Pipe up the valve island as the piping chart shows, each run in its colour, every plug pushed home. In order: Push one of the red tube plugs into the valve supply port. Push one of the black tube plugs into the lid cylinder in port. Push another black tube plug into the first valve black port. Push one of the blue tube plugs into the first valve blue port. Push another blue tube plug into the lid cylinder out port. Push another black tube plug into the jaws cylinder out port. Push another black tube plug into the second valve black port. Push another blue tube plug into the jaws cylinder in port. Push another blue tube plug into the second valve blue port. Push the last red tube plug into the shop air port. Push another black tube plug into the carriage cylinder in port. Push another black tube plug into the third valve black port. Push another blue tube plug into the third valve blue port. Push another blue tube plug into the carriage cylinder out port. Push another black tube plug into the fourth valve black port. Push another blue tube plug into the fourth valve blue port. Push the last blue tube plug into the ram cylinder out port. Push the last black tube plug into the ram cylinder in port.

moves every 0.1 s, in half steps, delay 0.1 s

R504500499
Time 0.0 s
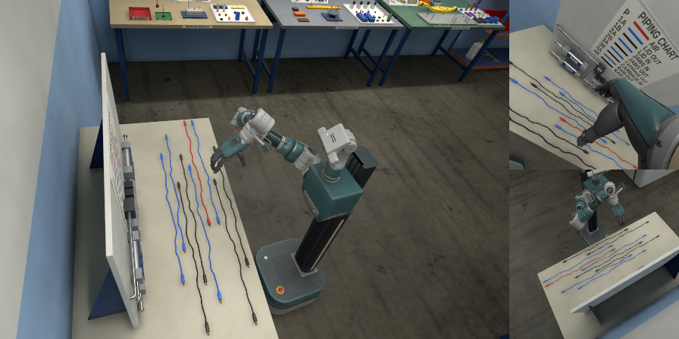C548 R509739464500600500407500464096t515488623i521606624m504606625r487607622l472604602e523742537

Rm500498500
Ri498500500m500481499r500489501l500498501
Ri496500500m500456485r500458494l502476507
Ri495500500m502445462r502437467l506446496
Rm502460456r503450448l507439468
Ri498500500l505462455
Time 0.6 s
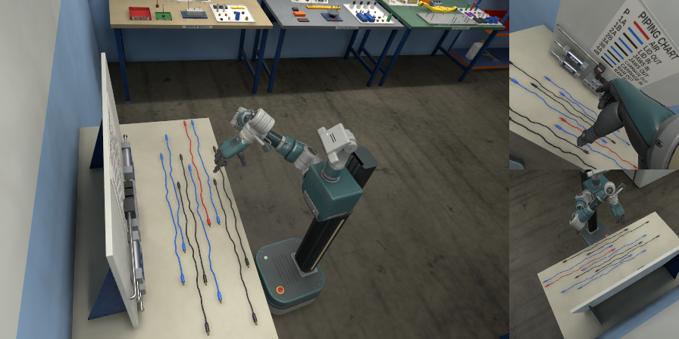C548 R509739464500600500407500464076t515488623i517605624m505552599r488550602l476562605e523742537

Rl501489465
Rm500499494l500500486
Ri500499500m500500495r500501495l500501494
Rt500506501i500494501
Rt500511501i500489501
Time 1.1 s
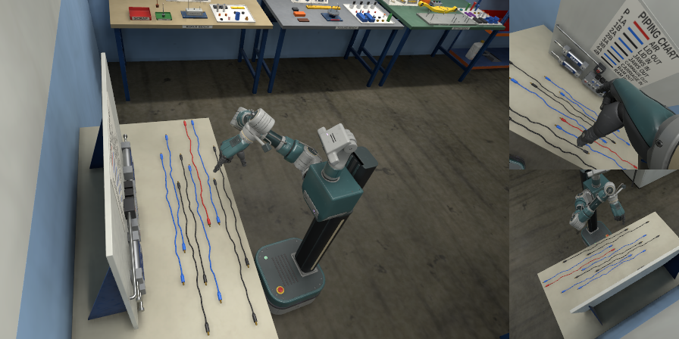C548 R509739464500600500407500464071t515488623i515604624m506543575r490540568l478538561e523742537

Rt500512501i500486498r500500499
Rt500511499i500486492
Rt500510493i500487484
Rt500512485i500489485
Rt501511484i501490491
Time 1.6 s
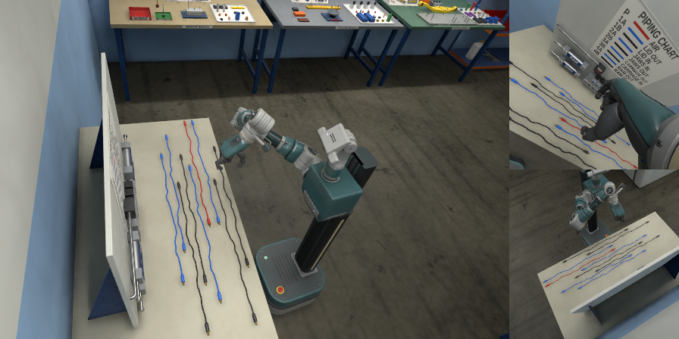C548 R509739464500600500407500464040t515507621i516581613m506543574r490540566l478539560e523742537

Rt501510489i502489498
Rt501512495i501490500
Rt501510498i501495500
Rt500504500
Rt500503499i501495498m500500499r500500498l500501498
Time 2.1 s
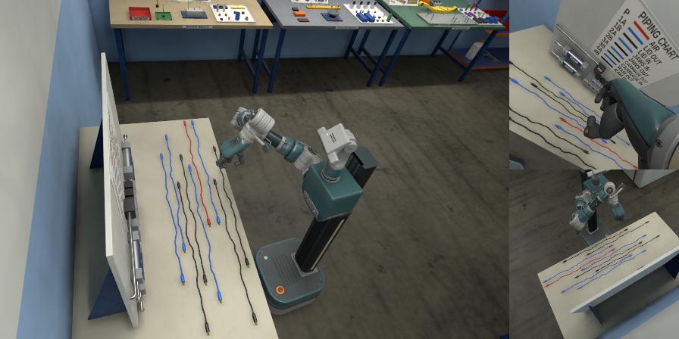C548 R509739464500600500407500464017t517523606i517568608m506543574r490540566l478539560e523742537

Rt500496500i500498500m501500500r500499500l501500500
Rt500502500r500500501
Rt500504499i500496499r499500500l501500500
Rt501512496i502489495m500500497r500500497l500500498
Rt501502500i500501500m499500500r500500499l499500500
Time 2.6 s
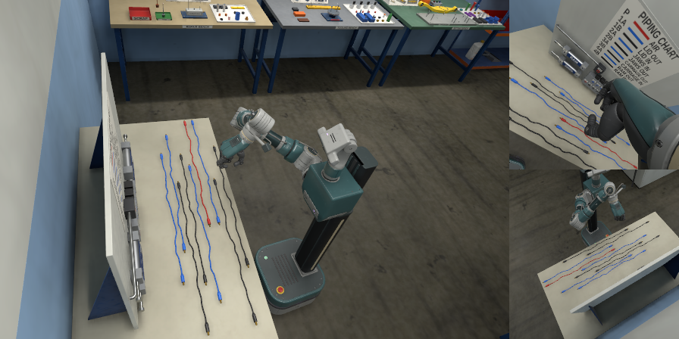C548 R509739464500600500407500464011t517527606i518563607m507543574r490540566l479539559e523742537

Rr500500501l500500501
Rt500496502m500500502
Ri499503501
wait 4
R505498496
hold
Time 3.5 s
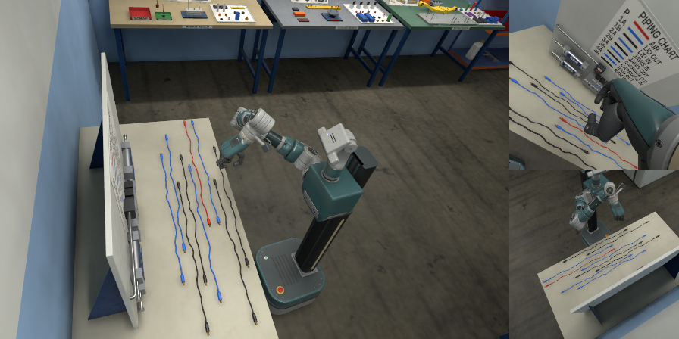C548 R509739464500600500407500464012t518528606i517566608m506543574r490540566l479539560e523742537

R506498498
hold
hold
hold
R503496497
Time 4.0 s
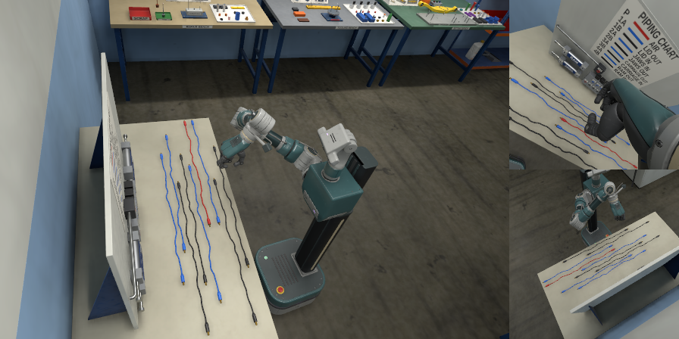C548 R509738464500600500407500464012t518528606i517566608m506543574r490540566l479539560e523742537

R503486497e501486504
R504474499e502474506
R504464499e501466504
R504454499e500460500
R504446499e501454498
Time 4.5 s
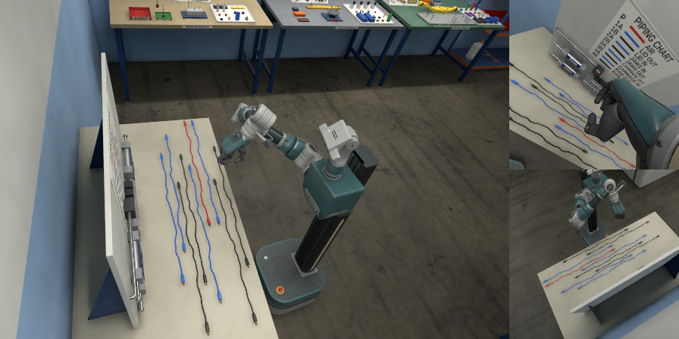C548 R509732464500600500407500464012t518528606i517566608m506543574r490540566l479539560e524737537

R504452499e500458500
R504458499e499462502
R502460499e499460504
R502454499e501458502
R504456499e501460502
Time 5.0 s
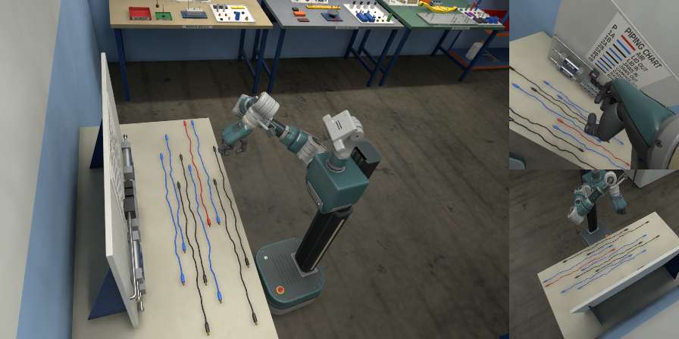C548 R509720464500600500407500464012t518528606i517566608m506543574r490540566l479539560e524725537

R505462496e499464502
R503458497e499462502
R502456499e501460502
R504460499e501462502
R504464499e499466502
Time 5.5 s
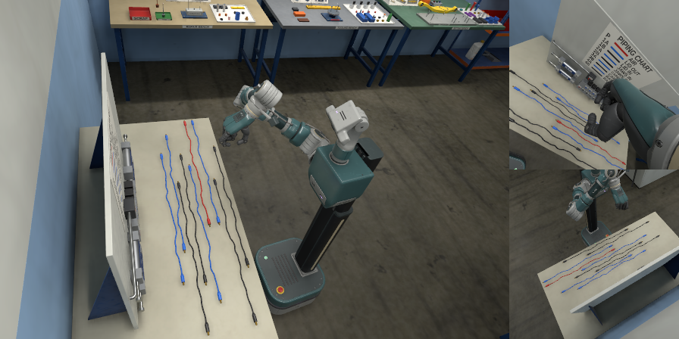C548 R509709464500600500407500464012t518528606i517566608m506543574r490540566l479539560e524713537

R504462499e499464502
R504460499e499462502
R504458499e499460502
R503462497e499462504
R503472497e498468507
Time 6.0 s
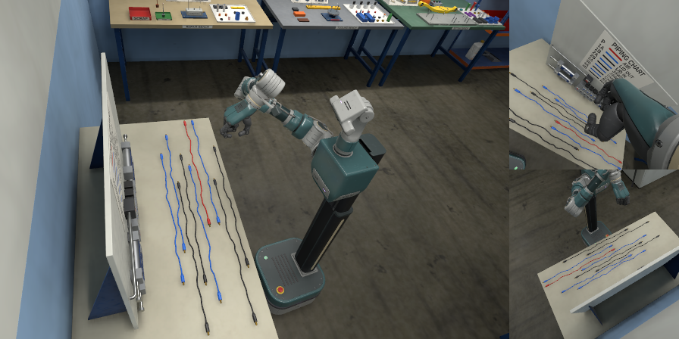C548 R509698464500600500407500464012t518528606i517566608m506543574r490540566l479539560e524703537

R504484499
hold
hold
hold
hold
hold
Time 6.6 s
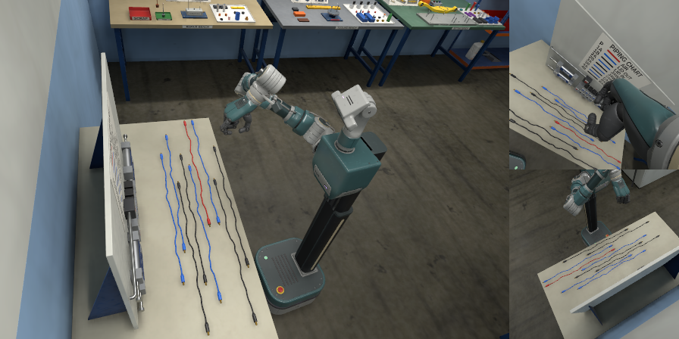C548 R509695464500600500407500464012t518528606i517566608m506543574r490540566l479539560e523698538

B500499504
B499496512
B498493522
B498490530
B497487538
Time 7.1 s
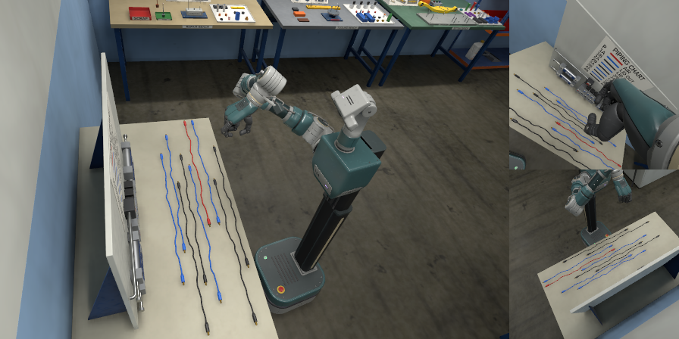C548 R509695461500600500408500460012t518528606i517566608m506543574r490540566l479539560e522698536

B497484545
B496482553
B496480559
B496478566
B496476571
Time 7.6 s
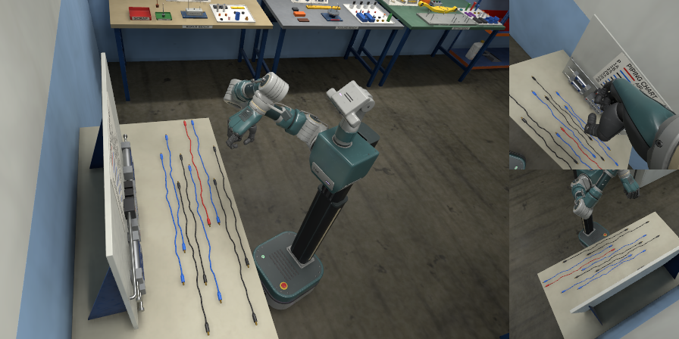C548 R515695447500600500418500443012t518528606i517566608m506543574r490540566l479539560e513698524

B496475575
B496474578
B495473581
B495472583
B495472583
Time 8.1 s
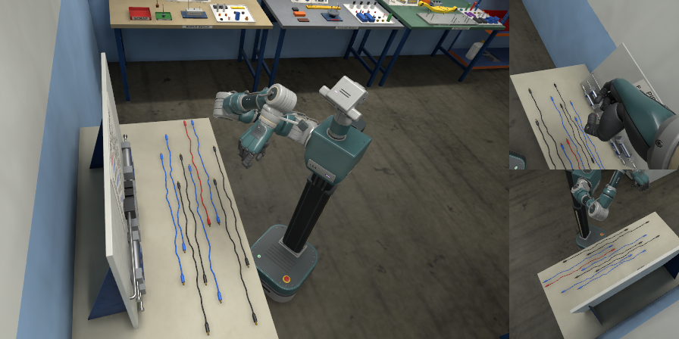C548 R526695429500600500438500422012t518528606i517566608m506543574r490540566l479539560e503698503

B496472583
B495473582
B495473580
B495474577
B496476573
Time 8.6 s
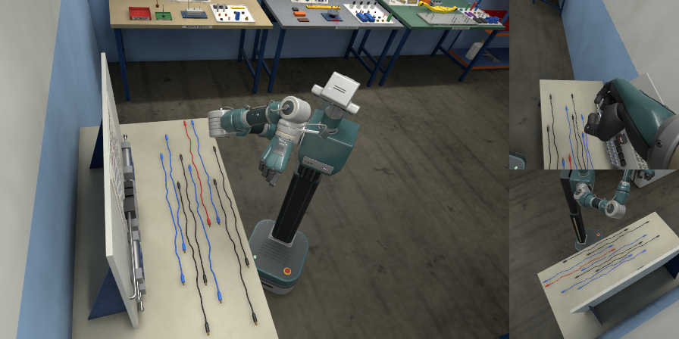C548 R544695415500600500464500407012t518528606i517566608m506543574r490540566l479539560e499698478

B496478568
B496479563
B496481557
B497483550
B497486542
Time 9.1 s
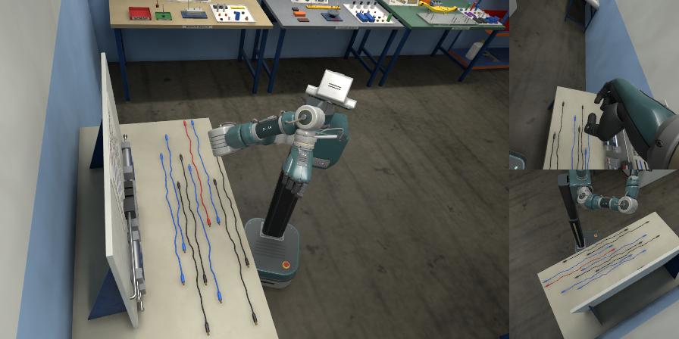C548 R560695408500600500487500401012t518528606i517566608m506543574r490540566l479539560e502698458

B498488535
B498491527
B499494518
B499497509
hold
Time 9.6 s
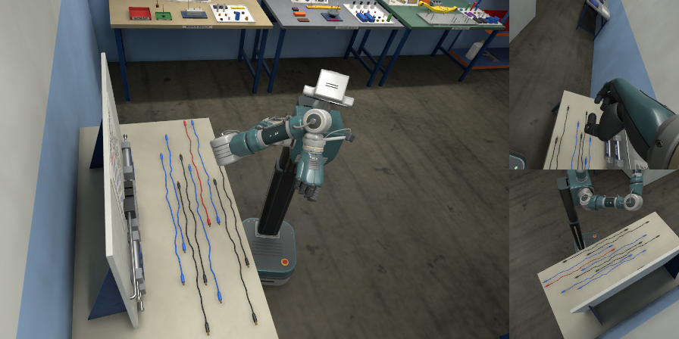C548 R568695406500600500498500400012t518528606i517566608m506543574r490540566l479539560e505698448

hold
hold
hold
B499501500
B490504500
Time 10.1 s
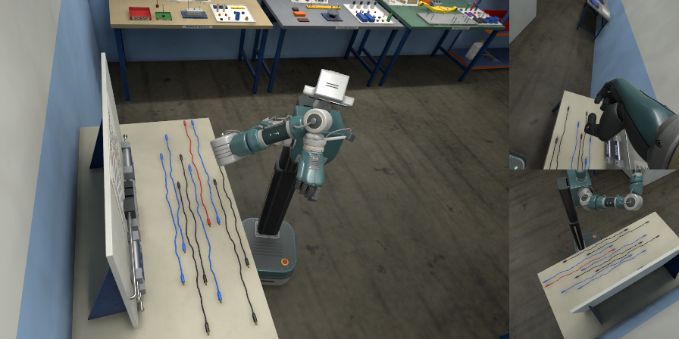C548 R568695406500600500498500400012t518528606i517566608m506543574r490540566l479539560e505698448

B477510500
B466514500
B466515500
B476510500
hold
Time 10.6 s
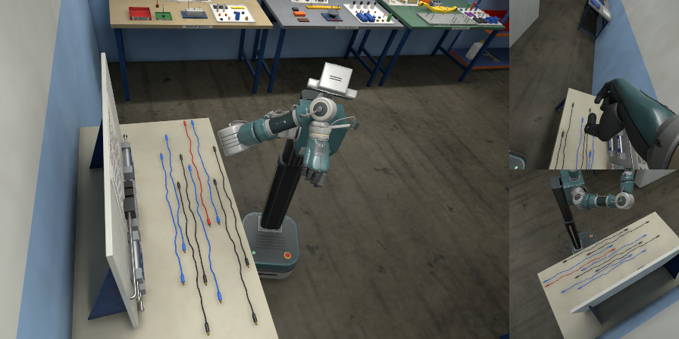C548 R575694422500600499498499400012t518528606i517566608m506543574r490540566l479539560e510698460

hold
hold
hold
hold
hold
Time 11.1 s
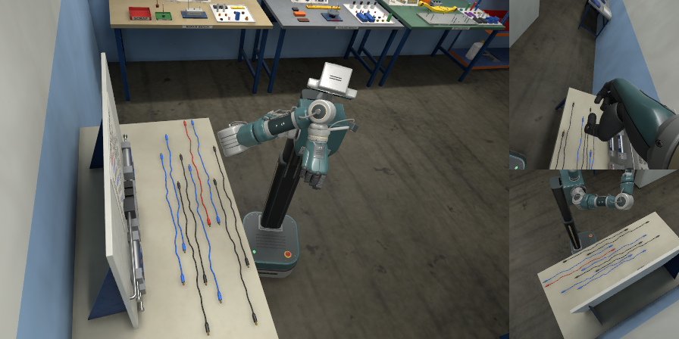C548 R573696419500600501498501400012t518528606i517566608m506543574r490540566l479539560e511698462

hold
hold
hold
hold
hold
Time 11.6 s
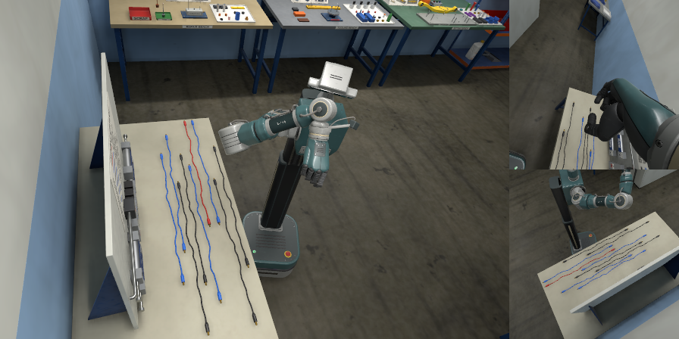C548 R574695420500600500498500400012t518528606i517566608m506543574r490540566l479539560e511698462

R506500505
R507502502500498500500
R510508497499496498500
R513512496499496496500e501522489
R515516496501494496500e504528484
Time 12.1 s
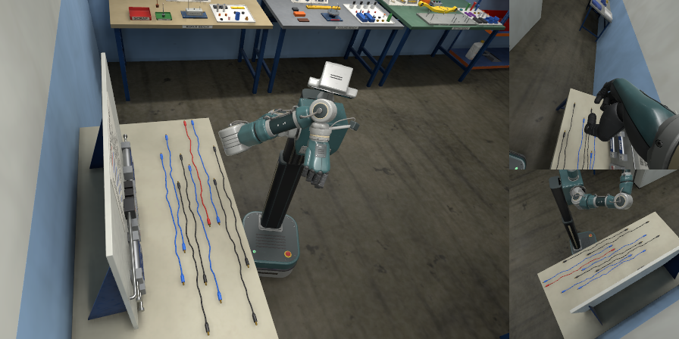C548 R575696420501600500500500400012t518528606i517566608m506543574r490540566l479539560e511699462

R519520493500494494500e504530484
R521522492500492492500e504536484
R523526491500492492500e505542482
R524530491499492490500e507546481
R528532490501490487500e507552481
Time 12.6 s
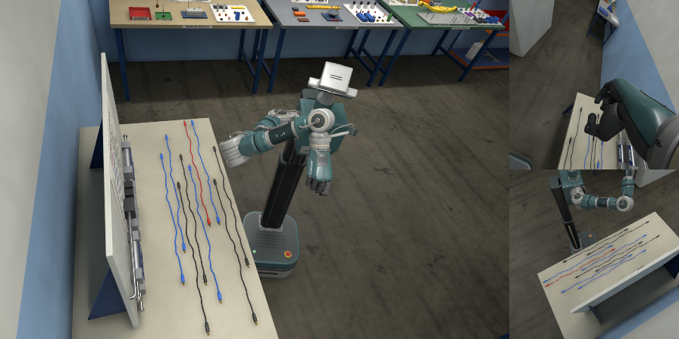C548 R580703417508600501506500400012t518528606i517566608m506543574r490540566l479539560e513707457

R528534488501490487500e509560481
R526536488500490485500e508566483
R526540488499490482500e510576485
R524542491500492479500e511580487
R522542490500494479500e510584493
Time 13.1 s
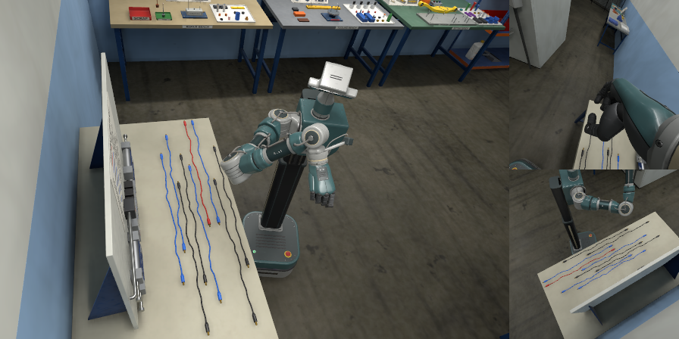C548 R587713413522597502516499401012t518528606i517566608m506543574r490540566l479539560e516723452

R519542488500494477500e508586500
R516546489499496475500e510592505
R509548489501500475500e512598511
R503548489500502473500e515600516
R497550488500504473500e515602525
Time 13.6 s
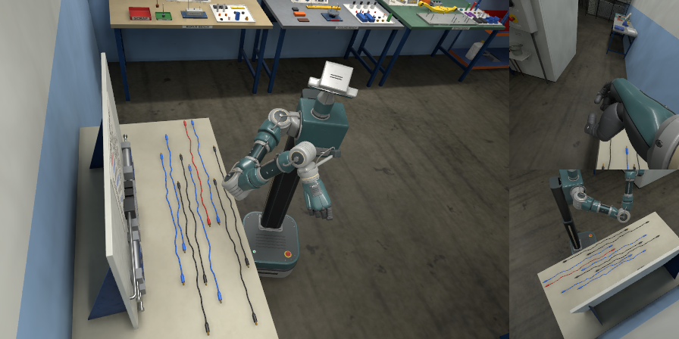C548 R591725410544590504518496402012t518528606i517566608m506543574r490540566l479539560e519747452

R490554488502508472500e516602533
R485556490502510472500e516600541
R474560491502514472500e517600551
R464564492503518474500e517598560
R457568494504522476500e517592568
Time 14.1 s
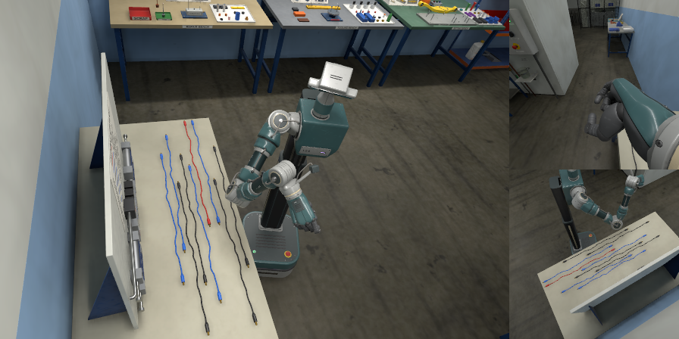C548 R586740406566575500507494400012t518528606i517566608m506543574r490540566l479539560e524774462

R449572496504526478500e520588576
R440578501505528480500e520582584
R434582509506530484500e518576591
R427586515507532488500e517566595
R421590523507534490500e518558599
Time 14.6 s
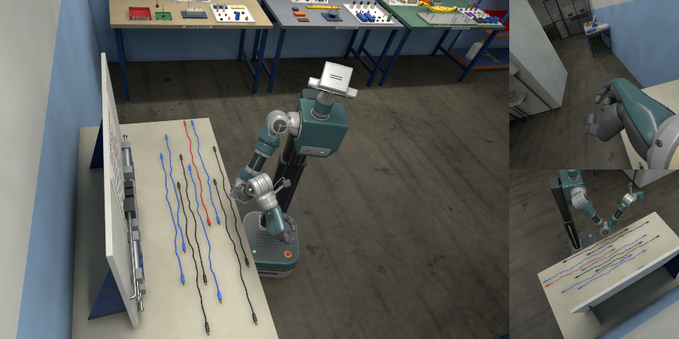C548 R570761405577562485480500402012t518528606i517566608m506543574r490540566l479539560e529797483

R415592531509536493500e517550603
R412590540510536497500e518540605
R411588551511536501500e518532605
R409586560512536505500e518524605
R411582567512534507500e515516604
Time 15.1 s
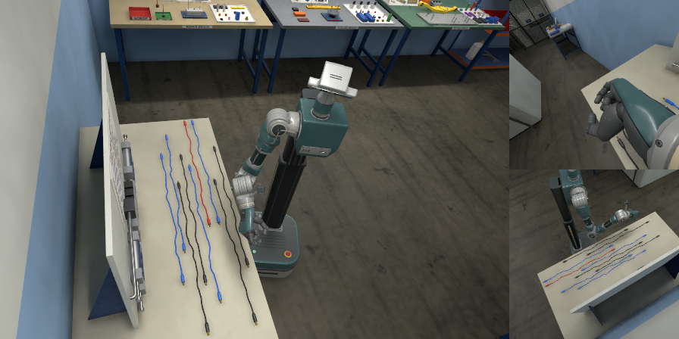C548 R545786415571562465449510414012t518528606i517566608m506543574r490540566l479539560e534810511

R413576575513532511500e514506600
R415568581514532513500
R418560584515530515500
R421552587515528515500
R427544588515526516500
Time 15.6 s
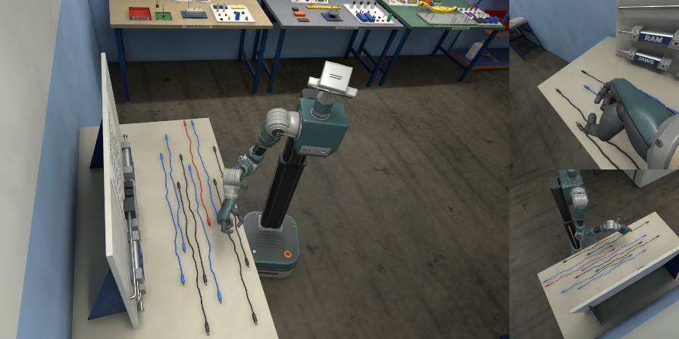C548 R521806436552573456426513434012t518528606i517566608m506543574r490540566l479539560e538811538

R433536586515524516500e508480579
R439528584513520517500
R444520581513518517500
R453514574513516517500e508478556
R459510566513514515500e504478551
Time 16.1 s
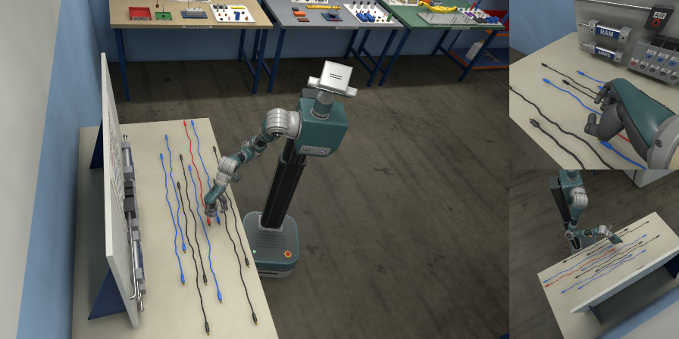C548 R504814458533584457414508450012t518528606i517566608m506543574r490540566l479539560e542806559

R463506559510512514500e504478543
R469502551510508512500
R477500542509506510500
R484500532507506509500
R490500522504504507500
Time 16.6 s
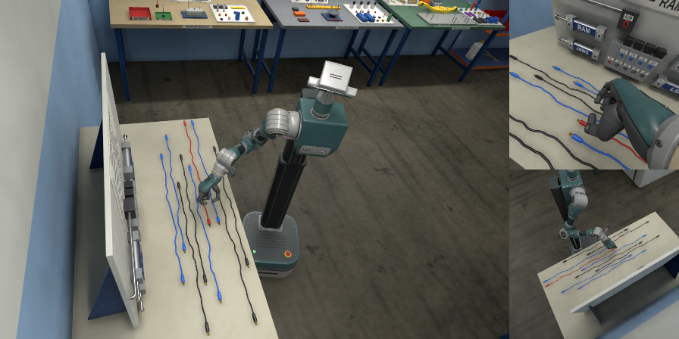C548 R493816474518591463408502460012t518528606i517566608m506543574r490540566l479539560e544801570

R493500512
hold
R502500499500502500500
hold
hold
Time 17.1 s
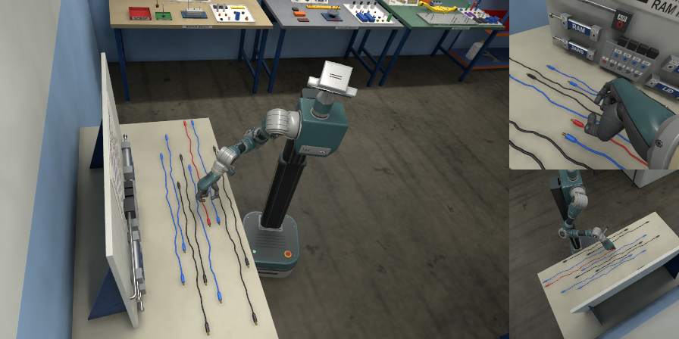C548 R491816477515592464408500462012t518528606i517566608m506543574r490540566l479539560e545800572

hold
hold
R501500498
R501500496
hold
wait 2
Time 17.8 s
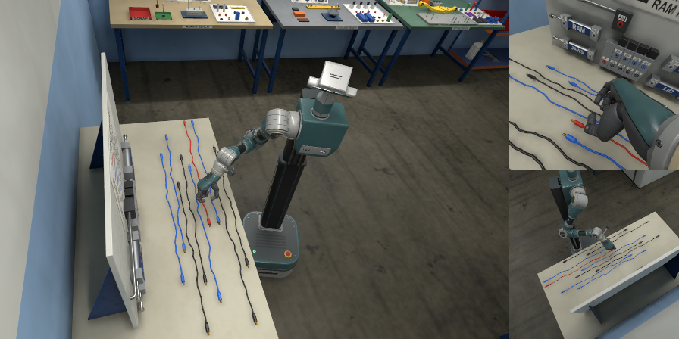C548 R491816476515592464408500462012t518528606i517566608m506543574r490540566l479539560e545800571

R502520499e490486517
R502544499e486476531
R500566500e485472534
R502574499e484472530
R502566499502500499500e481476522
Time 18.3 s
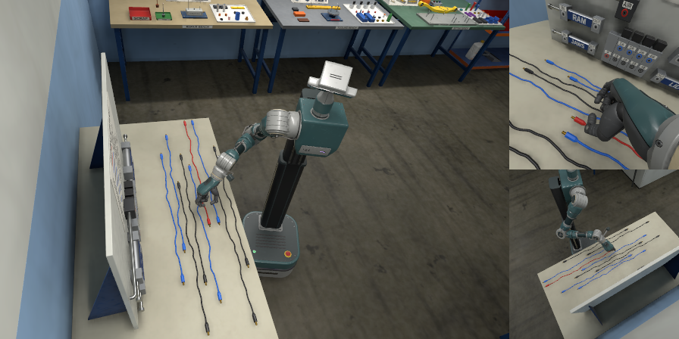C548 R491824476515592464408500462012t518528606i517566608m506543574r490540566l479539560e543797576

R502554499e479482514
R502540499e482488509
R502528499e488492508
R502514499
hold
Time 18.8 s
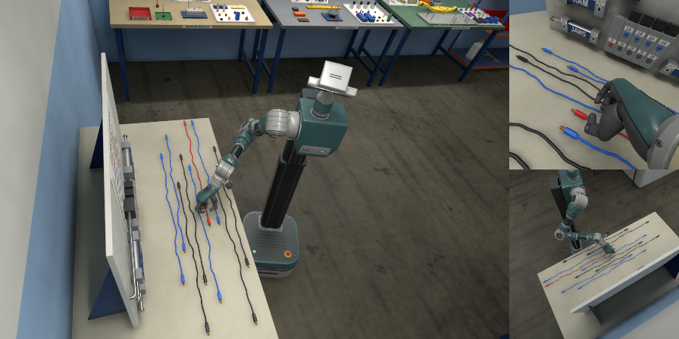C548 R491838477515593465408500462012t518528606i517566608m506543574r490540566l479539560e539792580

hold
R502498499
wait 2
R505516490500506500500e502508491
R509534481498514501500e505518480
R510544478498514501500e506520477
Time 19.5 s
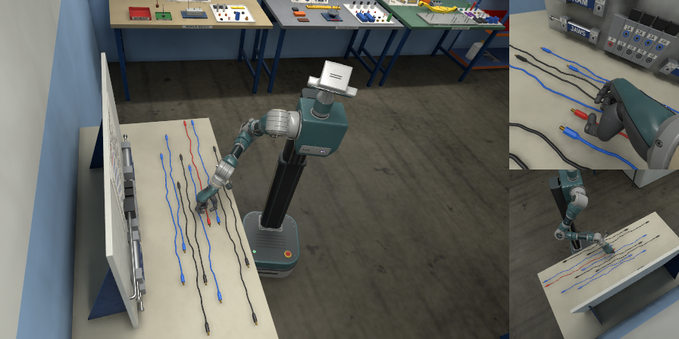C548 R491839476514593465407500463012t518528606i517566608m506543574r490540566l479539560e539793579

R510544483500512500500e503516480
R505538490500508500500e496510487
R505530494e492502494
R501522498e487498498
R502516499e485494500
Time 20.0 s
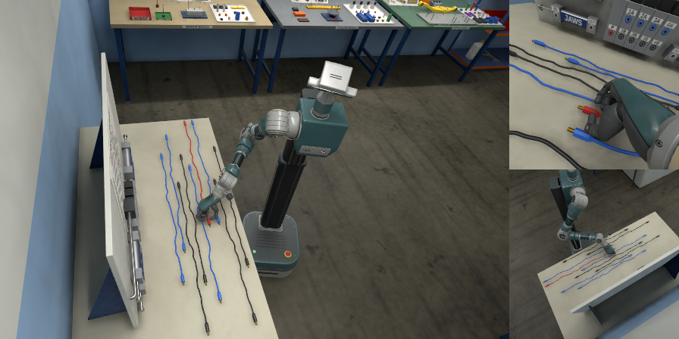C548 R493850472511592463404500472012t518528606i517566608m506543574r490540566l479539560e539796575

R502508499e488496501
hold
hold
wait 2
R502506501i500500501
R502508499
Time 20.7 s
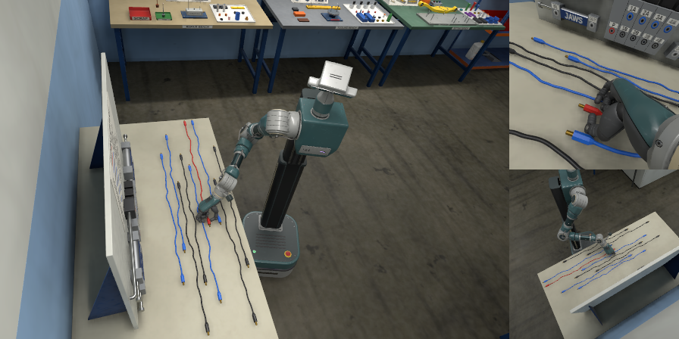C548 R493852472510592463404499471012t518528606i517566607m506543574r490540566l479539560e537795576

R502508499
hold
R504508501501502498500
hold
hold
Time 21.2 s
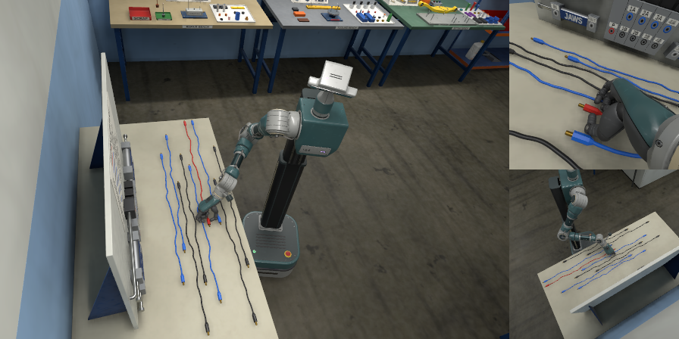C548 R492852472510592463404499472011t518528606i518565607m506543574r490540566l479539560e538796575

Rt500503500i500498501
Rt500505500i500496501
hold
Ri500501500
Rt500502500
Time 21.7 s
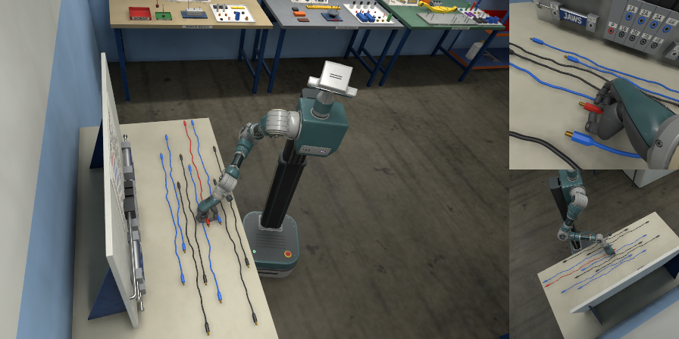C548 R492852472510592462404499472007t518532606i518564608m506543574r490540566l479539560e538796575

hold
Rt500502500i499501501
Rt500502500
hold
hold
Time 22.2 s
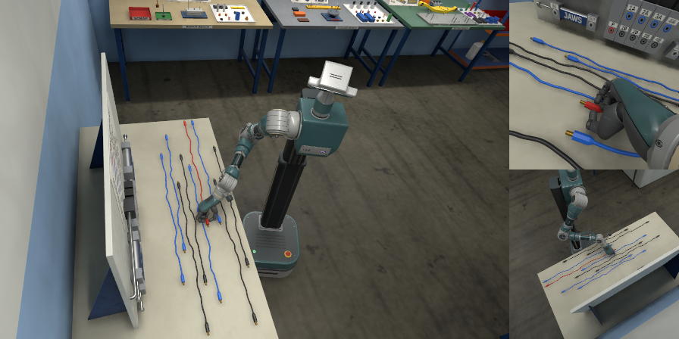C548 R493852472510592463404499472005t518535606i518566607m506543574r490540566l479539560e538796575

Rt500501500
hold
Rt500501500
Rt500499499i500499500
Rt501505496i501493498m500500498r500500498l500500498
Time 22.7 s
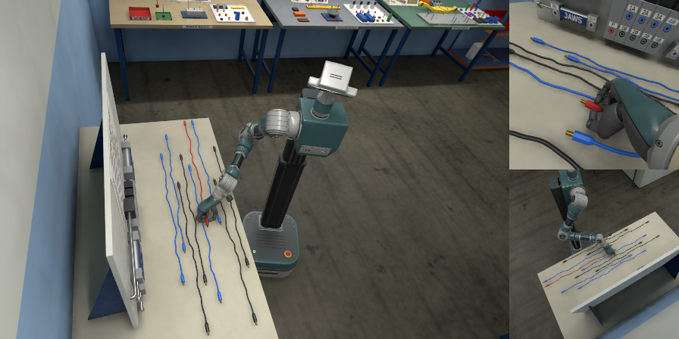C548 R493852472510592463404499472003t518536606i518566607m506543574r490540566l479539560e538796575

Rt500501500i500496501m500500501r500501500l501500500
Ri499502501m500500501r500500501l500500501
R504506501t500503499i500495499m500501500r500500499l501500500
Rt501512493i502488495m500500497r500500497l500500497
Rt503518488i504482490l501500497
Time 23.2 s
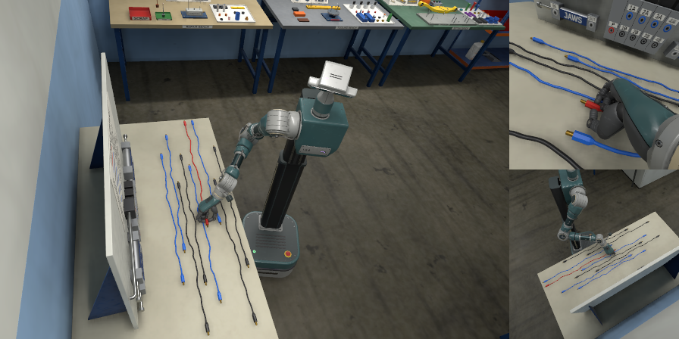C548 R492852472510592463404499472001t518538605i518563606m506544574r490540565l479539559e538796575

Rt502517489m500500497r500500497l501500497
Ri503483491m500500497r500500497l501500497
Rm500500497
Rm500500497r500500497l500500498
Ri500482491m500500497l500500498
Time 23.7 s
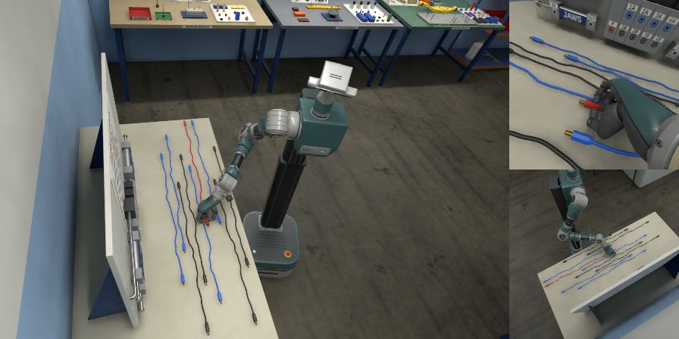C548 R492852473510592463404499472000t518538605i521563606m507543569r490540561l479539555e538796575

Rt502517488m500500497r500501497
R502500499500500500500
Rt503518488i501482490m500500497l500501499
hold
Ri502481489m500501498r499501499l500501499
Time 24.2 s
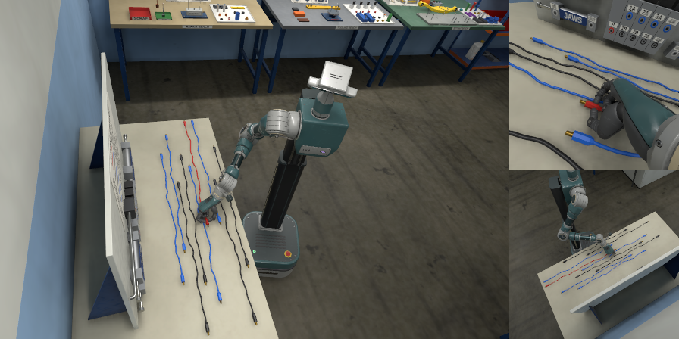C548 R492852472510592462404499472000t518539606i519562607m507544564r490541557l479540552e538796575

hold
Rm500501499
Rt501515490i502484491m500500501
Rt500505496i500492496m500499505r500499502l501499502
Rt499493500i498501500m500499509r500499505l500499504
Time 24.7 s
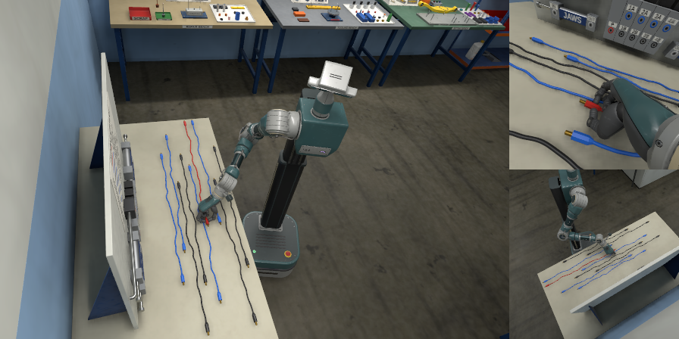C548 R492852473510592463404499472000t518538606i521562607m507544563r490542557l478540552e538796576

Rt499490502i497504501m500501508l500499504
Rt500489503i498506502m500500506
Rt500494501i498506502m500500504r500500502l501500502
Ri498506502r500500502
R500504500t500500499r500500502l500500502
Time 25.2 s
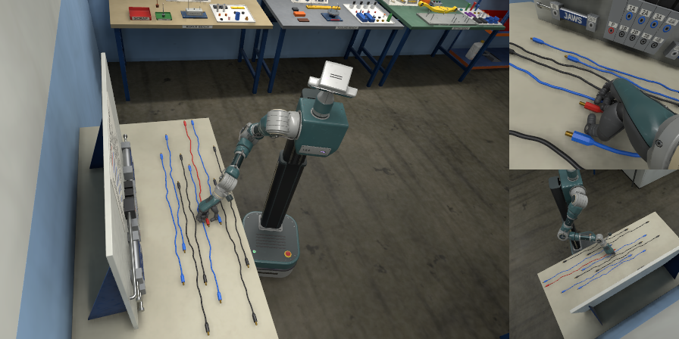C548 R493852472510592462404499472012t518527607i518565607m507544574r490540562l479539557e538796575

Rr500500502l500500502
Rt500501500r500500502
Rr500500502l501500501
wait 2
R502490499i499504502
R504470501501500498500
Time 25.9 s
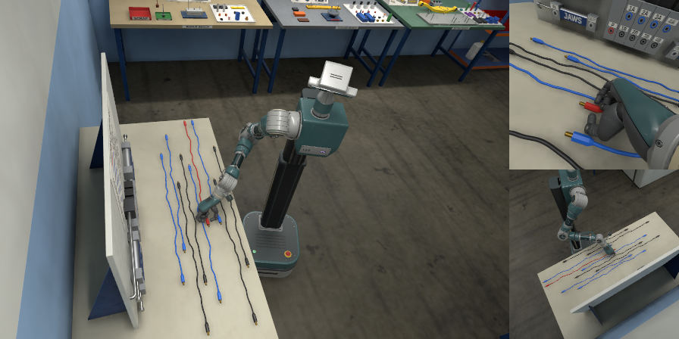C548 R493852472510592462404499472012t518528607i517566607m507544575r490540566l479539559e538796575

R501448510i499501501
R498434528502498499500i501498499
R497444540502498499500i501497499
R496470543e486456539
R493496533501500498500e494468529
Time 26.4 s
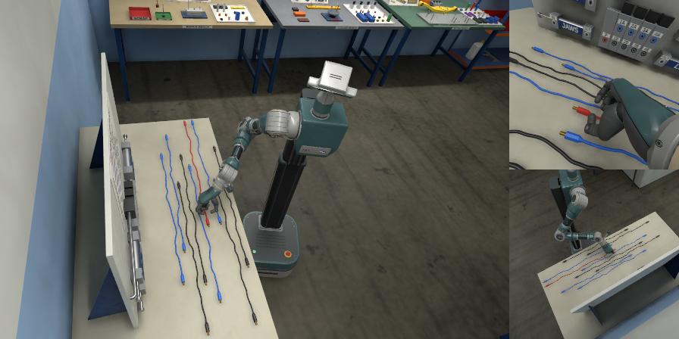C548 R492839478511592464404500472013t518528607i517568608m507544575r490540566l479539559e535789582

R495512520e500484515
R499514511e504496507
Re501500504
hold
hold
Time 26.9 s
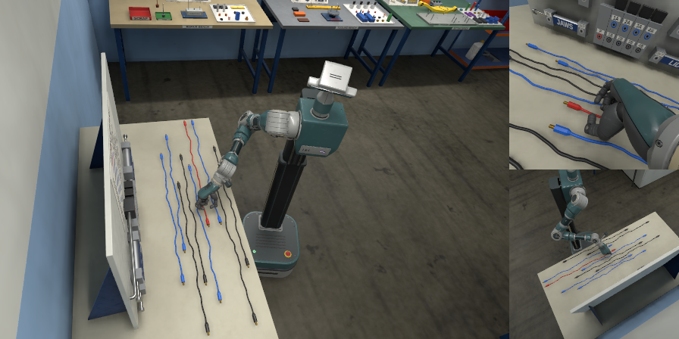C548 R490840483512593464404501472012t518528607i518567608m507544575r490540566l479539559e535785586

R503502495
R505512480
R508522462499500502500
R509530452
R510536454499498502500
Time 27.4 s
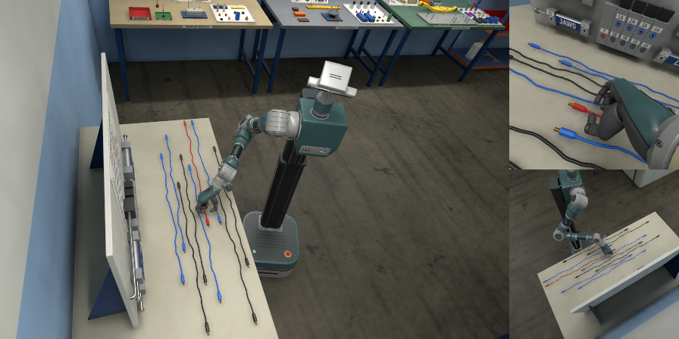C548 R491844478511592463404500472012t518528607i518567608m507544575r490540566l479539559e536789583

R507536467
R504532484
R503524495e500504492
R502516499
R502510499
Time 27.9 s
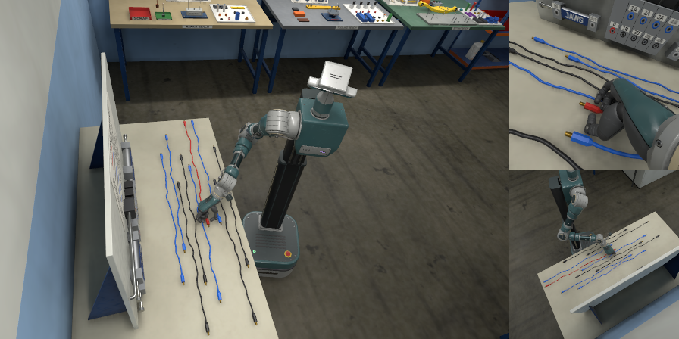C548 R492851472511592463404500471012t518528607i518567608m507544575r490540566l479539559e537795576

hold
Ri499500501
hold
Rt500501500i500498501
Rt500505500i500496501
hold
Ri500501500
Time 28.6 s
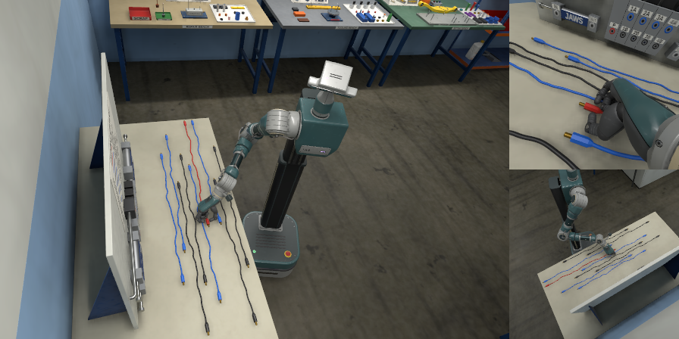C548 R492852472510592463404499471008t518531607i518565607m507544575r490540566l479539559e537795575

hold
Rt500501499
Rt500502500i499501501
Rt500502500i499501501
Rt500502500
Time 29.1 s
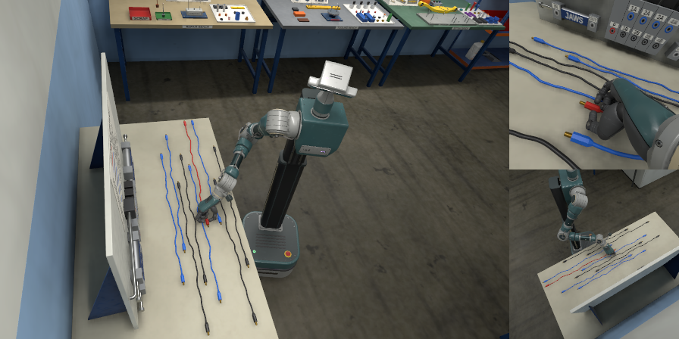C548 R492852472510592463404499471006t518534606i518566607m507544575r490540566l479539559e537795575

hold
Rt500501500
hold
Rt500501500
Rt500497500
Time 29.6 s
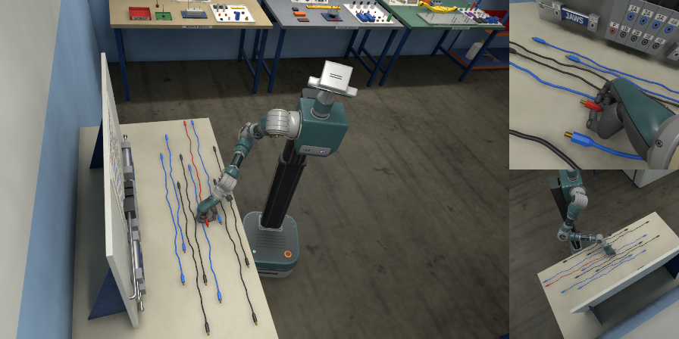C548 R492852472510592463404499471004t518536607i518566606m507544575r490540566l479539559e537795575

Rt500502497i500496499m500500498r500500499
Rt500499500i500499501m499500500r500500501
Rt500502500i500497501
Rt500501501i500502501m500500501r500500501
hold
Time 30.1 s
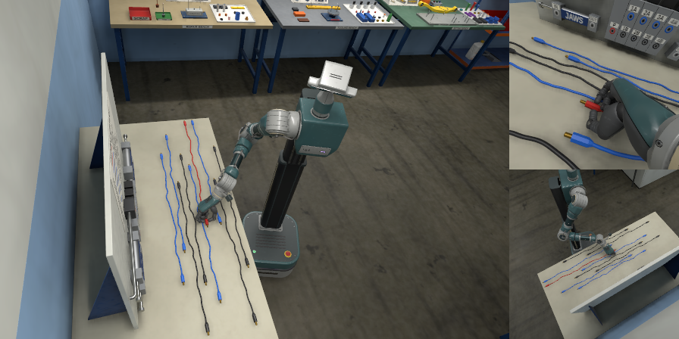C548 R492852472510592463404499471003t518536606i518565607m506544574r490540566l479539559e537795575

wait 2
Rt500499499i500499501r500500499
Rt501507495i501491497m500500497r500500497l500500498
Rt502515490i502484493l500500497
Rt502517490i503483492m500500497r500500497
Rm500500497r500500497l501501497
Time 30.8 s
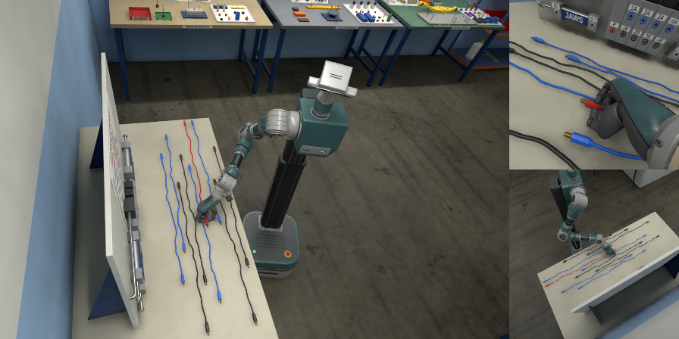C548 R492852472510592463404499471000t518538604i518563605m506544573r490540565l479539558e537795575

Rm500500497r500500497
Rt502517489i500483491m500500497r500500497l501501498
Rm500500497r500501497l500500498
Rm500500497l500500498
Rm500500497r500501497l500500498
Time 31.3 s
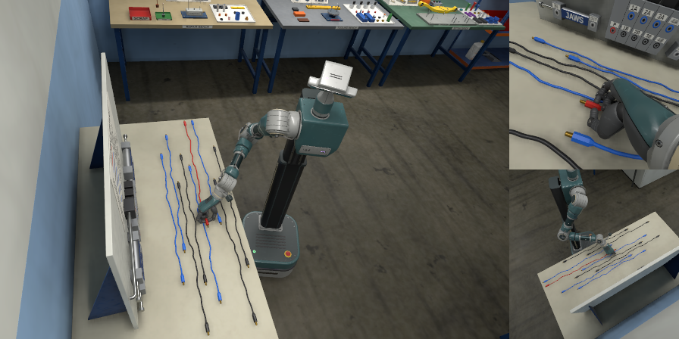C548 R493852472511592463404499471000t518539605i518563606m506544568r490541560l479540554e537796575

R502500499500500500500
Rm500501497r500501498l500501499
hold
hold
R502500499500500500500
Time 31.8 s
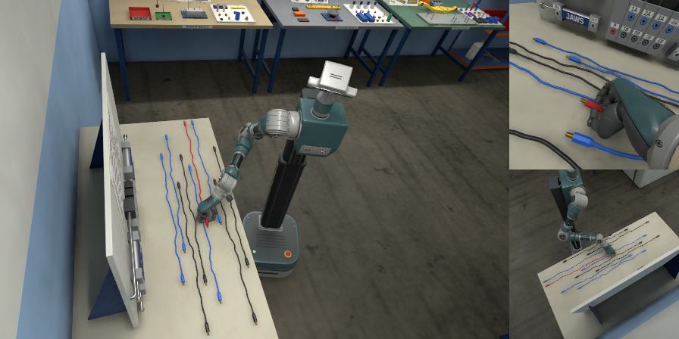C548 R493852472510592463404499470000t518539605i518563606m506545563r490542557l478541551e537796575

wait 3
Rt503517489r500501499l500501499
Rt502514491i503485492m500500501r500501500l500500501
Rt501504498i502492497m500499505r500499504l500500503
Rt500493502i500501501m500500506r500497506l501498507
Rt499489501i499503501m500498508r500499505l501498507
Rt499489501i498505501m500500507r500500503
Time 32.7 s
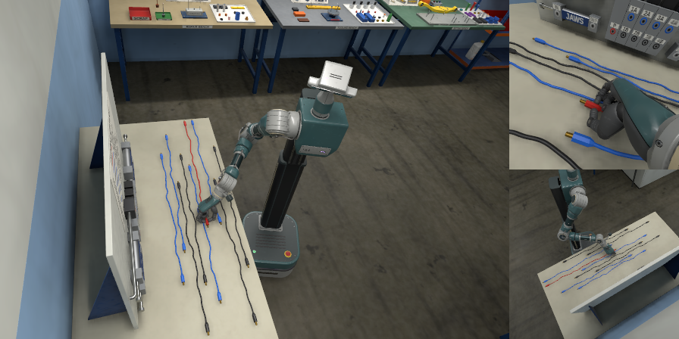C548 R492852472510592463404499470001t518537606i519562606m506544567r490541560l478541554e537796575

Ri499505502m500500505r500500502
Rt500498500i499504502r500500502
Rr500500502
Rt500501500r500500502
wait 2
Rt500503500i500498501
Rt500505500i500495500
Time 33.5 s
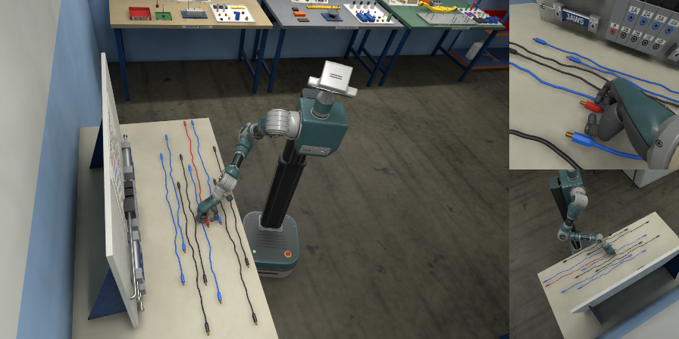C548 R493852472510592462404499470012t517527607i517566608m506544574r490540565l479539559e537796575

hold
Ri501494500
Ri500495500
Rt500501500i500495500
Rt500502500i500495500
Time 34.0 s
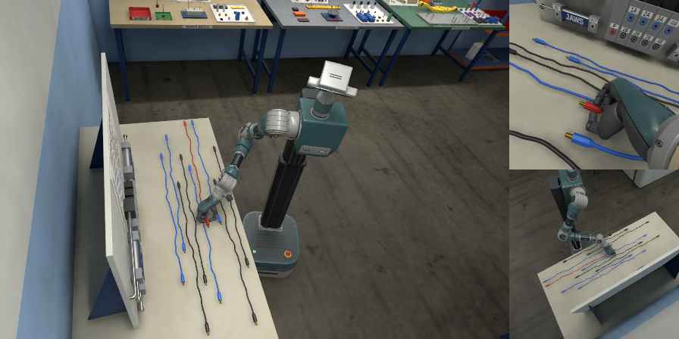C548 R492852472510592462404499470005t517533607i518561608m506544574r490540565l479539559e537796575

Rt500499499i500499499
Rt501508496i502491495m500500498r500500499l500500499
Rt502517491i503484490m500500497r500500497l500500497
Rt503521488i504481488m500500497
Rm500500497r500500497
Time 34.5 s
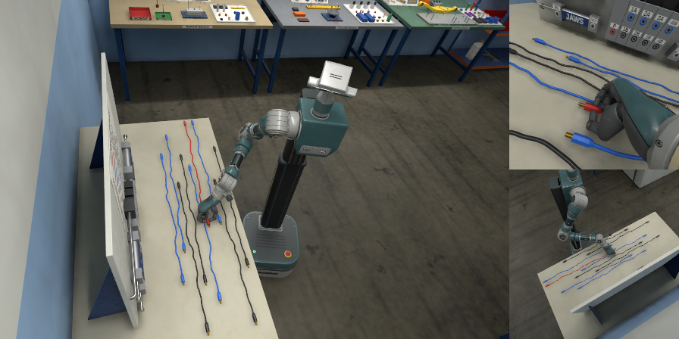C548 R492852472510592463404499471002t517534606i519558607m507544572r490540564l479539558e537796575

Rt503520488i503480487m500500497r500500497l501501498
Rm500500497l501501498
Rm500500497r499500497l501501498
R502500499t503520488m500500497l500500498
R502492501502500499500i504479486m500500497r500501497l500500498
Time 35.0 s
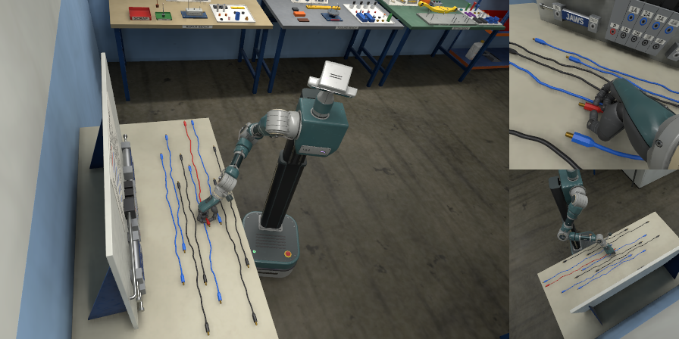C548 R492852472510592462404499470001t517535606i519558608m507544568r491540560l479540555e537796575

R499480502501502498500
R491466498498510494500m500501497r500501498l500501498
R483456490495520489500
R475462486494526485500
R468470484493530483500t504521487r500501499l500501499
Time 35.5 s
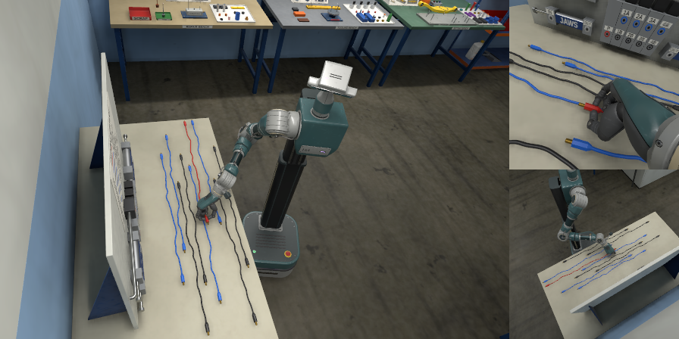C548 R490845471512591460402503478001t517535606i519558609m507545563r490541557l478541551e537796575

R466476483493532483500
R466480483493532483500e490522457
R465482481493532483500
R463484481493532483500
R465488481491530482500
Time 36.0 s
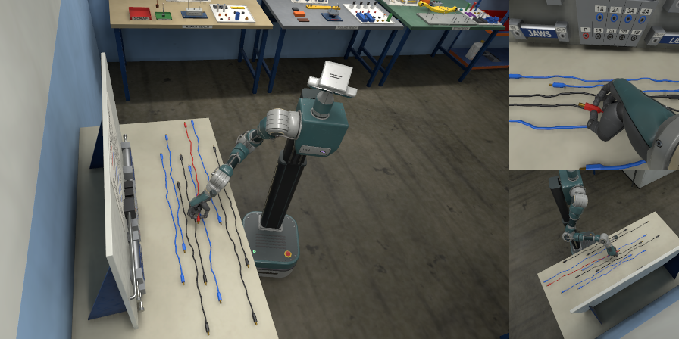C548 R482839467513587452401516503001t517535606i519558609m507545563r490542556l478542551e535802564

R463488481491530484500
R461488482493532483500
R463490479493532483500
R463492479493532483500
R461492482493532483500
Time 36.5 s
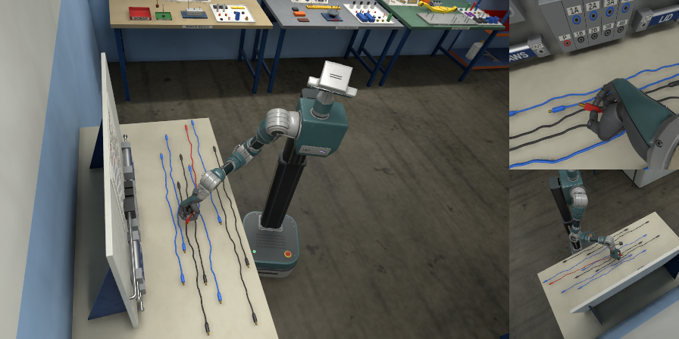C548 R471836461510580441412535532001t517535606i519558609m507545563r490542556l478542551e533807549

R461492482491532484500
R461492482491532484500e480504445
R463492481493532483500e478500444
R461494482493532483500e480498443
R461494482491532484500
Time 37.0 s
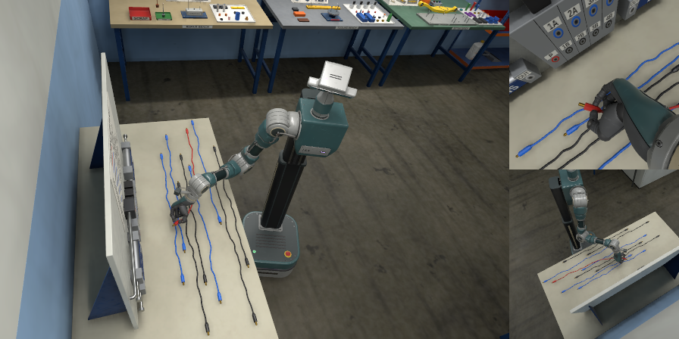C548 R461834456504575434429549551001t517535606i519558609m507545563r490542556l478542551e529809534

R462496484491532484500
R463498486491532484500
R463502486493532481500
R463504488493532481500
R464506490491530484500
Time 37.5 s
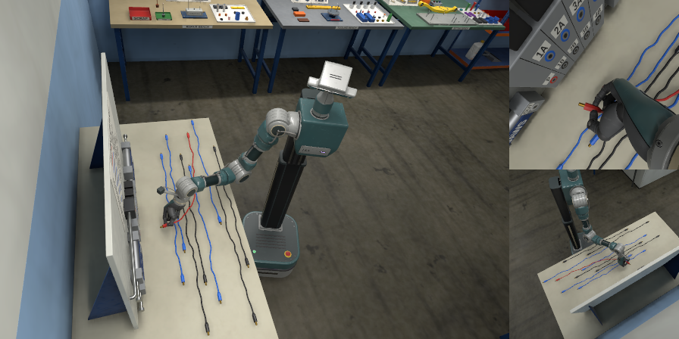C548 R450834450494569428458564565001t517535606i519558609m507545563r490542556l478542551e525808519

R469508492492526488500
R476506495495520491500
R489502497498512494500
hold
hold
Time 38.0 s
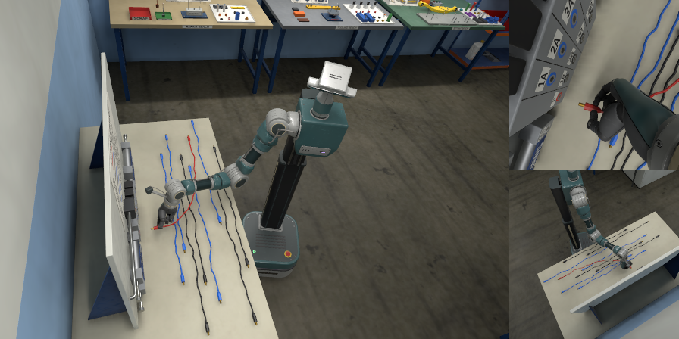C548 R442836447487567427479570568001t517535606i519558609m507545563r490542556l478542551e522805510

hold
hold
R501498502
R501498504
R502496506
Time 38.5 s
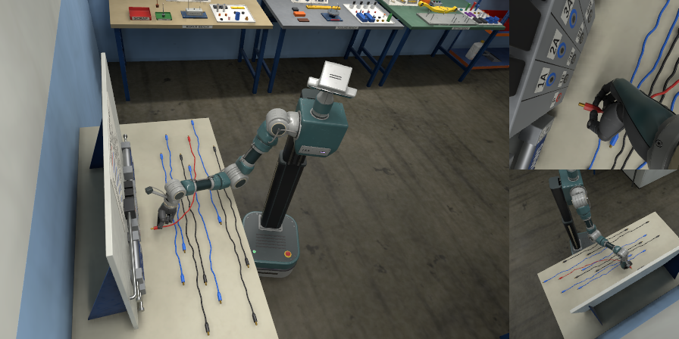C548 R442836447487567427480570568001t517535606i519558609m507545563r490542556l478542551e522805510

hold
hold
hold
hold
R499500498500502500500
R483506486501506496500
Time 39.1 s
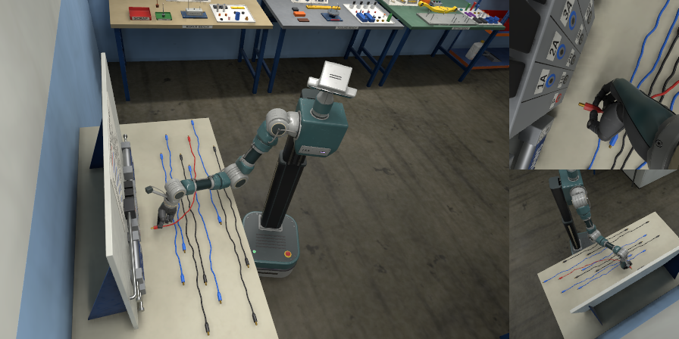C548 R442836448486567427480570568001t517535606i519558609m507545563r490542556l478542551e522805510

R469510473502510491500
R468506476500508492500
R476500488
R485496498
R494496500
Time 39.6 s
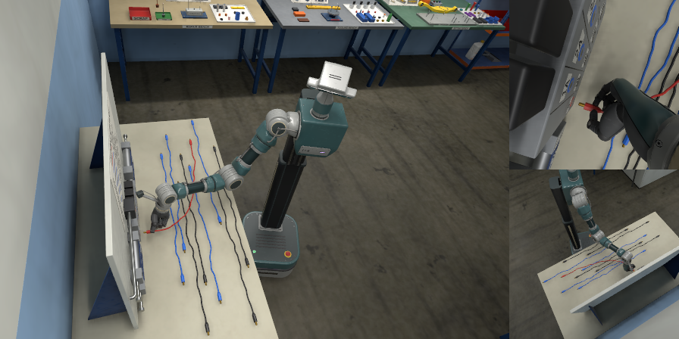C548 R436838442486568428487571569001t517535606i519558609m507545563r490542556l478542551e516800503

R498498501
hold
hold
hold
hold
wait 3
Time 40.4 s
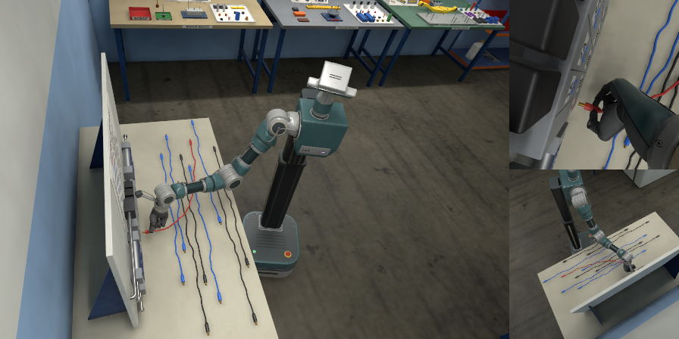C548 R434838442486568428487571569001t517535606i519558609m507545563r490542556l478542551e515799503

R501498502
R498498501
R494498500
R489498499
R489498497
R493498498
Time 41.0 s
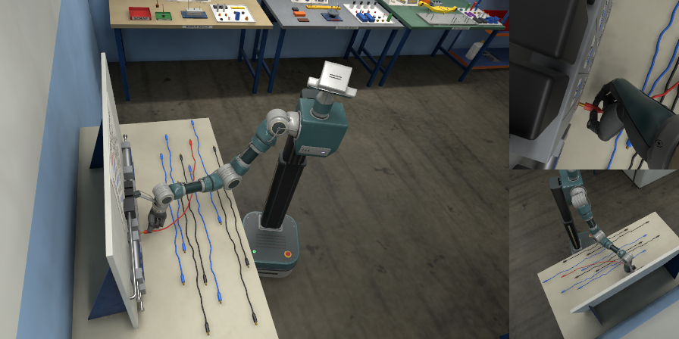C548 R432838442486568428487571569001t517535606i519558609m507545563r490542556l478542551e513798502

R496498499
hold
hold
hold
R494496502
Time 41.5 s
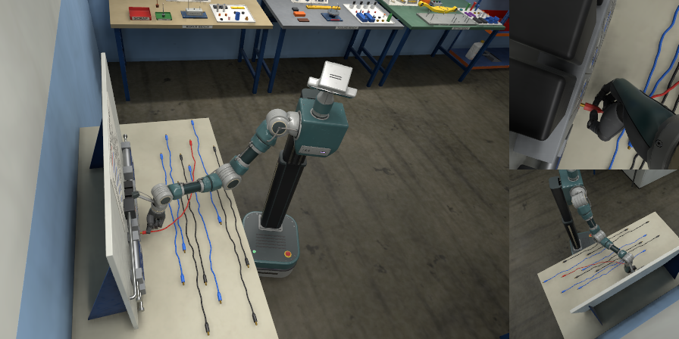C548 R432838441486568428487571569001t517535606i519558609m507545563r490542556l478542551e512797501

R490496501
R489496499
R493496498
R491496498
R487494498
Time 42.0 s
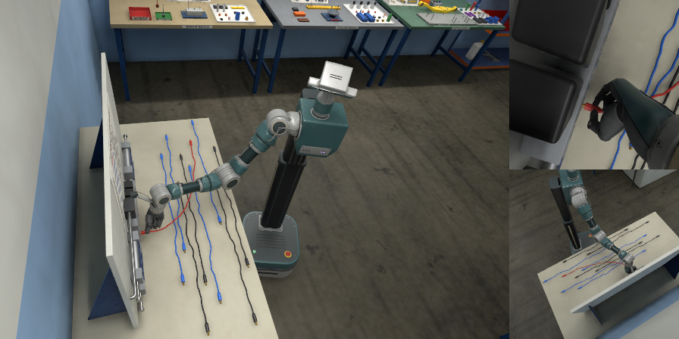C548 R430838441486568428487571569001t516535606i519558609m507545563r490542556l478542551e511796501

R484494496
R482496497
R484498496
R487498498
R485498498
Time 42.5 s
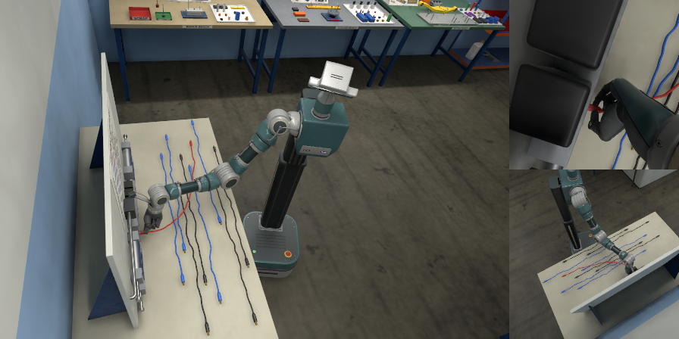C548 R429838440487568428487571569001t515536606i518558609m507545563r490542556l478542551e510794500

hold
R489498499
R494498500e493496506
Re491496505
hold
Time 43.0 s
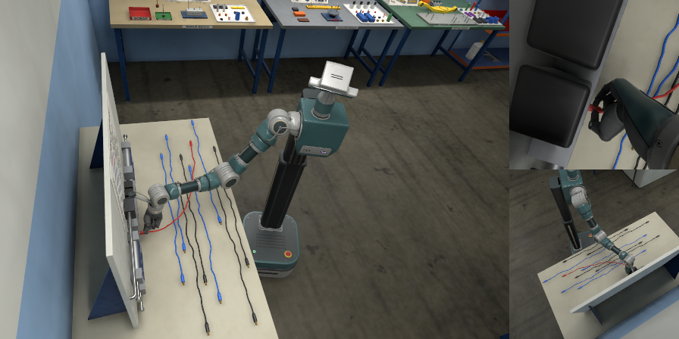C548 R429838440486568428487571569001t514535605i518558609m507545563r490542556l478542551e509794500

hold
hold
R499498502t503511495i502488494
R506498505t500499500i500499500
R508498506i500501500
R509496508t500499500i500502500
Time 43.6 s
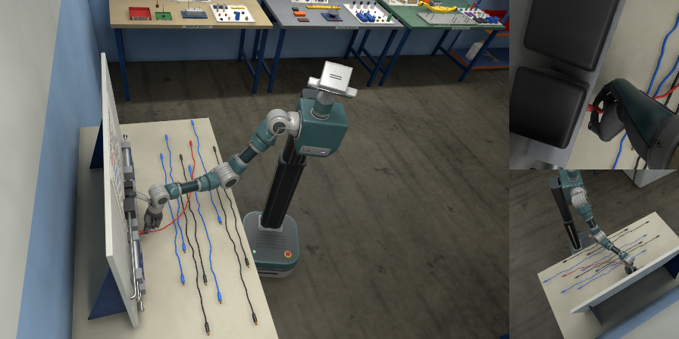C548 R429838441486568428487571569002t514534606i518558609m507545563r490542556l478542551e510795501

R520486519t500498500i500502499
R535476534502500499500t500497501i500503500
R550466550504506499500t500494500i499507500m500499504r500500503l500498503
R557464561508512498500t502496500i499506499m500499506r500499503
R551472560511522495500m500500506r500498507l501498506
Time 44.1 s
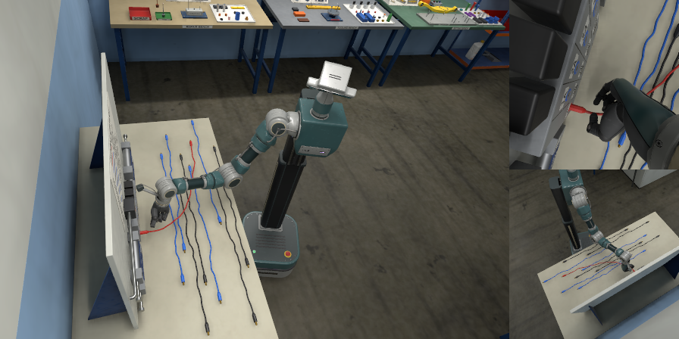C548 R436832449484570430490569571010t514529607i518564609m507544565r490542557l478541552e515800506

R540482551514528492500t502500500m500500506l500500504
R531490543516530491500m500500505l500500502
R528492540518532491500t501500500m500499504r500500502l500500502
R524494541518532491500r500500502e499498496
R520496542519532493500e503498489
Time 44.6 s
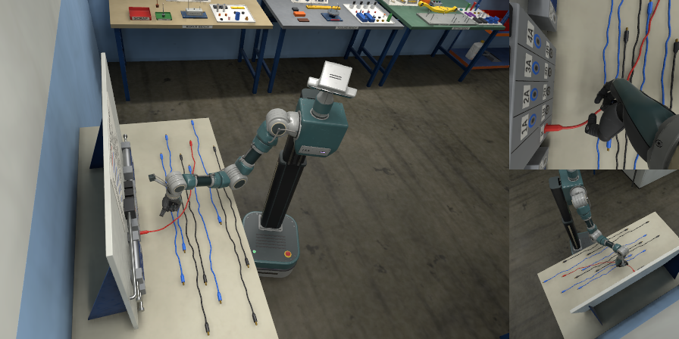C548 R445829462472580447514558580012t517528606i517566608m507543573r490540564l478540557e521804508

R513500546517534493500r500500502l501500501e530496439
R513504546517534493500e546490406
R517510545518532491500l500500501e536484415
R515510546520532490500l500499501e519480436
R509510547521534492500e507480452
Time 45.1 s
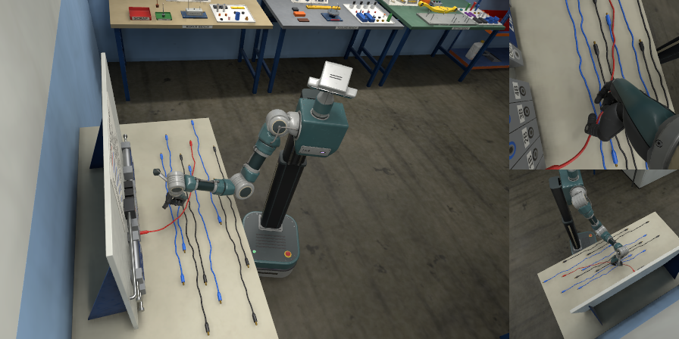C548 R448829473466588467538545581012t517528606i517566608m507543574r490540566l479540559e528802494

R508512548519534493500e500480463
R509514547519532493500e495480468
R509514547519532493500e490480474
R509512545519532493500e484480480
R509512545516534491500e479480483
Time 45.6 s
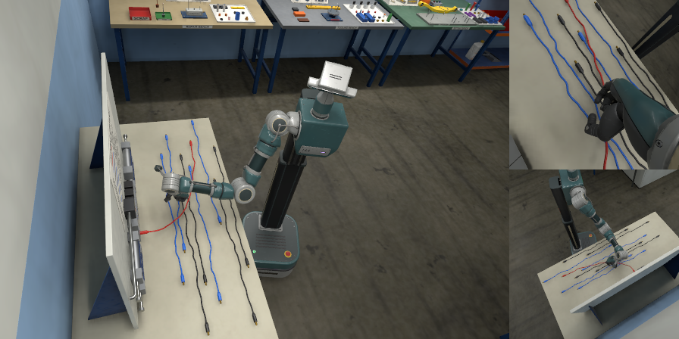C548 R451833488467594496566526571012t517528606i517566608m507543574r490540566l479539560e529798484

R509514545516534491500e477480486
R509514547519532493500e476482488
R511514545519532493500e474480491
R511514547519532493500e471478492
R511514545517532493500e469476494
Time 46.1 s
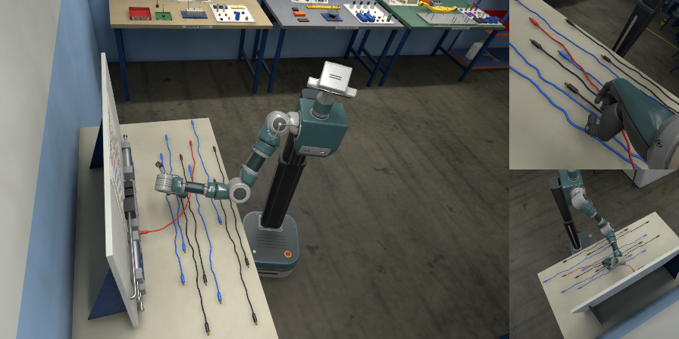C548 R453837500477595520586510551012t517528606i517566608m507543574r490540566l479539560e525793480

R513514544517530493500e466478497
R512512536515526494500e468478497
R510508528511520495500e472480498
R506504515e481486499
R504500507502504499500e490494501
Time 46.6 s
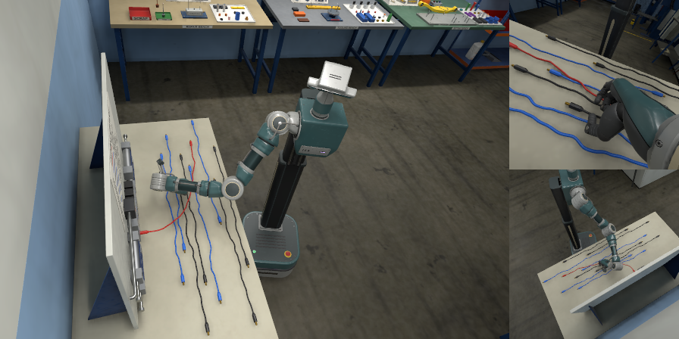C548 R456840510488592537595500531012t517528606i517566608m507543574r490540566l479539560e518788479

hold
hold
R499508519e489496505
R496518537498500501500e483494507
R496528545e479492508
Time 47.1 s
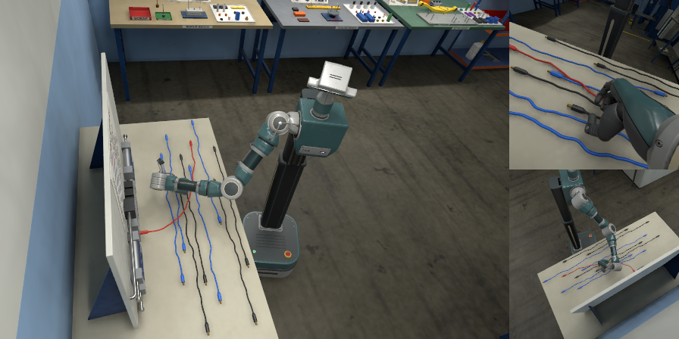C548 R455842512488592537595500530012t517528606i517566608m507543574r490540566l479539560e517787478

R497532538e480492510
R499530525500498500500e482494509
R501526512e485494506
R503520503e487494504
R502514501e488494503
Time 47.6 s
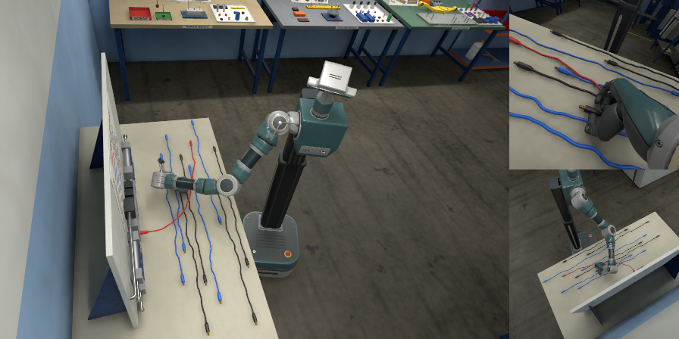C548 R454849519488592536595500531012t517528606i517566608m507543574r490540566l479539560e514785480

R502508501e490496503
Ri500499500
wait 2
R502506501
R502510501
hold
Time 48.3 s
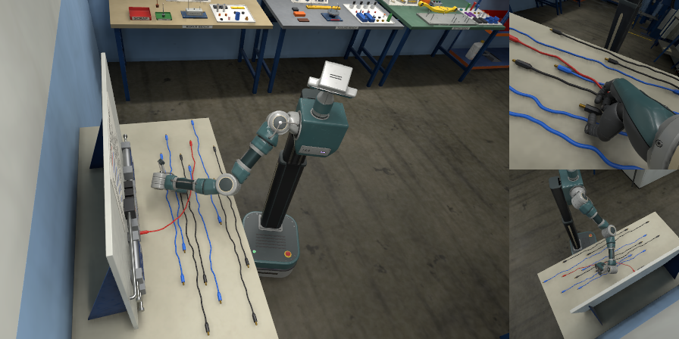C548 R454851519488592536595500531012t517528606i517567608m507543574r490540566l479539560e513784479

Ri500498501
hold
Rt500500501i500498500
Rt500503501i500496500
Rt500505500i501494499
Ri500497499
Rt500502499
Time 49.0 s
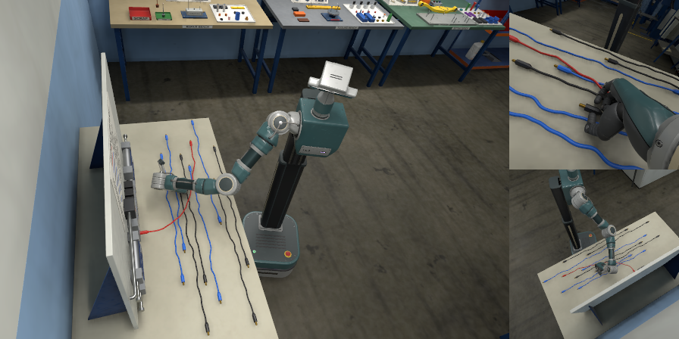C548 R454851519488592536595500531010t518529606i518565608m507543574r490540566l479539560e512784480

R502508501498500501500t500507497i501491496m500500498r500500498l500501498
R502508501t500502500i499500500m500500501r499500500l500501500
Rt500502501i500501500
Rt499501502r500500501l500500501
hold
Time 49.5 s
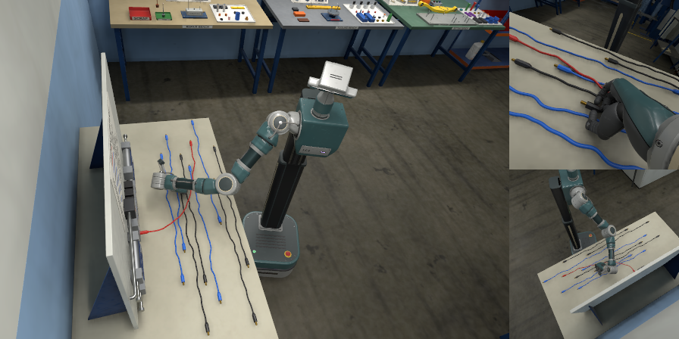C548 R454851519489593536595500531004t518534605i518563606m507543574r490540566l478540559e512784480

Rt499501501
Rt499502501
hold
Ri499502501
hold
R505508503
hold
Rt500500499i500499500
Rt501508495i502491497m500500497r500500498l501500498
Rt499502500i500497501m500501500r499500500l501500500
Rt499497501i499501501
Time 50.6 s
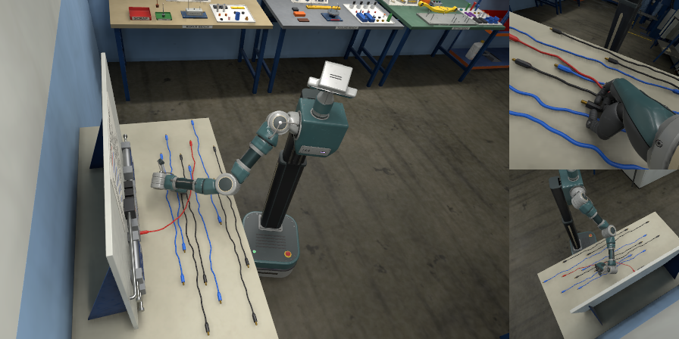C548 R454851519489593536595500531001t518537605i518563606m507543574r490540566l479539559e512784480

Rt500505498i501493498m500500499r500500499l500500499
Rt502514492i503486493m500500497r500500497l500500497
Rt502518489i503482490
Ri503483490m500500497r500500497l501500498
Rm500500497r500500497l501501498
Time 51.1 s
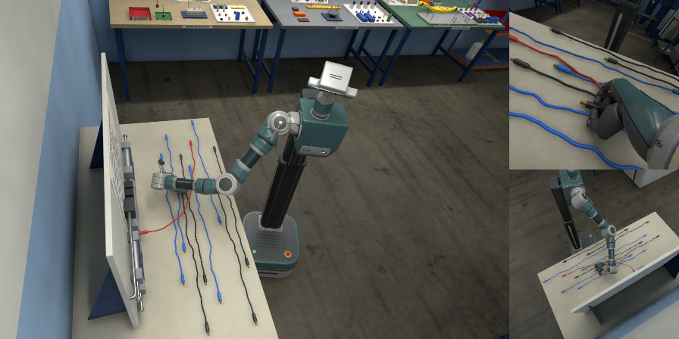C548 R454851519489593536595500531000t519538605i520562606m507544571r490540563l479540557e512784480

Rt502518489i501482490m500500497l501501498
Rm500500497r500500497l500500498
Rm500500497l500500498
Rm500500497r500501497l500500498
R502506501
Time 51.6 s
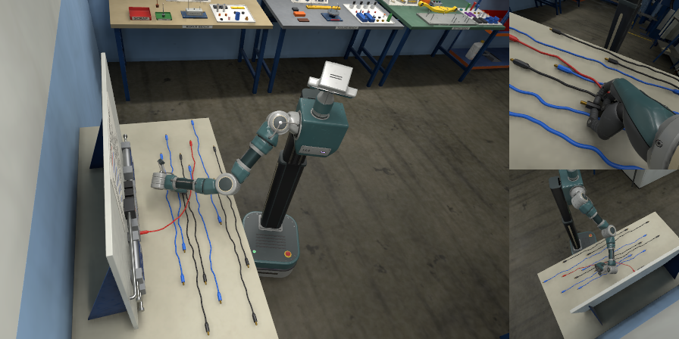C548 R454851519489593536595500531000t518538605i519561607m507544567r490540559l479540554e512784480

R502494501m500501497l500501498
R501478504
R495464512497488503500r500501499
R489452520493476504500
R484456523489468505500
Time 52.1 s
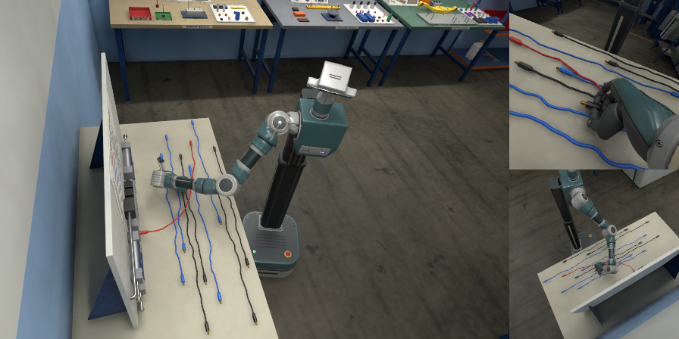C548 R454848519488593535595500532000t518538605i519561607m507545563r490541557l478541551e514784478

R479466529490466507500t503518488i503482489r500502499
R476476532490464507500
R474480532489464505500
R472484533489464505500
R470486534490464507500
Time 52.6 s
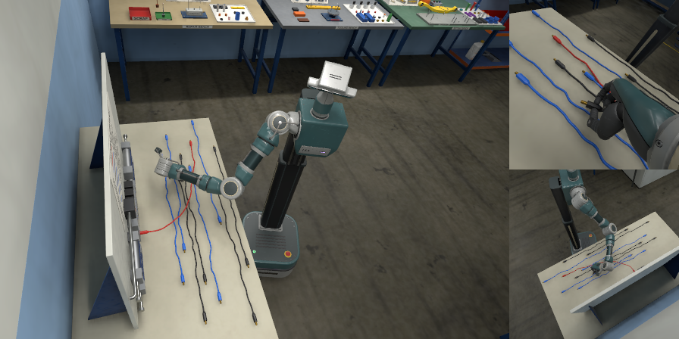C548 R447839526475595518579510560000t518538605i518561607m507545563r490543556l478541551e517786477

R471490536490464507500
R471492536487462506500
R469492536487462506500
R468494534490464507500
R467496537490464507500
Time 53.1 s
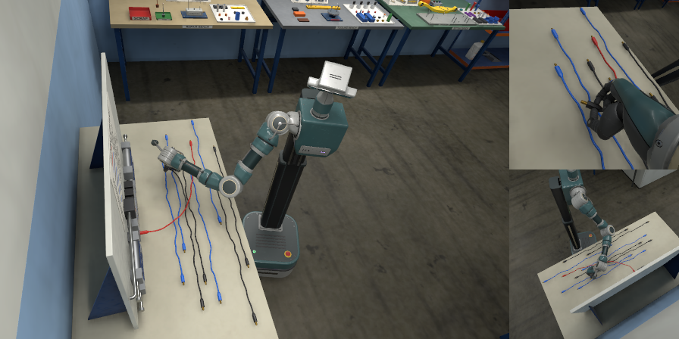C548 R438837534468595496554522581000t518538605i518561607m507545563r490543556l478541551e516789482

R467498537488464508500
R467496537490464507500
R466496535489464505500
R467500530489464505500
R464500527488464508500
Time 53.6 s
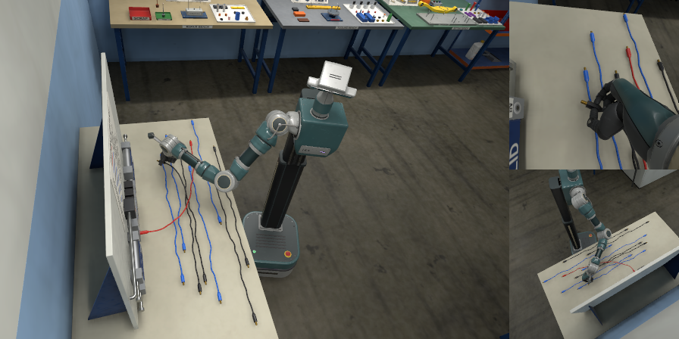C548 R428837542468591474524534591000t518538605i518561607m507545563r490543556l478541551e510790491

R464502521488464508500
R463504517489464505500
R462506511489464505500
R462508505489464505500
R466508499489468505500
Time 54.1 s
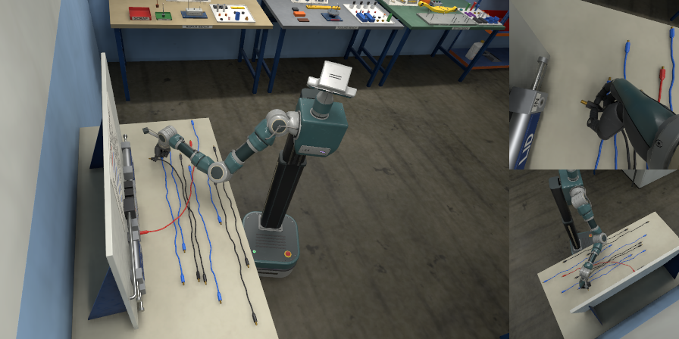C548 R418839547476585454491545589000t518538605i518561607m507545563r490543556l478541551e503790502

R474506497493476504500
R487504498497486503500
R498500499499496502500
hold
hold
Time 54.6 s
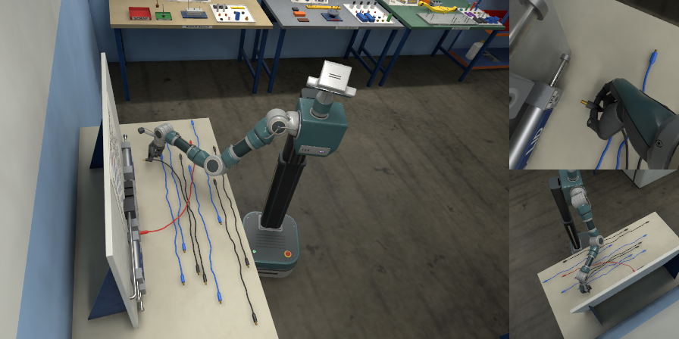C548 R412840546483581445474550582000t518538605i518561607m507545563r490543556l478541551e499788509

R502500499
hold
R493496490501498498500
R478492469504498491500t502518488
R471492463504498491500
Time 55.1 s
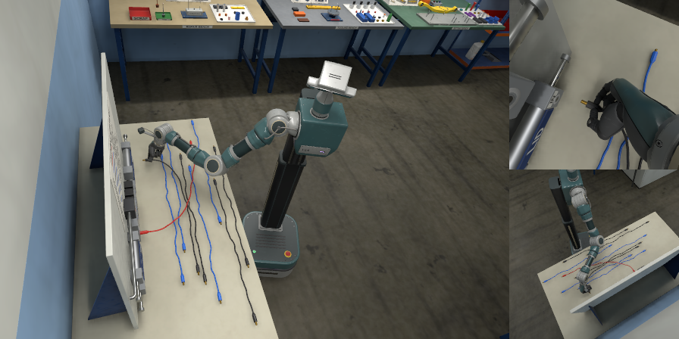C548 R412840546483582445474550582000t518538605i518561607m507545563r490543556l478541551e498788509

R472494477503498495500
R481496491
R487496498
hold
R500498500
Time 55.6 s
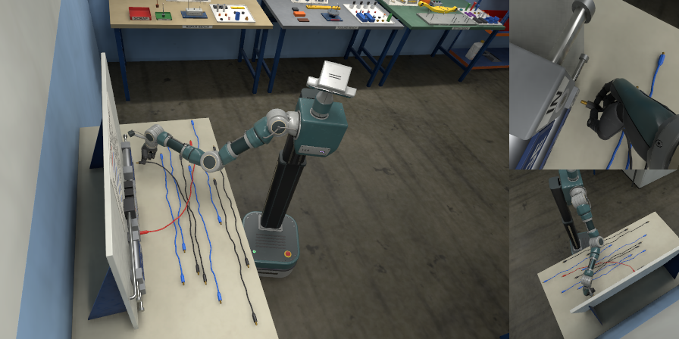C548 R405839540488584447475550583000t518538605i518561607m507545563r490543556l478541551e494783510

hold
R502498499
hold
hold
hold
R504498499
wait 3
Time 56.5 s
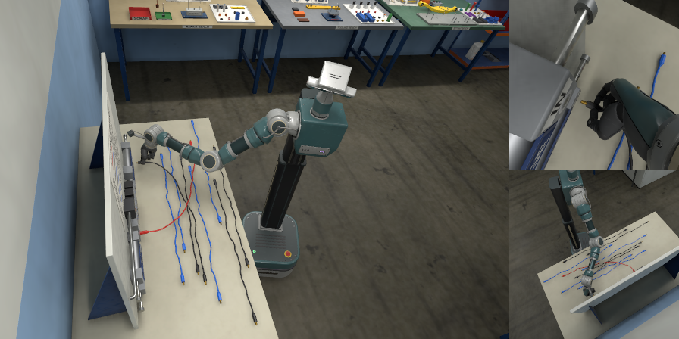C548 R405839539488584446475550583000t518538605i518561607m507545563r490543556l478541551e494783510

R500498500
R498498501
R493498498
R491498496
R491498496
R491498498
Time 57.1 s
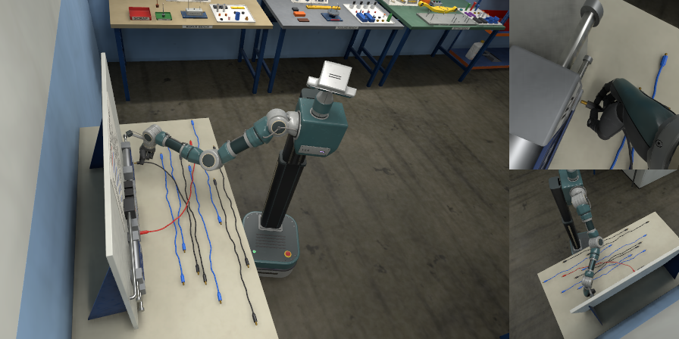C548 R403839539488584446475550583000t518538605i518561607m507545563r490543556l478541551e493782512

hold
R499498498
hold
hold
R497498497t501518489
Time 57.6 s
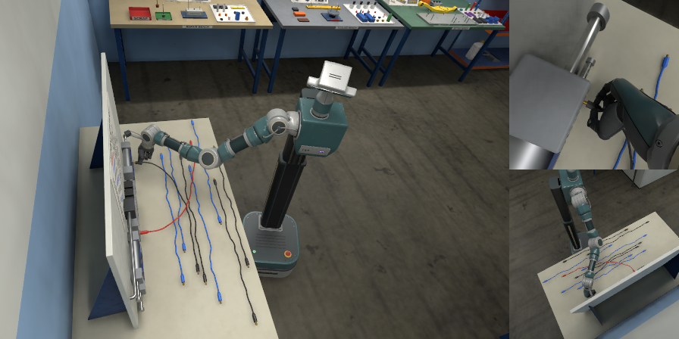C548 R401839539488584446475550583000t518538605i518561607m507545563r490543556l478541551e492781512

R492498494
R493496496
R494496495500500500500
R492496494
R490496493
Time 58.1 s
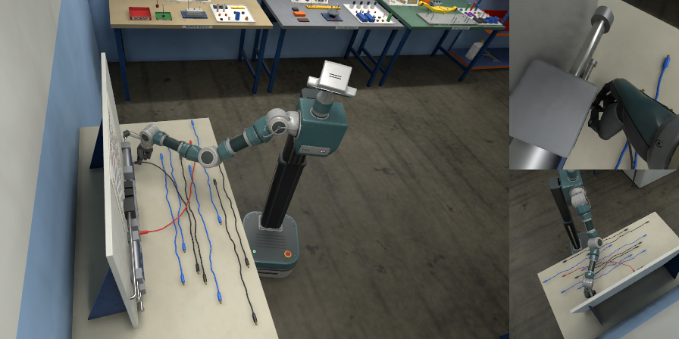C548 R400839538488584446476550583000t516539605i518561607m507545563r490543556l478541551e491780513

R488496493
R487496491
R487498491
R490498493
R490500493
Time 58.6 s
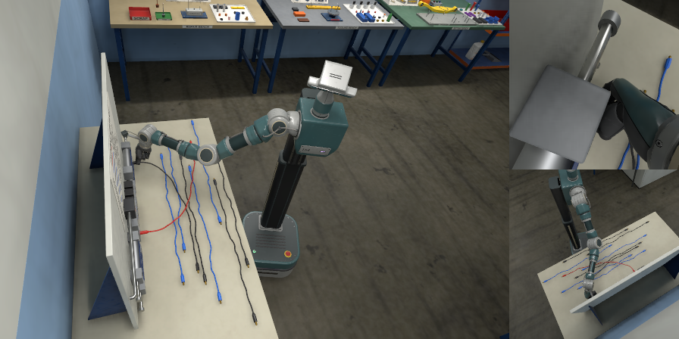C548 R398839538488584447476550583000t514539604i518562607m507545563r490543556l478541551e489778515

hold
R494500495t506517489
R497500497
hold
hold
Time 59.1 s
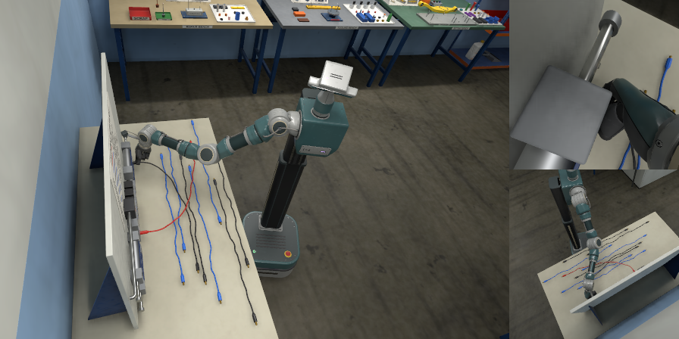C548 R398839538488584447476550583000t514539604i518561607m507545563r490543556l478541551e489778515

R503498495t505514492i503486492
R510498497t502505498i501495498
R510498499t499499500i500500501
R511496501t498499500i499501500
R522484510t499498500i500502500
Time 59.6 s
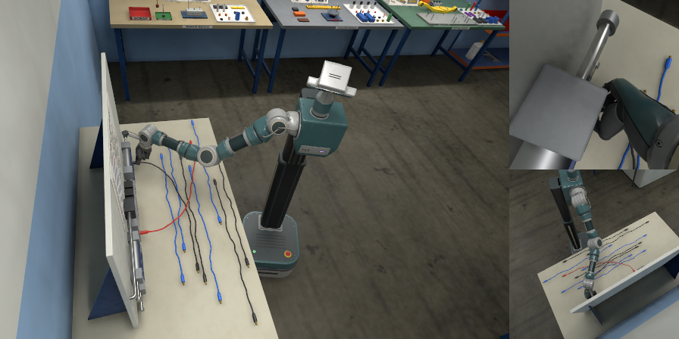C548 R399839538487584447476550583001t515538605i518562607m507545563r490543556l478541551e490779514

R538472522t499498501
R560458527501494502500t500496501i500503500e521520471
R578454517501488504500t501494500i499502500m500499504r500498504l500500502e533528461
R587464490502478508500t502494500m500498507l500499503
R586478461505468511500t503495501m500499508r500498507l501498506
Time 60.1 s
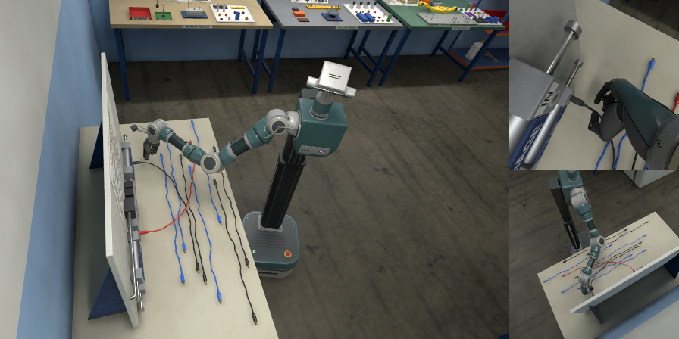C548 R410831543488583446472549582007t514533605i518566608m507544564r490543557l478541551e496784507

R580488437503464512500m500500506
R571492428503464512500m499501504l500500503
R560494420504464513500m499500503r500500502l500500502
R550496413504464513500m500500502r500500502l500500502
R544496406503464512500
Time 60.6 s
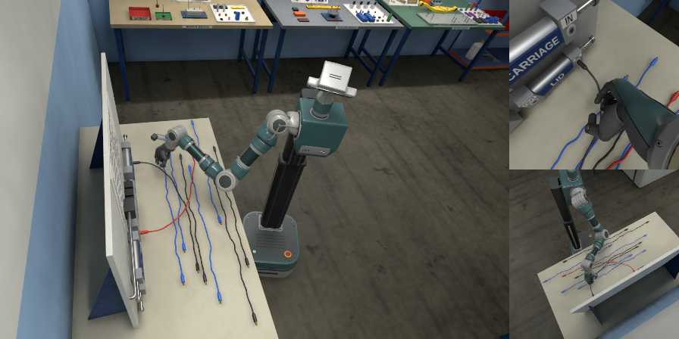C548 R430827527496584446443542570011t517528606i517566608m506543573r490541564l478540558e515795493

R539498405503464512500r500500502
R539498403501466512500
R539498403501466512500
R539498403501464512500
R539498405502464514500
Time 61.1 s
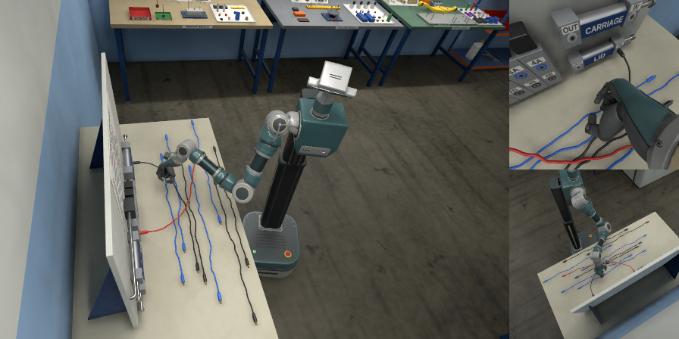C548 R441827501503586449419532549011t517528606i517566608m506543574r490540566l478539559e533799484

R539498405502466514500
R539498403503466512500
R539498403503466512500
R539498403501466512500
R539496405502466514500
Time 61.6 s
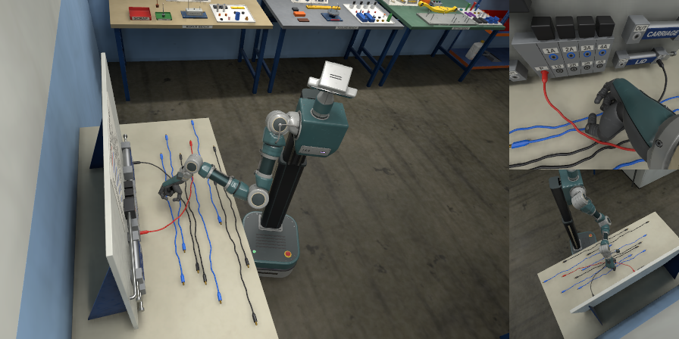C548 R452827475509588453404521520011t517528606i517566608m506543574r490540566l478539559e549800480

R539496405502464514500e536508508
R541498403502464514500e524524539
R541502403501464512500e512536563
R544508406501466512500e498538571
R545512410501466512500e485532571
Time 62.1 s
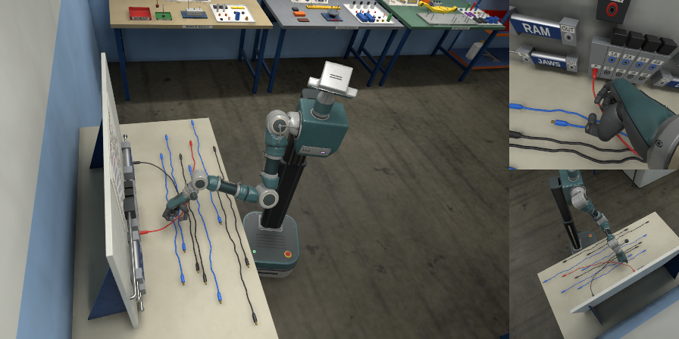C548 R462827449513590459401509488011t517528606i517566608m506543574r490540566l478539559e557805486

R540514424501470510500e483522555
R533514443500478508500e489510528
R524510462500484506500
R518506474499490504500
R509502487499494502500
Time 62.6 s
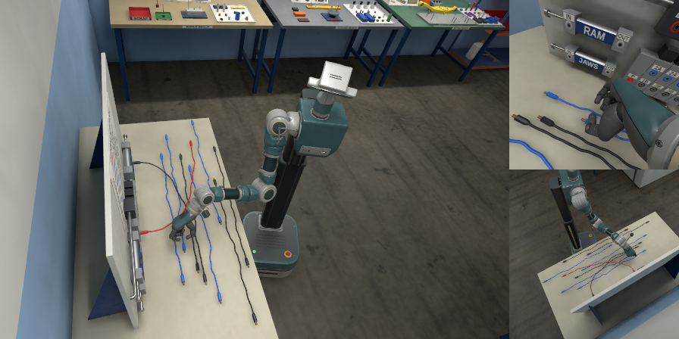C548 R472831431514592464406501465011t517528606i517566608m506543574r490540566l478539559e556810497

R503500497500498500500
hold
hold
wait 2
R501498504
hold
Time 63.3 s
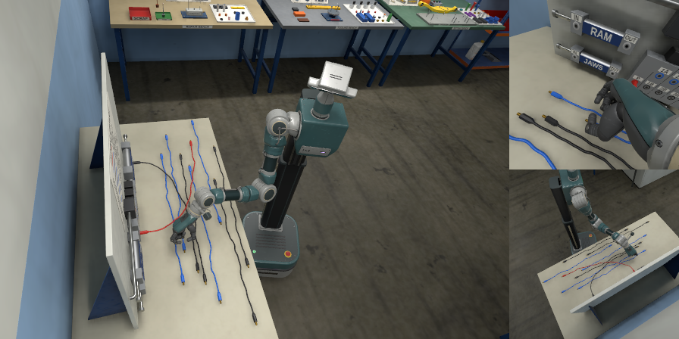C548 R473831429515592465407500463011t517528606i517566608m506543574r490540566l478539559e556810497

R501498504
hold
hold
R515510487500502500500t500503500i500497500e504502507
R531524470498506501500t501505500i501495500e511506516
R547538455498510501500e513508523
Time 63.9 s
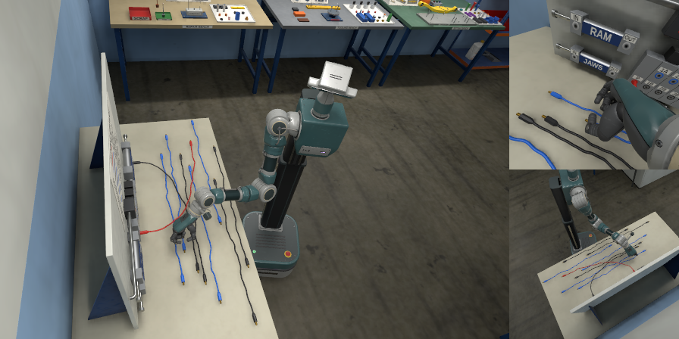C548 R473832429514592465407500463010t517529606i517565608m506543574r490540566l478539559e556810498

R557546446499514498500i500495500e507508525
R558548442499514498500i500496500e500506523
R553548447498512501500t500501500e491506519
R538544464498508501500t499502500e484504517
R522540481t500500499i500498499r500500499e482504516
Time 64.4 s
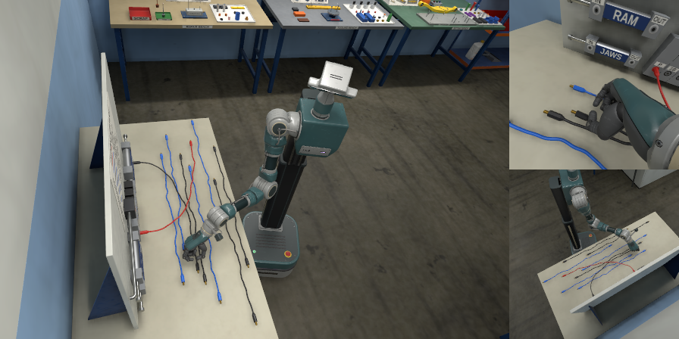C548 R485843416511592463404500473003t518533606i518559608m507543574r490540566l478539559e557812504

R509530493t500504497i501494497m500500498r500500498l501500499e479502512
R502522499t500499500i500499500m499500500r499500500l500500501e481502512
R494512500t500503499i500498500m500500499r500500499l500500499e475500507
R484510496m500500497r500500497l500500498e468498503
R476510495e463498500
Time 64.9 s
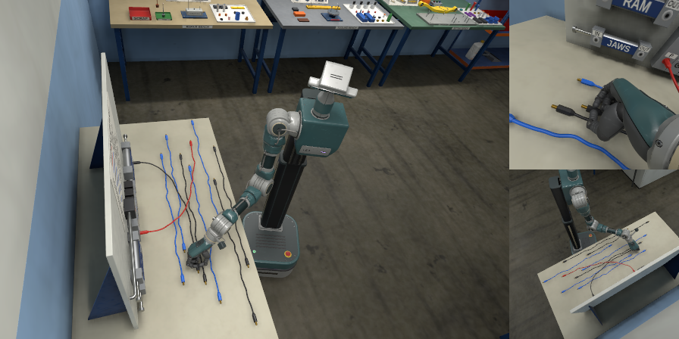C548 R489850412509592462403499475000t518535605i519554605m506543573r490540566l478539559e552812507

R476510496m500500497r500500497l501500498e466498499
R487508499t500503500i500500501m500500497r500500497l501501498e479498500
Rm500500497l500501498e492498500
Rt499501501r500501498l500500498
Ri499501502m500501499l500500499
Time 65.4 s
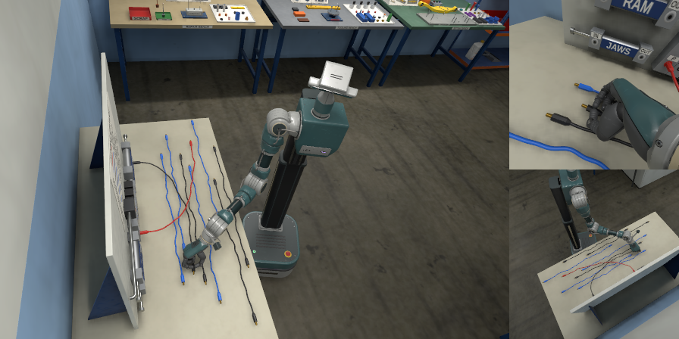C548 R484850411509592462403499475000t519537604i519553605m506543568r490540561l479540555e546812507

Rt499500502i499502502
Rt499498502i499504502m500500502r500500502l500500501e492500502
R501508502502502499500t499494503i499509503m500498504r500498503e487500506
R499508504501508498500t499493502i498512503m500500503r500498504l500500502e491500505
R500512508499512498500t499492503i499511502m500500502e497500503
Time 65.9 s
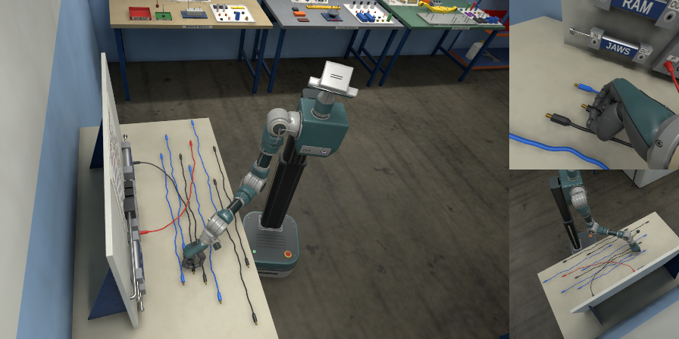C548 R484850411509592462403499476000t519536604i519556606m507543569r490540561l478540555e545812508

R502510506t499495501i499505500m500501504r500500502l500500502e495500506
R503514503500502500500e489498505
R503512503r500501501l500500502e490498503
Rt499499500r500501501e496500501
Rr500501501
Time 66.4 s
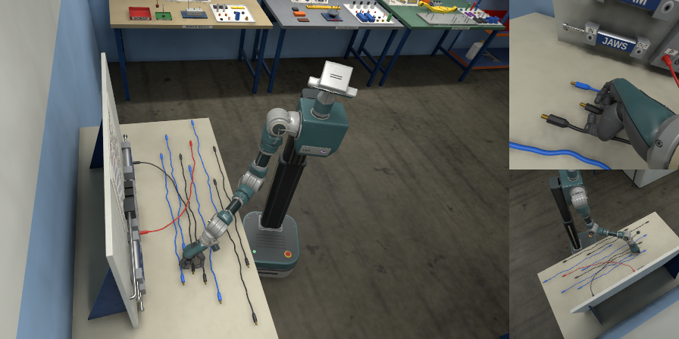C548 R483853412508592462402500482012t518528606i517566608m507544574r490540565l478540558e543811509

Rt498499500l501499501
Rt498502500i500497500
Rt499504500i501495500
hold
R504510501t499504500i500495500
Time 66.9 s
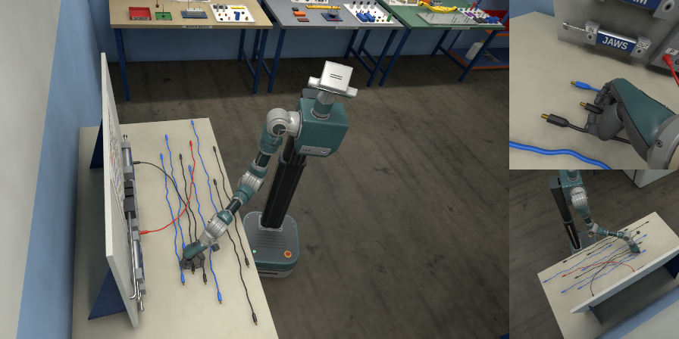C548 R483853412508592462402501481010t518529606i518564608m507544574r490540566l479539559e543812509

Ri500495500
Ri500495500
Rt499499500i500495500
Rt499501500i500499500
Rt500510496i502492495m500500498r500500499l500500499
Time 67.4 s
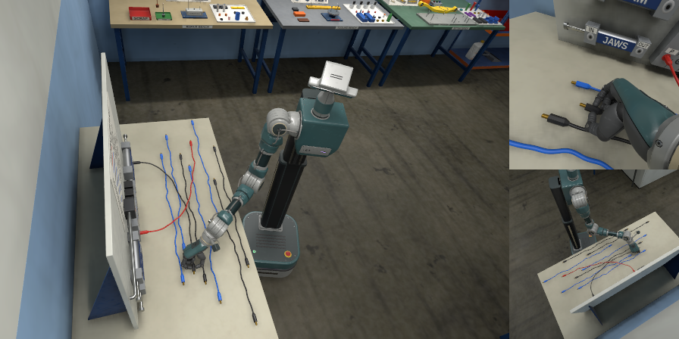C548 R484853412508592462402501481005t518530606i518557608m507544574r490540566l479539559e543812509

Rt501518492i503486491m500500497r500500497l500500497
Rt502522488i504482487m500500497
Ri504482488m500500497r500500497l501500497
Rt502521489m500500497r499500497l501501498
Rt501521488m500500497l501501498
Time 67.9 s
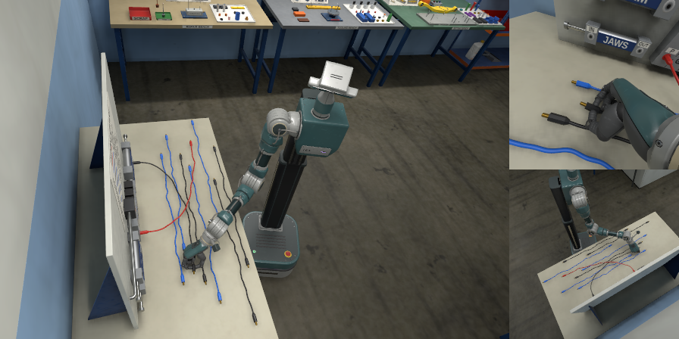C548 R484853412508592462402501481001t519534606i519556607m507544570r491540562l479539556e543812509

Ri504481488m500500497r500500497l500500498
R501506502
R501494502m500500497r500501497l500500498e486498508
R501480504500502500500e471496515
R495464512497508497500i504480486m500500497e462496521
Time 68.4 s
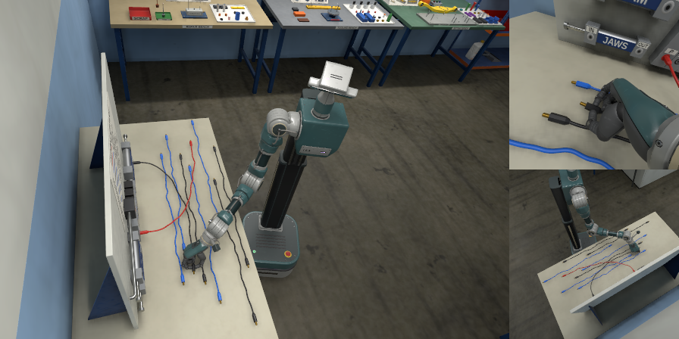C548 R484852412507592462402501482001t518534606i519556608m507544566r490541558l479540553e542811510

R490452524496516493500t502519489i504481488m500501498r500501498l500501499e470496519
R481454535495524489500t501515492i503485491m500501498
R476462540492530488500t501511495i502488494m500501498l500501499
R472472546492534486500t501513493i503486492r499501499l500501499
R472478546494534485500t501511494i502488493e493500506
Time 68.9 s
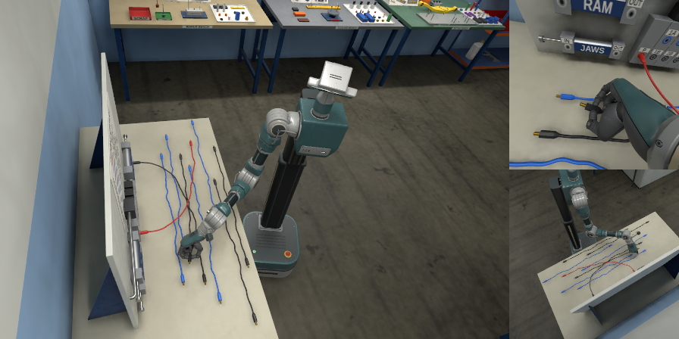C548 R478842419506590456400508502002t518534606i519557608m507545562r490542556l478541551e538811513

R470482546494532485500t501510495i502489494r500501499e479496512
R468484549494532485500m500500501e484498511
R468486549493534483500r500501500e498500501
R468488549492534486500
R468490549492532486500
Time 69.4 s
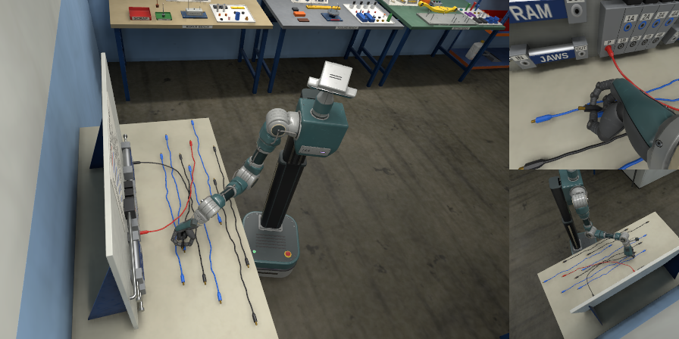C548 R469838431504586449408523532001t516534606i525556608m507545563r490543555l478542551e536811515

R468492549494532485500t503511494i496489493
R466492549494534485500
R467494551494534485500
R469494551492532486500t504511494
R468492549492532486500
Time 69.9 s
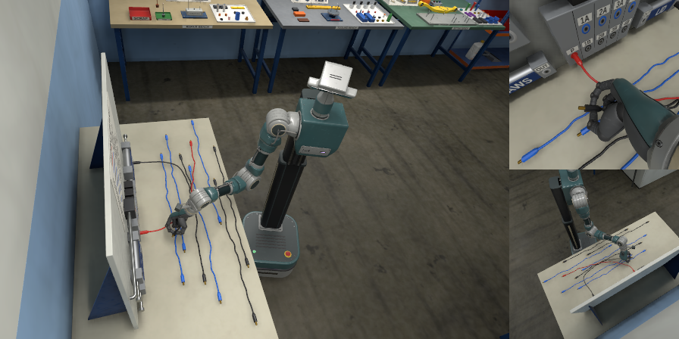C548 R461836443499582443424536554001t516534607i524556608m507545563r490543556l478542551e538811513

R468494547494534485500e484494488
R465498543494534487500
R462502536494534487500
R462504528494532485500t504511494
R461508517494532485500
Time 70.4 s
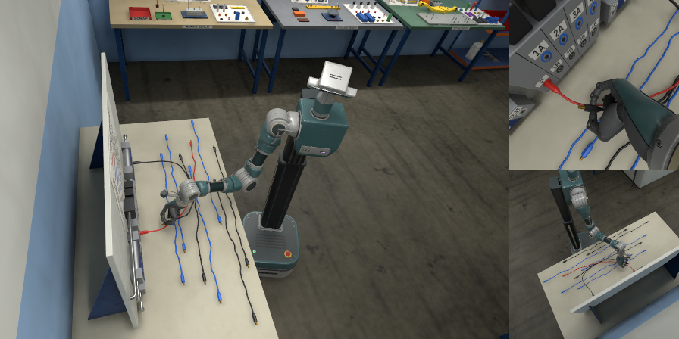C548 R450836454490579439452550572001t517534607i524556608m507545563r490543556l478542551e535810510

R459512510492532486500
R465512502495526489500
R475508499496518493500
R489504499497510497500t504511494
R498500501
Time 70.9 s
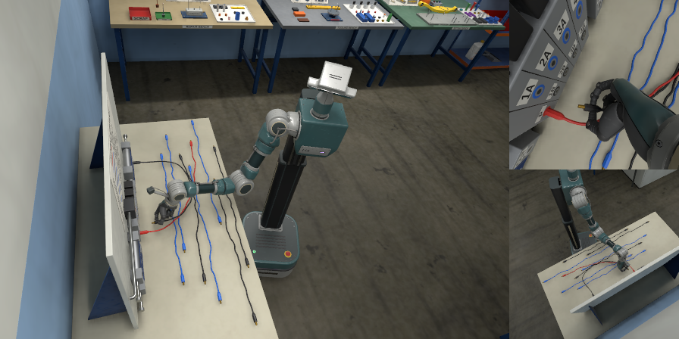C548 R441839455484577438475558578002t518534607i524556608m507545563r490543556l478542551e529806501

hold
hold
hold
hold
R489498499504508486500
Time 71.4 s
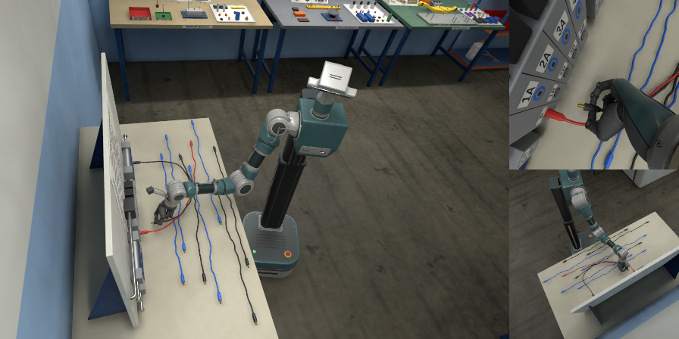C548 R441839455484577438476558578002t520534607i524556609m507545563r490543556l478542551e528805501

R478496496509514474500
R472494496510516470500t503512494i497487492
R476496496508514471500i497488492
R476494496505510482500
R478494496502504493500t502511495i502490495
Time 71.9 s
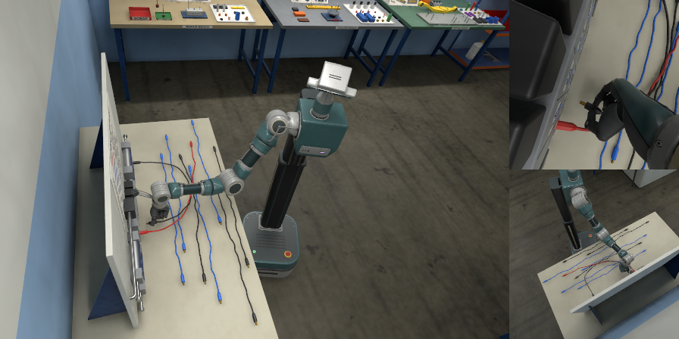C548 R435839454495583445498555584002t521534607i518556608m507545563r490543556l478542551e516796493

R484496496t501511495
R491498498t500511495
R496498501
hold
hold
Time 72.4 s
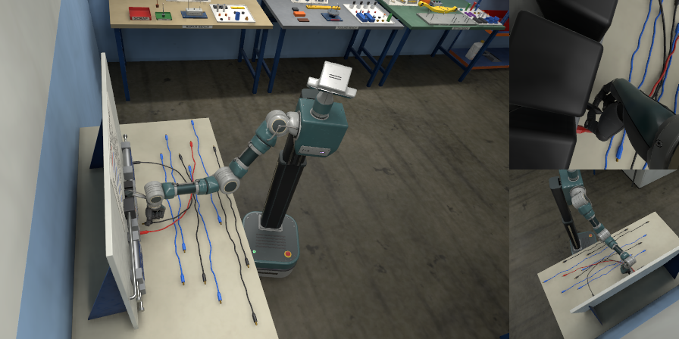C548 R432839453496584446499554584002t521534606i519557609m507545563r490543556l478542551e511791491

hold
hold
hold
hold
hold
hold
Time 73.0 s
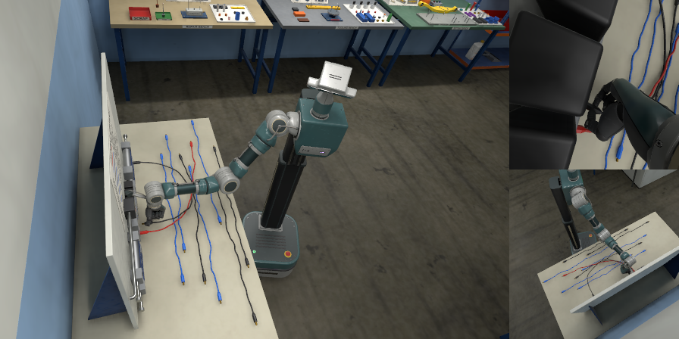C548 R432839453495584446499554584002t521534606i519557609m507545563r490543556l478542551e511791491

hold
Rt500510495i502489493
hold
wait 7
Rt499510496
hold
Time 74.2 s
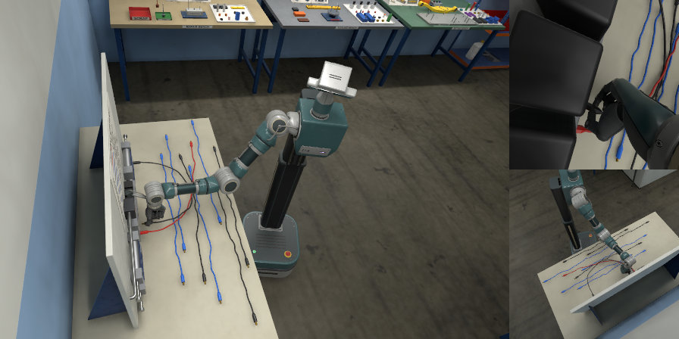C548 R432839453496584446499554584002t521534606i518556609m507545563r490543556l478542551e511791491

hold
hold
R502498501
R500498500
R493498498
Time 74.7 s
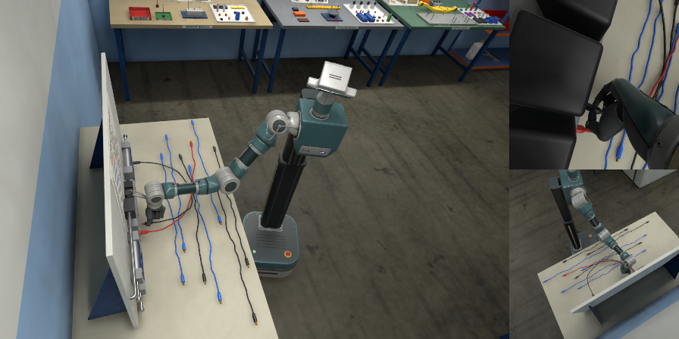C548 R432839453496584446499554584002t519534607i518556609m507545563r490543556l478542551e511791491

R489498497
R489498499
R492496500
R496498501
hold
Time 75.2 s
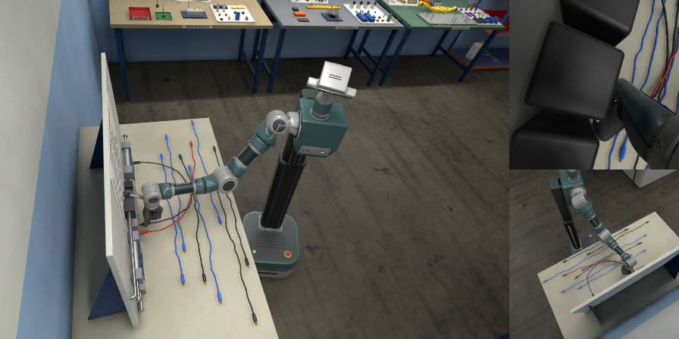C548 R429839452496584446499554584002t519534607i518557609m507545563r490543556l478542551e508789490

Rt501512494i503487491
Rt501515493i503485490
R501496502t502518490i504482487
R507496504t502519489i504481486
R516496506t503521488i505479484
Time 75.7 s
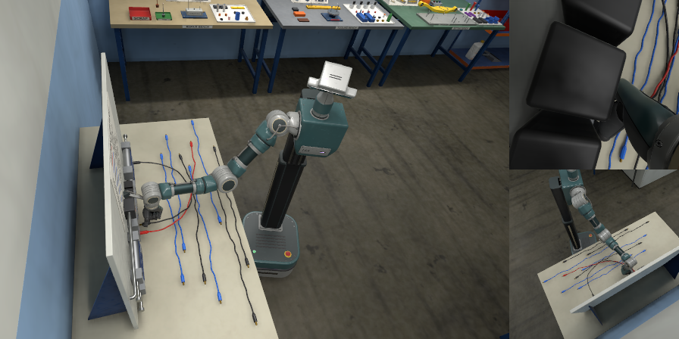C548 R429839452496584446499554584002t518534606i519556608m507545563r490543556l478542551e508789490

R521498507t502519489i504481486
R518498505t501515493i503484490m500500499r500500499
Rt501510495i503488493r500501499
Rt501510496i502489493
hold
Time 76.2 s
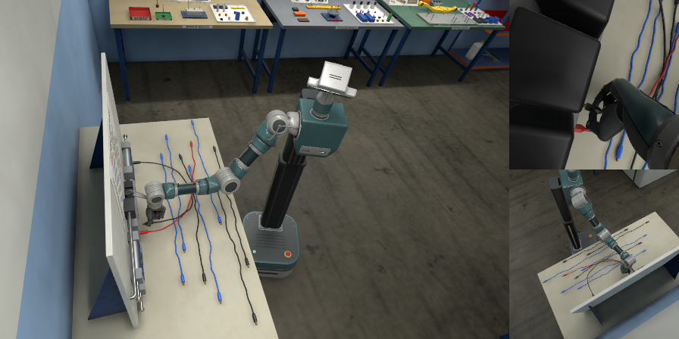C548 R432839453495584446499554584002t518534606i518556608m507545562r490543555l478542550e511792491

R503498503
hold
Rm500500501r500499501
hold
hold
R493494498
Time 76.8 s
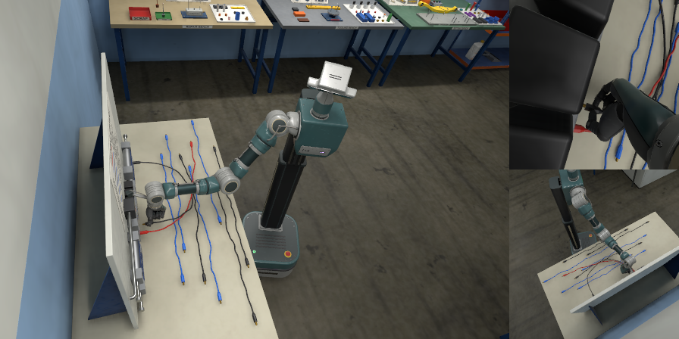C548 R433839453495584446499554584002t518533607i519556608m507545562r490543556l478542550e511792491

R486490494
R486492494
R489496497
R492496500
R494496500
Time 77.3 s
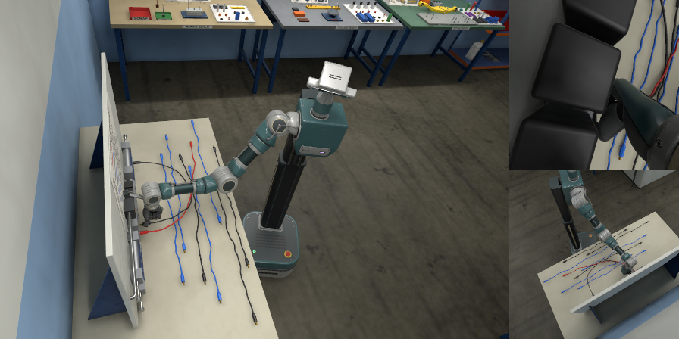C548 R429838451496584446499554584002t518533607i519556608m507545563r490543556l478542551e508789490

R494496500t502513493i502487492
R494498500t503515492i503485490
R494498500t503517491i503483489
R492498500t504518490i503481487
R492500500t504520488i504480486
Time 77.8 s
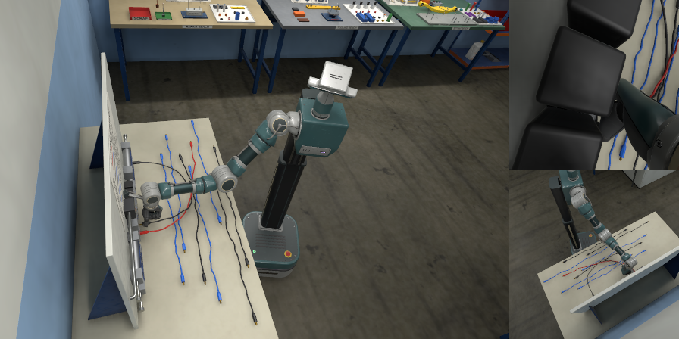C548 R429838451496584446499554584002t516534606i519556608m507545563r490543556l478542551e507788490

R492500500t505521488
R490500501
hold
R490498501
hold
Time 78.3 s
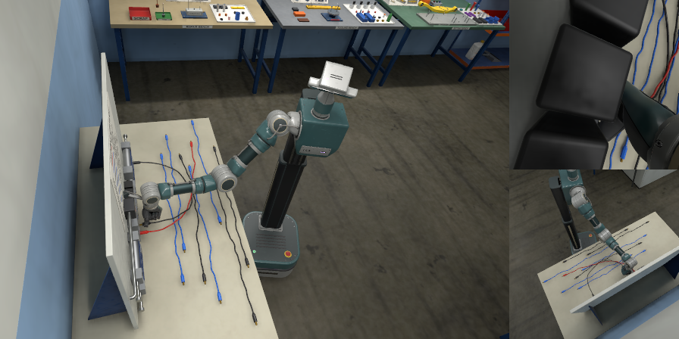C548 R429839451496584446499554584001t514535606i519556608m507545563r490543556l478542551e507787490

hold
hold
R502492501
R516490504
R520492503t508521488
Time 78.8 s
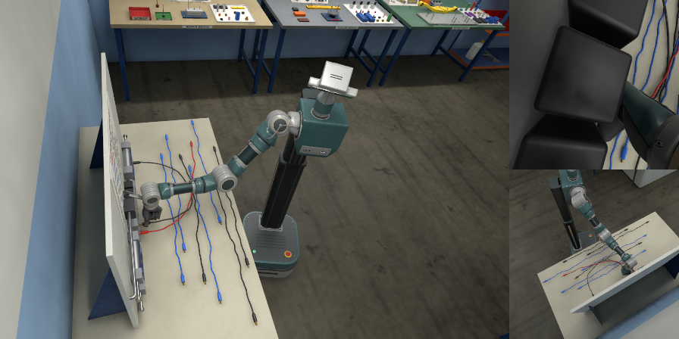C548 R429839452496584446499554584001t514535606i519556608m507545563r490543556l478542551e507788490

R522492504t506519489i504481487
R516492504t505515492i503485490m500500499r499501499
Rt503511495i502489494l500501499
Rt502510496
Rl501500500
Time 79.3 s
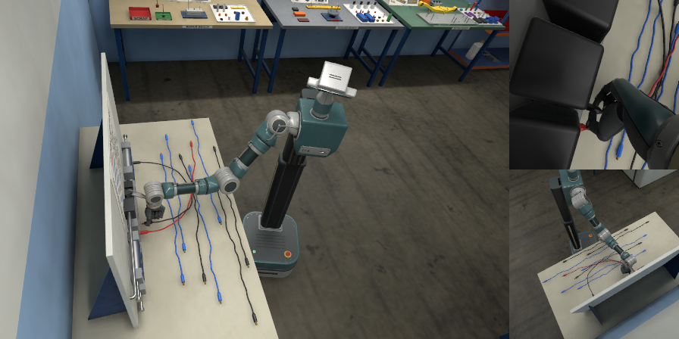C548 R432838452495584446499554584002t519534606i519556608m507545562r490544555l478542550e511791490

Rl501499501
hold
R498496501
R493494498
R489494499
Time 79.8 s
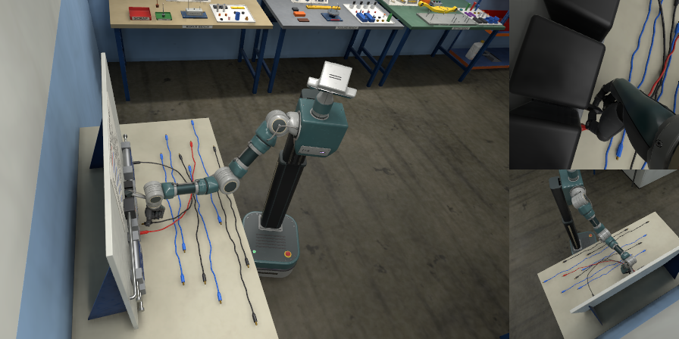C548 R431838452496584446499554584002t519533607i519556608m507545562r489544555l478542550e510790490

R489496499
R492498500
R496498499
R496498501t502511495m500500501
hold
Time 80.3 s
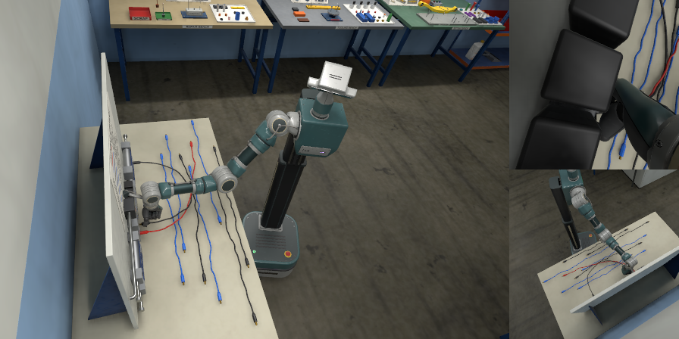C548 R429837451496584446499554584002t518533607i519556608m507545562r489544555l478542551e508788490

R497500503t503513493i502487492r500499500
R497500503t503515492i502486491
R497502503t503517490i503484489
R497502505t504519490i504482488
R495502506t504521488i504480486
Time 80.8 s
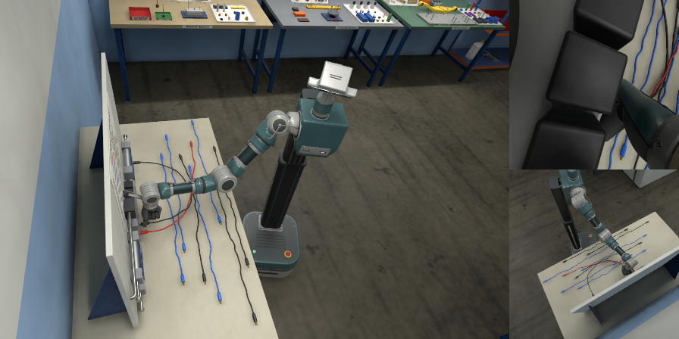C548 R428838451496584446499554584002t518534606i519556608m507545563r490543556l478542551e507787490

R497502505t505522487
hold
hold
hold
R497500503
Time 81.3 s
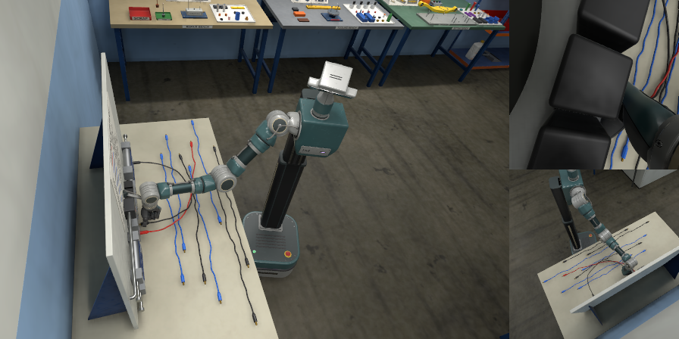C548 R428838451495584446498554584001t516534606i519556608m507545563r490543556l478542551e507787490

hold
R496498501
R494498502
R490498501
R487496499
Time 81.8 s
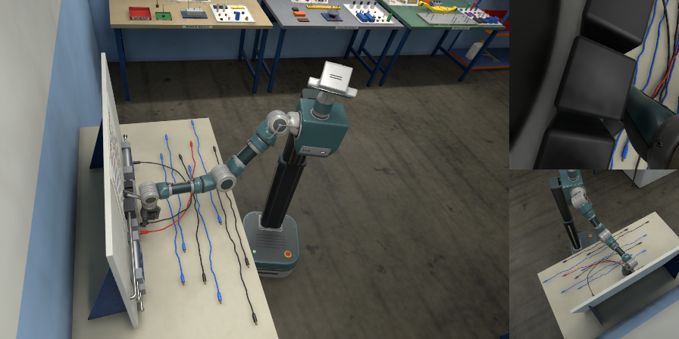C548 R427838451496584446499554584001t516534606i519556608m507545563r490543556l478542551e506786490

R485496500
R485498498
R487498499
R485498500
R485500500
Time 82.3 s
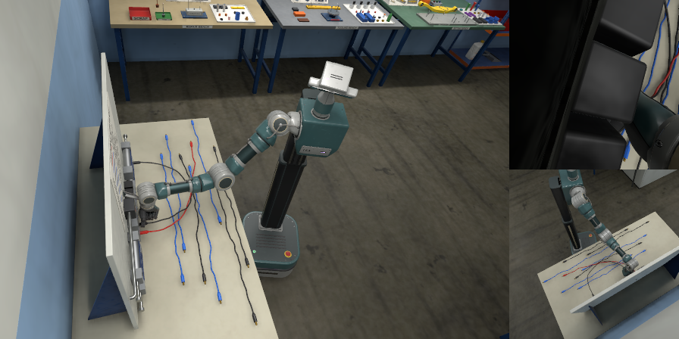C548 R426838450496584446499554584001t515535606i519556608m507545563r490543556l478542551e504784489

Rt505521488
R490500501
R494498502
hold
hold
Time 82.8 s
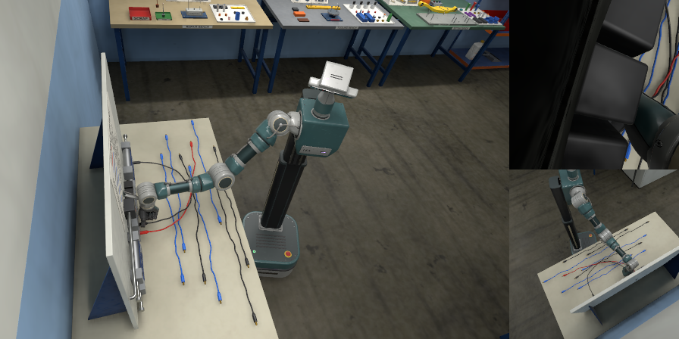C548 R425838450495584446499554584001t513535605i519556608m507545563r490543556l478542551e504784489

R501498504t505516491i503484490
R506498507t502506497i501494497
R509498508t500499500i499500500
R511494509t499499500i499501500
R522484519t499498499i500501499
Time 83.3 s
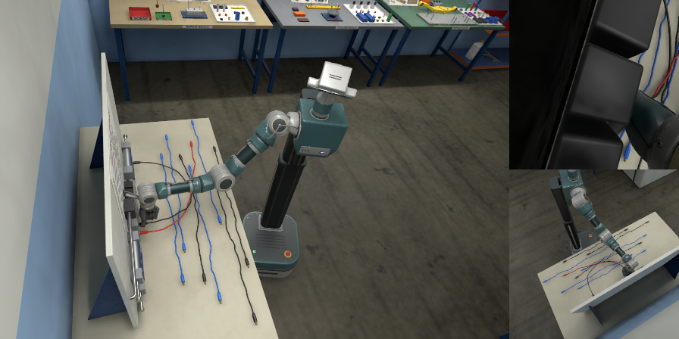C548 R425838451495584446499554584002t513534606i518557608m507545563r490543556l478542551e505785490

R536470529500498500500t499498499i500501499e521530521
R555458532501490504500t500495499i499506499m500499502r500499501l500499501
R567456524502480508500t502495501i499508500m500499505r500499502
R566468504501472512500t503497501m500500506r500498506l500499504
R558484485503466516500t504499501m500500506r500499504l501499504
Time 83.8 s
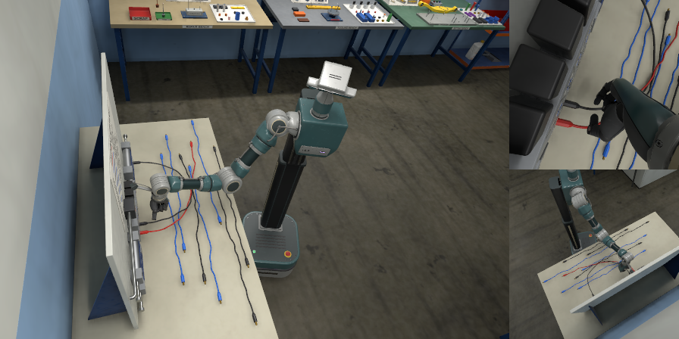C548 R437829457497584446489553584011t514528606i518564608m507544566r490542557l478541552e514795495

R551492475503464516500m499500506l501499506
R546494472503464516500m499499505r500500502
R542496471503466516500l501499504
R539498470503466516500r500500502l500500502
R536502465503464516500r500500502
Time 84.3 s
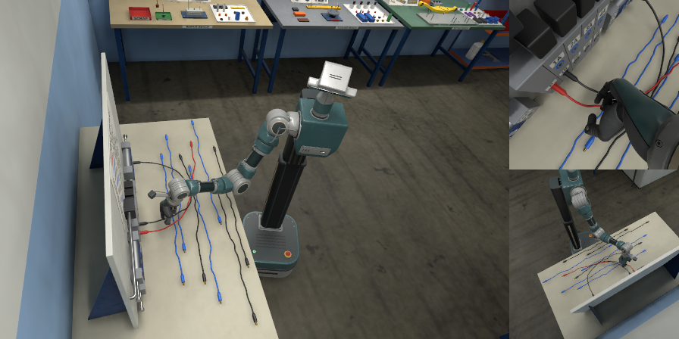C548 R450828450501585448455547576012t517527607i517566608m506543574r490541563l479539559e524803500

R533504461503464516500r500500502
R528506459503466516500r500500502
R526508459503466516500r500500502l501500500
R523510456503466516500e499504517
R520510455501466516500
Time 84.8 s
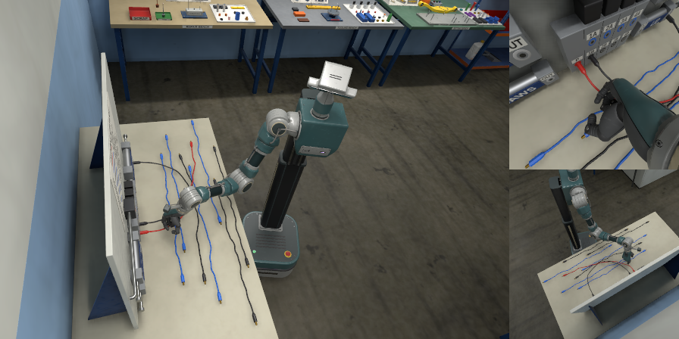C548 R456829440505587451429538560012t517527607i517566608m506543574r490541565l478539559e528806504

R518512455501466516500
R520512453503466516500
R520514453503466516500
R522514454501466516500
R523514456501466518500
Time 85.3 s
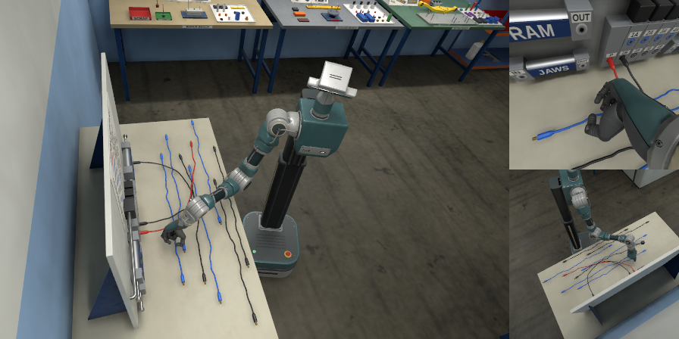C548 R462834426508589455408524531012t517527607i517566608m506543574r490541566l479539559e527807507

R525514457503466518500
R527514457503466516500
R527514457501466516500
R530514458501466516500
R531514462502466514500
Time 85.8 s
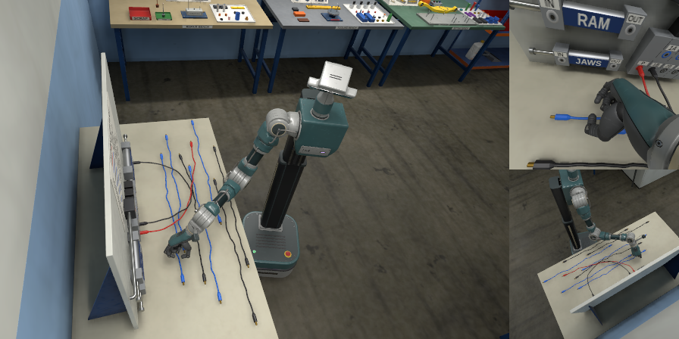C548 R468838414508591460400508500012t517527607i517566608m506543574r490541566l479539559e526806508

R527512469501472512500
R519508478501480510500
R511504488500488506500
hold
hold
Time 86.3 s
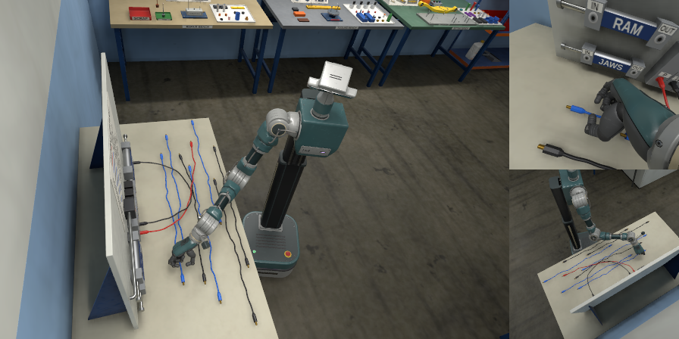C548 R473841408508593463402500480012t517527607i517566608m506543574r490541566l479539559e525806508

hold
hold
R504510486500496500500
R504524470500490500500e486490481
R502534464500488500500e485488477
R502538470498488501500e491488477
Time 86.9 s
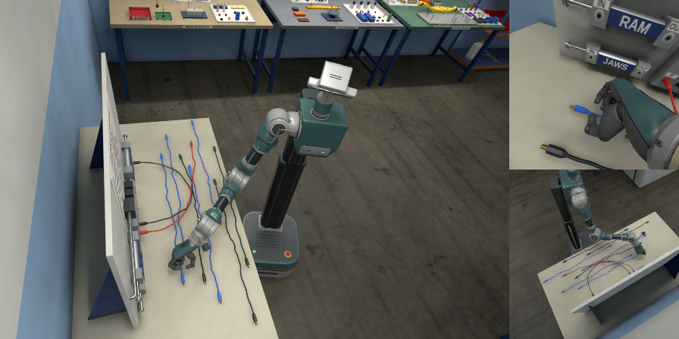C548 R473844405509592463403500477012t517527607i517566608m506543574r490541566l479539559e524805506

R505534480498492501500
R502528493
R502520499
R502514501
R502508501
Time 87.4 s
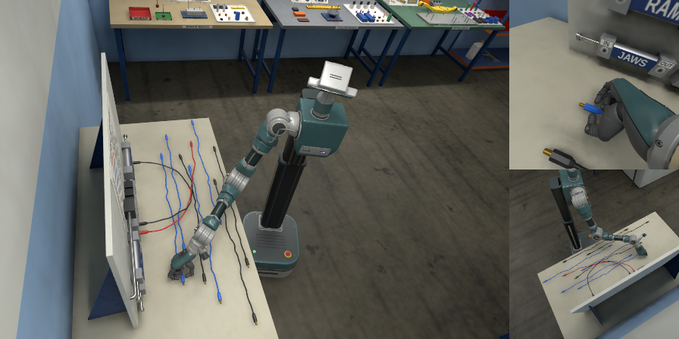C548 R474852400511592463404500471012t517527607i517566608m506543574r490541566l479539559e524804503

hold
Rt500500501
hold
Rt500502501i500497500
Rt500504501i501495500
hold
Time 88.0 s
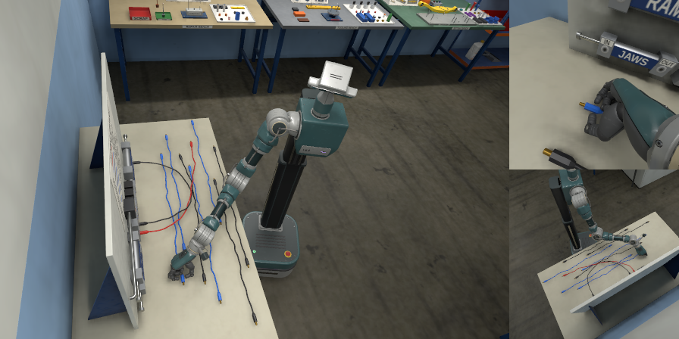C548 R474853400511592463404500471011t518528606i517566608m506543574r490541566l479539559e524804502

Rt500503500i501495500
Rt499502500i500495500
Rt499502500i500495500
Rt499503501i500495500
Rt500503499i501496498
Rt501511494i502489493m500500497r500500497l500500498
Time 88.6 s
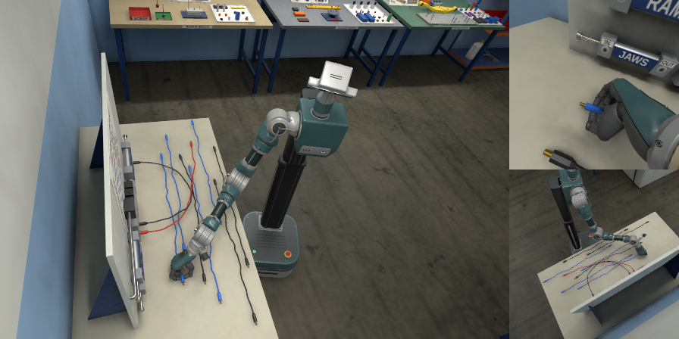C548 R474853399511592463404500471003t518532606i518558608m506543574r490541566l479539559e524804502

Rt502518489i504483487
Rt502518489i504483488m500500497r500500497l501500497
Rt502519490i504481489m500500497r500500497
Rm500500497l501501498
Rm500500497r500500497l500500498
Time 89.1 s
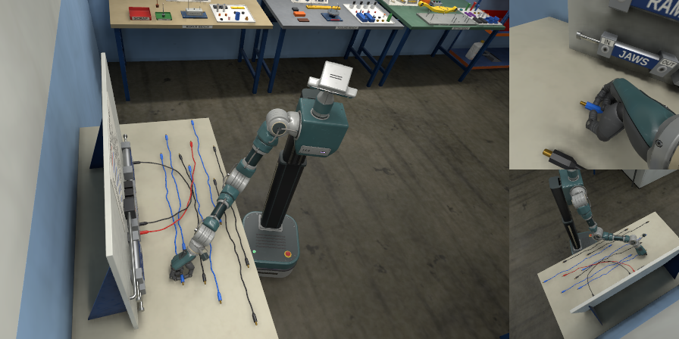C548 R474853399511592463404500471001t519535605i519557607m506543569r490540562l479539556e524804502

R503500503t502519489m500500497l500500498
R503490503m500500497r500501497l500500498
R502476506
R497460518499508496500t501516491i503485490m500500497r500501497l500501498
R492454529498516492500t500511494i502489493l500501498
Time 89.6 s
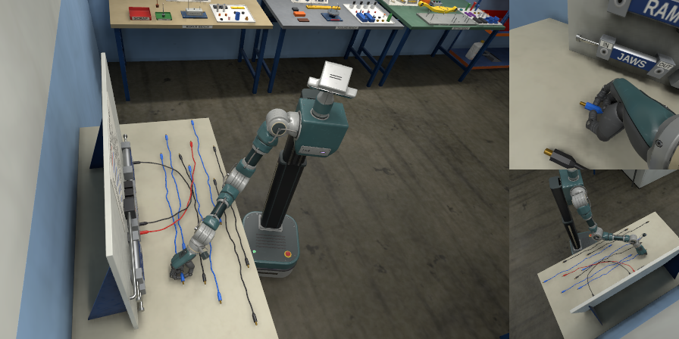C548 R473850400511592463404500471001t519535606i519557608m506543565r490541558l479540553e524804503

R489458541495526489500t500508496i502491495m500501498r500501498l500501498
R485466548494530487500t500510495i502489494
R482470553494532485500t501512493i503487492m500501499r500501499l500501499
R482472553494532485500t501515492i503485491r499501499
R482474553494534487500t502517490i504483489
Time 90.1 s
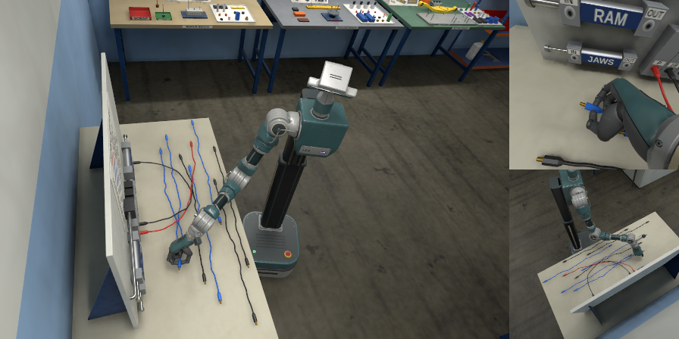C548 R470841410511589456401509494001t518534606i518557608m506545562r490542556l478541551e526806508

R482476553494534487500t502518489i504482488r500501500e507506510
R483478555494532485500t502519488i504481487
R481478556494532485500
R483478555496532485500t502517490i504483489
R483478555496532487500t503519488i504481487
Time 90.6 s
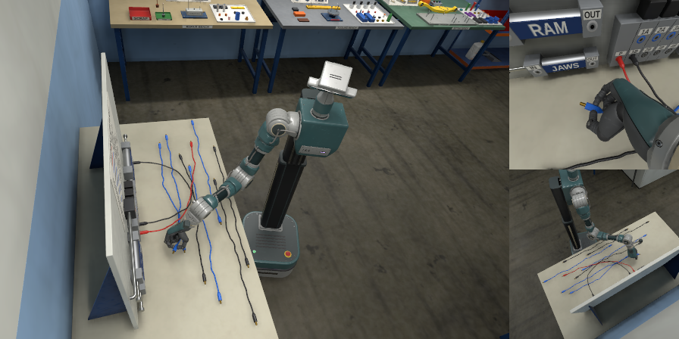C548 R463834425507585448407524526001t518535606i519557608m506545562r490543556l478542551e529808511

R483478555494534487500t502517490i504483489
R481480556494534485500
R483480555494532485500t501513493i503486492
R483478555494532487500t501509495i502490494e497498497
R483478555494534487500t501508496i502491495e494498495
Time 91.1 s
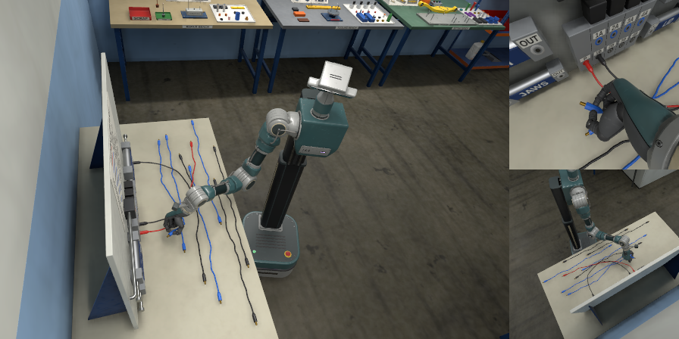C548 R458829440501581442423537551001t518535606i518557608m506545562r490543556l478542551e532809511

R481478556494534485500
R480482552494532485500t500508496
R478484548496532487500
R475486543496532487500
R470490534494534485500
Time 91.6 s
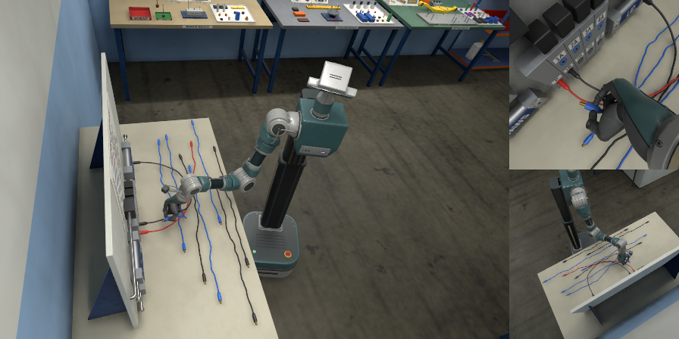C548 R452824453492579439447549570002t518534606i519557608m506545562r490543556l478542551e532809508

R467498522494534485500
R464504512494530487500
R468506503495524491500
R477506498498518492500
R487504499499510496500
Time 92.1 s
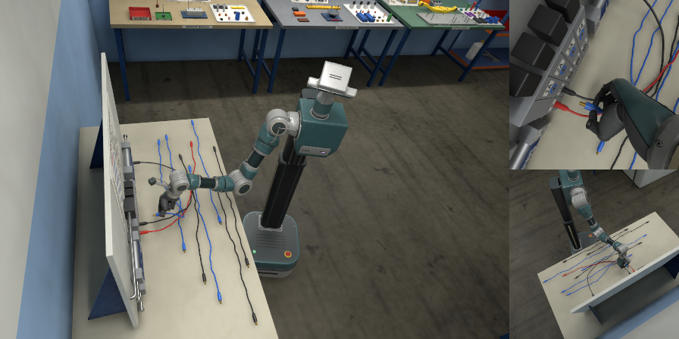C548 R443825456485577438473557578002t518534606i519557608m506545562r490543556l478542551e527805501

hold
hold
hold
R479496493503502495500
R456494486504502491500e443464481
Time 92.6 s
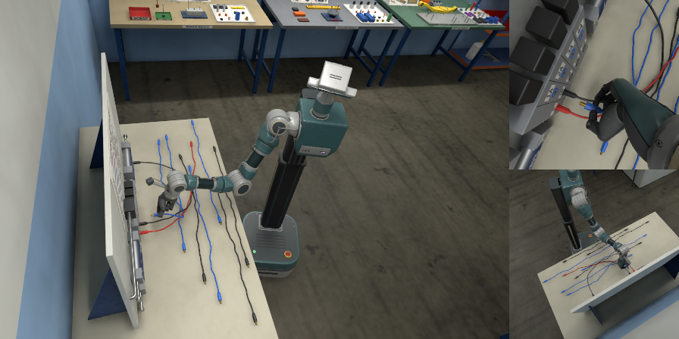C548 R441825456484577439476557578002t518534606i519557608m506545562r490543556l478542551e525803499

R452492487502502493500t501509495i501490494
R465496493t502512494i502488493m500500501
R480494497t502511494
R491496498t501508496i502491495
hold
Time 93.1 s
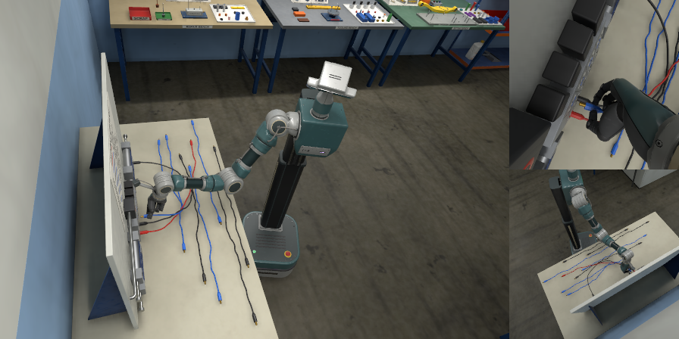C548 R431824453487579440480557580001t518534606i521557608m506545563r490543556l478542551e515797495

hold
hold
hold
hold
hold
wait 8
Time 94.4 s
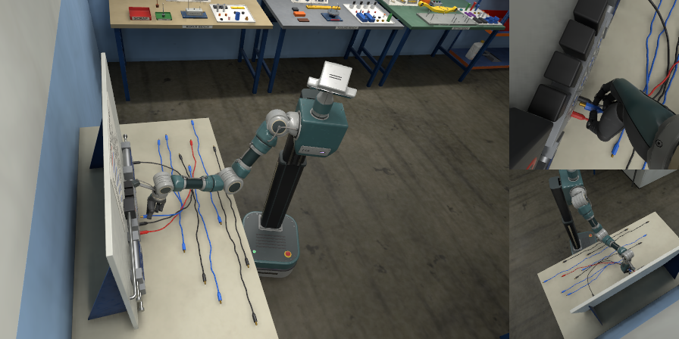C548 R431825452486579440480557580002t518534606i520557608m506545563r490543556l478542551e515796495

hold
Rt503508496
hold
hold
hold
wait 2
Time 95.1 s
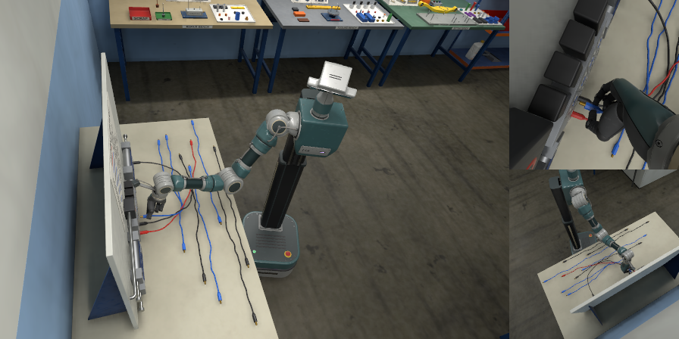C548 R431825452486579440480557580002t519534606i520557608m506545563r490543556l478542551e515796495

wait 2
R501498502
R498498501
R491496498
R489496497
R489498499
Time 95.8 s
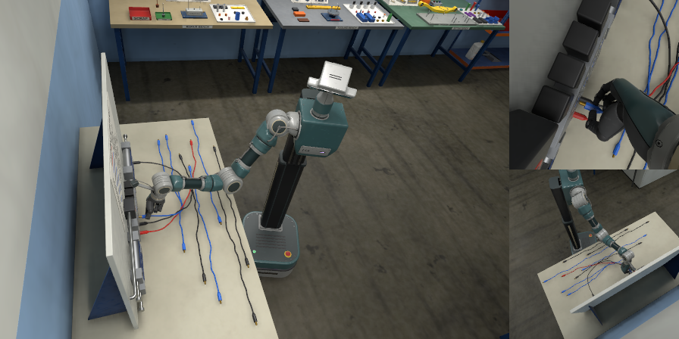C548 R430824452486579440480557580002t519534606i520557608m506545563r490543556l478542551e514796495

R492498500
R496498501
Rt501510495i501488493
Rt502512494i502487492
Rt502515492i503485490
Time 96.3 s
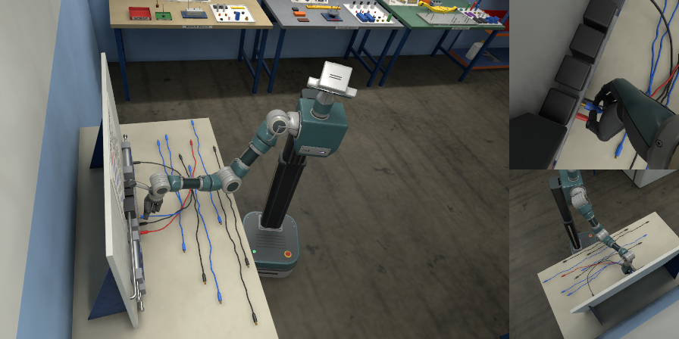C548 R428824451486579440480557580002t518534606i518557608m506545563r490543556l478542551e513794494

R501498502t503518490i504483488
R496496501t503519489i504481487
R492496500
R489496499
R491494498
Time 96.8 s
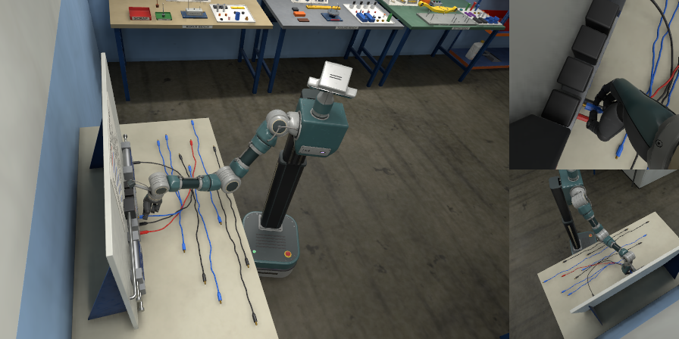C548 R427825451487579440480557580001t518535605i519557607m506545563r490543556l478542551e512794494

R489494499
R487494498
R484494496
R482496497
R484496496
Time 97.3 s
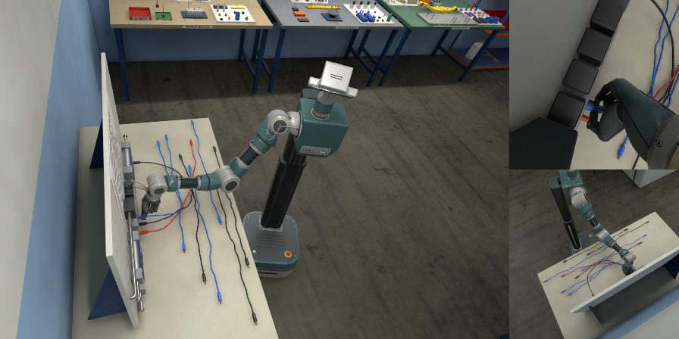C548 R425824450487579440480557580001t517535605i519557607m506545563r490543556l478542551e510792493

R487496498
R485498498
Rt504519489
R489498499
R494498500
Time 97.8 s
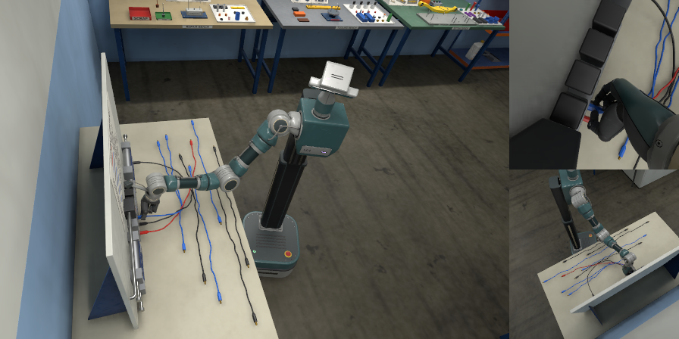C548 R425824450487579440480557580001t516535605i519557607m506545563r490543556l478542551e509791493

hold
hold
R501498502t503514493i503485491
R506498505t501505498i501494498
R507496504t500499500i501500500
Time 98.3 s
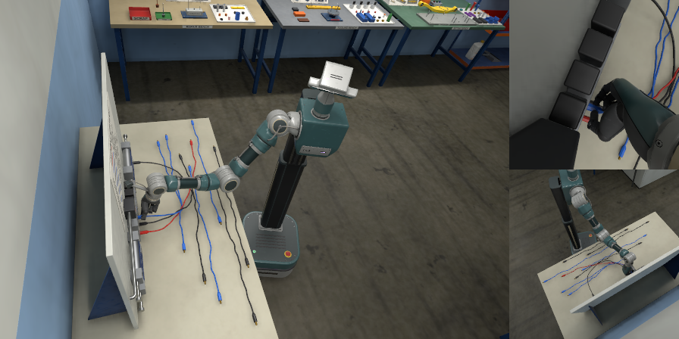C548 R425824450486579440480557580001t516535605i519557607m506545563r490543556l478542551e510792493

R510494507i500501499
R522484519t500498500i500501499
R537472533t499498500i499501499
R552460552502502499500t499494501i499506500m500500502r500499501l500499501
R559458568504504499500t500496500i499507500m500499506r500499502
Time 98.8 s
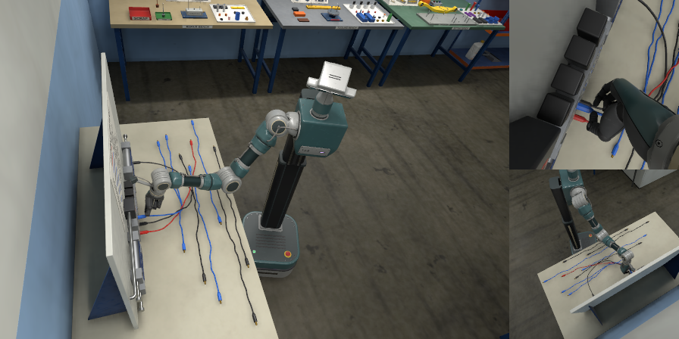C548 R430820455486579440480557580005t516532606i518559607m506545563r490543556l478542551e513795495

R557466583508510500500t501497500m500500506r500498506l501498505e522528541
R550480594512518499500m500500506r500499504l501499504
R536494602516522499500m500500505r500499506l501499506e524520520
R520502607516522499500t501500500m500499504r500499505e531514491
R506512607516522499500l500499504e524504476
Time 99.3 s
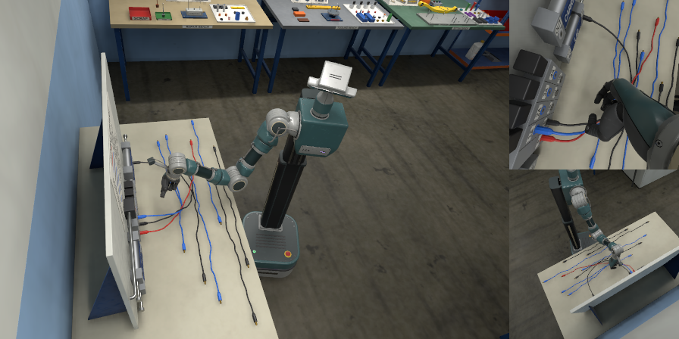C548 R442814480478584451492548587012t516528606i518566608m506544572r490541563l479540557e521803504

R493520606516522499500m500500502l500500502e515498473
R483524607516522499500r500500501l500500501e504492472
R480526606516524499500e496486470
R480528606516524499500e488484474
R480528604516522499500e480490497
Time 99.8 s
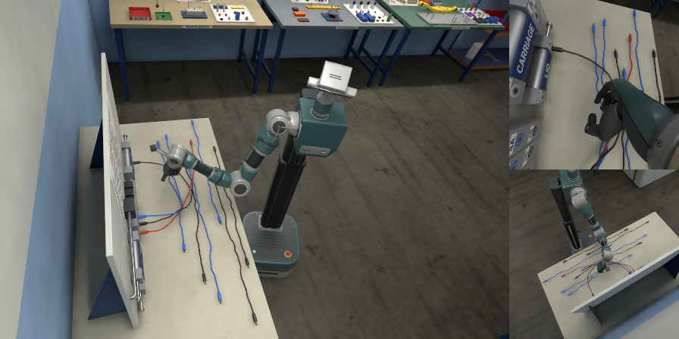C548 R438820508471590468510536593012t517528606i518566608m506544574r490540566l478539560e525803497

R480526604516522499500e474498526
R478526604516522499500
R478526604517520501500
R479526602517520501500
R479526600516522499500
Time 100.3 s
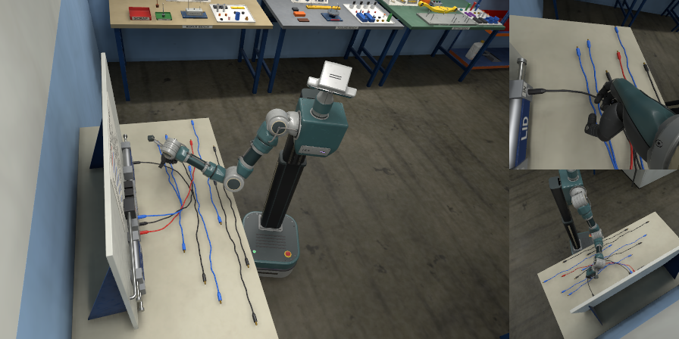C548 R432828536467594488527522594012t517528606i518566608m506544574r490540566l478539560e520802503

R479526600515522500500e465492552
R481526599515522500500e466492556
R481526601515522500500
R483526601515520500500
R486526596515520502500
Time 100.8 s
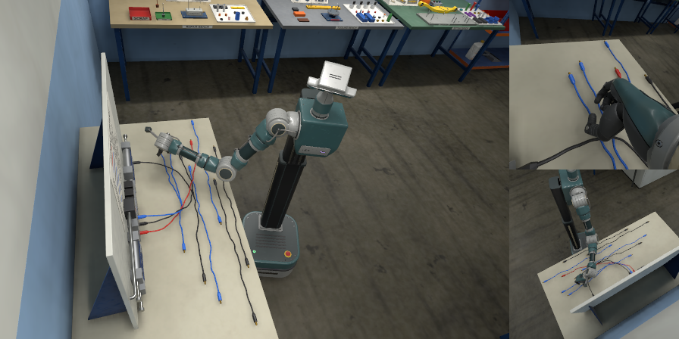C548 R427835561467594505544510589012t517528606i518566608m506544574r490540566l478539560e511800516

R490522580513516501500e473482558
R494518564511514501500e476482553
R497512547508510500500
R500508529506506500500
R502502514
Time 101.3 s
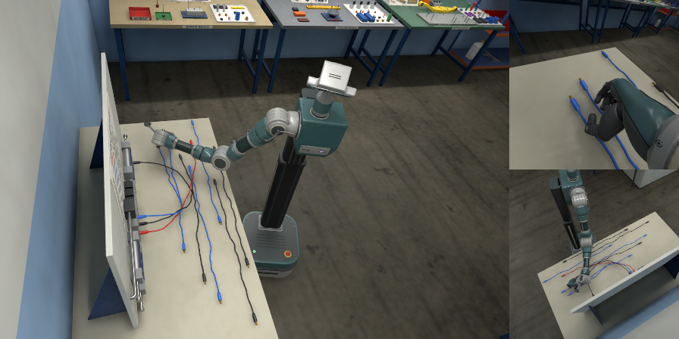C548 R424841582469593520556501583012t517528606i518566608m506544574r490540566l478539560e505796528

R503500503
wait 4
R501498498
hold
R503498497
hold
hold
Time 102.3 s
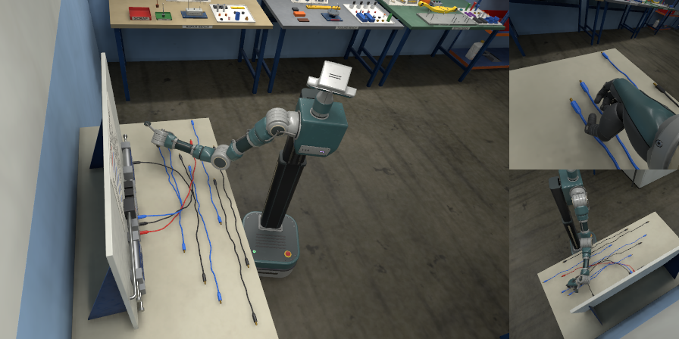C548 R423841584469592522557500582012t517528606i518566608m506544574r490540566l478539560e504795529

R489510512500502500500t500497500i500502500
R474522524500504500500
R467530528500504500500
R470536525498504501500
R482532516
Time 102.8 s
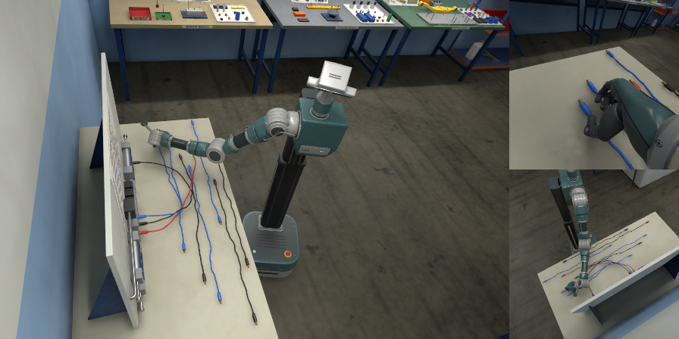C548 R418847589470593523559499581016t517525606i518568608m506544574r490540566l478539560e498790534

R495526506
R502520499
R504514499
R504506499
Ri499501501
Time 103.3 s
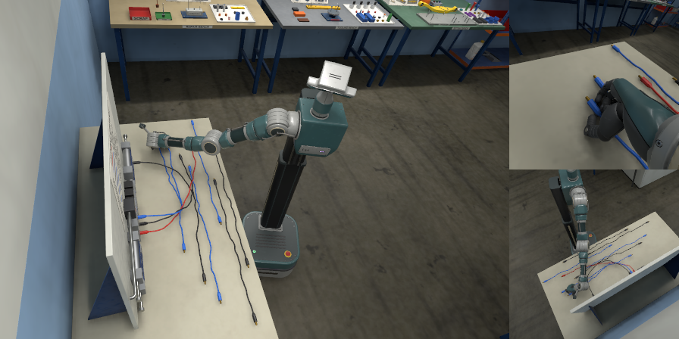C548 R416853591469593523559500580016t517525606i518568607m506544574r490540566l478539560e492781538

hold
hold
Rt500505500i500496501
hold
R507504496
Rt500502500i500496501
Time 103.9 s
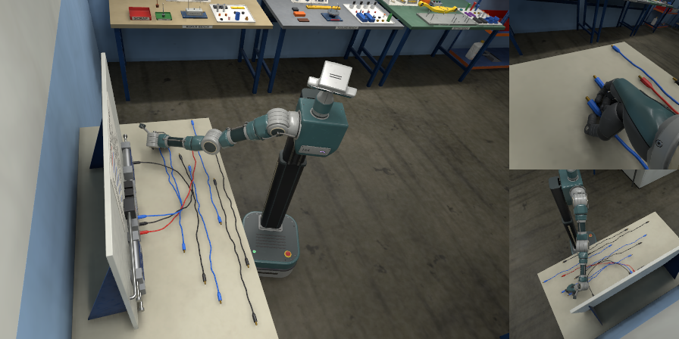C548 R416853591470593523559500580011t517528606i518566607m506544574r490540566l478539560e491781539

Ri500496501
Rt500502500i500496501
Rt500503500i500496501
Rt500499500i500500501
Rt501508497i501492497m500500498r500500499l500500499
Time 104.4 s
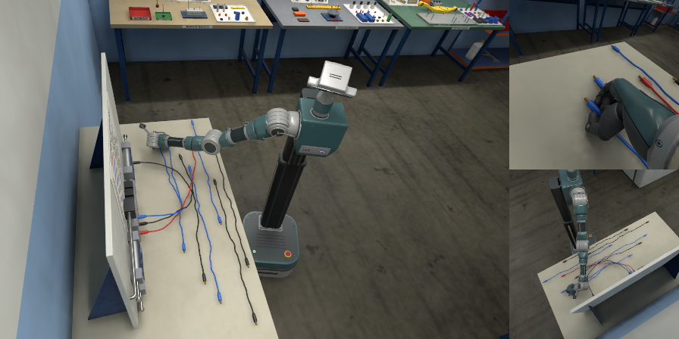C548 R416853591470592523559500581006t517531606i518562607m506544574r490540566l478539560e492781539

Rt502516492i503485492m500500497r500500497l501500497
Rt503521489i504481489m500500497
Rm500500497r500500497l501501497
Rm500500497r500500497l501500498
Rm500500497l500500498
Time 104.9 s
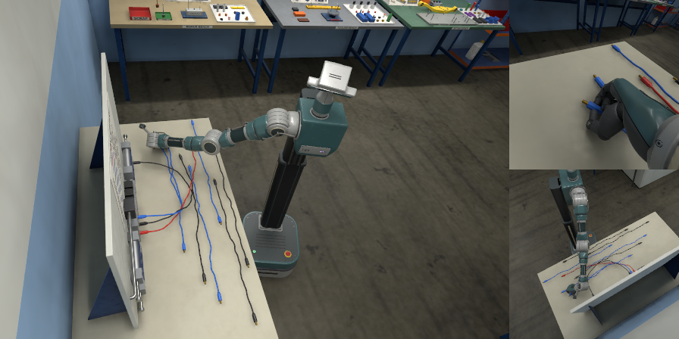C548 R416853591469593522559500581000t518536604i519558606m506544571r490540563l479540557e492781539

Rm500500497r500500497l500500498
Rt502517490m500500497l500500498
Ri504483490m500500497r500501497l500501498
hold
Rm500501497l500501498
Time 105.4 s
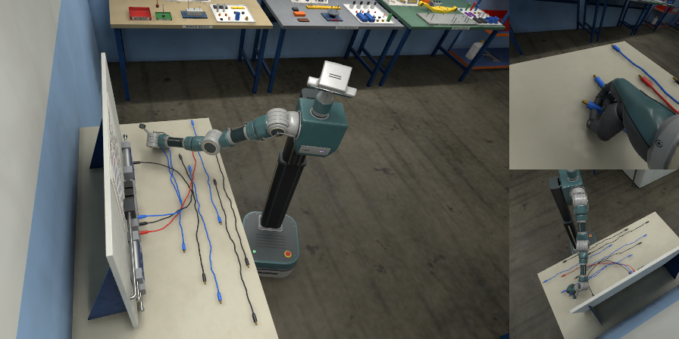C548 R416853591469593522559500581000t518536604i519558606m506544565r491541558l479540553e492781539

Rr499501499
R508498498
R508486498
R507470496r500501499l500501499
R510454483498494501500t502514492i503485491
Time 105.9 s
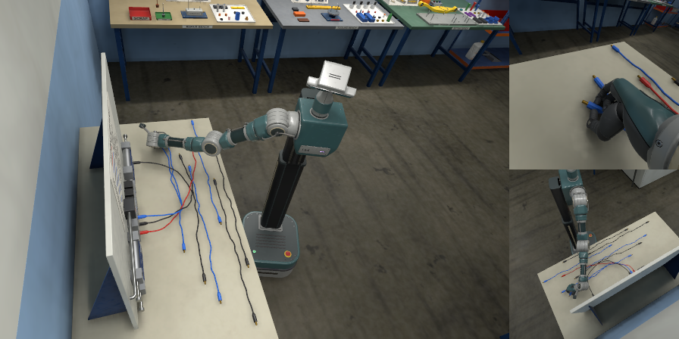C548 R416852591470593522559500580000t518536604i518558606m506545563r490542557l478541551e492782538

R515446465494488502500t501510495i502488494m500501499r500501498
R522444440488478503500t501507497i502491496r500501499
R525450420486472502500t501510495i502489494
R525464407484470501500t502513494i503487493
R524476404484470501500t502515492i503485491
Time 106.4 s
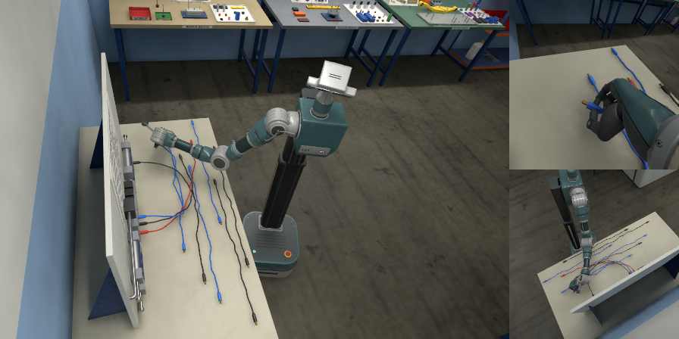C548 R420838576466594508545509589002t517535605i518558607m506546562r490543555l478542550e504795528

R526488401484470503500t503517491i504484490m500499501
R526494401484470503500t503518490i504483489
R524496402482470501500
R524496402482470501500t503517490
R524496402484472501500t503513493i503487492m500501499
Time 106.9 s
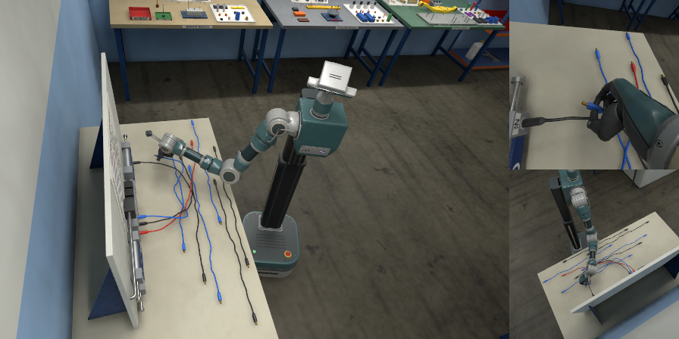C548 R425836551466593486522523595000t517536605i518558607m506545563r490543555l478542550e516802514

R524498402484472503500t502508496i502491495r499501499
R524498402484470503500t502507497i502492496
R520498403482470501500
R511502407482470501500i501491496r500500501
R499510417482470501500t502509496e506498486
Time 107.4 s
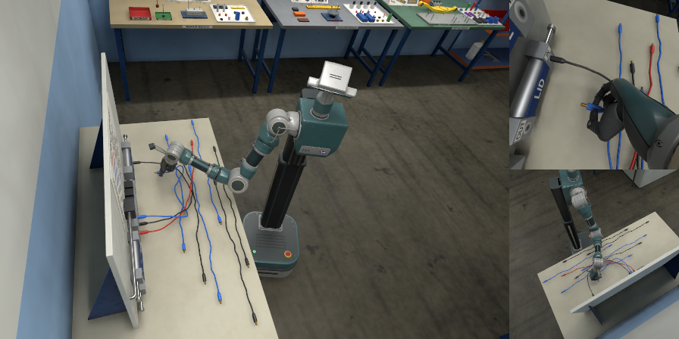C548 R431835520473588460494540592002t517535605i519558607m506546562r489544555l478542550e525805504

R482516439484474503500m500499501e489494499
R471520463488480501500t502510496i502490496e477492507
R470518482492486500500t502511495i502489495
R477512494494492502500t503513494i503487493
Rt503515492i503485491
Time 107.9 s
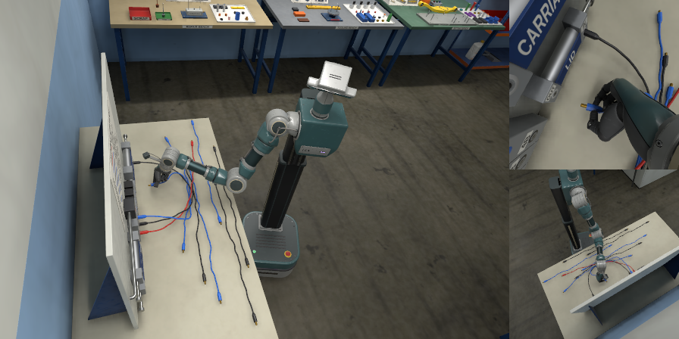C548 R426840507482582446476549584001t516535606i518558608m506545563r490543556l478542550e523804502

Rt503513494i503488493r500500499
R502498501t502510496i502491495m500501499
R501500502500500500500
hold
Rt503510495
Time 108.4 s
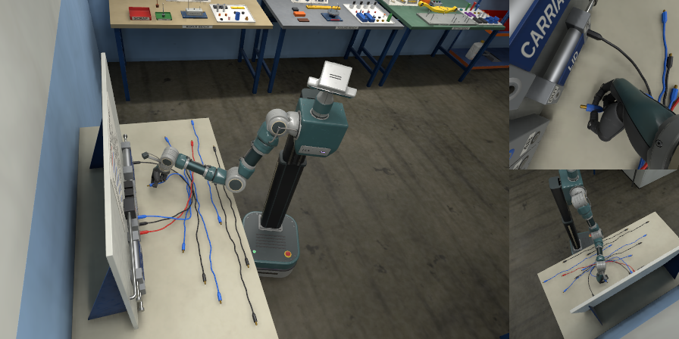C548 R425840507482582445475550583002t516535606i520557608m506546562r490543555l478542550e522803503

hold
hold
hold
hold
hold
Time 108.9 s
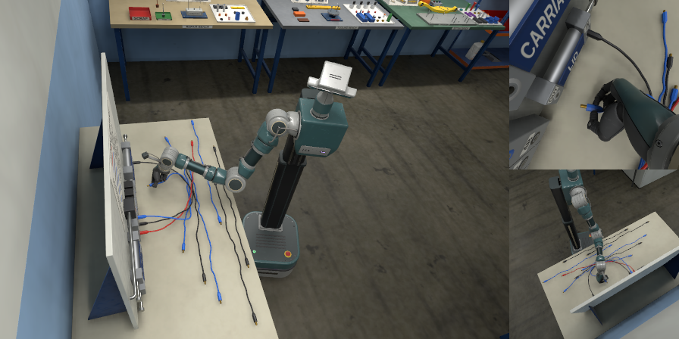C548 R425840507482582445475550583002t516535606i519558608m506546562r490543555l478542550e522803503

hold
hold
hold
hold
hold
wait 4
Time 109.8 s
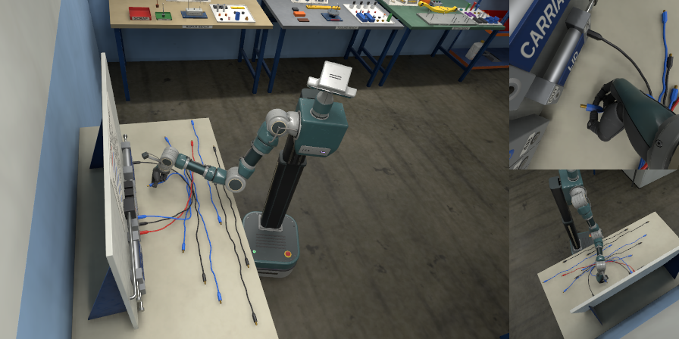C548 R425840507482582445475550583002t516535606i519558608m506546562r490543555l478542550e522803503

hold
R493498496500510500500
R483496490500520500500
R478496488499526498500
R476496488499524498500
R474498491500516500500
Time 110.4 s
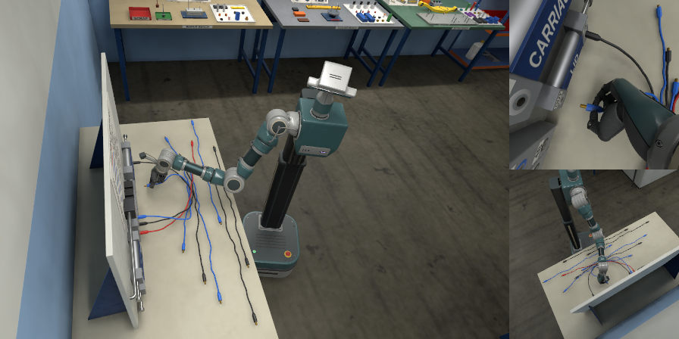C548 R421840505476582448486550585002t516535606i519558608m506546562r490543555l478542550e519801500

R475498493
R482498495
R489496499
hold
hold
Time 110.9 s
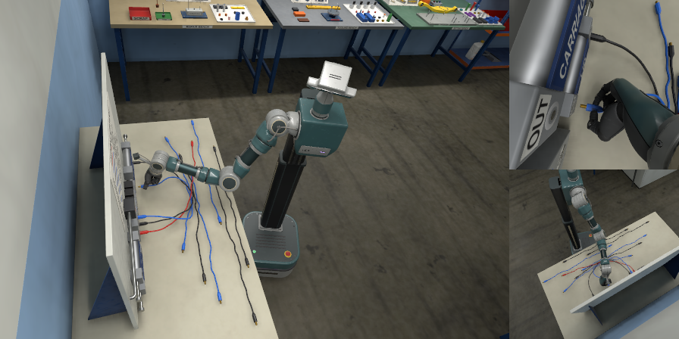C548 R415840503472582450492550586002t516535606i519558608m506546562r490543555l478542550e514797499

R502498501
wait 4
R501498504
hold
hold
hold
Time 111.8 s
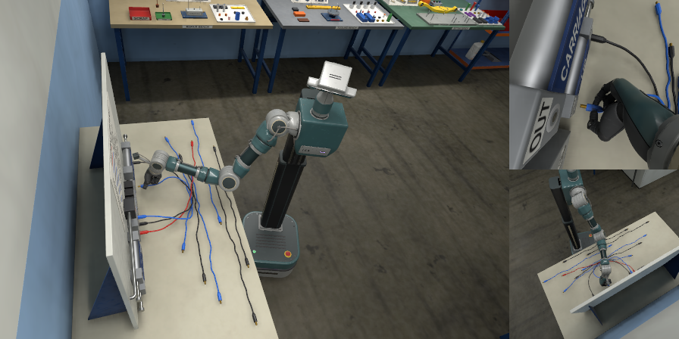C548 R415840503472582450492550586002t516535606i519558608m506546562r490543555l478542550e514797499

hold
hold
hold
hold
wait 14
R502498499
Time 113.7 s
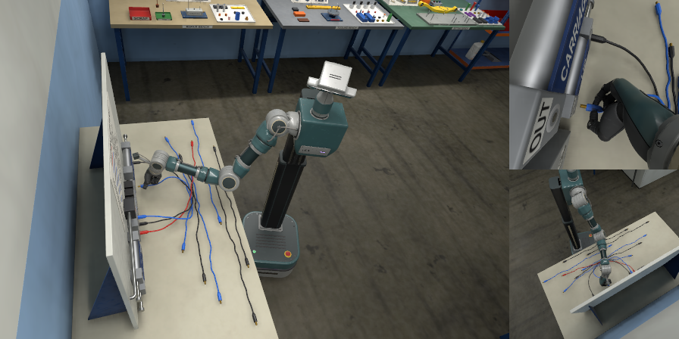C548 R415840503472582450492550586002t516535606i519558608m506546562r490543555l478542550e514797499

R499498498
R493498498
R489498497
R489498497
R491498498
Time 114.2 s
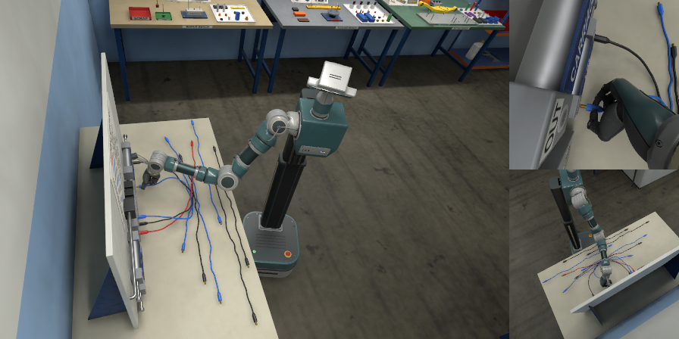C548 R413840502472582450491550586002t516535606i519558608m506546562r490543555l478542550e512796499

hold
hold
hold
hold
R496498499
R491498496
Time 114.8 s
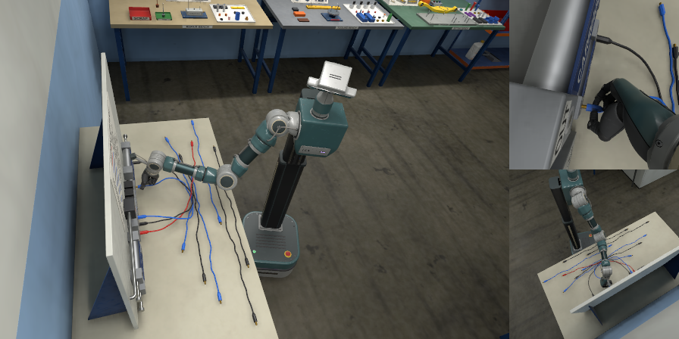C548 R412840502472582450491550586002t516535606i519558608m506546562r490543555l478542550e511795499

Rt503511495i502489495m500499501
R493498498t503513493i502487493
R493496496t504515492i502485491
R488494495t504517491i501484490
R486496496t504519489i502482488
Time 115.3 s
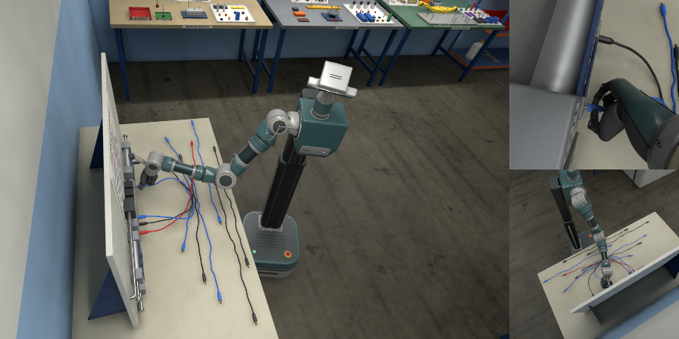C548 R411840502472582450492550586001t515535605i520558608m506545563r490543555l478542550e510794499

R484496496t505521488i504481487
R484498494t506520488
hold
R489498497i504481488
hold
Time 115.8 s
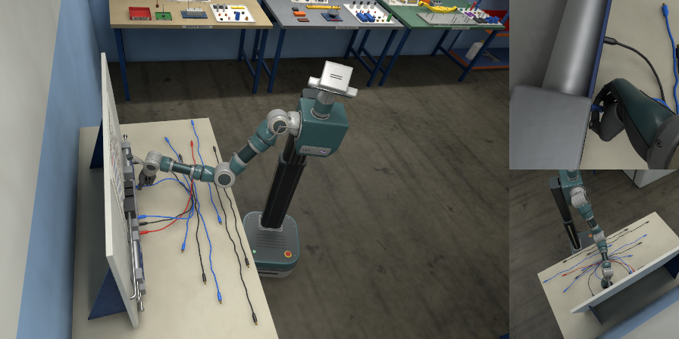C548 R409840501472582450492550586000t514536605i519557607m506545563r490543555l478542550e508793500

R493498498
R496498499
hold
hold
R502498499r500500501
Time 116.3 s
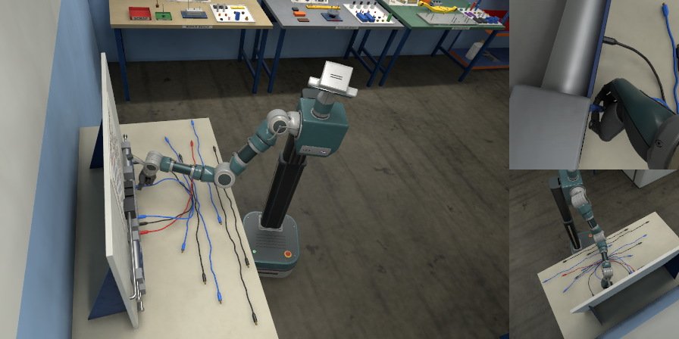C548 R409840501472582450492550586000t514536605i519557607m506545563r490543555l478542550e508793500

R507498502t505514493i502487493m500500502r500499502l500499501
R509496502t504502499i500499498m500499506r500498506l501499503
R510494505t503494501i498507500m500497509r500499506l501498508
R523484514t501492502i496509500m500499508r500499505l501498505
R540470524t501491502i498508501m500501506r500500503
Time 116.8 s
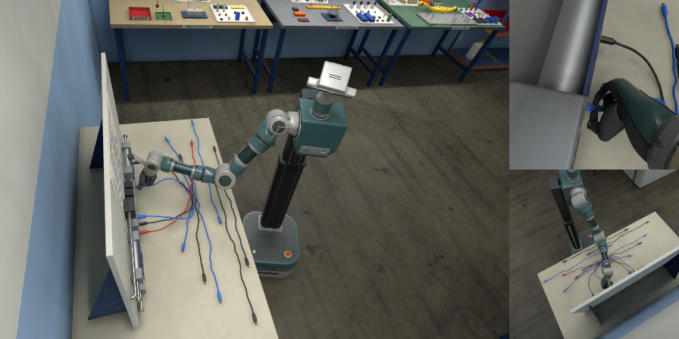C548 R410840501472582450492550586003t517534606i519560607m506543569r490541560l479540554e509794499

R562456526501494502500t500496500i499503501m500501503r500500502l500500502
R577450522501488504500t500500499r500500502l500500502
R584454497504478507500r500500502e563534501
R582460468507468509500l500500501e567534501
R577470449507464510500r500499501
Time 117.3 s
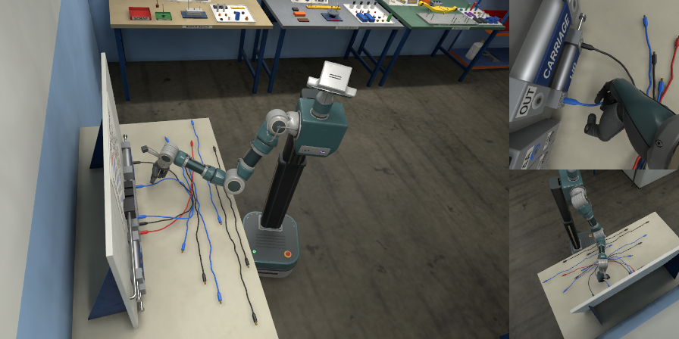C548 R426829506474582449483548586012t517527606i517567608m506543574r490541565l478539559e522802498

R570480440507464510500
R564490434507464510500r500499501
R559496429505464511500
R555504424505464511500
R553508418505464511500
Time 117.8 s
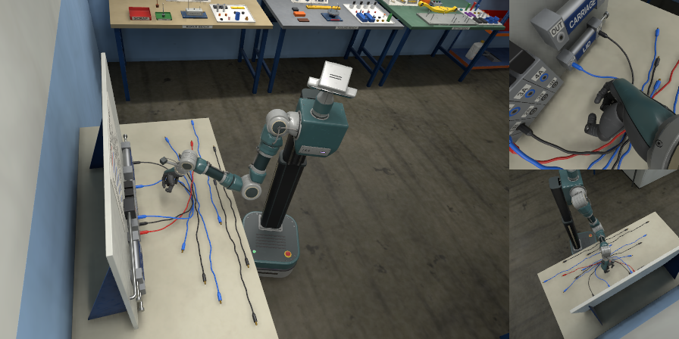C548 R444824489483583447451540578012t517528606i517567608m506543574r490540566l478539559e541808497

R551510417505464511500e551510510
R551510417506464513500
R551510419508464512500e540508516
R551508417505464511500e520512540
R551510417505464511500e499516561
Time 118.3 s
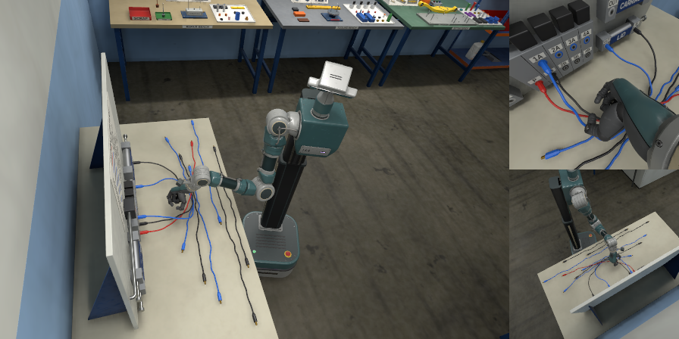C548 R458827467492585448424529559012t517528606i517567608m506543574r490540566l478539559e555811500

R551512417505464511500e487514562
R553510416505464511500e472510560
R552510414505464511500e453506559
R553512416505464511500e436500554
R553512416505464509500e425494542
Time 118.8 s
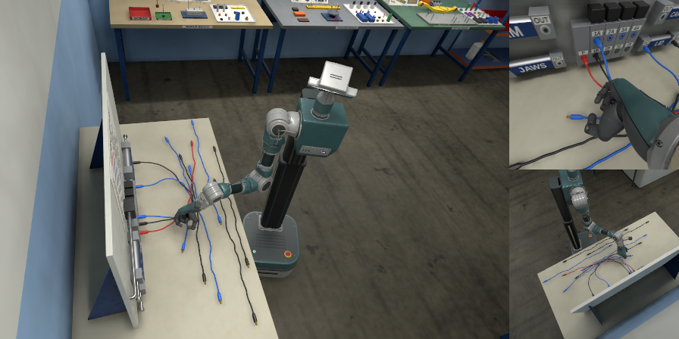C548 R472830444499587452407517532012t517528606i517567608m506543574r490540566l478539559e551814515

R553514418505464509500e423488528
R554518420505464511500e445488505
R553522422505464511500e472492483
R551522425505466511500e486494473
R544522437505470509500
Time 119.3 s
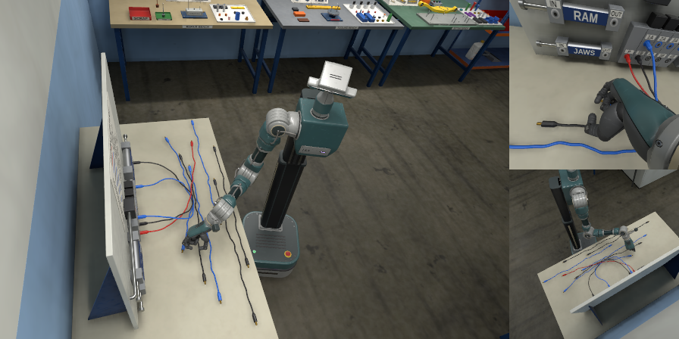C548 R486835423506590458400506500012t517528606i517567608m506543574r490540566l478539559e537812519

R538520450504474507500
R527516465502482506500
R519510478501488504500
R511504488
hold
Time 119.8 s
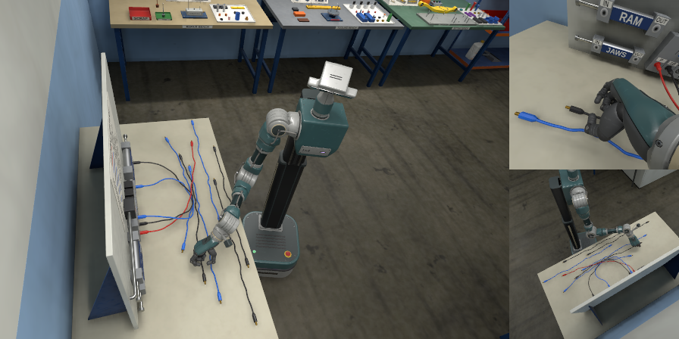C548 R495841410508592462402500479012t517528606i517567608m506543574r490540566l478539559e535811514

hold
hold
R502510487500496500500
R502524472501494502500
R503536466499494502500
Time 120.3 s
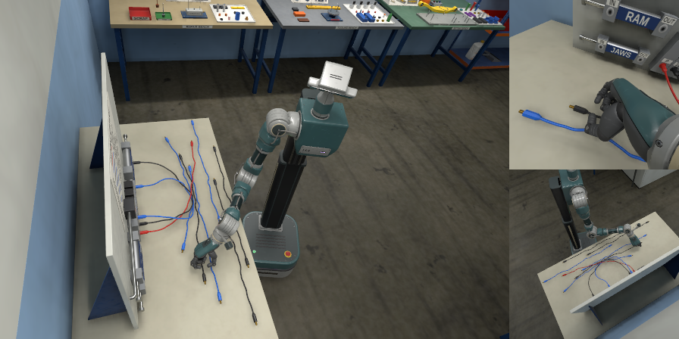C548 R495842407509592463403501477012t517528606i517567608m506543574r490540566l478539559e535810513

R502538472498494501500
R502534485
R502526493
R502520499
R502514501
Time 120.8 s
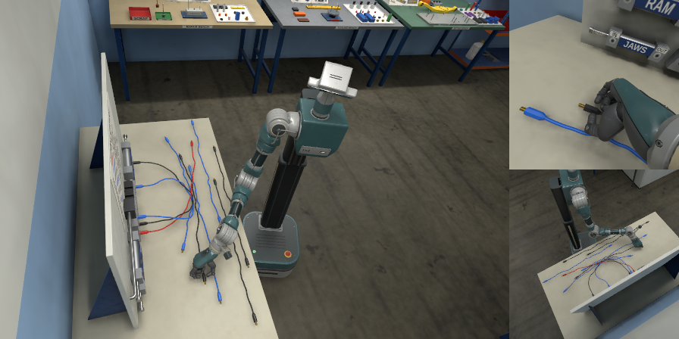C548 R495851402510592463404500473012t517528606i517567608m506543574r490540566l478539559e536810508

hold
hold
hold
R501508502501500502500
R501512502
hold
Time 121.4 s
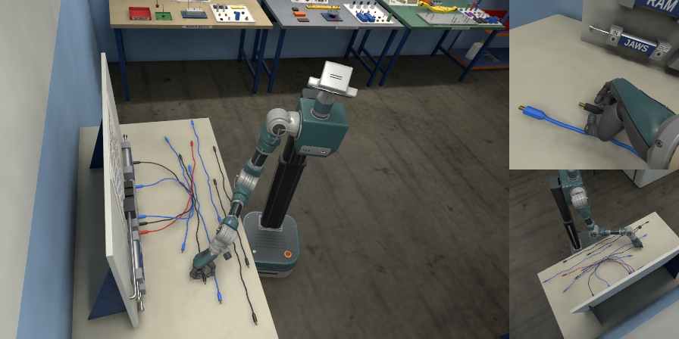C548 R495852402511592462404500473012t518527606i517567608m506543574r490540566l478539559e536810508

Rt499501500
Ri500499500
hold
Rt499503500i500497500
Rt500505500i501495500
Ri501495500
Ri501495500
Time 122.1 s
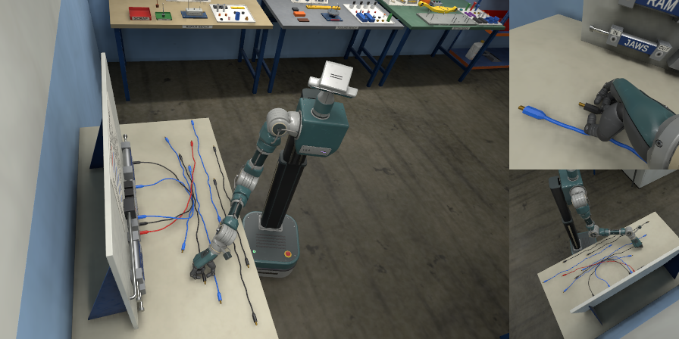C548 R495852402511592462404500473011t518527606i518564608m506543574r490540566l478539559e535810508

Rt499501500i500495500
Rt499500500i500495500
Ri500495500
Ri501495500
Ri501495500
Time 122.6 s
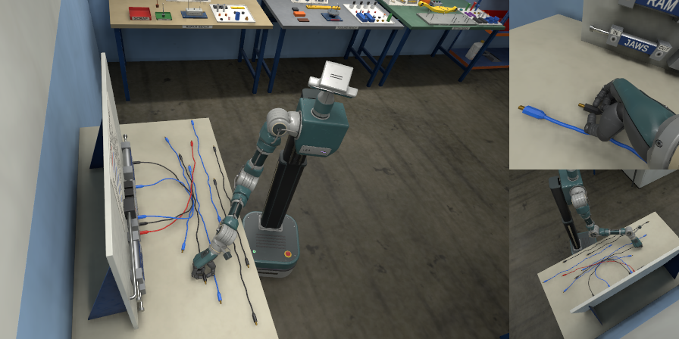C548 R495852402511592462404500473007t518528606i519556608m506543574r490540566l478539559e535810508

Rt500504499i501497498
Rt500513495i502490493m500500497r500500498l501500498
Rt501521490i503484487r500500497
Rt501521489i504481486m500500497r500500497l501501497
Rm500500497r500500497
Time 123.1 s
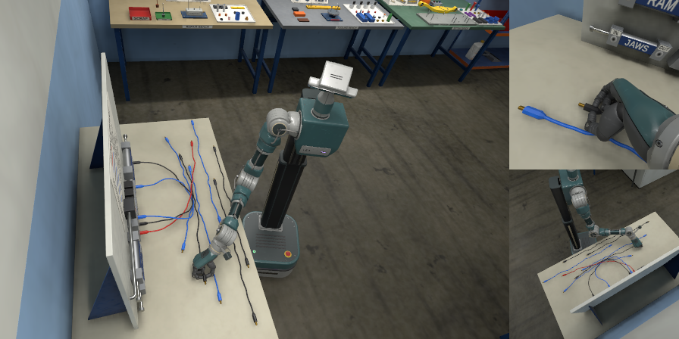C548 R495853402510592462404500473002t519532606i519554607m506543572r490540564l479539558e536810508

Rt501520488m500500497r500500497l500500498
Rm500500497r500500497l500500498
R502508501
R503496503m500500497r500501497l500501498
R501482504
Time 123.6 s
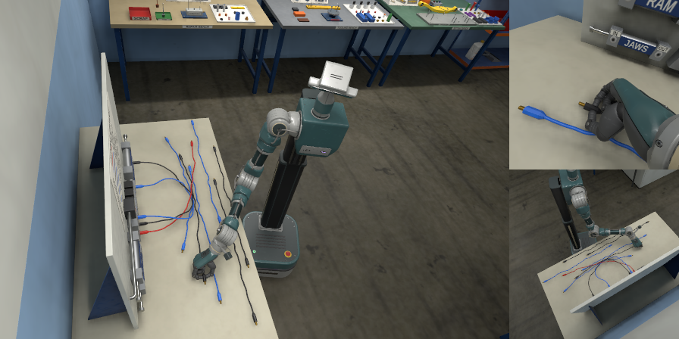C548 R496853402510592462404499473001t519533606i519555608m506543568r490540560l479540554e536810508

R493464510499510496500t500517489i504480486m500500497r500501497l500501498e494498500
R484452517496520493500t500513492i503484490m500500497l500501498
R476456524495528489500t499508495i502488493r500501498
R472466525494534487500t499507495m500501498l500501498
R470474525494536487500r499501499
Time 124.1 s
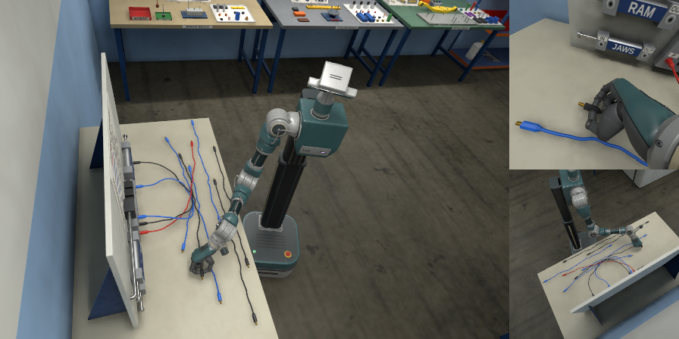C548 R493845404509591460401503483001t519533607i519555609m507543564r490541557l478541552e536810508

R468478526494534487500t500507495m500502499r499502499
R467480528494534487500
R465484531494536487500e499496488
R465488531496536487500e487494491
R465488529496534487500e477492494
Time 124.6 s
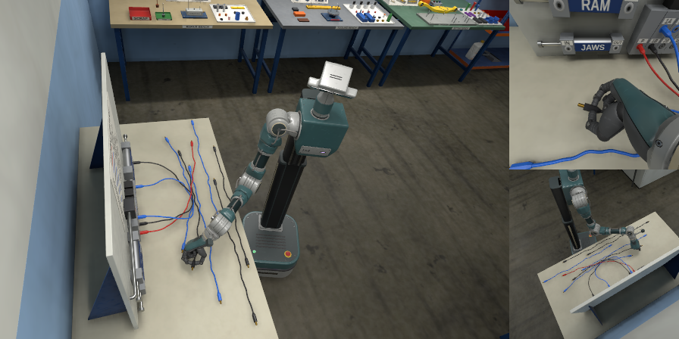C548 R484839410506588453402515515002t518533607i521556609m507546562r490543555l478542550e539810505

R463490529494534487500e483494490
R463492529494536487500e492494486
R465492531494536487500
R465492529495534489500
R463492529494534487500
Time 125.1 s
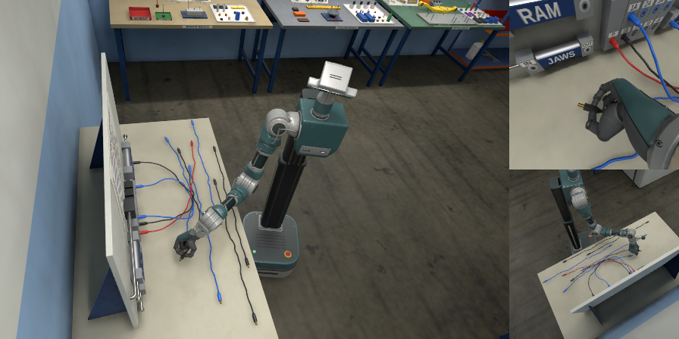C548 R472837419499585447417529547003t519533607i521556609m507546562r490543555l478542550e536808502

R462494528496536487500
R464496525496536487500
R464498521494534487500t501507495l500500501
R463502517494534487500
R462506513495536489500
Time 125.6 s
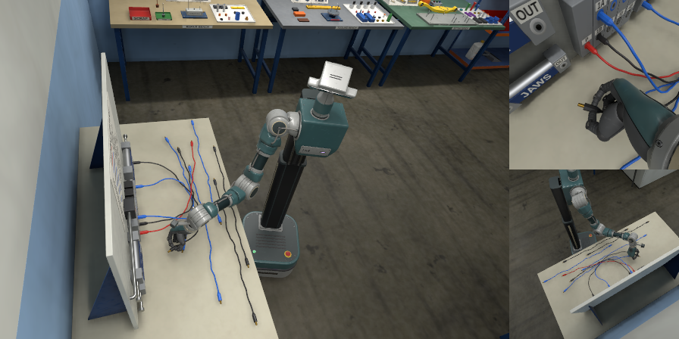C548 R462836425492583444440540569003t519533607i521556609m507546562r490543555l478542550e535805495

R462512507495536489500
R465514502494534487500
R470514498495530489500
R476512496495524491500t501508495i501486491
R489506499t501507496i500487492
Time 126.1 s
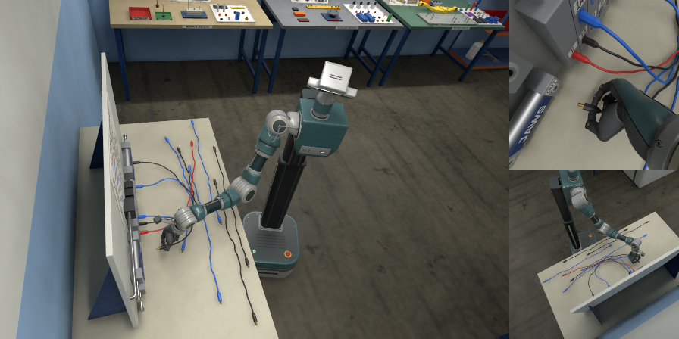C548 R452839425483582445469549581003t519533607i521556609m507546562r489543556l478542551e530799486

R498500501500504500500
R503498503
hold
hold
hold
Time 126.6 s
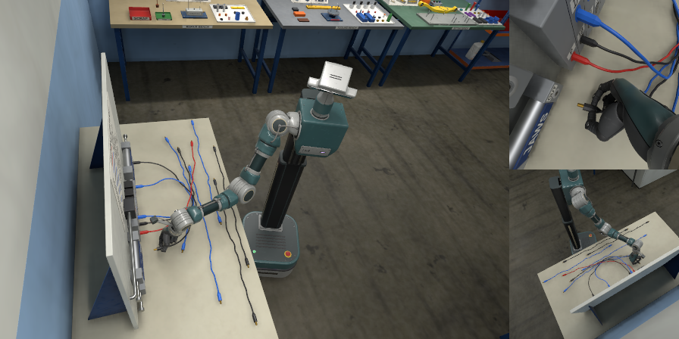C548 R450840425481581445475550583003t519533607i522556609m507546562r489543556l478542551e529798484

hold
hold
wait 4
Rt502508495i500487491
hold
hold
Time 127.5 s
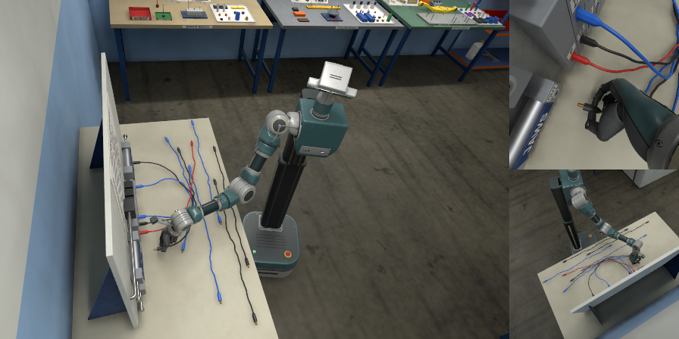C548 R450840425481581445474550583003t520533607i519555609m507546562r489543556l478542551e529798484

Ri503488493
hold
hold
hold
R498498501499502498500
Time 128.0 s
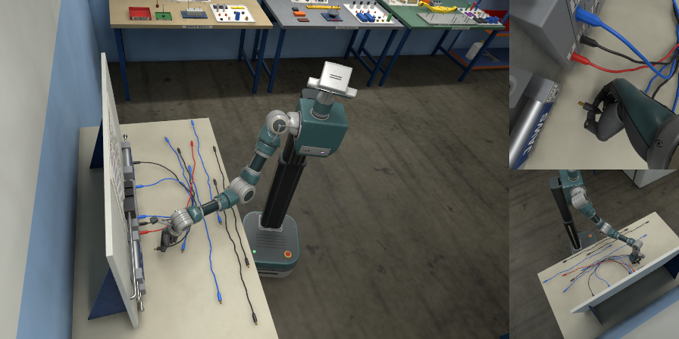C548 R450840425481581445474550583003t521533607i518555609m507546562r489543556l478542551e529798484

R480496495501512496500
R464492490502520493500t499507496
R464492490500516494500t499508496i503487492
R474496495
R483496499i503488492
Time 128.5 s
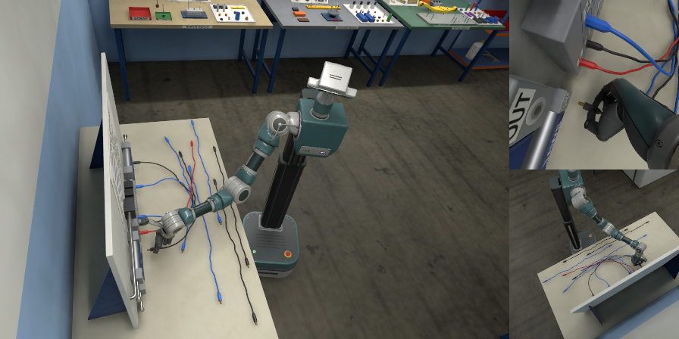C548 R443840423479583448485550585003t521533607i518555609m507546562r489543556l478542551e523791479

R490494501t500507496
R498498501
hold
hold
hold
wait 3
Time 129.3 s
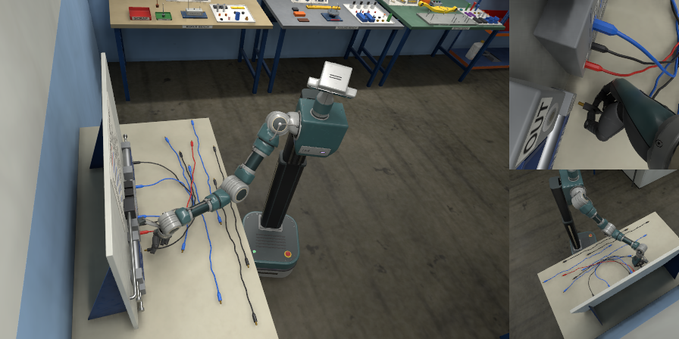C548 R441840422479583448485550585003t521533607i519555608m507546562r489543556l478542551e520789478

Rt499507496
hold
hold
hold
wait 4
Rt498507496
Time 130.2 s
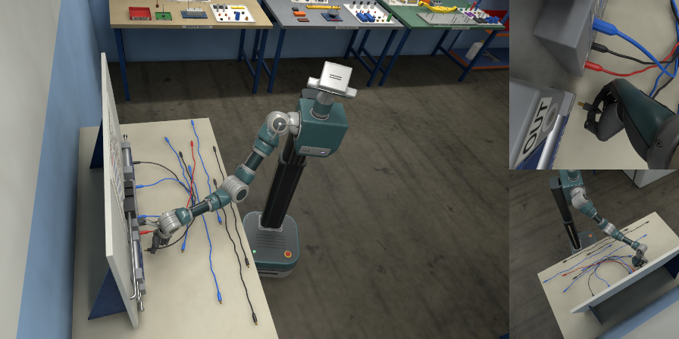C548 R441840422479583448485550585003t521533607i519555608m507546562r489543556l478542551e520789478

hold
hold
hold
hold
hold
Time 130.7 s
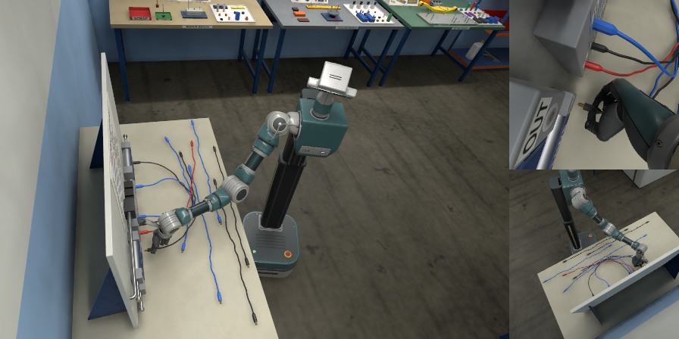C548 R441840422479583448485550585003t520533607i519555608m507546562r489543556l478542551e520789478

hold
R500496500
R499496496
R494498493
R491498496
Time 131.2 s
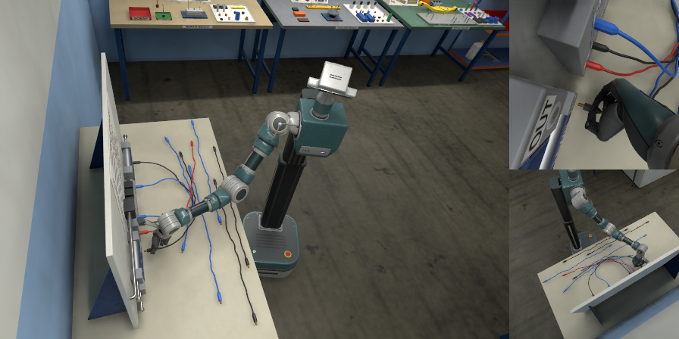C548 R441840421479583448485550585003t520533607i519555608m507546562r489543556l478542551e520788478

R489496499
R492496500
R496496499
R496496501t500509495i503485491
Rt501511494i504484489
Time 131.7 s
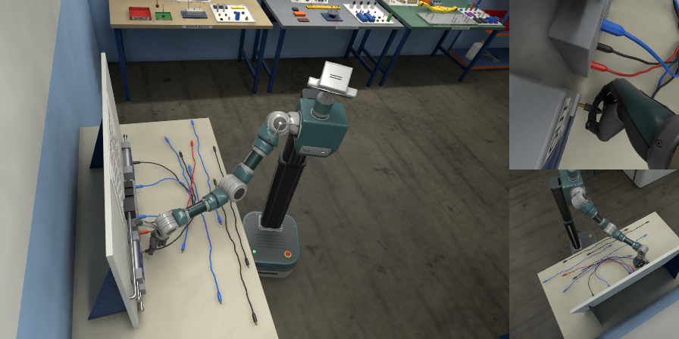C548 R439840421480583448485550585003t519533607i519556608m507546562r489543556l478542551e517786477

Rt501514492i504482487
Rt502516491i505480486
Rt502518489i505479484
R498496501t502519489
hold
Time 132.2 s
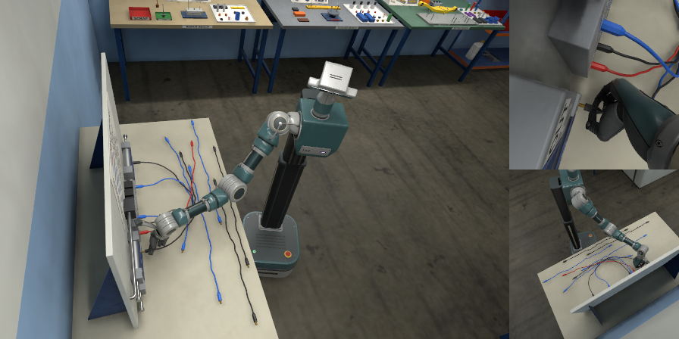C548 R439840421479583448485550585002t518533607i519555608m507546562r489543556l478542551e517786477

Ri505478484
hold
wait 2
R505496503
R514496506
R519498507t503517489i505480485
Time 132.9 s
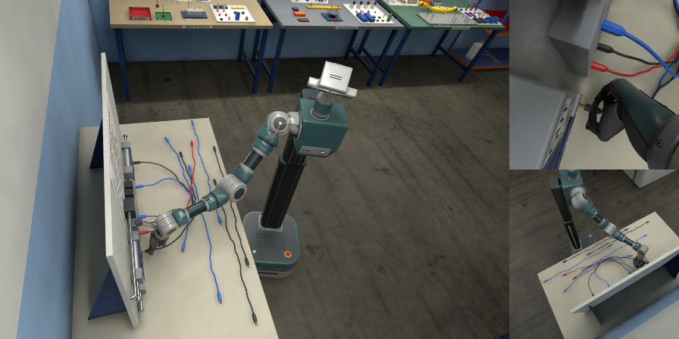C548 R439840421479583448485550585002t518533607i519555608m507546562r489543556l478542551e517786477

R519498507t502513493i504484489l501500499
R512496505t501508495i503487492m500500499r500500499
Rt500507496i502488493
R502498501m500499500
Ri502488492l500500501
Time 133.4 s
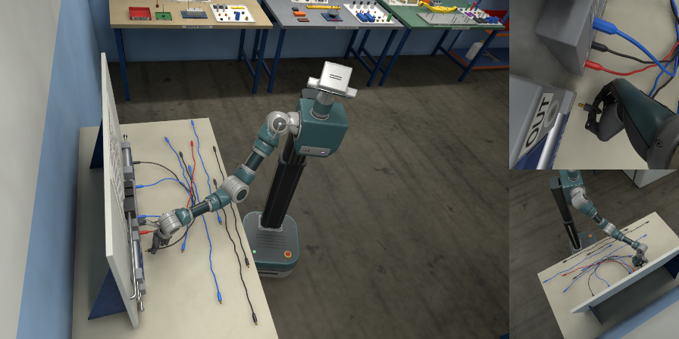C548 R442840422479583448485550585003t519533607i519555608m507546561r490543555l478542550e520789478

hold
hold
R498498507
R495498510
R490498507
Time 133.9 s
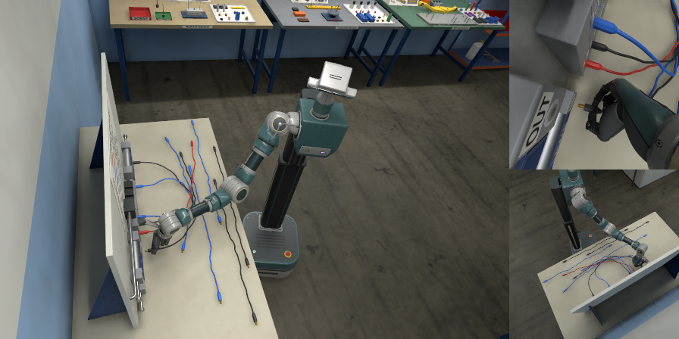C548 R441840422479583448485550585002t518532607i520555608m507545562r490543555l478542551e520789478

R488498501
R487496499
R491498498t502508495m500500501r500500501
hold
Rt502510494i502486491
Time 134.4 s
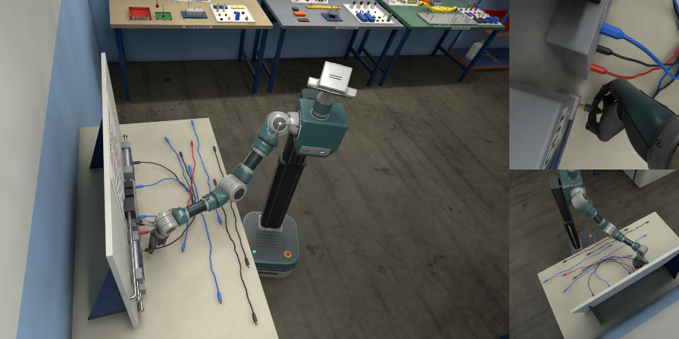C548 R438840422480583448485550585002t518533607i520555608m507545562r490543555l478542551e517786477

Rt502512493i502484490
Rt502514491i503483488
R499496502t503517490i504480486
R506496505t503519488i504479484
R515496508
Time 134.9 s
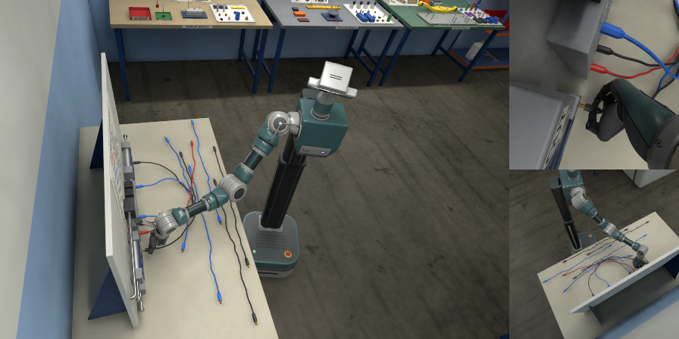C548 R438840422479583448485550585002t518533607i519555608m507545563r490543556l478542551e517786477

R519498509t503518489i505481486
R518498505t502513493i503484490m500501499r500500499
R511498503t501508495i502488493r500501499l500500499e497502505
Rt500507496i502489494
Ri502488493l501500500
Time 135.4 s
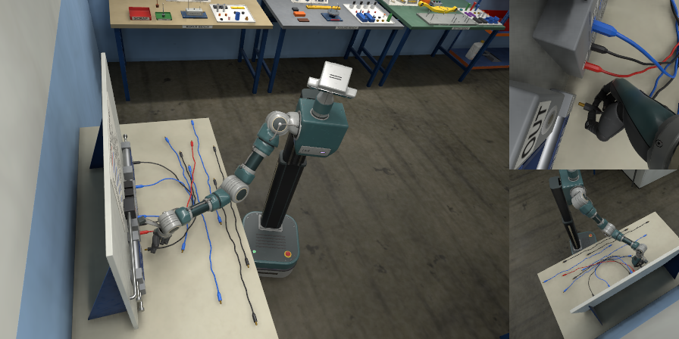C548 R441840423479583448485550585002t520533607i519555608m507546562r490543555l478542551e520789479

Ri500487492
hold
hold
hold
hold
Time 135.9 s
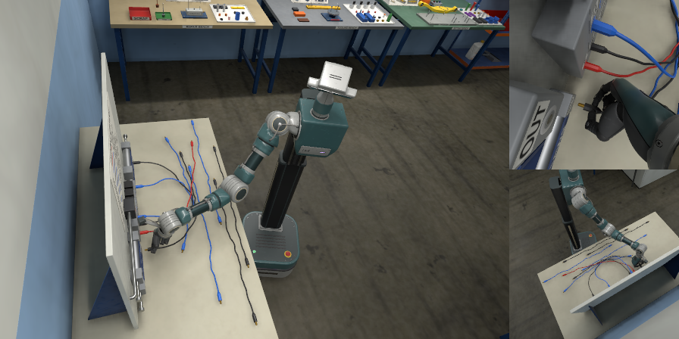C548 R441840423479583448485550585003t519533607i520555609m507546562r490544555l478542550e520789479

hold
R500494500
R497492497
R493492496
R489496497
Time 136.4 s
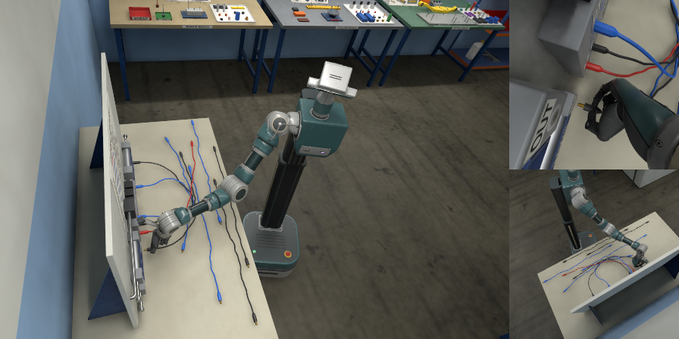C548 R440839422479583448485550585003t519533607i520555609m507546562r490544555l478542550e519789478

R489498497
R491498498t501508495i501488492m500499501r500499501
hold
hold
Rt502510494i502486491
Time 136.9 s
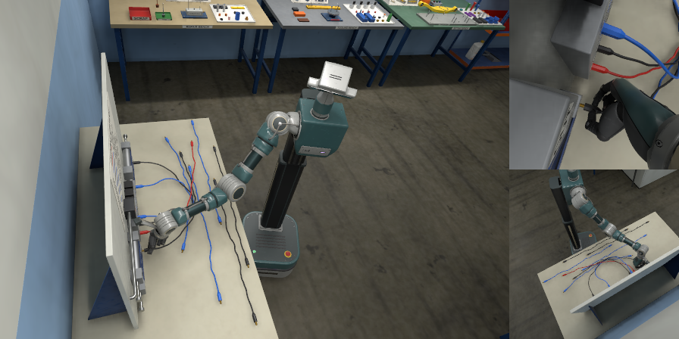C548 R438839421479583448485550585002t519533607i520555609m507545563r490543556l478542551e517786477

Rt501508495i501488492
R499498502t502508495i502488493
R495498504t502510494i503486491
R490498503t502509495i502487492
R490498501500502500500t502511494i503486491
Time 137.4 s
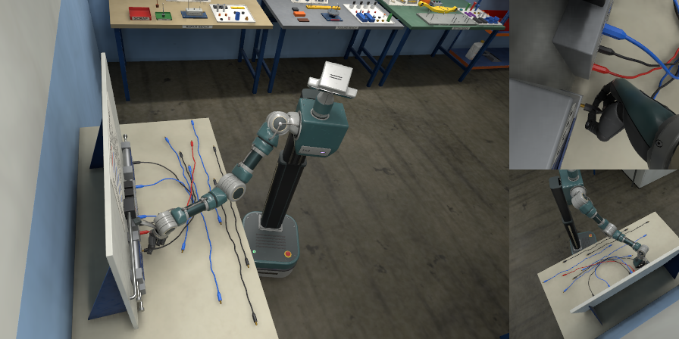C548 R437839421479583448485550585002t519533607i519555608m507545563r490543556l478542551e516785477

R492498500t503513492i504484489
R492496500t503515491i504482488
R487496499t503517489i504481486
R485496500t504519488i505479485
R483496499
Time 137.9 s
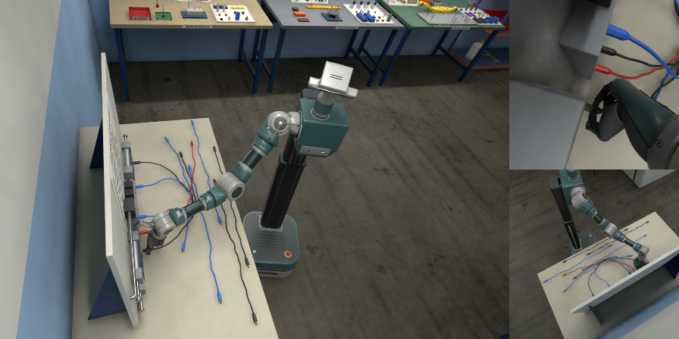C548 R436839420479583448485550585002t518533607i519555608m507545563r490543556l478542551e514783476

R485496498
R487496499
R485498500
Rt503519488
R490498501
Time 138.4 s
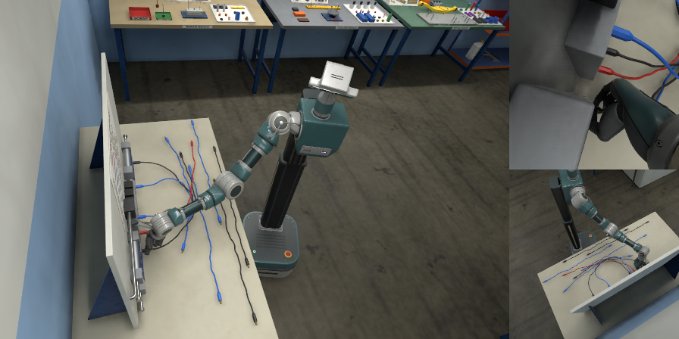C548 R435839420479583448485550585001t517534606i519555608m507545563r490543556l478542551e512781476

R494496502
R495496504
hold
hold
R499496504t502514492i503483490
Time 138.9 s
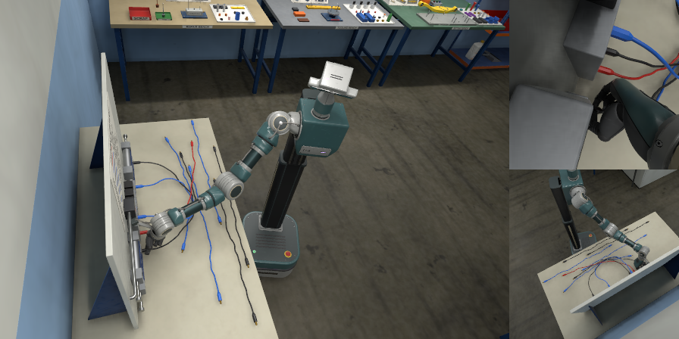C548 R435839420479583448486550585001t517534606i519555608m507545563r490543556l478542551e513782476

R504496505t501505497i501494497
R506496507t500499500i500499500
R509494508i500501499
R521484517t500498499i500501499
R537470529t500498499i500501499
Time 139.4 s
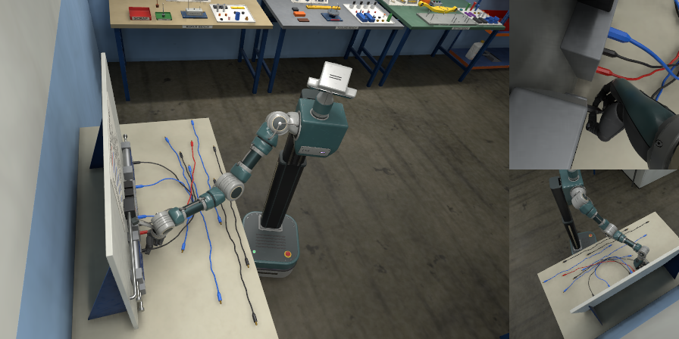C548 R436839421479583448486550585004t517532608i518557609m507545563r490543556l478542551e514784477

R554456545500502500500t499495499i499506499m500500502r500499501l500499501
R561452559502506499500t500495500i499509500m500499506r500500503l501497503
R559456575508514498500t500498500i499507500r500499504l501497506
R552462585512524497500m500500506l500499504
R541472592513528494500m500500506r500497504l500500502
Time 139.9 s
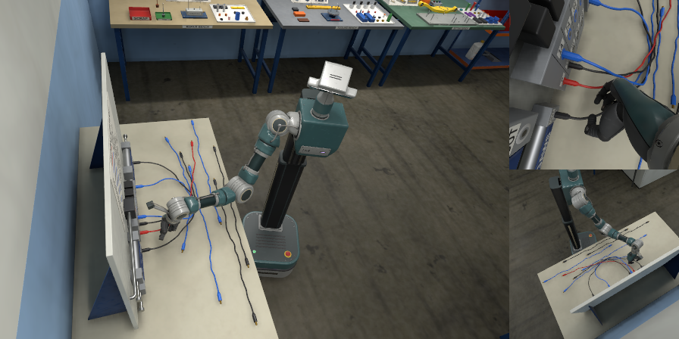C548 R449828437475585453493547588013t517527606i517566608m507544568r490542560l479539555e526796484

R530482597513530494500r500498504l500500502
R519492603513532494500e528512502
R512502607513532496500m500500501r500500502e537504483
R508508606513530496500r500500502l501500502e528502488
R503512605513530496500e513502496
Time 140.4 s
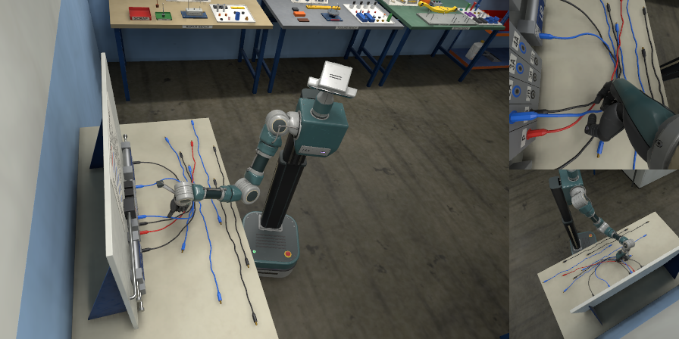C548 R454825463468590470519537591012t517527606i517566608m507544574r490540564l478539558e534801486

R500514608513532494500e509496487
R500514608513532496500l500500501e507488475
R501514606513530496500e503482468
R501514606513530496500e494478466
R501514606513532496500e484474467
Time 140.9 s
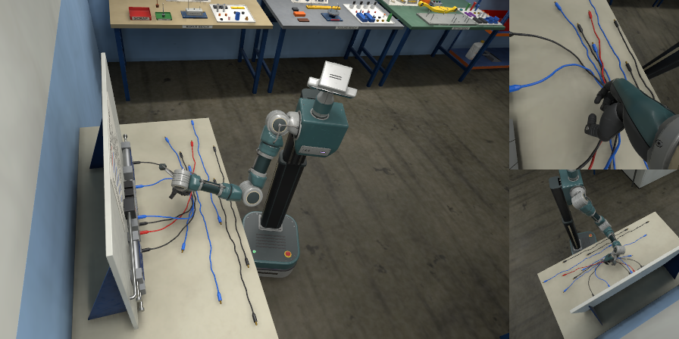C548 R454829492466593489545526586012t517527606i517566608m507544574r490540566l479539560e538800482

R501514606513532496500e475470470
R501514606513530496500e463466473
R501514606513530494500e455474490
R501514606513530494500e451492516
R499514604513530496500
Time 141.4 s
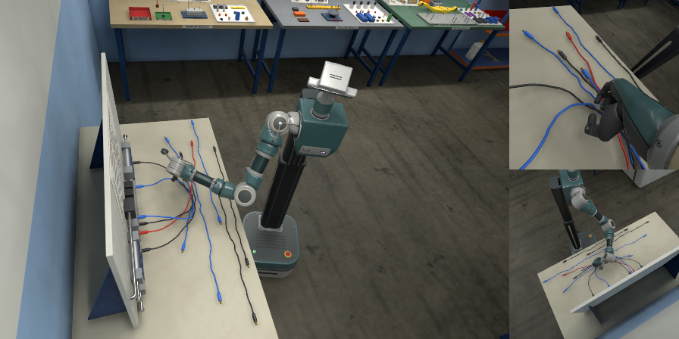C548 R454832520470595508567515572012t517527606i517566608m507544574r490540566l479539560e532793476

R501514604513530496500
R503516603513530496500
R502518601512528497500
R503520597512528497500
R503518582510524497500
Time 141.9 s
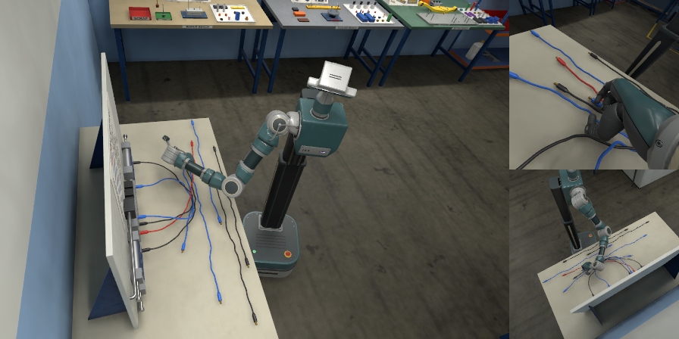C548 R454837546477594525583505555012t517527606i517566608m507544574r490540566l479539560e519795487

R504516563508518498500
R504510544506512498500
R504506530504508499500
R504504515
R502500506500502500500
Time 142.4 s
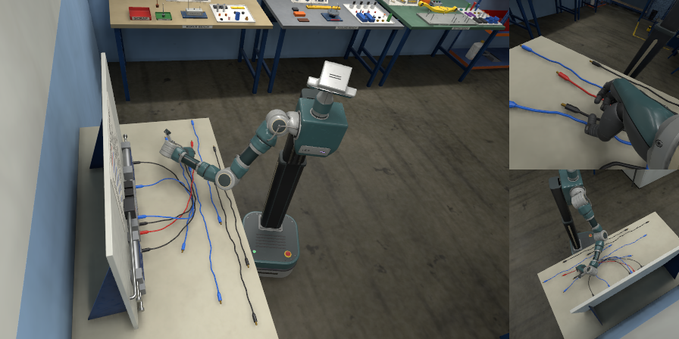C548 R454841562484592535591500541012t517527606i517566608m507544574r490540566l479539560e512795497

hold
hold
R494504516t501503500i501497500
R487510533t501505500i501495500
R479516543i501495500
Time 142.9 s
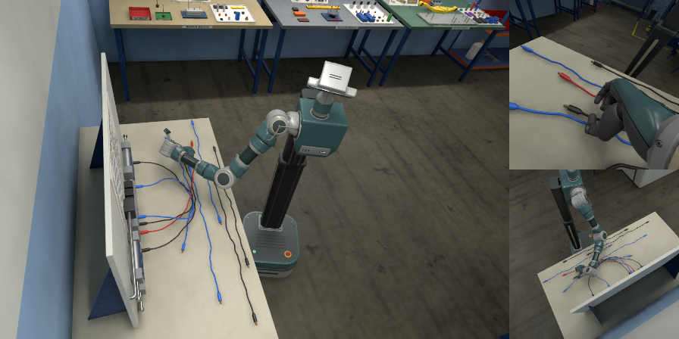C548 R453841565484592535591500540010t517529607i518565608m507544574r490540566l479539560e511795499

R479520543500502500500t500503500i500495500
R486524531i500496500
R494526516t500502500
R499524504t500503500
R502516501t500500499i500499499
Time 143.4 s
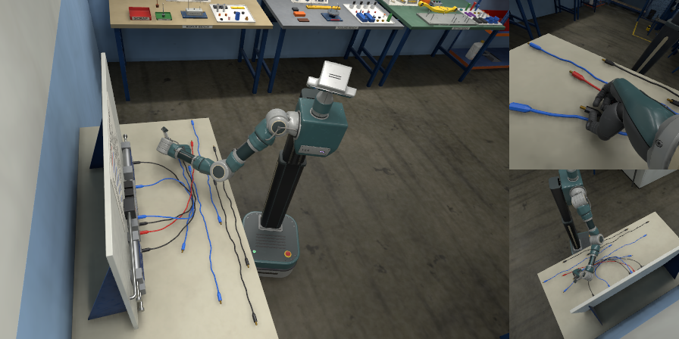C548 R449848573485592535592500539002t518534607i518558608m507544574r490540566l479539560e506794507

R514508504t500502498i501496498m500500499l500500499
R526504509i501495498m500500497r500501498l500500498
R531502512t500503499r500500497l501500497
R530502510m500500497r500500497
R521504507i500499500r500501498l500501498
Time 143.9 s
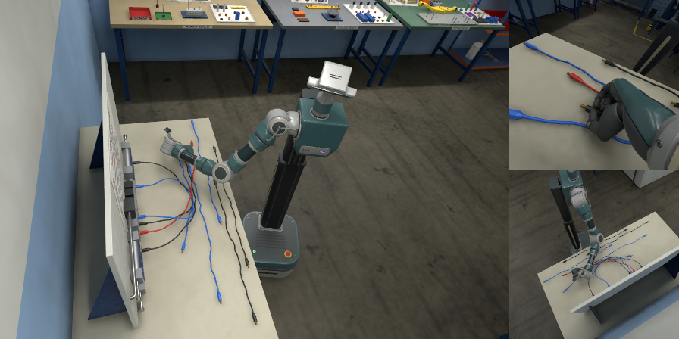C548 R453849575485592535592500540000t518534605i519555607m507544571r490540563l479539557e508796507

Rm500500498r500501498
R504504501m500500498r500501498l500501498
Rm500500497r500501498
Rt500501500m500500498
R504502501m500500501r500500501
R504502501500502500500t500499500i500501500l500500501
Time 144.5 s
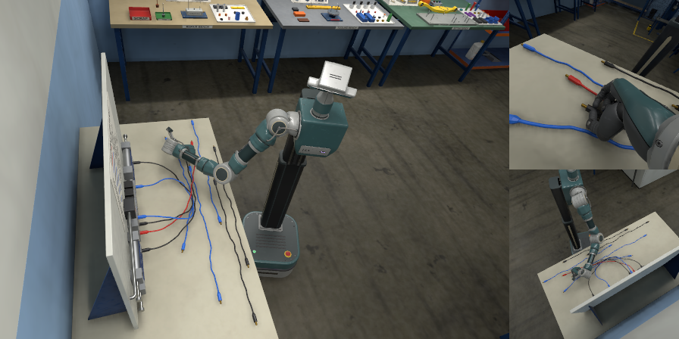C548 R455849575485592535592500540000t518535605i519555607m507544567r490542560l479540555e510797507

R503504497500514500500t500498500
R500506494498524499500t500497501i500503500
R501512496498518499500t500497501i500503500
R501518498500508500500t499494501i499508501m500500501r500499501l500499501
R504514499t499494501i499508501m500500503r500500502l500500502
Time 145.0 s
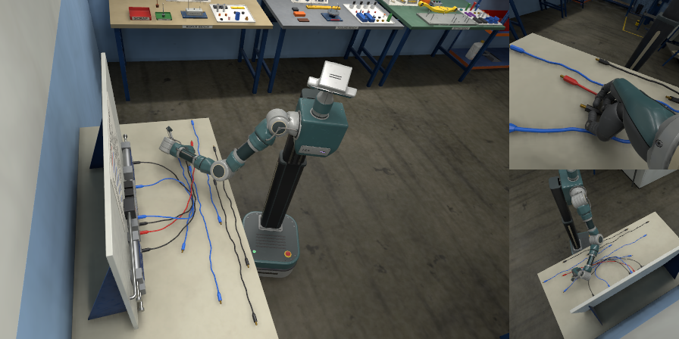C548 R455850575489593536596500529004t519532606i519558606m507544569r490541561l478540555e506795509

Rt498495500i498507501m500500504l500500502
Rm500500504r500500502
Ri499504501r500500502l500500501
Ri499504502l500500501
Rt499500501r500499502
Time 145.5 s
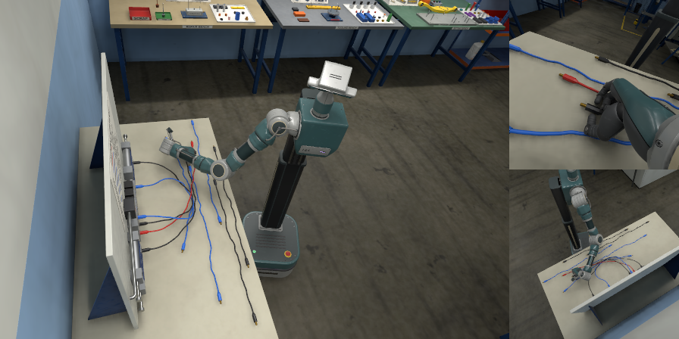C548 R455852575489592537596500528013t517526606i518565606m507543573r490541564l478540558e506795509

Rt499500500i499502501l501499502
Rt500505499i500497500m500500499r500500499l501499500
Rt501513495i502489496m500500497r500500497l501500498
Rt502520491i504482491
Rt502519491i503483491m500500497r500500497l501500497
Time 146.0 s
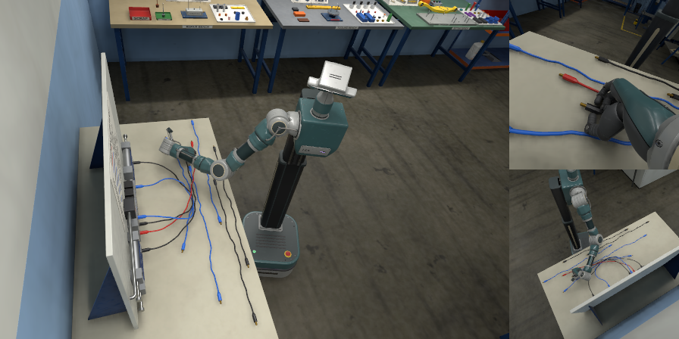C548 R455852575490592537596500528007t518531605i518562606m507544572r490540565l479539558e506795509

Rt501512496i499489495m500500497r500500497l500500498
Ri496491496m500500497l500500498
R502500499t502509496m500500497r499500497l500500498
Rt502512494i502488494m500500497l500501498
Rt502514492i503486492m500500497r500501497l500501498
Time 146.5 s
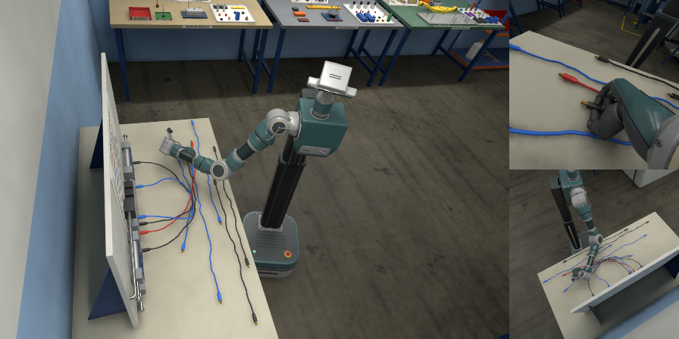C548 R455852575490592537596500528000t517536604i519559605m507544568r490540560l479540555e506795509

R502498499t502515491i503485491m500500497l500501498
R502488499t503518490i504482490m500501498r500501498l500501498
R501472498t502516492i503483492m500501498
R502458485496494501500t501512495i502487494m500501498r499501498l500501498
R501452468495486504500t501507497i502491496
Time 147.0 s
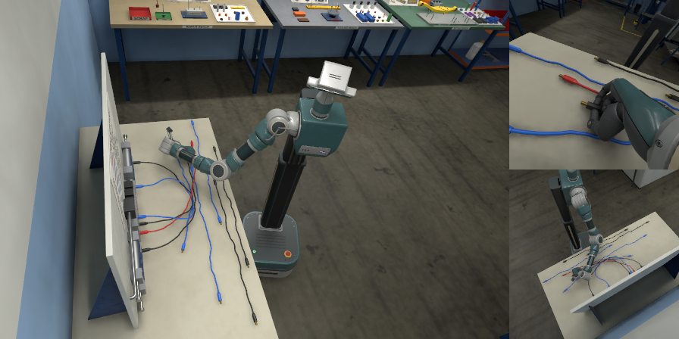C548 R455850574490592537596500528000t517536604i519558606m507545563r490541557l478541551e506794508

R503452445493476504500r500501499
R501456425489470505500t502508496r500502500
R498464415487468506500
R498470413487466506500t502511495i500489493l500500501
R499478411487466506500t502513494i501487492m500500501
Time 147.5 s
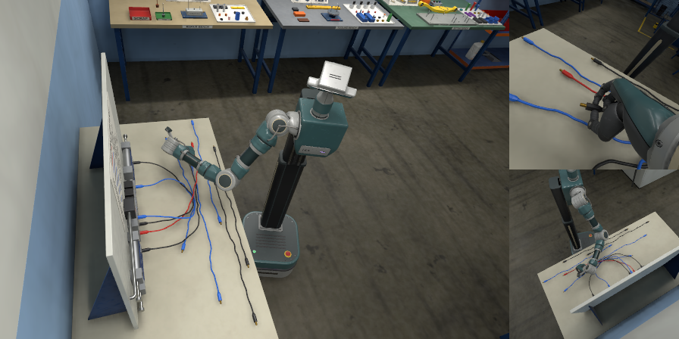C548 R454838558479595525588507547001t516535605i520558607m507545562r490543556l478542550e514795494

R499482411487466506500t502509496i502490494
R499484411487466506500t502507497i502491495
R497484409488466508500
R497484409488466508500
R497484409487468506500
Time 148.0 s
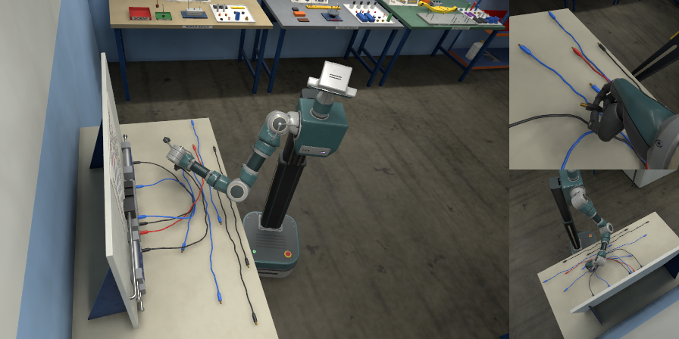C548 R453833533469595505568519571001t515535605i519558607m507545563r490543556l478542551e526794480

R497484411487468506500
R497484411485466506500
R497484409485466506500
R497484409487466506500
R497484411487466506500
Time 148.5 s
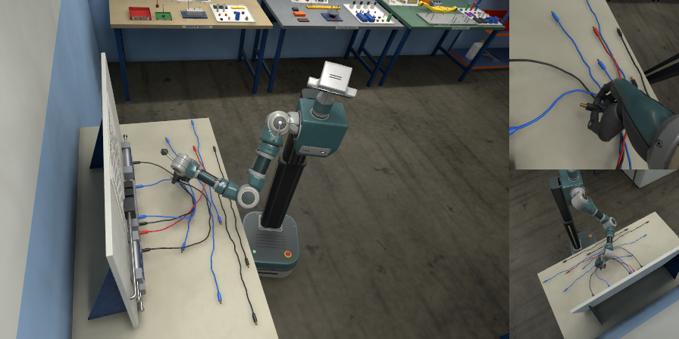C548 R451829507466592482542532585001t515535605i519558607m507545563r490543556l478542551e536791471

R497484409485466506500e523492485
R495484412486468508500
R493488412488468508500
R487496420487466506500t501507497
R480510431485466506500
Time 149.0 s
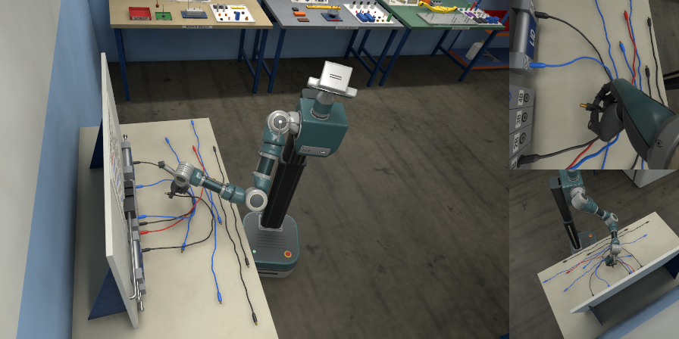C548 R450825484469588463516543589001t515535605i519558607m507545563r490543556l478542551e543788466

R469528451485466506500t502509496i502490494
R463542465488468508500t503511495i502488493
R461548480490472507500t503513494i502487492
R466544489489478505500t503515492i501486490
R474536497493484504500t504517491i502484489
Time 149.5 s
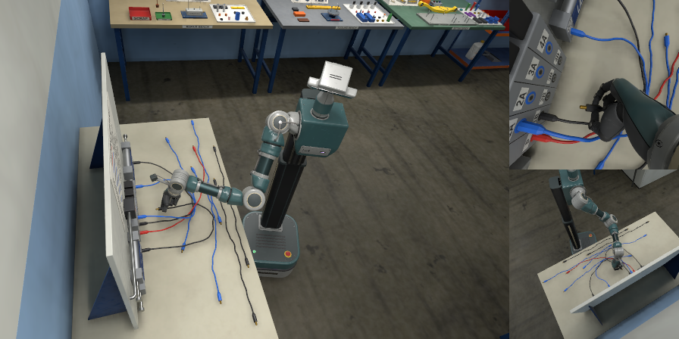C548 R442833467480580443484554582001t514535605i520557607m507545563r490543556l478542551e539790469

R482524501495490504500t505519489i504482487
R492512502
Rt504514493i502486491m500500499l501500500
Rt504510496i502489494r500500499l500500499
Rt504507497i501492495
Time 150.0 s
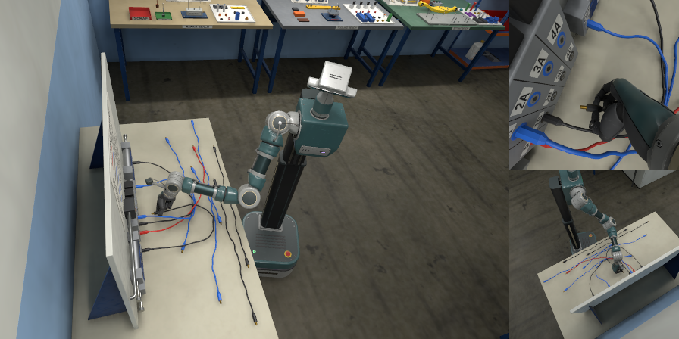C548 R438839466484577439476558578000t513536605i519557606m507545563r490543556l478542551e536792472

Ri499493496
Rl501500500
hold
hold
Ri502491495m500500501l500500501
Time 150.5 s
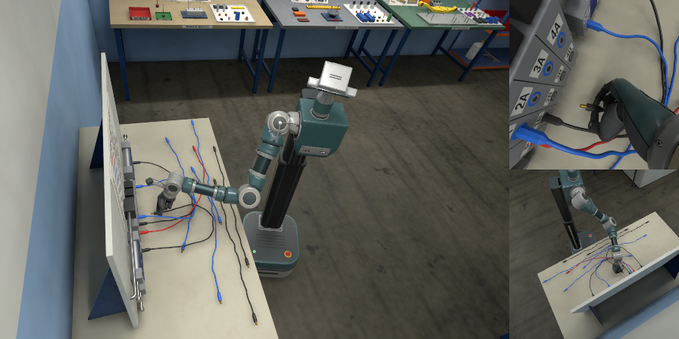C548 R438839466484577439477557578001t515535605i519558607m507545562r490543555l478542550e536792472

hold
hold
hold
hold
hold
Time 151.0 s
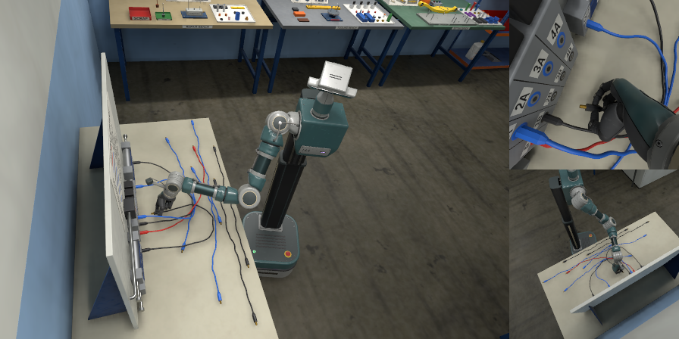C548 R438839466484577439477557578001t515535605i521558607m507545563r490543555l478542551e536792472

hold
R516478506504508499500
R532458510507516496500
R546444516509524495500t502509496
R549442525511530495500t502511495i500489494
R543452540513534494500t503513493i500487492
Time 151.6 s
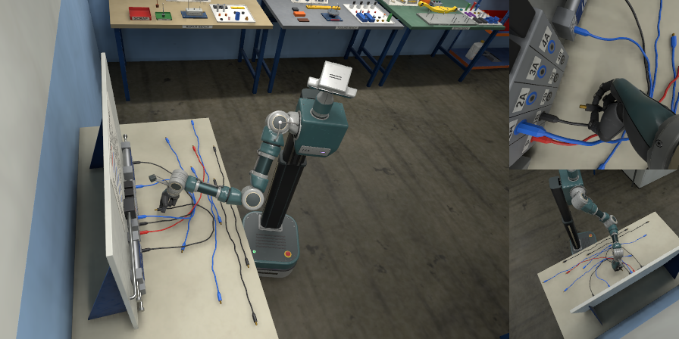C548 R443832468479580444486554583001t515535605i521558607m507545563r490543555l478542551e540790468

R533468555512534492500t504515492i501486491
R522486571512534492500t505517491i501485490
R514500583512534492500t505518489i501483488e485510513
R511508590513534494500t505517491i503484489
R511512595515534494500t504515493i502486491m500500499
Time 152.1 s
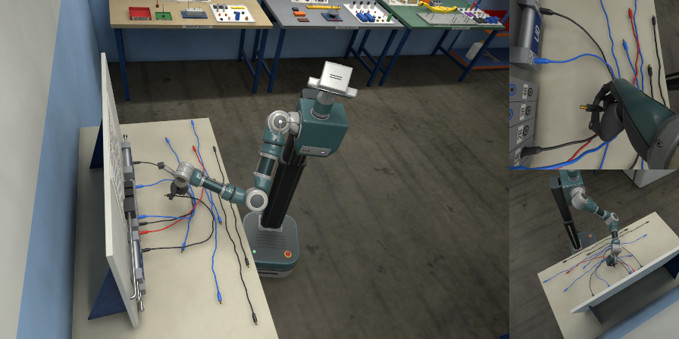C548 R450825484469587463516544589000t513536605i519557606m507545563r490543555l478542551e542788466

R508512593514534492500t504510496i501489494l501500499
R506512594512532492500t504507497i501492495
R506514592513532494500
R508514591513534494500
R508512593513534494500e462512536
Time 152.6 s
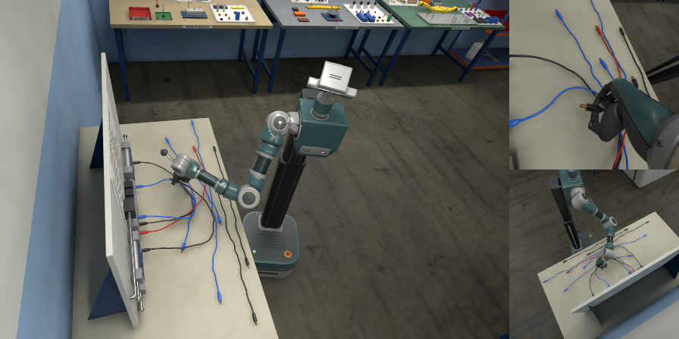C548 R451828507466592482542532585001t514535606i519557607m507545562r490543555l478542550e535791472

R506512594513534494500e459512539
R506512594513534494500e455510540
R506512592513534494500
R506512592513532494500
R504514593512532492500
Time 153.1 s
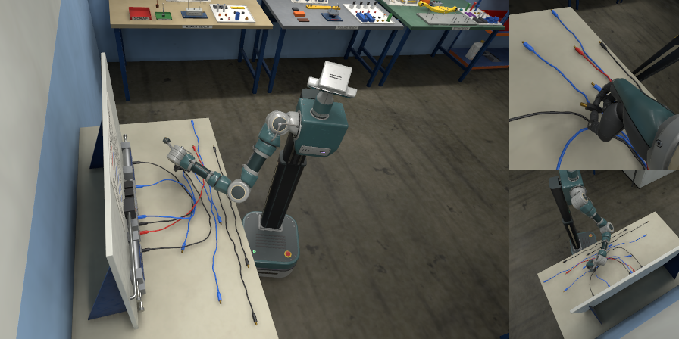C548 R452833535469595507571518569002t515535606i519557606m507545562r490543555l478542550e525794481

R504516593512534492500
R505520590513534494500
R507526588513534494500
R505532584513532494500t501509495i502491495m500500501r500500501l500500501
R503538574511530495500t501512494i502489494
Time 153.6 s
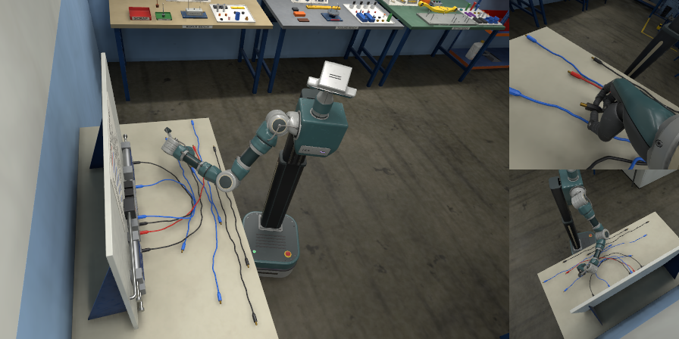C548 R454838560481594527589506545002t515534606i519557606m507545562r490543555l478542550e512794495

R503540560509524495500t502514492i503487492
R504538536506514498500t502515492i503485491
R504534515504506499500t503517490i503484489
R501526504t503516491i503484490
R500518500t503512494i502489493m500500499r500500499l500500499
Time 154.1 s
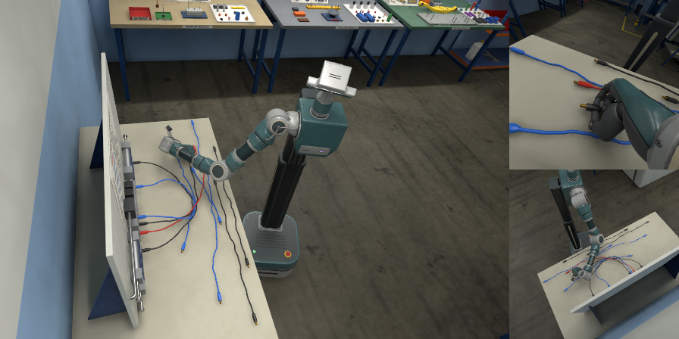C548 R454849574490592537596500528001t514535605i519557606m507545563r490543556l478542551e505794507

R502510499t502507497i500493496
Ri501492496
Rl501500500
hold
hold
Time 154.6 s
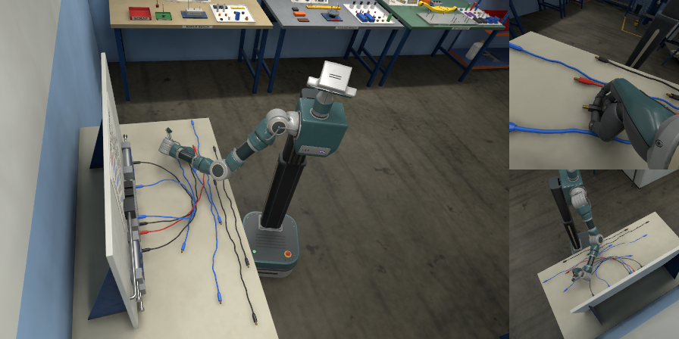C548 R454851574490592537596499528001t513535606i519558606m507545562r490543555l478542550e505794508

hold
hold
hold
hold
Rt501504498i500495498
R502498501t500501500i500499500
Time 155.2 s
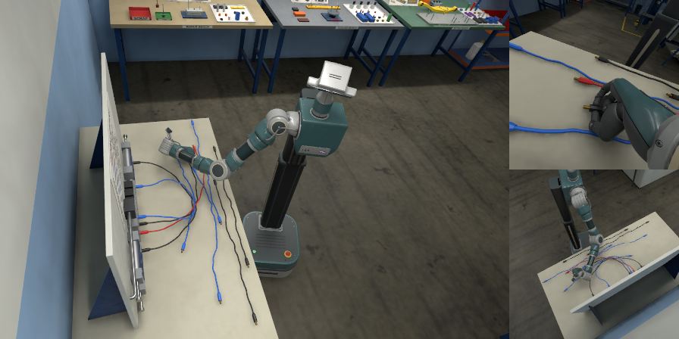C548 R454851574490592537596499529001t513535606i519558607m507545562r490543555l478542550e505794508

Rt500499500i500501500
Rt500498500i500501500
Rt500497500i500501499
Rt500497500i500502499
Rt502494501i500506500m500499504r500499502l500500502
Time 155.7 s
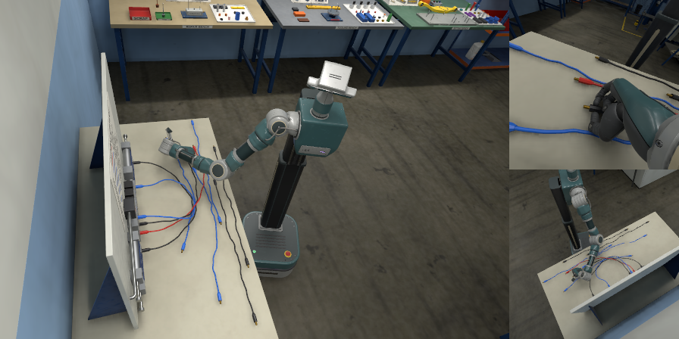C548 R454851574490592537596499529005t513532606i519560607m507545562r490543555l478542550e505794508

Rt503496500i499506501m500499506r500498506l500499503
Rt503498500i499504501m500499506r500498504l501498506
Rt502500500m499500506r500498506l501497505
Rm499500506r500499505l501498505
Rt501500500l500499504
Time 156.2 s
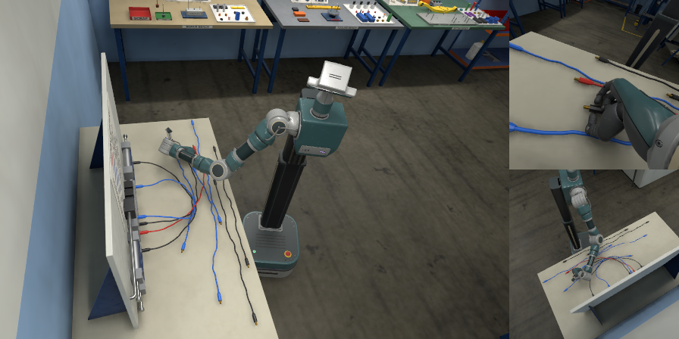C548 R454851574490592537596499529012t516528606i518566607m507544569r490541561l479540556e505794508

Rl500500502
Rm500500503r500500502l500500501
hold
R502490499
R504470499
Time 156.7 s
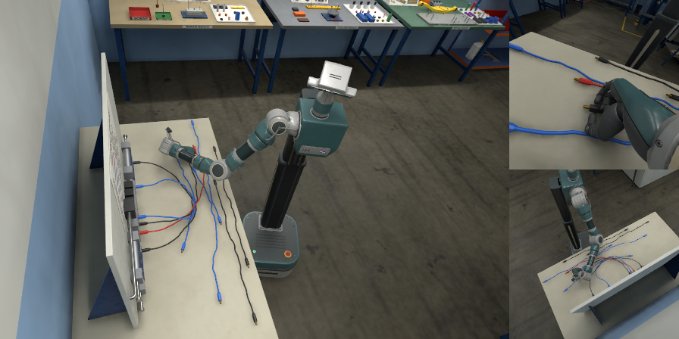C548 R454851574490592537596499529012t517528606i518566608m506543574r490540566l479539559e505794508

R508448491
R516434475501502502500
R520442461m500500499
R521468457
R516496462e507492467
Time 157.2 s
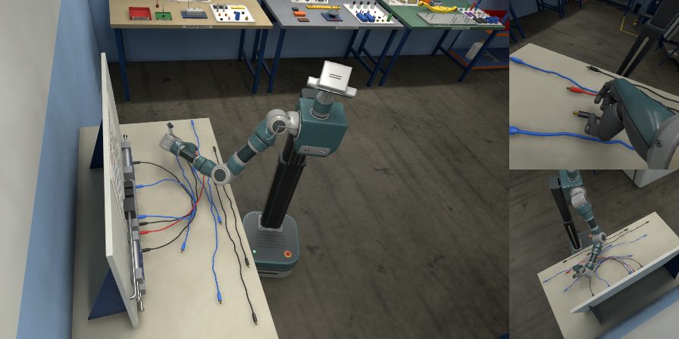C548 R457838568489592537596500528012t517528606i518566608m506543575r490540566l479539559e507793501

R512514476498502501500e499488473
R507516488e496490487
Re495496497
hold
hold
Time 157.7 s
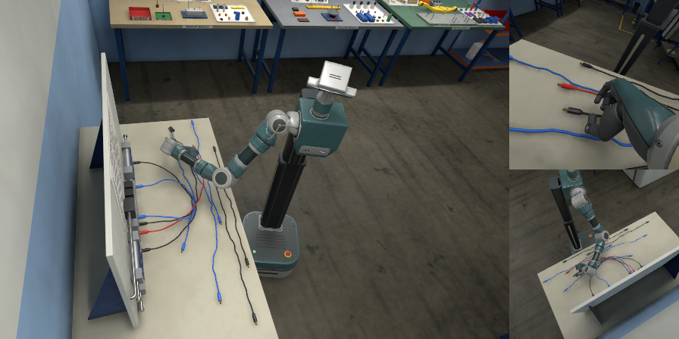C548 R459840563489592536596501527012t517528606i518566608m506543574r490540566l479539559e509792495

hold
R495510518502490499500
R489520532501478498500
R486530539501474498500
R488532537500476500500
R494532523501486502500
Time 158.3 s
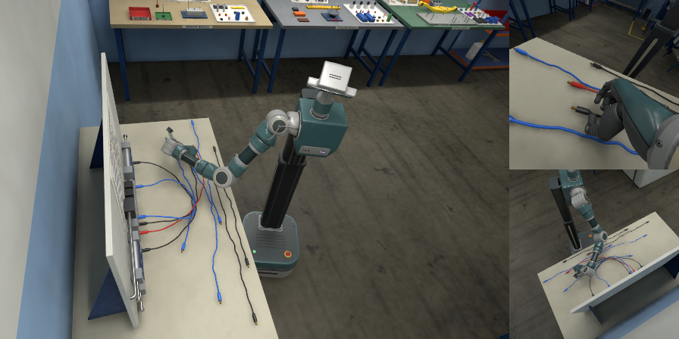C548 R456844569486592535592499539012t517528606i518566608m506543574r490540566l479539559e510794499

R498528509501494502500
R501522502
R502516501
hold
hold
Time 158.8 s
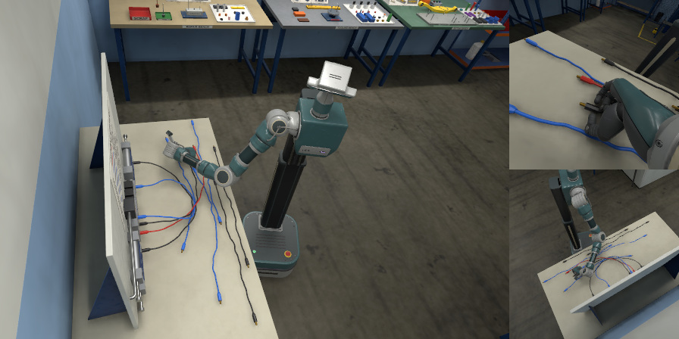C548 R455851572483592534589500545012t517528606i518566608m506543574r490540566l479539559e511797502

hold
R502502499
R500506500
hold
Ri499500501
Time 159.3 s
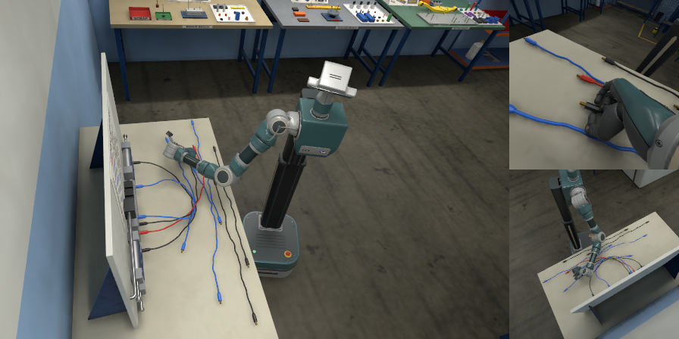C548 R455852572483592535589500545012t517528606i518566607m506543574r490540566l479539559e511797502

hold
hold
hold
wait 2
Rt500505500i500496501
hold
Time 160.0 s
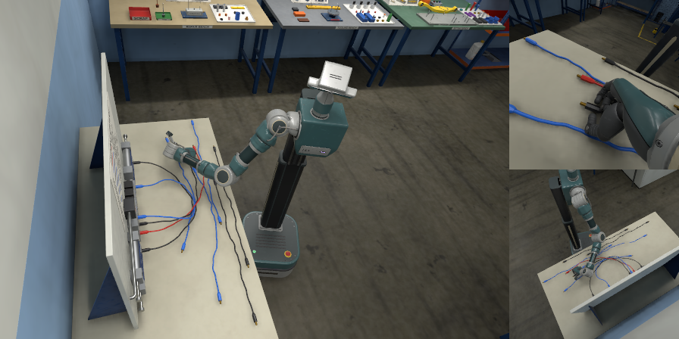C548 R455852572483592535589499545012t517528606i517566607m506543574r490540566l479539559e511797503

Ri500495500
Ri500495500
Rt500501500i500495500
Rt500502500i500496500
Rt501501499i501498499
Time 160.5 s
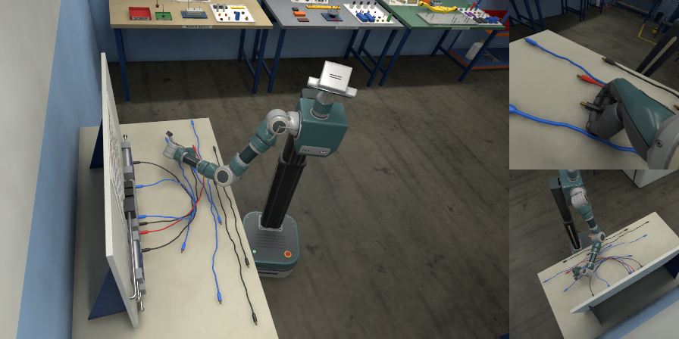C548 R455852572483592535589499545004t517533606i518560607m506543574r490540566l479539559e511797503

Rt502509495i502491495m500500498r500500498l500501498
Rt502517490i503484490m500500497r500500497l501500497
Rt502518489i503483489m500500497l501501497
Rt502519489i503482489m500500497r500500497l501501497
Rm500500497r500500497
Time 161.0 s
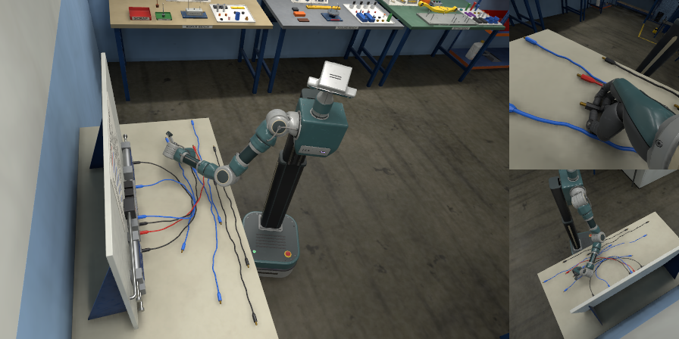C548 R455852572483592534589500545001t518535605i520558606m506543571r490540563l479539557e511797503

R504494499t502514493i502485493m500500497r500500497l500500498
R504482499t502516492i503484492m500500497r500500497l500500498
R502466493500496500500t502515491i503485491m500500497l500500498
R502454479496490501500t501511494i502489493m500500497r500501497l500501498
R501450454492484502500t501508496i502492495m500500497l500501498
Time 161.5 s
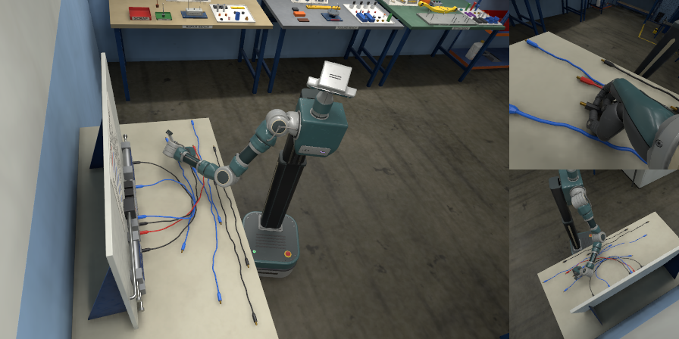C548 R455850572483592534589500545000t518535606i518558607m506543567r491540559l479540554e512797501

R499450432489476505500
R498458413487468506500t501509496i502491495m500501498r499501499l500501499
R498466407487466504500t502511494i502488493
R498474405487468504500t501509496i501490495m500502499r499501499
R497478403485468504500t501508496i500491495r500501499
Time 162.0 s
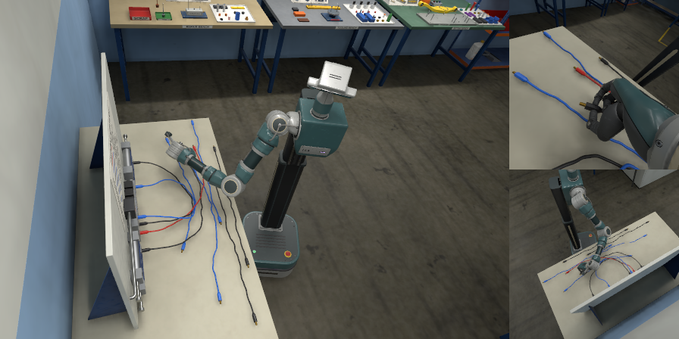C548 R454838554474594521577508563001t518535606i520558607m506544563r490541557l478542551e520795486

R497482403485468504500r500502499
R497482403485468506500
R497484403485468506500
R497484403485468504500
R497482403485468504500
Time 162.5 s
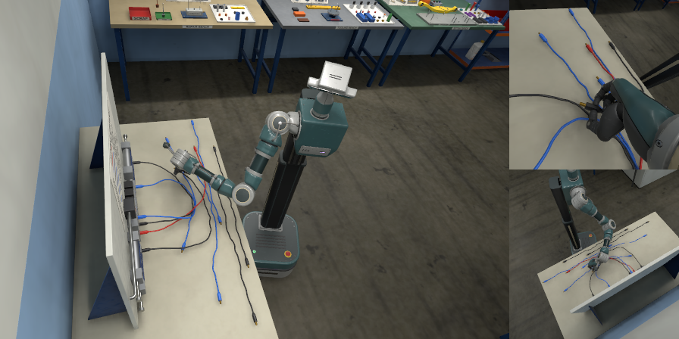C548 R452832527467594498555521581002t518535606i519558607m506546562r490543556l478542551e532791473

R495482404485468506500
R495484404485466506500
R497484403485466504500
R495482404485468504500
R495482404485468506500
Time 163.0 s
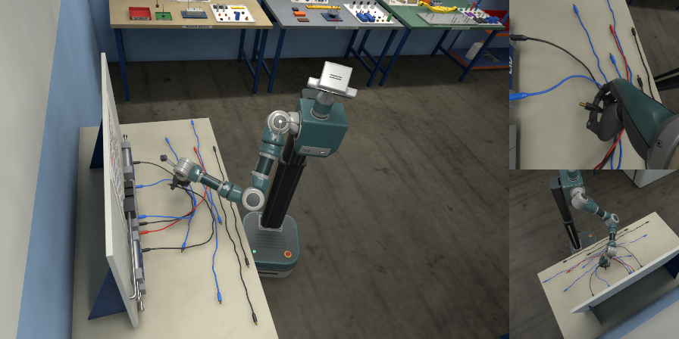C548 R451828496468591473525536590002t517534606i519558607m506546562r490543556l478542551e540787465

R490488407483468507500
R486500417485468504500
R476516430485468504500t502509496i501490495
R465536450485468506500
R460548468485470506500t503511494i502489493
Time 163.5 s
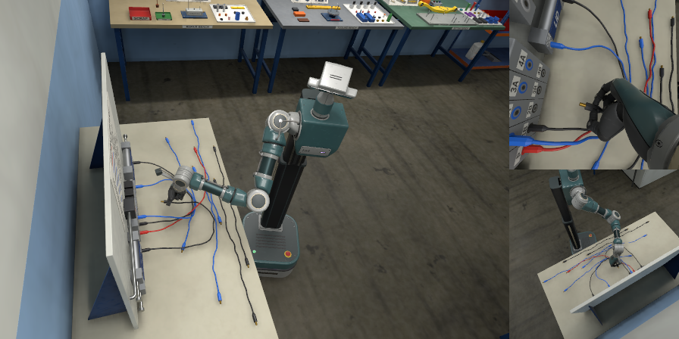C548 R448827471475584452496549587002t517535606i519558607m506546562r490543556l478542551e543784462

R460548484489476505500t503514493i503487492
R469540494491484505500t503516491i502485490
R479530500492488502500t503517490i502483489
R488518501496492501500t503519489i504482488
Rt503518491i504484490
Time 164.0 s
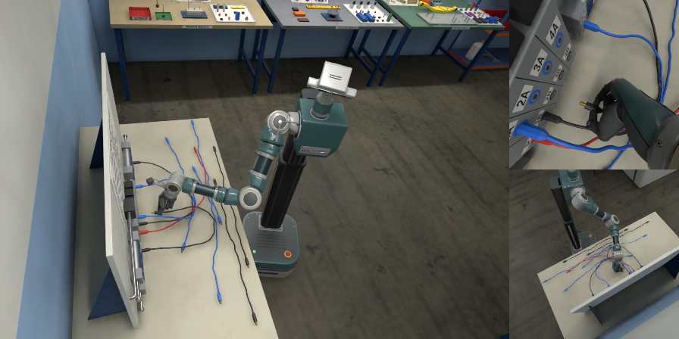C548 R439838465484578439478557579001t518535605i519557607m506546562r490543556l478542551e536787467

Rt502513494i502488493l500500499
Rt502509496i502492496m500500499r500501499
Rt502508497r500500499
Rt502508496m501500500
Rm500500501l500500501
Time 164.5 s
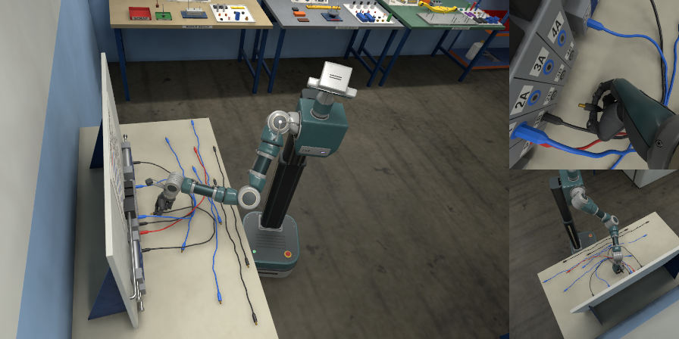C548 R438839465485578439476557578002t518535606i521557607m506546561r490544555l478542550e535788468

hold
hold
hold
hold
hold
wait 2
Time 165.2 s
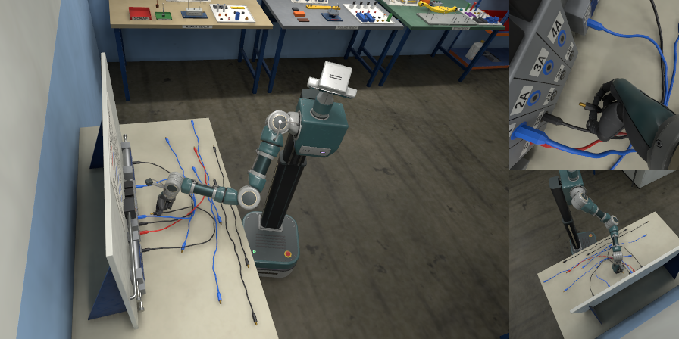C548 R438839465485578439476557578002t518534606i520557607m506546562r490543555l478542551e535788468

hold
R480496489503506489500
R462492476505510480500
R458490479504508484500t502510496i500491495r500500501
R470494490t502509496i500492495
R482496497
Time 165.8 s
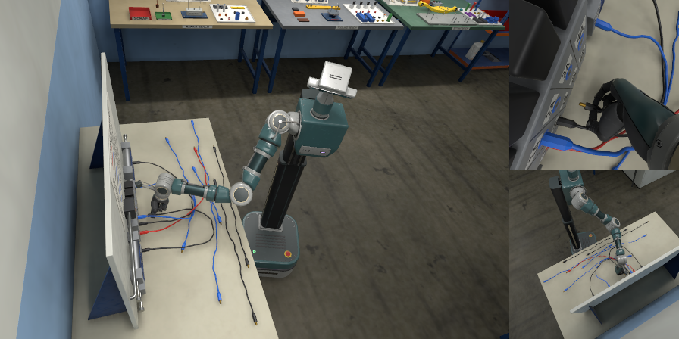C548 R432839462489581442486557581002t518534606i519557607m506546562r490543555l478542551e525782468

R491496498
hold
R500498500
hold
hold
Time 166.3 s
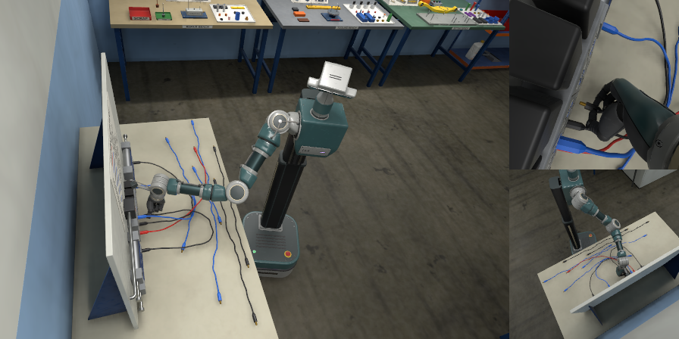C548 R429838461489581442486557581002t518534606i519557607m506546562r490543556l478542551e522781469

hold
hold
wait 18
R500496500
R499496498
R495496497
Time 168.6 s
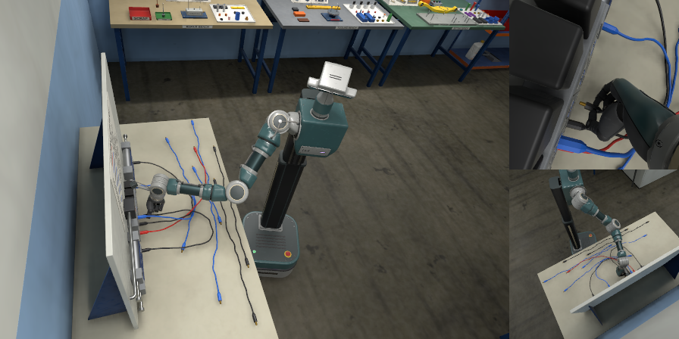C548 R429838460489581442486557581002t519534606i519557607m506546562r490543556l478542551e522781469

R489498497
R487498498
R489498499
R496496501500500500500t501510495i502491495
Rt502512494i502489494
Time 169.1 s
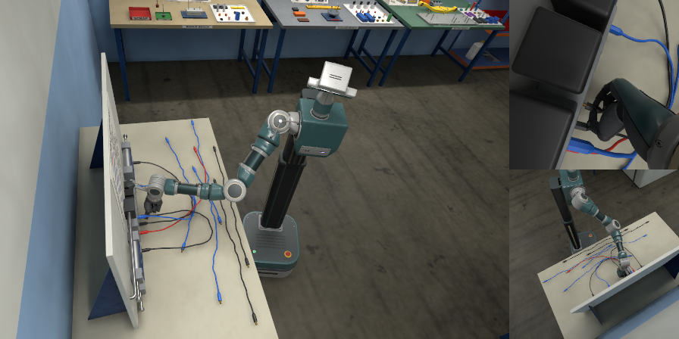C548 R426838459489581442486557581002t518534606i518558607m506546562r490543556l478542551e519780469

Rt502514493i503487493
Rt502515492i503485492
R498498501t503517491i504484490
Rt504519489i504482488
hold
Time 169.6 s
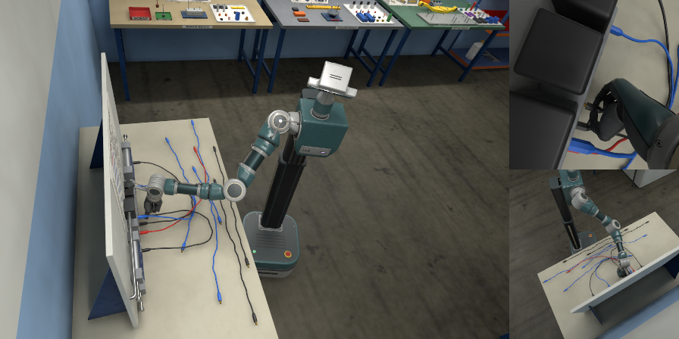C548 R426838459490581442486557581001t517535605i519558607m506546562r490543556l478542551e519780470

hold
hold
R507496504
R514496506
R518498505t503517490i504484490
R518498505t502513493i503487493m500500499r500500499l501500499
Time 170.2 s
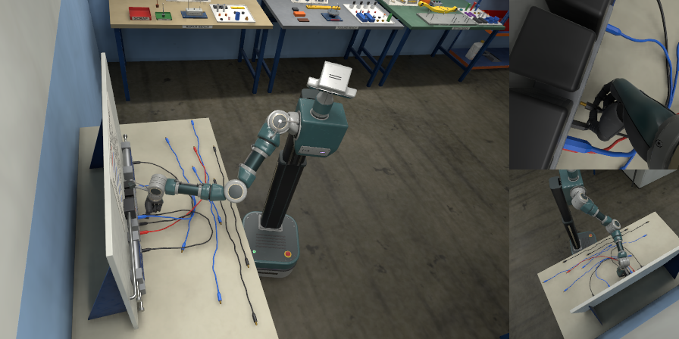C548 R428838460489581442486557581001t518535605i519557607m506546562r490543556l478542551e520780469

R512498505t501508496i502491496r500501499
Ri502492496
hold
Rt501508496m500500501r499500500
hold
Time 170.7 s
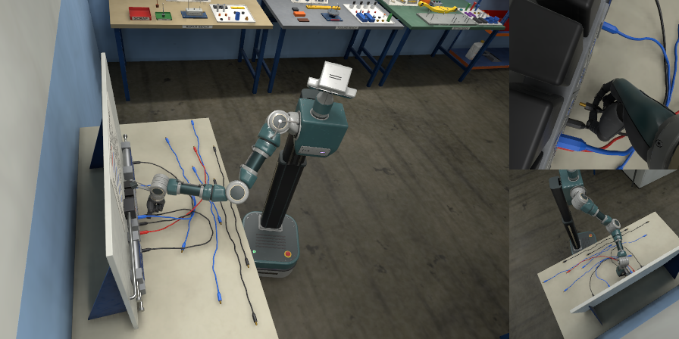C548 R429838460490581442486557581002t518534606i520558607m506546562r490544555l478542550e522781468

hold
R499498504
R495498504
R490498503
R489498499
R489496499
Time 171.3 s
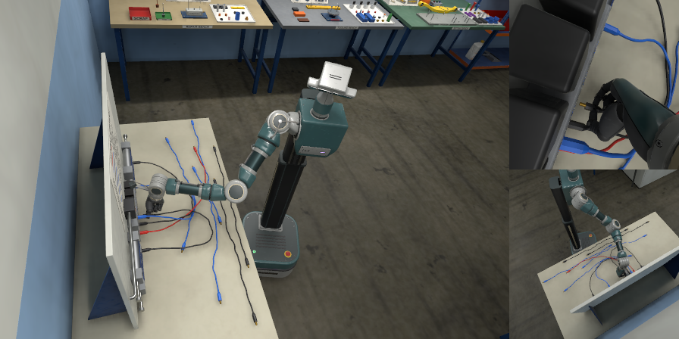C548 R428838460490581442486557581002t518534606i520558607m506546562r489544555l478542550e521781469

R491496498
R496498499
hold
hold
hold
hold
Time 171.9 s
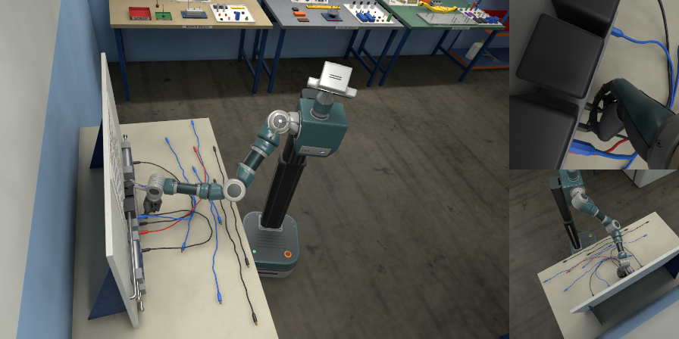C548 R426838460489581442486557581002t518535606i520558607m506546562r489544555l478542550e518780470

R496496501t502511495i501488493r500499501l500500501
R491496498t503513494i502487492
R491496498t503515492i502485490
R492498500t504517491i504484490
R491498498t504519489i504482488
R489496497
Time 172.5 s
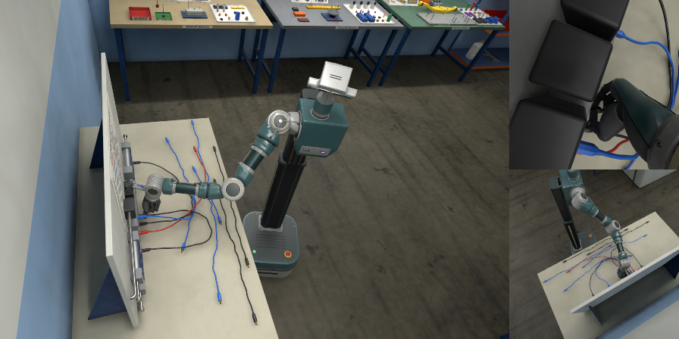C548 R424838459490581442486557581002t517535605i519557607m506546562r490543556l478542551e517779470

R487496498
R484496496
R484498496
R489500497
R489500497
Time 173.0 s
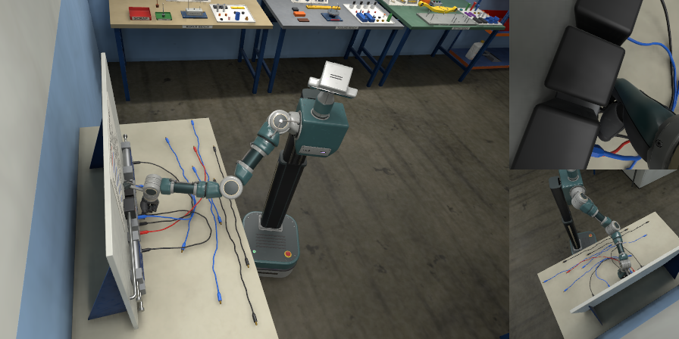C548 R423838459490581442486557581001t516536605i519558606m506546562r490543556l478542551e514778471

Rt504518490i504482489
R491500498
R496500499
hold
hold
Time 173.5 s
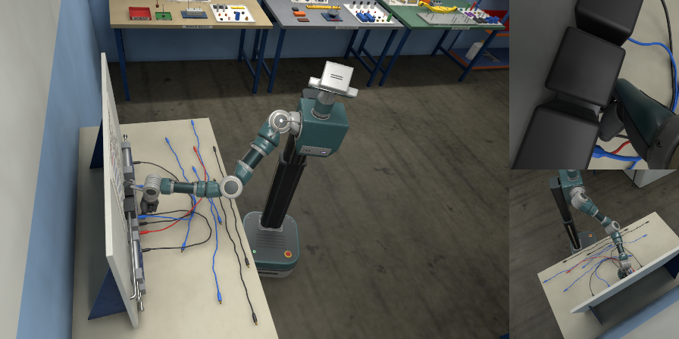C548 R423838459489581442486557581001t515536604i519558606m506546562r490543556l478542551e514778471

R502498501t504514493i503486492
R509498504t501505498i501495498
R509498504t499500500i500499500
R512496507t499499500i500501500
R521486515t499498499i500501499
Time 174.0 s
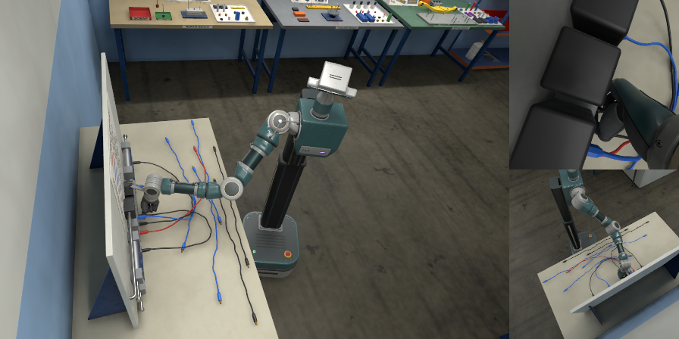C548 R423838459489581442486557581002t516535605i518559607m506546562r490543556l478542551e516779471

R532474526t500497500i500502499
R546458537t500495501i500505500m500499502r500499501l500499501
R556448542t501496501i499506501m500498506r500498504l500500503
R561438537m500498507r500499504l501499504
R562430528t501499500m500499507r500499507l501498506
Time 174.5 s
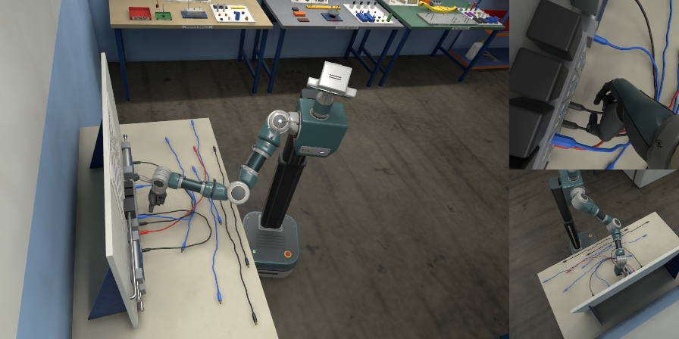C548 R432830466489581442486557581010t516529606i518564607m506544565r490542558l477541552e524781467

R562426522t501499500m500500506
R562426520r500499505l500500502
R559426518r500500502l501500502
R557430517
R548440515m500500501e517476479
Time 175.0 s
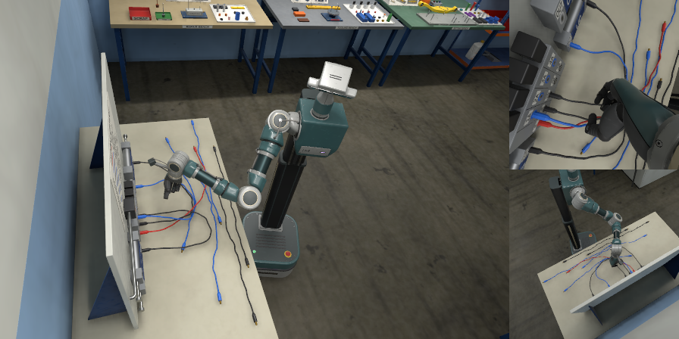C548 R447810472489581442486557581011t517528606i517566607m506543573r490540565l478540558e534779461

R537454512e513466473
R523476506e505474482
hold
hold
hold
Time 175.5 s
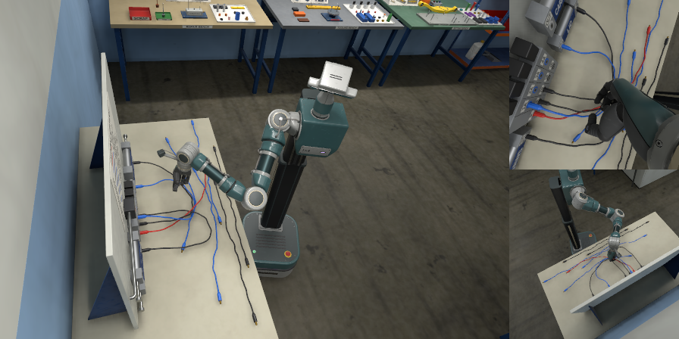C548 R455801474489581442486557581011t517528606i517566607m506543574r490540566l479540559e538774456

B501500500
B508498500
B519494500
R501500498 B528491500
B530491500
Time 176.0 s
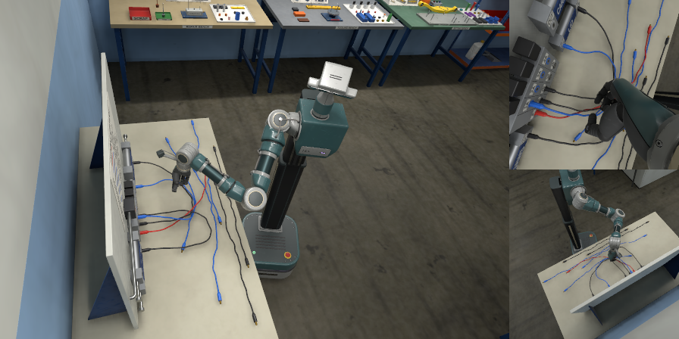C548 R455800473489580442486557581011t517528606i517566607m506543574r490540566l479540559e537774453

B523494499
B511497499
hold
hold
R501498504
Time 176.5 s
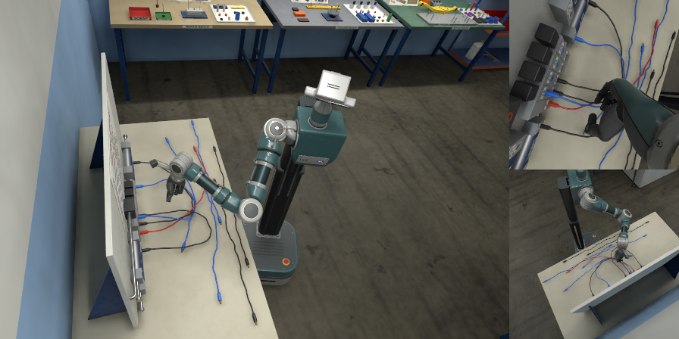C548 R451801461489581442486557581011t517528606i517566607m506543574r490540566l479540559e534774443

hold
hold
hold
hold
hold
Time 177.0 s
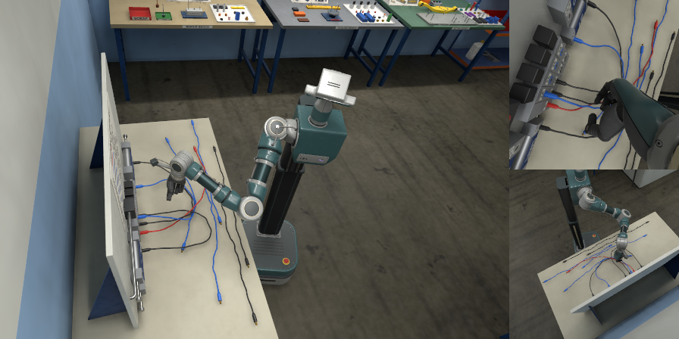C548 R451801462489581442486557581011t517528606i517566607m506543574r490540566l479540559e534774443

hold
R518494482501490504500
R535492461503480510500
R547494447504472513500
R550498442504468515500
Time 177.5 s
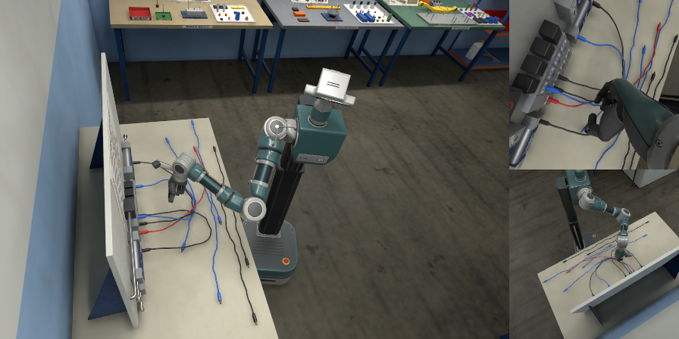C548 R454800458491581442479556580011t517528606i517566607m506543574r490540566l479540559e539774443

R549506440504466515500e569544524
R549516440505466517500e562568549
R548526442504464515500e556576563
R548532442504464515500e547570570
R547538445504466515500e540566574
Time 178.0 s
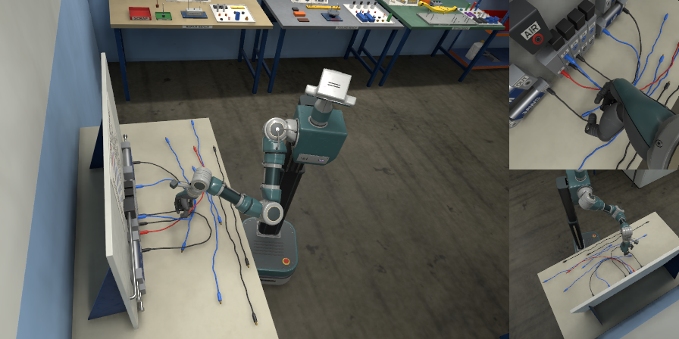C548 R466802444496583444451548573011t517528606i517566607m506543574r490540566l479540559e557787451

R547542445504466515500e531562578
R546542443504466515500e521556581
R548542442503466516500e511550582
R548542442502466514500e500544581
R548542442504464513500e489538578
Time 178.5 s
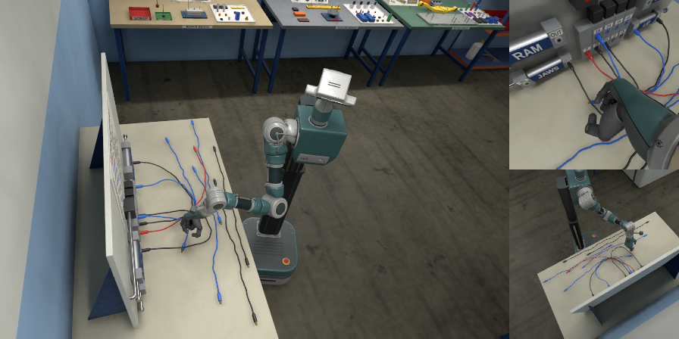C548 R480815427502585448422534553011t517528606i517566607m506543574r490540566l479540559e565803472

R546542443504464515500e479532573
R547544445503466516500e470528569
R548544444503466516500e459524562
R548542442504466515500e450516552
R548538442504466515500e441510540
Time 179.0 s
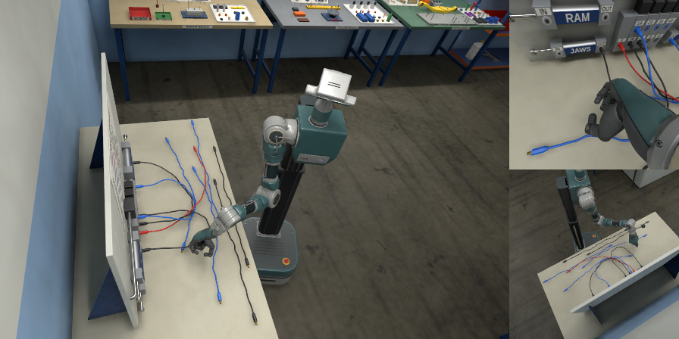C548 R493827412506588453406521526011t517528606i517566607m506543574r490540566l479540559e560812491

R548536442504466513500e436504529
R550532442504466513500e432500517
R549528440503466516500e431494505
R545524446502468514500e432490497
R539518453503474512500e438488489
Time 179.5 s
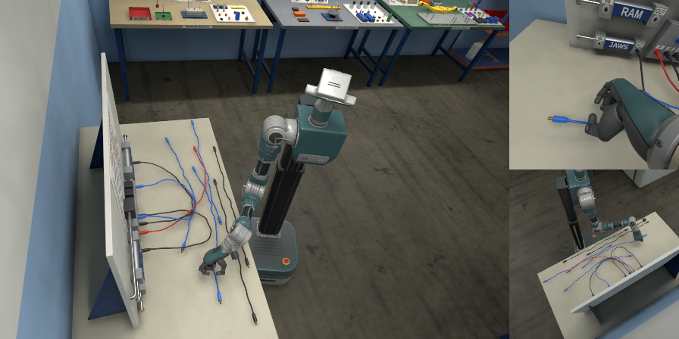C548 R506838397508591459400507496011t517528606i517566607m506543574r490540566l479540559e544812498

R529508464503480510500e458490485
R520504476500486506500e482494487
R509500487
R503498497
R501496502500500500500
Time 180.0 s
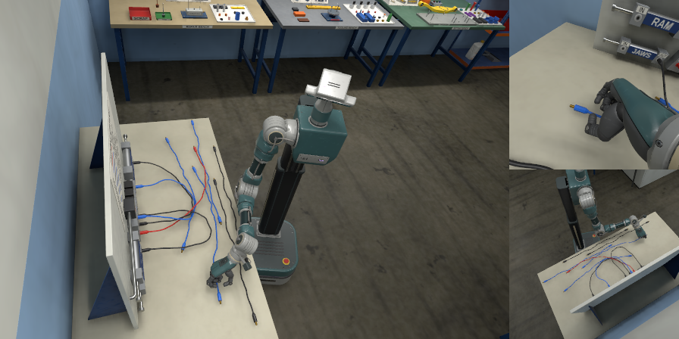C548 R513841389508592462402500480011t517528606i517566607m506543574r490540566l479540559e535811495

R501498502
R500500500
R501512487500496500500
R499524475500492500500
R500532473500492500500
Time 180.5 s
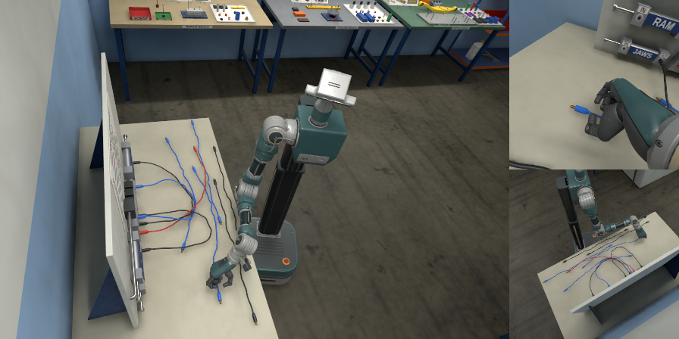C548 R513842388508592463402500479011t517528606i517566607m506543574r490540566l479540559e535810494

R500534477500494500500
R501530487
R501524496
R502518501
R502512501
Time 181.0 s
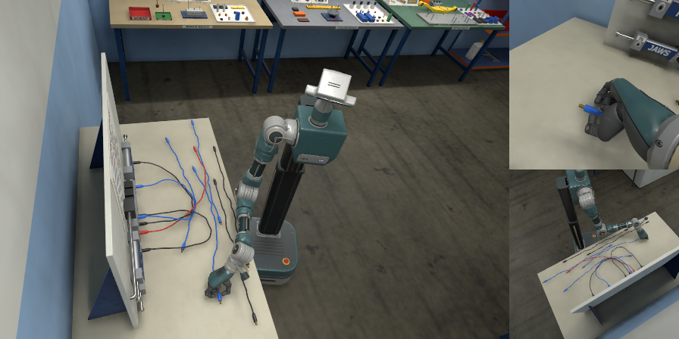C548 R513851382510593463403501474011t517528606i517566607m506543574r490540566l479540559e535809491

R502508501
hold
Rt501500501
hold
Rt500502501i500498500
Rt500504501i501496501
hold
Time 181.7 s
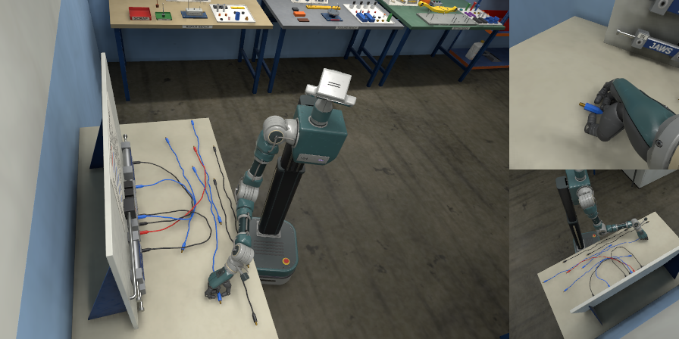C548 R513852382510592463403500474011t518528606i517566607m506543574r490540566l479540559e535809491

Ri500495500
Rt499502500i500495500
Rt499502500i500495500
Rt499503500i500495500
Rt500503498i501496498m500500499
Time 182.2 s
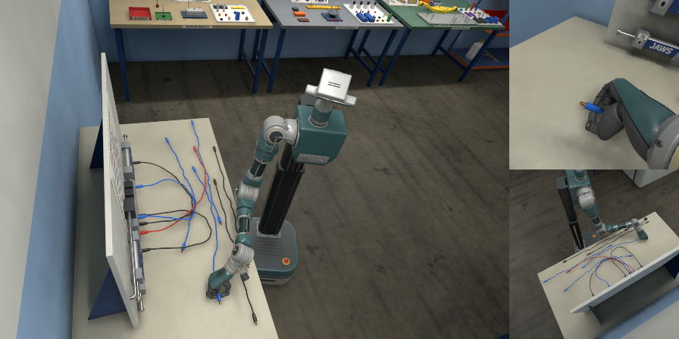C548 R513852382510592463403500474004t518532606i518559608m506543574r490540566l479540559e536809491

Rt501511494i502489493m500500497r500500498l500500498
Rt502518489i504483488r500500497
Rt502519490i504483489m500500497l501500497
Rt502520490i504482489m500500497r500500497
Rm500500497r500500497l501501498
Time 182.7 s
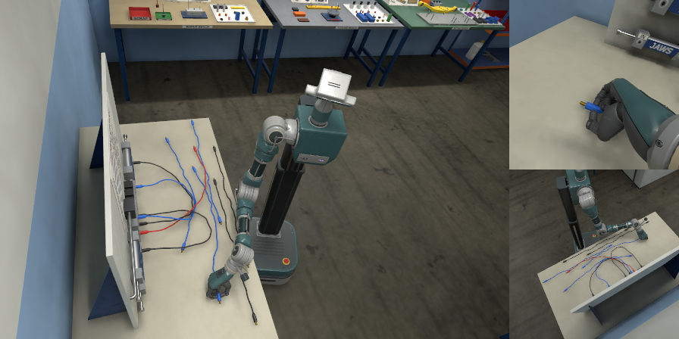C548 R513852382510592463403500474001t518535605i519557606m506543571r490540563l479540557e536810491

Rt502519489m500500497l500500498
R501500504i504481488m500500497r500500497l500500498
R501488504
R501474504m500500497r500501497l500501498
R493460504497508497500t502515492i503484491m500500497l500501498
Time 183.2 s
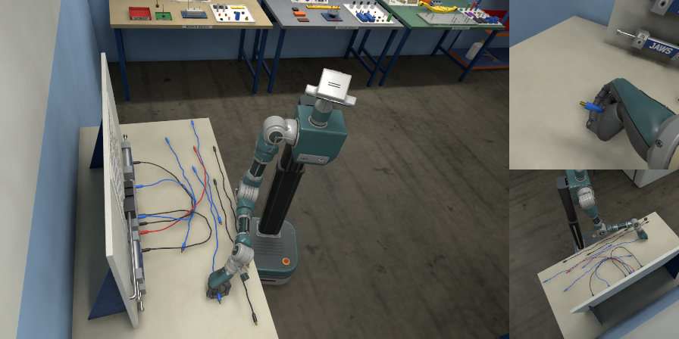C548 R513852382510592463403500474000t518535606i519557607m506543566r490540559l479540554e535810491

R483456505495518491500t501511494i502488493r500501497l500501498
R475460507494524485500t501508496i502491495m500501498r500501498l500501498e499496490
R471468508491528484500i500491495e499496488
R467476509491532484500m500501499r500502499e490494488
R469480507493532483500e482492489
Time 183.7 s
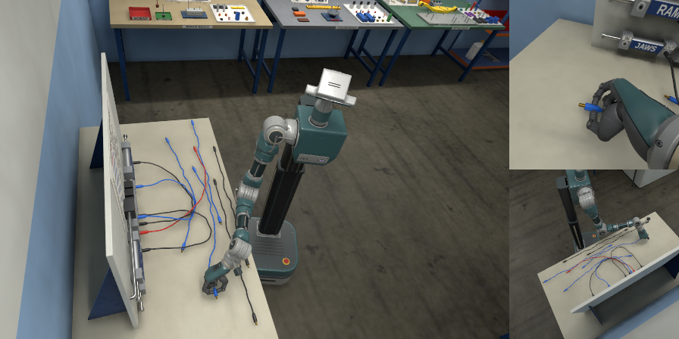C548 R508843383512590458401507488001t517534606i521557608m506544563r490541556l478542551e536809489

R465482508493530483500e486492487
R463486509491530484500e498494486
R463490509491530484500e504496484
R463492509493530483500e503494482
R463494509493532483500e503494480
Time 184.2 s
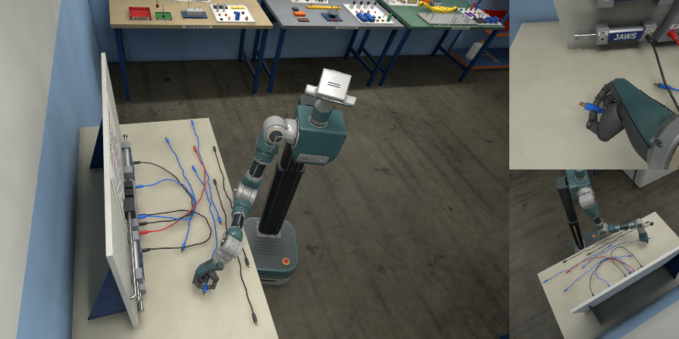C548 R498838384512584447405524518002t518534606i518557608m506545562r490543555l478542551e534808486

R461494509491532484500
R461494509491530484500
R461496509491530484500
R461498509493532483500
R461496509491532484500
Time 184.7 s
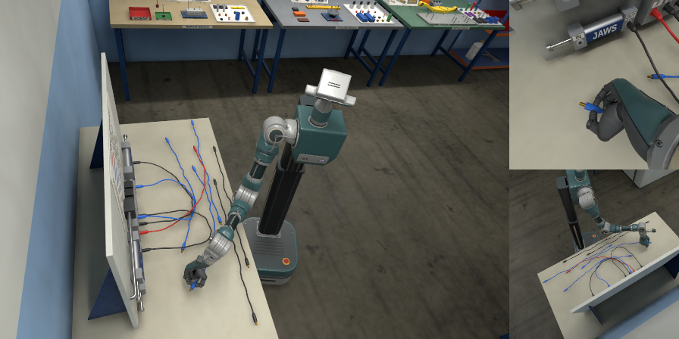C548 R488837386508579439417539539002t518534606i518557608m506545562r490543555l478542551e535806482

R461498509491530484500
R463498509491530484500
R462498507493532483500
R462500505493532483500
R461502503491530484500
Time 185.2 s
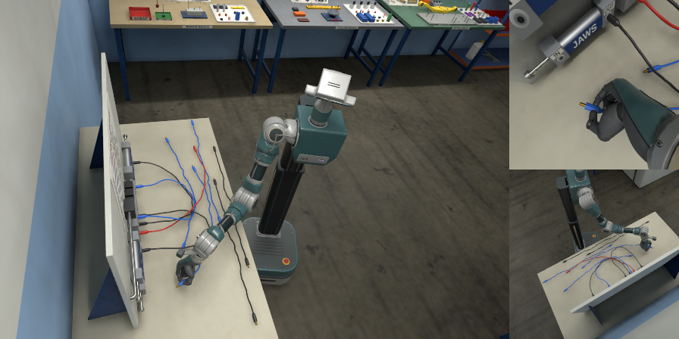C548 R476837387501573432441555558002t518534606i518557608m506545562r490543555l478542551e534803475

R463504500491530484500
R464504498491532484500
R466506497491530484500
R470508498492526486500
R474506497494522487500
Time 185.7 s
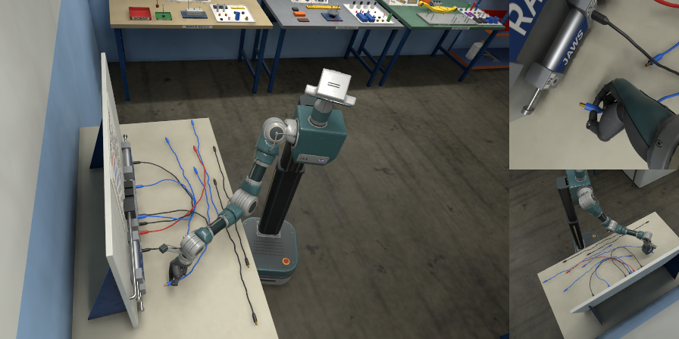C548 R467838386492569428466566567002t518534606i518557608m506545562r490543555l478542551e531798468

R487502498t501510496i502490495
R498500501499504498500
hold
hold
hold
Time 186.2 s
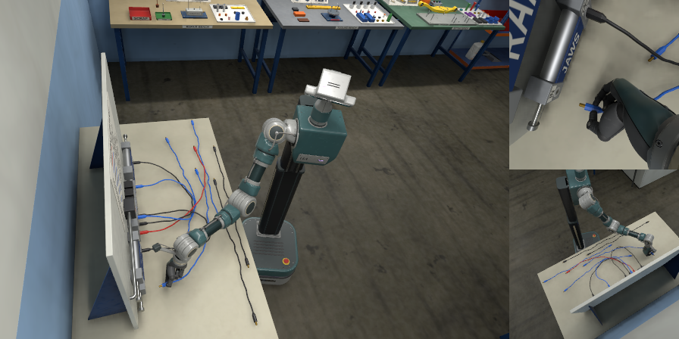C548 R462840386488567427479571568002t517534606i519557608m506545562r490543555l478542551e529795465

hold
hold
hold
hold
hold
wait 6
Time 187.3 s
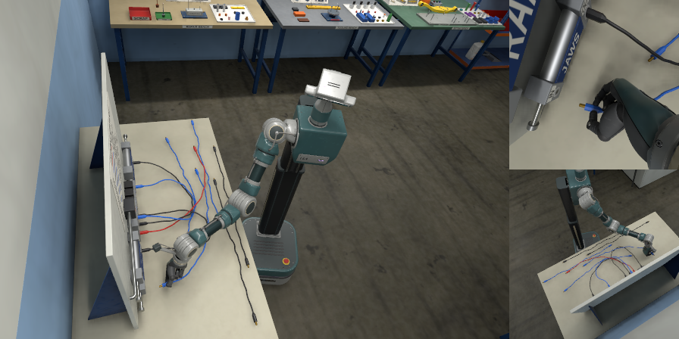C548 R462840386488567427479570568002t517534606i519557608m506545562r490543555l478542551e529795465

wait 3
R498496501500502500500
R479492498499516498500
R461490495499528496500
R459492495499522498500
R470496496500510500500
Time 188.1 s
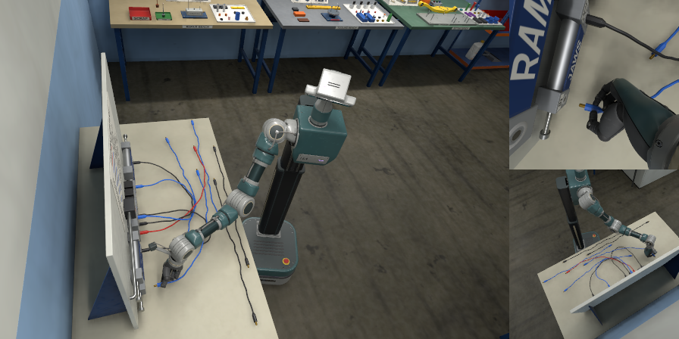C548 R456839384480567429489571570002t517534606i519557608m506545562r490543555l478542551e527792462

R480496497
R491496498
hold
R501498502
hold
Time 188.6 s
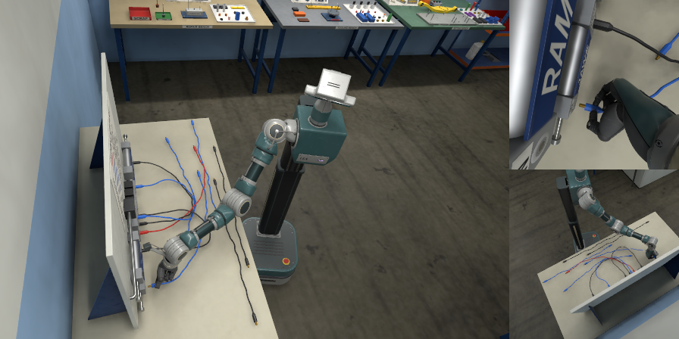C548 R452839383478567429490571570002t517534606i519557608m506545562r490543555l478542551e523788460

hold
R501496502
R498496501
R494496500
R489498499
R489498499
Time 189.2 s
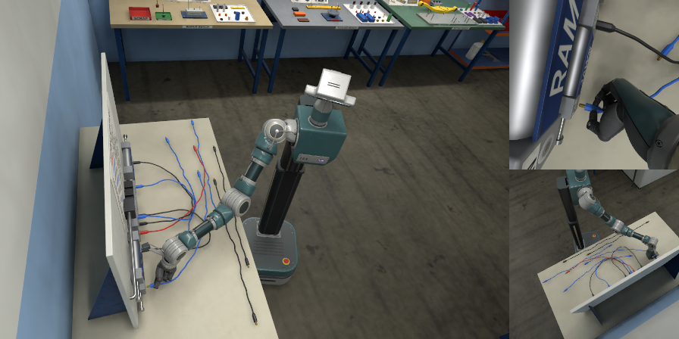C548 R451839383478567429490571570002t517534606i519557608m506545562r490543555l478542551e522787459

R491498498
hold
hold
R501498502t502512493i502488493
Rt503515492i503486492
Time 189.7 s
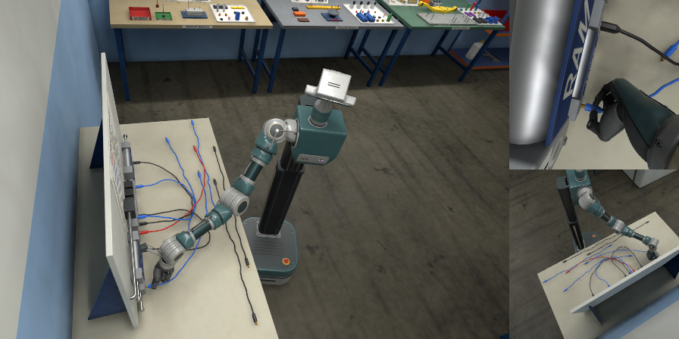C548 R449839382478567429490571570002t517534606i519557608m506545562r490543555l478542551e520785458

Rt503513493i503487493
R501496502t503515492i503485491
R496496501t503518490i504483490
R491498498t503519488i504482488
R491496498t504521487i505480487
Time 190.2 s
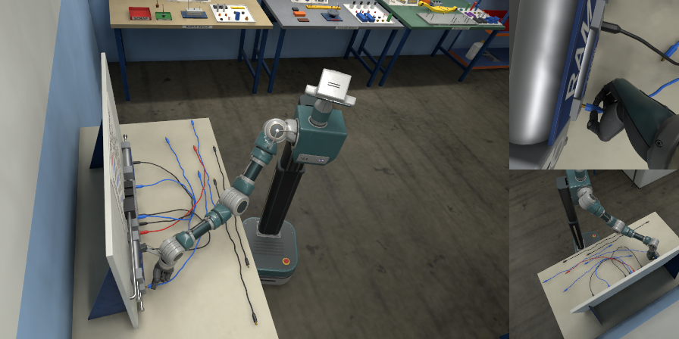C548 R449839382478567429490571570001t516534606i518557608m506545562r490543555l478542551e519784458

R494496500
R492496500
R487494498
R485494498
R482496497
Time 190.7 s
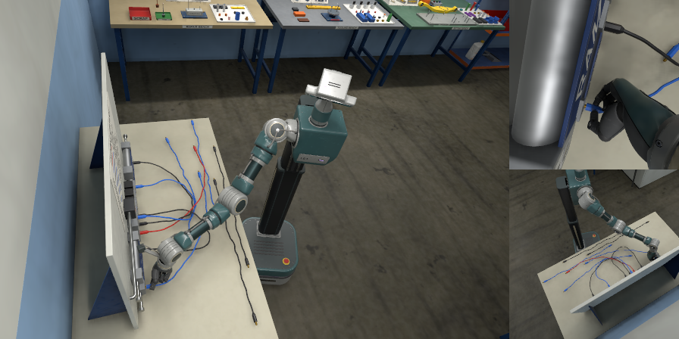C548 R447839381478567429490571570001t515535606i518557608m506545562r490543555l478542551e518782457

R484498496
R487496498
R487496498
R487498498
R489496499
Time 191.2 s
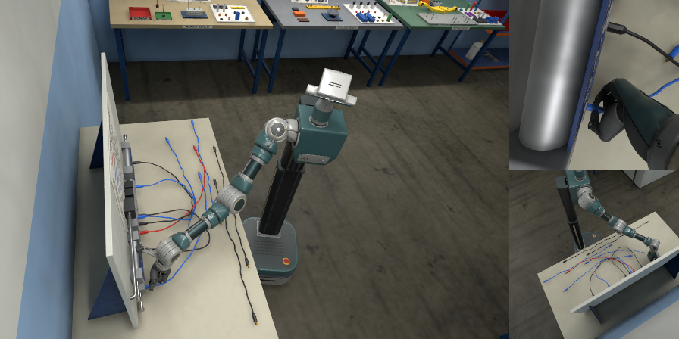C548 R446839381478567429490571570001t515535605i519557607m506545562r490543555l478542551e516780457

R492496502
R494496502
hold
hold
R499496502t505520488i504481488
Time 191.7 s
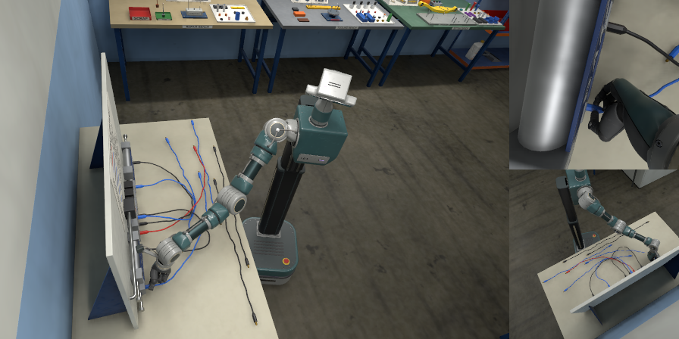C548 R446839381478567429490571570001t515535605i519557607m506545562r490543555l478542551e516781457

R504496505t504514493i503487492m500500503r500499502l500499501
R504496505t503503499i500499498m500499506r500499504l501499503
R509494508t502494501i499508501m500499511r500498508l501498507
R520484519t502492502i499509501r500499505l500499505
R537474535t502492501i499508500l500499504
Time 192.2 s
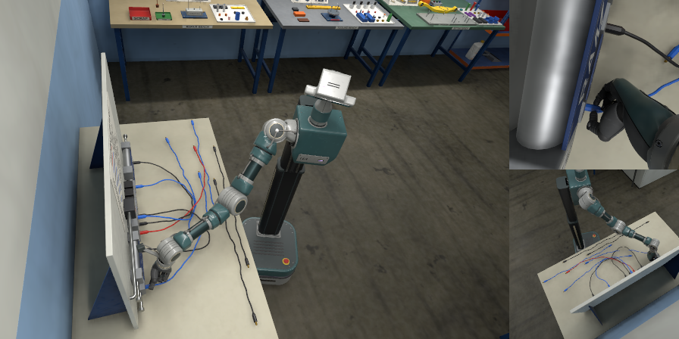C548 R447839382478567429490571570003t516533606i518560607m506543569r490541560l479540554e518783458

R555464553502502499500t501497500i500503500r500500502l500500502
R564458569503506497500t500500499
R561460582509516493500i500499500l500500502
R555466590514524492500r500500502
R547476597516528491500
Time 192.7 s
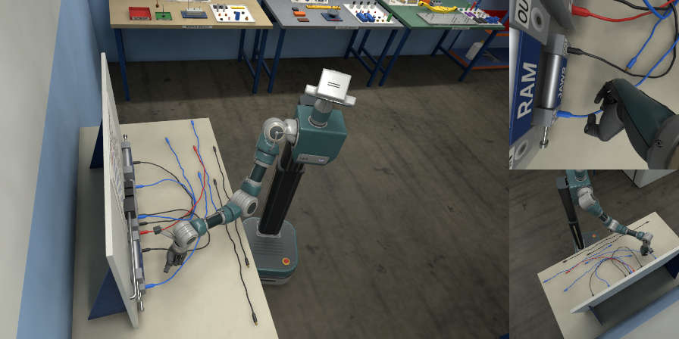C548 R459830397475570433496569573013t518527607i518566608m506544574r490541564l478539559e531796466

R540484601518530491500r500499501
R530494604518532491500e516520527
R524502605518532491500
R516506608518532491500e528510511
R515508608518530491500e548496480
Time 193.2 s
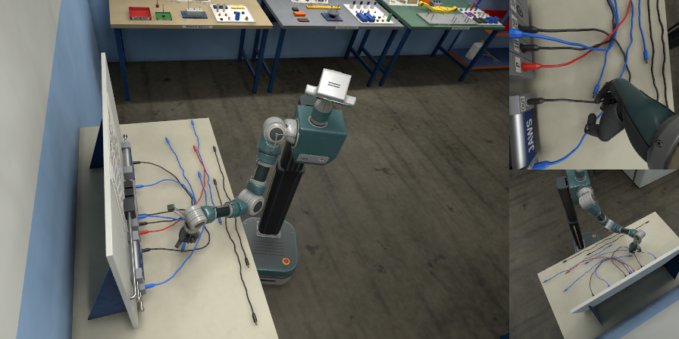C548 R468827427464582455525555580012t518528606i517566608m506544574r490540566l478539560e539803473

R516510608518530491500e555488466
R519512609518532491500e546486466
R517510610518532491500e532486472
R517510610520532490500e519486480
R516510608520532490500e508490485
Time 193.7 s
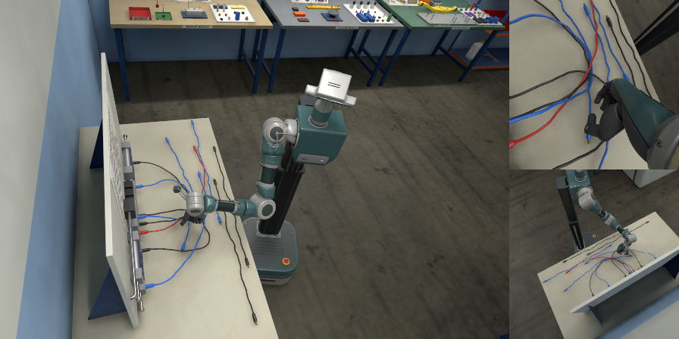C548 R471829454462589476548541578012t518528606i517566608m506544574r490540566l478539560e552801467

R516512606518532491500e501494489
R515512608518532491500e492496494
R515510608518530491500e486496496
R515508608518530491500e482490487
R515510608518532491500e474480474
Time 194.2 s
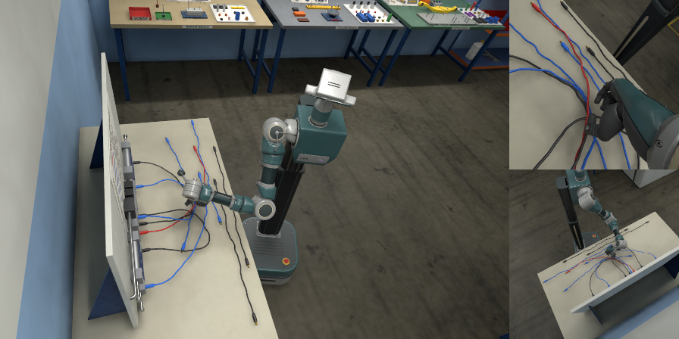C548 R475832486468595503573523565012t518528606i517566608m506544574r490540566l478539560e552800465

R516512608518532491500e466474468
R516516608518532491500e456472471
R518520605518532491500e445472476
R517522601518530491500e438472480
R517524587516524491500e438474487
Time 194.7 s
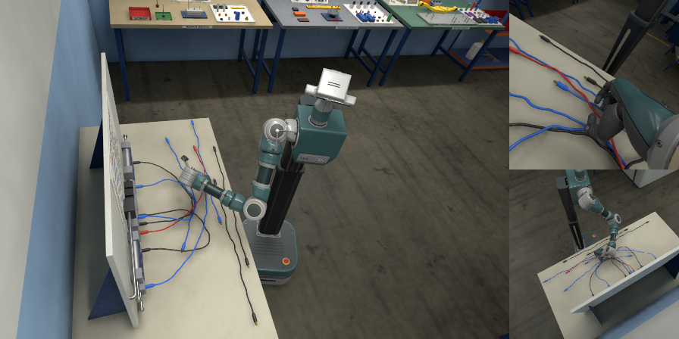C548 R479836514480595525590507544012t518528606i517566608m506544574r490540566l478539560e543794459

R514522569512520492500e443476491
R509516547509516495500e453480495
R507510531506510498500e470490503
R505506517504504499500e487498506
hold
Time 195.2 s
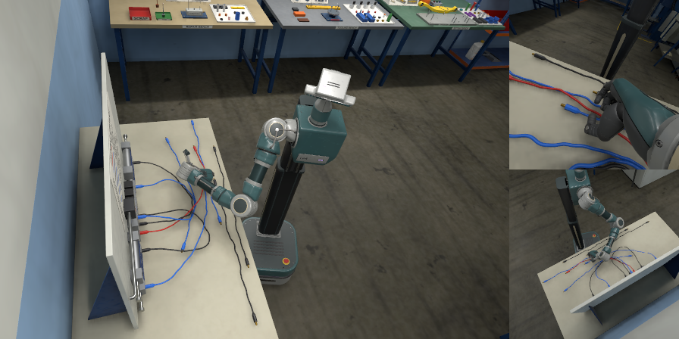C548 R482840528488593536595500531012t518528606i517566608m506544574r490540566l478539560e531789457

hold
hold
R495504518t500505500i500495500
R488510537
R482516547500498500500i501495500
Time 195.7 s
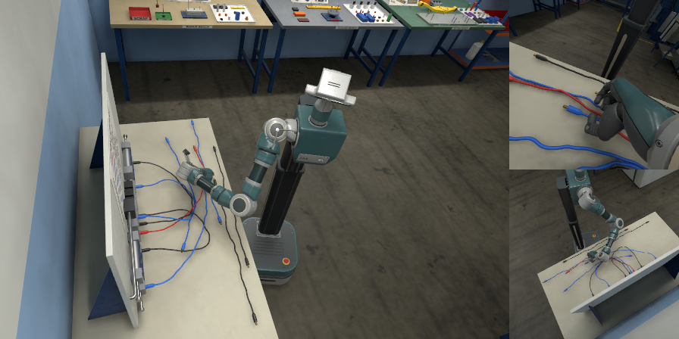C548 R482841530489592537595499531011t518528606i517565608m506544574r490540566l478539560e530789458

R482520547t500502500i501495500
R489524532499498502500
R497528518t500502500
R500524506t500503500
R501518502t500499499i500499499
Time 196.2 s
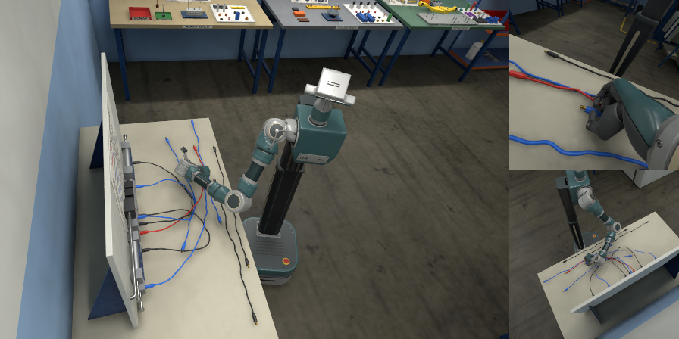C548 R478847540488593536595500532002t517533607i519558608m506544574r490540566l478539560e525793465

R491510498t500502498i500495498m500500499r500500499l501500499
R482508495i500496499m500500497r500501498l501500498
R474506491r500500497l500500497
R474506489m500500497r500501498
R474506491r499500498
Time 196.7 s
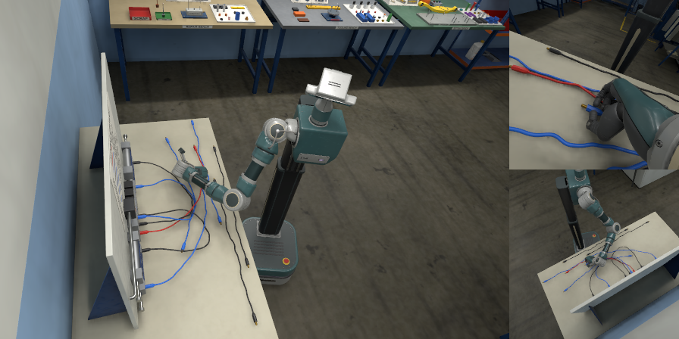C548 R474849539488592536595500532001t518534606i519558607m506544571r491540563l479539557e523793466

R474506491
R484506494r500500499
R495506497l501501499
R511506503m500500499
R523506506
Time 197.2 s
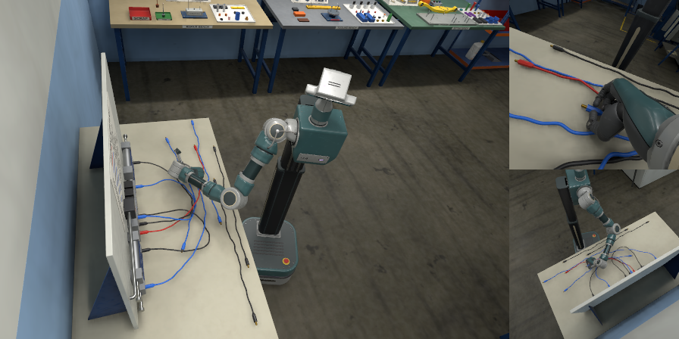C548 R470849538488592536595500532001t518534605i519558607m507544570r490541562l479540556e520792467

R532506510
R534508509
R525506507
Rr500501499
Rm500500499l500500499
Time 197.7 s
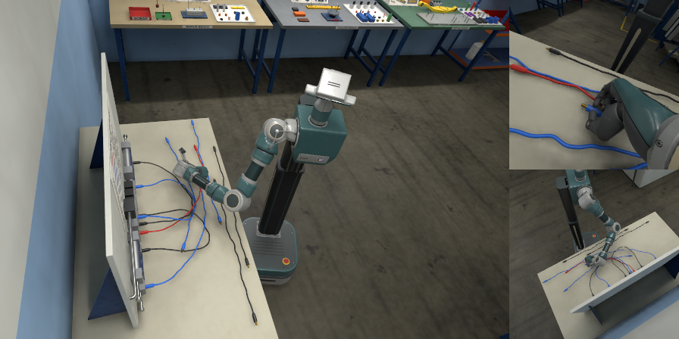C548 R475849539487592536595501532001t519534606i519556607m507544569r490541562l479540556e523793466

hold
Rt499502499i500498500
Rt500501500i500499500
R504504501499502498500t500499500i500501500m500500501l500500501
R503506497499512498500t500498500
R503508495500522500500t500497501i500503500
R501514496500518500500t499497501i499503500
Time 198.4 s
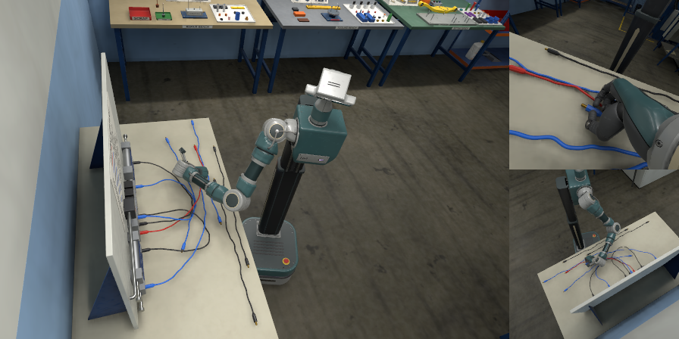C548 R476849539488592536595500531001t519534605i519557607m507544568r490542561l479540555e522793466

R501520498t499494502i499508501m500500501r500499501
R502512501t499496500i499507501m500500502r500499503l500500502
R504508501498500501500t499498500i499508502r500498504l501499503
Ri498509503m500500502r499500503
Ri498509504m500500503r499500504l500500501
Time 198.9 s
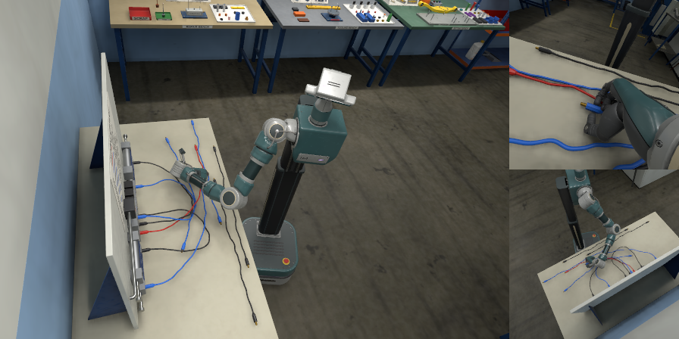C548 R475851539492592538598499521010t518527606i519561605m507544571r491540563l479540557e520792468

Ri498509504l500500501
Rt499500500i498509504m500500502r500500503
Rt499503500i499503503r500500501
Rt500505500i500498502r500500499
Rt500505500i500497502
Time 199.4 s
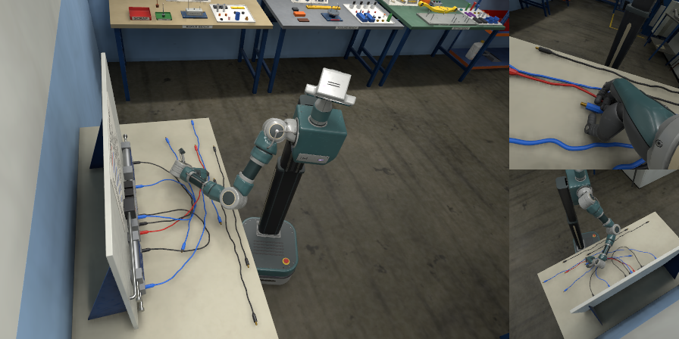C548 R475851539492592538598499521012t517528606i518565606m507544574r490540568l479539559e519792468

Rt500504500i500497501
Ri500497501
Ri500496501
Rt500499500i499501501
Rt501506496i501493497m500500499r500501498l500500499
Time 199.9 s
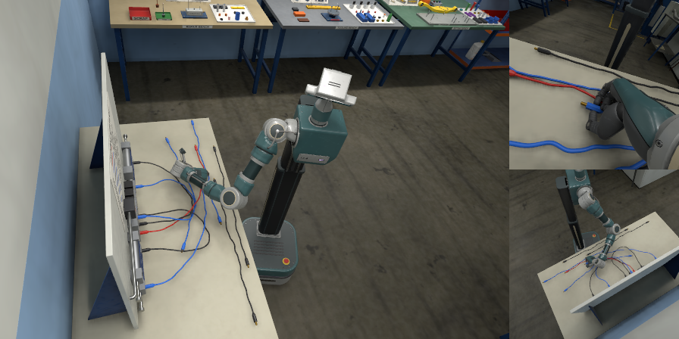C548 R476851539493592538598499521004t517533607i518561607m507543574r490540566l479539559e520792468

Rt502515492i503486493m500500497r500500497l500500497
Rt503520488i504481489r500500497
Rm500500497r500500497l501501497
Rm500500497r500500497
Ri503483491m500500497r500500497l501501498
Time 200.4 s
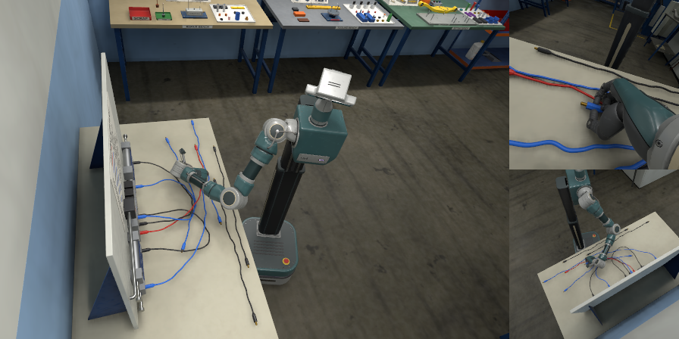C548 R476851539493592538598499521000t518536605i520559606m507544571r490540563l478540557e520792468

Rm500500497r500500497l500500498
Rm500500497l500500498
Rt503518489i504482490m500500497r500501497l500500498
hold
Rm500501498r500501498l500501498
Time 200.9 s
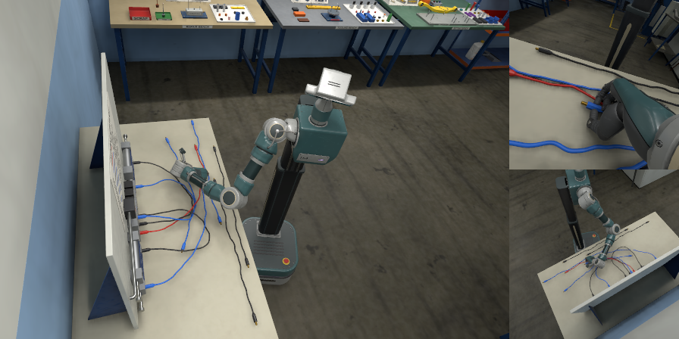C548 R476851539493592538598499521000t518537605i519559606m507544566r490540560l478541553e520792468

hold
R501498498
R501486496m500501499r500501499
R499470490497494503500
R496456480495486504500
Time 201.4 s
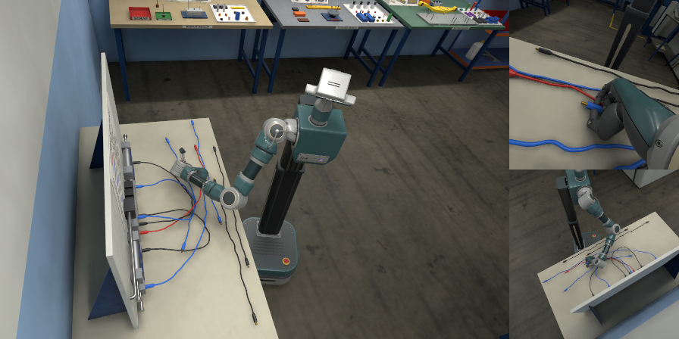C548 R476851539492592537598499522000t518537605i518559606m507545564r490541557l478542551e520792467

R491454467493478506500r500501499
R486460458490472507500
R482468453487468506500
R482472451487466506500
R481474449490466507500
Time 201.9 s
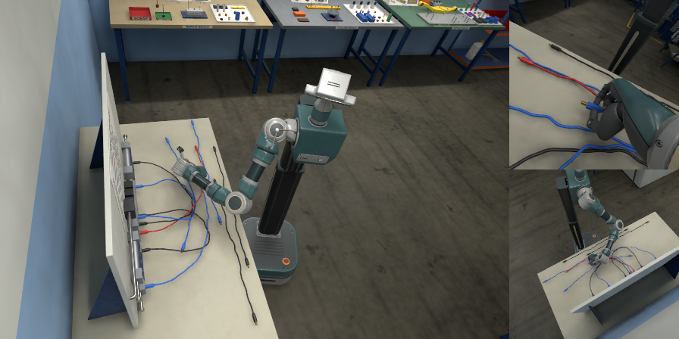C548 R472840529481595526591507541000t518537605i518559606m507545563r490543556l478542551e526788459

R481476449490466507500
R481480449487466506500
R479480450487468506500
R479482448488468508500
R479482448488466508500
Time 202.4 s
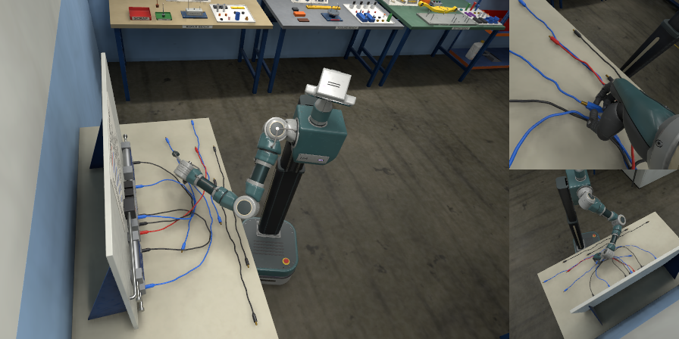C548 R466834514471595508573517566000t518537605i518559606m507545563r490543556l478542551e533785452

R479482448488466508500
R479482448487466506500
R477482448487466506500
R477482448488468508500
R479482448488468508500
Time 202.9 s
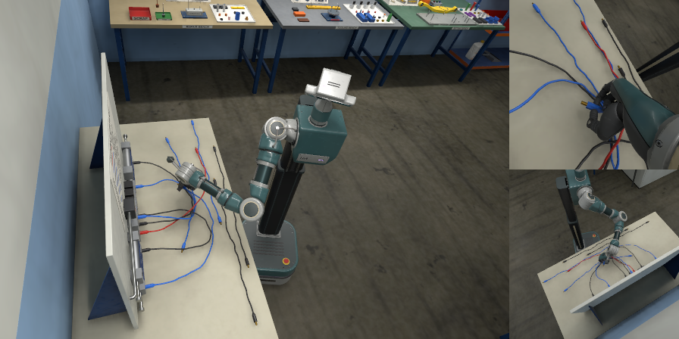C548 R459829498466593486549530582000t518537605i518559606m507545563r490543556l478542551e538782448

R479482448488466508500
R477482448488466508500
R477482448487468506500
R475484449487466506500
R474486451488466508500
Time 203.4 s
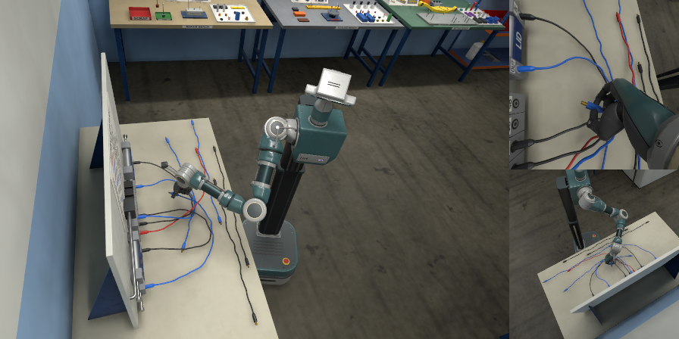C548 R453825482468588465520542588000t518537605i518559606m507545563r490543556l478542551e540780446

R470488454488468508500
R467492457488468508500
R463498465487468506500
R459504474487468506500
R463506486489474505500
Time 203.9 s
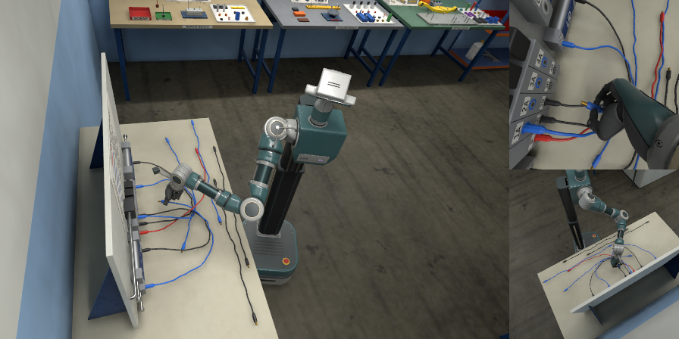C548 R444823469477581446490553584000t518537605i518559606m507545563r490543556l478542551e536779447

R471506492493482504500
R484504496497490503500
R496500499499496502500
hold
R503498503
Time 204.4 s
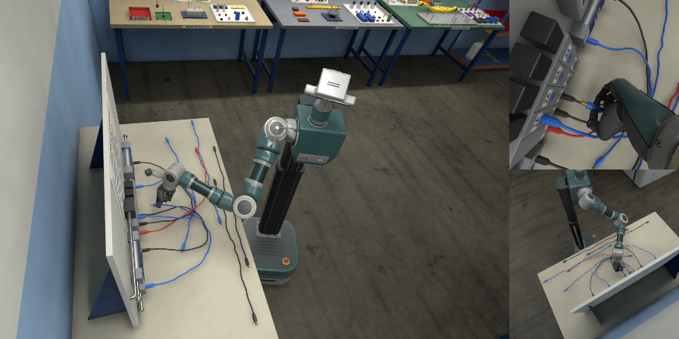C548 R438824466484577439476557578000t518537605i518559606m507545563r490543556l478542551e531780449

hold
hold
hold
R480496483503496489500
R459492466505494480500
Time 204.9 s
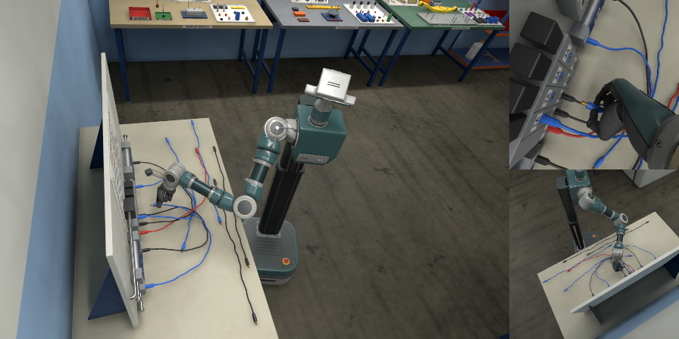C548 R438825466484578439477557579000t518537605i518559606m507545563r490543556l478542551e531781449

R454492472504496484500
R465496485
R479496493
R491496498
R496498501
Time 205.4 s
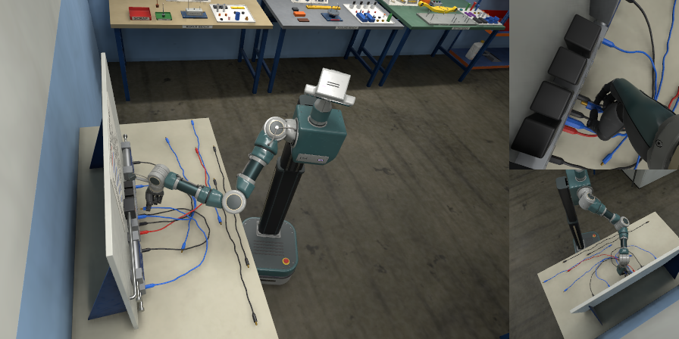C548 R428824460493580441480557580000t518537605i518559606m507545563r490543556l478542551e519776451

hold
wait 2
R502498501
R502498499
R495498497
R489496497
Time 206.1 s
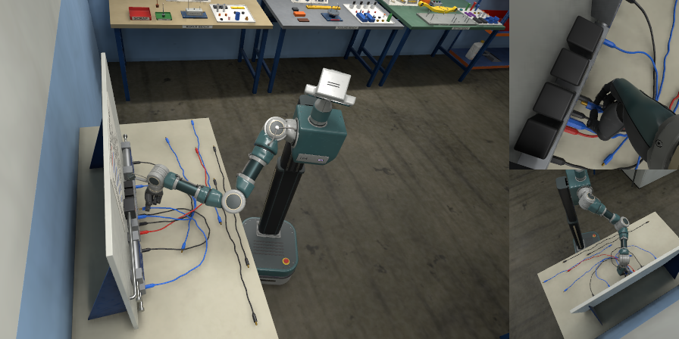C548 R428824460493580441480557580000t518537605i518559606m507545563r490543556l478542551e518776451

R489498497
R491498498
hold
hold
hold
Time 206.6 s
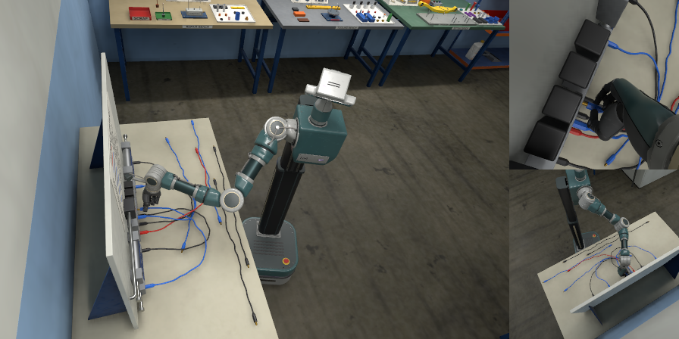C548 R426824459493580441480557580000t517537605i518559606m507545563r490543556l478542551e516775452

hold
hold
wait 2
R505498503
R514498504
R519498507
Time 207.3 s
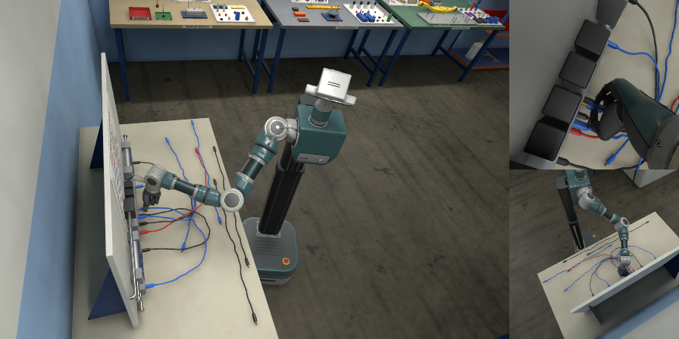C548 R426824459493580441480557580000t517537605i518559606m507545563r490543556l478542551e517775452

R519498507
R512498505
hold
hold
R499496502
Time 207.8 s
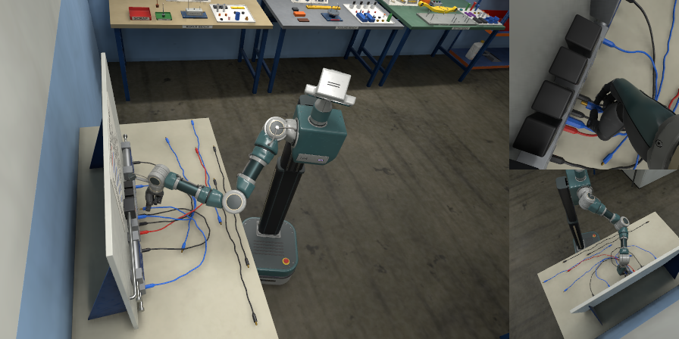C548 R428824460493580441480557579000t518537605i518559606m507545563r490543556l478542551e519776451

R495496504
R492496500
R489496499
R489498497
R491498498
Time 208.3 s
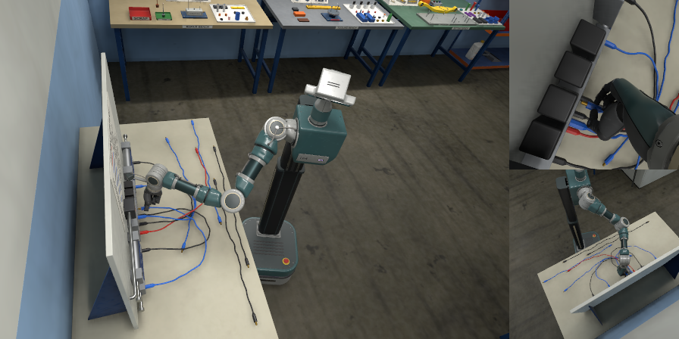C548 R426823459493580441480557580000t518537605i518559606m507545563r490543556l478542551e517775452

R496498501
hold
R501498502
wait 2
R496500499
R491500496
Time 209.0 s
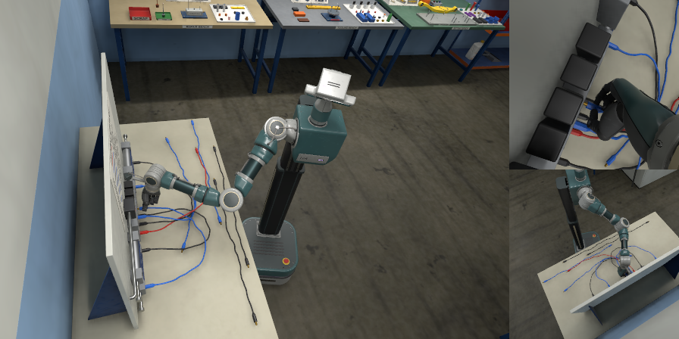C548 R425823459493580441480557580000t518537605i518559606m507545563r490543556l478542551e516775452

hold
R493498498
R491498496
R488498495
R486498494
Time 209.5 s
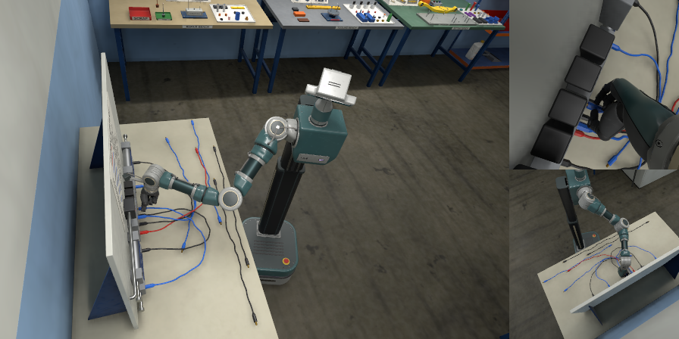C548 R424823459493580441480557580000t517537605i518559606m507545563r490543556l478542551e514774453

R484498494
R484500494
R486502494
hold
R488502495
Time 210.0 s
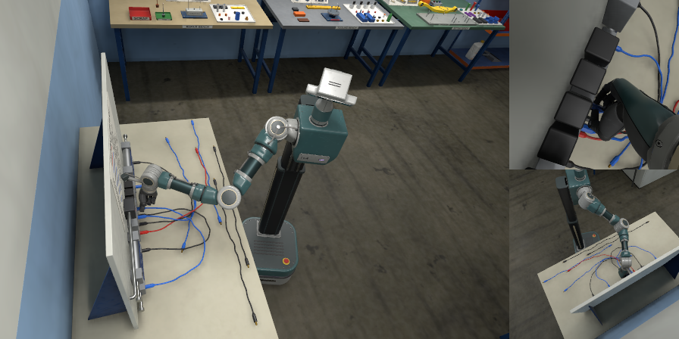C548 R422823458493580441480557580000t516537604i518559606m507545563r490543556l478542551e513773454

R493502496
R495500497
R495500497
R495500497
hold
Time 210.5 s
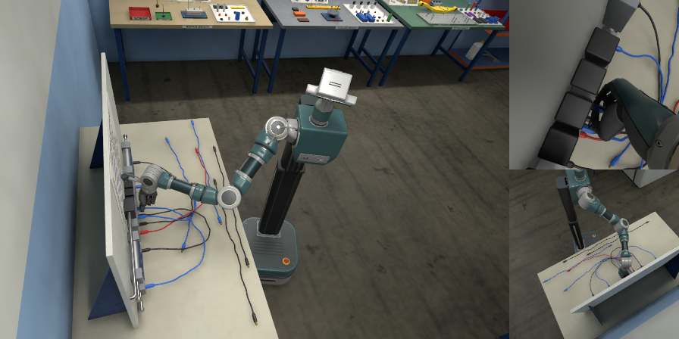C548 R422823458492580441480557580000t515537604i518559606m507545563r490543556l478542551e513774454

R495500497
R497500497t504514493i503486493
R502500499t501505498i501494498
R507500502t500499500i500499500
R509500502t500499500i500501500
R512496505t500499501i500502500
R523486516t500498501i500502499
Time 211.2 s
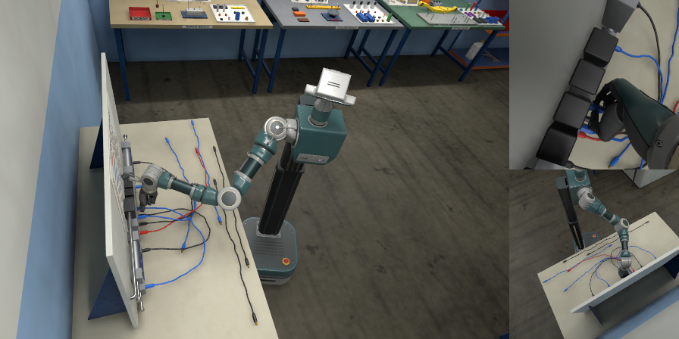C548 R422823458492580441480557580002t515535605i518560607m507545563r490543556l478542551e514774453

R536472531t499495501i499504499m500499502r500499501l500499501
R550460550502504499500t501493501i499504500m500499505r500497503l501498503
R558456564504510499500t501495501m500500506r500498506l501498505
R563466573510520497500t502498500i500502501m500500506r500499504
R561480580513528496500m499500505r500500503
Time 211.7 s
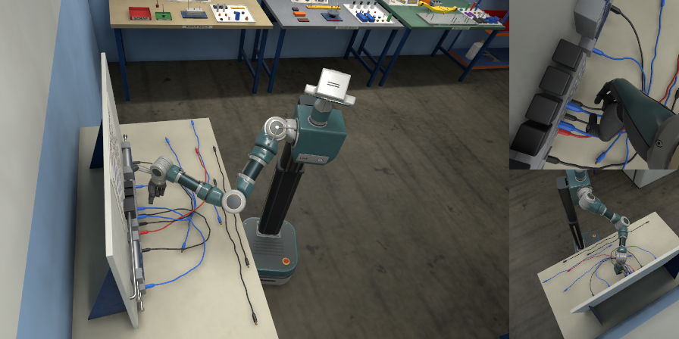C548 R432816468491581442483556581011t516528606i518565607m507544568r490540559l479540554e519775450

R555494582515532496500t501500500m499499504r500500502l500500502
R549502584515534496500m500499503r500500502
R543510585517534495500r500500502l500500502
R539518586517534495500r500500502l500500502
R538524587515534496500r500500502
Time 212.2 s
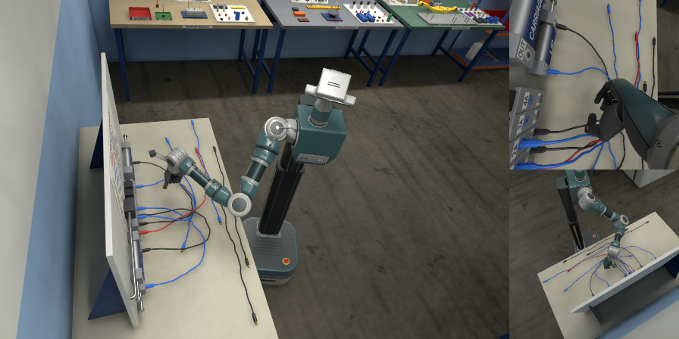C548 R444814488479587456506546589012t517528606i518566607m506543574r490540563l479539557e525779451

R535526586515534496500r500500502l500500501e498528523
R533528586516534497500
R533528586516534497500
R533526586515536496500
R533526584515536496500
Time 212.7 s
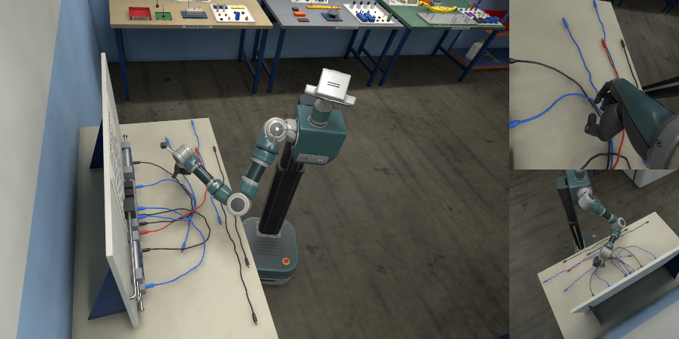C548 R453822514471594480538530587012t517528606i518566607m506543574r490540566l478539559e525785456

R531528585518534497500
R531528587518534497500e486526537
R531528585515534496500e483526542
R531528585515534496500
R533528584515534496500
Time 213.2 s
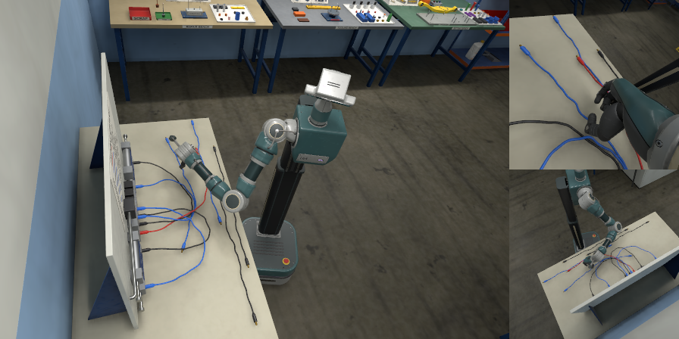C548 R461830538472596504565516574012t517528606i518566607m506543574r490540566l478539559e521791465

R533528584516534497500
R533528584516534497500
R532526582514532498500
R527522573513528496500
R523518558512524497500
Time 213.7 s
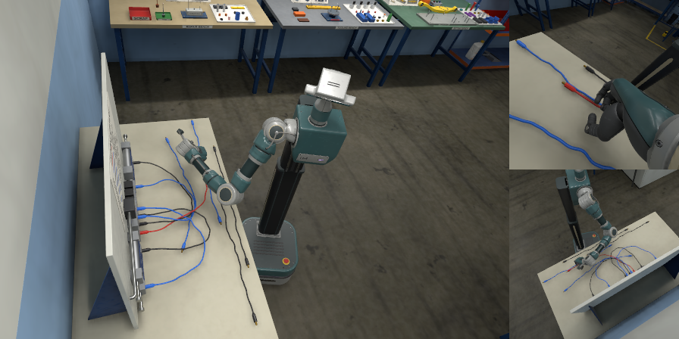C548 R469837562479594526585505552012t517528606i518566607m506543574r490540566l478539559e515796476

R519512543508518498500
R514508527504512501500
R508504514
R503500503502502499500
R502500499
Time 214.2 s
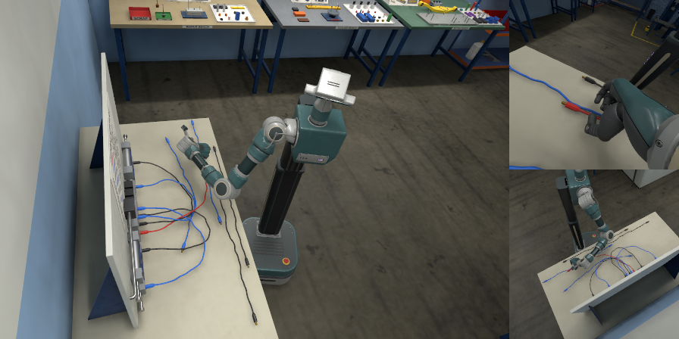C548 R473841572485593535592500539012t517528606i518566607m506543574r490540566l478539559e512797483

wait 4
R502500499
hold
hold
hold
R497504518t500505500i500496500
R489508534
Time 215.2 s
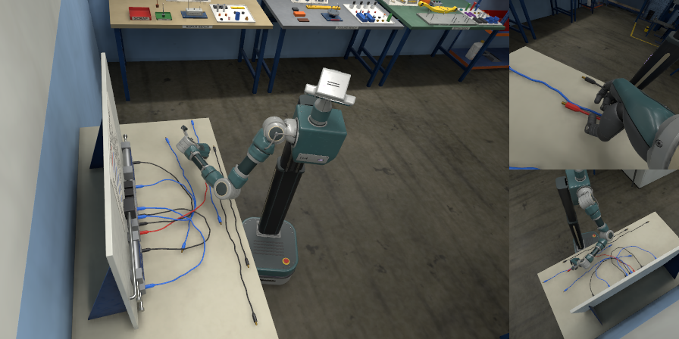C548 R473841573485592535592500539012t517528606i518566607m506543574r490540566l478539559e512797483

R483512549498502501500i500495500
R481518549499504502500i500495500e476504555
R487524535t500501500e496512551
R494526516t500502500i500497500e512518540
R499524504t500503500e517516529
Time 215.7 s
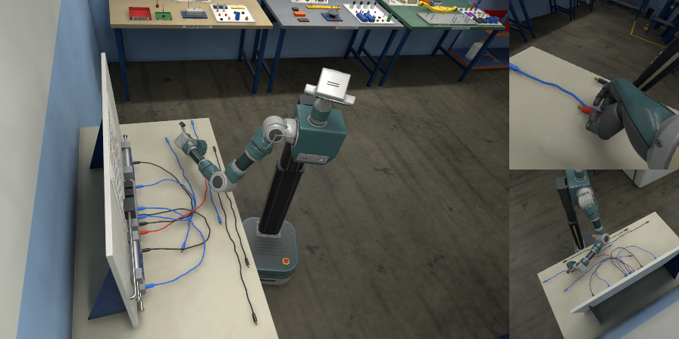C548 R469845583486593535593500537004t517533606i518560608m506543574r490540566l478539559e508799495

R498518501t500500499i500498499e512512521
R490510495t501504497i501494497m500500498r500500498l501500499e506508521
R481502491t500499500i500499500m500500501r499500500l501500500e496502516
R485502492t500503499i500497499m500500499r500500499l500500499
R494502495m500500498r500501498l500500499
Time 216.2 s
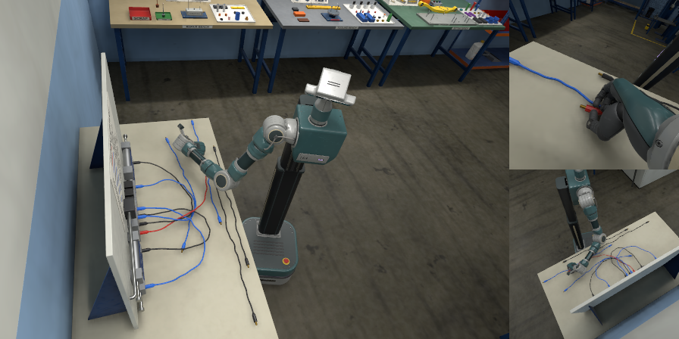C548 R467849583486592536593500537000t518535605i519556606m507543573r490540565l479539559e511802500

Rr500500497l500500498
Ri500499501m500500497r500500497l500501498
Rt500502499i500500501r500500499
R501500498t500501500m500500501r500500501l500500501
R501500498500498500500t500499500i500501500
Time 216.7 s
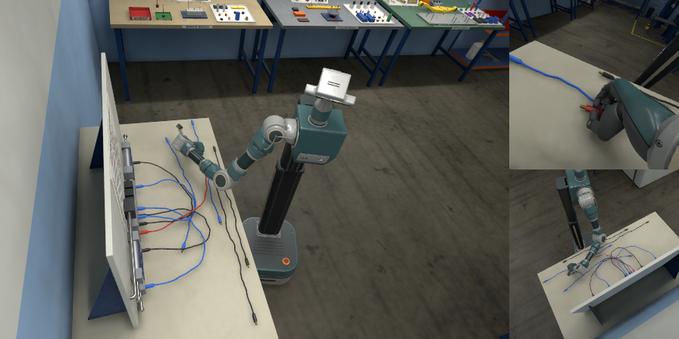C548 R466849583486592535593500537000t518536606i519555606m507543570r490540562l478540556e511802500

R504502499500490500500t500498500i500502500
R506504498500484500500t500497500i499503500
R505510496t500497500i499503500
R503516497500496500500t500494501i499507501r500500501
R502514499i499508502m500500501l500500501
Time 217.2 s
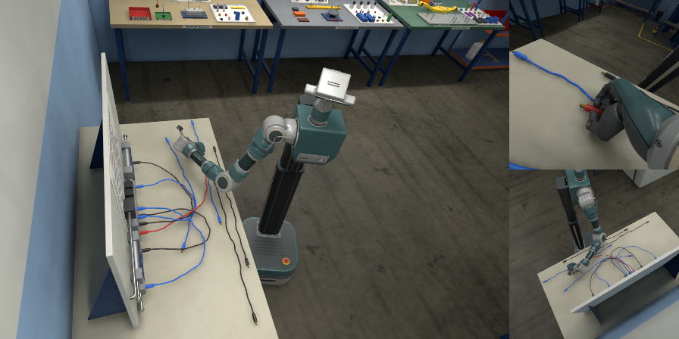C548 R466850583483593534590500544002t518533605i519558605m507543572r490540564l478539558e514803499

Ri499507502m500500502r500500502
Ri499507503
Ri499507503r500500502l501500501
Ri498506503
Ri498506503
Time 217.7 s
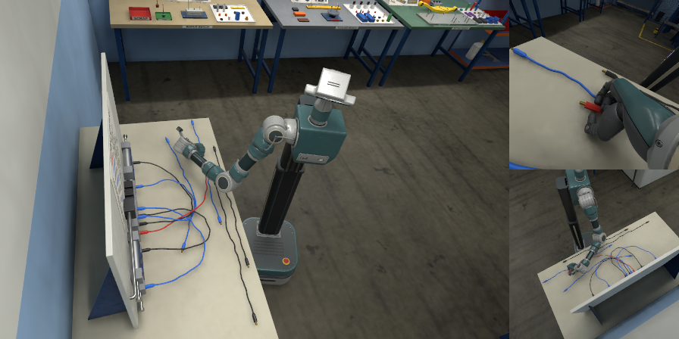C548 R466852582483592534590500545011t518528606i518565606m507543574r490540566l478539559e514803499

hold
Ri499504503
hold
Rt500504500i500498501
Rt500505500i501495500
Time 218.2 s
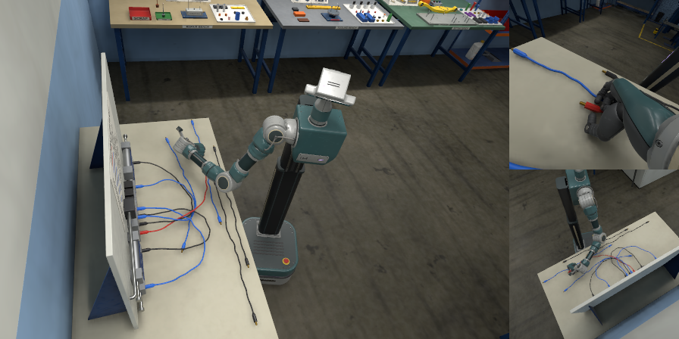C548 R466851582483592534590500545012t518528606i517567608m507543574r490540567l479539559e514803499

Ri501495500
Ri501495500
Ri500495500
Rt500501500i500495500
Rt500502500i500500499
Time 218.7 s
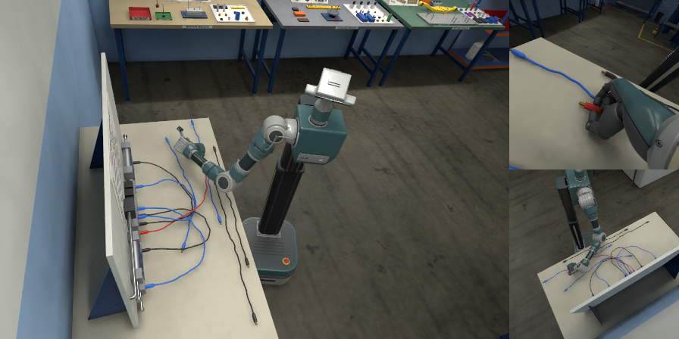C548 R467851583483592534590500544004t518533606i518561608m507543574r490540567l479539559e514803500

Rt500501499i500499499
Rt501507496i502491496m500500499r500500498l500500499
Rt502515491i503483491m500500497r500500497l500500497
Rt502519489i504480488r500500497
Rt502519489m500500497r500500497l501500497
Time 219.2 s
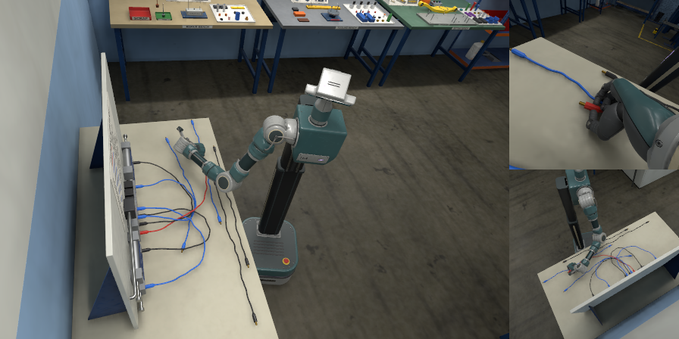C548 R467852583483593534590500544001t518535605i519559607m507543572r490540564l479539557e514803500

Rm500500497r500500497
Rt502519488i504481488m500500497r500500497l501501498
Rm500500497r500500497l500500498
R501500498
R501488498m500500497r500501497l500500498
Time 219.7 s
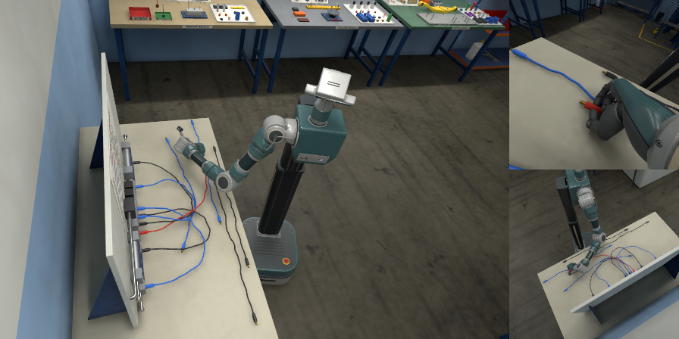C548 R467851583483592534590500545000t518536606i518559607m507544567r490540560l479540554e514803500

R500474492
R500458479501496502500
R502448458498490501500t502519488i504480488m500501498r499501498l500501499
R503448432496484501500
R506454411494482502500
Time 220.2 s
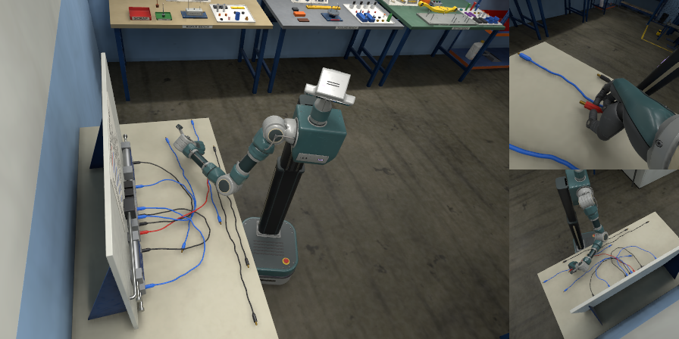C548 R466842576481593532587501549001t518536606i518559608m507544564r490541557l479541552e515803495

R514462402494480502500i504480487m500501499r500502499l500501499
R521470400496478501500
R529476400496478501500
R532480401494480502500
R532480401494480502500
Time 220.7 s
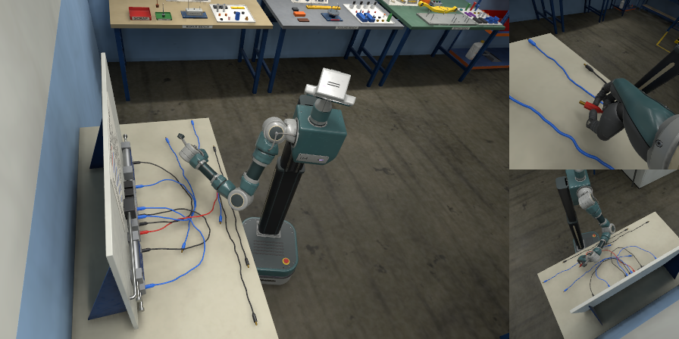C548 R471833549474594523576505565001t518536606i518559608m507545563r490543556l478542551e528801475

R532480401494480502500e572486448
R532480401494480502500
R531482404494480502500
R531482404494480502500e568454439
R532482403494480502500e562426420
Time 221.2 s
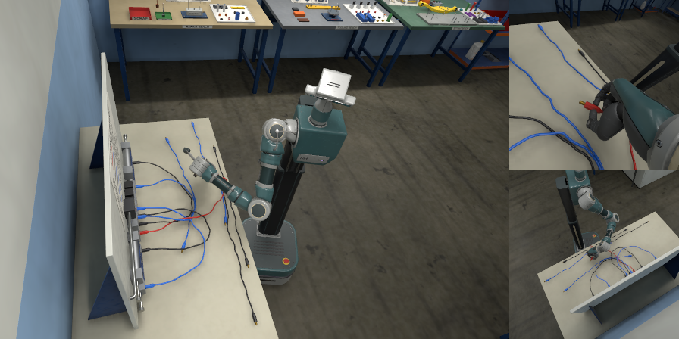C548 R478828522469594513562510578001t518536606i518559608m507545563r490543556l478542551e549796461

R532482403494480500500e558406413
R533482405496480499500e556396421
R533482405496480501500e558390433
R533482405494480502500e557384444
R531480404494480502500e554384457
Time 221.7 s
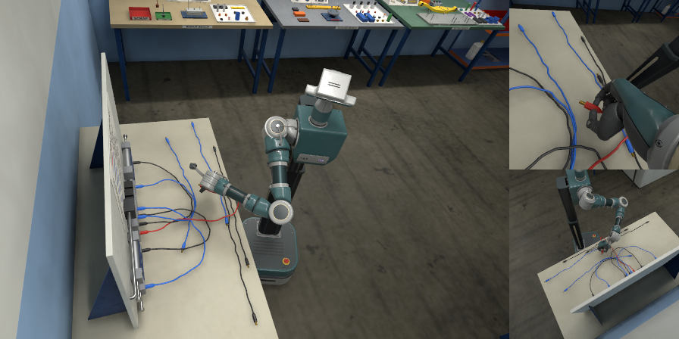C548 R487823495467594501545515588001t518536606i518558608m507545563r490543556l478542551e566772440

R531480404496480501500e550388471
R531482404496480501500e546390480
R528480402494480500500e536394488
R524476402494480500500e529398494
R512470405494478502500e513402496
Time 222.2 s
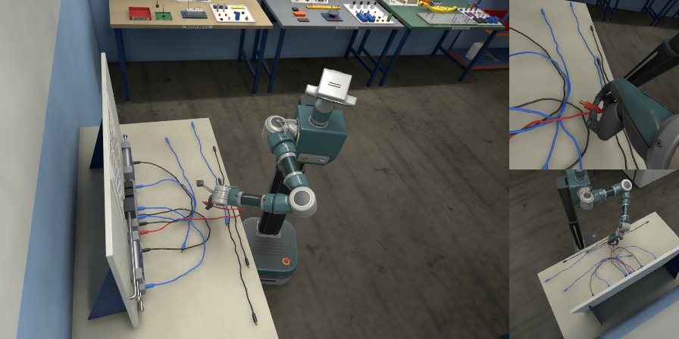C548 R494817467467594490527520594001t518536606i518558608m507545563r490543556l478542551e579741433

R493460410494476502500e495404497
R473450420492476500500e470404496
R453444437492476500500e445402497
R438440451494478502500e430402502
R427442465494478502500e417410507
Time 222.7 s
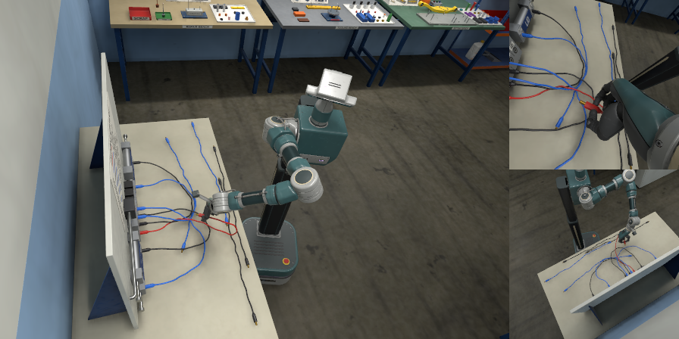C548 R487804445469592477505526596001t518536606i518558608m507545563r490543556l478542551e575715432

R418448476494478502500e406416515
R410466493494476502500e391430519
R403484509492476502500e389454519
R400498522492478502500e389478519
R406506529494482502500e396490522
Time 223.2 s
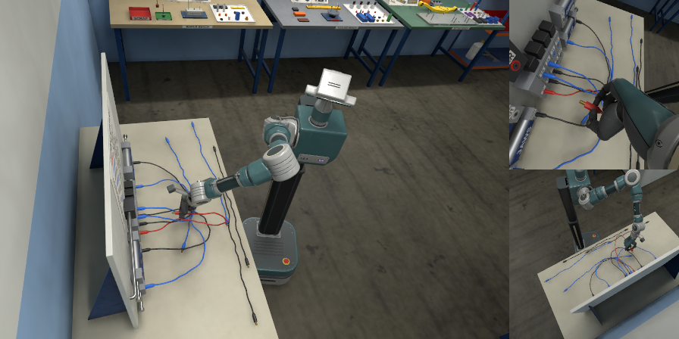C548 R463794441474590465485532594001t518536606i518558608m507545563r490543556l478542551e549694436

R423508528497484503500e412498521
R442506523497488503500e437508514
R461502517497492503500e462514505
R474500512499494502500e477518498
R488500508e487514498
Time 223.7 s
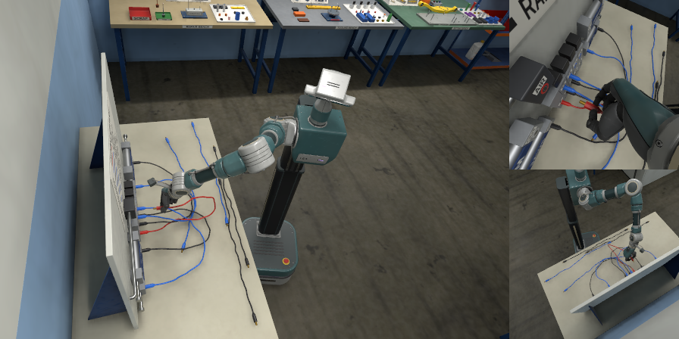C548 R445796446477589460473534590001t518536606i518558608m507545563r490543556l478542551e529693440

Re493508498
hold
hold
hold
R502498501
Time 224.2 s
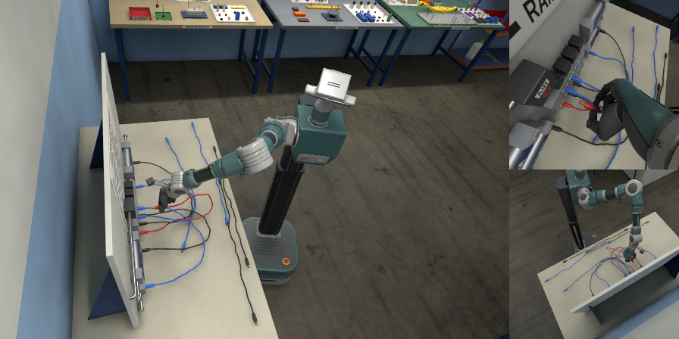C548 R444796446477589459472534590001t518536606i518558608m507545563r490543556l478542551e528694440

hold
R503496503
hold
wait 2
R476484488500492494500
R452468476501484489500e468518505
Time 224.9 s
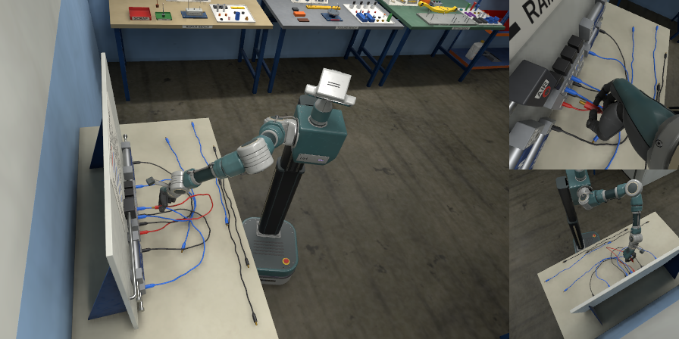C548 R444796446477589459472534590001t518536606i518558608m507545563r490543556l478542551e528694440

R446474480502488491500
R459490487
R476498495
R489498499
hold
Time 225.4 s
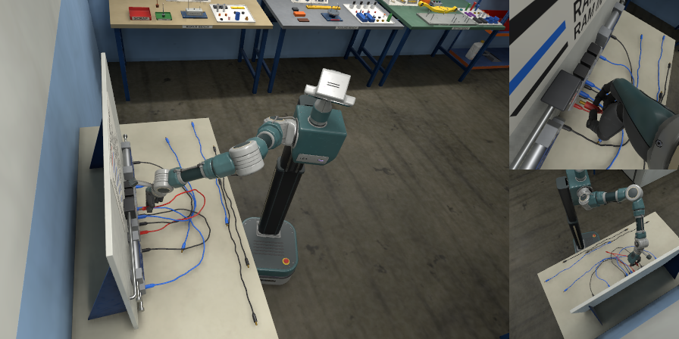C548 R433792442486590460468534588001t518536606i518558608m507545563r490543556l478542551e521698441

hold
hold
hold
hold
hold
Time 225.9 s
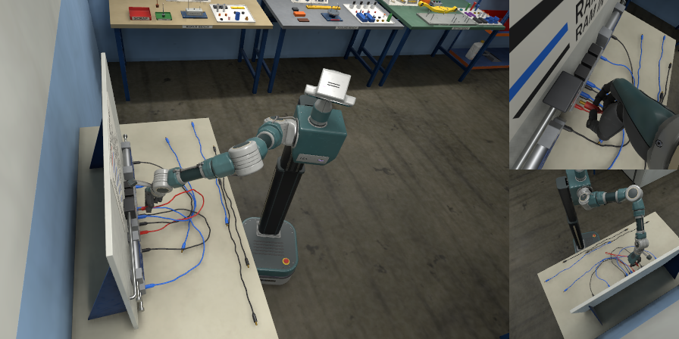C548 R432792441485590459468534588001t518536606i518558608m507545563r490543556l478542551e521699441

R501498502
R498496501
R494496500
R489498499
R489500499
R491498498
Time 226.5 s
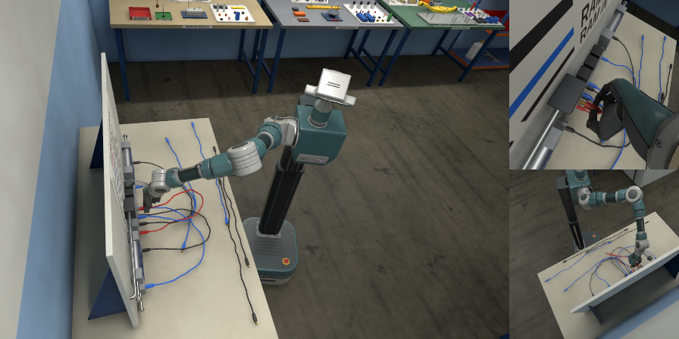C548 R430791441485590459468534588001t518536606i518558608m507545563r490543556l478542551e520700441

hold
hold
hold
R505498503
R514498504
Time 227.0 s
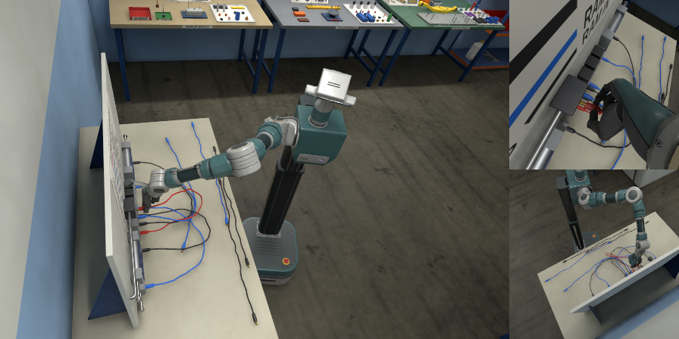C548 R430791441485590459468534588001t517536606i518558608m507545563r490543556l478542551e519701441

R519498507
R519498507
R514498504
hold
hold
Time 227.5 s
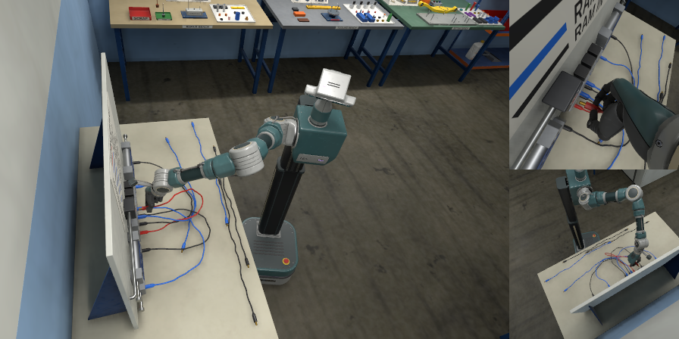C548 R433791442485590459468534588001t517536606i519558608m507545563r490543556l478542551e522699441

R501498502
hold
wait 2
R499498502
R495498504e483502507
R490498503e481504507
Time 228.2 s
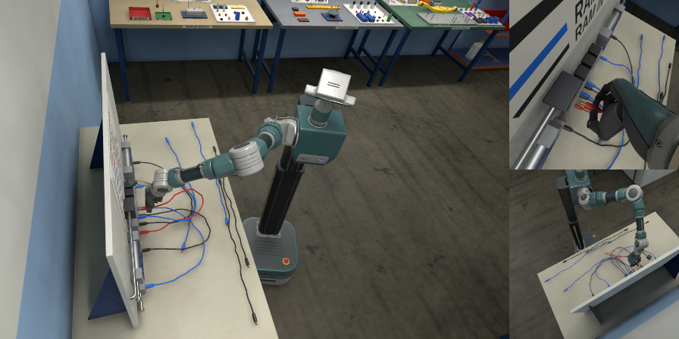C548 R432791441485590459468534588001t517536606i519558608m507545563r490543556l478542551e521699441

R487498499
R489498499
R491498498
hold
Rt504519488
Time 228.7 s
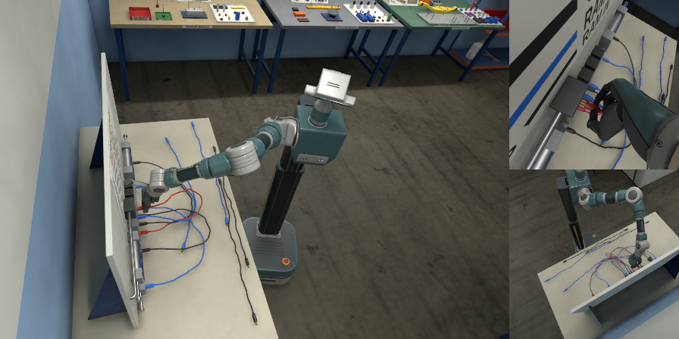C548 R429791441485590459468534588001t517536606i519558608m507545563r490543556l478542551e519700442

hold
hold
hold
hold
hold
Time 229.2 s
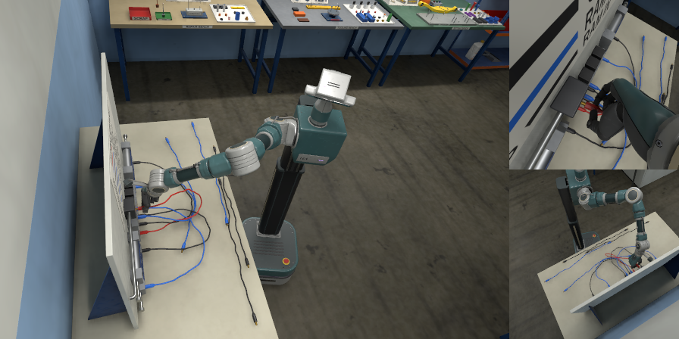C548 R429791441485590459468534588001t517536606i519558608m507545563r490543556l478542551e519700442

R497496497
R492496494
R490496495
R493496496
R493496496
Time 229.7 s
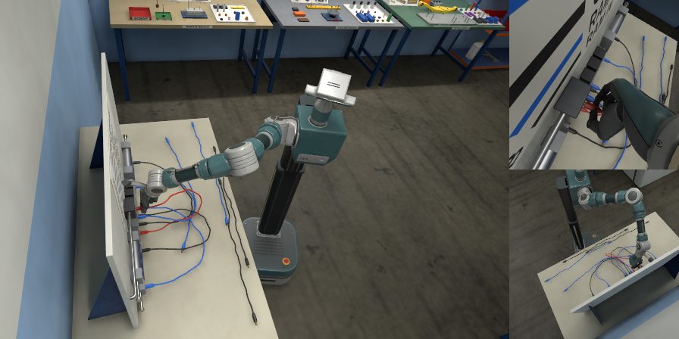C548 R428791440485590460468534588001t518536606i518558608m507545563r490543556l478542551e518701442

R488496495
R486496494
R483496492
R486498494
R486498496
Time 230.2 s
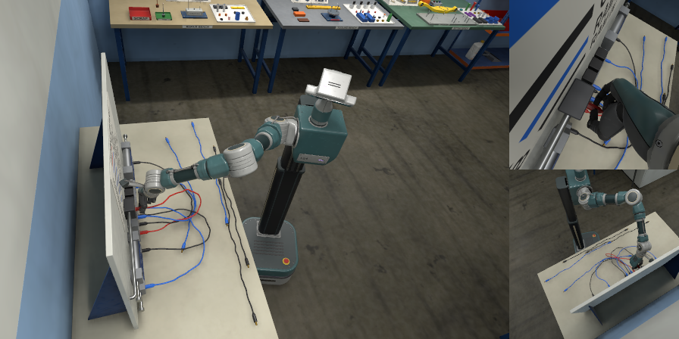C548 R427791440486590460468534588001t517536606i518558608m507545563r490543556l478542551e516703442

R486498494
hold
R490498495
R493498498
hold
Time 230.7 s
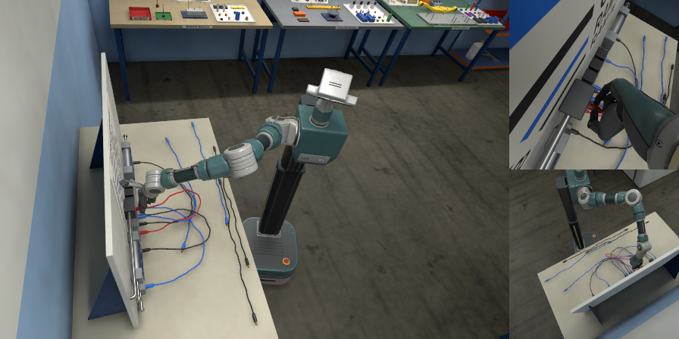C548 R426791440485590460468534588001t516536605i518558608m507545563r490543556l478542551e516704442

hold
R500498500t503515492i503485491
R504496501t501505498i501494498
R507496502t500499500i499500500
R509492504t500499500i500501500
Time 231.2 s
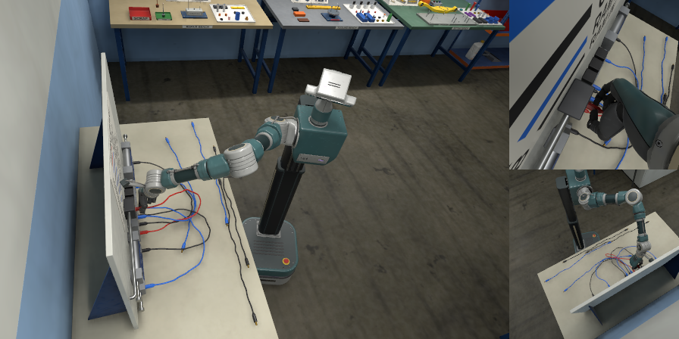C548 R427791440485590459468534588002t517535606i518559608m507545563r490543556l478542551e517703442

R520482513t500499500i500501500e508476506
R536468525t500498500i500501499
R553454541500502500500t499494501i499506499m500499502r500499501l500499501
R564450556502506499500t500495501m500499505r500499502
R565462573504512499500t500496500m500499506r500498506l501498505e541458505
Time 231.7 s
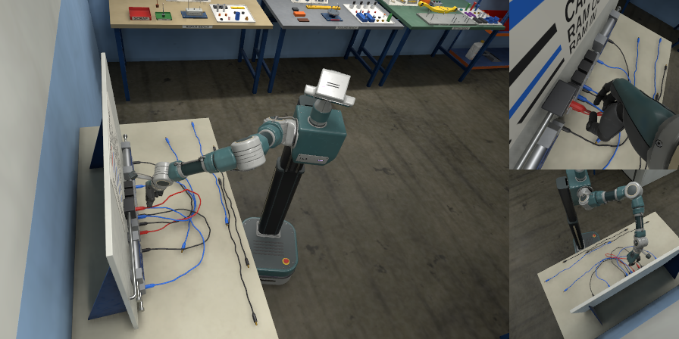C548 R433785444485590459468534588007t517532606i518562608m507545563r490543556l478542551e523694443

R559480583506518500500i500501500m500500506r500499504l501499504e530472504
R555500590508522500500m499500506r500499507e522490498
R551512591510524499500t501500500m499499505r500499505l500499504e513502494
R549526590510524499500r500499503l500499504e500510494
R547534591508524500500r500500502
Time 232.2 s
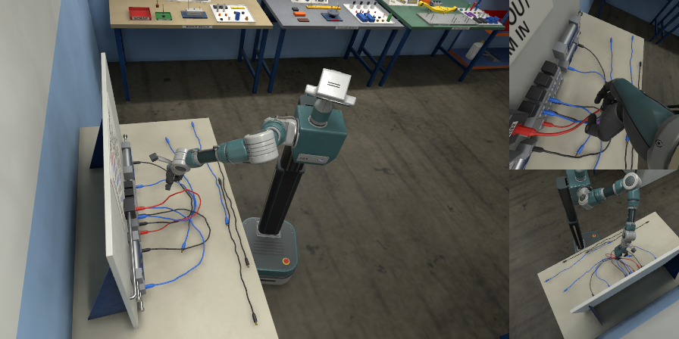C548 R449782469478592468485529595012t517528606i518566608m506543573r490540565l478539557e532686443

R544540589508524500500
R542542588508522500500e470524496
R544544587508522500500e461522503
R544544587508522500500e456522506
R542542588509522502500e450526508
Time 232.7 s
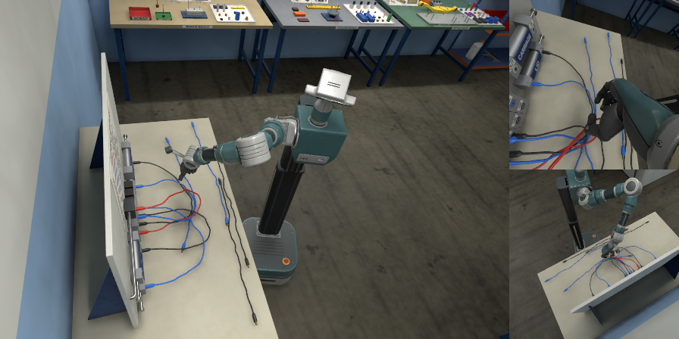C548 R459794493472594480506522597012t517528606i518566608m506543574r490540566l478539559e526690443

R542542588509524502500e444526514
R544542587508524500500e437528520
R543542585508522500500e433530528
R541542586508522500500e426530538
R542544588508522500500e420532548
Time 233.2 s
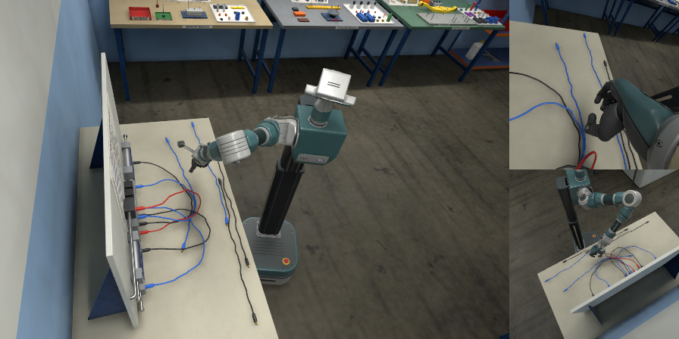C548 R469806516469595493526516595012t517528606i518566608m506543574r490540566l478539559e510695449

R542544588508522500500e419534557
R543542585508524500500e419536567
R543542585508524500500e422538577
R541544586508522500500e426544584
R541544586508522500500e435550585
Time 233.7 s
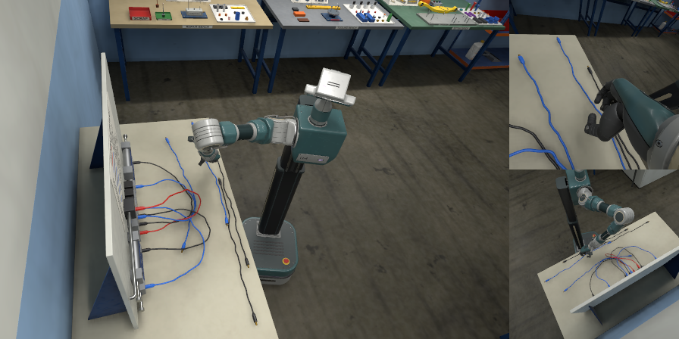C548 R478817538469595505544510589012t517528606i518566608m506543574r490540566l478539559e488703467

R543542585508522500500e445554583
R543542585509522502500e453558582
R544540587509522502500
R542536588506522500500
R541532584506522500500
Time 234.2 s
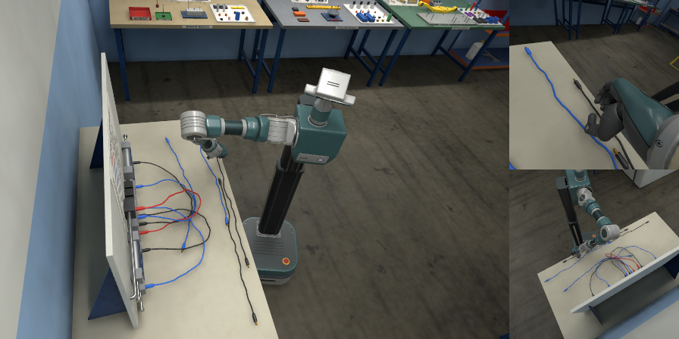C548 R489831564471594520563503578012t517528606i518566608m506543574r490540566l478539559e473716492

R537526571506518500500
R531518556506514500500
R524510539504510501500
R518504526502508501500
R512502513
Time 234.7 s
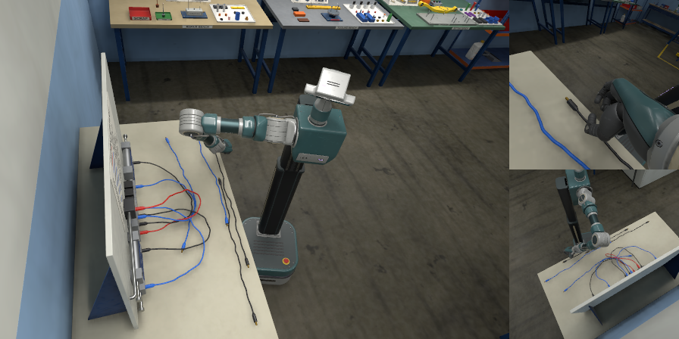C548 R496836579474593527573500569012t517528606i518566608m506543574r490540566l478539559e469727507

hold
R504498501
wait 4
R504498499
hold
hold
hold
R504496501
R502494501
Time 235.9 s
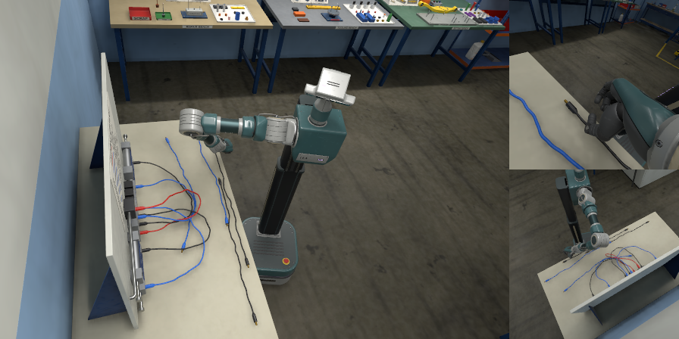C548 R497837581474592528574500567012t517528606i518566608m506543574r490540566l478539559e469728509

R497488503501502502500
R491482507503506503500
R486474510504508505500
R482470511504508505500e503496466
R478464510502508508500e504498457
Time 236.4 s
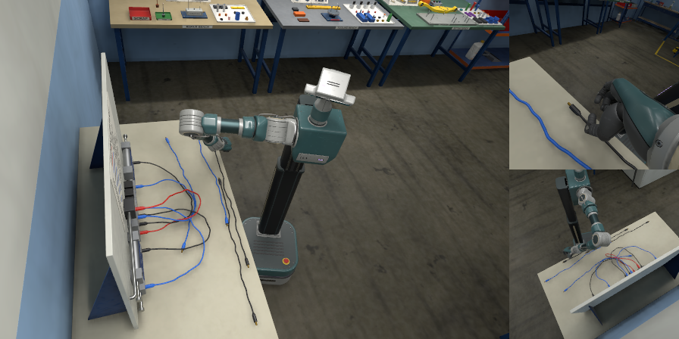C548 R494833582473591530576501565012t517528606i518566608m506543574r490540566l478539559e470726506

R474460510503510510500
R471454506505512509500e508494450
R466454504503510512500e512510434
R464456498503510512500e517522429
R464460492501510512500e519528430
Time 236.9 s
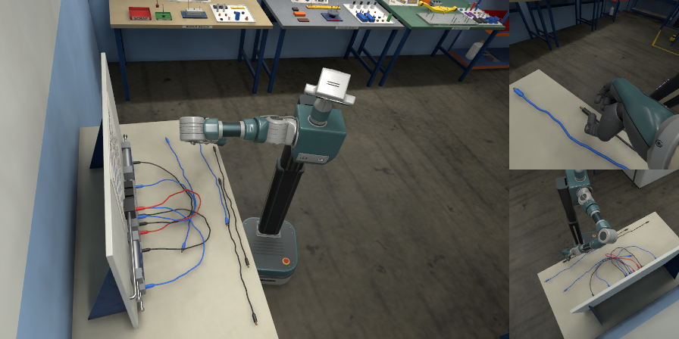C548 R487824584470589535581504558012t517528606i518566608m506543574r490540566l478539559e472725493

R466462485501510510500e522532431
R467468480501508510500e529542433
R471476477498506509500e531554435
R476484474498506507500e536566438
R482492472497506505500e540576445
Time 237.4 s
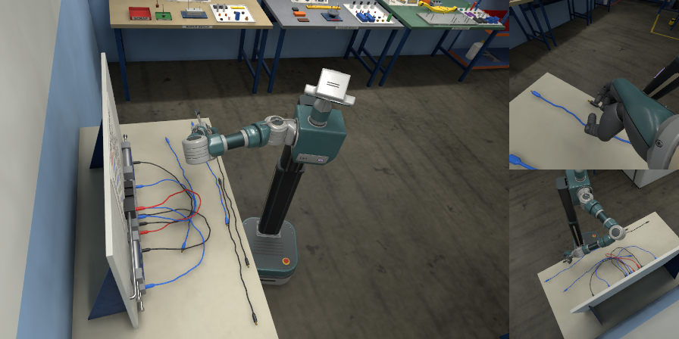C548 R476814579466586538585512551012t517528606i518566608m506543574r490540566l478539559e479734475

R489502470497506503500e544584456
R497508474496504501500e546590466
R506516477495504497500e548594478
R513522482494506495500e549594490
R521524486494506493500e549592503
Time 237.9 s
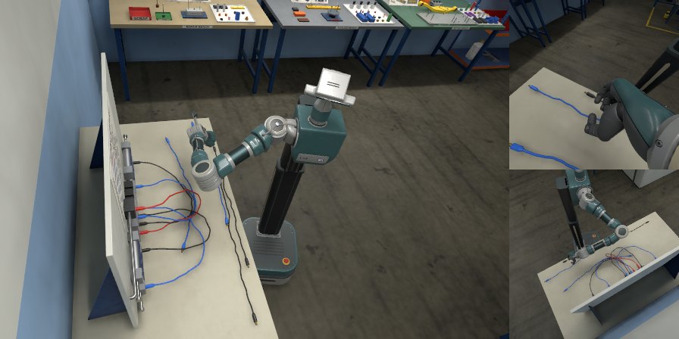C548 R475816572467587538588513546012t517528606i518566608m506543574r490540566l478539559e491756463

R527526492494506493500e549590511
R533526499496508493500e547586520
R537526504495508491500e545578527
R540524507495508491500e542568530
R538520510497508490500e538560531
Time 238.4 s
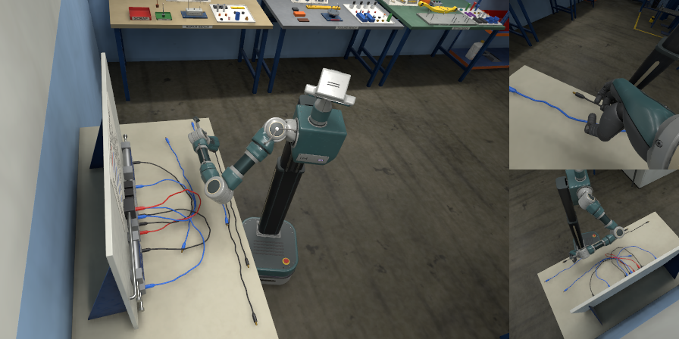C548 R483823570477590537592508538012t517528606i518566608m506543574r490540566l478539559e504780466

R536516510498508492500e536552531
R532514511498506494500e529542529
R528510511498506494500e524532524
R521508508498504494500e516524520
R514504506499504496500e511516516
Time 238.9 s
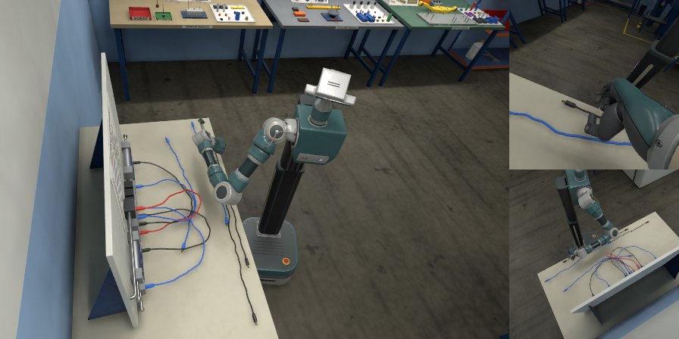C548 R493828573486592537595501532012t517528606i518566608m506543574r490540566l478539559e513793474

hold
R504500501
hold
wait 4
R500500500
hold
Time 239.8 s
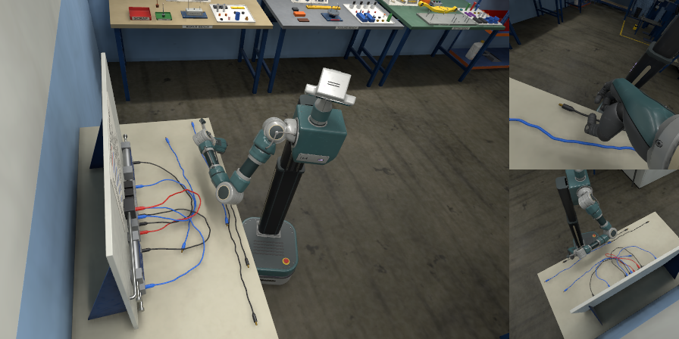C548 R495828574489592536595500530012t517528606i518566608m506543574r490540566l478539559e515795475

hold
hold
R499516517
R498536536
R495554554e495524549
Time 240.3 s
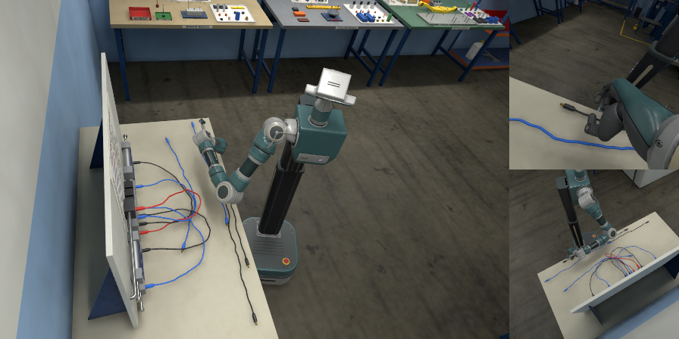C548 R495830575489592536595500530012t517528606i518566608m506543574r490540566l478539559e515795477

R492562560e516540570
R494562558501500502500e536548581
R499556548e542544575
R500546529e539532557
R499536511e532522539
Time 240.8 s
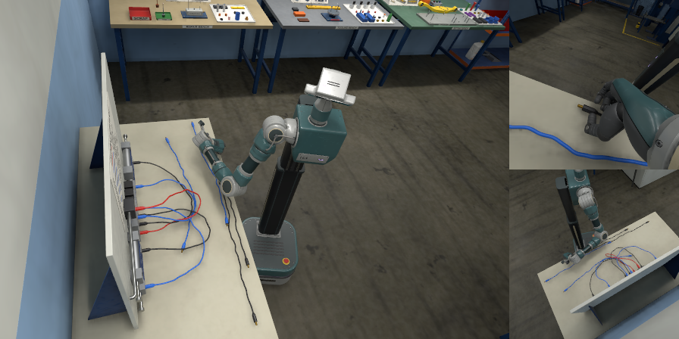C548 R494847590489592537596500529012t517528606i518566608m506543574r490540566l478539559e520805494

R498526501e524514524
R499518498e517510516
R500510500
R502506499498498501500m500501501
hold
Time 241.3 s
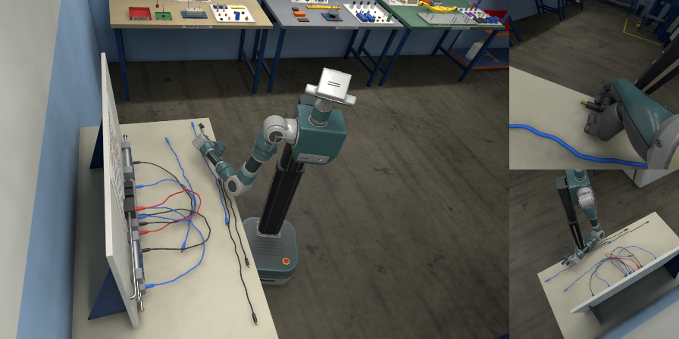C548 R494852591489592537596500529011t518528606i518566607m506543573r490540566l478539559e526809501

hold
Ri499501502
Rt500503500i500499501
Rt500505500i500496501
hold
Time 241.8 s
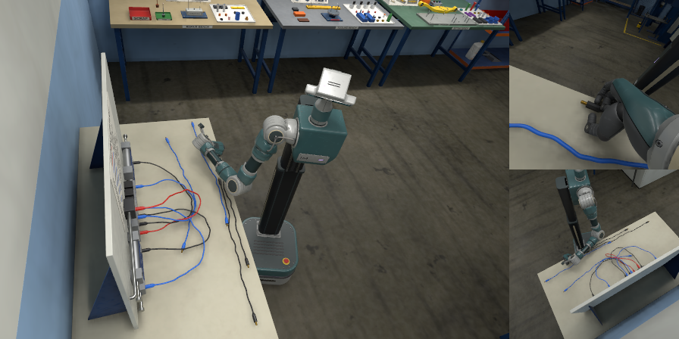C548 R494852591489592537596500530010t518529606i518565607m506544574r490540566l478539559e526809501

Ri500496501
R499506498i500496501
Rt499501500i500496501
Rt499502500i500496501
Ri500501501
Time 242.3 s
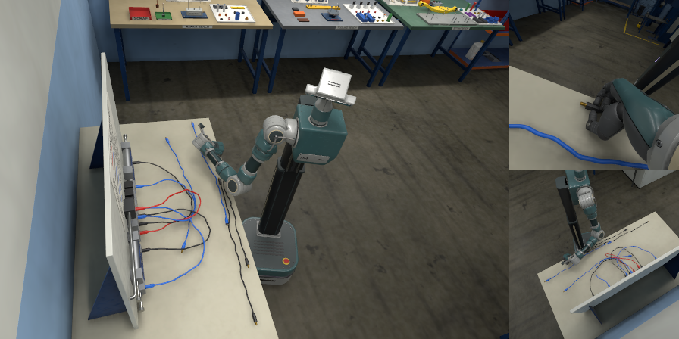C548 R494852591489592537596500530004t518533606i518560607m506544574r490540566l478539559e526809501

Rt501506497i501494497m500500499r500500499l501500499
Rt502513492i503487492m500500497r500500497l501500497
Rt503518488i504481488
Rt502517490i502483490m500500497r500500497l501500497
Rt502518490i501482490m500500497r500500497l501501497
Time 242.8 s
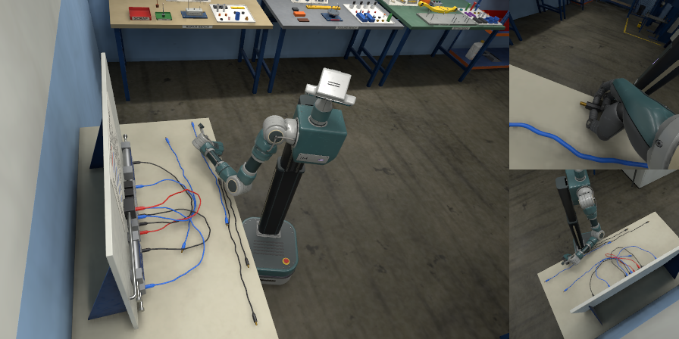C548 R493852591489592537595500530000t518536605i520559606m506544571r490540563l479539557e526809501

Rm500500497r500500497
R501500498m500500497r500500497l500500498
R501490498m500500497r500500497l500500498e509504508
R499476496e517508516
R489458491499492502500t502516490i502484490m501500497r500501498l500501498e511504509
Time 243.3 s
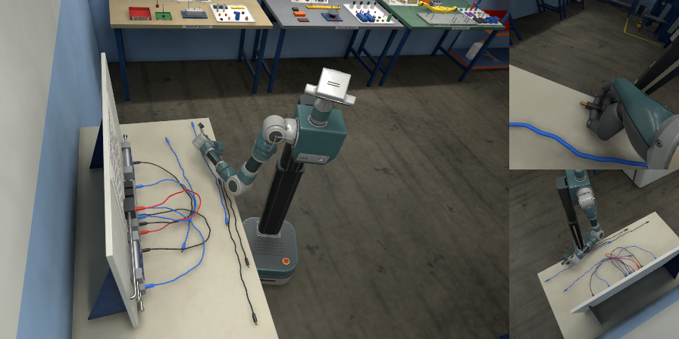C548 R493851591489592536596500530000t518536605i519558607m506544566r490540559l479540553e527809501

R474450481495482504500t502512493i502488493r500501498
R456450471491472505500t501507496i500492496m500500497r500501498
R446454466489466505500i499492496m500501498r499501498l500501499
R441458463489464505500r499501499
R441462463489464505500r499502499e477490484
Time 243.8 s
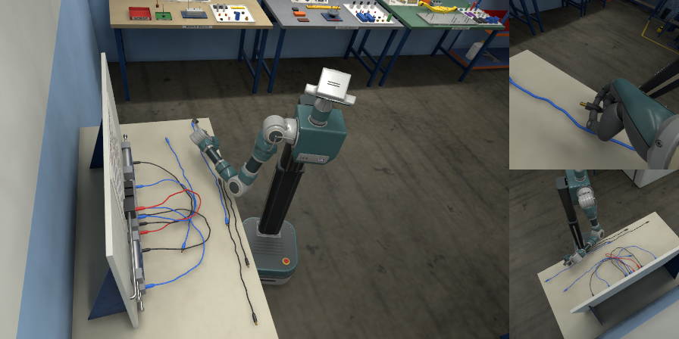C548 R483839584479594526587506549001t518535606i519558607m507544562r490541556l478541551e527809500

R439464463489464505500e473488485
R439462461489464505500
R439464461489464505500
R439464463489464505500
R438464464489464505500
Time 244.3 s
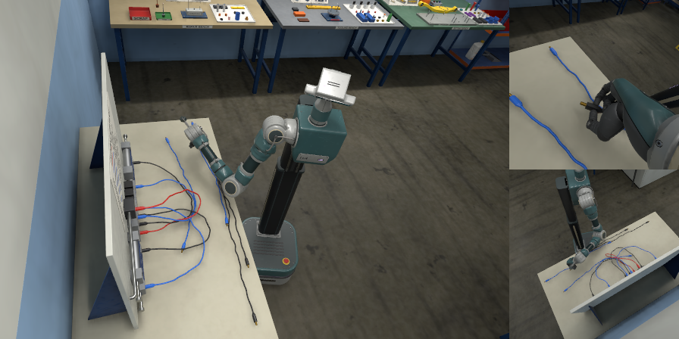C548 R465829573469595507566516574002t518535605i519558607m507545562r490543556l478541551e522807497

R437466462487464506500
R437466462487464506500
R437464462489464505500t502509496
R438464464489464505500
R438464464487464506500t501508496e463482517
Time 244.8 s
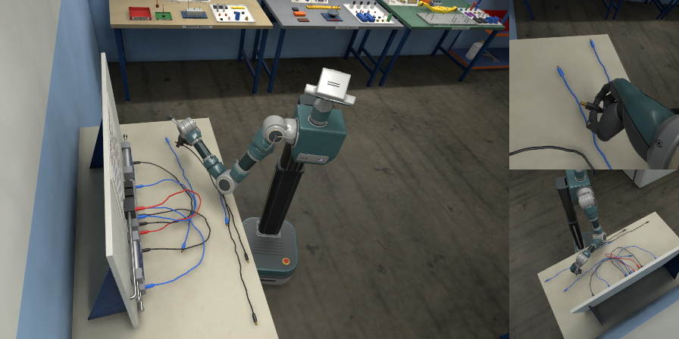C548 R447820562467593485538528588002t518535605i519558607m507545562r490543556l478541551e514803498

R438466464487464506500t501510495i501491495
R436464464489464505500t501509496
R435466463489464505500t501511495i502490495
R435466463488464508500t501509496i502492496
R435472463488464508500t501511495i502490494
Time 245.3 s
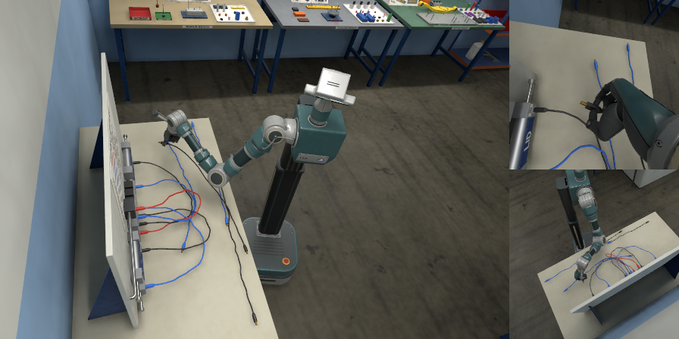C548 R430812551471589463506540592001t518535605i518558607m507545562r490543556l478541551e503797502

R434478467489464505500t502513494i503488493
R438490472489468505500t502515492i503486491
R444498479491472505500t502517491i500484490
R458504483493478504500t504518489i498483488
R470506490495486504500
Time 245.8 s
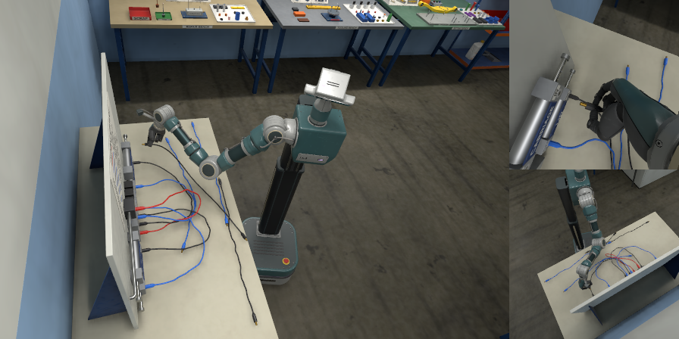C548 R413809543481583447478549584001t517536605i519558607m507545562r490543556l478541551e493789506

R488506495497494503500i503483489
R498500499501498502500t502514492i503486492l500501500
Rt501510496i502490495m500501499r500501499l500501499
Rt501507497i501493496
hold
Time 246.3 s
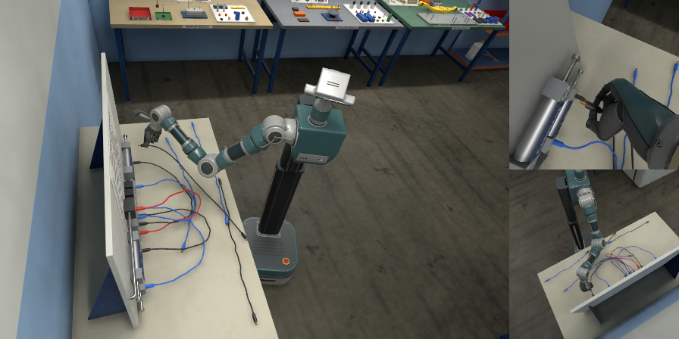C548 R410810542483582445473550582001t519535606i518558607m507545562r490543555l478542550e492787507

Rm500500501l500500501
hold
hold
hold
hold
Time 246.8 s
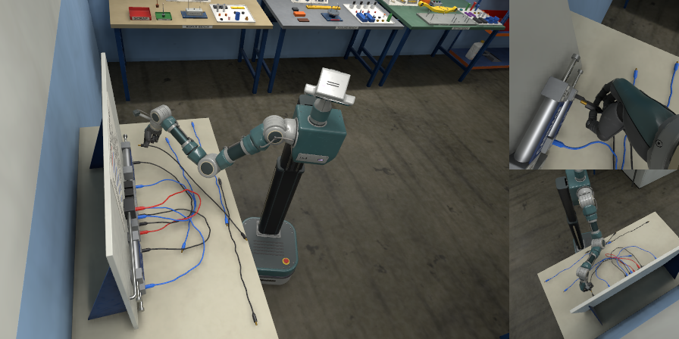C548 R410810542483582445473550582002t519535606i518558607m507546562r490544555l477542551e492787507

hold
hold
hold
hold
hold
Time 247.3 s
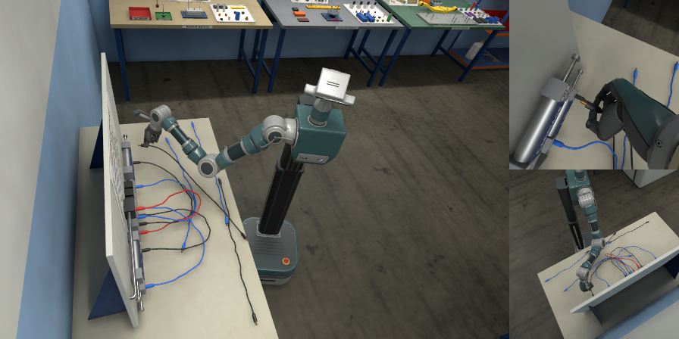C548 R410810542483582445473550582002t519535606i518558607m507546562r490544555l477542551e492787507

hold
hold
R510512505
R518522511500502500500
R520524513
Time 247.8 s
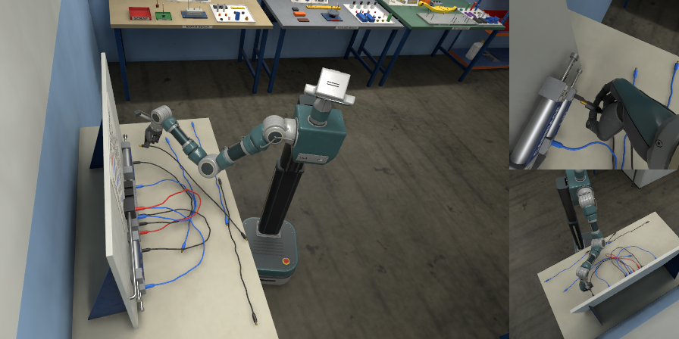C548 R411812543483582445473550582002t519535606i518558607m507546562r490544555l477542551e492787507

R515518510500502500500
R510510505
hold
hold
hold
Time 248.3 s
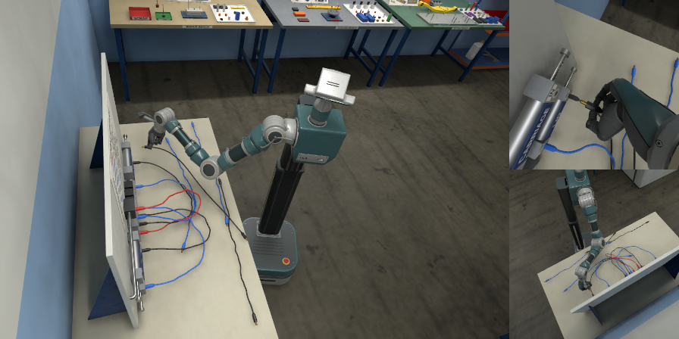C548 R414815545482582445474550583002t519535606i518558607m507546562r490544555l477542551e494790507

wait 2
R478494490502492491500
R459490481506486484500
R458490483505488488500t500508496i502491495r500499501
R469496488t500508497
R481496493t500507497i502492496
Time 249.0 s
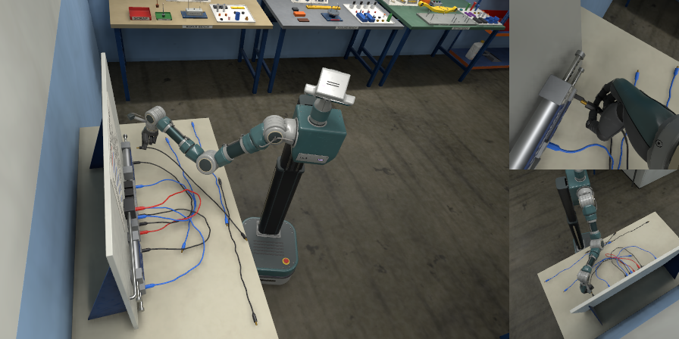C548 R407814542493584446473550582002t519535606i518558607m507546562r490544555l477542551e489784510

R490496495
hold
hold
hold
hold
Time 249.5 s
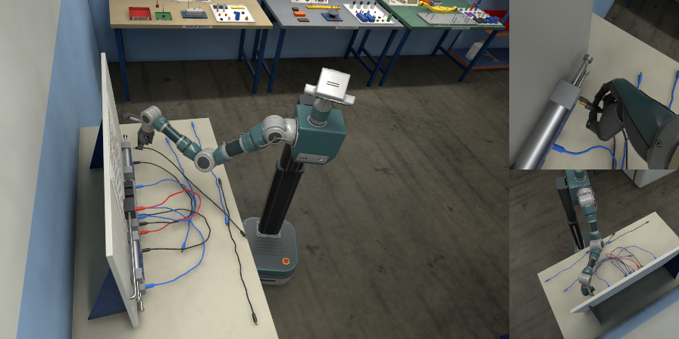C548 R404814541493584446472550582002t518535606i520558607m507546562r490543556l478542551e487782510

hold
hold
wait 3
R500502500
R498504501
R494502500
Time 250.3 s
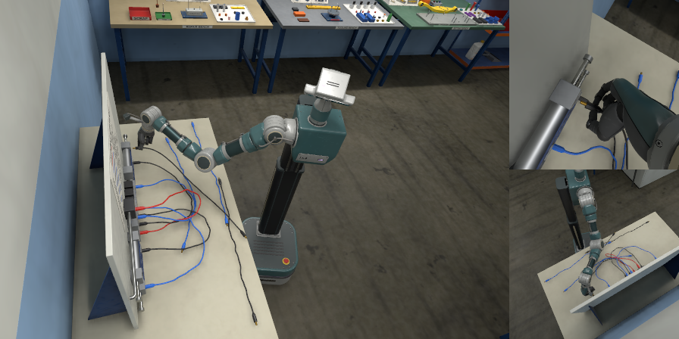C548 R404814541493584446472550582002t518535606i520558607m507546562r490543556l478542551e487782510

R489498497
R488496495
R493498496
R497498497
hold
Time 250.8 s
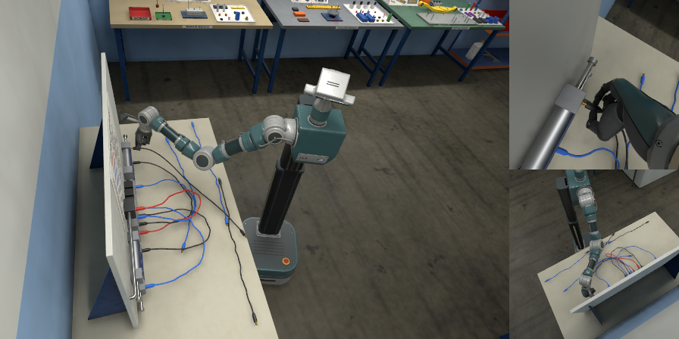C548 R401815540493584446472550582002t518535606i520558607m507546562r490543556l478542551e486780511

Rt502510495i501490494
Rt502512494i501488493
Rt503515492i502485491
R497494497t503517491i503484491
R492492494t503519489i504483489
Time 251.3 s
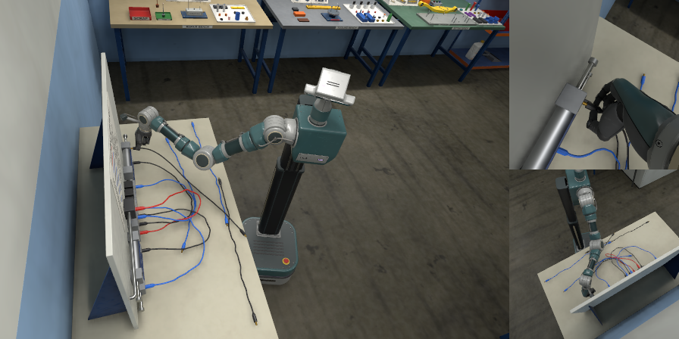C548 R401814540493584446472550582002t518535606i519558606m507546562r490543556l478542551e486780511

R492492494
R494494493
R492496494
R488494493
R486494494
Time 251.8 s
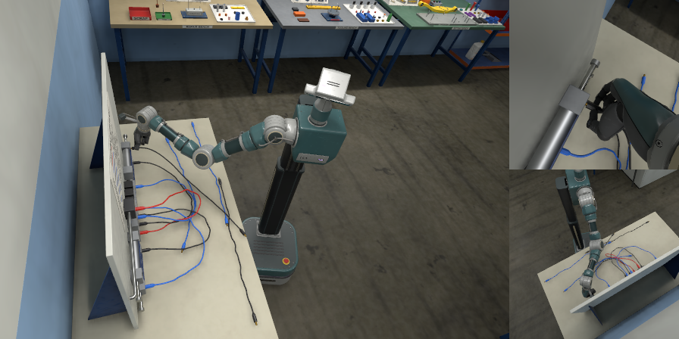C548 R400814540493584446473550582001t517536605i518558606m507546562r490543556l478542551e485778511

R485496492
R488498493
R488498493
hold
R488500493
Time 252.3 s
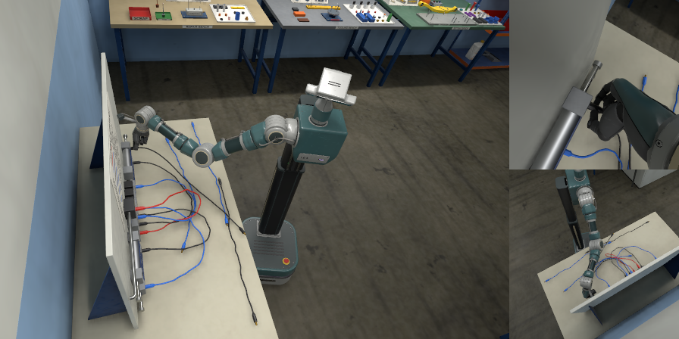C548 R398814539493584446473550582001t516536605i518558606m507546562r490543556l478542551e484777512

R490498495
R494498495
hold
R494498495
hold
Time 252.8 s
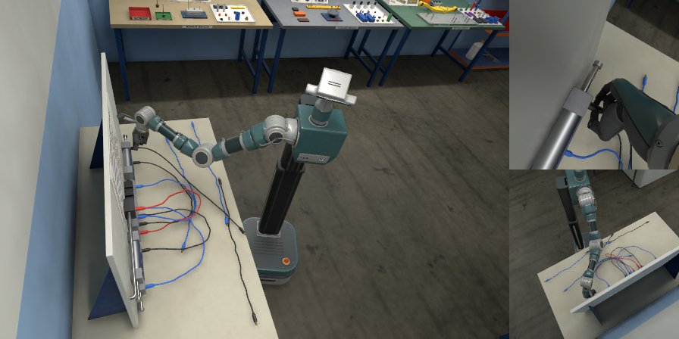C548 R398814539492584446473550582001t516536605i519558606m507546562r490543556l478542551e484777512

hold
R494498493e502502520
R493496491e508510541
R493496490e510510555
R493496490e511506559
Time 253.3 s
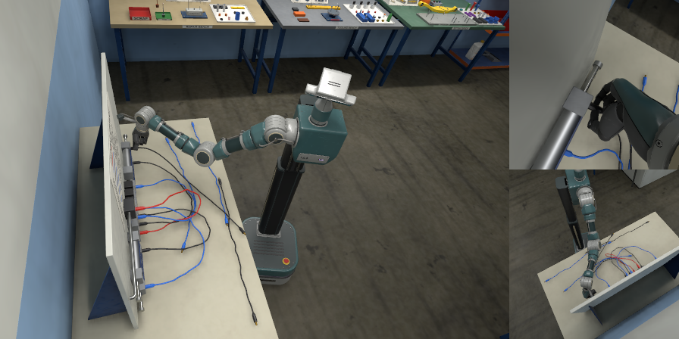C548 R398814540492584447473550582001t516536605i519558606m507546562r490543556l478542551e485779516

R492496488498496501500e509500560
R494498485e507494560
Re506490559
R494498485e505484559
R493498483500496500500e504478557
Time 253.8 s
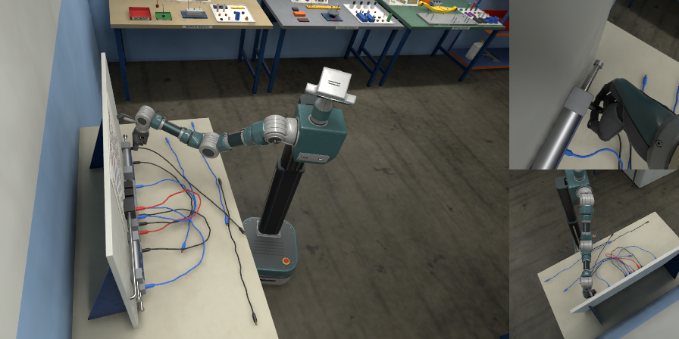C548 R398814541492584447474550583001t516536605i519558606m507546562r490543556l478542551e489781532

R495498483e502474556
R494500481498496501500e500470552
R494500481e498466551
R494500479498496501500e497460547
R496500478e496458543
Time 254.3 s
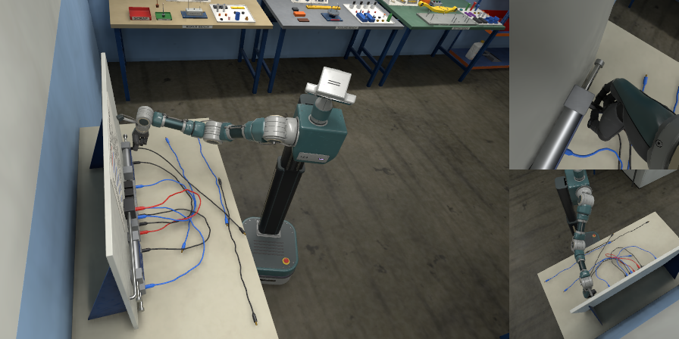C548 R398814541492584447474549583000t517537604i519559605m507546562r490543556l478542551e491775547

R496502478498496499500e493450540
R498502478t502511495i502488495e492456531
R505502480t500503499i500496499e499476519
R510502483t500499500i500499500
R510500485t500498501i500500501
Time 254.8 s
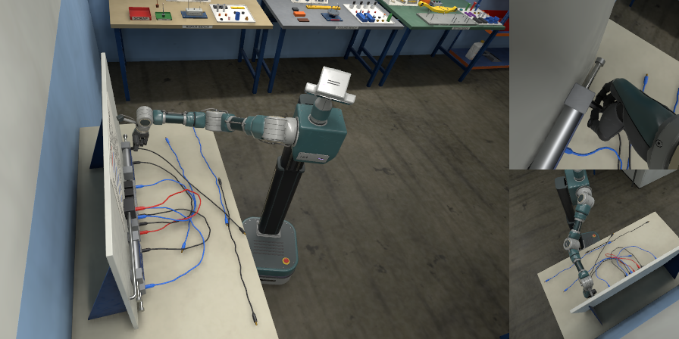C548 R398813542492584447474550583001t517538603i518561605m507546562r490543556l478542551e491766558

R514494492t500496502i500499500
R523476508t500496500i500501499e511508509
R541464519501496502500t500496501i500501499
R567452524501490504500t499498500i500499498
R588450516500482506500i501496497
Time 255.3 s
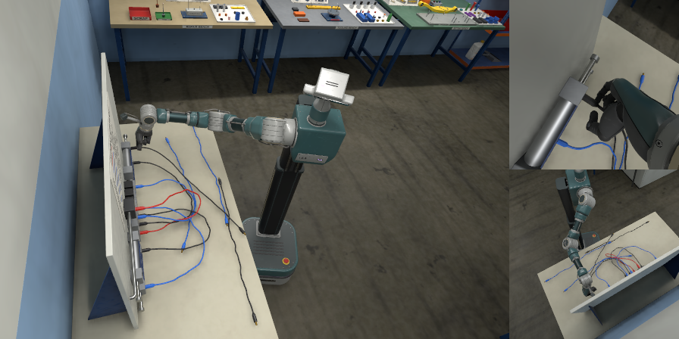C548 R404809543493584446471550582008t517533604i517567607m507546562r490543556l478542551e496768562

R595468491500474508500t500498500i500498499m500499502r500499502l500499501
R594488465501466510500t501497501i500501501m500499505r500500504l500499502
R592504451501462512500t501497502i499502502m500499506r500499503l501498505
R589514447499462513500t501498502m500500506r500498506l501499503e571528523
R588522445499462511500i500501501m500500506r500498505l501498505
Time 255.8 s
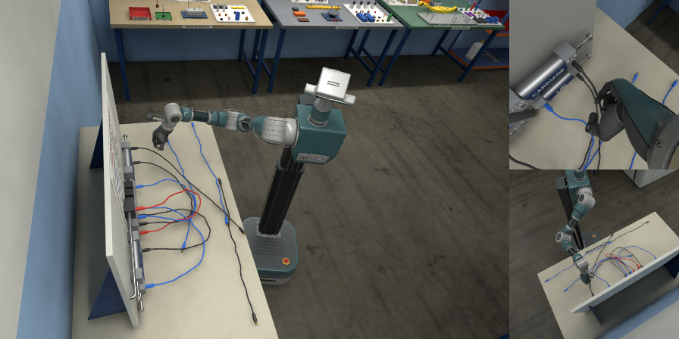C548 R426803539498584446448546572010t517530605i518565606m507544567r490542559l478541553e515775574

R586528444499462511500t500499501m500499505r500499505l501499504
R585530442499464513500t500499500r500500502l501499503
R583532443499464513500r500500502l500500502
R583532443499462513500l500500501
R583532443499462513500
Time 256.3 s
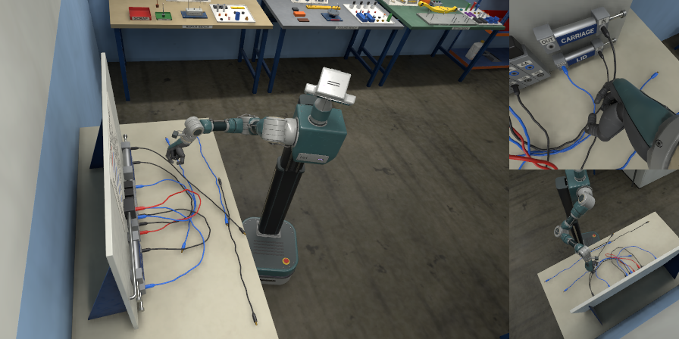C548 R448811524507584447422538550011t517528606i518566607m507543574r490540565l479539559e535782577

R583530443499464513500
R583530441499464513500
R583532441499464513500e552498508
R583532441499464511500e536468529
R583532443499464511500e517446543
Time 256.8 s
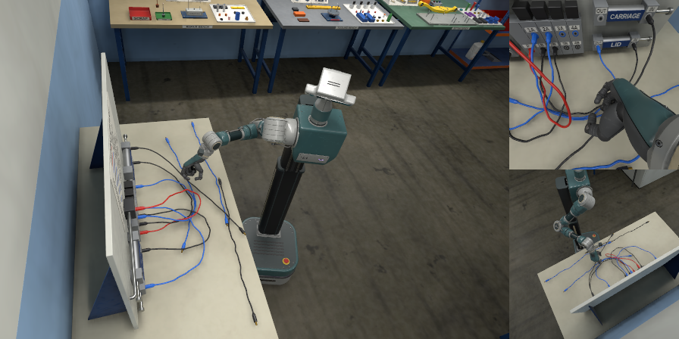C548 R473820507516586451405527517011t517528606i518566607m507543574r490540566l478539559e552786577

R584532445499464511500e500440544
R586532444499464513500e493452533
R585530442499464513500e491470519
R583530443499464513500e493488504
R583532443499464513500e499504496
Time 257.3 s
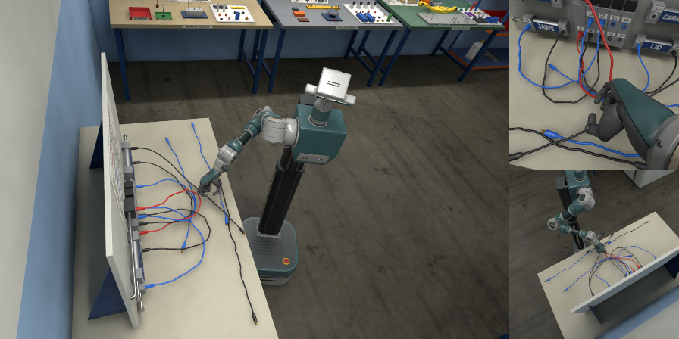C548 R495829492521588458403516484011t517528606i518566607m507543574r490540566l478539559e554774586

R583532443499464513500
R583530443499464513500e499518488
R583528443501464512500e480516489
R579528448501466510500e480518487
R568524455499470511500e491522484
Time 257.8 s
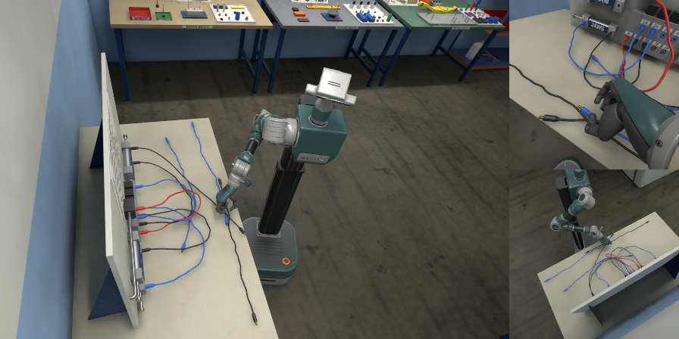C548 R517837477524591466413505452011t517528606i518566607m507543574r490540566l478539559e554778583

R556518463500476508500
R540512474500484506500
R526508482499490502500
R514506492500494500500
R505502496
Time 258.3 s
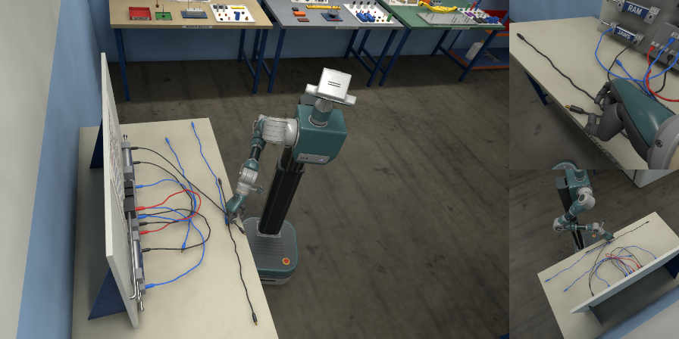C548 R529841470524592470422500437011t517528606i518566607m507543574r490540566l478539559e554783580

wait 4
R501500498
hold
hold
R510512483501498502500e487512489
R518524470501496502500e473522479
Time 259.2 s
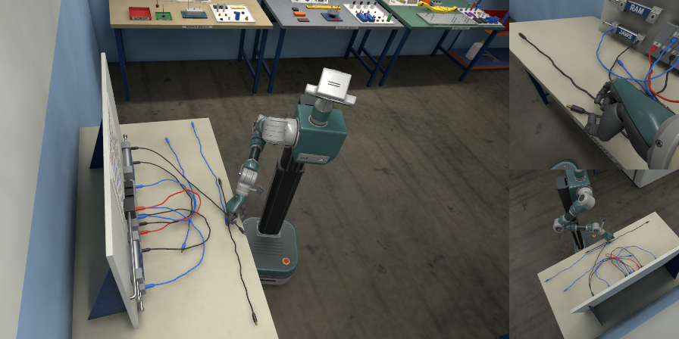C548 R529841469524592470422500437011t517528606i518566607m507543574r490540566l478539559e553783580

R520534467500494500500e468524476
R518536470500496500500e469522478
R513534480e474516482
R506528492500498500500e481508491
R504522499e484502496
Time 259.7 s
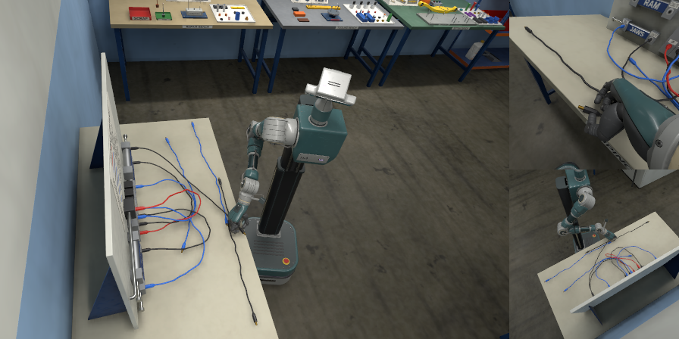C548 R533850462525592471425500434011t517528606i518566607m507543574r490540566l478539559e546788574

R502516499e484500496
Re489500497
hold
Rt499499501
hold
Rt499502501i500498500
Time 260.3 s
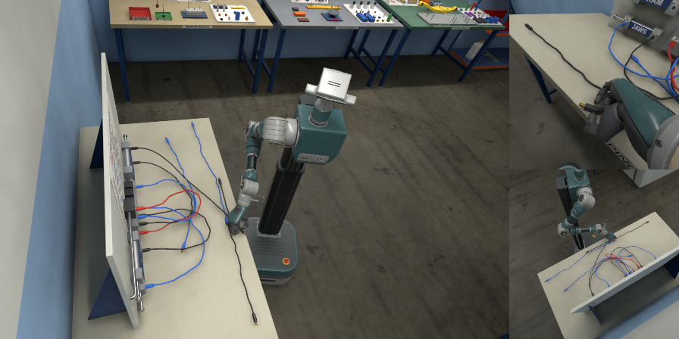C548 R533852462525592471425500434011t518528605i518566607m507543574r490540566l478539559e543789573

Rt499504501i500496501
R502506499
Ri500495500
Rt500503500i501495500
Ri501495500
Ri500495500
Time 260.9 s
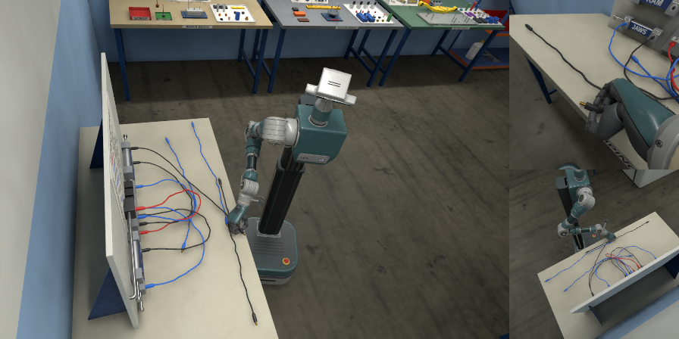C548 R533852462525592471425500434004t518532606i518560608m507543574r490540566l478539559e543789573

R502504499t500505498i501494497m500500499r500500499l501500499
R502494499t501513493i503488492m500500497r500500497l501500497e484494501
R501480502502502499500t502520488i504483487e464486504
R490462503501508496500t501517491i500484490m500500497r500500497l501500497e452480508
R474456505500516494500t502514494i497487493m500500497r500500497l501500497e461480509
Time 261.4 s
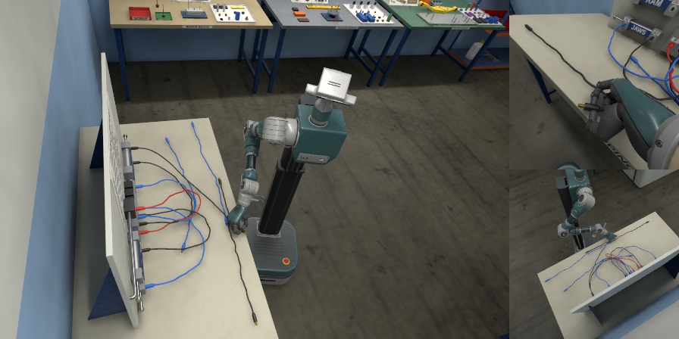C548 R533850462525592471425500434000t517534605i525556607m507543571r490540564l479539557e540787574

R459458508497524490500t503509496i500490496m500500497e482482511
R447464511497532488500t503508496i501491496m500500497r500500497l500500498e499488511
R441470513499534488500m500500497l500500498e504494507
R439474511499534488500m500500497r500501497
R439478511498534486500
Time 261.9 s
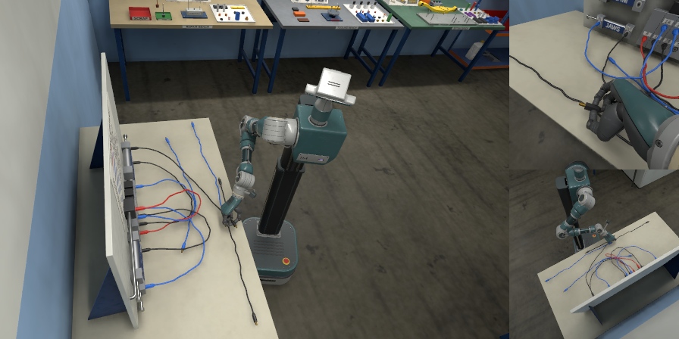C548 R520840465525590463411506454001t518534606i520557608m507543567r490540560l479539553e536784576

R437482512498534486500m500501498r500501498l500501499
R435484513499534488500
R435486513499534488500e494506493
R435486513499534488500m500501499r499501499l500501499e491506490
R435486513499534488500e490510488
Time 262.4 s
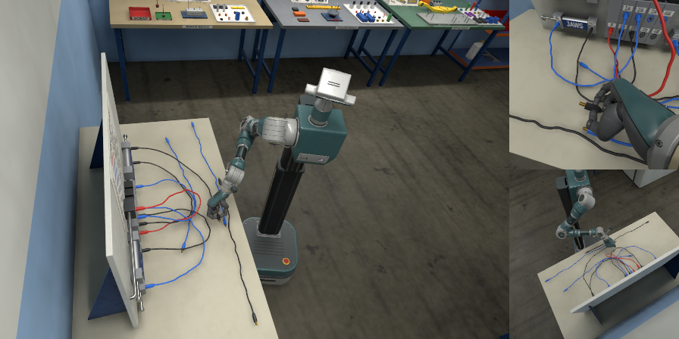C548 R504835468523586454403516481001t518534606i519557608m507544564r490541557l479540552e536785576

R437486512497534488500e489514484
R435486513499534488500t502508496r500502499l500501500e487516483
R435486513499534488500e484516480
R435486513499534488500e492524471
R435486513499534488500e491528467
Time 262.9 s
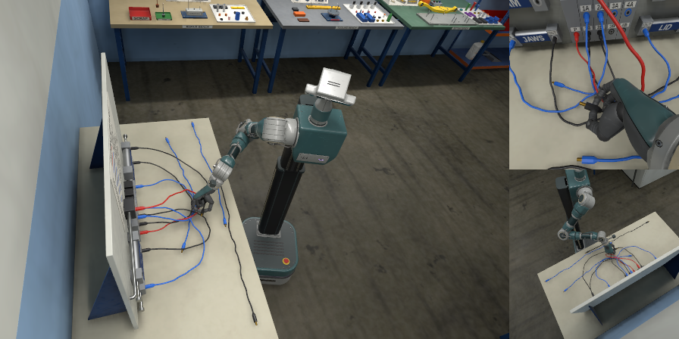C548 R486831472517582446405528512002t518534606i519557608m507545563r490543556l478542551e533788571

R437486512499534488500
R435486513499534488500t500509496i501489494
R433486513499534488500
R435486513499534488500
R437486512499534488500e461508467
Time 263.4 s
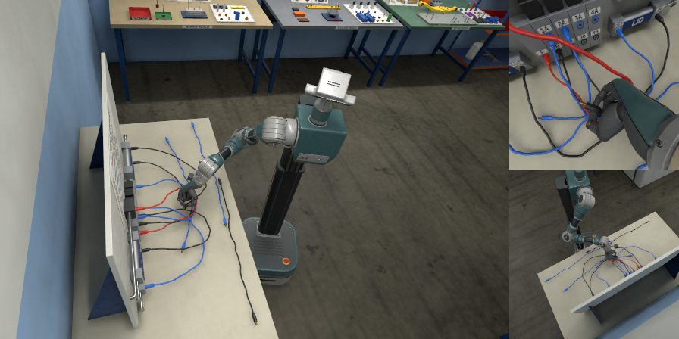C548 R466827476507579439419540542002t518534606i518557608m507545563r490543556l478542551e528794563

R436490510499534488500e461506465
R438496509499534488500e464508461
R443506506497534488500e467510457
R448516500497534488500
R451526497499536488500
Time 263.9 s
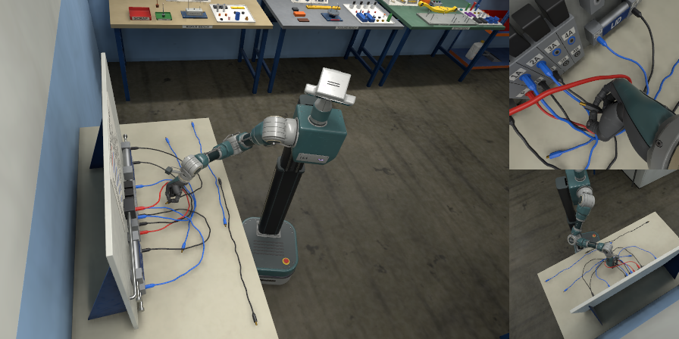C548 R449826478497577437441550564002t518534606i518557608m507545563r490543556l478542551e519796553

R455534494499534488500
R460540493499532488500
R466540491497530490500
R477534492498522492500t501512494i502487493
R486524496498516494500t501509496i502489495
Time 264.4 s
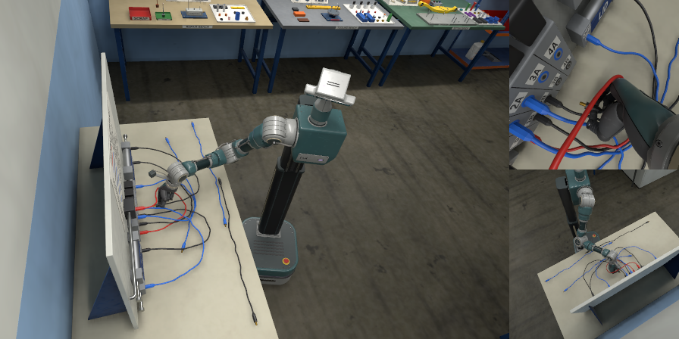C548 R437836477486577438469556577002t518534606i518557608m507545563r490543556l478542551e514800540

R493512498i500489494
Rt502510495
hold
hold
hold
R501500502
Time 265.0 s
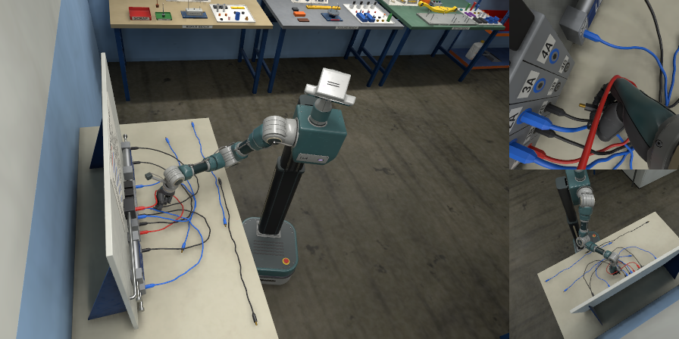C548 R435839476484577438476557578002t516534606i519557608m507545563r490543556l478542551e513800536

hold
R501498502
hold
hold
hold
R476494503502514491500
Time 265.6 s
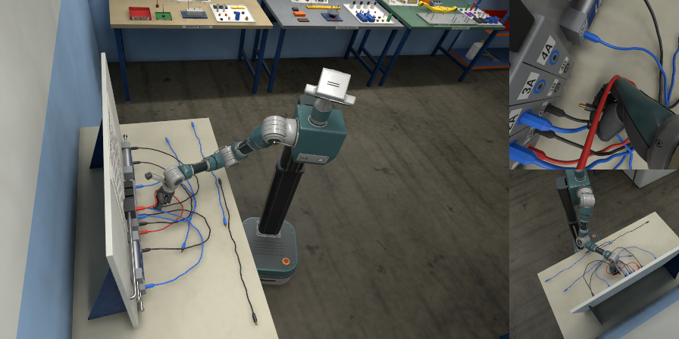C548 R435839476484577438476557578002t516534606i519557608m507545563r490543556l478542551e513800537

R451488504504526484500e444476458
R448490498505520488500t503511495i502488493
R463496494t502510496i501489494
R482496495
R491496498t502510495
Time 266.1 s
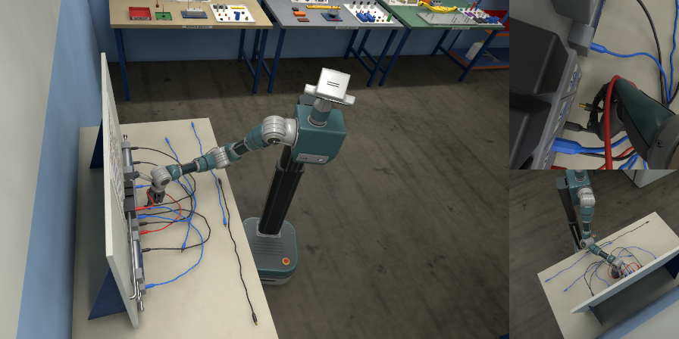C548 R424838476482580443490556582002t516534606i518557608m507545563r490543556l478542551e504796529

hold
R500500500
hold
hold
R500498500
R499498496
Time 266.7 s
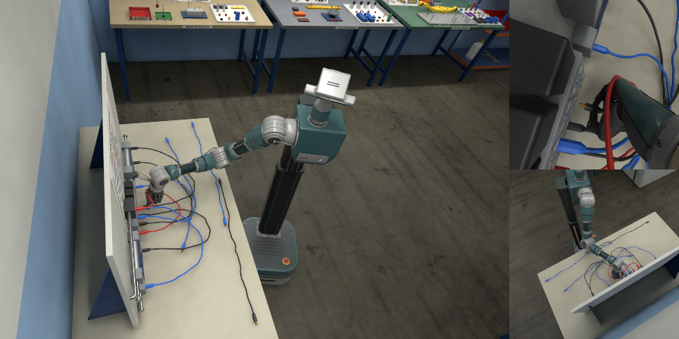C548 R424838475482580443490556582002t517534606i518557608m507545563r490543556l478542551e503796528

R494498495
R489498497
R487498498
R491498496
R496498499
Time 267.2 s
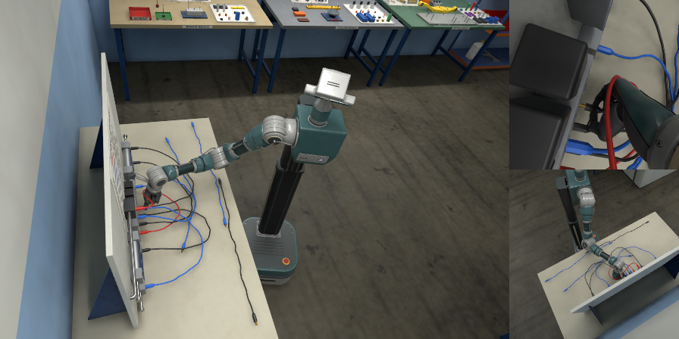C548 R421838474482580443490556582002t516534606i518557608m507545563r490543556l478542551e501795527

Rt503513494i503487493
Rt503515493i503485491
Rt503517491i504483489
Rt504520489i505481487
R494496500t504522487i505479485
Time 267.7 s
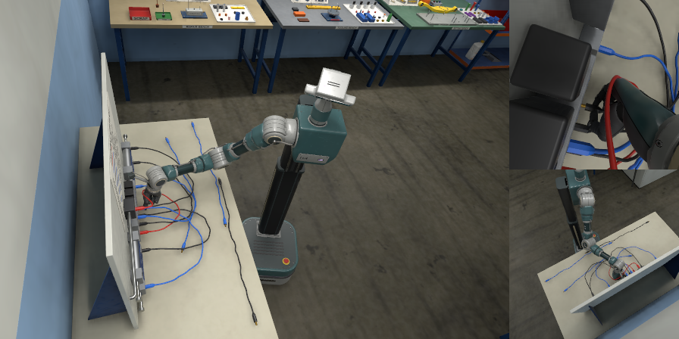C548 R421838474482580443490556582001t516534606i518557608m507545563r490543556l478542551e501794526

R489494499
R489494499
R492496500
R489494499498500501500
R486494496
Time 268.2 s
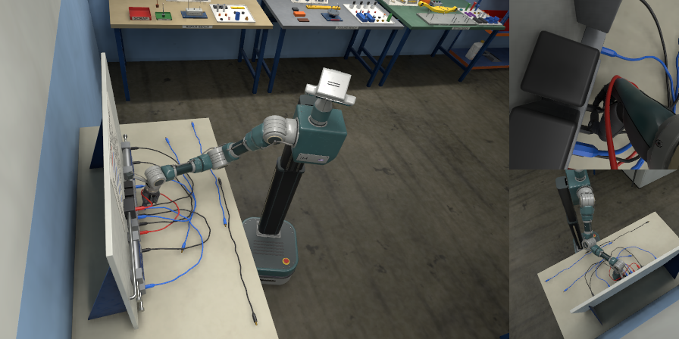C548 R419838474483580443490556582001t515535606i518557608m507545563r490543556l478542551e500794525

R484494494
R481494493
R481496493
R481496493
R484496496
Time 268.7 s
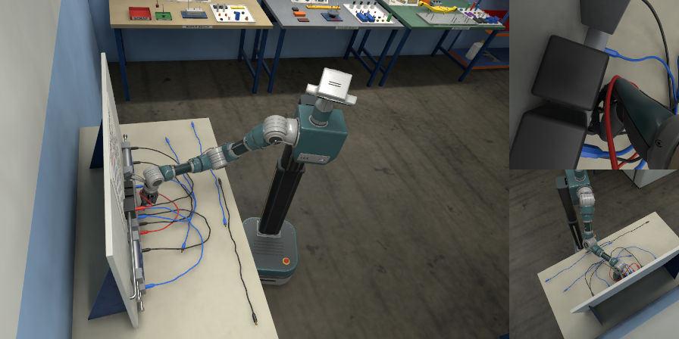C548 R418838474482580443490556582001t513535606i518557608m507545563r490543556l478542551e499793524

hold
R491496496
R493496498
R494496500
hold
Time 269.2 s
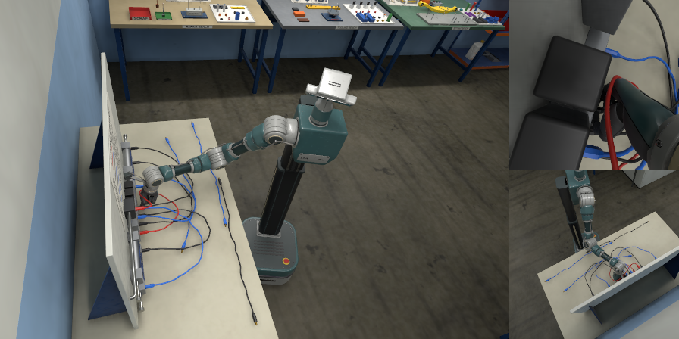C548 R418838474482580443490557582001t513535606i518556608m507545563r490543556l478542551e498793524

hold
R500496500t507519489i504482488m500500501r500500501
R505496503t506509495i502492494m500499505r500500503l500500502
R507494504t504497500i499505499m499500507r500496506l501497505
R508492506t504493502i499509500m500498508r500497508l501497506
R520482519t503492502i498509500m500498505l501498506
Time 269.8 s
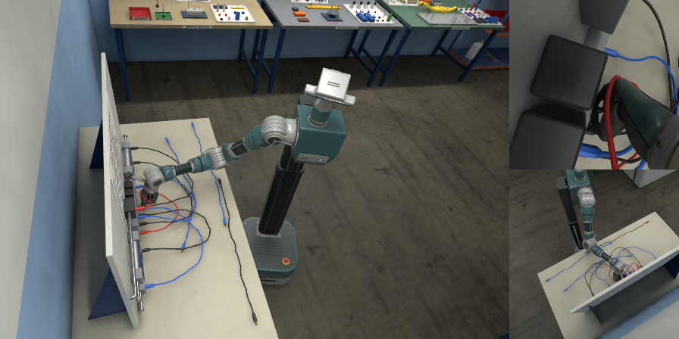C548 R418838474482580442490557582002t515534606i519558608m506544567r490542559l478541553e499793525

R538470531500498500500t502494500i499508500m500499504r500500504
R561460537501492502500t501496499e530510552
R575456537502486506500e539510564
R578462525505476509500t500500499
R574474510506468513500t500506498i501495498m500500499r500500499l500500499
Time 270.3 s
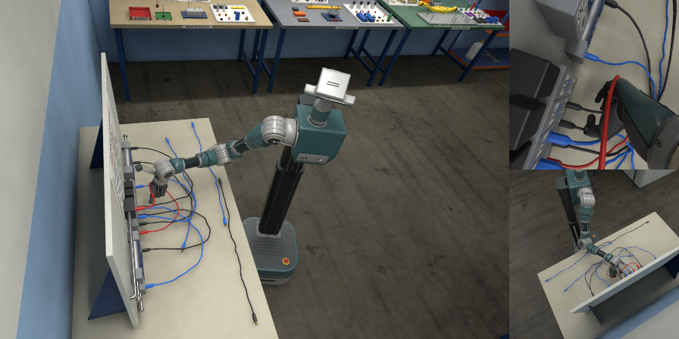C548 R429830481483580442485556582016t518525606i517569607m506543574r490540566l479539559e506796536

R571486500506464513500t500512496i502489496m500500497r500500497l500500498
R570494498506464513500t499500500i500500501m500500501r500500501l500500501
R568498499506464515500t499503500i500497500m500501500r500500499l500501500e538496553
R568504499506464515500t499495503i499504503m500500502r500500502l500500501e538492553
R570508498506464513500i500502501m500500501e542490550
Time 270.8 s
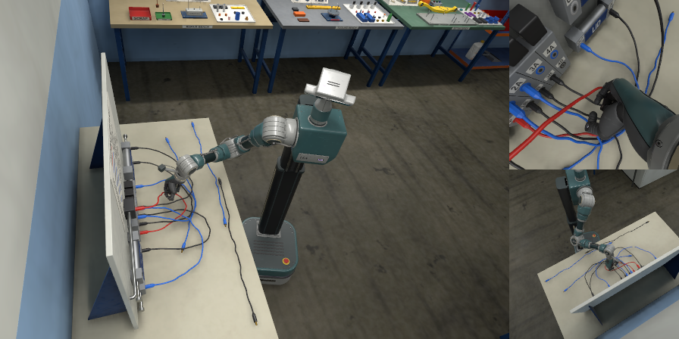C548 R448826483491582443453547575008t518531605i518564607m506543573r490540565l479539559e518797550

R570512498506466513500e543488548
R568514499504466515500i500501500e543486548
R568516499504464515500
R568516499506464513500
R568516499506466513500
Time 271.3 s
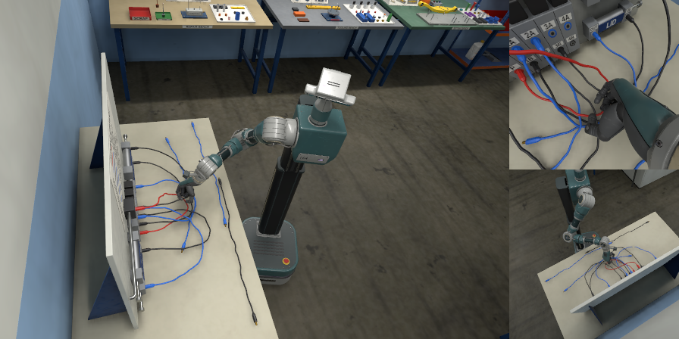C548 R466829483498584446426535557012t517528607i518566608m506543574r490540566l478539559e530794564

R568516497504466515500e537474541
R568516497504466515500e533470541
R568516499506466515500
R568516499506466515500
R568516499504466513500
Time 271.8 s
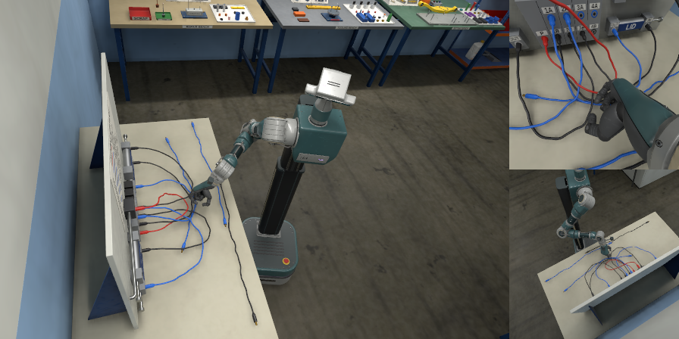C548 R482833483503587450409523534012t517528607i518566608m506543574r490540566l478539559e540787574

R568516497504466513500e527470530
R566518498506466515500e522470527
R566518498506466515500e521472523
R564516498506468513500
R560516497503470512500
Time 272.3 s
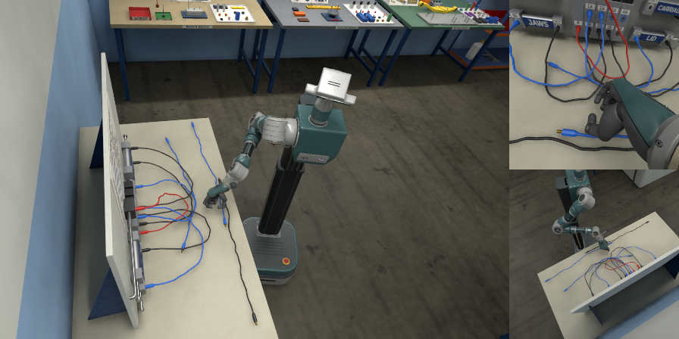C548 R502838483506590458400507501012t517528607i518566608m506543574r490540566l478539559e549780581

R548512499503476510500
R535510498502484508500
R518504497501490504500
R506502498
hold
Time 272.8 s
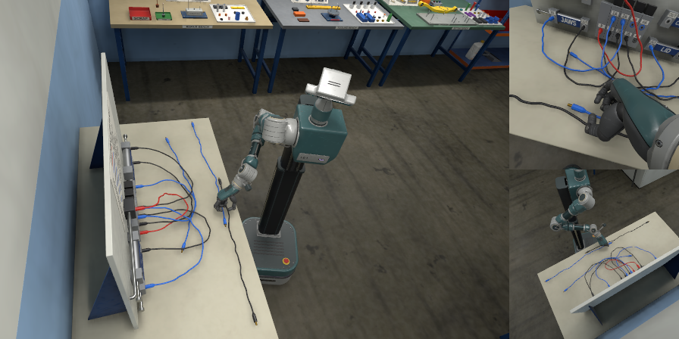C548 R513841483507592462402500481012t517528607i518566608m506543574r490540566l478539559e554777584

hold
hold
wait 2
R503500495
hold
hold
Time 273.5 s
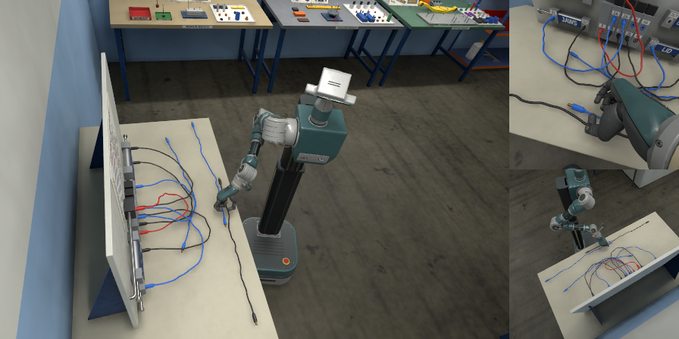C548 R512841483508592462402500481012t517528607i518566608m506543574r490540566l478539559e553776584

R502500499
hold
R501504487t500505500i500495500
R503514466502502501500e476536476
R502524456i500495500e460542468
R502534462i501495500e456532471
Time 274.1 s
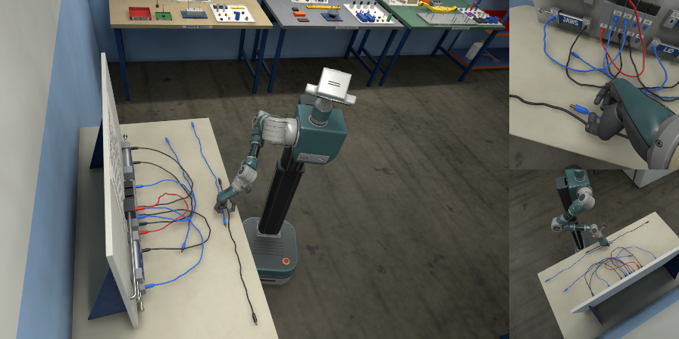C548 R513842479507592462402500481006t517531607i518563608m506543574r490540566l478539559e551780582

R502536477t500501500e463518479
R502530491t500502500e472508489
R497518497t501503500i500499500e474502495
R489508497t500501498i500497498r500500499e465498495
R482504495502500499500t501503497i501495498m500500498r500500498l501501498e459494495
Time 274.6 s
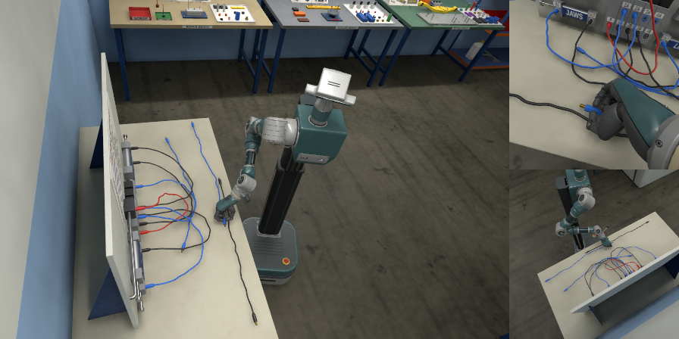C548 R512849474507592462402500482002t517534607i519558608m506543574r490540566l478539559e543785577

R477502494t500505497i501494498m500500497r500500497e457494494
R482502495m500500497r500500497l501500497e465494495
R491502498t500506497i501494497m500500497r500500497l500500498e482496497
Rm500500497r500500497l500500498e496500499
Rt500507496i501493496m500500497r500500497l500500498
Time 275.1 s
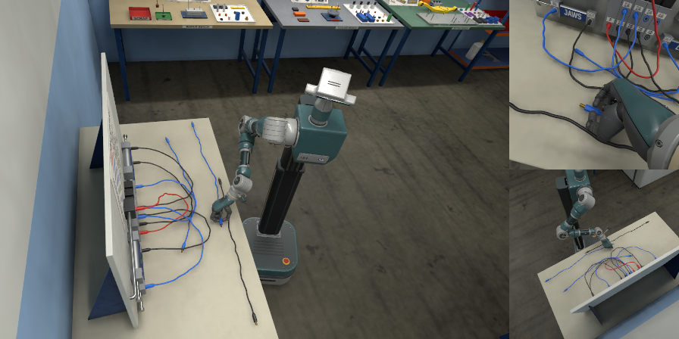C548 R508850473507592462402500481002t518533607i519557608m506543571r490540563l479539557e534783576

Ri500494497m500500497r500500497l501501498
Rt499503498i500497499m500500499r500500499l500500499
R502500499t500500499i501500500m500500502r500500502l500500501
R502500499500502500500t500499500i500501500m500500502r500500502
R502502499500508500500t500498500i500502500
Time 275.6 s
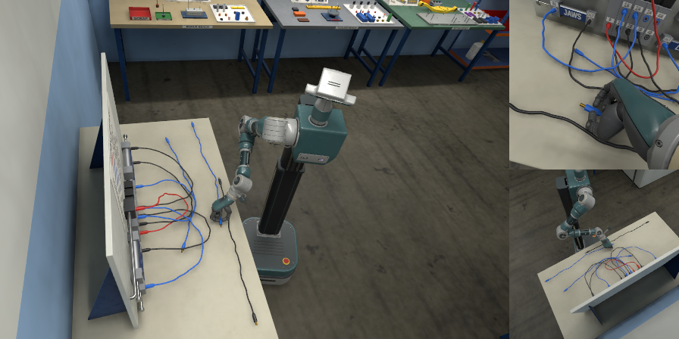C548 R507850473507593463402500482002t518533607i519557608m506543568r490540560l479540554e534784576

R502508499500510500500t500497501i500503500
R504516499t500495500i500506500m500500501r500500501l500500501e500508492
R501516498t499496500i499507500m500500503r500500502l500500502e486500494
R501508498m500500504r500501503e489500497
Rt499499500r500501503l500500502e498502499
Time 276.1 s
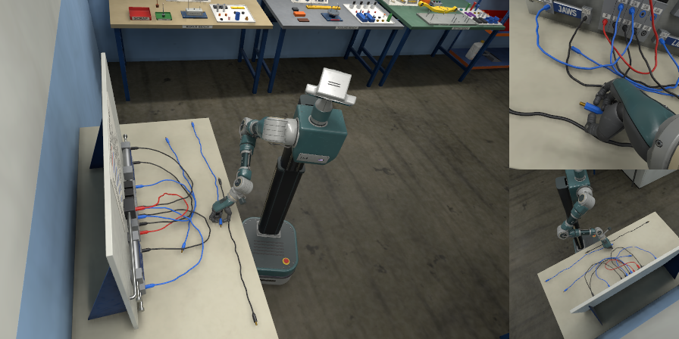C548 R507852473505592462401500486009t518529607i519562607m506543570r490540562l478540556e535785575

Rm500500502r500500502l500500502
Rr500500502
Rt499504500i500496500m500500501l501499502
hold
Ri500496500
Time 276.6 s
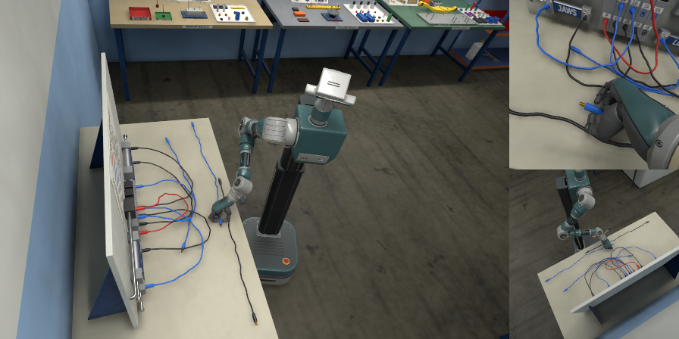C548 R507852473506592462401501486009t518529606i518564607m506543574r490540566l479539559e535785575

Rt499504500i500496500
Ri500496501
Ri500496501
Rt500504499i501495500
Rt499502500i500499500
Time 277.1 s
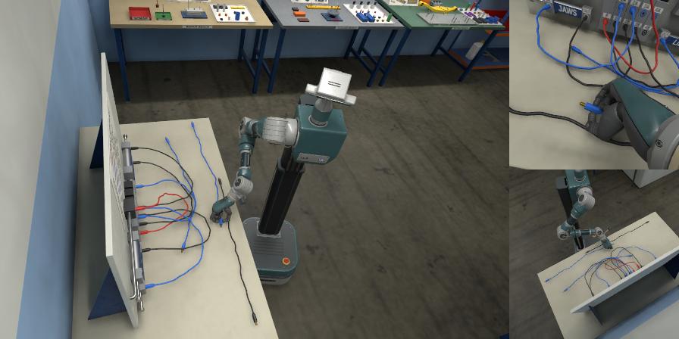C548 R508852473506592462401500486004t518531607i518558608m506543574r490540566l479539560e535785575

Rt500509496i501492496m500500499r500500498l500501498
Rt501517491i503485491m500500497r500500497l500500497
Rt502522487i504480487
Ri504481487m500500497r500500497l501500497
Rt502521488m500500497r500500497
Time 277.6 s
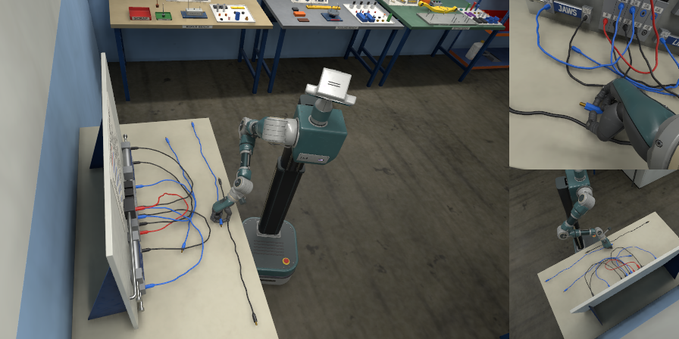C548 R508852473505592462401500486001t518533606i519556607m507543571r491540563l479539557e535785575

Rm500500497l501501498
Rm500500497r500500497l500500498
R499498498t502521487i504481487m500500497l500500498
R500486500
R492470500500504500500m500500497r499501497l500501498
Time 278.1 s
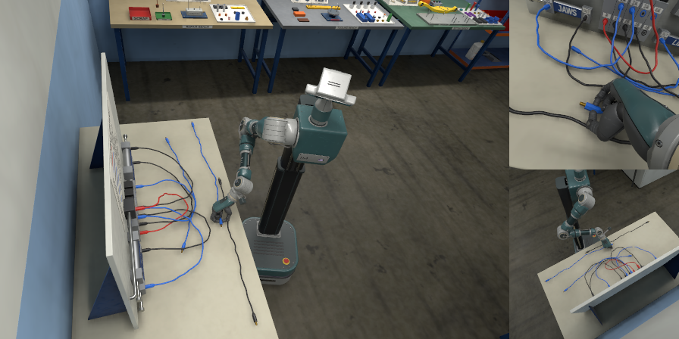C548 R507851473505592462401500487001t518534606i519556607m507543566r491540559l479540553e535785575

R480456502499510496500t501517490i503483490m500500497
R462452505496518493500t501513493i503487493r500501497l500501498
R445454510495526489500t501510495i502490495m500501498r500501498e474484503
R435458519494530485500t501510495l500501499
R435460527492532486500m500502499r499502500
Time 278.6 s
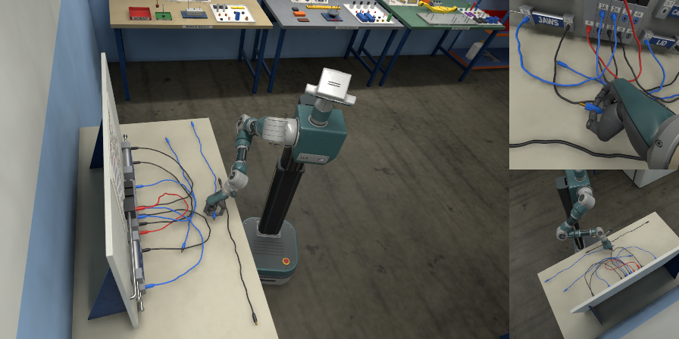C548 R497840475505591458400507502001t518534606i519557608m507544563r490541556l479541551e532782576

R438462537492532488500e506488513
R440464546494532487500e522496512
R442466552494532485500
R445468553492532486500
R443470554494532487500
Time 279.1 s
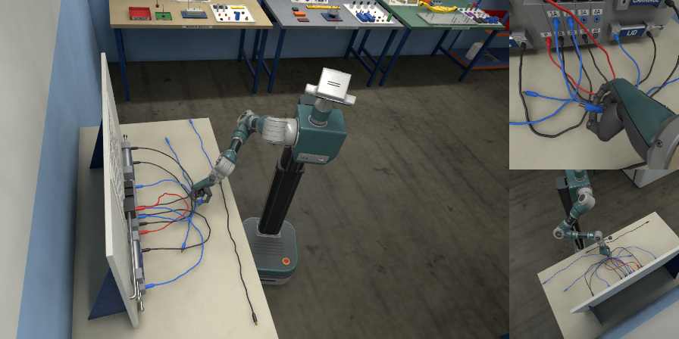C548 R482831485503587451406519528002t518534606i520557609m507545562r490543556l478542551e533779579

R443468554494532487500
R443468554494532487500
R443466554492534488500e503506497
R444468550494534485500e499516490
R443470541494532485500e491528477
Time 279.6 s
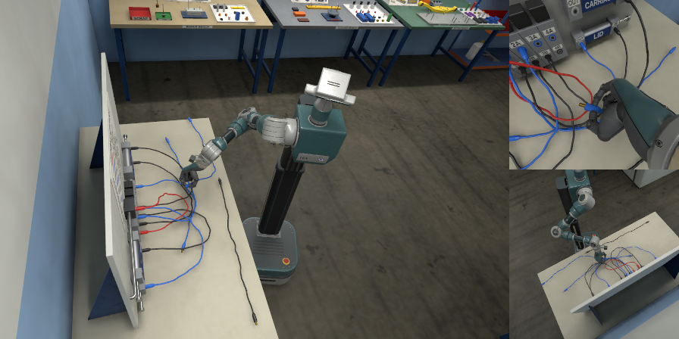C548 R464821502497583444425535556002t518534606i520557609m507546562r490543556l478542551e534776582

R438476530494532487500t502510495e481546457
R437484514494532487500t502511495i500488493e469556442
R438492493492532488500e447542440
R436500475492532488500t502514493i501486491
R434506459494534485500t502513493i501487492r500500499
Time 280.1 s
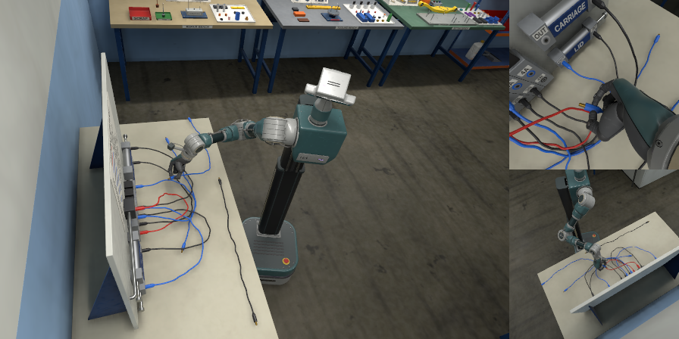C548 R447817506491579440449548571002t518534606i521557608m507546562r490543556l478542551e528786571

R436510445494534485500t502510495i501489494e415502437
R448516430495528489500t502511494i502489493e423498437
R468522418496520493500
R486522417498514494500t502511495
R500518429t502512494i503488493
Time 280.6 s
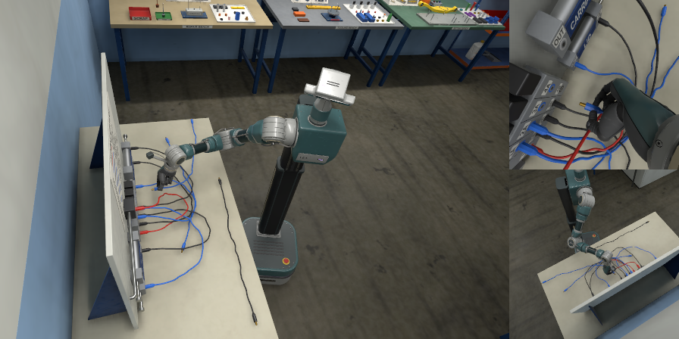C548 R434821491485578439473556578002t518534606i518557608m507546562r490543556l478542550e509789554

R506512448500504500500t502510495i502490494
R507508465t501510495i502489494
R504506478
hold
hold
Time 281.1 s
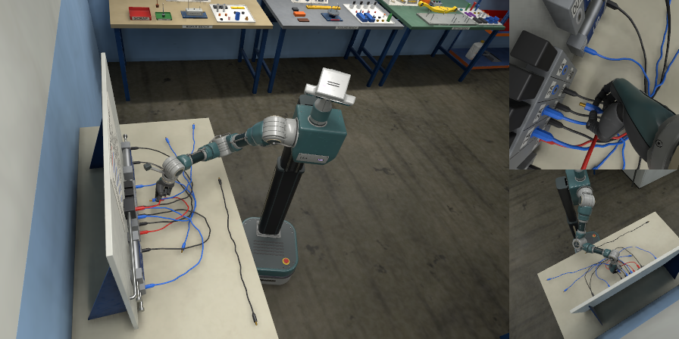C548 R434825477483578439476557579002t518534606i518557608m507546562r490543556l478542550e505791544

hold
hold
R504498501499500498500
hold
hold
hold
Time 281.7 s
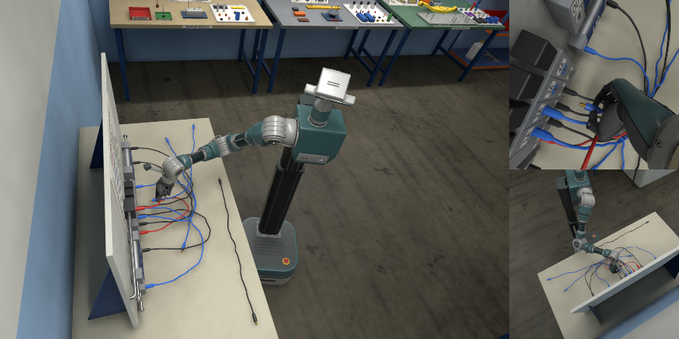C548 R434825478484578439477557579002t518534606i518557608m507546562r490543556l478542550e505791544

hold
hold
hold
hold
hold
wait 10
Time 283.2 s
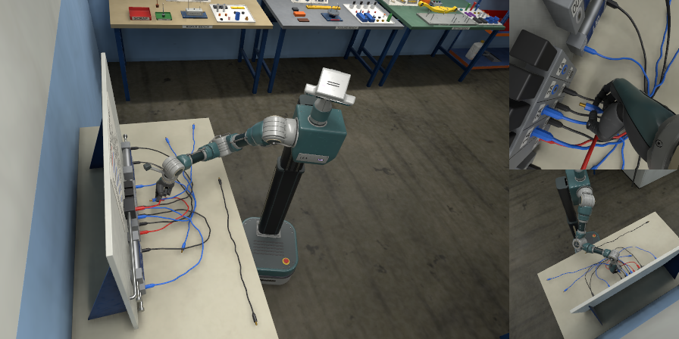C548 R434825478484578439477557579002t518534606i518557608m507546562r490543556l478542550e505791544

hold
hold
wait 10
R475492499502504491500e470482484
R451486497504508484500e446470466
R448488494503506489500t501512494i502488493
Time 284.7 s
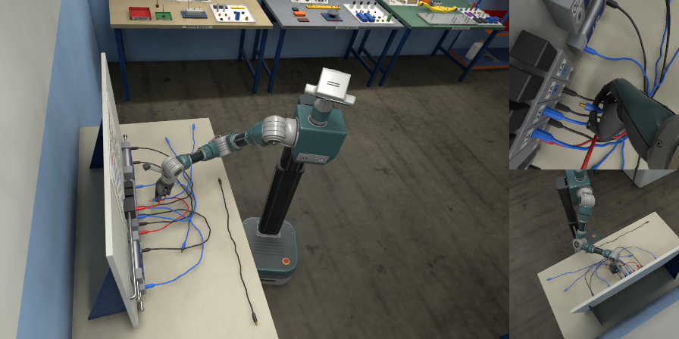C548 R433825478485578440479557579002t517534606i518557608m507546562r490543556l478542550e502790543

R462496492t501510495i502489494
R479496493
R491496496
R498498499500502500500
hold
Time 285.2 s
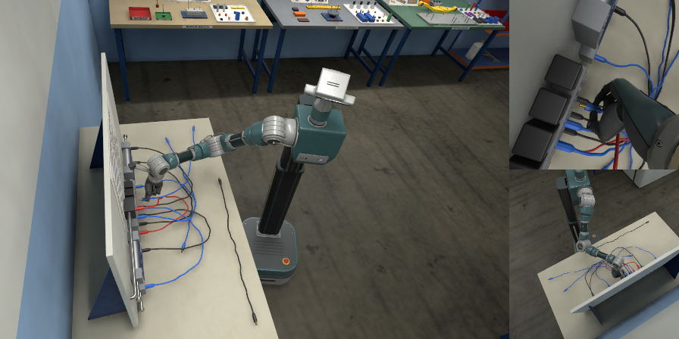C548 R423823476488580441484557580002t517534606i518557609m507546562r490543556l478542550e495786537

hold
hold
hold
hold
hold
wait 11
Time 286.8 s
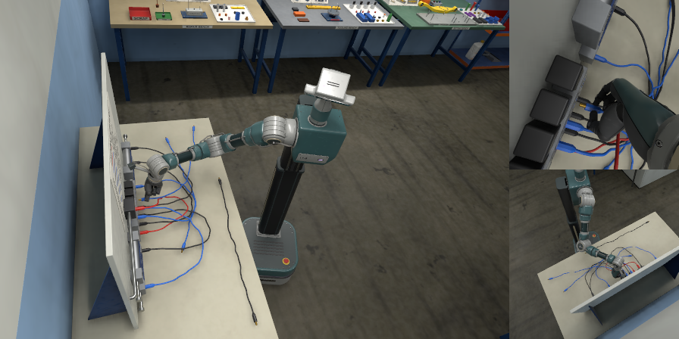C548 R423823476487580441485557581002t517534606i518557609m507546562r490543556l478542550e495786537

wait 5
R502500499
R499500498
R493500496
R488498495
R488498495
R493498496
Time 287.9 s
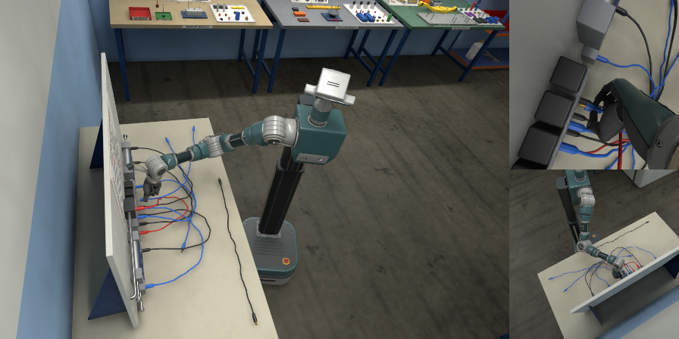C548 R422824475487580441485557581002t517534606i518557609m507546562r490543556l478542550e494785536

R496498499
Rt502512494i503486491
Rt502514493i503485490
Rt503516492i504483489
Rt504518490i504481487
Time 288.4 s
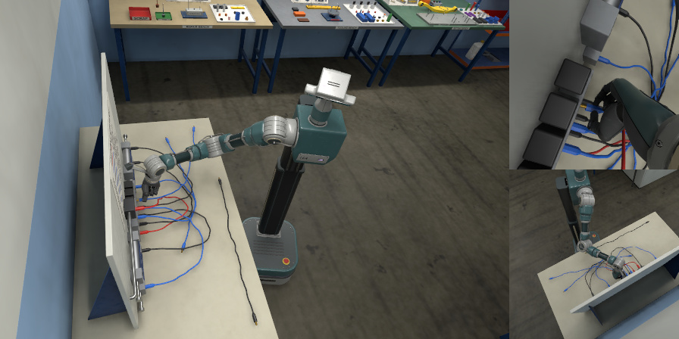C548 R420824475487580441485557581002t515534606i518557608m507546562r490543556l478542550e493785535

Rt504520489i504480486
R501496498t505521488i505479485
R508496500
R515498502t505520488
R520500505t504519489i504481486
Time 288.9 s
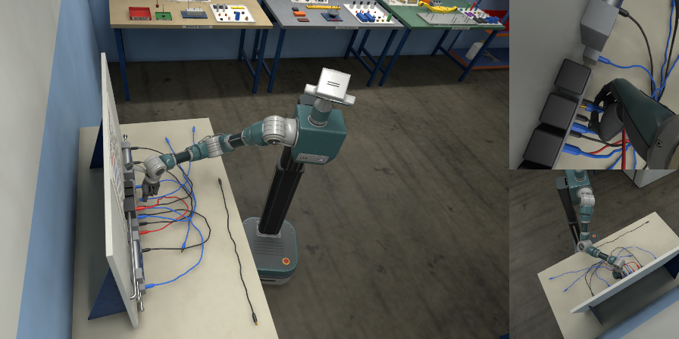C548 R420824475487580441485557581001t515535606i519557608m507546562r490543556l478542550e493785535

R518498505t504515492i504484490r500501499l500501500
Rt503510495i502488493m500500499l500501499
Rt503509496i502489494
Rm500499500l500500501
Rt503510495m500500501
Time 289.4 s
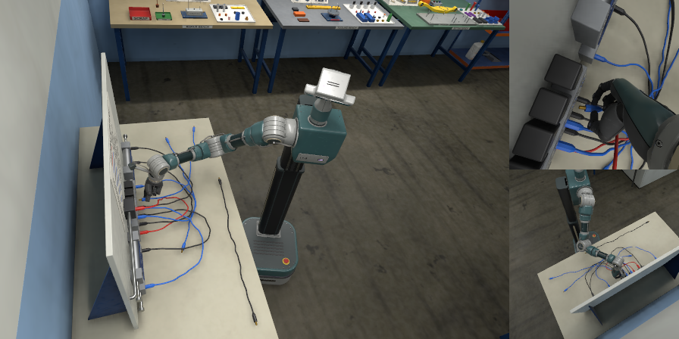C548 R423823476487580441485557581001t515534606i522556609m507546561r490544555l478543550e495786537

hold
hold
hold
hold
hold
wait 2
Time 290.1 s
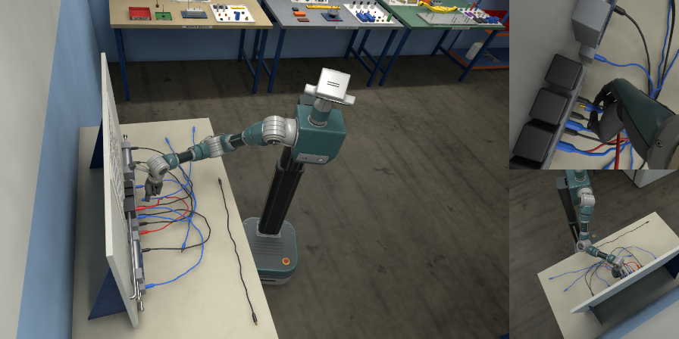C548 R423823476487580441485557581002t516534606i518557609m507545562r490544555l477542551e495786537

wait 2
R499500502
R494502502
R489502499
R489500497
R489498497
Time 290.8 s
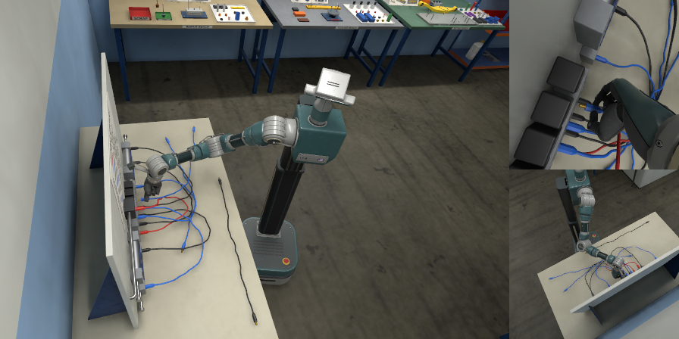C548 R422824476487580441485557581002t516534606i518557609m507545562r490544555l477542551e495786536

R491498496
hold
hold
Rt503512494i503487492r500500501
Rt503515492i503485490
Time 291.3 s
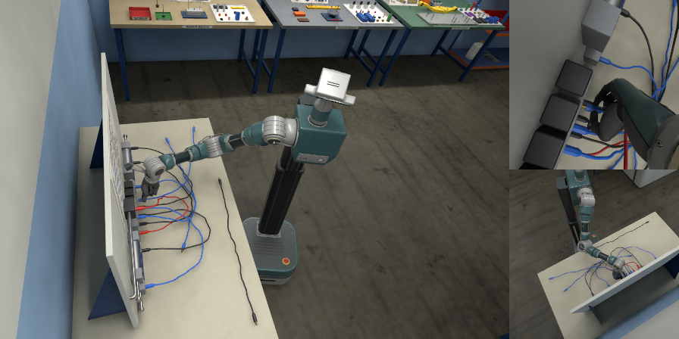C548 R420824475488580441485557581002t516534606i518557609m507545562r490544555l477542551e493785535

Rt504518490i504482488
R509498502t504520488i504481486
R516498506t505521487i505479485
R521498507t504520488i504481486e506500513
R518498505t503515492i503485490r500500499l501500499
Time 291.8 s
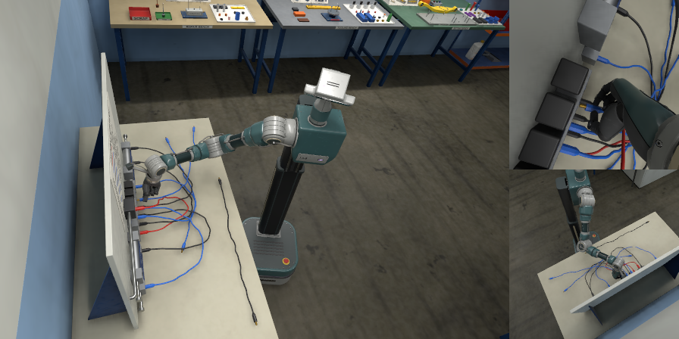C548 R421824476487580441485557581001t516535606i519556608m507545562r490544556l477542551e494786536

Rt502511495i502489494m500500499
R504500501t503510495
hold
Rm500500501
hold
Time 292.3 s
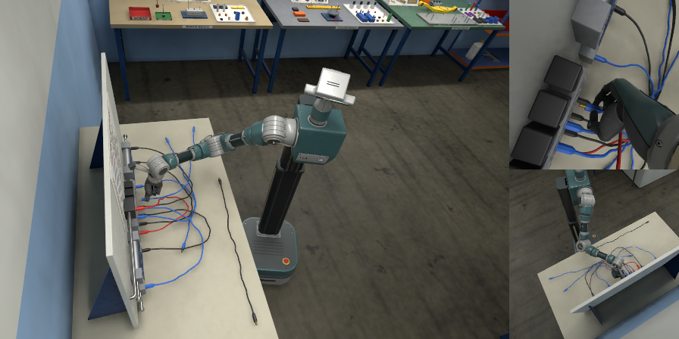C548 R423824476487580441485557581002t516534606i518557609m507545561r490543555l478542550e495786537

hold
R500496500
R498496499
R491496496
R488498495
R488498495
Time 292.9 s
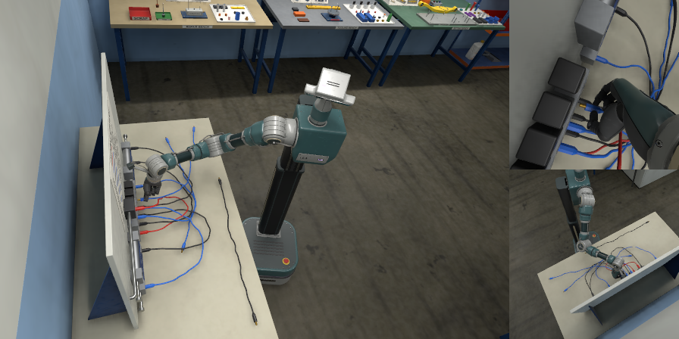C548 R421824476487580441485557581002t516534606i518557609m507545563r490543555l478542550e494785537

R491498496
Rt502511495i502488493r500500501l500500501
Rt503513493i503486491
Rt503515492i503484489
Rt504517491i504482488
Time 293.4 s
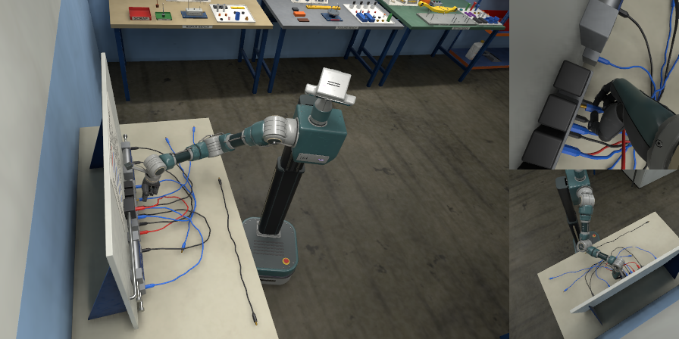C548 R420824476487580441485557581002t515534606i519557609m507545563r490543556l478542551e493784535

R499496498t505520489i504480486
R506496500t505521488i504479485
R515496502
R518498503t505519489i504481487
R518498505t505515492i503485490m500500499r500500499l500500499
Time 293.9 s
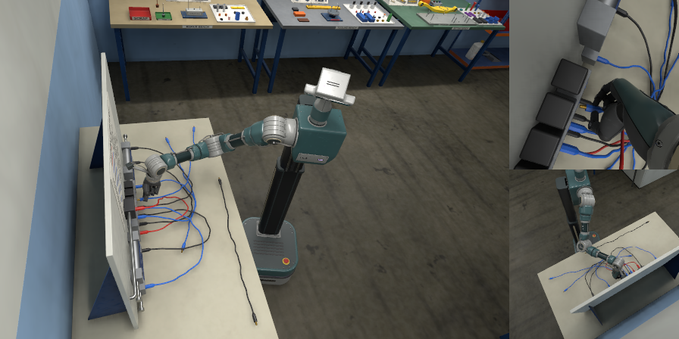C548 R422823476487580441485557581001t515535606i519556608m507545563r490543556l478542551e494785536

Rt504510495i502489493
Ri502490494
Rl501500500
R502500499m500500501
hold
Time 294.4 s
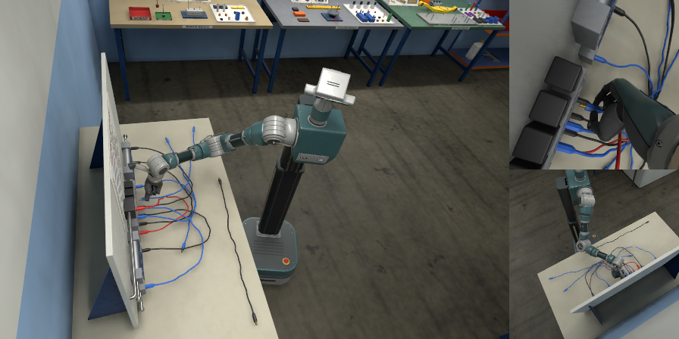C548 R423823476487580441485557581002t516534606i518557608m507545562r490543555l478542550e495786537

hold
R499502498
R497506497
R493506496
R488502495
R488498495
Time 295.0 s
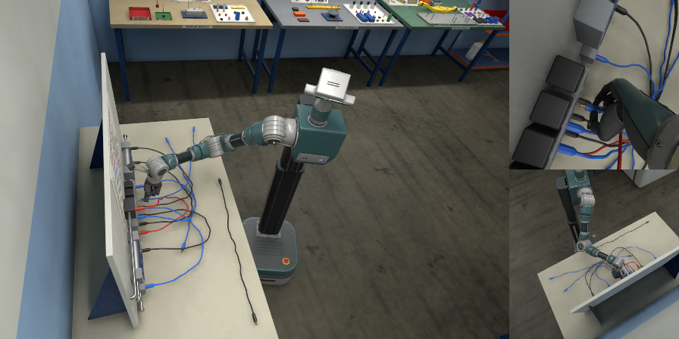C548 R422825476487580441485557581002t516534606i518557608m507545563r490543555l478542550e495786536

R491496496
Rt503511495i503488493r500500501
R497498497t503513493i503486491
Rt503512494i502486492
Rt503511495i501488493
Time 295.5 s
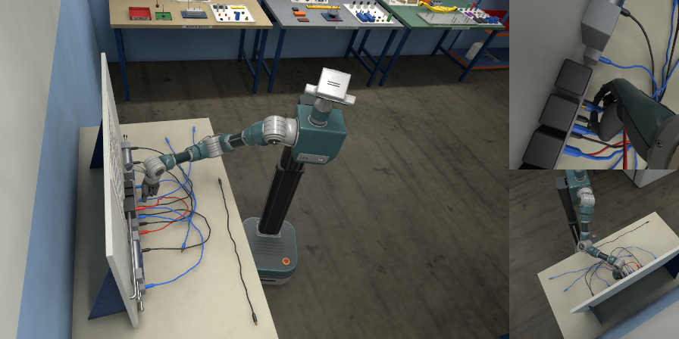C548 R420825475487580441485557581002t516535606i520557608m507545563r490543556l478542550e493785535

Rt504513494i502486492
Rt504515492i501484490
Rt504518490i501482488
R509498504t505520488i504480486
R518498505t505521487i505479485
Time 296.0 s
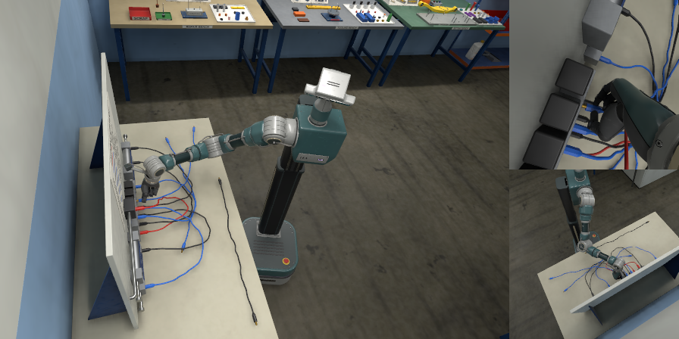C548 R420825475487580441485557581001t515535606i518557608m507545563r490543556l478542550e493785535

R521500507t504519489i504481487
R516498506t504515492i503485490m500500499r499500499
R511498503t503510495i502489494
hold
R502500499
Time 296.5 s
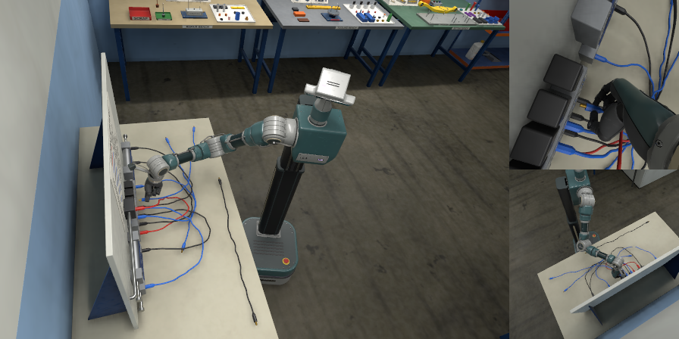C548 R423824476487580441484557581002t516534606i518557608m507545562r490543555l478542550e495786537

Rm500500501
hold
hold
R500492500
R496488499
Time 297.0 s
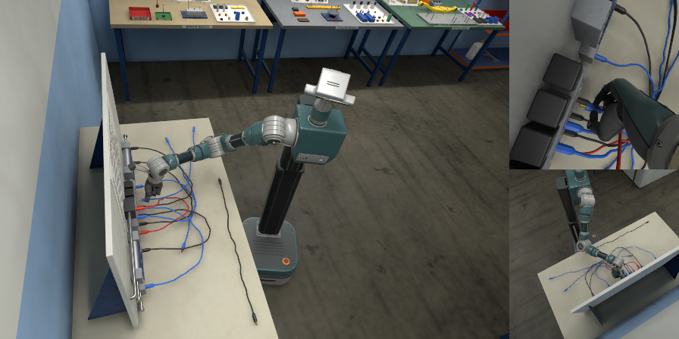C548 R423824476487580441485557581002t516534606i518557609m507545563r489543555l478542550e495786537

R491490498
R487496498
R488498495
R491498496
R495496497t502511495i502488493
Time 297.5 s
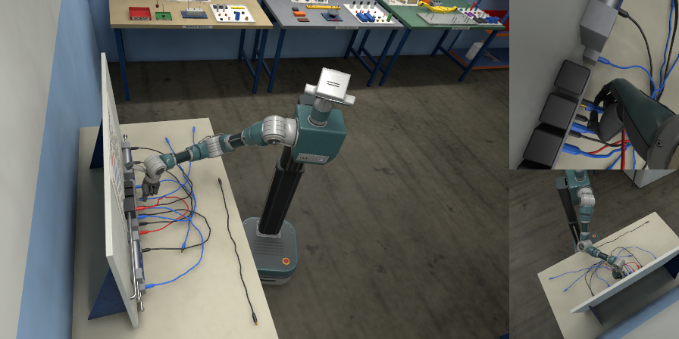C548 R420823475488580441485557581002t516535606i518557609m507545563r489543555l478542550e494785535

Rt503513494i503486491
Rt504515492i504484489
Rt504517491i504482488
Rt505520489i505480486
R506498498t505521488i505479485e497496505
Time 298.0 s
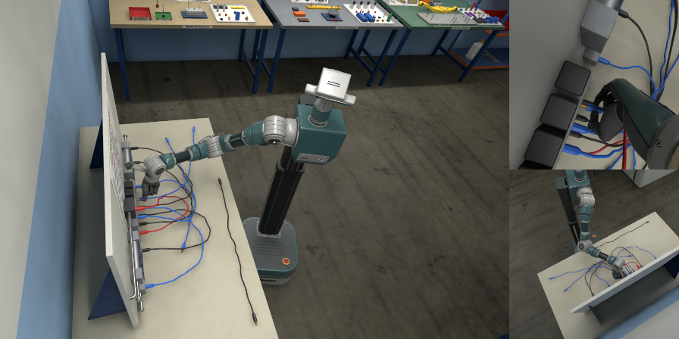C548 R420823476488580441485557581001t515535606i518557608m507545563r489543555l478542550e493785535

R513498502
R518498505
R518498505t504517491i504483489
Rt503512494i503486492m500500499r500501499
Rt503509496i502489494
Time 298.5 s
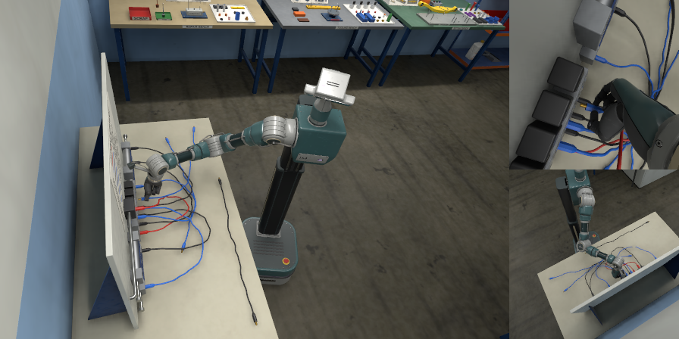C548 R422823476487580441485557581001t516535606i518557608m507545563r489543555l478542550e495785537

hold
Rr500499500
hold
R504500501
R502506499
R498510499
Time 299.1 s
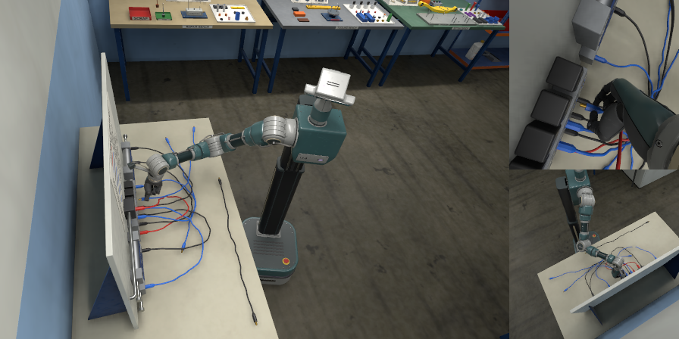C548 R423823476487580441485557581002t516534606i518557609m507545562r490543555l478542550e495786537

R493508496
R488502495
R488498495
R491498498
R496498499
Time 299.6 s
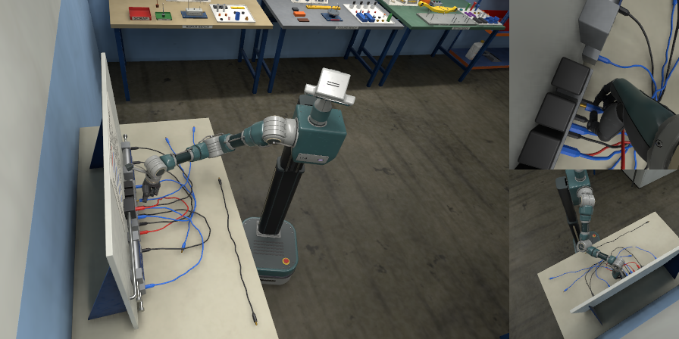C548 R420825475488580441485557581002t516534606i518557609m507545562r490543555l478542550e494785535

Rt503512494i503487492m500500501
Rt503514493i503485490
Rt504516492i504483489
R499498498t505519489i505481486
R506498500t505521488i504479485
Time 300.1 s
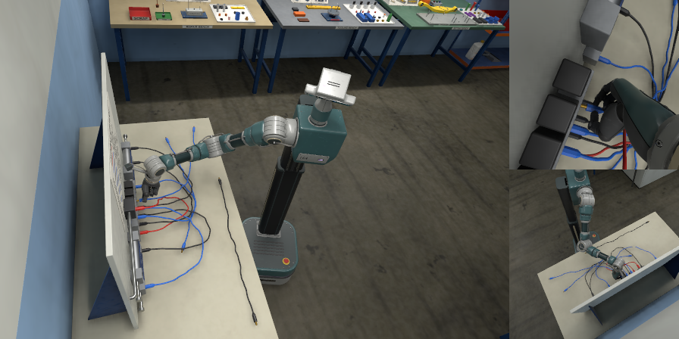C548 R420825476487580441485557581001t515535606i519557608m507545563r490543555l478542550e493785535

R515498502
R520498505
R518498505t504517491i503483489
R511498503t504513494i502487492m500500499r500501499
Rt504510496i502490494
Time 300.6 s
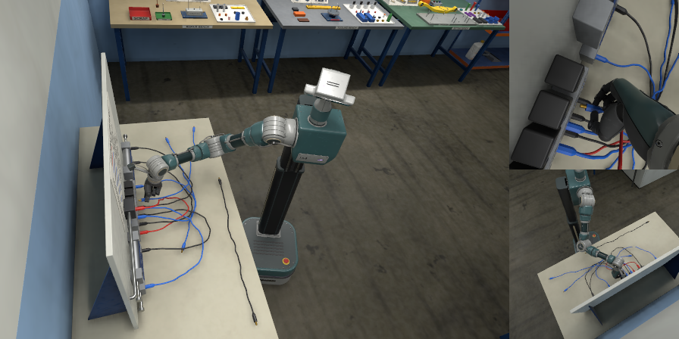C548 R423825476487580441484557581001t515535606i519556608m507545563r490543555l478542550e495786537

hold
Rr500500501
hold
hold
hold
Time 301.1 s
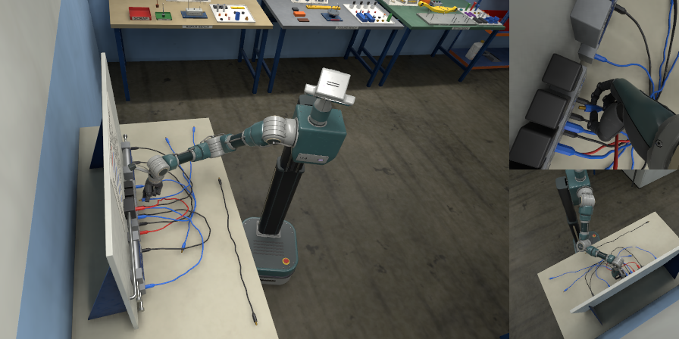C548 R423825476487580441485557581001t516534606i524556609m507545562r490544555l478542550e495786537

R511498503
R520500505
R525500507
R527498509
R532500510e514504519
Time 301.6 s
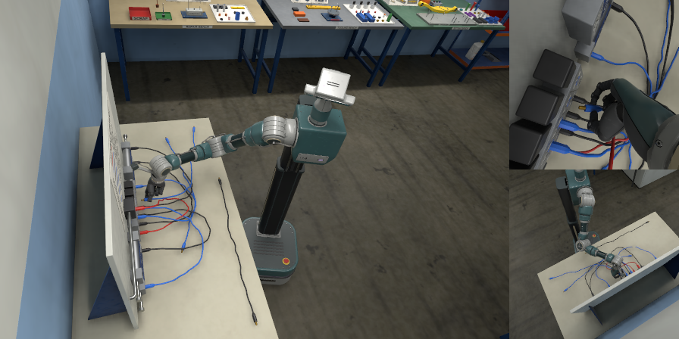C548 R426825477487580441485557581001t516534606i524556609m507545562r490544556l478542550e497788538

R534500509t504511495i497489493m500500501
R527500509
R516498506
hold
R504500499
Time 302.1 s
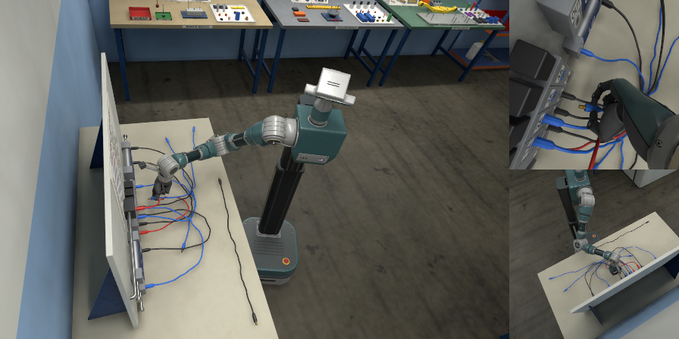C548 R433825479487580441485557581001t517534606i523556609m507545563r490544556l478542550e501789543

hold
hold
R500492523500498500500t505511495
R498484551500496500500
R499476577501494502500
R507472590502490506500e528486561
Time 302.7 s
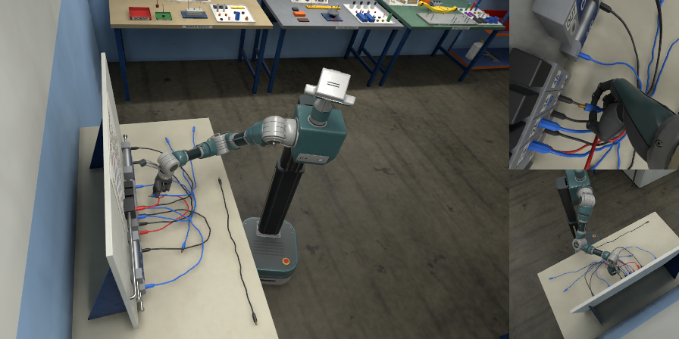C548 R433823484488580441484557580002t518534607i523556609m507545563r490544556l478542550e503789546

R531474587505482509500e544486575
R553480574506472513500e560488577
R565486558506468515500e570488571
R567490543506466515500e573488564
R568496526506466515500e569488553
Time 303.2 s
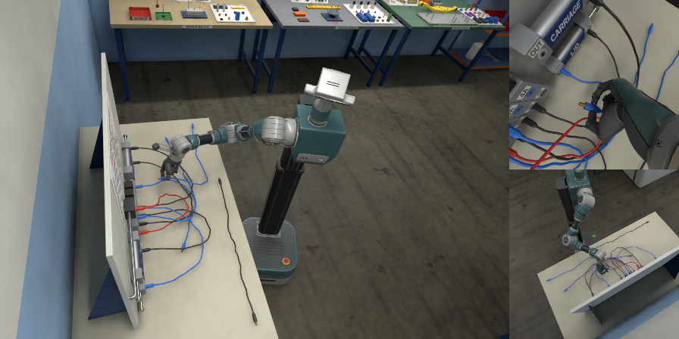C548 R442817506492581442464552577002t519534607i523556609m507545563r490544556l478542550e517786565

R565504510506466515500e565490544
R564512490506466515500e557494531
R563518473504466515500e550498521
R563522457504466515500e541502511
R560526447506468515500e530506504
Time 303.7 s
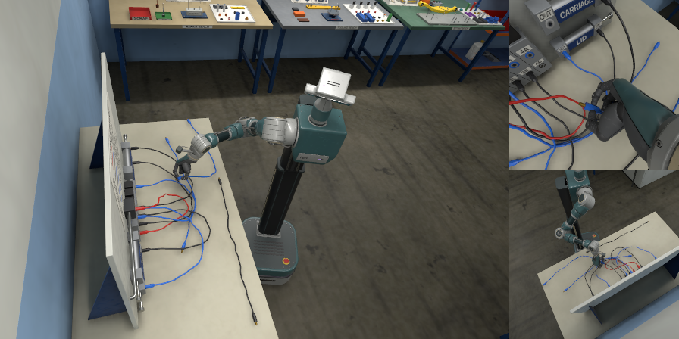C548 R459819507499583445434541563002t519534607i523556609m507545563r490544556l478542550e534784576

R561530443506468515500e525508499
R561530443504466515500e523508500
R561530443504466515500e520510496
R561530443504468515500e515510494
R561530443504468515500
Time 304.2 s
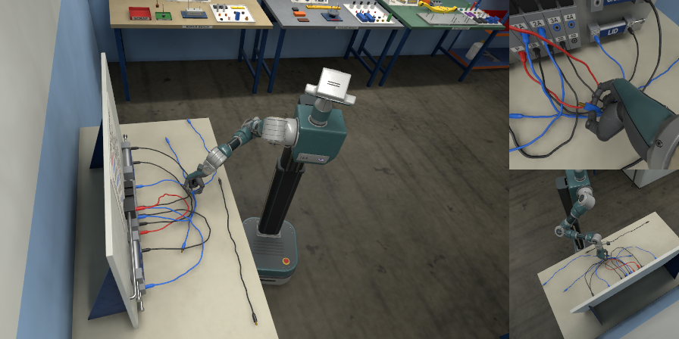C548 R475827493503587450413527541002t519534607i523556609m507545563r490544556l478542550e541786576

R561530443506466515500
R562530447506466515500
R563532453504468515500e498500501
R568536462504468515500e477482513
R569538472506468515500e461474515
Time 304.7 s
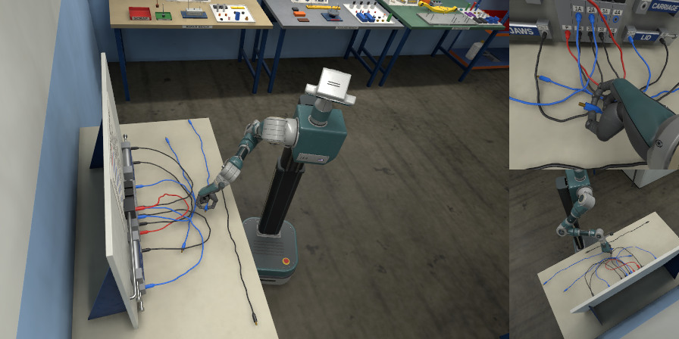C548 R491835479506590456402512513002t519534607i523556609m507545563r490544556l478542550e544788574

R567540481506468513500e458474514
R563544488503472512500e472482510
R542542494502482508500e478490502
R520538498e474496495
R506530498500498500500e479500493
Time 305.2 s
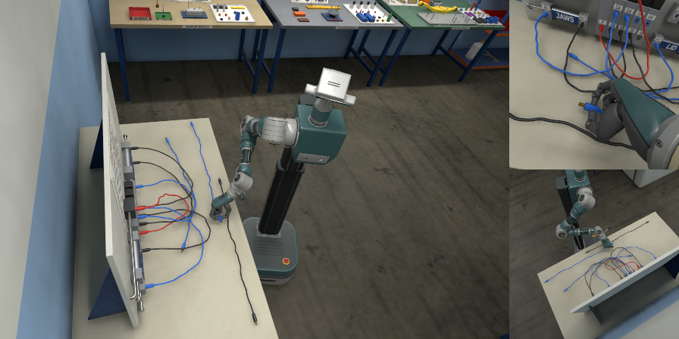C548 R507846474505592462401500487002t519534607i523556609m507545563r490544556l478542550e537784577

R501522498e493502496
hold
R502502499
hold
hold
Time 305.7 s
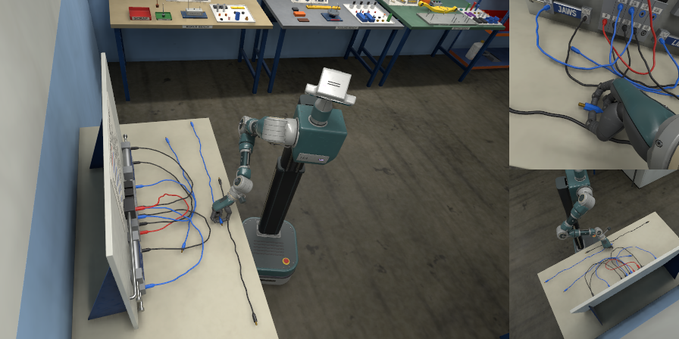C548 R507851474506592462401500486002t519534607i523556609m507545563r490544556l478542550e534784576

hold
hold
R499500498
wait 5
Rt501506497i498494497
Rt500499500i500499500
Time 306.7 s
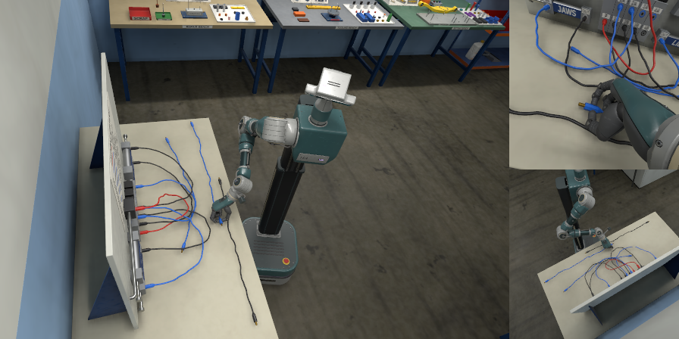C548 R507851474506592462401500486002t519534607i523556609m507545563r490544556l478542550e534784576

Ri501501500
Rt500498500i501501499
Rt500498500i500502499
Rt500497500i500503499
Rt499493499i498509499m500499505r500500503l500499501
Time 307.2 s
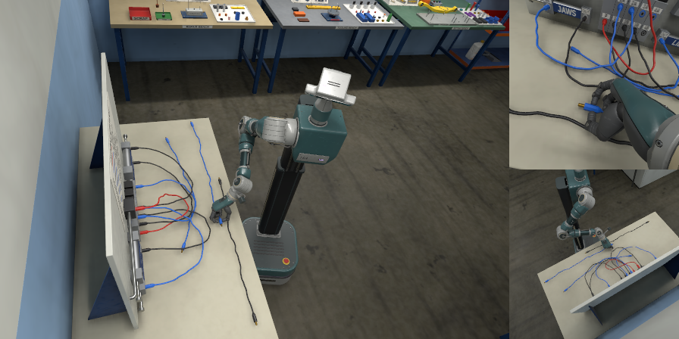C548 R507851474506592462401500486006t519531607i523559609m507545563r490544556l478542550e534784576

Rt498496500i496507500m500499506r500498506l501498505
Rt498499500i497504500m500500506r500497507l501498507
Rt499502500i497500500m500500506r500499504l501498505
Rm500499505r500500502l500500503
Rm500499504r500500502l500500502
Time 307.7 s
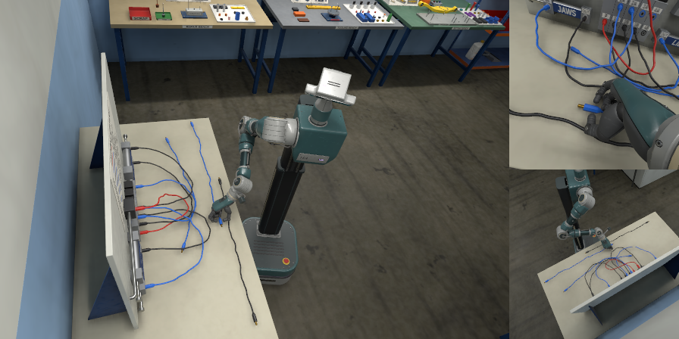C548 R507851474506592462401501486013t518527607i519566608m507545570r490541563l479540557e534784576

Rr500499503
Rt499501500r500500502
Rr500499501l500499501
R502488499
R504468499
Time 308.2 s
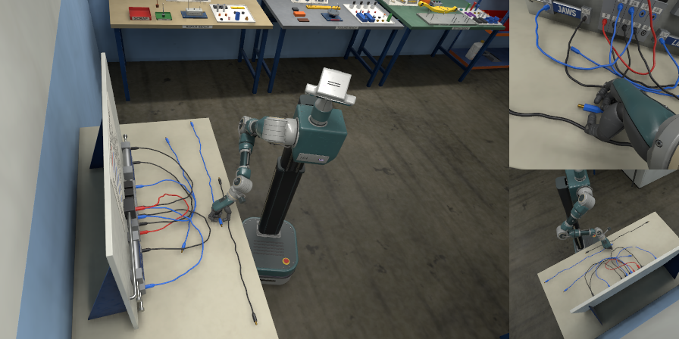C548 R507851474506592462401501486012t517528607i518566608m507544574r490540566l478539559e534784576

R503448510
R499434525e486454531
R496446537e488444537
R495472541501500502500
R497498534
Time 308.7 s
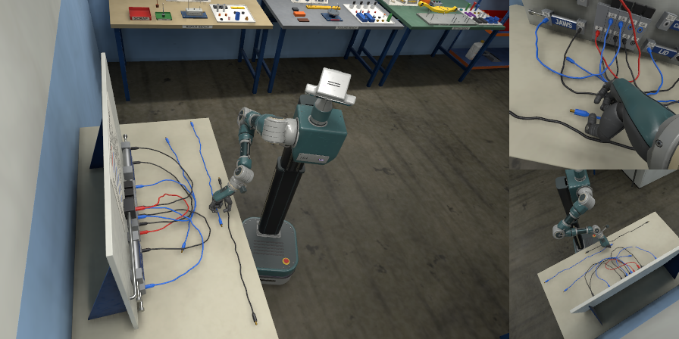C548 R506838480505592462401500486011t517528607i518566608m507544574r490540566l478539560e532775582

R498514521
R499516511
hold
hold
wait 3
R503500495
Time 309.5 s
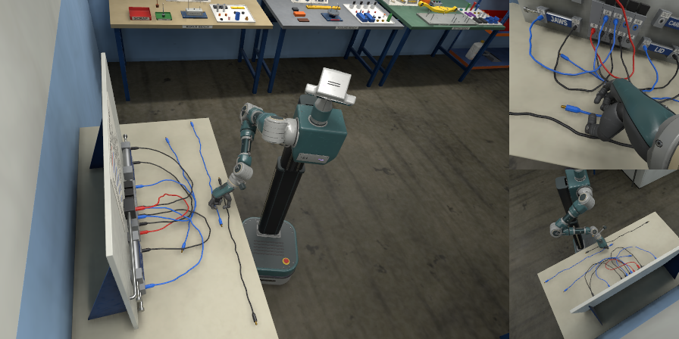C548 R505840485505592462401500486011t517528607i518566608m507544574r490540566l478539560e535771585

hold
hold
hold
R503512480500492500500
R505524461502484499500
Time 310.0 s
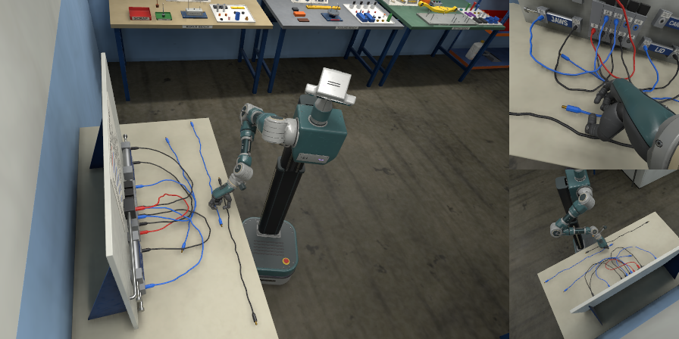C548 R506840484505592462401500486011t517528607i518566608m507544574r490540566l478539560e535771585

R505534451502482499500e453528466
R506536455500482500500e457526467
R506536469500488500500e476522476
R504530486500494500500e494516485
R503524495e500510492
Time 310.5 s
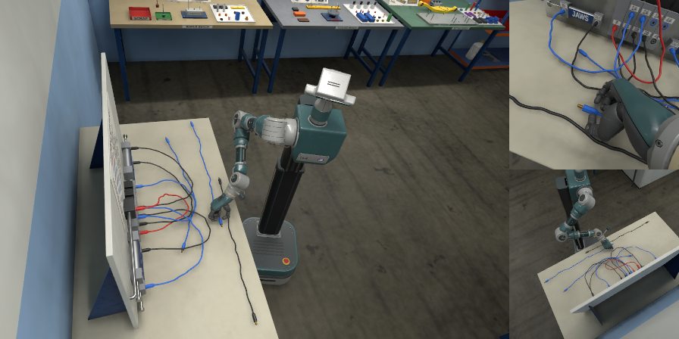C548 R507849474511593464404500472011t517528607i518566608m507544574r490540566l478539560e527778578

R501518498
hold
R500506500i499500500
hold
hold
Rt500505500i500495500
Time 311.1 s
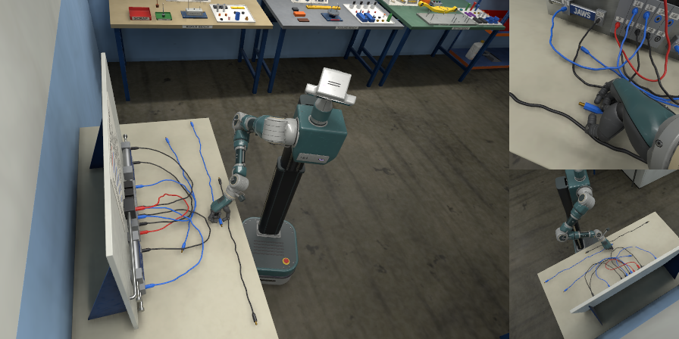C548 R507852474512592464404501471012t517528607i517566608m507544574r490540566l478539560e526779577

hold
R502506499
Ri501495500
Ri501495500
Rt500504500i501495500
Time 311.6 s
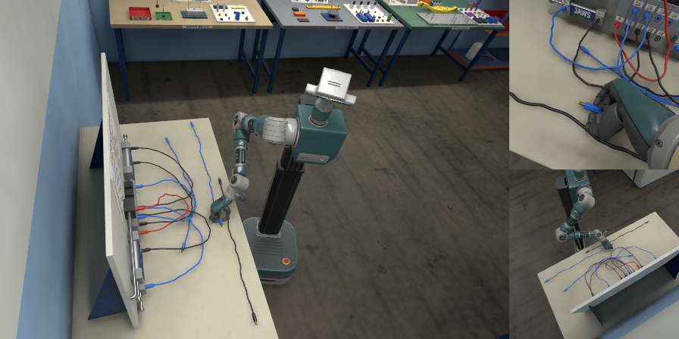C548 R507852474512592464404501471006t518530607i518559608m507544574r490540566l478539560e526779577

Rt500505500i501495500
Rt500504498i500496498
Rt501513494i502488493m500500497r500501498l501501498
Rt502521488i504482487r500500497
Rt502522487i504481486m500500497r500500497l501501497
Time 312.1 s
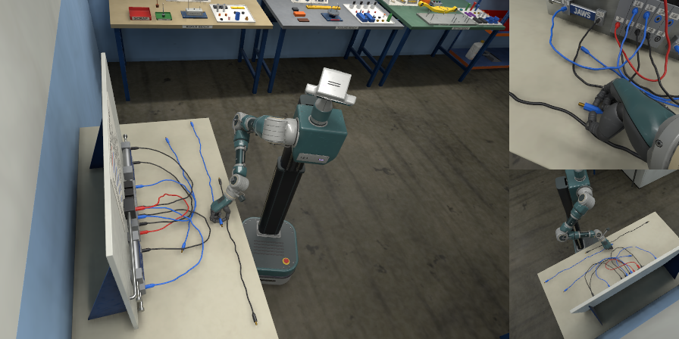C548 R507852474511592464404500471002t518532606i519556608m507544573r490540565l478539559e527779576

Ri504481487m500500497r500500497
Rm500500497r500500497l500500498
Ri504480487m500500497r500500497l500500498
R502498499m500500497r500500497l500500498
R502484499
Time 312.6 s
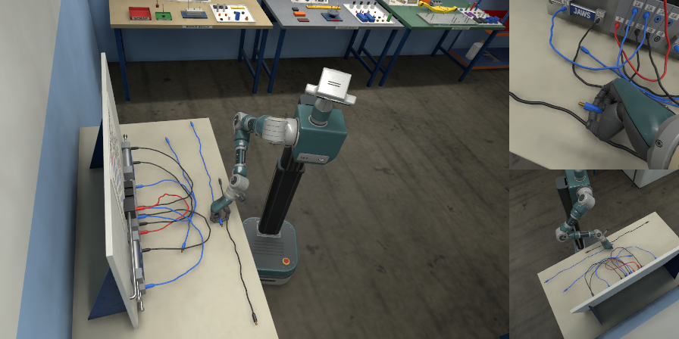C548 R507852474511592464404500471001t519534606i519556608m507544568r490540560l479540555e527779577

R492466500499504498500t501520488i504481487m500500497r500501497l500501498
R476454503499512496500t501516491i503484490m500500497l500501498
R458452506498522494500t500511495i502488494m500500497r500501497l500501498e482482503
R443456510495530491500t501510495i502489494m500501498l500501498e482484503
R435460519495534489500r499501499e500490506
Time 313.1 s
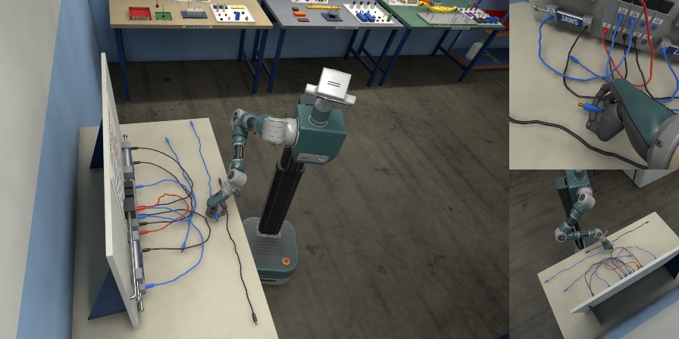C548 R500842475510592461402503483001t518534607i521556609m507544563r490541556l478541552e524776578

R435462527497536488500r499502500e529508508
R440462536497536490500e552520508
R442464546495536491500e554520505
R444468552495536491500e533504507
R445470553497536488500e522502504
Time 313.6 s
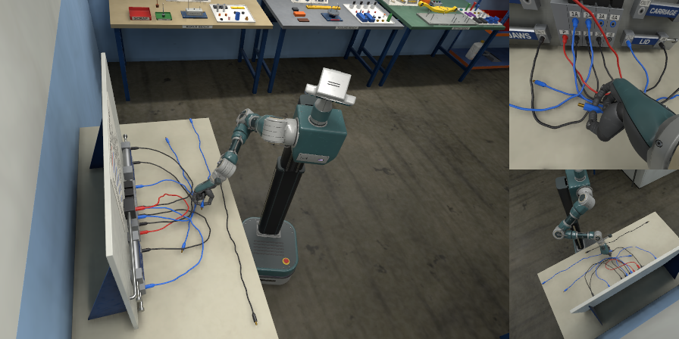C548 R484833483506589455402513513002t518534607i520556609m507545563r490543556l478542551e532777580

R443470554497536488500
R444468552497536490500
R447468553497536490500
R447468553497536488500t502512494i502487493
R444468550497536488500t502511494i501488493e485504492
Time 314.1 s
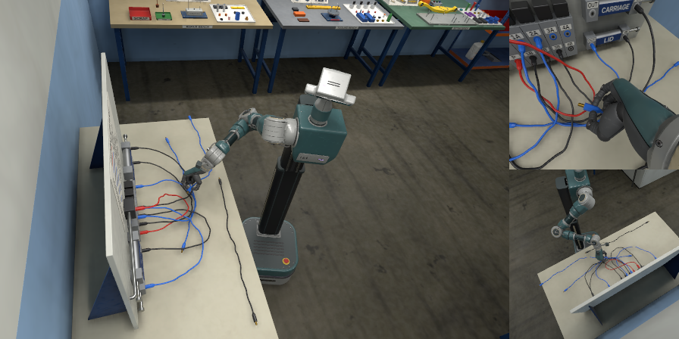C548 R467823500498587450415525547002t518534607i519556609m507545563r490543556l478542551e535777581

R441470542497536490500i502489494e485526477
R442478529497536490500e466518476
R442484515497536488500t501512494i501487493e445506474
R441490496497536488500t501511494i503488493e431510464
R438498478497536488500t501511495e426520446
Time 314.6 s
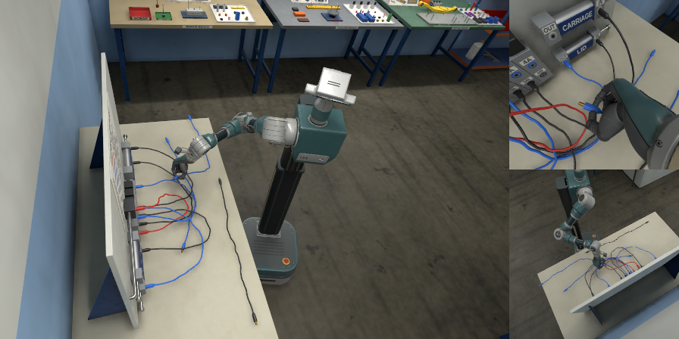C548 R451817508490585449439535571002t518534607i518556609m507545563r490543556l478542551e528779577

R437504462497536490500e420522433
R435508448497536490500t501512494e420518423
R445514433497532490500t501511495e424518416
R463520415498526492500t501512494e433516413
R481522414498518494500t501511495e448514421
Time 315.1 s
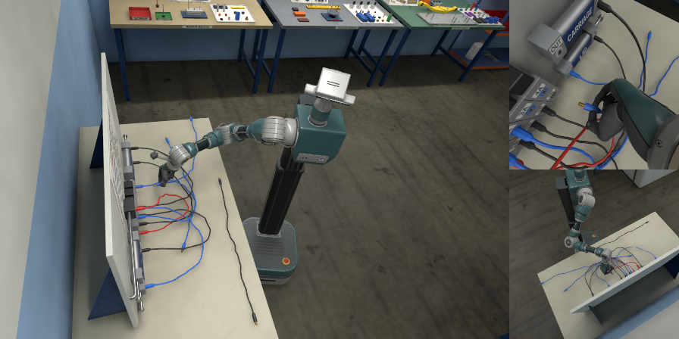C548 R434820495482585450467542584002t518534607i518556609m507545563r490543556l478542551e508784559

R497518426499510498500t501513493i503486491e466510439
R507516444500504500500t501512494i503487492r500500499e480506458
R507512460500502500500t501511494i503488493
R505506476t501511495
hold
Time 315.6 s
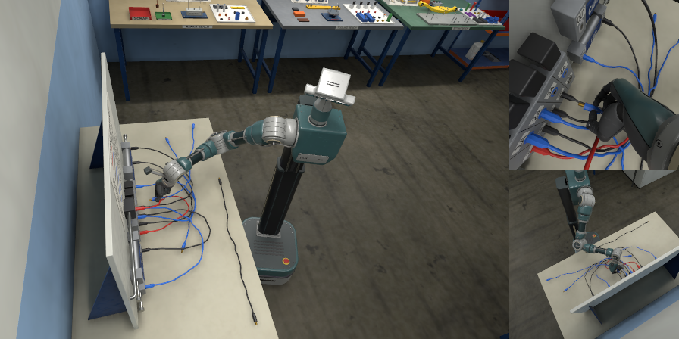C548 R433825479480585451474543586002t518534607i518556609m507545563r490543556l478542551e500787545

hold
hold
hold
hold
R502498501
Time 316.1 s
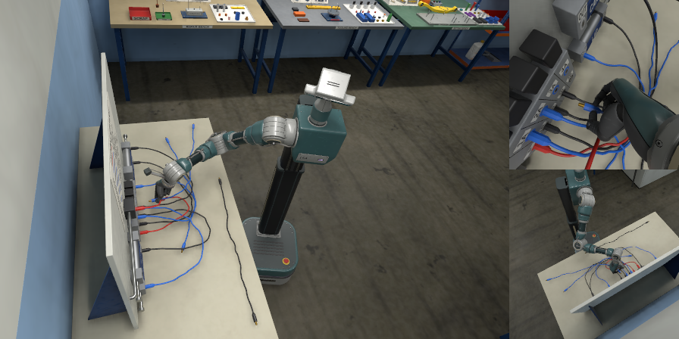C548 R434825478480585451474543586002t517534607i518556609m507545563r490543555l478542551e500787544

hold
R502500501
R502500501
hold
R498496501500502500500
R479492498499510498500
R459486493499516496500
R455488490499512496500
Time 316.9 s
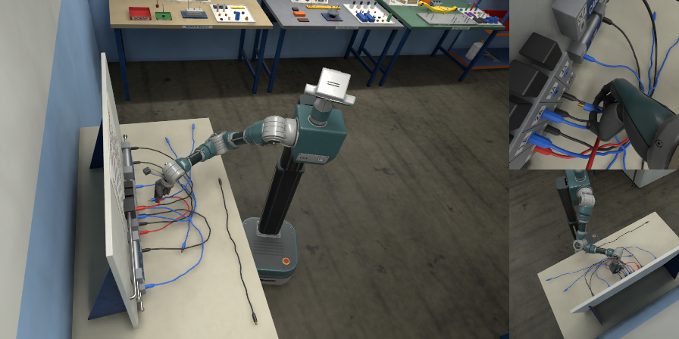C548 R432825479479585452477544587002t517534607i518556609m507545563r490543555l478542551e499787542

R466494491
R480498495
R491498496501500502500
hold
hold
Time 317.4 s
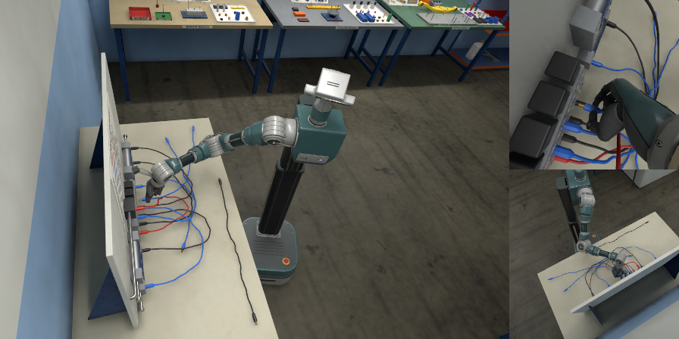C548 R423823477478585453482544588002t517534607i518556609m507545563r490543555l478542551e494785537

hold
hold
hold
hold
hold
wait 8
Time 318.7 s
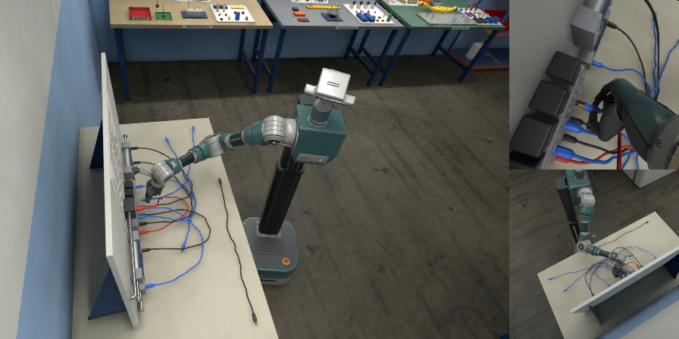C548 R423823477478585453482544588002t517534607i518556609m507545563r490543555l478542551e494785537

hold
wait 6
R498498501
R496498501
R491498498
R489498497
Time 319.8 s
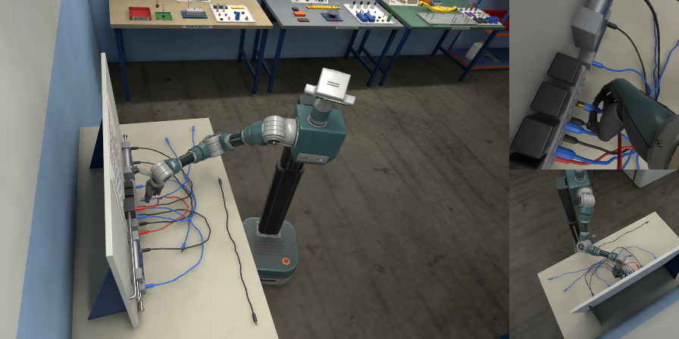C548 R423823477478585453482544588002t517534607i518556609m507545563r490543555l478542551e494785536

R491498496e488488493
R493498496
R495496497
Rt503513493i503486492
Rt503515492i503484490
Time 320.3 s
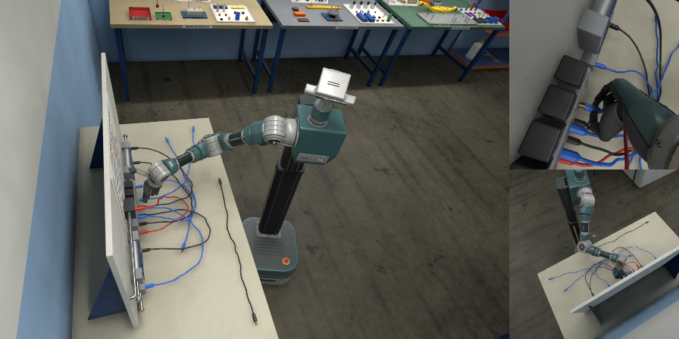C548 R420823476478585453482544588002t516534607i518556609m507545563r490543555l478542551e492783535

Rt504517491i504483489
Rt504519489i504481487
Rt505521487i505479485
hold
hold
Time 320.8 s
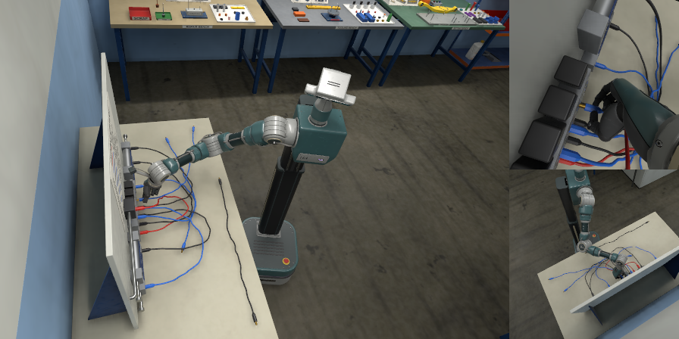C548 R420823476478585453482544588001t516534606i518556608m507545563r490543555l478542551e492783535

hold
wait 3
R506498500
R513498502
R518500505
R518498505t504518490i504482488
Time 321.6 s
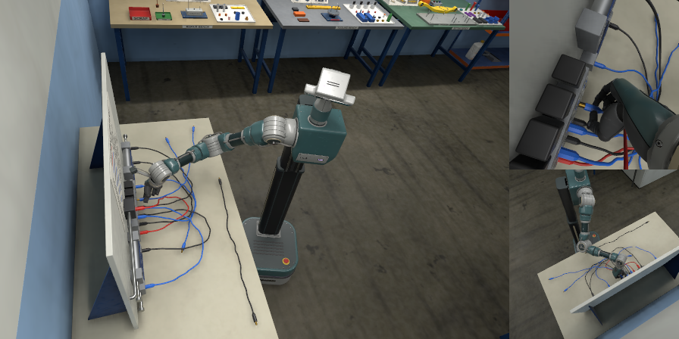C548 R422823476478585453482544588001t517534606i518556608m507545563r490543555l478542551e493783536

Rt503513493i503486491m500501499r500501499l500501499
Rt503510495i502489494
hold
Rl501499501
hold
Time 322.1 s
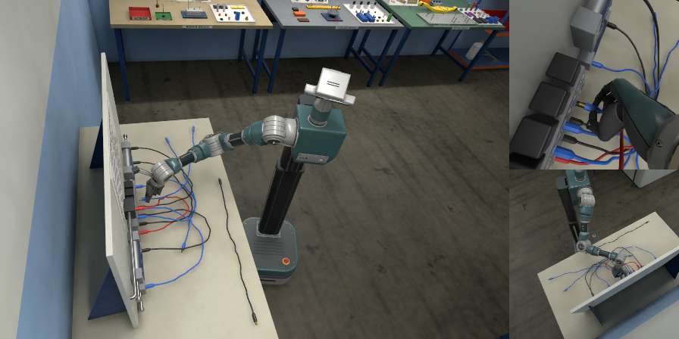C548 R423823477478585453482544588002t518534606i518556609m507546562r490544555l478543550e494784537

hold
hold
hold
hold
hold
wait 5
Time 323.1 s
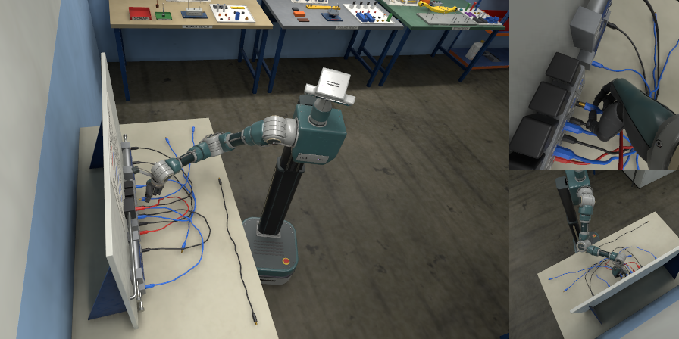C548 R423823477478585453482544588002t518534606i518556609m507546562r490544555l478542550e494784537

hold
hold
hold
Rt501510495i503488492m500499501r500500501
hold
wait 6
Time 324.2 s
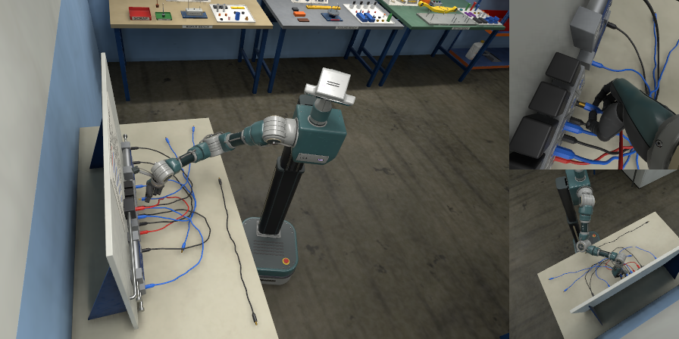C548 R423823477478585453482544588002t518534606i518556609m507545563r490543556l478542551e494784537

hold
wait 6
R503498497
R500498494
R494498493
R490498495
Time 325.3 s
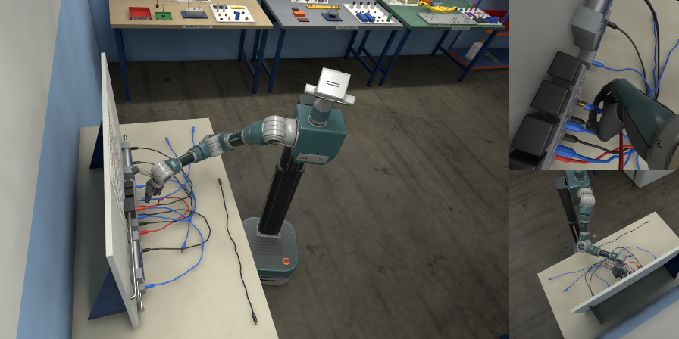C548 R423823476478585453482544588002t518534606i518556609m507545563r490543556l478542551e493784537

R488498495
R491498496
hold
R498496499t501512495i503486491
Rt502514493i504484489
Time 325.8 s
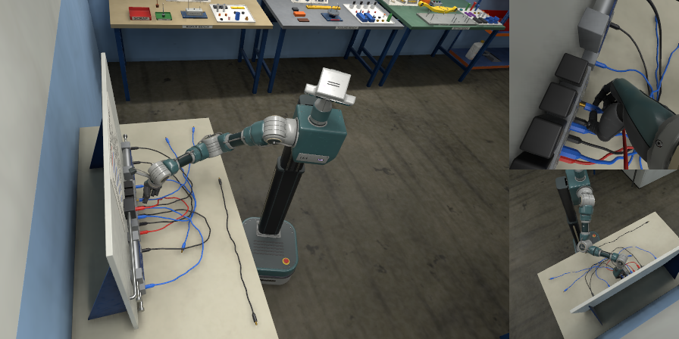C548 R421823475478585453482544588002t517534606i518557609m507545563r490543556l478542551e492783535

Rt502516492i504482488
Rt503518490i505480486
Rt503520489i505479485
Rt504521488i505478484
hold
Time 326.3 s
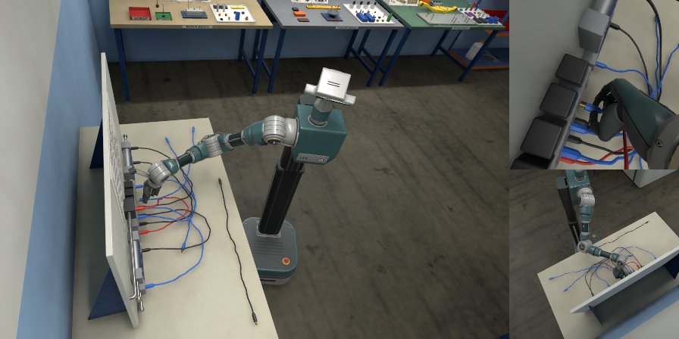C548 R421823475478585453482544588001t516534606i518556608m507545563r490543556l478542551e492783535

hold
hold
R508498500
R516498504
R519498507t503519489i504480485
R516498506t503515493i504484489m500501499r500500499
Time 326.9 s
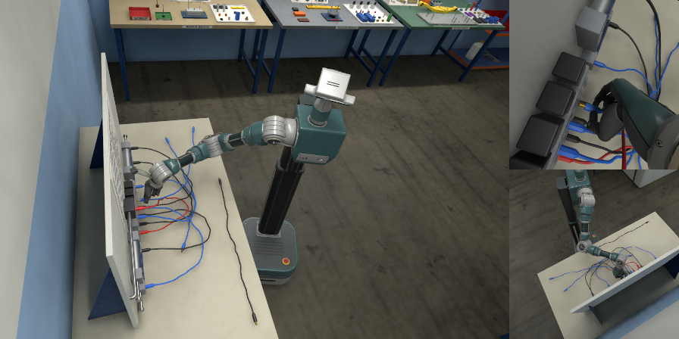C548 R422823476478585453482544588001t517534606i519556608m507545563r490543556l478542551e493784535

R511498503t502510495i502488492l500501499
Rt502510496i502488493
hold
Rm500500501l500499501
hold
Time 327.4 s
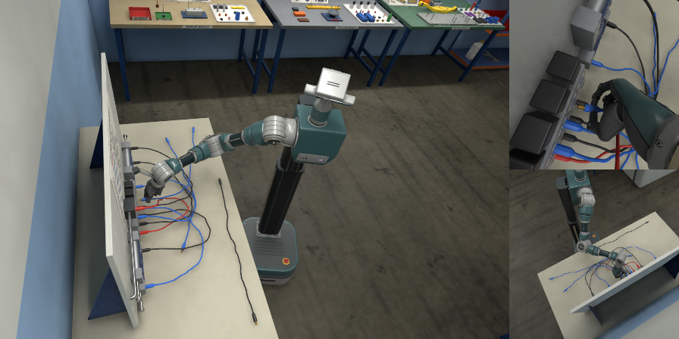C548 R424823476478585453482544588002t516534607i522556609m507546562r490543555l478543550e494785537

hold
R511500503
R518498505
R525498507t504510495r500500501
R527498507e508502514
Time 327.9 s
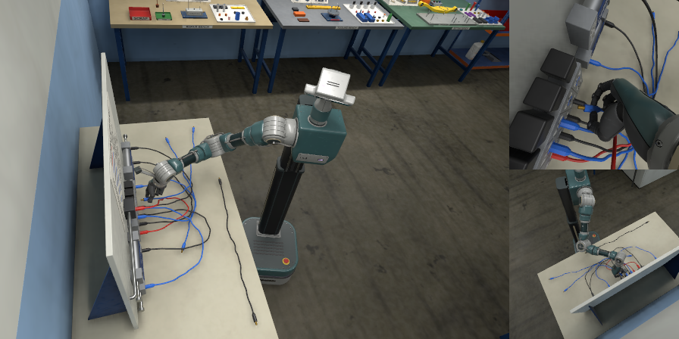C548 R426823477478585453482544588002t516534607i523556609m507546563r490543555l478542551e495785538

R532500510
R534500509
R527500507
R516500504
R507498502
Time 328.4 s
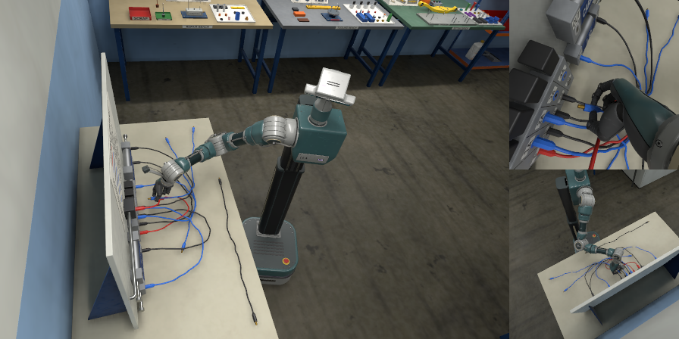C548 R433823479478585453482544588002t517534607i523556609m507546563r490543556l478542551e499787542

Rt501511494i498489493m500499500
hold
hold
hold
hold
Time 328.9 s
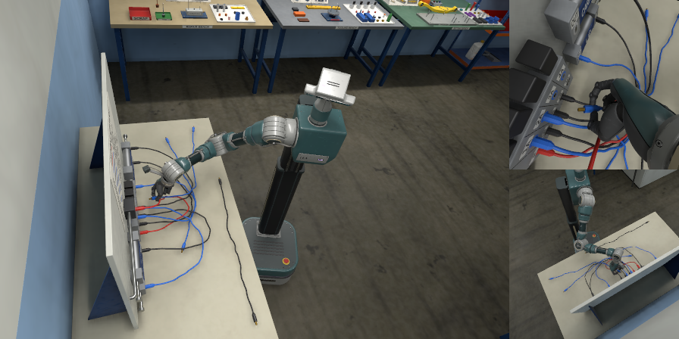C548 R433823479478585453482544588000t515534606i526555608m507545563r490543556l478542551e499787542

hold
R500492523
R498484551500498500500
R501478575501494502500e520488555
R507474588501488504500e530484568
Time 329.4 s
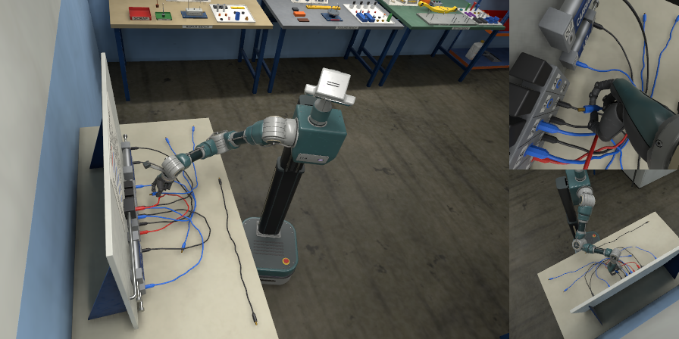C548 R433821486478585453481544588000t515535606i526555608m507545563r490543556l478542551e501787545

R527476586504480507500e547486578
R548480574505472509500e561486580
R560484558505466511500e568484578
R562488542503464512500e570482569
R562496528503464510500e571492552
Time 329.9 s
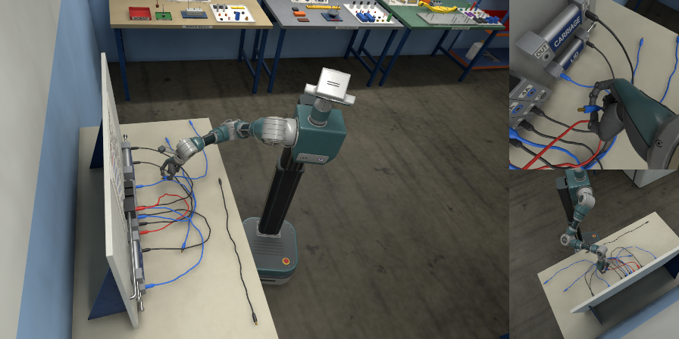C548 R443815506483585451458539582000t515535606i526555608m507545563r490543556l478542551e515783566

R559502516505466509500e575510530
R559508502505466511500e569510522
R558514485503466512500
R556520471503466512500
R555524459503466512500
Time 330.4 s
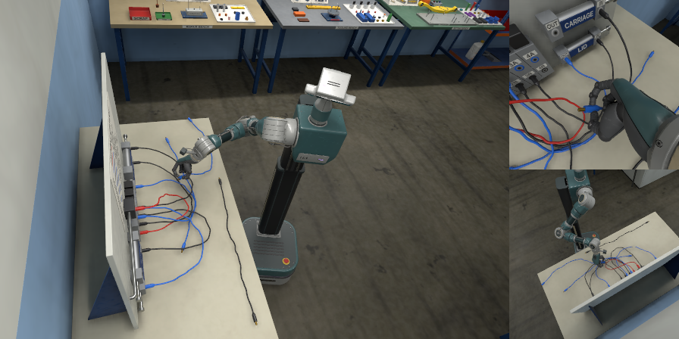C548 R457817508491586450433532567000t515535606i526555608m507545563r490543556l478542551e533783576

R555528451505464509500
R554530449505464509500
R552530450503466512500e514498504
R553528447503466512500e500490508
R556530448503466510500e493490506
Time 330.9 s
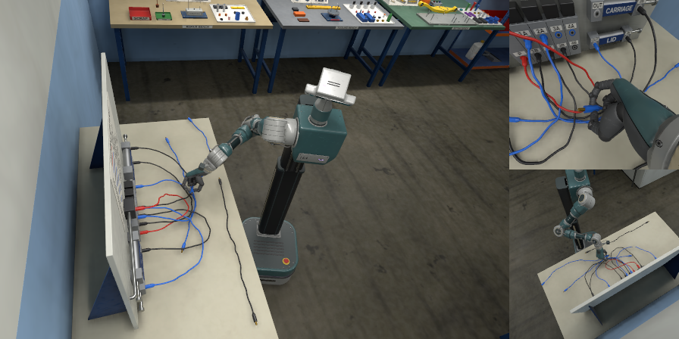C548 R473825495499588452410521539000t515535606i526555608m507545563r490543556l478542551e540783578

R553530447503466510500e496500499
R554528449503466512500e498506494
R554528449503466512500
R556530455503464512500
R557532459503464510500
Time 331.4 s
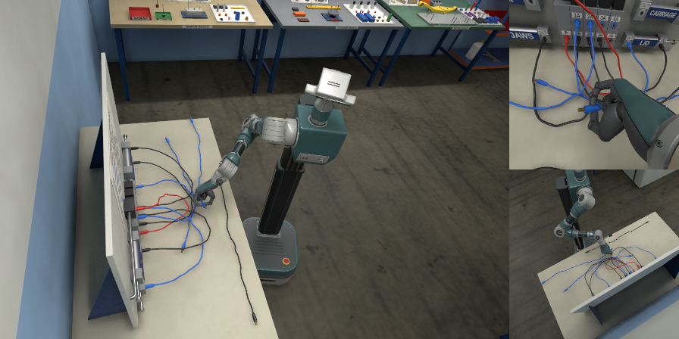C548 R487833481506590456401511509000t515535606i526555608m507545563r490543556l478542551e540783578

R561534468505466509500t504511495
R564536475505466511500t504510495i495490494e505496503
R562538484503468510500e506492507
R555540490502472508500e508494506
R538540495502482506500e509502502
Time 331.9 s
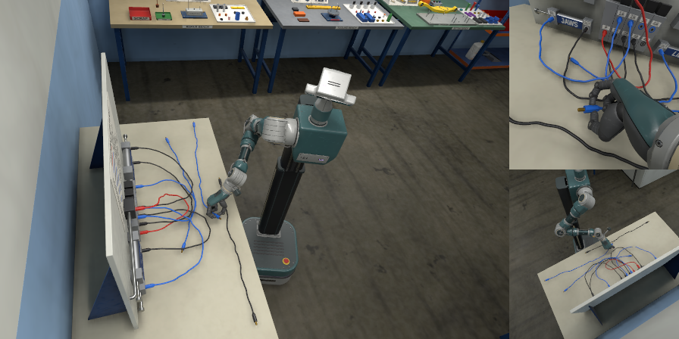C548 R503843474511592462403502478000t515535606i526555609m507545563r490543556l478542551e542784578

R518536497
R506528498500498500500
R501520498
hold
hold
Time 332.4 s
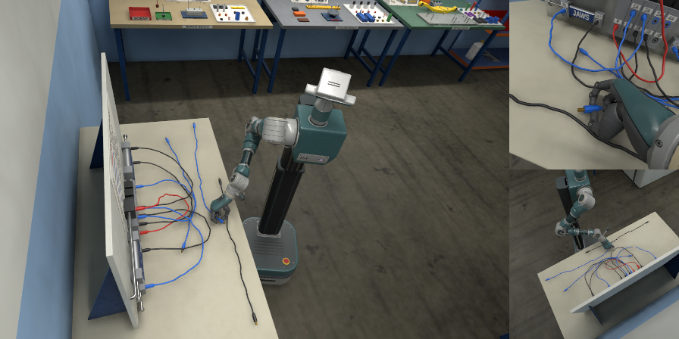C548 R507851474511592463404501472000t515535606i526555609m507545563r490543556l478542551e544785577

hold
hold
hold
R499502498
hold
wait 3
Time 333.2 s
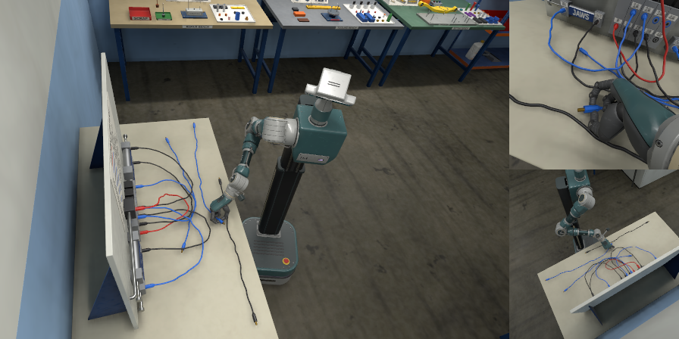C548 R506851474511592463404501472000t515535606i526555609m507545563r490543556l478542551e544785577

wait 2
Rt502505497i495495497
Rt500501500i499499500
Rt500499500i501500500
Rt500498500i502500499
Rt500497500i501501499
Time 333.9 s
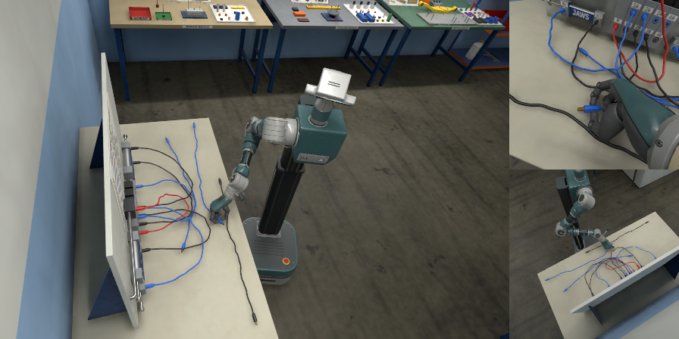C548 R506851474511592463404501472001t515534607i525557610m507545563r490543556l478542551e544785577

Rt500497500i501502499m500500501
Rt501492499i498510499m500499505r500500503l500499501
Rt502495500i494509500m500498507r500498506l501498505
Rt502498500i493506500m500498507r500496505l501499504
Rt502502500i495501499m499500506r500498505l501499503
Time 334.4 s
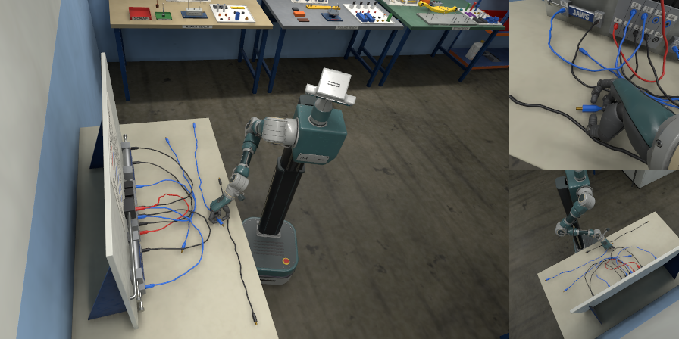C548 R506851474511592463404501472011t515527606i526563608m507544566r490543558l478541552e544785577

Rm499501504r500500503l501499504
Ri498500500m500501503r500501503l501499504
Ri498500500r500500502l500500503
hold
Rr500499501
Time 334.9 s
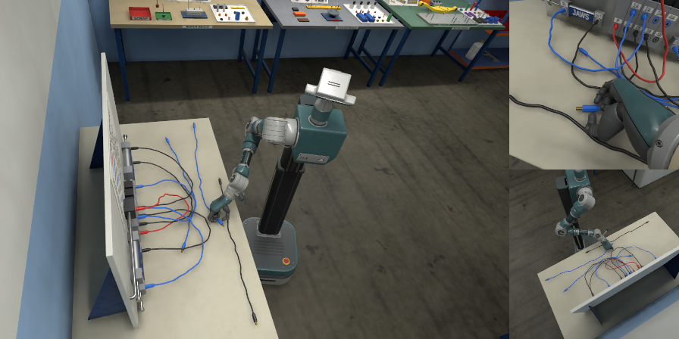C548 R506851474511592463404501472012t517528606i518566608m506544574r490541565l479539559e544785577

R501498498500494500500
R503496497500484500500
R505496496500472500500
R505496496500466500500
R505500496500462500500
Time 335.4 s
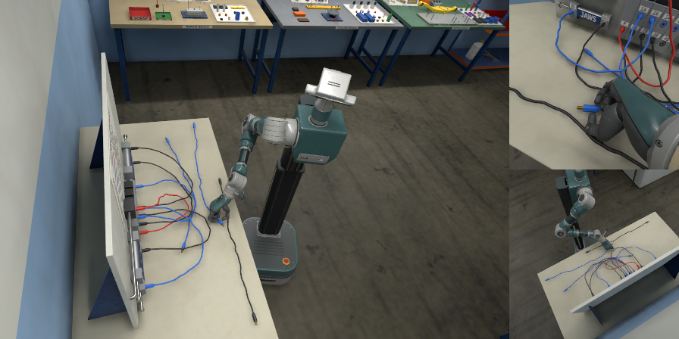C548 R507850474515592465408501461011t517528606i517566608m507544574r490540566l478539559e537782578

R505502494500462500500
R505504494500470500500
R503506497500482500500
hold
R502502499500498500500
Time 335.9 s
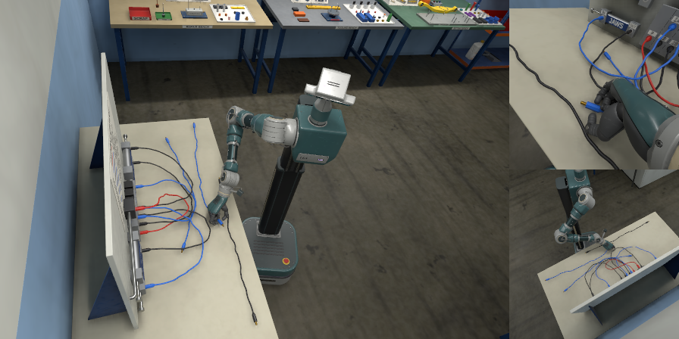C548 R507851473525592471422501437011t517528606i517566608m507544574r490540566l478539559e519772578

hold
R501500498
hold
R501500498
R499502496
R499504496
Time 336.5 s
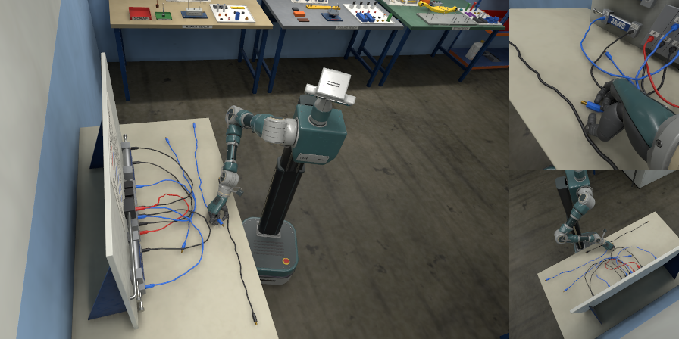C548 R507851473525592471423501436011t517528606i517566608m507544574r490540566l478539559e518772578

hold
hold
Rt500502500i500498500
Rt500505500i500495500
hold
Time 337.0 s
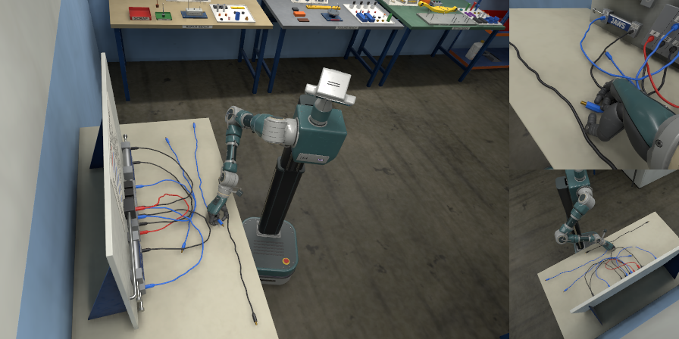C548 R507852473525592471423501436011t518529606i517566607m507544574r490540566l478539559e518772577

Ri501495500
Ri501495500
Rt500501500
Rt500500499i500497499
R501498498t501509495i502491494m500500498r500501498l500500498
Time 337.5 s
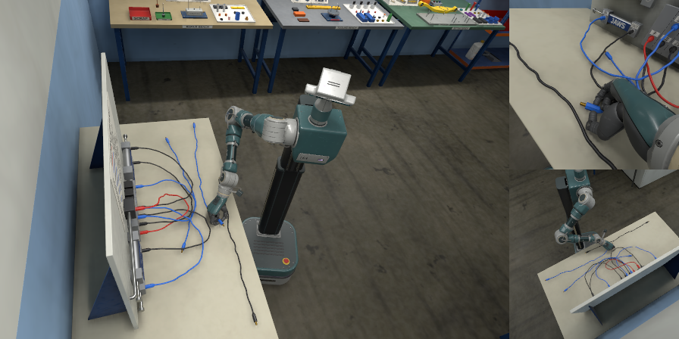C548 R507852473525592471423501436003t518533606i519559608m507544574r490540566l478539559e518772577

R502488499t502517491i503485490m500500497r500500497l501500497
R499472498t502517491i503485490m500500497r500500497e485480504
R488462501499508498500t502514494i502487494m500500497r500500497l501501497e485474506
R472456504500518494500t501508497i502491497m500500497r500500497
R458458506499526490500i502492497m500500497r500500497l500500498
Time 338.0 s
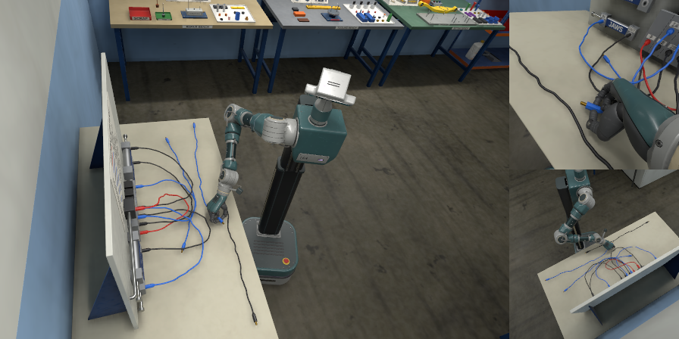C548 R506847473525592470421501438001t518535605i519558607m507544570r490540562l479539556e516769578

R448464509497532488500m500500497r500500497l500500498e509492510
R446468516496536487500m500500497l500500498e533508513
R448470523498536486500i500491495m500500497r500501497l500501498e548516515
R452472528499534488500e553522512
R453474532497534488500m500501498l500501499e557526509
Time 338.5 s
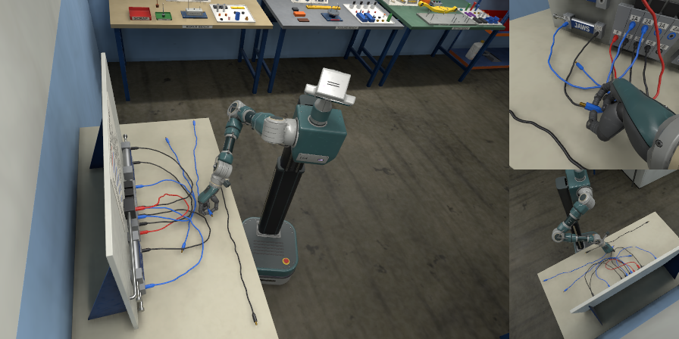C548 R492837477525588460407510464001t518535606i519558608m507544566r490540558l479540553e522768582

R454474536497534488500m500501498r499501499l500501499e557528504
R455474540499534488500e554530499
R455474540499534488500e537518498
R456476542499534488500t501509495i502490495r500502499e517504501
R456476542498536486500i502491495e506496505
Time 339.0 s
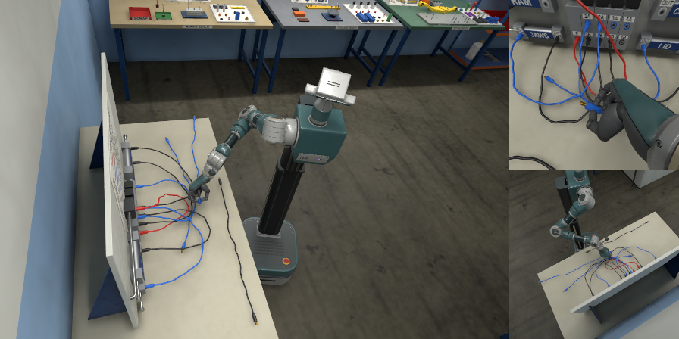C548 R479830487521585451402521494002t518534606i518558608m507545563r490542557l478542551e536774583

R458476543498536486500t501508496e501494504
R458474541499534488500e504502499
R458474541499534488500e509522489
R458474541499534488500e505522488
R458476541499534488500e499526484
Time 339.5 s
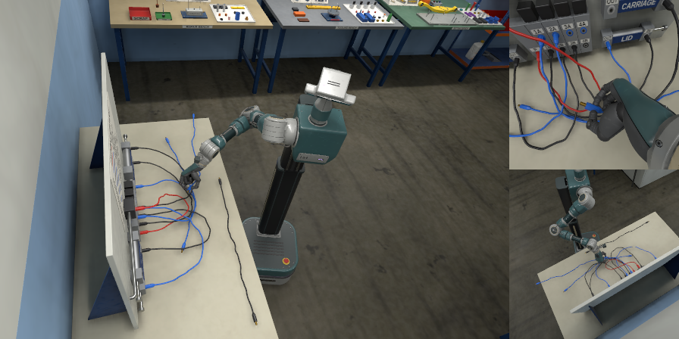C548 R467823499513581443409533525002t518534606i519558608m507545563r490543556l478542551e538775583

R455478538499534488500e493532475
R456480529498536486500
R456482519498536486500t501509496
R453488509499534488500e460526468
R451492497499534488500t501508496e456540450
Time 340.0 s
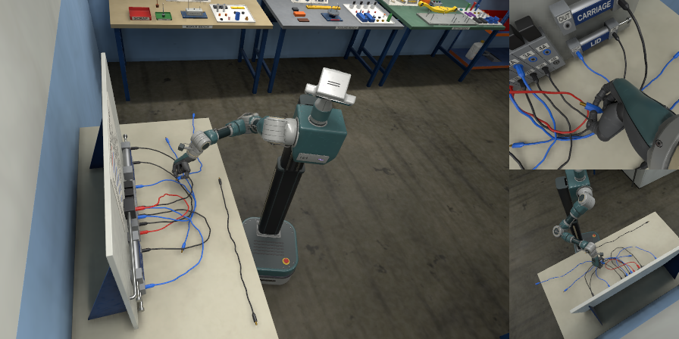C548 R456818508504579438424543549002t518534606i519558608m507545563r490543556l478542551e535781578

R452496487499536488500t501509495e447534447
R453500474499536488500t502512494i502489493
R451506466498534486500t501508496i501491495
R450508458498534486500e429504448
R454512449499534488500e429498448
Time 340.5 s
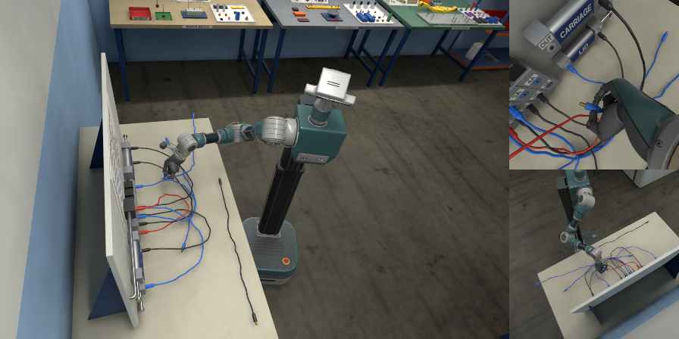C548 R441817504493577437453553570001t518535605i520558607m507545563r490543556l478542551e521788565

R466516431499530490500t502510495i502490494e436504437
R478520417498524492500t502508496i502492495e446510428
R493520419498514494500t502510495i502490494e461510438
R503518432499506498500i502489494
R508512454t501509496i502490495
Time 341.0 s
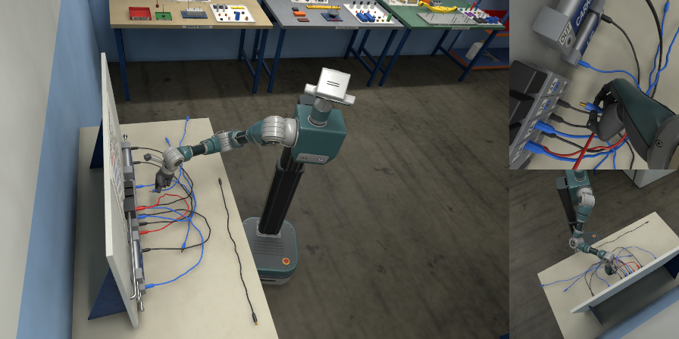C548 R433822488485577438475557578002t518535605i519558607m507545563r490543556l478542551e506790549

R506508471500502500500
R504504484
hold
hold
hold
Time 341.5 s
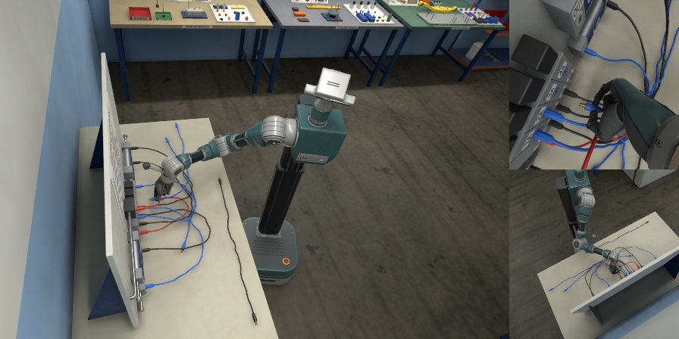C548 R433825478484577439477557579001t517535606i520558608m507545563r490543556l478542551e505791544

hold
hold
R504498501
hold
hold
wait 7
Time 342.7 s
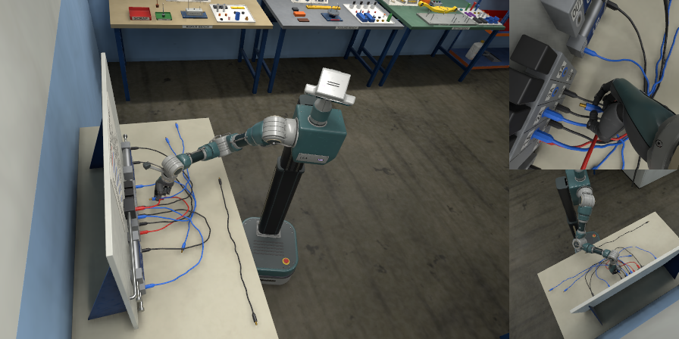C548 R434825478484577439477557579001t517535606i520558608m507545563r490543556l478542551e505791544

hold
hold
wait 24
R500498500501500498500
R496496499503504489500
R491494498505508482500
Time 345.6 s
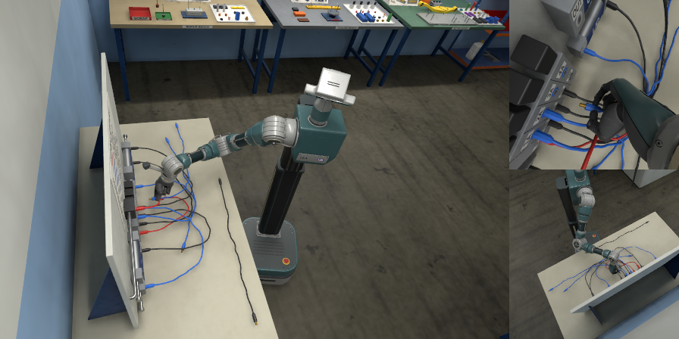C548 R433825479484578439477557579001t517535606i520558608m507545563r490543556l478542551e504791544

R489494497508510477500
R488494495508510477500
R488494495504506486500
R489496497
R491498498
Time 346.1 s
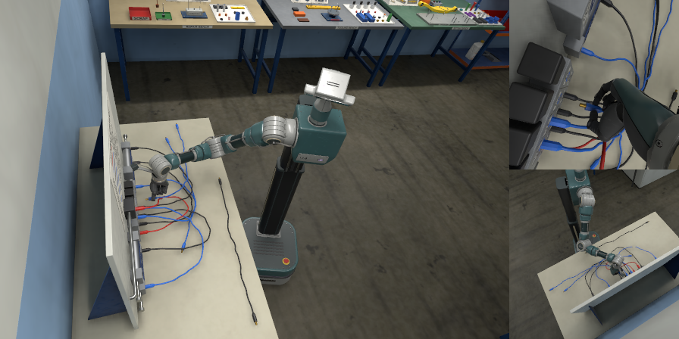C548 R430824478494583444493556583001t517535606i520558608m507545563r490543556l478542551e496787537

R495498497
hold
hold
hold
hold
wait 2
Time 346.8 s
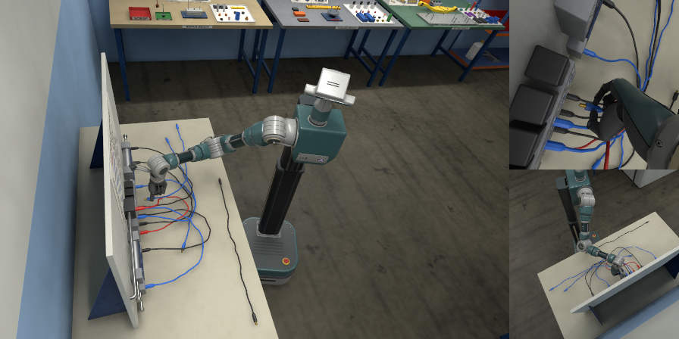C548 R429823477494583444493556583001t517535606i520558608m507545563r490543556l478542551e495787536

hold
hold
hold
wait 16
R482498495
R462498490
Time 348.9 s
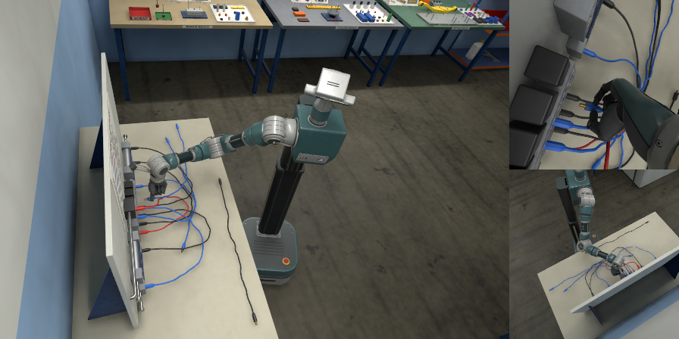C548 R429824477494583444493556583001t517535606i520558608m507545563r490543556l478542551e495787536

R463498488
R476498490t502510495i501489494
R486496496t502510496i501490495e483484490
R491496496t502509496
R494498500
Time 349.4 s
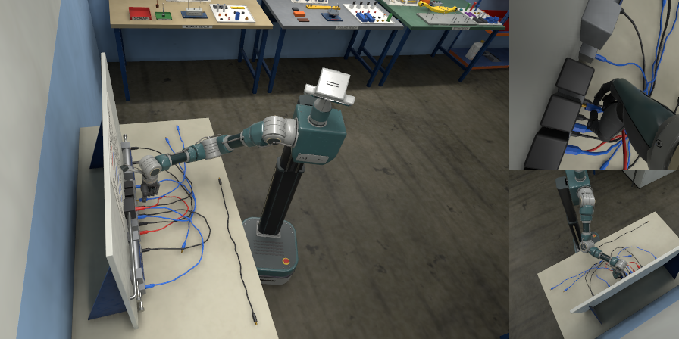C548 R421824475494583444493556583001t517535606i520558608m507545563r490543556l478542551e490783531

hold
Rt502511494i500488493
Rt503514493i501486492
R501498498t504517491i503483490
R497498497t504516491i503484490
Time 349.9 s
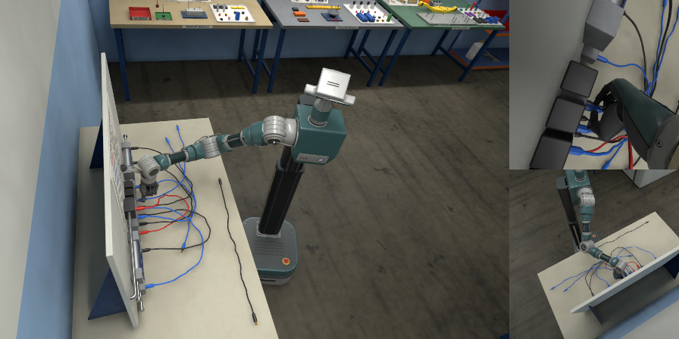C548 R420824475494583444493556583001t516535606i518557608m507545563r490543556l478542551e490782531

R493496496t503511495i502488494m500501499r500500499l500501499
R493496496
R494498495t504513493i503486492
R493496496t504516491i503484490
R488496495t504518490i504483488l500499501
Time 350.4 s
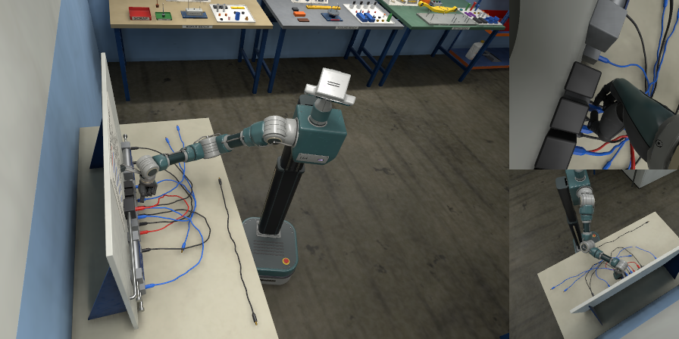C548 R419823474494583444493556583002t516535606i518557608m507546562r490543555l478543550e489781530

R486496494t505519489i504481487r500500501
R483496492t506520488i504480486
R483496492
R483498492t506519489i504480487l501500500
hold
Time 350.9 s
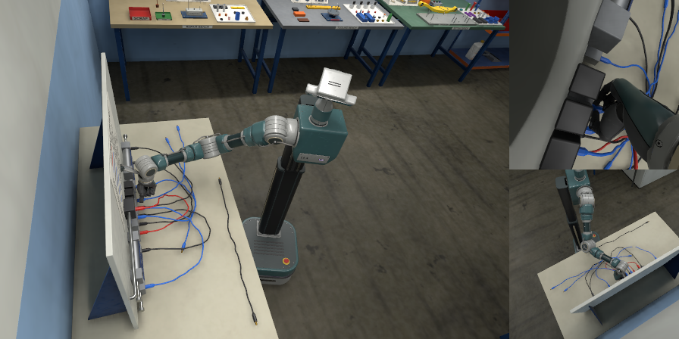C548 R418824474494583444493556583001t513536605i519557608m507546562r490543556l478542551e488780528

R488498495
R493498496
R497496497
hold
hold
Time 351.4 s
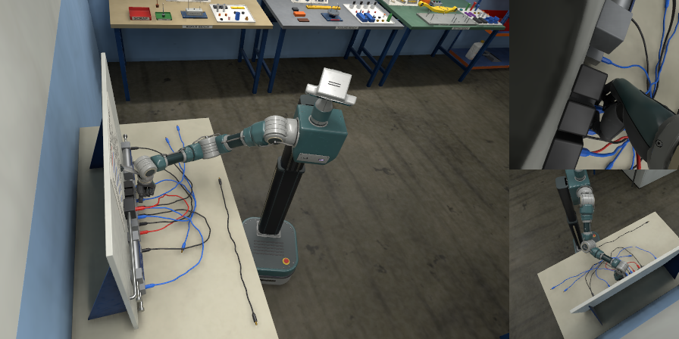C548 R417824474494583444493556583001t513536605i519557608m507546562r490543556l478542551e488780528

R502498499t505515492i503485491
R506498500t502505498i501494498
R509496502t500499500i501500500
R512494505i500501500
R521482517t500498499i500501499
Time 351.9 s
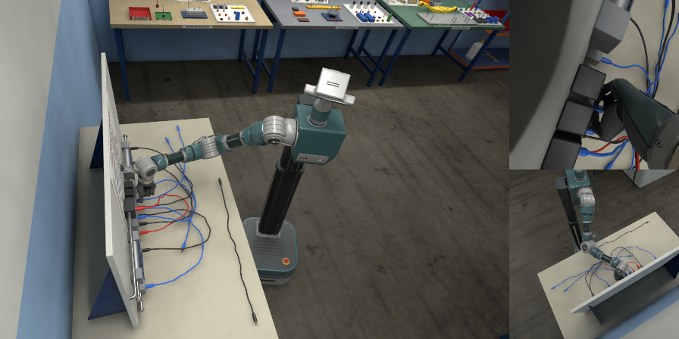C548 R418823474494583444493556583003t514534606i519559609m507546562r490543556l478542551e488781529

R536468531t499498499i499501499
R550458552502502499500t499494500i499506499m500499502r500499501l500499501e521506550
R559460568504506501500t502495501i499507500m500498506r500500503l500500503e522490575
R559470583508510500500t503497501m500498507r500499504l500499503e521470594
R556482592513514501500t504499501m500499507r500497504l501498506e522460598
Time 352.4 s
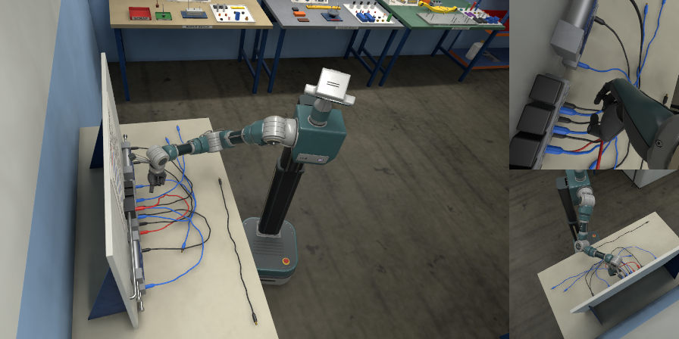C548 R428814486491584446495554584011t514528606i518565608m507544566r490543558l478541553e493782541

R545494597515518500500m500500506r500498505e530472581
R535502600515520500500r500499505l500500503e537488564
R523512602515518500500m500500503l500500502e540494553
R515518604517518501500r500500502e540494547
R510520605515518502500r500500501e539494541
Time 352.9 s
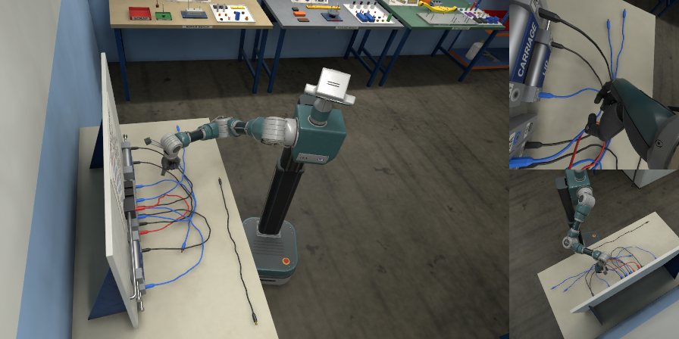C548 R437814514482590460509542590012t517528606i518566608m507543574r490540565l478539559e503777562

R507522604515518502500e539502533
R505522603515520502500
R505522603515520502500
R507524602515518502500
R507524602515518502500
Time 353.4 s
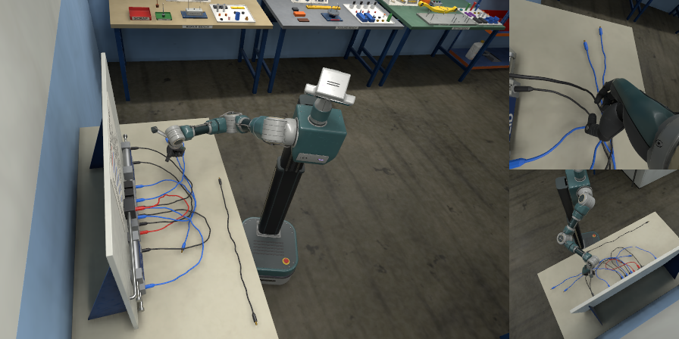C548 R439820544476594476525530592012t517528606i518566608m507543574r490540566l478539559e514776572

R507522602515518502500e524486524
R505522603516518504500e521484523
R505520603516520504500e522502510
R505520603516520504500e518514499
R505522603515518502500e514512498
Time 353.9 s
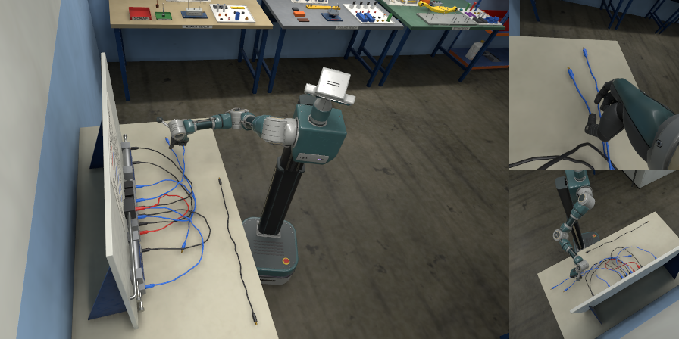C548 R440827573471596493540518590012t517528606i518566608m507543574r490540566l478539559e522774578

R505522603515518502500e510516493
R505524603516520504500e504514493
R506526600516520504500
R506528600516520504500
R507530596516518504500
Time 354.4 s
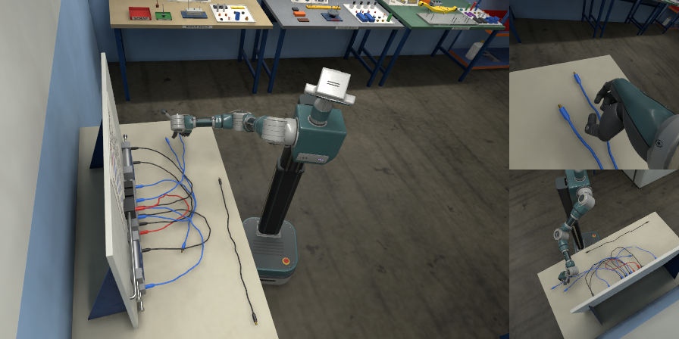C548 R442833602470595511554507584012t517528606i518566608m507543574r490540566l478539559e525777577

R509528581513516502500
R508524562511512501500
R504518543507508502500
R504512528505506503500
R504504513
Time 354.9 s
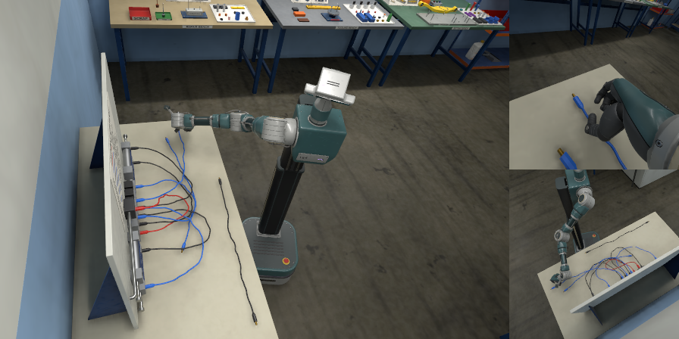C548 R444840621471593523563501577012t517528606i518566608m507543574r490540566l478539559e522777576

hold
hold
R503498497502500499500
hold
R500500500500502500500t500498500i499502500
R489508513500510500500
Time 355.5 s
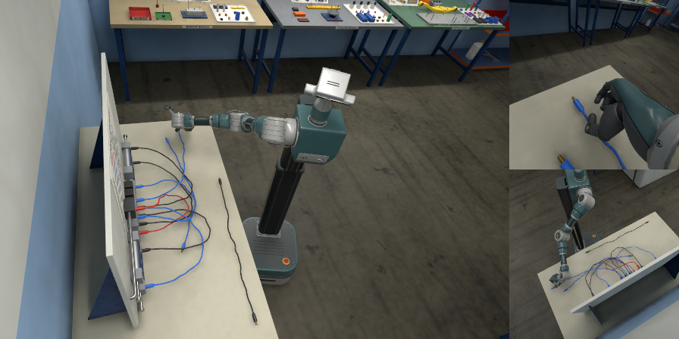C548 R444841622471592525564500577012t517528606i518566608m507543574r490540566l478539559e521777576

R481516526500518500500i500501500
R475524530501520502500
R479528527501518502500
R490526515502512499500
R499522504502506499500
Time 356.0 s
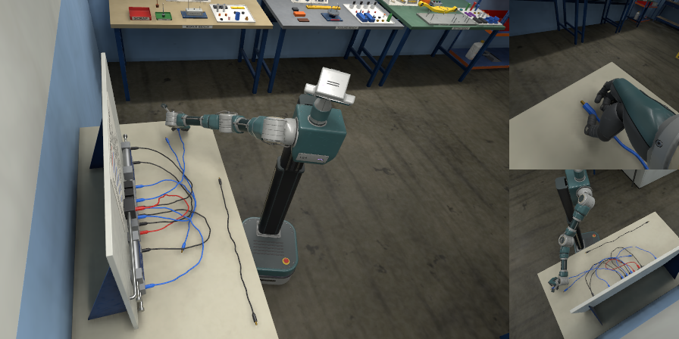C548 R439846628474592528574500567014t517526606i517568608m507543574r490540566l478539559e506774567

R504516501
R506510498
R505504496
hold
hold
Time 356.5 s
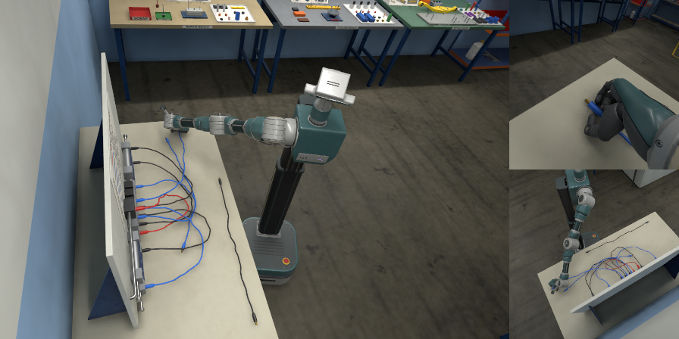C548 R439851630476592529576499566014t517526606i517567608m507543574r490540566l478539559e497772560

R505500494
R505502494i499501500
Ri499501501
hold
hold
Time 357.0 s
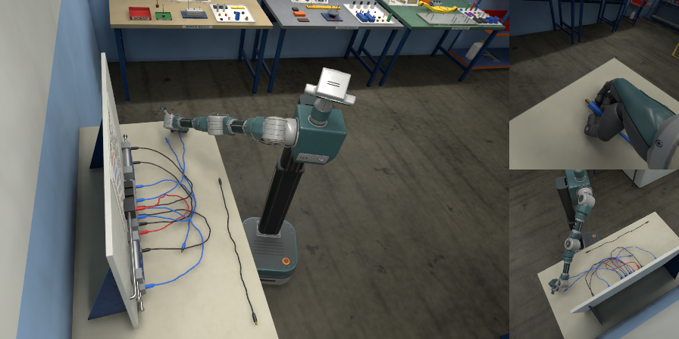C548 R439851630476592530575499566014t517526606i517568607m507543574r490540566l478539559e494771558

hold
Rt500505500i500496501
hold
hold
Ri500496500
Ri500496500
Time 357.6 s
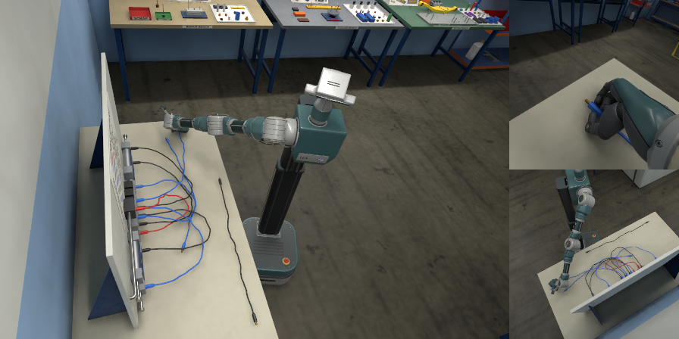C548 R439851630476592530575499566008t517531606i518565607m507543574r490540566l478539559e494771558

Rt500501501i500496501
Rt500502501i500496501
Rt500501499i500498499
Rt501510495i502491495m500500497r500500498l500500498
Rt502517490i503485490r500500497l501500497
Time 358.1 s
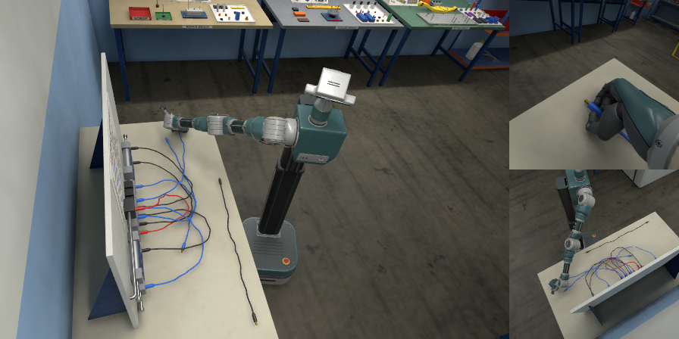C548 R439851630476592530575499566005t517532606i518561607m507543574r490540566l478539559e494771558

Rt502519490i503484490m500500497
Rt502520490i502483490m500500497r500500497l501501497
Rt502519491i501483490m500500497r500500497
Rm500500497l500500498
Rm500500497r500500497l500500498
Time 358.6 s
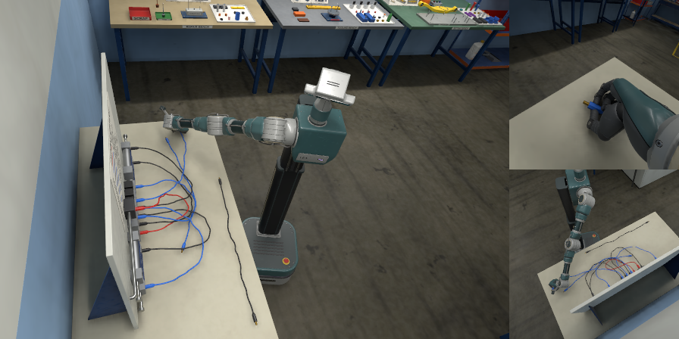C548 R438851629475592529575499566000t516536604i520558606m507544569r490540561l479540555e494771557

hold
Rm500500497r500501497l500501498
R509496495
R509484495
R509470493t505517491i503482489m500501498r499501499l500501499
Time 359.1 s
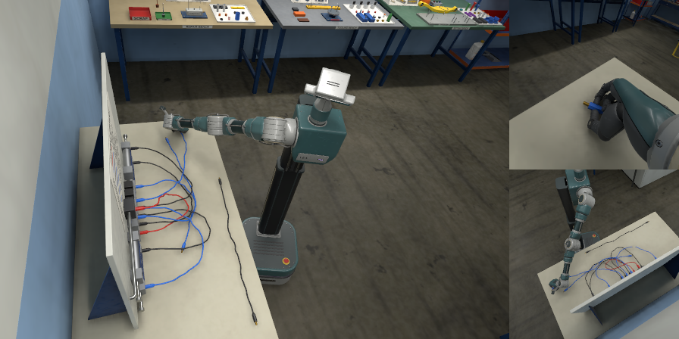C548 R438851629476592529575499566000t516536604i519559607m507544565r491541558l479540552e495771558

R507456481496496501500t505515492i503484490
R507450467494490502500t505517490i503482488r499501499
R505446446492484502500r500502499
R503444424490478503500
R501448408488474501500
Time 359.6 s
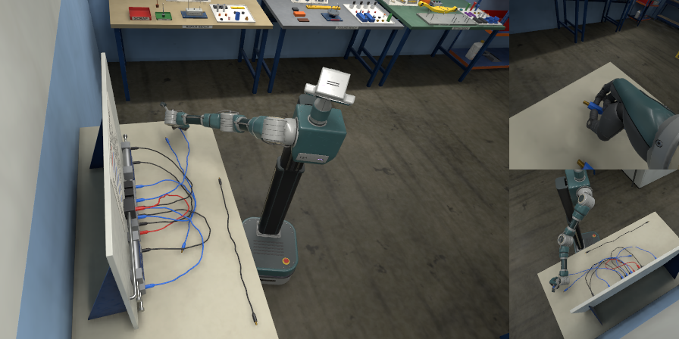C548 R439842625474593526573502569001t518536605i519558607m507545562r490542556l478542551e511775571

R501456402488472501500
R500464398486472502500
R499470394486472502500
R497474395486472502500
R497476395488472501500
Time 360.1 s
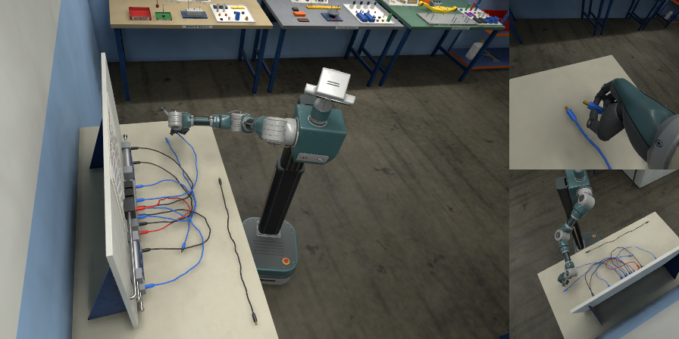C548 R438830597467594507552512584000t518536604i519559607m507545562r490543556l478542551e523778576

R497474395488474501500e498506494
R499474394486474502500e494504493
R497474397486474502500
R497476397486472502500
R497474397486472502500t503514493i503484490
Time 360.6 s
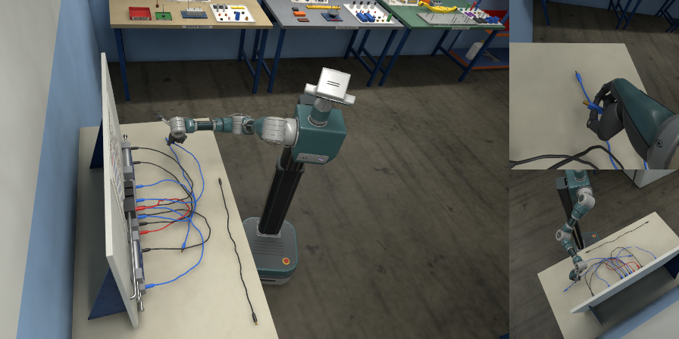C548 R436823569466593487531524592000t518536604i519559607m507545562r490543556l478542551e524781574

R497474395486474502500t503510496i502488493m500501499r500501499l500501499e479506483
R497474395488474501500t502505498i501492495e474504482
R497476397488472501500e473506479
R497474397486472502500m500499500e472506475
R498474399487474504500t502507497i501492496m500499501r500499500l500499500e469504473
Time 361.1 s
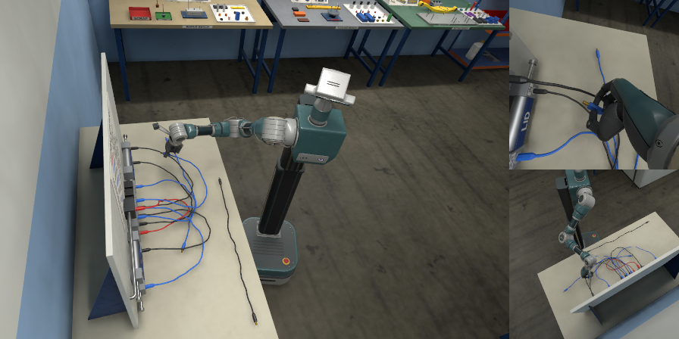C548 R434818543469590470509534594002t518535605i519558607m507546562r490544555l478543550e519783569

R493478398487474504500
R486482400486472502500
R472492418488474501500
R463502444490478503500
R465508466492484502500t502509496i502491495r499500501l501500501
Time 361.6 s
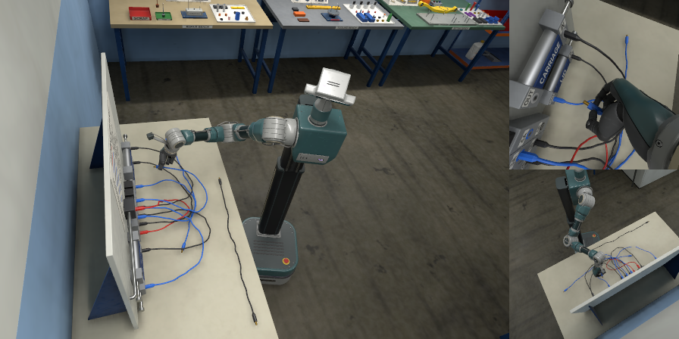C548 R430812514478584451483546587002t519534605i518558607m507545562r490543555l478542550e510785561

R472508483494490502500t502511495i503489494
R483506492496494501500t502512494i503488493e488492495
Rt501508497i500492495r500501499
Rt502507498i496492495
hold
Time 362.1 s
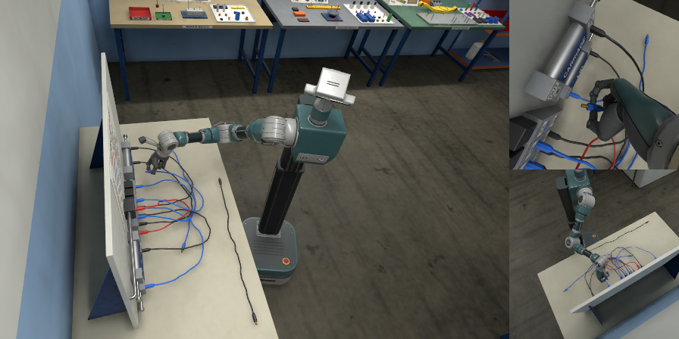C548 R424814509482582445475550583001t518535605i526557607m507545562r490543556l478542551e506783558

Rt503507497i499492495
hold
hold
Ri501493496
hold
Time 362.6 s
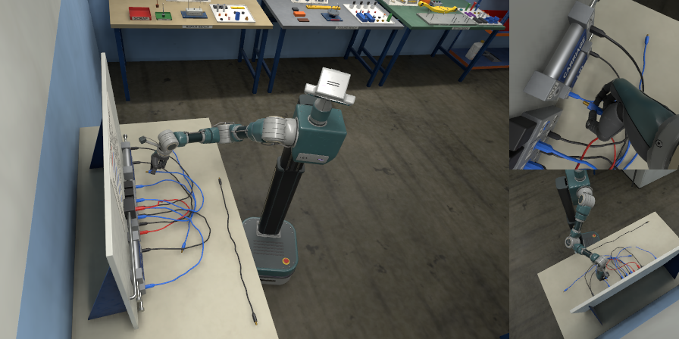C548 R424814509482582445475550583002t519534606i519558606m507545562r490544555l478542551e506783558

hold
hold
hold
hold
hold
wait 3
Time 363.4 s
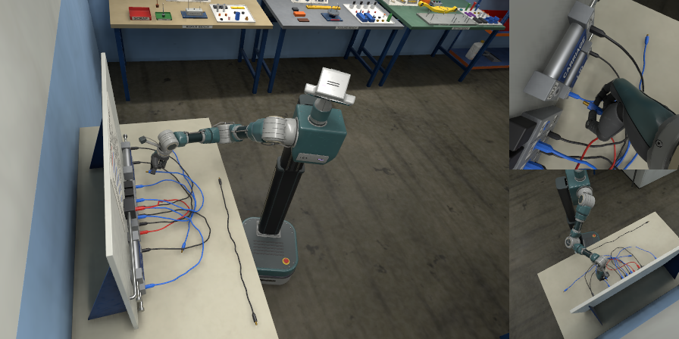C548 R424814509482582445475550583002t519534606i519558606m507545562r490544555l478542551e506783558

hold
hold
hold
hold
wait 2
R482492495501486498500
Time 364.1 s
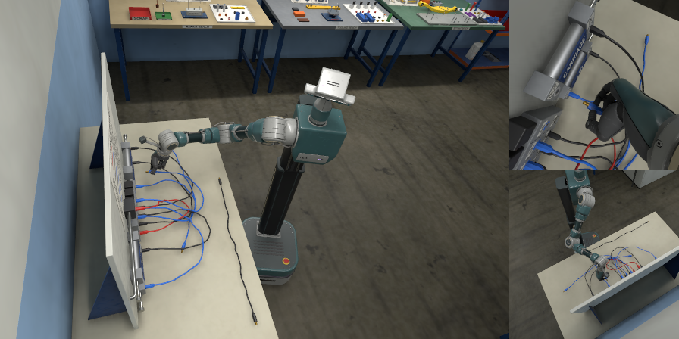C548 R424814509482582445475550583002t519534606i519558606m507545562r490544555l478542551e506783558

R464488492503474495500
R462490490501480496500t500509496
R471496492t500508496i501493497
R483496492
R494498495
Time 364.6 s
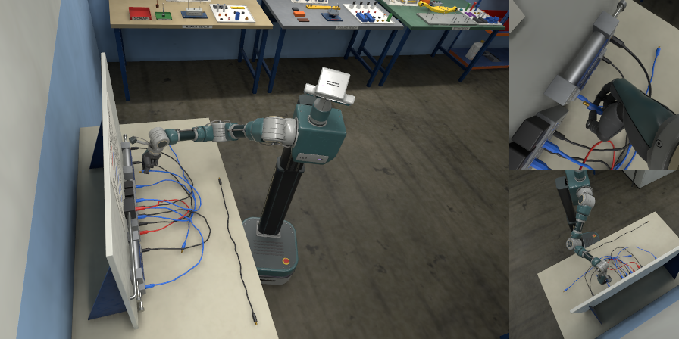C548 R416813507492582444466551579002t519534606i518558607m507545562r490544555l478542551e500779555

R499498498
hold
hold
hold
hold
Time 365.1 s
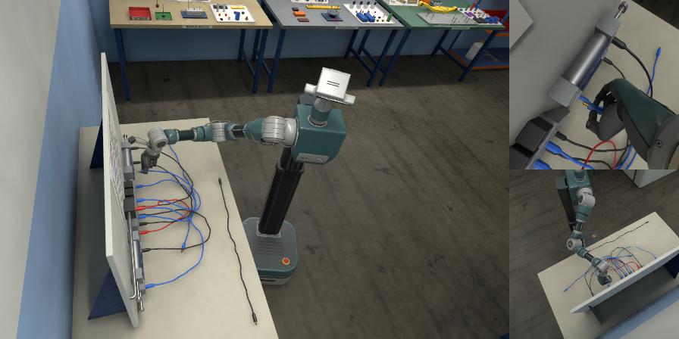C548 R415813507491582444466550579002t518534606i518558607m507545562r490544555l478542551e499779555

hold
hold
hold
hold
hold
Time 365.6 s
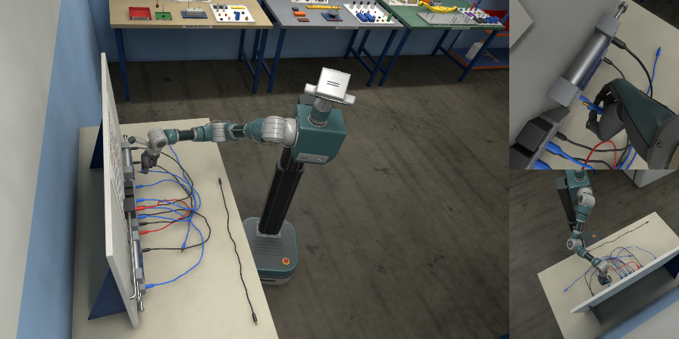C548 R415813507491582444466550579002t518534606i518558607m507545562r490544555l478542551e499779555

hold
hold
hold
hold
hold
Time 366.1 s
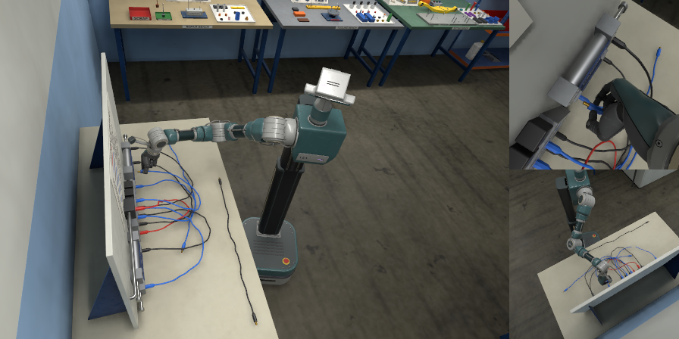C548 R415813507491582444466550579002t518534606i518558607m507545562r490544555l478542551e499779555

hold
hold
hold
hold
hold
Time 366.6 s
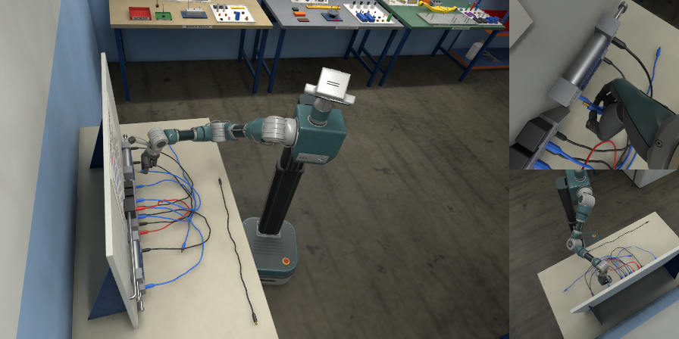C548 R415813507491582444466550580002t518534606i518558607m507545562r490544555l478542551e499779555

hold
hold
hold
hold
hold
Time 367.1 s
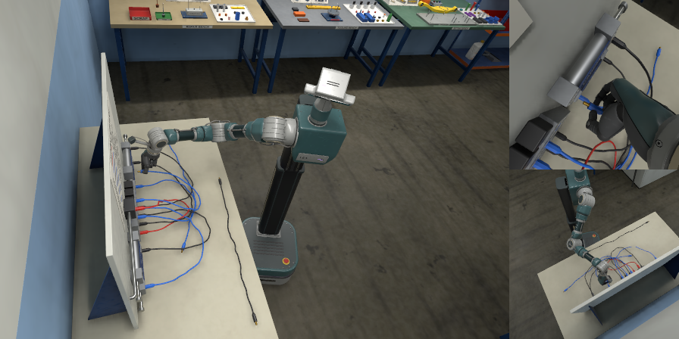C548 R415813507491582444466550580002t518534606i518558607m507545562r490544555l478542551e499779555

hold
hold
hold
hold
hold
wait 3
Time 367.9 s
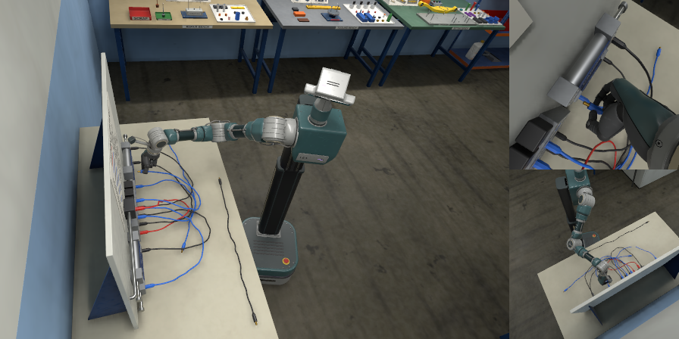C548 R415813507491582444466550580002t518534606i518558607m507545562r490544555l478542551e499779555

hold
hold
hold
hold
hold
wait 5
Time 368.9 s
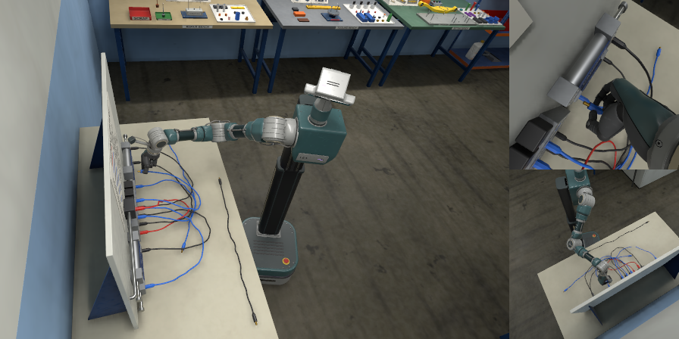C548 R415813507491582444466550580002t518534606i518558607m507545562r490544555l478542551e499779555

hold
hold
hold
hold
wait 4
R493506496
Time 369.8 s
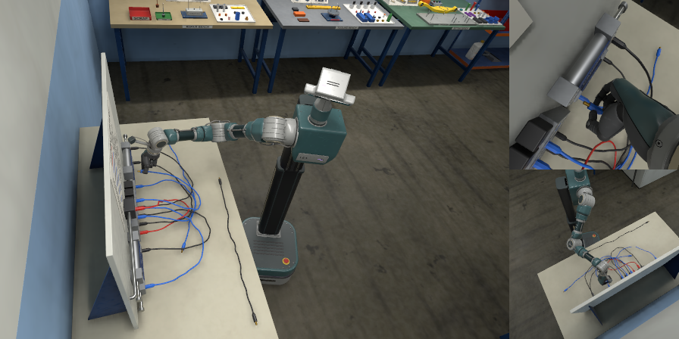C548 R415813507491582444466550580002t518534606i518558607m507545562r490544555l478542551e499779555

R483510492
R481508491
R483502492
R488498493
R490496495
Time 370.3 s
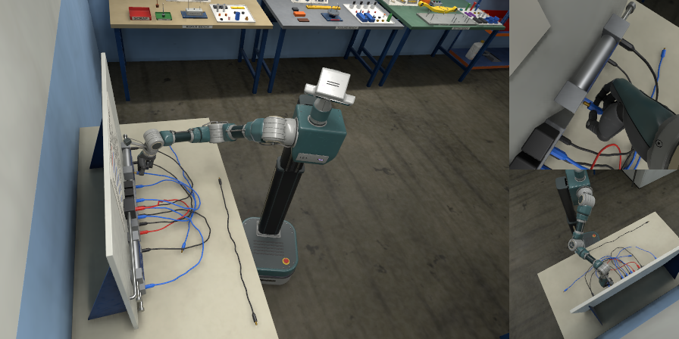C548 R411815506491582444466551579002t518534606i518558607m507545562r490544555l478542551e496778552

hold
R499498498t501509496i502491495
R499496498t501511495i502489493
R497494497t502513494i503488492
R497492497t502515492i503486491
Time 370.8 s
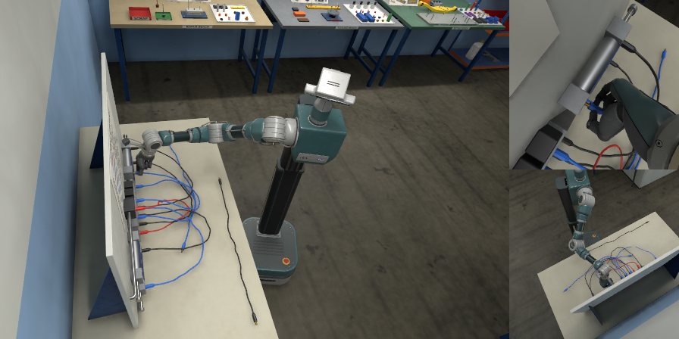C548 R410814506491582444466550580001t517535605i518558607m507545562r490544555l478542551e495777551

R499492496t503516491i504484490
R496492495t503518490i504483489
R496492495
Rt503519489i504481488
R498492494501500502500t504519489
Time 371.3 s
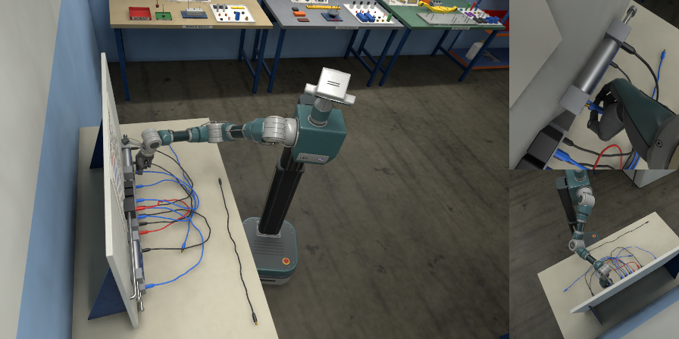C548 R409814506491583444467550580001t517536605i518558607m507545562r490544555l478542551e494777551

hold
hold
hold
R498496492
R498498492
hold
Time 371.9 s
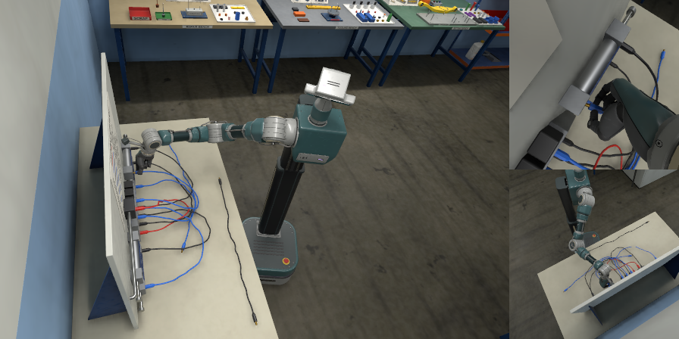C548 R409814506491583445467550580000t517536605i519558607m507545562r490544555l478542551e494777551

hold
R498494494
R500490492
R499488490
R499486490
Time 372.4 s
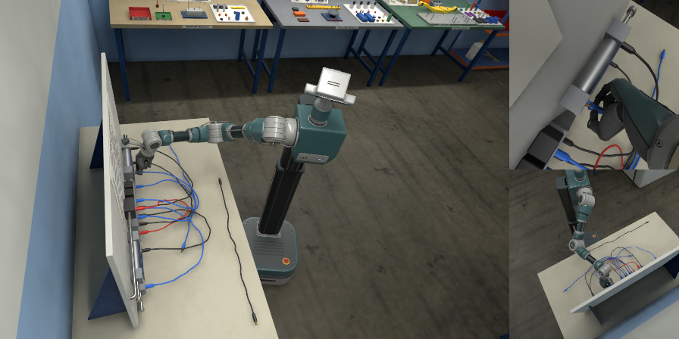C548 R409814506491583445467550580000t517536605i519558607m507545562r490544555l478542551e494777550

hold
hold
hold
hold
R500492492
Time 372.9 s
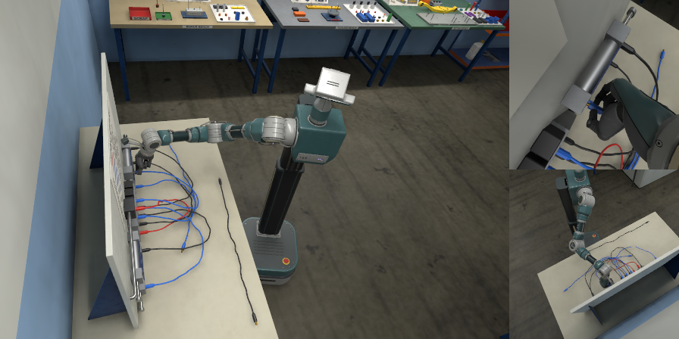C548 R409813505491583445467550580000t518536606i518558607m507545562r490544555l478542551e494777550

R498492492
R493492491
hold
R491494490
R487494489
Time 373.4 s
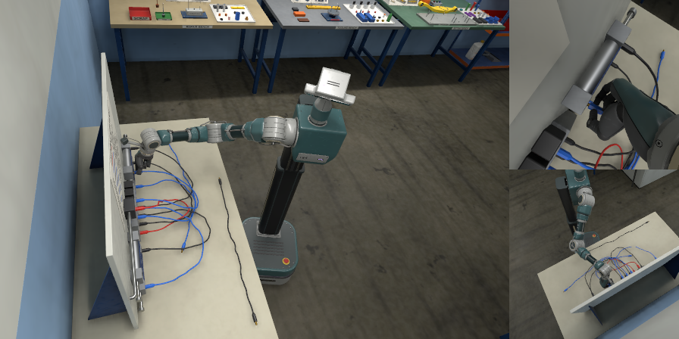C548 R409813505491583445467550580000t518536606i518558607m507545562r490544555l478542551e493776550

R485494490
R484494488e485488492
R482494489e486486494
R482496489
R482496489
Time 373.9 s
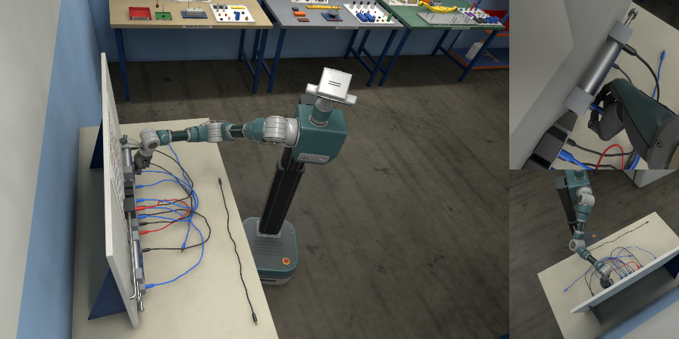C548 R408813505491583445467550580000t515536605i518558607m507545562r490544555l478542551e492775549

hold
R489498491
R491496492
R491496492
R491496492
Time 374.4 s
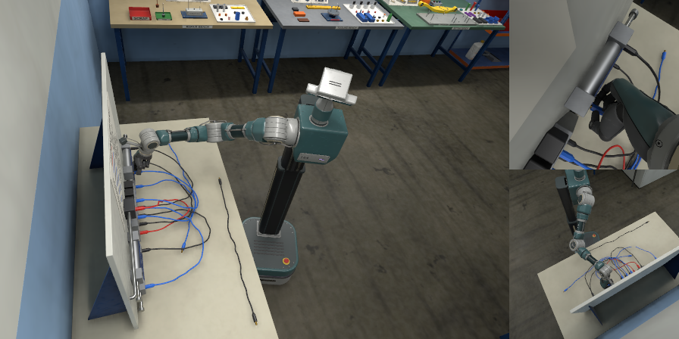C548 R407813505491583445467550580000t514536605i518558607m507545562r490544555l478542551e492775549

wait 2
R495496491
R500496492
R499496490
R501494489
R499494488
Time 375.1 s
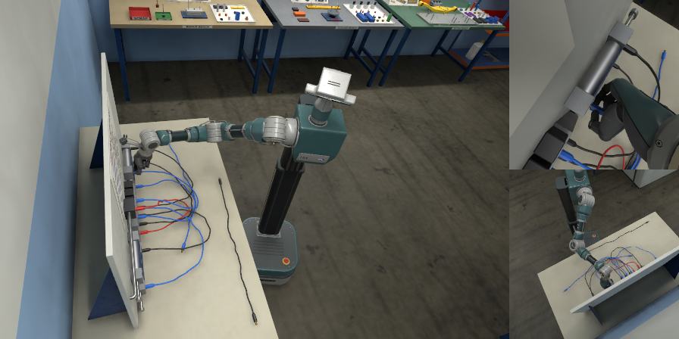C548 R407813505491583445467550580000t515536605i519558607m507545562r490544555l478542551e492775549

R497492488
R495494489
R492496488
hold
R490494488
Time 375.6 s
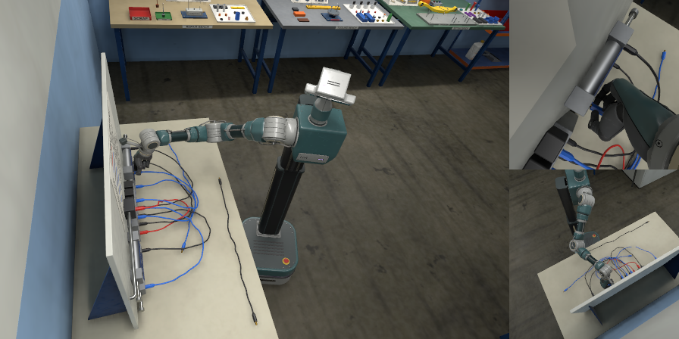C548 R407813504491583445467550580001t515536605i519558607m507545562r490544555l478542551e492775549

hold
hold
R493492490
R491488490
R491490492
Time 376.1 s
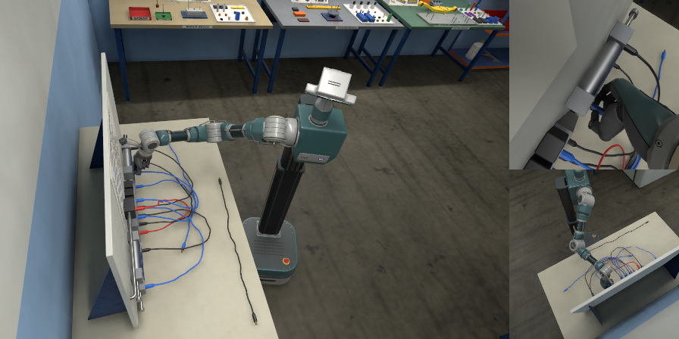C548 R407813505491583445467550580001t515536605i518558607m507545562r490544555l478542551e492775549

R491494492
R491498490
R492500488
R492498488
R492496486
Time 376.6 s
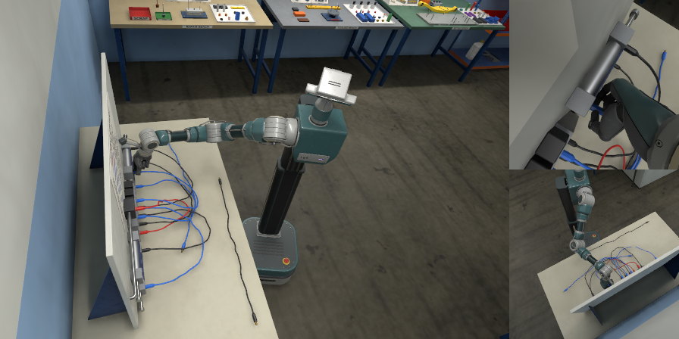C548 R407813504491583445467550580001t515536605i518558607m507545562r490544555l478542551e492775549

R492492488
R491490490
hold
R493494491
hold
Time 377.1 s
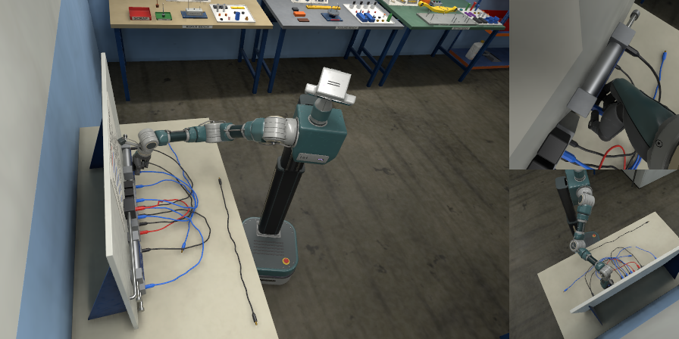C548 R406813504491583445467550580001t515536605i518558607m507545562r490544555l478542551e492775548

hold
R493494490
R491494490
R489494491
R489496491
R491496490
R495496491
hold
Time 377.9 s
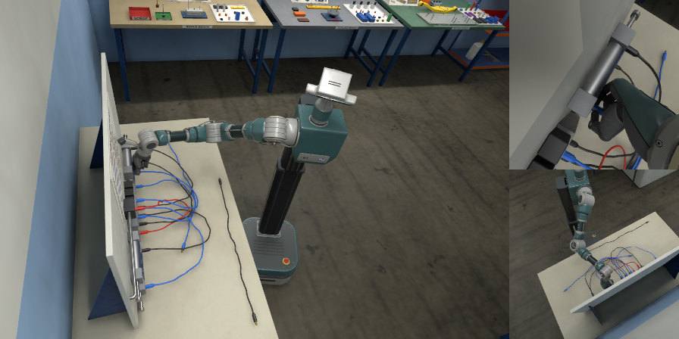C548 R406813504491583445467550580001t515536605i518558607m507545562r490544555l478542551e491775548

hold
hold
R494494493e498514478
R492494494e502534458
R490492495e505540444
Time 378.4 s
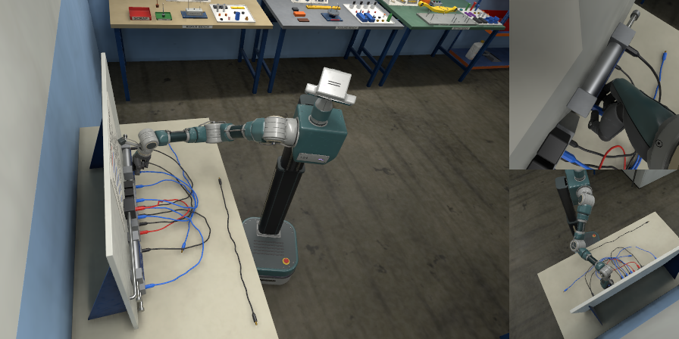C548 R406813504491583445467550580001t515536605i518558607m507545562r490544555l478542551e492776547

R491492496e504536441
R491492496501500504500e503532439
R489492499e503526437
R489490499e501520433
R490490501e500516434
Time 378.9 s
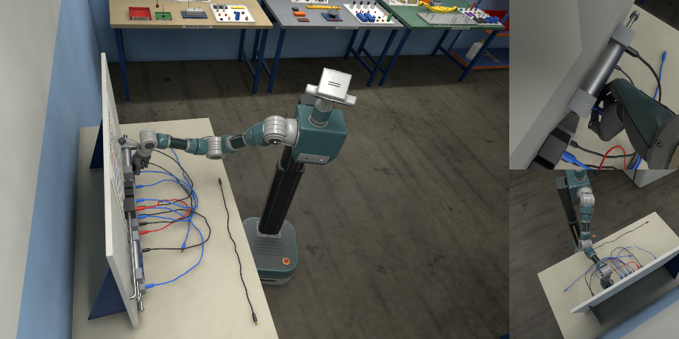C548 R407813503491583445467550580001t515536605i518558607m507545562r490544555l478542551e495787532

R488490501e497512432
R488490503501500504500e497506432
R489490505e495500433
R487490506e493494433
R488490508501502502500e491490434
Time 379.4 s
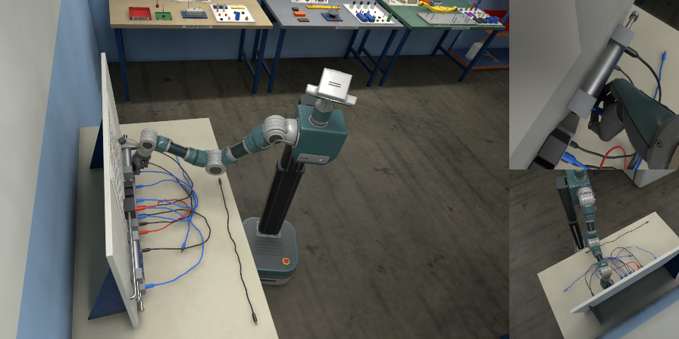C548 R407813503492583444467550580001t515535606i518557608m507545562r490544555l478542551e496792515

Re491486434
R488490510e489480434
R489492512501500504500e490474436
R489492513t505521487e489470439
R489492513e487466441
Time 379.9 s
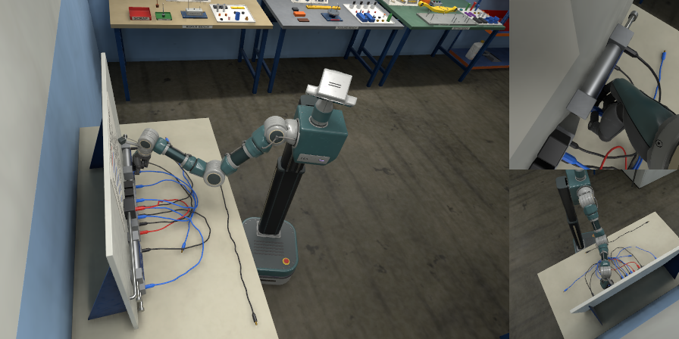C548 R407813502492583444467551580001t515534606i519557608m507545562r490544555l478542551e496789497

R490492515501502502500e484462444
R490494515e483456447
R490494517e483452449
R490494517e482448453
R491496519502502501500e481446457
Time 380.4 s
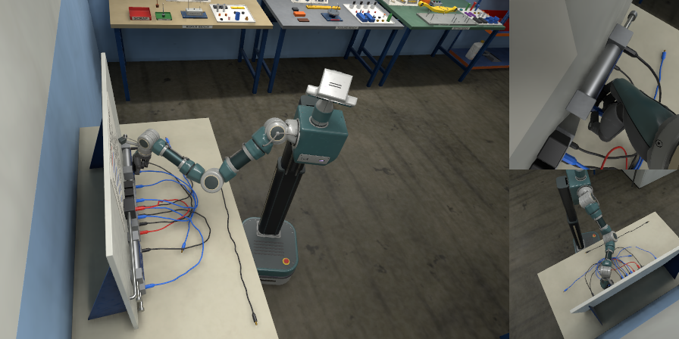C548 R407813501492582444466551579001t514534606i519556608m507545562r490544555l478542551e495780480

R492496521e480440460
R492498521e479436464
R493498521500502500500e480436473
R494500523e479434479
R494502523502502499500e479434483
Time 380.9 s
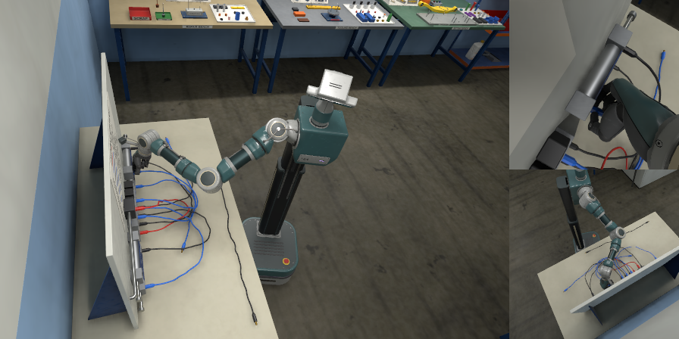C548 R407813500491582444466551579002t514533607i519555608m507545562r490544555l478542551e491765469

R496502522t505518490i503488491e480436487
R503502524t502507497i501496497e488458493
R507502525t499500500i500501500
R509502524t499500499i500502500
R509498523t498500498i499503501
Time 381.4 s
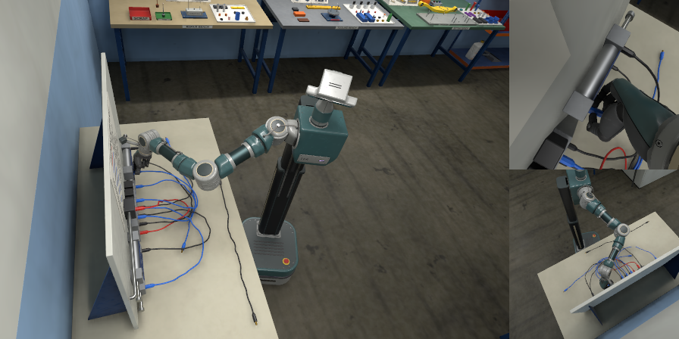C548 R407812501491582444465550579004t516531609i519555607m507545562r490544555l478542551e489753464

R519486530t497502496i499504500
R536472539500502500500t496500495i499507500m500499502r500499501l500499501
R558460548501508504500t497499496i499508500m500499506r500497503l500500503
R571456544500516508500t500499496m500498507r500499505l500499503
R574466525501522512500t503501499m500499507r500497505l501498506
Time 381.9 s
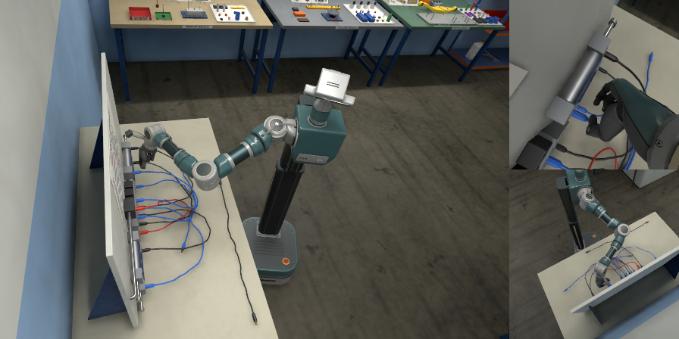C548 R411808508490583445467549580011t514526608i518561607m507544564r490543556l478541552e490752463

R570480511504528513500t503503500i500501500m500500506r500499507
R564492506504532515500i500501500r500499505l500500503
R560498508504534515500l500500502
R560504508506534515500r500500502
R562512505508534512500r500500501
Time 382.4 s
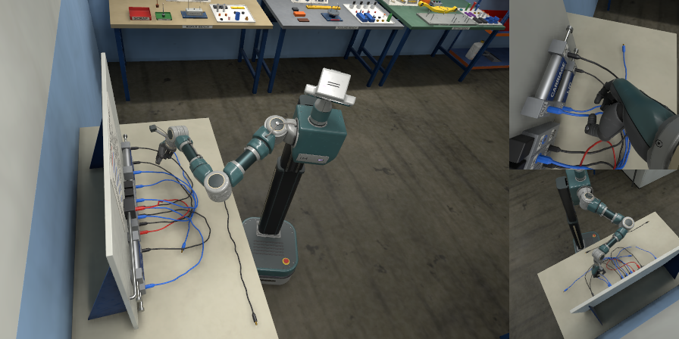C548 R429802513464581454483543589012t517528606i517566608m507543574r490540565l478540558e503753450

R562516505510532512500l501500501
R562522505510532512500
R562526505512534511500
R562530505513534511500
R562534505513534509500e568506476
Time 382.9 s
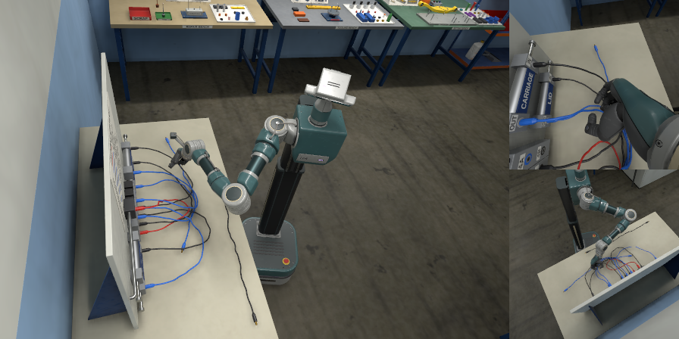C548 R444807515443579475507535594012t517528606i517566608m507543574r490540566l479539560e521755439

R564536505510534507500
R566538506512534505500
R567540508511536503500e522458481
R568542505510536499500e506454486
R568542503509536495500e504472493
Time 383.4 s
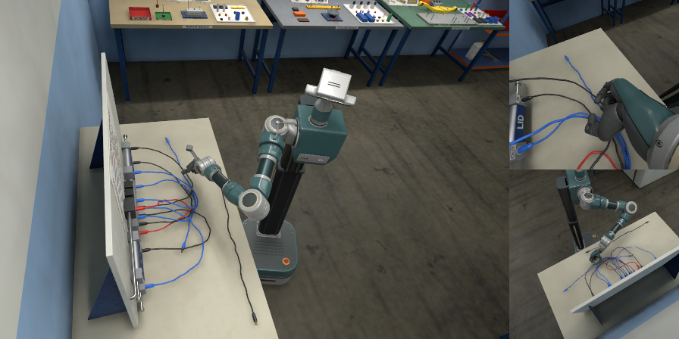C548 R459816517435576501531526591012t517528606i517566608m507543574r490540566l479539560e536752433

R568542505505534490500e510498497
R569542507503534489500
R571540509502536487500
R571538509501536483500
R569536509499534482500
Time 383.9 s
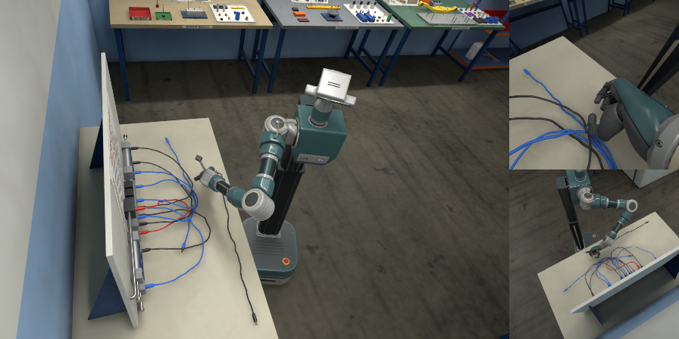C548 R477827520444579526560517578012t517528606i517566608m507543574r490540566l479539560e539751432

R567534510495532483500
R567530510493532483500e467504509
R567526510491532482500e459498510
R563522509491528482500e463504511
R555518509490526486500e472510510
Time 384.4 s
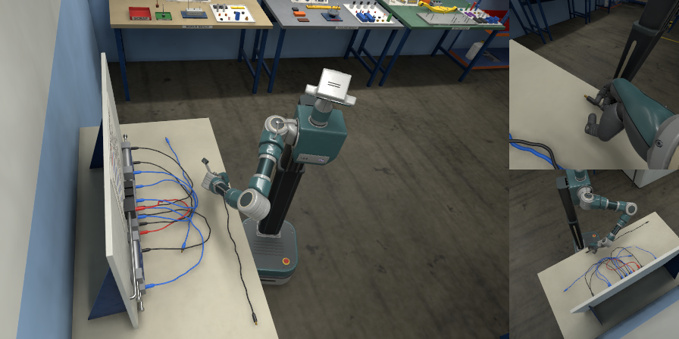C548 R498837523470588538584505553012t517528606i517566608m507543574r490540566l479539560e534753434

R542512509491520490500e480514510
R530508504493514491500e490512507
R517504501e495508506
R505502503498502499500e497506503
hold
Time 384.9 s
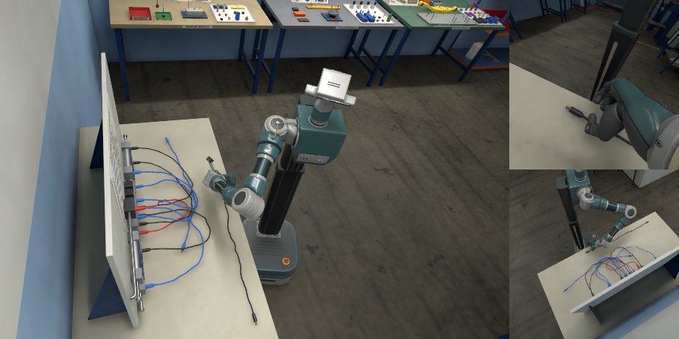C548 R509840524485592536592500539012t517528606i517566608m507543574r490540566l479539560e530755436

hold
R502498501
hold
R496504509500504500500
R486514523500512500500
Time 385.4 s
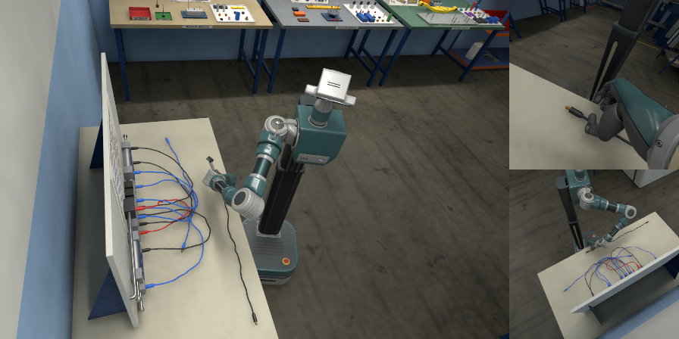C548 R509840524485592536592500539012t517528606i517566608m507543574r490540566l479539560e530756436

R478522531498516501500
R478530531498514501500e470546532
R484532523499510502500e494554529
R495528512501506502500e507544519
R499522504e510532512
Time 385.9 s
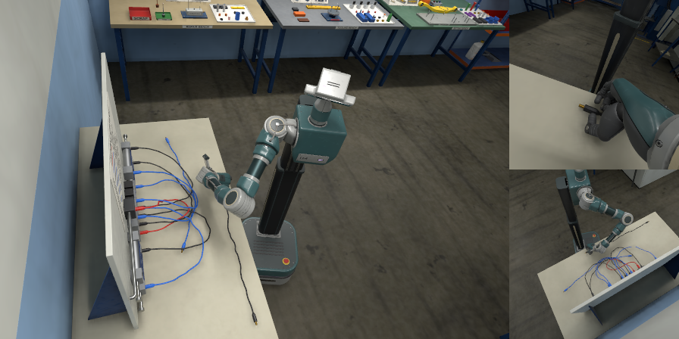C548 R504848531489592537596500528012t517528606i517566608m507543574r490540566l479539560e523765443

R501518502e513526509
R501510502498500501500e510520507
hold
R501500502
hold
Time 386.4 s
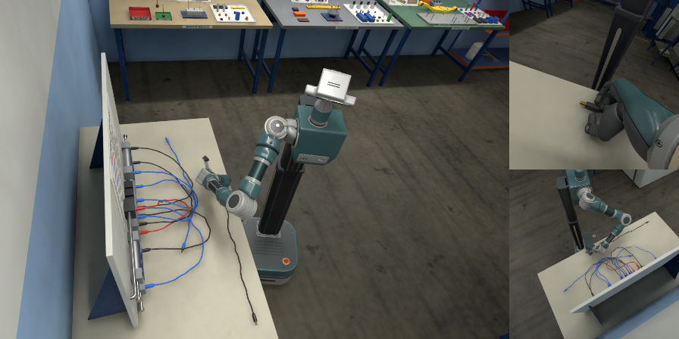C548 R504851531490592537596500527012t517528606i517566608m507543574r490540566l479539560e526771444

hold
R502500501
hold
R502502501e505508503
R501504502e512514505
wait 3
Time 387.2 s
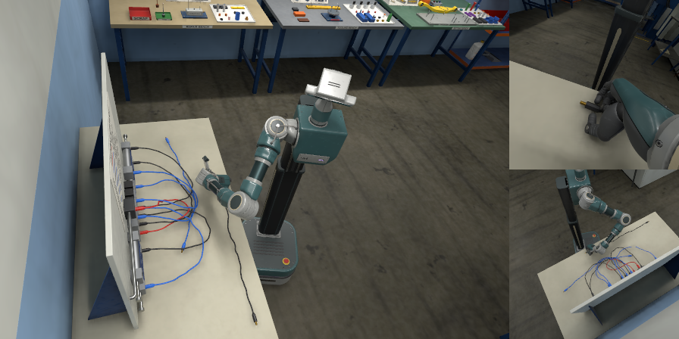C548 R504851531490592537596500527011t517528606i518566607m507543574r490540566l479539560e528773445

Rt500505500i500496501
hold
Ri500496500
Ri500495500
hold
Rt500501500i500496500
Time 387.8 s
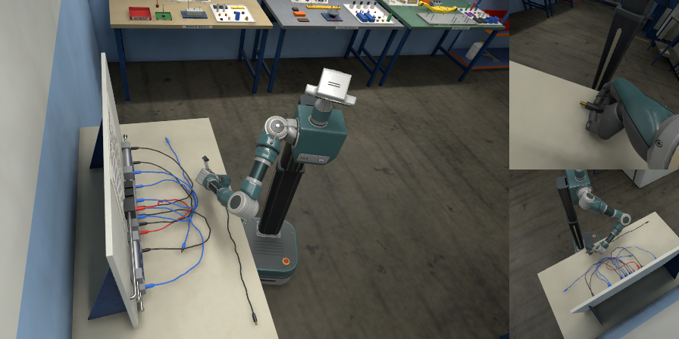C548 R504851531490592537596500527004t517533606i518561607m507543574r490540566l479539560e527773445

Rt500501499i500498499
R502496499t501509495i502491495m500500498r500501498l500500498e506506500
R500484500t502517490i503484490m500500497r500500497e518512499
R496466499498496501500m500500497r500500497l501500497e521504494
R488452493495488504500t502513494i502487494m500500497r500500497
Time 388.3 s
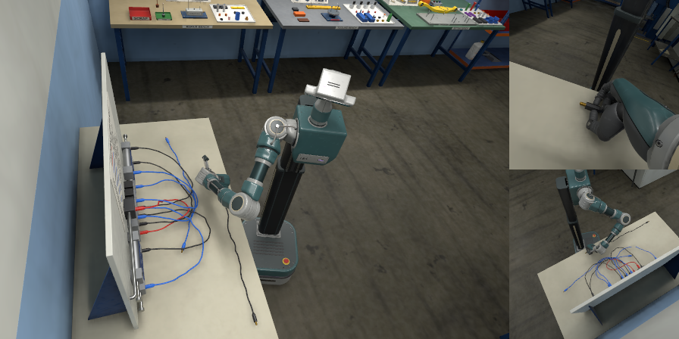C548 R504849531489592537596500527001t517535605i520558606m507543571r490540564l479539558e529774445

R477450486491478505500t501509497i500491497m500500497r500500497l501501498e504462478
R467452480489470505500t501508497i500492497m500500497r500500497l500500498e501456475
R462456478489468505500m500500497r500500497l500500498e506462477
R460460476487466506500i502492495m500500497l500500498
R458462477487466506500m500500497r500501497l500501498
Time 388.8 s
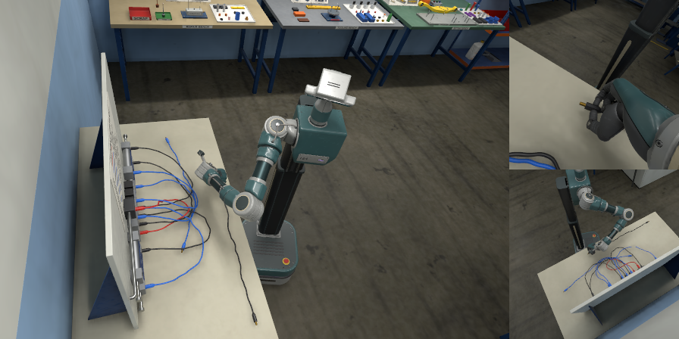C548 R495836525479595524587507549001t517535606i518558608m507543567r490540560l479540554e532766439

R456462477488466508500
R454464476488466508500m500501498l500501498
R453466474487466506500
R453468474487466506500r500501499
R454468476488466508500
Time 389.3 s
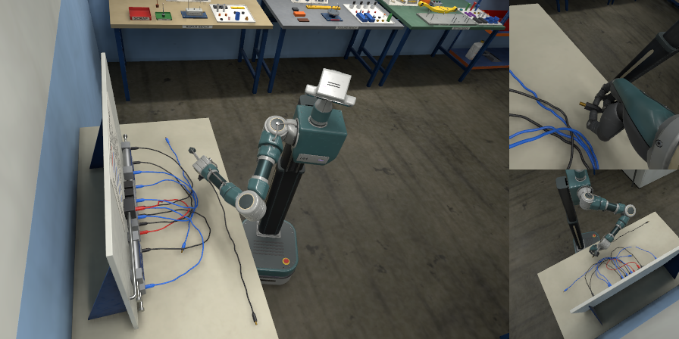C548 R483828518470595506569518570001t517535606i519558607m507544564r490541557l478541552e533759436

R454466476486466508500m500501499l500501499
R451466475485466506500r499501499
R451468475487466506500
R449472475488466508500t502508496r500501499
R447476474488466508500t502511495i501490494
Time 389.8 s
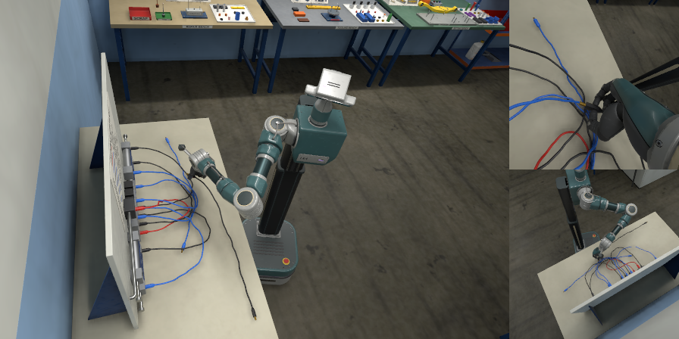C548 R468818508466592481540532586002t517535606i519558607m507545562r490542556l478542551e530754435

R445482474487466506500t502508496i501492495r500501500
R443488475485466506500t501509495i501491495
R440496473486466508500t501509496
R436502473486466508500t501511495i502490495
R434508473488466508500t501509496i502491495
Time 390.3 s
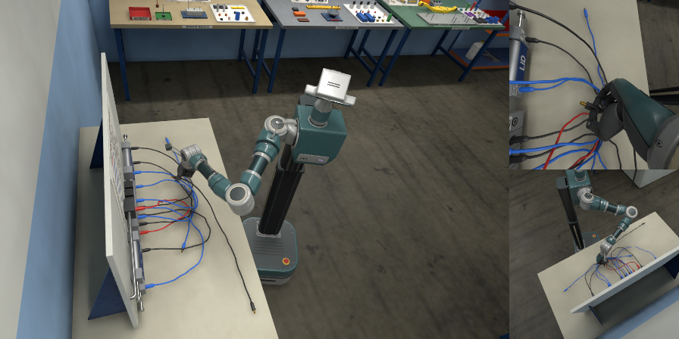C548 R452815500471586459510545589002t518535606i518558607m507545562r490543556l478542551e523752437

R430514474488466508500e456520529
R428520473485466506500t501512494i502489493e456526534
R432534474487468506500t502514493i503487492
R440556478489474505500t502516492i503485491
R456566484493482504500t503517490i504484490
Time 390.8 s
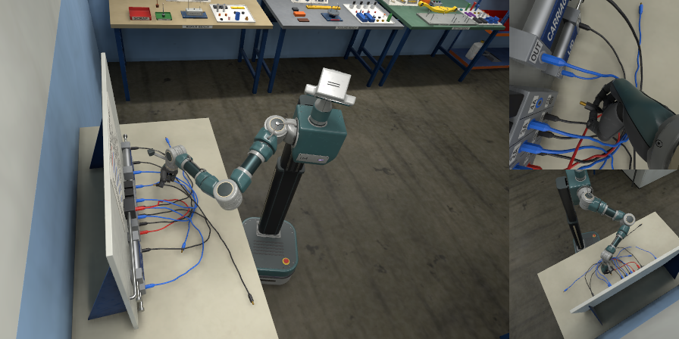C548 R434822491482579442481556581002t518535606i518558607m507545562r490543556l478542551e511757445

R477564492497492503500t503519489i504482488
R492552500t502520488i504481488
R499538502t502520488
R501522502t502518489i504483489
R501510502t502514492i503486492m500500499r500500499
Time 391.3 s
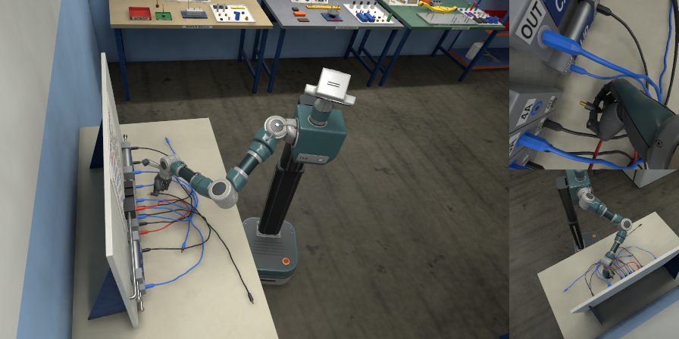C548 R429835489485577438476557578001t518535606i519557607m507545562r490543556l478542551e507763451

Rt501510495i502490495r500501499l500500499
Rt501509496i502491496
hold
Rm500500501l501500501
hold
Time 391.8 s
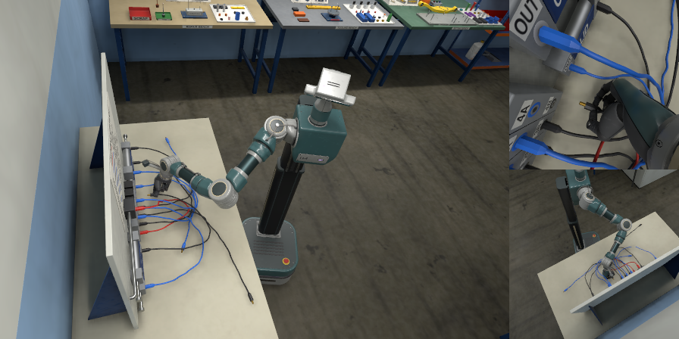C548 R429837489484577439476557578002t518535606i519558608m507545562r490544555l478542550e507764451

hold
R502496501
hold
hold
hold
R494498479502502491500
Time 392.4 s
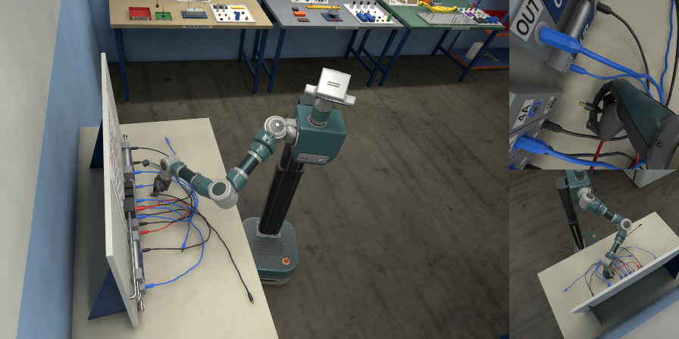C548 R429837489484577439476557578002t518535606i519558608m507545562r490544555l478542551e507764451

R488496458503502482500
R483496463502502487500
R483498484t501512494i501488493r500499500
R489498497t502514493i502486492
R494498502t501510495i502490494
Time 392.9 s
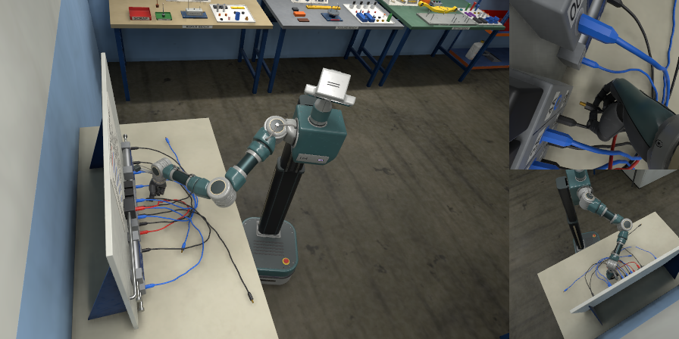C548 R426837482490580441482557580002t517535606i518558608m507545562r490544555l478542551e506762451

hold
hold
hold
R491498498
R479496493
R476496495
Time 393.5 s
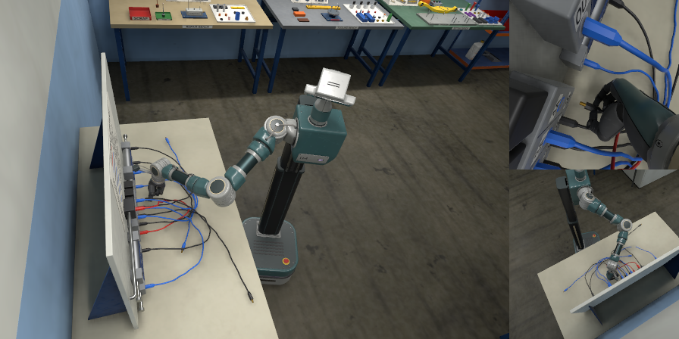C548 R424836481490580440482557580002t517535606i518558608m507545562r490543556l478542551e505762452

R480498495
R486498496
R491498496
R496498499
hold
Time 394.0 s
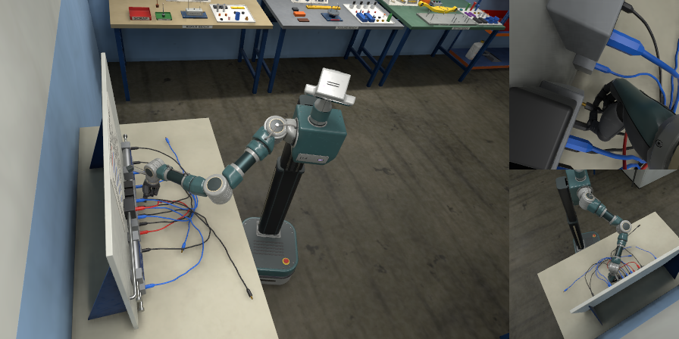C548 R419836480490580441482557580002t517535606i518558608m507545562r490543556l478542551e502761454

Ri502489494
Rt502513494i503487493
Rt502516491i503485490
R496498499t503518490i504483489
R491498498t503519489i504481487
R490498501t503520488
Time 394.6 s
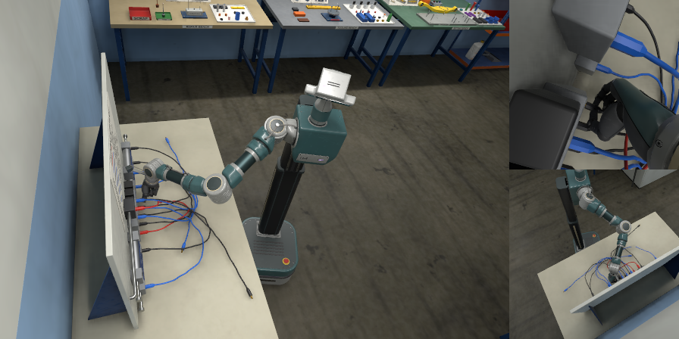C548 R418836479490580441482557580001t517535606i518558608m507545562r490543556l478542551e501761455

R492498500
R491496498
R489496497
R486496496
R486498494
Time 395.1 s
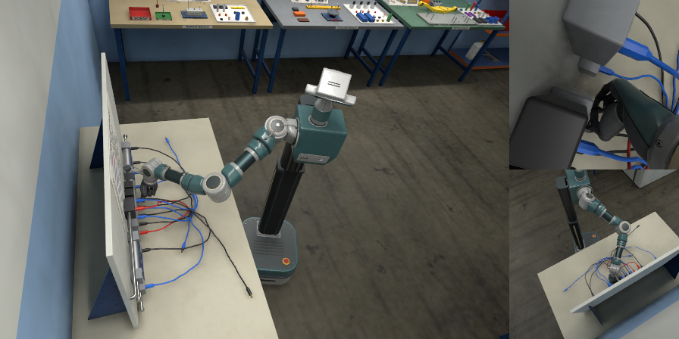C548 R416836479490580441482557580001t516536605i519558608m507545562r490543556l478542551e500762456

R488498495
R488498495
R486500496
hold
R491498496
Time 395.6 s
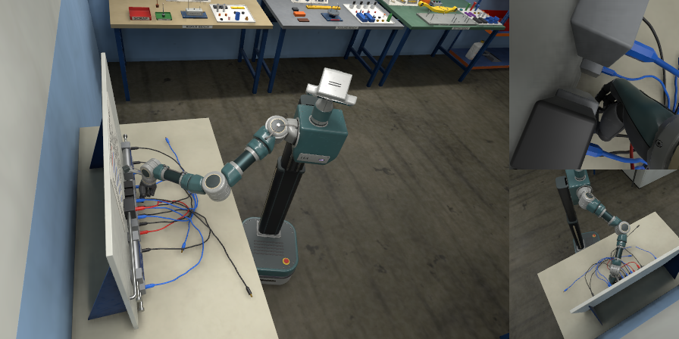C548 R415836479490580441482557580001t515536605i519558607m507545562r490543556l478542551e499762457

R495498497
R496498499
hold
R495498497
hold
R495498497t504515492i503485491
R500498500t501505498i501494498
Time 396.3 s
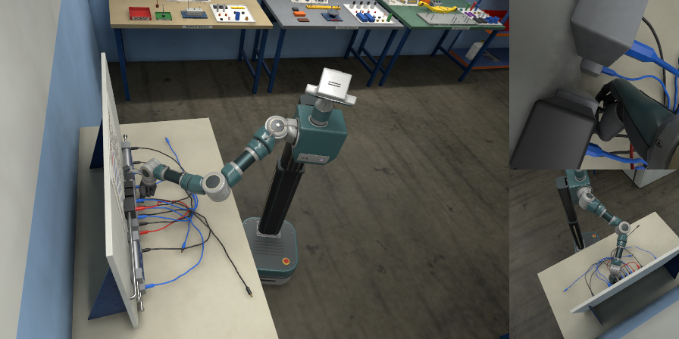C548 R415836479490580441482557580001t515536605i519558607m507545562r490543556l478542551e499762457

R506498500t500499500i501500500
R509498502t500499500i500501500
R512494505t500498499i500501499
R521484517t500498500i500502500
R534470530t500495500i499506499m500499502r500499501l500499501
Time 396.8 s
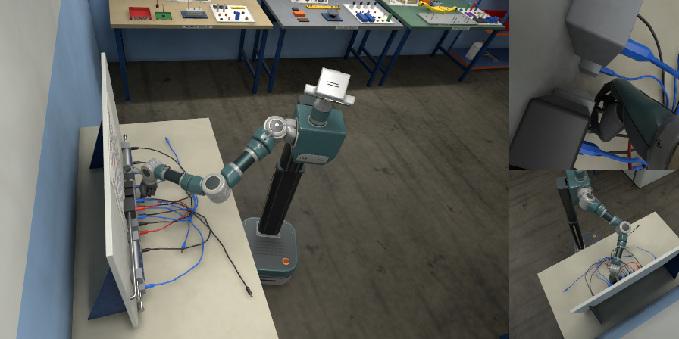C548 R416836480490580441482557580004t515533605i519560608m507545562r490543556l478542551e500762456

R547454547502502499500t501495501i499506500m500499505r500499502
R555444559504508499500t502496501m500499506r500498506l501498505
R555440567510516499500m500500506r500499504l500499504
R548440574514522498500m499500506r500499507l501499506
R542444581516526497500m499499505r500499505
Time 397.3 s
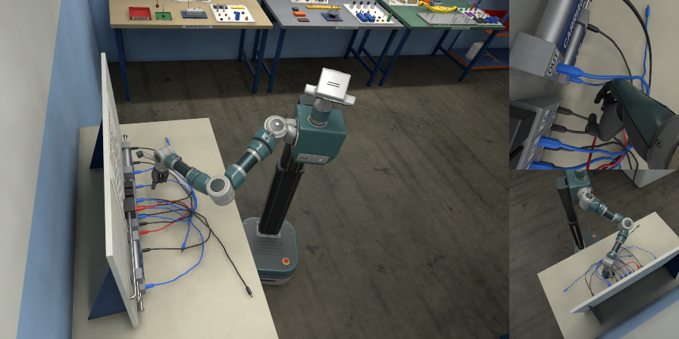C548 R428823494485583446489553584012t517528606i518566608m507544570r490541561l478540555e504758451

R536452589518530499500l501499503
R526466597518530499500r500500502
R516482599518530499500l500500501
R507496602518530497500
R500506602516530497500
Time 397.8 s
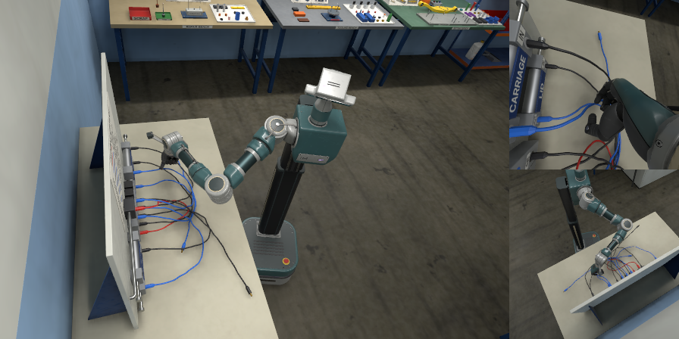C548 R434814520474590466513538592012t517528606i518566608m506543574r490540566l479539559e502759452

R498510602516528499500
R498512602516528499500
R498512602518528499500
R498512602518528499500
R498512601516528499500
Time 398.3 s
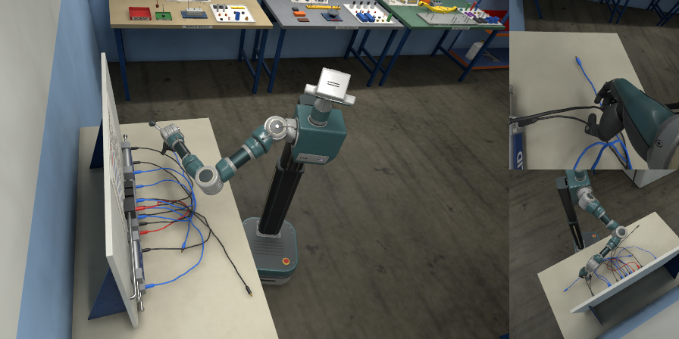C548 R432818548469594489538523590012t517528606i518566608m506543574r490541566l479539559e493763465

R498516601516528499500
R499526596518530499500
R499538592518530499500
R501550583518528499500
R501556575516528499500e500550585
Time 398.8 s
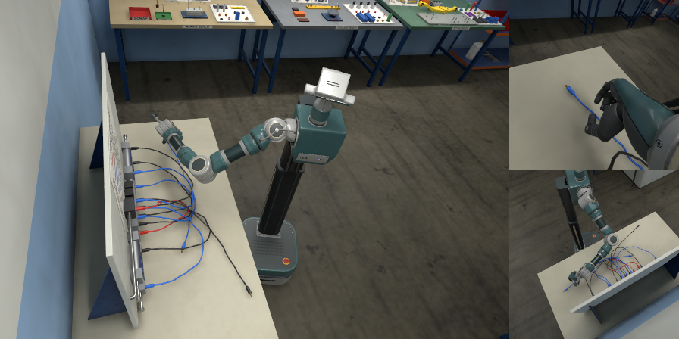C548 R431826575471595512561509579012t517528606i518566608m506543574r490541566l479539559e485768483

R500554558515524500500e515560581
R502544543511518501500e519556574
R504532528506512500500e519538557
R506522519504508501500e510522543
hold
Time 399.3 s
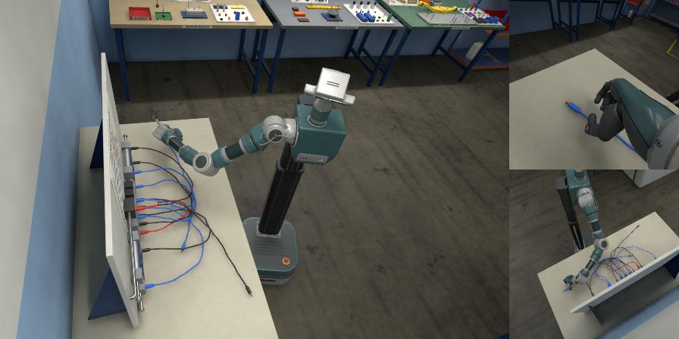C548 R432838589475593528574500567012t517528606i518566608m506543574r490541566l479539559e487781502

R502502501
R501498498502500499500
hold
hold
hold
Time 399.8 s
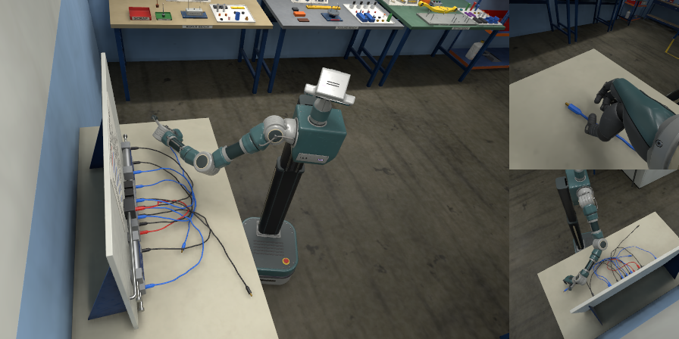C548 R432839590475592529575499566012t517528606i518566608m506543574r490541566l479539559e488782504

R502498499
R495502506t500505500i500495500
R484510517e497502549
R475518528498498501500i500495500e501504575
R471526536t501502500i501495500e500498596
R475528530e499492592
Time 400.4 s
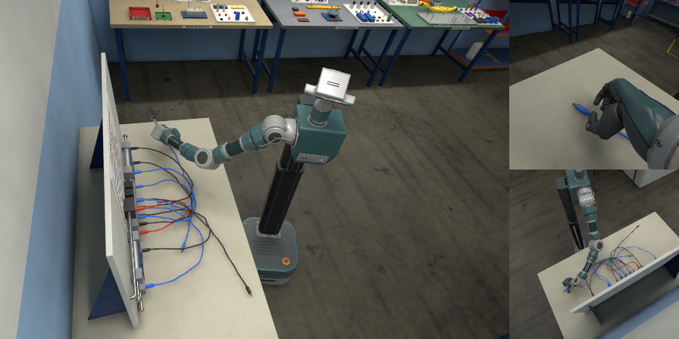C548 R428842595475592529574500567005t517532606i518562608m506543574r490541566l479539559e488783513

R486528517499500502500t500501500e501490568
R497526503t500502500e501492548
R501520498t500501500e501492533
R508512500t500502498i500496498r500500499l500500499e502498520
R513506502t501505497i501493497m500500497r500500497l500500497e507506510
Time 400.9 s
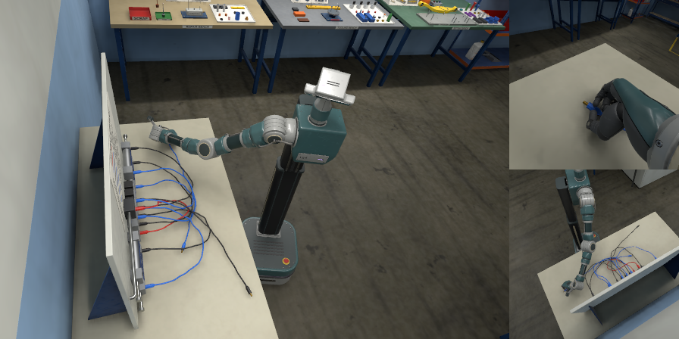C548 R425849599474592529575500566001t518535606i519558607m506543574r490541566l479539559e489781528

R518504505t501508495i501492496e512514505
R521502507t501506498i501495499m501500497r500500497l501500497e513516501
R520500505t499497503i499507504m500500502r500500502l500500502e511512501
Rt499496504i499507504r500500502l500500502
Rt499495504i499505502
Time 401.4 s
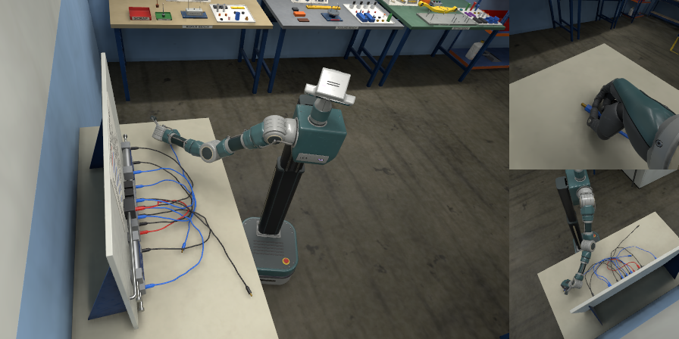C548 R429850601474592528575501566000t519539604i519555607m506543572r490540564l479539557e492785528

Rt498496504m500501502r500500501l500500502
Rt498495504l500500501
Rt498489504i499506500
Rt498484504i499509500
R500504494t498483504i499508500e501498510
R499506490499498498500t497486503e499498513
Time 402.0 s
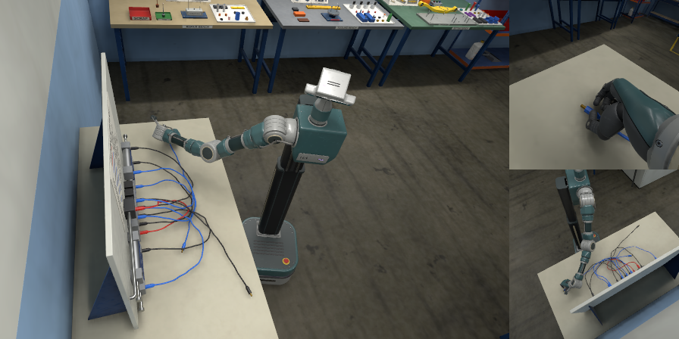C548 R429849601474592529575501566006t518532606i518563608m506544574r490540566l478539559e492786528

R498504494t499497499e500494515
R500510494t501505498e499492517
R503512497t502507498
hold
Rt500503499
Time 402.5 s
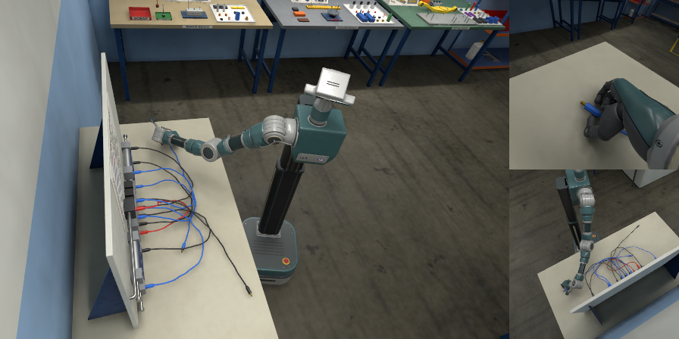C548 R428852600475593528574500567017t517523607i518567608m506544574r490540566l478539559e493786531

Rt500501499i500498500
Rt500504498i501494498m500500497r500500498l501500498
Rt500507497i501492497r500500497
Rt500499501i499502501m500500501r500500501l500500501
Ri499506502m500500502
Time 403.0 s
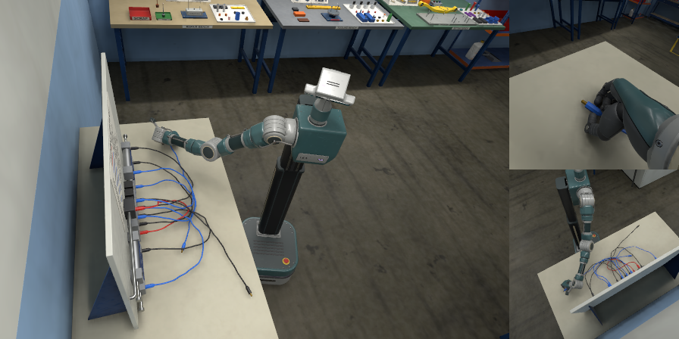C548 R429853600475593528574500567008t517530605i518562606m506544572r490540564l479539558e493786531

R503496497
Rt500500501i500500501m500500501
Rt500505500i500496501
hold
Rt500505499i500495500
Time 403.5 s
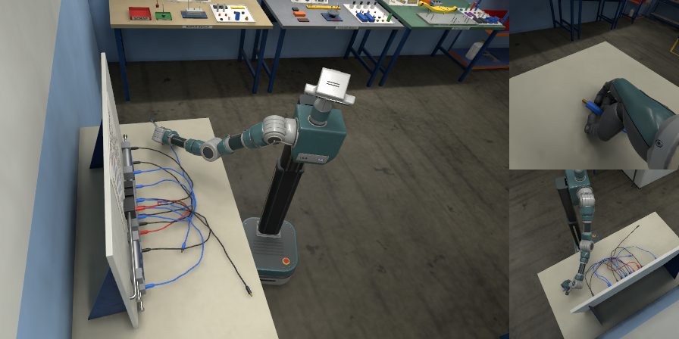C548 R428852600475593528574500567010t518529607i518565607m506544574r490540566l478539560e493786531

Ri500495500
hold
Rt500499499i500499499
Rt501507496i502492496m500500498r500500498l500500498
Rt502515492i503485491m500500497r500500497l501500497
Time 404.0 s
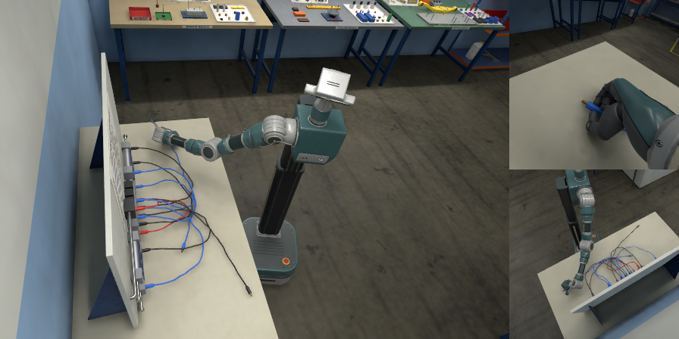C548 R428852600475593528574500567004t517532606i518560608m506543574r490540566l478539560e493786531

Rt502517491i503484491m500500497
Rt502511495i502489494m500500497r500500497l501501497
Rt501509497i500490496m500500497r500500497
Rt501507498i499492497m500500497l500500498
Ri499491496m500500497r499500497l500500498
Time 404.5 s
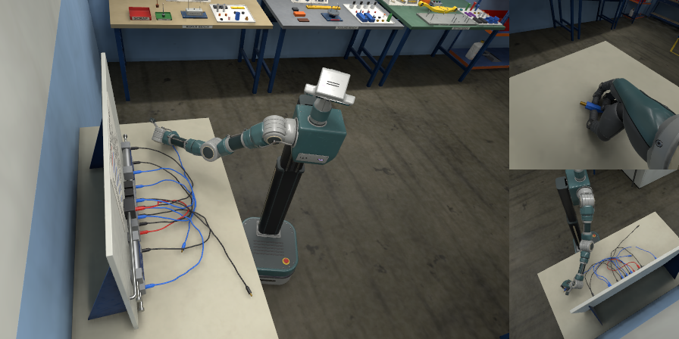C548 R428853600475593528574500567001t518535605i522558607m506544570r491540562l479540556e493786531

Rt502509495i502489494m500500497l500500498
Rt502508496i502491495m500500497r500501497l500501498
R503488497t502509496m500500497l500501498
R503474497i502490495r500501498l500501498
R506454492499496502500t501508497i501492496m500501498
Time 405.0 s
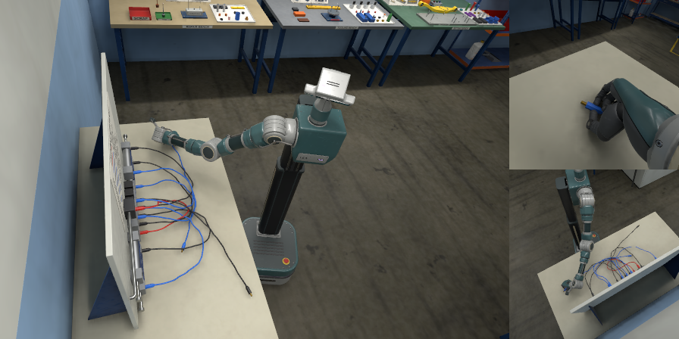C548 R428852600475593528574500567001t518535605i519558607m506544565r490541558l479541553e493786531

R513438482496492501500r499501499l500501499
R521424463492484502500t502508496i502491495m500501499e526534453
R525416449488478503500t502511495i502489494r500502499
R529420435487474504500t503513493i503487492
R530430425486472502500t502515492i503485490
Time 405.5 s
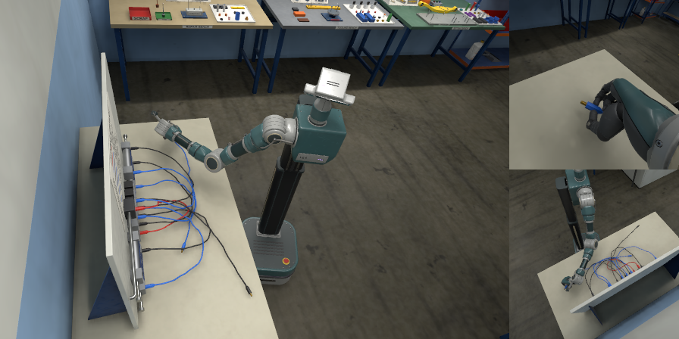C548 R431835593470594519567506574002t518535605i519558607m506545563r490542556l478542551e499794519

R534448415486472502500t503517491i504484489
R536464408486474502500t503519490i504482488
R536476402486474502500
R536482400486474502500t503518490
R536484400486474502500
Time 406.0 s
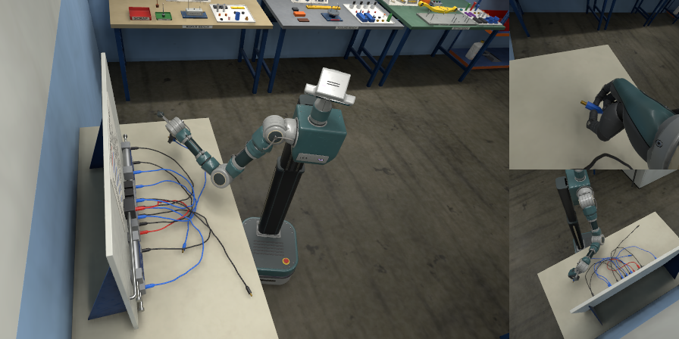C548 R439822569466594499546518587001t518535605i519558607m506545563r490543556l478542551e508800502

R536484402486474502500e542514452
R534486403484474503500e543510454
R534486403484474503500e538502443
R534486403486476502500e533488426
R534486403486476502500e529476413
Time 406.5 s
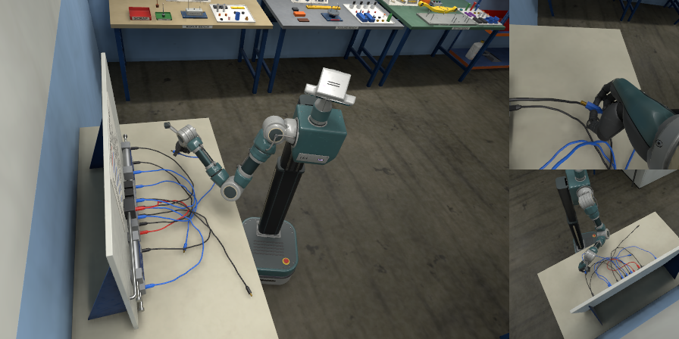C548 R448818542466591478524531592001t518535605i519557607m506545563r490543556l478542551e520803487

R534488403486476502500e527464405
R531488404486474502500e531466418
R512490403484472503500e528476444
R489494403484472503500t503517491i504483489e517482466
R462502411484474503500t502515492i503485490
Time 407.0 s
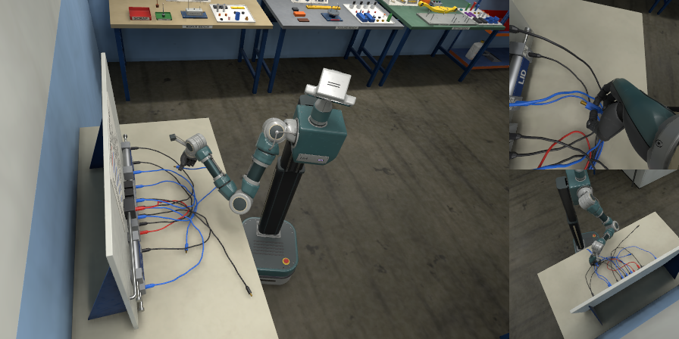C548 R455814517471587460504542590001t518535605i519557607m506545563r490543556l478542551e529796466

R438508422485476504500t502511495i503488493m500500499
R424512432487478504500t502509496i502490494
R420514438487478504500t502511495i503488493
R432520453490484503500t502514493i503486491
R449528469492490502500t502516492i503485490m500500501
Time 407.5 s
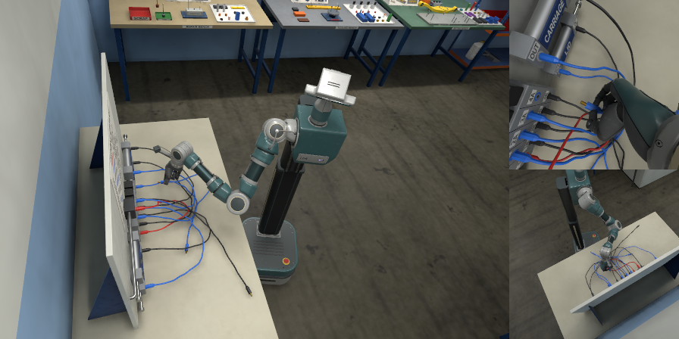C548 R439817491481579442481555581001t518535605i518558607m506545562r490543556l478542551e523791463

R470530482496494501500t503517490i504483488
R484526494t503518490i504482488
R494516500t503517491i503483488
R501506502t502513494i503487492m500500499l500500499
Rt502508497i502491495m500501498r499501499
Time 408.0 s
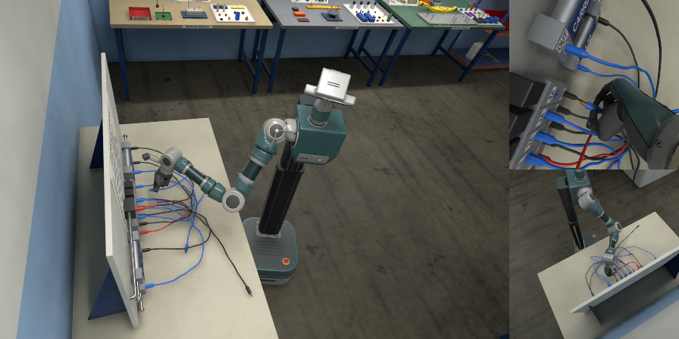C548 R431823486484577438476558578001t518535605i519557607m506545563r490543556l478542551e520790464

Rt502507498i502492496m500501499
Ri502492495
Rt501507497
hold
hold
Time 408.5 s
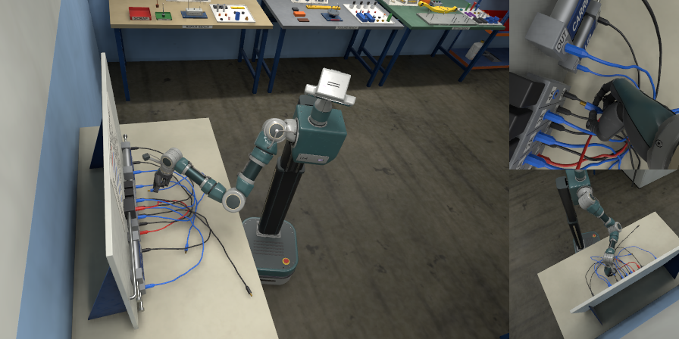C548 R431824486484577439476557578002t518534606i519558607m506546562r489544555l478542550e520790464

Rm500499501r500499500l501500501
hold
hold
R488500495499500502500
R471500486499498502500
R464500483
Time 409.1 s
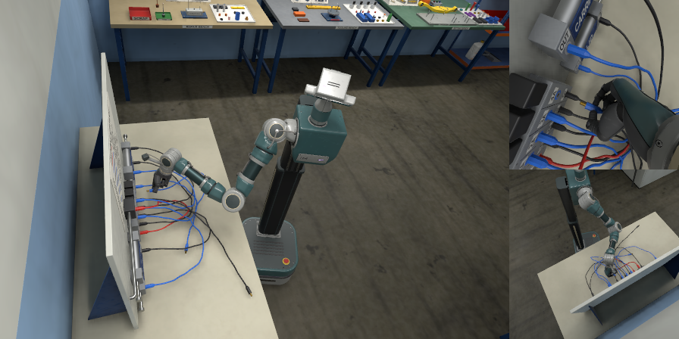C548 R429824485483577438476558578002t518534606i519558607m506545562r489543556l478542551e520790464

R466498489
R478498496
R489496499
hold
hold
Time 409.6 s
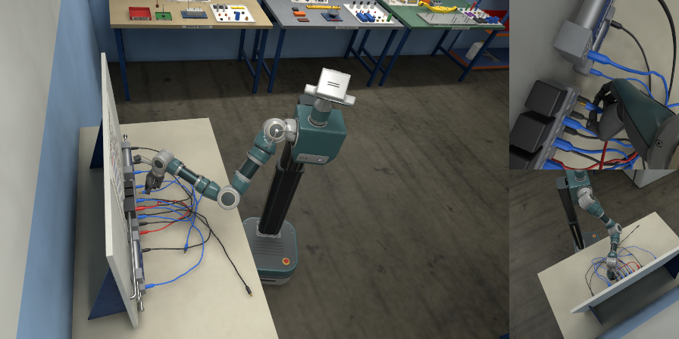C548 R423824482484577438475557578002t518534606i519558607m506545562r489543556l478542551e514788465

hold
hold
R498500501
R496500499
R489498497
R484496496
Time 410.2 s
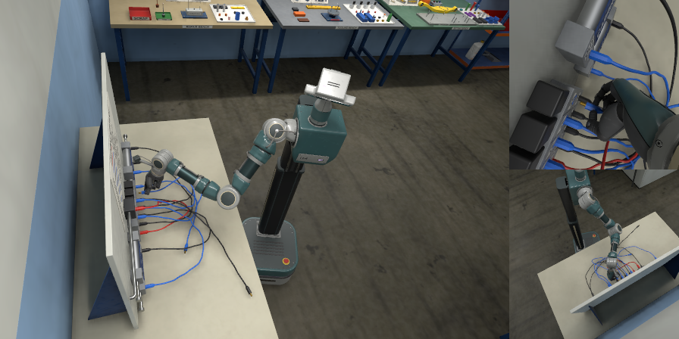C548 R422824482484577438475558578002t518534606i519558607m506545562r489543556l478542551e514787465

R485498498
R489498499
R496498499
hold
hold
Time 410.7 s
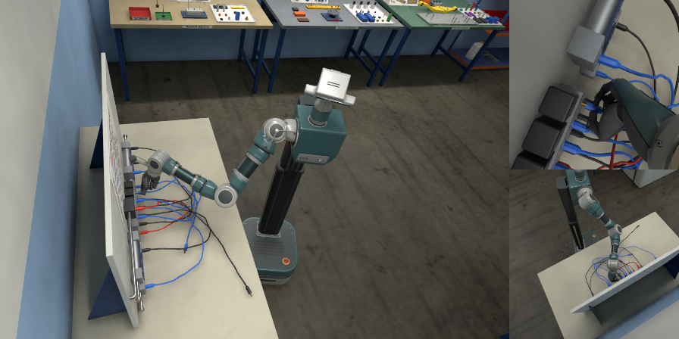C548 R418824481484577438475557578002t518534606i519558607m506545562r489543556l478542551e511786466

R496498499t503508497
R491496498
R491496498t503510496i501490494
R493498498t503512494i502488492
R491498498t503514493i503487492
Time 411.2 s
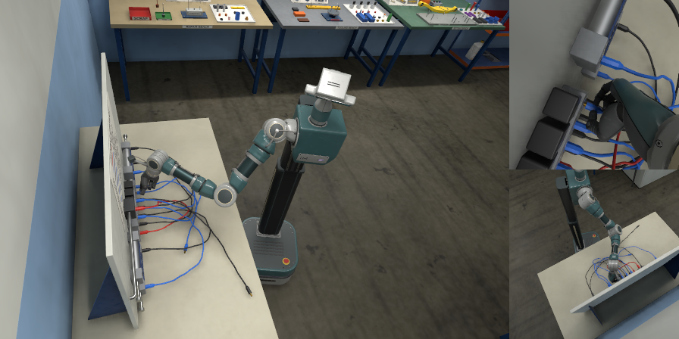C548 R417824481484577438475557578002t518534606i519558607m506545562r489543556l478542551e510785467

R489498497t503516492i503485491
R487498498t504518491i504483489
R484498496
R486498496
R489500497
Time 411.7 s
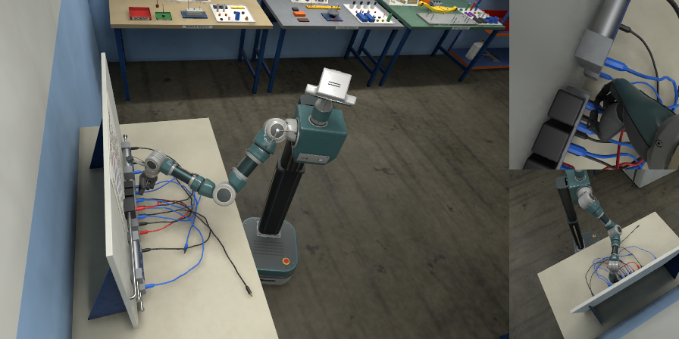C548 R415824480484577438475558578001t517535605i519557606m506545562r489543556l478542551e509785467

hold
R489500497t503518490
R491500498
R496500499
hold
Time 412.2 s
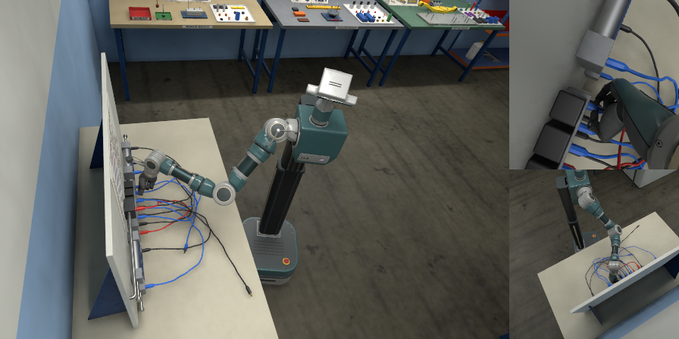C548 R415824480484577438475557578001t516535605i519557606m506545562r489543556l478542551e508784467

hold
R502500501t503514493i503486492e500506506
R507500502t501505498i501495498
R507498504t500499500i500500501
R510496507t499499500i500501500
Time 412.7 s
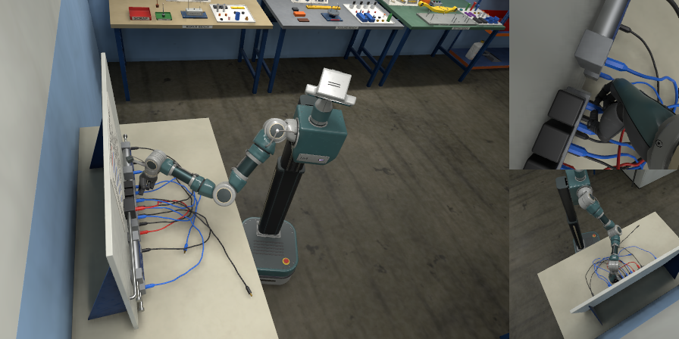C548 R416824480483577438475557578001t517535605i519558607m506545562r489543556l478542551e509785468

R521488517t499498500i500501499
R535476527t499498501i500502499
R553460541t499495499i499505499m500500502r500499501l500499501
R568454547t501496500i499506501m500499506r500499502
R579454544m500498507r500498506l501498505
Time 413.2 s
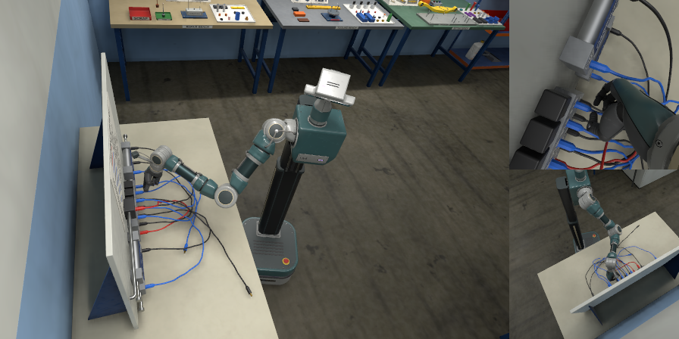C548 R422819485483577438475557578007t516531606i518561607m506545563r490543556l478542551e512787466

R589460535500498500500m500499507r500499504l501499504
R594462529t501499501m500500506r501497504l501499506
R594462529r501498503e528490469
R592462530r500499503l501499503e518462447
R589466528l500500502e509444437
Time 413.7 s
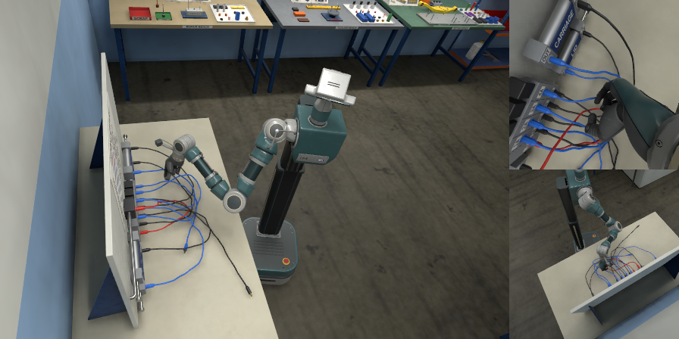C548 R445808495483577438474557578011t517528606i517566608m506543573r490539562l479540558e522789462

R578472523501500498500r500500502l500500501e503442445
R559478518r500501502e498448457
R534488511e495466476
hold
hold
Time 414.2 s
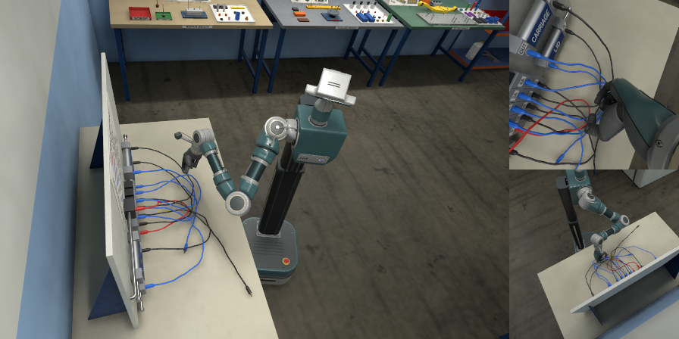C548 R462800500483577438474558578012t517528606i517566608m506543574r490540566l479539559e523776449

hold
B501501500
B507505500
B519513500
B532522500
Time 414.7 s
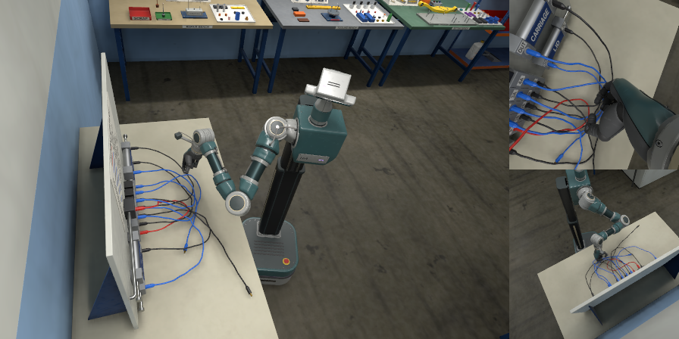C548 R462801499484577438475558578012t517528606i517566608m506543574r490540566l479539559e524776448

B542529500
B545531500
B542529500
B533523499
B520514499
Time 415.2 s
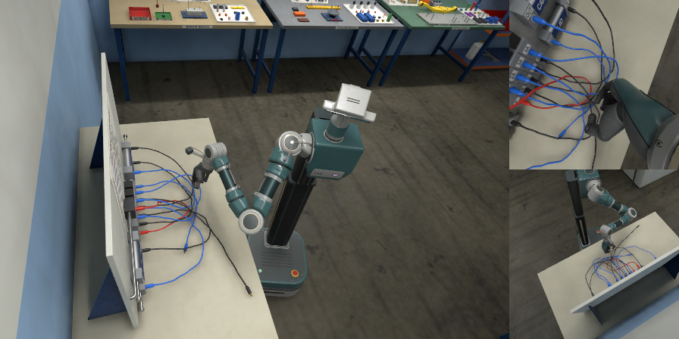C548 R477800477484577438474557578012t517528606i517566608m506543574r490540566l479539559e538776427

hold
R498500509
hold
hold
hold
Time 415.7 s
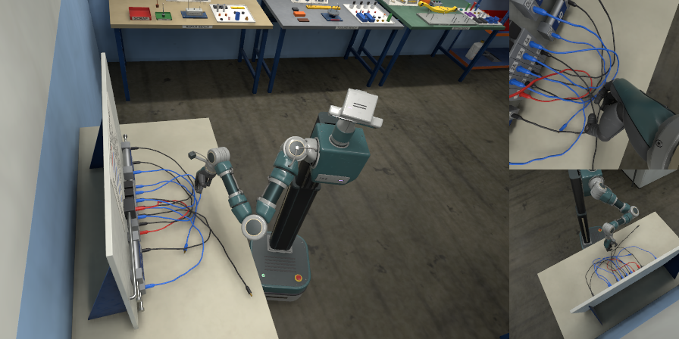C548 R479801474484577438475558578012t517528606i517566608m506543574r490540566l479539559e540776423

hold
hold
hold
R496496480503494503500e512476478
R490492451506486507500e531466464
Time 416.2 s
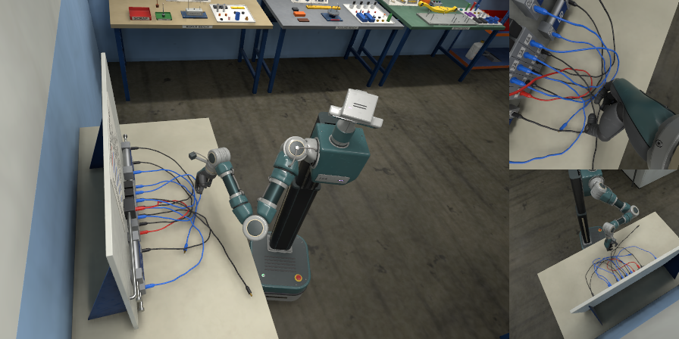C548 R479801474484577438475557578012t517528606i517566608m506543574r490540566l479539559e541776423

R486492423507478510500
R482498409510474514500
R478508402513472515500
R476518403511472516500
R477528405511472516500
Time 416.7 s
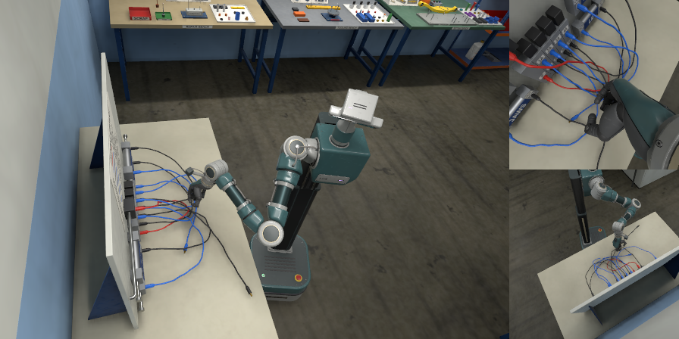C548 R476800456488580441457549575012t517528606i517566608m506543574r490540566l479539559e556772415

R477534405511472516500e555538517
R479538406511472516500e546542524
R479540406511472516500e534548532
R479538404511472516500e519564551
R479538404511472516500e503576568
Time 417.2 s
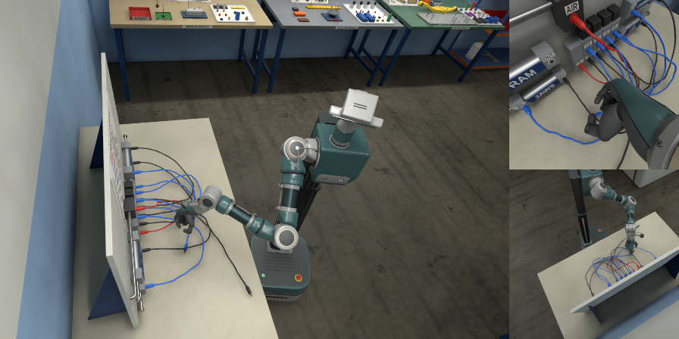C548 R470810427492585448430532563012t517528606i517566608m506543574r490540566l479539559e569781419

R479538406509470516500e489568570
R481540406508470514500e482544547
R481538406510472514500e479518523
R479536404511472516500
R477532407511472516500
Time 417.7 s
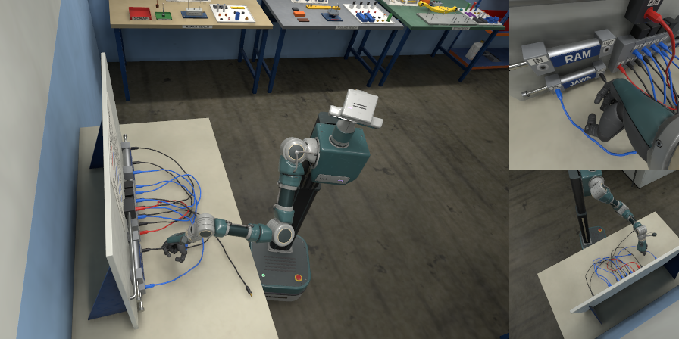C548 R465822402494589455412517544012t517528606i517566608m506543574r490540566l479539559e568795432

R478530410510474514500
R480520424508478512500
R485514442505482511500
R490508459505488509500
R494504473502492506500
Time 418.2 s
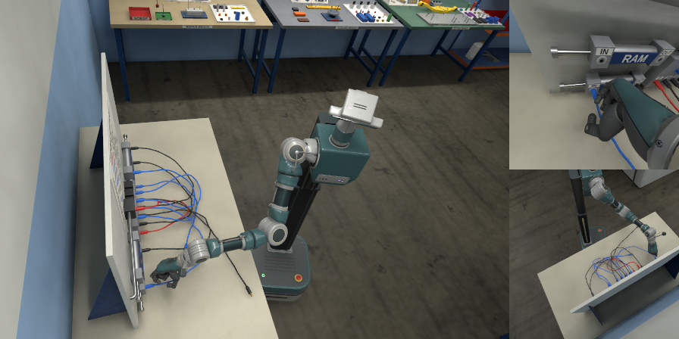C548 R460830381494592461403504525012t517528606i517566608m506543574r490540566l479539559e560793432

R497500488
hold
hold
hold
R513494523501498502500
R528492546501496502500
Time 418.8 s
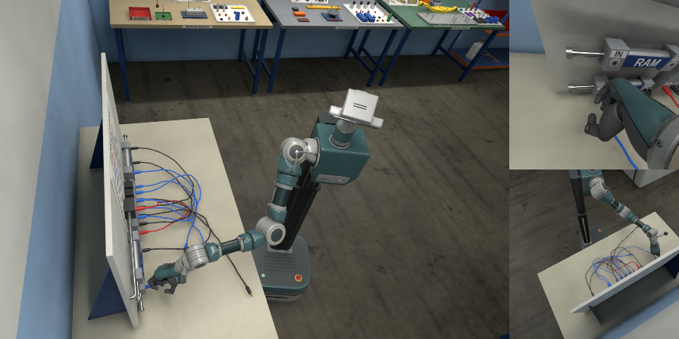C548 R459831376493592462402501520012t517528606i517566608m506543574r490540566l479539559e558793431

R539488572500494500500
R542488588500492500500
R536492598501492502500
R529496602502492501500e516548579
R517500603502492499500e498550594
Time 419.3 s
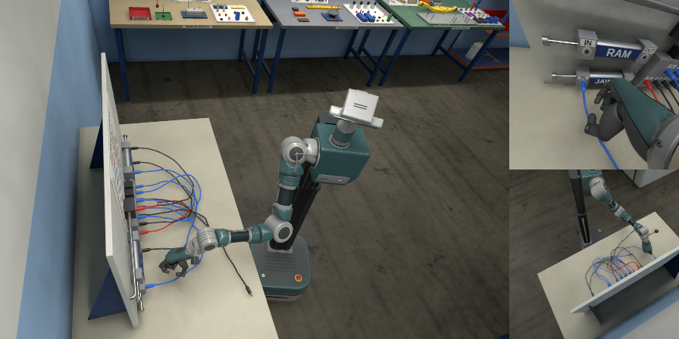C548 R467829395494592462401500515012t517528606i517566608m506543574r490540566l479539559e570801441

R509506604500490500500e487546606
R507512604500490500500e490536603
R509518604500492500500e499526592
R510524599500492500500e502520599
R512532592500492500500e502516614
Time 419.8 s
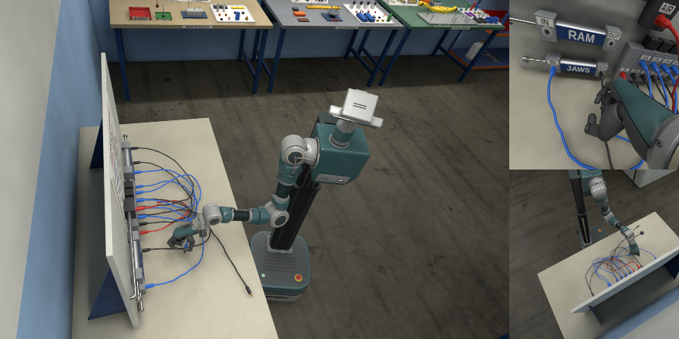C548 R470832423497592462400500508012t517528606i517566608m506543574r490540566l479539559e570812468

R511532576500492500500e498508615
R512528557500494500500e495500606
R512522540500496500500e494496581
R508516527e497496553
R506508513
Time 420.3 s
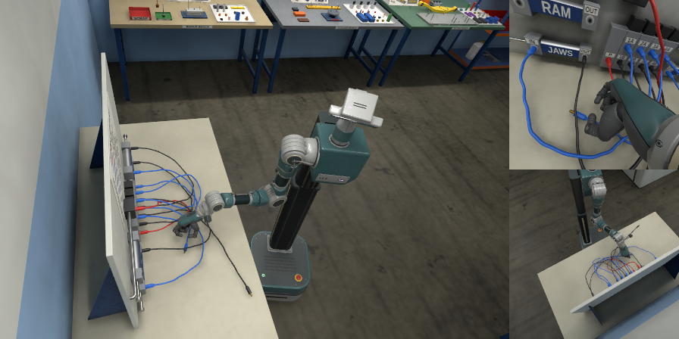C548 R472839442498593462400499503012t517528606i517566608m506543574r490540566l479539559e570814495

R503502503500498500500
hold
hold
hold
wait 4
R503516489500492500500
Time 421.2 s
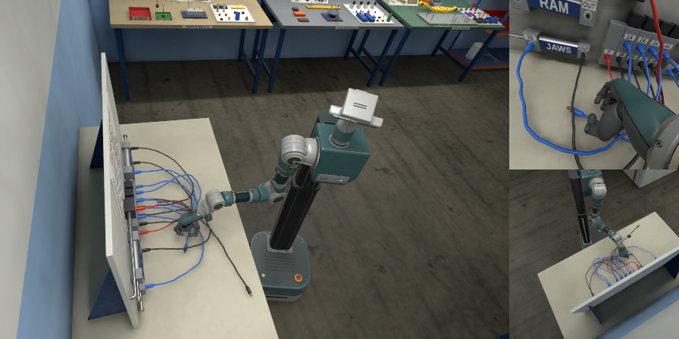C548 R473841444499593462400500502012t517528606i517566608m506543574r490540566l479539559e570814499

R503532480499486498500
R504538476499486498500
R503536474498490501500
R504530478
R503522482
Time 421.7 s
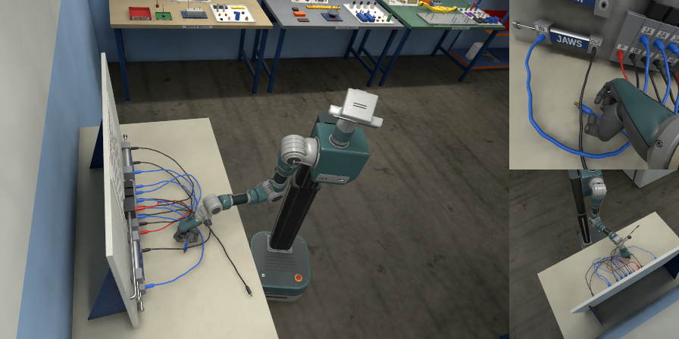C548 R473847439503592462400501493012t517528606i517566608m506543574r490540566l479539559e568813499

R503516489
R502512493
hold
hold
hold
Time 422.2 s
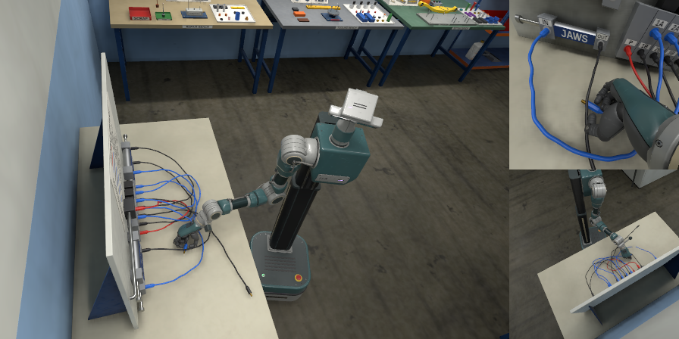C548 R473853436503592461400500492012t517528606i517566608m506543574r490540566l479539559e568814497

hold
R502502499
R502506499
hold
hold
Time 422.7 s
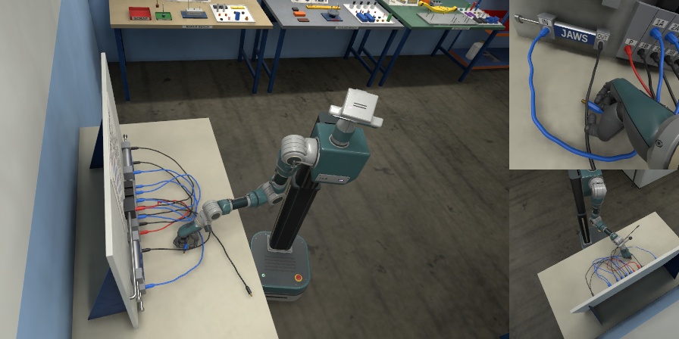C548 R473853436503592461400500492012t518528606i517566608m506543574r490540566l479539559e568814497

hold
R502506501
R502508501t499500500
R502508499
R502508499
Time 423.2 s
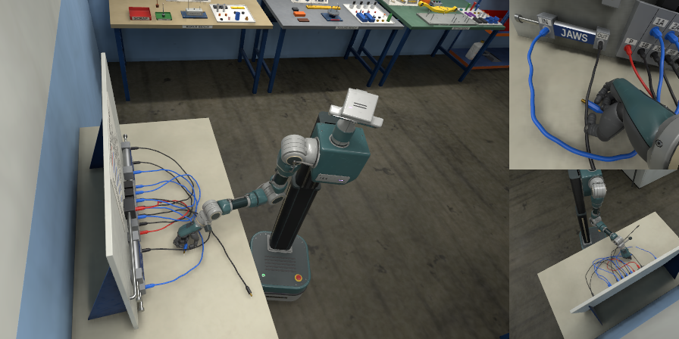C548 R474853436503592461400500492012t518528606i517566608m506543574r490540566l479539559e568814497

hold
hold
Rt499505500i500495500
hold
Ri500495500
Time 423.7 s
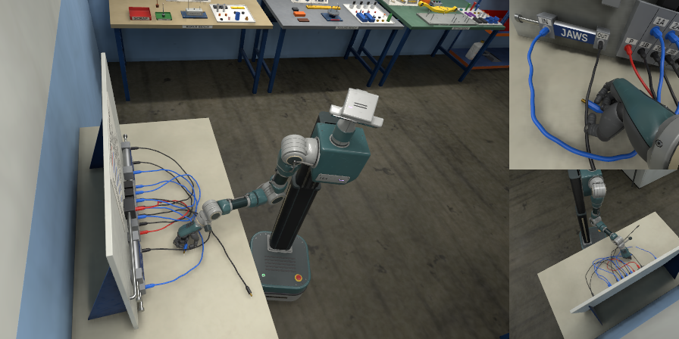C548 R474853436504592461400501492011t518528606i517565608m506543574r490540566l479539559e568814497

Rt499504500i501495500
Ri500499500
Rt499500500i500499500
Rt500506498i501493497m500500499r500500499l500500499
Rt501515493i503486492m500500497r500500497l500500497
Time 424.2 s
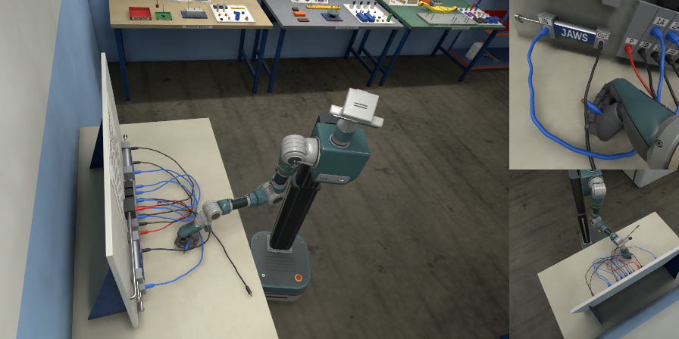C548 R474853436504592461400501492006t519530606i518560608m506543574r490540566l479539559e568814497

Rt501522489i504481487l501500497
Rt501521489i503482488m500500497r500500497
Rt501520490m500500497r500500497l501501498
Ri503482488m500500497l500500498
Rt502520489i504481487m500500497r500500497l500500498
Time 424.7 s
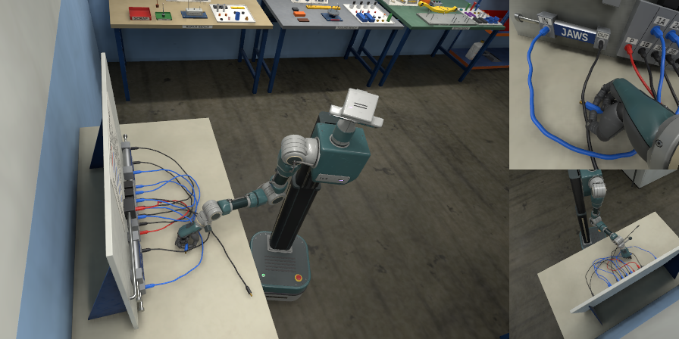C548 R474853436503592461400500492001t518534605i519557607m506544569r490540562l479540556e568814497

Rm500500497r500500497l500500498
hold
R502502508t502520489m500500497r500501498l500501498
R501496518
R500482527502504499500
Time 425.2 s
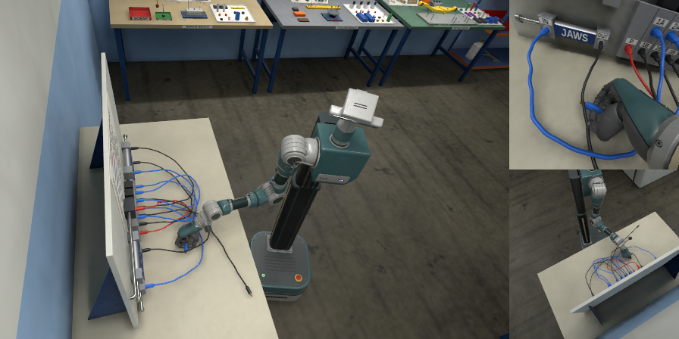C548 R474853436503592461400500492000t518535605i519557607m506544565r490540558l479540553e568814497

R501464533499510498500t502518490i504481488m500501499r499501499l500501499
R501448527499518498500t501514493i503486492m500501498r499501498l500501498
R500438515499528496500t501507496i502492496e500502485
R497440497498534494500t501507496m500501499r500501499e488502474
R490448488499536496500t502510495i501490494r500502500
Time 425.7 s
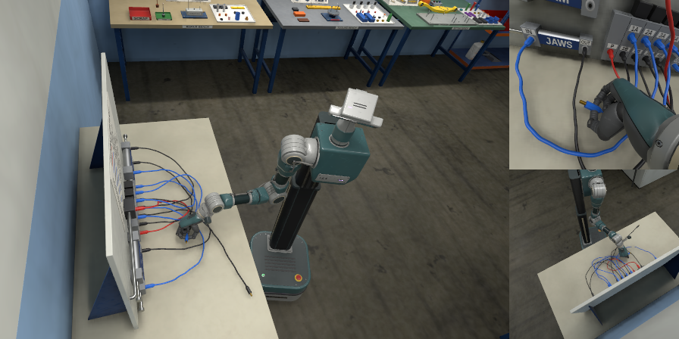C548 R473843442500592461400502506000t517537605i520553607m507545562r490541556l478542550e570814498

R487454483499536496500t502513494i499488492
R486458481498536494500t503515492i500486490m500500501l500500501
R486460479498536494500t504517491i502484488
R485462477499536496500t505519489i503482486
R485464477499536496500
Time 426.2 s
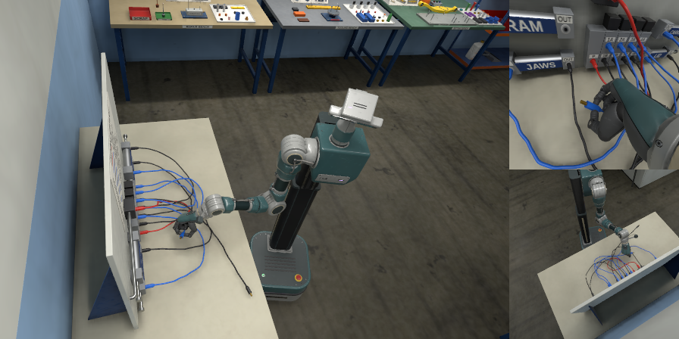C548 R469831438490592462408506538000t516536605i519554608m506545563r490543556l478542551e567814481

R484464480498536494500t504517490i504483487
R484464480498536494500t504515492i504485488e468482432
R484464480501536496500t503513494i503487490r500500499l501500500e465478437
R480466483501536496500i503486490
R479470483498536494500t503509496i503489492m500500499l500500499
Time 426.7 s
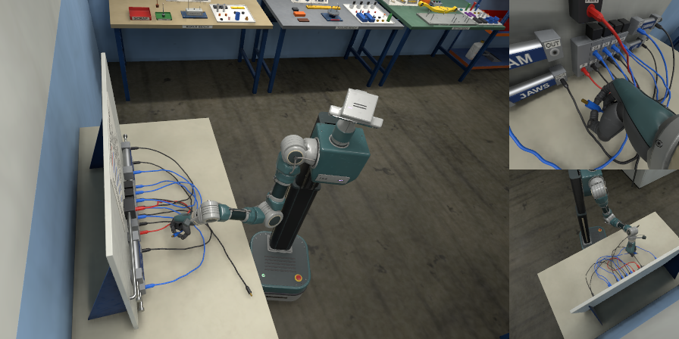C548 R464822432482592466426510566000t517536605i519555608m506545563r490543556l478542551e561810462

R476474482496536495500t503507497i502490493
R472478483499536496500
R469482486498536494500t502508497
R465486487498536494500
R466490489499534496500e460458453
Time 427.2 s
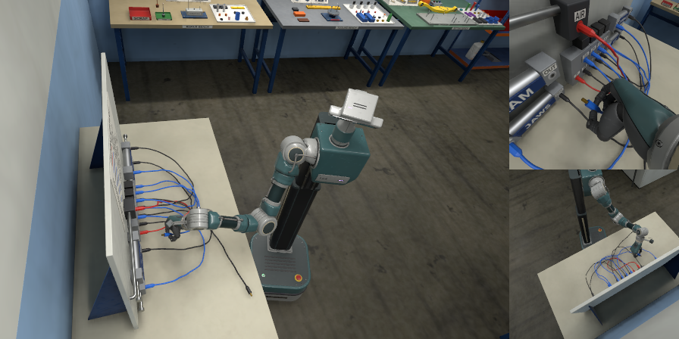C548 R457816427476593472449512585001t518535605i519556608m507545562r490543555l478542550e551801446

R473494491499528496500e466462462
R482496497499518498500
R494496500
hold
hold
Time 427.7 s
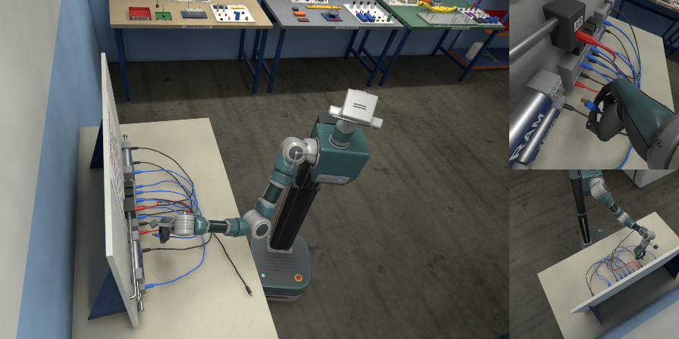C548 R450814424472593478472514595002t518534606i519557608m507545562r490543555l478542550e544794438

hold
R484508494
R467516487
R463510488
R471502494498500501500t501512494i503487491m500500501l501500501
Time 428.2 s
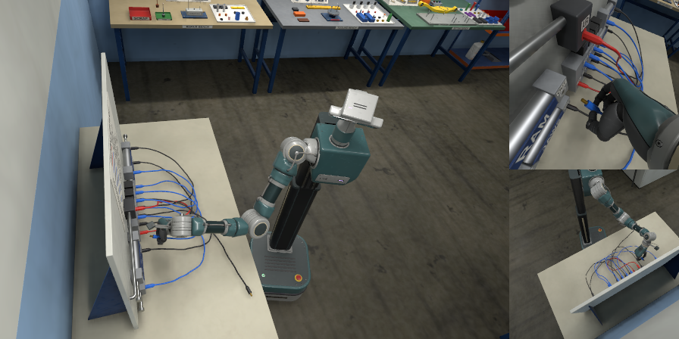C548 R446816422472593478471514595002t518534606i519556608m507545562r490543555l478542550e541792438

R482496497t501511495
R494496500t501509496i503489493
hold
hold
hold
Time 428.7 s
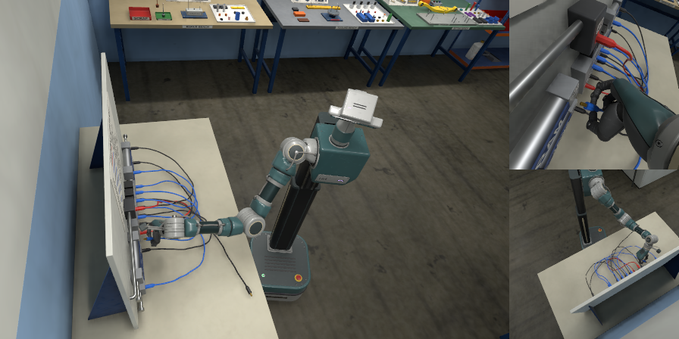C548 R441816421472593477471515595002t517534606i524556608m506545563r490543555l478542551e537790437

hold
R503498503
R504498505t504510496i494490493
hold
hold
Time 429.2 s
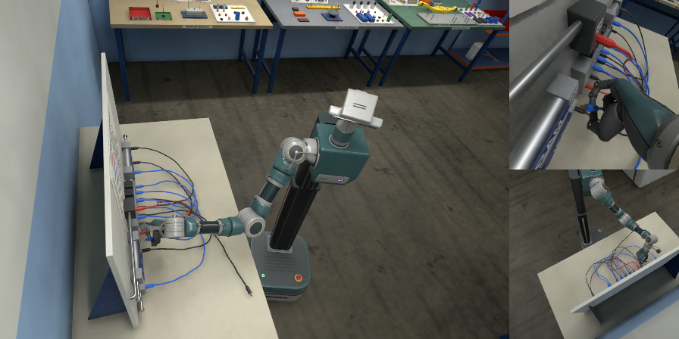C548 R441816421472593477471514595001t516534606i526555608m506545563r490543555l478542551e538790438

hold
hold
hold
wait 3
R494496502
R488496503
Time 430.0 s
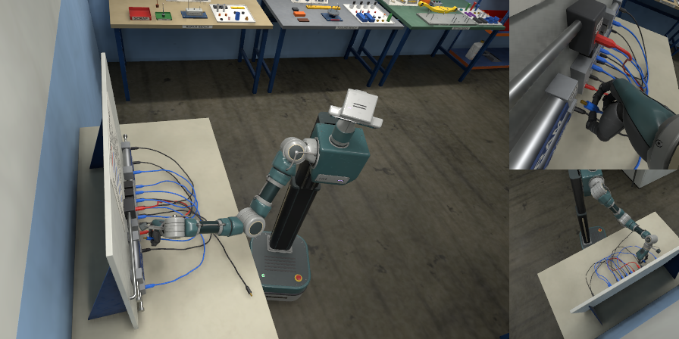C548 R441816421472593477471514595002t518533607i521556608m506545563r490543555l478542551e538790438

R484496501
R485498498
R487498498t504511495
R491496498
R496496499
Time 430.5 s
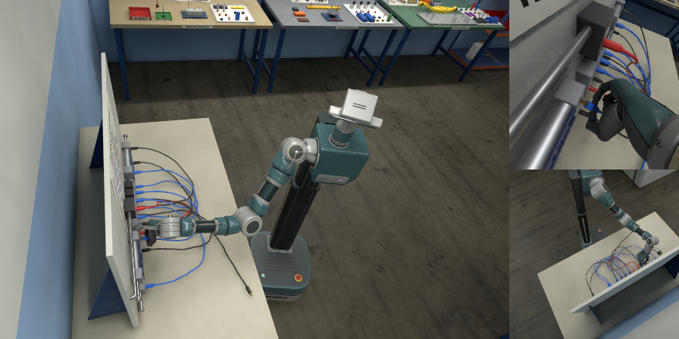C548 R437816421472593477471514595002t518533607i521556608m506545563r490543555l478542551e534787437

R498496501t503513493i500487491
R498492501t503515492i501485490
R498488501t503517491i501484489
R499484502t503519489i503483488
R499484502t503521488i504482488
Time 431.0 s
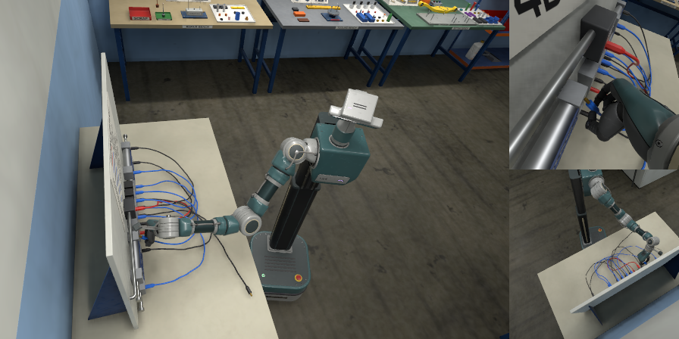C548 R436815420472593477471514595002t519533607i519556607m506545563r490543555l478542551e533786437

R498484501t503522487i504481486
R498484501
Rt503521488
R499494502
hold
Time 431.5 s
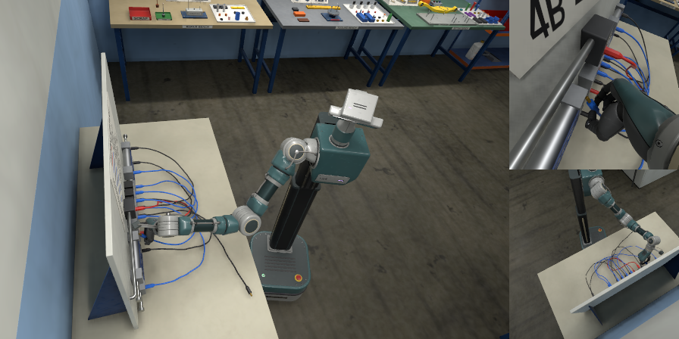C548 R436812420472593477471515595001t520534606i519556607m506545563r490543555l478542551e532785436

hold
hold
R499496502
R496496501
R494496502
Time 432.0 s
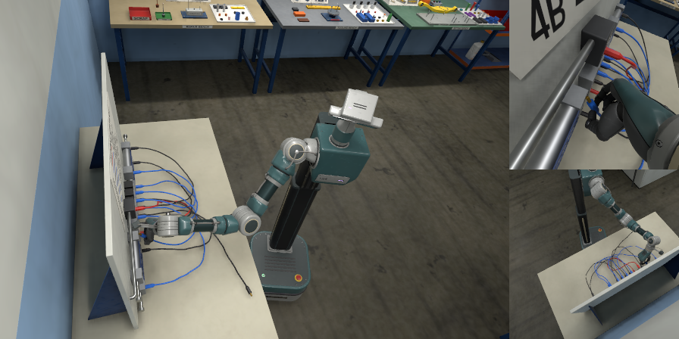C548 R436812420472593477471515595001t520534606i519556607m506545563r490543555l478542551e532785436

R494494500
R492492500
R489492499
R489498499
R489500499
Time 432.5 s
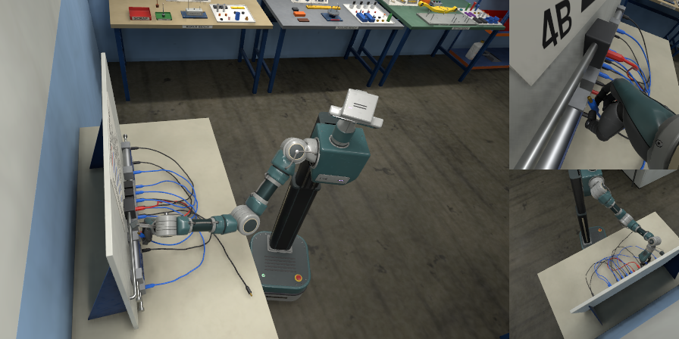C548 R434811419471593477471514595001t520534606i519556607m506545563r490543555l478542551e531784436

R492500500t501519489
R492500500
hold
hold
R505498503t501515491i503487492
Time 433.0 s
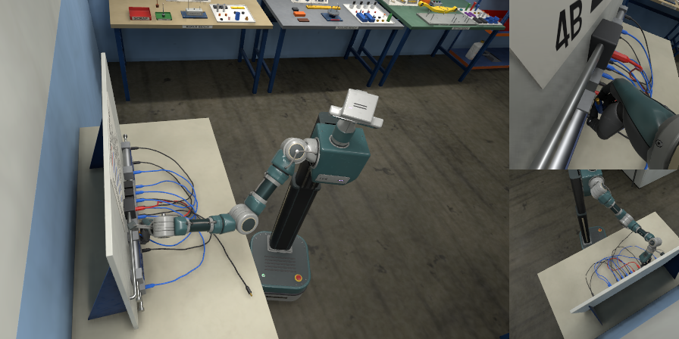C548 R432812419471593477471514595000t519540603i520550604m506545562r490543555l478542551e529783436

R510496505t501510494i502490495
Rt501511494
Rt501513493i503489494
hold
Ri503488493
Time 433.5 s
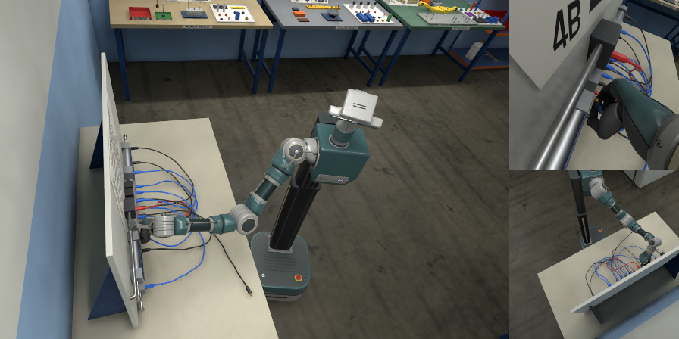C548 R433812419472593477471514595000t519540605i520550606m507545562r490543555l478542551e529783436

Rt501514492
R500494500i503487492
R498492499t501513493i503489493
R498496499t500510495i502491495
R499498498
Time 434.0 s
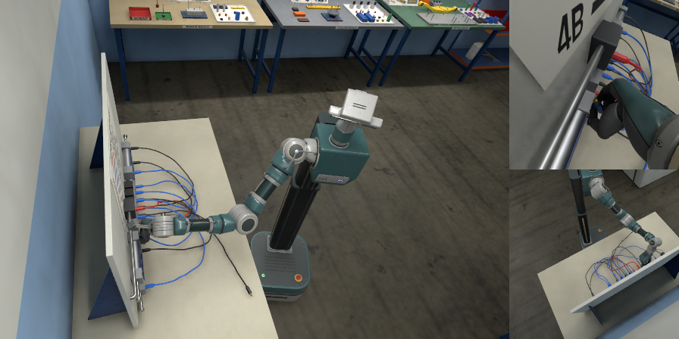C548 R432811419472593477471514595000t519540606i520549607m507545563r490543555l478542551e529782436

R500500500
R500502500t501512493i502489493
R499504502t502514491i503487491
R499504504t502516489i503486489
R497502505t503518488i504484488
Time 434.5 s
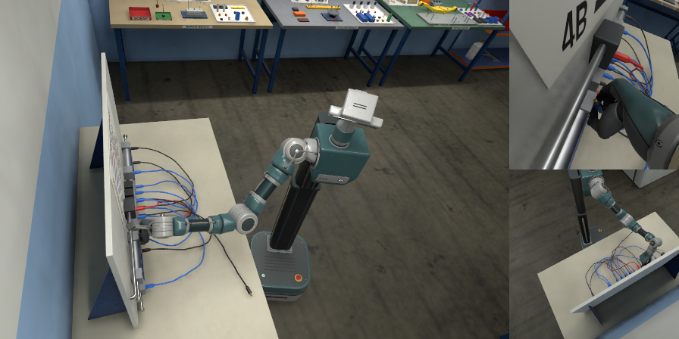C548 R432812418472593477471514595000t518540606i520549607m507545563r490543555l478542551e528782436

R498498507t503520486i504483486
R497494505t503521485i504482485
R497494505
R497494503
R496494501
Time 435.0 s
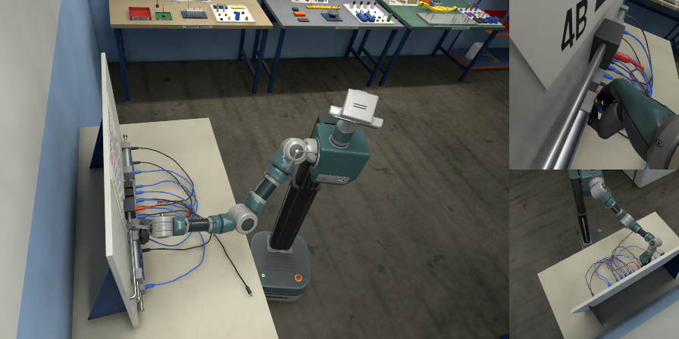C548 R432812419472593477471514595000t518540606i520550607m507545563r490543555l478542551e528782436

R501496502
R503496503
hold
hold
R516498506
R532500510
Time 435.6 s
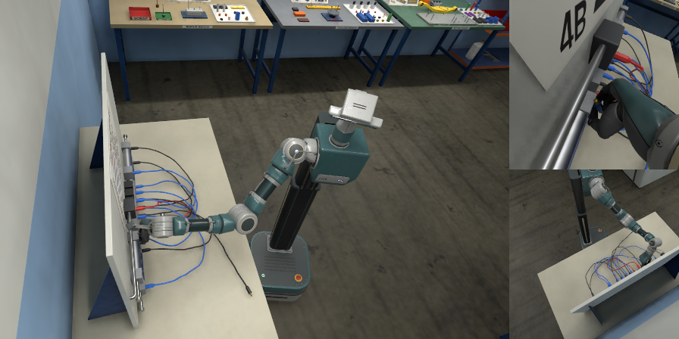C548 R432812419472593477471514595000t518540606i520550607m507545563r490543555l478542551e528782436

R546500514t503518488i504484488
R553498516t502516490i503486490
R561498518
R564500519t502517489i503485489
R551500517
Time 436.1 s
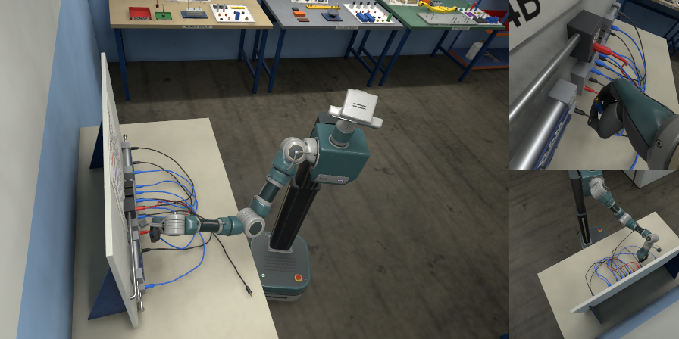C548 R443812422472593477471515595000t518540606i519550608m507545563r490543555l478542551e539790437

R530500510t503519487i504484487
Rt503518488
Rt502516490i503486489
hold
hold
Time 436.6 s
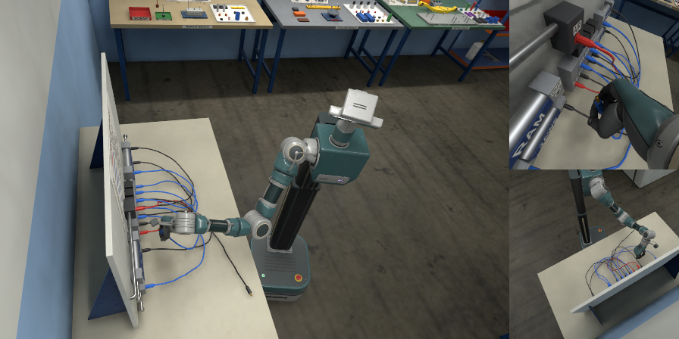C548 R450812424472593477471515595000t518540607i519550608m507545563r490543555l478542551e544793438

hold
hold
hold
hold
hold
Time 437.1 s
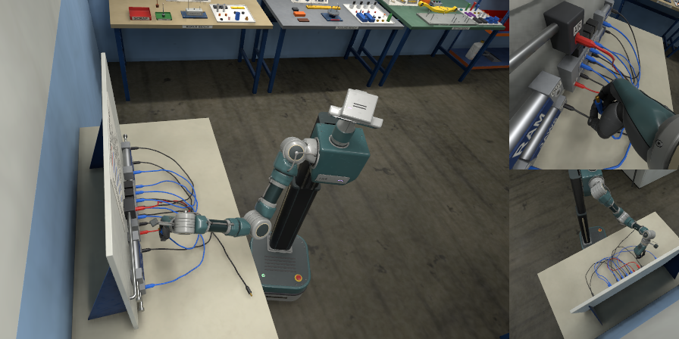C548 R450812424472593477471515595000t518540607i520550608m507545563r490543555l478542551e544793438

hold
hold
hold
hold
hold
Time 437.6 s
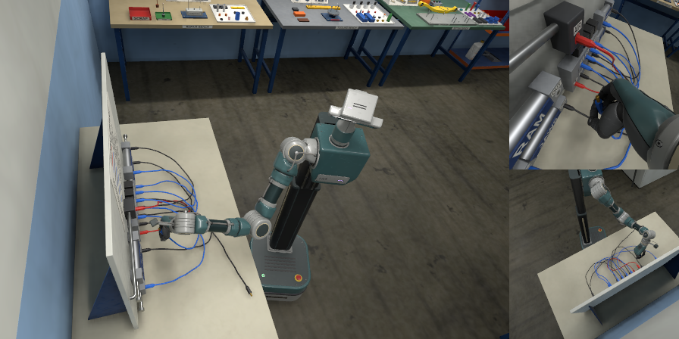C548 R450812424472593477471515595000t518540607i520550608m507545563r490543555l478542551e544793438

hold
hold
hold
hold
hold
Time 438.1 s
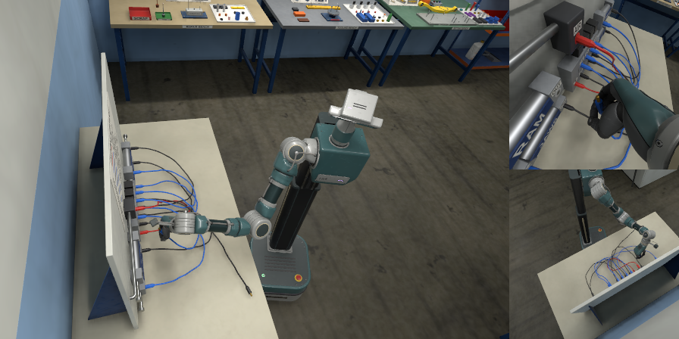C548 R450812424472593477471515595000t518540607i520550608m507545563r490543555l478542551e544793438

hold
hold
R517508487502490501500
R530518468505478503500
R540528457507470504500
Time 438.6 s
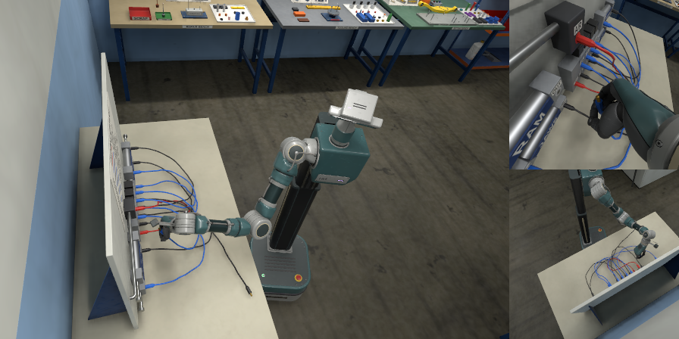C548 R451813423472593477469514594000t518540607i520550608m507545563r490543555l478542551e546794438

R540532457507466504500
R535544461507464504500
R527550465507464504500
R523558471507466504500t502517489i503485489
R518564474507466504500t502516490i503486489
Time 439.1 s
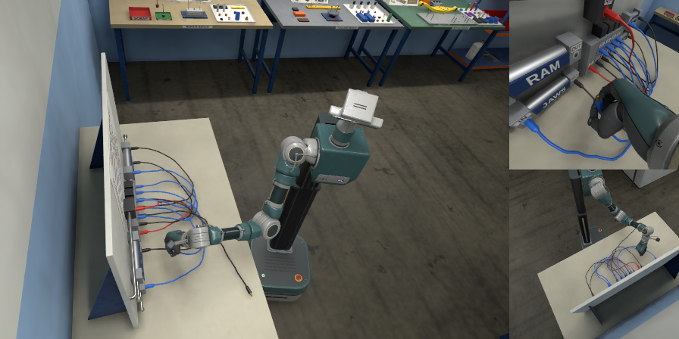C548 R460824412477594476441506581000t518540607i520550608m507545563r490543555l478542551e556801443

R515572479506466505500t503518488i504484488e510526543
R512572484506470505500t503519487i504483486e504522544
R508566491505478503500t503521485i504481484
R503556497502486501500
R502542499501492502500
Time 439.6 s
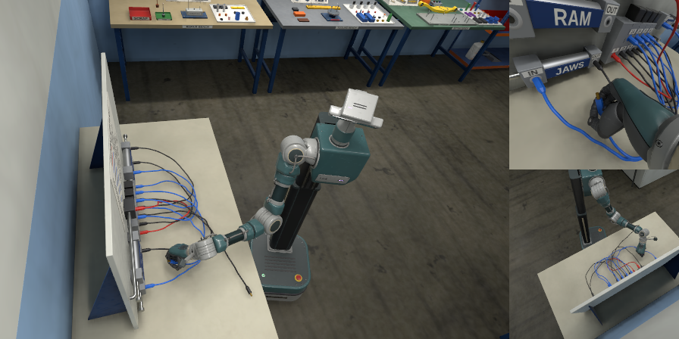C548 R464841407481595476422501563000t518540607i519550608m507545563r490543555l478542551e559806453

R502528501501494502500
R502514501t503520486i504482485
Rt502515490i503486489
Rt501511493i502491493r500500501
Rm500500501
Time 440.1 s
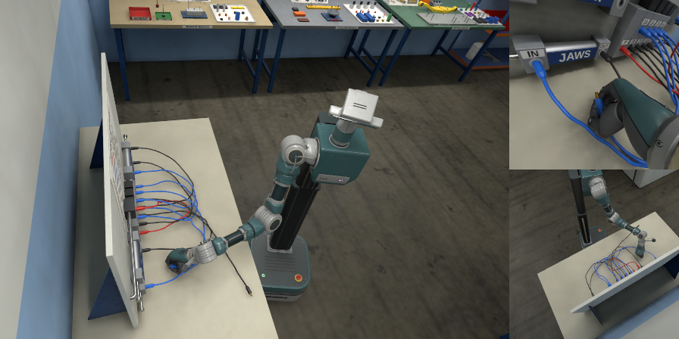C548 R464850406482595475418499558000t518540607i520550608m507545563r490543555l478542551e559807456

Rt501513492i502490492l501500501
Rt502515491i503488491
hold
R501498502t502514491
hold
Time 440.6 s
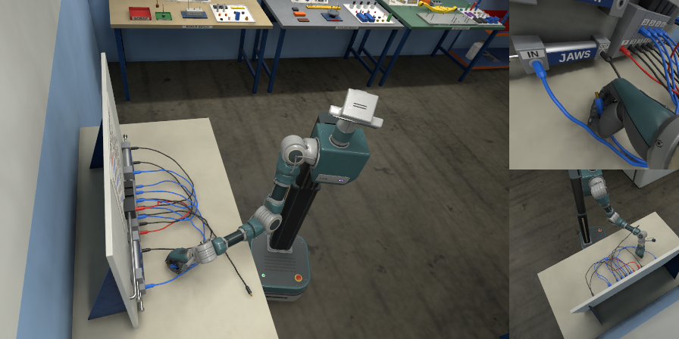C548 R464850406482595475418499558000t518541607i519550608m507545563r490543557l479542551e559807456

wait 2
Rt501511493i502491493m500499501r500499501
Rt500501497i500502497m500500502r500499502l501499503
Rt499488500i498515500m500498508r500499505l500499503
Rt499483501i497519501m500499507r500499505l501498506
Rt499484500i498517500m500499507l500498505
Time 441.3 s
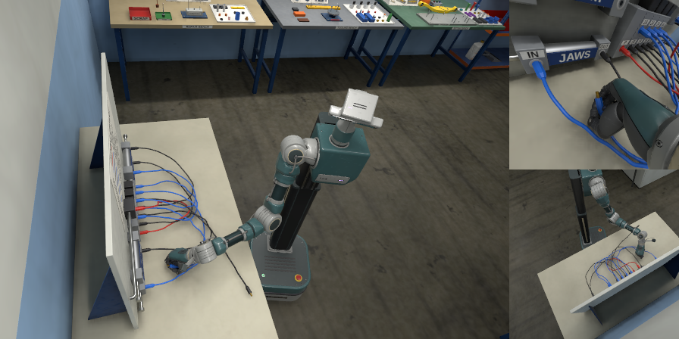C548 R464850406482595475418499558000t518539605i519555607m507545565r490542559l479541554e559807456

Rt500491501m500500506r500500502l500499504
Rt500497500i500502500r500500502
Rr500500502
R501498502
R496496501r500499501
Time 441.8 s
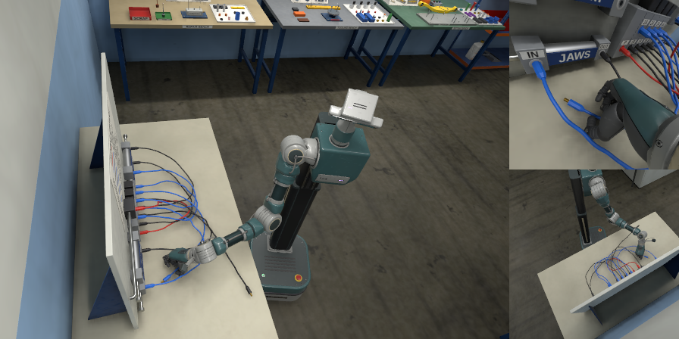C548 R464850406482595475418499558019t517523607i517571608m507543575r490541564l479539559e559807456

R490496503r500499501
R487496506
R491496507
Rr500500501
R501498502
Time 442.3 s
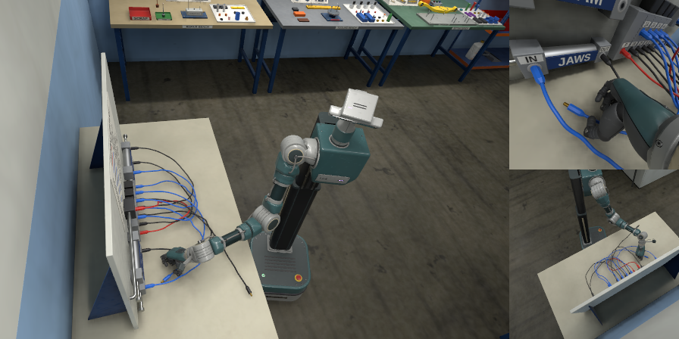C548 R461849407482595475418499558019t517523607i517571608m507543575r490540565l479539559e557807455

hold
hold
hold
R508496485494508502500t500505500i500495500
R512496469491514505500t500505498i500495498m500500499r500500499
R505500465491516505500t500501500i500498500r499500500
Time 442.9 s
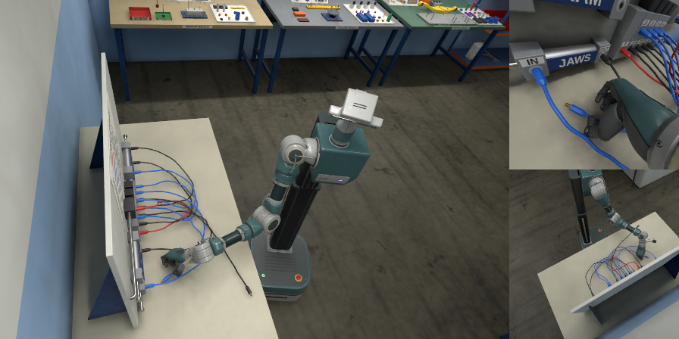C548 R461849406481595474420500560018t517524607i517569608m507543575r490540566l479539559e557807454

R492506471493514504500t500500499i500498499r500500499
R488508481495510504500t501507498i501491497m500500498r500500498l500500498
R493512491497506503500t501502501i500499501m500500501r501500500l500500501
R498510499t501504499i501496499m500500499r500500499l501500500
R500508500t500497502i499505502m500500501r500500501l500500501
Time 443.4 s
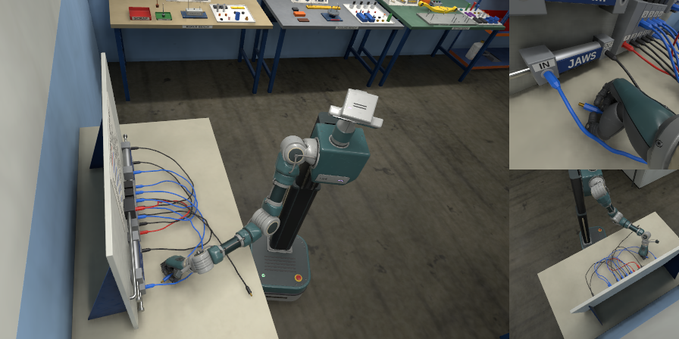C548 R460851399474592472427500568008t517530605i518563607m507543574r490540565l479539559e556804449

hold
R502500501t500496501
hold
Rt500498500
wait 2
Rt499500500
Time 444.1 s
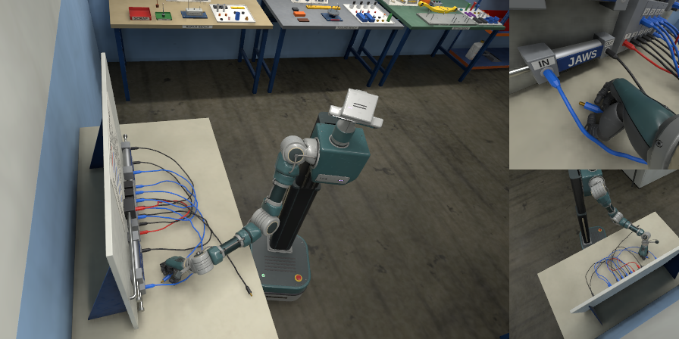C548 R460852399474592471427500568013t518527606i517566608m507543574r490540566l478539559e555804449

R502500501
hold
Rt499500500
hold
Rt500501500
hold
R501496502
R501494502
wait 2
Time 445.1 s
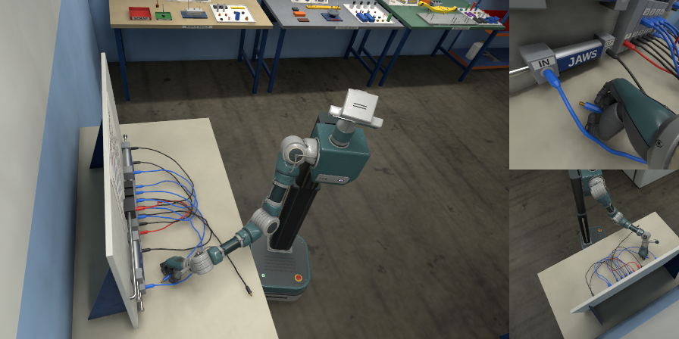C548 R460852399474592471427500568012t517528606i517566608m507543574r490540566l478539559e555803448

hold
Rt500504500i501495500
hold
Rt500504500i500495500
Ri500495500
Rt500502500i500495500
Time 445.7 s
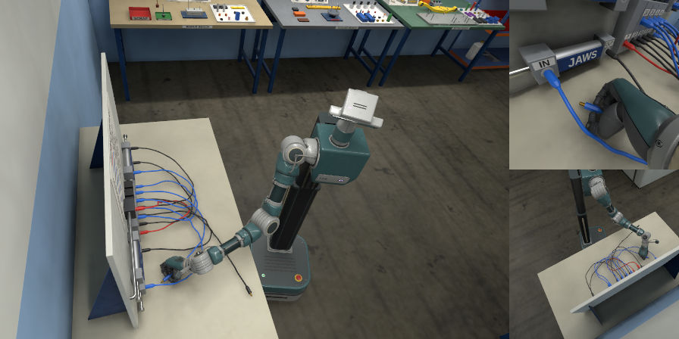C548 R460852398474592471427500568006t517532606i518562608m507543574r490540566l478539559e555803448

Rt500502500i500495500
Rt501502498i501496498
Rt502512494i503488493m500500498r500500498l501500498
Rt502520488i504481487m500500497r500500497
Rt503521488i503481487m500500497l501500497
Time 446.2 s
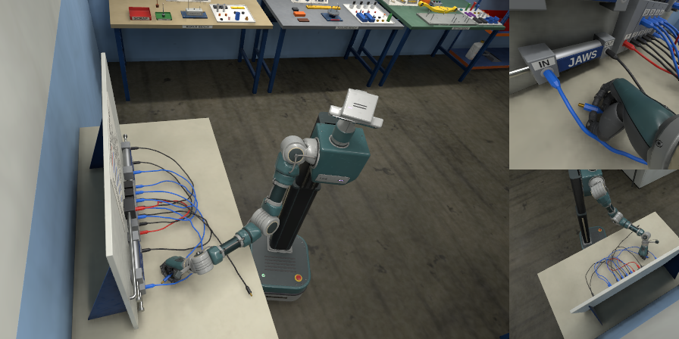C548 R460852398474592471427500568002t518533606i521557608m507543573r490540565l479539558e555803449

Rt503520488i501482488m500500497r500500497
Rt502515492i502485491m500500497r500500497l501500498
Rt502510495i502489494m500500497r500500497l501500498
R501492504m500500497r500500497l500500498
R500480506t501510495m500500497l500500498
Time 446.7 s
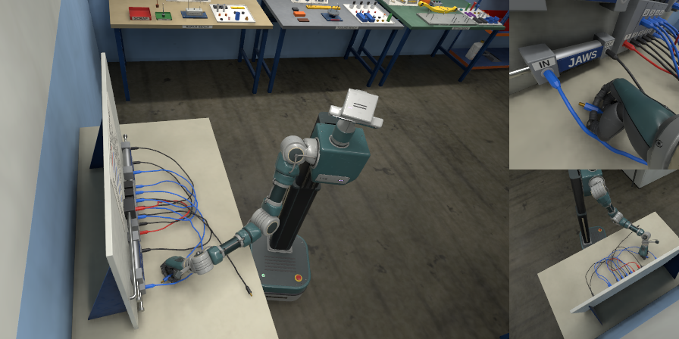C548 R460852398474592471427500568001t518534606i519557608m507543568r490540560l479539555e555803448

R499466513500504500500m500500497r500501497l500500498
R502452520498508499500
R503436530497516497500m500501498l500501498
R504422543496524493500
R502416551493532491500t501511494i501488493m500501498r499501499l500501499
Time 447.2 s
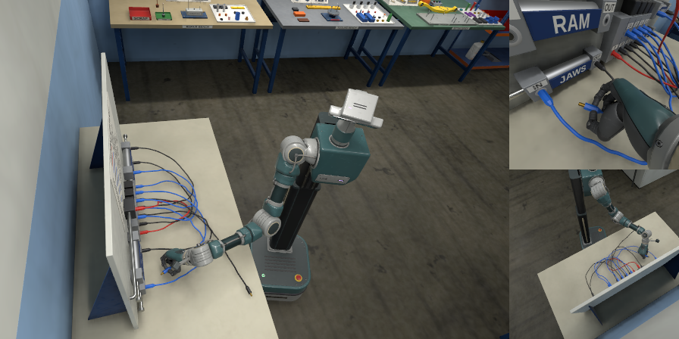C548 R459840404473592472433503574001t517534606i520557608m507544564r491541557l479540552e557803447

R499416554493534491500t502514493i502486492l500501499
R490420559495534491500t502516491i502484490r499502499
R480428560495534491500t502518490i504483489l500501500
R473440558496530493500t502519489i504481487
R472454548496524495500t503521487i505479485e454478490
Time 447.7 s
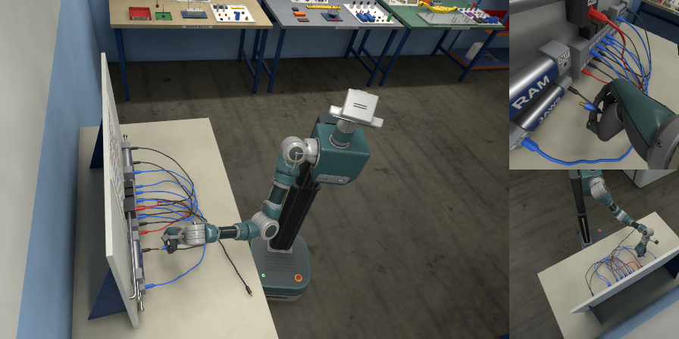C548 R457821417472593475456511589001t518534606i518557609m507545562r490543556l478541551e553798440

R478468538497518497500t502520488i504481486
R483480528497514497500t501515492i503484490m500501499r500501499l500501499
R490488517t501511495i502488493
R496492507500504500500t501510495i502489493
hold
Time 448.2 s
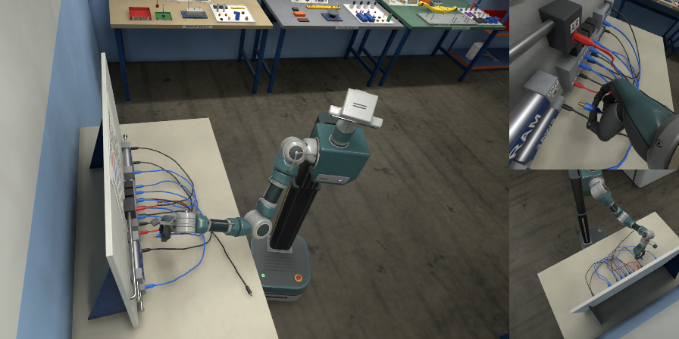C548 R450813425472593477471514595002t517534607i520557609m507546562r490544555l478543550e545794438

R502498501500500500500m500500501l501499500
hold
R501498502501502496500
R494498500503508489500
R489496497505510482500
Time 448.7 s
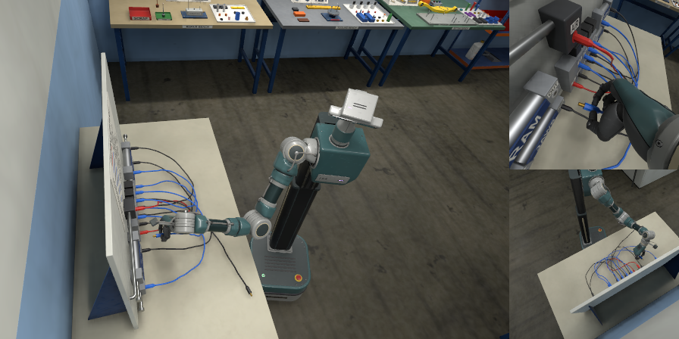C548 R450813425474594478473514595002t517534607i521557609m507546562r490544555l478542550e544793438

R489498497507510479500
R491496496504508484500
R489496497
R491496498500502500500
R494498500
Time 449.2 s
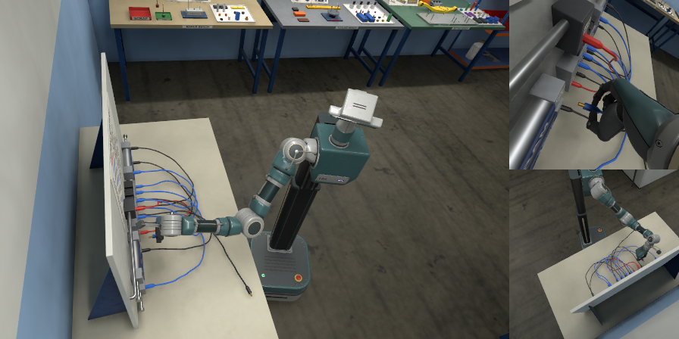C548 R447813424484597484482513597002t517534607i521557609m507546562r490544555l478542550e536786434

hold
hold
hold
R485498498
R471496494
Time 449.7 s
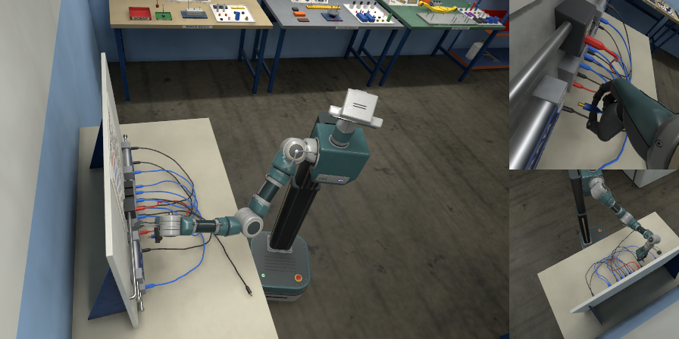C548 R446813424483597484482513597002t517534607i521557609m507546562r490544555l478542550e535785434

R472496496
R483496499
hold
hold
R502498501
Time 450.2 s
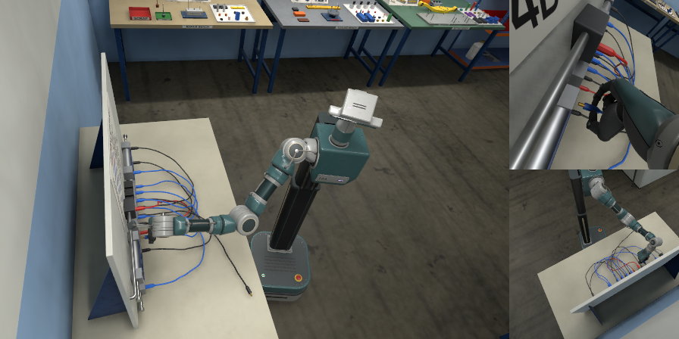C548 R440812422483597484482513597002t517534607i521557609m507546562r490544555l478542550e530781434

hold
hold
R498498501
R492498500
R489498499
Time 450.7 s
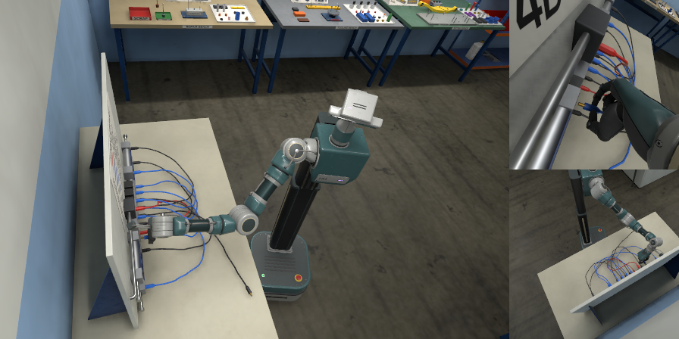C548 R440813422483597484482513597002t517534607i521557609m507546562r490544555l478542550e529781434

R491498498
R496496499
hold
R501498502
Rt502513493i500487492r500500501l500500501
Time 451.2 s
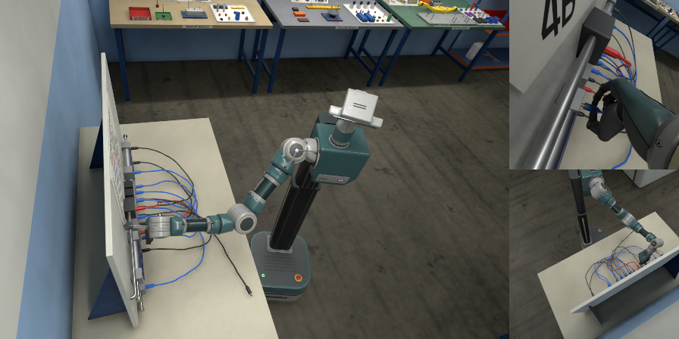C548 R438812421483597484482513597002t517534607i521557609m507546562r490544555l478542550e527779434

R501498502t503516491i501485489
R496498501t503518490i501483488
R492498500t504520488i503481486
R492498500t505522487i504480485
R492498502
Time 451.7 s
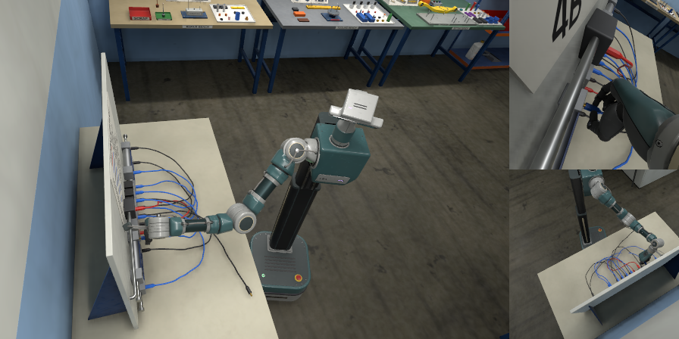C548 R437812421483597484481513597002t516534606i518557609m507546562r490543556l478542551e526778434

R492496502
R487496499
R483498499
R483498499
R485500498
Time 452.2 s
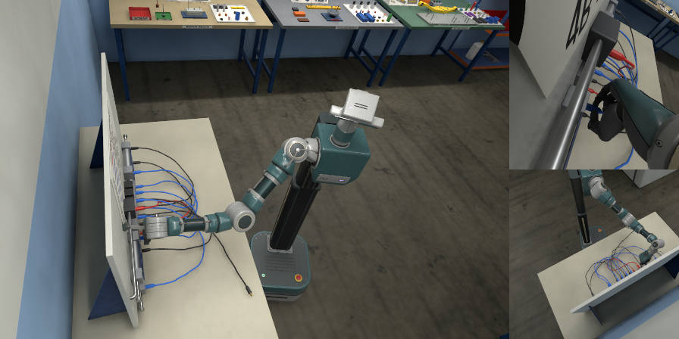C548 R435812420483597484481513597001t515535606i518557609m507546562r490543556l478542551e524776434

R487500499
R487502499t505521487
hold
R492502502
R497500503
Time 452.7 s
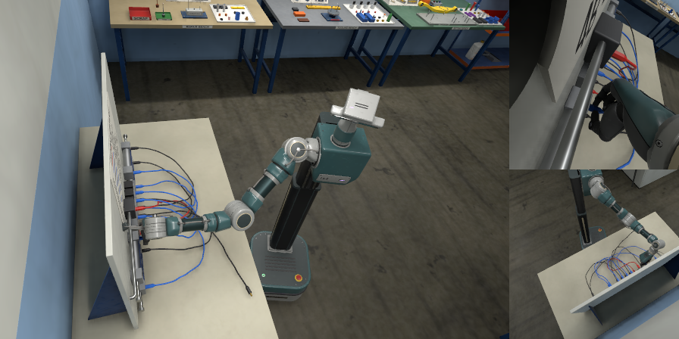C548 R434812420483597484482513597001t514535605i518557609m507546562r490543556l478542551e523775434

hold
hold
R504500505t505516491i504483489
R508500506t501506498i501494497
R510500507t499500500i500501500
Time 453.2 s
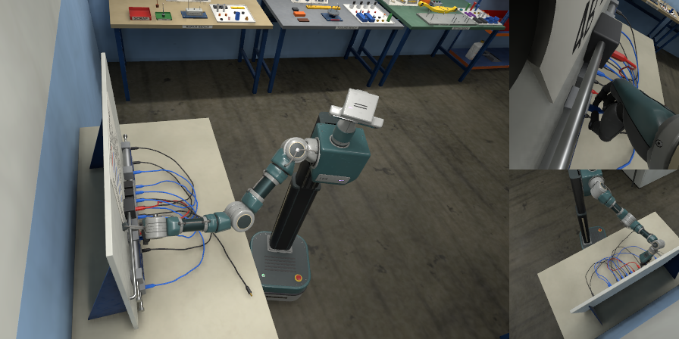C548 R435812420483597483481513597002t514535606i518557609m507546562r490543556l478542551e524776434

R512496507t499499500
R526482511t500498500i500502500
R542468515t499497501i499502500
R561452516500492500500t500494499i499507499m500499502r500499501l500499501e545522483
R574450512499484502500t501494501i499507499m500498506r500500503l500500503e569518466
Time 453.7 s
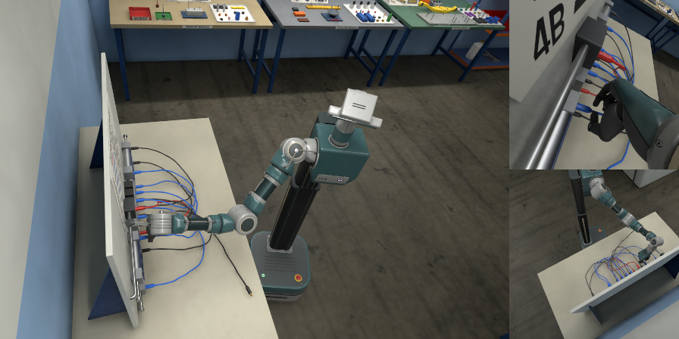C548 R440808423483597483481513597006t514532607i518560609m507546563r490543556l478542551e528779434

R580462502499476502500t503497500m500498507r500499504l500499504e583518464
R577480492499468504500t503500500m500499507r500499503l501497504e578526482
R571496486499464504500m500500506r500498506l501498505
R568506484499464504500
R566514483499464504500r500498503e564544525
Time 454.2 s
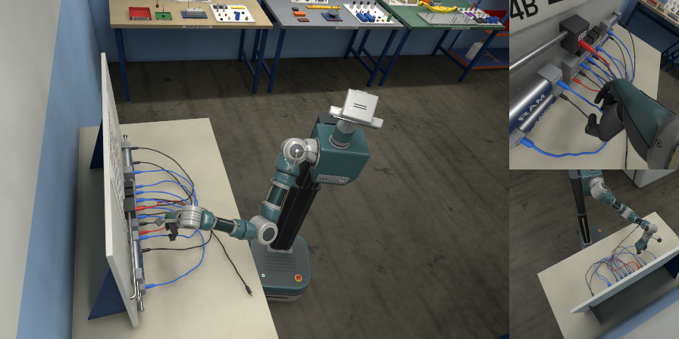C548 R460801421486596477456515588012t517528606i517566608m507543573r490541563l478539557e549787428

R564520484498462507500r500500502l501500501e559546537
R562526484497462505500r500500501e561544539
R562530484497464505500r500500501e562540541
R561534482497464505500e550546558
R563536482497462505500e533552580
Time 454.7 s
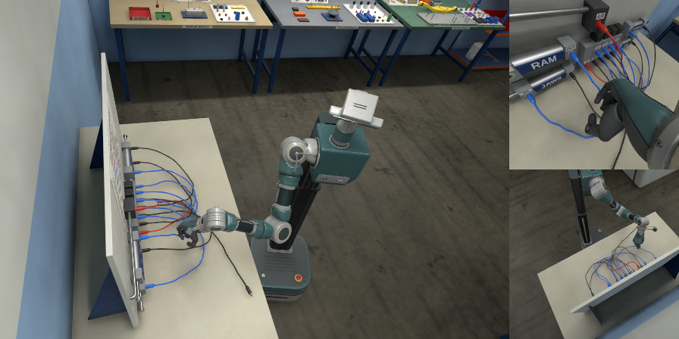C548 R477808416490595471428514568012t517528606i517566608m507544574r490540566l479539559e566798437

R561536482497462505500e523550593
R561534482497462505500e514544598
R561534482497462505500e507536602
R563536482497462505500e500530602
R563536482497464503500e492524602
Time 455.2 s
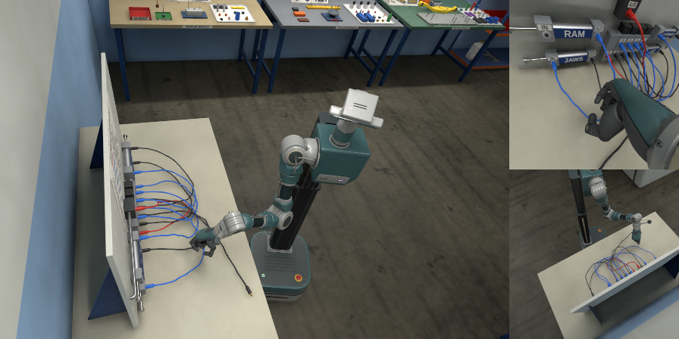C548 R493818411497594466409511539012t517528606i517566608m507544574r490540566l479539559e573811462

R563536482495464504500e483516601
R561536482495462504500e475508601
R563536482497462503500e466502597
R563534482497462505500e457494589
R563534482497462505500e449490583
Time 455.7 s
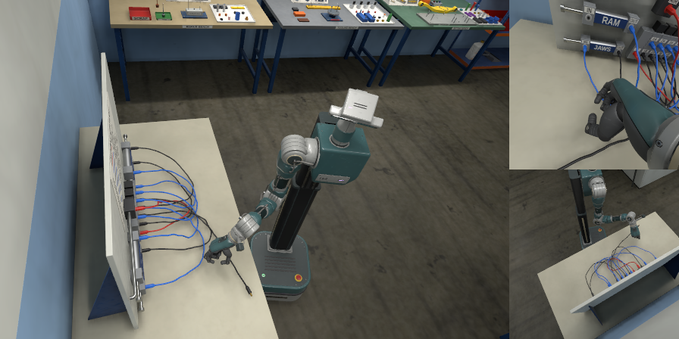C548 R510828406505593464400508506012t517528606i517566608m507544574r490540566l479539559e569814489

R564532484497462503500e440484573
R563530482497462503500e433478563
R565528481495464504500e437478549
R565526481497464503500e460484534
R561522482497466505500e479490521
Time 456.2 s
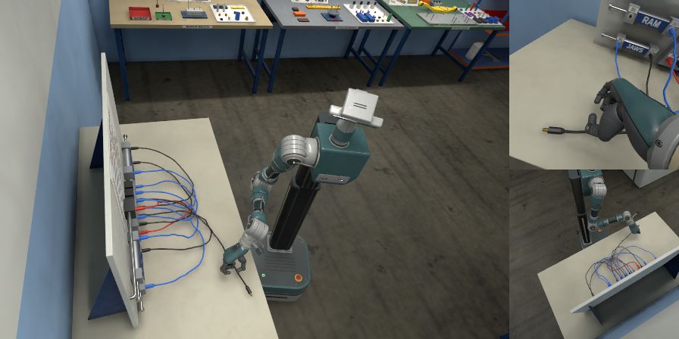C548 R525836402513593464403504475012t517528606i517566608m507544574r490540566l479539559e554810506

R556518484497470505500
R542514488497476503500
R529508492498482501500
R516504497
hold
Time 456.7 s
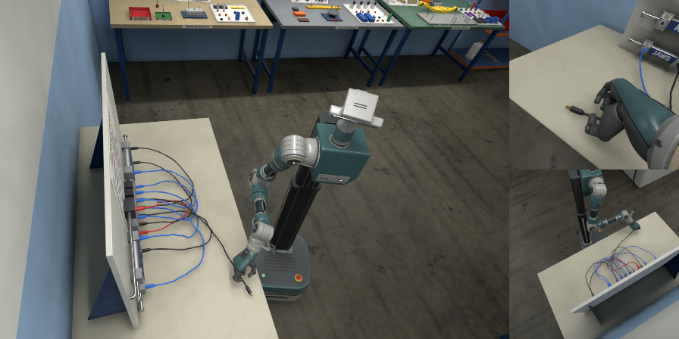C548 R538840398519592467412501452012t517528606i517566608m507544574r490540566l479539559e551808510

hold
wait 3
R499498498
hold
hold
hold
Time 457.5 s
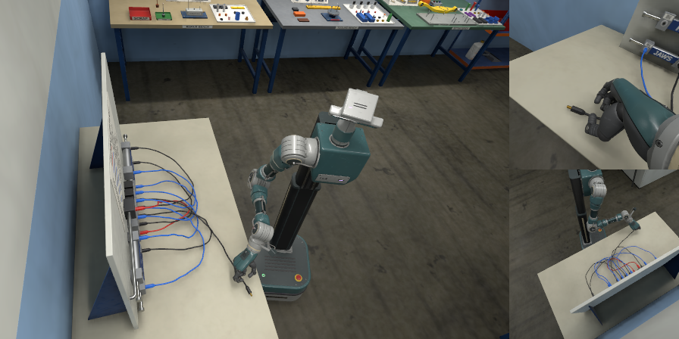C548 R539840398519592467413501451012t517528606i517566608m507544574r490540566l479539559e550808509

R509512487499498502500
R515526473
R518536468
R515538473
R510534485
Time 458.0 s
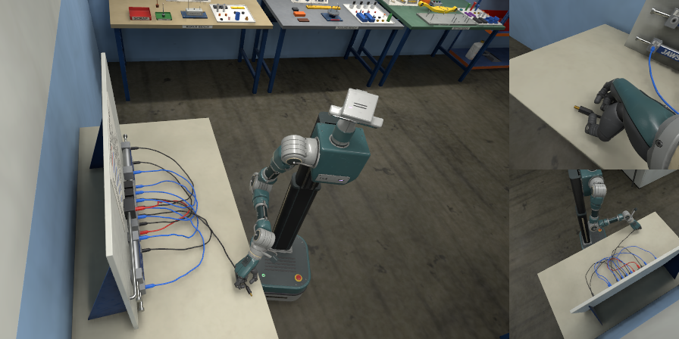C548 R541845393519592467413500450012t517528606i517566608m507544574r490540566l479539559e553810505

R505528494
R502520499
R502514499
R502508501
hold
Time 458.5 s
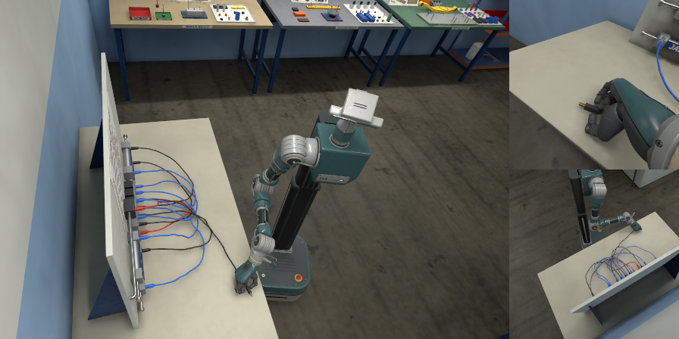C548 R542852391519592466413500450012t517528606i517566608m507544574r490540566l479539559e555811504

hold
Rt501504501i501495500
hold
Rt500504501i500495500
Ri500495500
Ri500495500
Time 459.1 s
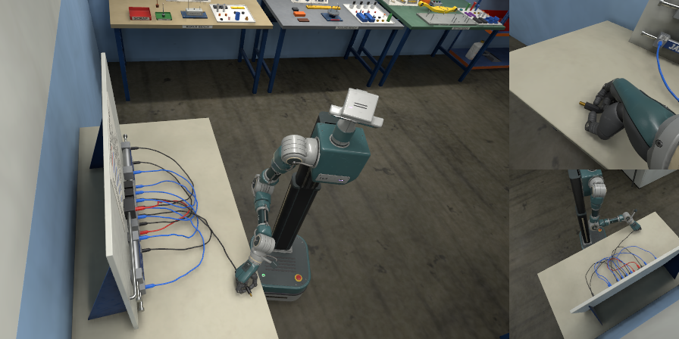C548 R542852391519592466413500450006t518532606i518562608m507544574r490540566l479539559e555811504

Rt499502500i500495500
Rt500502499i501497498
R501496502t501510494i502490493m500500498r500500498l500500498e492498500
R502484501t502518489i504484488m500500497r500500497e489498499
R494466500499506498500i504484490m500500497r500500497l501500497
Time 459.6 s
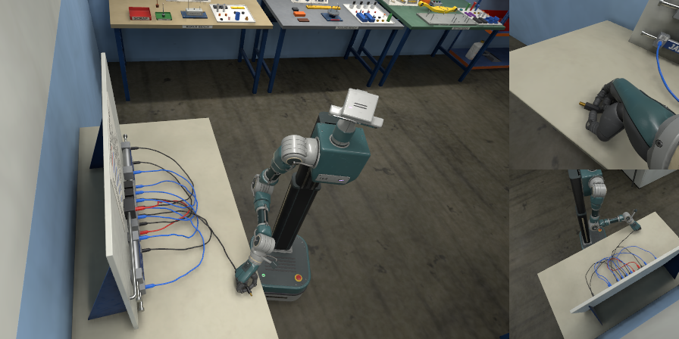C548 R542852391519592467413500450001t518534605i519557607m507544573r490540565l479539558e555811504

R480456502499514496500t501514494i503487494m500500497r500500497
R465456502498522492500t500509497i502491497m500500497r500500497l501501498e492500488
R455460503497530490500t500508497m500500497r500500497l500500498e483500484
R446466501497534488500m500500497r500500497l500500498e481500478
R446468499497536488500t501508496m500500497l500500498e495502474
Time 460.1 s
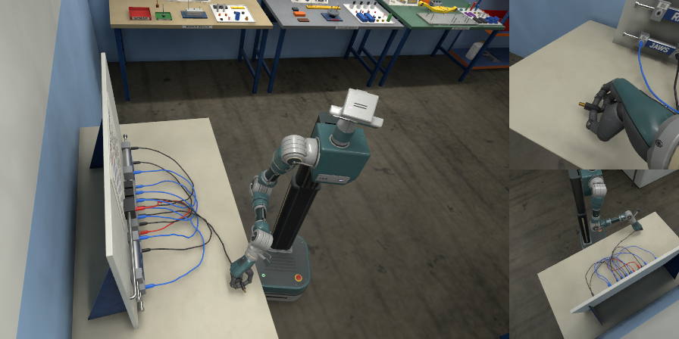C548 R533841391518591461406505467001t518534606i520558608m507544568r490540560l479539555e553811501

R444468502497536488500m500500497r500501497l500501498e504504470
R446468501497536488500t501510495i500490494m500500497l500501498e507506467
R444470502497536488500t501509496i500491495m500501498
R444470502497536488500r499501499l500501499
R444470502497536488500m500501499
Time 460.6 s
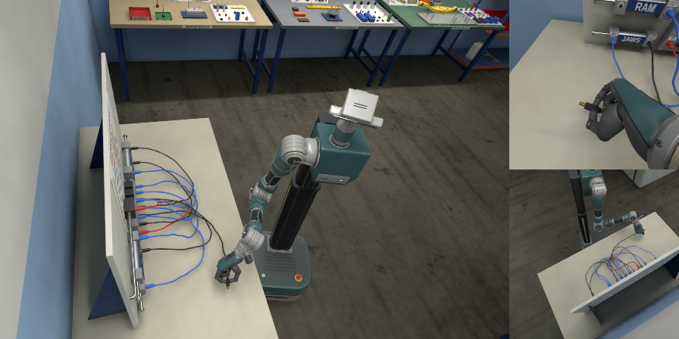C548 R520834391514588454401514497001t518534606i518557608m507544564r490541557l479540552e553812493

R444470502497536488500r500502499l500501499
R444470502497534488500
R444470502497534488500e486494452
R444470502495536489500e483492449
R444470502497536488500e484490446
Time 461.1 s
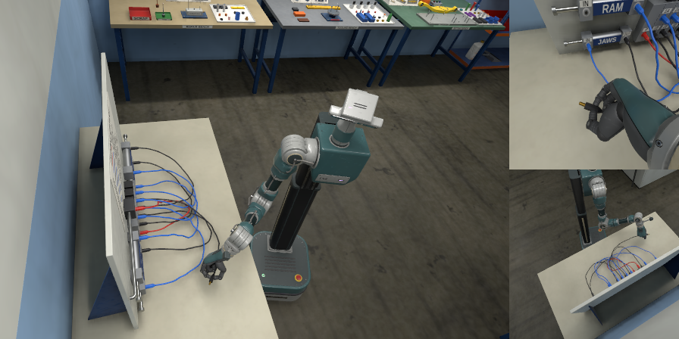C548 R502826390507584447409527531002t518534606i518557608m507545563r490543556l478542551e553812480

R444470502497536488500
R444468502497536488500e492484436
R444470502497536488500e489482434
R446470501497536488500
R444470502497536488500
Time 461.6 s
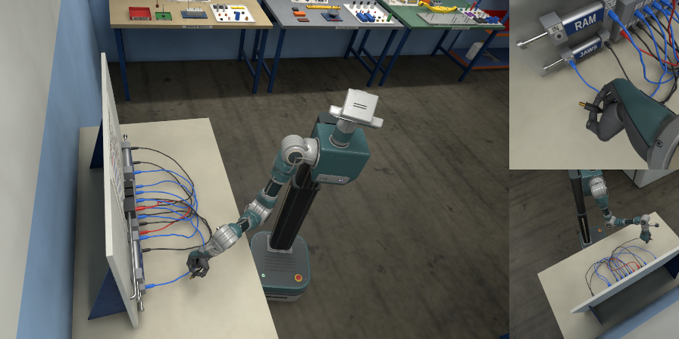C548 R487818389498582443427537558002t518534606i518557608m507545563r490543556l478542551e550808464

R444472502497536488500
R446476501497536488500
R446480499495536489500
R446488495495534489500
R448496492497534488500
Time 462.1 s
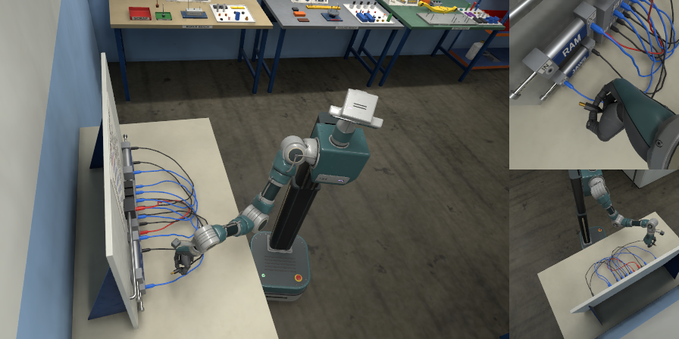C548 R473812389489581443452545575002t518534606i518557608m507545563r490543556l478542551e543800449

R454502492497530490500
R465504495498522492500t502510495i502490494
R480504497499514496500t502509496i502491495
hold
hold
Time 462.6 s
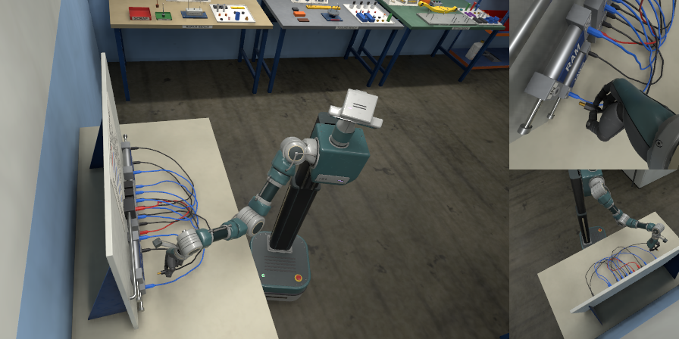C548 R462813386482582445474550583002t518534606i519557608m507545563r490543556l478542551e537792441

hold
hold
hold
hold
hold
R503498503
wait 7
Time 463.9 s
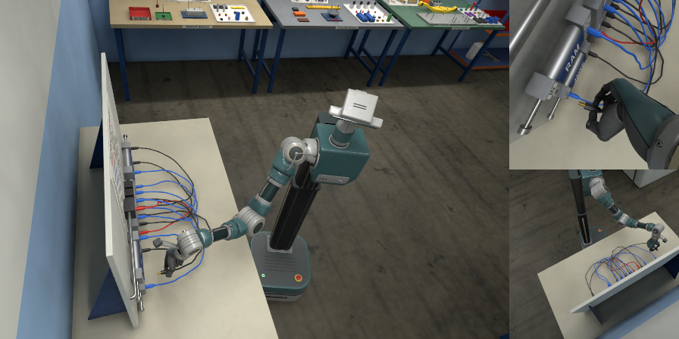C548 R462813386481582445474550583002t518534606i519557608m507545563r490543556l478542551e538792441

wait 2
R482496497500506494500e474476491
R465496493501512487500e457456479
R460496493502508491500t502510495i501490494
R469498494t502509496i501491495
R483496499500500500500
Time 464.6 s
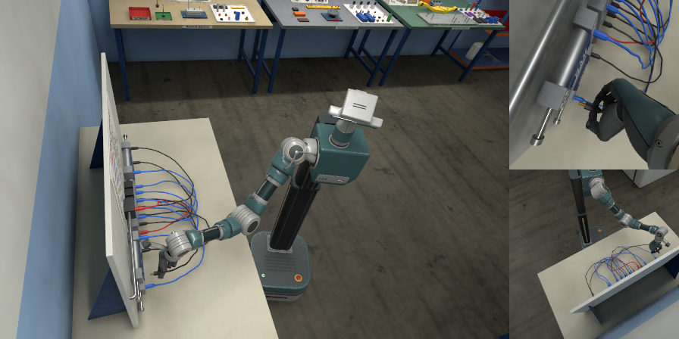C548 R455813385483583447481550584002t518534606i518557608m507545563r490543556l478542551e532786438

R494496500
R501498502
hold
hold
hold
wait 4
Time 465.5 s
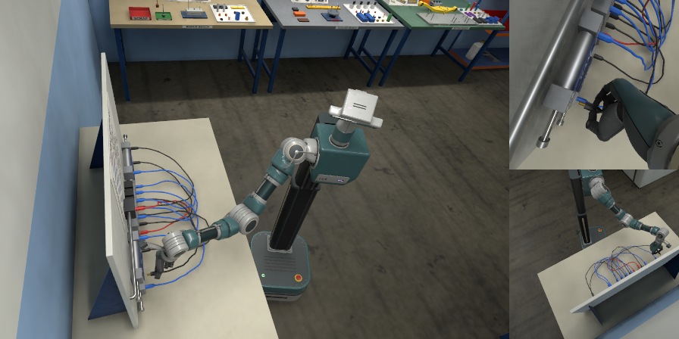C548 R453813384483583447481550584002t519534606i518557608m507545563r490543556l478542551e530784437

hold
hold
hold
hold
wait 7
R498496501
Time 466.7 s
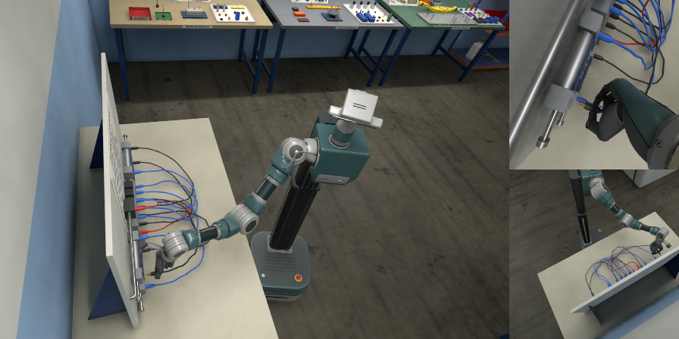C548 R453813384483583447481550584002t519534606i518557608m507545563r490543556l478542551e530784437

R495494497
R488496495
R484498496
R485496498
R489496499
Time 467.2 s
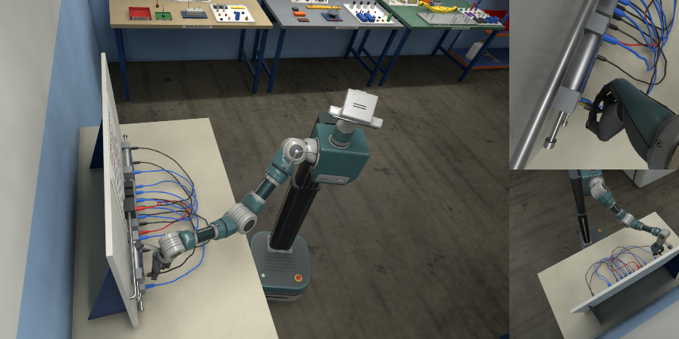C548 R450813383483583447481550584002t519534606i518557608m507545563r490543556l478542551e528781436

hold
hold
R501498502t501511495i502489494
Rt502508496i502491495
Rt502511495i502489494
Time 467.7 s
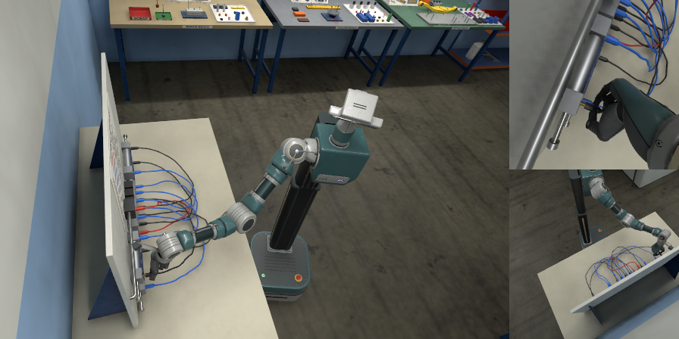C548 R449813382484583447481550584002t518534606i518557608m507545563r490543556l478542551e526780436

Rt502513493i503487492
Rt502515492i503485491
R501498502t503518490i504483489
R496498501t503519489i504481487
R490498501
R490496501
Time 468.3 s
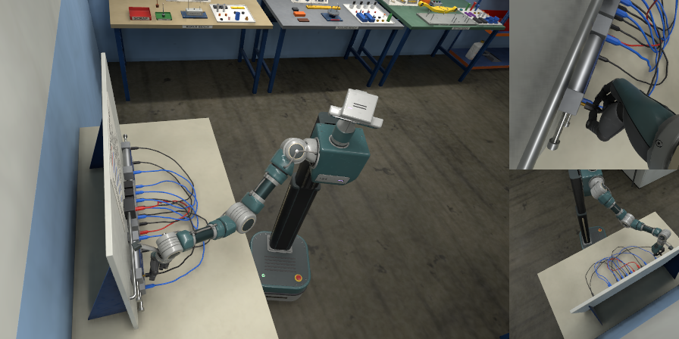C548 R449813382484583447481550584001t518534606i519557607m507545563r490543556l478542551e526780436

R492496502
R492496500
R489496499
R485496498
R482496497
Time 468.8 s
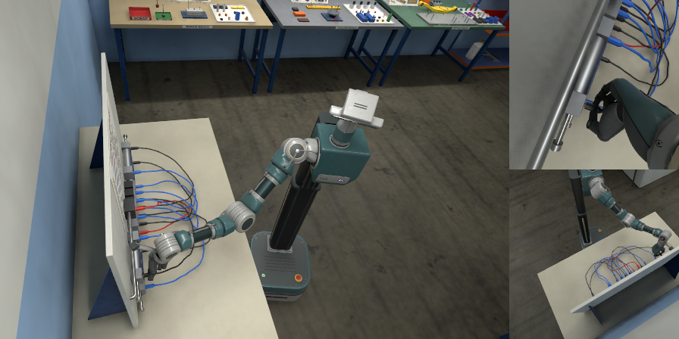C548 R447813382484583447481550584001t518535605i519557607m507545563r490543556l478542551e525778435

R487496498
R487498499
R487498498
R487498498t503519489
R490498501
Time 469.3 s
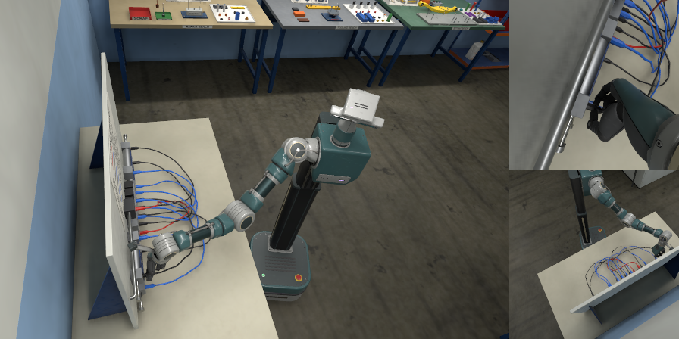C548 R446813382484583447481550584001t517535605i519557607m507545563r490543556l478542551e523776435

R494498502
R496498501500500500500
hold
hold
R501498504t502510495i502490494
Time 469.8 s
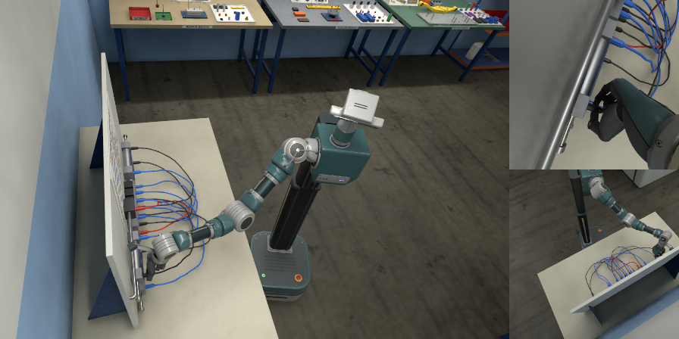C548 R446813382483583447482550584001t516535605i519557607m507545563r490543556l478542551e524776435

R506498505t500500499i500499500
R508496506t500499500i500501500
R510494507t500498500
R521484517t500498500i500501499
R535472527t499497500i499502499
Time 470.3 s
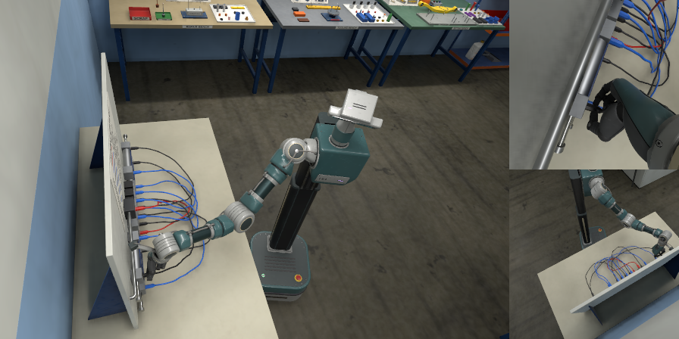C548 R446813382483583447482550584003t516534606i519559608m507545563r490543556l478542551e525778435

R552458537t500494501i499507499m500499504r500500503l500499503
R566448541t501496500i499506500m500499506r500499504
R578446538t501498500m500500506r500498507l501498506
R580446531500500500500t501500500m499500506l500499504e571514463
R583446528m499500505r499500503l500500503e605490424
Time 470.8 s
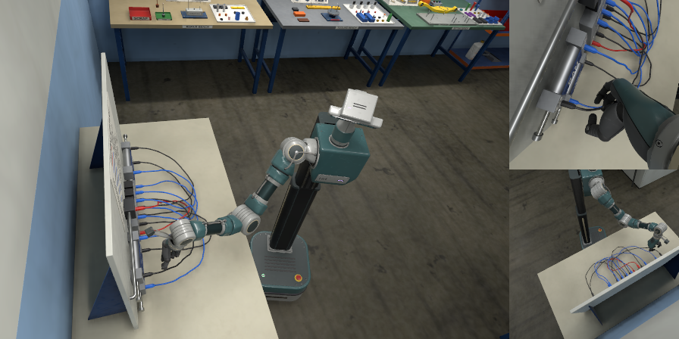C548 R460802391483583447482551584012t516528606i518565607m507544568r490542560l478540554e533787438

R587448527m500499504r500500502l500500502e613472415
R584452526m500500502r500500502e601466431
R576454526e586464446
R560462522502502499500m500500501r500499501l501500501e564468463
R544472514r500499501e545474475
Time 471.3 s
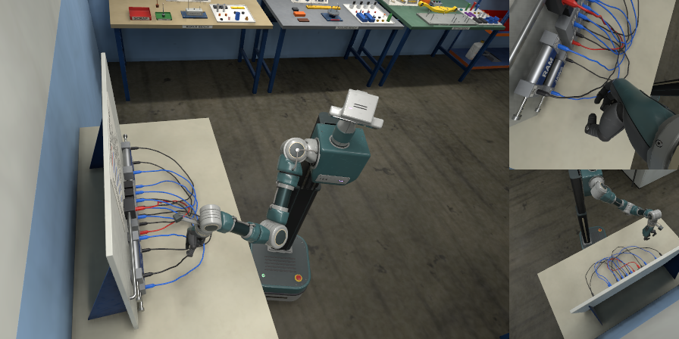C548 R482788397483582446481551584012t517528606i518566607m506544574r490541565l478539558e560782421

R525484507e523484485
R511494503502500499500l500500501
hold
hold
hold
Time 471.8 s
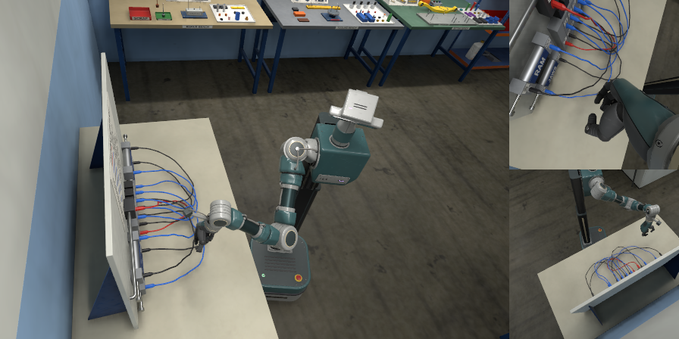C548 R487784399483583447482550584012t517528606i518566607m506543574r490540566l479539560e566779418

hold
hold
hold
hold
hold
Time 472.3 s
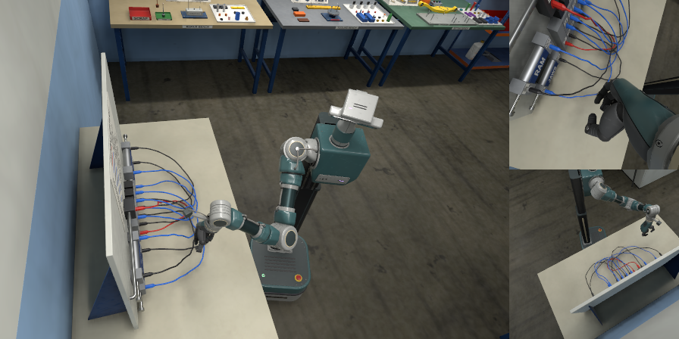C548 R487784399483583447482550585012t517528606i518566607m506543574r490540566l479539560e566779418

hold
hold
hold
hold
hold
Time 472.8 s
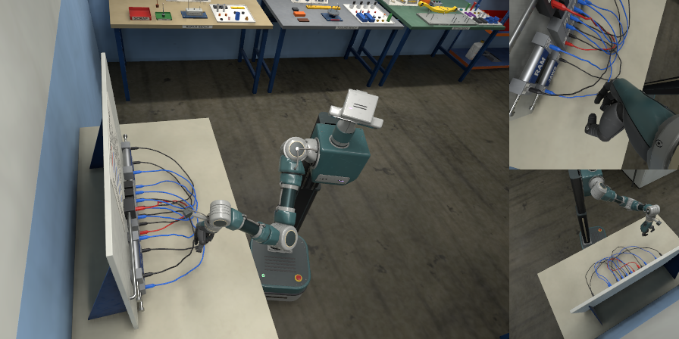C548 R487784399483583447482550585012t517528606i518566607m506543574r490540566l479539560e566779418

done
